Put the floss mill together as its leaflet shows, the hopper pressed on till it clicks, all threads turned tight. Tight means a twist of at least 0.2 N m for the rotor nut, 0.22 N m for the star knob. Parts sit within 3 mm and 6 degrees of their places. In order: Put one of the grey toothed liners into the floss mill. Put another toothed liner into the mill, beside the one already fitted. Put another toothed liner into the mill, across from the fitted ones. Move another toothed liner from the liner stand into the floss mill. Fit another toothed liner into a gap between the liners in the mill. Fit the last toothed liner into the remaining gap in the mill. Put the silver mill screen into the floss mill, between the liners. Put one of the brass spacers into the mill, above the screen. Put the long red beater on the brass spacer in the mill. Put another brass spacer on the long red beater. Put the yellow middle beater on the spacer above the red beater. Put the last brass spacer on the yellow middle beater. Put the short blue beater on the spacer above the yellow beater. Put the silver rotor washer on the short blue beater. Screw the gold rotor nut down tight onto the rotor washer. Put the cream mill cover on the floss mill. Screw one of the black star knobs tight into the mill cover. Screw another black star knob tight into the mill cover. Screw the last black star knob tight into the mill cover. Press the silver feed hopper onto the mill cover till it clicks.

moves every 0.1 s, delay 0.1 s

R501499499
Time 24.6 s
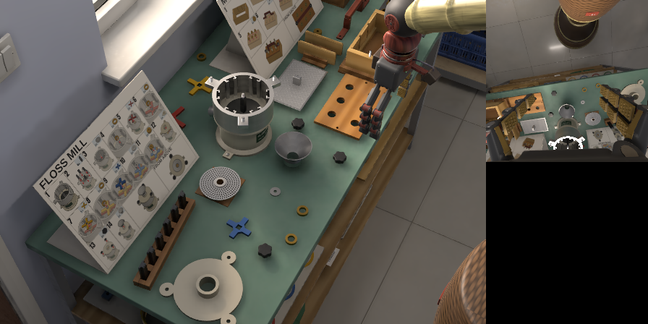C552 R567785504501600500441500419132e621662431

B502499500
B506496500
B512492500
B519488500
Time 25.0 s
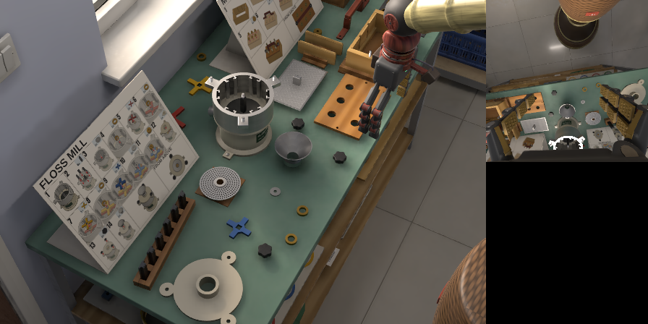C552 R567785505501600500441500419132e621662433

B525484500
R501499502 B531480500
B536477500
B540475500
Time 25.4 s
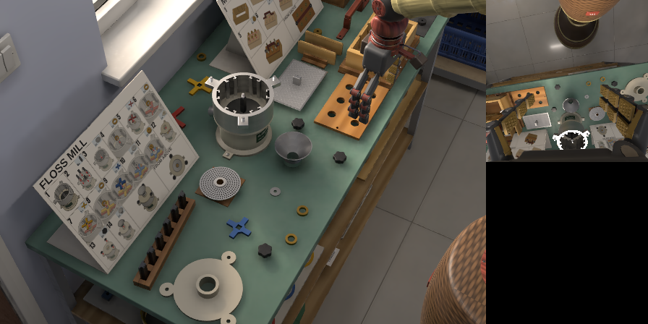C552 R561785519501600500441500419132e615662448

B543473500
B545472500
B546471500
B547471500
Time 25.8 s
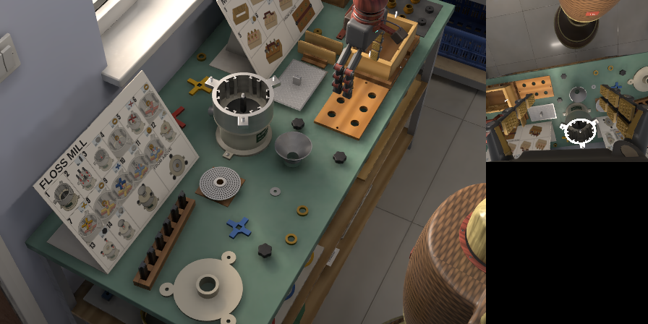C552 R555785536501600499441500419132e610662462

B546471500
R501498499 B544472500
B541473500
B538476500
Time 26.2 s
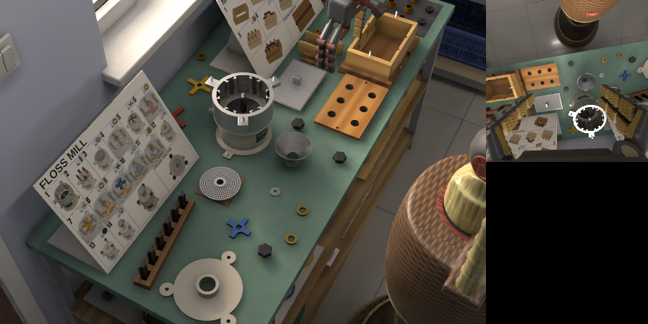C552 R546785559501600499441500419132e600662487

B534479500
B528482500
B522486500
B516490500
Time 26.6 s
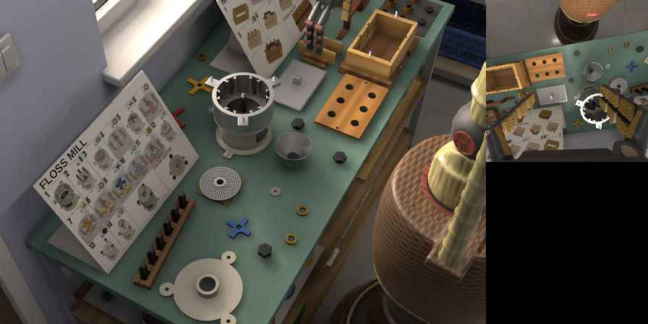C552 R541785572501600499441500419132e595662500

B510494500
hold
hold
hold
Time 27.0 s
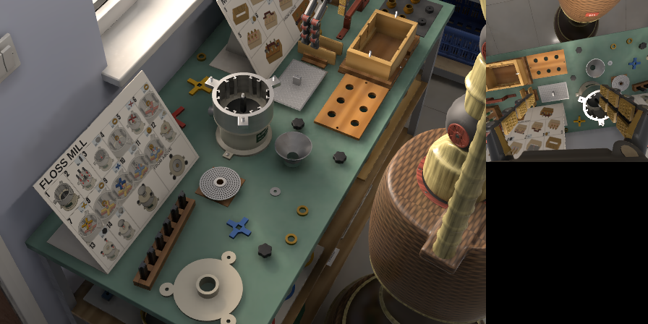C552 R540785575501600499441500419132e594662502

hold
hold
hold
hold
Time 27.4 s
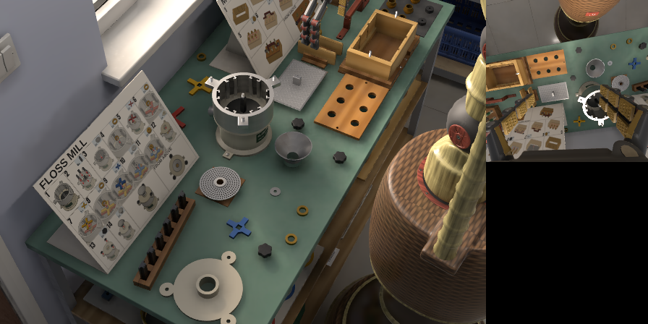C552 R540785575501600499441500419132e594662503

hold
R494496493500503500460
R485495487500507500460
R472501478500511500460
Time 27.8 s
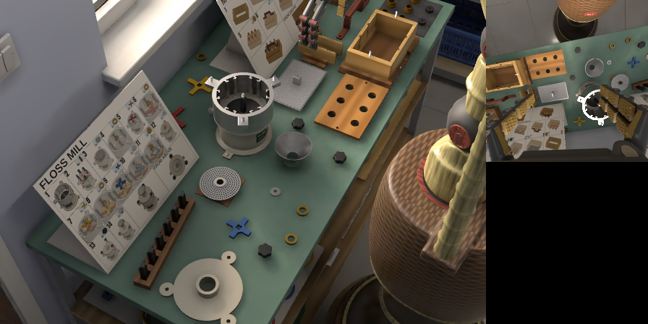C552 R538784573501600499439500421132e594662502

R463510471500514500500
R459517467500515501500
R459519467500515501460
R460520467500515502460
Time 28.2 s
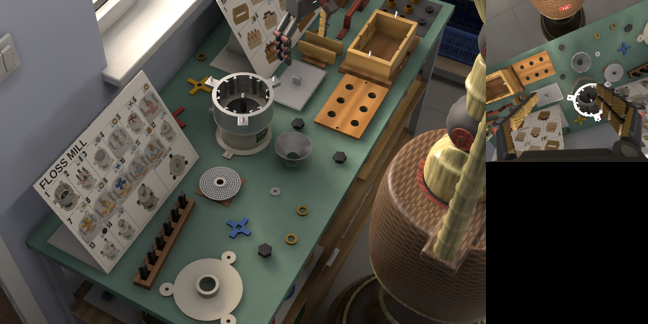C552 R523789562502600500424501435117e589663502

R461521468499515502460
R461522468499516502460
R461523469499516501460
R460523469500516501460
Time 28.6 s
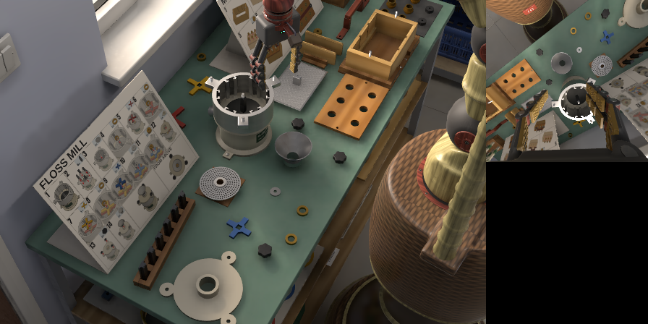C552 R507798548502600500412501453080e579666502

R461523469500515501460
R462524469499515502464
R462524469499516502500
R462524469499516502500
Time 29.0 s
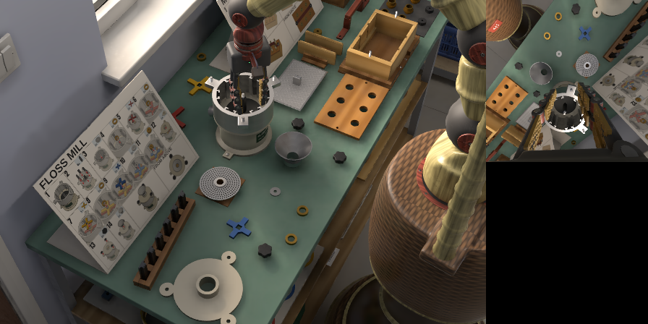C552 R489810534501600500403502477039e563673502

R462525469500516501500
R462525470500516501500
R461525470499516502500
R462525470499516502500
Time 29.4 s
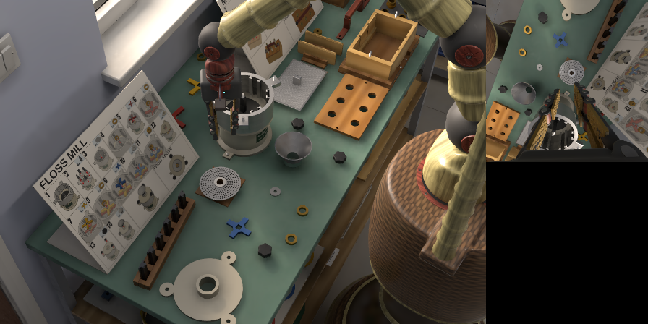C552 R475819523502600501400502496030e552679500

R463526470499516502500
R463527471500516502500
R464528472500515501500
R467528475500514501500
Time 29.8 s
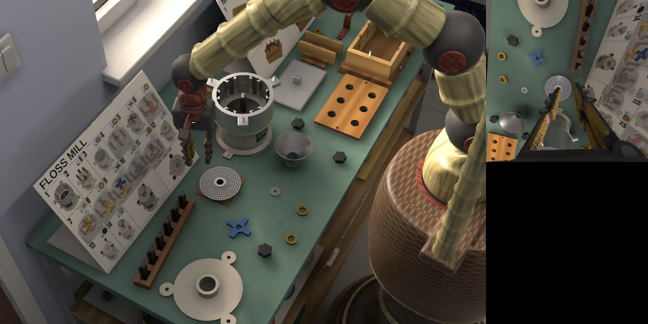C552 R459831511501600501402501519030e538689496

R473527479499513502500
R483522486499510502500
R491515493500506502500
R497507498500503501500
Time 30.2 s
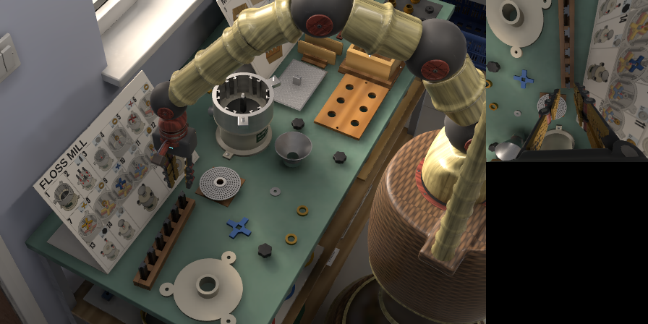C552 R449841503501600500406501534030e528700492

hold
hold
hold
hold
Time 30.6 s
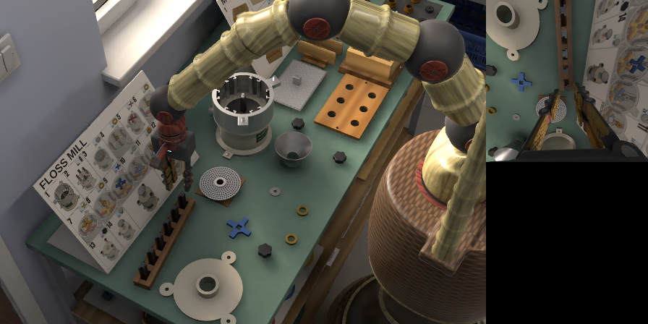C552 R449843502500600500407500536030e526702492

hold
hold
R502496500
hold
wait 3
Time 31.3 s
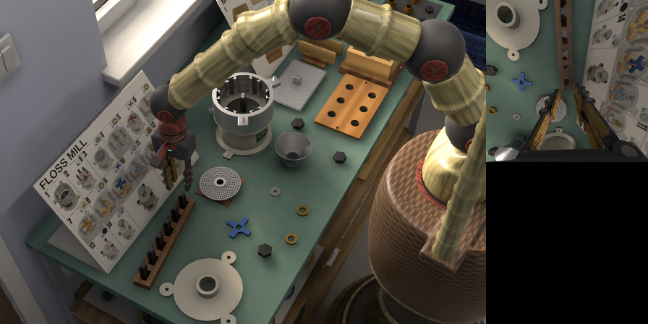C552 R449842502500600500407500536030e526701492

R502508501500500500494
R503518501
R504522501
R502516501
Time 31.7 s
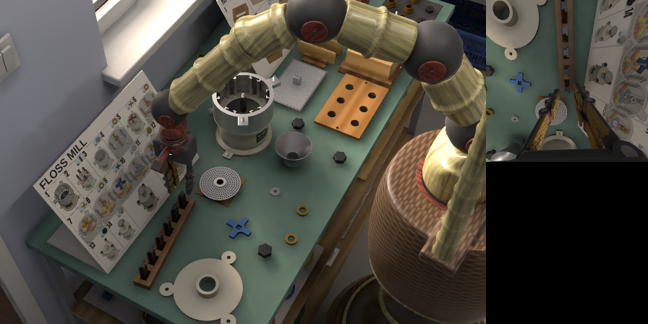C552 R449848503501600500407501536030e524705493

R502512501
R502509500
R501505500
hold
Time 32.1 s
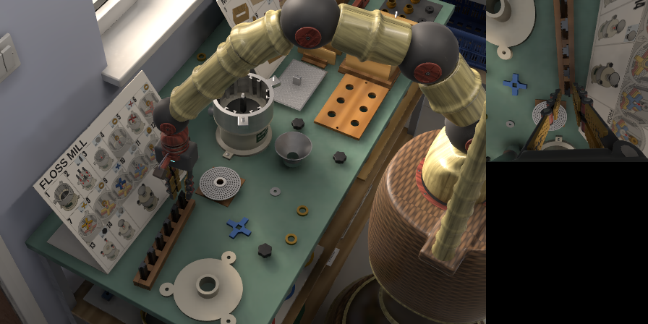C552 R450853503501600500407500536024e522707493

hold
R502498500500500501476
hold
hold
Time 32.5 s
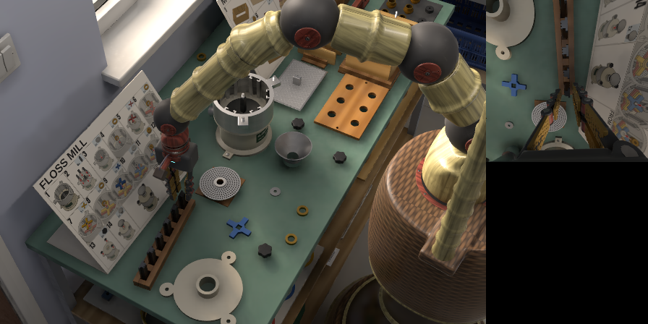C552 R450853503500600500407500536024e523707493

hold
hold
hold
hold
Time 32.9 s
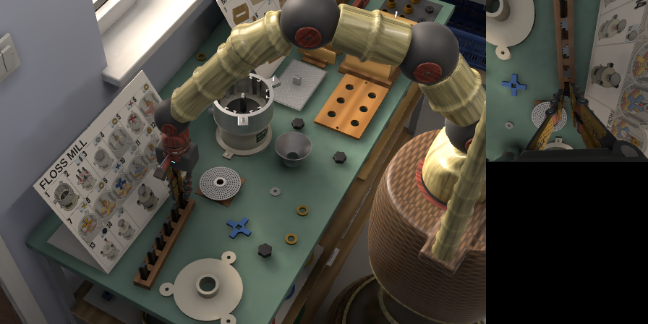C552 R450853503500600500407500536012e523707493

hold
hold
hold
R501487500
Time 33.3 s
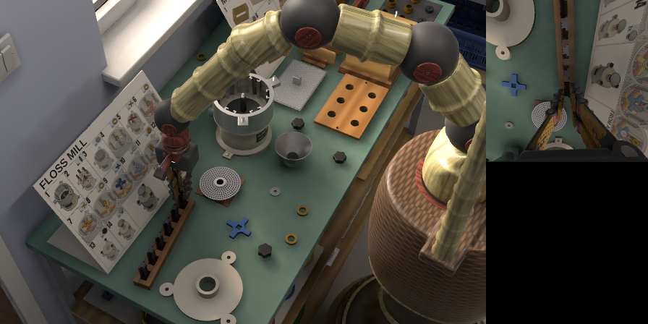C552 R450853503500600500407500536012e523707493

R502476502
R504464510500498500500
R509461520500495499500
R512459531500493500500
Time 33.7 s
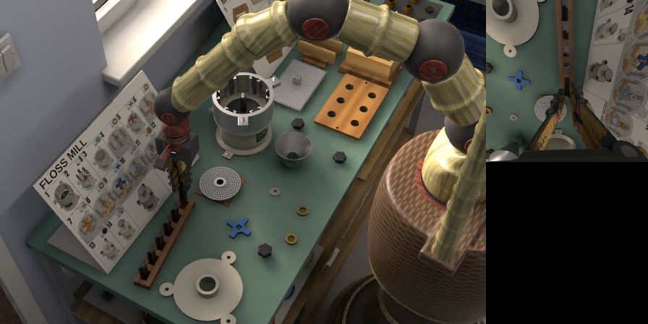C552 R451842506500600500405500533012e528700494

R515461538500493500500
R516463541500493500500
R516465541500493499500
R516466542501493499500
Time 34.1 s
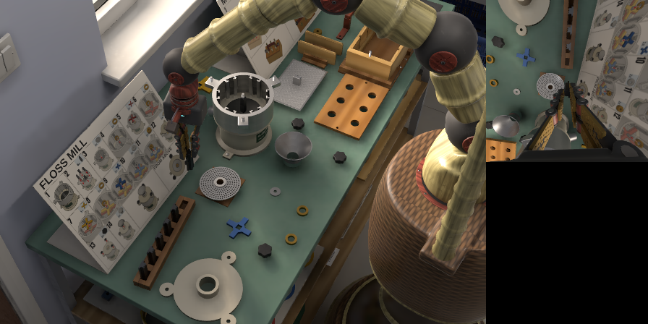C552 R456829520499600500403499524012e535693499

R516466543501493499500
R517467543501493500500
R518468544501493500500
R518469545501493500500
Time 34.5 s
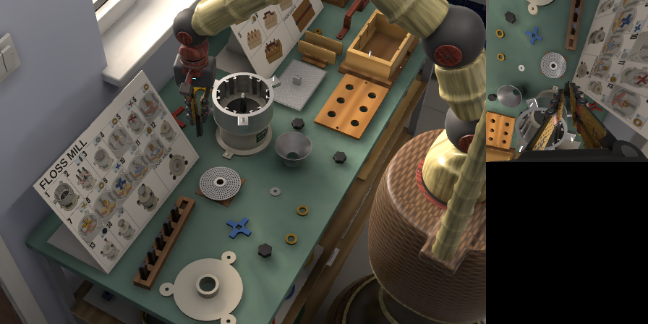C552 R463815540499600500401499513012e545685507

R518471546500494499500
R517475546500494499500
R517481544501494500500
R515492537501494500500
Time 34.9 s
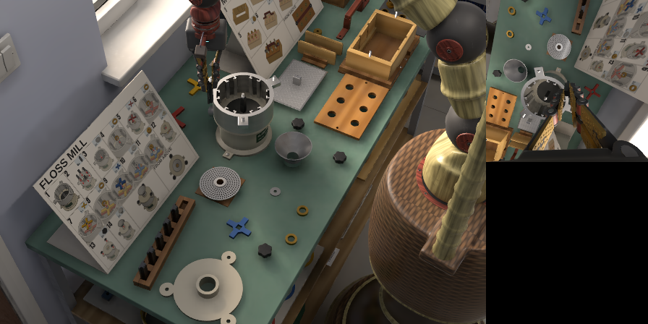C552 R468806556500600499400500506012e549683513

R512502528501495500500
R507510517
R504512508501498500500
R502508502
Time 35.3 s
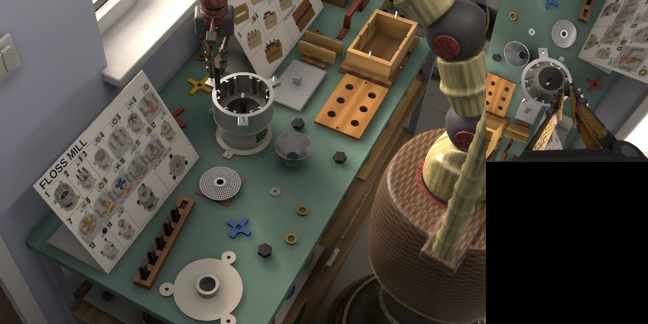C552 R472808566500600500400500500012e550684518

hold
hold
hold
hold
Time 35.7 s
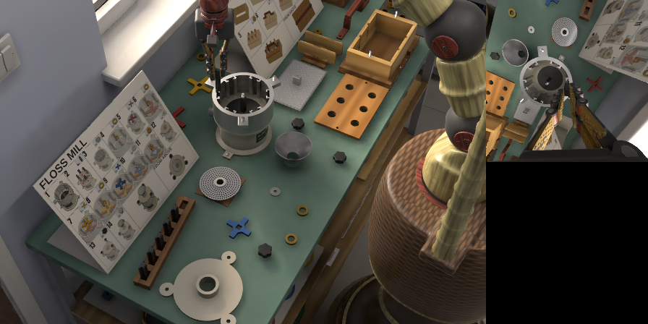C552 R472809567500600501400500499012e550685519

hold
R502498500
hold
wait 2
R501501500499500499500
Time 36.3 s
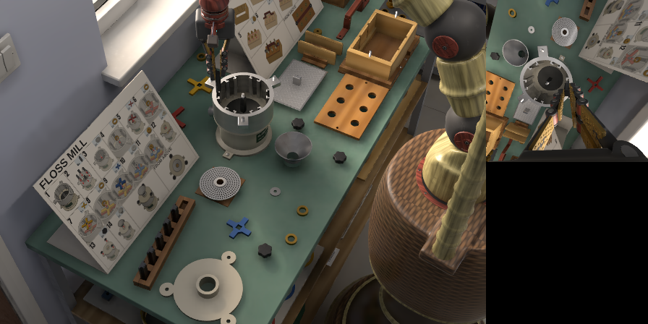C552 R472809567500600501400500499012e550685519

R502505500
R502507500
R502505499
R501502499500500500500
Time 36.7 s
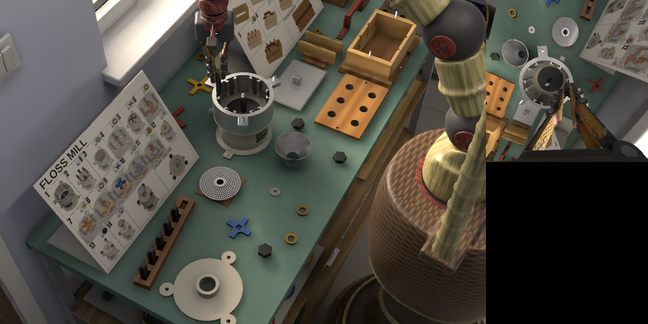C552 R472812567501600500400501499012e548687519

R501501499
R501500500
R503500500
R502499500
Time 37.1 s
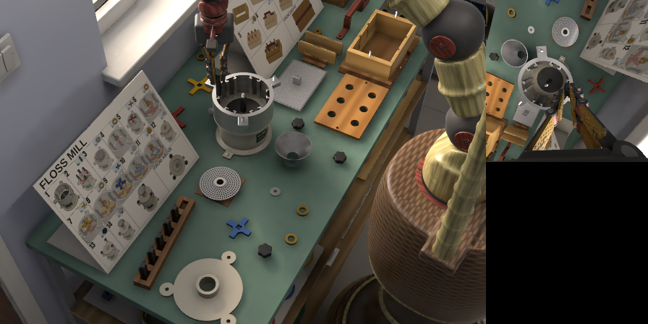C552 R472813566501600500400501499012e548687520

R501499500
hold
R502499500
R502500500
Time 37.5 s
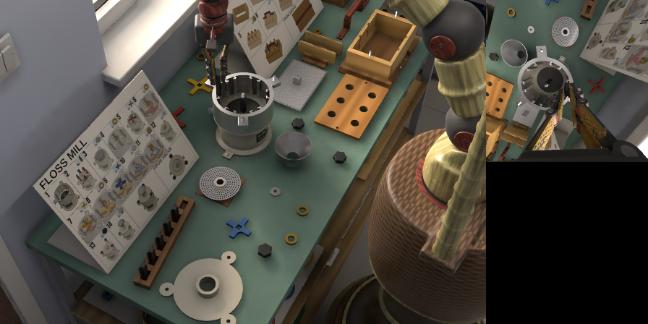C552 R472814566501600500400501499012e548687520

R502500500
R502500500
hold
hold
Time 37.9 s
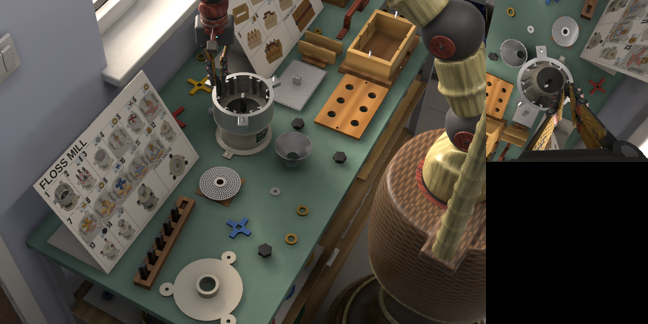C552 R472814566501600500400501499012e548688520

hold
R502507500
R502516500
R502523500
R501521500499500499500
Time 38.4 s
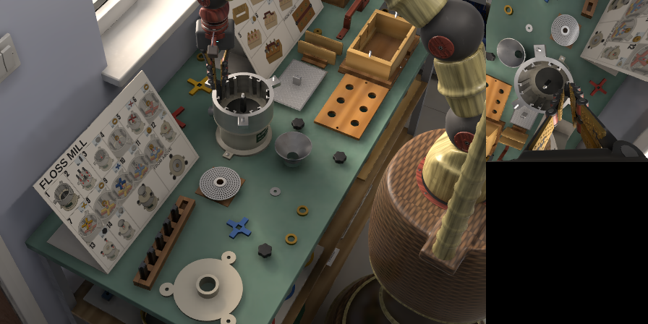C552 R472819566501600500400501499012e547689520

R502517500
R502513500500500500514
R502506500
R502501500
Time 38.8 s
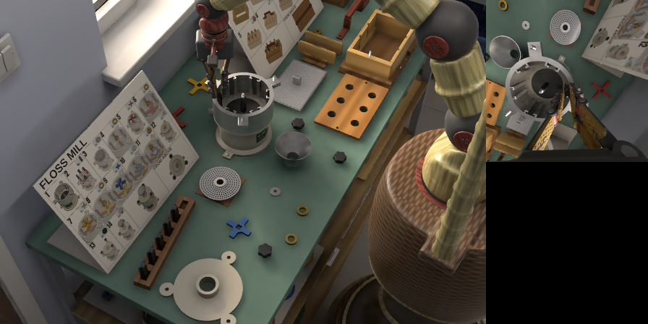C552 R472826566502600499400502499012e544693522

hold
hold
hold
hold
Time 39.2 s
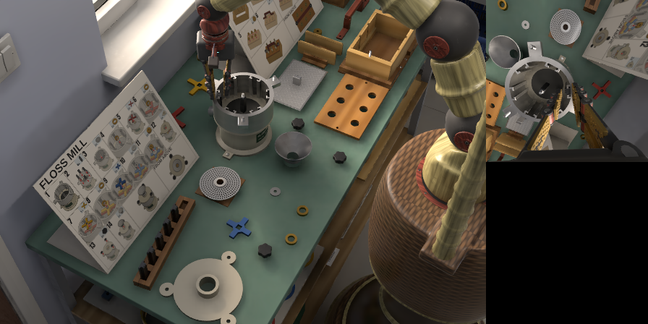C552 R472826566502600499400502499026e544693522

hold
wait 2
R501488497500501500504
R499479493500502500500
R493475479500504501500
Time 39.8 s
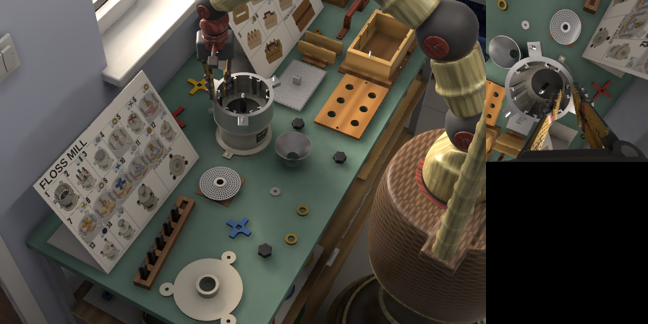C552 R472824566502600499400502500026e545691521

R489482465500505500500
R484492453500506500500
R481501448500507500500
R481509445500507500500
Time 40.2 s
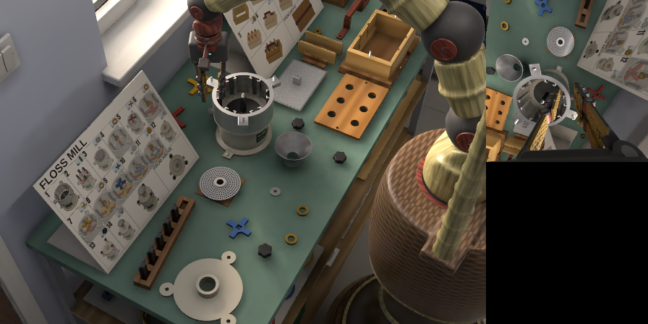C552 R468818554501600500400501506030e544688514

R481512446499507501500
R482514446499507501500
R482515447499508501500
R481517447499508501500
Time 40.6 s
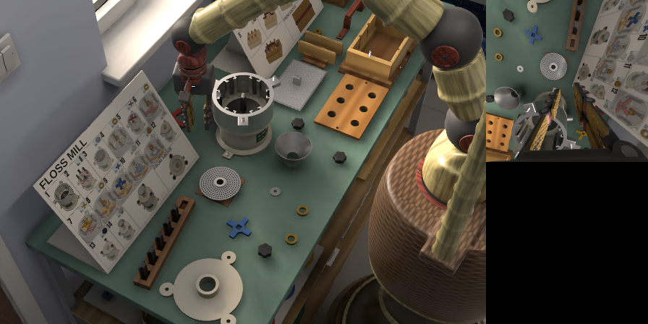C552 R460824531501600500401501516030e539690505

R482518448499507501500
R482520449500507501500
R482521450500507501500
R484523454499507501500
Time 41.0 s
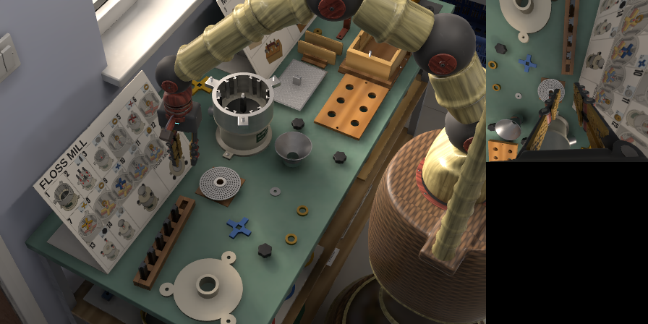C552 R451833507501600501404501528030e530697493

R487524461499506501500
R492521474499505501500
R496516486
R499507496
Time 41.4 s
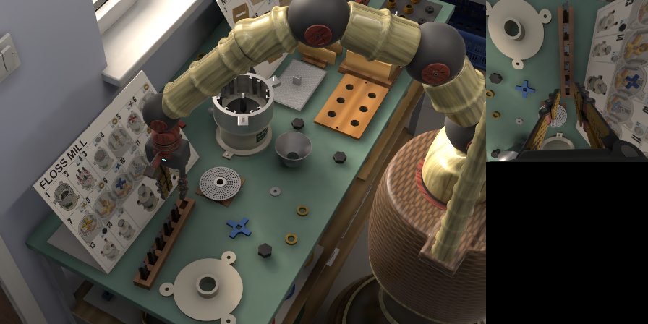C552 R446843493501600500406501535030e525703487

R501501500
hold
hold
hold
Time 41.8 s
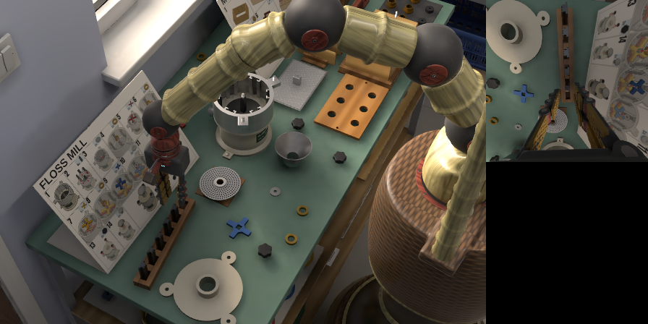C552 R446844492500600500406500535030e524704487

R501507500500501500494
R501515501
R501518501500500500500
R500513501
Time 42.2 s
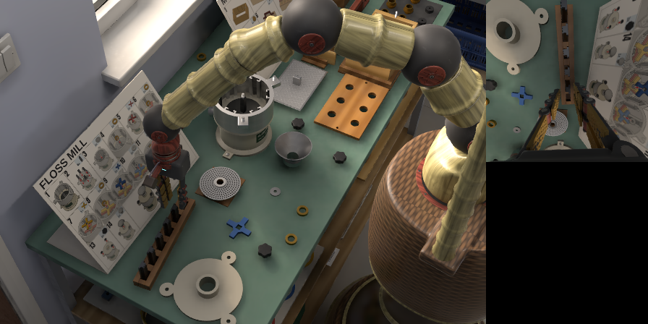C552 R446849493501600500407501536029e522707487

R501510500
R502508500
R502504500
R501500500
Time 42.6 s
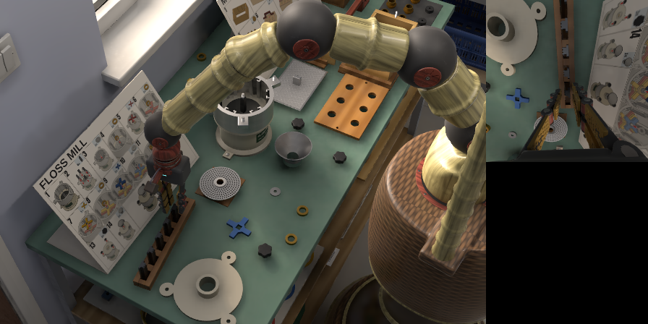C552 R446853493500600500407500536024e521709488

hold
R501498500500500500476
hold
hold
hold
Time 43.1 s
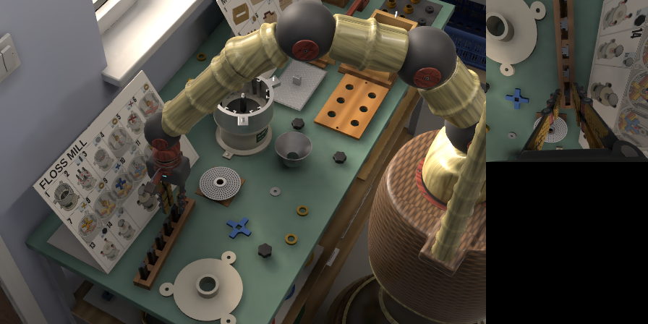C552 R445854493500600500407500536023e521710488

hold
hold
hold
hold
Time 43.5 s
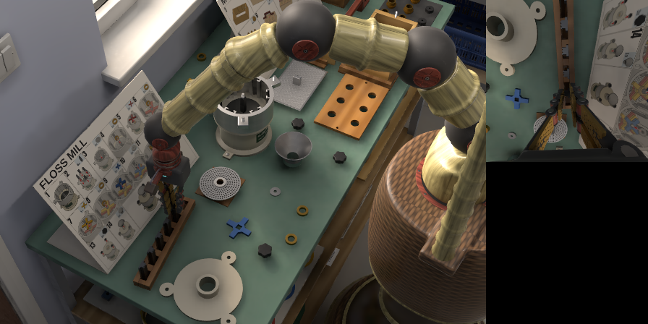C552 R445854493500600500407500536012e521710488

hold
hold
R502487501
R504477505
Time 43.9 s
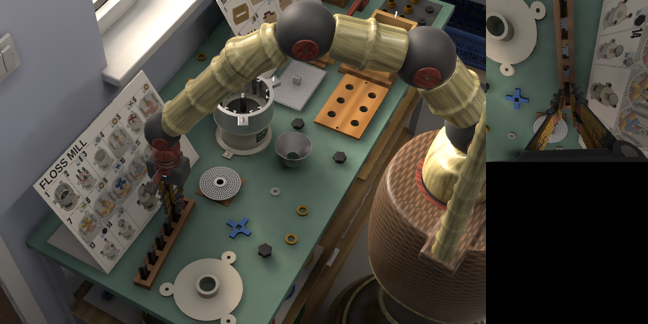C552 R446853493501600500407501536012e521709488

R509469516
R516471529
R518469540
R519468545
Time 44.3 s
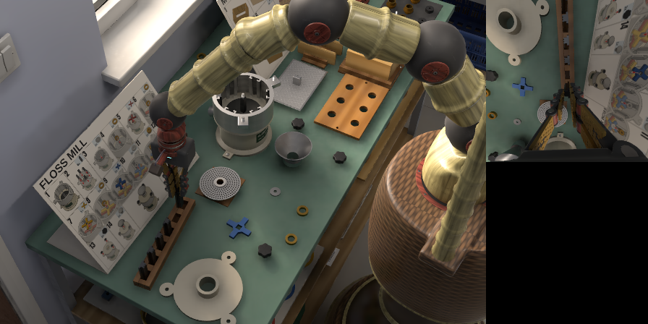C552 R450841503500600499407500536012e528700493

R519468547
R519468546
R518467546501500500500
R518465545
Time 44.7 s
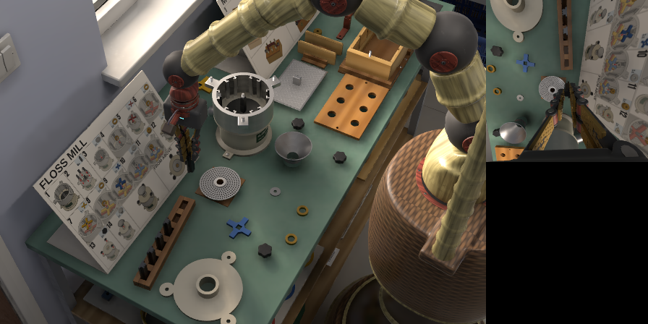C552 R457829522500600499407500536012e537692501

R519464545
R519462544
R519464544
R520467544501501499500
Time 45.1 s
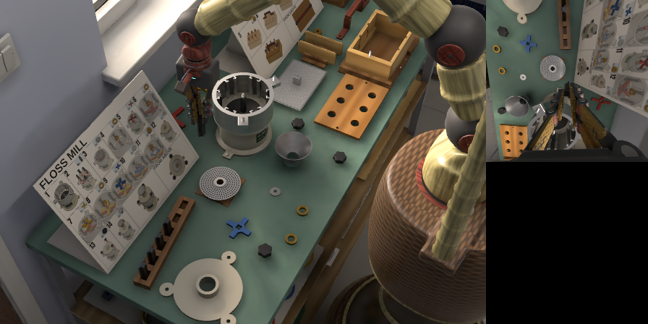C552 R463816537499600499407500536012e544687506

R523474547500508499500
R525481550500516499500
R525491553500525499500
R524498553501531499500
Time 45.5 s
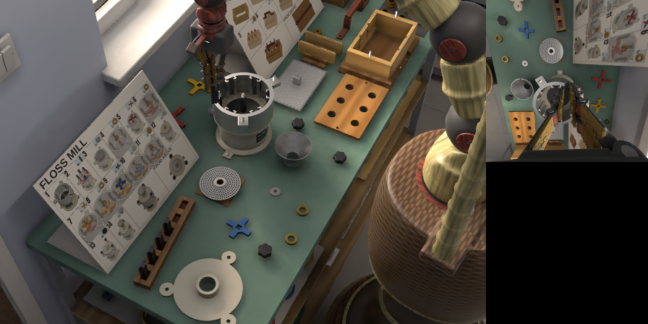C552 R473807560500600499416501554012e552683515

R521505549501532499500
R517508543501529500500
R511508533501522500500
R507506521501515500500
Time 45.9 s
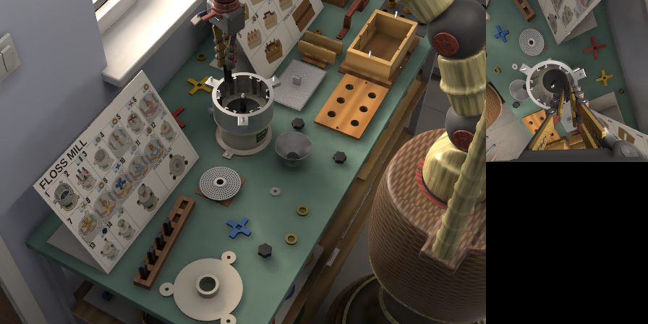C552 R480810578501600499443501582012e552686524

R503502510
R501499503500503500500
hold
R502499499500500500500
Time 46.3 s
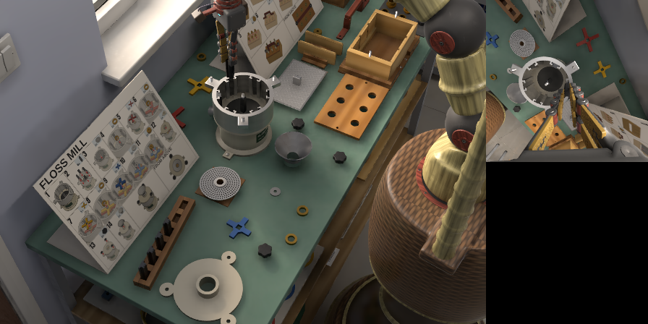C552 R480811580501600499449501586012e552688526

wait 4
R501498500
hold
hold
R501501500
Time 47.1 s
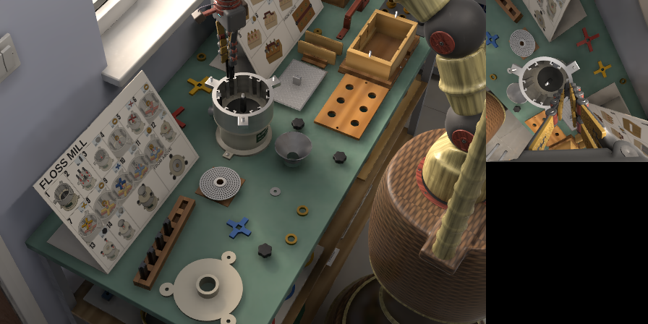C552 R480812580501600499449501586012e552688526

R501504499500500501500
R501504500
R501501501
R501499501
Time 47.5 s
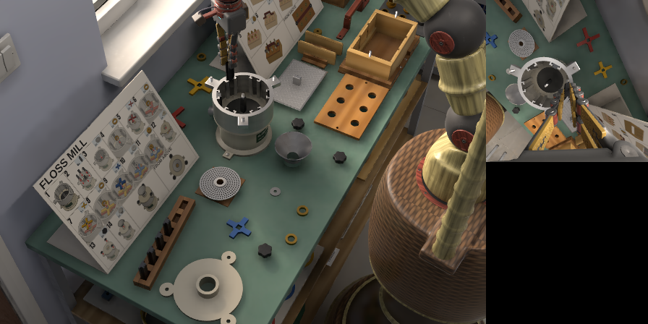C552 R480813580500600499449501586012e552688526

R502499499
R502499499
R501500500
R501499501
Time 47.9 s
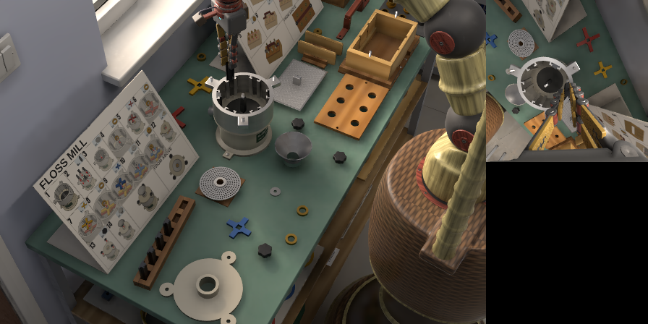C552 R480814580500600500449501586012e552688526

R502499500
R502499499
R501500500
R501500500
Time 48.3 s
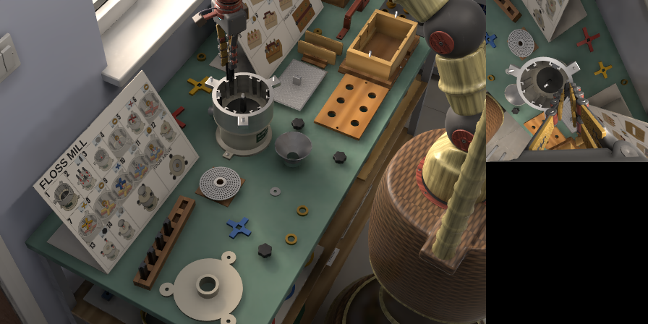C552 R480814580500600500449501586012e551689526

hold
hold
hold
R501506500
R501515500
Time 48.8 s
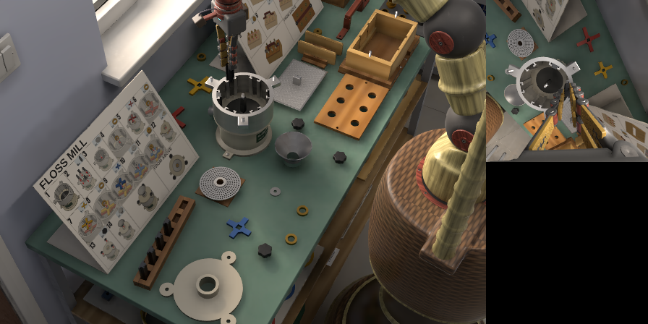C552 R480815580500600499449501586012e551689526

R502522500
R501521500
R502517500
R502512500500500500514
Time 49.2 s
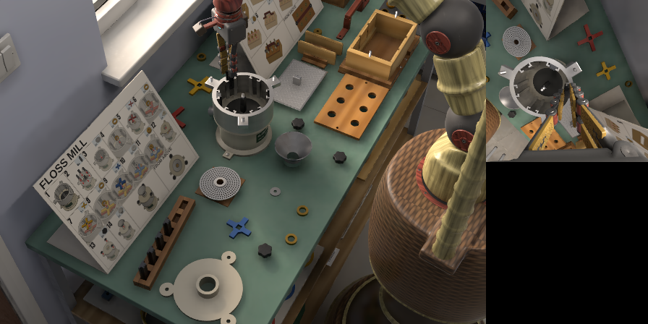C552 R480824580501600499449501586012e548693529

R502505500
hold
hold
hold
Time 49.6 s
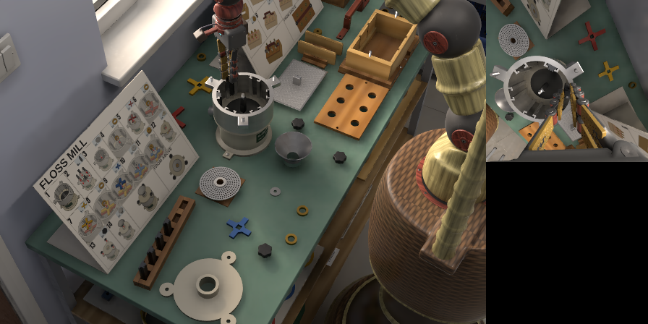C552 R480827580501600499449501586018e548694529

hold
hold
hold
R501487499500500501504
R500475497
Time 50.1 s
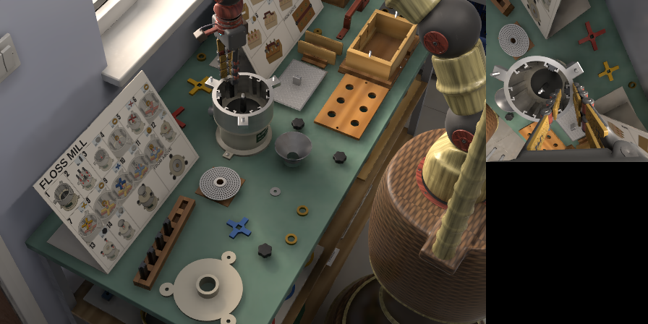C552 R480826580501600499449501586026e548693529

R498462492
R496459484
R490463472
R485473461500499499500
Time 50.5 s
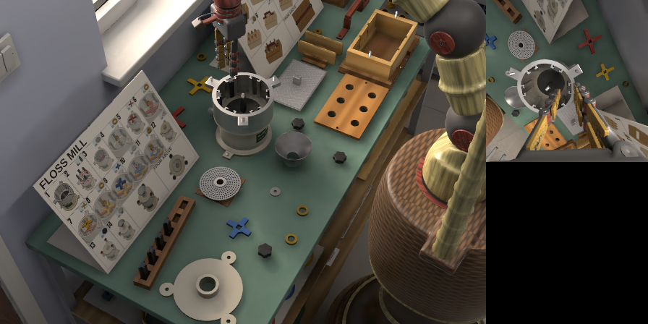C552 R478812576500600500449500586030e552686522

R481486451499497499500
R478495447499495500500
R479505445499492500500
R479510445500489500500
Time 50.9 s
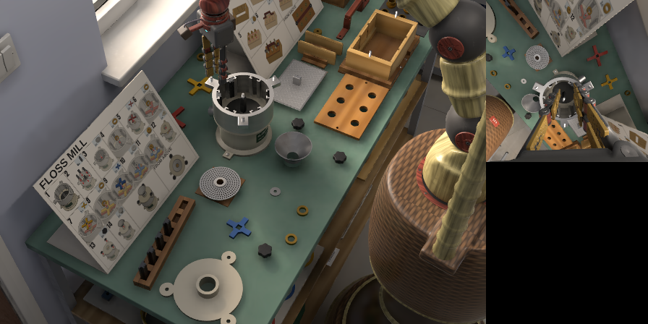C552 R470808556500600500445501583030e550683512

R480515446500488500500
R480517447499488501500
R481520448499488501500
R480521448499488501500
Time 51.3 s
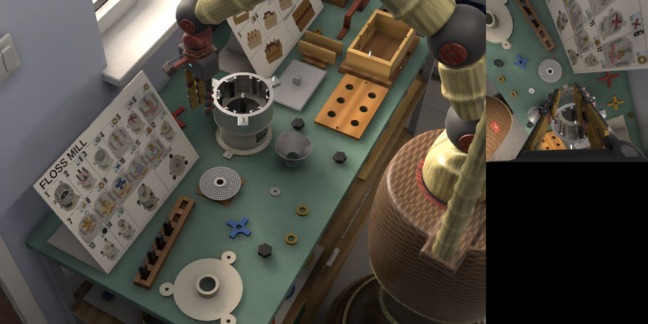C552 R462814534501600500432500573030e543686504

R480522448499487501500
R480522449499487501500
R481523449500488501500
R481523449500488501500
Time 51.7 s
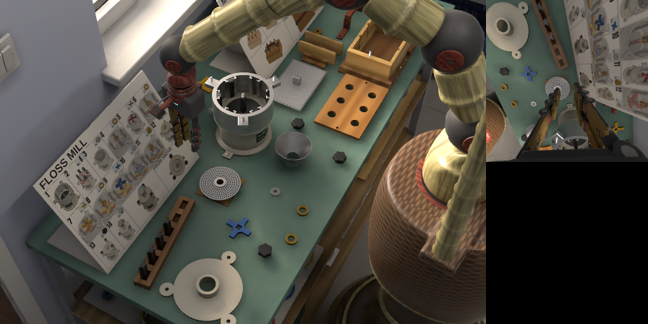C552 R453824513501600500420500560030e535692495

R481525450499488501500
R482526452499488501500
R483527456499489501500
R485526461500489501500
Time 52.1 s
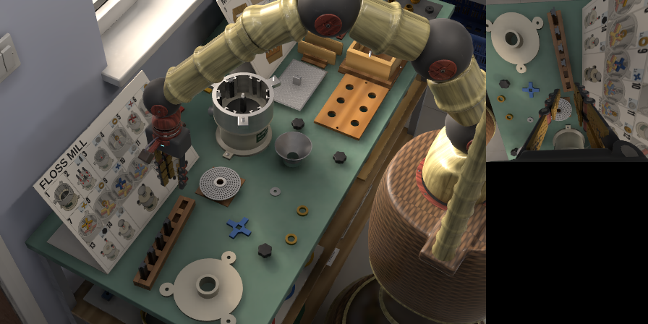C552 R446833495500600500412500547030e529698488

R490522474500492501500
R495516486499495501500
R500508496
R501501499
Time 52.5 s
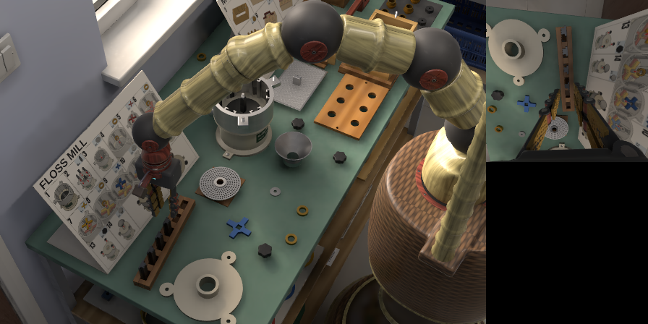C552 R442843483501600501407500536030e523705482

hold
R501498500
hold
R501503501500500500494
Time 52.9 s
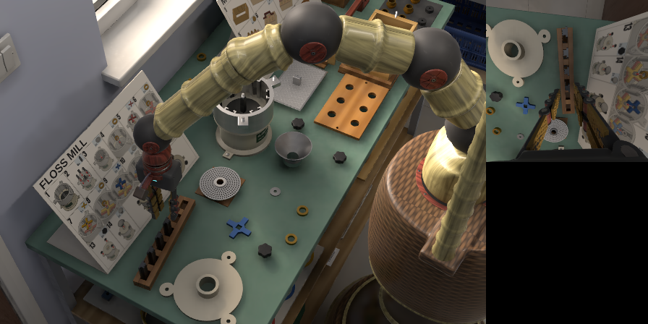C552 R442844482500600500407500536030e523706482

R501511500
R501517500
R501516500
R501512500
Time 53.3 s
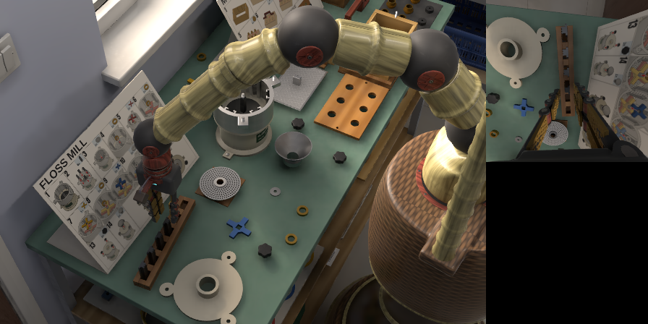C552 R441849482500600500407500536030e521709482

R502509500
R502506500
hold
hold
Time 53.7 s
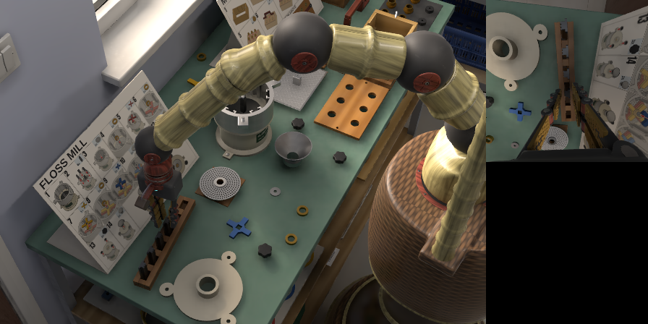C552 R441854482500600500407500536024e519712482

R501498500500500500476
hold
hold
hold
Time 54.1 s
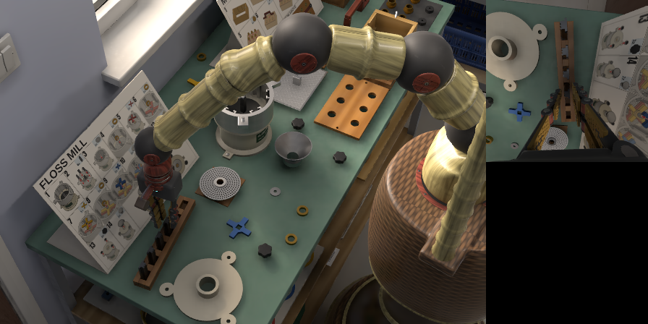C552 R441854482500600500407500536024e519712482

hold
hold
hold
hold
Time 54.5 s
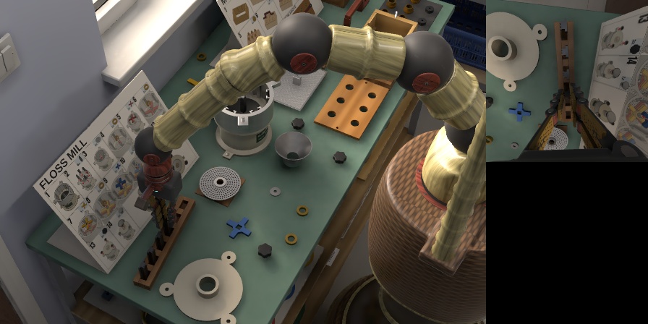C552 R441854482500600500407500536012e519712482

hold
hold
hold
hold
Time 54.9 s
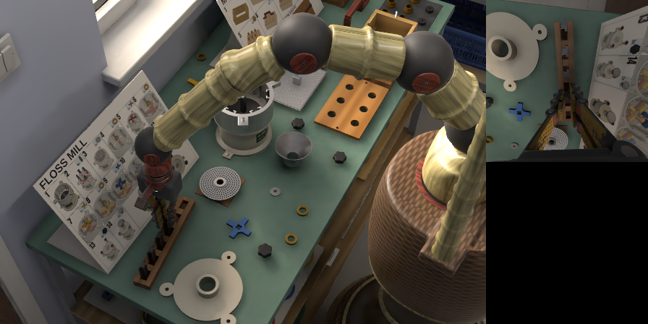C552 R441854482500600500407500536012e519712482

R502486501500498500500
R503474503500495500500
R509462511500486501500
R519459520500476500500
R524457529500468500500
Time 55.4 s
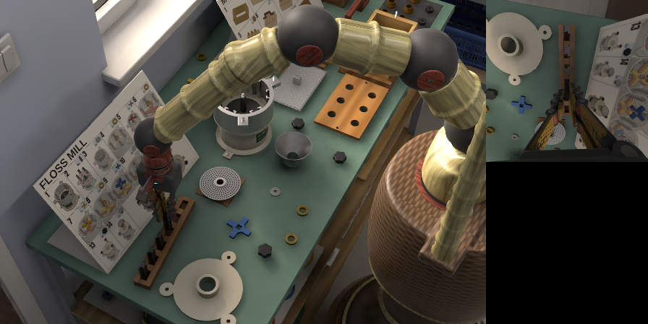C552 R443844485499600500403500523012e525702484

R528458534501465499500
R530461536501464499500
R530462537501464499500
R530463538501464499500
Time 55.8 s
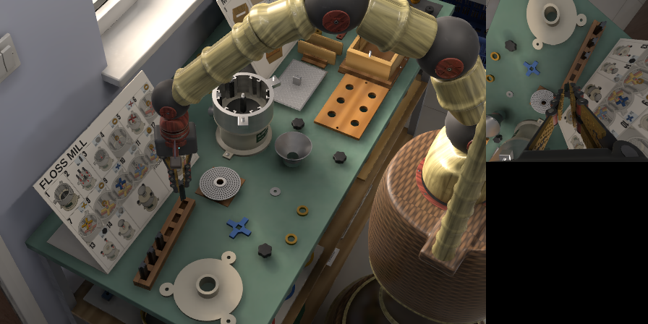C552 R454828498499600500403499475012e538690490

R531463538501464499500
R532464538501464499500
R532464539500464499500
R532465539500464499500
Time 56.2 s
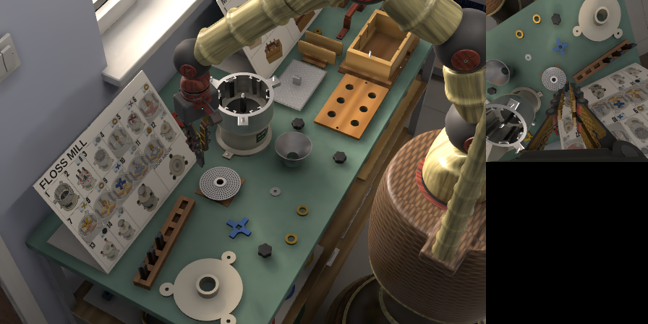C552 R466814514500600500427499431012e551680496

R533467540501464499500
R533469541501465499500
R534471542501465499500
R535476543501464499500
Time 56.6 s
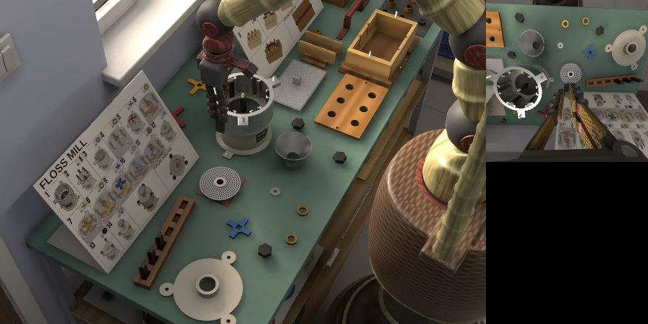C552 R477803528500600499463499407012e560674499

R536483544501464499500
R533497541501467499500
R528510535500470499500
R521526525501472499500
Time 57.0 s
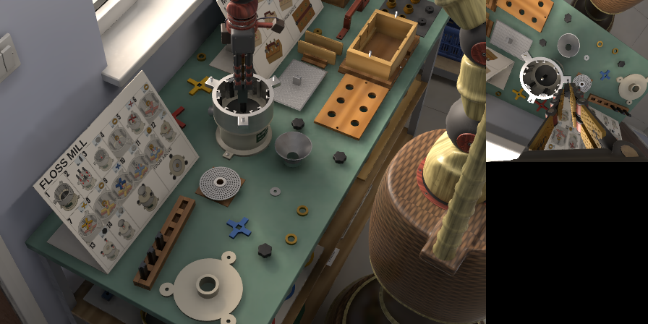C552 R491797547501600499516499401012e569671505

R514533516501474500500
R508531508501479500500
R504522503500486500500
R502510501500493500500
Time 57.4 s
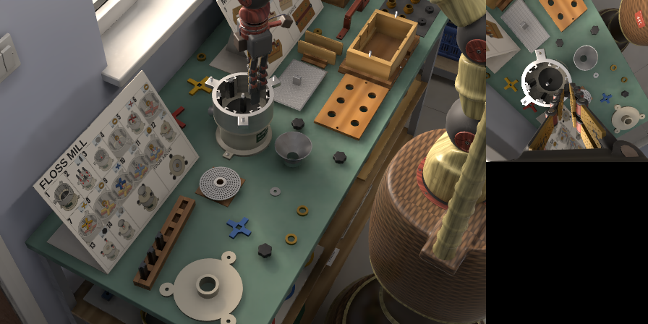C552 R496809553501600499548499412012e565675509

hold
hold
hold
Re495498503
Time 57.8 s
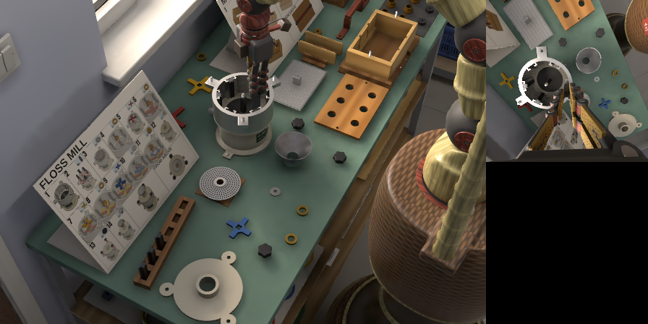C552 R496811553501600499551499414012e565675510

hold
hold
R501498500
hold
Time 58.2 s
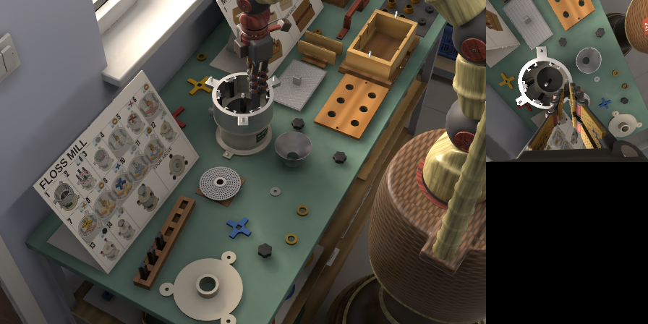C552 R496811553502600499551498414012e565675510

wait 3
R502501501
R502504501
R502505500
R502502499
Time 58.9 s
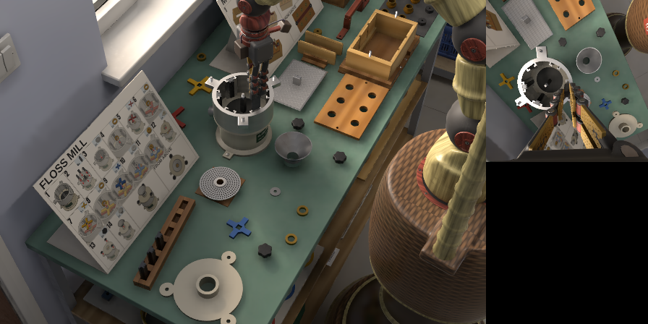C552 R496813553502600499551498414012e564676510

R502500500
hold
hold
R501499500
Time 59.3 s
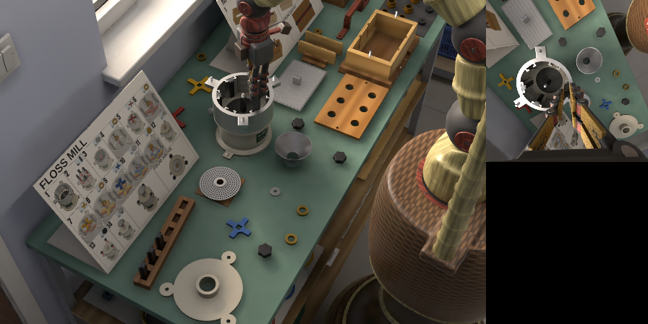C552 R496814553502600499551498414012e564676510

hold
R501499501
R501500501
R502501500
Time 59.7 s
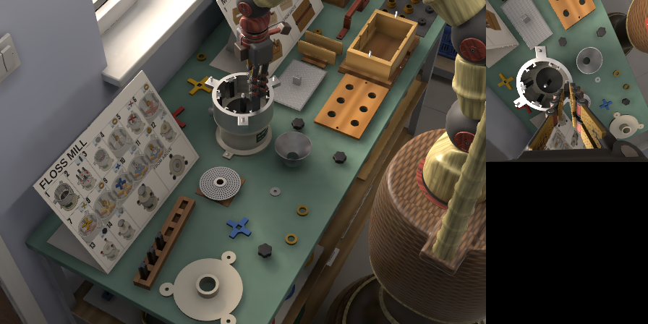C552 R496814553502600499551498414012e563676511

hold
hold
hold
R501507500
R501516500
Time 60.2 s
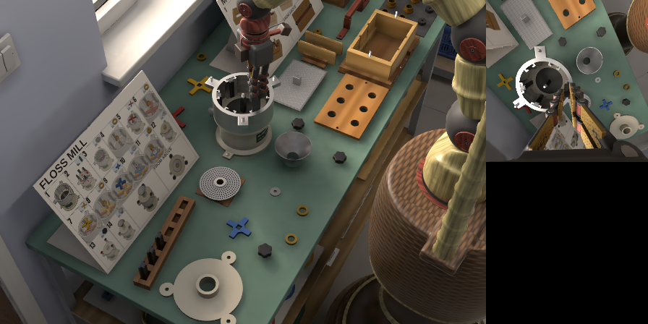C552 R496815553502600499551498414012e563676511

R502522500
R502519501500500500500
R502516500
R502512500500500500514
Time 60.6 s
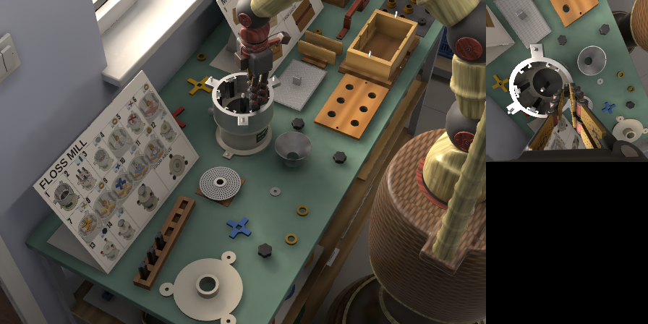C552 R496823553502600499551498414012e560680513

hold
R502501500
hold
hold
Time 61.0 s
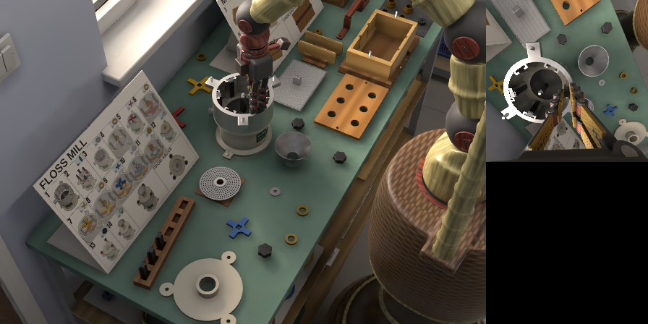C552 R496826553502600499551498414014e558681514

R501498500
hold
hold
hold
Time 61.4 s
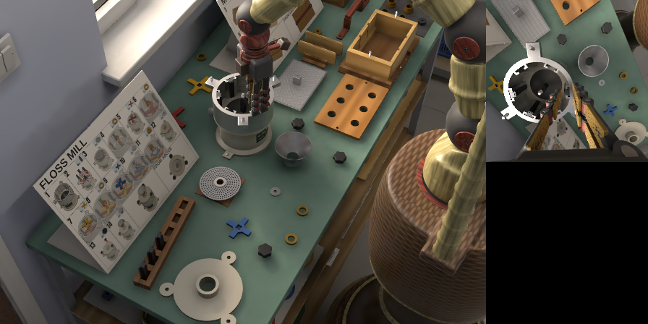C552 R496826553502600499551498414026e558681514

hold
R501487499500498500504
R498476496500496500500
R491468487501494501500
R484471475500493501500
R474479463500492500500
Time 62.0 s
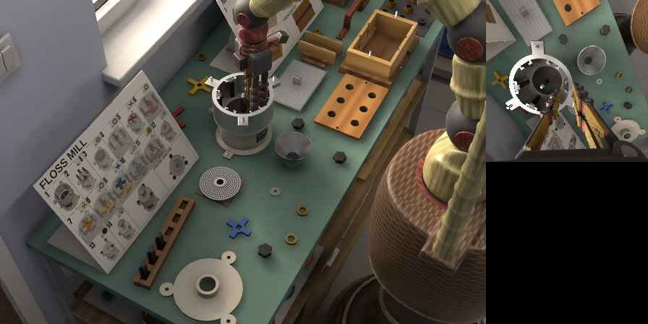C552 R494817549501600500556499417029e561677509

R468490457500491500500
R465500453499490500500
R466506453499489501500
R466510454499489501500
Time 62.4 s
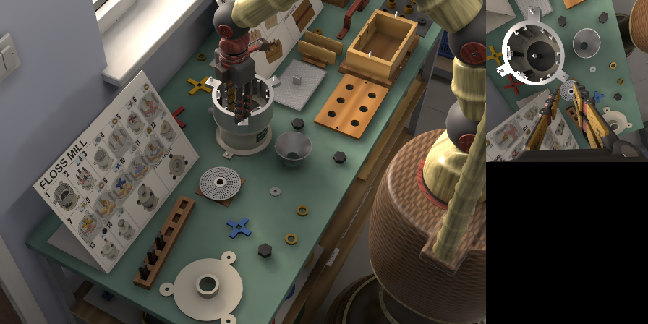C552 R483814534502600500565499424030e557677503

R467513454499490501500
R467515454499490501500
R467516454499490501500
R468518454499490501500
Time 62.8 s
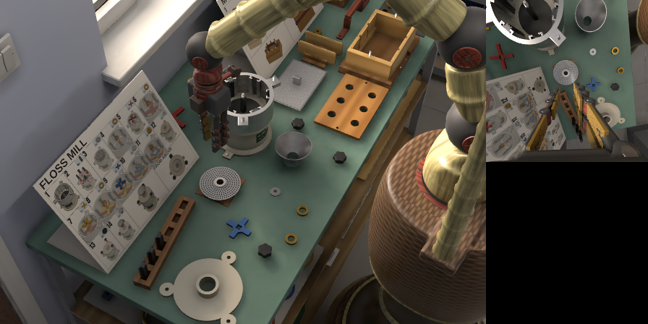C552 R467820513502600500577499436030e544684494

R468518455499490501500
R468519455500490502500
R467520456500490502500
R468521456499490501500
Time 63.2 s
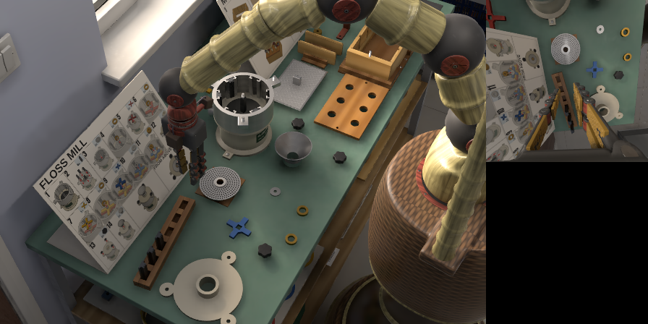C552 R455827496501600501584499446030e536691488

R469522457499490501500
R471524461499490502500
R476525466499491502500
R484521477499494501500
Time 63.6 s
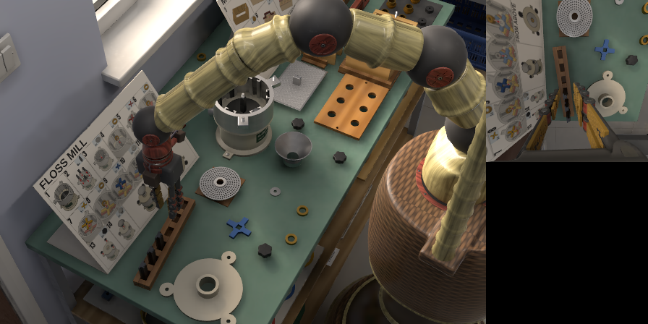C552 R442837479501600501591499458030e525702480

R491515488500496501500
R497508496
hold
hold
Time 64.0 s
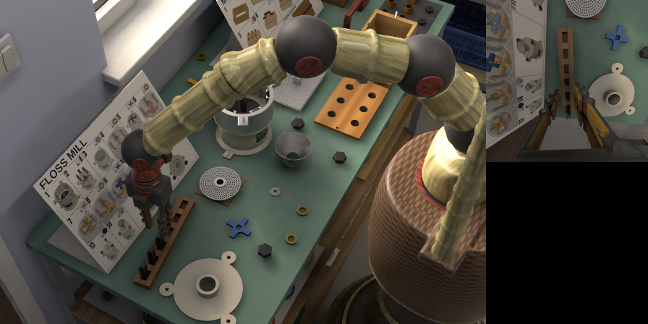C552 R437844472501600501593499464030e520709476

hold
R501507501499500501494
R501515501
R502518501500500500500
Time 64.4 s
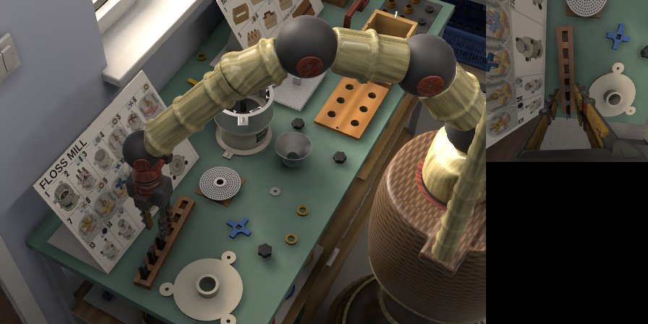C552 R437847472500600500593500464030e519710477

R501513501
R502510500
R502508500
R501504500
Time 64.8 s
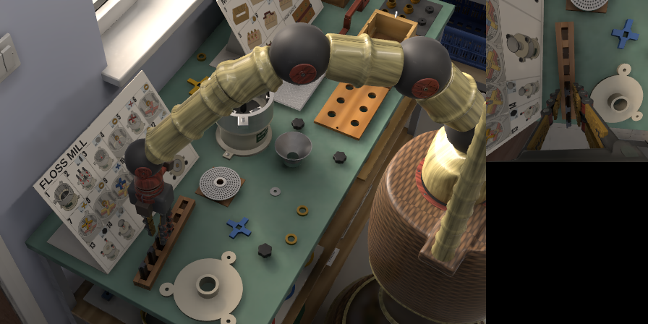C552 R437853472500600500593500464024e517714476

hold
hold
R502498500500500500476
hold
hold
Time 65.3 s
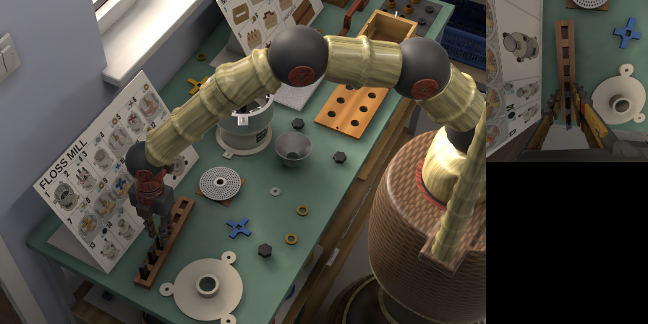C552 R437854472500600500593500464024e517714476

hold
hold
hold
hold
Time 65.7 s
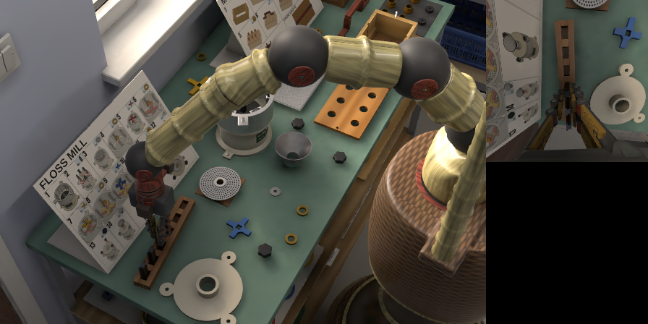C552 R437854472500600500593500464012e517714476

hold
hold
hold
hold
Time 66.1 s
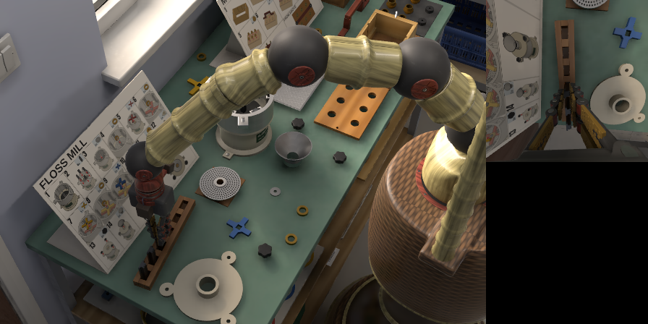C552 R437854472500600500593500464012e517714476

hold
R501487501
R502474502500503500500
R505460506500513501500
R510454511500523500500
R516453520499529500500
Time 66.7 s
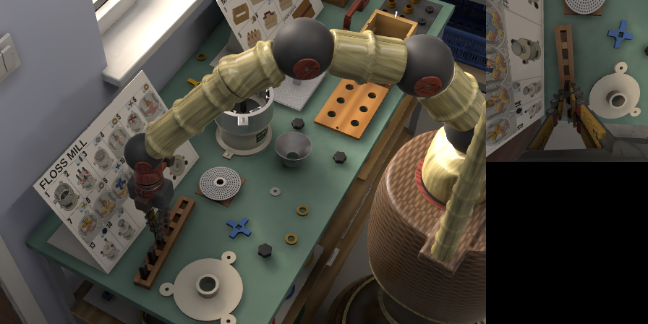C552 R438846473500600500591501458012e520708477

R521456529499531499500
R527462536499533499500
R529465538500533499500
R530469540500533499500
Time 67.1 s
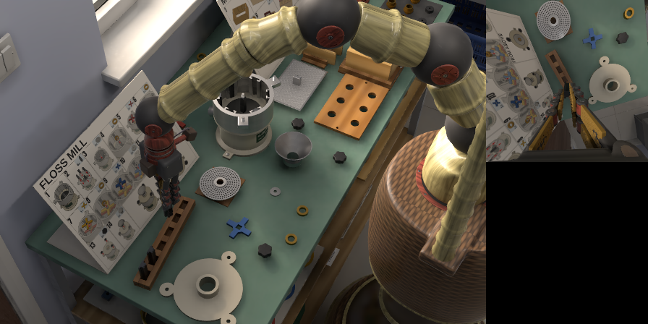C552 R445829484499600499565500424012e531695483

R530471541500533499500
R532474543500533499500
R532476544500533499500
R533477544500533499500
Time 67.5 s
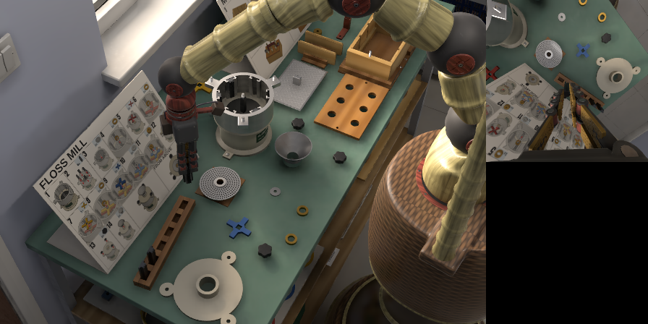C552 R459816502499600499518500402012e545683492

R533478544500533499500
R533479545501533499500
R533481545501533498500
R533482545500532499500
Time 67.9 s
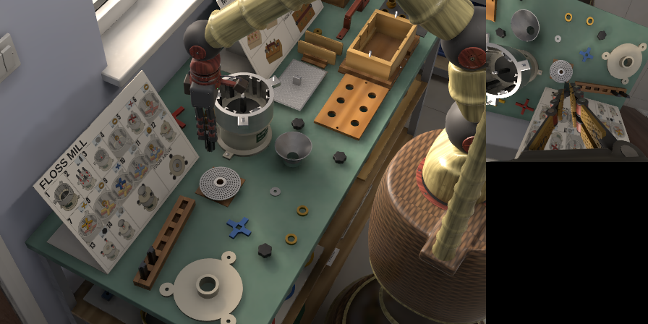C552 R470809518499600499477499403012e553678496

R533483546500532499500
R534484546500533499500
R534486546501533499500
R534488547501533499500
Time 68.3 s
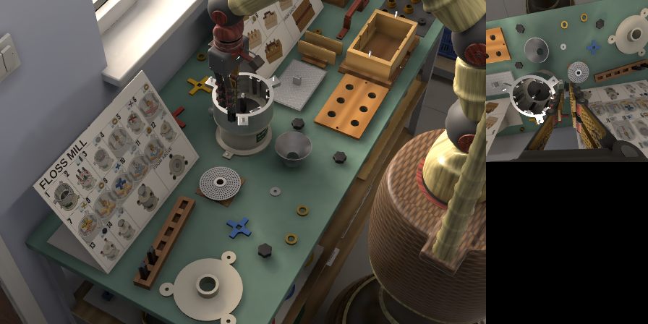C552 R483803536500600499437499423012e562674502

R534492547501533499500
R534498546501532499500
R532505543501531499500
R527515536501528500500
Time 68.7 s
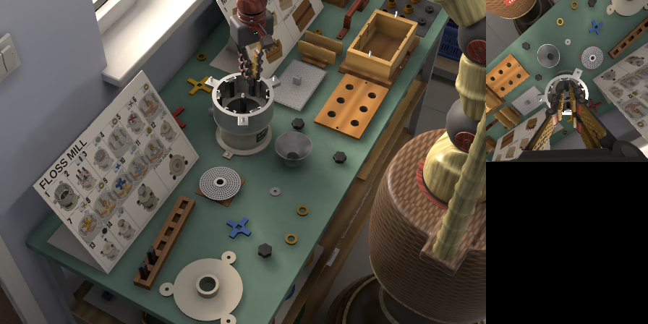C552 R497801557501600499407500464012e570672510

R520523526501525500500
R512523515501519500500
R505518507500512499500
R502509501500506500500
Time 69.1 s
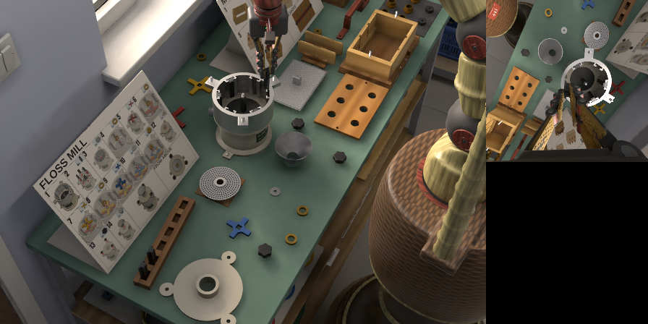C552 R504809567501600500400501495012e568676515

R501502500
hold
hold
hold
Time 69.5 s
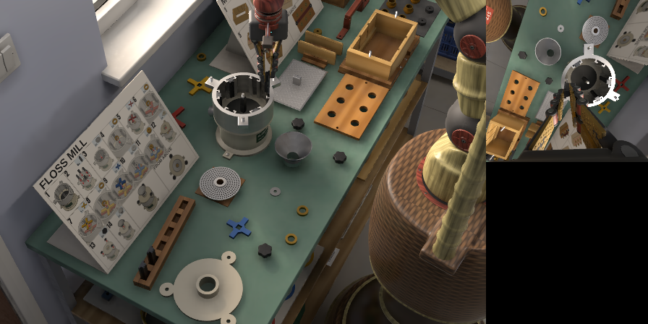C552 R504811567501600500400501499012e568676515

hold
hold
hold
R500501499500500499500
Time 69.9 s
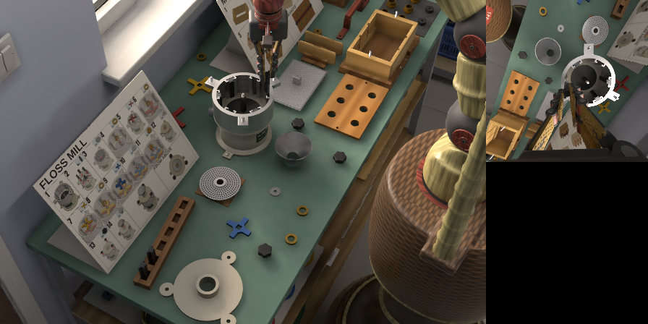C552 R504811567501600500400501499012e568676515

R500504499500501498500
R501505500
R502503500
R502500500
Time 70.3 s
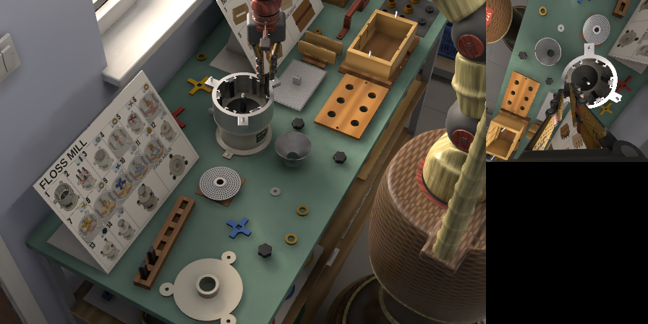C552 R504813567503600499400503500012e566677516

R501498500
R501499500
R502499499
R502500499
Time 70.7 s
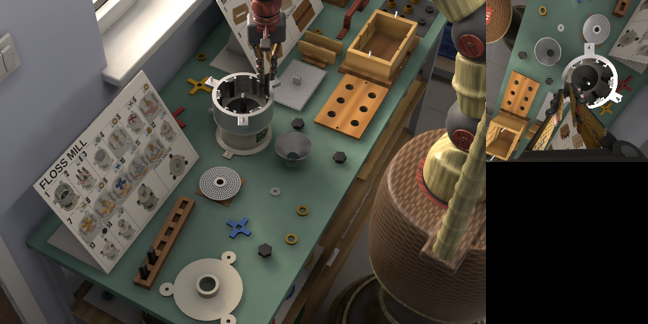C552 R504814567503600499400503500012e566677516

R500499500
R500500500
R501500500
R502500500
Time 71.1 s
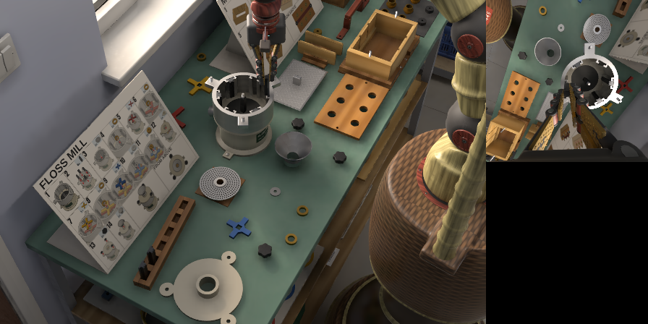C552 R503814567503600499400503499012e566678517

hold
hold
hold
R501507500
R501516500
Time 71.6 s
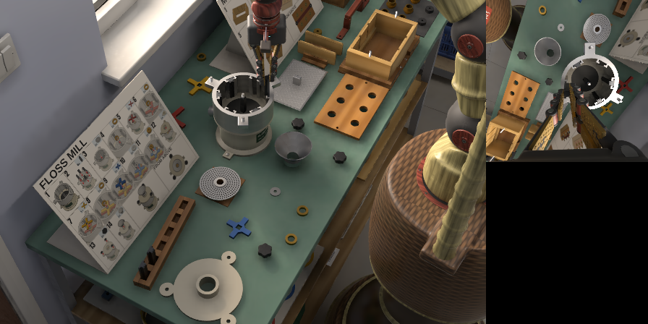C552 R504814567502600500400502500012e565678517

R502522500
R501520500
R502516500
R502512499501500500514
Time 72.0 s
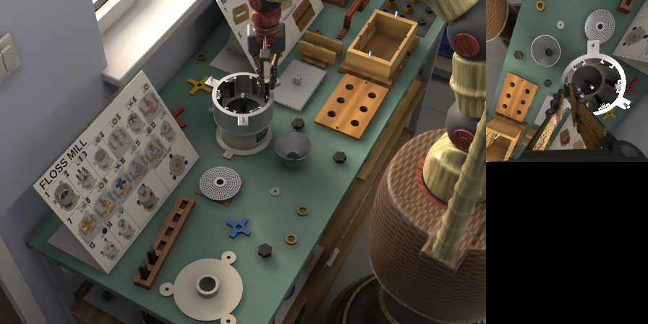C552 R504823567503600499400503500012e562681519

R502506499
hold
hold
hold
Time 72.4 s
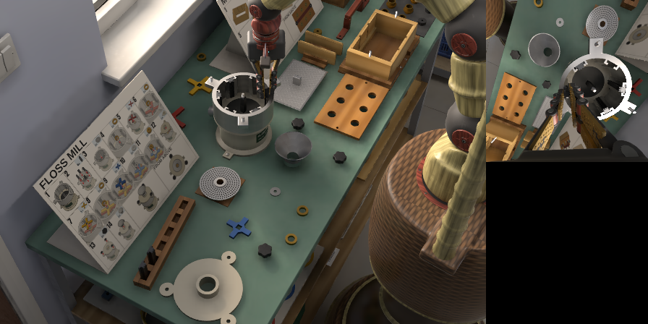C552 R504826566503600500400503499015e561682520

Re494501506
hold
hold
hold
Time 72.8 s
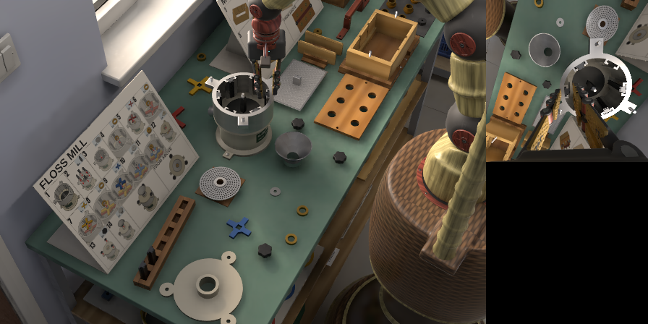C552 R504826566503600500400503500026e561682520

hold
R496490493500501500504
R489482483500502501500
R480475471500503501500
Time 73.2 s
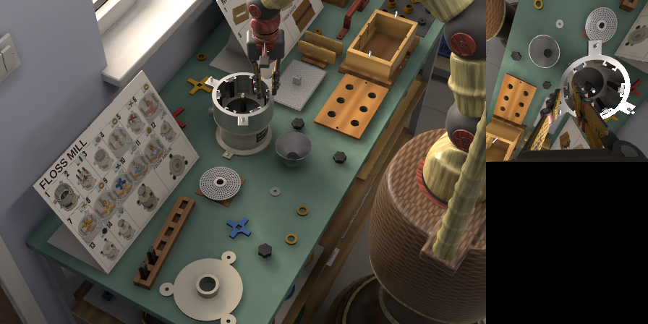C552 R503824565503600500400503500026e561682520

R475476461500503500500
R471477456500504500500
R470479455499504500500
R471480455499504501500
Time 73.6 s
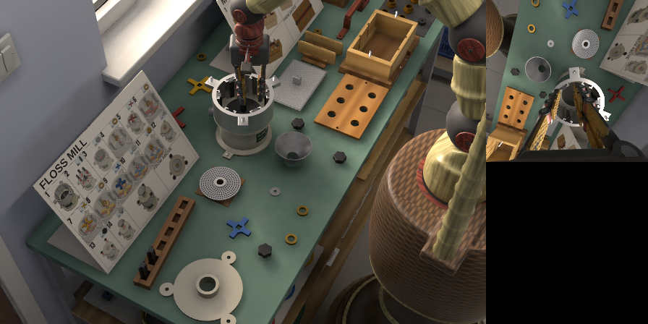C552 R490814547503600501400503506030e560677508

R471480456499504501500
R471482455499504501500
R469485454499504501500
R469490453499504501500
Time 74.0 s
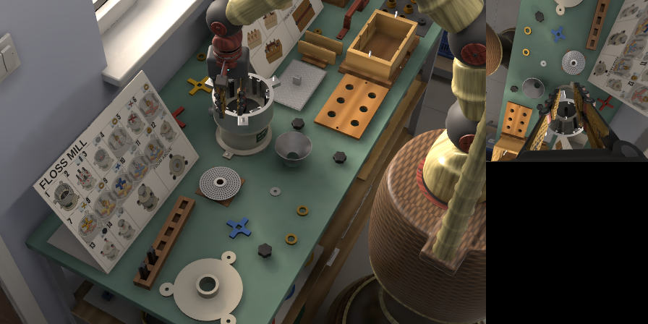C552 R480808531502600501401502511030e558676502

R469493454499504501500
R469497454499505500500
R469500453499505501500
R469504453499504501500
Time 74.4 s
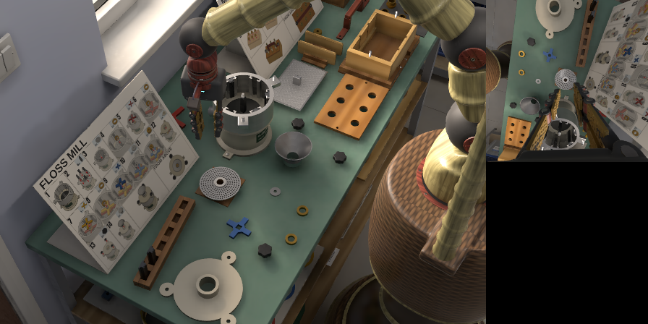C552 R465807509502600501402502518030e550678492

R469507454499504501500
R470511454499504501500
R471515455499504501500
R471518456499504501500
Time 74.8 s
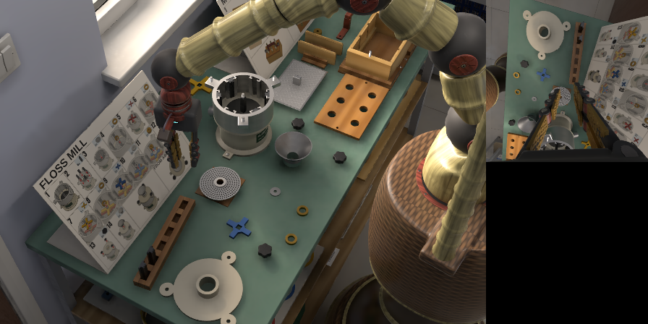C552 R452811490502600501403502523030e541685485

R471520457499504501500
R473525459499504502500
R474529461499504502500
R477535465500504502500
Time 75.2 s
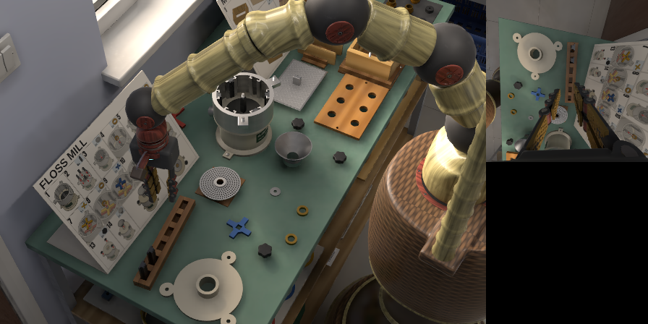C552 R441822473501600500404501529030e530695477

R480539470500504501500
R486543478499504501500
R491541486499504502500
R497532494
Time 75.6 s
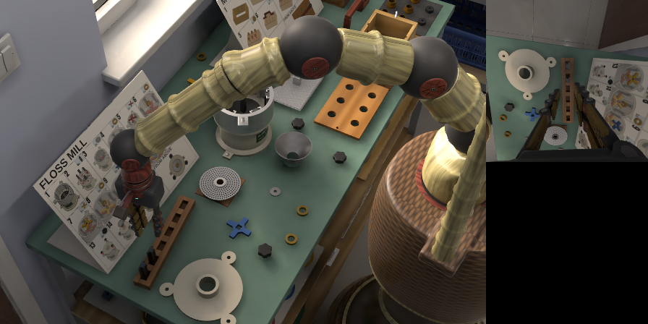C552 R434839463501600501406501534030e520708472

R500521498
R501509500499501501500
hold
hold
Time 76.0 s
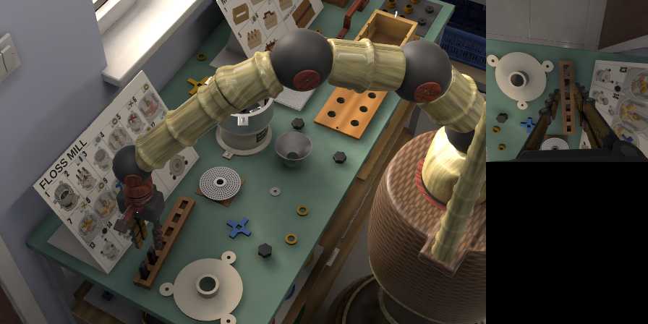C552 R433845462500600500407500536030e518711471

hold
R501507500500500500494
R501515500
R501519500
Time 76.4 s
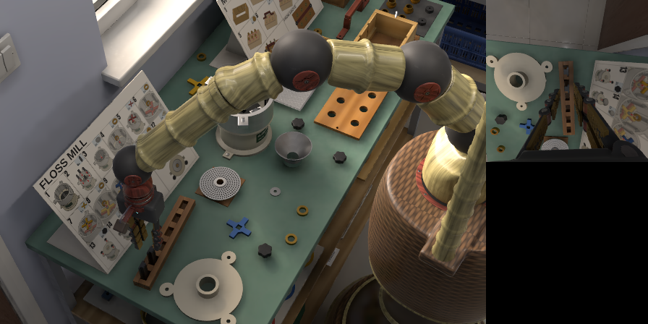C552 R434848462500600500407500536030e517714471

R500514500
R501509500
R502507500
R502503500
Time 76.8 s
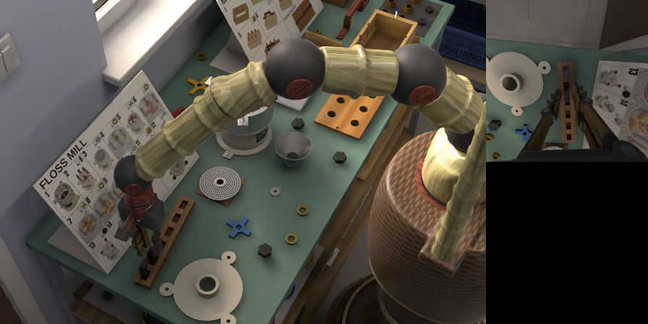C552 R433853462500600500407500536024e515717471

hold
hold
R501498500500500500476
hold
hold
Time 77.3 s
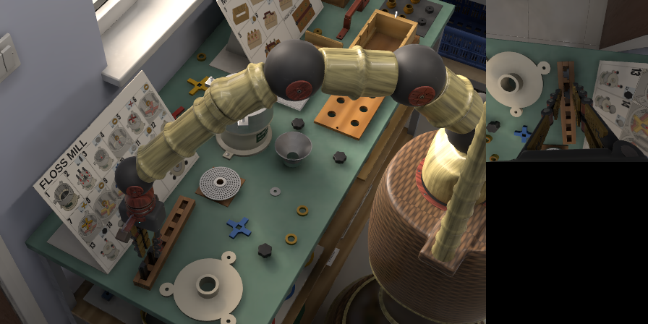C552 R433854462500600500407500536024e515718471

hold
hold
hold
hold
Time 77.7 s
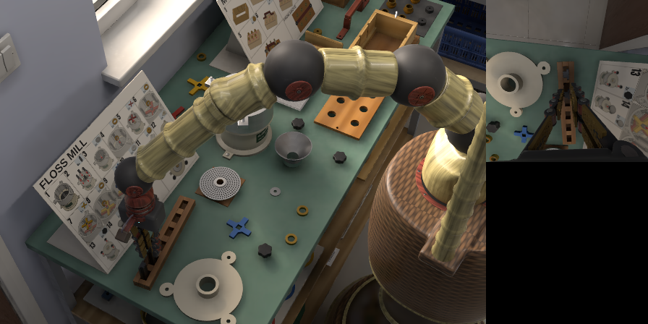C552 R433854462500600500407500536012e515718471

hold
hold
hold
hold
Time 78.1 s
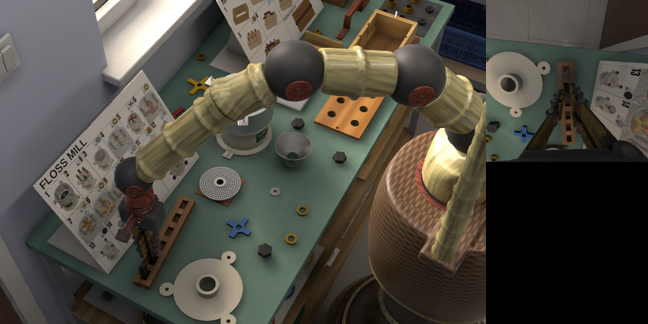C552 R433854462500600500407500536012e515718471

hold
R503487502500499501500
R505476506500497500500
R510467518500491500500
R517468532501485500500
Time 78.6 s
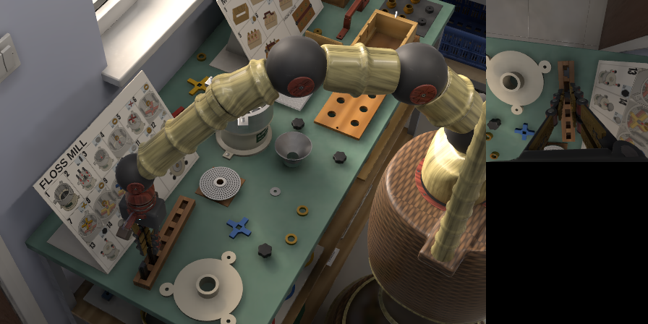C552 R434848463500600500406500533012e518712473

R522470543500481500500
R524471548500479499500
R525474550501478499500
R526477551501477499500
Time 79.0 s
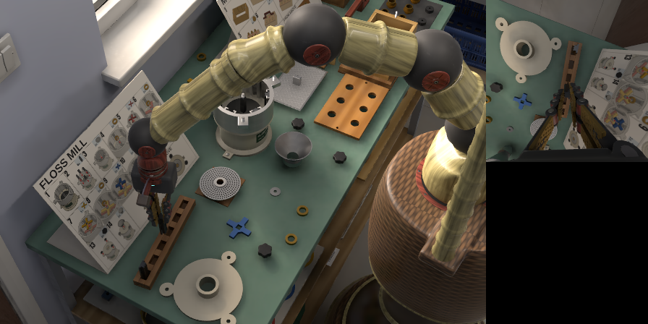C552 R441838478500600499401500510012e525703480

R527479551501477499500
R527479552501478499500
R527479552501478500500
R527478552501478500500
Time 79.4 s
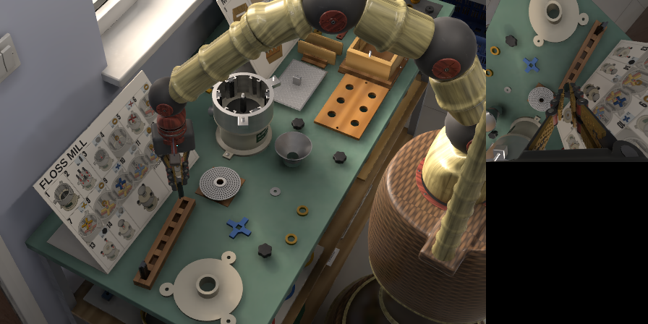C552 R452829501500600500403500475012e535692492

R527478551501478499500
R527477551501478499500
R527476550501477499500
R525473551501477499500
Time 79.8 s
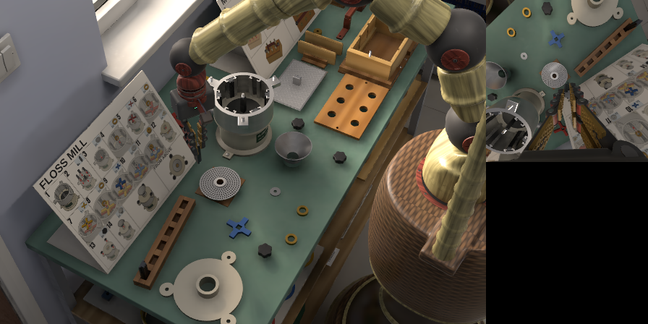C552 R463821522500600499416500446012e545685501

R523471551501478499500
R521472551500478499500
R523481546500480500500
R526492539501482500500
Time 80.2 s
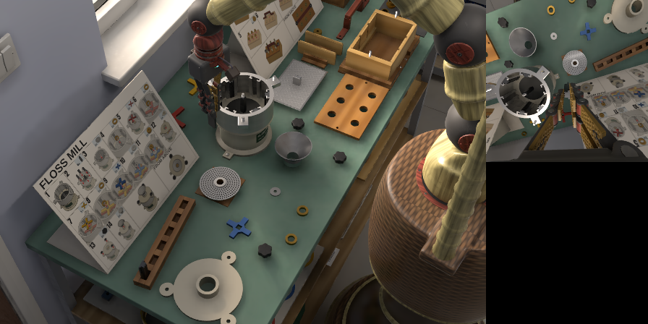C552 R471811540500600499433500425012e550682507

R525501526501486500500
R519504515501490499500
R511504506
R504501502
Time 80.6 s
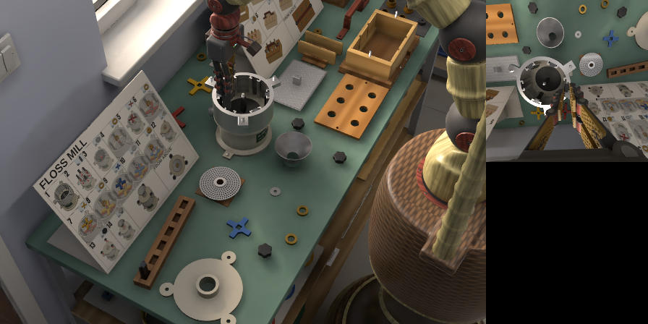C552 R479811552500600499450499413012e555680511

hold
hold
R502497500500500501500
hold
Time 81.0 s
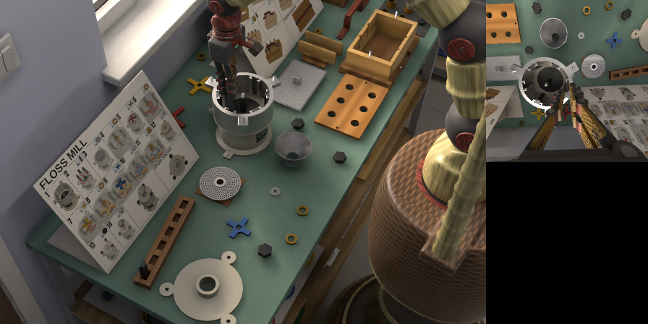C552 R480812552501600500451500413012e555680511

R501498500
hold
hold
hold
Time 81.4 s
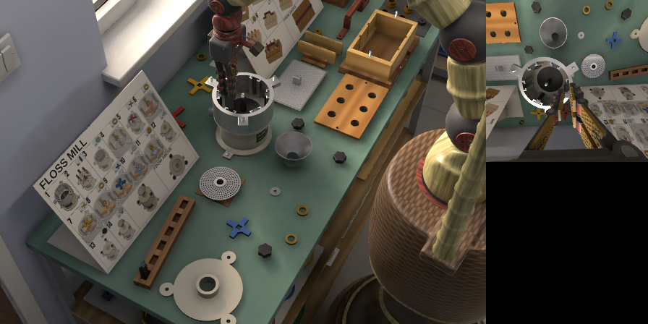C552 R480812552501600500451500413012e555681511

hold
R503501501499500500500
R503505501498500500500
R503505500
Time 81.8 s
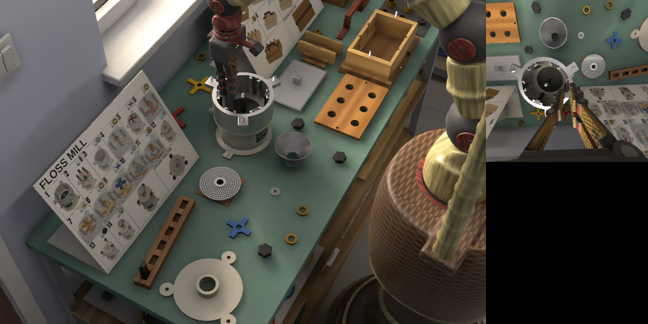C552 R480813553501600498451499413012e555681512

R501502499
R502499500
hold
R502499501
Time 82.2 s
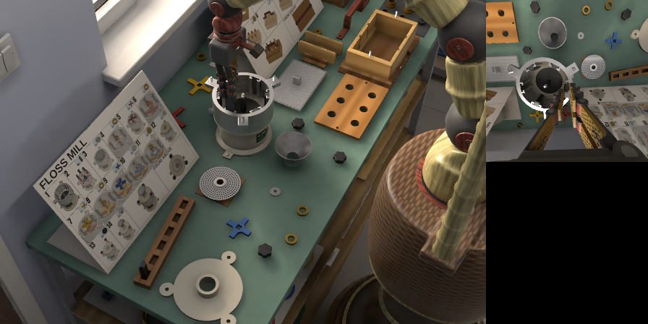C552 R480814553501600498451499413012e554682512

R500499499
R501499500
R502499501
R502500501
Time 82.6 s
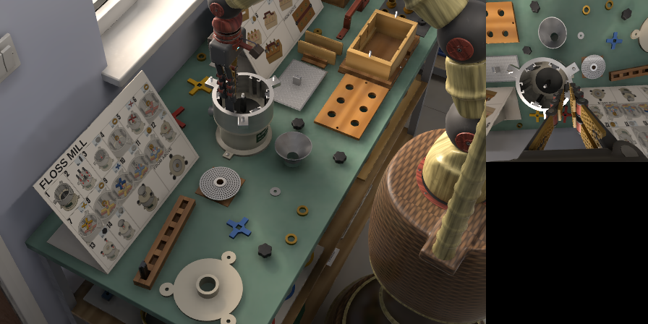C552 R480814553501600498451499413012e554682513

R502500500
R501500500
hold
hold
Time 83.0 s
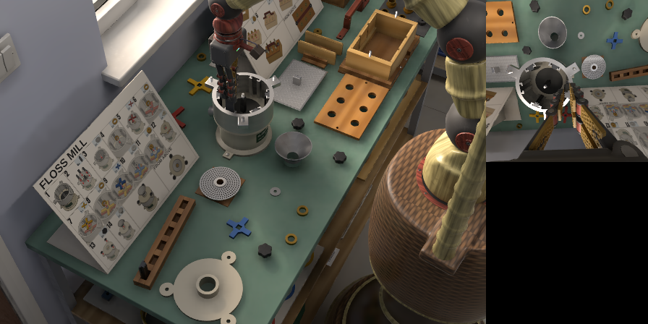C552 R480815553501600498451499413012e554682513

hold
R502506500
R502515500
R502521500
R501520500
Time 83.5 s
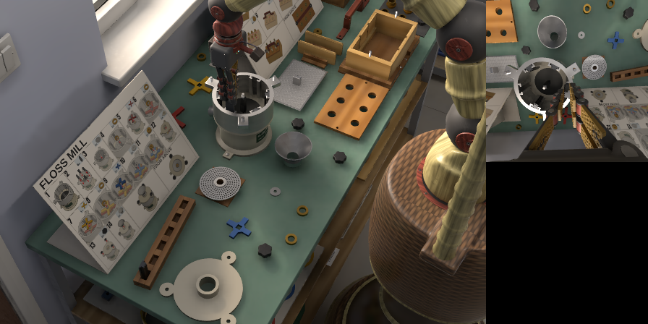C552 R480819553501600498451499413012e552685514

R501516500
R502511500500500501514
R502505500
R502501500
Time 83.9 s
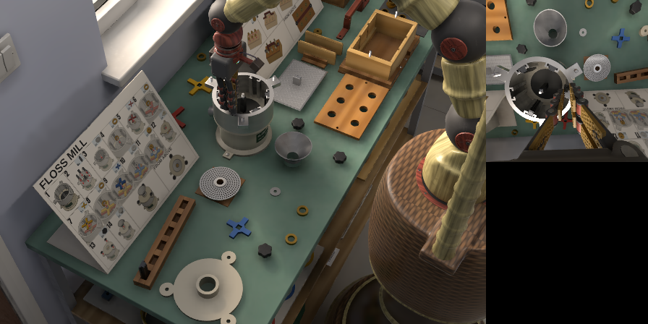C552 R480826553501600498451498413012e550687515

hold
hold
hold
hold
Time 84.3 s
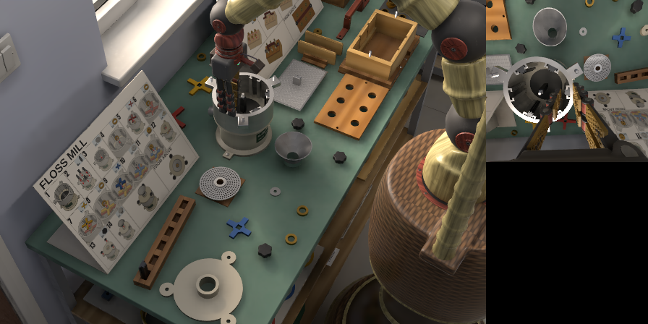C552 R481826553500600498451498413026e550687515

hold
R500490498500497500504
R498481493500493500500
R491477480500487500500
R484481466500482500500
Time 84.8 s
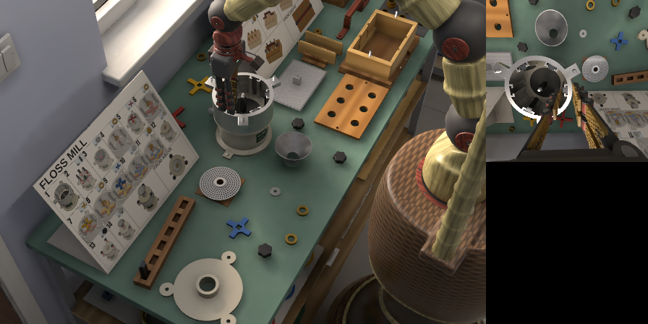C552 R479821549501600498460498408026e551684512

R478488456501479501500
R475496451501477501500
R475502449500477500500
R475504450499477500500
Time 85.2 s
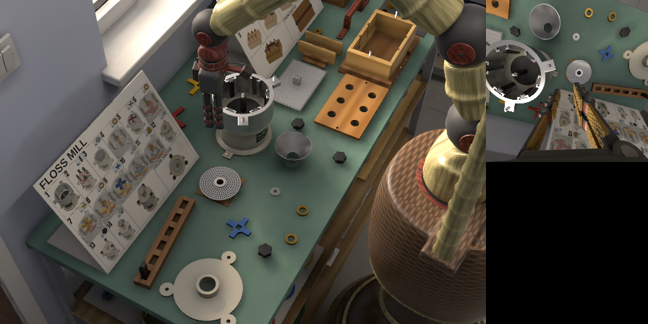C552 R469819530501600499490500401030e547684503

R475506450499477501500
R475508450499476501500
R476509449500476501500
R476510450500477501500
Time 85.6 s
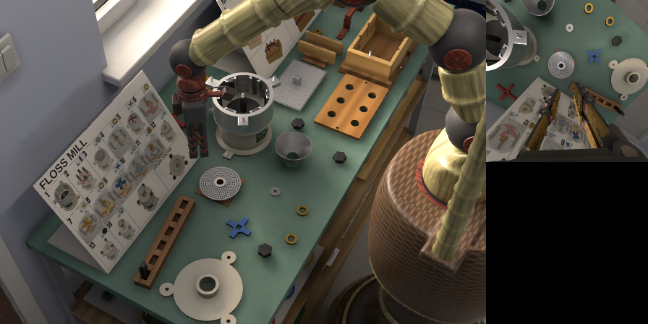C552 R459823509501600500523499403030e540688494

R476511450499477501500
R475511450499477501500
R475512450499477501500
R475512451500477501500
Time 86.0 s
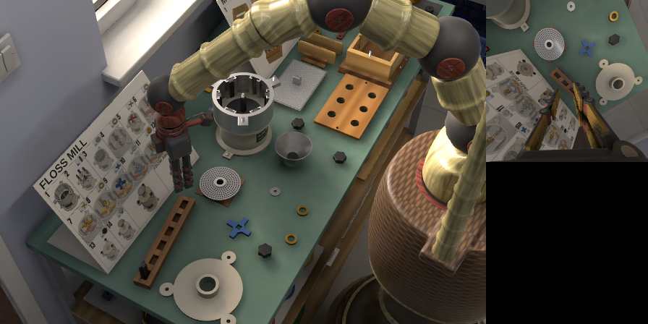C552 R448828488501600500553499415030e532694485

R476513451500477501500
R476513451499476502500
R476515451499476501500
R476516453500477501500
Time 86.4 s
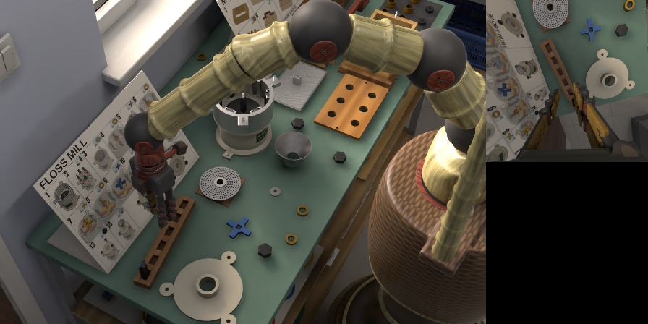C552 R438834468501600500578499438030e524703475

R478518457500479501500
R482519463499481501500
R489517475499486501500
R494513486499491502500
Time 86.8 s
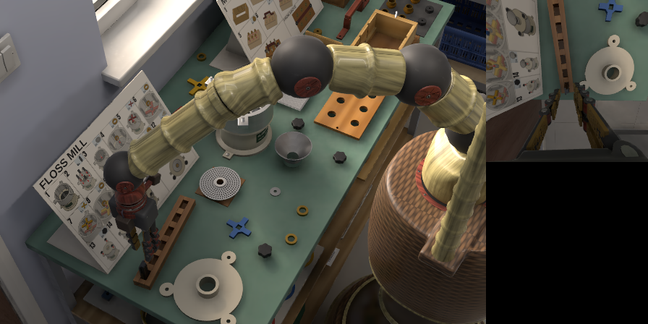C552 R430843453501600501592499461030e517714466

R499506496499495502500
hold
R501497501
R501498500500501500500
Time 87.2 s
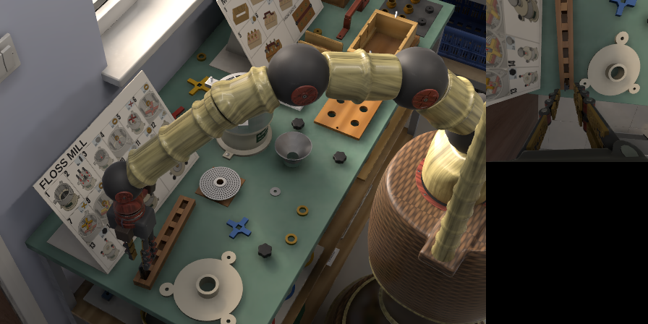C552 R430845451500600500594500465030e517715466

hold
hold
R502506501500500500494
R502514502
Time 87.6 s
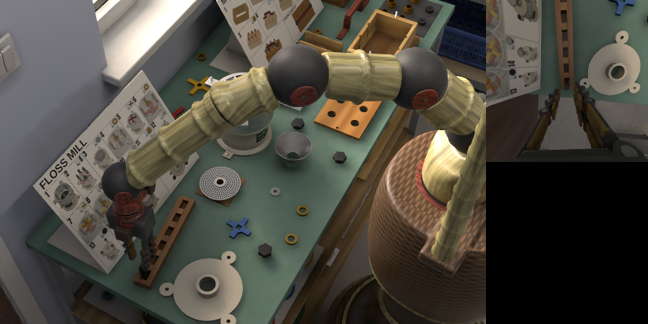C552 R429845451500600500593500464030e516716466

R502517503
R501513502
R502510501
R502507500
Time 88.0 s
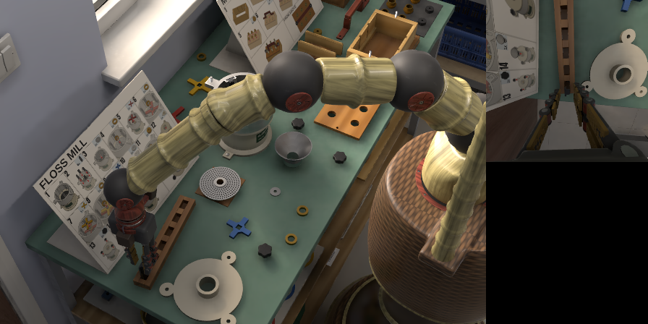C552 R430852452501600500593500464024e514720466

R502503500
hold
hold
R501498500500500501476
hold
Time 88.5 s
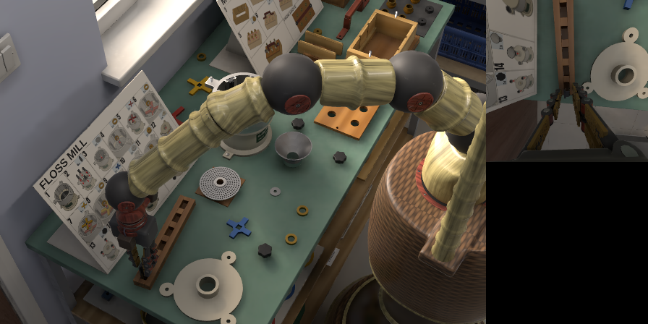C552 R430854452500600500593500464024e514721466

R502498500500500500500
hold
hold
hold
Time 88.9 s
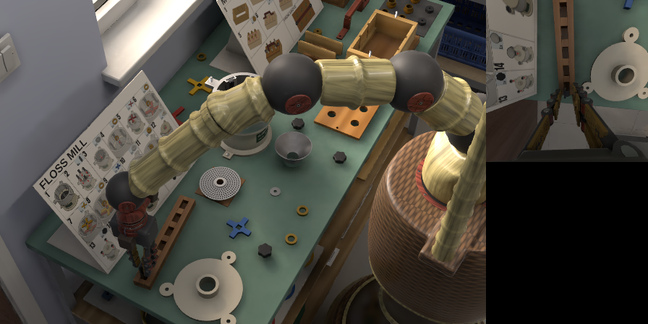C552 R430854452500600500593500464019e514721466

hold
hold
hold
hold
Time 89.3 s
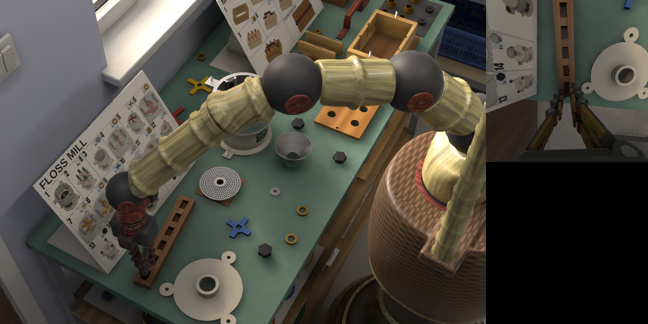C552 R430854452500600500593500464012e514721466

hold
hold
R501486501
R502473503500502500500
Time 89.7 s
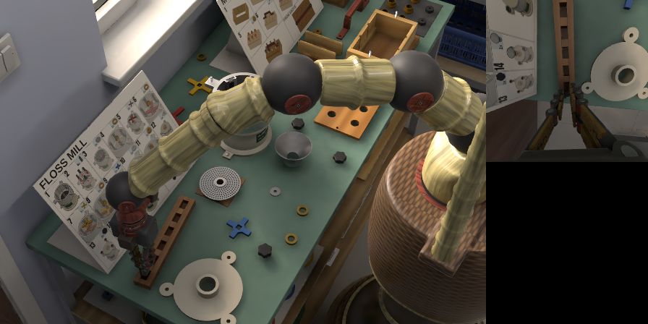C552 R430853452500600500593500464012e514720466

R507461512500508500500
R515459524500513500500
R521460536500517500500
R525464544500518499500
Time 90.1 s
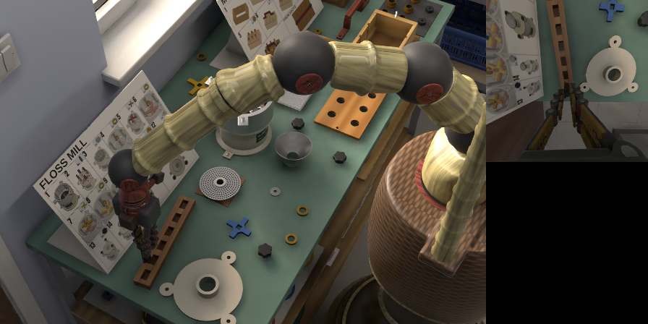C552 R434838461499600500587501450012e521707471

R527470548500519499500
R526473549500519499500
R527474549500519499500
R528475550500518499500
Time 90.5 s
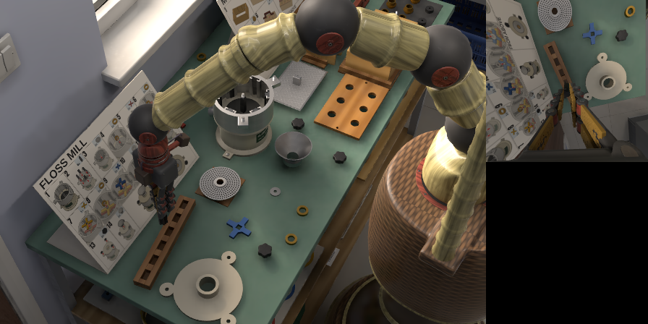C552 R443828478499600499573500431012e528698479

R528477551501518499500
R528477551501519499500
R528478551501519499500
R528479551500519499500
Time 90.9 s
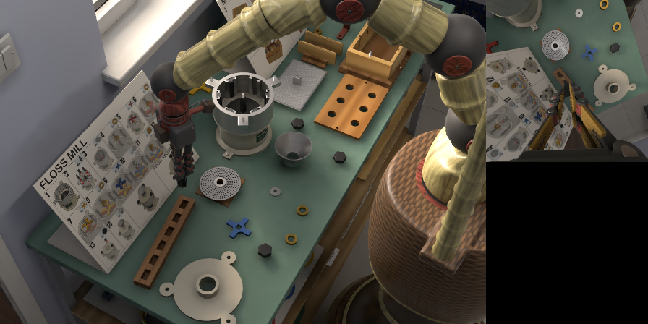C552 R455818501500600500550500413012e541687490

R528480552500518499500
R528480552501518499500
R529480552501519499500
R529481552501519499500
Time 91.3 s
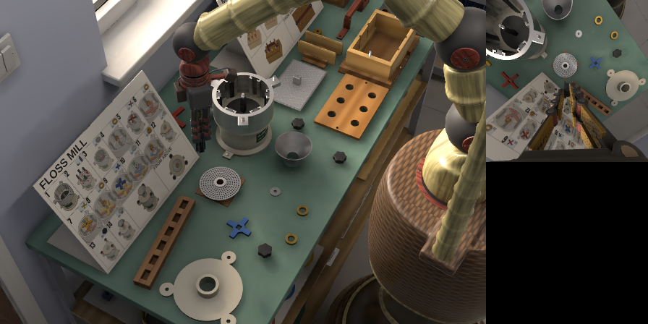C552 R466811522500600499526499403012e549681498

R529482553500519500500
R529484553500518500500
R529485553501518499500
R529486553501518499500
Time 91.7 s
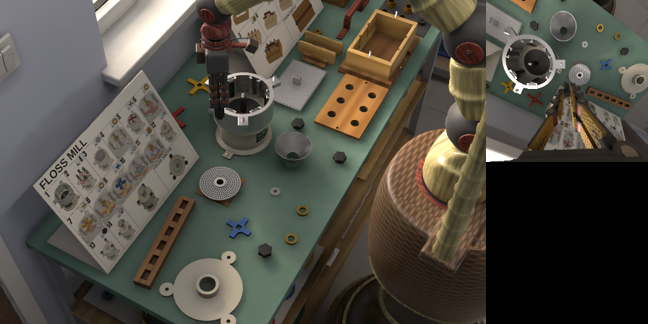C552 R475805540500600499503499400012e556678504

R529488553501519499500
R529490554501519500500
R529495554501519499500
R529502552501518499500
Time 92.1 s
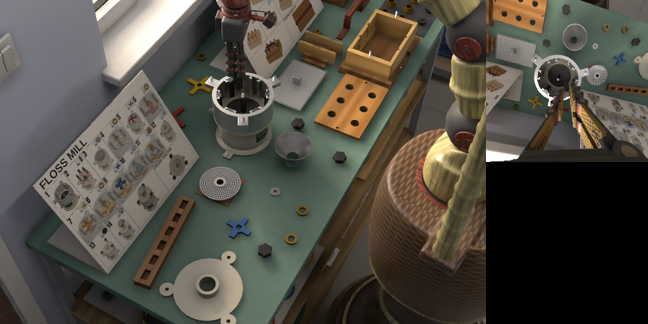C552 R486801562500600499477499403012e561677512

R525513545501516499500
R520520535501514500500
R512522521501511500500
R506518509501508500500
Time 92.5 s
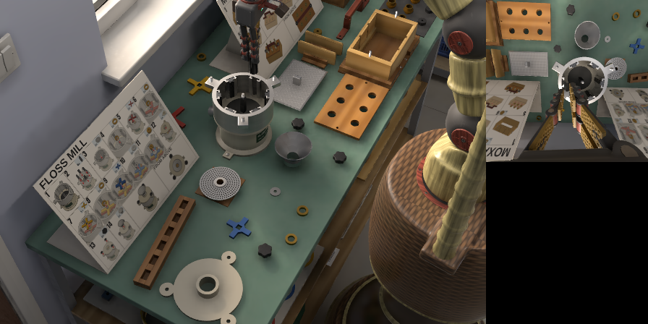C552 R496808580501600499454500411012e562681523

R502510502501504500500
hold
hold
hold
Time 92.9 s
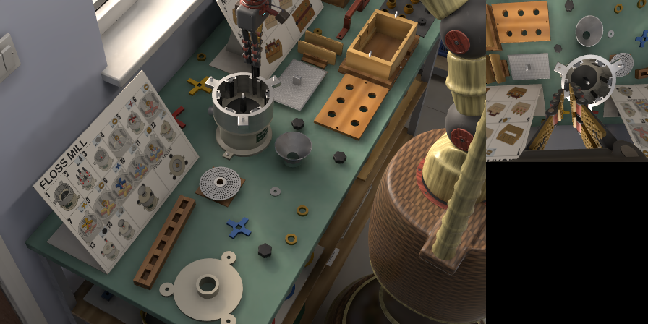C552 R496811581501600500451500413012e561682523

hold
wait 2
R500499499
hold
hold
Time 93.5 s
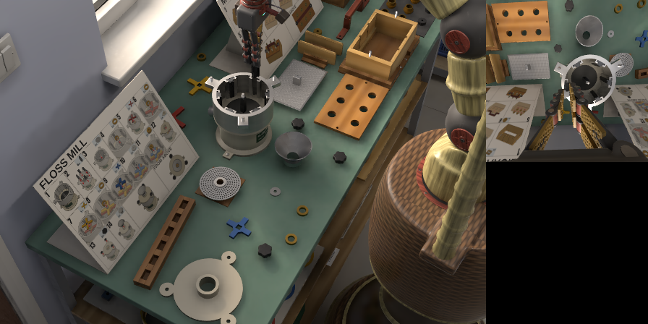C552 R496812580501600500451500413012e561682524

hold
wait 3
R502501499
R503504499499500501500
R503504499
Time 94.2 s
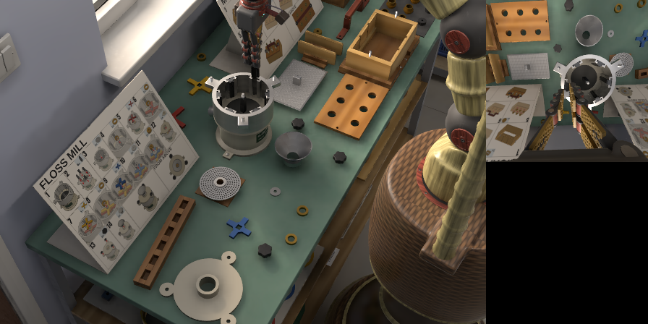C552 R496812580501600500451500413012e561682524

R502501501
R501500500
Re495499504
hold
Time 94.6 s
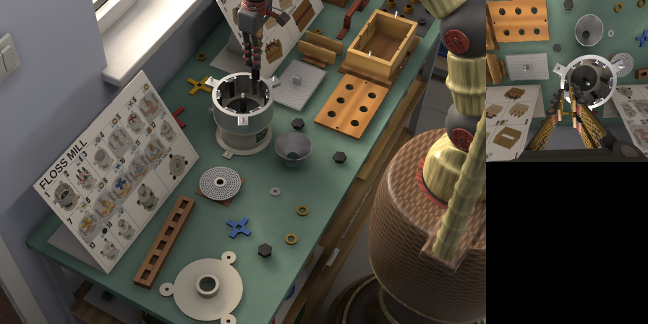C552 R496814580500600499451499413012e561683524

R502499500
hold
R501499499
R501500499
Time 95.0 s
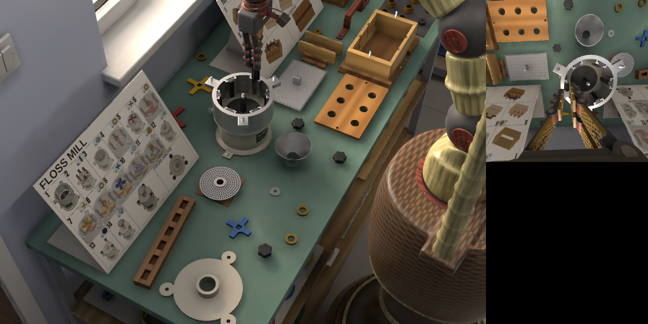C552 R496814580500600499451499413012e561682525

R501501500
hold
hold
hold
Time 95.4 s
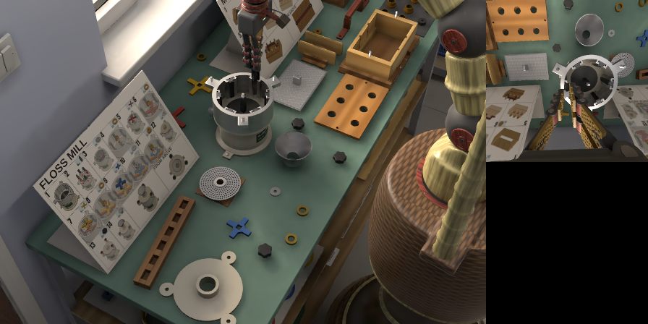C552 R496815580500600499451499413012e560683525

R502506499
R501515499
R501522500
R501521500
R502517500
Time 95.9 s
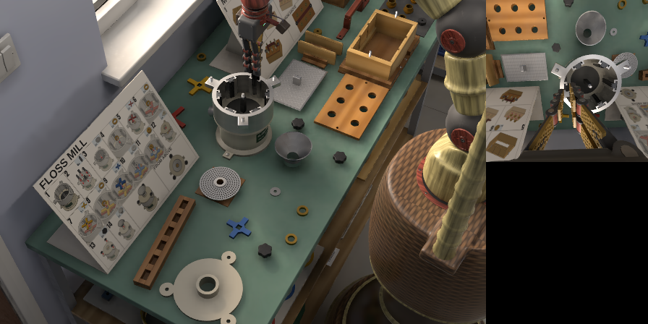C552 R496820580500600499451499413012e558685526

R502512499501500501514
R502506499
hold
hold
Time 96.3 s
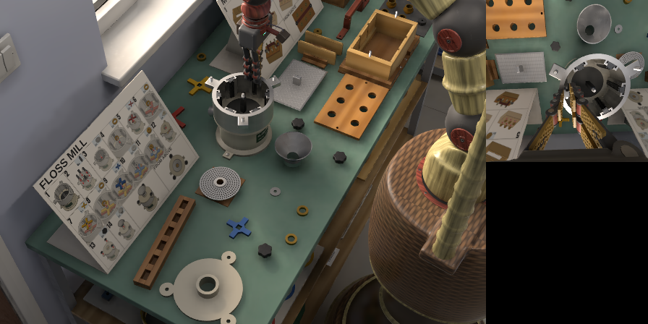C552 R496827580500600500451499413013e557688528

hold
hold
hold
hold
R492492497500500500521
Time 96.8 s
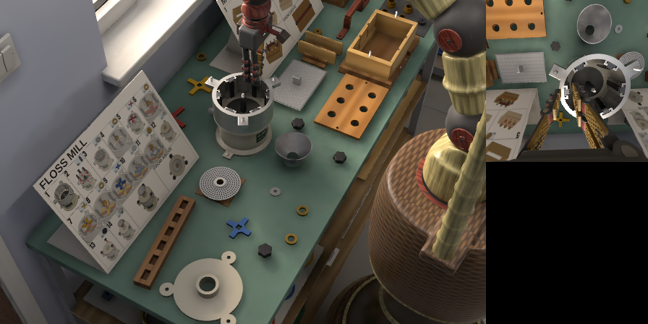C552 R496827580500600500451499413026e557688528

R482487492
R471483481
R467484469
R465484459
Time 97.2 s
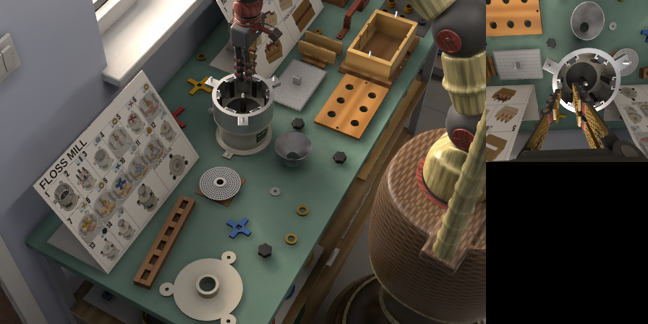C552 R490823577500600500451500413026e554687525

R467485453
R470490449
R473496448
R478506447
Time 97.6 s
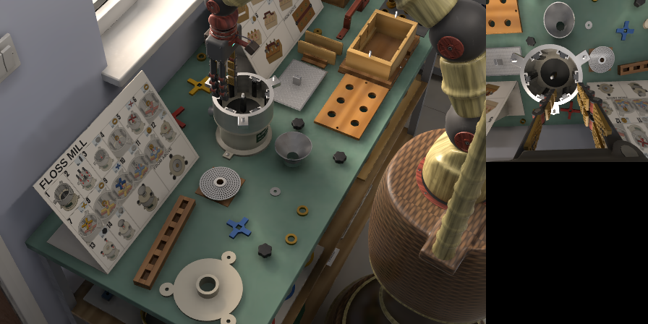C552 R474818556500600500451501413047e549685513

R484516448
R494529453
R501539460
R507548467
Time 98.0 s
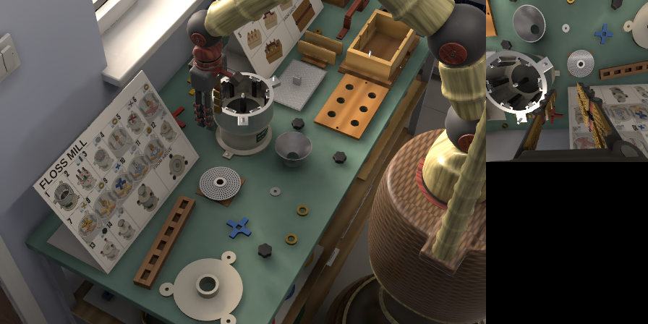C552 R469826535500600501451501413047e543689506

R508551473
R510549477
R509544479
R506533485
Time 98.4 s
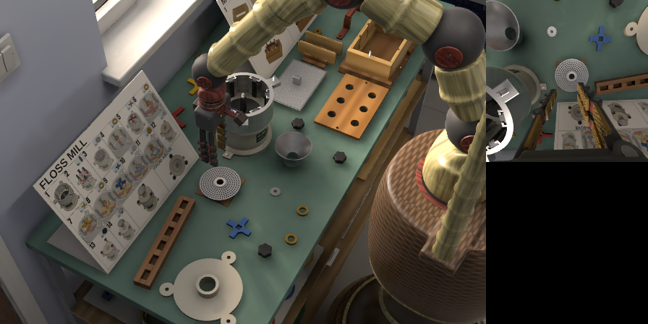C552 R471847524501600500451500413047e536697504

R504521490
R502508496
hold
R502499500
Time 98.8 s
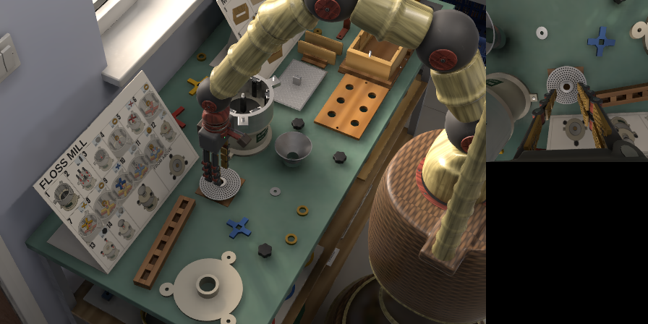C552 R472855521500600500451500413047e533700503

hold
hold
R501510500
R502520500
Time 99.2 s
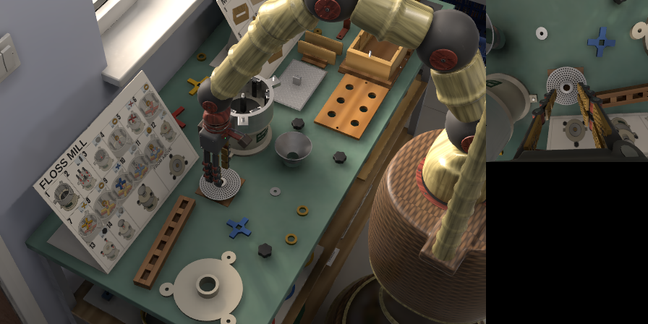C552 R473855521500600500451500413047e533701503

R503523500
R501515501
R501506500
R501500500
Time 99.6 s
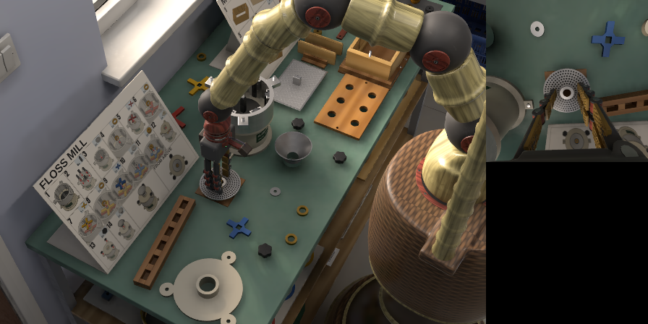C552 R473864521500600500451500413047e530706505

hold
R501498500500500500460
R501499500500500500460
R501499500500500500460
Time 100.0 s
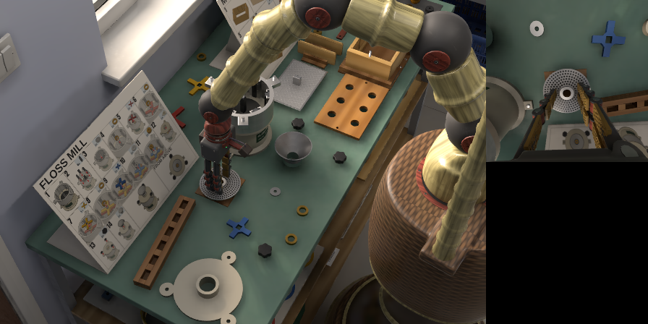C552 R473864521500600500451500413046e529707505

hold
R501498500500500500460
hold
hold
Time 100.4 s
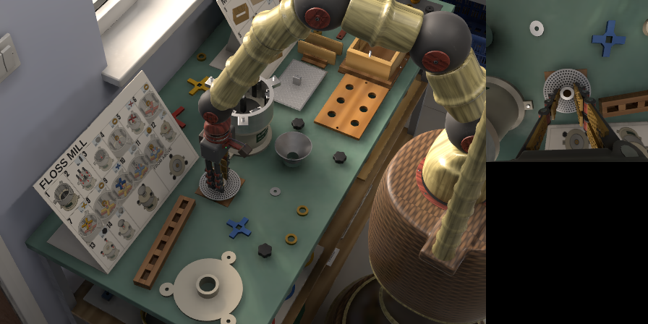C552 R473864521500600500451500413031e529707505

hold
hold
hold
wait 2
R498484504
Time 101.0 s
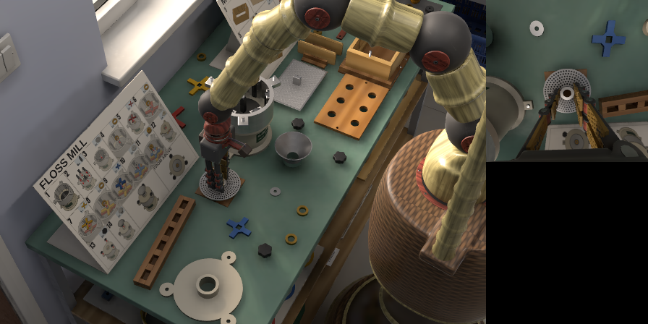C552 R473864521500600500451500413030e529707505

R494469509
R487453516
R485447520
R482443522
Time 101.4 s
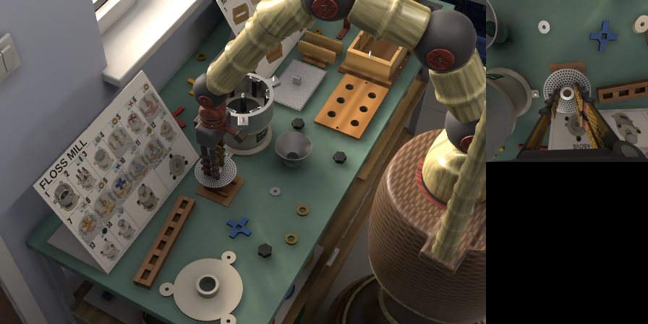C552 R469852525500600500451500413030e533701505

R483444523
R483446524
R484447525
R490457527
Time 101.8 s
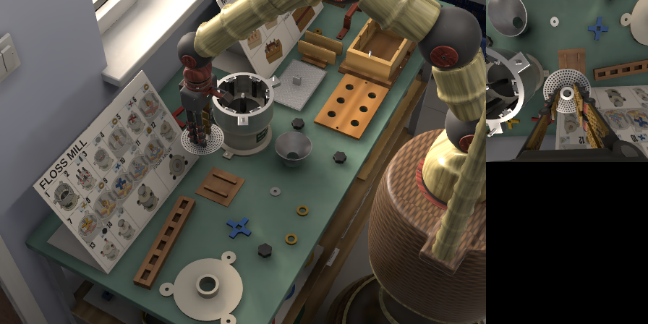C552 R462830534500600500451500413030e538693507

R499468528
R515479530
R529483532
R541484533
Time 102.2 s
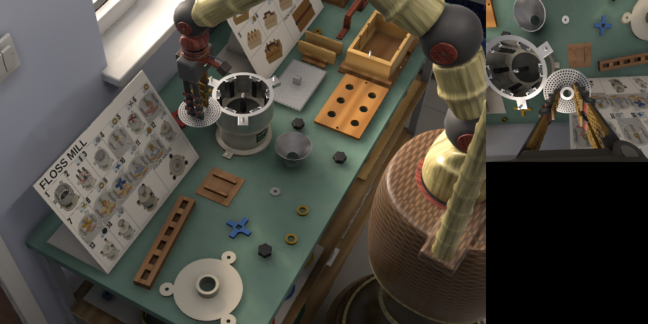C552 R465818548500600500451500413030e544688512

R546482534
R547487533500500499500
R543495531
R533511524
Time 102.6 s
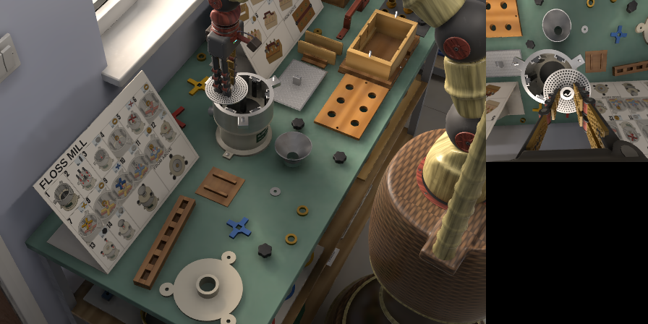C552 R482813561500600499451499413030e555682516

R522523518
R512527509
R505521504
R502509500
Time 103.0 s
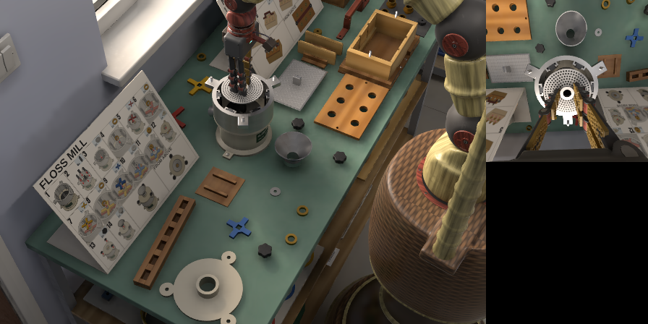C552 R488823566501600499451500413030e554686520

hold
hold
R501498500
hold
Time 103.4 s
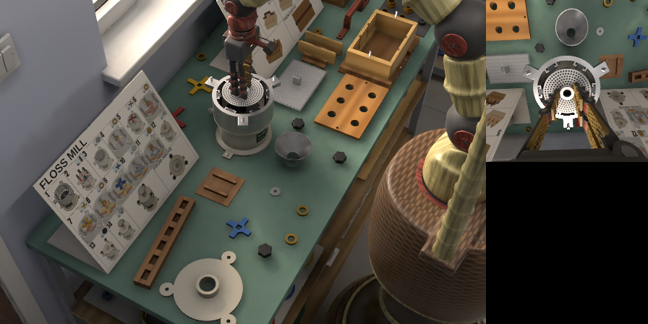C552 R488824566501600500451500413030e554686520

hold
hold
hold
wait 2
R502503500
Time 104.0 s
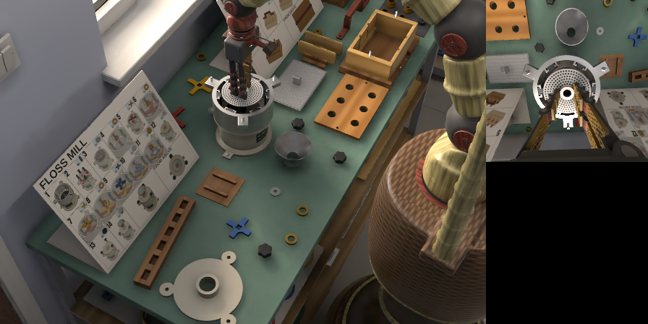C552 R488824566501600500451500413030e554686520

R503509500501500500500
R503511500
R502508499
R501505500
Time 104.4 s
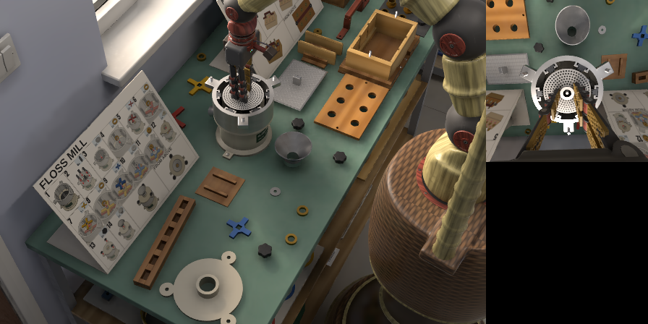C552 R488828566501600500451501413030e553687521

R502503500
R502501500
hold
hold
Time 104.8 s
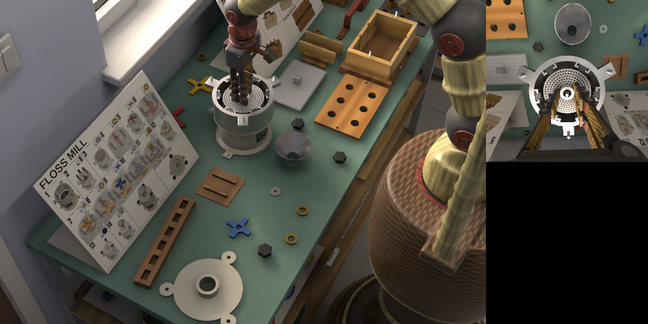C552 R489830566501600500451501413030e552688522

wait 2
R501507501
R501516501
R502523500
R501521500
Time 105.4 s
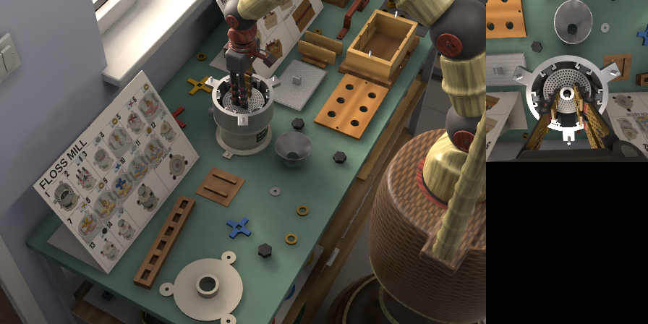C552 R488836566501600500451501413030e550692523

R502517500
R502514500500500500511
R502507500
R501501500
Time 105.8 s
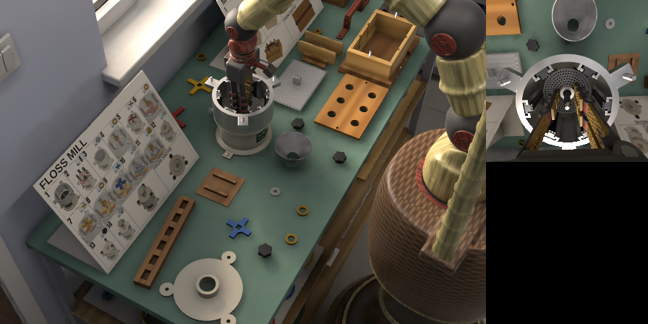C552 R489842566501600500451501413030e547695525

R501498500
hold
hold
hold
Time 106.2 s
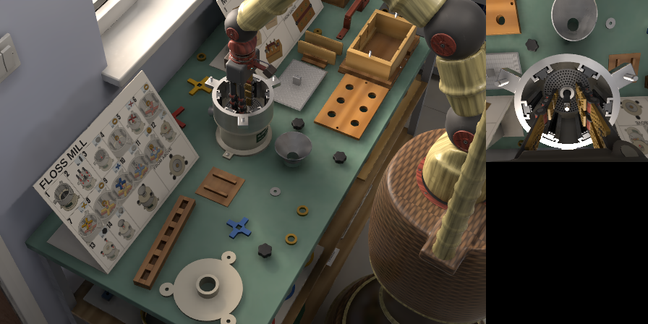C552 R489842566501600500451501413041e547695525

hold
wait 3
R502484500
R502469500
R501458501
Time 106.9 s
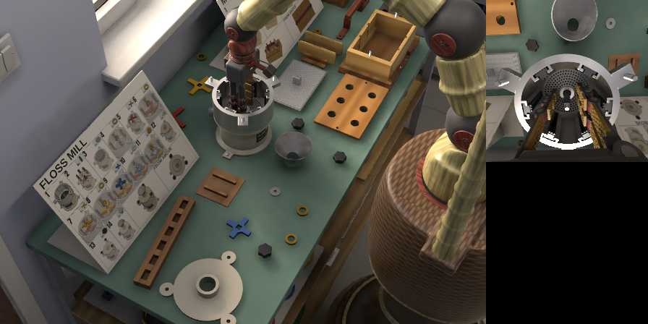C552 R489841566502600500451501413041e548695525

R502459499500500500504
R502461498
R504462495
R510466485
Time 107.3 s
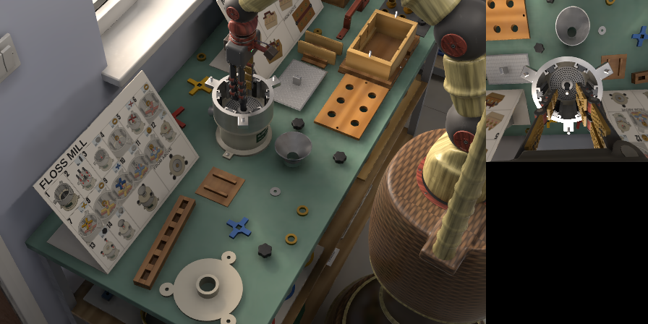C552 R489823566501600501451501413042e556684519

R516471474
R524484461
R528496453
R530508449499500500500
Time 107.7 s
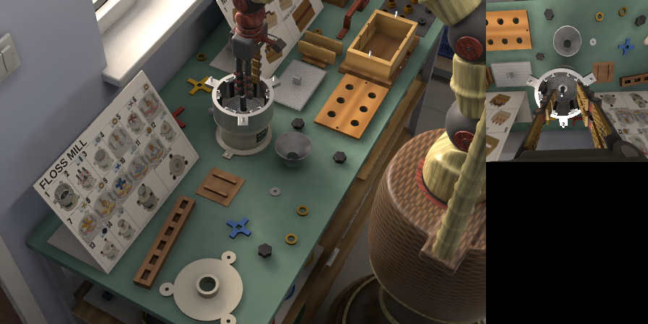C552 R496814554501600501451501413045e565676509

R529514450
R529520451
R527522452
R527525453
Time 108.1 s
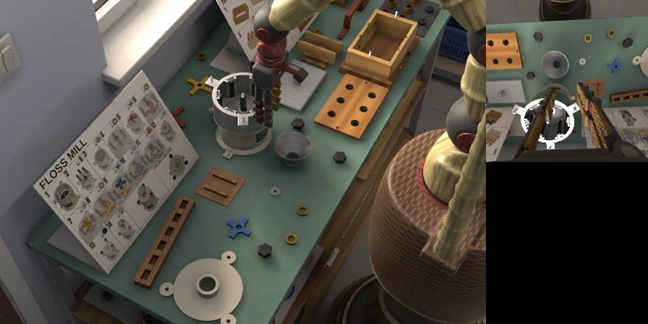C552 R508821533501600501451501413045e570673500

R527526454
R527529456
R525532458
R523538461
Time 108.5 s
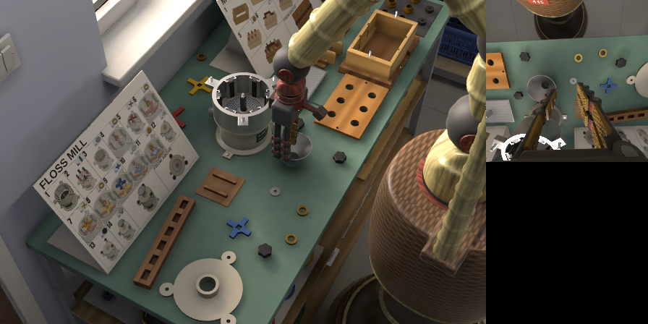C552 R517831517501600501451501413045e571674496

R520542465499500501500
R516544473
R512542482
R508533490
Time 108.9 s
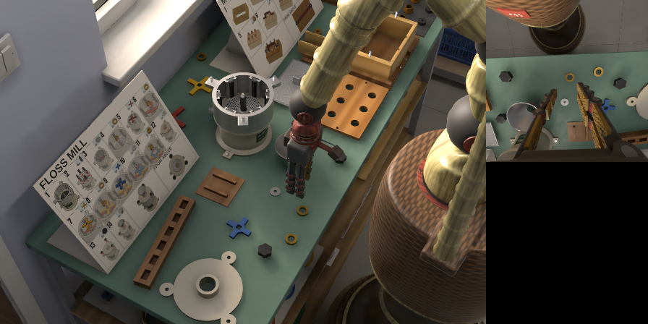C552 R525850502500600501451501413045e559684493

R503522496
R501510499
hold
hold
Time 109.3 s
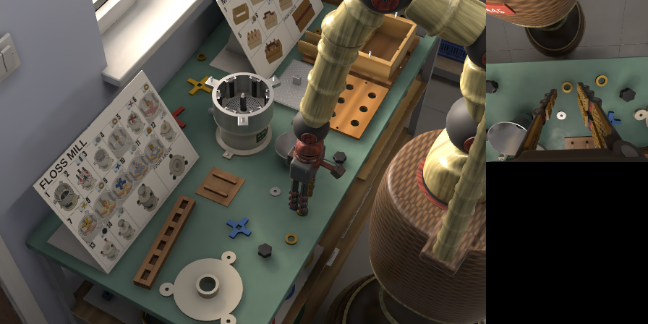C552 R527859500500600500451500413045e554688494

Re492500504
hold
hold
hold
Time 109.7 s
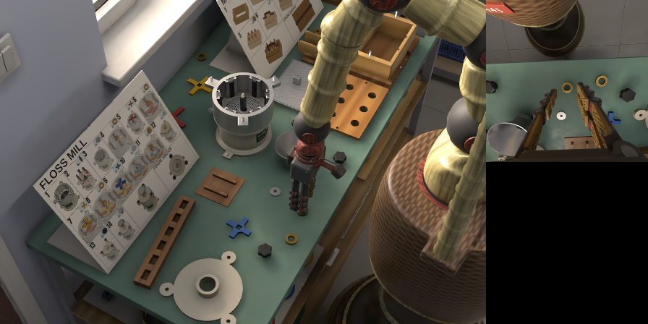C552 R527858500500600500451500413045e553688494

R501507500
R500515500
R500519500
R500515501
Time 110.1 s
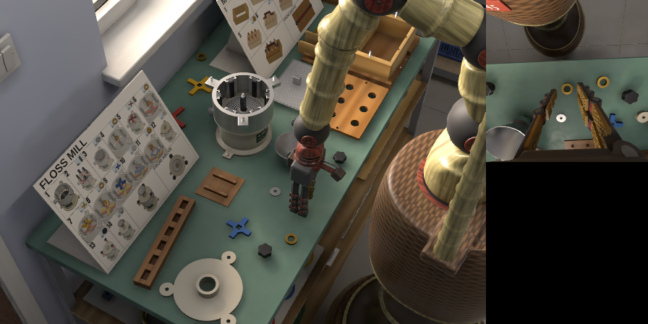C552 R526863500500600500451500413045e549692495

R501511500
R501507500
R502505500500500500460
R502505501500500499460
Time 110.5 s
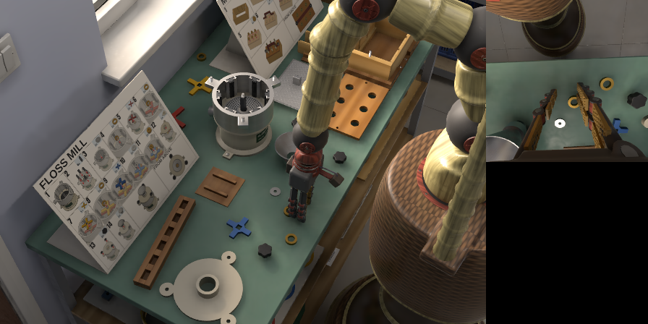C552 R526866500499600500451500413046e547694495

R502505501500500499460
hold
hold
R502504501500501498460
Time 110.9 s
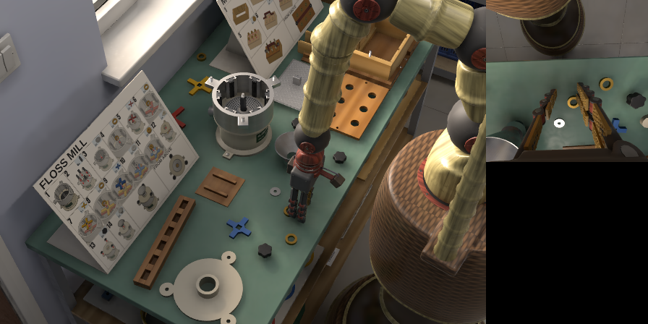C552 R526866500498600500452499412042e547695496

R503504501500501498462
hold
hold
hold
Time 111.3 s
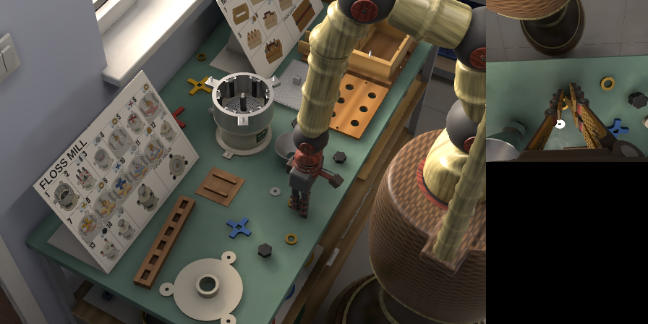C552 R526867500499600500451499413006e547695496

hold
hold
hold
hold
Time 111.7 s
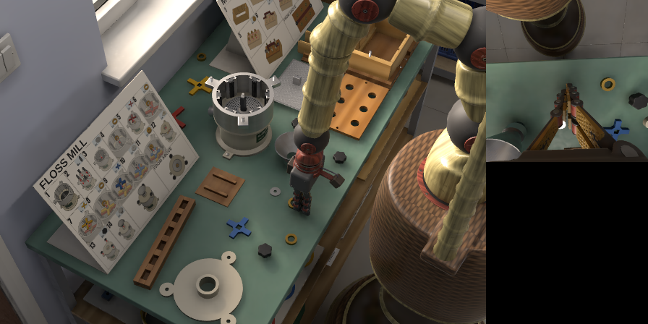C552 R526867500499600500451500413000e547695496

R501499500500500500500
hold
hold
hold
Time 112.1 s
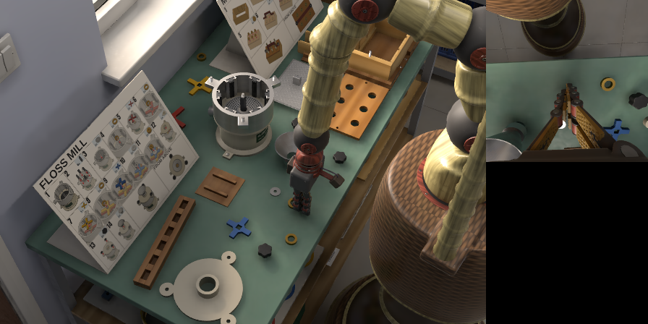C552 R526867500499600500451500413000e547695496

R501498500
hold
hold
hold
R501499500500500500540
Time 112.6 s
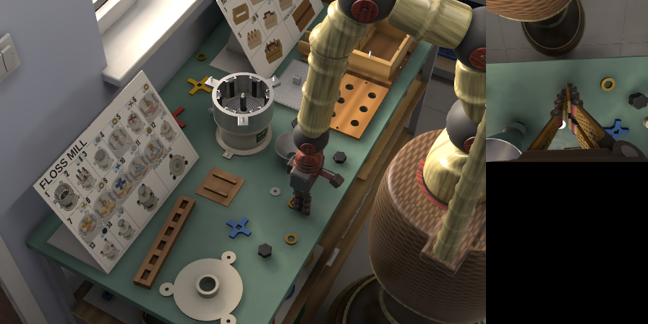C552 R526867500499600500451500413000e547695496

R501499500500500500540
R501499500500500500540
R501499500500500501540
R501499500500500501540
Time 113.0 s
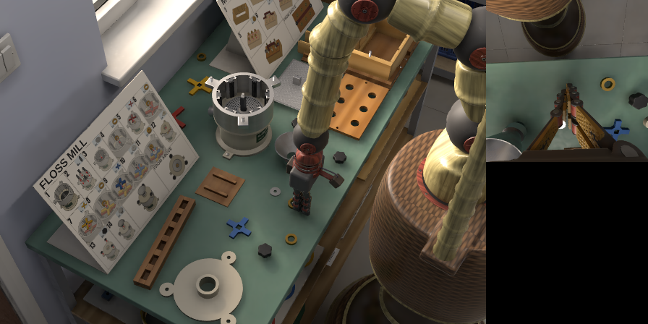C552 R526867500499600500451500413000e547695496

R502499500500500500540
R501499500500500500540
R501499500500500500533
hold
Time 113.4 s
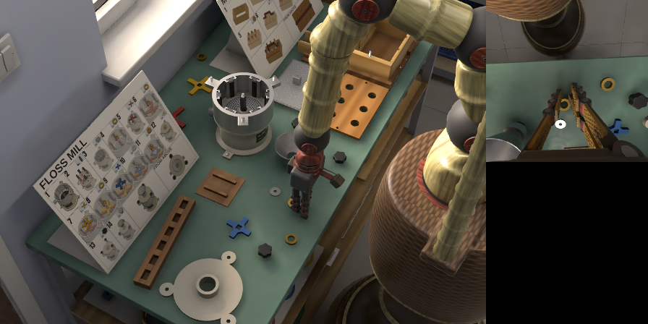C552 R526867500499600500451500413025e547695496

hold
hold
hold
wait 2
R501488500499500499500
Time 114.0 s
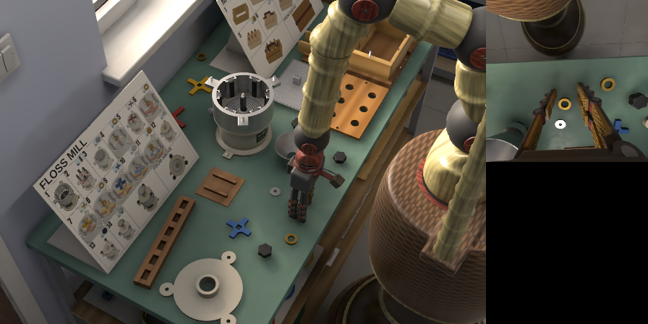C552 R526867500499600500451500413045e547695496

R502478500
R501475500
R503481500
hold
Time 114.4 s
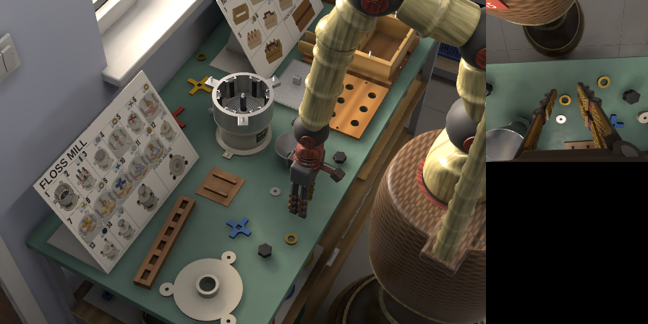C552 R526860500499600500451499413046e553689495

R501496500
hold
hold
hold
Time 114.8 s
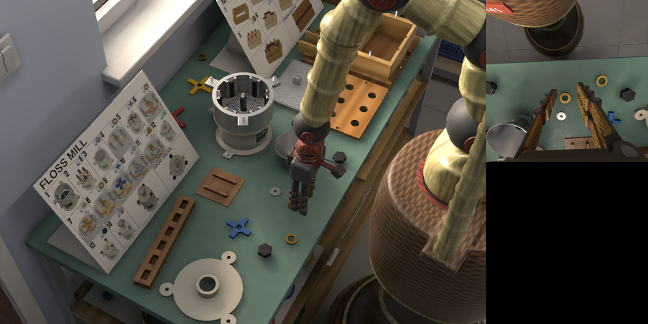C552 R526859500500600500451500413046e553688494

hold
R499488502
R496480505
R490486510
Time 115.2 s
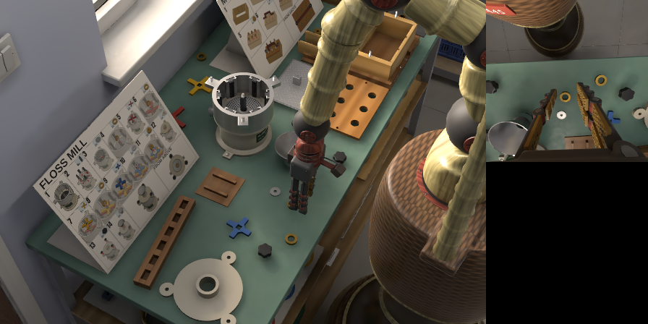C552 R525855501500600500451500413046e556685494

R487501513
R487511512
R492513507
R498508503
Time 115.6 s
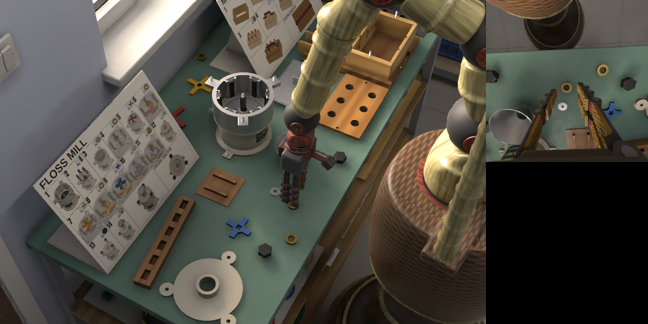C552 R521858505500600499451500413046e552689497

hold
hold
hold
R501499500
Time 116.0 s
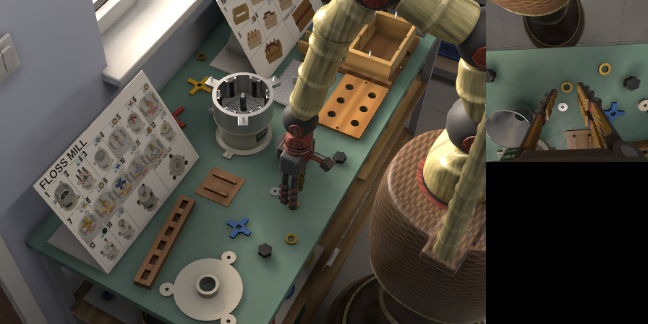C552 R521858505500600500451500413046e551689497

R501504500
R501511500
R502516500
R502516500
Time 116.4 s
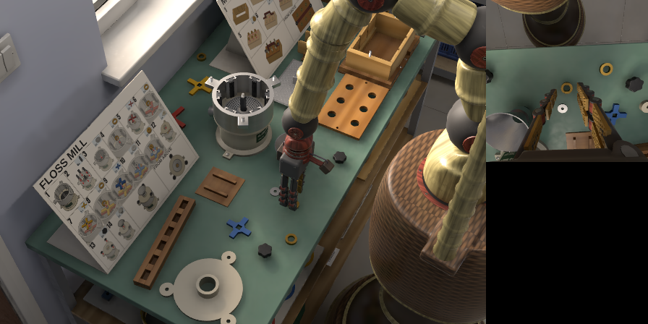C552 R521863505500600499451500413046e548693498

R501512501
R502509500
R502506500
hold
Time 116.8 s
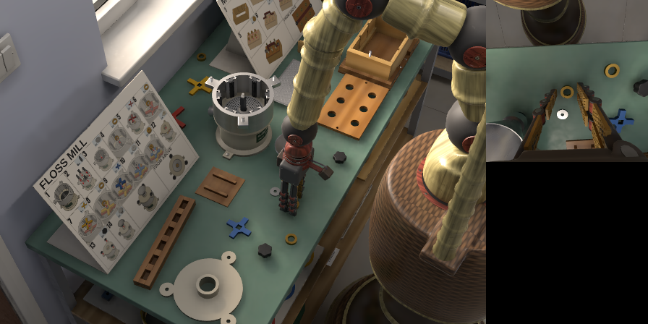C552 R521868505500600500451500413046e545696499

hold
hold
R501499500500500500460
R501499500500500500460
R501499500500500500460
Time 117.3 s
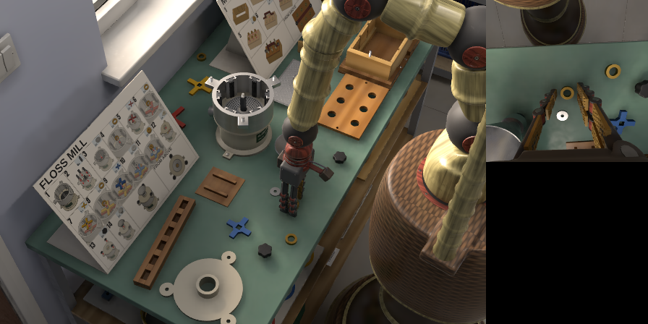C552 R521868505500600500451500413046e545697499

hold
R501498500
R501498500500500500460
hold
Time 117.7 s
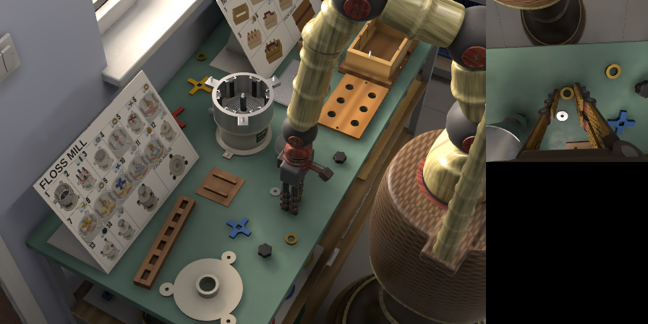C552 R521868505500600500451500413029e545697499

hold
hold
hold
hold
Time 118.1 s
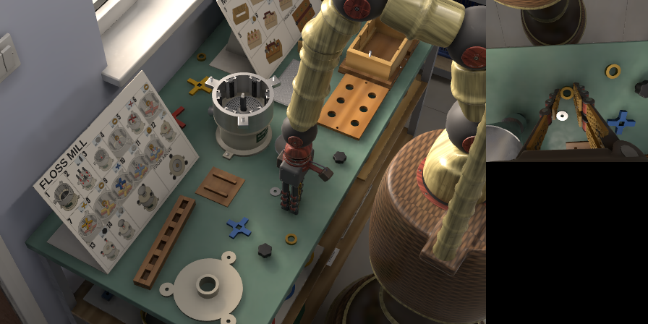C552 R521868505500600500451500413028e545697499

hold
R500480501
R500461503
R497446508
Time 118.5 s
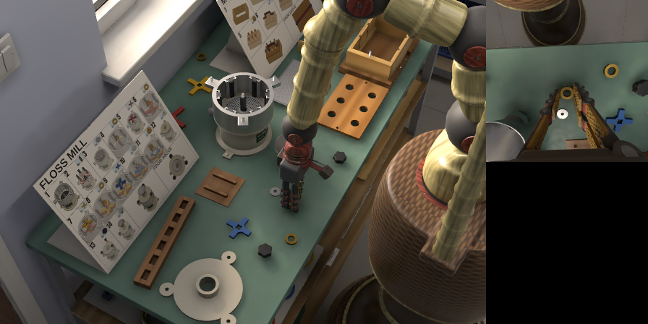C552 R520863506500600500451500413028e546695499

R496443513
R490443521
R487447527
R483451533
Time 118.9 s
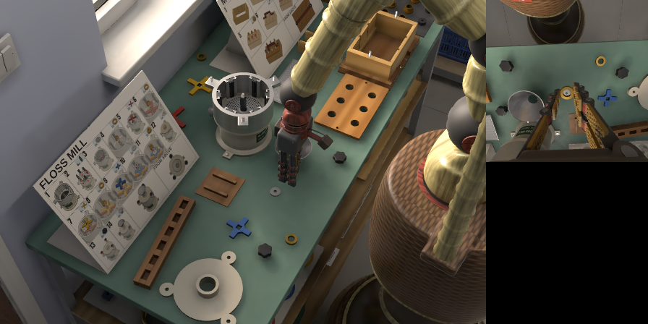C552 R518842511499600499451499413028e562680497

R481455537
R480460542
R479464545
R477468548
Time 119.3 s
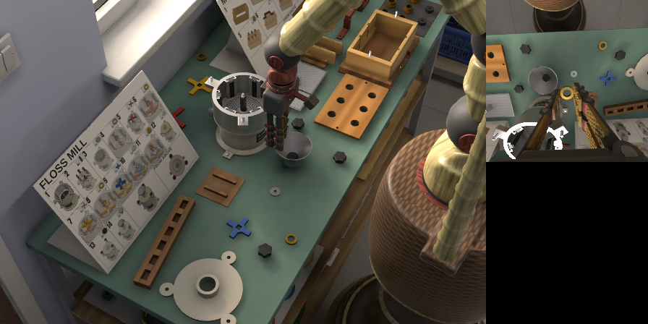C552 R509825527500600499451499413028e569674499

R476472549
R475476551
R475481551
R476489551501500500500
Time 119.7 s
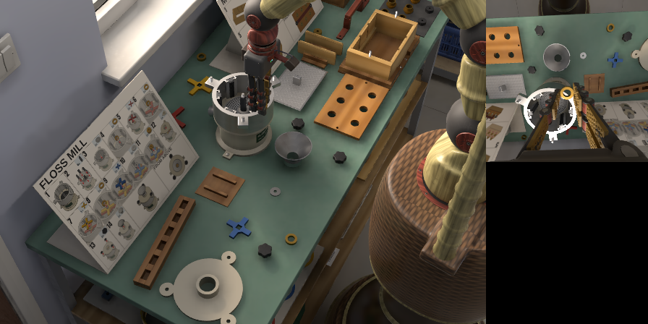C552 R497814549501600499451499413028e565675509

R477499548
R482514538
R488525526
R495527513
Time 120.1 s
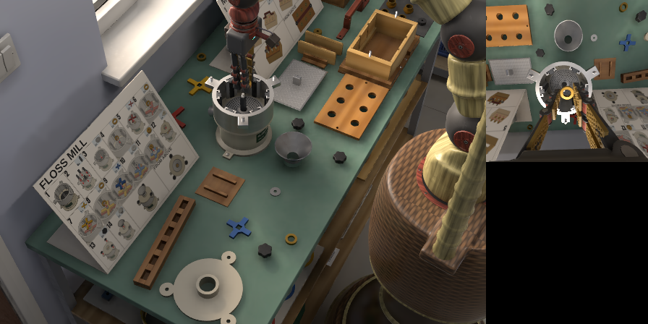C552 R489819565501600499451500413028e556683519

R499520505
R501510500
hold
hold
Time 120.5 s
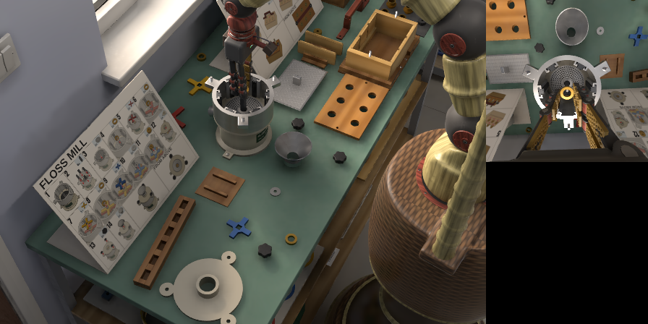C552 R488824566501600500451500413028e554686521

hold
hold
hold
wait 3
R501504500
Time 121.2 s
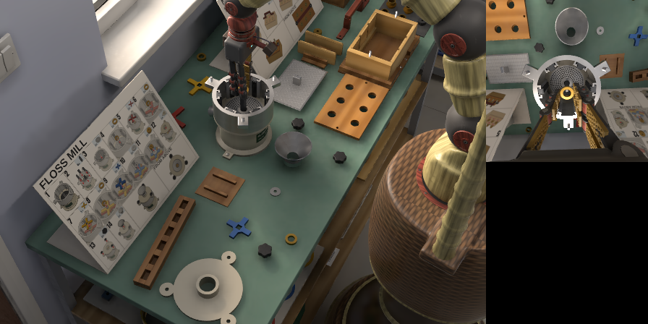C552 R488824566501600500451500413028e554686521

R501510500
R501512500
R501508501
R502505500
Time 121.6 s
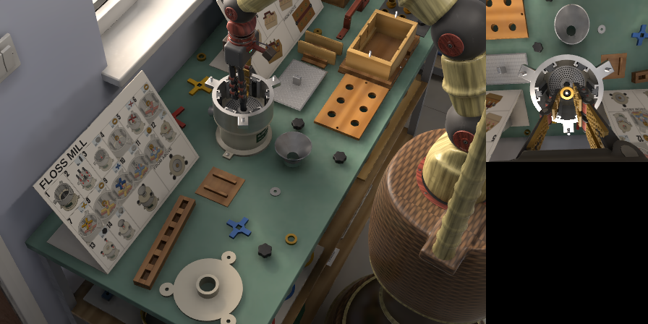C552 R488828566501600499451500413028e552688522

R502503500
R502501500
hold
R502499500
hold
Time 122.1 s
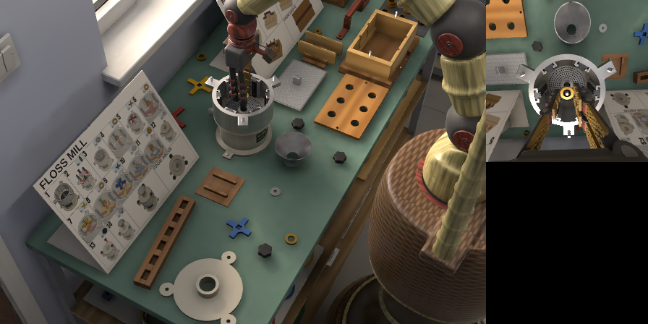C552 R488830566500600500451500413028e552689522

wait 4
R502498500
hold
hold
hold
R501506500
R501514500
R502520500
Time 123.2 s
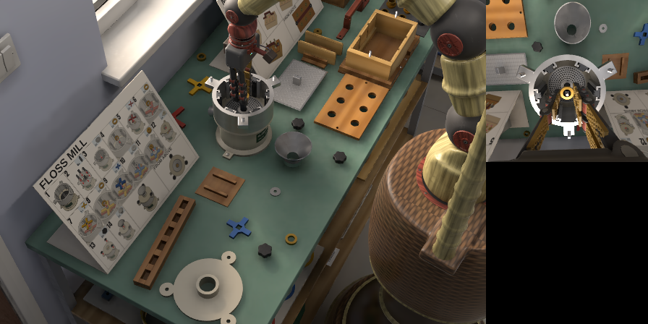C552 R488831566500600500451500413028e551689522

R501518500
R501515500
R502511500501500500512
R502505500
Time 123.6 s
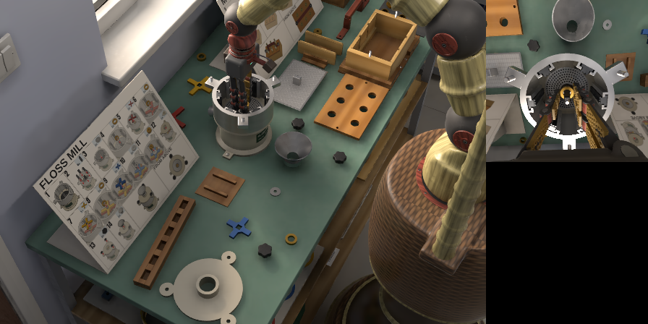C552 R488840566501600500451500413028e548694525

hold
hold
hold
hold
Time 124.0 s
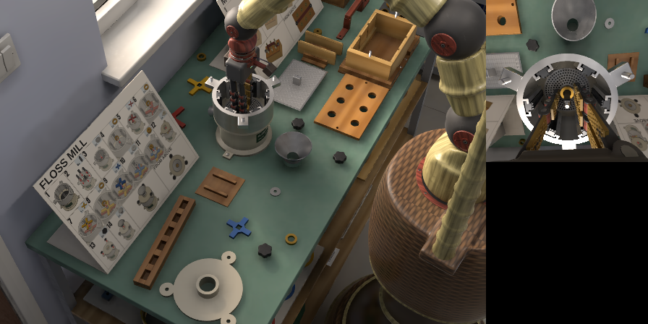C552 R488841566501600500451501413038e548694525

hold
hold
R501484500
R501469500
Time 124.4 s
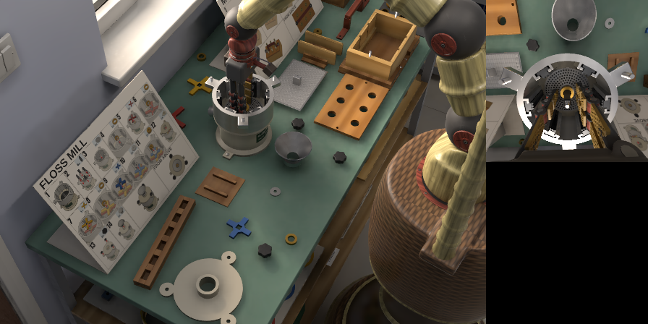C552 R488841566501600500451501413040e548694525

R501459501
R501463500500500500460
R490469503500501501500
R477475506501503502500
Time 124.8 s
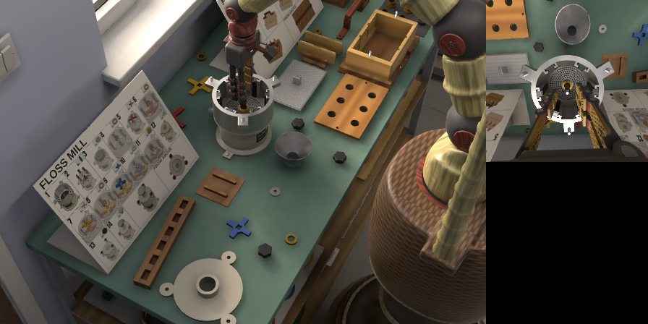C552 R488826566500600501451501413040e553687521

R464476510502504502500
R456475514503505503500
R456480516503505504500
R461489517502504504500
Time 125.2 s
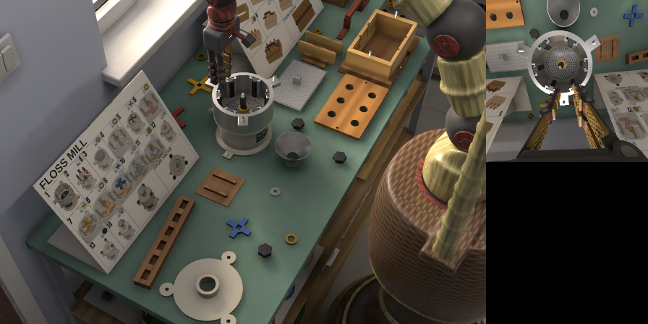C552 R470816571497600504445502416020e548689521

R467497517502503503500
R470504517502503503500
R469514515503504504500
R469525512503504504500
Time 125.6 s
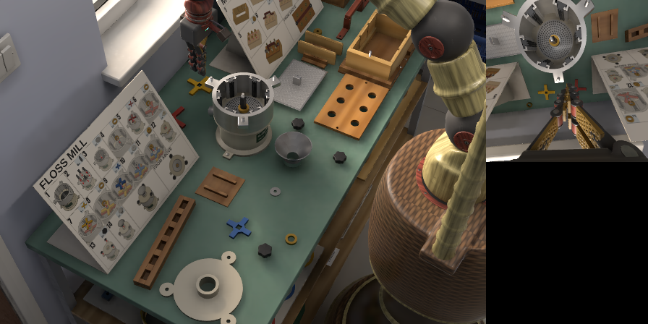C552 R456818578494600507441502419000e540697525

R471538509503505504500
R474547507503505505500
R478553506503505506500
R481553505503505506500
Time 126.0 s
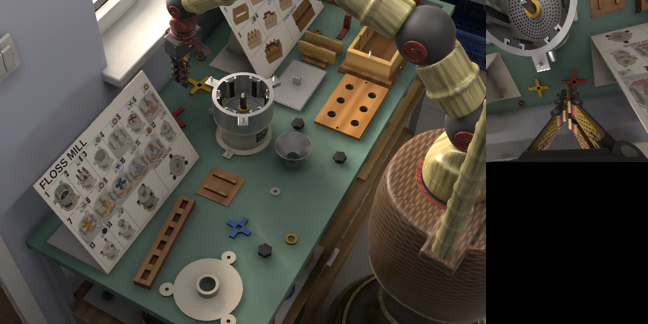C552 R445836581489599511435501424000e530711528

R484551503503505505500
R487546502503505505500
R490534501
R495521501502502503500
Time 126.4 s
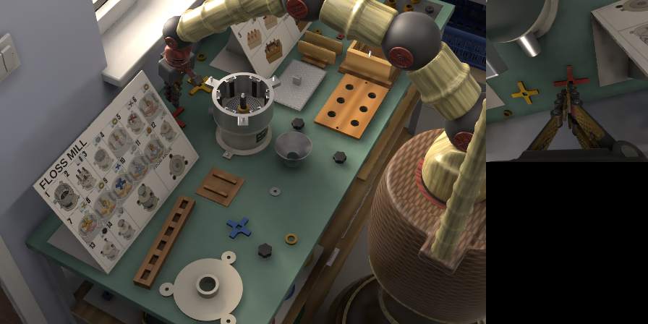C552 R439856582485598515431500428000e524725530

R498508501
hold
hold
R502499499
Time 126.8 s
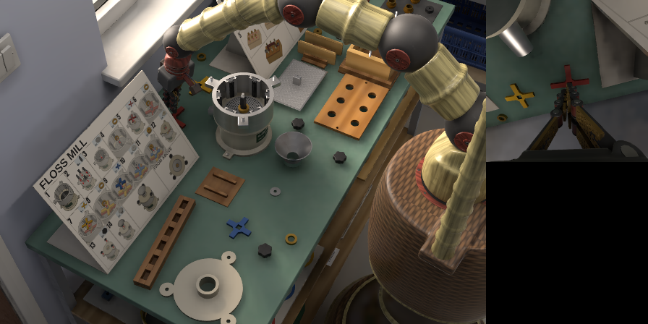C552 R438858583484597516430500429000e523726530

hold
R501499500
R500499501
R498505504
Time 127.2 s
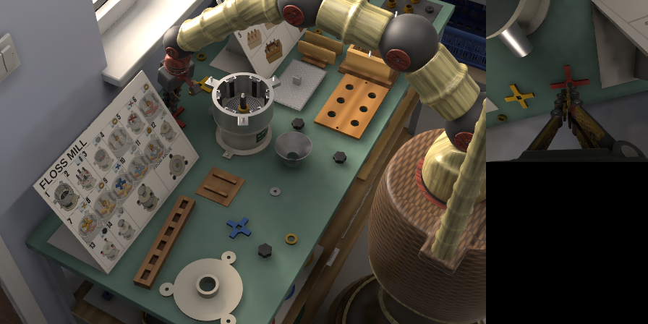C552 R437858583484597516430500428000e523727530

R495511506
R493515508
R492512508
R496508505
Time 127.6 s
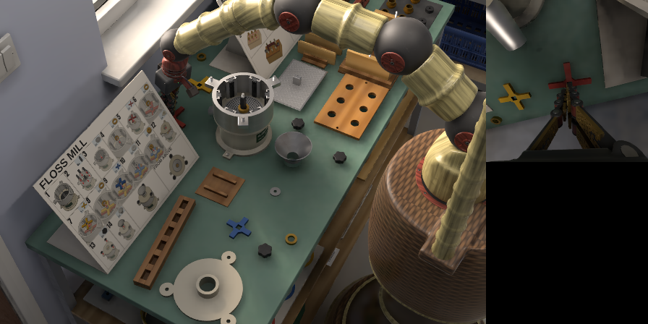C552 R434864585484597516430500428000e520734532

R499505502
R501503501
R502503500
hold
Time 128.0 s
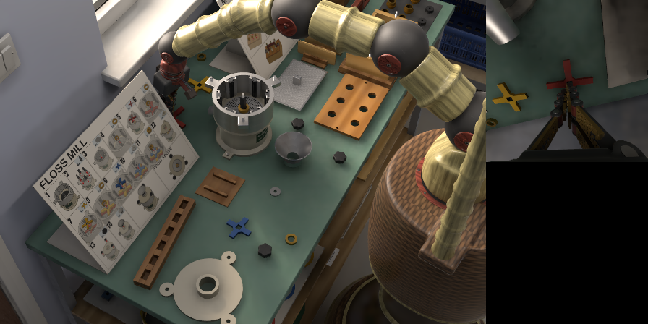C552 R434866586484597516430500428000e520736533

R501500500
hold
hold
R507500495498500499500
R512499490496500497500
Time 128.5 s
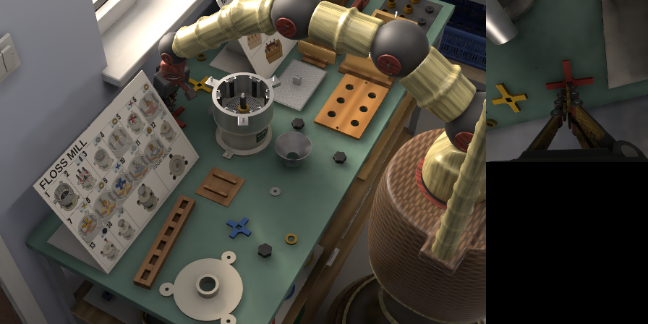C552 R434867586484597516430500428000e520736533

R515497488496500496500
R514494489496500496500
R510490492497500497500
R507488495498500498540
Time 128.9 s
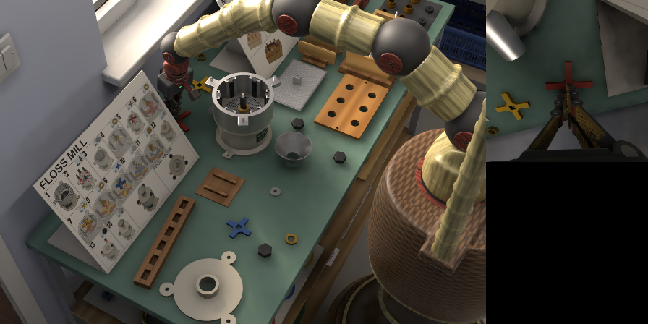C552 R439866581489599510430500429000e521733532

R504491498500500499540
R502496499500500500540
R501498500500500500540
R501498500500500500540
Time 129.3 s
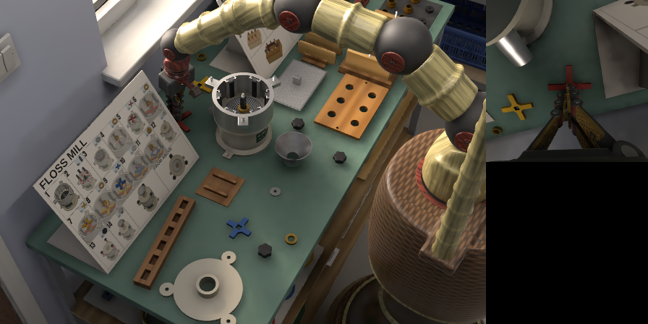C552 R440864581490599510430500429000e521732532

R501498500500500500540
R501498500500500500540
R501498500500500501540
R502498500500500501540
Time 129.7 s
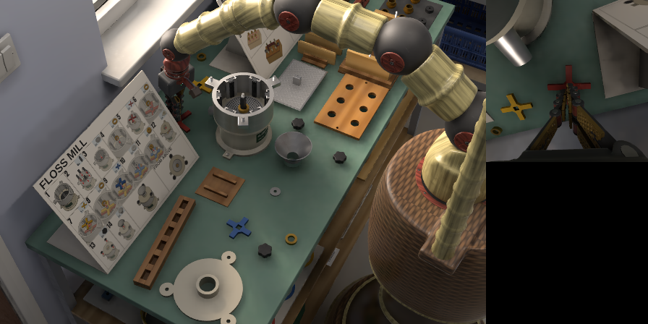C552 R440864581491599510430500429008e521732532

R502498500500500500540
R501497500500500500540
R501498500500500500533
hold
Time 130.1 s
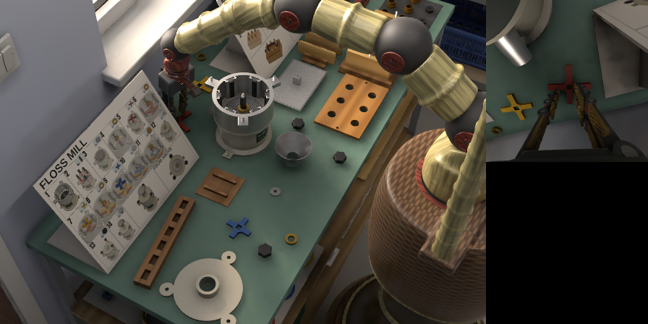C552 R440864581490599510430500429043e521732532

hold
hold
hold
hold
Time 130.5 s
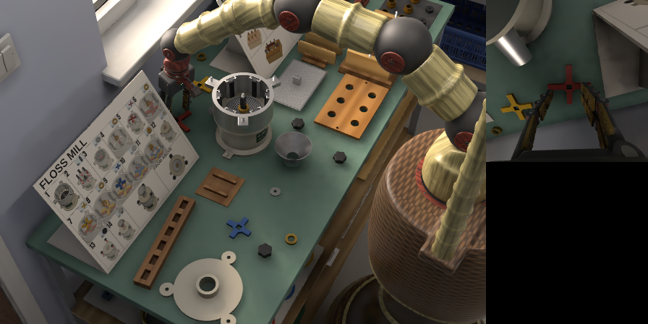C552 R440864581490599510430500429062e521732532

hold
R504481503
R507466505500498500500
R507459507501488499500
R507470505502478497500
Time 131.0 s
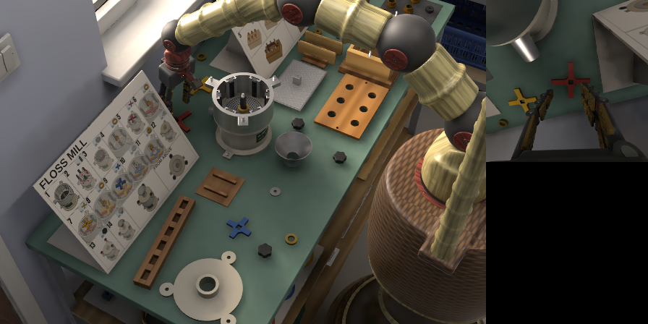C552 R441855582490599510432500427062e523727532

R503482503502473496500
R501491501502472496500
R502495495502468495500
R504494490503464495500
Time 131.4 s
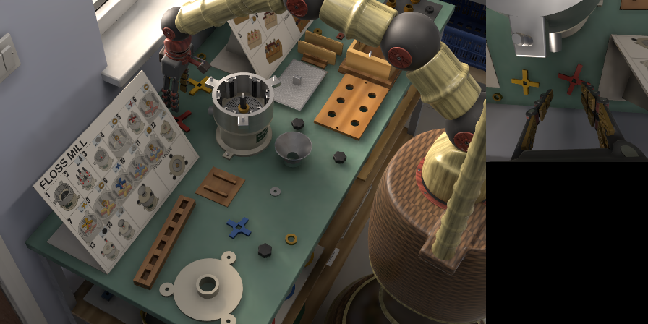C552 R442849582492599509470506405062e525722531

R506491487503460495500
R508490487503459495500
R504491490502462496500
R501496493502466496500
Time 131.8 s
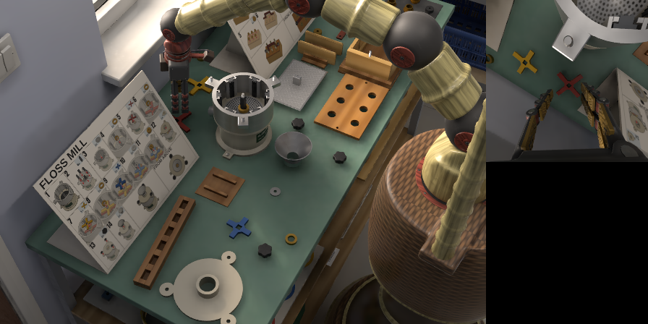C552 R444846578493599508526510404062e526718529

R496503498502464495500
R492508503502460495500
R492513504502457495500
R496515504501455495500
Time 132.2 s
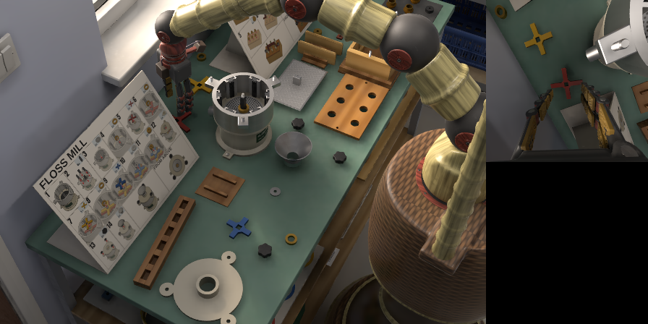C552 R441850578496600508573508432062e523724529

R500515501501455495500
R503514499501456496500
R506512496501461497500
R507509496501467497500
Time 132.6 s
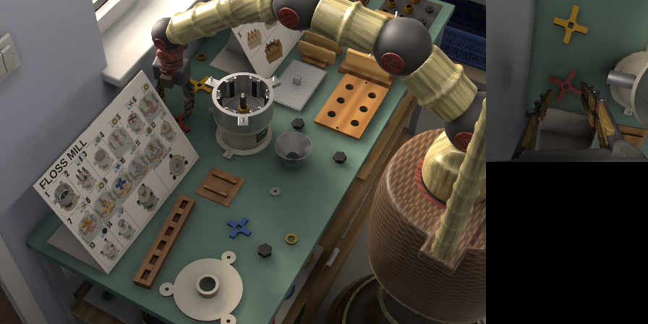C552 R441856578498600507599503486062e521729530

R506506497501476498500
R504503498500484499500
R503501499500492499500
hold
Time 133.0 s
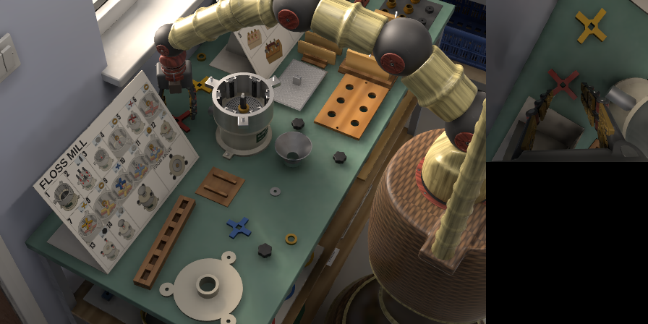C552 R443859577499600507599500512062e520729530

hold
hold
R500506503500505501500
R498514505500508501500
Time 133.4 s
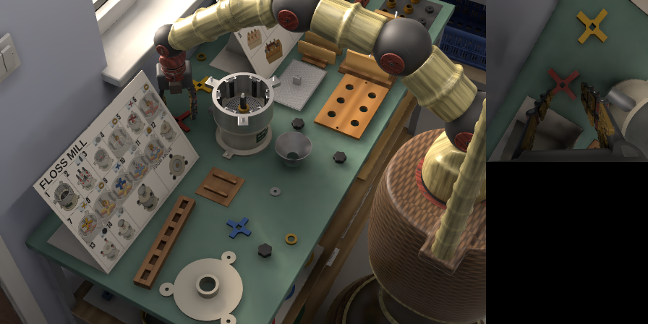C552 R443859577499600507599500512062e520729530

R498518505500508500500
R498514504500506500500
R500510503
R502508501
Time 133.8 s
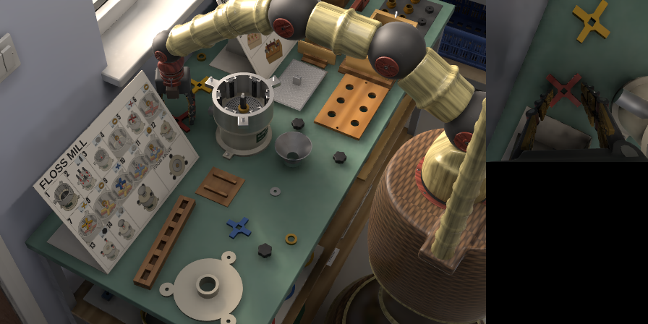C552 R441866579500600507600500501062e518736531

hold
R502500500
hold
R502498500500500500460
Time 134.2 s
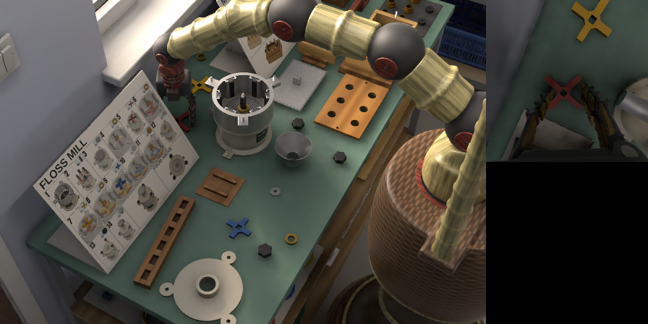C552 R441868579500600507600500501062e518738532

R501498500500500500460
R501498500500500500460
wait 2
R501498500500500500460
R502498500500500500460
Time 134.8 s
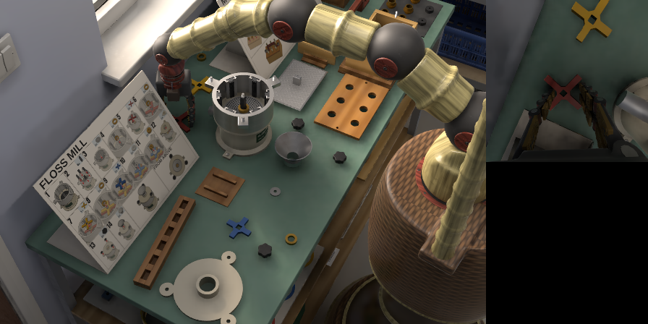C552 R441868579500600507600500501051e518738532

R502498500500500500490
R502498500500500500490
R501498500500500500490
hold
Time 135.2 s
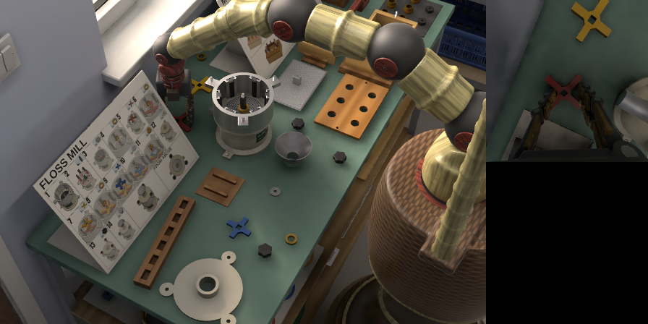C552 R441868579500600507600500501050e518738532

hold
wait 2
R502482498
R503465496
R503449495500498501500
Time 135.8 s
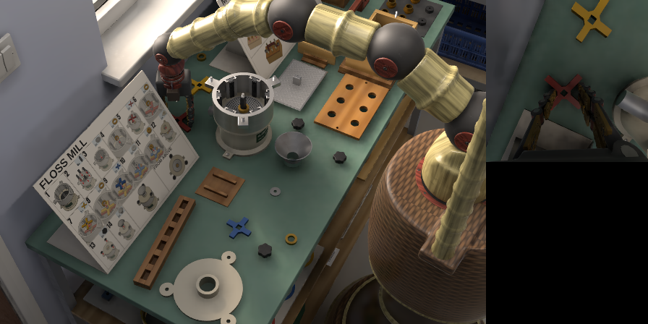C552 R442865578500600507600500501050e519733531

R504446493500497500500
R503444493500496500500
R502444493499496499500
R500446495499496499500
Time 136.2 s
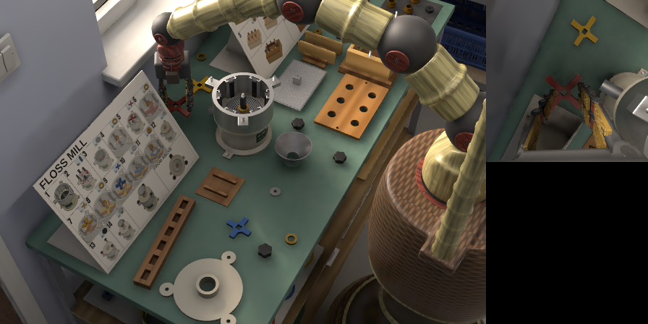C552 R442844576499600508600501506050e524718527

R500450497499496499500
R499460500500497500500
R502468502500497500500
R518473502500497500500
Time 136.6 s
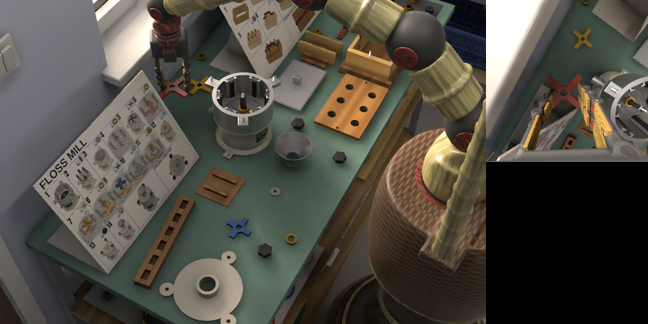C552 R442826575499600507599500510050e528710525

R535471500500497500500
R549469497499496500500
R554468494499495499500
R553473492500495499500
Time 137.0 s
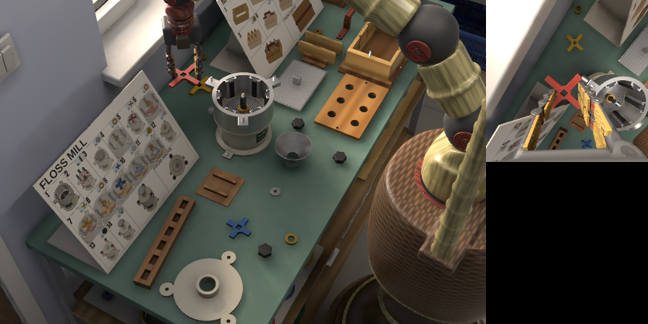C552 R453817575498600507599500515050e537698523

R550481490500496499500
R548497488499496499500
R548513487499496498500
R544527489500496498500
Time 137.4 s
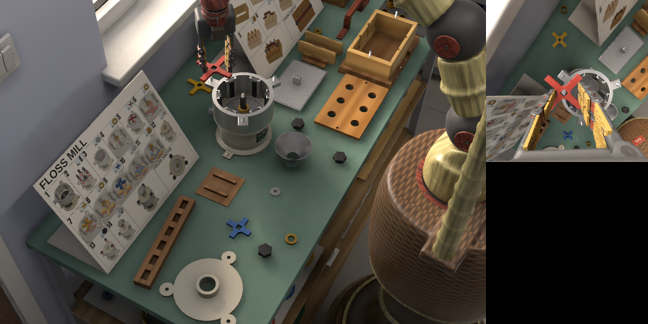C552 R476811570498600507598500522050e553684518

R536531490500496499500
R525527492
R516517494500498500500
R508507497
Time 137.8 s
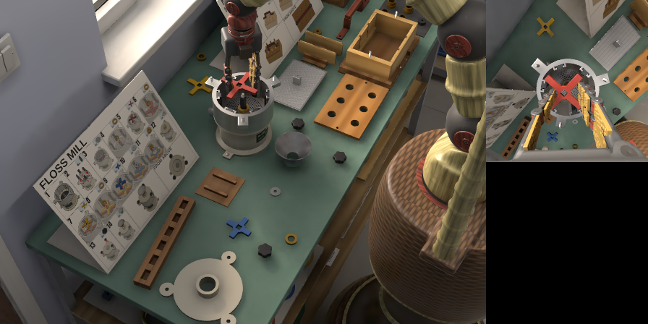C552 R489823567499600506596499526050e556684518

R504501499
hold
hold
hold
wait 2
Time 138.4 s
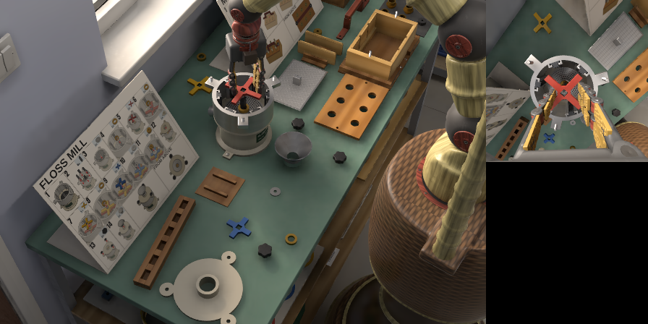C552 R490824566499600507596499527050e556684518

hold
R501503501500500501500
R501509501499500502500
R502511501
R501508500
R501505500
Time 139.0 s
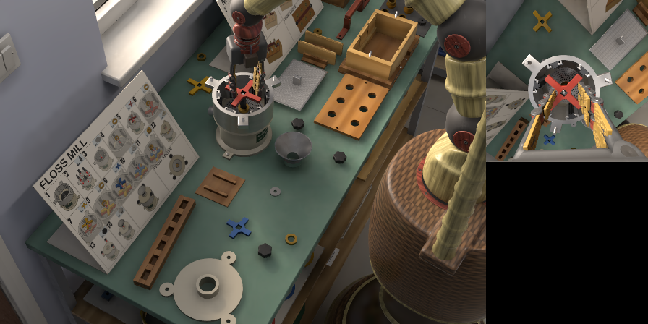C552 R490828567498600505596501527050e555685519

R501503499
hold
hold
hold
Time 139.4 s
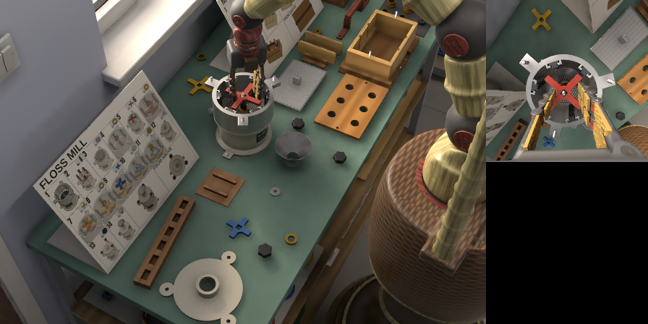C552 R490830567497600506596501527050e554686520

R502508500
R502518500
R502522500
R502517500500500500510
R502508500500501501506
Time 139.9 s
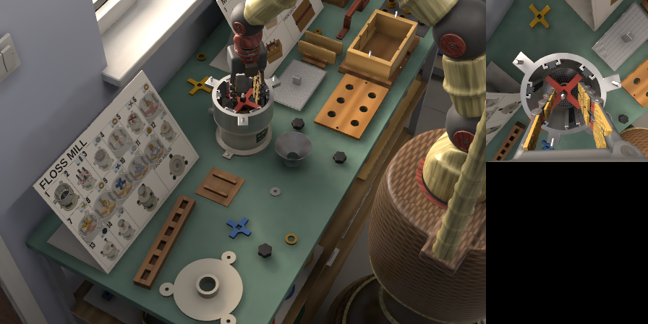C552 R490837567498600505596501527050e551691522

R502501500
hold
R501498500
hold
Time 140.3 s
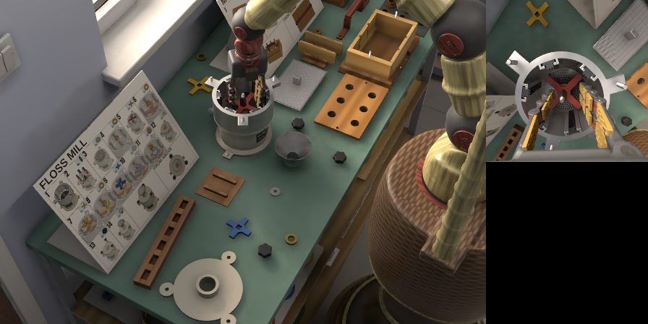C552 R490838567497600506596502526059e551691522

hold
hold
R501484500
R501470500
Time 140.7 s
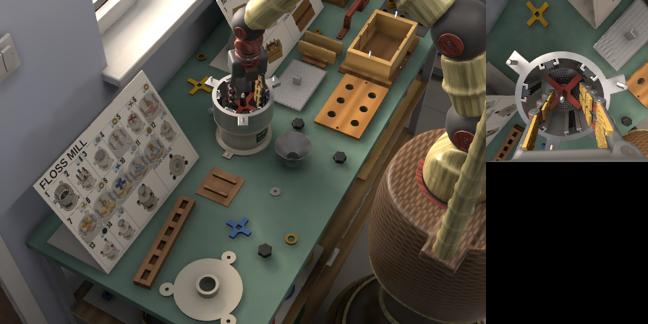C552 R490838567497600505596501526056e551691522

R501462500
R503466498500499500489
R503465495
R505464488499500499500
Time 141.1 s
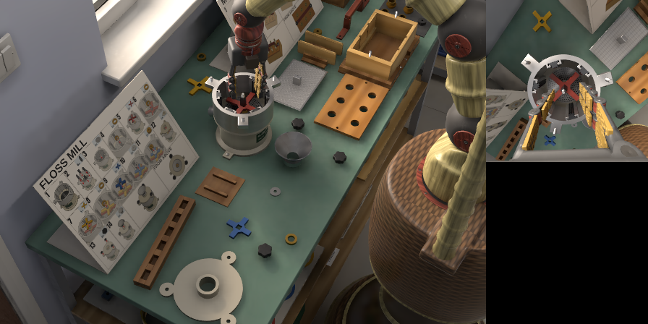C552 R490826566497600506596502527056e556684519

R509468474
R514478460
R517490450
R518500446498500499500
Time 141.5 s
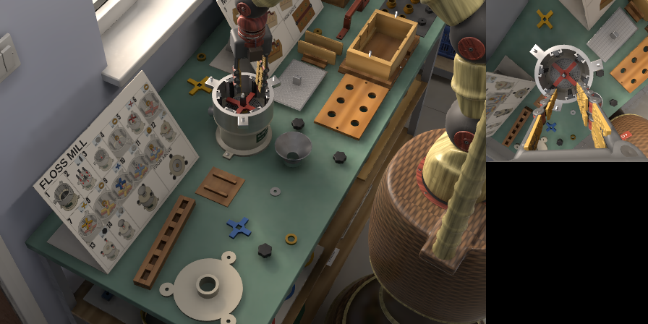C552 R494814554497600506596501527045e566675507

R518508445
R517512446
R518515446
R518516447498500500500
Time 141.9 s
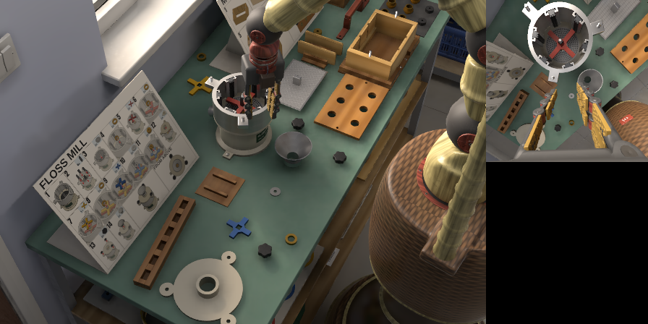C552 R500817535498600505596501527045e569672500

R518518447
R517520448498500500500
R517523448498500499500
R517525449497500499500
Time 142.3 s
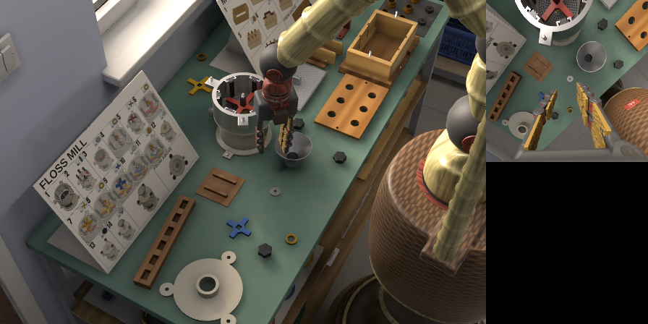C552 R508825511498600504596500527045e570673491

R516527451
R516530453
R515534456498500500500
R514539459e469521485
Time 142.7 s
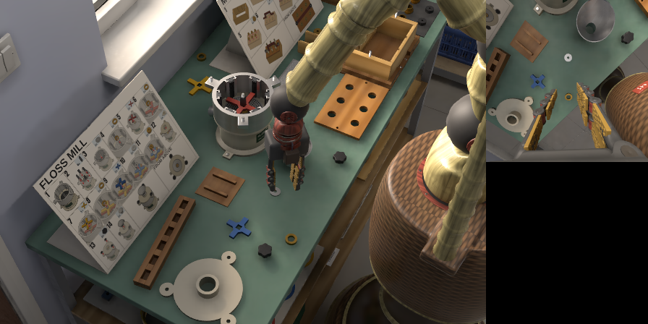C552 R513836493499600503596500527045e566675486

R510541468498500500500e464524488
R508541477498500500500
R505532488
R503522495
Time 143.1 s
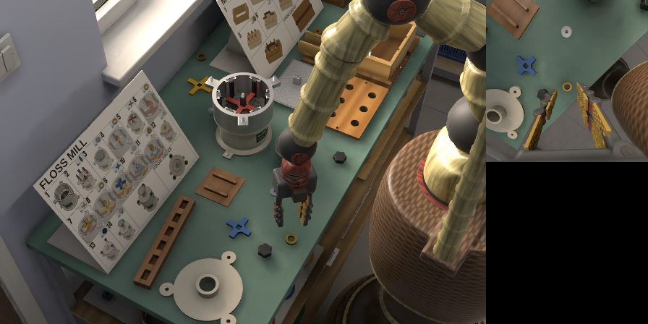C552 R518854479501600501596499527045e551687479

R501510499
hold
hold
hold
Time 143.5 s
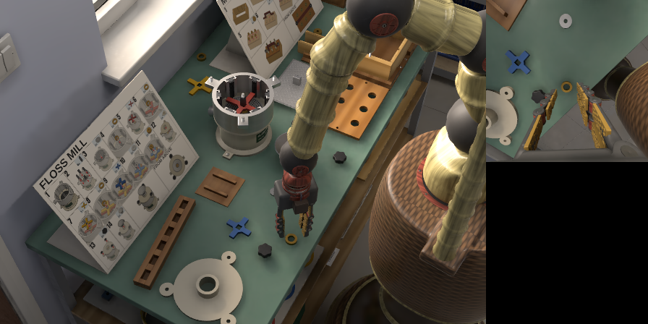C552 R518858479500600501596500527045e549689479

R501507501
R501516502
R501520502
R500516501
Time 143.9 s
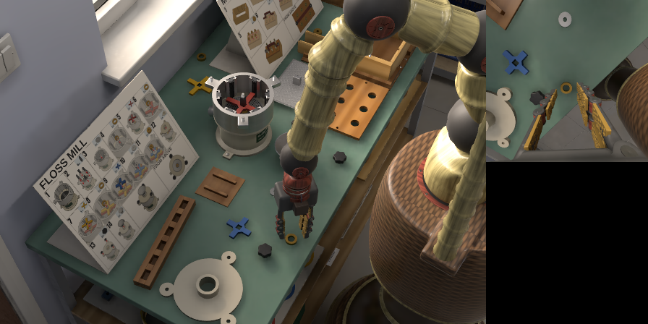C552 R519862479500600500596500527045e546691479

R502511501
R502507500
R502504500
hold
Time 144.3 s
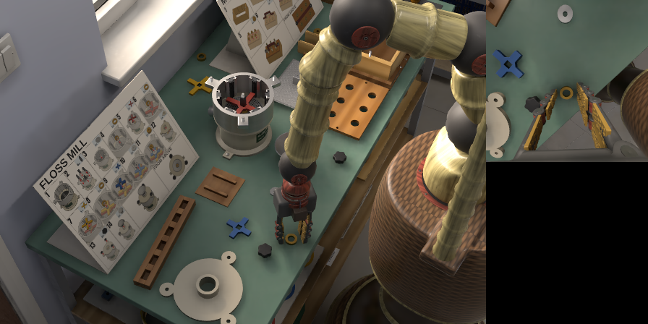C552 R518867479500600500596500527045e542696480

hold
R501499500499500501460
R501499500499500501460
R501499501500500500460
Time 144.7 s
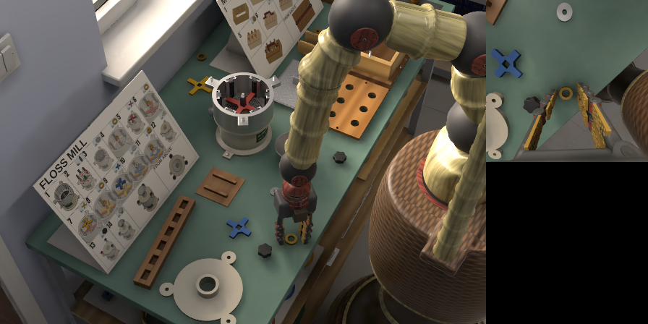C552 R519868479500600500596500527045e542696480

hold
R500499500500500500460
R500499500500500501463
R501499500
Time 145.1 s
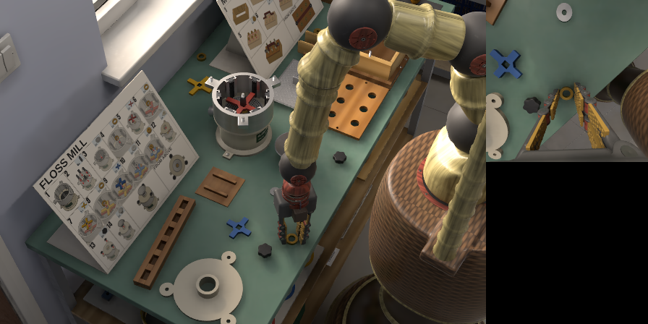C552 R519868479501600500596499527029e542697480

hold
hold
hold
hold
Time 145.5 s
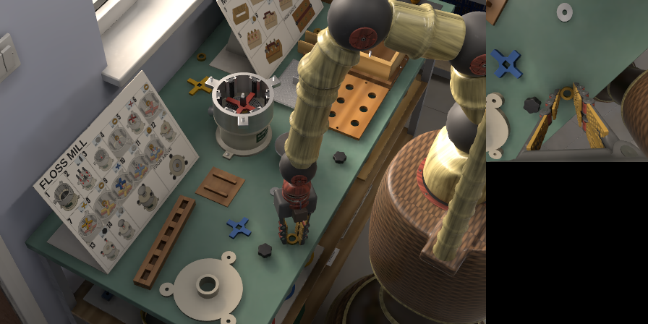C552 R519868479500600500596500527028e542696480

hold
R500483504
R498466510
R494454521
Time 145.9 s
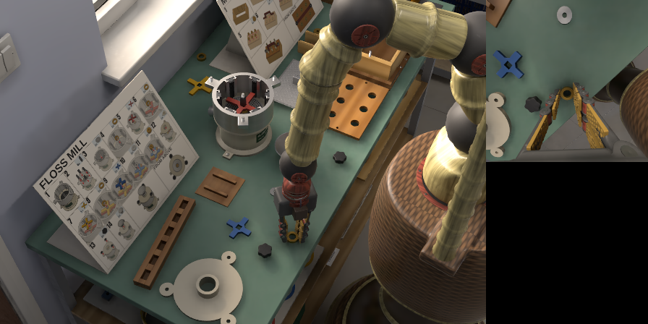C552 R518864480499600500596500527028e543695480

R493453530
R489454537
R487455539
R487457540
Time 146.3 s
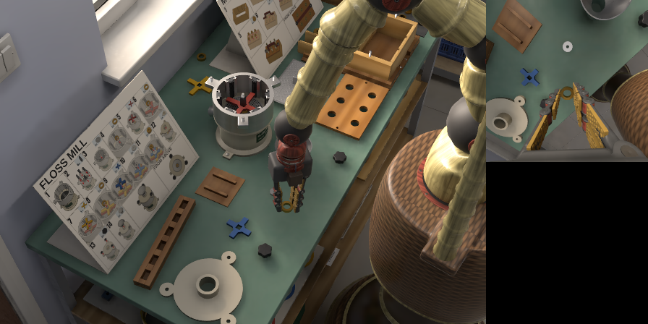C552 R513844494499600499596501527028e558680489

R487458541501500499500
R488460543
R487462545
R486465547
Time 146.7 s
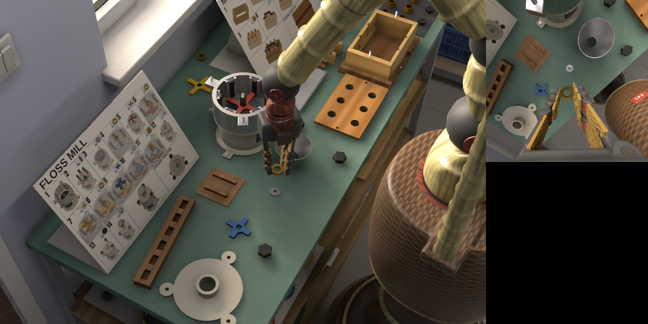C552 R508828511500600499596500527028e566674494

R485469550
R484474552
R484479554
R483485555
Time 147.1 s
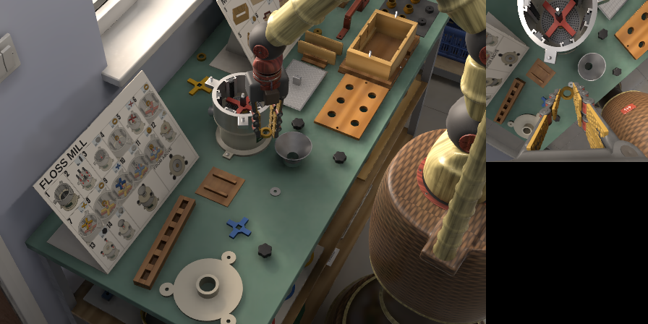C552 R501819528500600499596500527028e567672499

R483492556
R483498556
R484503555501500500500
R485509550
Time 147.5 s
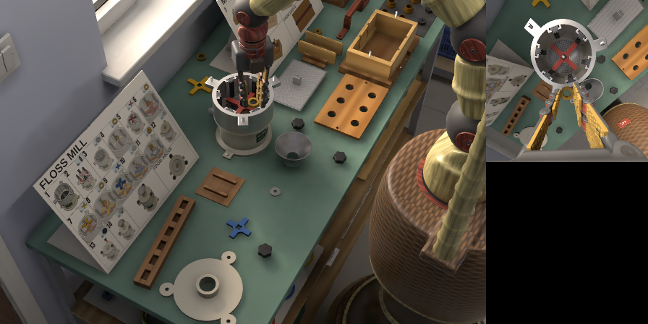C552 R493817554501600499596500527028e560678512

R487514543
R492516528
R497514515
R500508504
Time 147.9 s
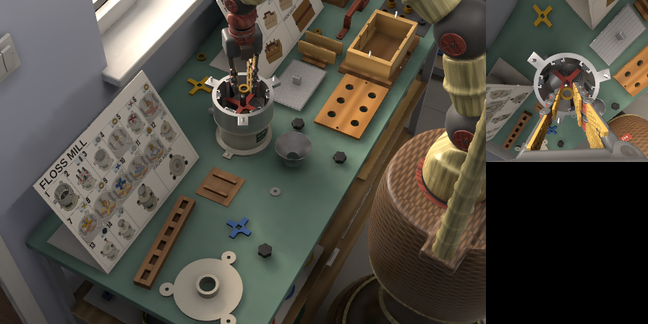C552 R488823566501600499596499527028e554684520

hold
hold
hold
hold
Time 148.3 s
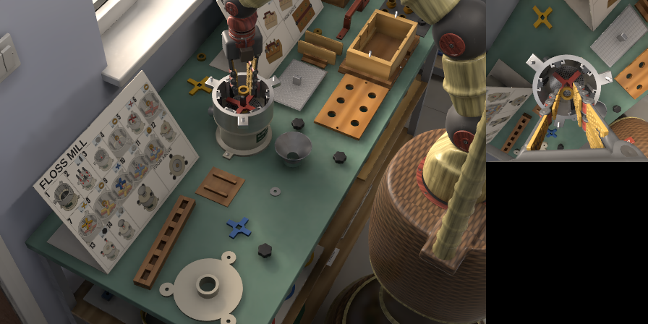C552 R488824566501600500596500527028e553686521

hold
R502498500
hold
hold
hold
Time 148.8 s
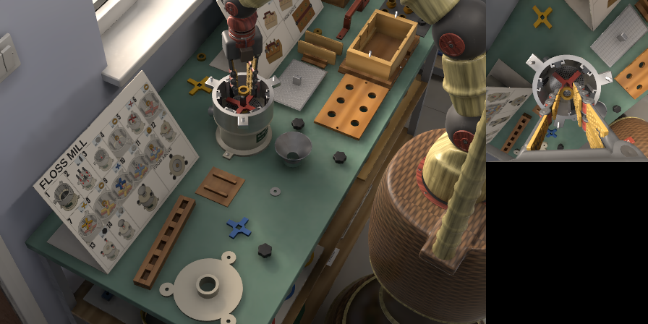C552 R488824566501600500596500527028e554686521

R501503501
R501507501499500501500
R501509501
R501508501
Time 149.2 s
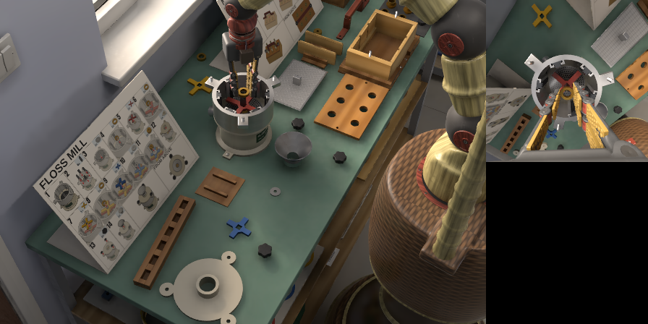C552 R488827567500600499596500527028e553687522

R501506500
R501504500
R501502500
R502502500
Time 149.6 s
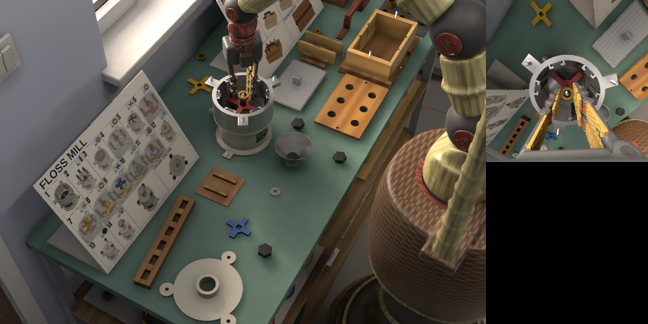C552 R488830567500600499596500527028e552688523

hold
hold
hold
R501506500
R501514500
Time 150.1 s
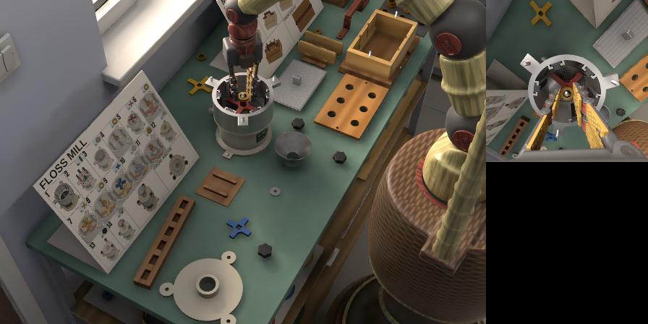C552 R488830567500600499596501527028e551689523

R501517500
R501512500500500500512
R502506500
hold
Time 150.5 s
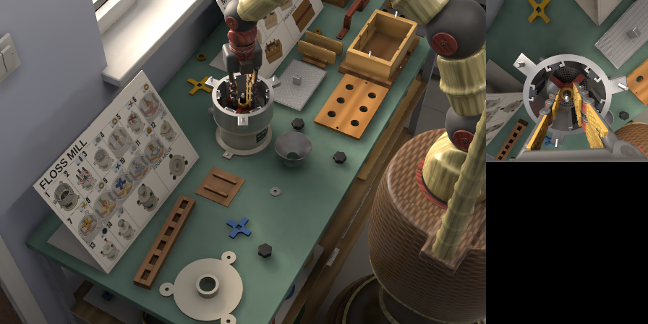C552 R488837567500600498596500527028e549692525

hold
hold
hold
hold
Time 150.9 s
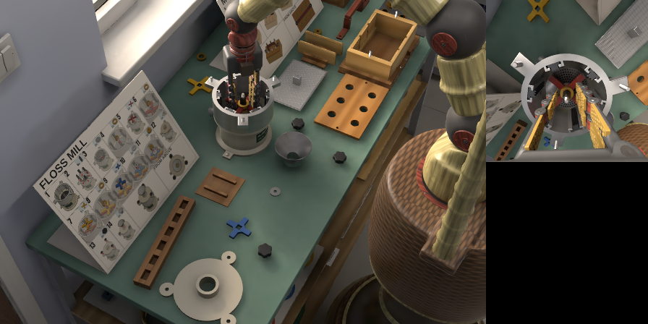C552 R488837567500600499596500527040e549692525

hold
R501484500
R501471500
R501463500500502501500
R502467502500506500460
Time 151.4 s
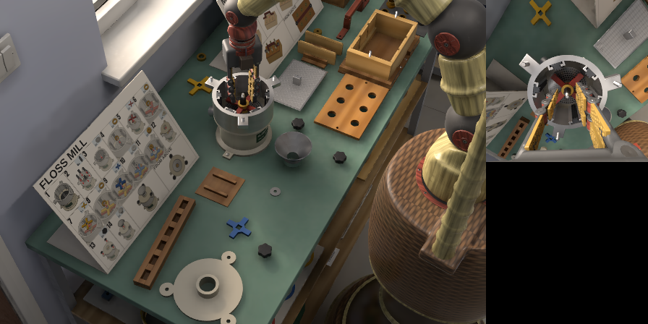C552 R488830567500600499596500527040e551689523

R500467513500517501500
R499467526500529502500
R498470539500537503500
R497477546500540503500
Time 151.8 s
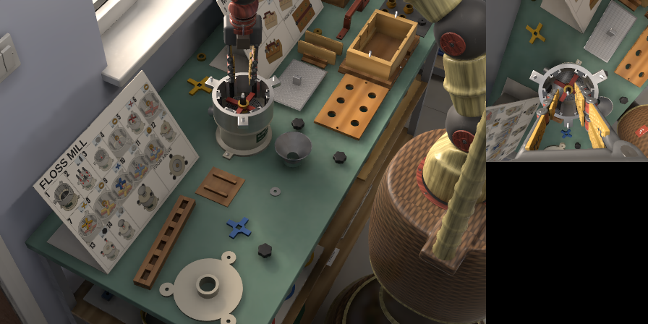C552 R487816576497600500600503491028e557684523

R493489547500539503500
R489501545500537503500
R483517540500538504500
R479528537500541504500
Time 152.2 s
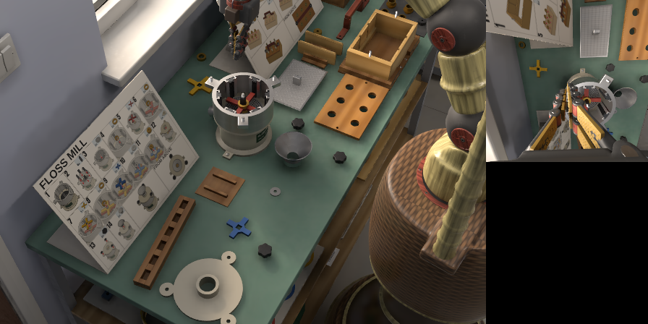C552 R482816594493600502580507440000e553690533

R476537531499543505500
R474540527499543506500
R474543523499543506500
R474543521498542506500
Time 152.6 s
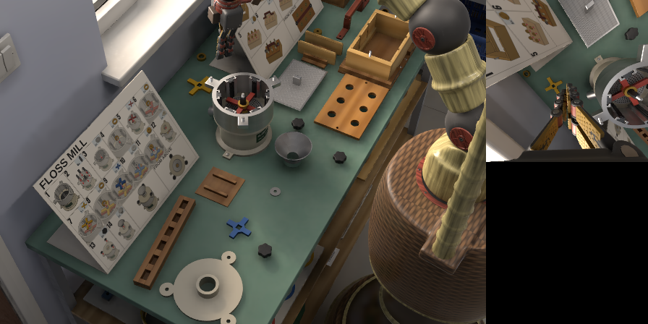C552 R471832606490599505531508405000e544706542

R474545519497542507500
R474544518497542508500
R477541514498538507500
R481534511498532506500
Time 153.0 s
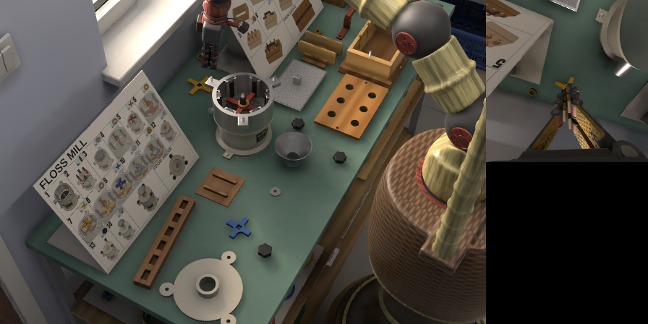C552 R461850614485599508474504404000e537723548

R486524507498523505500
R491515504499515504500
R495506501
R499501499501502501500
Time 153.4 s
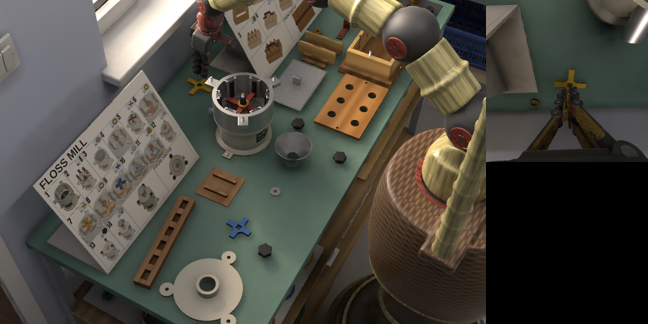C552 R457858616483598509451500413000e534730550

hold
hold
hold
hold
R497505502
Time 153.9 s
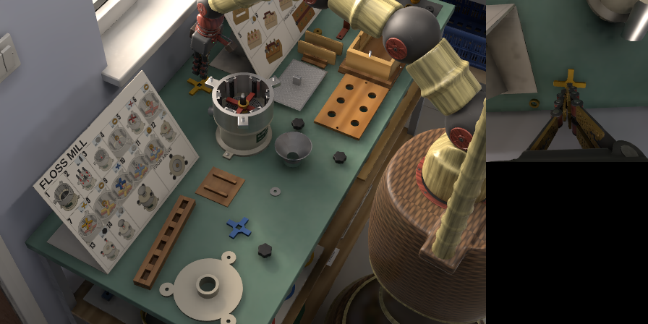C552 R456858616483598510451500413000e534731550

R493511504
R491516505
R491514505
R495509503
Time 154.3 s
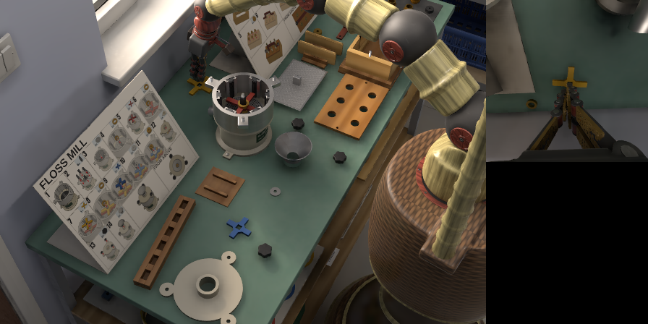C552 R453864617483598510451500413000e531739552

R498504501500500501500
R500502499
R501503499
hold
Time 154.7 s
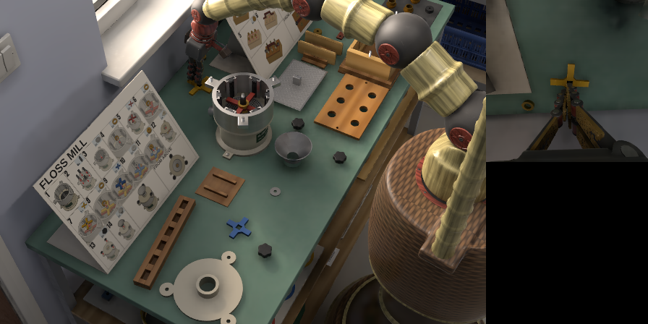C552 R452866618483598509451500413000e531741552

hold
hold
R509500498
R516500495
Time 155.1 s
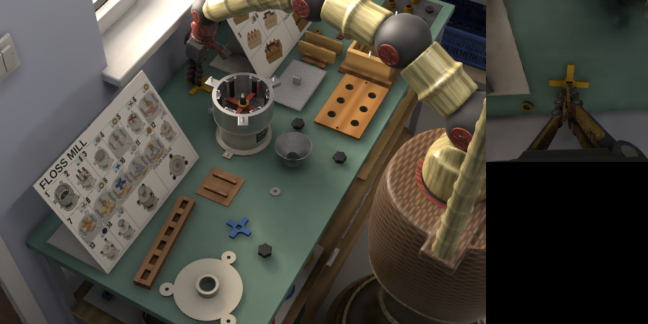C552 R452867618483598510451500413000e531741552

R520498493
R519496493
R515491494
R510488496500500500540
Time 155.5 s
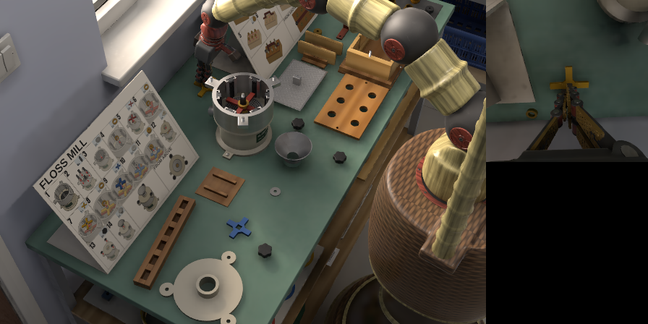C552 R459866616482598510451500413000e534735552

R505490497500500500540
R502495499500500500540
R501499499500500499540
R500498500500500499540
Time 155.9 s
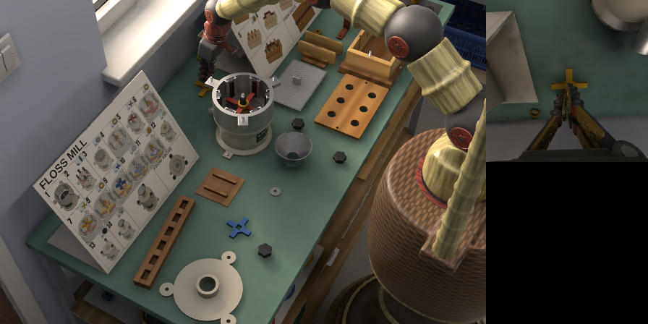C552 R461864615483598510451500413007e535732551

R500497500500500500540
R501498499500500500540
R502498499500500500538
hold
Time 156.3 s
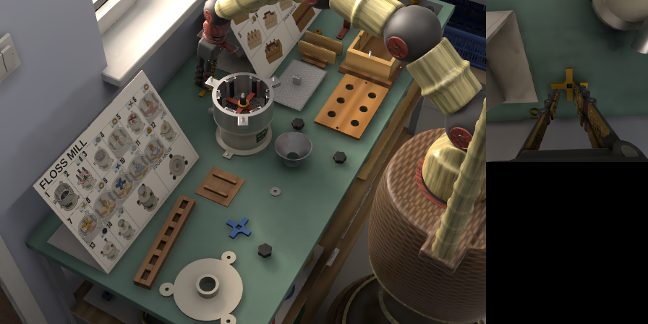C552 R461864615483598510451500413042e535732551

hold
hold
hold
hold
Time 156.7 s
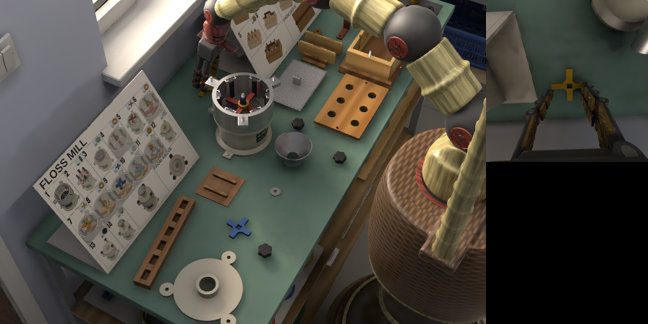C552 R461864615483598510451500413062e535732551

hold
R506489496500490497500
R511479493500481494500
R512471492500476492500
R510472491499476492500
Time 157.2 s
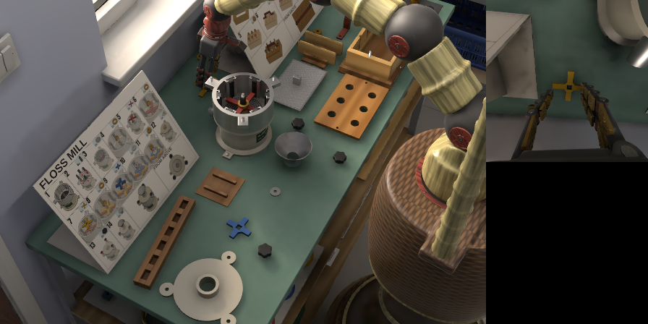C552 R463859613487599507466502406062e536729550

R503480493499479493500
R496489495499482494500
R493503497498482494500
R493513498498481494500
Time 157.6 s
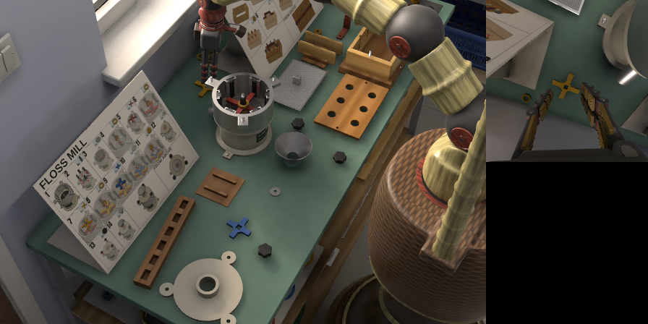C552 R463853611495600503498503400062e534728549

R497517499498484496500
R499511500499488497500
R502504499499494499500
hold
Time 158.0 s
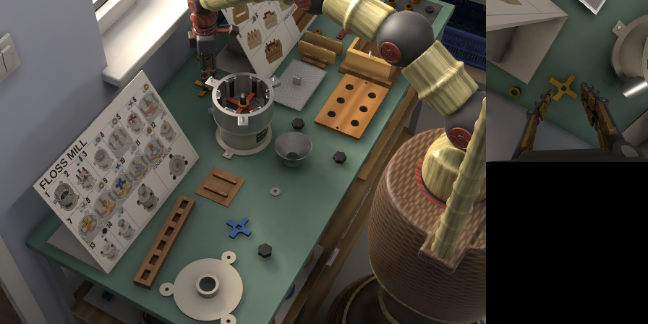C552 R462859611500600500516500401062e531736551

hold
hold
hold
R500507501500496500500
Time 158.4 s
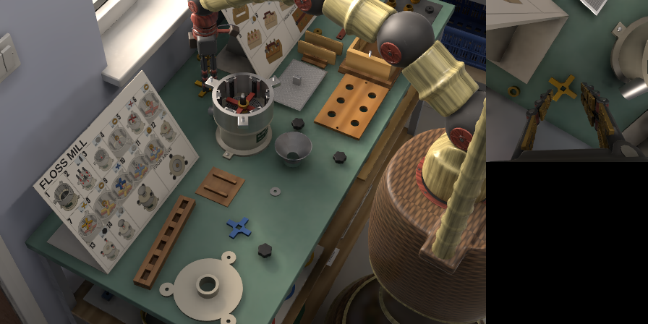C552 R462859611500600500516500401062e531736551

R500515501500492500500
R501519501500492500500
R501514501501495500500
R501509500501497500500
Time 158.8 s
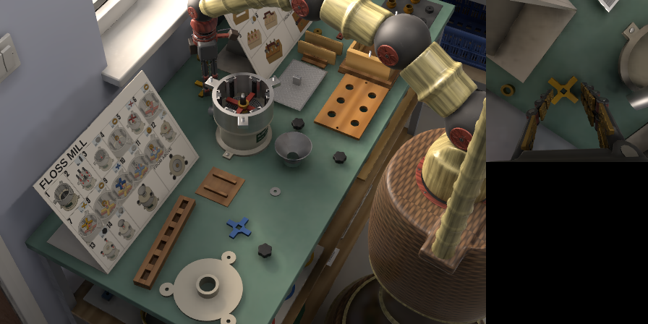C552 R462866611500600500525499403062e530741552

R501507499
R501504499500500501500
hold
hold
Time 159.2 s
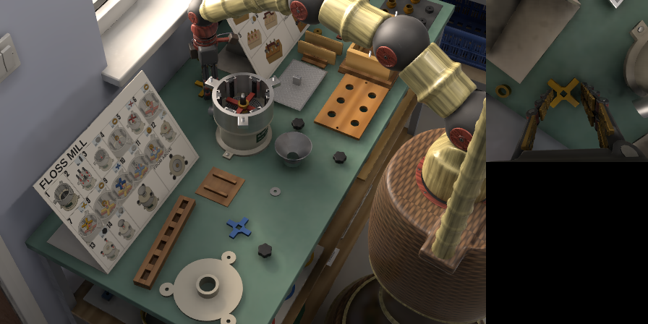C552 R462868611500600500526500404062e530743552

R502497499500500500460
R502498499500500500460
R501498500500500500460
hold
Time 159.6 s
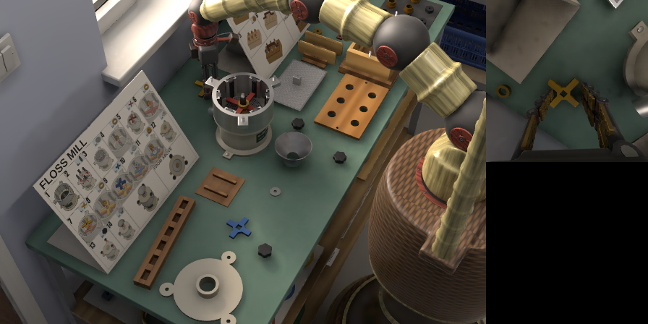C552 R462868611500600500526500404062e530743552

hold
R501498499500500500460
R501498499500500500460
R501498499500500500490
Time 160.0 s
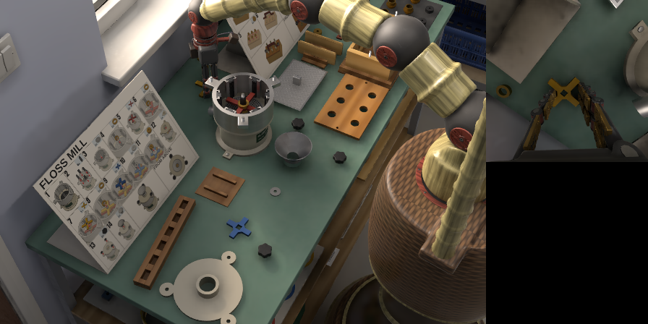C552 R462868611500600500526500403050e530743552

R501498499500500500490
R501498499500500500490
hold
hold
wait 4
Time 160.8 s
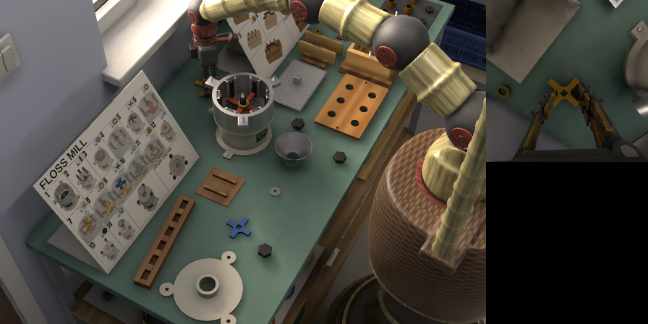C552 R462868611500600500526500403050e530743552

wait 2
R505481496
R509463494
R512445493
R516442491
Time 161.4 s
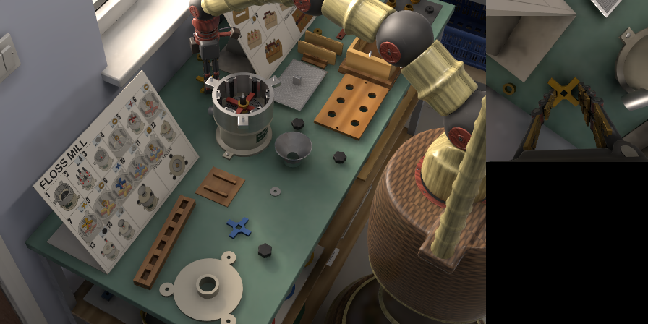C552 R463859610500600500526500404050e531736551

R515444491
R513449492
R514453489
R516454485
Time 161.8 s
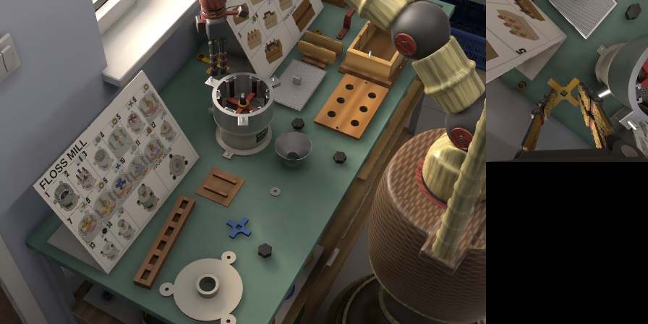C552 R469839607500600500526500403050e537718546

R521454476
R525456468
R527462460499499499500
R528470455
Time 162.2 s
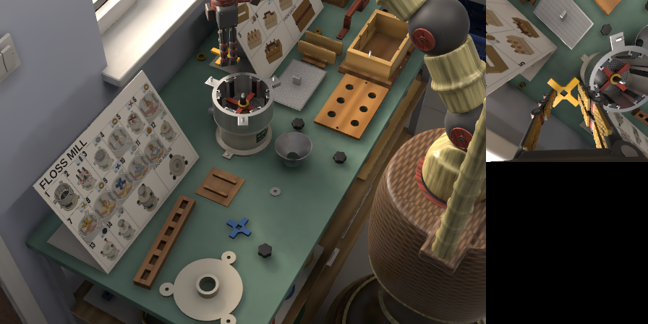C552 R478822596499600500526501404050e546700538

R525484451
R520497448
R514511450
R508518456
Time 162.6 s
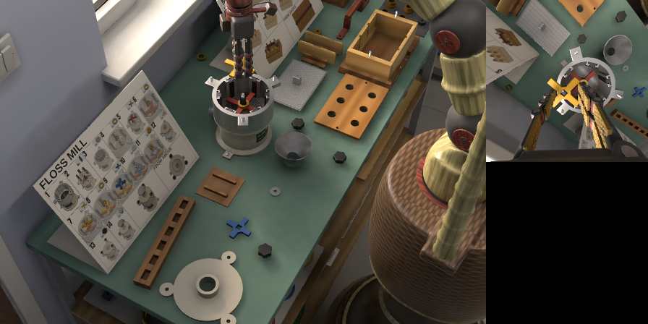C552 R487818574500600500527500404050e555685523

R505518468
R502512480
R502505490
R502500497500500500500
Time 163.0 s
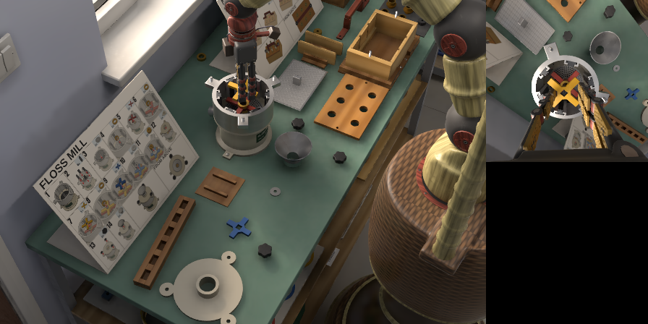C552 R488824565501600500527499404050e554685520

R502498500
hold
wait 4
R502498501
hold
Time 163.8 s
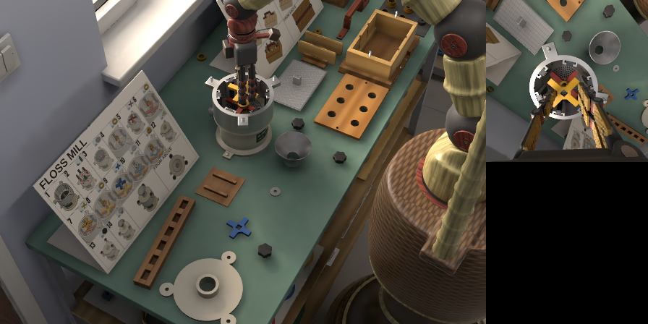C552 R489824565501600500527499404050e554685520

hold
R501498500
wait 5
R501504500500500501500
R501509500501500501500
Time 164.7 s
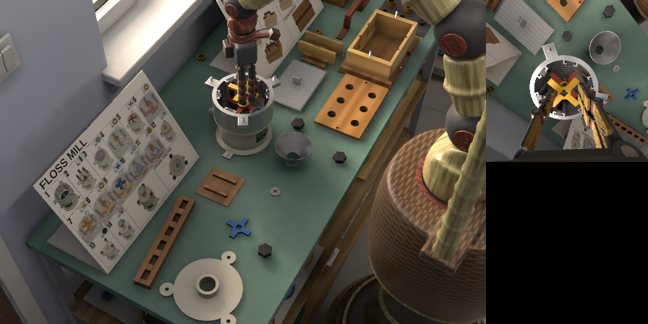C552 R489824565501600500527500404050e554686520

R502510500501500501500
R501507500
R502504500
R502503500
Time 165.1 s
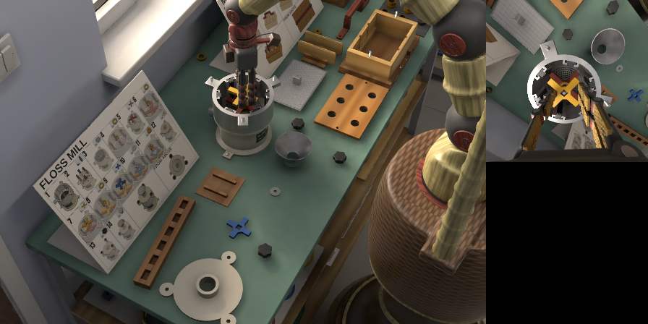C552 R488829565500600501527501404050e552687521

hold
hold
R501498500
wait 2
R502504500
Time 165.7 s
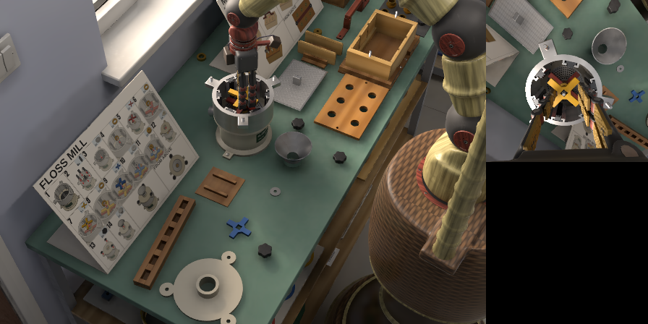C552 R489830565500600501527501404050e552688521

R502510500
R502511500
R502508500500500500510
R502503500500500500506
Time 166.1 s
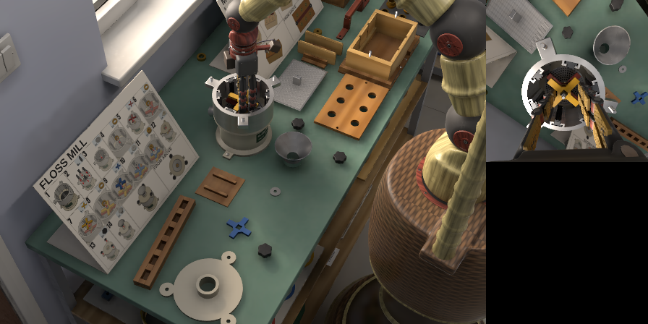C552 R489834565500600501527501404050e551690522

hold
hold
hold
hold
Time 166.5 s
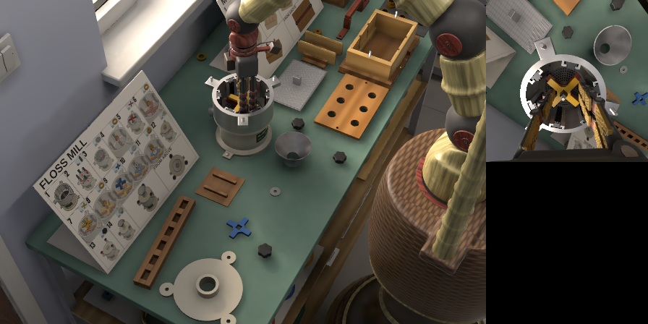C552 R489835565500600501527501404056e550690522

hold
hold
R501485500
R500472501500501500460
R497467506500505501460
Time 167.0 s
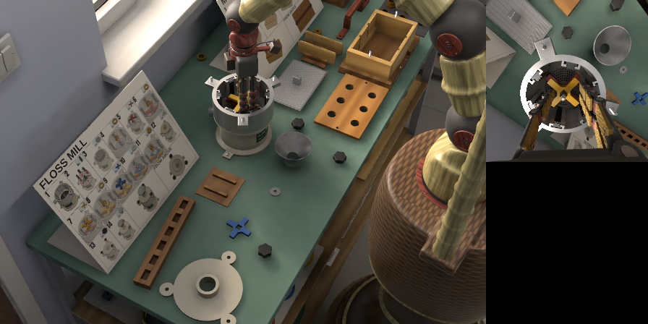C552 R489832565500600501527501404055e552687521

R494474511500512501460
R486479521500521501460
R480479530500528502463
R478480535500533502500
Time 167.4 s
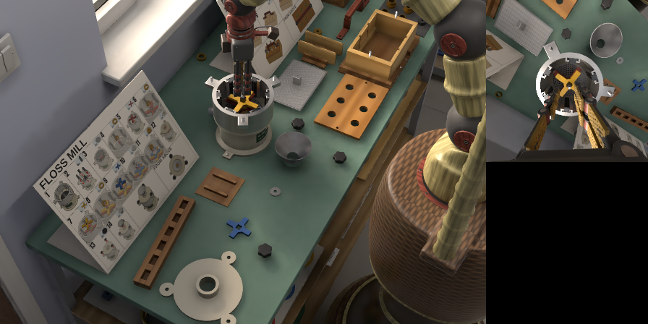C552 R484821571499600501506501400024e552687523

R479481538500534502500
R479485539498534502500
R480489541497534502500
R481497543496534501500
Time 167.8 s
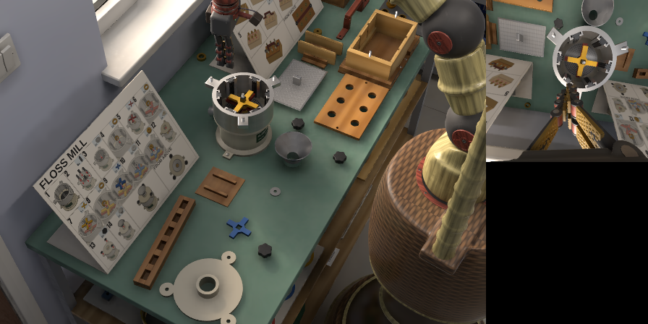C552 R476815584497600501465500406000e549691528

R483504543495534501500
R485516539496534501500
R489524535500534501500
R492531529504534501500
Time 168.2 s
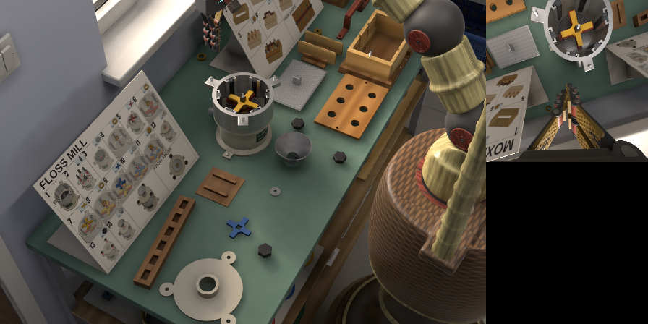C552 R468817601497600496425495434000e543704540

R493533525508534502500
R494536521511533503500
R495536518513531504500
R496535517515529505500
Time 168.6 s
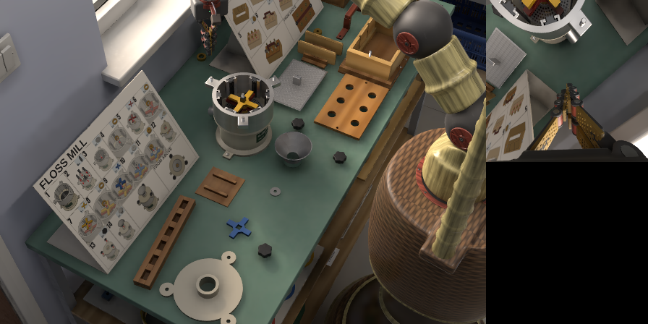C552 R464831612496600506403497475000e538714545

R496533516515526505500
R496531515515522505500
R496527515516519505500
R496524514516515505500
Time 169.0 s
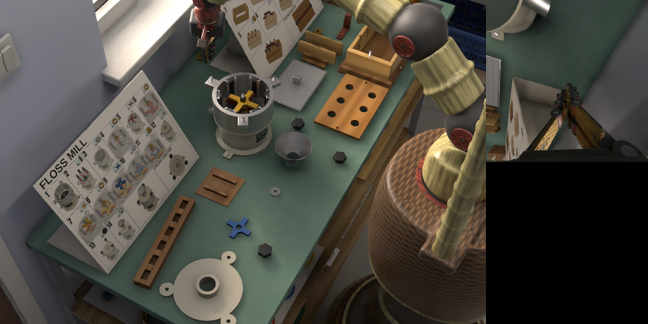C552 R462847621496595530402492515000e533724544

R496522513515510504500
R496518513515506502500
R496515514515503501500
R496513515515498498500
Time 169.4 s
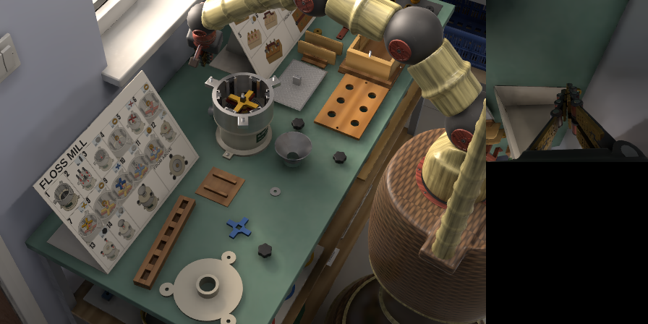C552 R460856627498587549405483527000e529733542

R495510515515494494500
R494505516515490489500
R494501516514487486500
R496498513511487486500
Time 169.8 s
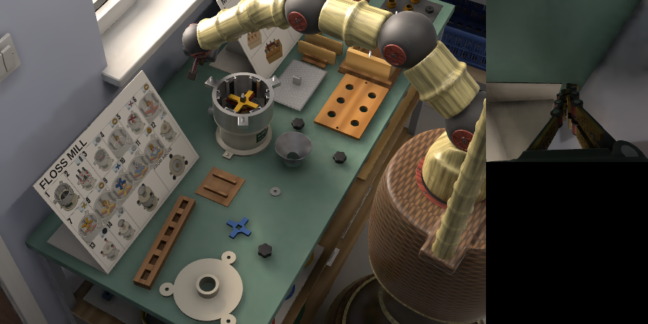C552 R458860634501576565402488516000e526744540

R498496508507489489500
R499496503504494494500
hold
hold
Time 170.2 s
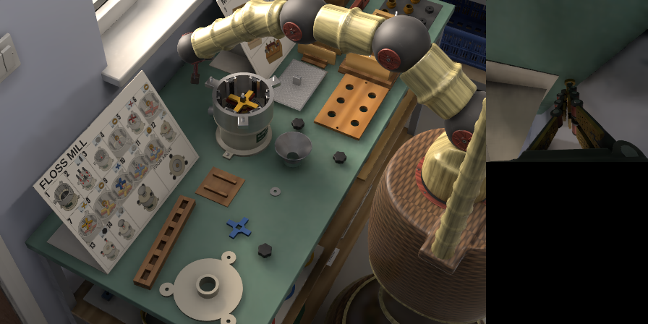C552 R456860637502570571400500504000e525747540

hold
R502501507
R502503514
R502505519
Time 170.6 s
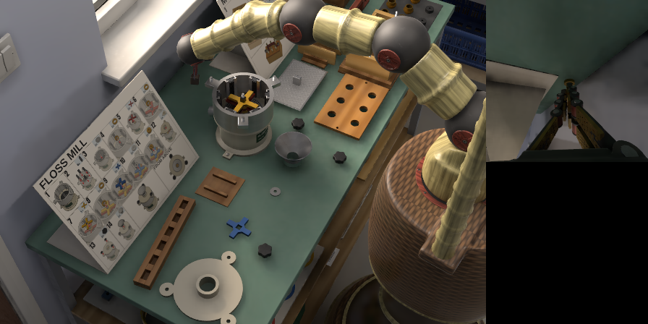C552 R456860639503570572400500503000e525749541

R501505518
R501505515
R502504512
R501503507
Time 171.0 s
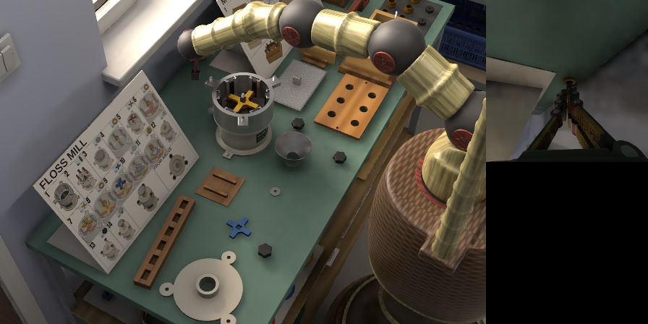C552 R456863645503570571400500504000e525754544

R501502503
R501503499
R502503499
hold
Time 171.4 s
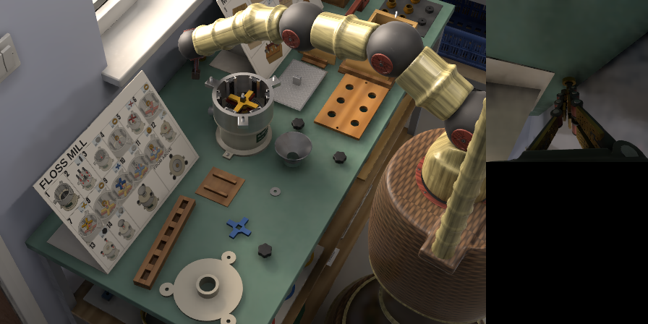C552 R456865647502570571400500503000e525757545

hold
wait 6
R502498499
hold
hold
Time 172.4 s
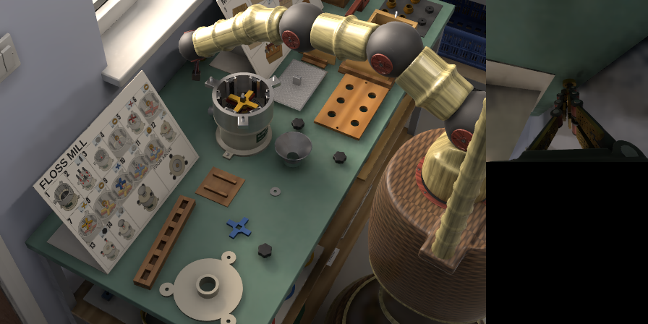C552 R456866647502570572400500503000e525757545

R501498499
hold
R501498495
R501498488
R502498482499501500500
R503500479498503500500
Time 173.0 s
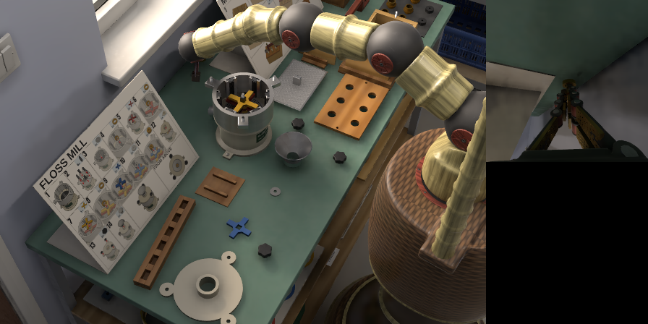C552 R456865644502570572400500503000e524755543

R503500480496504500500
R504500480496504500500
R505499480495505500500
R506498481494506501500
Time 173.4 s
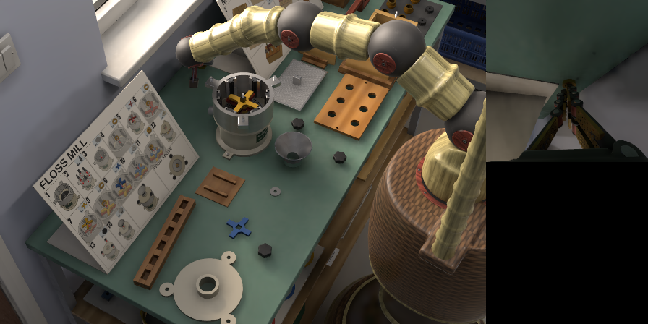C552 R457866637505572569400500508000e523752541

R507497482493507501500
R509499481492507501500
R508498481491507502500
R509498482489507503500
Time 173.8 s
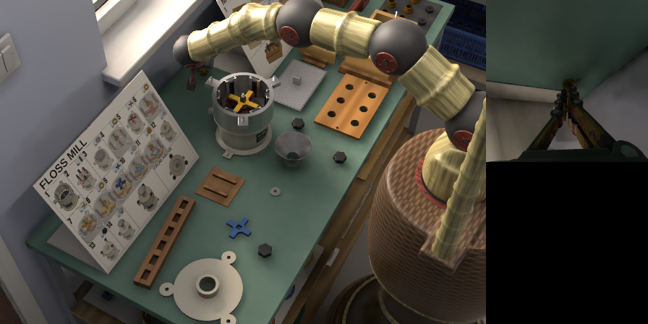C552 R459866629510578561401500516000e523748540

R510498484487507503500
R511499485485508503500
R511498487484507504500
R511499489483506505500
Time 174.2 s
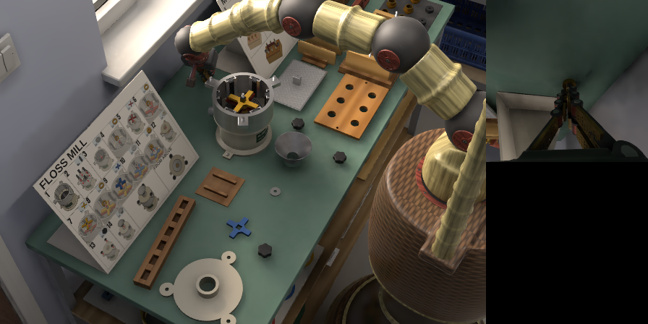C552 R462866622513588546404500526000e524743541

R511499493483505506500
R510500497483503506500
R508498499485502506500
R505494500488501505500
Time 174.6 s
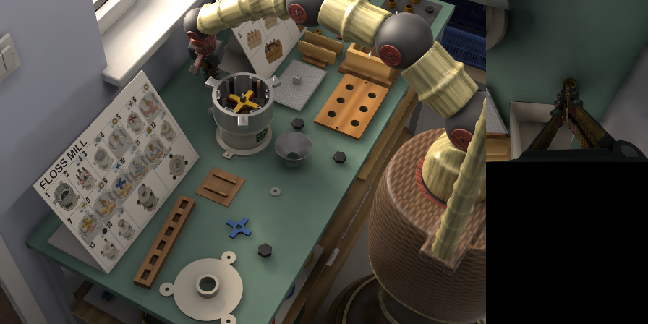C552 R466867619509597524406500533000e529740547

R502487498490500504540
R497482494491500504540
R494481492491500504540
R493482491491500503540
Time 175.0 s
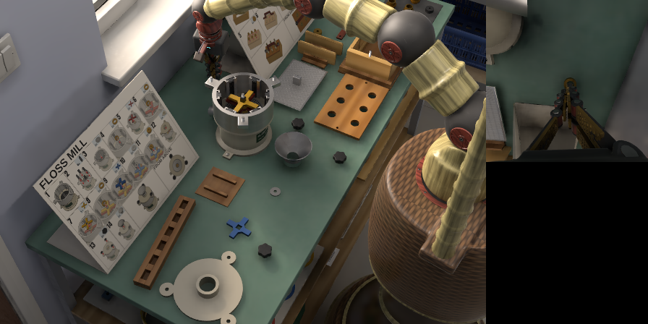C552 R467863617503600509406500534000e532738551

R495488493493500502540
R498493496496500501536
hold
hold
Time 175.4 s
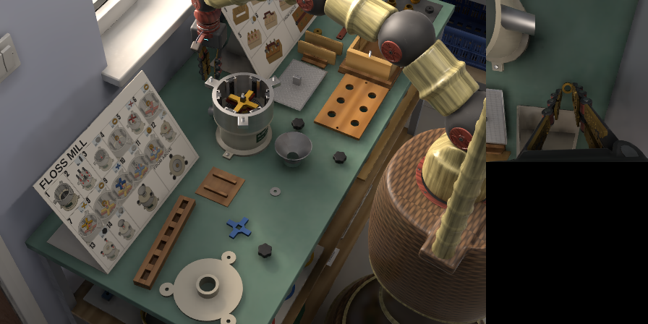C552 R464859615500600500406500534027e533737552

hold
hold
hold
hold
R501507501
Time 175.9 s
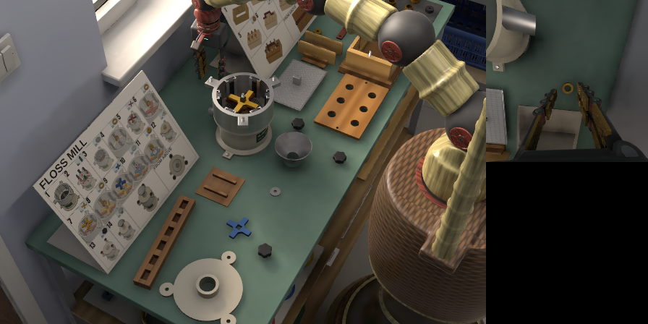C552 R464859615500600500406500534045e533737552

R501515502
R502519501
R501514501
R501510500
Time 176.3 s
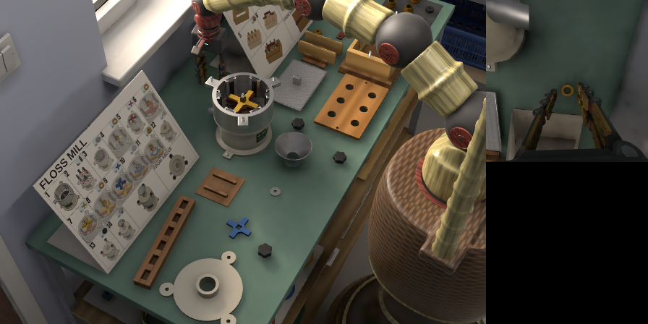C552 R464865616500600499406501534045e532742553

R501507499
R501503499
hold
hold
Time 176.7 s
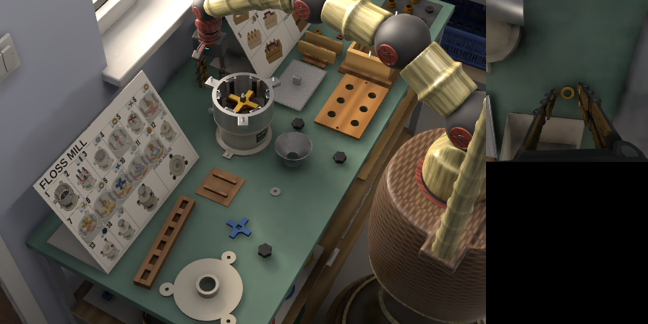C552 R464868616500600500406500534045e531744554

R501498499500500500460
R501499499500500500460
R501499500500500500460
hold
R501498499500500501460
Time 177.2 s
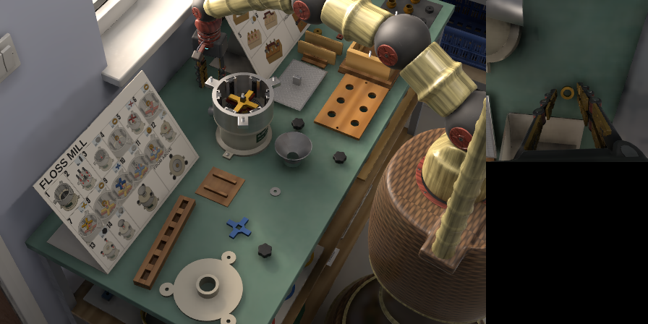C552 R464868616500600500406501534043e531745554

R501498499500500501463
hold
hold
hold
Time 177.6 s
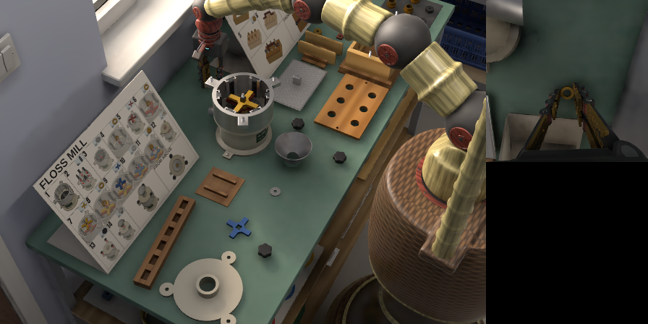C552 R464868616500600499406500534028e532744554

hold
hold
hold
R505484493
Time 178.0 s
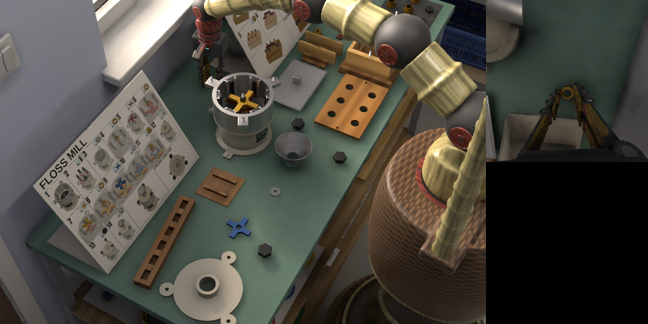C552 R464868616500600499406500534028e532744554

R508469486
R510454481501500500500
R512450478
R512448478
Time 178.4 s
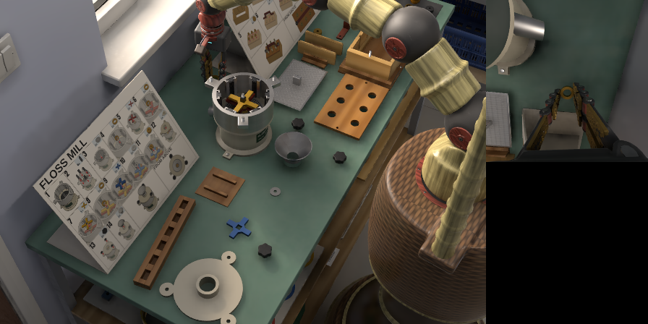C552 R467856610499600501406499534028e534732551

R512449478
R514451477
R517452476
R520453474
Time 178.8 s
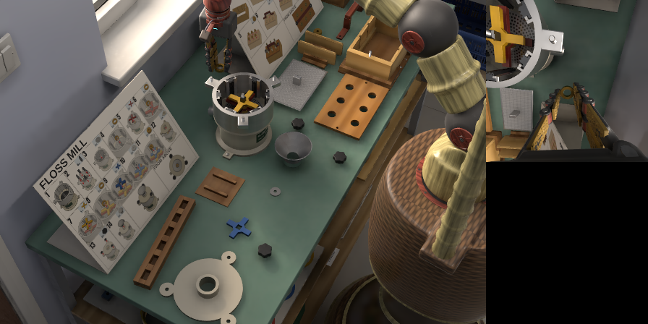C552 R473834600499600501406499534028e542708541

R522455472499500499500
R522462467
R521470463
R517485457
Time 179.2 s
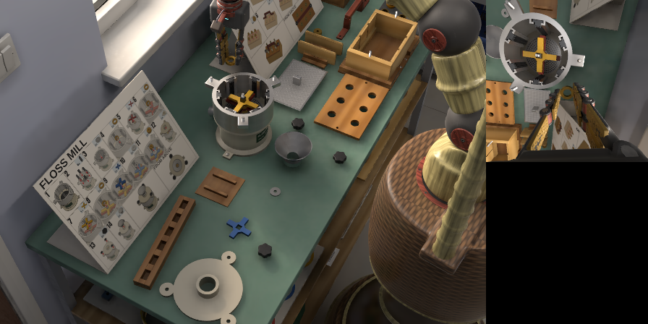C552 R481820590499600501406499534028e549696533

R513499454
R511511456
R510514463499500499500
R510513473
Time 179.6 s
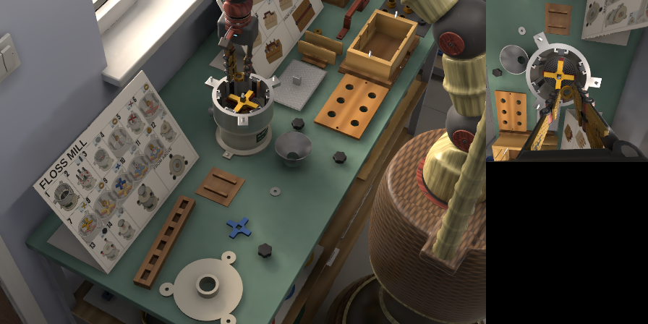C552 R486821571500600501406500534028e554687522

R508509483
R505504492
hold
hold
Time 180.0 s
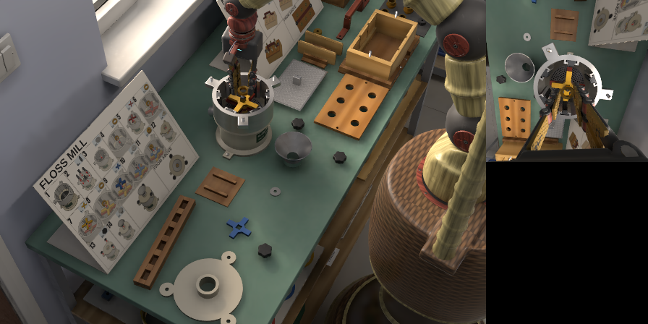C552 R488824566501600500406501534028e554686520

hold
hold
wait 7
R501504501
R501510501499500501500
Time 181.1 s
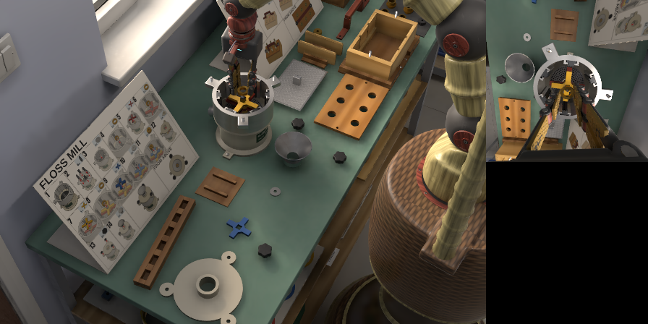C552 R488825566501600500406501534028e554687520

R501512500
R501508500
R502505500
R502503500
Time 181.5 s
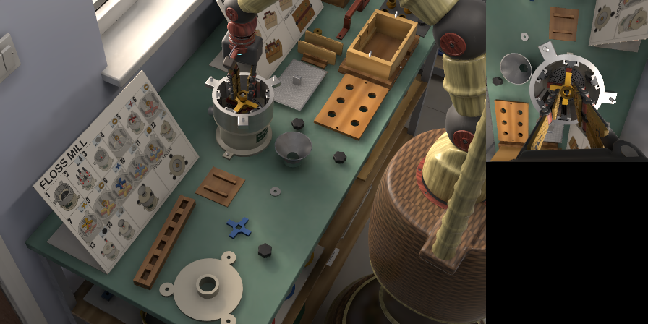C552 R488829566500600499406500534028e552689522

R502502500
hold
hold
hold
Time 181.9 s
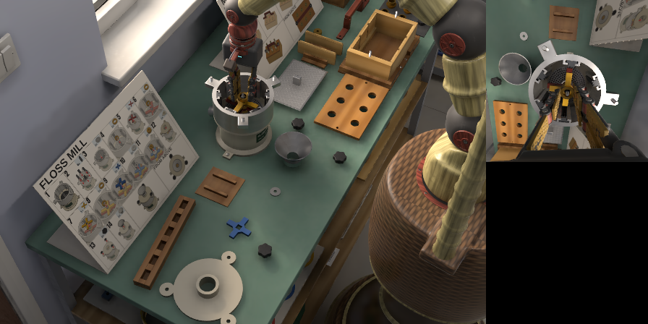C552 R488830566500600499406500534028e552689522

R501503500
R501507500500500500512
R502507500
hold
hold
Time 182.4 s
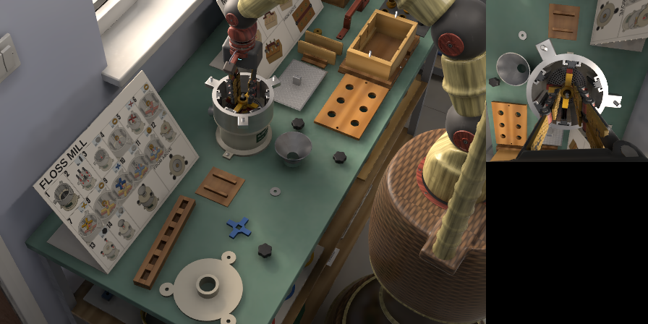C552 R488833566500600499406501534029e551691523

hold
hold
hold
hold
R501485500
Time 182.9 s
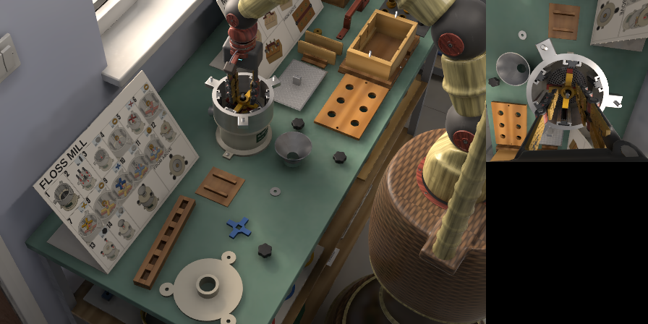C552 R488833566500600499406500534040e551691523

R501471499500500500520
R501460496501498500500
R502461490500496500500
R500466477500494500500
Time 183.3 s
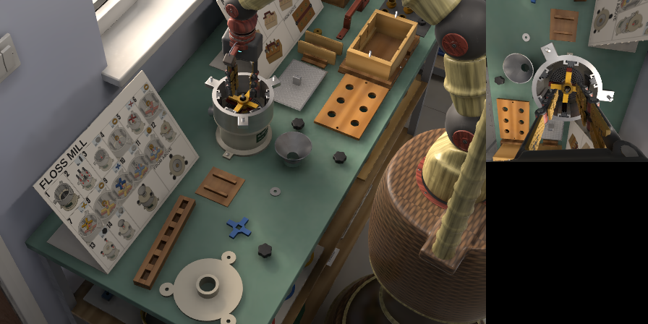C552 R488822565500600500405500532040e556684518

R498475463499493500500
R497489450500492500500
R497500444500491500500
R498510442499491500500
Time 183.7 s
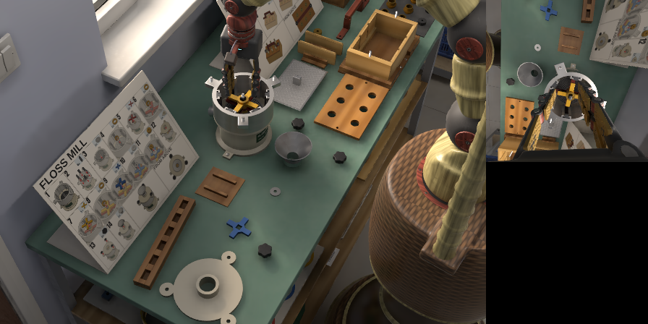C552 R487814549500600500403500522058e560678508

R497515443499491500500
R498520444499492500500
R498522445499492500500
R498524445499491500500
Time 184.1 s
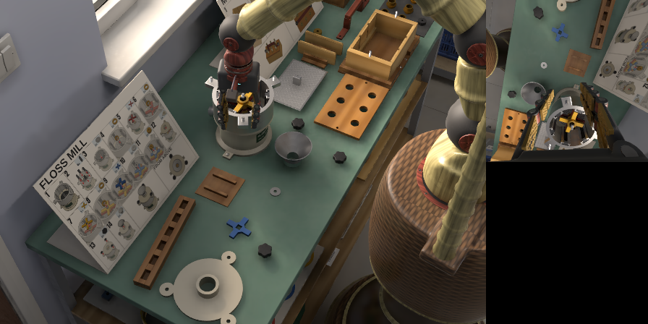C552 R486820529500600501401500511060e558678501

R498526446499491500500
R498529448499491500500
R498533451499492501500
R498537455499492501500
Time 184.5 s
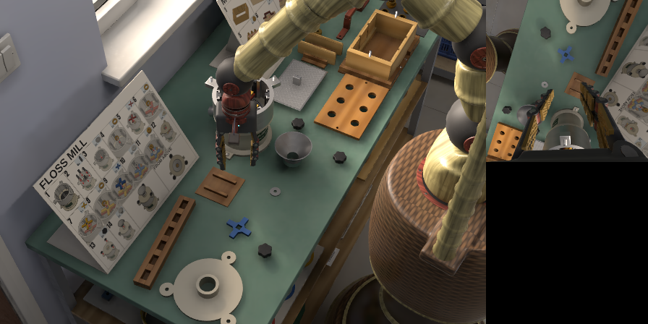C552 R485832505501600501400501497060e551683491

R499542459499492501500
R499544468499492501500
R500543478499492501500
R500534489499494501500
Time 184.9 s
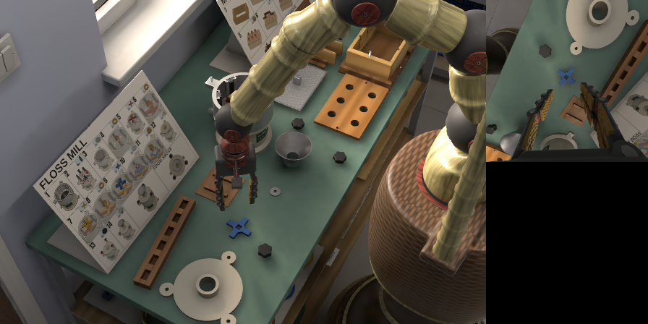C552 R484847490501600501401501488060e543691486

R501523496499497501500
R501511499
hold
R502499500500499500500
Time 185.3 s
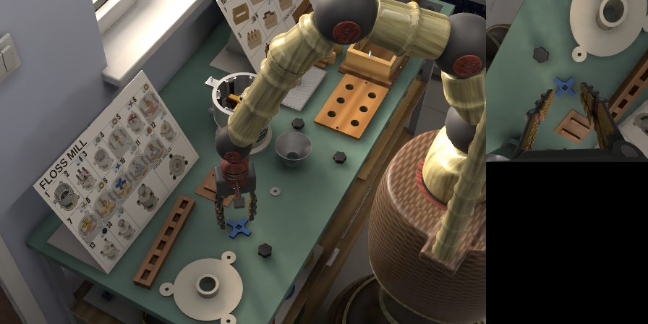C552 R484858487500600500402500482060e537698485

hold
R501498500500500500500
R501503500
R501512500
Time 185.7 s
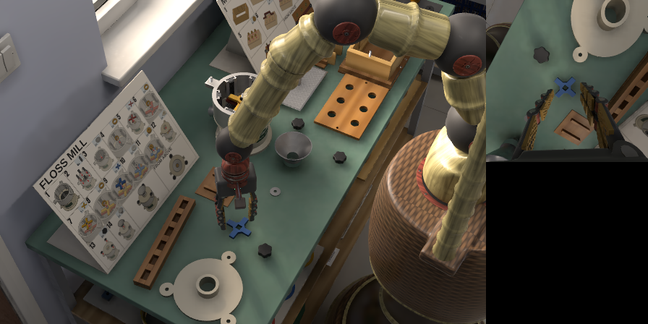C552 R484858487500600500402500481060e536698485

R502518500500499500500
R501517500
R500512501
R502509500
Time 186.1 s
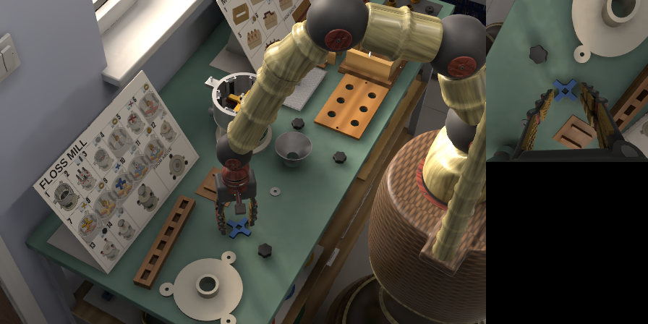C552 R484866487501600500402500481060e532703485

R501505500
R501502500
hold
hold
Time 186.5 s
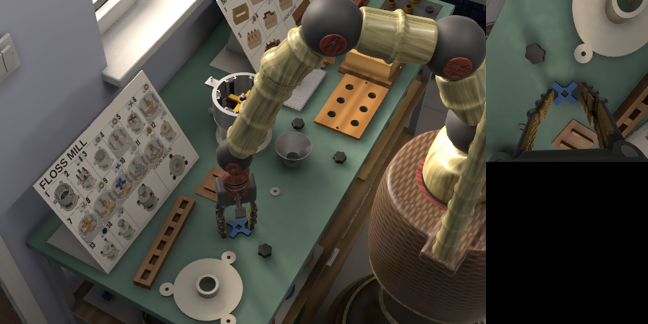C552 R484868487500600500402500481060e531705485

R501498500500500500460
R501498500500500500460
R501498500500500500460
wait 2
R501498500500500501460
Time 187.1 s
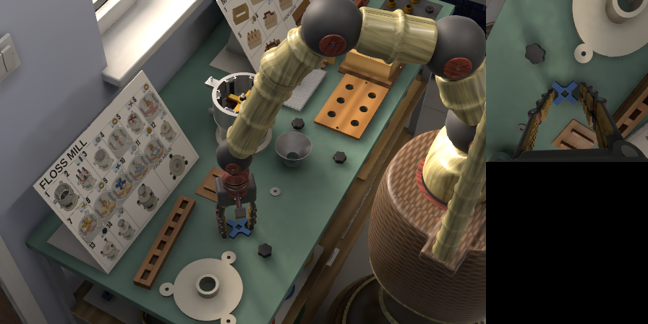C552 R484868487500600500402500481050e531705485

R501498500500500501460
R501499500500500500490
R501499500500500500490
R501499500500500500490
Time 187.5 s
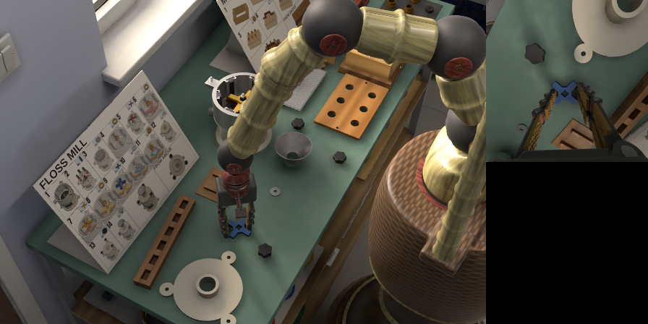C552 R484868487500600500402500481047e531705485

hold
hold
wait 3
R502481501
R502463502500499500500
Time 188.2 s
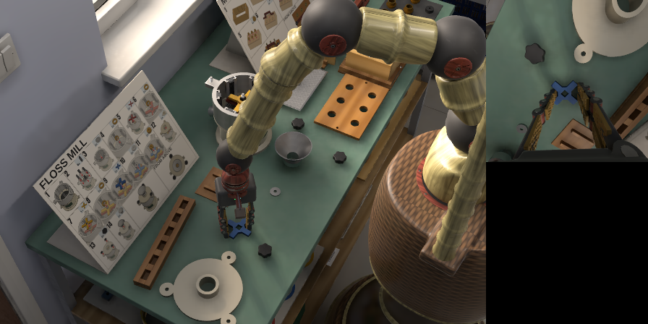C552 R484868487500600500402500481047e532703485

R501446505
R502443509500499500500
R501442515500499500500
R502444521500499499500
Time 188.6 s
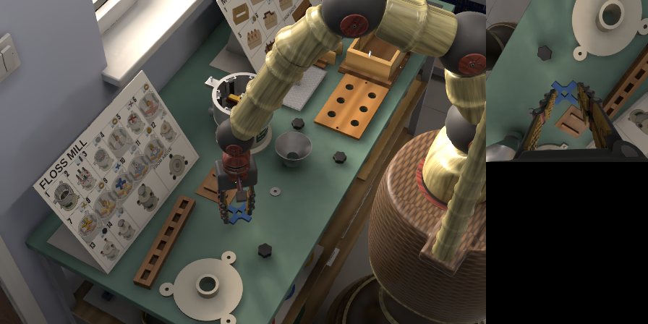C552 R484848490499600500402499479047e545689486

R502447528
R502451534500499499500
R503458541
R503464547500498499500
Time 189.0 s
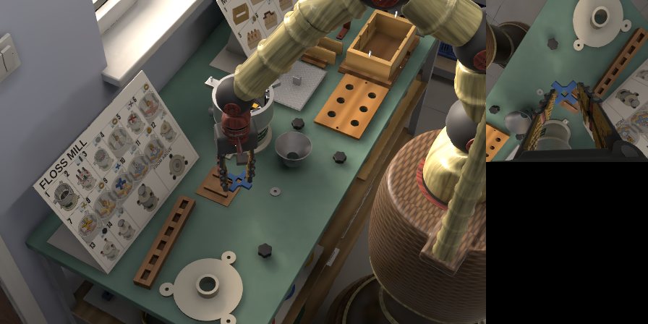C552 R485830499500600500402499478047e553681490

R504471552
R503477555501499499500
R504484557
R504488558501499500500
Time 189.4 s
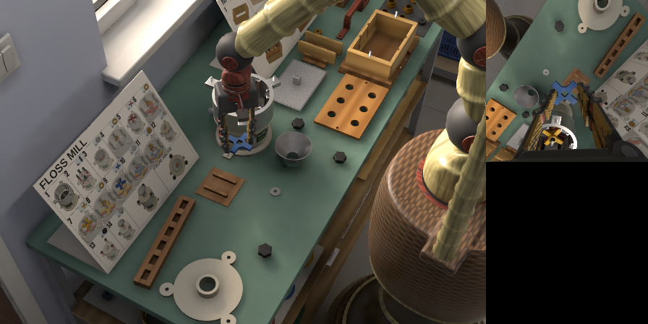C552 R485818522500600499403500476047e559677499

R504491559501498500500
R504493559
R504497559
R505503557501499500500
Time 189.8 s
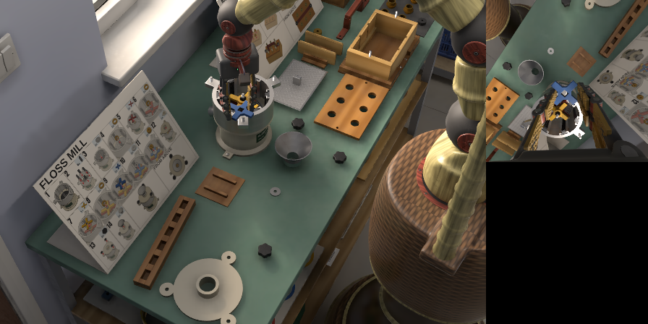C552 R486815543500600499403500475047e559679507

R504512551
R503518541501499500500
R503519525
R502516511
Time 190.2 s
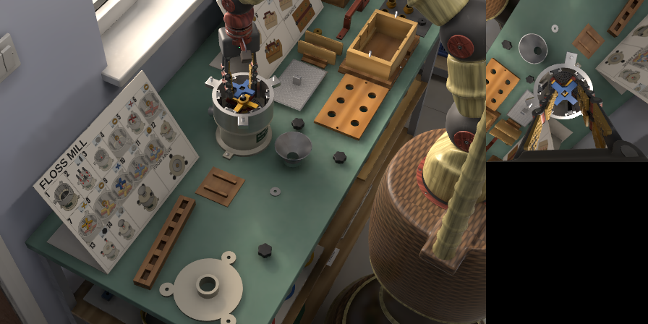C552 R487821564501600498404501473047e554686520

R502509503
hold
hold
hold
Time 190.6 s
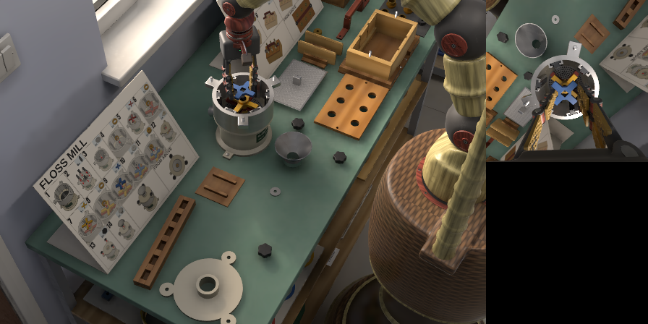C552 R487824566501600499404501473047e553687520

hold
hold
hold
R501504499500499500500
R501509499
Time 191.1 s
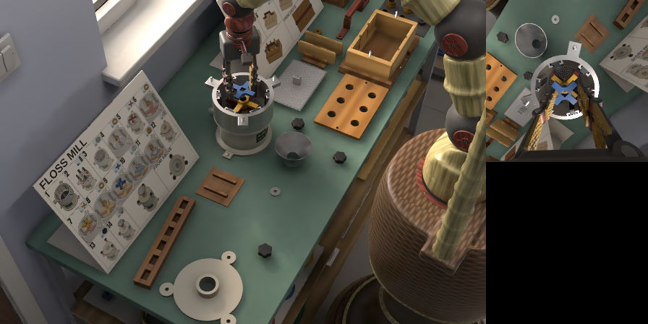C552 R487825566501600499404501473047e553687521

R502511500500499500500
R501508501
R502505500
R502503499
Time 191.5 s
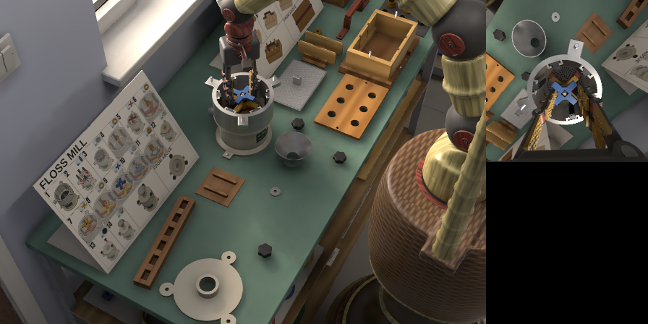C552 R487829566501600499404501472047e552689522

hold
R501499500
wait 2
R501499500
R501501500500500500510
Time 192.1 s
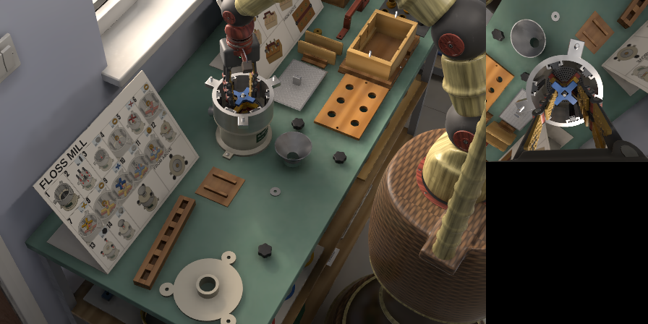C552 R487830566501600499404501472047e551690522

R501501500500500500507
hold
Re496499503
hold
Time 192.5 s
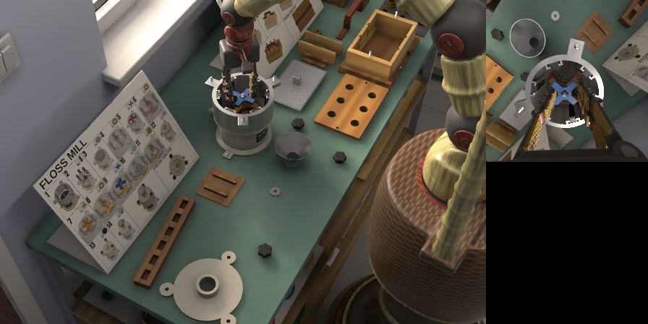C552 R487831566501600499404501472054e551690522

hold
hold
hold
R502487500
R502475499500500500489
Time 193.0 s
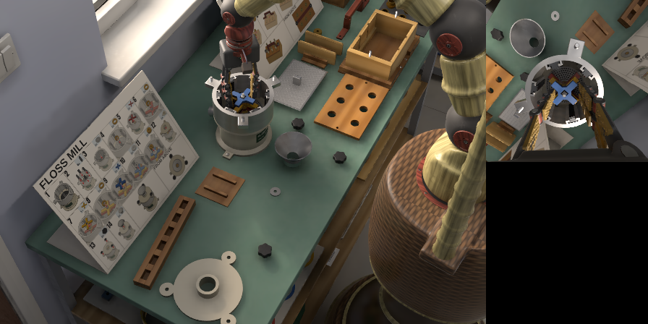C552 R487831566501600499404501472054e550690522

R504465494
R508464486
R514469472
R519477459500500500500
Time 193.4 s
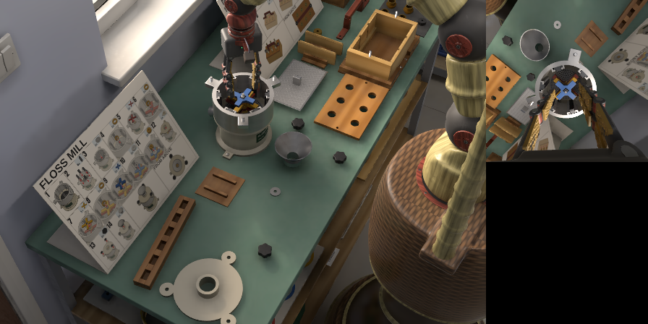C552 R488818562501600500404501472054e556683518

R523488450
R524495448
R524504448
R523512449
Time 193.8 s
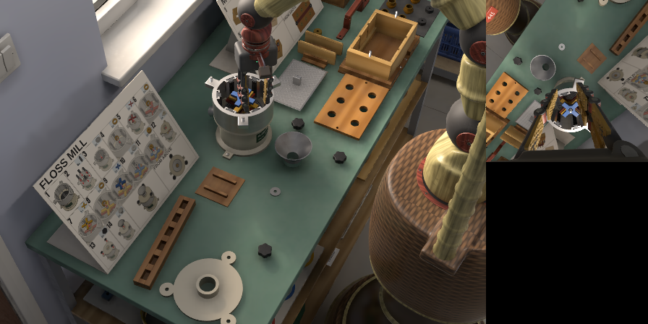C552 R499814540500600501404500472043e567674503

R522523453
R519532459
R516542467
R513548475
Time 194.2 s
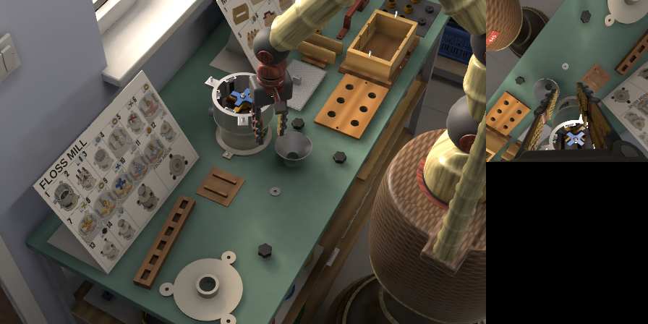C552 R506824524501600501404501472043e568674499

R510553482
R506553488
R504551492e464531511
R503545496e468529511
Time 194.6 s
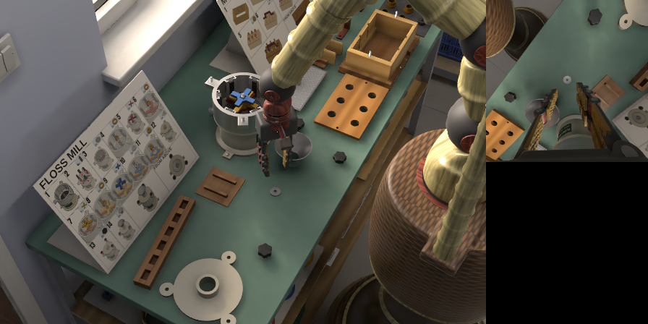C552 R509849517501600500404501472043e553686501

R503534498e475523509
R502522500500500502500
R501509500
hold
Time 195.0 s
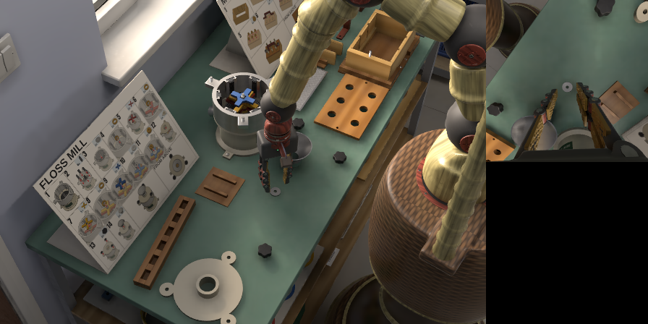C552 R509860516500600500404500472043e546693503

hold
hold
hold
hold
R500508500
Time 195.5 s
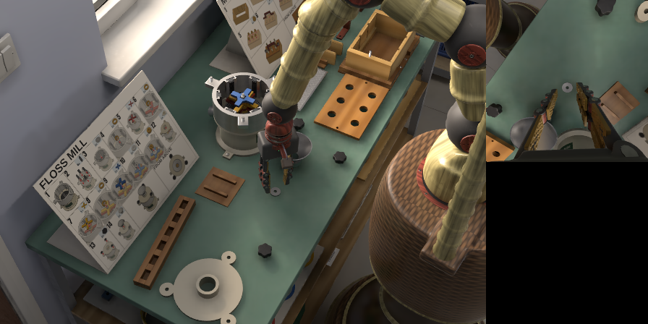C552 R509860516500600500404500472043e546693503

R500516500
R501518500
R501513500
R501509500
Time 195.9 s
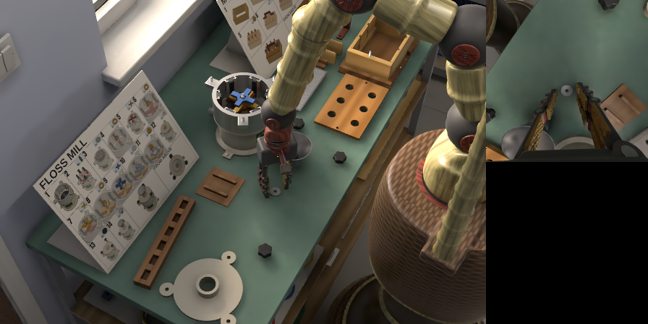C552 R509866516500600500404500472043e542698505

R502506499
R502503500
hold
hold
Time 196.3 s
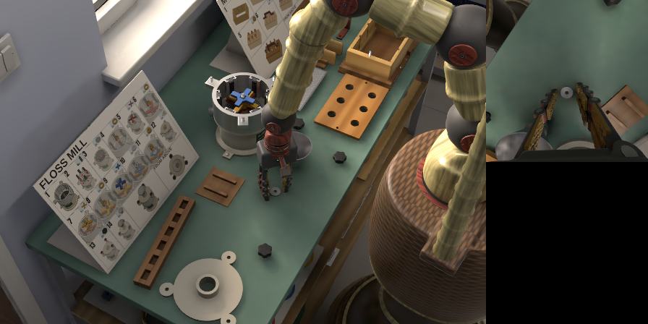C552 R509868516500600500404500472043e541699505

R501500500500500500460
R501500500500500500460
R501500500500500500460
hold
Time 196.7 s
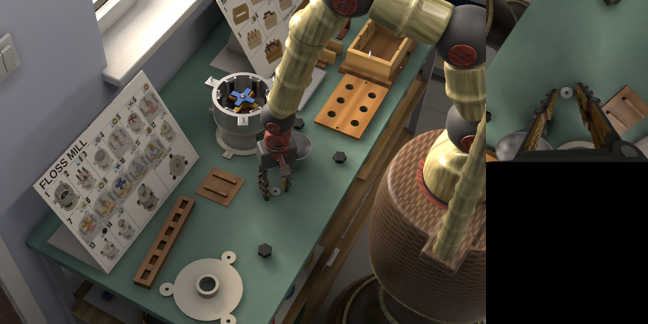C552 R509868516501600500404501472043e541699505

hold
hold
hold
hold
R501500500500500501462
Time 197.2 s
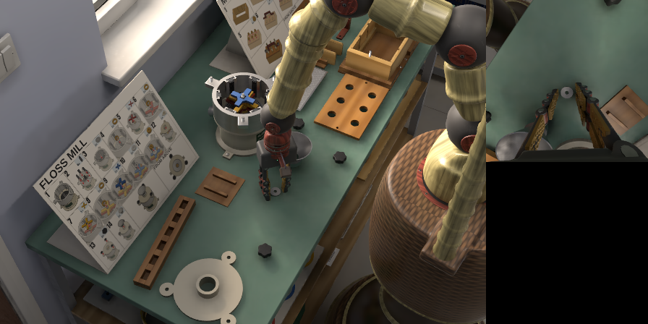C552 R509868516501600500404501472035e541699505

hold
hold
hold
hold
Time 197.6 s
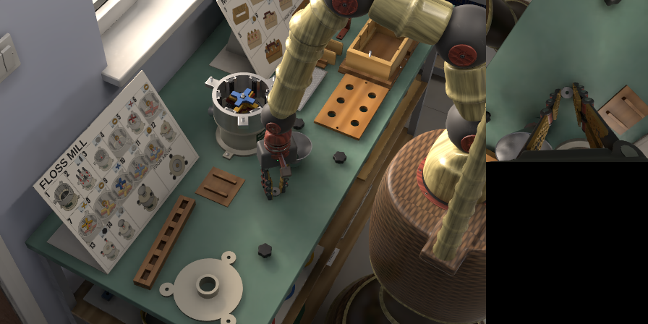C552 R509868516500600500404500472026e541699505

hold
R502482500
R501464500
R500447501
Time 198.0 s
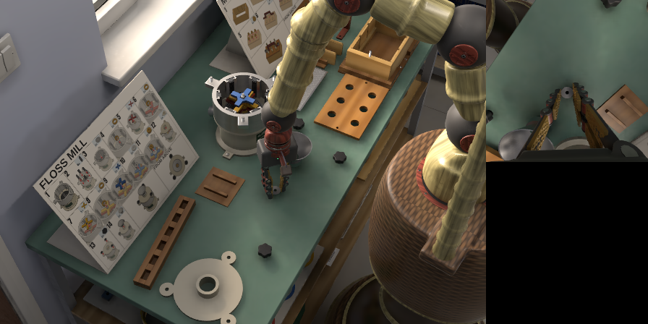C552 R509862516499600500404500472026e545694504

R501443503
R499440506
R498441508
R496442511
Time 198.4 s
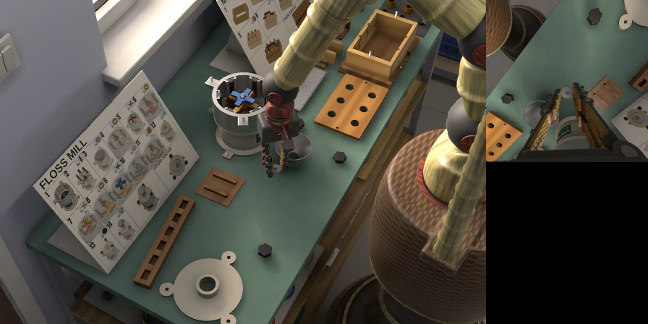C552 R508839518499600500404499472026e560680499

R495443516
R492446522
R490451528
R487463536500500498500
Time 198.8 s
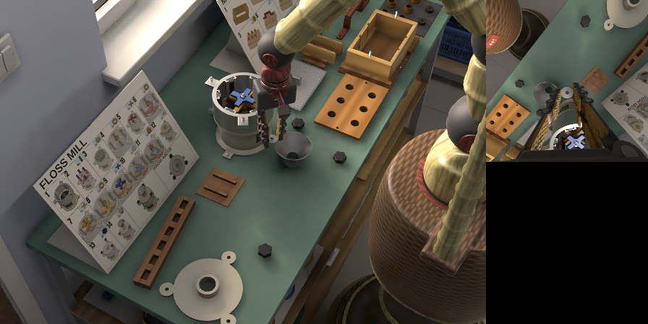C552 R505818526499600500404499472026e571671498

R484475542
R482490548
R481501551
R481509553
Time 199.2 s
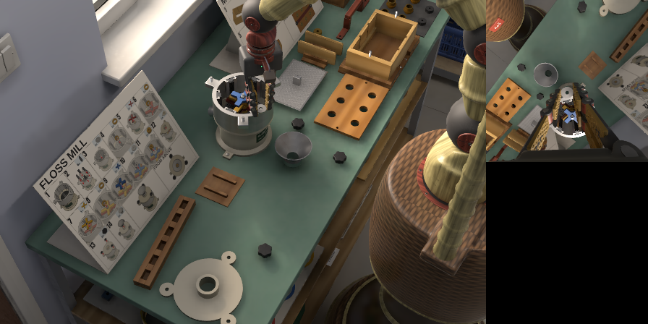C552 R497813544501600499404501472026e566674506

R481513552
R483517547
R486520539
R491519525
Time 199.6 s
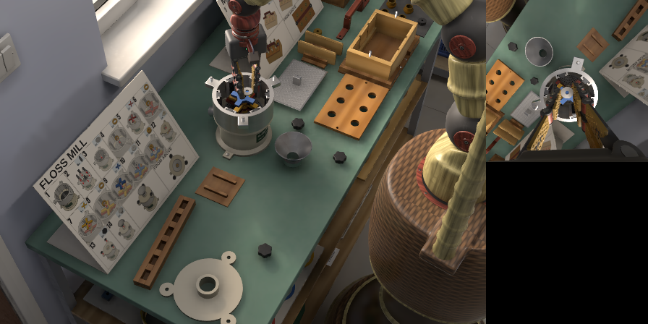C552 R489820563502600499404501472026e556683518

R496515513
R500508504
hold
hold
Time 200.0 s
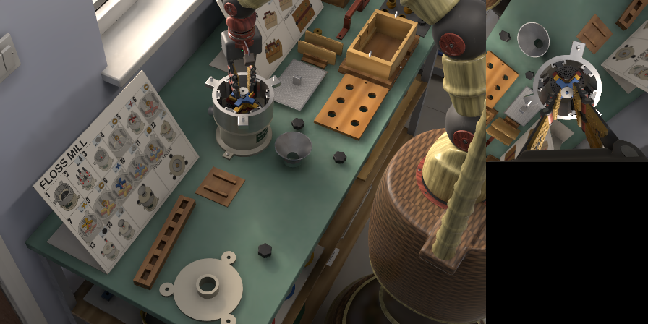C552 R488825566501600500404501472026e553686521

hold
hold
hold
hold
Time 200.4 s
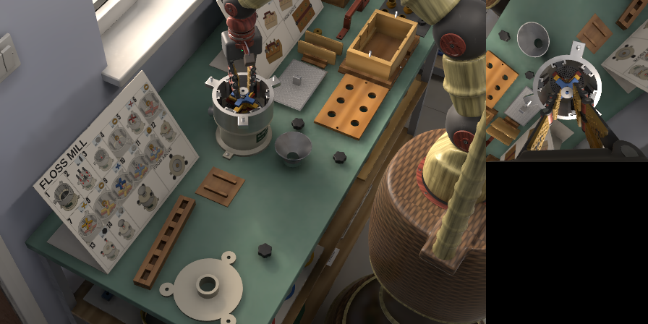C552 R488825566501600500404501472026e553686521

hold
R501501500
R501503501499500501500
R501505501
R501503501
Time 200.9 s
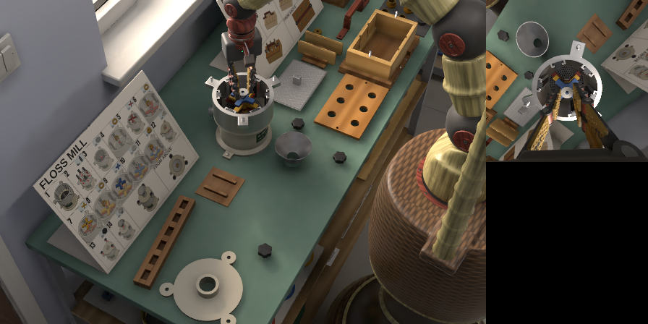C552 R488826567500600499404500472026e553687522

R502501500
hold
hold
hold
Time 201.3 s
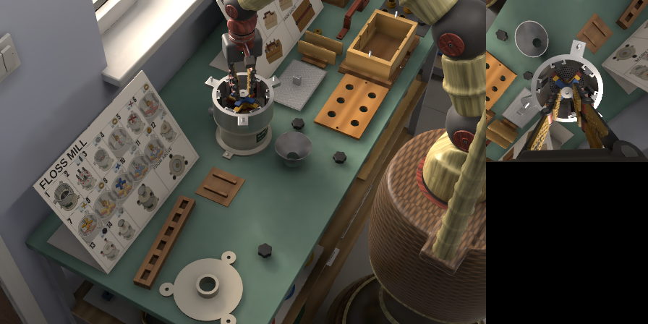C552 R488827567500600499404500472026e553687522

R501502500
R501506500500500500511
hold
R501501500
hold
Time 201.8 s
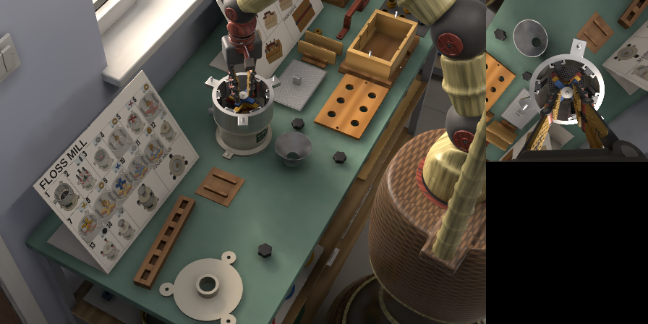C552 R488829567501600499404500472026e552688522

hold
hold
hold
hold
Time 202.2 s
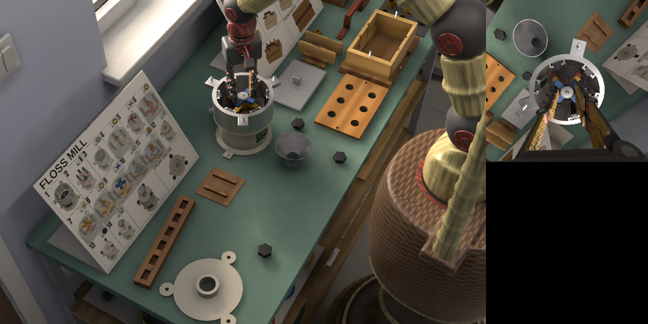C552 R488829566500600499404500472037e552688522

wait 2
R502488500500498500500
R503476502500495500500
R506466509500487500500
R512466517500480500500
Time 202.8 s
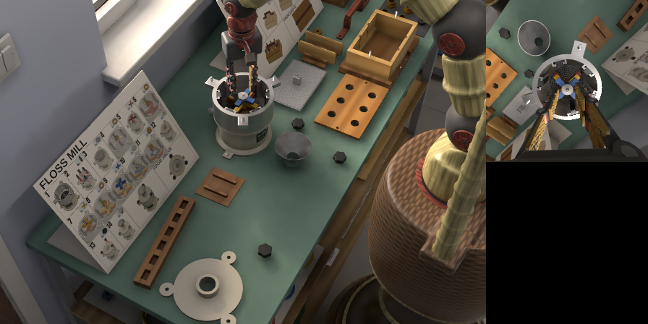C552 R489822568501600499407500464037e555685521

R518474531500474500500
R524484542500470500500
R528494548500468500500
R529500550501468500500
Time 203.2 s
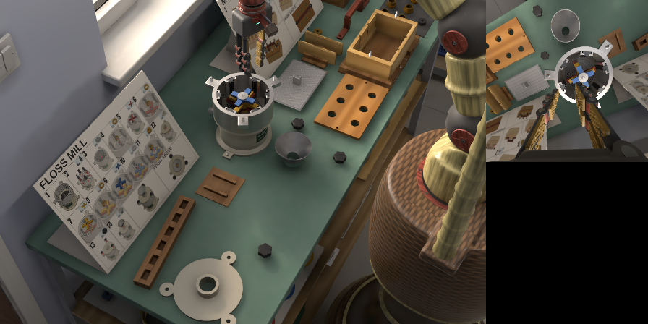C552 R497815583500600499429499430037e561683526

R530505549501468500500
R529509548501468500500
R529511547501468500500
R528513547501468500500
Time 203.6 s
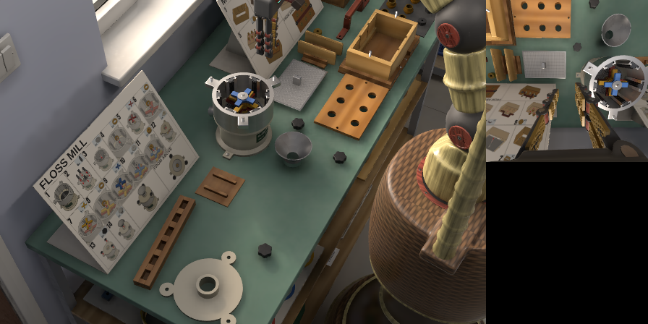C552 R508818603500600498466498406037e564688537

R528514547501467500500
R528514547502467500500
R528515546502468500500
R527516546502468500500
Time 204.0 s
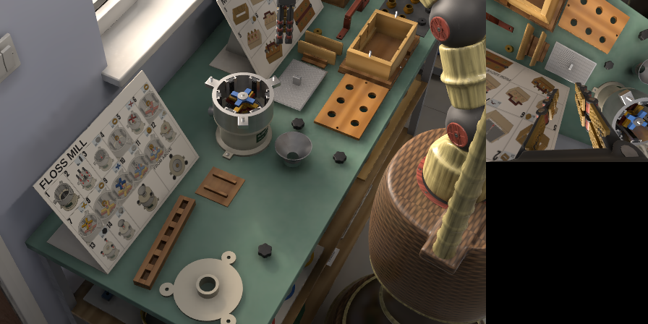C552 R519824623500600498512498401037e567696550

R527518545501468500500
R526518546502467500500
R526518545502467500500
R526519544502467500500
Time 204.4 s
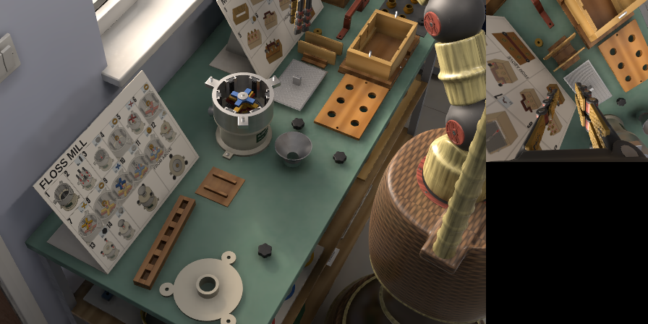C552 R530832642500600499555499416037e570707562

R526521543501468500500
R526522543502468500500
R525525542502468500500
R523527540502468500500
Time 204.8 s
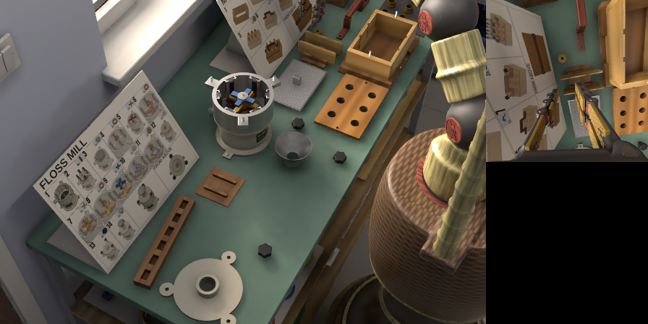C552 R539841658500600499583499444037e573718571

R520530534501470500500
R516530527501474500500
R510525517502480500500
R504517507502487500500
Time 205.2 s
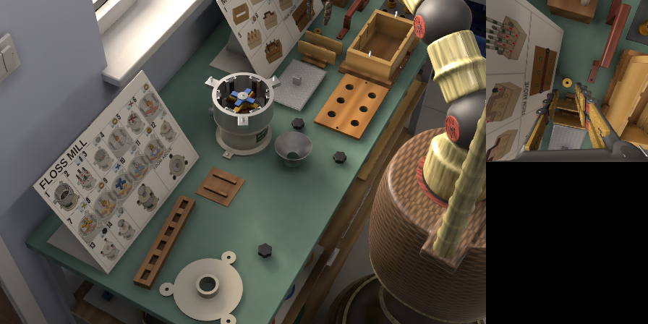C552 R547855672500600498599499483037e577739582

R500507501502494500500
R499501498501498500500
hold
hold
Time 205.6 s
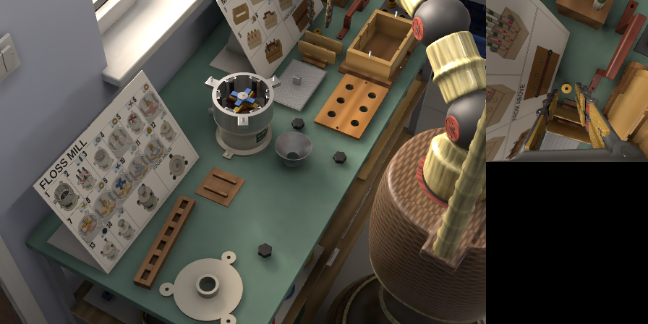C552 R547857673500600499599500489037e577741583

hold
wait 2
R500497497
hold
hold
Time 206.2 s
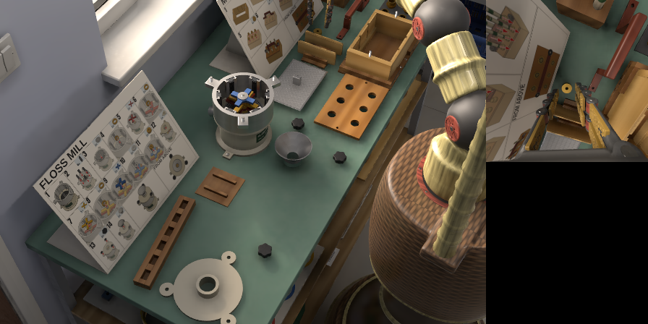C552 R547857672500600500599500489037e577740583

hold
R500507497
R500516496
R500520495
R500515497
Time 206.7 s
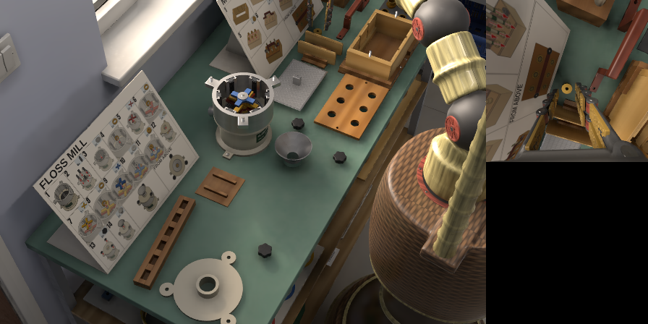C552 R547862672500600499599500489037e576744583

R500510498
R500508498
R500504498
hold
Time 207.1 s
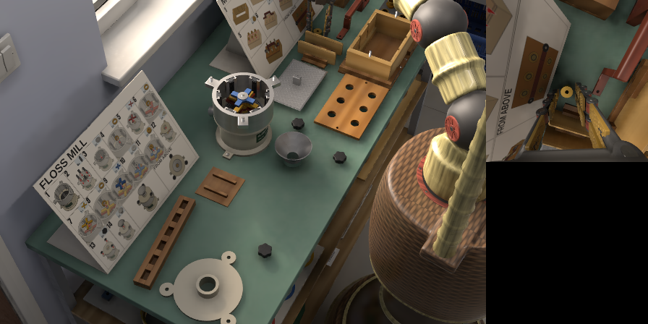C552 R547866672500600499599500489037e576746584

hold
R501498498500500500463
hold
hold
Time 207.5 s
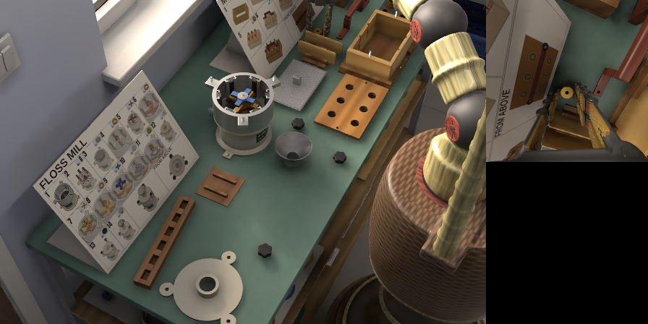C552 R547867671500600499599500489037e576747584

R500497499
hold
hold
hold
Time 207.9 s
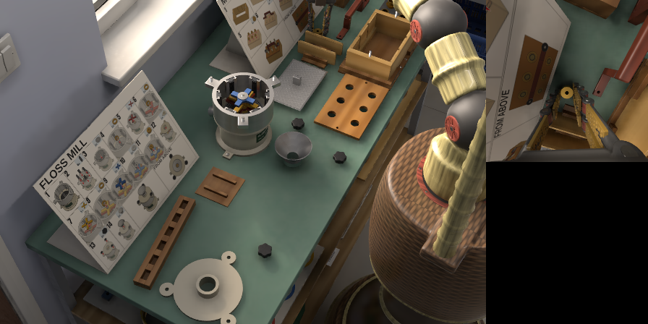C552 R547867672500600499599500489026e576747584

hold
hold
hold
hold
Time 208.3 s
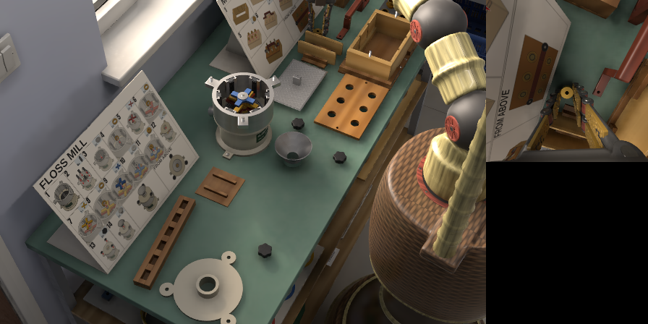C552 R547867672500600499599500489025e576747584

hold
R500480498501498500500
R499462496501496500500
R496445493501494500500
R494444486499493500500
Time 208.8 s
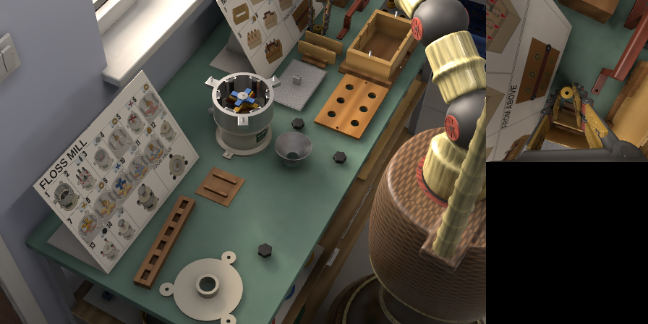C552 R546858671500600501600500492025e576736581

R490444481499492500500
R486447476499492500500
R482452468499492499500
R480457463499492499500
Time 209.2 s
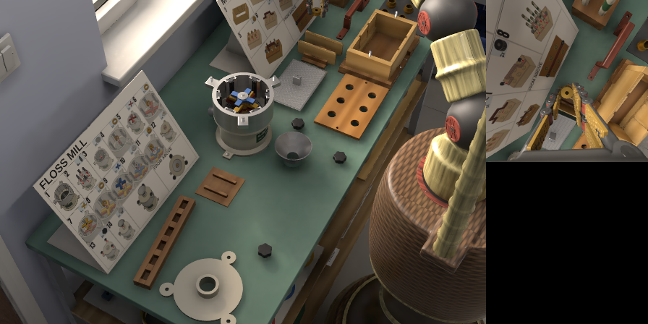C552 R543839665500600501600500502025e576722575

R477463458499492500500
R475468455499492500500
R473474452499492500500
R472478451499492500500
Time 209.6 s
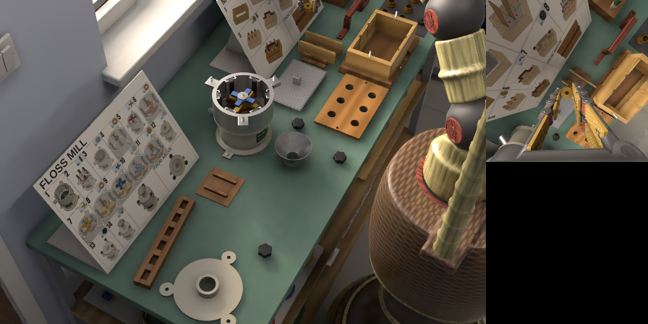C552 R534824649500600501599500513025e573705563

R472483449499493500500
R472485449499493500500
R471488448499492500500
R471491448499492500500
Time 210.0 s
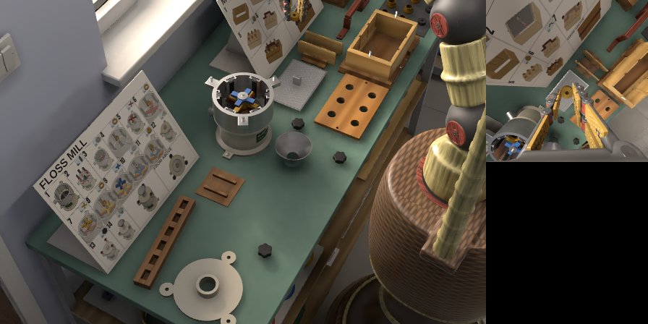C552 R522817627500600501597499524025e569692547

R470493447499492500500
R471494447499492500500
R471494448499492500500
R471495448499492500500
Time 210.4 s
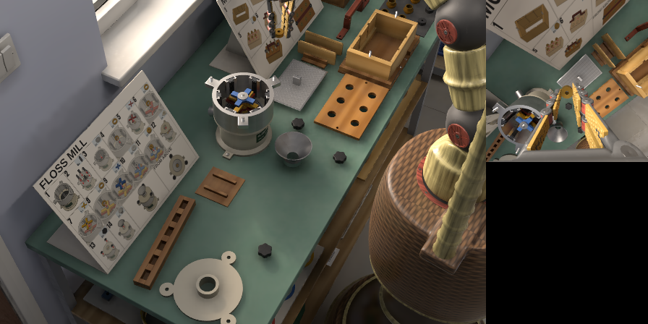C552 R510814606501600501594499535025e565686535

R471497448499493500500
R472500448499493500500
R472502449499492500500
R472506450499492501500
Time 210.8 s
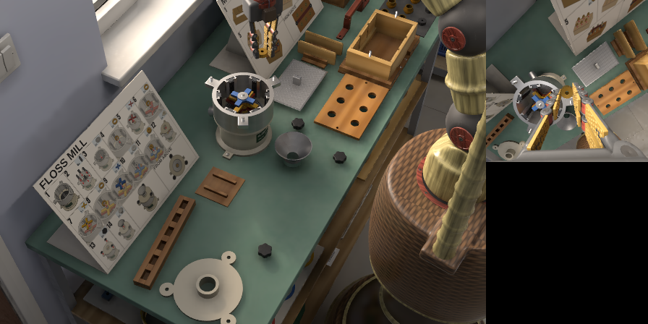C552 R500814587501600500590499544025e562684527

R475511455499493501500
R480517462499494500500
R488518476499495500500
R495516489499497501500
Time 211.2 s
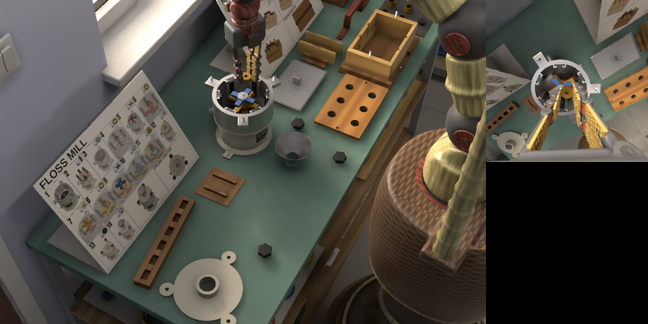C552 R489819569502600500585499553025e556684520

R499508498
R502502500500499501500
hold
hold
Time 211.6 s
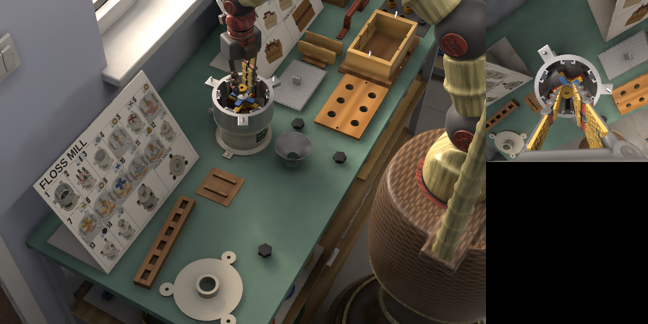C552 R488823566501600500583500556025e554686520

hold
hold
hold
R502499502
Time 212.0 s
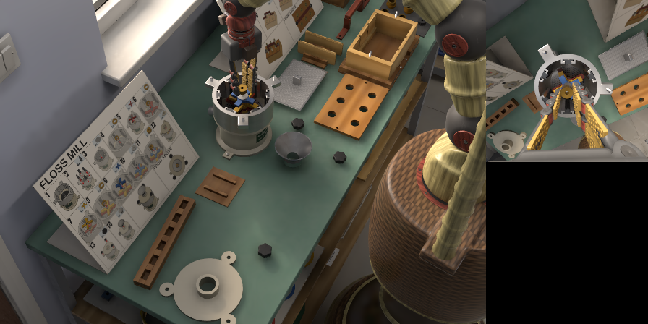C552 R488823566501600500583499556025e554686520

hold
hold
hold
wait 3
R502500500
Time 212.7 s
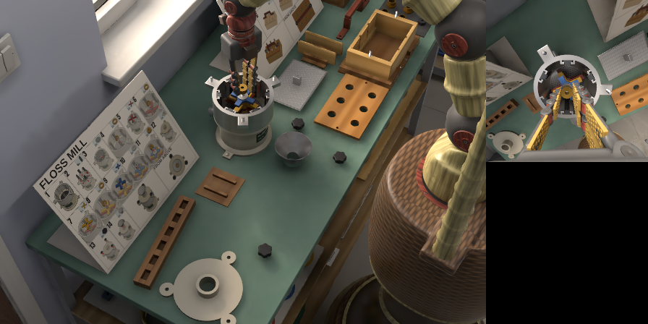C552 R488824566501600500583499556025e554686520

R502502499
R502502499
R502502499
R502501500
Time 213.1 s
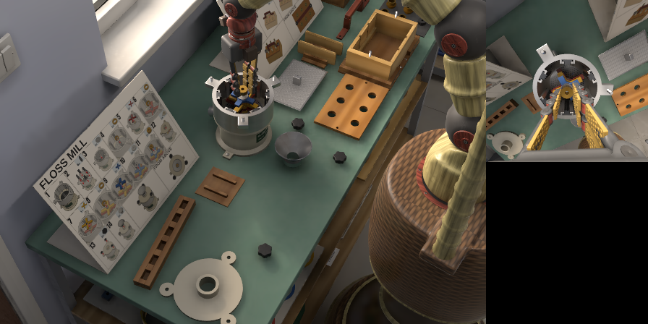C552 R488825566501600500583499556025e554686520

R502501500
hold
R501499500
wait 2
R501499501500524501500
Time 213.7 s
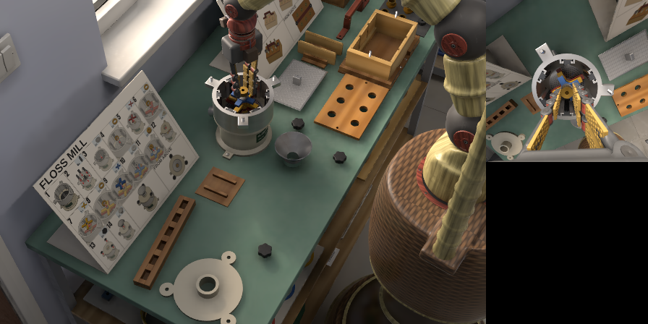C552 R488826566501600500583499556025e553687521

R501499501500548501500
R501499501500561501500
R501499502500562500500
R501499502500562500500
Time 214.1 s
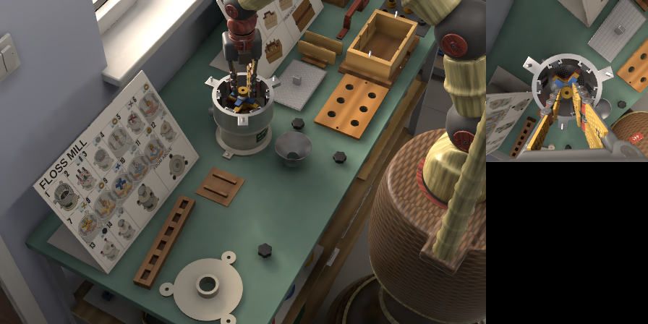C552 R488826566500600500600500506025e553687521

R501499502500561501500
R502499502500561501500
R502499502500562500500
R502499502500562500500
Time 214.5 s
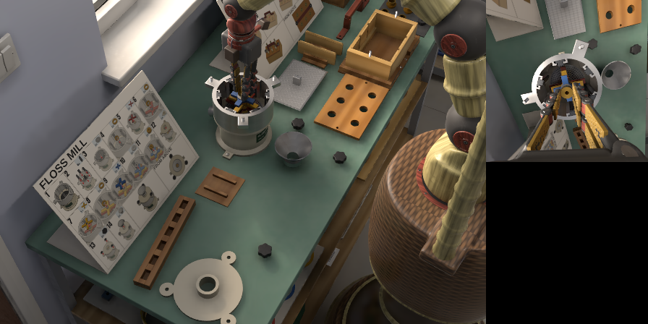C552 R488826566500600500561500421025e553687521

R503499501500561500500
R503499501500561500500
R503499501500562500500
R503499500500562500500
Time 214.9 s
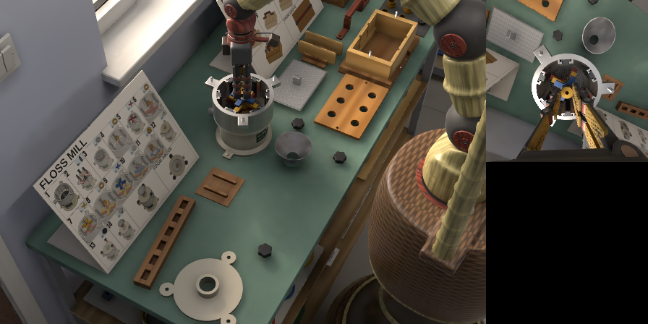C552 R487826567500600500479500402025e553687521

R503499500500562500500
R503499500500561501500
R503499499499561501500
R502499499499561501500
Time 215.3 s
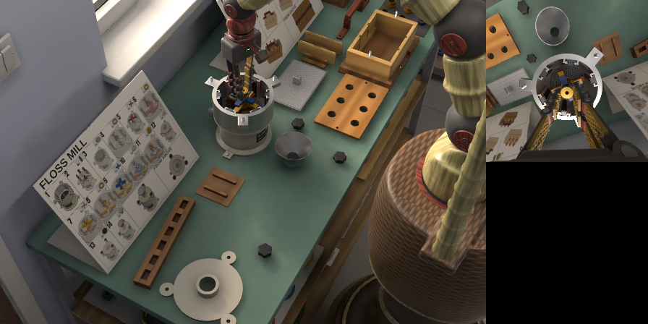C552 R488826567500600501412501452025e553687521

R502499499499562500500
R501499499499562500500
R501499499499562501500
R501499499500561501500
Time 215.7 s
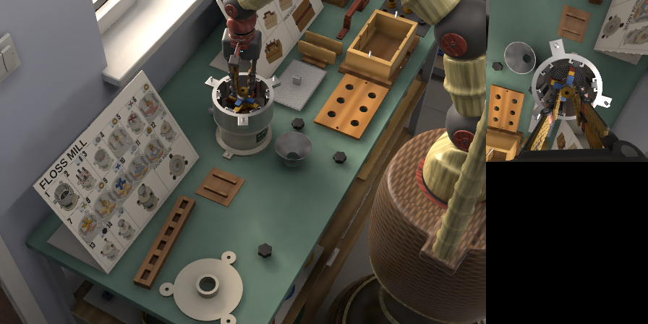C552 R488826567501600500407501536025e553687521

R500499499500561501500
R500499499500562501500
R499499499500562501500
R499499500500561501500
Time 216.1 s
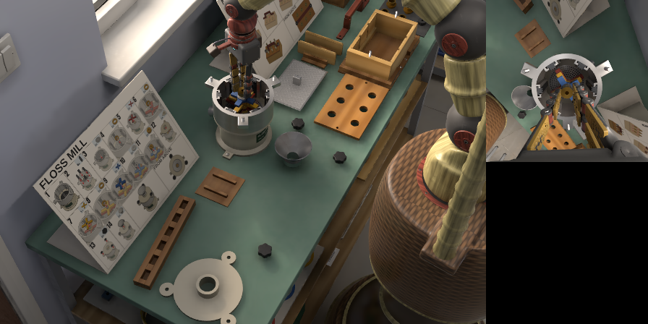C552 R488826567501600500467500595025e553687521

R499499500500557501512
R499499501500538501500
R499499501500517501500
hold
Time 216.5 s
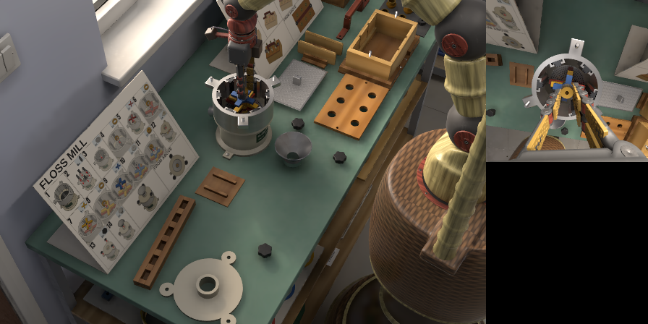C552 R488826566501600500532500595027e553688521

hold
hold
hold
hold
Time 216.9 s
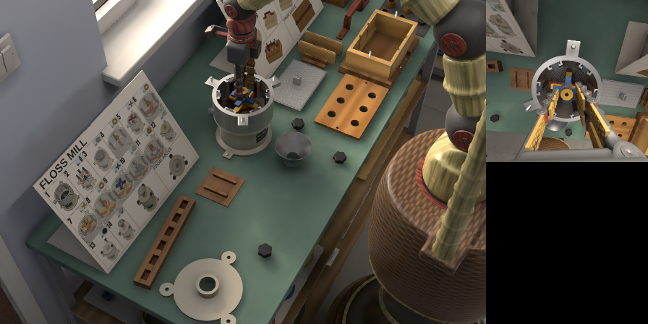C552 R488826567500600500533500594037e553687521

hold
R501499500500475500500
R501499500500450500500
R501499500500437500500
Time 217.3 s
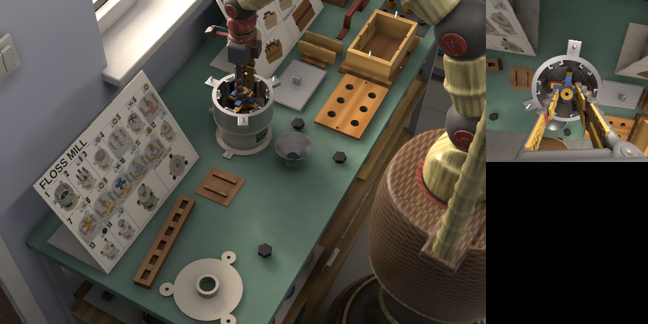C552 R488826566500600500512500599037e553687521

R502499500500437500500
R502499500500438500500
R502499500500438500500
R501498500500438500500
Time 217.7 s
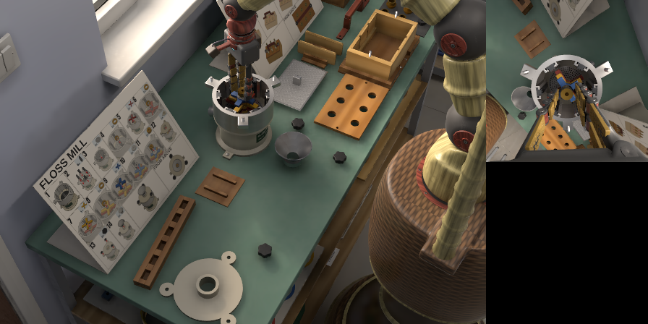C552 R488826566501600500439501579037e553688521

R501499500500437500500
R501499500500437500500
R502499500500438500500
R502499500500438500500
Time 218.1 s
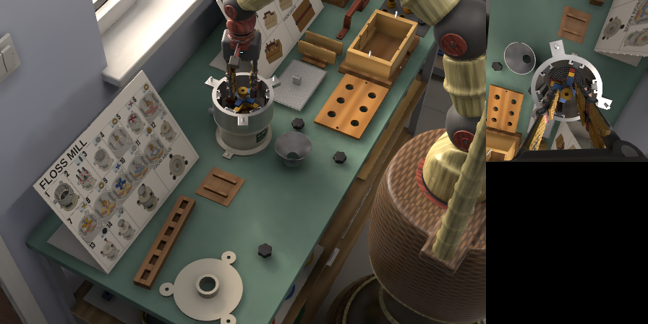C552 R488827566501600500400501503037e553688521

R502499500500438500500
R501499500500437500500
R501498501500437500500
R501498501500437500500
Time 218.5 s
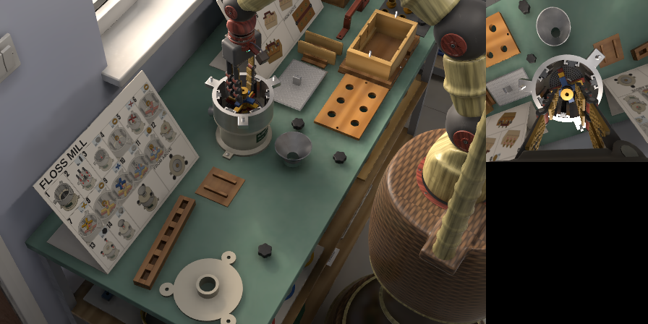C552 R488827566501600500434500425037e553688521

R502498500500438500500
R502499500500438500500
R502499500500438500500
R501499500500438500500
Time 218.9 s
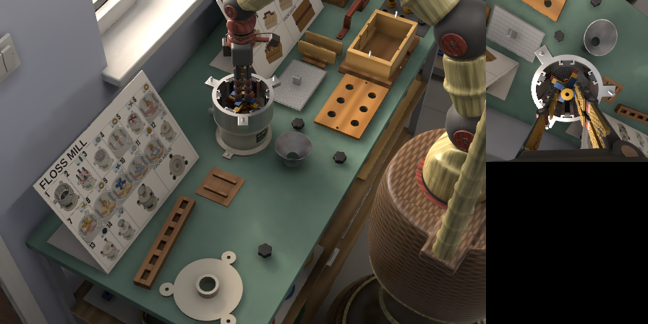C552 R488827567501600500526500403037e553688521

R501498500500437500500
R501498500500437500500
R501498500500438500500
R501498500500438500500
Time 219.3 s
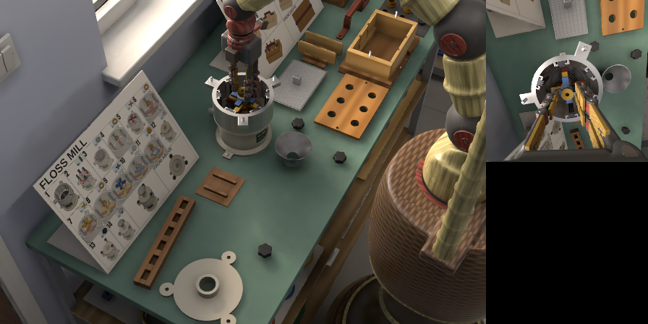C552 R488827567501600500591499459037e553688521

R502498500500437500500
R502499500499437500500
R502499500499442500463
R501499500500462501500
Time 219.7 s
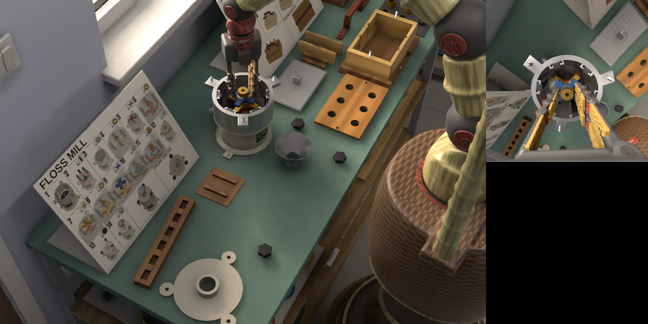C552 R488827566502600499590499544037e553688521

R501498500500484501500
hold
hold
R501498500500500500500
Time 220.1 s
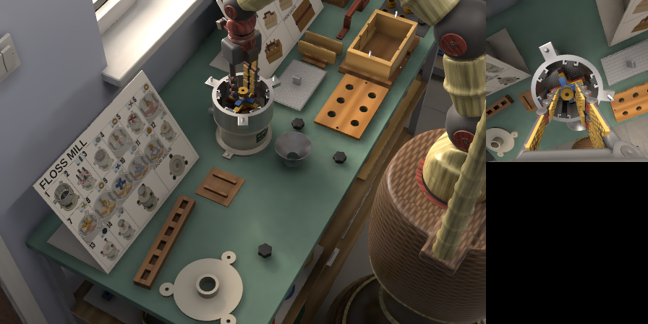C552 R488827566501600500577500564031e553688521

hold
hold
hold
hold
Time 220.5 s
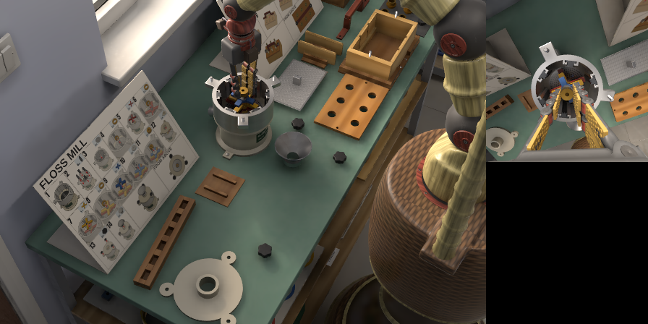C552 R488827566501600499577500564025e553688521

hold
hold
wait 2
R502498500500525500500
R502498500500550500500
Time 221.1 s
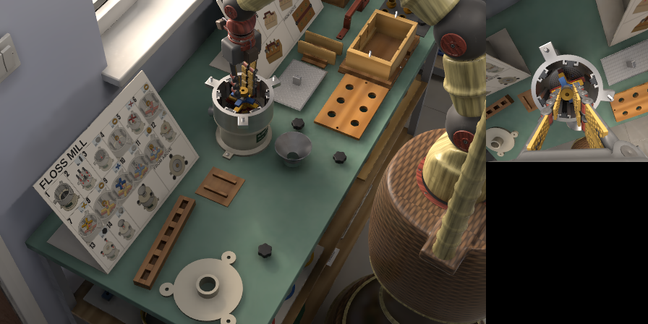C552 R488827566501600500584499555025e553688521

R502498500500562500500
R502498500500562500500
R501498500500562500500
R501498500500563500500
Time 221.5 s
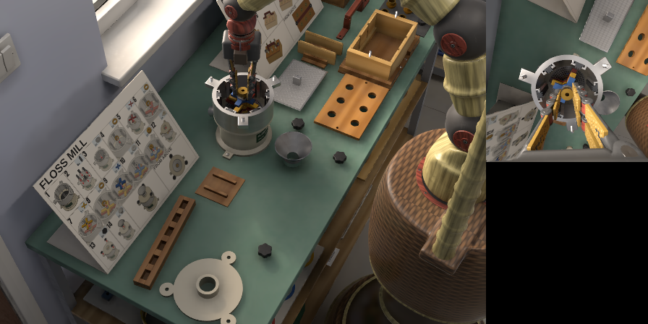C552 R488827566501600500596499471025e553688521

R501498500500563500500
R501498500500563500500
R501498500500562500500
R501498500500562500500
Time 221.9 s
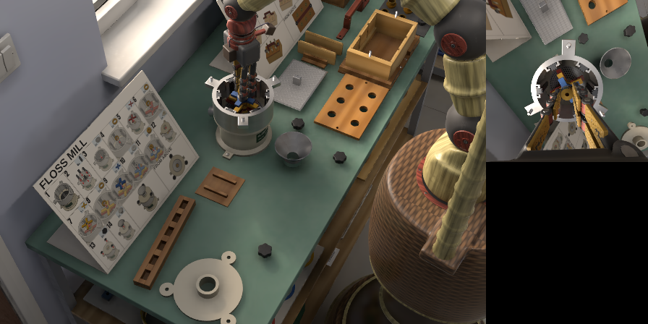C552 R488827566501600500538499408025e553688521

R501498500500563500500
R501498500500563500500
R501498500500563500500
R501498500500562500500
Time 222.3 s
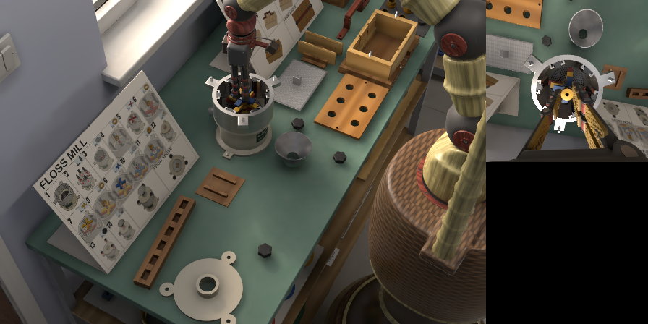C552 R488827566501600500463500407025e553688521

R501498500500562500500
R501498500500563500500
R501498500500563500500
R501498500500563500500
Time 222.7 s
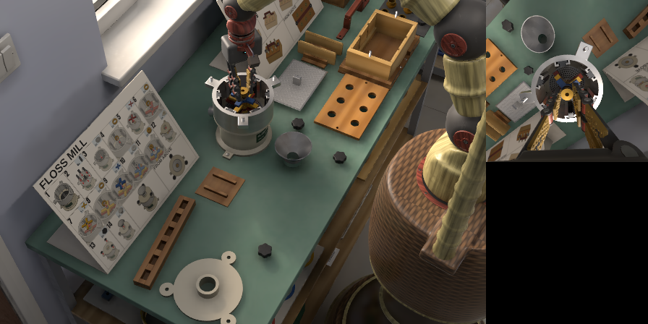C552 R488827566501600499402501480025e553688521

R501498500500562500500
R501498500500562500500
R501498500500562500500
R501498500500563500500
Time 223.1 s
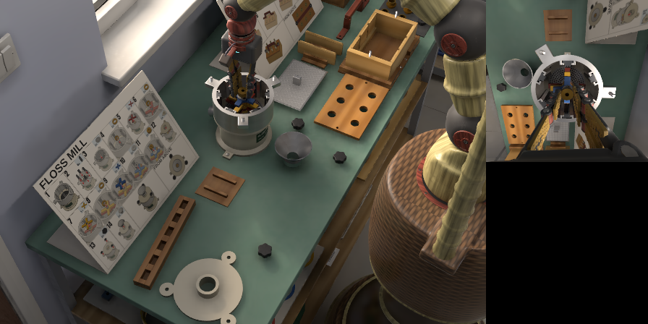C552 R488827566501600499422501562025e553688521

R501498500500563500500
R501498500500563500500
R501498500500562500500
R501498500500558500512
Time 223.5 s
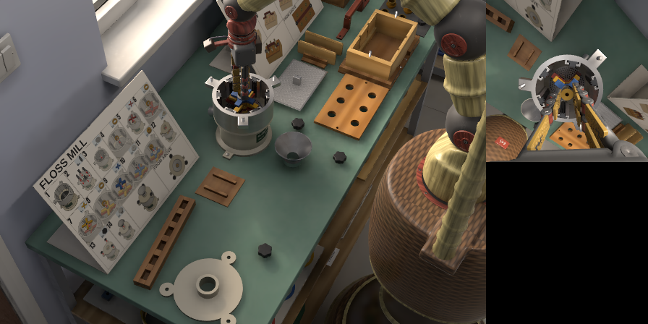C552 R488827566501600500488501599025e553688521

R501498500500539500500
R501498500500517500500
hold
hold
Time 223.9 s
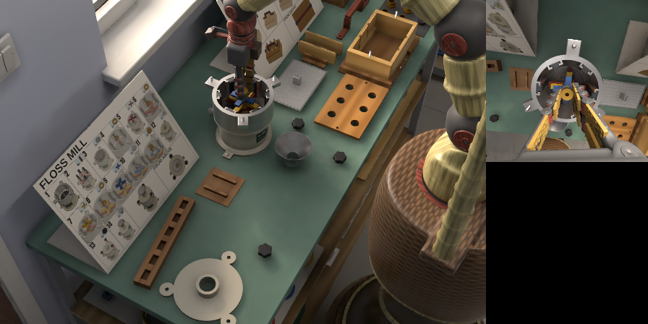C552 R488827566501600500533500594026e553688521

R502498500
hold
hold
hold
hold
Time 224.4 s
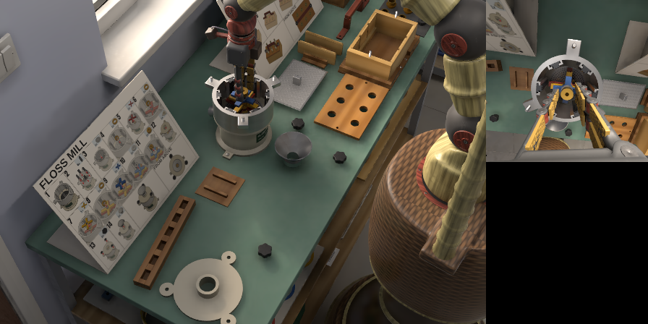C552 R488827566501600500533500595037e553688521

R501498500500475500500
R501498500500450500500
R501498500500438500500
R502499500500438500500
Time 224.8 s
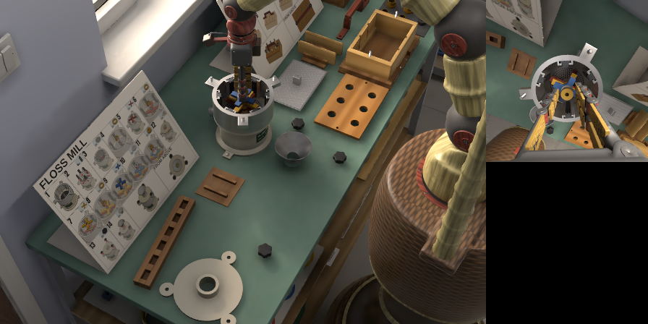C552 R488827566501600500489500599037e553688521

R502499500500437500500
R502499500500437500500
R501498500500438500500
R501498500500438500500
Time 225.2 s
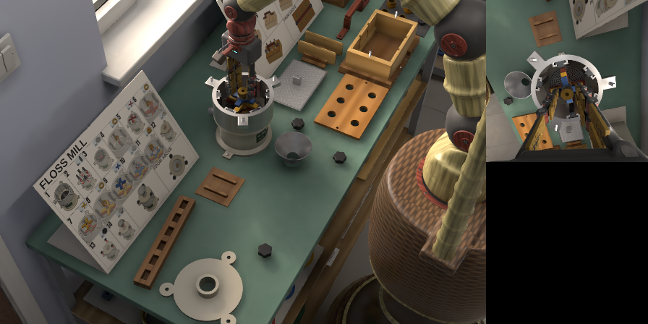C552 R488827566501600500411501546037e553688521

R501498500499437500500
R502498500499437500500
R502498501500438500500
R502499500500438500500
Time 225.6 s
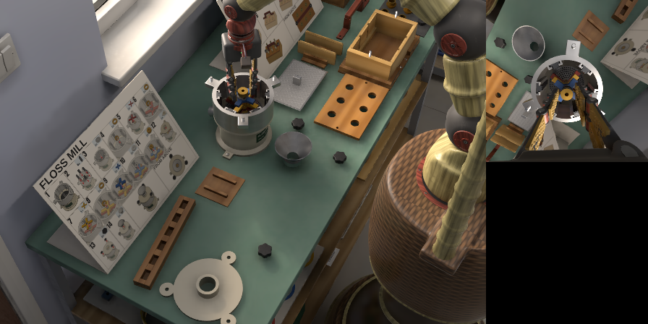C552 R488827566501600499404501471037e553688521

R501499500500438500500
R501499500500437500500
R501498500500437501500
R502498500500438500500
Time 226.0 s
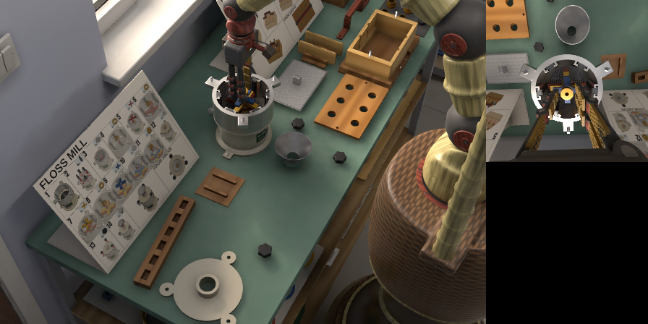C552 R488827566501600500472500404037e553688521

R502498500500438500500
R501498500500438500500
R501499500500437500500
R501498500500437500500
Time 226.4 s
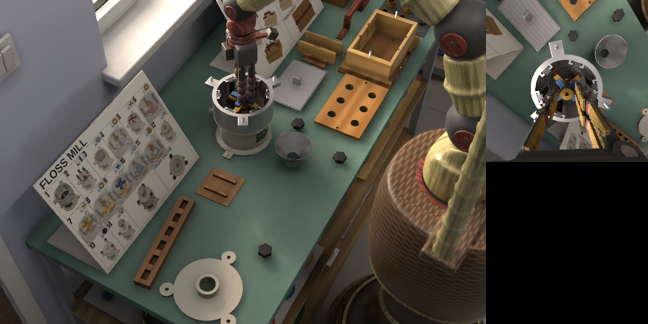C552 R488827566501600500556499417037e553688521

R501498500500438500500
R501498500500438500500
R502499500500438500500
R502499500499437500500
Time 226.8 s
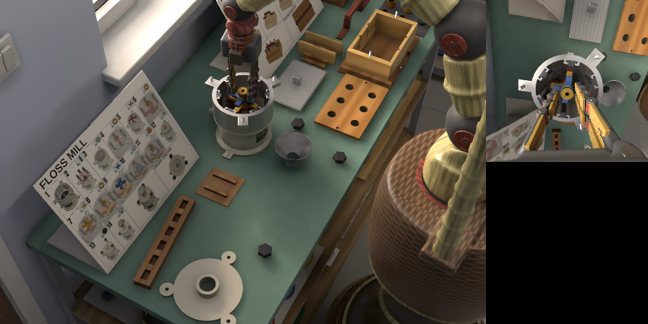C552 R488827566501600500598499479037e553688521

R502498501499437500500
R501498501500442501463
R501498500500462501500
R502498499500483500500
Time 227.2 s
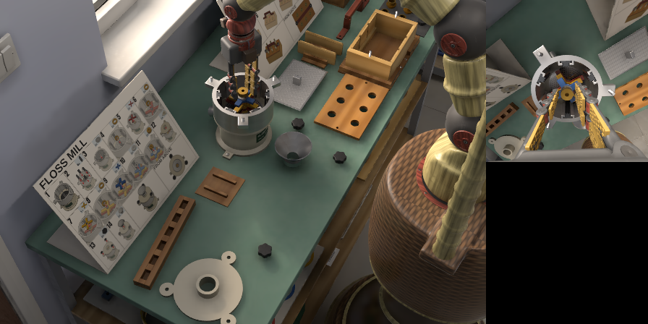C552 R488827567501600500581499558037e553688521

hold
R501499500
hold
hold
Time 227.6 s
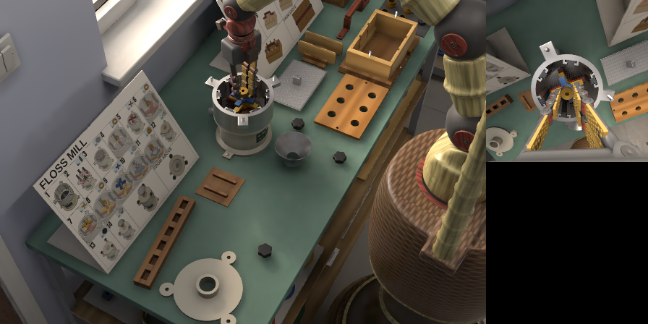C552 R488827566501600500577499564026e553688521

hold
hold
R501499501500525500500
R501499501500550500500
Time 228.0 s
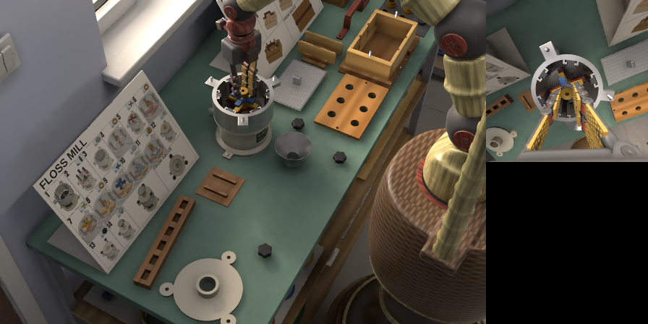C552 R488827566501600500578499563025e553688521

R501499501500563500500
R501499500500563500500
R501499500500563500500
R502499500500563500500
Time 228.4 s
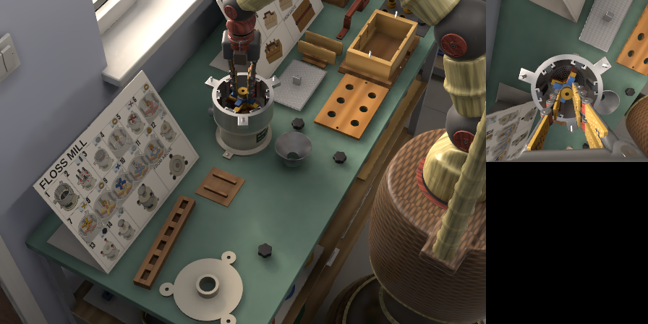C552 R488827566501600499598499482025e553688521

R502499500500563500500
R502499500500562500500
R502499500500562500500
R502499500500563500500
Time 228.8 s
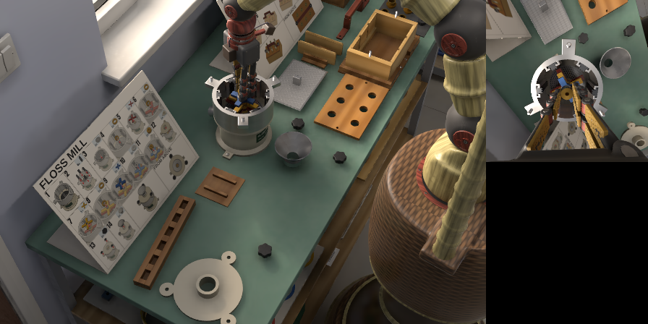C552 R488827566501600499549499413025e553688521

R502499500500563500500
R502499500500562499500
R502499500500562499500
R502499500500563500500
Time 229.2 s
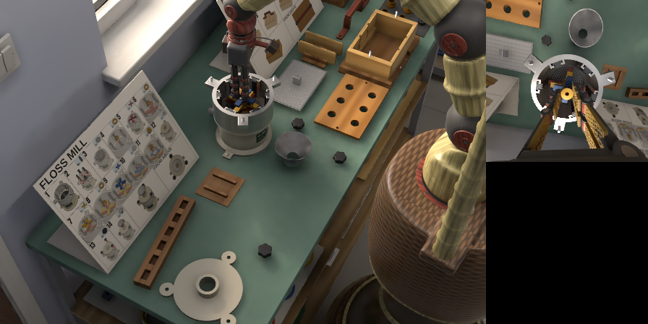C552 R488827567501600499454500411025e553688521

R502499499500563500500
R501499499500563500500
R501499499500562500500
R501499499500562500500
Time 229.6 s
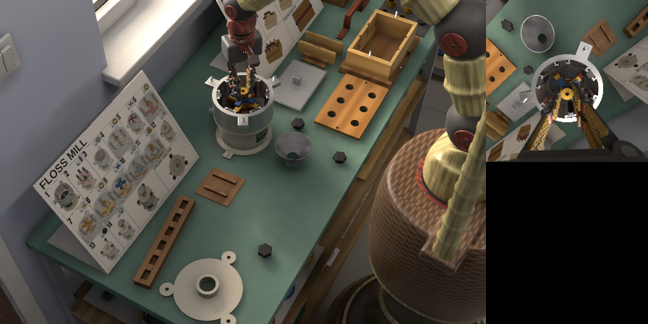C552 R488827567501600499405501469025e553688521

R501499499500563500500
R501499500500563500500
R501499500500562500500
R501499500500562500500
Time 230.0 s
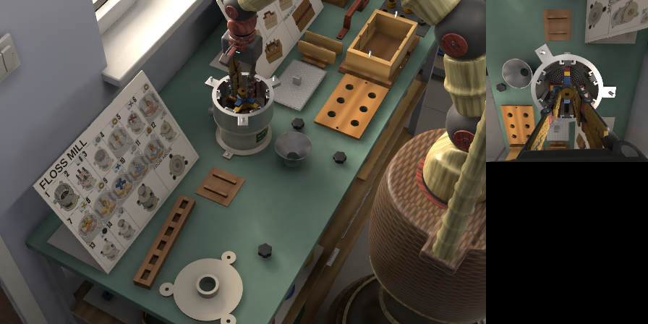C552 R488827566501600500416501554025e553688521

R501499500500563500500
R501499500500563500500
R501499500500563500500
R501499500500559500512
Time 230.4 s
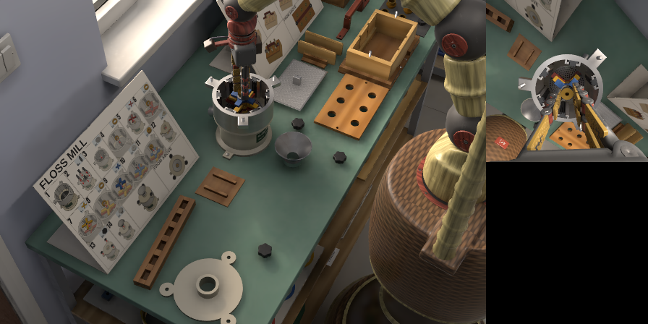C552 R488827566501600500488500599025e553688521

R501499500500539500500
R501499500500516500500
hold
hold
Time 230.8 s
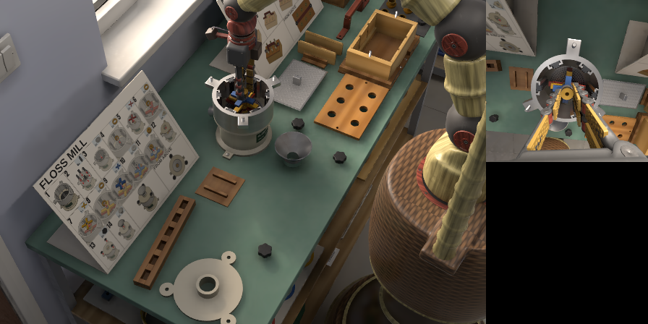C552 R488827566501600500533500594027e553688521

hold
hold
hold
hold
R501498500500475500500
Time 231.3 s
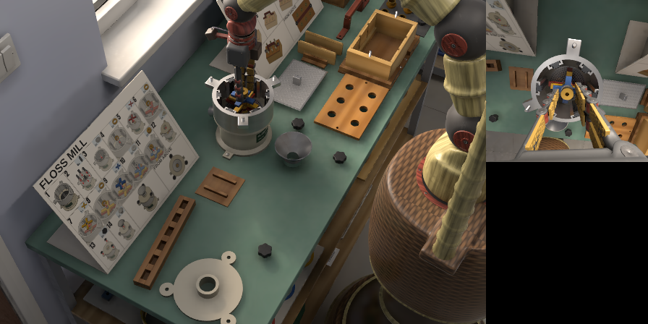C552 R488827566501600500533500595037e553688521

R501498500500451500500
R501499500500438500500
R502499500499437500500
R502498500499437500500
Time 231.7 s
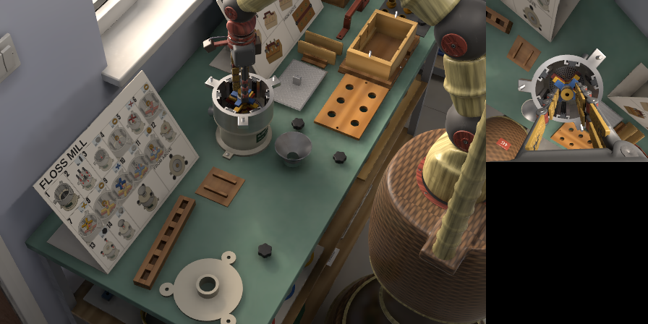C552 R488827566501600500458501591037e553688521

R501498501500438500500
R501498501500438500500
R501499500500437500500
R502498500500437500500
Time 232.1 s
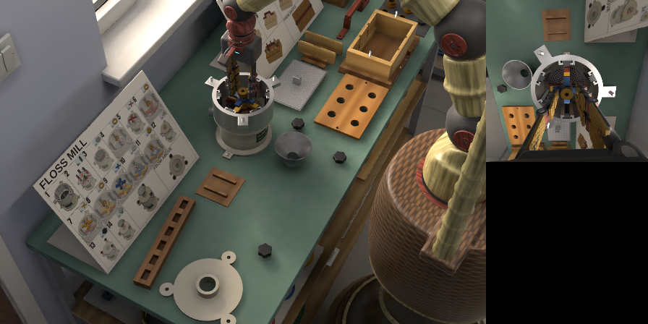C552 R488827566501600500403501525037e553688521

R502499500500438500500
R502498500500438500500
R501499500499438500500
R501498500499437500500
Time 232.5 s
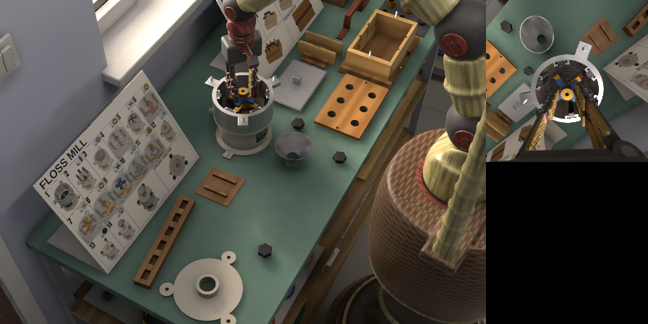C552 R488827566501600500419501442037e553688521

R501498500500437500500
R501498500500438501500
R502499500500438501500
R502499501500438500500
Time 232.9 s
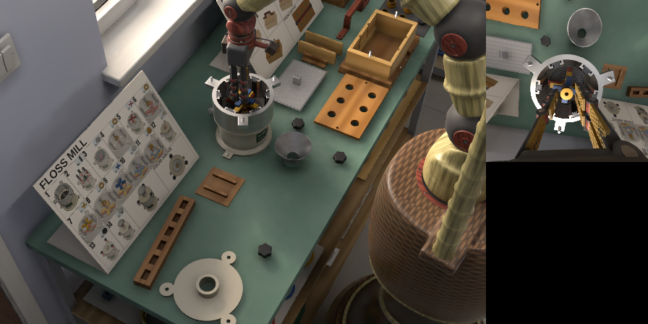C552 R488827566501600499482500402037e553688521

R502498500500437500500
R501498500500437500500
R501498500500438500500
R501499500500438500500
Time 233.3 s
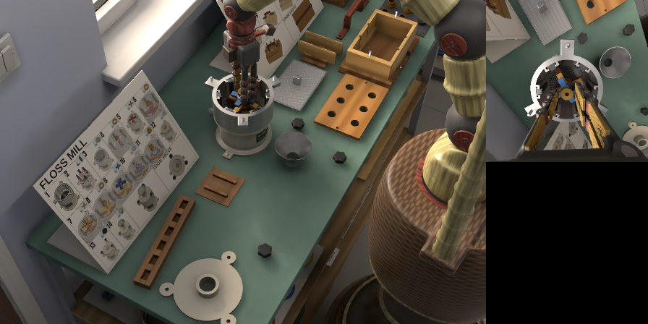C552 R488827566501600500565499424037e553688521

R501498500500437501500
R501499500500437501500
R502498500500438500500
R502498500500438500500
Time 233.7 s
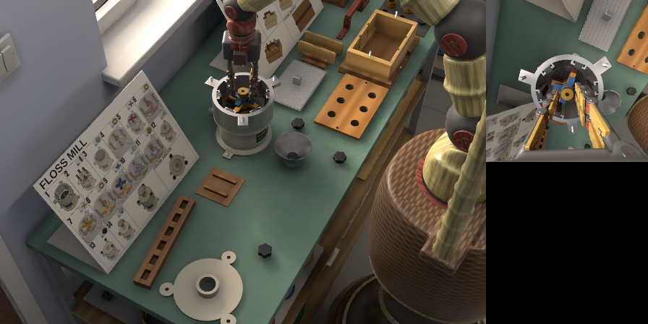C552 R488827566501600500599499512037e553688521

R501498500500442500463
R501498500500461500500
R501499500500483500500
hold
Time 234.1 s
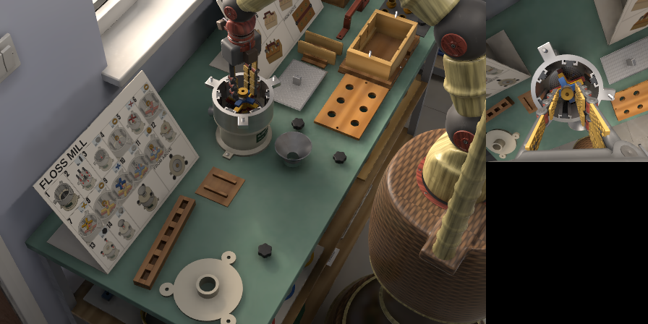C552 R488827566501600500577499564032e553688521

hold
R502498500
hold
hold
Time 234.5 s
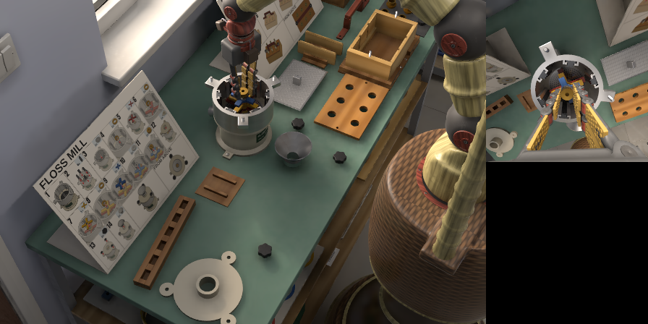C552 R488827566501600500577499564025e553688521

hold
hold
R502498500500525500500
R502498500500550500500
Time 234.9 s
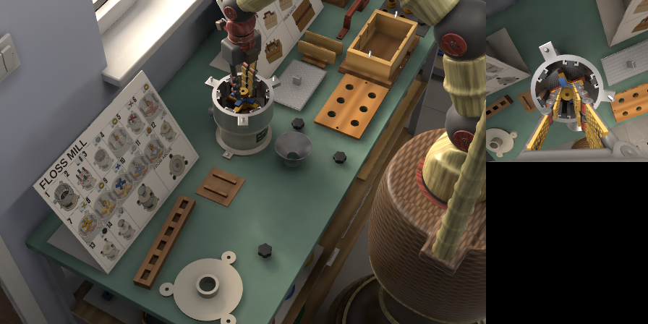C552 R488827566501600500583499555025e553688521

R502498500500563500500
R502498500500563500500
R502498500500562500500
R501498500500562500500
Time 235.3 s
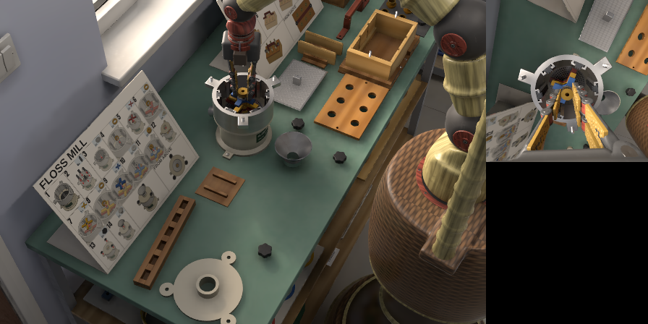C552 R488827566501600499598499481025e553688521

R501498500500562500500
R501498500500563500500
R501498500500563500500
R501498500500563500500
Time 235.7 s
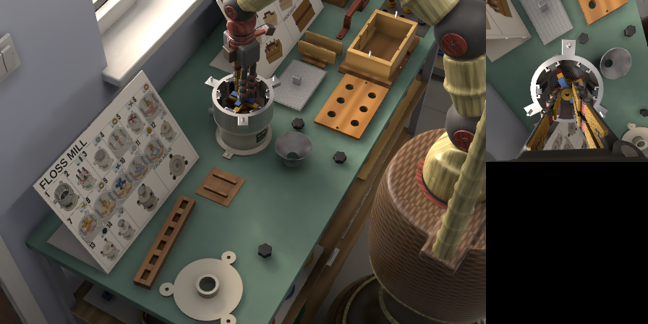C552 R488827566501600499538499408025e553688521

R501498500500562500500
R501498500500562500500
R501498500500563500500
R501498500500563500500
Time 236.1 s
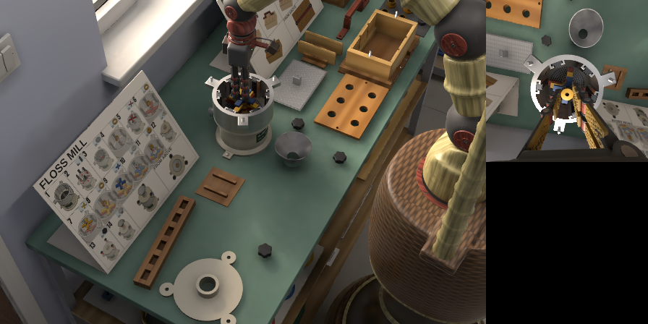C552 R488827566501600499453500412025e553688521

R501498500500562500500
R501498500500562500500
R501498500500563500500
R501498500500563500500
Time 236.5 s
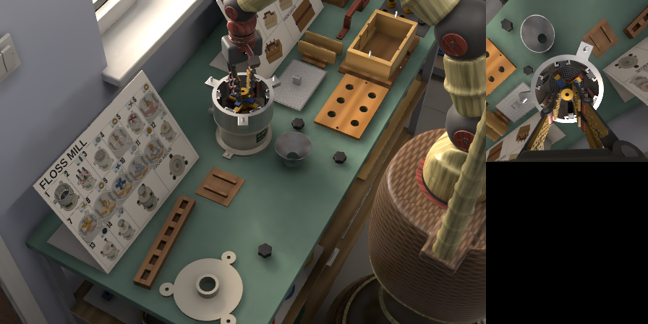C552 R488828566501600499405500469025e553688521

R501498500500563500500
R501498500500562500500
R501498500500562500500
R501498500500563500500
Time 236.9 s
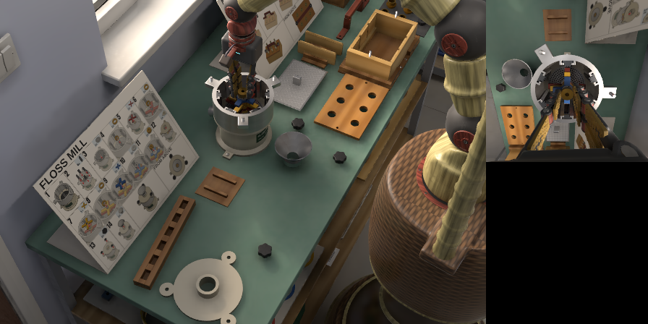C552 R488828566501600500422501562025e553688521

R501498500500563500500
R501498500500562500500
R501498500500562500500
R501498500500559500512
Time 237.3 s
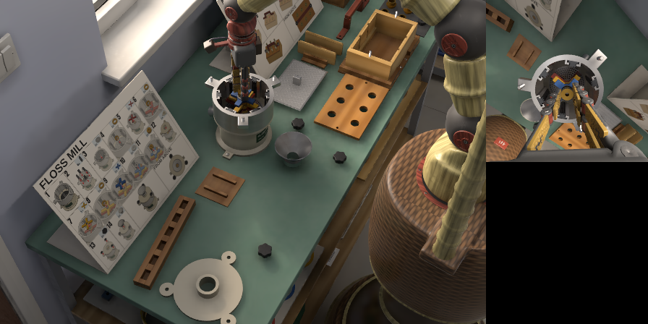C552 R488828566501600500487500599025e553688521

R501498500500539500500
R501498500499517500500
hold
R502498500500500500500
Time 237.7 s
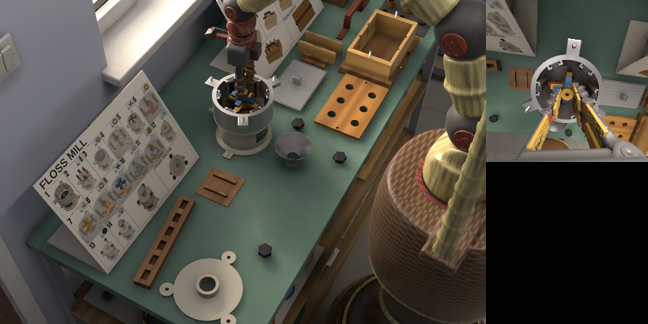C552 R488828566501600499533500594027e553688521

hold
R502499500
hold
hold
hold
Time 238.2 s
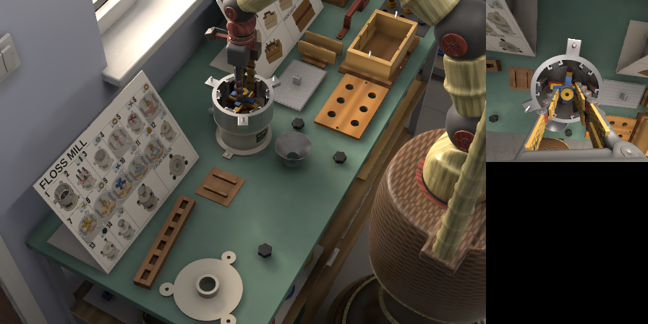C552 R488828566501600500533500594037e553688521

R502498500500476500500
R502498500500453500500
R501498500500441500500
R501499500500440500500
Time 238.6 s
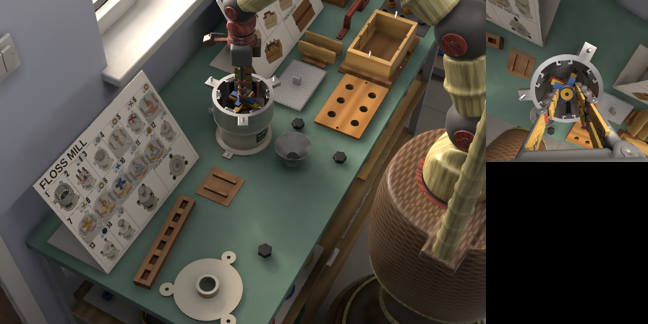C552 R488828566501600500482500598037e553688521

R501499500500440500500
R502499500499441500500
R502498500499441500500
R501498500500441500500
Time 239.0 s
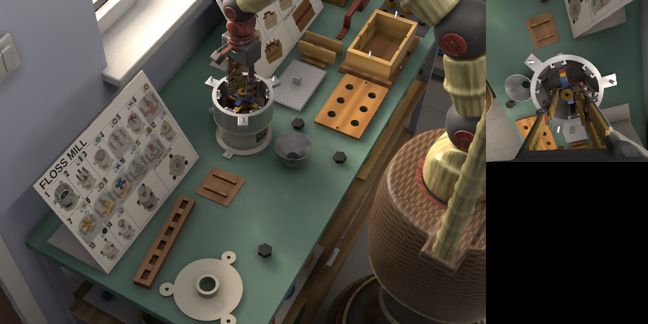C552 R488828566501600499420501561037e553689521

R501498500500440500500
R501498500500440500500
R502498500500441500500
R502498500500441500500
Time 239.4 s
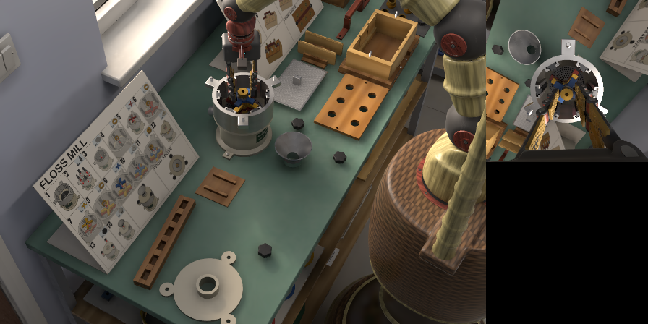C552 R488828566501600500402501481037e553689521

R502499500499441500500
R501499501499441500500
R501499501500441501500
R501498500500440501500
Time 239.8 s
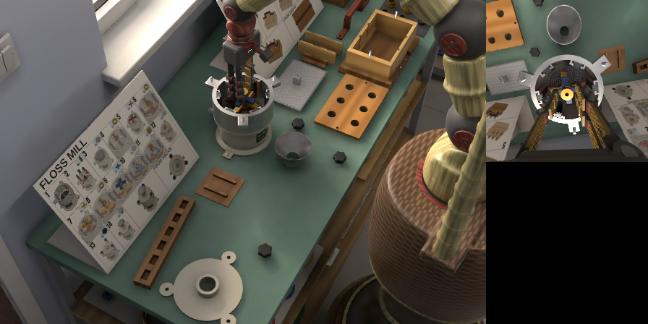C552 R488828566501600499448500415037e553689521

R502498499500440500500
R501498500500441500500
R501498500500441500500
R501498500500445500463
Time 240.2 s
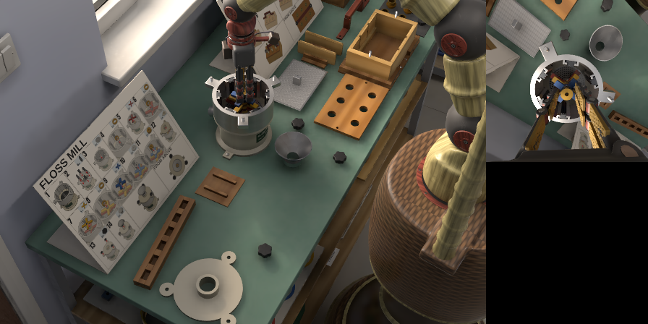C552 R488828566501600499538499408037e553689521

R502498500500464500500
R502499500500485501500
hold
R501498500500500500500
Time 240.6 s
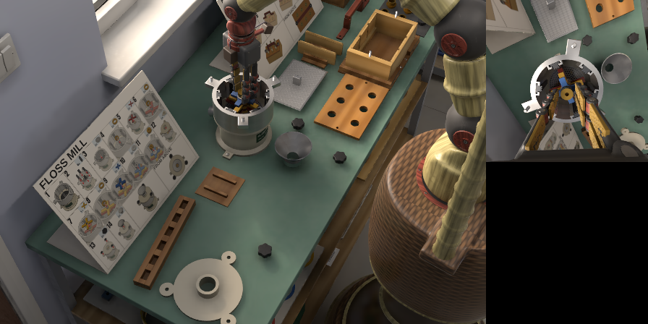C552 R488828566501600499566499425036e553688521

hold
hold
hold
hold
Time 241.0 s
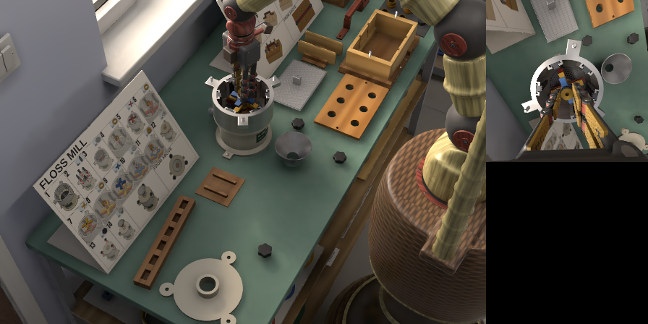C552 R488828566501600500566499425025e553688521

hold
R501498500500504500500
R501498500500522500500
R501499500500541500500
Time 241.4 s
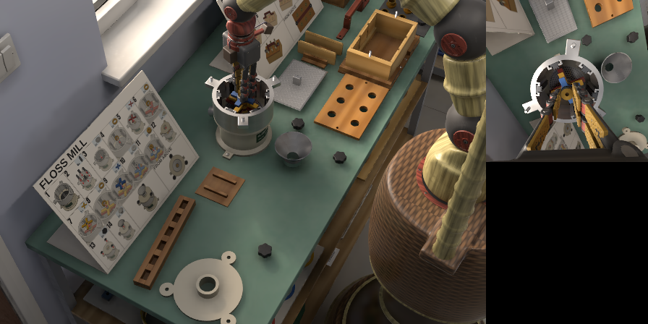C552 R488828566501600500557499418025e553689521

R501499500500553500500
R501499500500555500500
R501499500500555500500
R501499500500555500500
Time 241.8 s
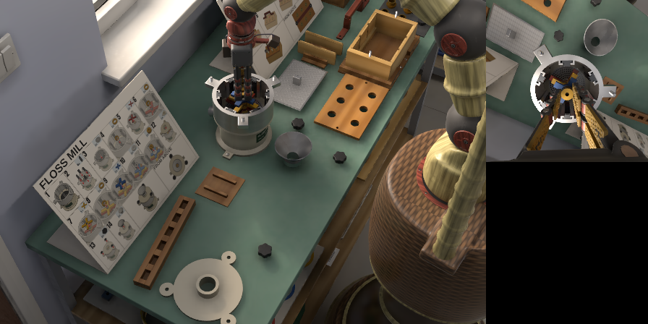C552 R488828566501600499495499400025e553689521

R501499500500556500500
R501499500500556500500
R501499500501556500500
R501499500501555500500
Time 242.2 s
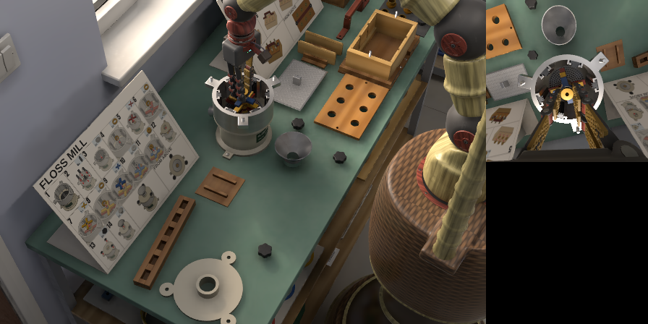C552 R488828566501600499420500441025e553689521

R501499500500555500500
R501499500500556500500
R501499500500556500500
R501499500500554500500
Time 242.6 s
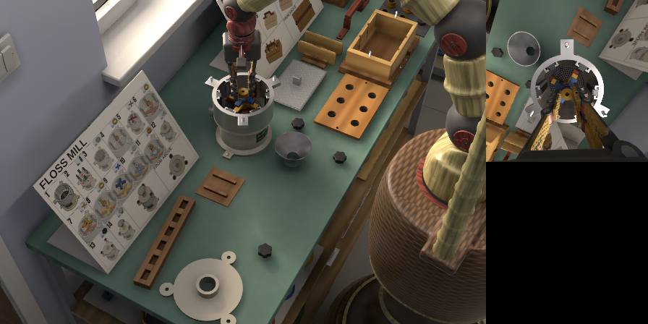C552 R488828566501600499401501514025e553689521

R501499500500547500500
R501499500500538500500
R501499500500528500500
R501498500500520500500
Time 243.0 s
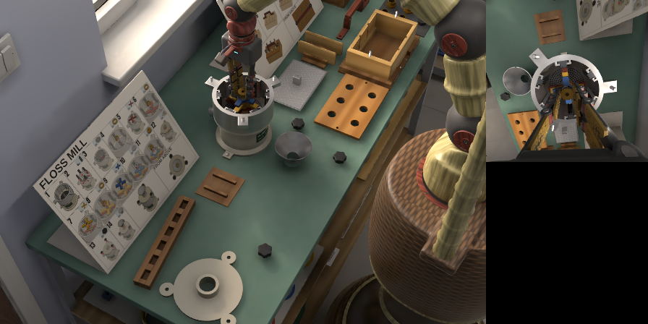C552 R488828566501600499423501564025e553689521

R501498500500512500500
hold
hold
hold
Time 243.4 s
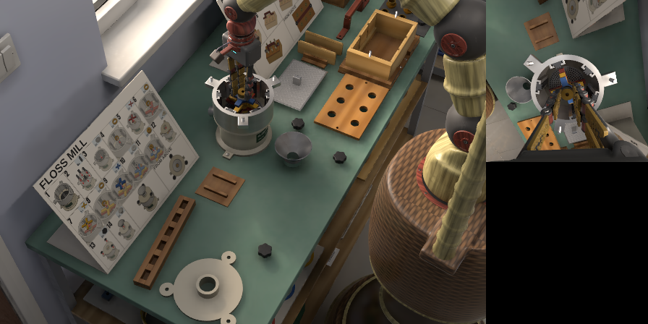C552 R488828566501600499430501571025e553689521

R501498500500504500500
R501498500500507500500
R501498501500506500500
Re495499503
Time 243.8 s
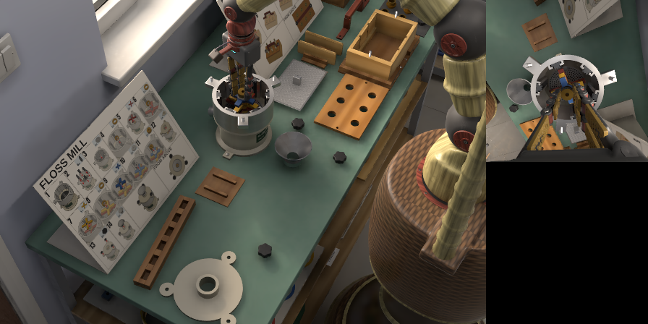C552 R488828566501600499434501575025e553689521

hold
hold
hold
R501498501501505500500
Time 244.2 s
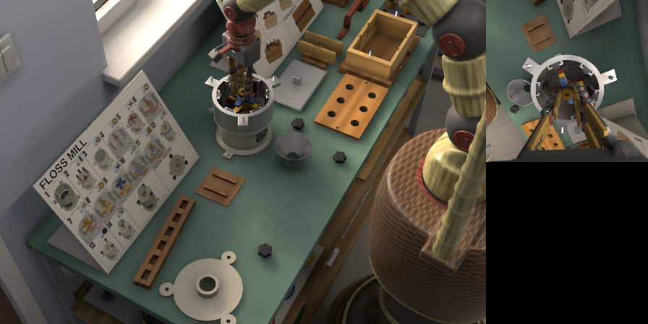C552 R488828566501600499434501575025e552688522

R501498501501507500500
R501498500500506500500
hold
hold
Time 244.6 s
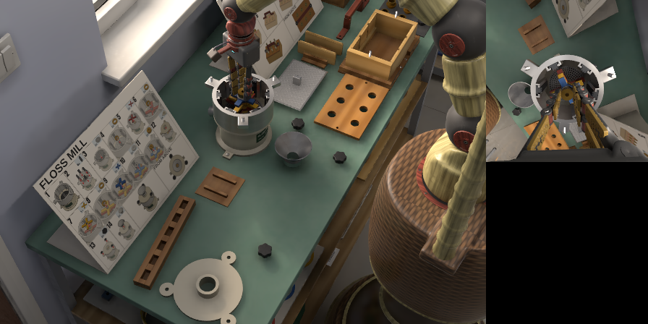C552 R488828566501600499439501579025e552688522

R502498501500504501500
R502498501500506501500
R502498501500505500500
hold
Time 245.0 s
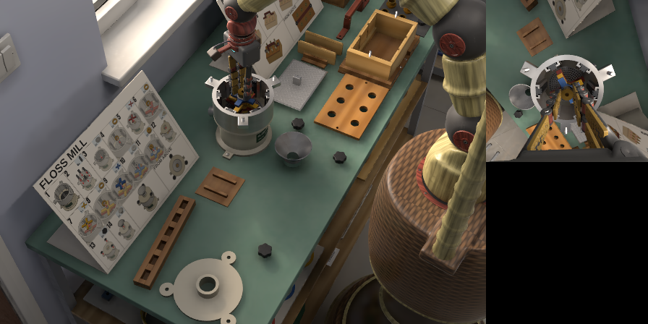C552 R488828566501600499443501582025e553688522

hold
R501498500500501500512
hold
hold
hold
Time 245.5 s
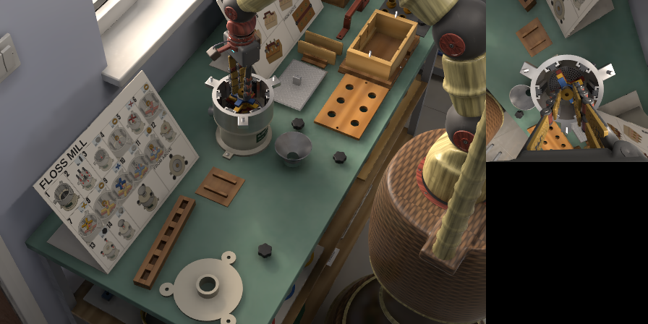C552 R488828566501600499444501583028e552688522

R502499500
hold
hold
hold
R501485499
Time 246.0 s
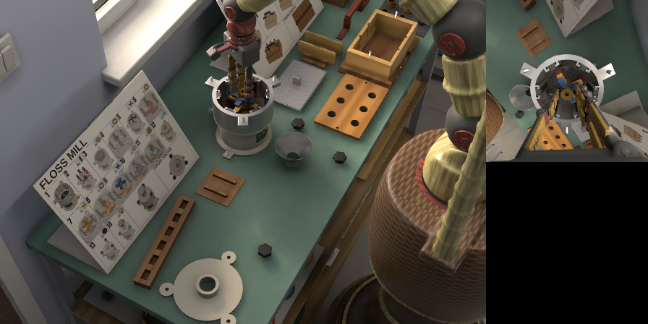C552 R488828566501600499444501583037e552688522

R500472495500499500533
R497468481
R496477465500498500500
R493488451500497500500
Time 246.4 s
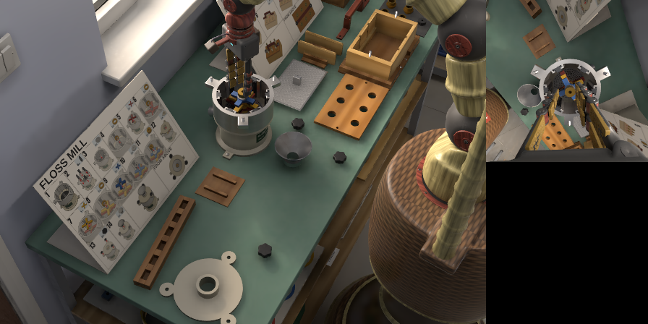C552 R487818559501600500443501582037e556682515

R490496445500496500500
R490503441499496500500
R491505441499497500500
R491507442499497500500
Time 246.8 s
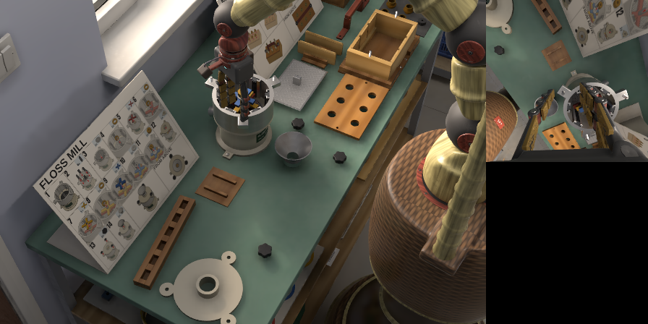C552 R483818539501600500439500579062e556680507

R492509442499497500500
R491510443499497501500
R490511442499497501500
R491512442499496501500
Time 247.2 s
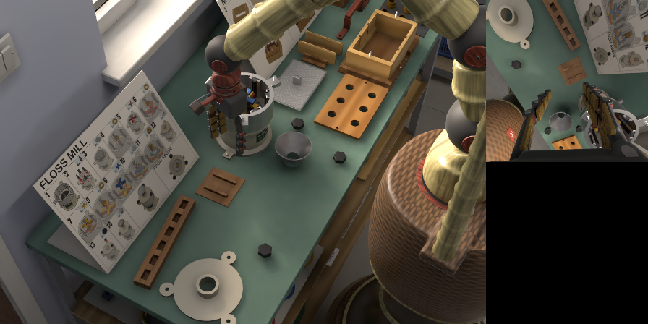C552 R479823512501600501435500576070e553680495

R490512443499496500500
R491513443499497500500
R490514443499497501500
R491516443499497501500
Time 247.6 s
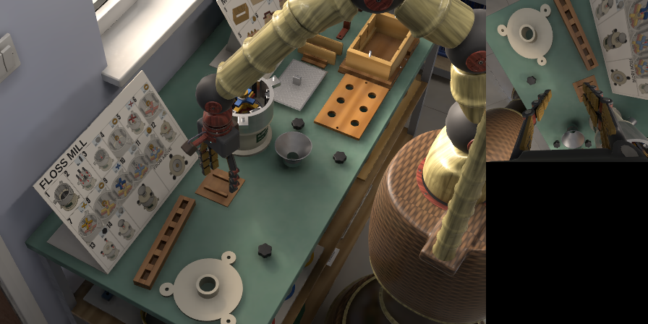C552 R475828492501600501432500574070e549682487

R491515444498497501500
R491517444498497500500
R490518445499496501500
R491522446499496501500
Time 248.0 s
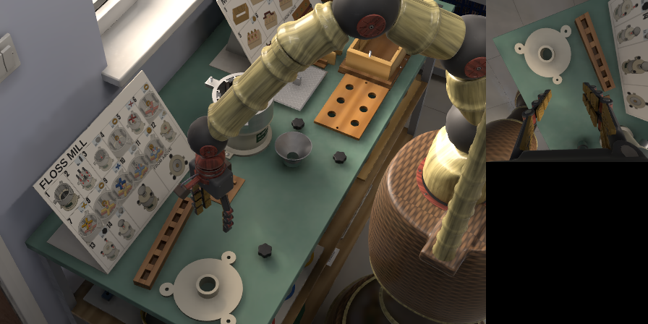C552 R472835469501600501429500570070e543687477

R491524448499497501500
R493528454499497501500
R494529462499497501500
R497526476
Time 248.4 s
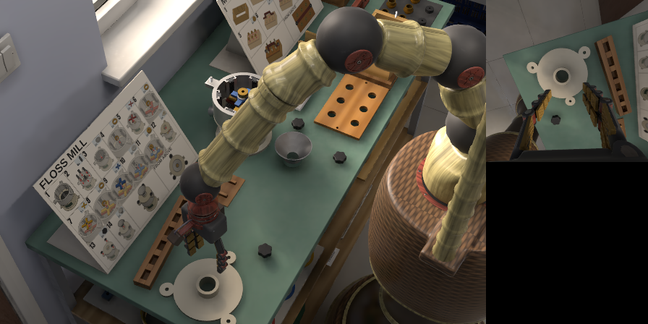C552 R468846449501600501425500567070e536695465

R498519488
R500510497
R500502500499499501500
hold
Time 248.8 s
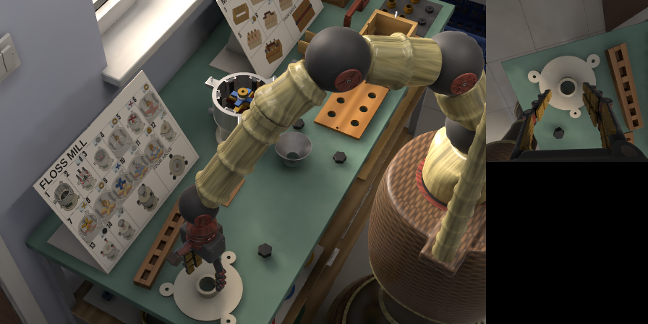C552 R467853444500600500425500566070e532702461

hold
hold
R500510501
R500520501
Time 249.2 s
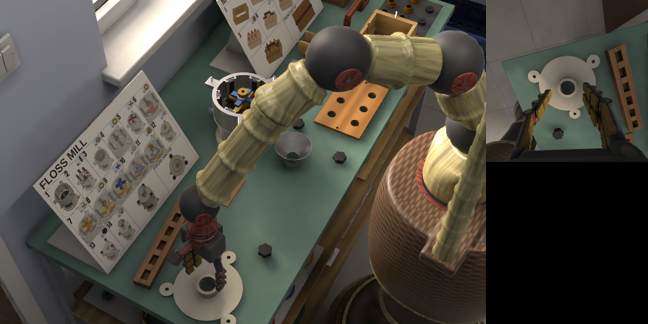C552 R467853444500600500424500565070e532702461

R501523501
R499517501
R500513501
R502511500
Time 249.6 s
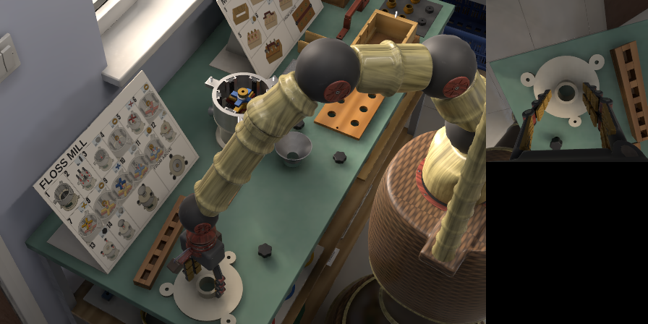C552 R466863444500600500424500565070e527708460

R502506500
hold
hold
R502498500500500500460
R501498500500500500460
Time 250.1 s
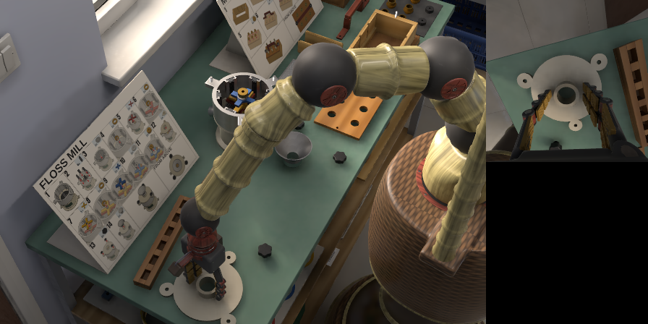C552 R467865444500600500424500565070e527710460

R501499500500500500460
hold
R501498500500500500460
R501498500500500500460
R501498500500500500460
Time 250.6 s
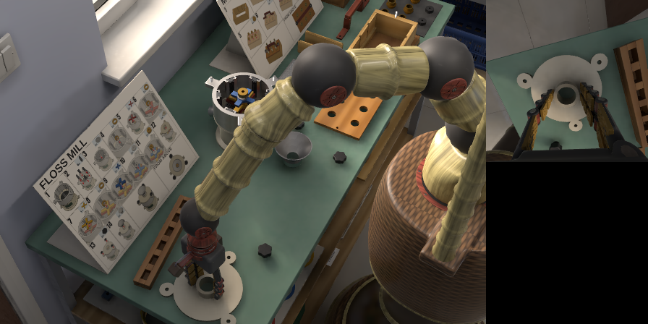C552 R467865444500600500424500565053e526710460

R501498501500500500490
R501498501500500500490
R501498501500500500490
hold
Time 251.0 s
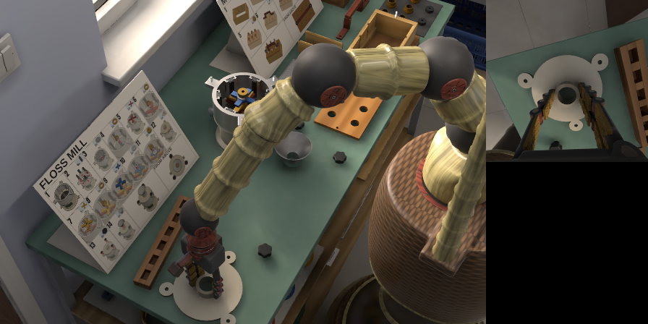C552 R467865444501600500424500565052e526710460

R501498500
hold
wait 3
R507484508500502501500
R513470518500504501500
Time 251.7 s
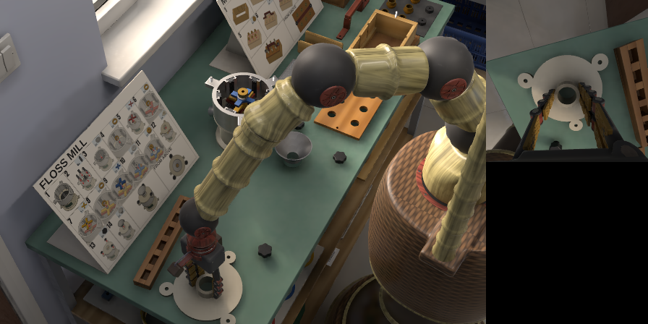C552 R467864445501600500425500566052e527709460

R516458530500505500500
R517455537500506499500
R513456542500506499500
R509458545500506499500
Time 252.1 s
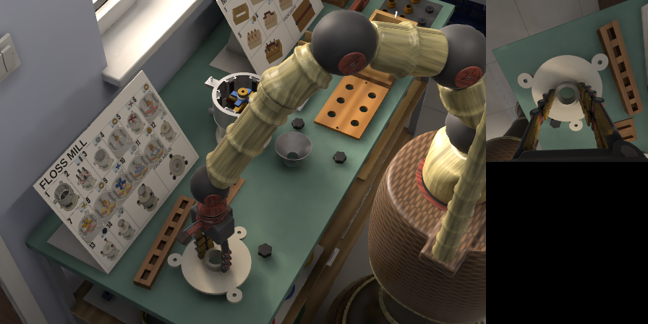C552 R473848459500600499430500572052e537695470

R505461547501506499500
R501463549501507500500
R499464550501507500500
R500464551500506500500
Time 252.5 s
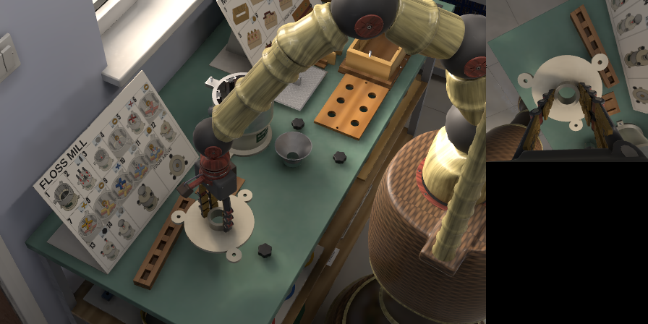C552 R474834478500600499437501578052e545686480

R501464551500506500500
R502465552501506500500
R505466552501507499500
R508468552501507499500
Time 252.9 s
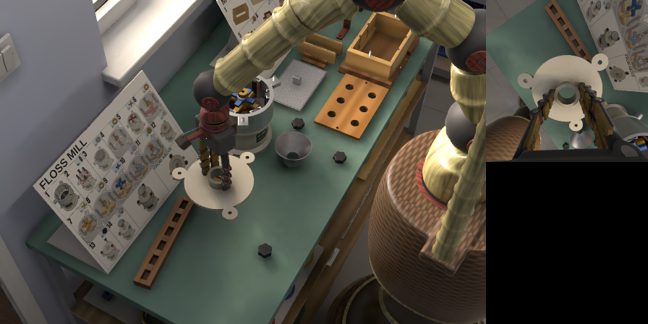C552 R474822499501600499444501583052e551680489

R510471553501506500500
R512476555501506500500
R514482557501506500500
R514487559501507500500
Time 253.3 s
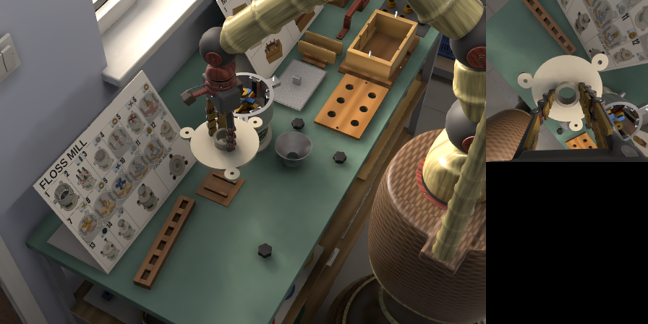C552 R478814518501600499451501587052e556677495

R514492559501507500500
R514496559501506500500
R515500558501506499500
R515503558501506499500
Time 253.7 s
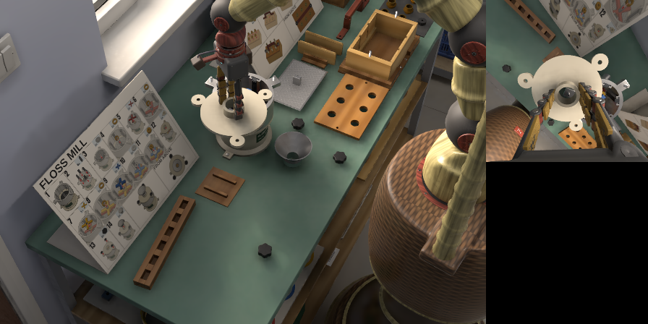C552 R483812544501600499460501592052e558678507

R514506554501506500500
R512509548501506500500
R509507535501504500500
R506505523501503500500
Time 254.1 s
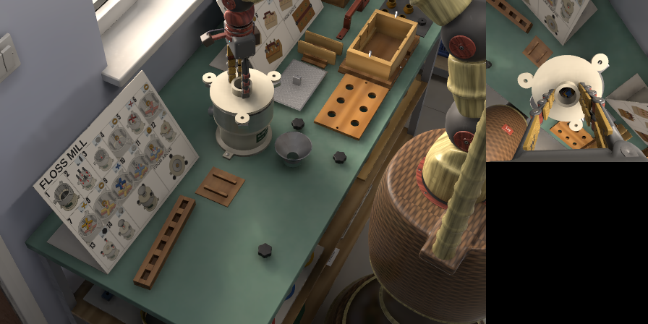C552 R488817563501600499468502595052e557683517

R503501511
hold
hold
hold
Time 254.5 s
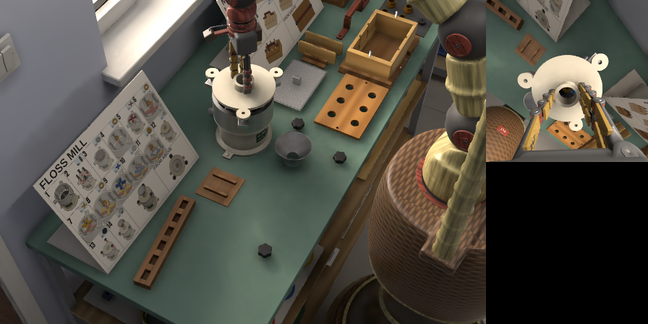C552 R488818566501600500469501595052e557683519

hold
hold
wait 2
R501500500500499500500
R500503500500498501500
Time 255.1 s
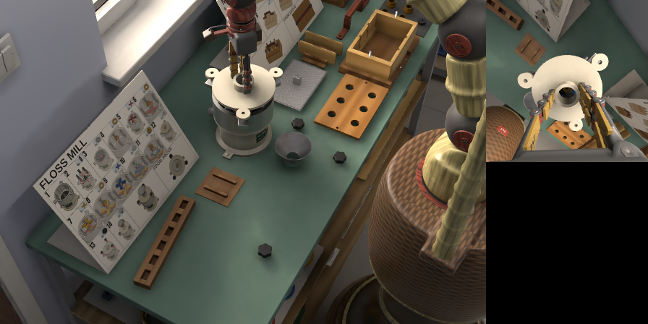C552 R488818566501600500469501595052e556684519

R500504500
R501501501
R501500501
R501500500
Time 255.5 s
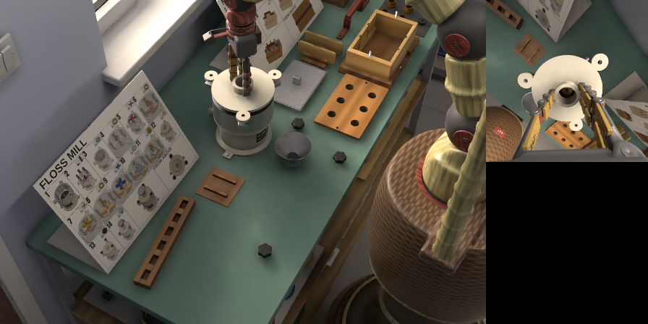C552 R488820566500600500467501594052e556685519

hold
hold
hold
R502500500
R502504500
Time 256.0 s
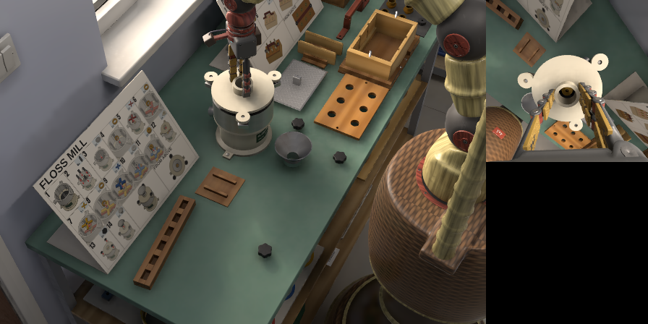C552 R488821566500600500467501594052e555685519

R502506500
R501505501500500500514
R501502500
hold
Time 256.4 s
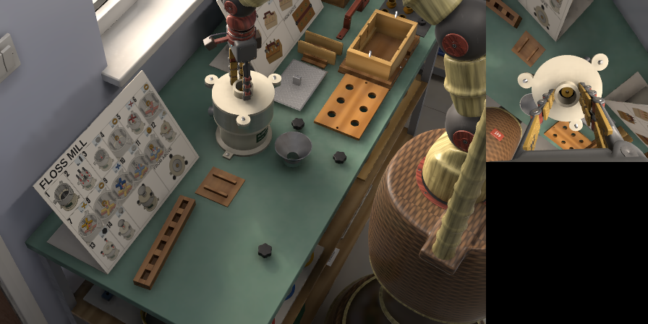C552 R488824566501600500467501594052e554686520

hold
hold
hold
hold
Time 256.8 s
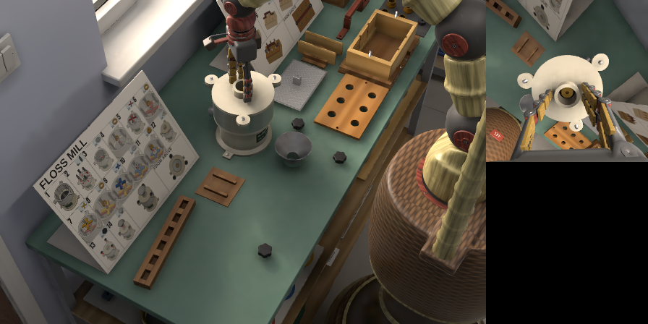C552 R488824566501600500467501594067e554686520

hold
R502485500
R504472500500500500483
R511466497
R522474492
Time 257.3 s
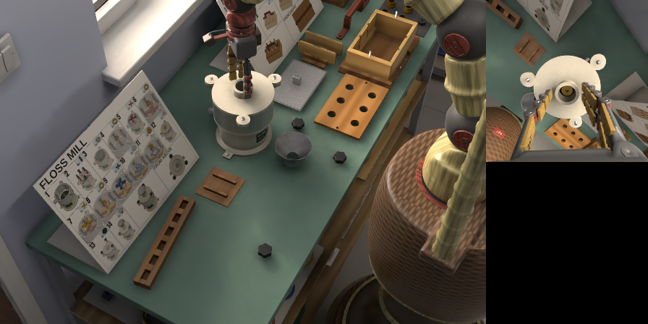C552 R488817566500600500467500594067e558682518

R536486487
R547498483
R553508480
R553513481
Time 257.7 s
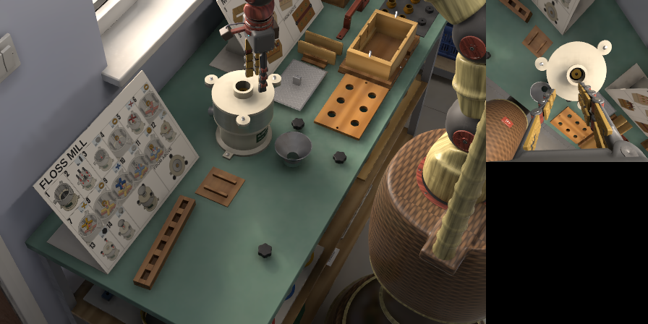C552 R503813561500600500467500594050e570675512

R552518481
R552521481
R550522481e513496497
R550524482e512499500
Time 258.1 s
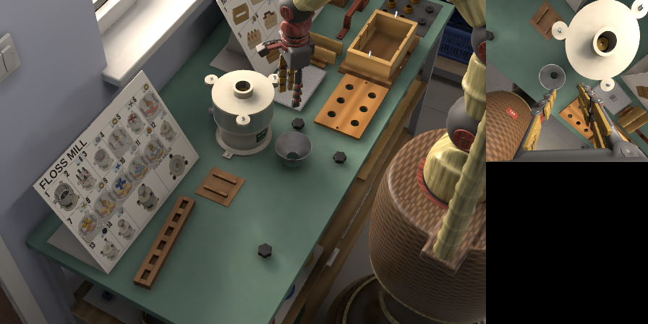C552 R522820554500600500467500594050e576673509

R548528483e508503503
R546532483e505508506
R541536484e498510511
R536540486501500500500e491515518
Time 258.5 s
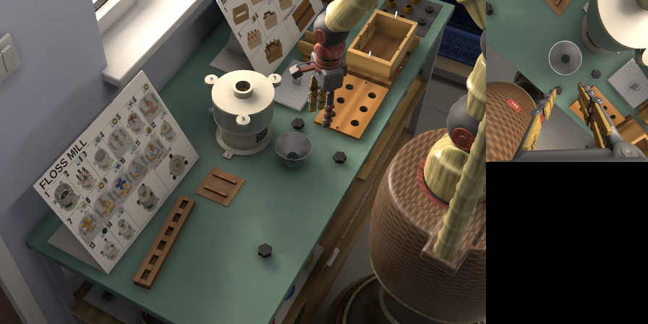C552 R543834546500600499467501594050e581674510

R528543490e484521525
R519541493e482525525
R511532497
R505521498
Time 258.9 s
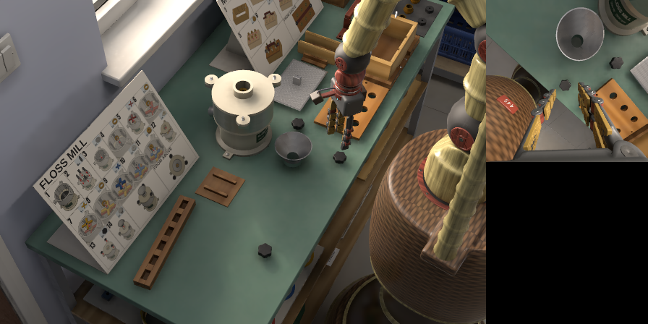C552 R553851542500600499467501594050e575683520

R502508500
hold
R501499500
hold
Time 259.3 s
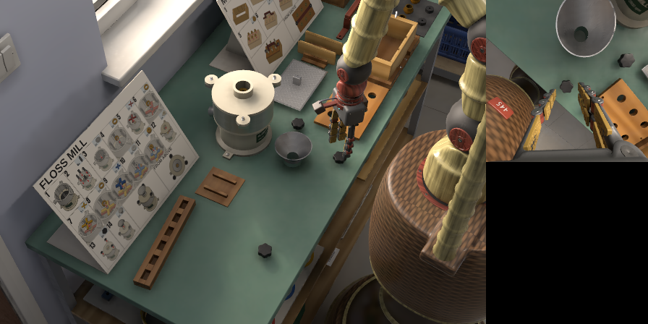C552 R554855542500600500467500594050e573685521

hold
hold
hold
R500499499
hold
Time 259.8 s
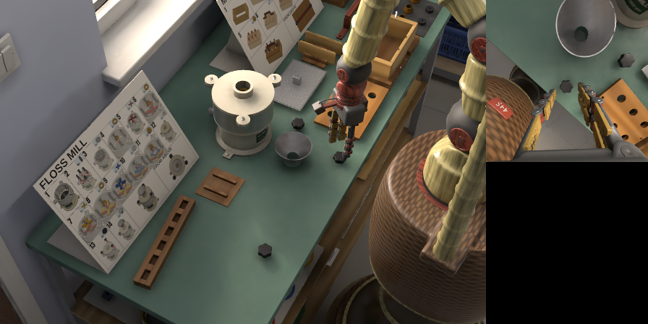C552 R554855542500600500467500594050e573685521

hold
hold
R501508499
R500517498
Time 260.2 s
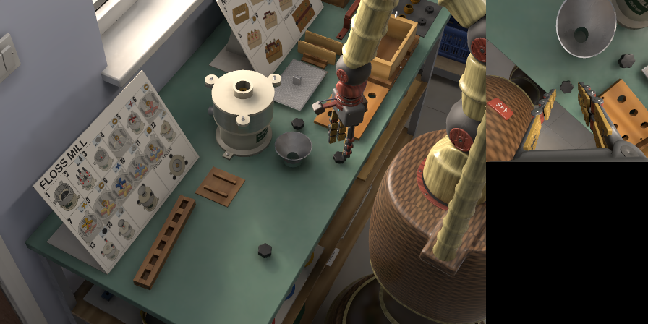C552 R553856542500600500467500594050e572686522

R500520498
R500516499
R501512499
R501510499
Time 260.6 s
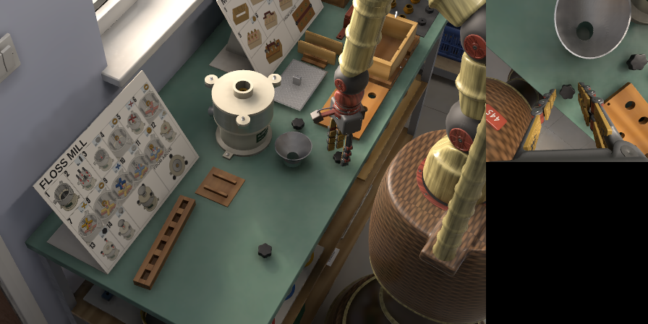C552 R553864541500600500467500594050e568692526

R501505500
hold
hold
R501499499500500500460
R501499499500500500460
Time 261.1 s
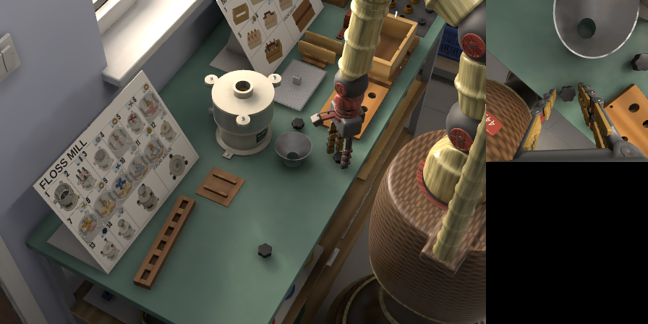C552 R553866542500600500467500594050e567694527

R500499500500500500460
hold
R501499500500500500460
R501499500500500500462
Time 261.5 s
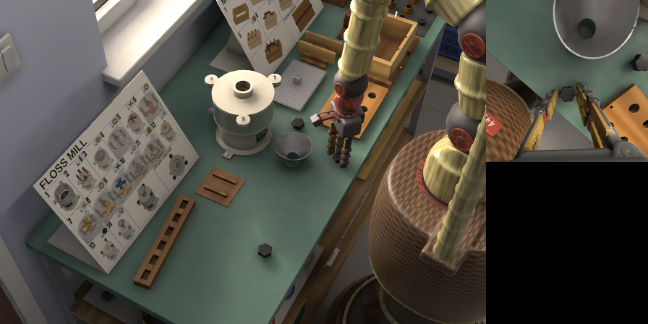C552 R553866542500600500467500594034e567694527

hold
hold
hold
hold
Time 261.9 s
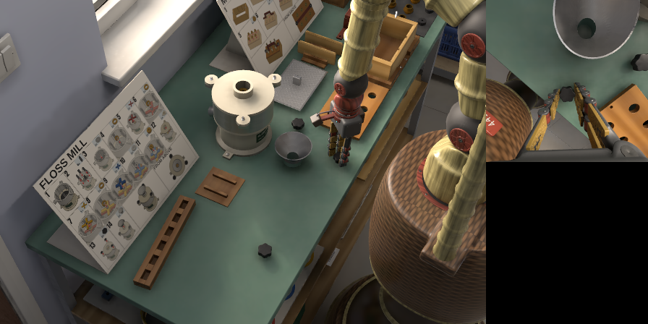C552 R553866542500600500467500594032e567694527

hold
hold
R501483499500490500500
R501467500500479500500
R500453500500467500500
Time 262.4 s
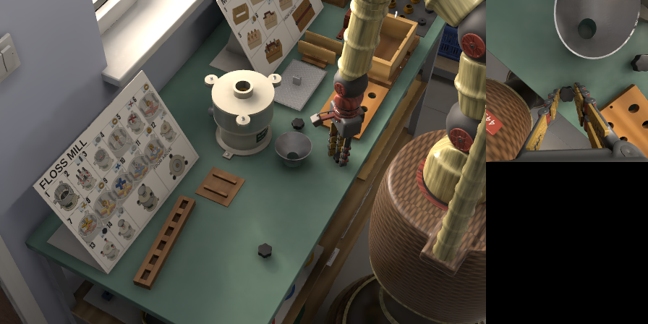C552 R553862542500600500459500591032e570689524

R500449501500459500500
R498446502500454499500
R497446503500453499500
R495446504499453499500
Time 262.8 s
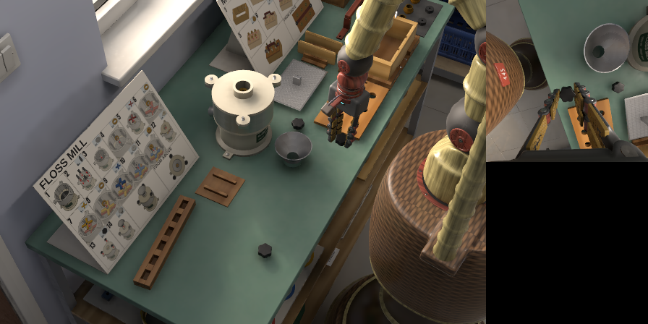C552 R552842542500600501416499554032e582675510

R494447505499453499500
R492447507499453499500
R491447508500452499500
R489447510500452499500
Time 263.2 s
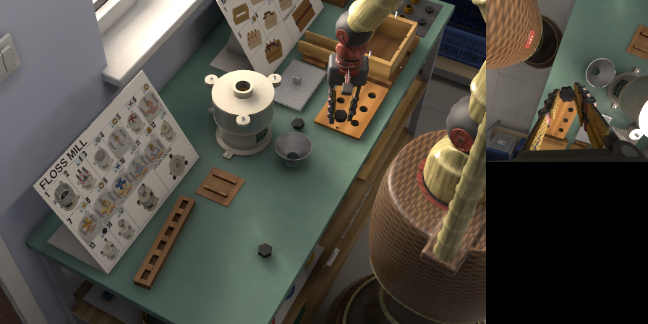C552 R550824544500600500400500500032e591668501

R487448511500453499500
R484449513499453500500
R482451515499453500500
R479453518500452500500
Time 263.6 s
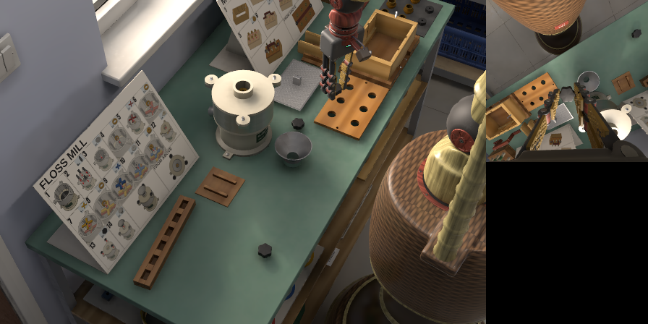C552 R545803548500600500421500438032e598663493

R477455519500452500500
R474458521500453500500
R472461523500453500500
R469468526500453500500
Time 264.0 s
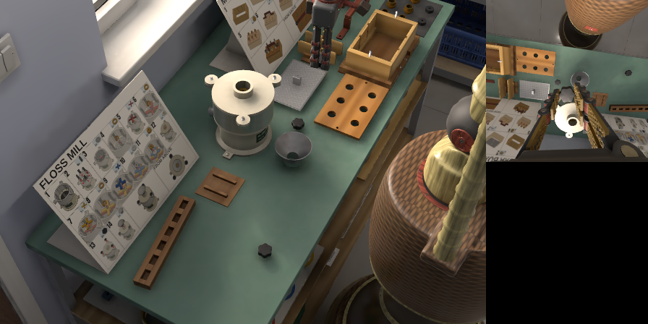C552 R533783557500600499484499401032e597661494

R467475528501454500500
R467489527501457500500
R469504525500460501500
R475523521500459501500
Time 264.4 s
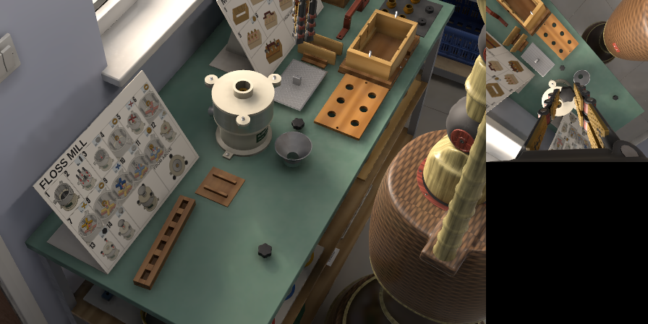C552 R520776567502600499545499411032e587664503

R481536517501456501500
R487546511501454501500
R491549507501454501500
R495551505500454501500
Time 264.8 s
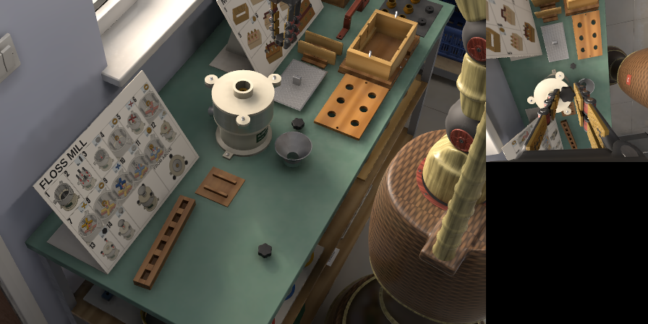C552 R512792574502600499588498453032e576670513

R497550503500454501500
R499546502500458501500
R500538501501465501500
R501527500501475501500
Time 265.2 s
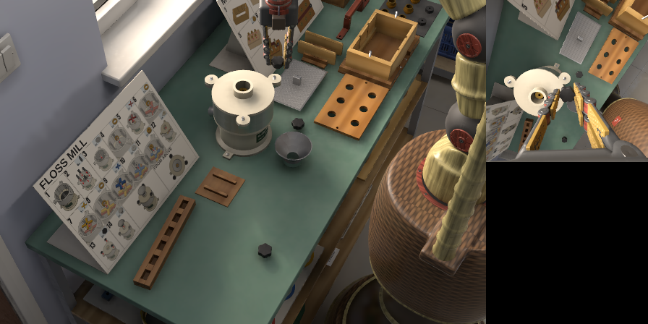C552 R510812575501600499599499512032e569677520

R501517499501483501500
R501508499500491500500
R501502499500497500500
hold
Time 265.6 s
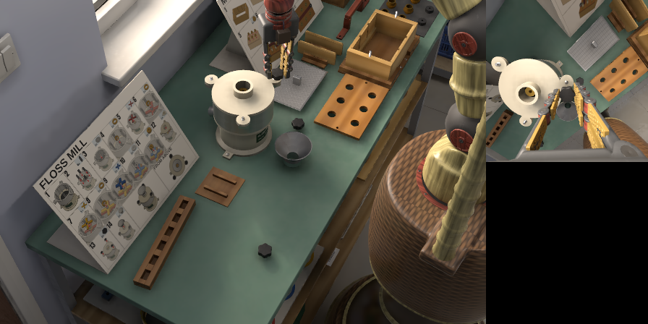C552 R510818575501600499594499533032e567679522

hold
hold
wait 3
R500499505
R498500510
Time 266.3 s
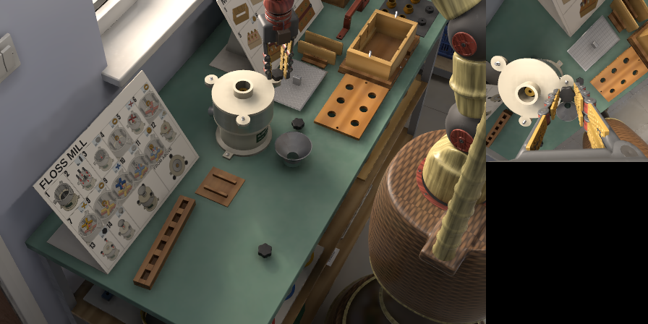C552 R510819575501600500594499533032e567679522

R497501512
R498502509
R499502504
R501502500
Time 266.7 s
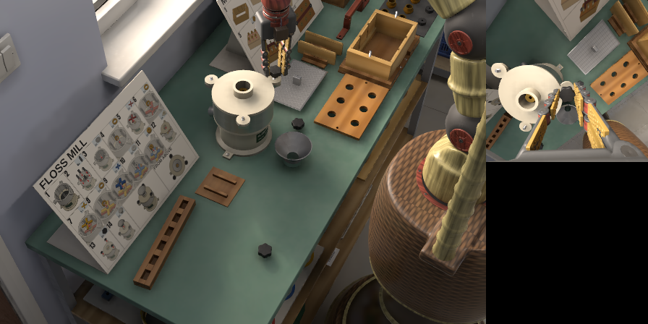C552 R509819579501600499595499533032e566681524

R501502499
R501501499
R501501500
hold
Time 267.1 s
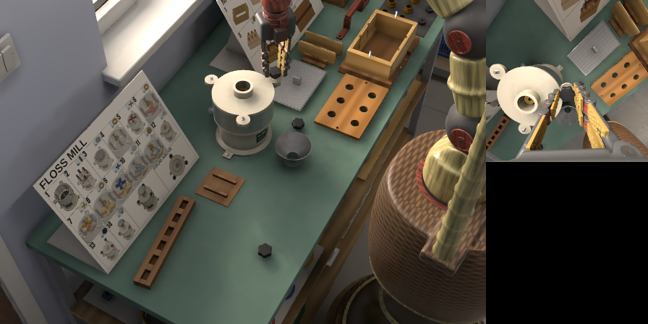C552 R509821579501600500595499533032e565681525

hold
hold
hold
R501498500500524501500
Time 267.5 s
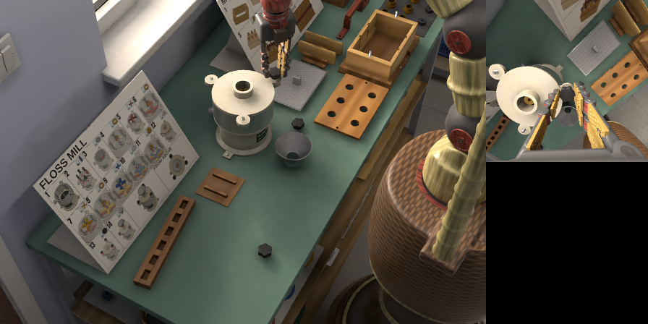C552 R509821579501600500595499533032e565681525

R502498499500548501500
R501498499500560500500
R501498499500560500500
R501498498500560501500
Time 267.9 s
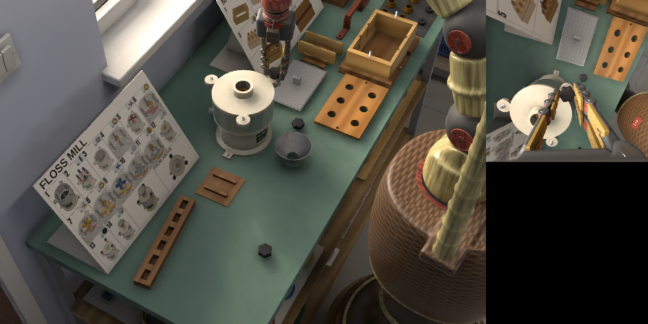C552 R509821579501600499596499470032e565681525

R501498498500560501500
R500498498500560500500
R500498499500561500500
R500498499500561501500
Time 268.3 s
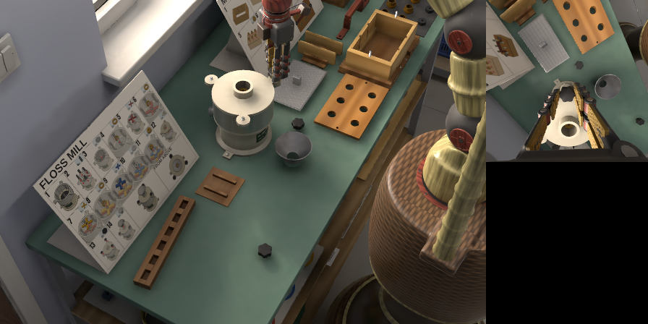C552 R510821579501600499531499405032e565681525

R499498500500560501500
R499498500500560500500
R499498500501561500500
R499498501501561500500
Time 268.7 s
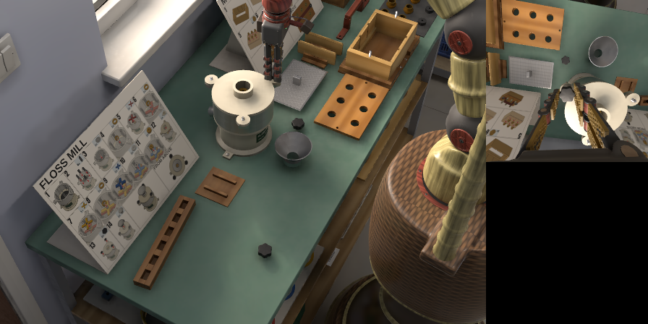C552 R510821579501600499459499409032e565682525

R499498501501560501500
R500498502501560500500
R500498502501560500500
R500498502501561500500
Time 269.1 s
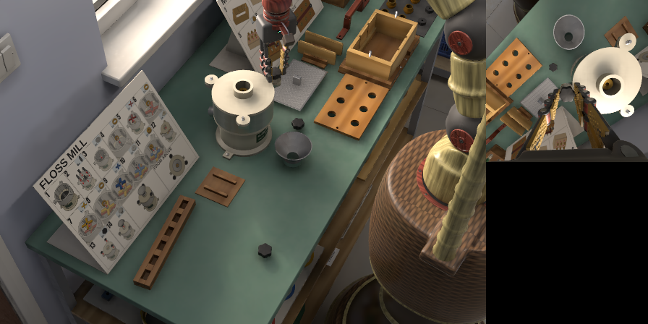C552 R509821578501600498402500481032e565682525

R501498502501561500500
R501498502501560499500
R502498502501560499500
R502498502501560499500
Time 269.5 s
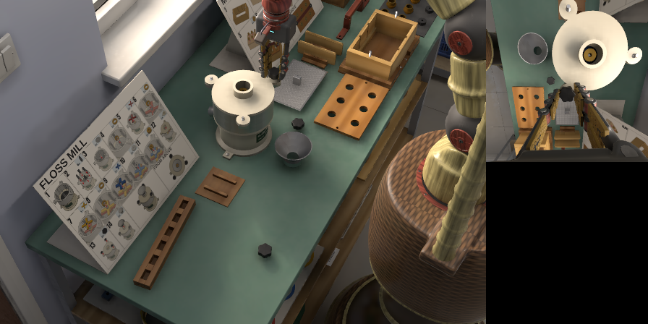C552 R509821578500600499421501562032e565682525

R503498502500561499500
R503498502500561500500
R503498501500560500500
R503498501500560499500
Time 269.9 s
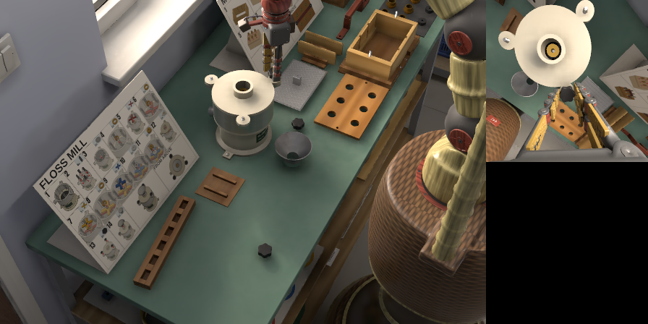C552 R508821579500600500495500600032e566681524

R503498500499557499512
R503498500499538499500
R504498500500516500500
R503498500500503500500
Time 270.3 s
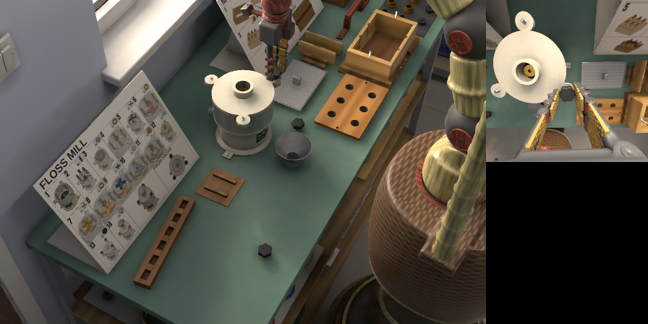C552 R509821579501600499547500588035e565682525

hold
hold
hold
hold
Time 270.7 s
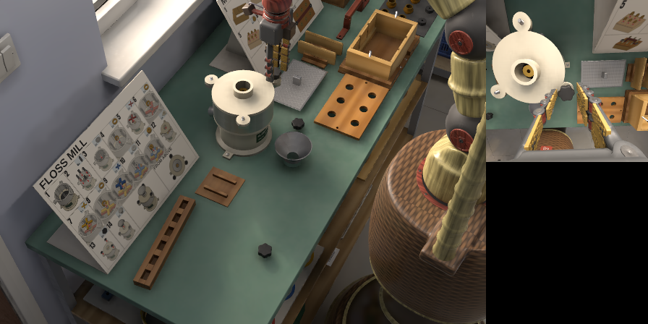C552 R509821579501600499548500588044e565682525

hold
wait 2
R501498499500475500500
R501498499500450500500
R501498500500437500500
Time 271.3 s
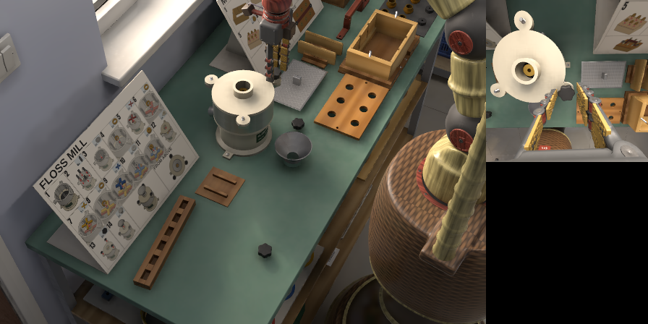C552 R509821579501600499538500593044e565682525

R501498500500437500500
R501498500500438500500
R501498499500438500500
R501498499500438500500
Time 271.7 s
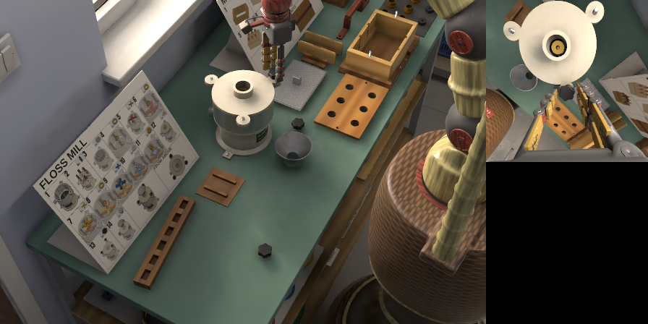C552 R509821579501600500443501582044e565682524

R501498500500437500500
R501498500500437500500e496501505
R501498500500438500500
R501498500500438500500
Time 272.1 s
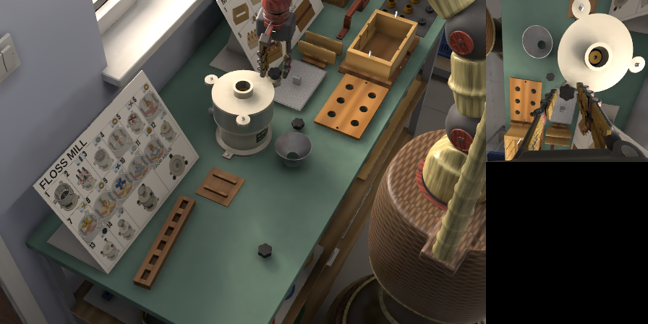C552 R509821579501600500400501508044e565681525

R501499499500438500500
R501498500500437500500
R501498500500437500500
R501498500500438500500
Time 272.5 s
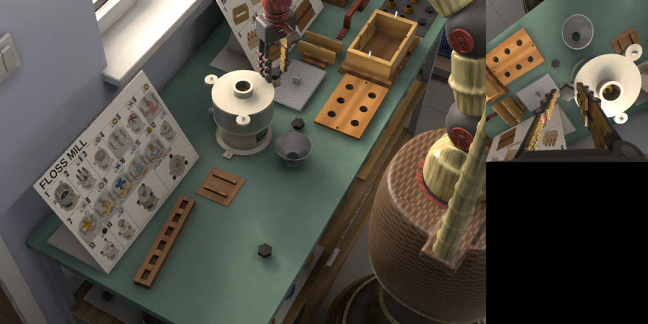C552 R509821579501600500422501437044e565681524

R501498500500438500500
R501498500500438500500
R501498499500438500500
R501499499500437500500
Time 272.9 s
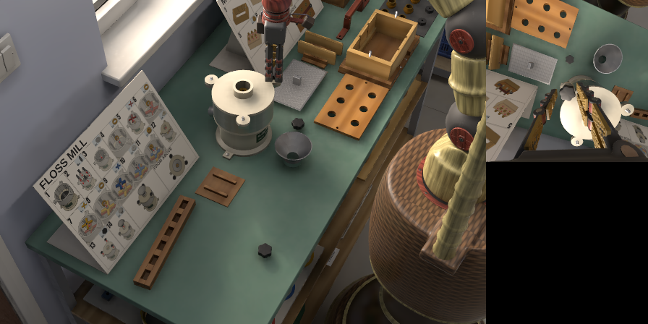C552 R509821579501600500510500401044e565681525

R501499499500437500500
R501499500500438500500
R501498500500438500500
R501498500500438500500
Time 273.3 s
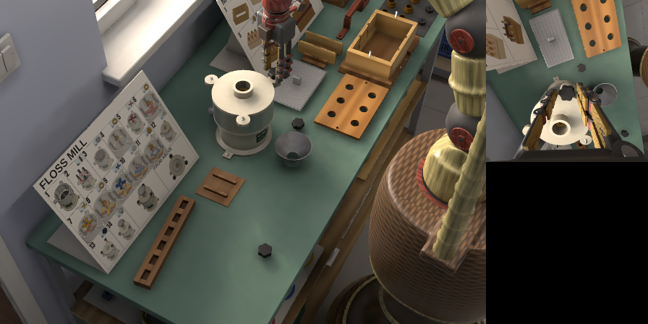C552 R509821579501600500583499444044e565681525

R501498499500437500500
R501499499500437500500
R501499499500442500460
R501498500500462500460
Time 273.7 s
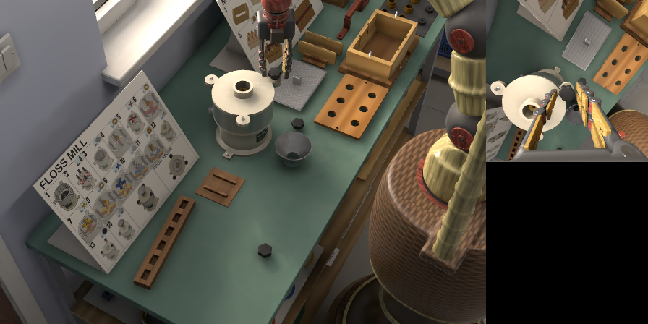C552 R509821579501600500596499529044e565681525

R501498500500483500460
hold
hold
R501499499500501500461
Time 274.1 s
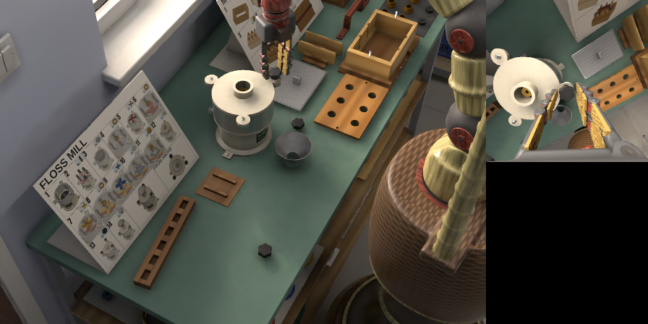C552 R509821579501600500586499551039e565681525

hold
R502498500
hold
hold
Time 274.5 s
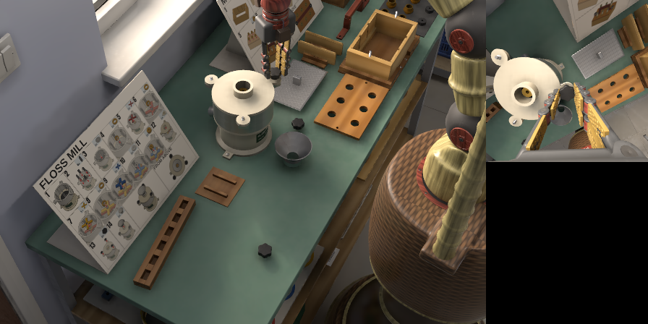C552 R509821579501600500586499551032e565681524

R502498500500525500500
R502498500500550500500
R502498500500563500500
R502498500500563500500
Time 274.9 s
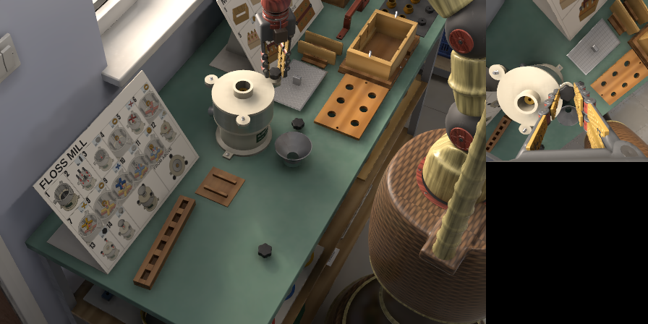C552 R509821579501600500598499520031e565681525

R502498500500562500500
R501498499501562500500
R501498500501563500500
R501499500500563500500
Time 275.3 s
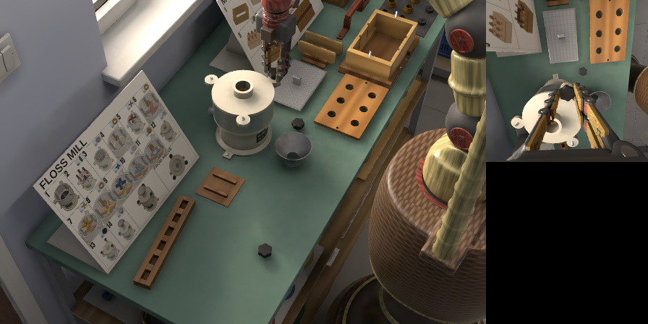C552 R509821579501600500571499429031e565681524

R501499500500563501500
R501499500501562501500
R501499500501562500500
R501499500501563500500
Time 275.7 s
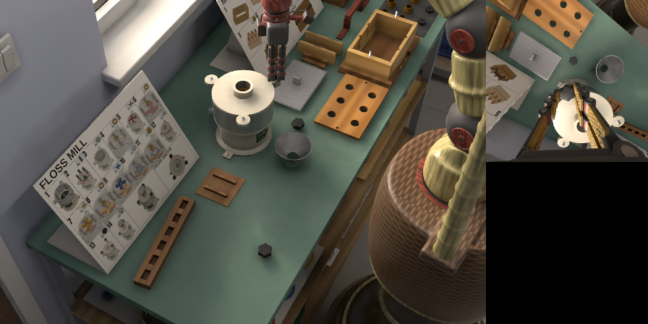C552 R509821579501600499490499400031e565681525

R501499500501563500500
R501499500501562500500
R501499500501562500500
R501499501501563500500
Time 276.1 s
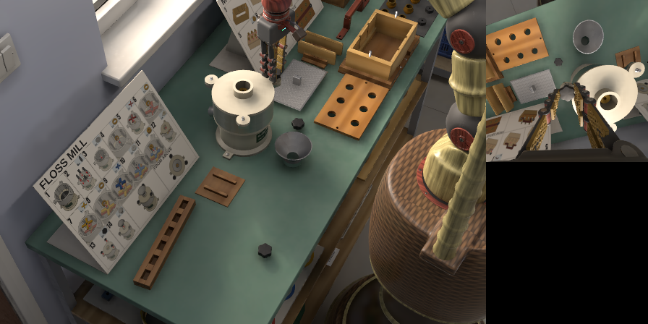C552 R509821579501600499417500444031e565681525

R501499501501563500500
R501499501501562500500
R501499501500562500500
R501499501500563499500
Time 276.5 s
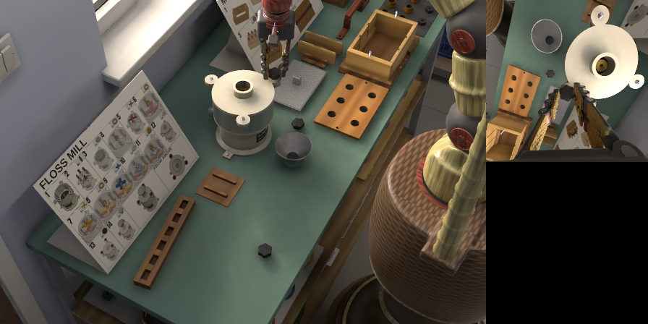C552 R509821579500600499404501528031e565681525

R501499501500563499500
R502499501500562499500
R502499501500562500500
R502499501500563500500
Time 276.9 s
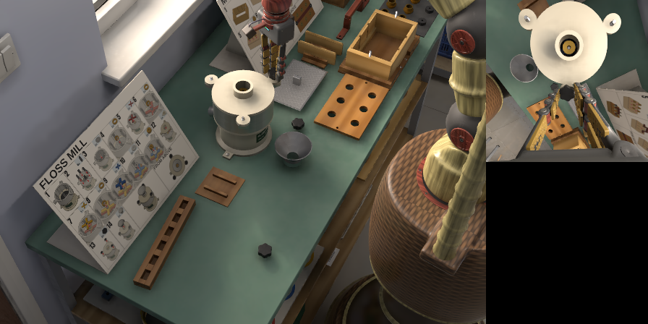C552 R509821579501600500460501592031e566681524

R502499501500563500500
R502499500500559500513
R502499500500538500500
R502499500500516500500
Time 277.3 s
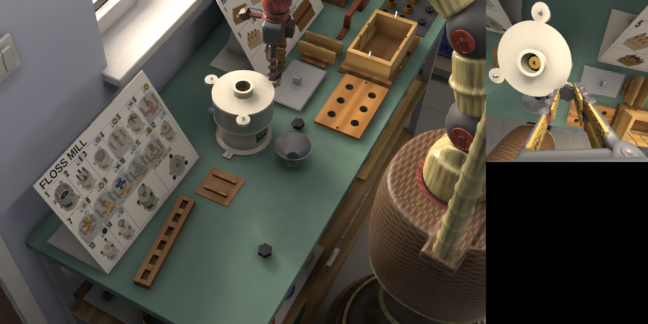C552 R509821579501600500542500591031e566681524

hold
R501498500
R501498500500500500500
hold
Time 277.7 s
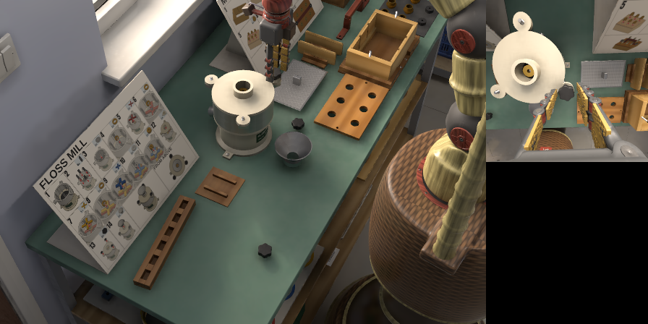C552 R509821579501600500548500588044e566681524

hold
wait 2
R501498499500475500500
R501498499500450500500
R501499499500437500500
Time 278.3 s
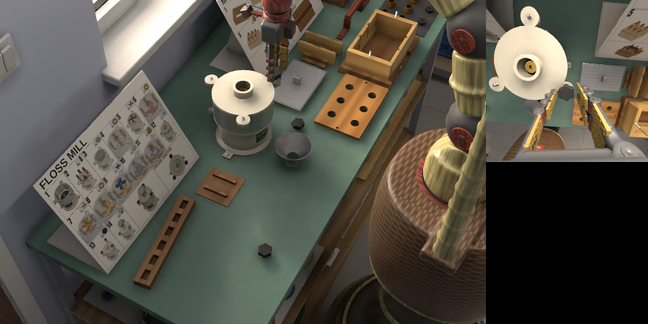C552 R509821579501600500528500596044e566681524

R501499500500437500500
R501498500500438500500
R501498500500438500500
R501498499500438500500
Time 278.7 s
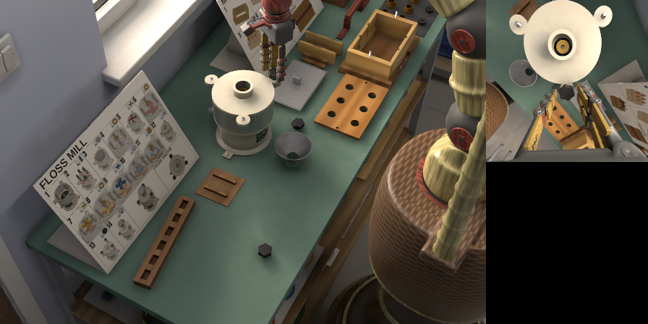C552 R509821579501600500443501582044e566682524

R501499499500437500500
R501499500500437500500
R501499500500438500500
R501498500500438500500
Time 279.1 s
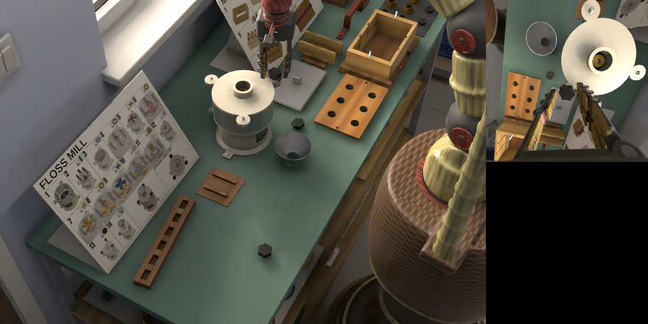C552 R509821579501600500400501498044e566682524

R501498500500438500500
R501498500500437500500
R501499500500437500500
R501499499500438500500
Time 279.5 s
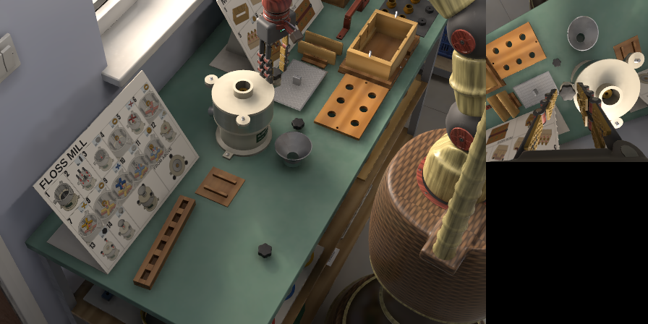C552 R509821579501600500430500428044e566682524

R501498499500438500500
R501498500500438500500
R501498500500437500500
R501499500500437500500
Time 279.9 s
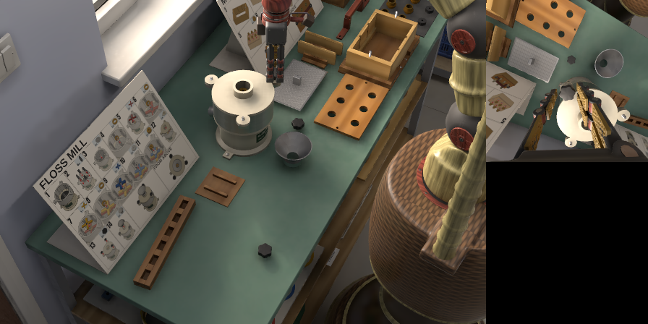C552 R509821579501600499521499402044e565682525

R501498499500438500500
R501498499500438500500
R501498499500438500500
R501499500500438500500
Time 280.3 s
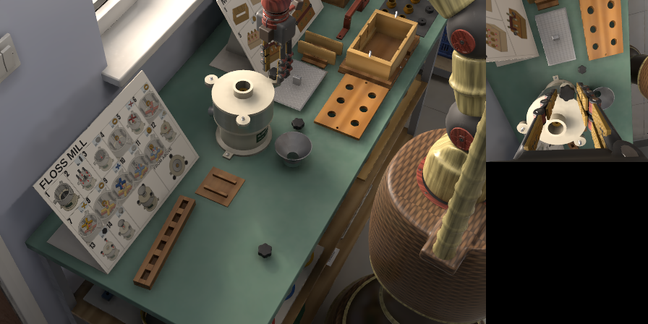C552 R509821579501600499589499454044e565682524

R501499500500438501500
R501499500500437501500
R501498500500441500460
R501498499500461500460
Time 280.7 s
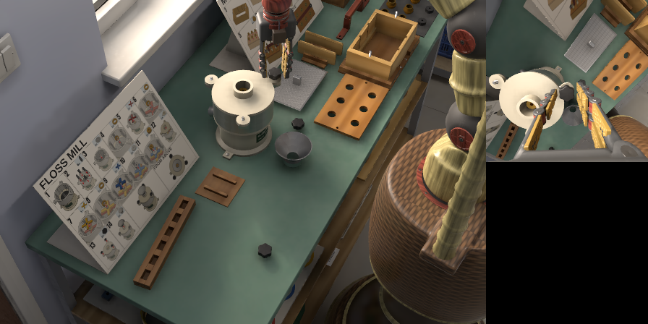C552 R509821579501600500596499529044e566682524

R501498499500484500460
hold
hold
R501499500500500500460
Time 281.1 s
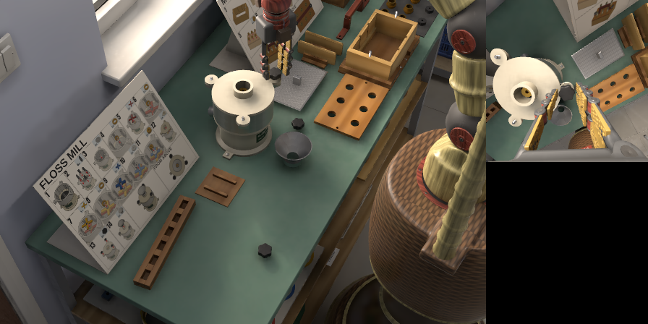C552 R509821579501600500586499550034e566682524

hold
Re496499504
hold
hold
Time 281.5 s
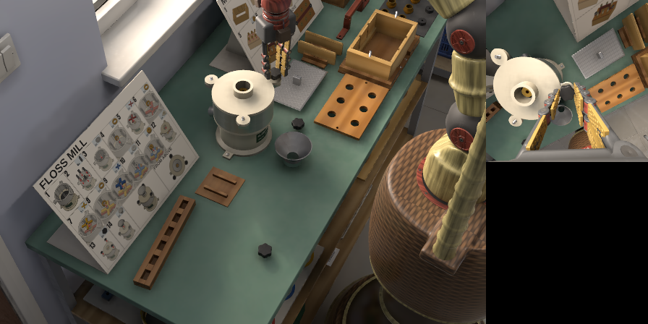C552 R509821579501600500586499551032e565682525

hold
R502499500500525500500
R502499500500550500500
R502499500500563500500
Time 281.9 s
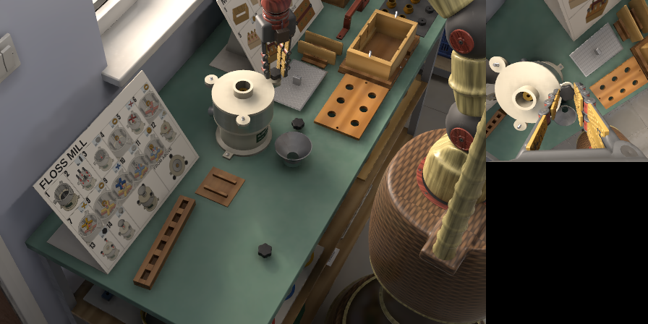C552 R509821579501600499595499531031e565681525

R502499500500563500500
R502499500500563500500
R502499500500562500500
R502499500500562500500
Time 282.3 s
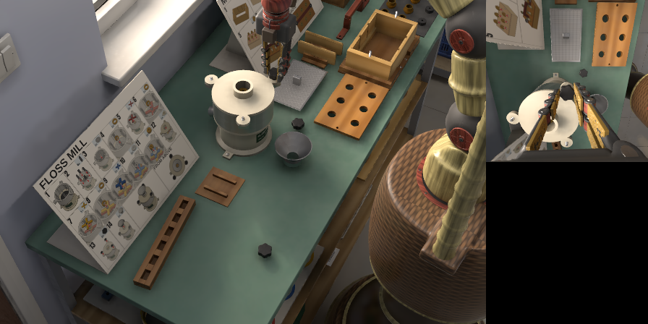C552 R509821579501600499578499437031e565681525

R502499500500562500500
R501499500500563500500
R501499500500563500500
R501499500500563500500
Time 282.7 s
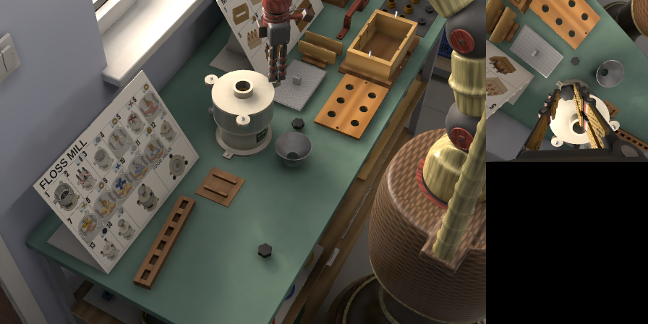C552 R509821579501600499501499400031e565681525

R501499500500562500500
R501499500500562500500
R501499500500563500500
R501499500500563500500
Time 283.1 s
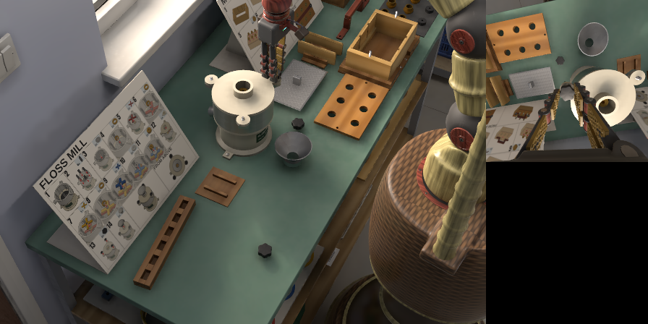C552 R509821579501600499431500427031e565681525

R501499500500563500500
R501499500500562500500
R501499500500562500500
R501499500500562500500
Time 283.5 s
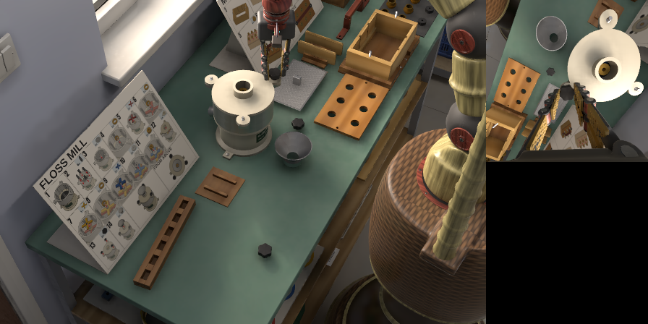C552 R509821579501600500402501517031e565681525

R501499500500563500500
R501499500500563500500
R501499500500563500500
R501499500500562500500
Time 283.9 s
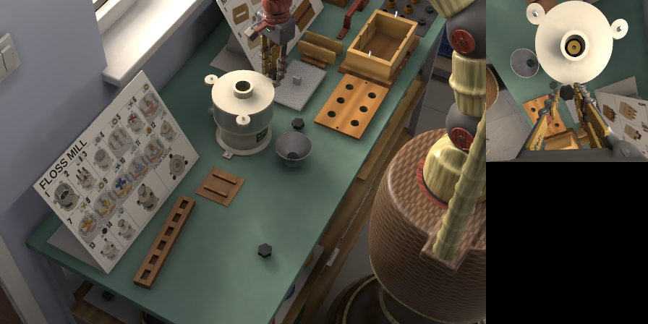C552 R509821579501600500451501587031e565682524

R501499500500562500500
R501499500500563500500
R501499500500559500513
R501499500500539500500
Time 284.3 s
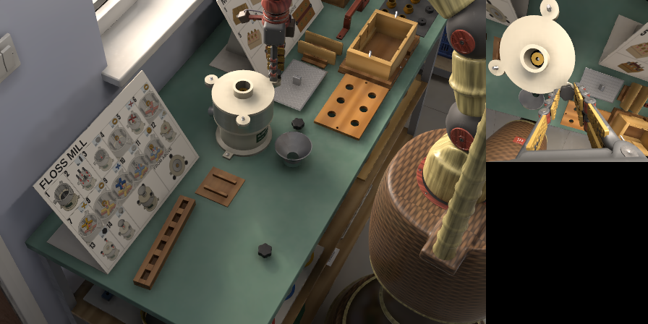C552 R509821579501600500534500594031e565682524

R501499500500517500500
hold
hold
hold
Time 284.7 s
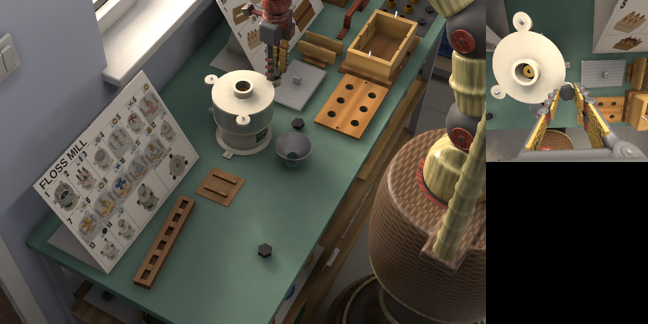C552 R509822579501600500548500588035e565682525

R502498500
hold
hold
hold
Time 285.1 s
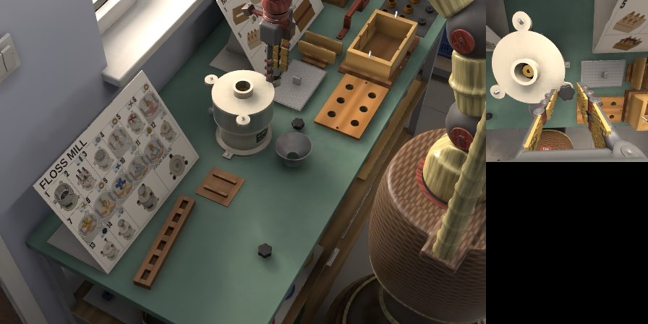C552 R509822579501600500548500588044e565682525

R501499500500475500500
R501499500500450500500
R501498499500437500500
R501498499500437500500
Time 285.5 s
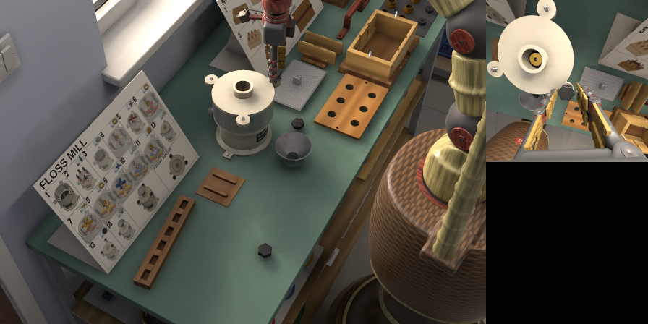C552 R509822579501600500495500600044e565682525

R501498499500437500500
R501499500500438500500
R501498500500438500500
R501498500499438500500
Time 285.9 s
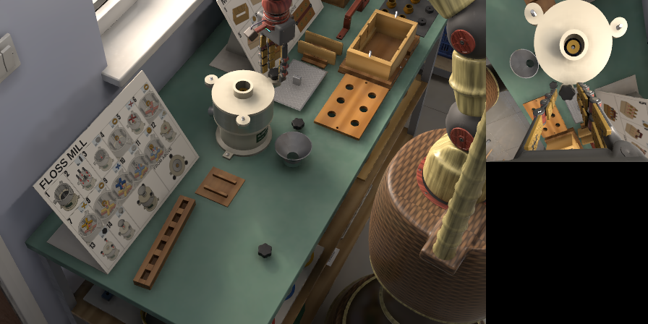C552 R509822579501600500420501560044e565682524

R501498500499437500500
R501499500500437500500
R501499500500438500500
R501498499500438500500
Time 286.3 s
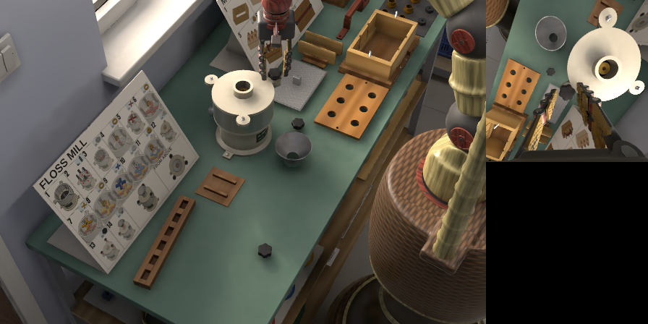C552 R509822579501600499403501476044e565682525

R501498500500438500500
R501498500500438500500
R501499500500438500500
R501499499500437500500
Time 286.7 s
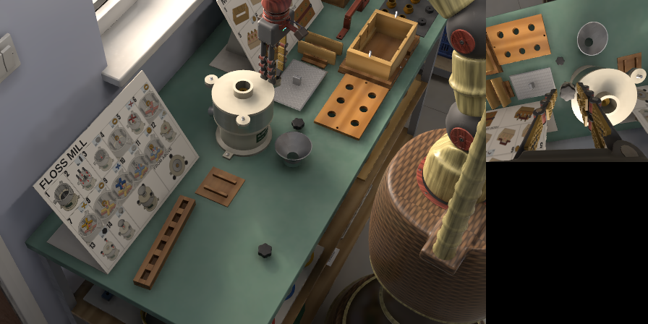C552 R509821579501600499456500410044e565682525

R501499499500437500500
R501498499500438500500
R501498500500438500500
R501498500500437500500
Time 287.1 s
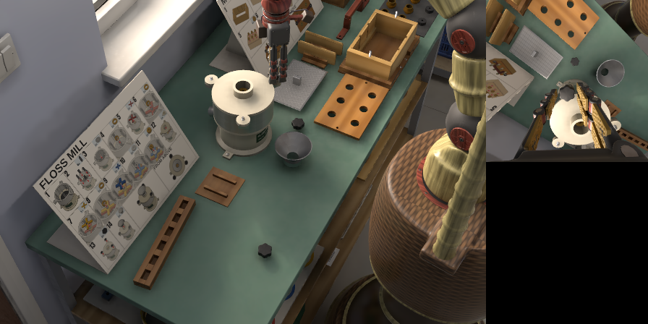C552 R509822579501600500542499409044e565682525

R501499500500437500500
R501499500500438500500
R501498500500438500500
R501498499500438500500
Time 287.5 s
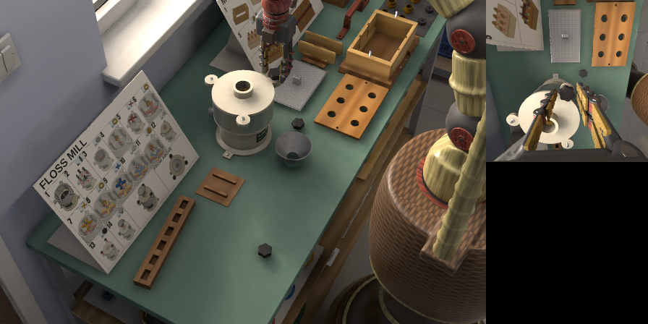C552 R509822579501600500597499474044e565682525

R501498499500438500500
R501499499500441500460
R501498500500461500460
R501499500499484500460
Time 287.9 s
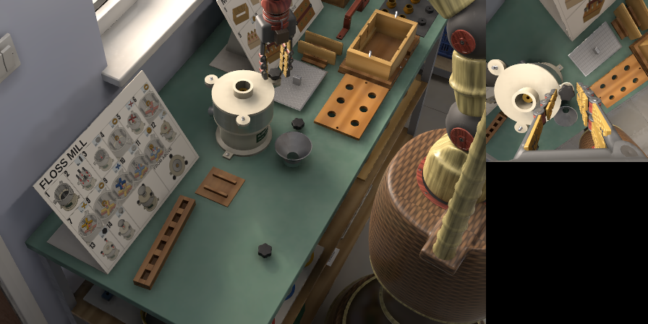C552 R509822579501600500589499545044e565682524

Re495499505
R501499500500500500460
R501498500500500501465
hold
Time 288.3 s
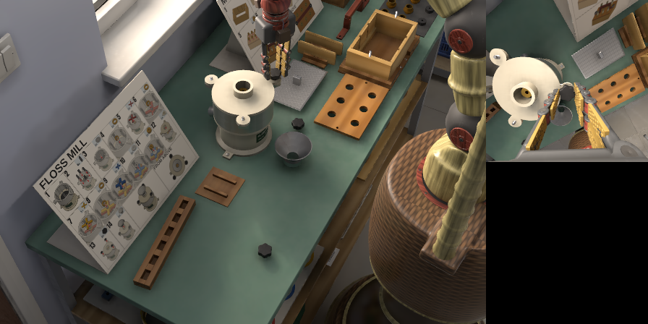C552 R509822579501600499586499551032e565681525

R502498500500500500500
hold
hold
R502498500500525500500
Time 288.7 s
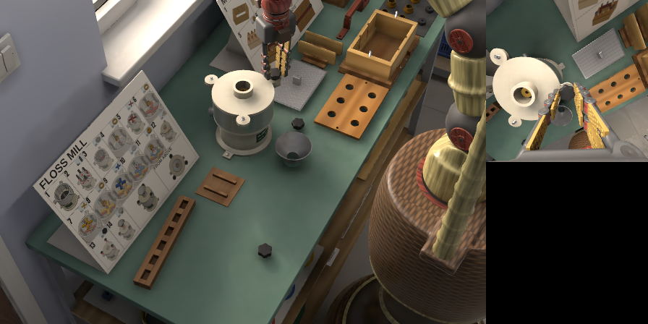C552 R509822579501600499586500551032e565681525

R502498500500550500500
R502498500500563500500
R502498500500563500500
R501498500500563500500
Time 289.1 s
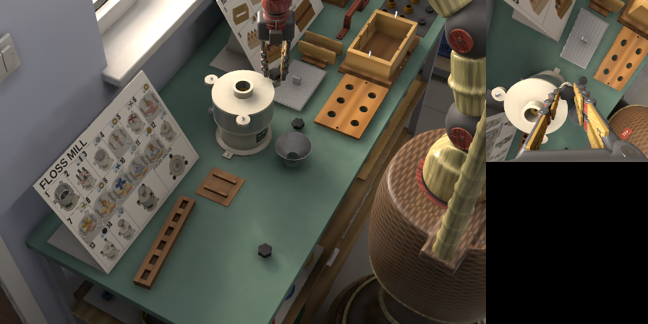C552 R509822579501600499597499477032e565681525

R501498500500563500500
R501498500500563500500
R501498500500563500500
R501498500500563500500
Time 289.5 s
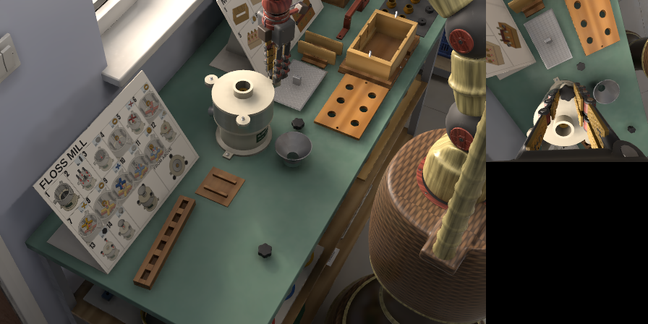C552 R509822579501600499544499410032e565681525

R501498500500562500500
R501498500500562500500
R501498500500563500500
R501498500500563500500
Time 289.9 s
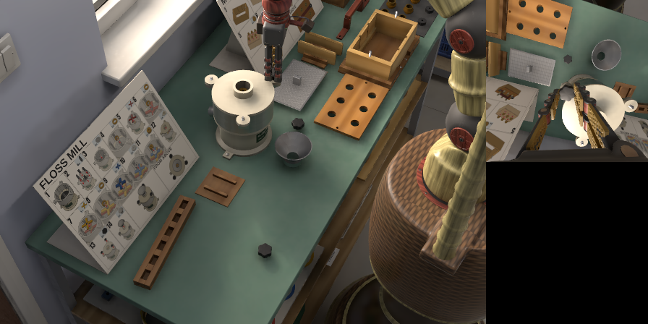C552 R509822579501600500458500409032e565681525

R501498500500563500500
R501498500500562500500
R501498500500562500500
R501498500500562500500
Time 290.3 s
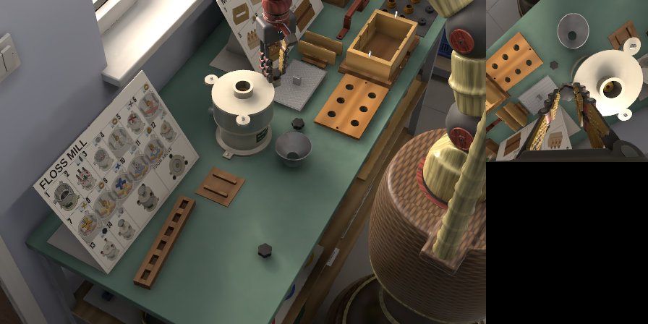C552 R509822579501600500404501474032e565682525

R501498500500563500500
R501498501500563500500
R501498501500563500500
R501498501500562500500
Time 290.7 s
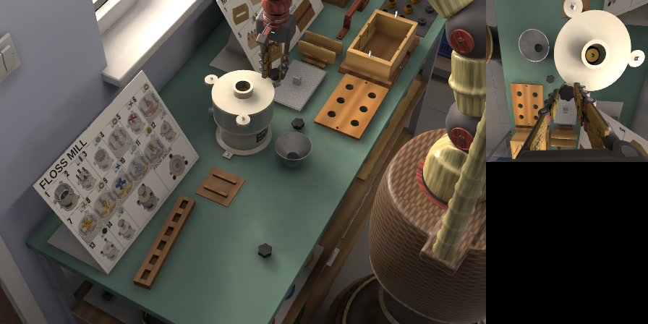C552 R509822579501600500413501549032e565682525

R501498500500562500500
R501498500500563500500
R502498500500563500500
R502498500500563500500
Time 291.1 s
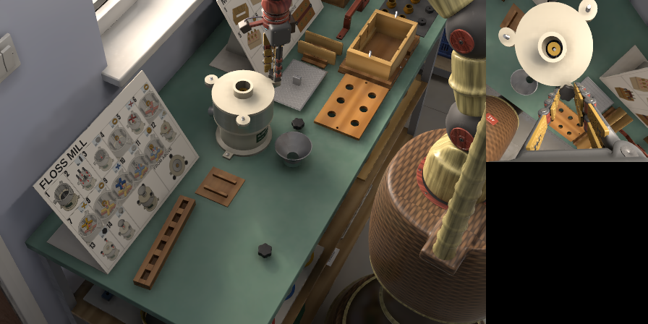C552 R509822579501600500493500600032e565682525

R502498500500558500512
R502498500500538500500
R502498500500516500500
hold
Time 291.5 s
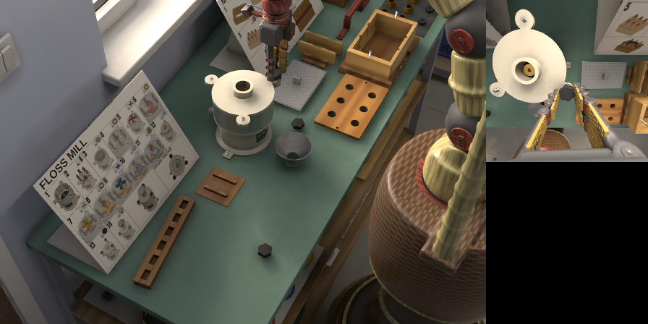C552 R509822579501600500547500588033e565682525

hold
hold
R500499500500496500500
R500499500500476500500
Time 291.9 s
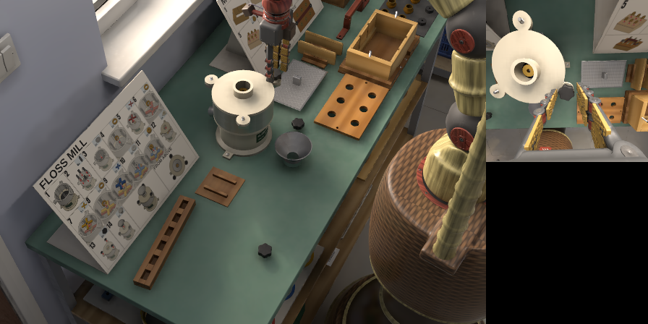C552 R509822579501600500546500589044e565682525

R501499499500455500500
R501498499500443500500
R501498499500440500500
R501498500500440500500
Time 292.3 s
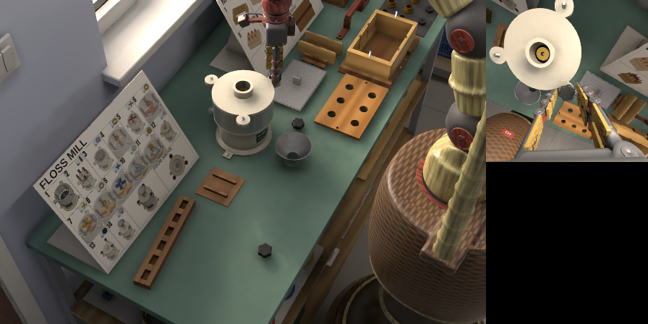C552 R509822579501600500487500599044e565682525

R502499500500440500500
R501498500500440500500
R501498500500440500500
R501498500500441500500
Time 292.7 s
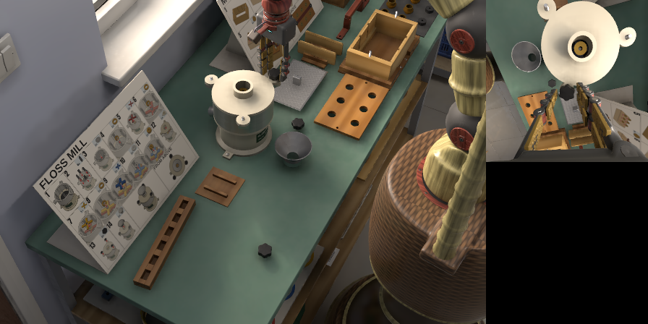C552 R509822579501600500411501546044e565682525

R501499499500441500500
R501499499500440500500
R501499500500440500500
R501498500500440500500
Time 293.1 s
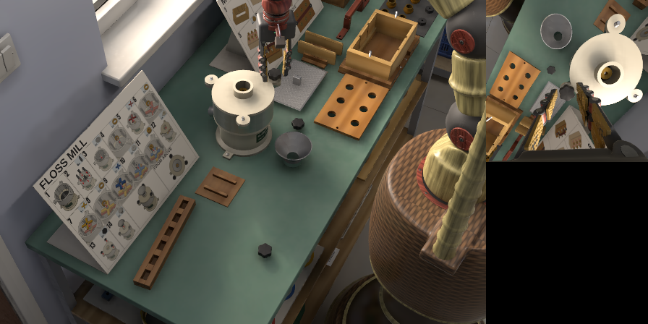C552 R509822579501600500406501465044e565682525

R501498500500441500500
R501498499500441500500
R501499500500440500500
R501499500500440500500
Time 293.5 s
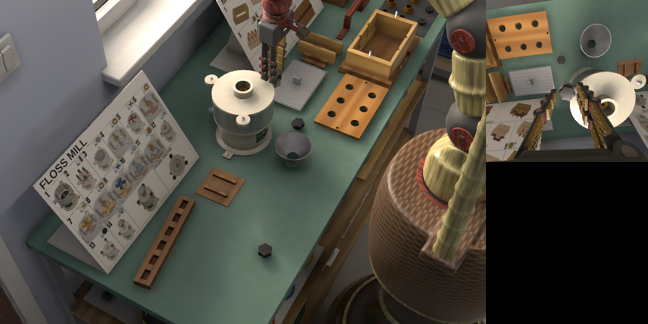C552 R509822579501600500463500407044e565682525

R501499500500444500460
R501498499500463500460
R501498499500484500460
hold
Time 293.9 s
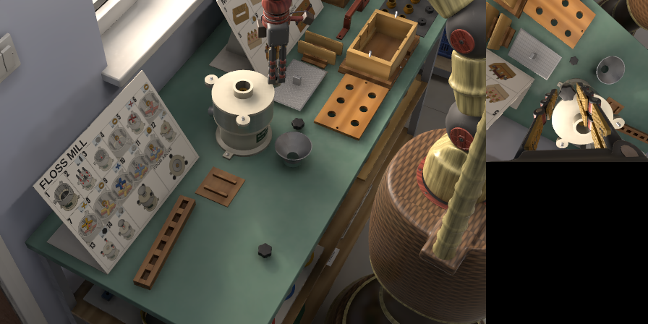C552 R509822579501600499517499401044e565682525

hold
R501498500500500500460
hold
hold
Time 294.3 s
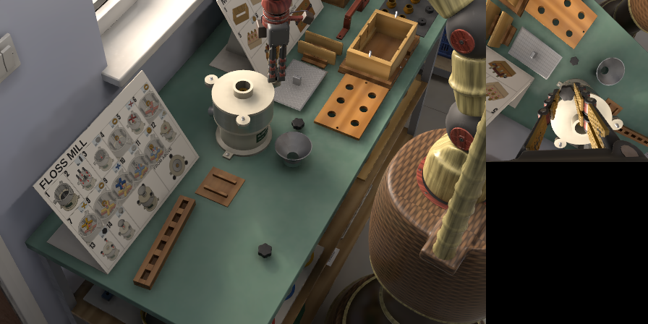C552 R509822579501600499517499402032e565682525

hold
hold
R501498500500523500500
R501498500500545500500
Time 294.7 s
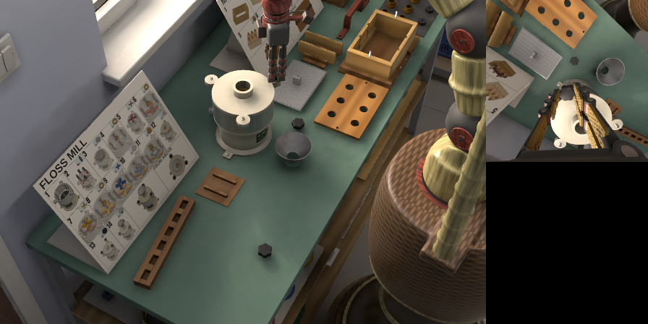C552 R509822579501600499507499400031e565682525

R501498500500556500500
R501498500500555500500
R501498500500555500500
R501498500501555500500
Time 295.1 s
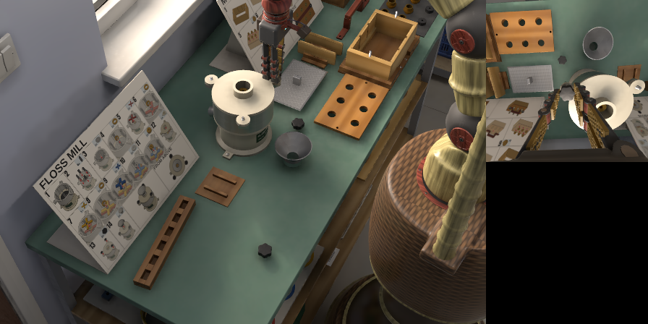C552 R509822579501600499443500418031e565682525

R501498500501555500500
R501498500500556500500
R501498500500556500500
R501498500500555500500
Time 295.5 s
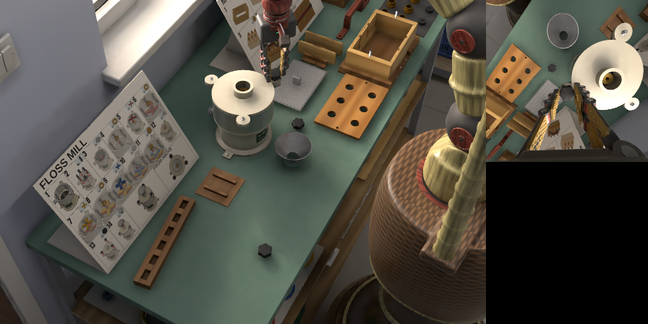C552 R509822579501600499400501492031e565682525

R501498500500555500500
R501498500500554500500
R501498501500547499500
R501498501500537499500
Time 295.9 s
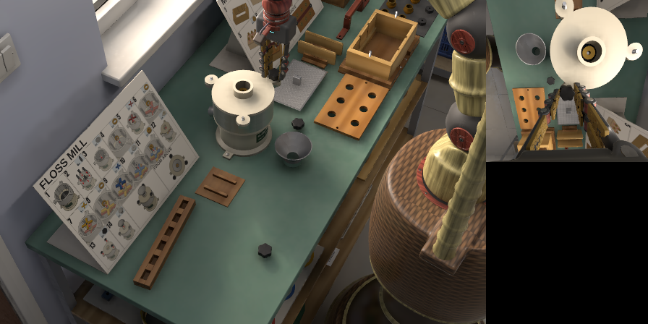C552 R509822579501600499421501561031e565682525

R501498501500527500500
R501498501500520500500
R501498501500512500500
hold
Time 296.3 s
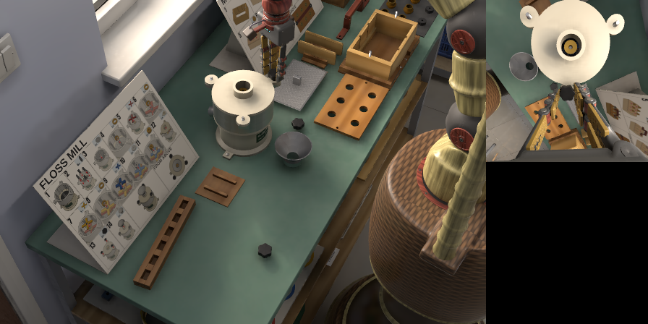C552 R509822579501600500442501581031e565682525

hold
R501499500500500500500
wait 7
R501499500500500500512
hold
hold
hold
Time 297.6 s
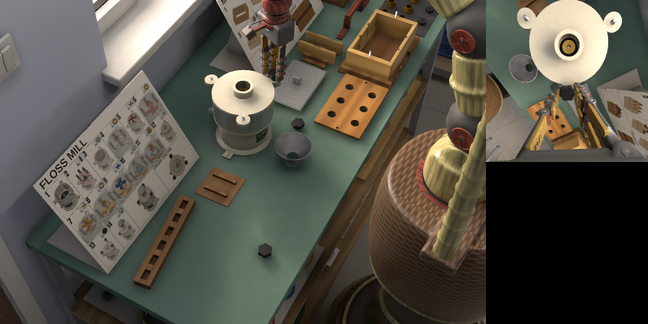C552 R509822579501600500442501582032e565682525

hold
hold
hold
hold
R501498499
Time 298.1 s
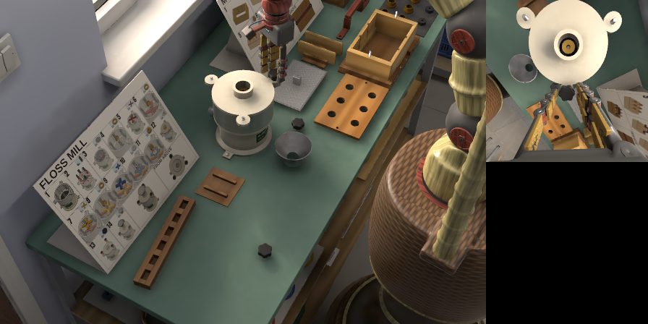C552 R509822579501600500442501582044e565682525

hold
R501498499
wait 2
R502487499
R501475496500499500506
R500471484500496500500
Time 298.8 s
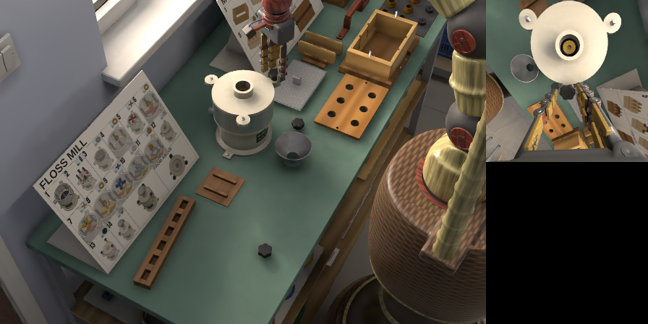C552 R509819579501600500442501582044e566681524

R499477469500493500500
R497487455500491500500
R496495447500491500500
R496503443499490499500
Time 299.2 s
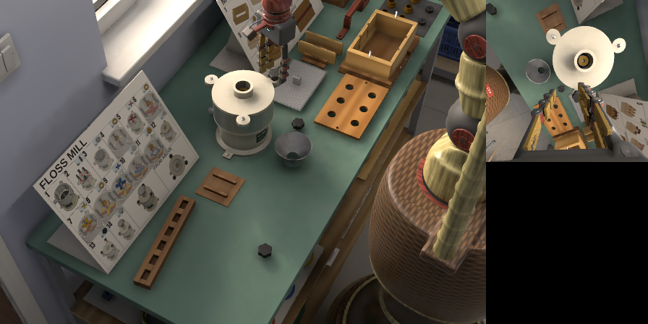C552 R508812562500600500433500574050e571674512

R496506444499490500500
R496509444499490500500
R497510444499490500500
R496511444499490500500
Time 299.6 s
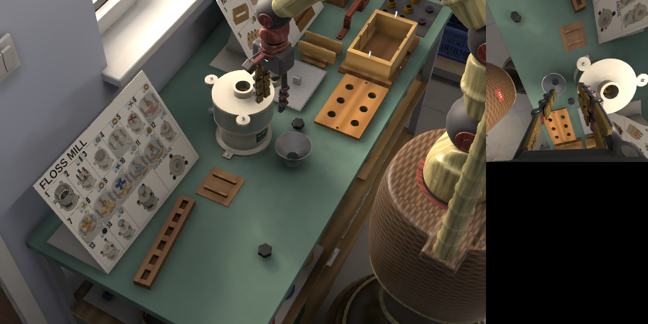C552 R506815539501600501423500564050e571672503

R496512445499490501500
R497514445499490501500
R497514445499490501500
R496515446498490500500
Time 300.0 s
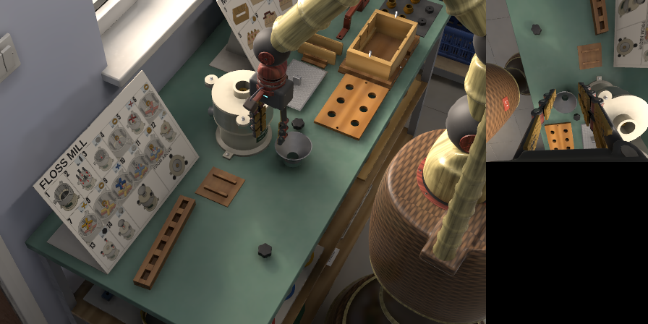C552 R505821517501600501415500553050e570672494

R496517446498490500500
R496519447499490500500
R497521447499490501500
R497523448499490501500
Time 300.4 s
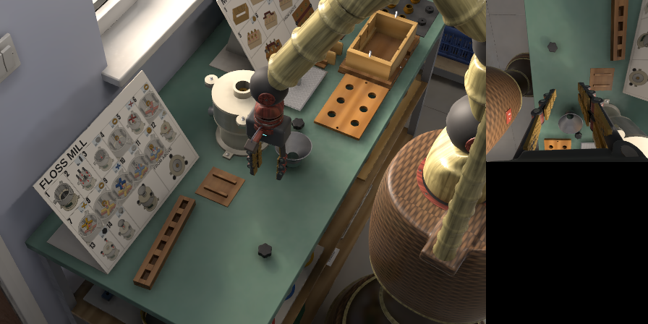C552 R503829495501600501408500540050e564675487

R497525450498490501500
R497530453498490501500
R496534457499490501500
R498538466499491500500
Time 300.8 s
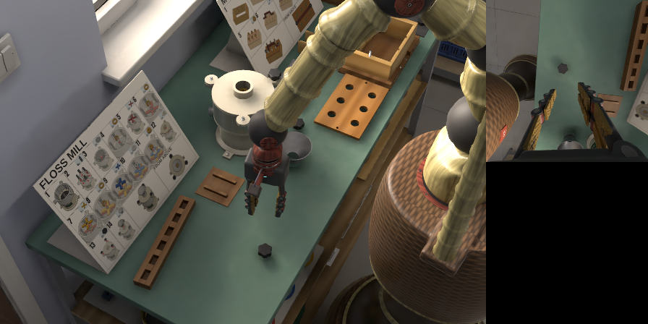C552 R502839478500600501404500528050e558679480

R499538475499492500500
R500530487499494501500
R500520495499496501500
R501509499
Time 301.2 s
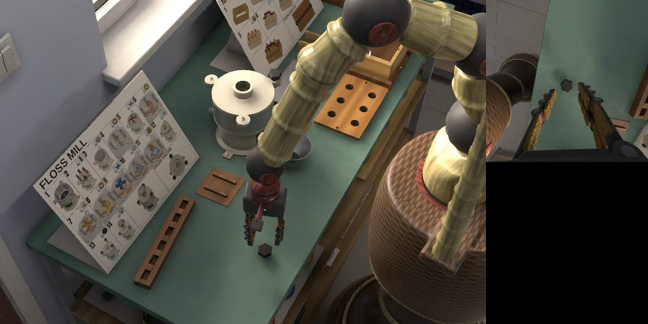C552 R501853469501600501402501518050e547689474

R502503500
hold
hold
hold
hold
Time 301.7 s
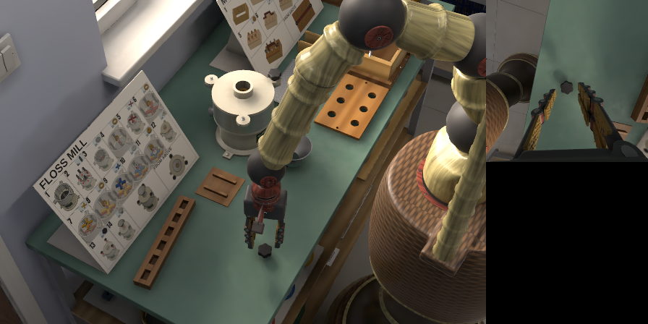C552 R501855469501600500402501517050e546691474

R501499501
hold
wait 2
R501508501
R501518501
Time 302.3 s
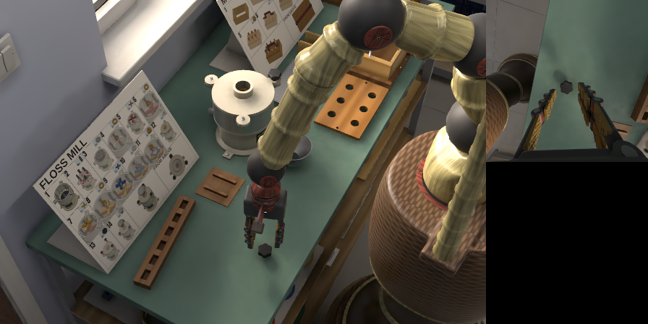C552 R501856469500600500402500517050e545692474

R501521501
R500516500
R501511500
R502509500
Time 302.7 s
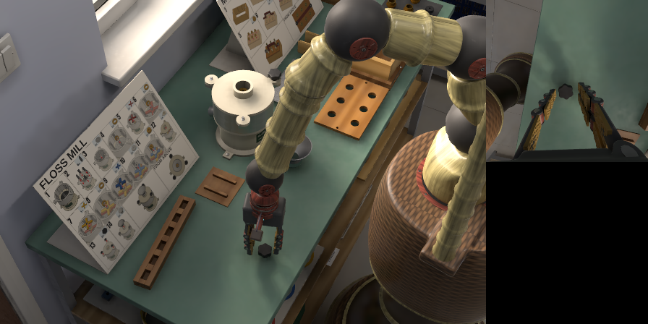C552 R501864469501600500402501517050e540696474

R502505501
hold
hold
R501498500500500501460
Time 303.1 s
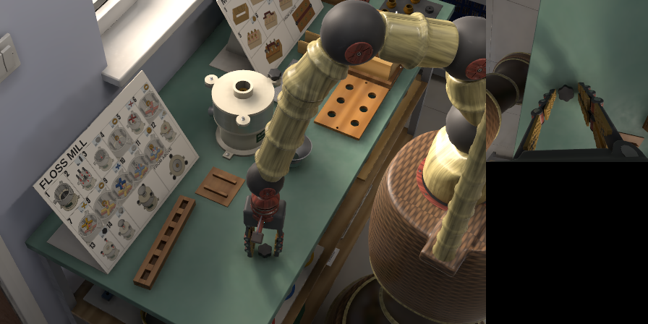C552 R501866469501600500402501517050e539699473

R502498500500500501460
R502498500500500500460
hold
hold
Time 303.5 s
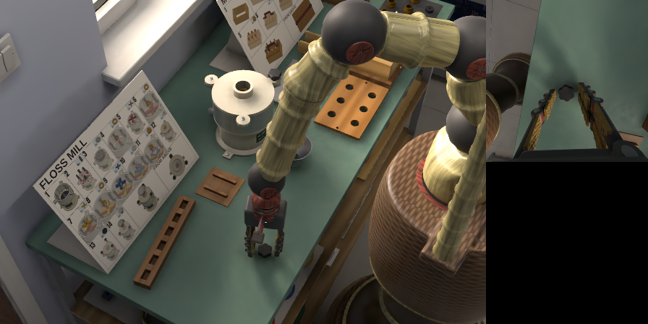C552 R501866469500600500402500517048e539698473

R501499500500500500460
R501499500500500500460
R501498500500500501466
hold
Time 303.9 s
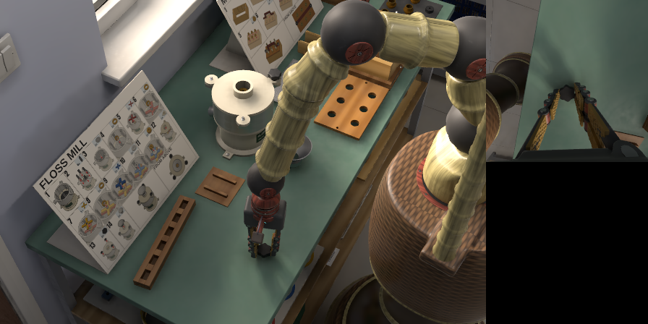C552 R501866469500600500402500517032e539699473

hold
hold
hold
R501484500500490500500
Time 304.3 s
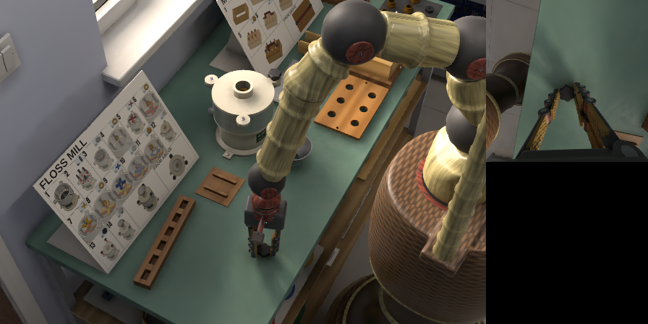C552 R501866469500600500402500517032e539698473

R501468501500480500500
R500453502500468500500
R502449503500460499500
R500446505500455499500
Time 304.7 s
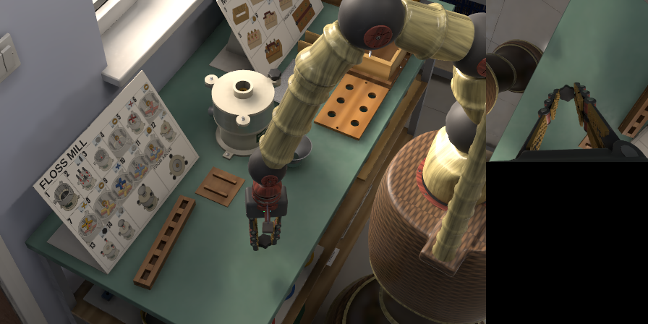C552 R501850470499600500403499477032e549687475

R500446507501454499500
R499446510501454500500
R499447513501455500500
R499448516501455499500
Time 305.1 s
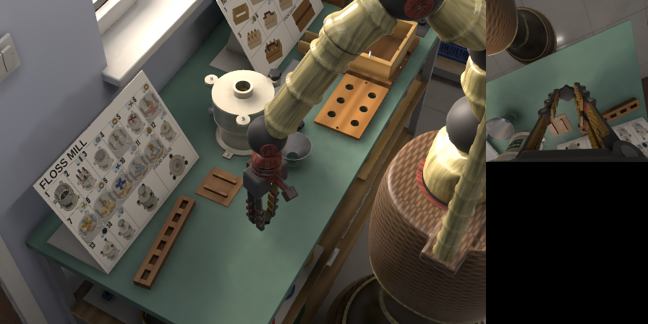C552 R500829473499600500436499423032e564675478

R498449520501454499500
R497451524501454499500
R497454529501454499500
R497459534501454500500
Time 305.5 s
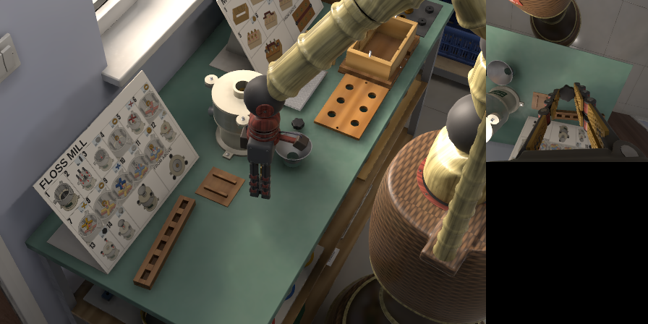C552 R499812481500600499486499401032e573669481

R496463539501454500500
R495469544501455500500
R494474548501455500500
R494481551501454500500
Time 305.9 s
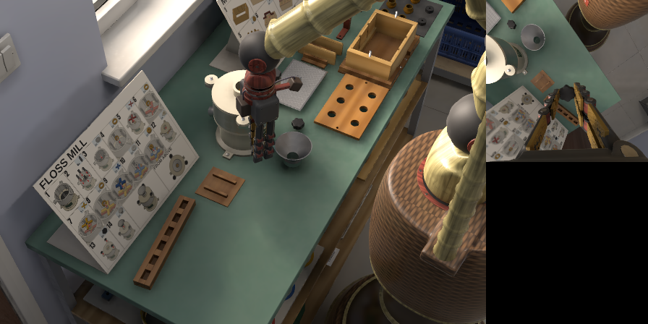C552 R497797499500600499555499417032e580665486

R494487553502454500500
R494493553502454500500
R494499553501454500500
R495509551501455500500
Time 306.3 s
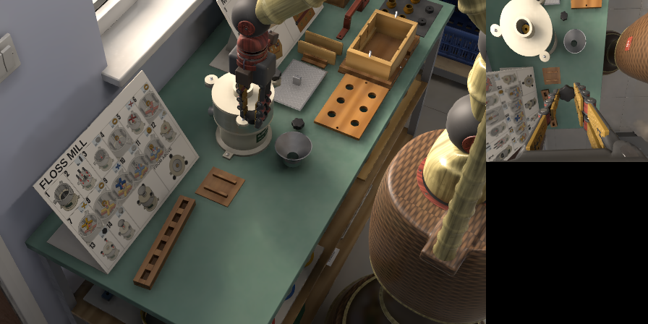C552 R494794520501600499594499467032e576667493

R495519548501455501500
R496531540502455501500
R498539530501455501500
R499540519501460501500
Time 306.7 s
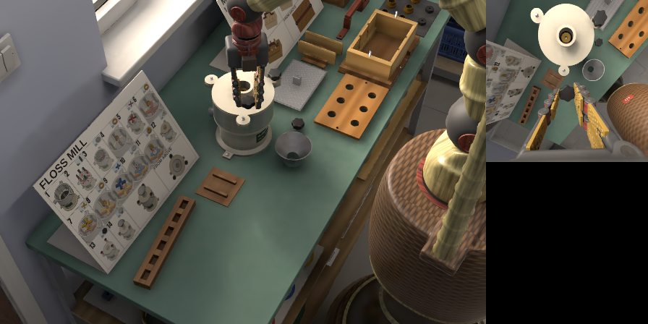C552 R491806536501600499596499529032e567672501

R500536511501466501500
R501527505501475501500
R502517502501484501500
R502508500501492500500
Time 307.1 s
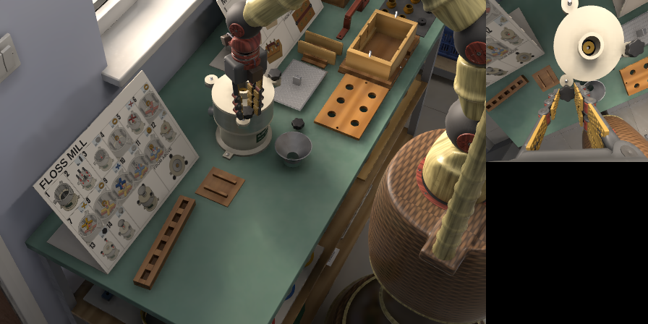C552 R491818539501600499579500562032e561677505

hold
hold
hold
hold
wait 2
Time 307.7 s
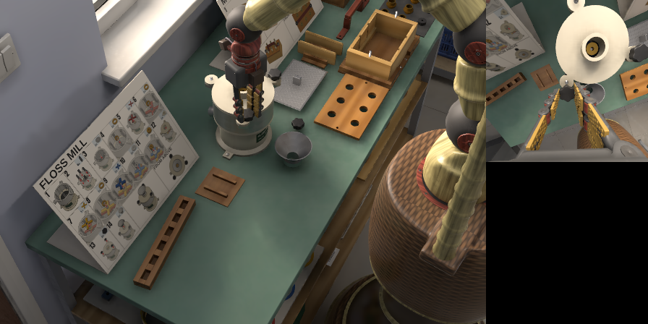C552 R491819539501600500577499564032e560678505

R498499505
R495501508
R494502509
R495503507
R498502504
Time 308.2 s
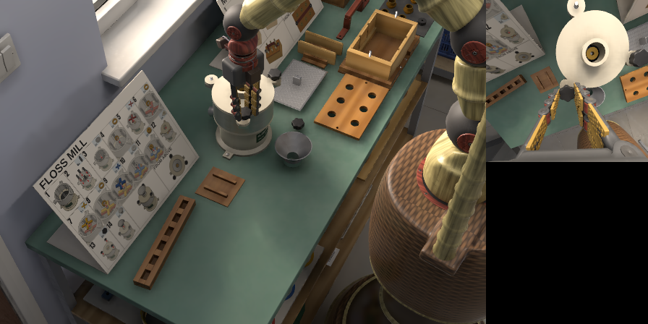C552 R489820542502600500577499564032e557680507

R501501501
R502501500
R502501500
hold
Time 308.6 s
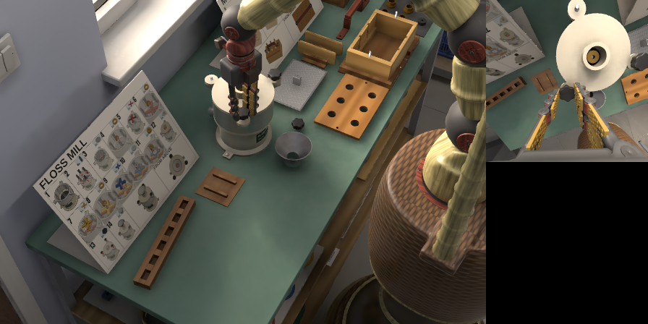C552 R488821542501600500577499564032e557680508

hold
hold
R501499501500524500500
R501499501500548500500
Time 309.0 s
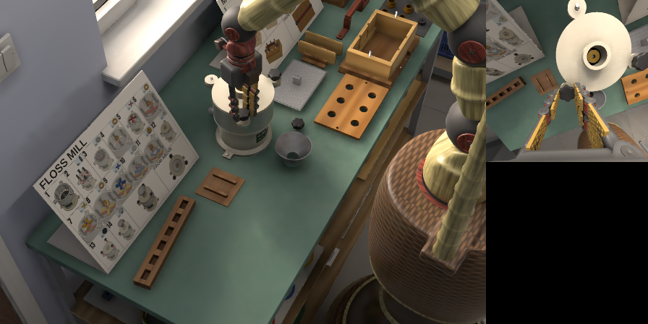C552 R488821542501600500578499562032e557680508

R501499501500561501500
R501499501500561501500
R501499501500562500500
R501499501500562500500
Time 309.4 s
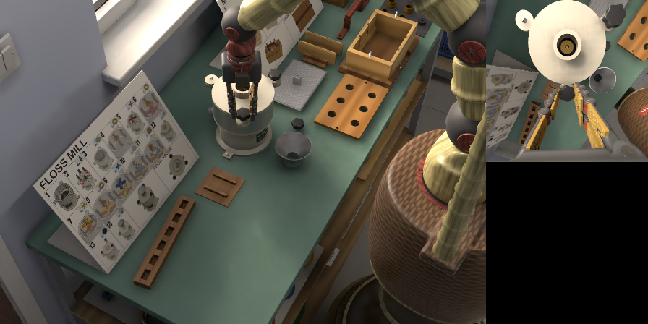C552 R488821542501600500599499485032e557680508

R501499501500562500500
R501499501500561500500
R501499501501561500500
R501499501501562500500
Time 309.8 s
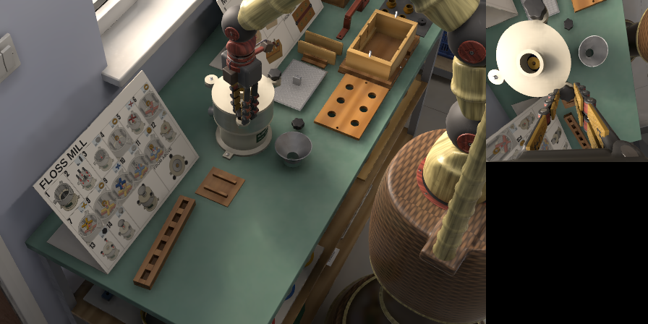C552 R488821542501600499553499415032e557680508

R501499501500562500500
R501499501500562500500
R501499501501561500500
R501499501501561500500
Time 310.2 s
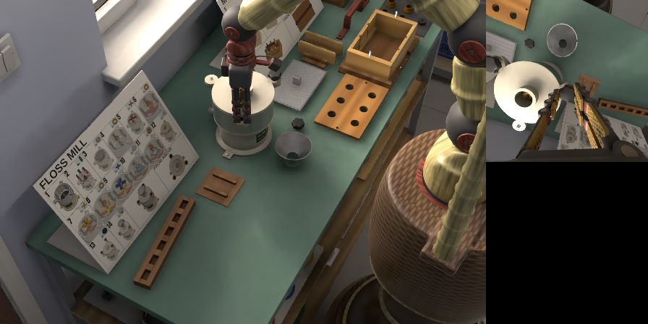C552 R488821542501600499480499402032e557680508

R501499501501561500500
R501499501501562500500
R501499501501562500500
R501499501501561500500
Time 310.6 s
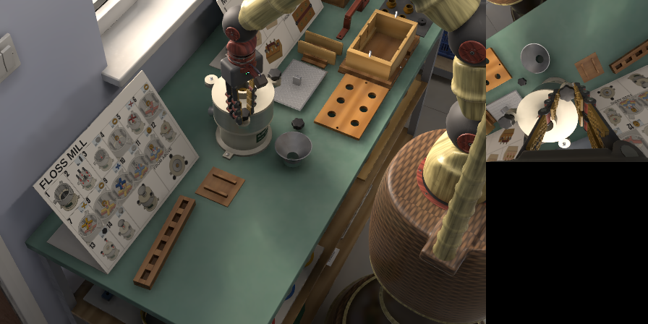C552 R488821542501600499408500460032e557680508

R501499501500561499500
R501499501500561499500
R501499501500562499500
R501499501500561499500
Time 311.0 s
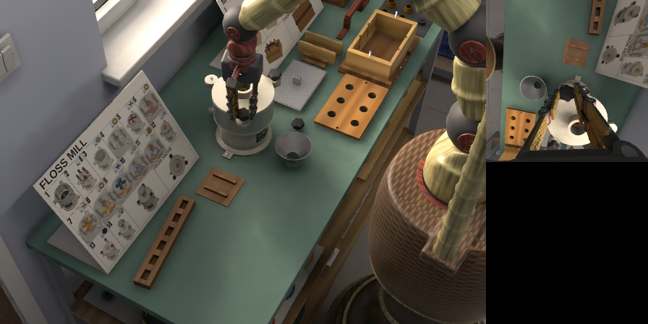C552 R488821542500600499410501543032e557680508

R501499501500561499500
R501499501500561499500
R501499501500562499500
R501499501500558500512
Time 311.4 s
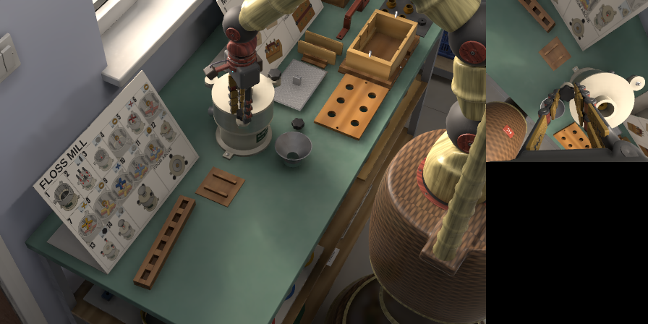C552 R488822542501600500463500593032e557680508

R501499501500538500500
R501499501500516500500
R501499501500504500500
hold
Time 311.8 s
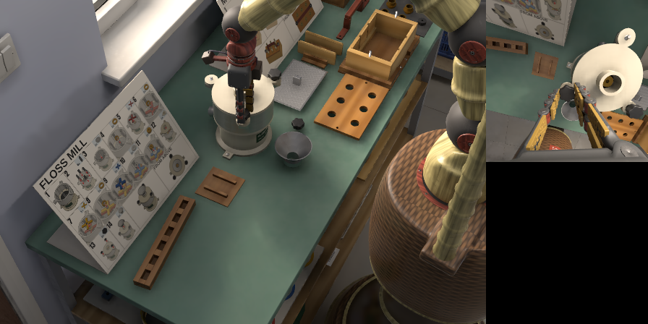C552 R488822542501600500518500598034e557681508

R502498500
hold
hold
hold
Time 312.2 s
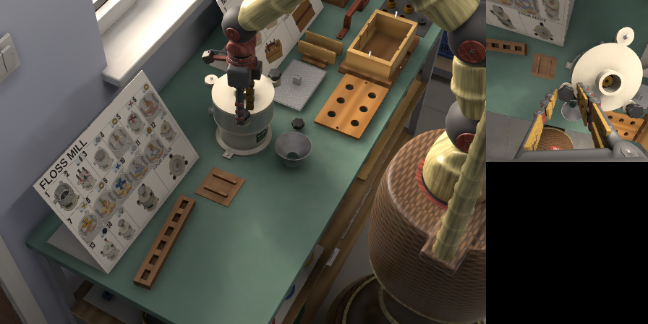C552 R488822542501600500519500598044e557680508

hold
R501498500500475500500
R501498500500450500500
R501498500500437500500
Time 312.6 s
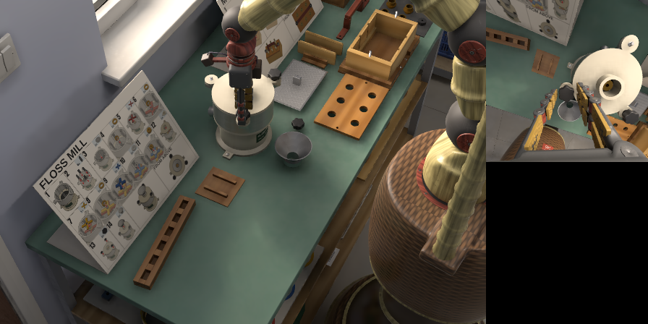C552 R488822542501600500486500599044e557680508

R502498500500437500500
R502498500500438500500
R502498500499438500500
R501498501499438500500
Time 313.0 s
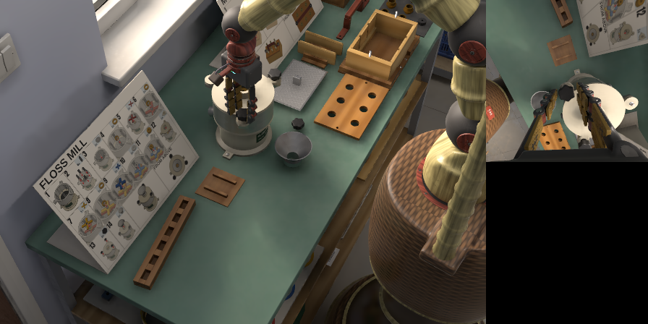C552 R488822542501600500415501552044e557680508

R501498501500437500500
R501498501500437500500
R502497500500438500500
R502497500500438500500
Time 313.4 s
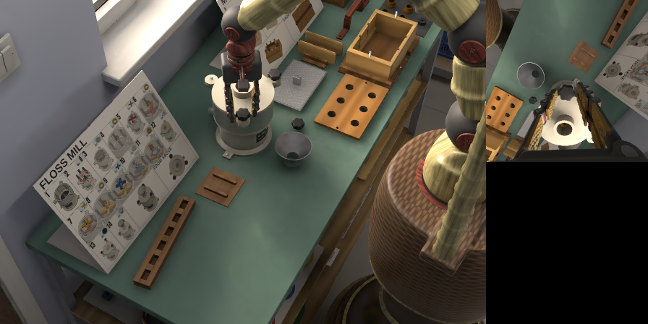C552 R488821542501600500403501478044e557680508

R501498500500438501500
R501498500500437500500
R501498500500437500500
R501498500500438500500
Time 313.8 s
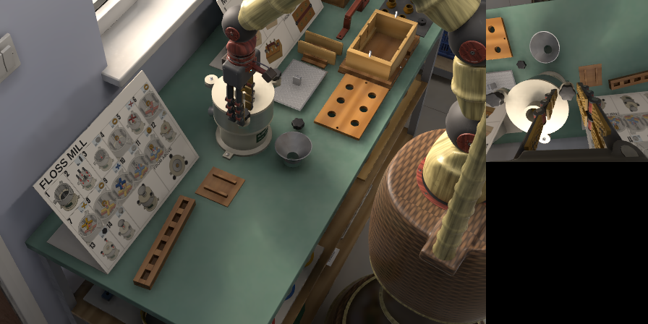C552 R488821542501600500465500406044e557680508

R502499500500438500500
R502498500500438500500
R501498500500437500500
R501498501500437500500
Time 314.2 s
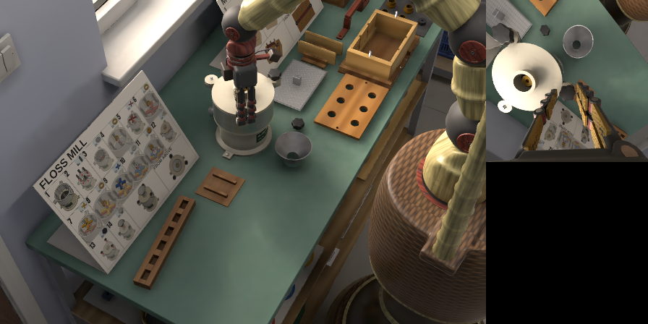C552 R488821542501600500550499413044e557680508

R501499500500438500500
R501499500500438500500
R501498500500438500500
R502498500499437500500
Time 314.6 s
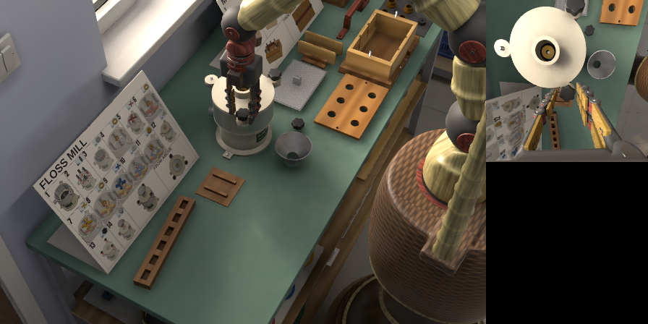C552 R488821542501600500599499483044e557680508

R502498500499437500500
R502498500500438501500
R501498501500442501460
R501498500500462500460
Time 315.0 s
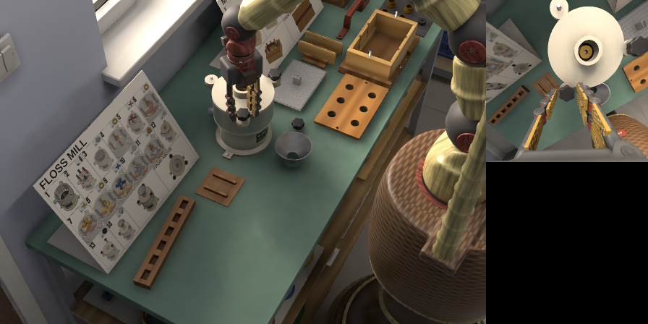C552 R488821542501600500577499564044e557680508

R501499500500483500460
hold
R502498500500500500461
hold
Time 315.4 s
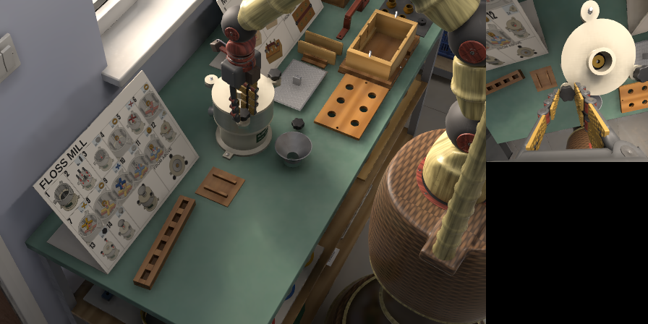C552 R488821542501600500567499575033e557680508

hold
hold
hold
R502498500500525500500
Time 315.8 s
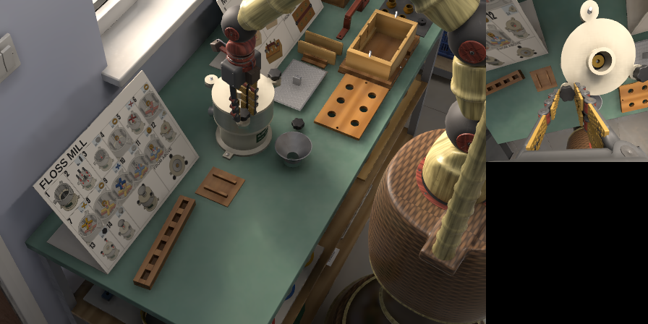C552 R488821542501600500567499574032e557680508

R502498500500550500500
R502498500500562500500
R502498500500562500500
R501498500500563500500
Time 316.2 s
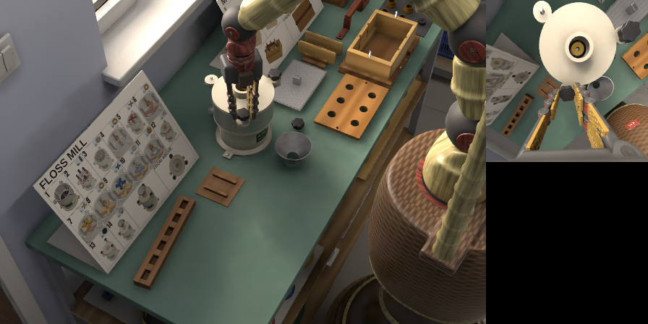C552 R488821542501600500600499507032e557680508

R501498500500563500500
R501498500500563500500
R501498500500562500500
R500498500500562500500
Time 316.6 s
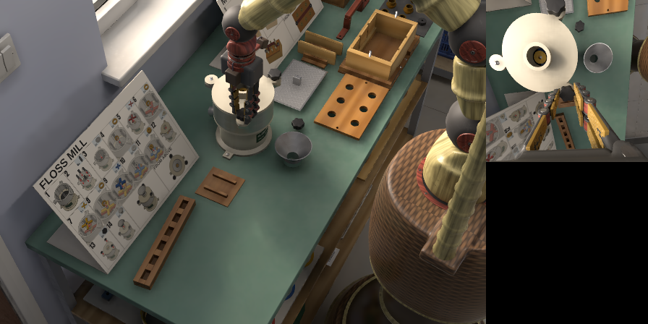C552 R488821542501600500569499428032e557680508

R500498500500563500500
R500498501500563500500
R500498501500563500500
R500498501500562500500
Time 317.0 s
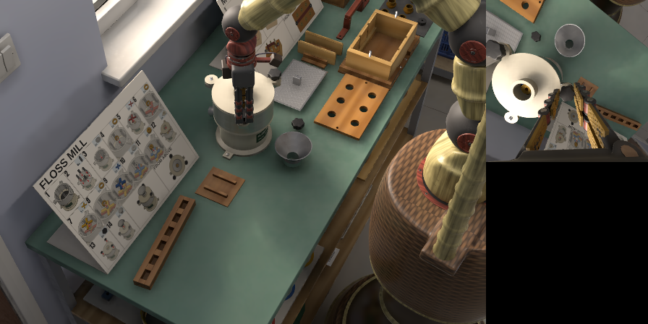C552 R488821542502600499488499401032e557681508

R500498501501562500500
R500498501501563501500
R500498502501563501500
R500498502501562500500
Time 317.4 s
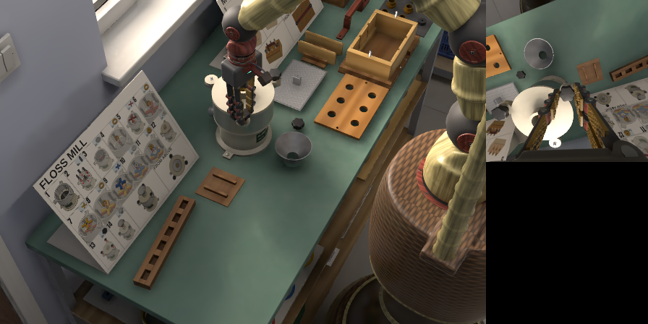C552 R488821542501600499416500446032e557681508

R500498502501562500500
R500498502501563500500
R501498502501563500500
R501498502501562499500
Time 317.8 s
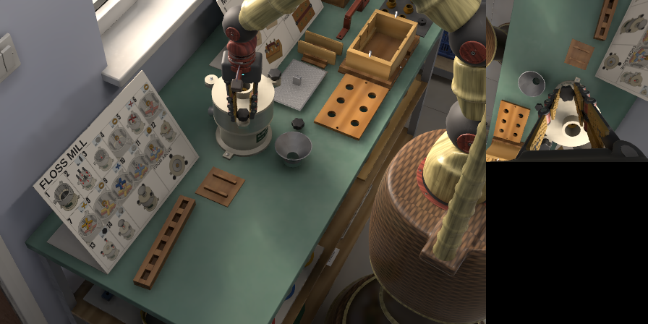C552 R488821542500600499405501531032e557680508

R501498502500562499500
R501498502500562499500
R502498502500563500500
R502498502500563500500
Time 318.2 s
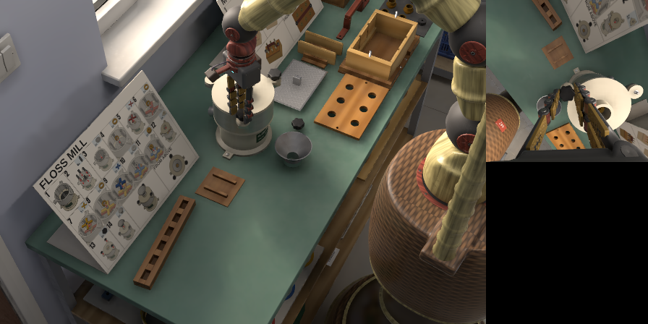C552 R488822542500600500463500593032e557680508

R502498502500559499512
R502498501500538499500
R502498501500516500500
hold
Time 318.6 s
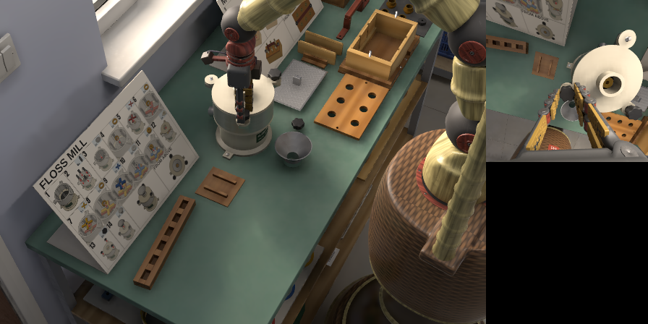C552 R488822542501600500518500598032e557681508

R502498501500500500500
hold
hold
hold
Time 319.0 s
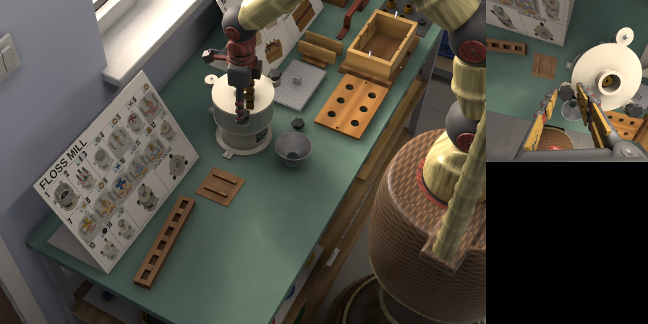C552 R488821542501600500519500598044e557681508

hold
hold
hold
R502498500500475500500
R502498500500450500500
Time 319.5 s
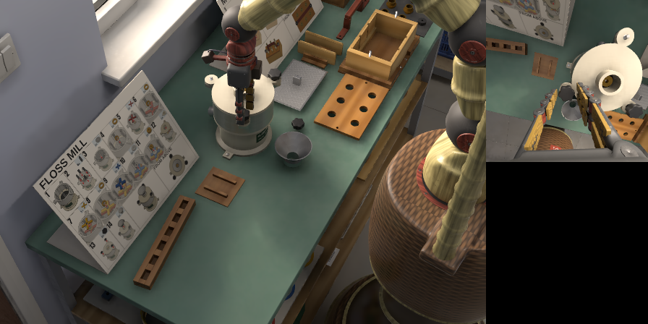C552 R488821542501600500516500599044e557681508

R501498500500438500500
R501499500500438500500
R501499500500438500500
R502498500499437500500
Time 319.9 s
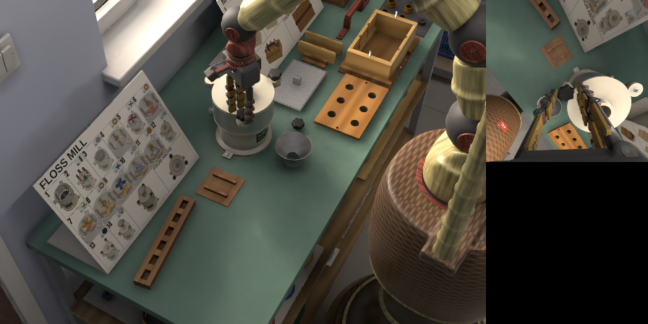C552 R488822542501600500428501570044e557681508

R502498501499437500500
R501498501500438500500
R501499500500438501500
R501498500500438501500
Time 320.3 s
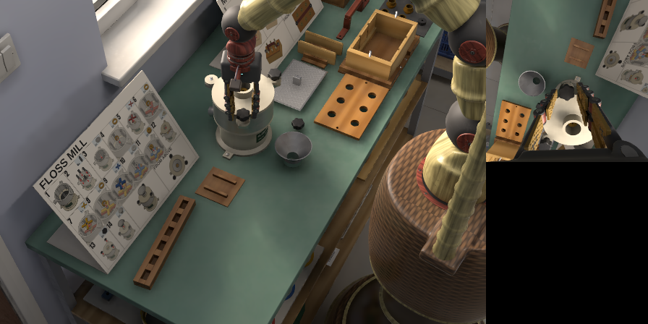C552 R488821542501600500401501489044e557681508

R502498500500437500500
R502498500500437500500
R502499500500438500500
R501499501500438500500
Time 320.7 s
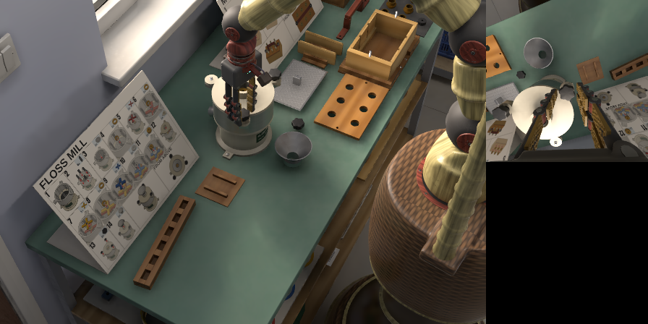C552 R488821542501600500437500423044e557680508

R501498501500438500500
R501498500500437500500
R502498500500437500500
R502498500500438500500
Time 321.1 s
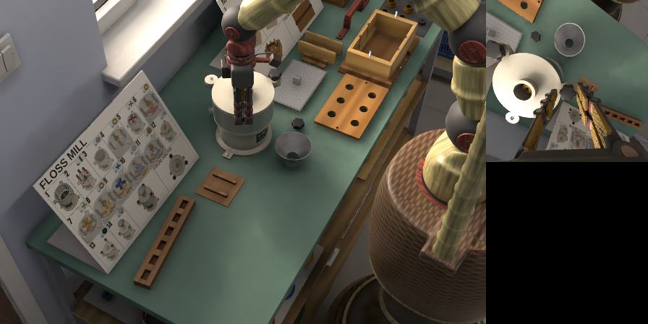C552 R488821542501600500530499405044e557681508

R501498500500438500500
R501498500500438501500
R501499500500437501500
R502499500500437500500
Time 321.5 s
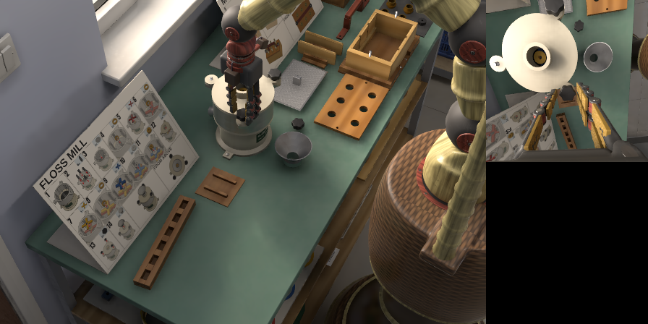C552 R488821542501600500588499452044e557681508

R502499500500438500500
R501498500500438500500
R501498500500438500500
R501498500500441500460
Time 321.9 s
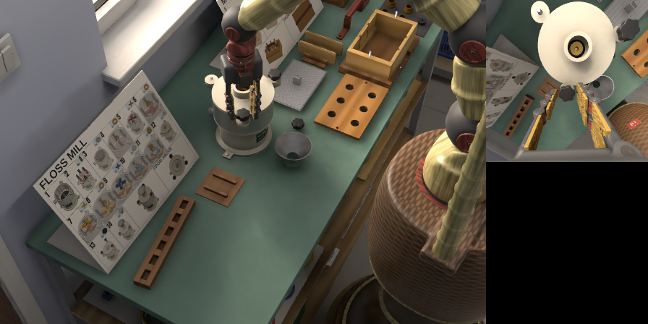C552 R488821542501600500593499537044e557681508

R502498500500461500460
R502498500500484501460
hold
R501499500500500500461
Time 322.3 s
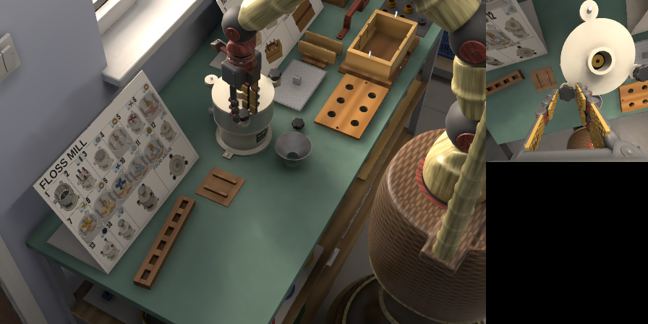C552 R488821542500600500567500574033e557680507

hold
hold
hold
R502498501500500500500
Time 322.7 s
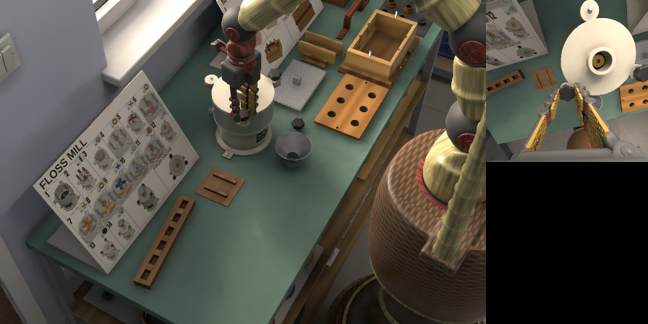C552 R488821542501600500567499574032e557681508

hold
hold
R502499501500525500500
R502499501500550500500
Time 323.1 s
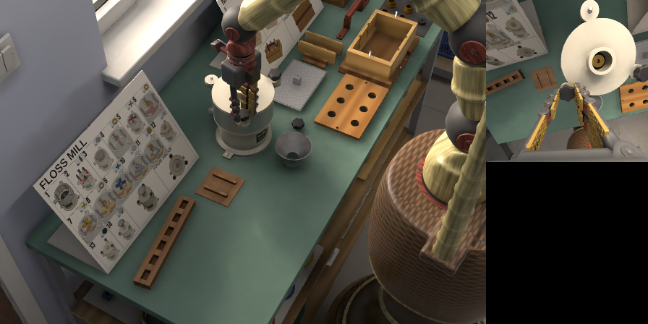C552 R488821542501600500574499567031e557681508

R502499501500563500500
R501499501500563500500
R501499500500563500500
R501499500500563500500
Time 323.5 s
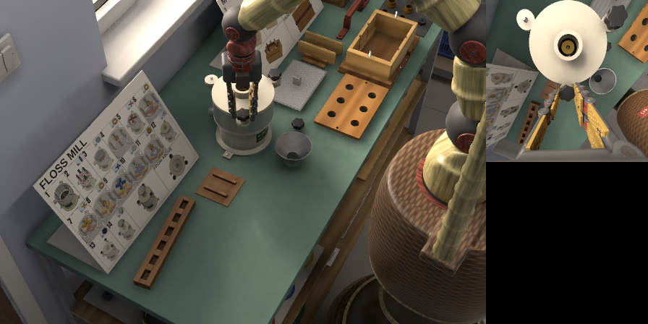C552 R488821542501600500599499486031e557681508

R501499500500563500500
R501499501500563500500
R501499501500563500500
R501499501500563500500
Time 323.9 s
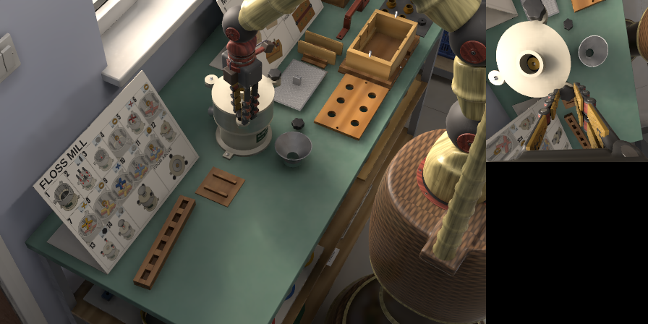C552 R488821542501600500551499414031e557681508

R500499501500562500500
R500499501500562500500
R500499501500563500500
R500499501500563500500
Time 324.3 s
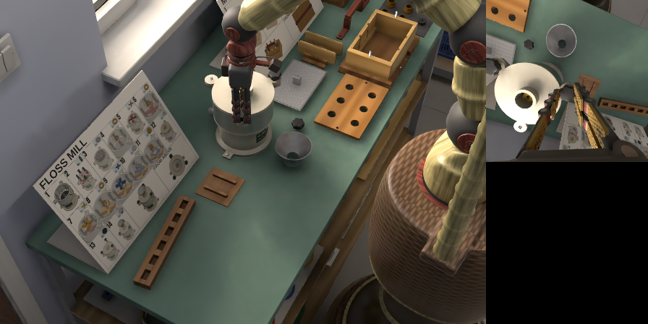C552 R488822542501600500478500403031e557681508

R500499501500562500500
R500499501501562500500
R500499501501563500500
R501499502501563500500
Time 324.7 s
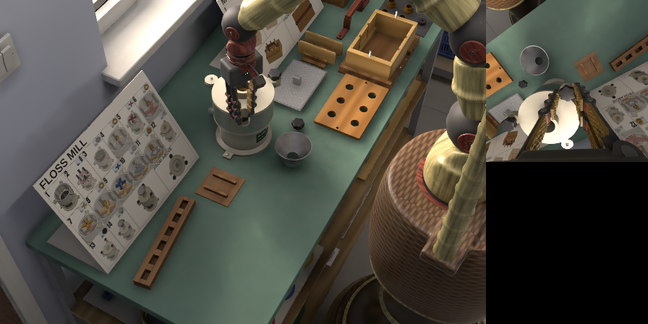C552 R488822542501600499406501466031e557681508

R501499502501563500500
R501499502501562500500
R501499502501562499500
R501499502501562499500
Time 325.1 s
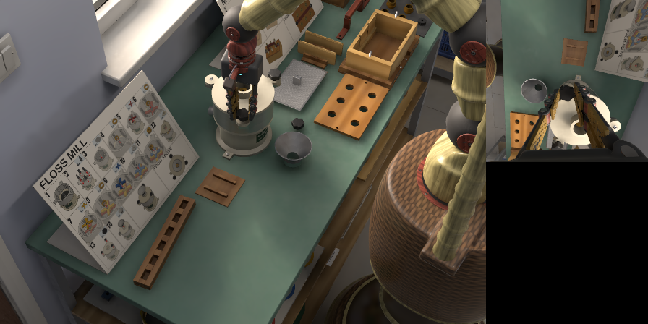C552 R488822542501600499409501540031e557681508

R501499502500563499500
R501499502500563500500
R501499502500563500500
R502499502500558500512
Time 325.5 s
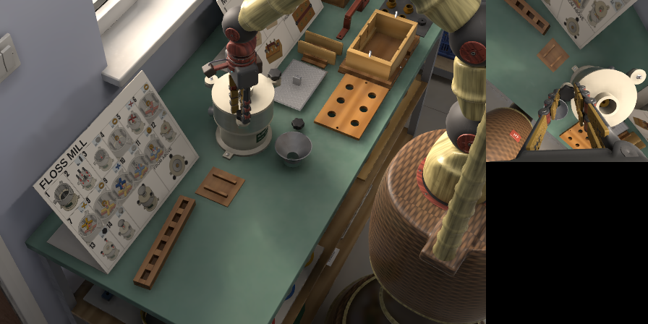C552 R488822542501600500473501596031e557681508

R502499501500538500500
R502499501500517500500
hold
hold
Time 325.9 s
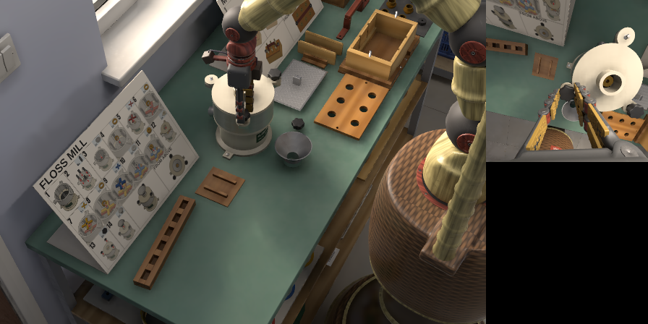C552 R488822542501600500519500598033e557681508

hold
hold
hold
R501498500
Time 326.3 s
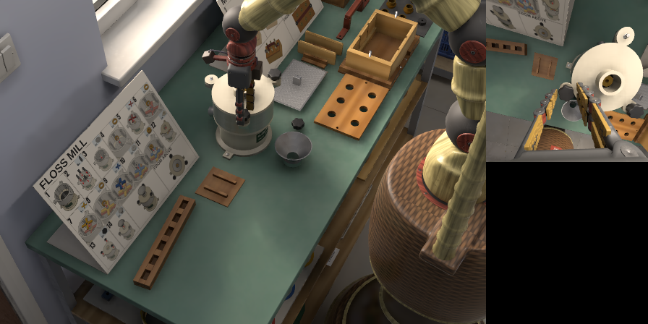C552 R488822542501600500519500598044e557681508

hold
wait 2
R502498500500475500500
R502498500500450500500
R501498500500437500500
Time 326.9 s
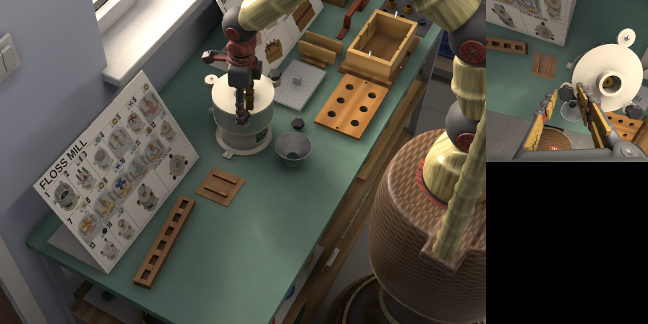C552 R488822542501600500497500600044e557681508

R501498500500437500500
R501499500500438500500
R502499500500438500500
R502498500500437500500
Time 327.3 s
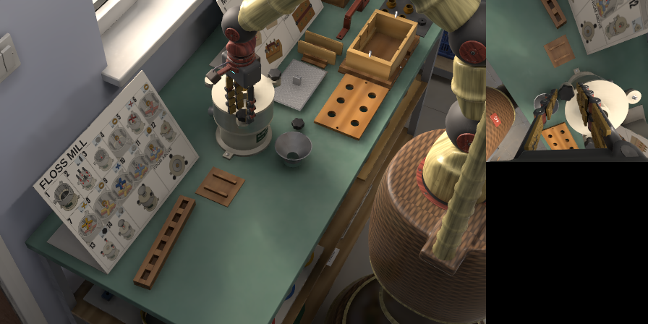C552 R488822542501600500421501561044e557681508

R502498501500437500500
R501498501499438500500
R501499500499438500500
R501498500500438500500
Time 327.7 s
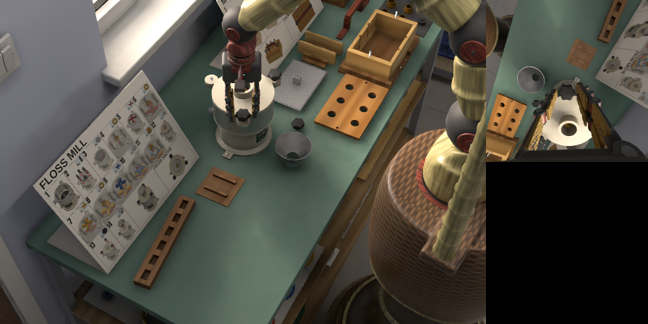C552 R488822542501600499402501478044e557681508

R502498500500437501500
R502498500500437501500
R502499500500438500500
R501499500500438500500
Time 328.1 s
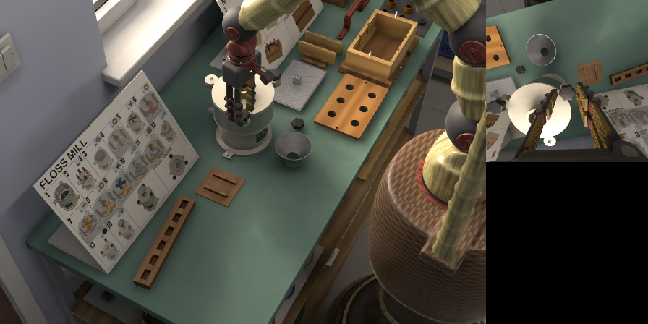C552 R488822542501600500455500411044e557681508

R500498500500438500500
R501498501500438500500
R502498501500437500500
R502499500500437501500
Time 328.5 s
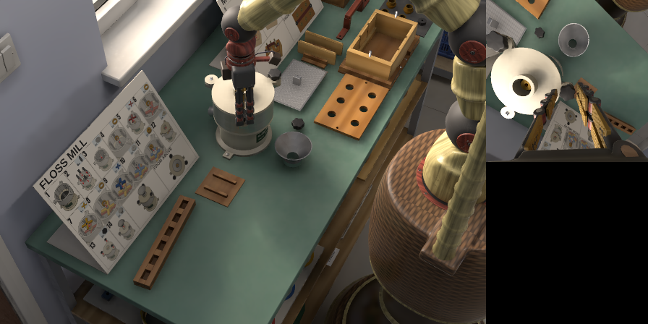C552 R488822542501600500540499408044e557681508

R501498500500438501500
R501498500500438500500
R501498500500437500500
R501499500500437500500
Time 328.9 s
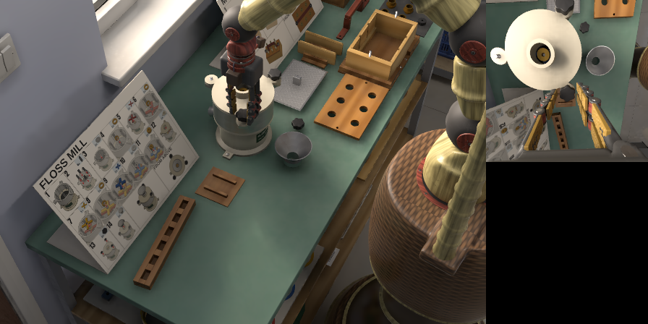C552 R488822542501600500596499472044e557681508

R502499500500438501500
R502498500500438501500
R502498500500442500460
R501498500500461500460
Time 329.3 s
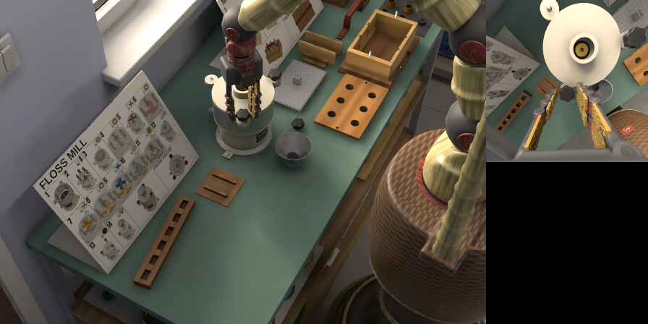C552 R488822542501600500588499547044e557681508

R501499500500483500460
hold
R502498500500500500460
R502498500500501500464
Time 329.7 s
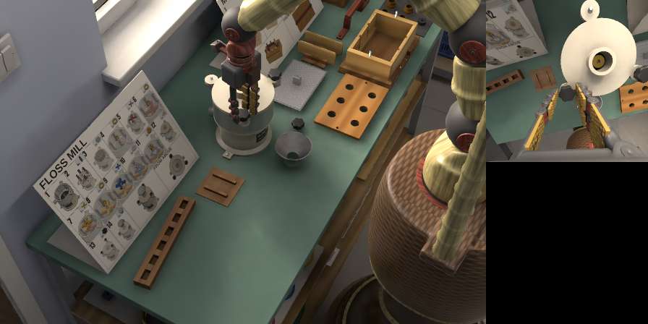C552 R488822542501600500566499575033e557681508

hold
hold
hold
hold
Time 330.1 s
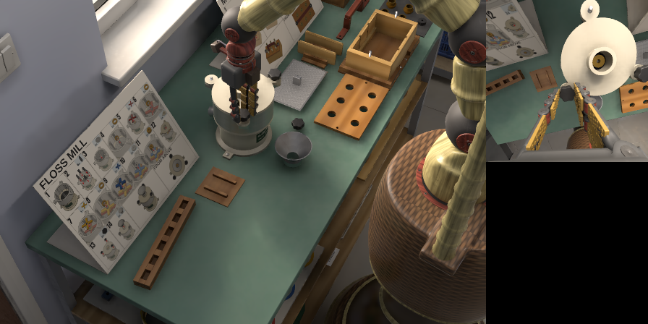C552 R488822542501600500567499574032e557681508

R502498501500525500500
R502498501500550500500
R502498500500563500500
R502498500500563500500
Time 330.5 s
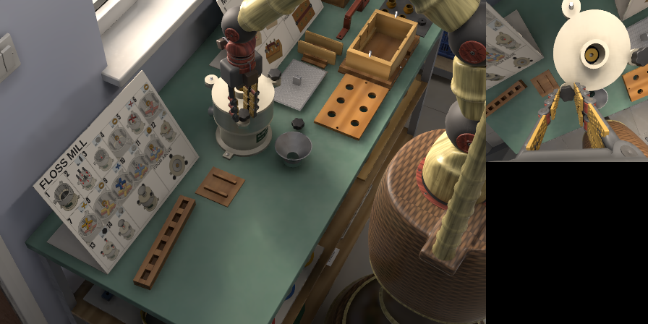C552 R488822542501600500587499549032e557681508

R502498500500563500500
R501498500500562500500
R501498500500562500500
R501498500500563500500
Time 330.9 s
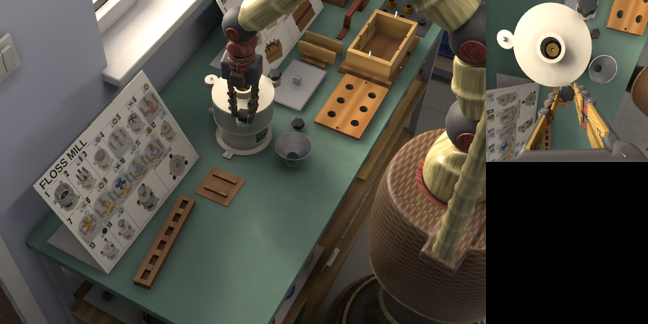C552 R488822542501600500593499464032e557681508

R501498500500563500500
R500498500500563500500
R500498501500562500500
R500498501500562500500
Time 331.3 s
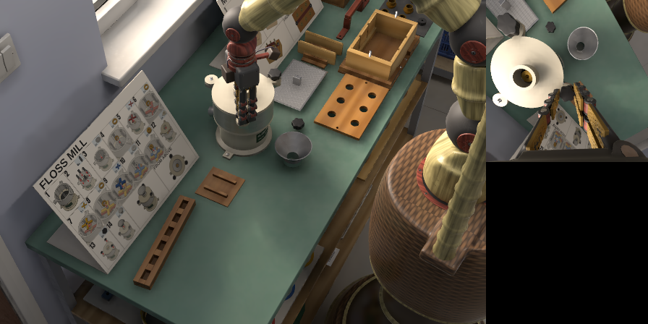C552 R488822542501600500521499402032e557681508

R500498501500563500500
R500498501500563500500
R500498501501562500500
R500498501501562500500
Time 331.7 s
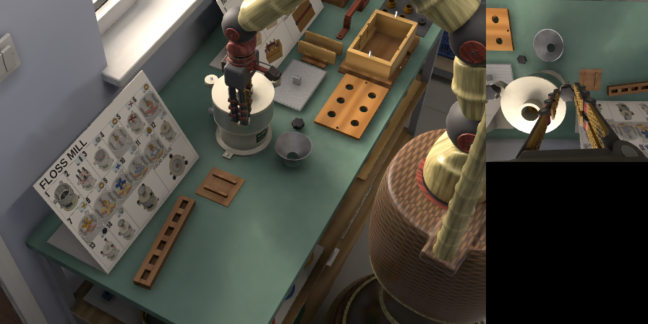C552 R488822542502600499438500422032e557681508

R500498502501563500500
R500498502501563500500
R500498502501562500500
R501498502501562499500
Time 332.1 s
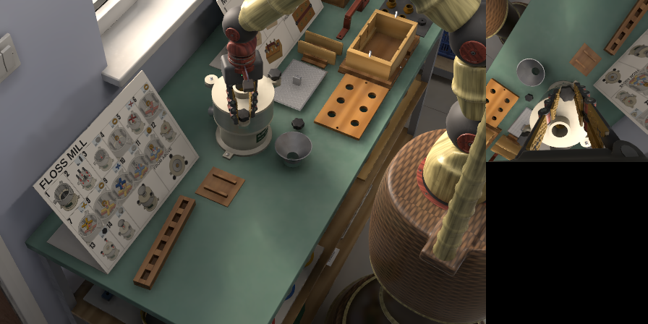C552 R488822542501600499400501498032e557681508

R501498502501563499500
R501498502501563499500
R501498502500562499500
R502498502500562500500
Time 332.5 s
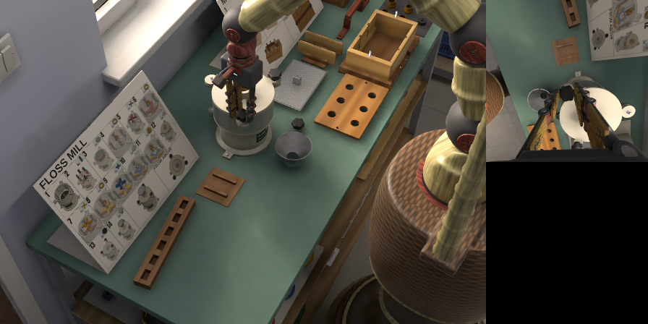C552 R488822542501600500435501576032e557681508

R502498502500563500500
R502498502500559500512
R502498501500538500500
R502498501500515500500
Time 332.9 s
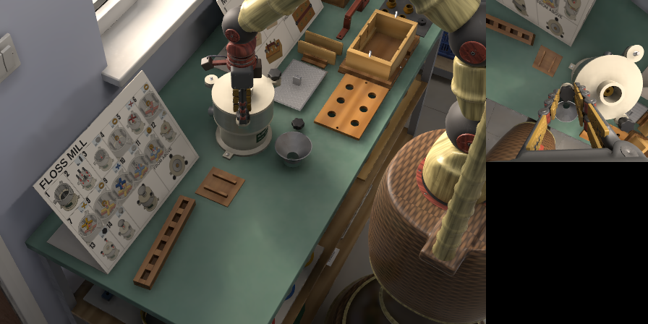C552 R488822542501600500504500600032e557681508

hold
hold
hold
R501498500500500500500
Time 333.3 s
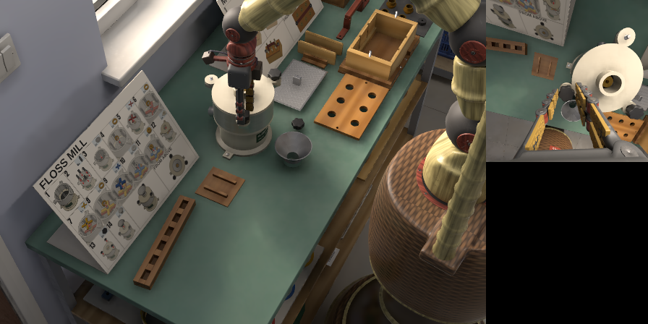C552 R488822542501600500518500598044e557681508

hold
R501498500500496500500
R502499500500477500500
R502499500500456500500
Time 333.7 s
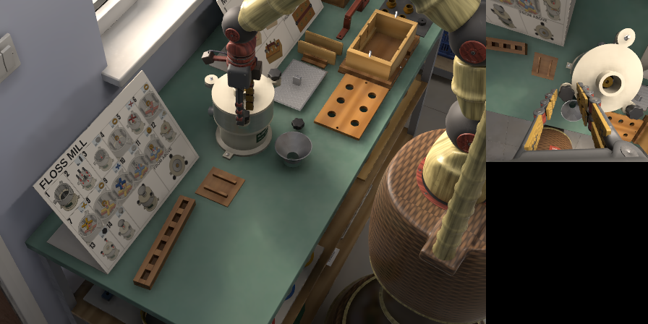C552 R488822542501600500513500599044e557681508

R502499500500444500500
R501498500500441500500
R501498500500441500500
R501498500500441500500
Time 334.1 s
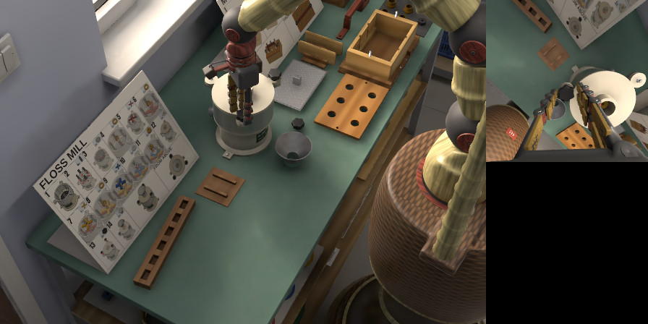C552 R488822542501600500449500586044e557681508

R502498500500441500500
R502498500499441500500
R502498500499441500500
R501499501500441500500
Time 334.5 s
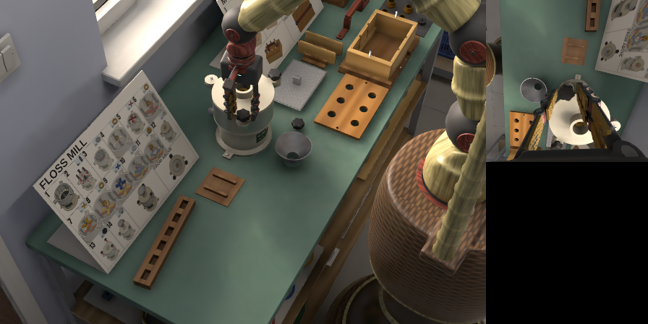C552 R488822542501600500402501520044e557681508

R501499501500441500500
R501498500500441500500
R502498500500441500500
R502498500500441501500
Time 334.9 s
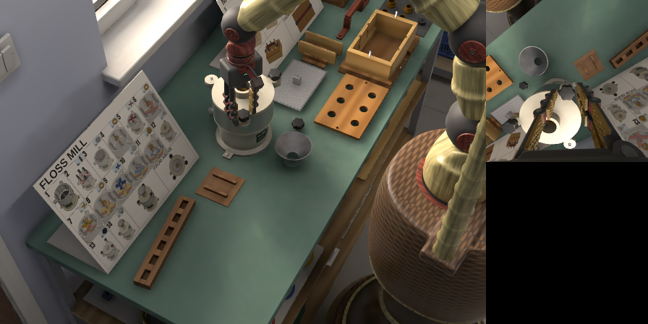C552 R488822542501600500426501433044e557681508

R502499500500441501500
R501498500500441500500
R501498500500441500500
R501498500500445500460
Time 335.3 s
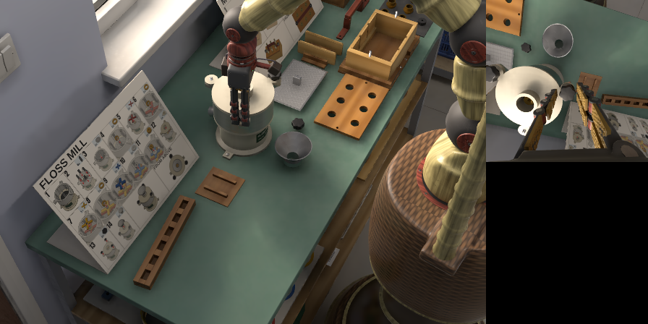C552 R488822542501600500490500401044e557681508

R502499501500464500460
R502499500500484500460
R501498500
R501498500500500500460
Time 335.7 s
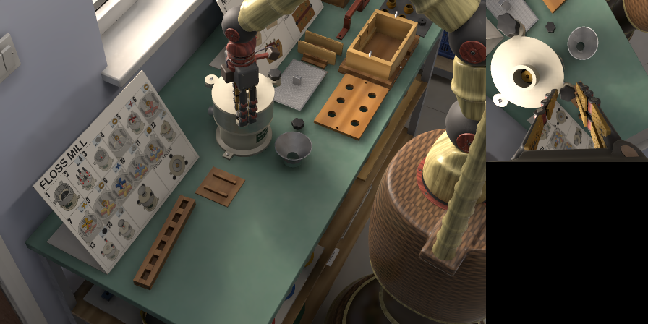C552 R488822542501600500542499409037e557681508

hold
hold
hold
hold
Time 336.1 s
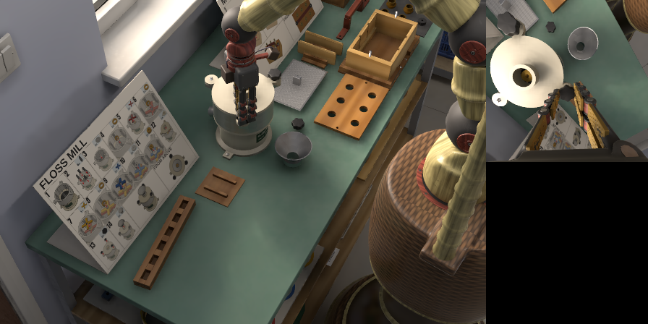C552 R488822542501600500542499409032e557681508

R501498501500522501500
R501498501500543501500
R501498501500554500500
R501498501500555500500
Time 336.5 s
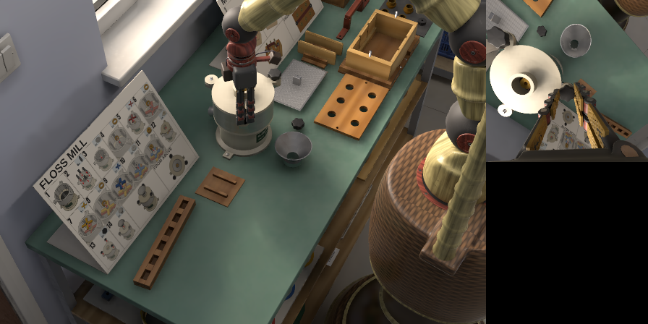C552 R488822542501600499515499401032e557681508

R501498501500555500500
R501498501501555500500
R501498501501555500500
R501498501501556500500
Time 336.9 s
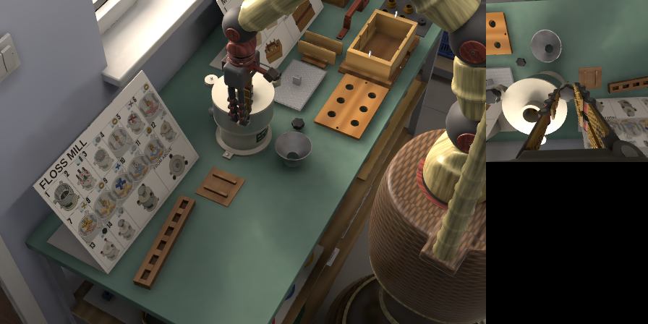C552 R488822542501600499435500424032e557681508

R501498501501555500500
R501498501500555500500
R501498501500555500500
R501498501500554499500
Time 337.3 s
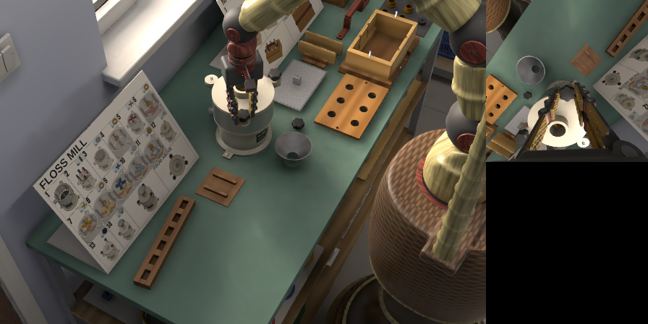C552 R488822542501600499400500490032e557681508

R501498502500546499500
R501498502500538499500
R501498502500529499500
R501498501500521499500
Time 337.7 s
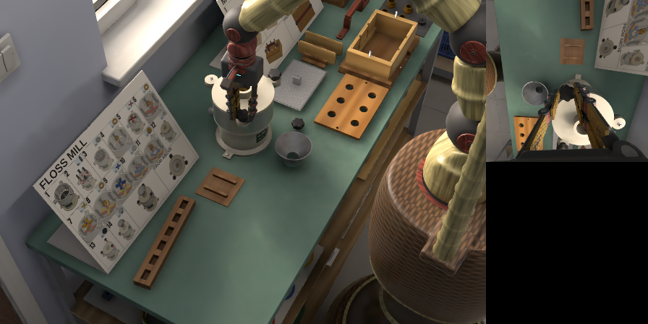C552 R488822542500600499412501548032e557681508

R501498501500512499500
hold
hold
R501498500500500500500
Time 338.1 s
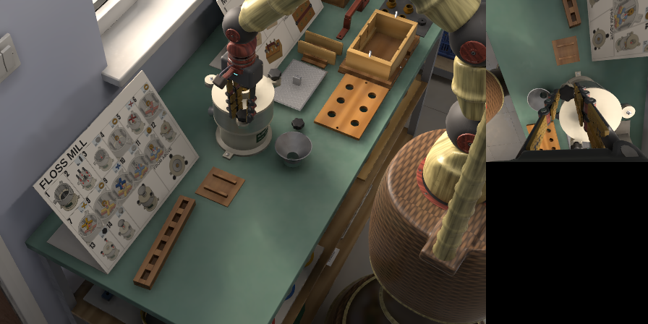C552 R488822542501600499419501559032e557681508

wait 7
R501498500500500500512
hold
hold
hold
hold
hold
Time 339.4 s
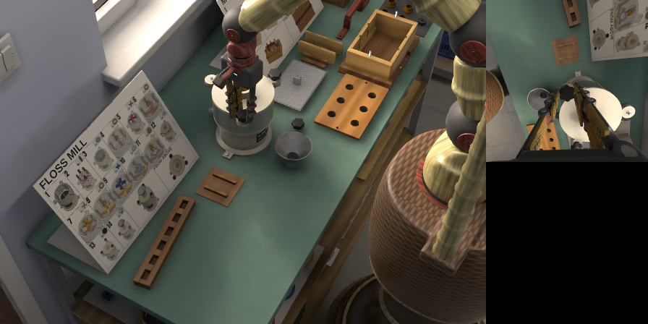C552 R488822542501600500419501559036e557681508

hold
hold
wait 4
R502499500500501500500
R503498500500502500500
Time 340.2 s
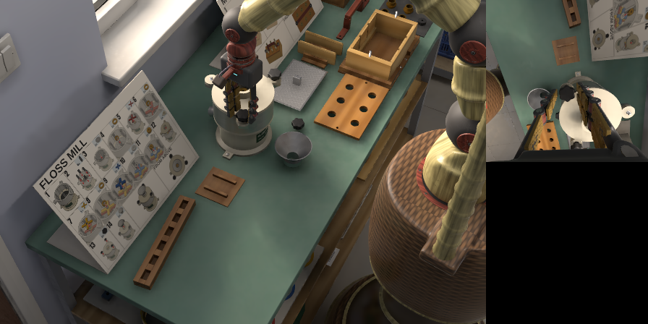C552 R488822542501600500419501559044e557681508

hold
hold
R501499500
hold
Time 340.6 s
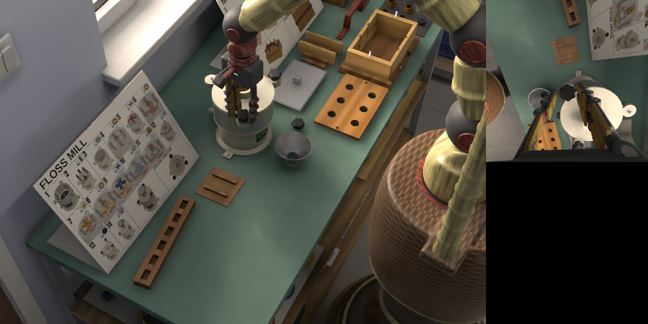C552 R488822542501600500420501560044e557681508

R501496500
R502486501500498500500
R505477504500494501505
R517474512501485501500
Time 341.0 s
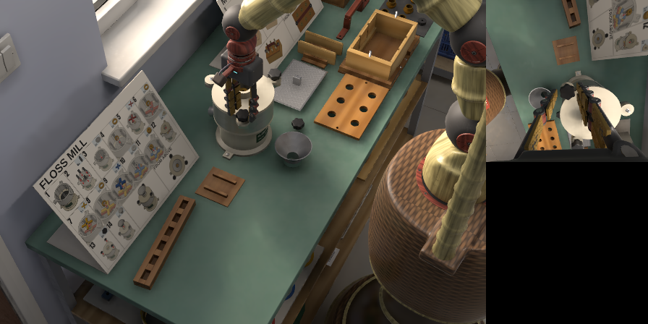C552 R489818542501600500418501558044e560679507

R531477519501475501500
R543484526501468501500
R549491531501465501500
R552499533502464501500
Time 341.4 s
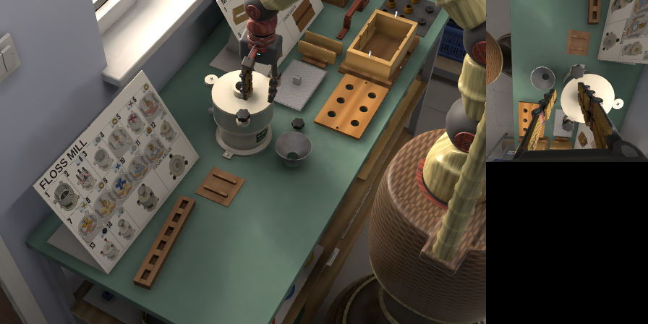C552 R504811552498600500402498520049e571673507

R550504532503463501500
R546515530503464501500
R540526527503464500500
R532540524503464500500
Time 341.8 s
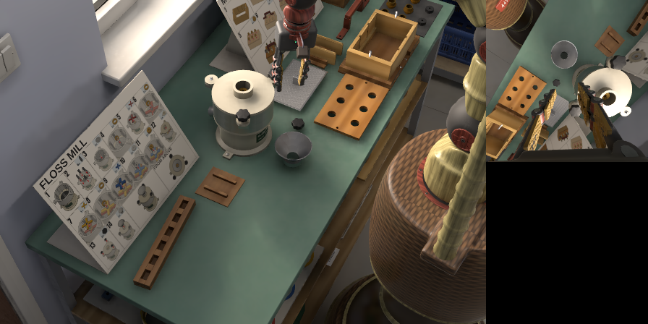C552 R522817565495600501405495470049e579673512

R524549520504463500500
R515555514505463500500
R509556510505464500500
R504554506505466501500
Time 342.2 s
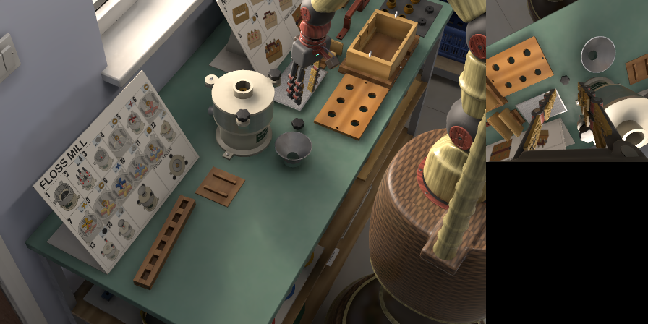C552 R528836571493600502428497431049e575680521

R500548504504470501500
R499536502503477501500
R499523501503485500500
R500510499502493500500
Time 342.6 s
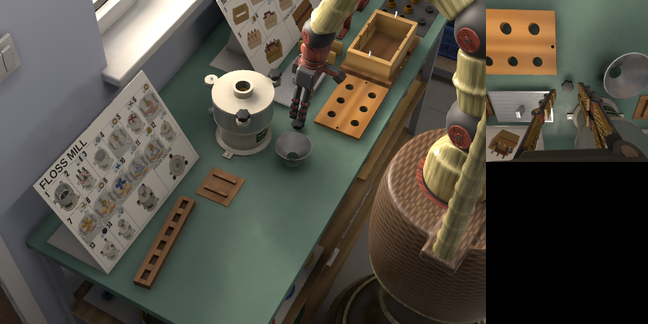C552 R529854573491600503459499409049e568692531

R500502499
R500499499
hold
hold
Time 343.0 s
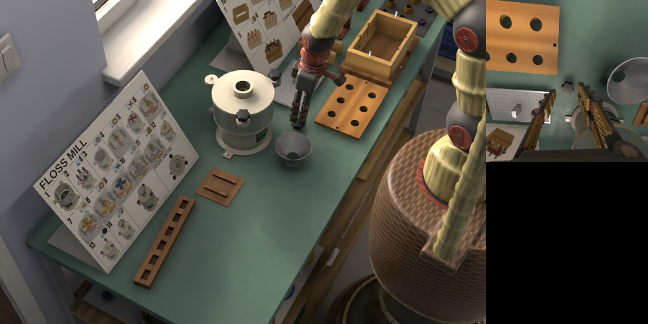C552 R529855573491600504462500407049e567694532

hold
hold
R500499499
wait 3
R499508499
R498517499
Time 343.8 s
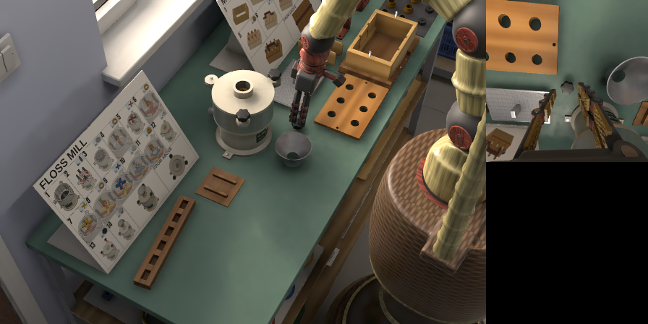C552 R528856573491600504462500407049e567694532

R498521498
R499516500
R500512499
R500509500
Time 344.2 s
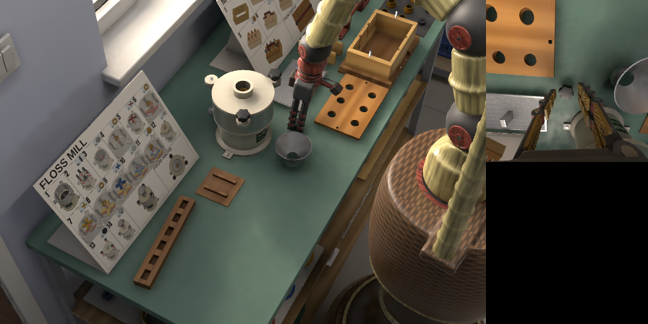C552 R527864572492600503462500408049e563699535

hold
hold
hold
R501499499500500501460
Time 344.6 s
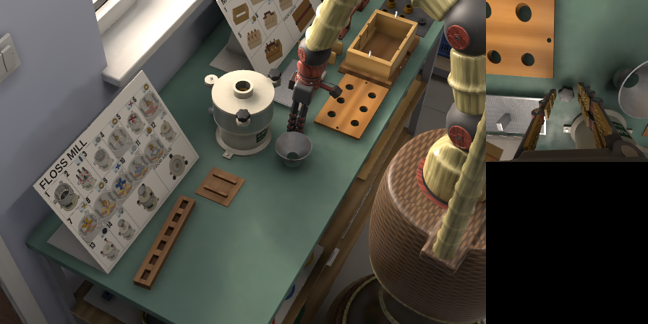C552 R527866572491600504462500407049e562702536

R501499500500500501460
R501499500500500500460
hold
hold
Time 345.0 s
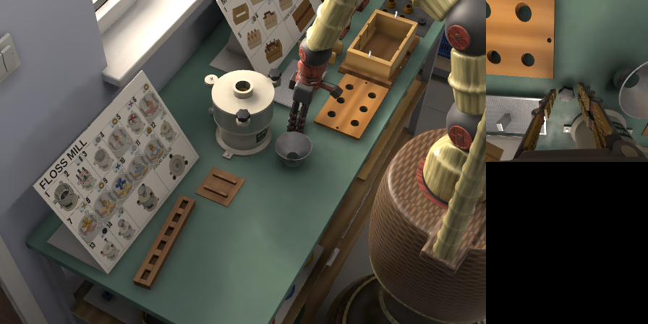C552 R527866572491600503462500408047e563702536

R501499499500500500460
R501498499500500500463
hold
hold
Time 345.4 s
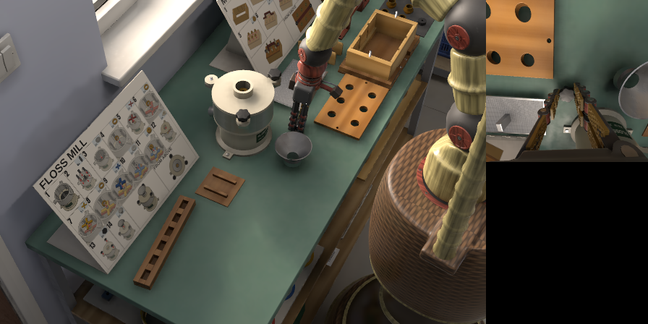C552 R527866572491600503462500408032e563702536

hold
hold
hold
R503481495
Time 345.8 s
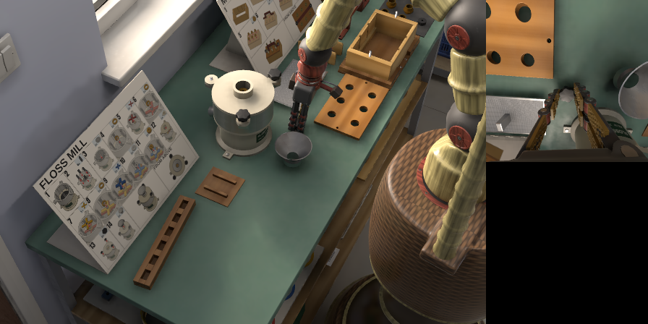C552 R527866572491600503462500408032e563702536

R507463490500498500500
R509448485501493500500
R510445482501485499500
R507442483501472497500
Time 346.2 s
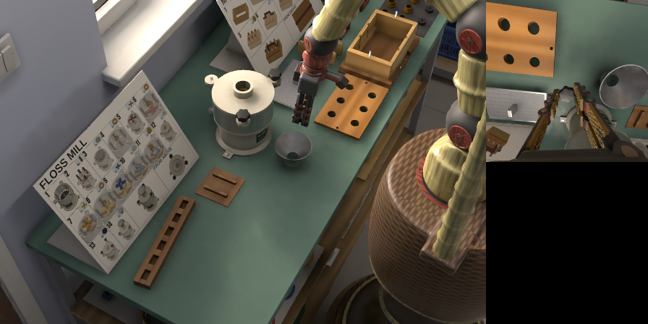C552 R530849567491599504471501404032e571688526

R504442484500461495500
R497447488500458495500
R489454492500460496500
R477460498500461497500
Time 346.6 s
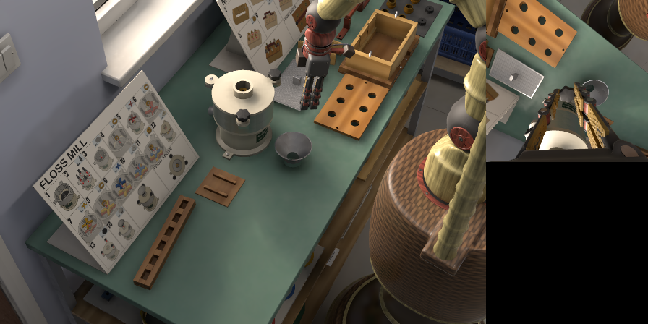C552 R529828562495600501525503403032e579677514

R466463503499460497500
R461467504499460497500
R460471504499460498500
R456478509499458499500
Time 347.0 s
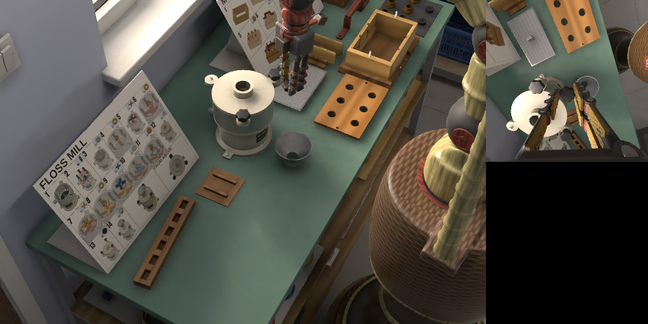C552 R515815563499600498573499431032e575675512

R450483516498455499500
R446490522497454499500
R445494524497453500500
R446501521497453501500
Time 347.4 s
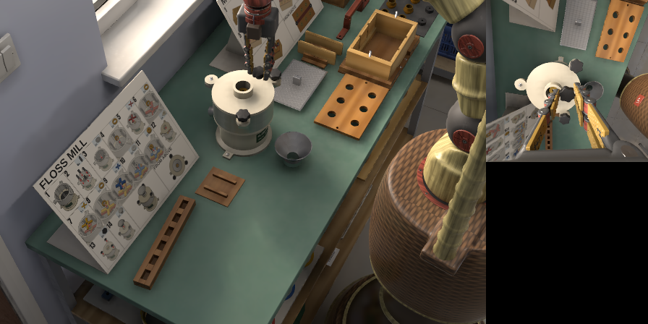C552 R493810571504600495599496489032e560683520

R447505518497453502500
R454513511497458502500
R462518506497464502500
R475518501498474502500
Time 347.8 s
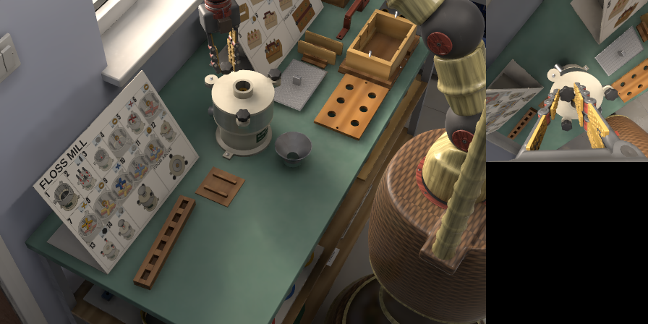C552 R473815576507599492588497547032e545696527

R485512499499483502500
R495505498500491502500
R500500499500497501500
hold
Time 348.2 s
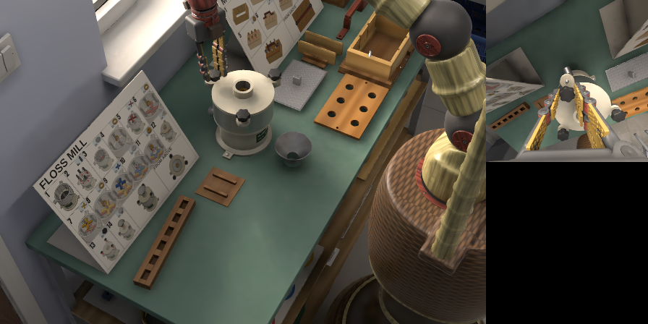C552 R469819575507599492579499561032e541699528

hold
hold
hold
hold
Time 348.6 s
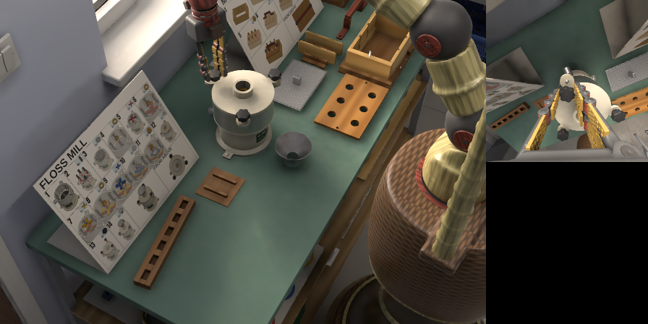C552 R469819575507599492579499561032e541700528

R503498501
hold
hold
hold
hold
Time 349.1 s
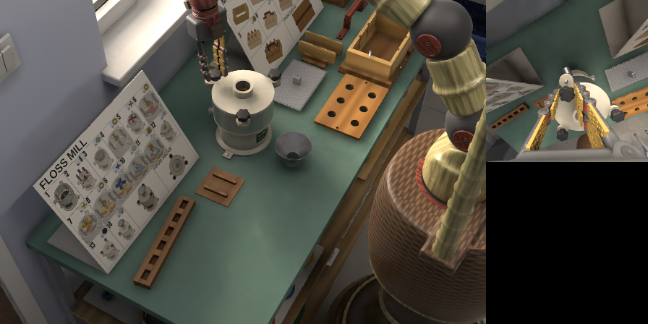C552 R469819576507599492580499561032e541700529

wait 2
R498499504
R495501508
R494502510
R496502508
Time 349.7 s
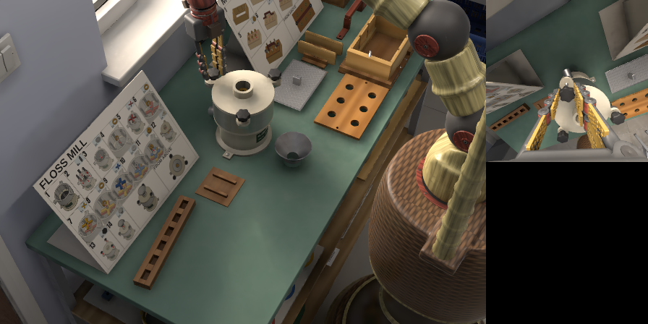C552 R467820578507599492580499561032e540702530

R499502504
R501501501
R502501499
R502501499
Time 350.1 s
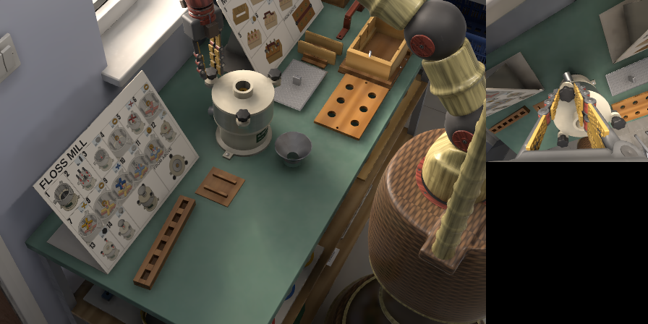C552 R466821579507599492580499561032e539703531

R502501500
hold
hold
R503500500500525500500
R503500501500549500500
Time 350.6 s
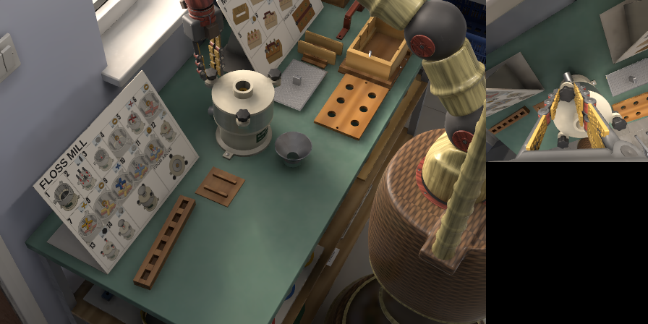C552 R466821579507599492581499559032e539703531

R504500501500562500500
R504500501500563500500
R504500500500563500500
R503499500500563500500
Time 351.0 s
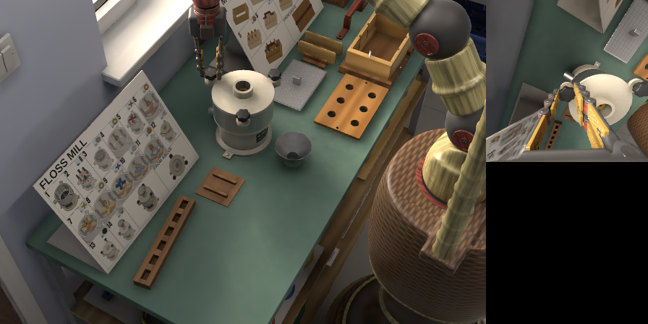C552 R467821579500600490599499489032e542701531

R503499500500562500500
R503499499500562500500
R503499499500561500500
R502499499500560500500
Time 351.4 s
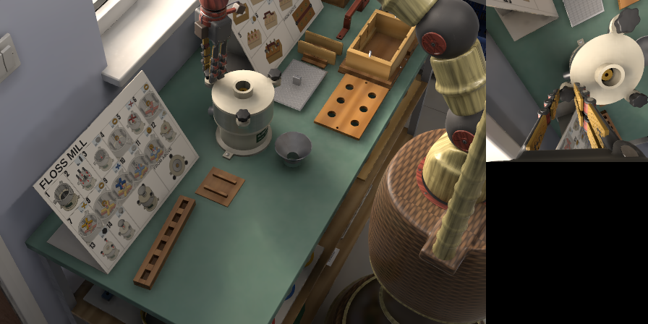C552 R467822579492600495546500411032e546696528

R502499499500559500500
R502499499500558500500
R502499499500557500500
R501499499500556500500
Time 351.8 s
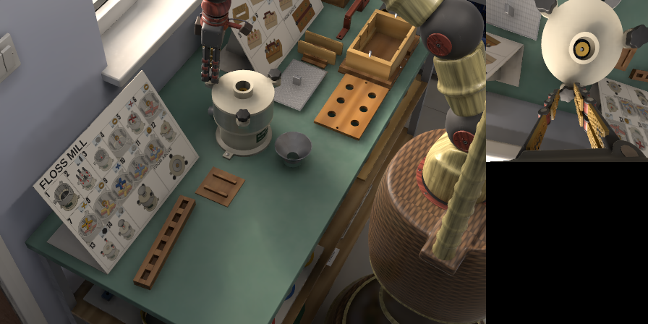C552 R468822578491600502475500403032e546695526

R501499499500557500500
R501499500500557500500
R501499500500557500500
R501500500500558500500
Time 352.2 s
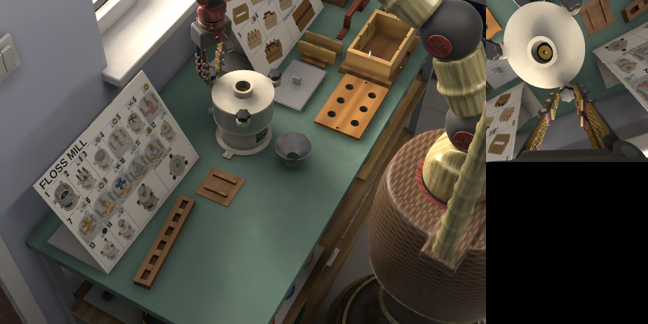C552 R467822578497600509409501459032e544695524

R501500500500559500500
R501500501500561500500
R501500501500562500500
R501500501500563500500
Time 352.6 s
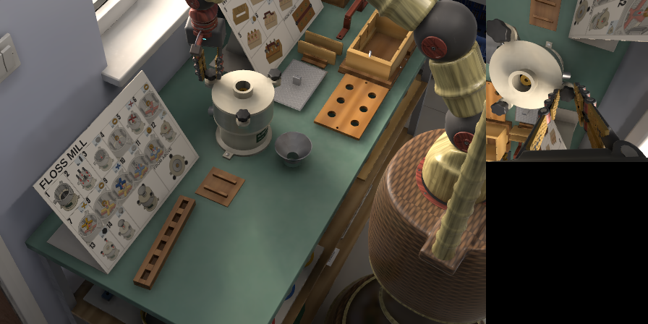C552 R466822578504600509405501530032e541698524

R501500502500563500500
R501500502500562500500
R502500502500562500500
R502500502500563500500
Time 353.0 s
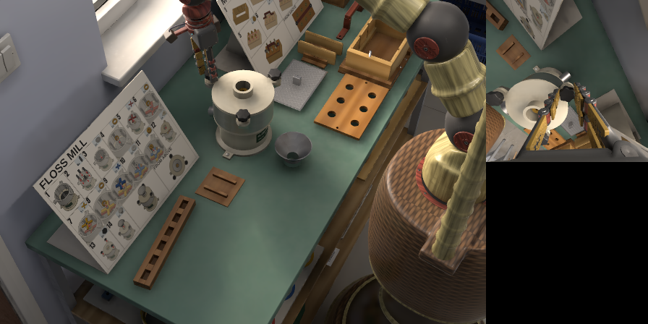C552 R466822578510599503462501593032e538702527

R502500502500556500512
R502500501500534500500
R502500500500513500500
R502500500
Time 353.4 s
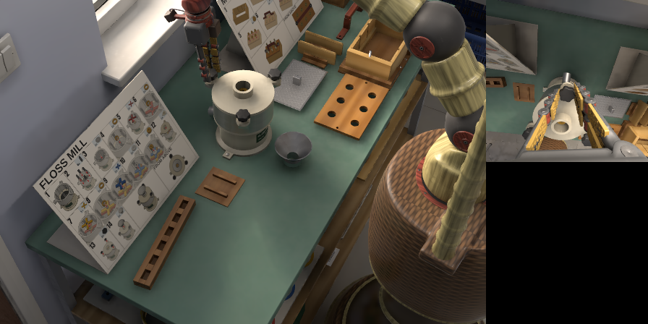C552 R466822579510599496535500594032e538704529

hold
hold
hold
hold
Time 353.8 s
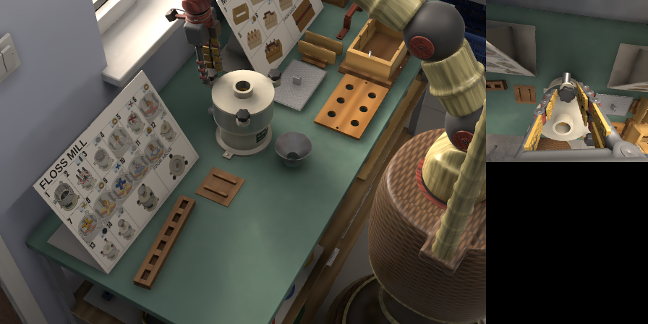C552 R466822579510599496535500594044e538704529

hold
R502498500500475501500
R502497500500450502500
R502497500500437502500
R502497500500437502500
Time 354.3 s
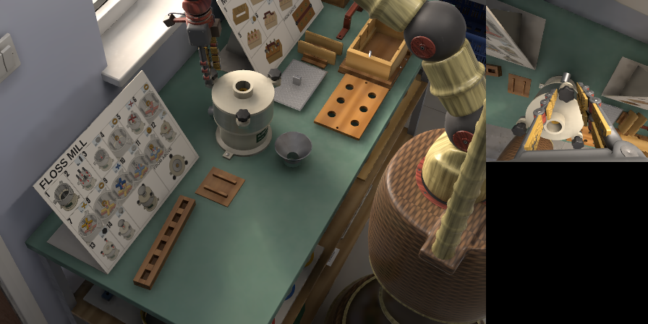C552 R466822579509600500492501600044e539702528

R502498500499438502500
R502497500498438502500
R502498500498438502500
R502498500498438501500
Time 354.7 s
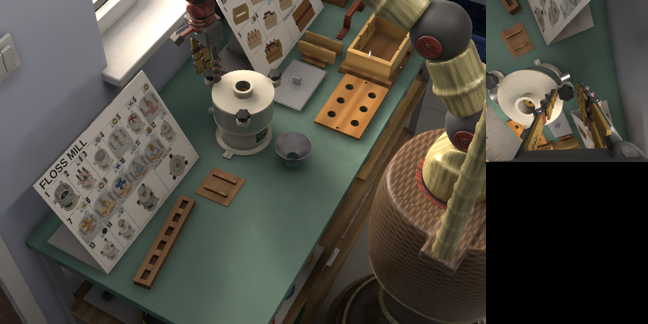C552 R466822579504600504418501557044e541699526

R502498500498438501500
R502498500498437500500
R502498500498437500500
R502497500498438499500
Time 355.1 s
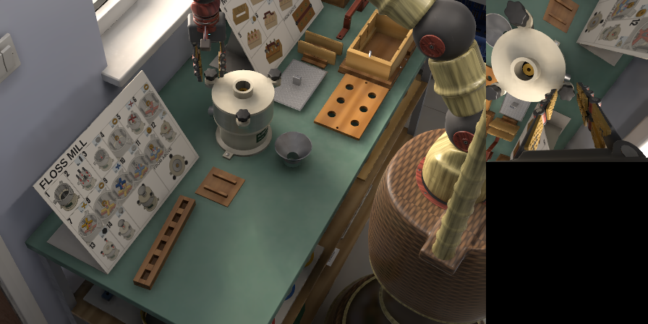C552 R467822579501600503401501484044e542698526

R503497500498438499500
R502498500499438499500
R502499500499437500500
R502499500500437500500
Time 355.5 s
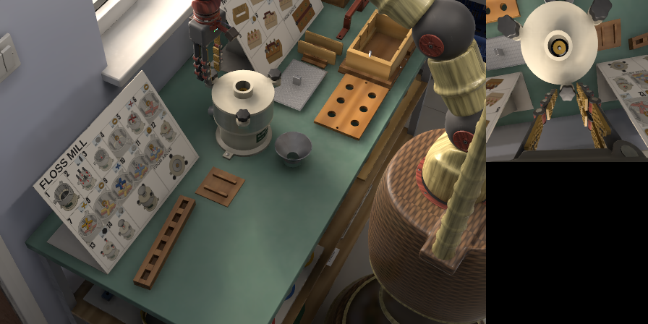C552 R467821579501600500459500409044e542698527

R502498500500438500500
R502498500500438500500
R501498500500438500500
R501499500500437500500
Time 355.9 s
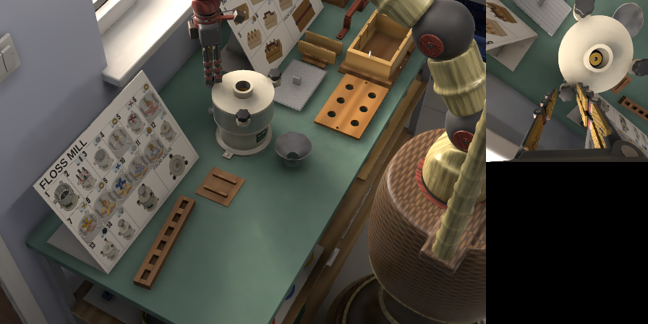C552 R467821579501600499544499410044e542698528

R501498500500437501500
R501498500500438501500
R502498500500438500500
R502498500500438500500
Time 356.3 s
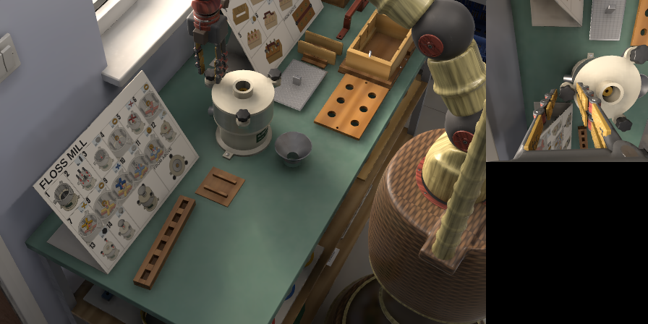C552 R467821579501600500597499477044e542698527

R501498500500437500500
R501498500500441501460
R502499500500461500460
R502498500500484500460
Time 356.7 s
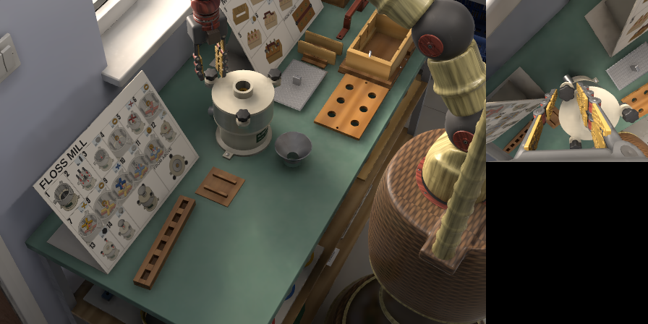C552 R467821579501600500582499557044e542698527

hold
R501498500500500501461
hold
hold
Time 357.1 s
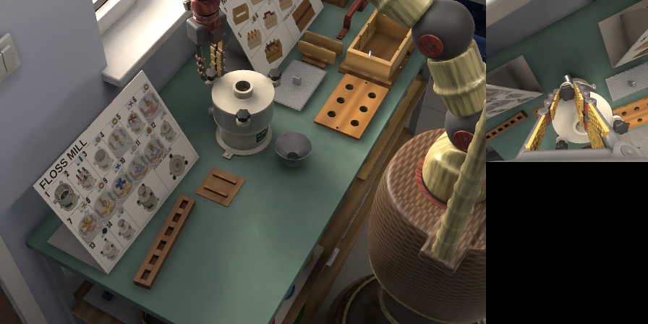C552 R467821578501600500578500562032e542698527

hold
hold
R502498501500525500500
R502498501500550500500
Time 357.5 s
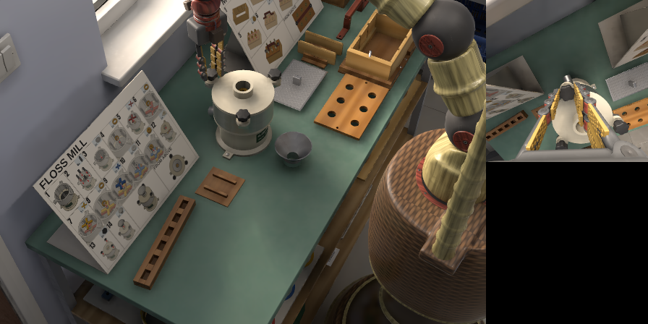C552 R467821578501600500580500560032e542698527

R502499501500563500500
R502499501500563500500
R502499501500563500500
R502499501500563500500
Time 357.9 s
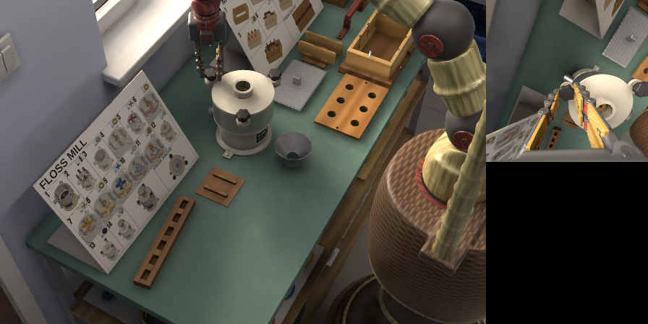C552 R467821578501600500598499480032e542698527

R502499501500563500500
R503499501500563500500
R503499501500564500500
R503499500500564500500
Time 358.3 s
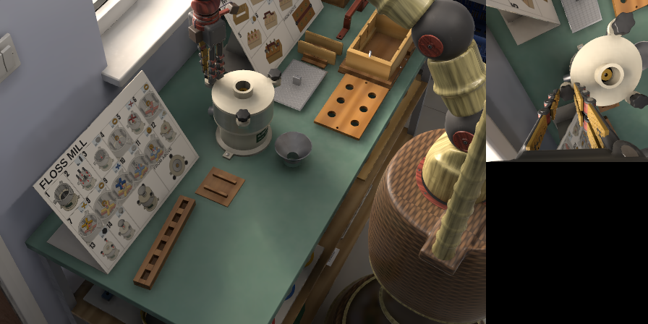C552 R467821578501600500547499412032e542698527

R503499500500563500500
R503499500500563500500
R503499500500563500500
R502499500500563500500
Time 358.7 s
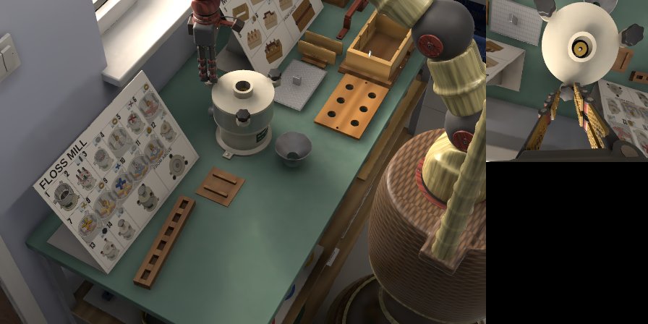C552 R467822579501600500462500408032e542698527

R502499500500563500500
R502499500500564500500
R502499500500563500500
R502499500500563500500
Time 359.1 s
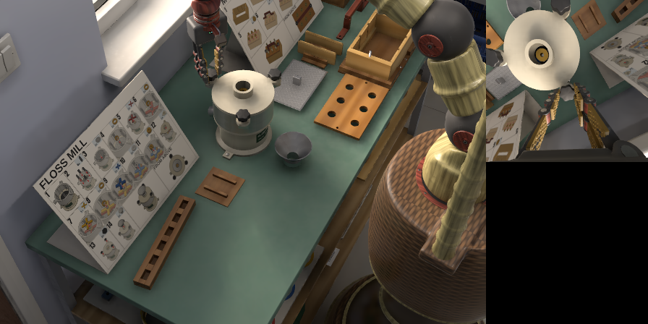C552 R467822579501600500404501471032e542698527

R502499500500563500500
R502499500500562500500
R502499500500562500500
R502499500500563500500
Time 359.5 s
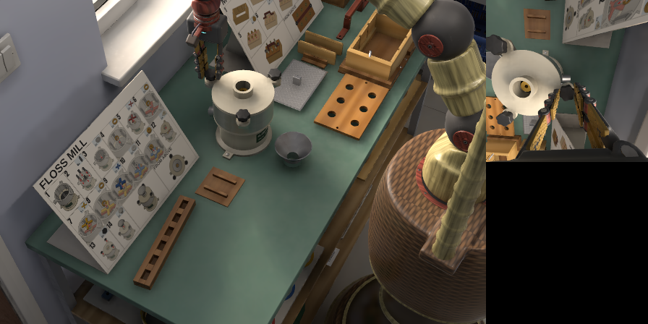C552 R467822579501600500411501546032e542698528

R502499500500563500500
R502499500500562500500
R502499501500562500500
R502499501500559500512
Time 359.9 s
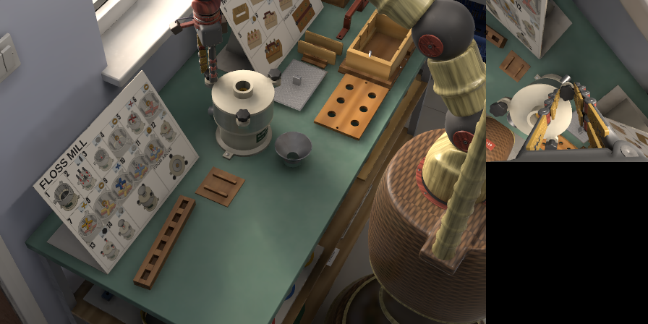C552 R467822578501600500479500598032e542698527

R502499501500539500500
R502499501500517500500
hold
hold
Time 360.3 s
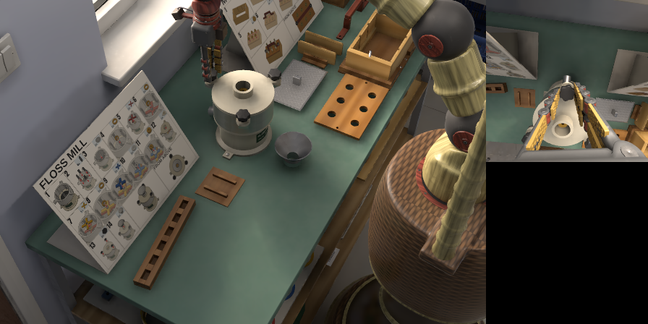C552 R467822579501600500536500593035e542699528

hold
R501497499
hold
hold
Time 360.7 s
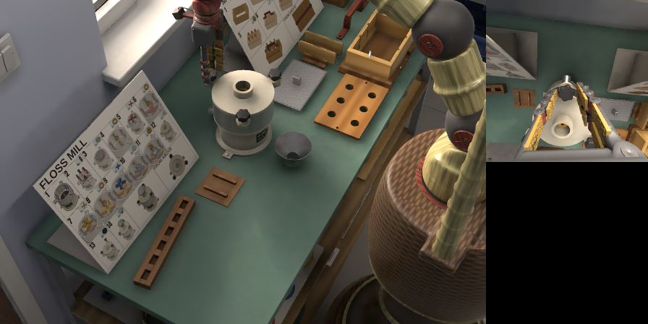C552 R467822579501600500535500594044e542698527

hold
R501499500500475500500
R501498500500450500500
R501498500500437500500
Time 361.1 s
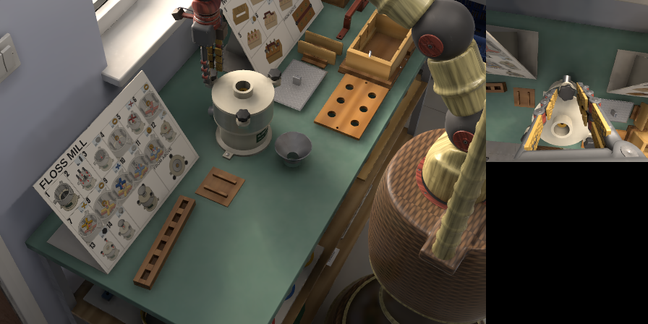C552 R467822579501600500525500597044e542698527

R502498500500437500500
R502498500500438500500
R502498500500438500500
R501498500500438500500
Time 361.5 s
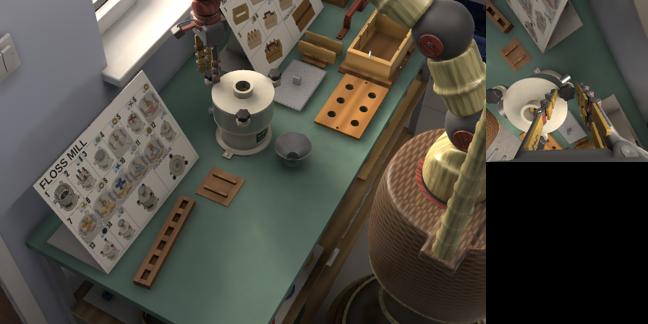C552 R467822579501600500433501574044e542698527

R502499500500437500500
R502499500499437500500
R502498500499438500500
R501498501500438500500
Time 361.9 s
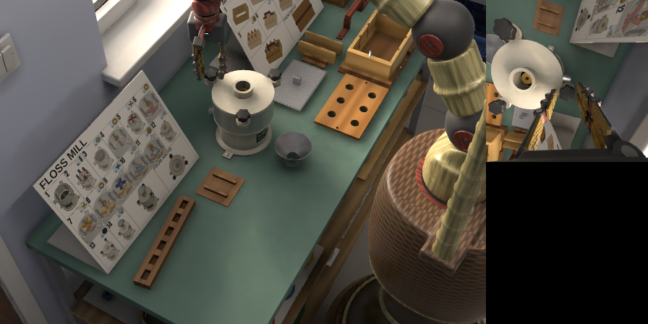C552 R467822578501600499400501495044e542698528

R501498501500438500500
R501498500500437500500
R502498500500437500500
R502498500500438501500
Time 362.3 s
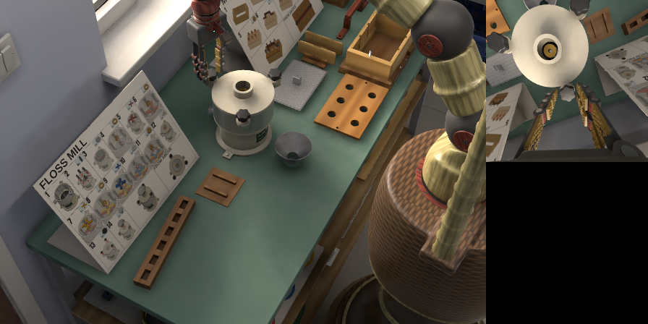C552 R467822579501600500441501420044e542698528

R502498500500438500500
R501498500500438500500
R501499500500437500500
R501499500500438500500
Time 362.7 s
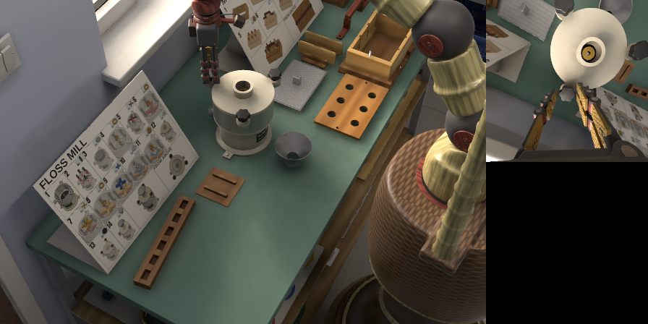C552 R467822579501600500513500401044e542698527

R502498500500438500500
R502498500500438500500
R502498500500437500500
R501498500500437500500
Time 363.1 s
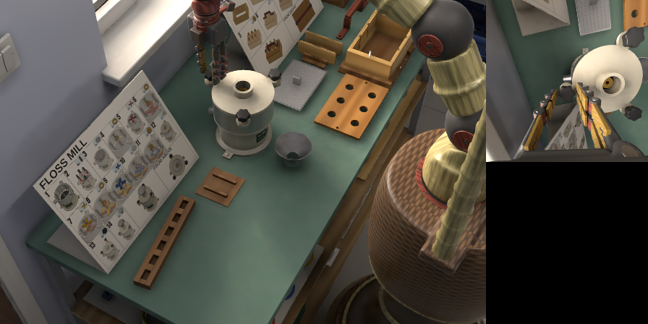C552 R467822579501600500585499447044e542698527

R501498500499438500500
R501498500499438500500
R502499500500442501460
R501498500500461501460
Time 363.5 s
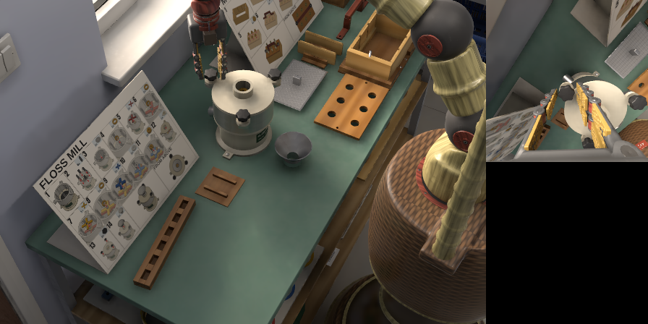C552 R467822579502600499591499541044e542698528

R502498500500483500460
hold
hold
R501498500500501501461
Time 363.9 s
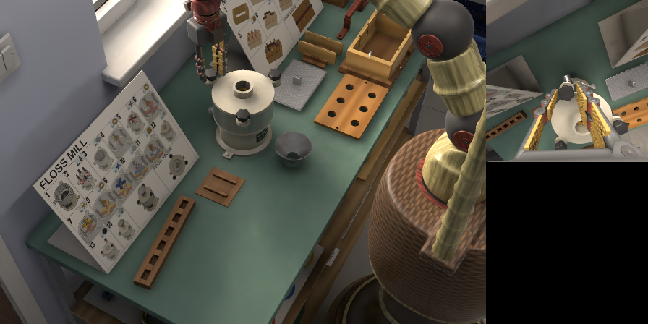C552 R467822579501600500578499562035e542699528

hold
R502498501500500500500
hold
hold
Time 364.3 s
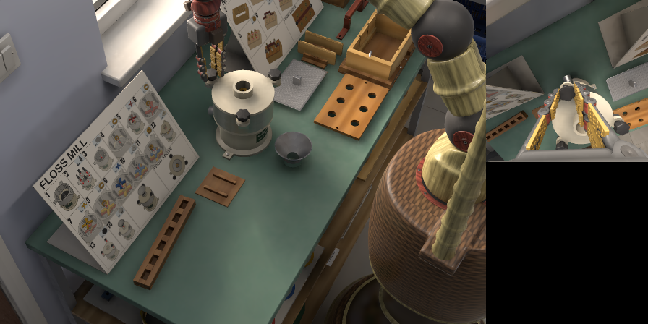C552 R467822578501600500578499562032e542699528

R502498501500525500500
R502498501500550500500
R502498501500563500500
R502498501500563500500
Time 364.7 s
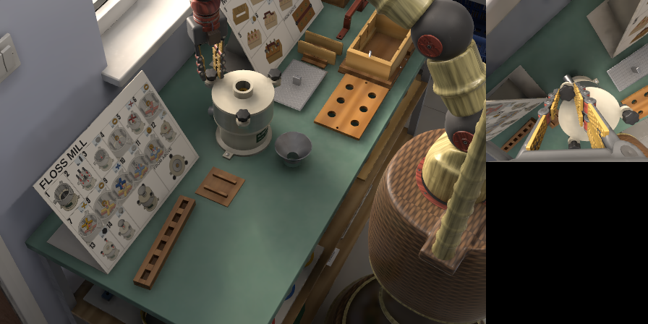C552 R467822578501600499594499534032e542699528

R502498501500563500500
R502498501500564500500
R503498501500564500500
R503498501500563500500
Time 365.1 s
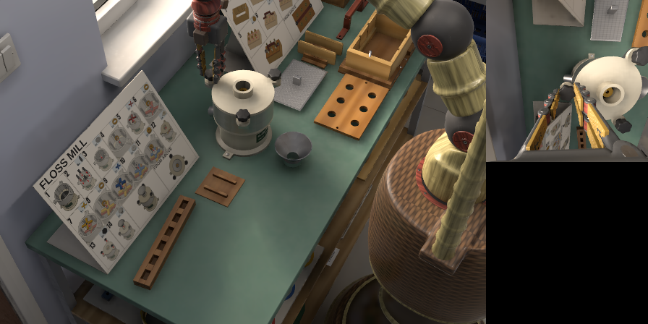C552 R467822578501600499586499449032e542698528

R503498501500563500500
R503498500500563500500
R503498500500563499500
R503498500500563499500
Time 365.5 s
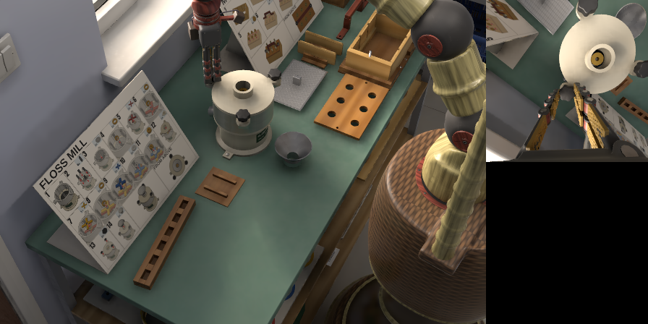C552 R467822579500600500505500400032e542698528

R503498500500564500500
R503498500500564500500
R503498500500563500500
R502498500500563500500
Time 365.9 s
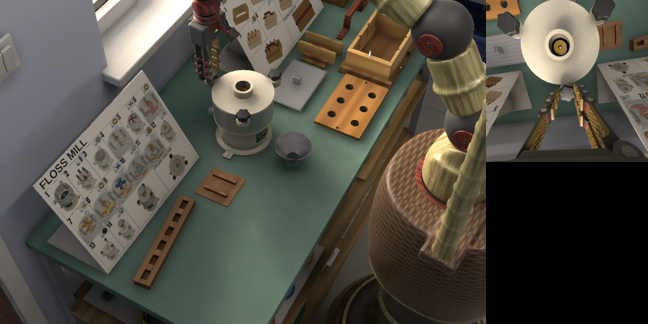C552 R467822579501600500426500433032e542698527

R502498500500564500500
R502498500500564500500
R502498500500563500500
R502498500500562500500
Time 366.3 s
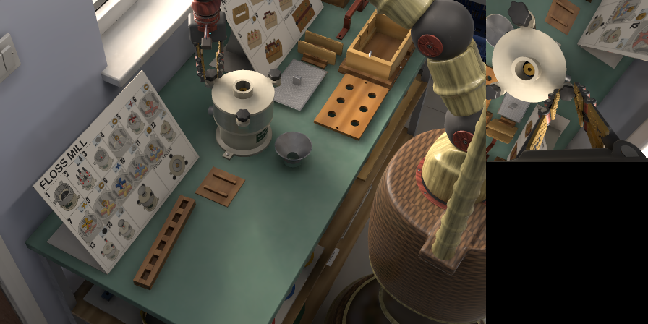C552 R467822579501600500401501515032e542698527

R502498500500562500500
R502498500500562500500
R502498500500563500500
R502498500500563500500
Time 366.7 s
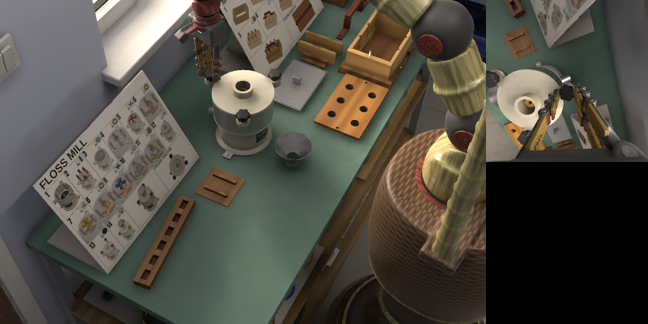C552 R467822578501600500448501586032e542698527

R502498501500563500500
R502498501500558500512
R502498501500538500500
R502498501500517500500
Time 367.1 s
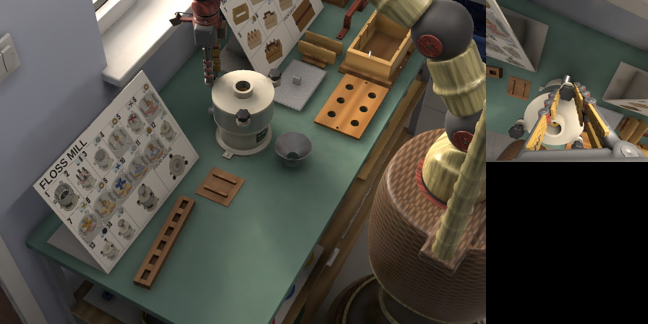C552 R467822578501600500528500596032e542699528

hold
hold
hold
R501498499
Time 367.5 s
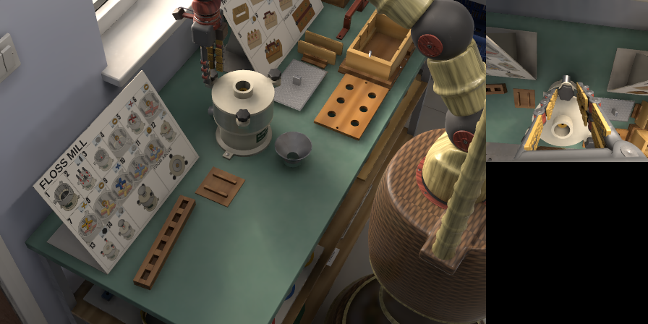C552 R467822579501600500535500594044e542699528

hold
hold
hold
R501498500500475500500
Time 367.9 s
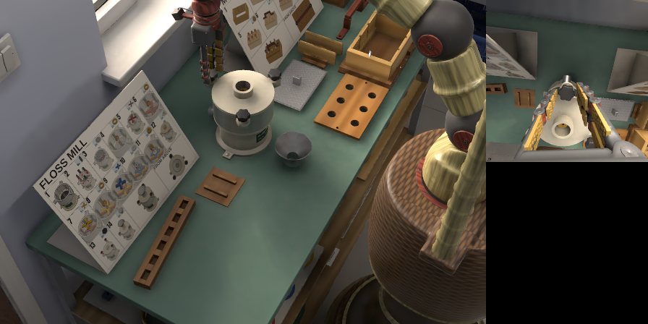C552 R467822579501600500535500594044e542699528

R501498500500450500500
R502498500500437500500
R502498500500437500500
R502498500499438500500
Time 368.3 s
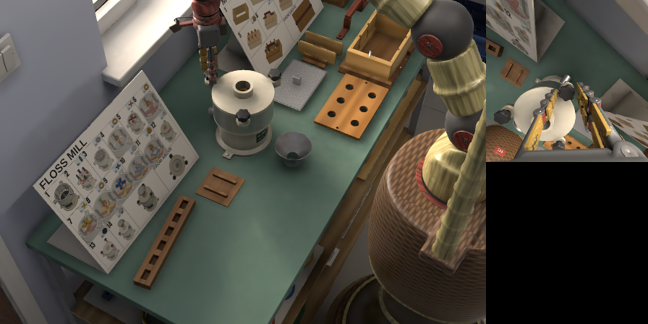C552 R467822579501600500460500592044e542698527

R501498500499438500500
R501499501500438501500
R501498501500437501500
R502498500500437500500
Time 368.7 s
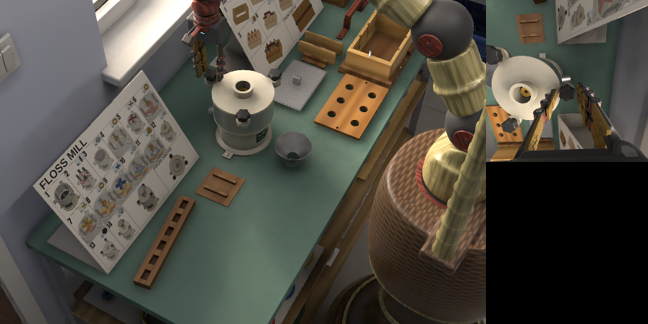C552 R467822579501600500404501527044e542698528

R502498500500438500500
R502499500500438500500
R502498500500438500500
R502498500500437500500
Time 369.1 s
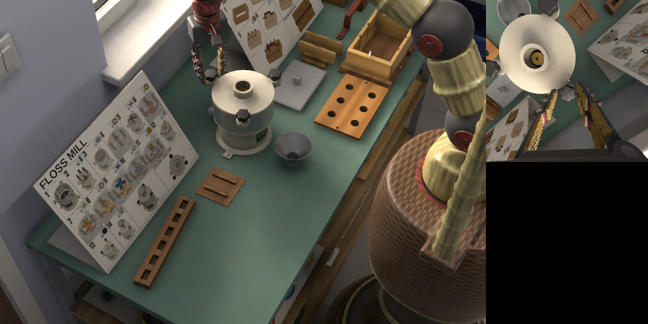C552 R467822579501600500412501453044e542698528

R501498500500437500500
R501499500500438500500
R501499500500438500500
R502498500500438500500
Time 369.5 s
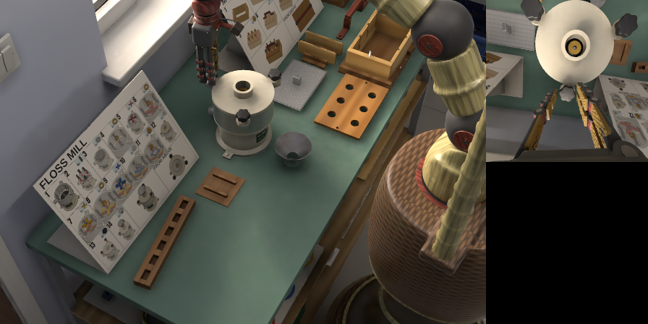C552 R467822579501600500491500400044e542699528

R502498500500438500500
R502498500500438500500
R501498500500437500500
R501498500500437500500
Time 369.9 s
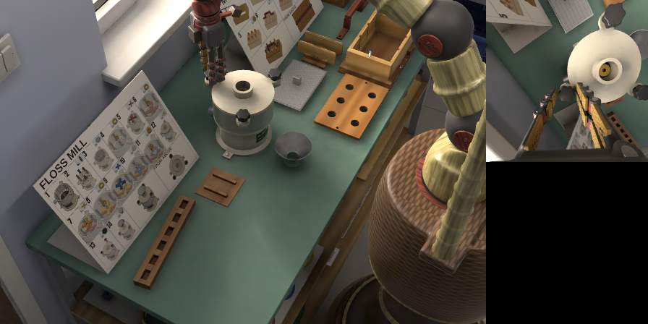C552 R467822579501600500563499422044e542698528

R501498500500438500500
R502498500500438501500
R501498500500437501500
R502498500500437500500
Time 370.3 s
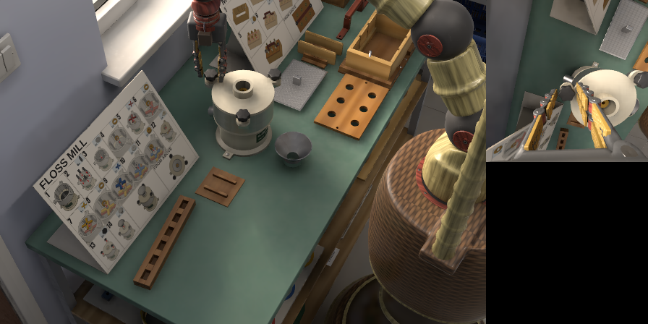C552 R467822579501600500600499499044e542698528

R501499500500442500460
R501499500500462500460
R502498500500484500460
R502498500
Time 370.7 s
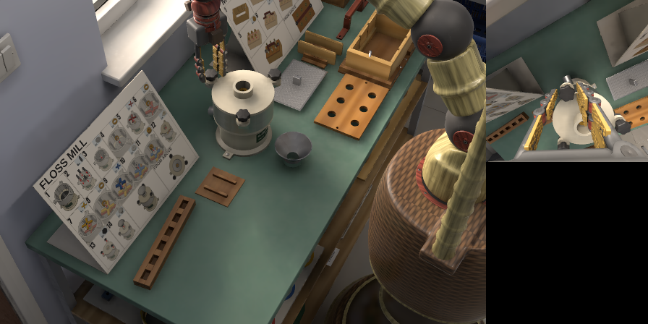C552 R467822579501600500579499561044e542698528

hold
hold
R501498500500500500463
hold
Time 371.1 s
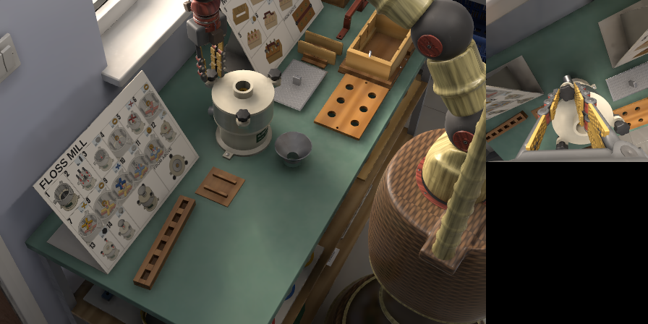C552 R467822578501600500579499562033e542698527

hold
hold
R502498501500525500500
R502498501500549500500
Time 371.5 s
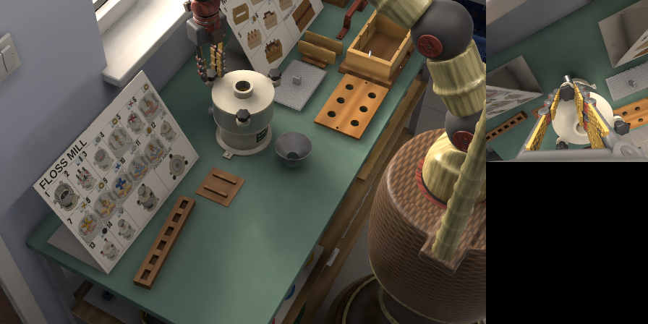C552 R467822578501600500580499560032e542698527

R502498501500562500500
R502498501500563500500
R502498501500564500500
R503498501500564500500
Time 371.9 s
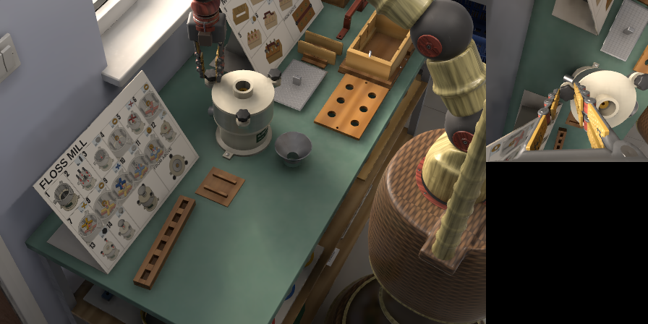C552 R467822578501600500595499469032e542699528

R503498501500563500500
R503498501500563500500
R503498501500563500500
R503498500500564500500
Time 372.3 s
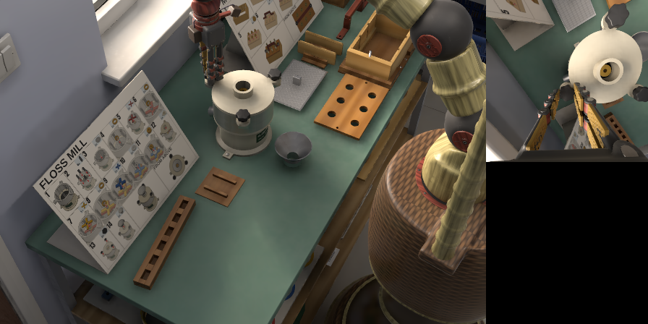C552 R467822579501600499537499407032e542699528

R503498500500564500500
R503498500500563500500
R503498500500563500500
R503498500500563499500
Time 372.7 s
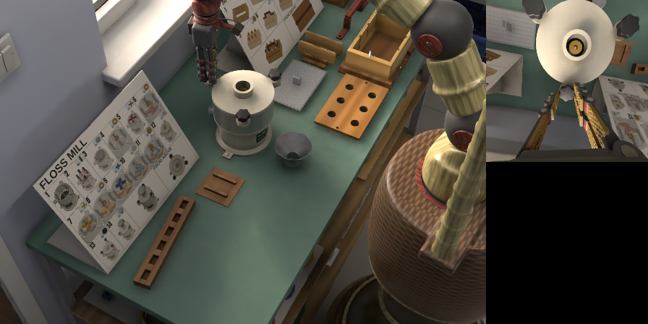C552 R467822579500600500452500412032e542698528

R502498500500563499500
R502498500500563500500
R502498500500564500500
R502498500500563500500
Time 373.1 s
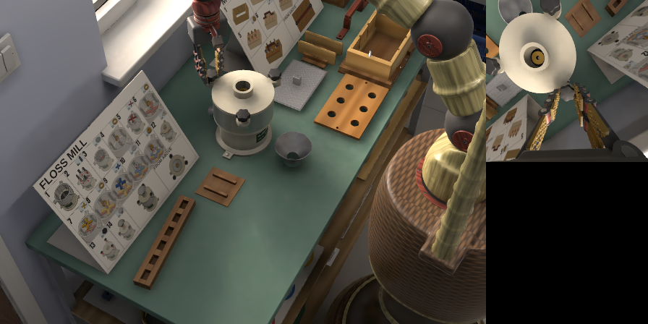C552 R467822579501600500402500482032e542698528

R502498500500563500500
R502498500500563500500
R502498500500563500500
R502498500500562500500
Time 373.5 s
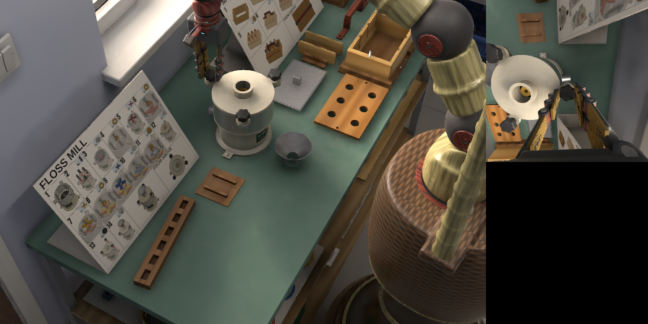C552 R467822579501600500424500565032e542698528

R502498500500562500500
R502498500500563500500
R502498501500563500500
R502498501500558500512
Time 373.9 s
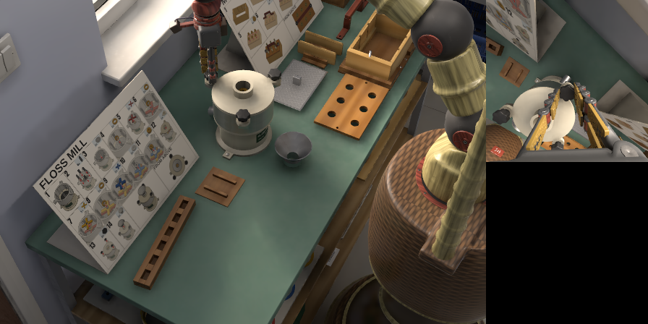C552 R467822578501600500501500600032e542698527

R502498501500538500500
R502498501500516500500
hold
hold
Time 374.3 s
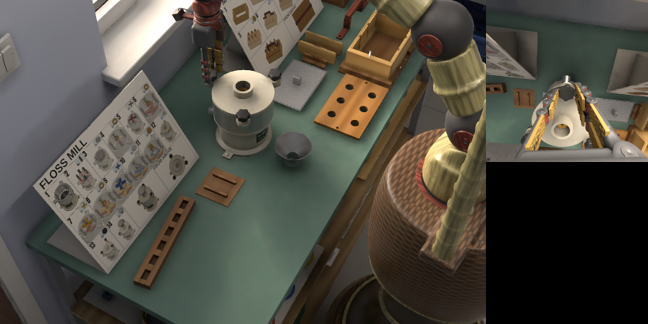C552 R467822579501600500535500594040e542698528

hold
R501498499500496500500
R501498500500477500500
R501498500500457500500
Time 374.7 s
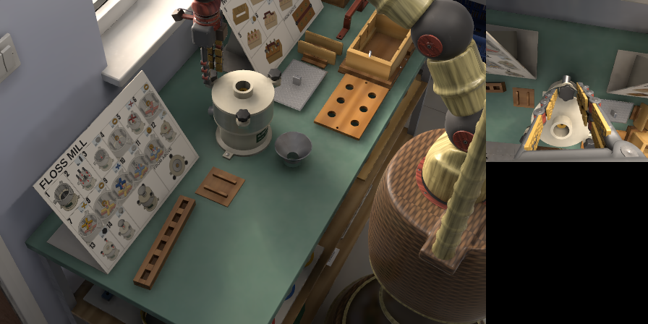C552 R467822579501600500530500595044e542698528

R502498500499446500500
R502498500499444500500
R502498500500443500500
R501499500500443500500
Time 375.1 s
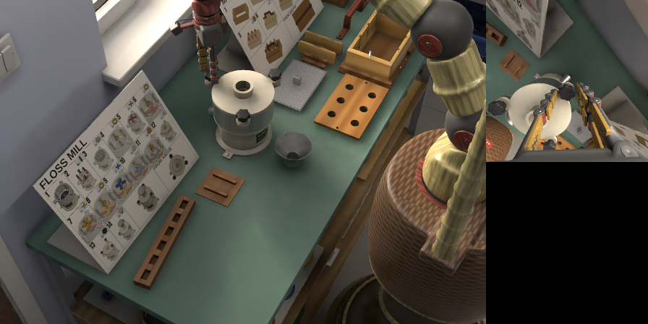C552 R467822579501600500448501586044e542699528

R501498500500443500500
R502498500500443500500
R502498500500443501500
R502499500499443500500
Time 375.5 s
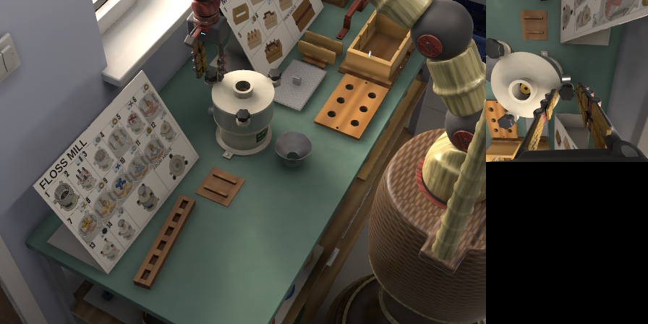C552 R467822579501600500405501532044e542699528

R501498500500443500500
R501498500500443500500
R502498500500443500500
R502498500500443500500
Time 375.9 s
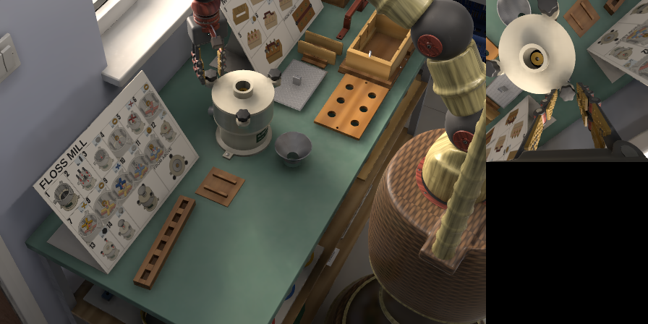C552 R467822578501600500411501454044e542698528

R501499500500443500500
R501498500500444500500
R502498500500444500500
R502498501500447500460
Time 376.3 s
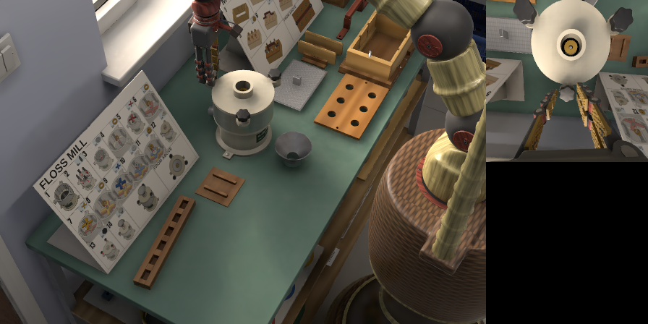C552 R467822578501600500481500402044e542698528

R502499500500464500460
R501499500500485500460
R501498500
hold
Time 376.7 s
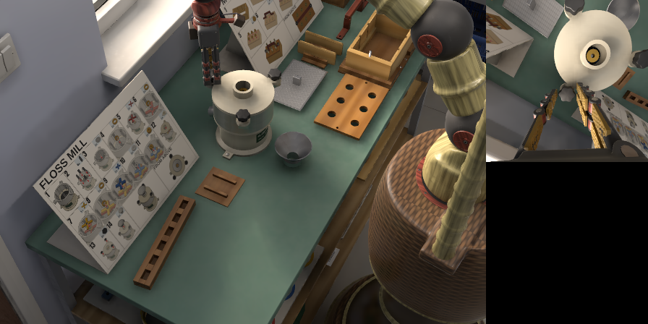C552 R467823579501600500513500401044e542699528

R502498500500500500460
R502498500500500500464
hold
hold
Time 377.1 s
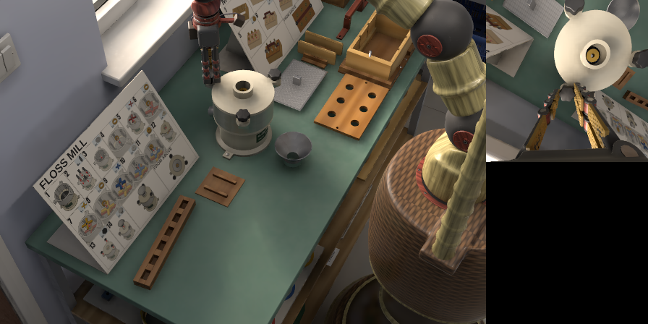C552 R467822579501600500513500401032e542699528

hold
R502498500500524501500
R502498500500549501500
R501498500500562500500
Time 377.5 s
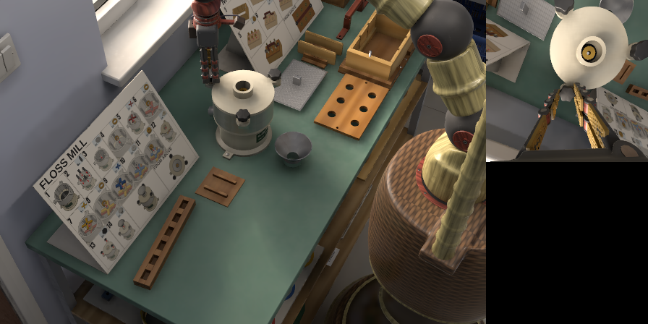C552 R467822578501600500492500400032e542698528

R501498500500562500500
R501498501500561500500
R502498501500561500500
R502498501500561500500
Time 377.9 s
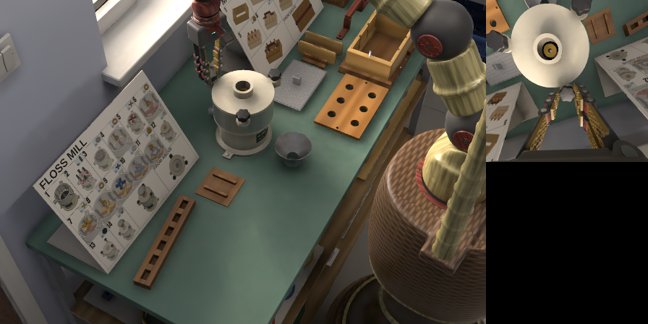C552 R467822578501600500419501442032e542699528

R502498501500562500500
R502498501500562500500
R502498501500560500500
R502498501500550500500
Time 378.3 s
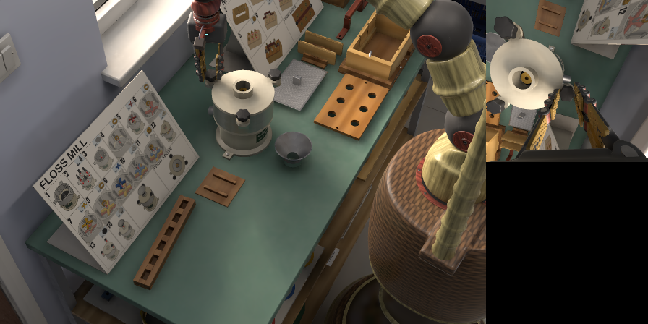C552 R467823578501600499406501534032e542699528

R502498501500539500500
R502498501501528500500
R503498501501520500500
R503498501500511500500
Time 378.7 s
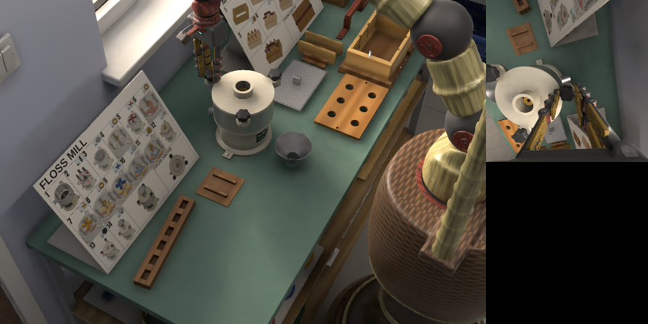C552 R467823578501600499429501570032e542699528

hold
hold
R502498500500500500500
hold
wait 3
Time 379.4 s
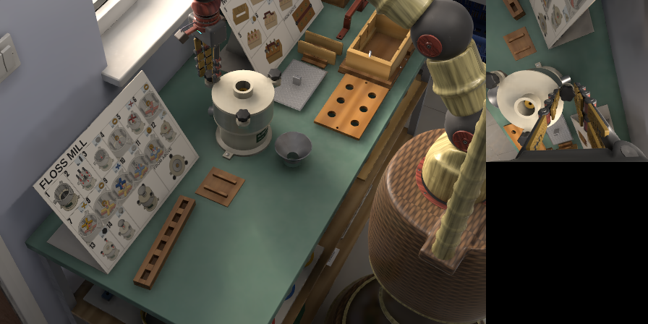C552 R467823578500600499431501573032e542698528

hold
hold
hold
R501498500500500500512
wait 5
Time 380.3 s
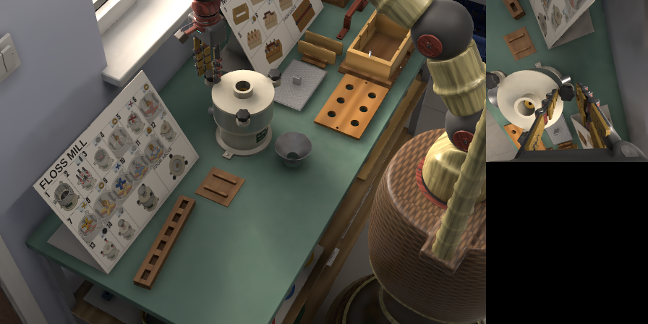C552 R466822578501600499431501573044e542699528

hold
hold
R504484500500503500500
R507471499500505500540
R514463493501509500540
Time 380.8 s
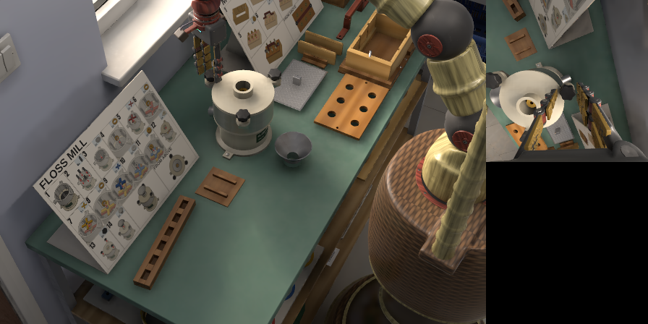C552 R467817578501600499434501575044e544696526

R525469484500513500540
R535477476500516500540
R542486471500517500540
R546495468499518499540
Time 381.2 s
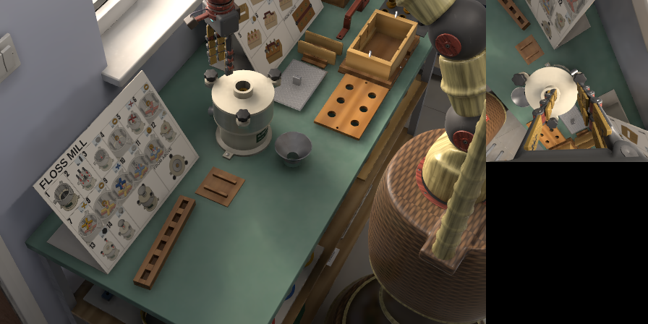C552 R477808571500600500448500585049e552687521

R546500468499518500540
R546505469499518500540
R546508469499518499540
R544512470499518499540
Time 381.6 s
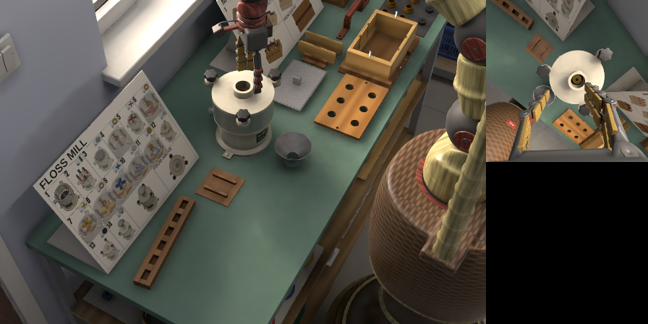C552 R496809559499600500471500596083e565677512

R543518470500518500500
R540526472500518500500
R536532476499517500500
R529540481499511499500
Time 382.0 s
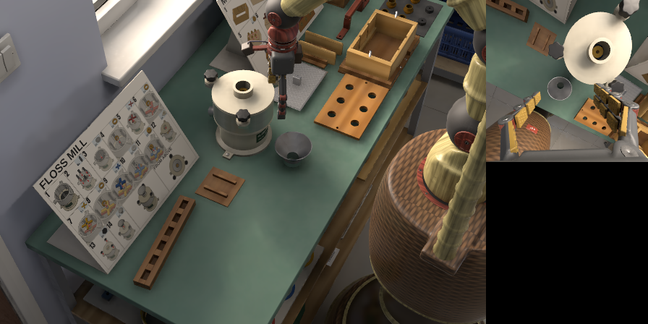C552 R514820546499600500500500600118e574674506

R523545485
R515546490
R510541494
R505530497
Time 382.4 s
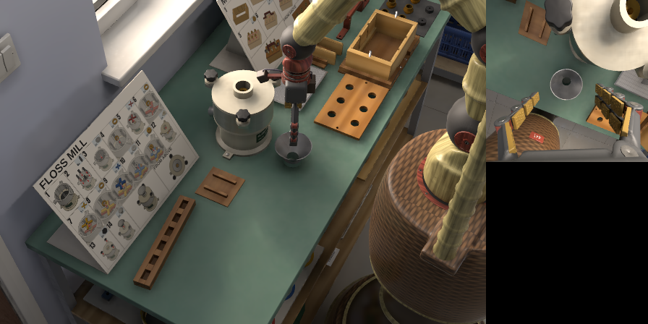C552 R521839541501600500503500600118e567681510

R503519499
R502508500
hold
hold
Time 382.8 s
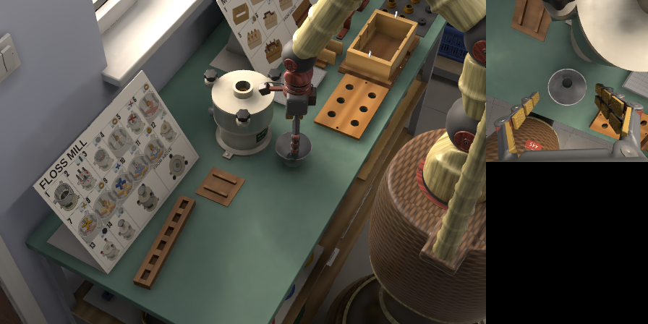C552 R521844541500600500503500600118e565684512

hold
hold
R501510500
R501520500
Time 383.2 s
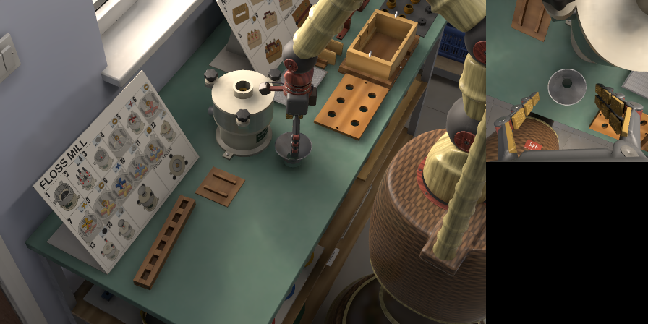C552 R521845541500600500503500600118e564684512

R502523500
R501518501
R502515500
R501514500
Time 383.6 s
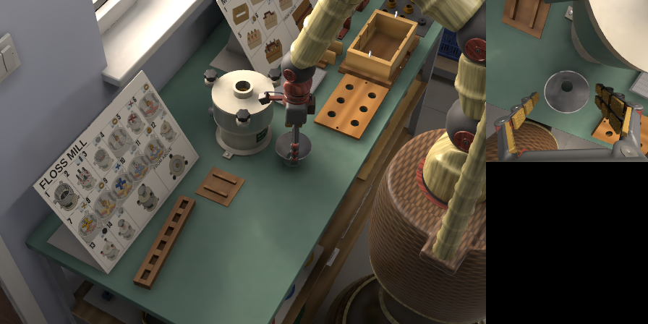C552 R521854541501600500503500600118e559690516

R501513500
R502512500
R502507500
hold
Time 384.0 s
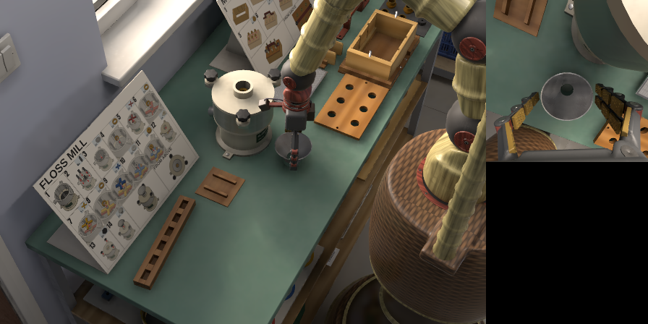C552 R522859541501600500503500600118e556694518

hold
R501498500500500501460
R501498500500500500460
R501498500500500500460
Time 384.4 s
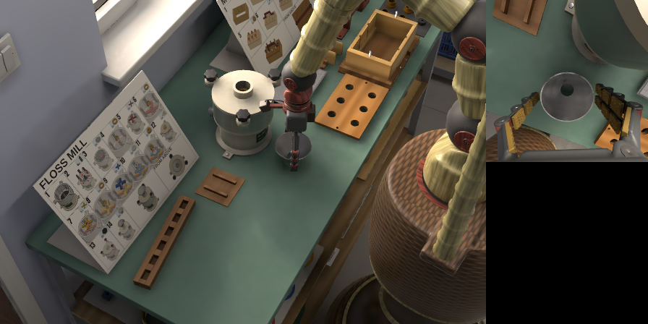C552 R522859541500600500503500600118e556694518

hold
R501499500500500500460
R501499500500500500460
R501499500500500500460
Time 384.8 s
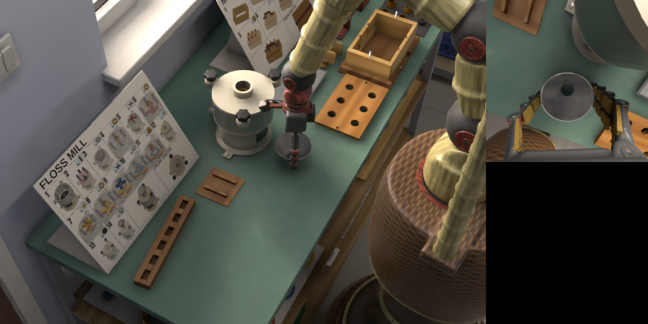C552 R522859541501600500503500600095e556693518

R501498500500500501460
R501498500500500501490
R501498501500500500490
R501498500500500500490
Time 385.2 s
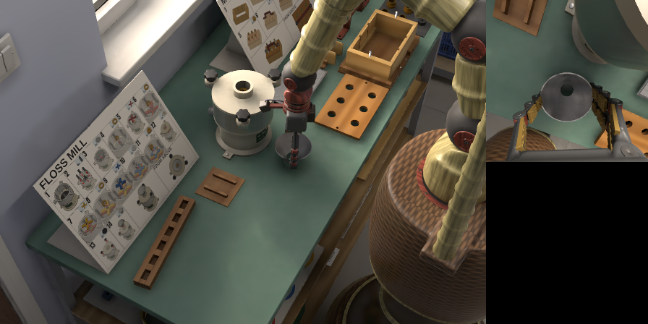C552 R522859541500600500503500600089e556694518

R501498500
hold
hold
hold
hold
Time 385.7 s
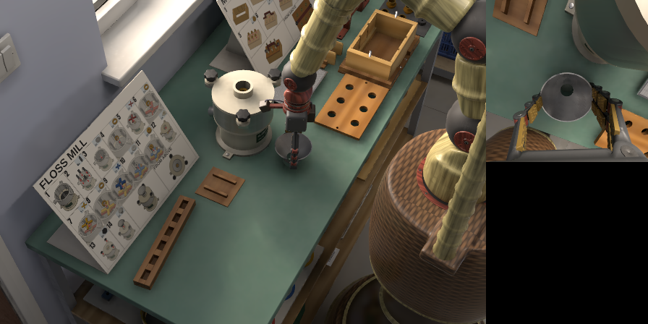C552 R521859541500600500503500600088e556694518

R501481500
R501462501
R500446501
R500442501
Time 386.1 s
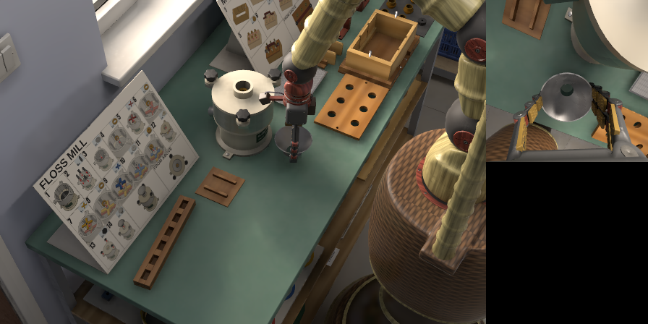C552 R521850541499600500503500600088e560689515

R497440503
R496441504
R494441506
R491442508499500499500
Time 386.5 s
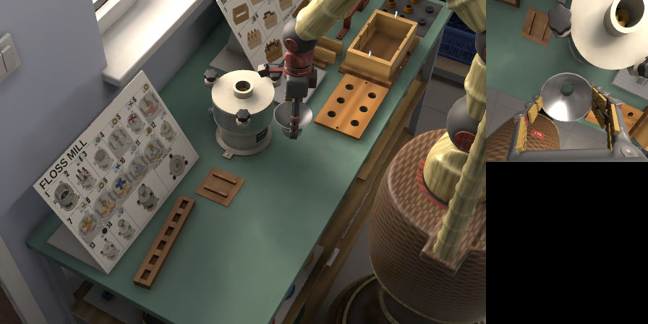C552 R520824542499600500503500600088e576674505

R486443512
R481448516
R475459521
R470474525
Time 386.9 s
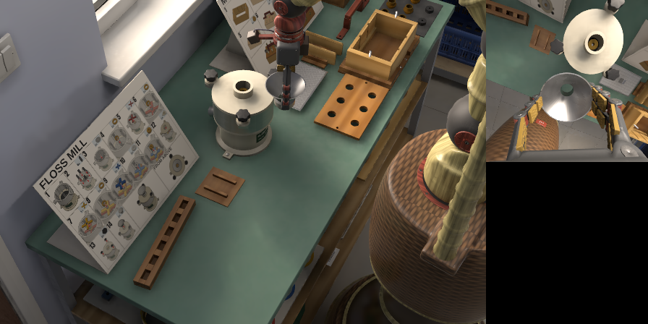C552 R512804548500600500503500600088e580669502

R464491529
R460502532
R462509531
R466510528
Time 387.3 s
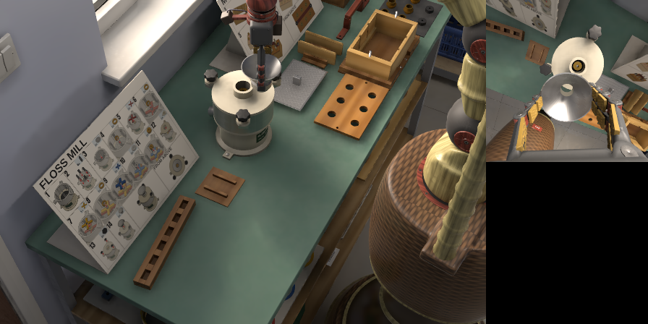C552 R496804561502600499503501600088e567675511

R477510520501500501500
R486508512
R495504505
hold
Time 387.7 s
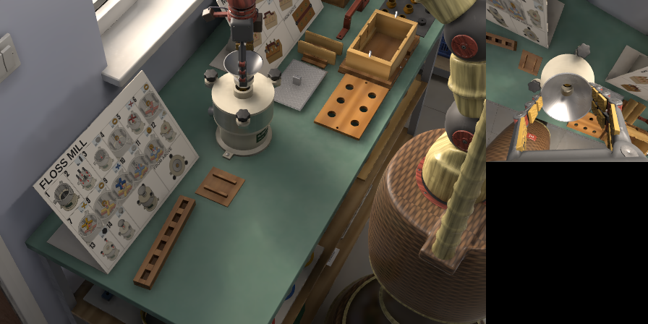C552 R488808566501600499503501600088e560680516

hold
hold
hold
hold
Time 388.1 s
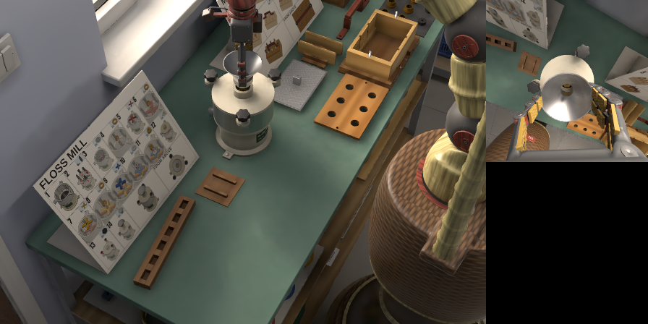C552 R488808566501600500503500600088e560680516

hold
hold
R501501500
R501505500
R501506500
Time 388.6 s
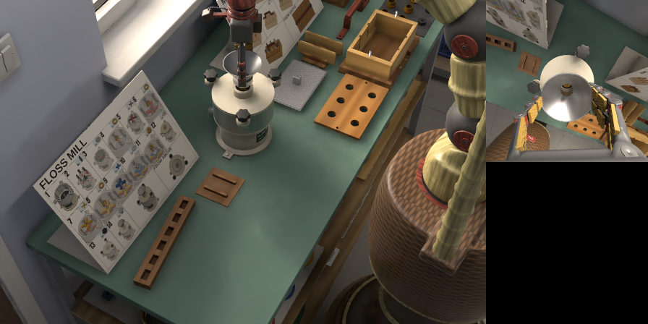C552 R488808566501600500503500600088e560680516

R501503501
R501501500
R502501500
hold
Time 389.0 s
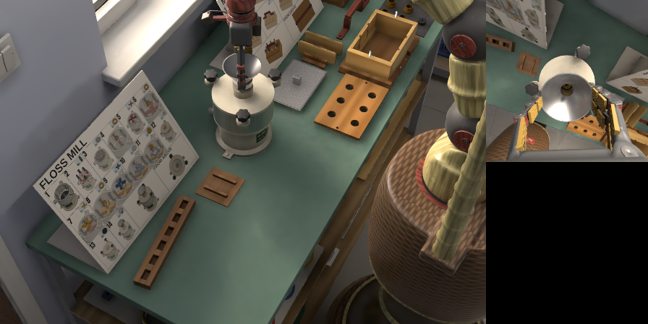C552 R488811566501600500503500600088e559681517

hold
hold
R501502500
R501505500
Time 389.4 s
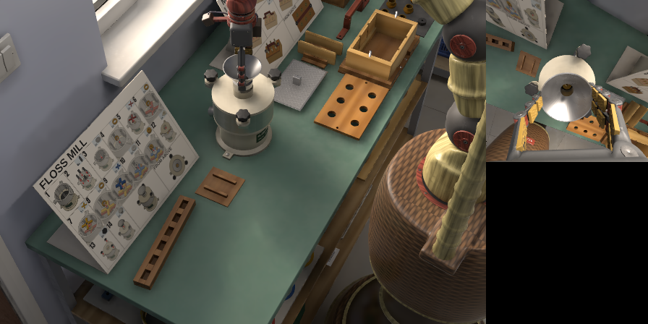C552 R488812566501600500503500600088e559681517

R502506500
R502504500
R502505500
R502508500
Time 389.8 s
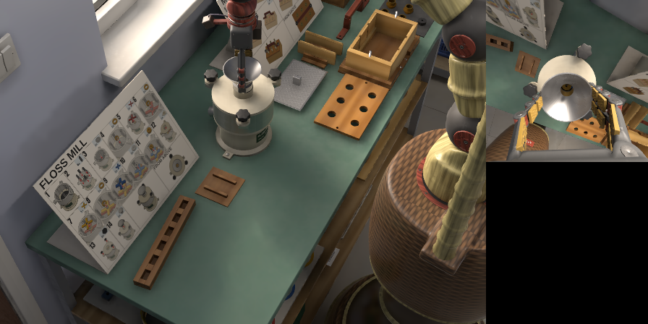C552 R488813566500600500503500600088e558682518

R502510500
R502512500
hold
hold
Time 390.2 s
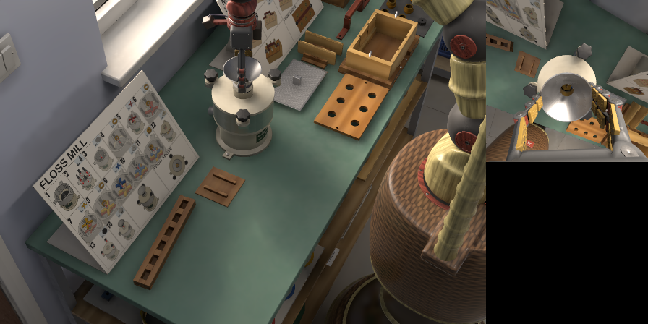C552 R488814566500600500503500600088e558683518

hold
R501507500
R501503500
R501500500
R502497500
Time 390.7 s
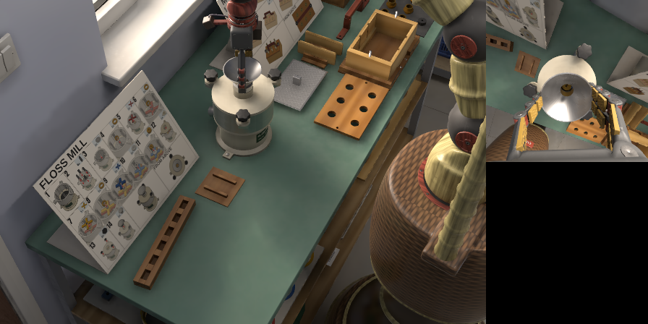C552 R488814566500600500503500600088e558683518

R502496500
hold
hold
R501496500
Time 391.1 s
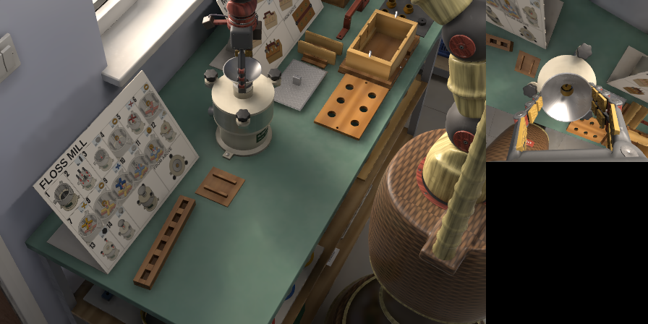C552 R488813566501600500503500600088e558682517

hold
hold
R501497500
R501499500500501500530
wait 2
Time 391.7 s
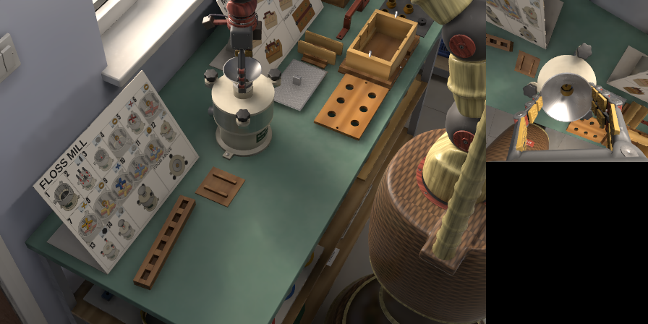C552 R488813566501600500504500600088e558682518

hold
hold
hold
hold
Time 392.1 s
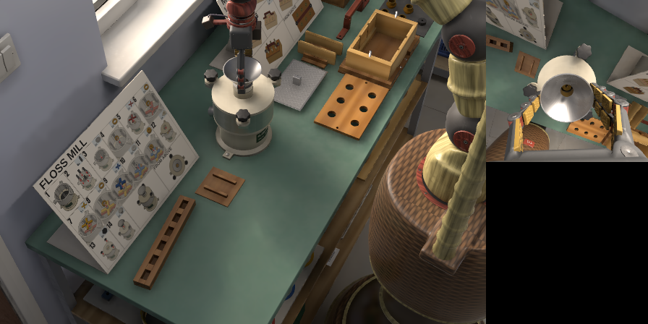C552 R488814567501600500504500600107e558682518

hold
R502499500
hold
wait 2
R502483500
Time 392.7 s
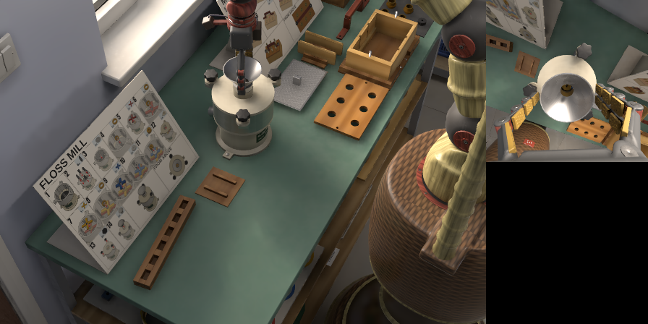C552 R488814566501600500504500600118e558682518

R502466500
R501453500
R502453500
R501453501
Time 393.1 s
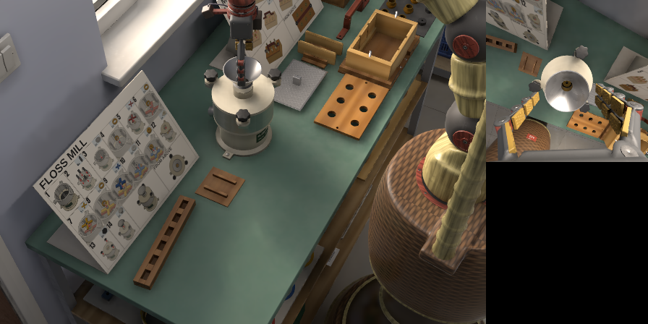C552 R488801566500600500504500600118e564677514

R501457501
R501466500
R501476500
R501488500
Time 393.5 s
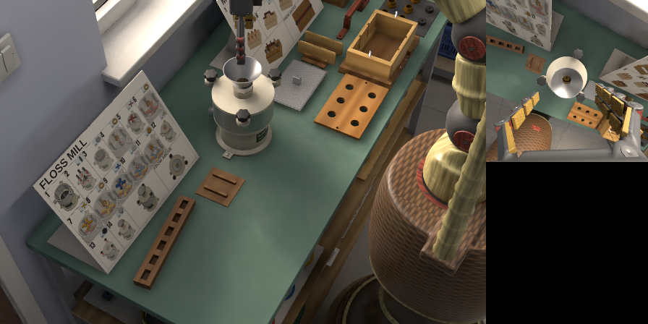C552 R488785566500600500504500600118e568673511

R501495500
hold
hold
hold
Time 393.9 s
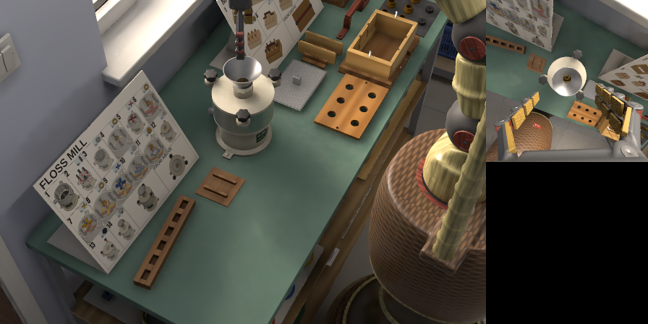C552 R488784566501600500504500600118e568673511

hold
hold
hold
hold
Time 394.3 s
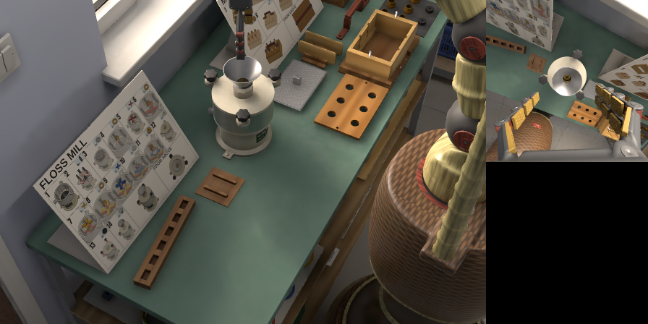C552 R488784566501600500504500600118e568673511

hold
hold
hold
hold
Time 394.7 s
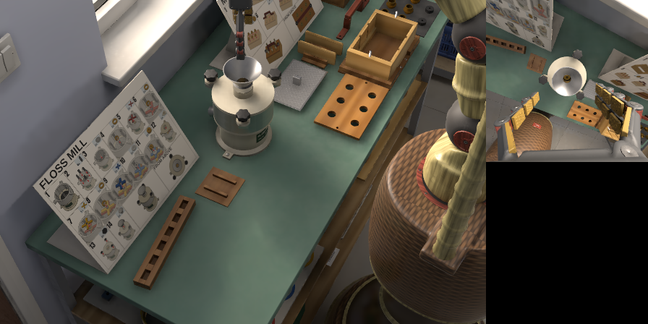C552 R488784566501600500504500600118e568673511

done
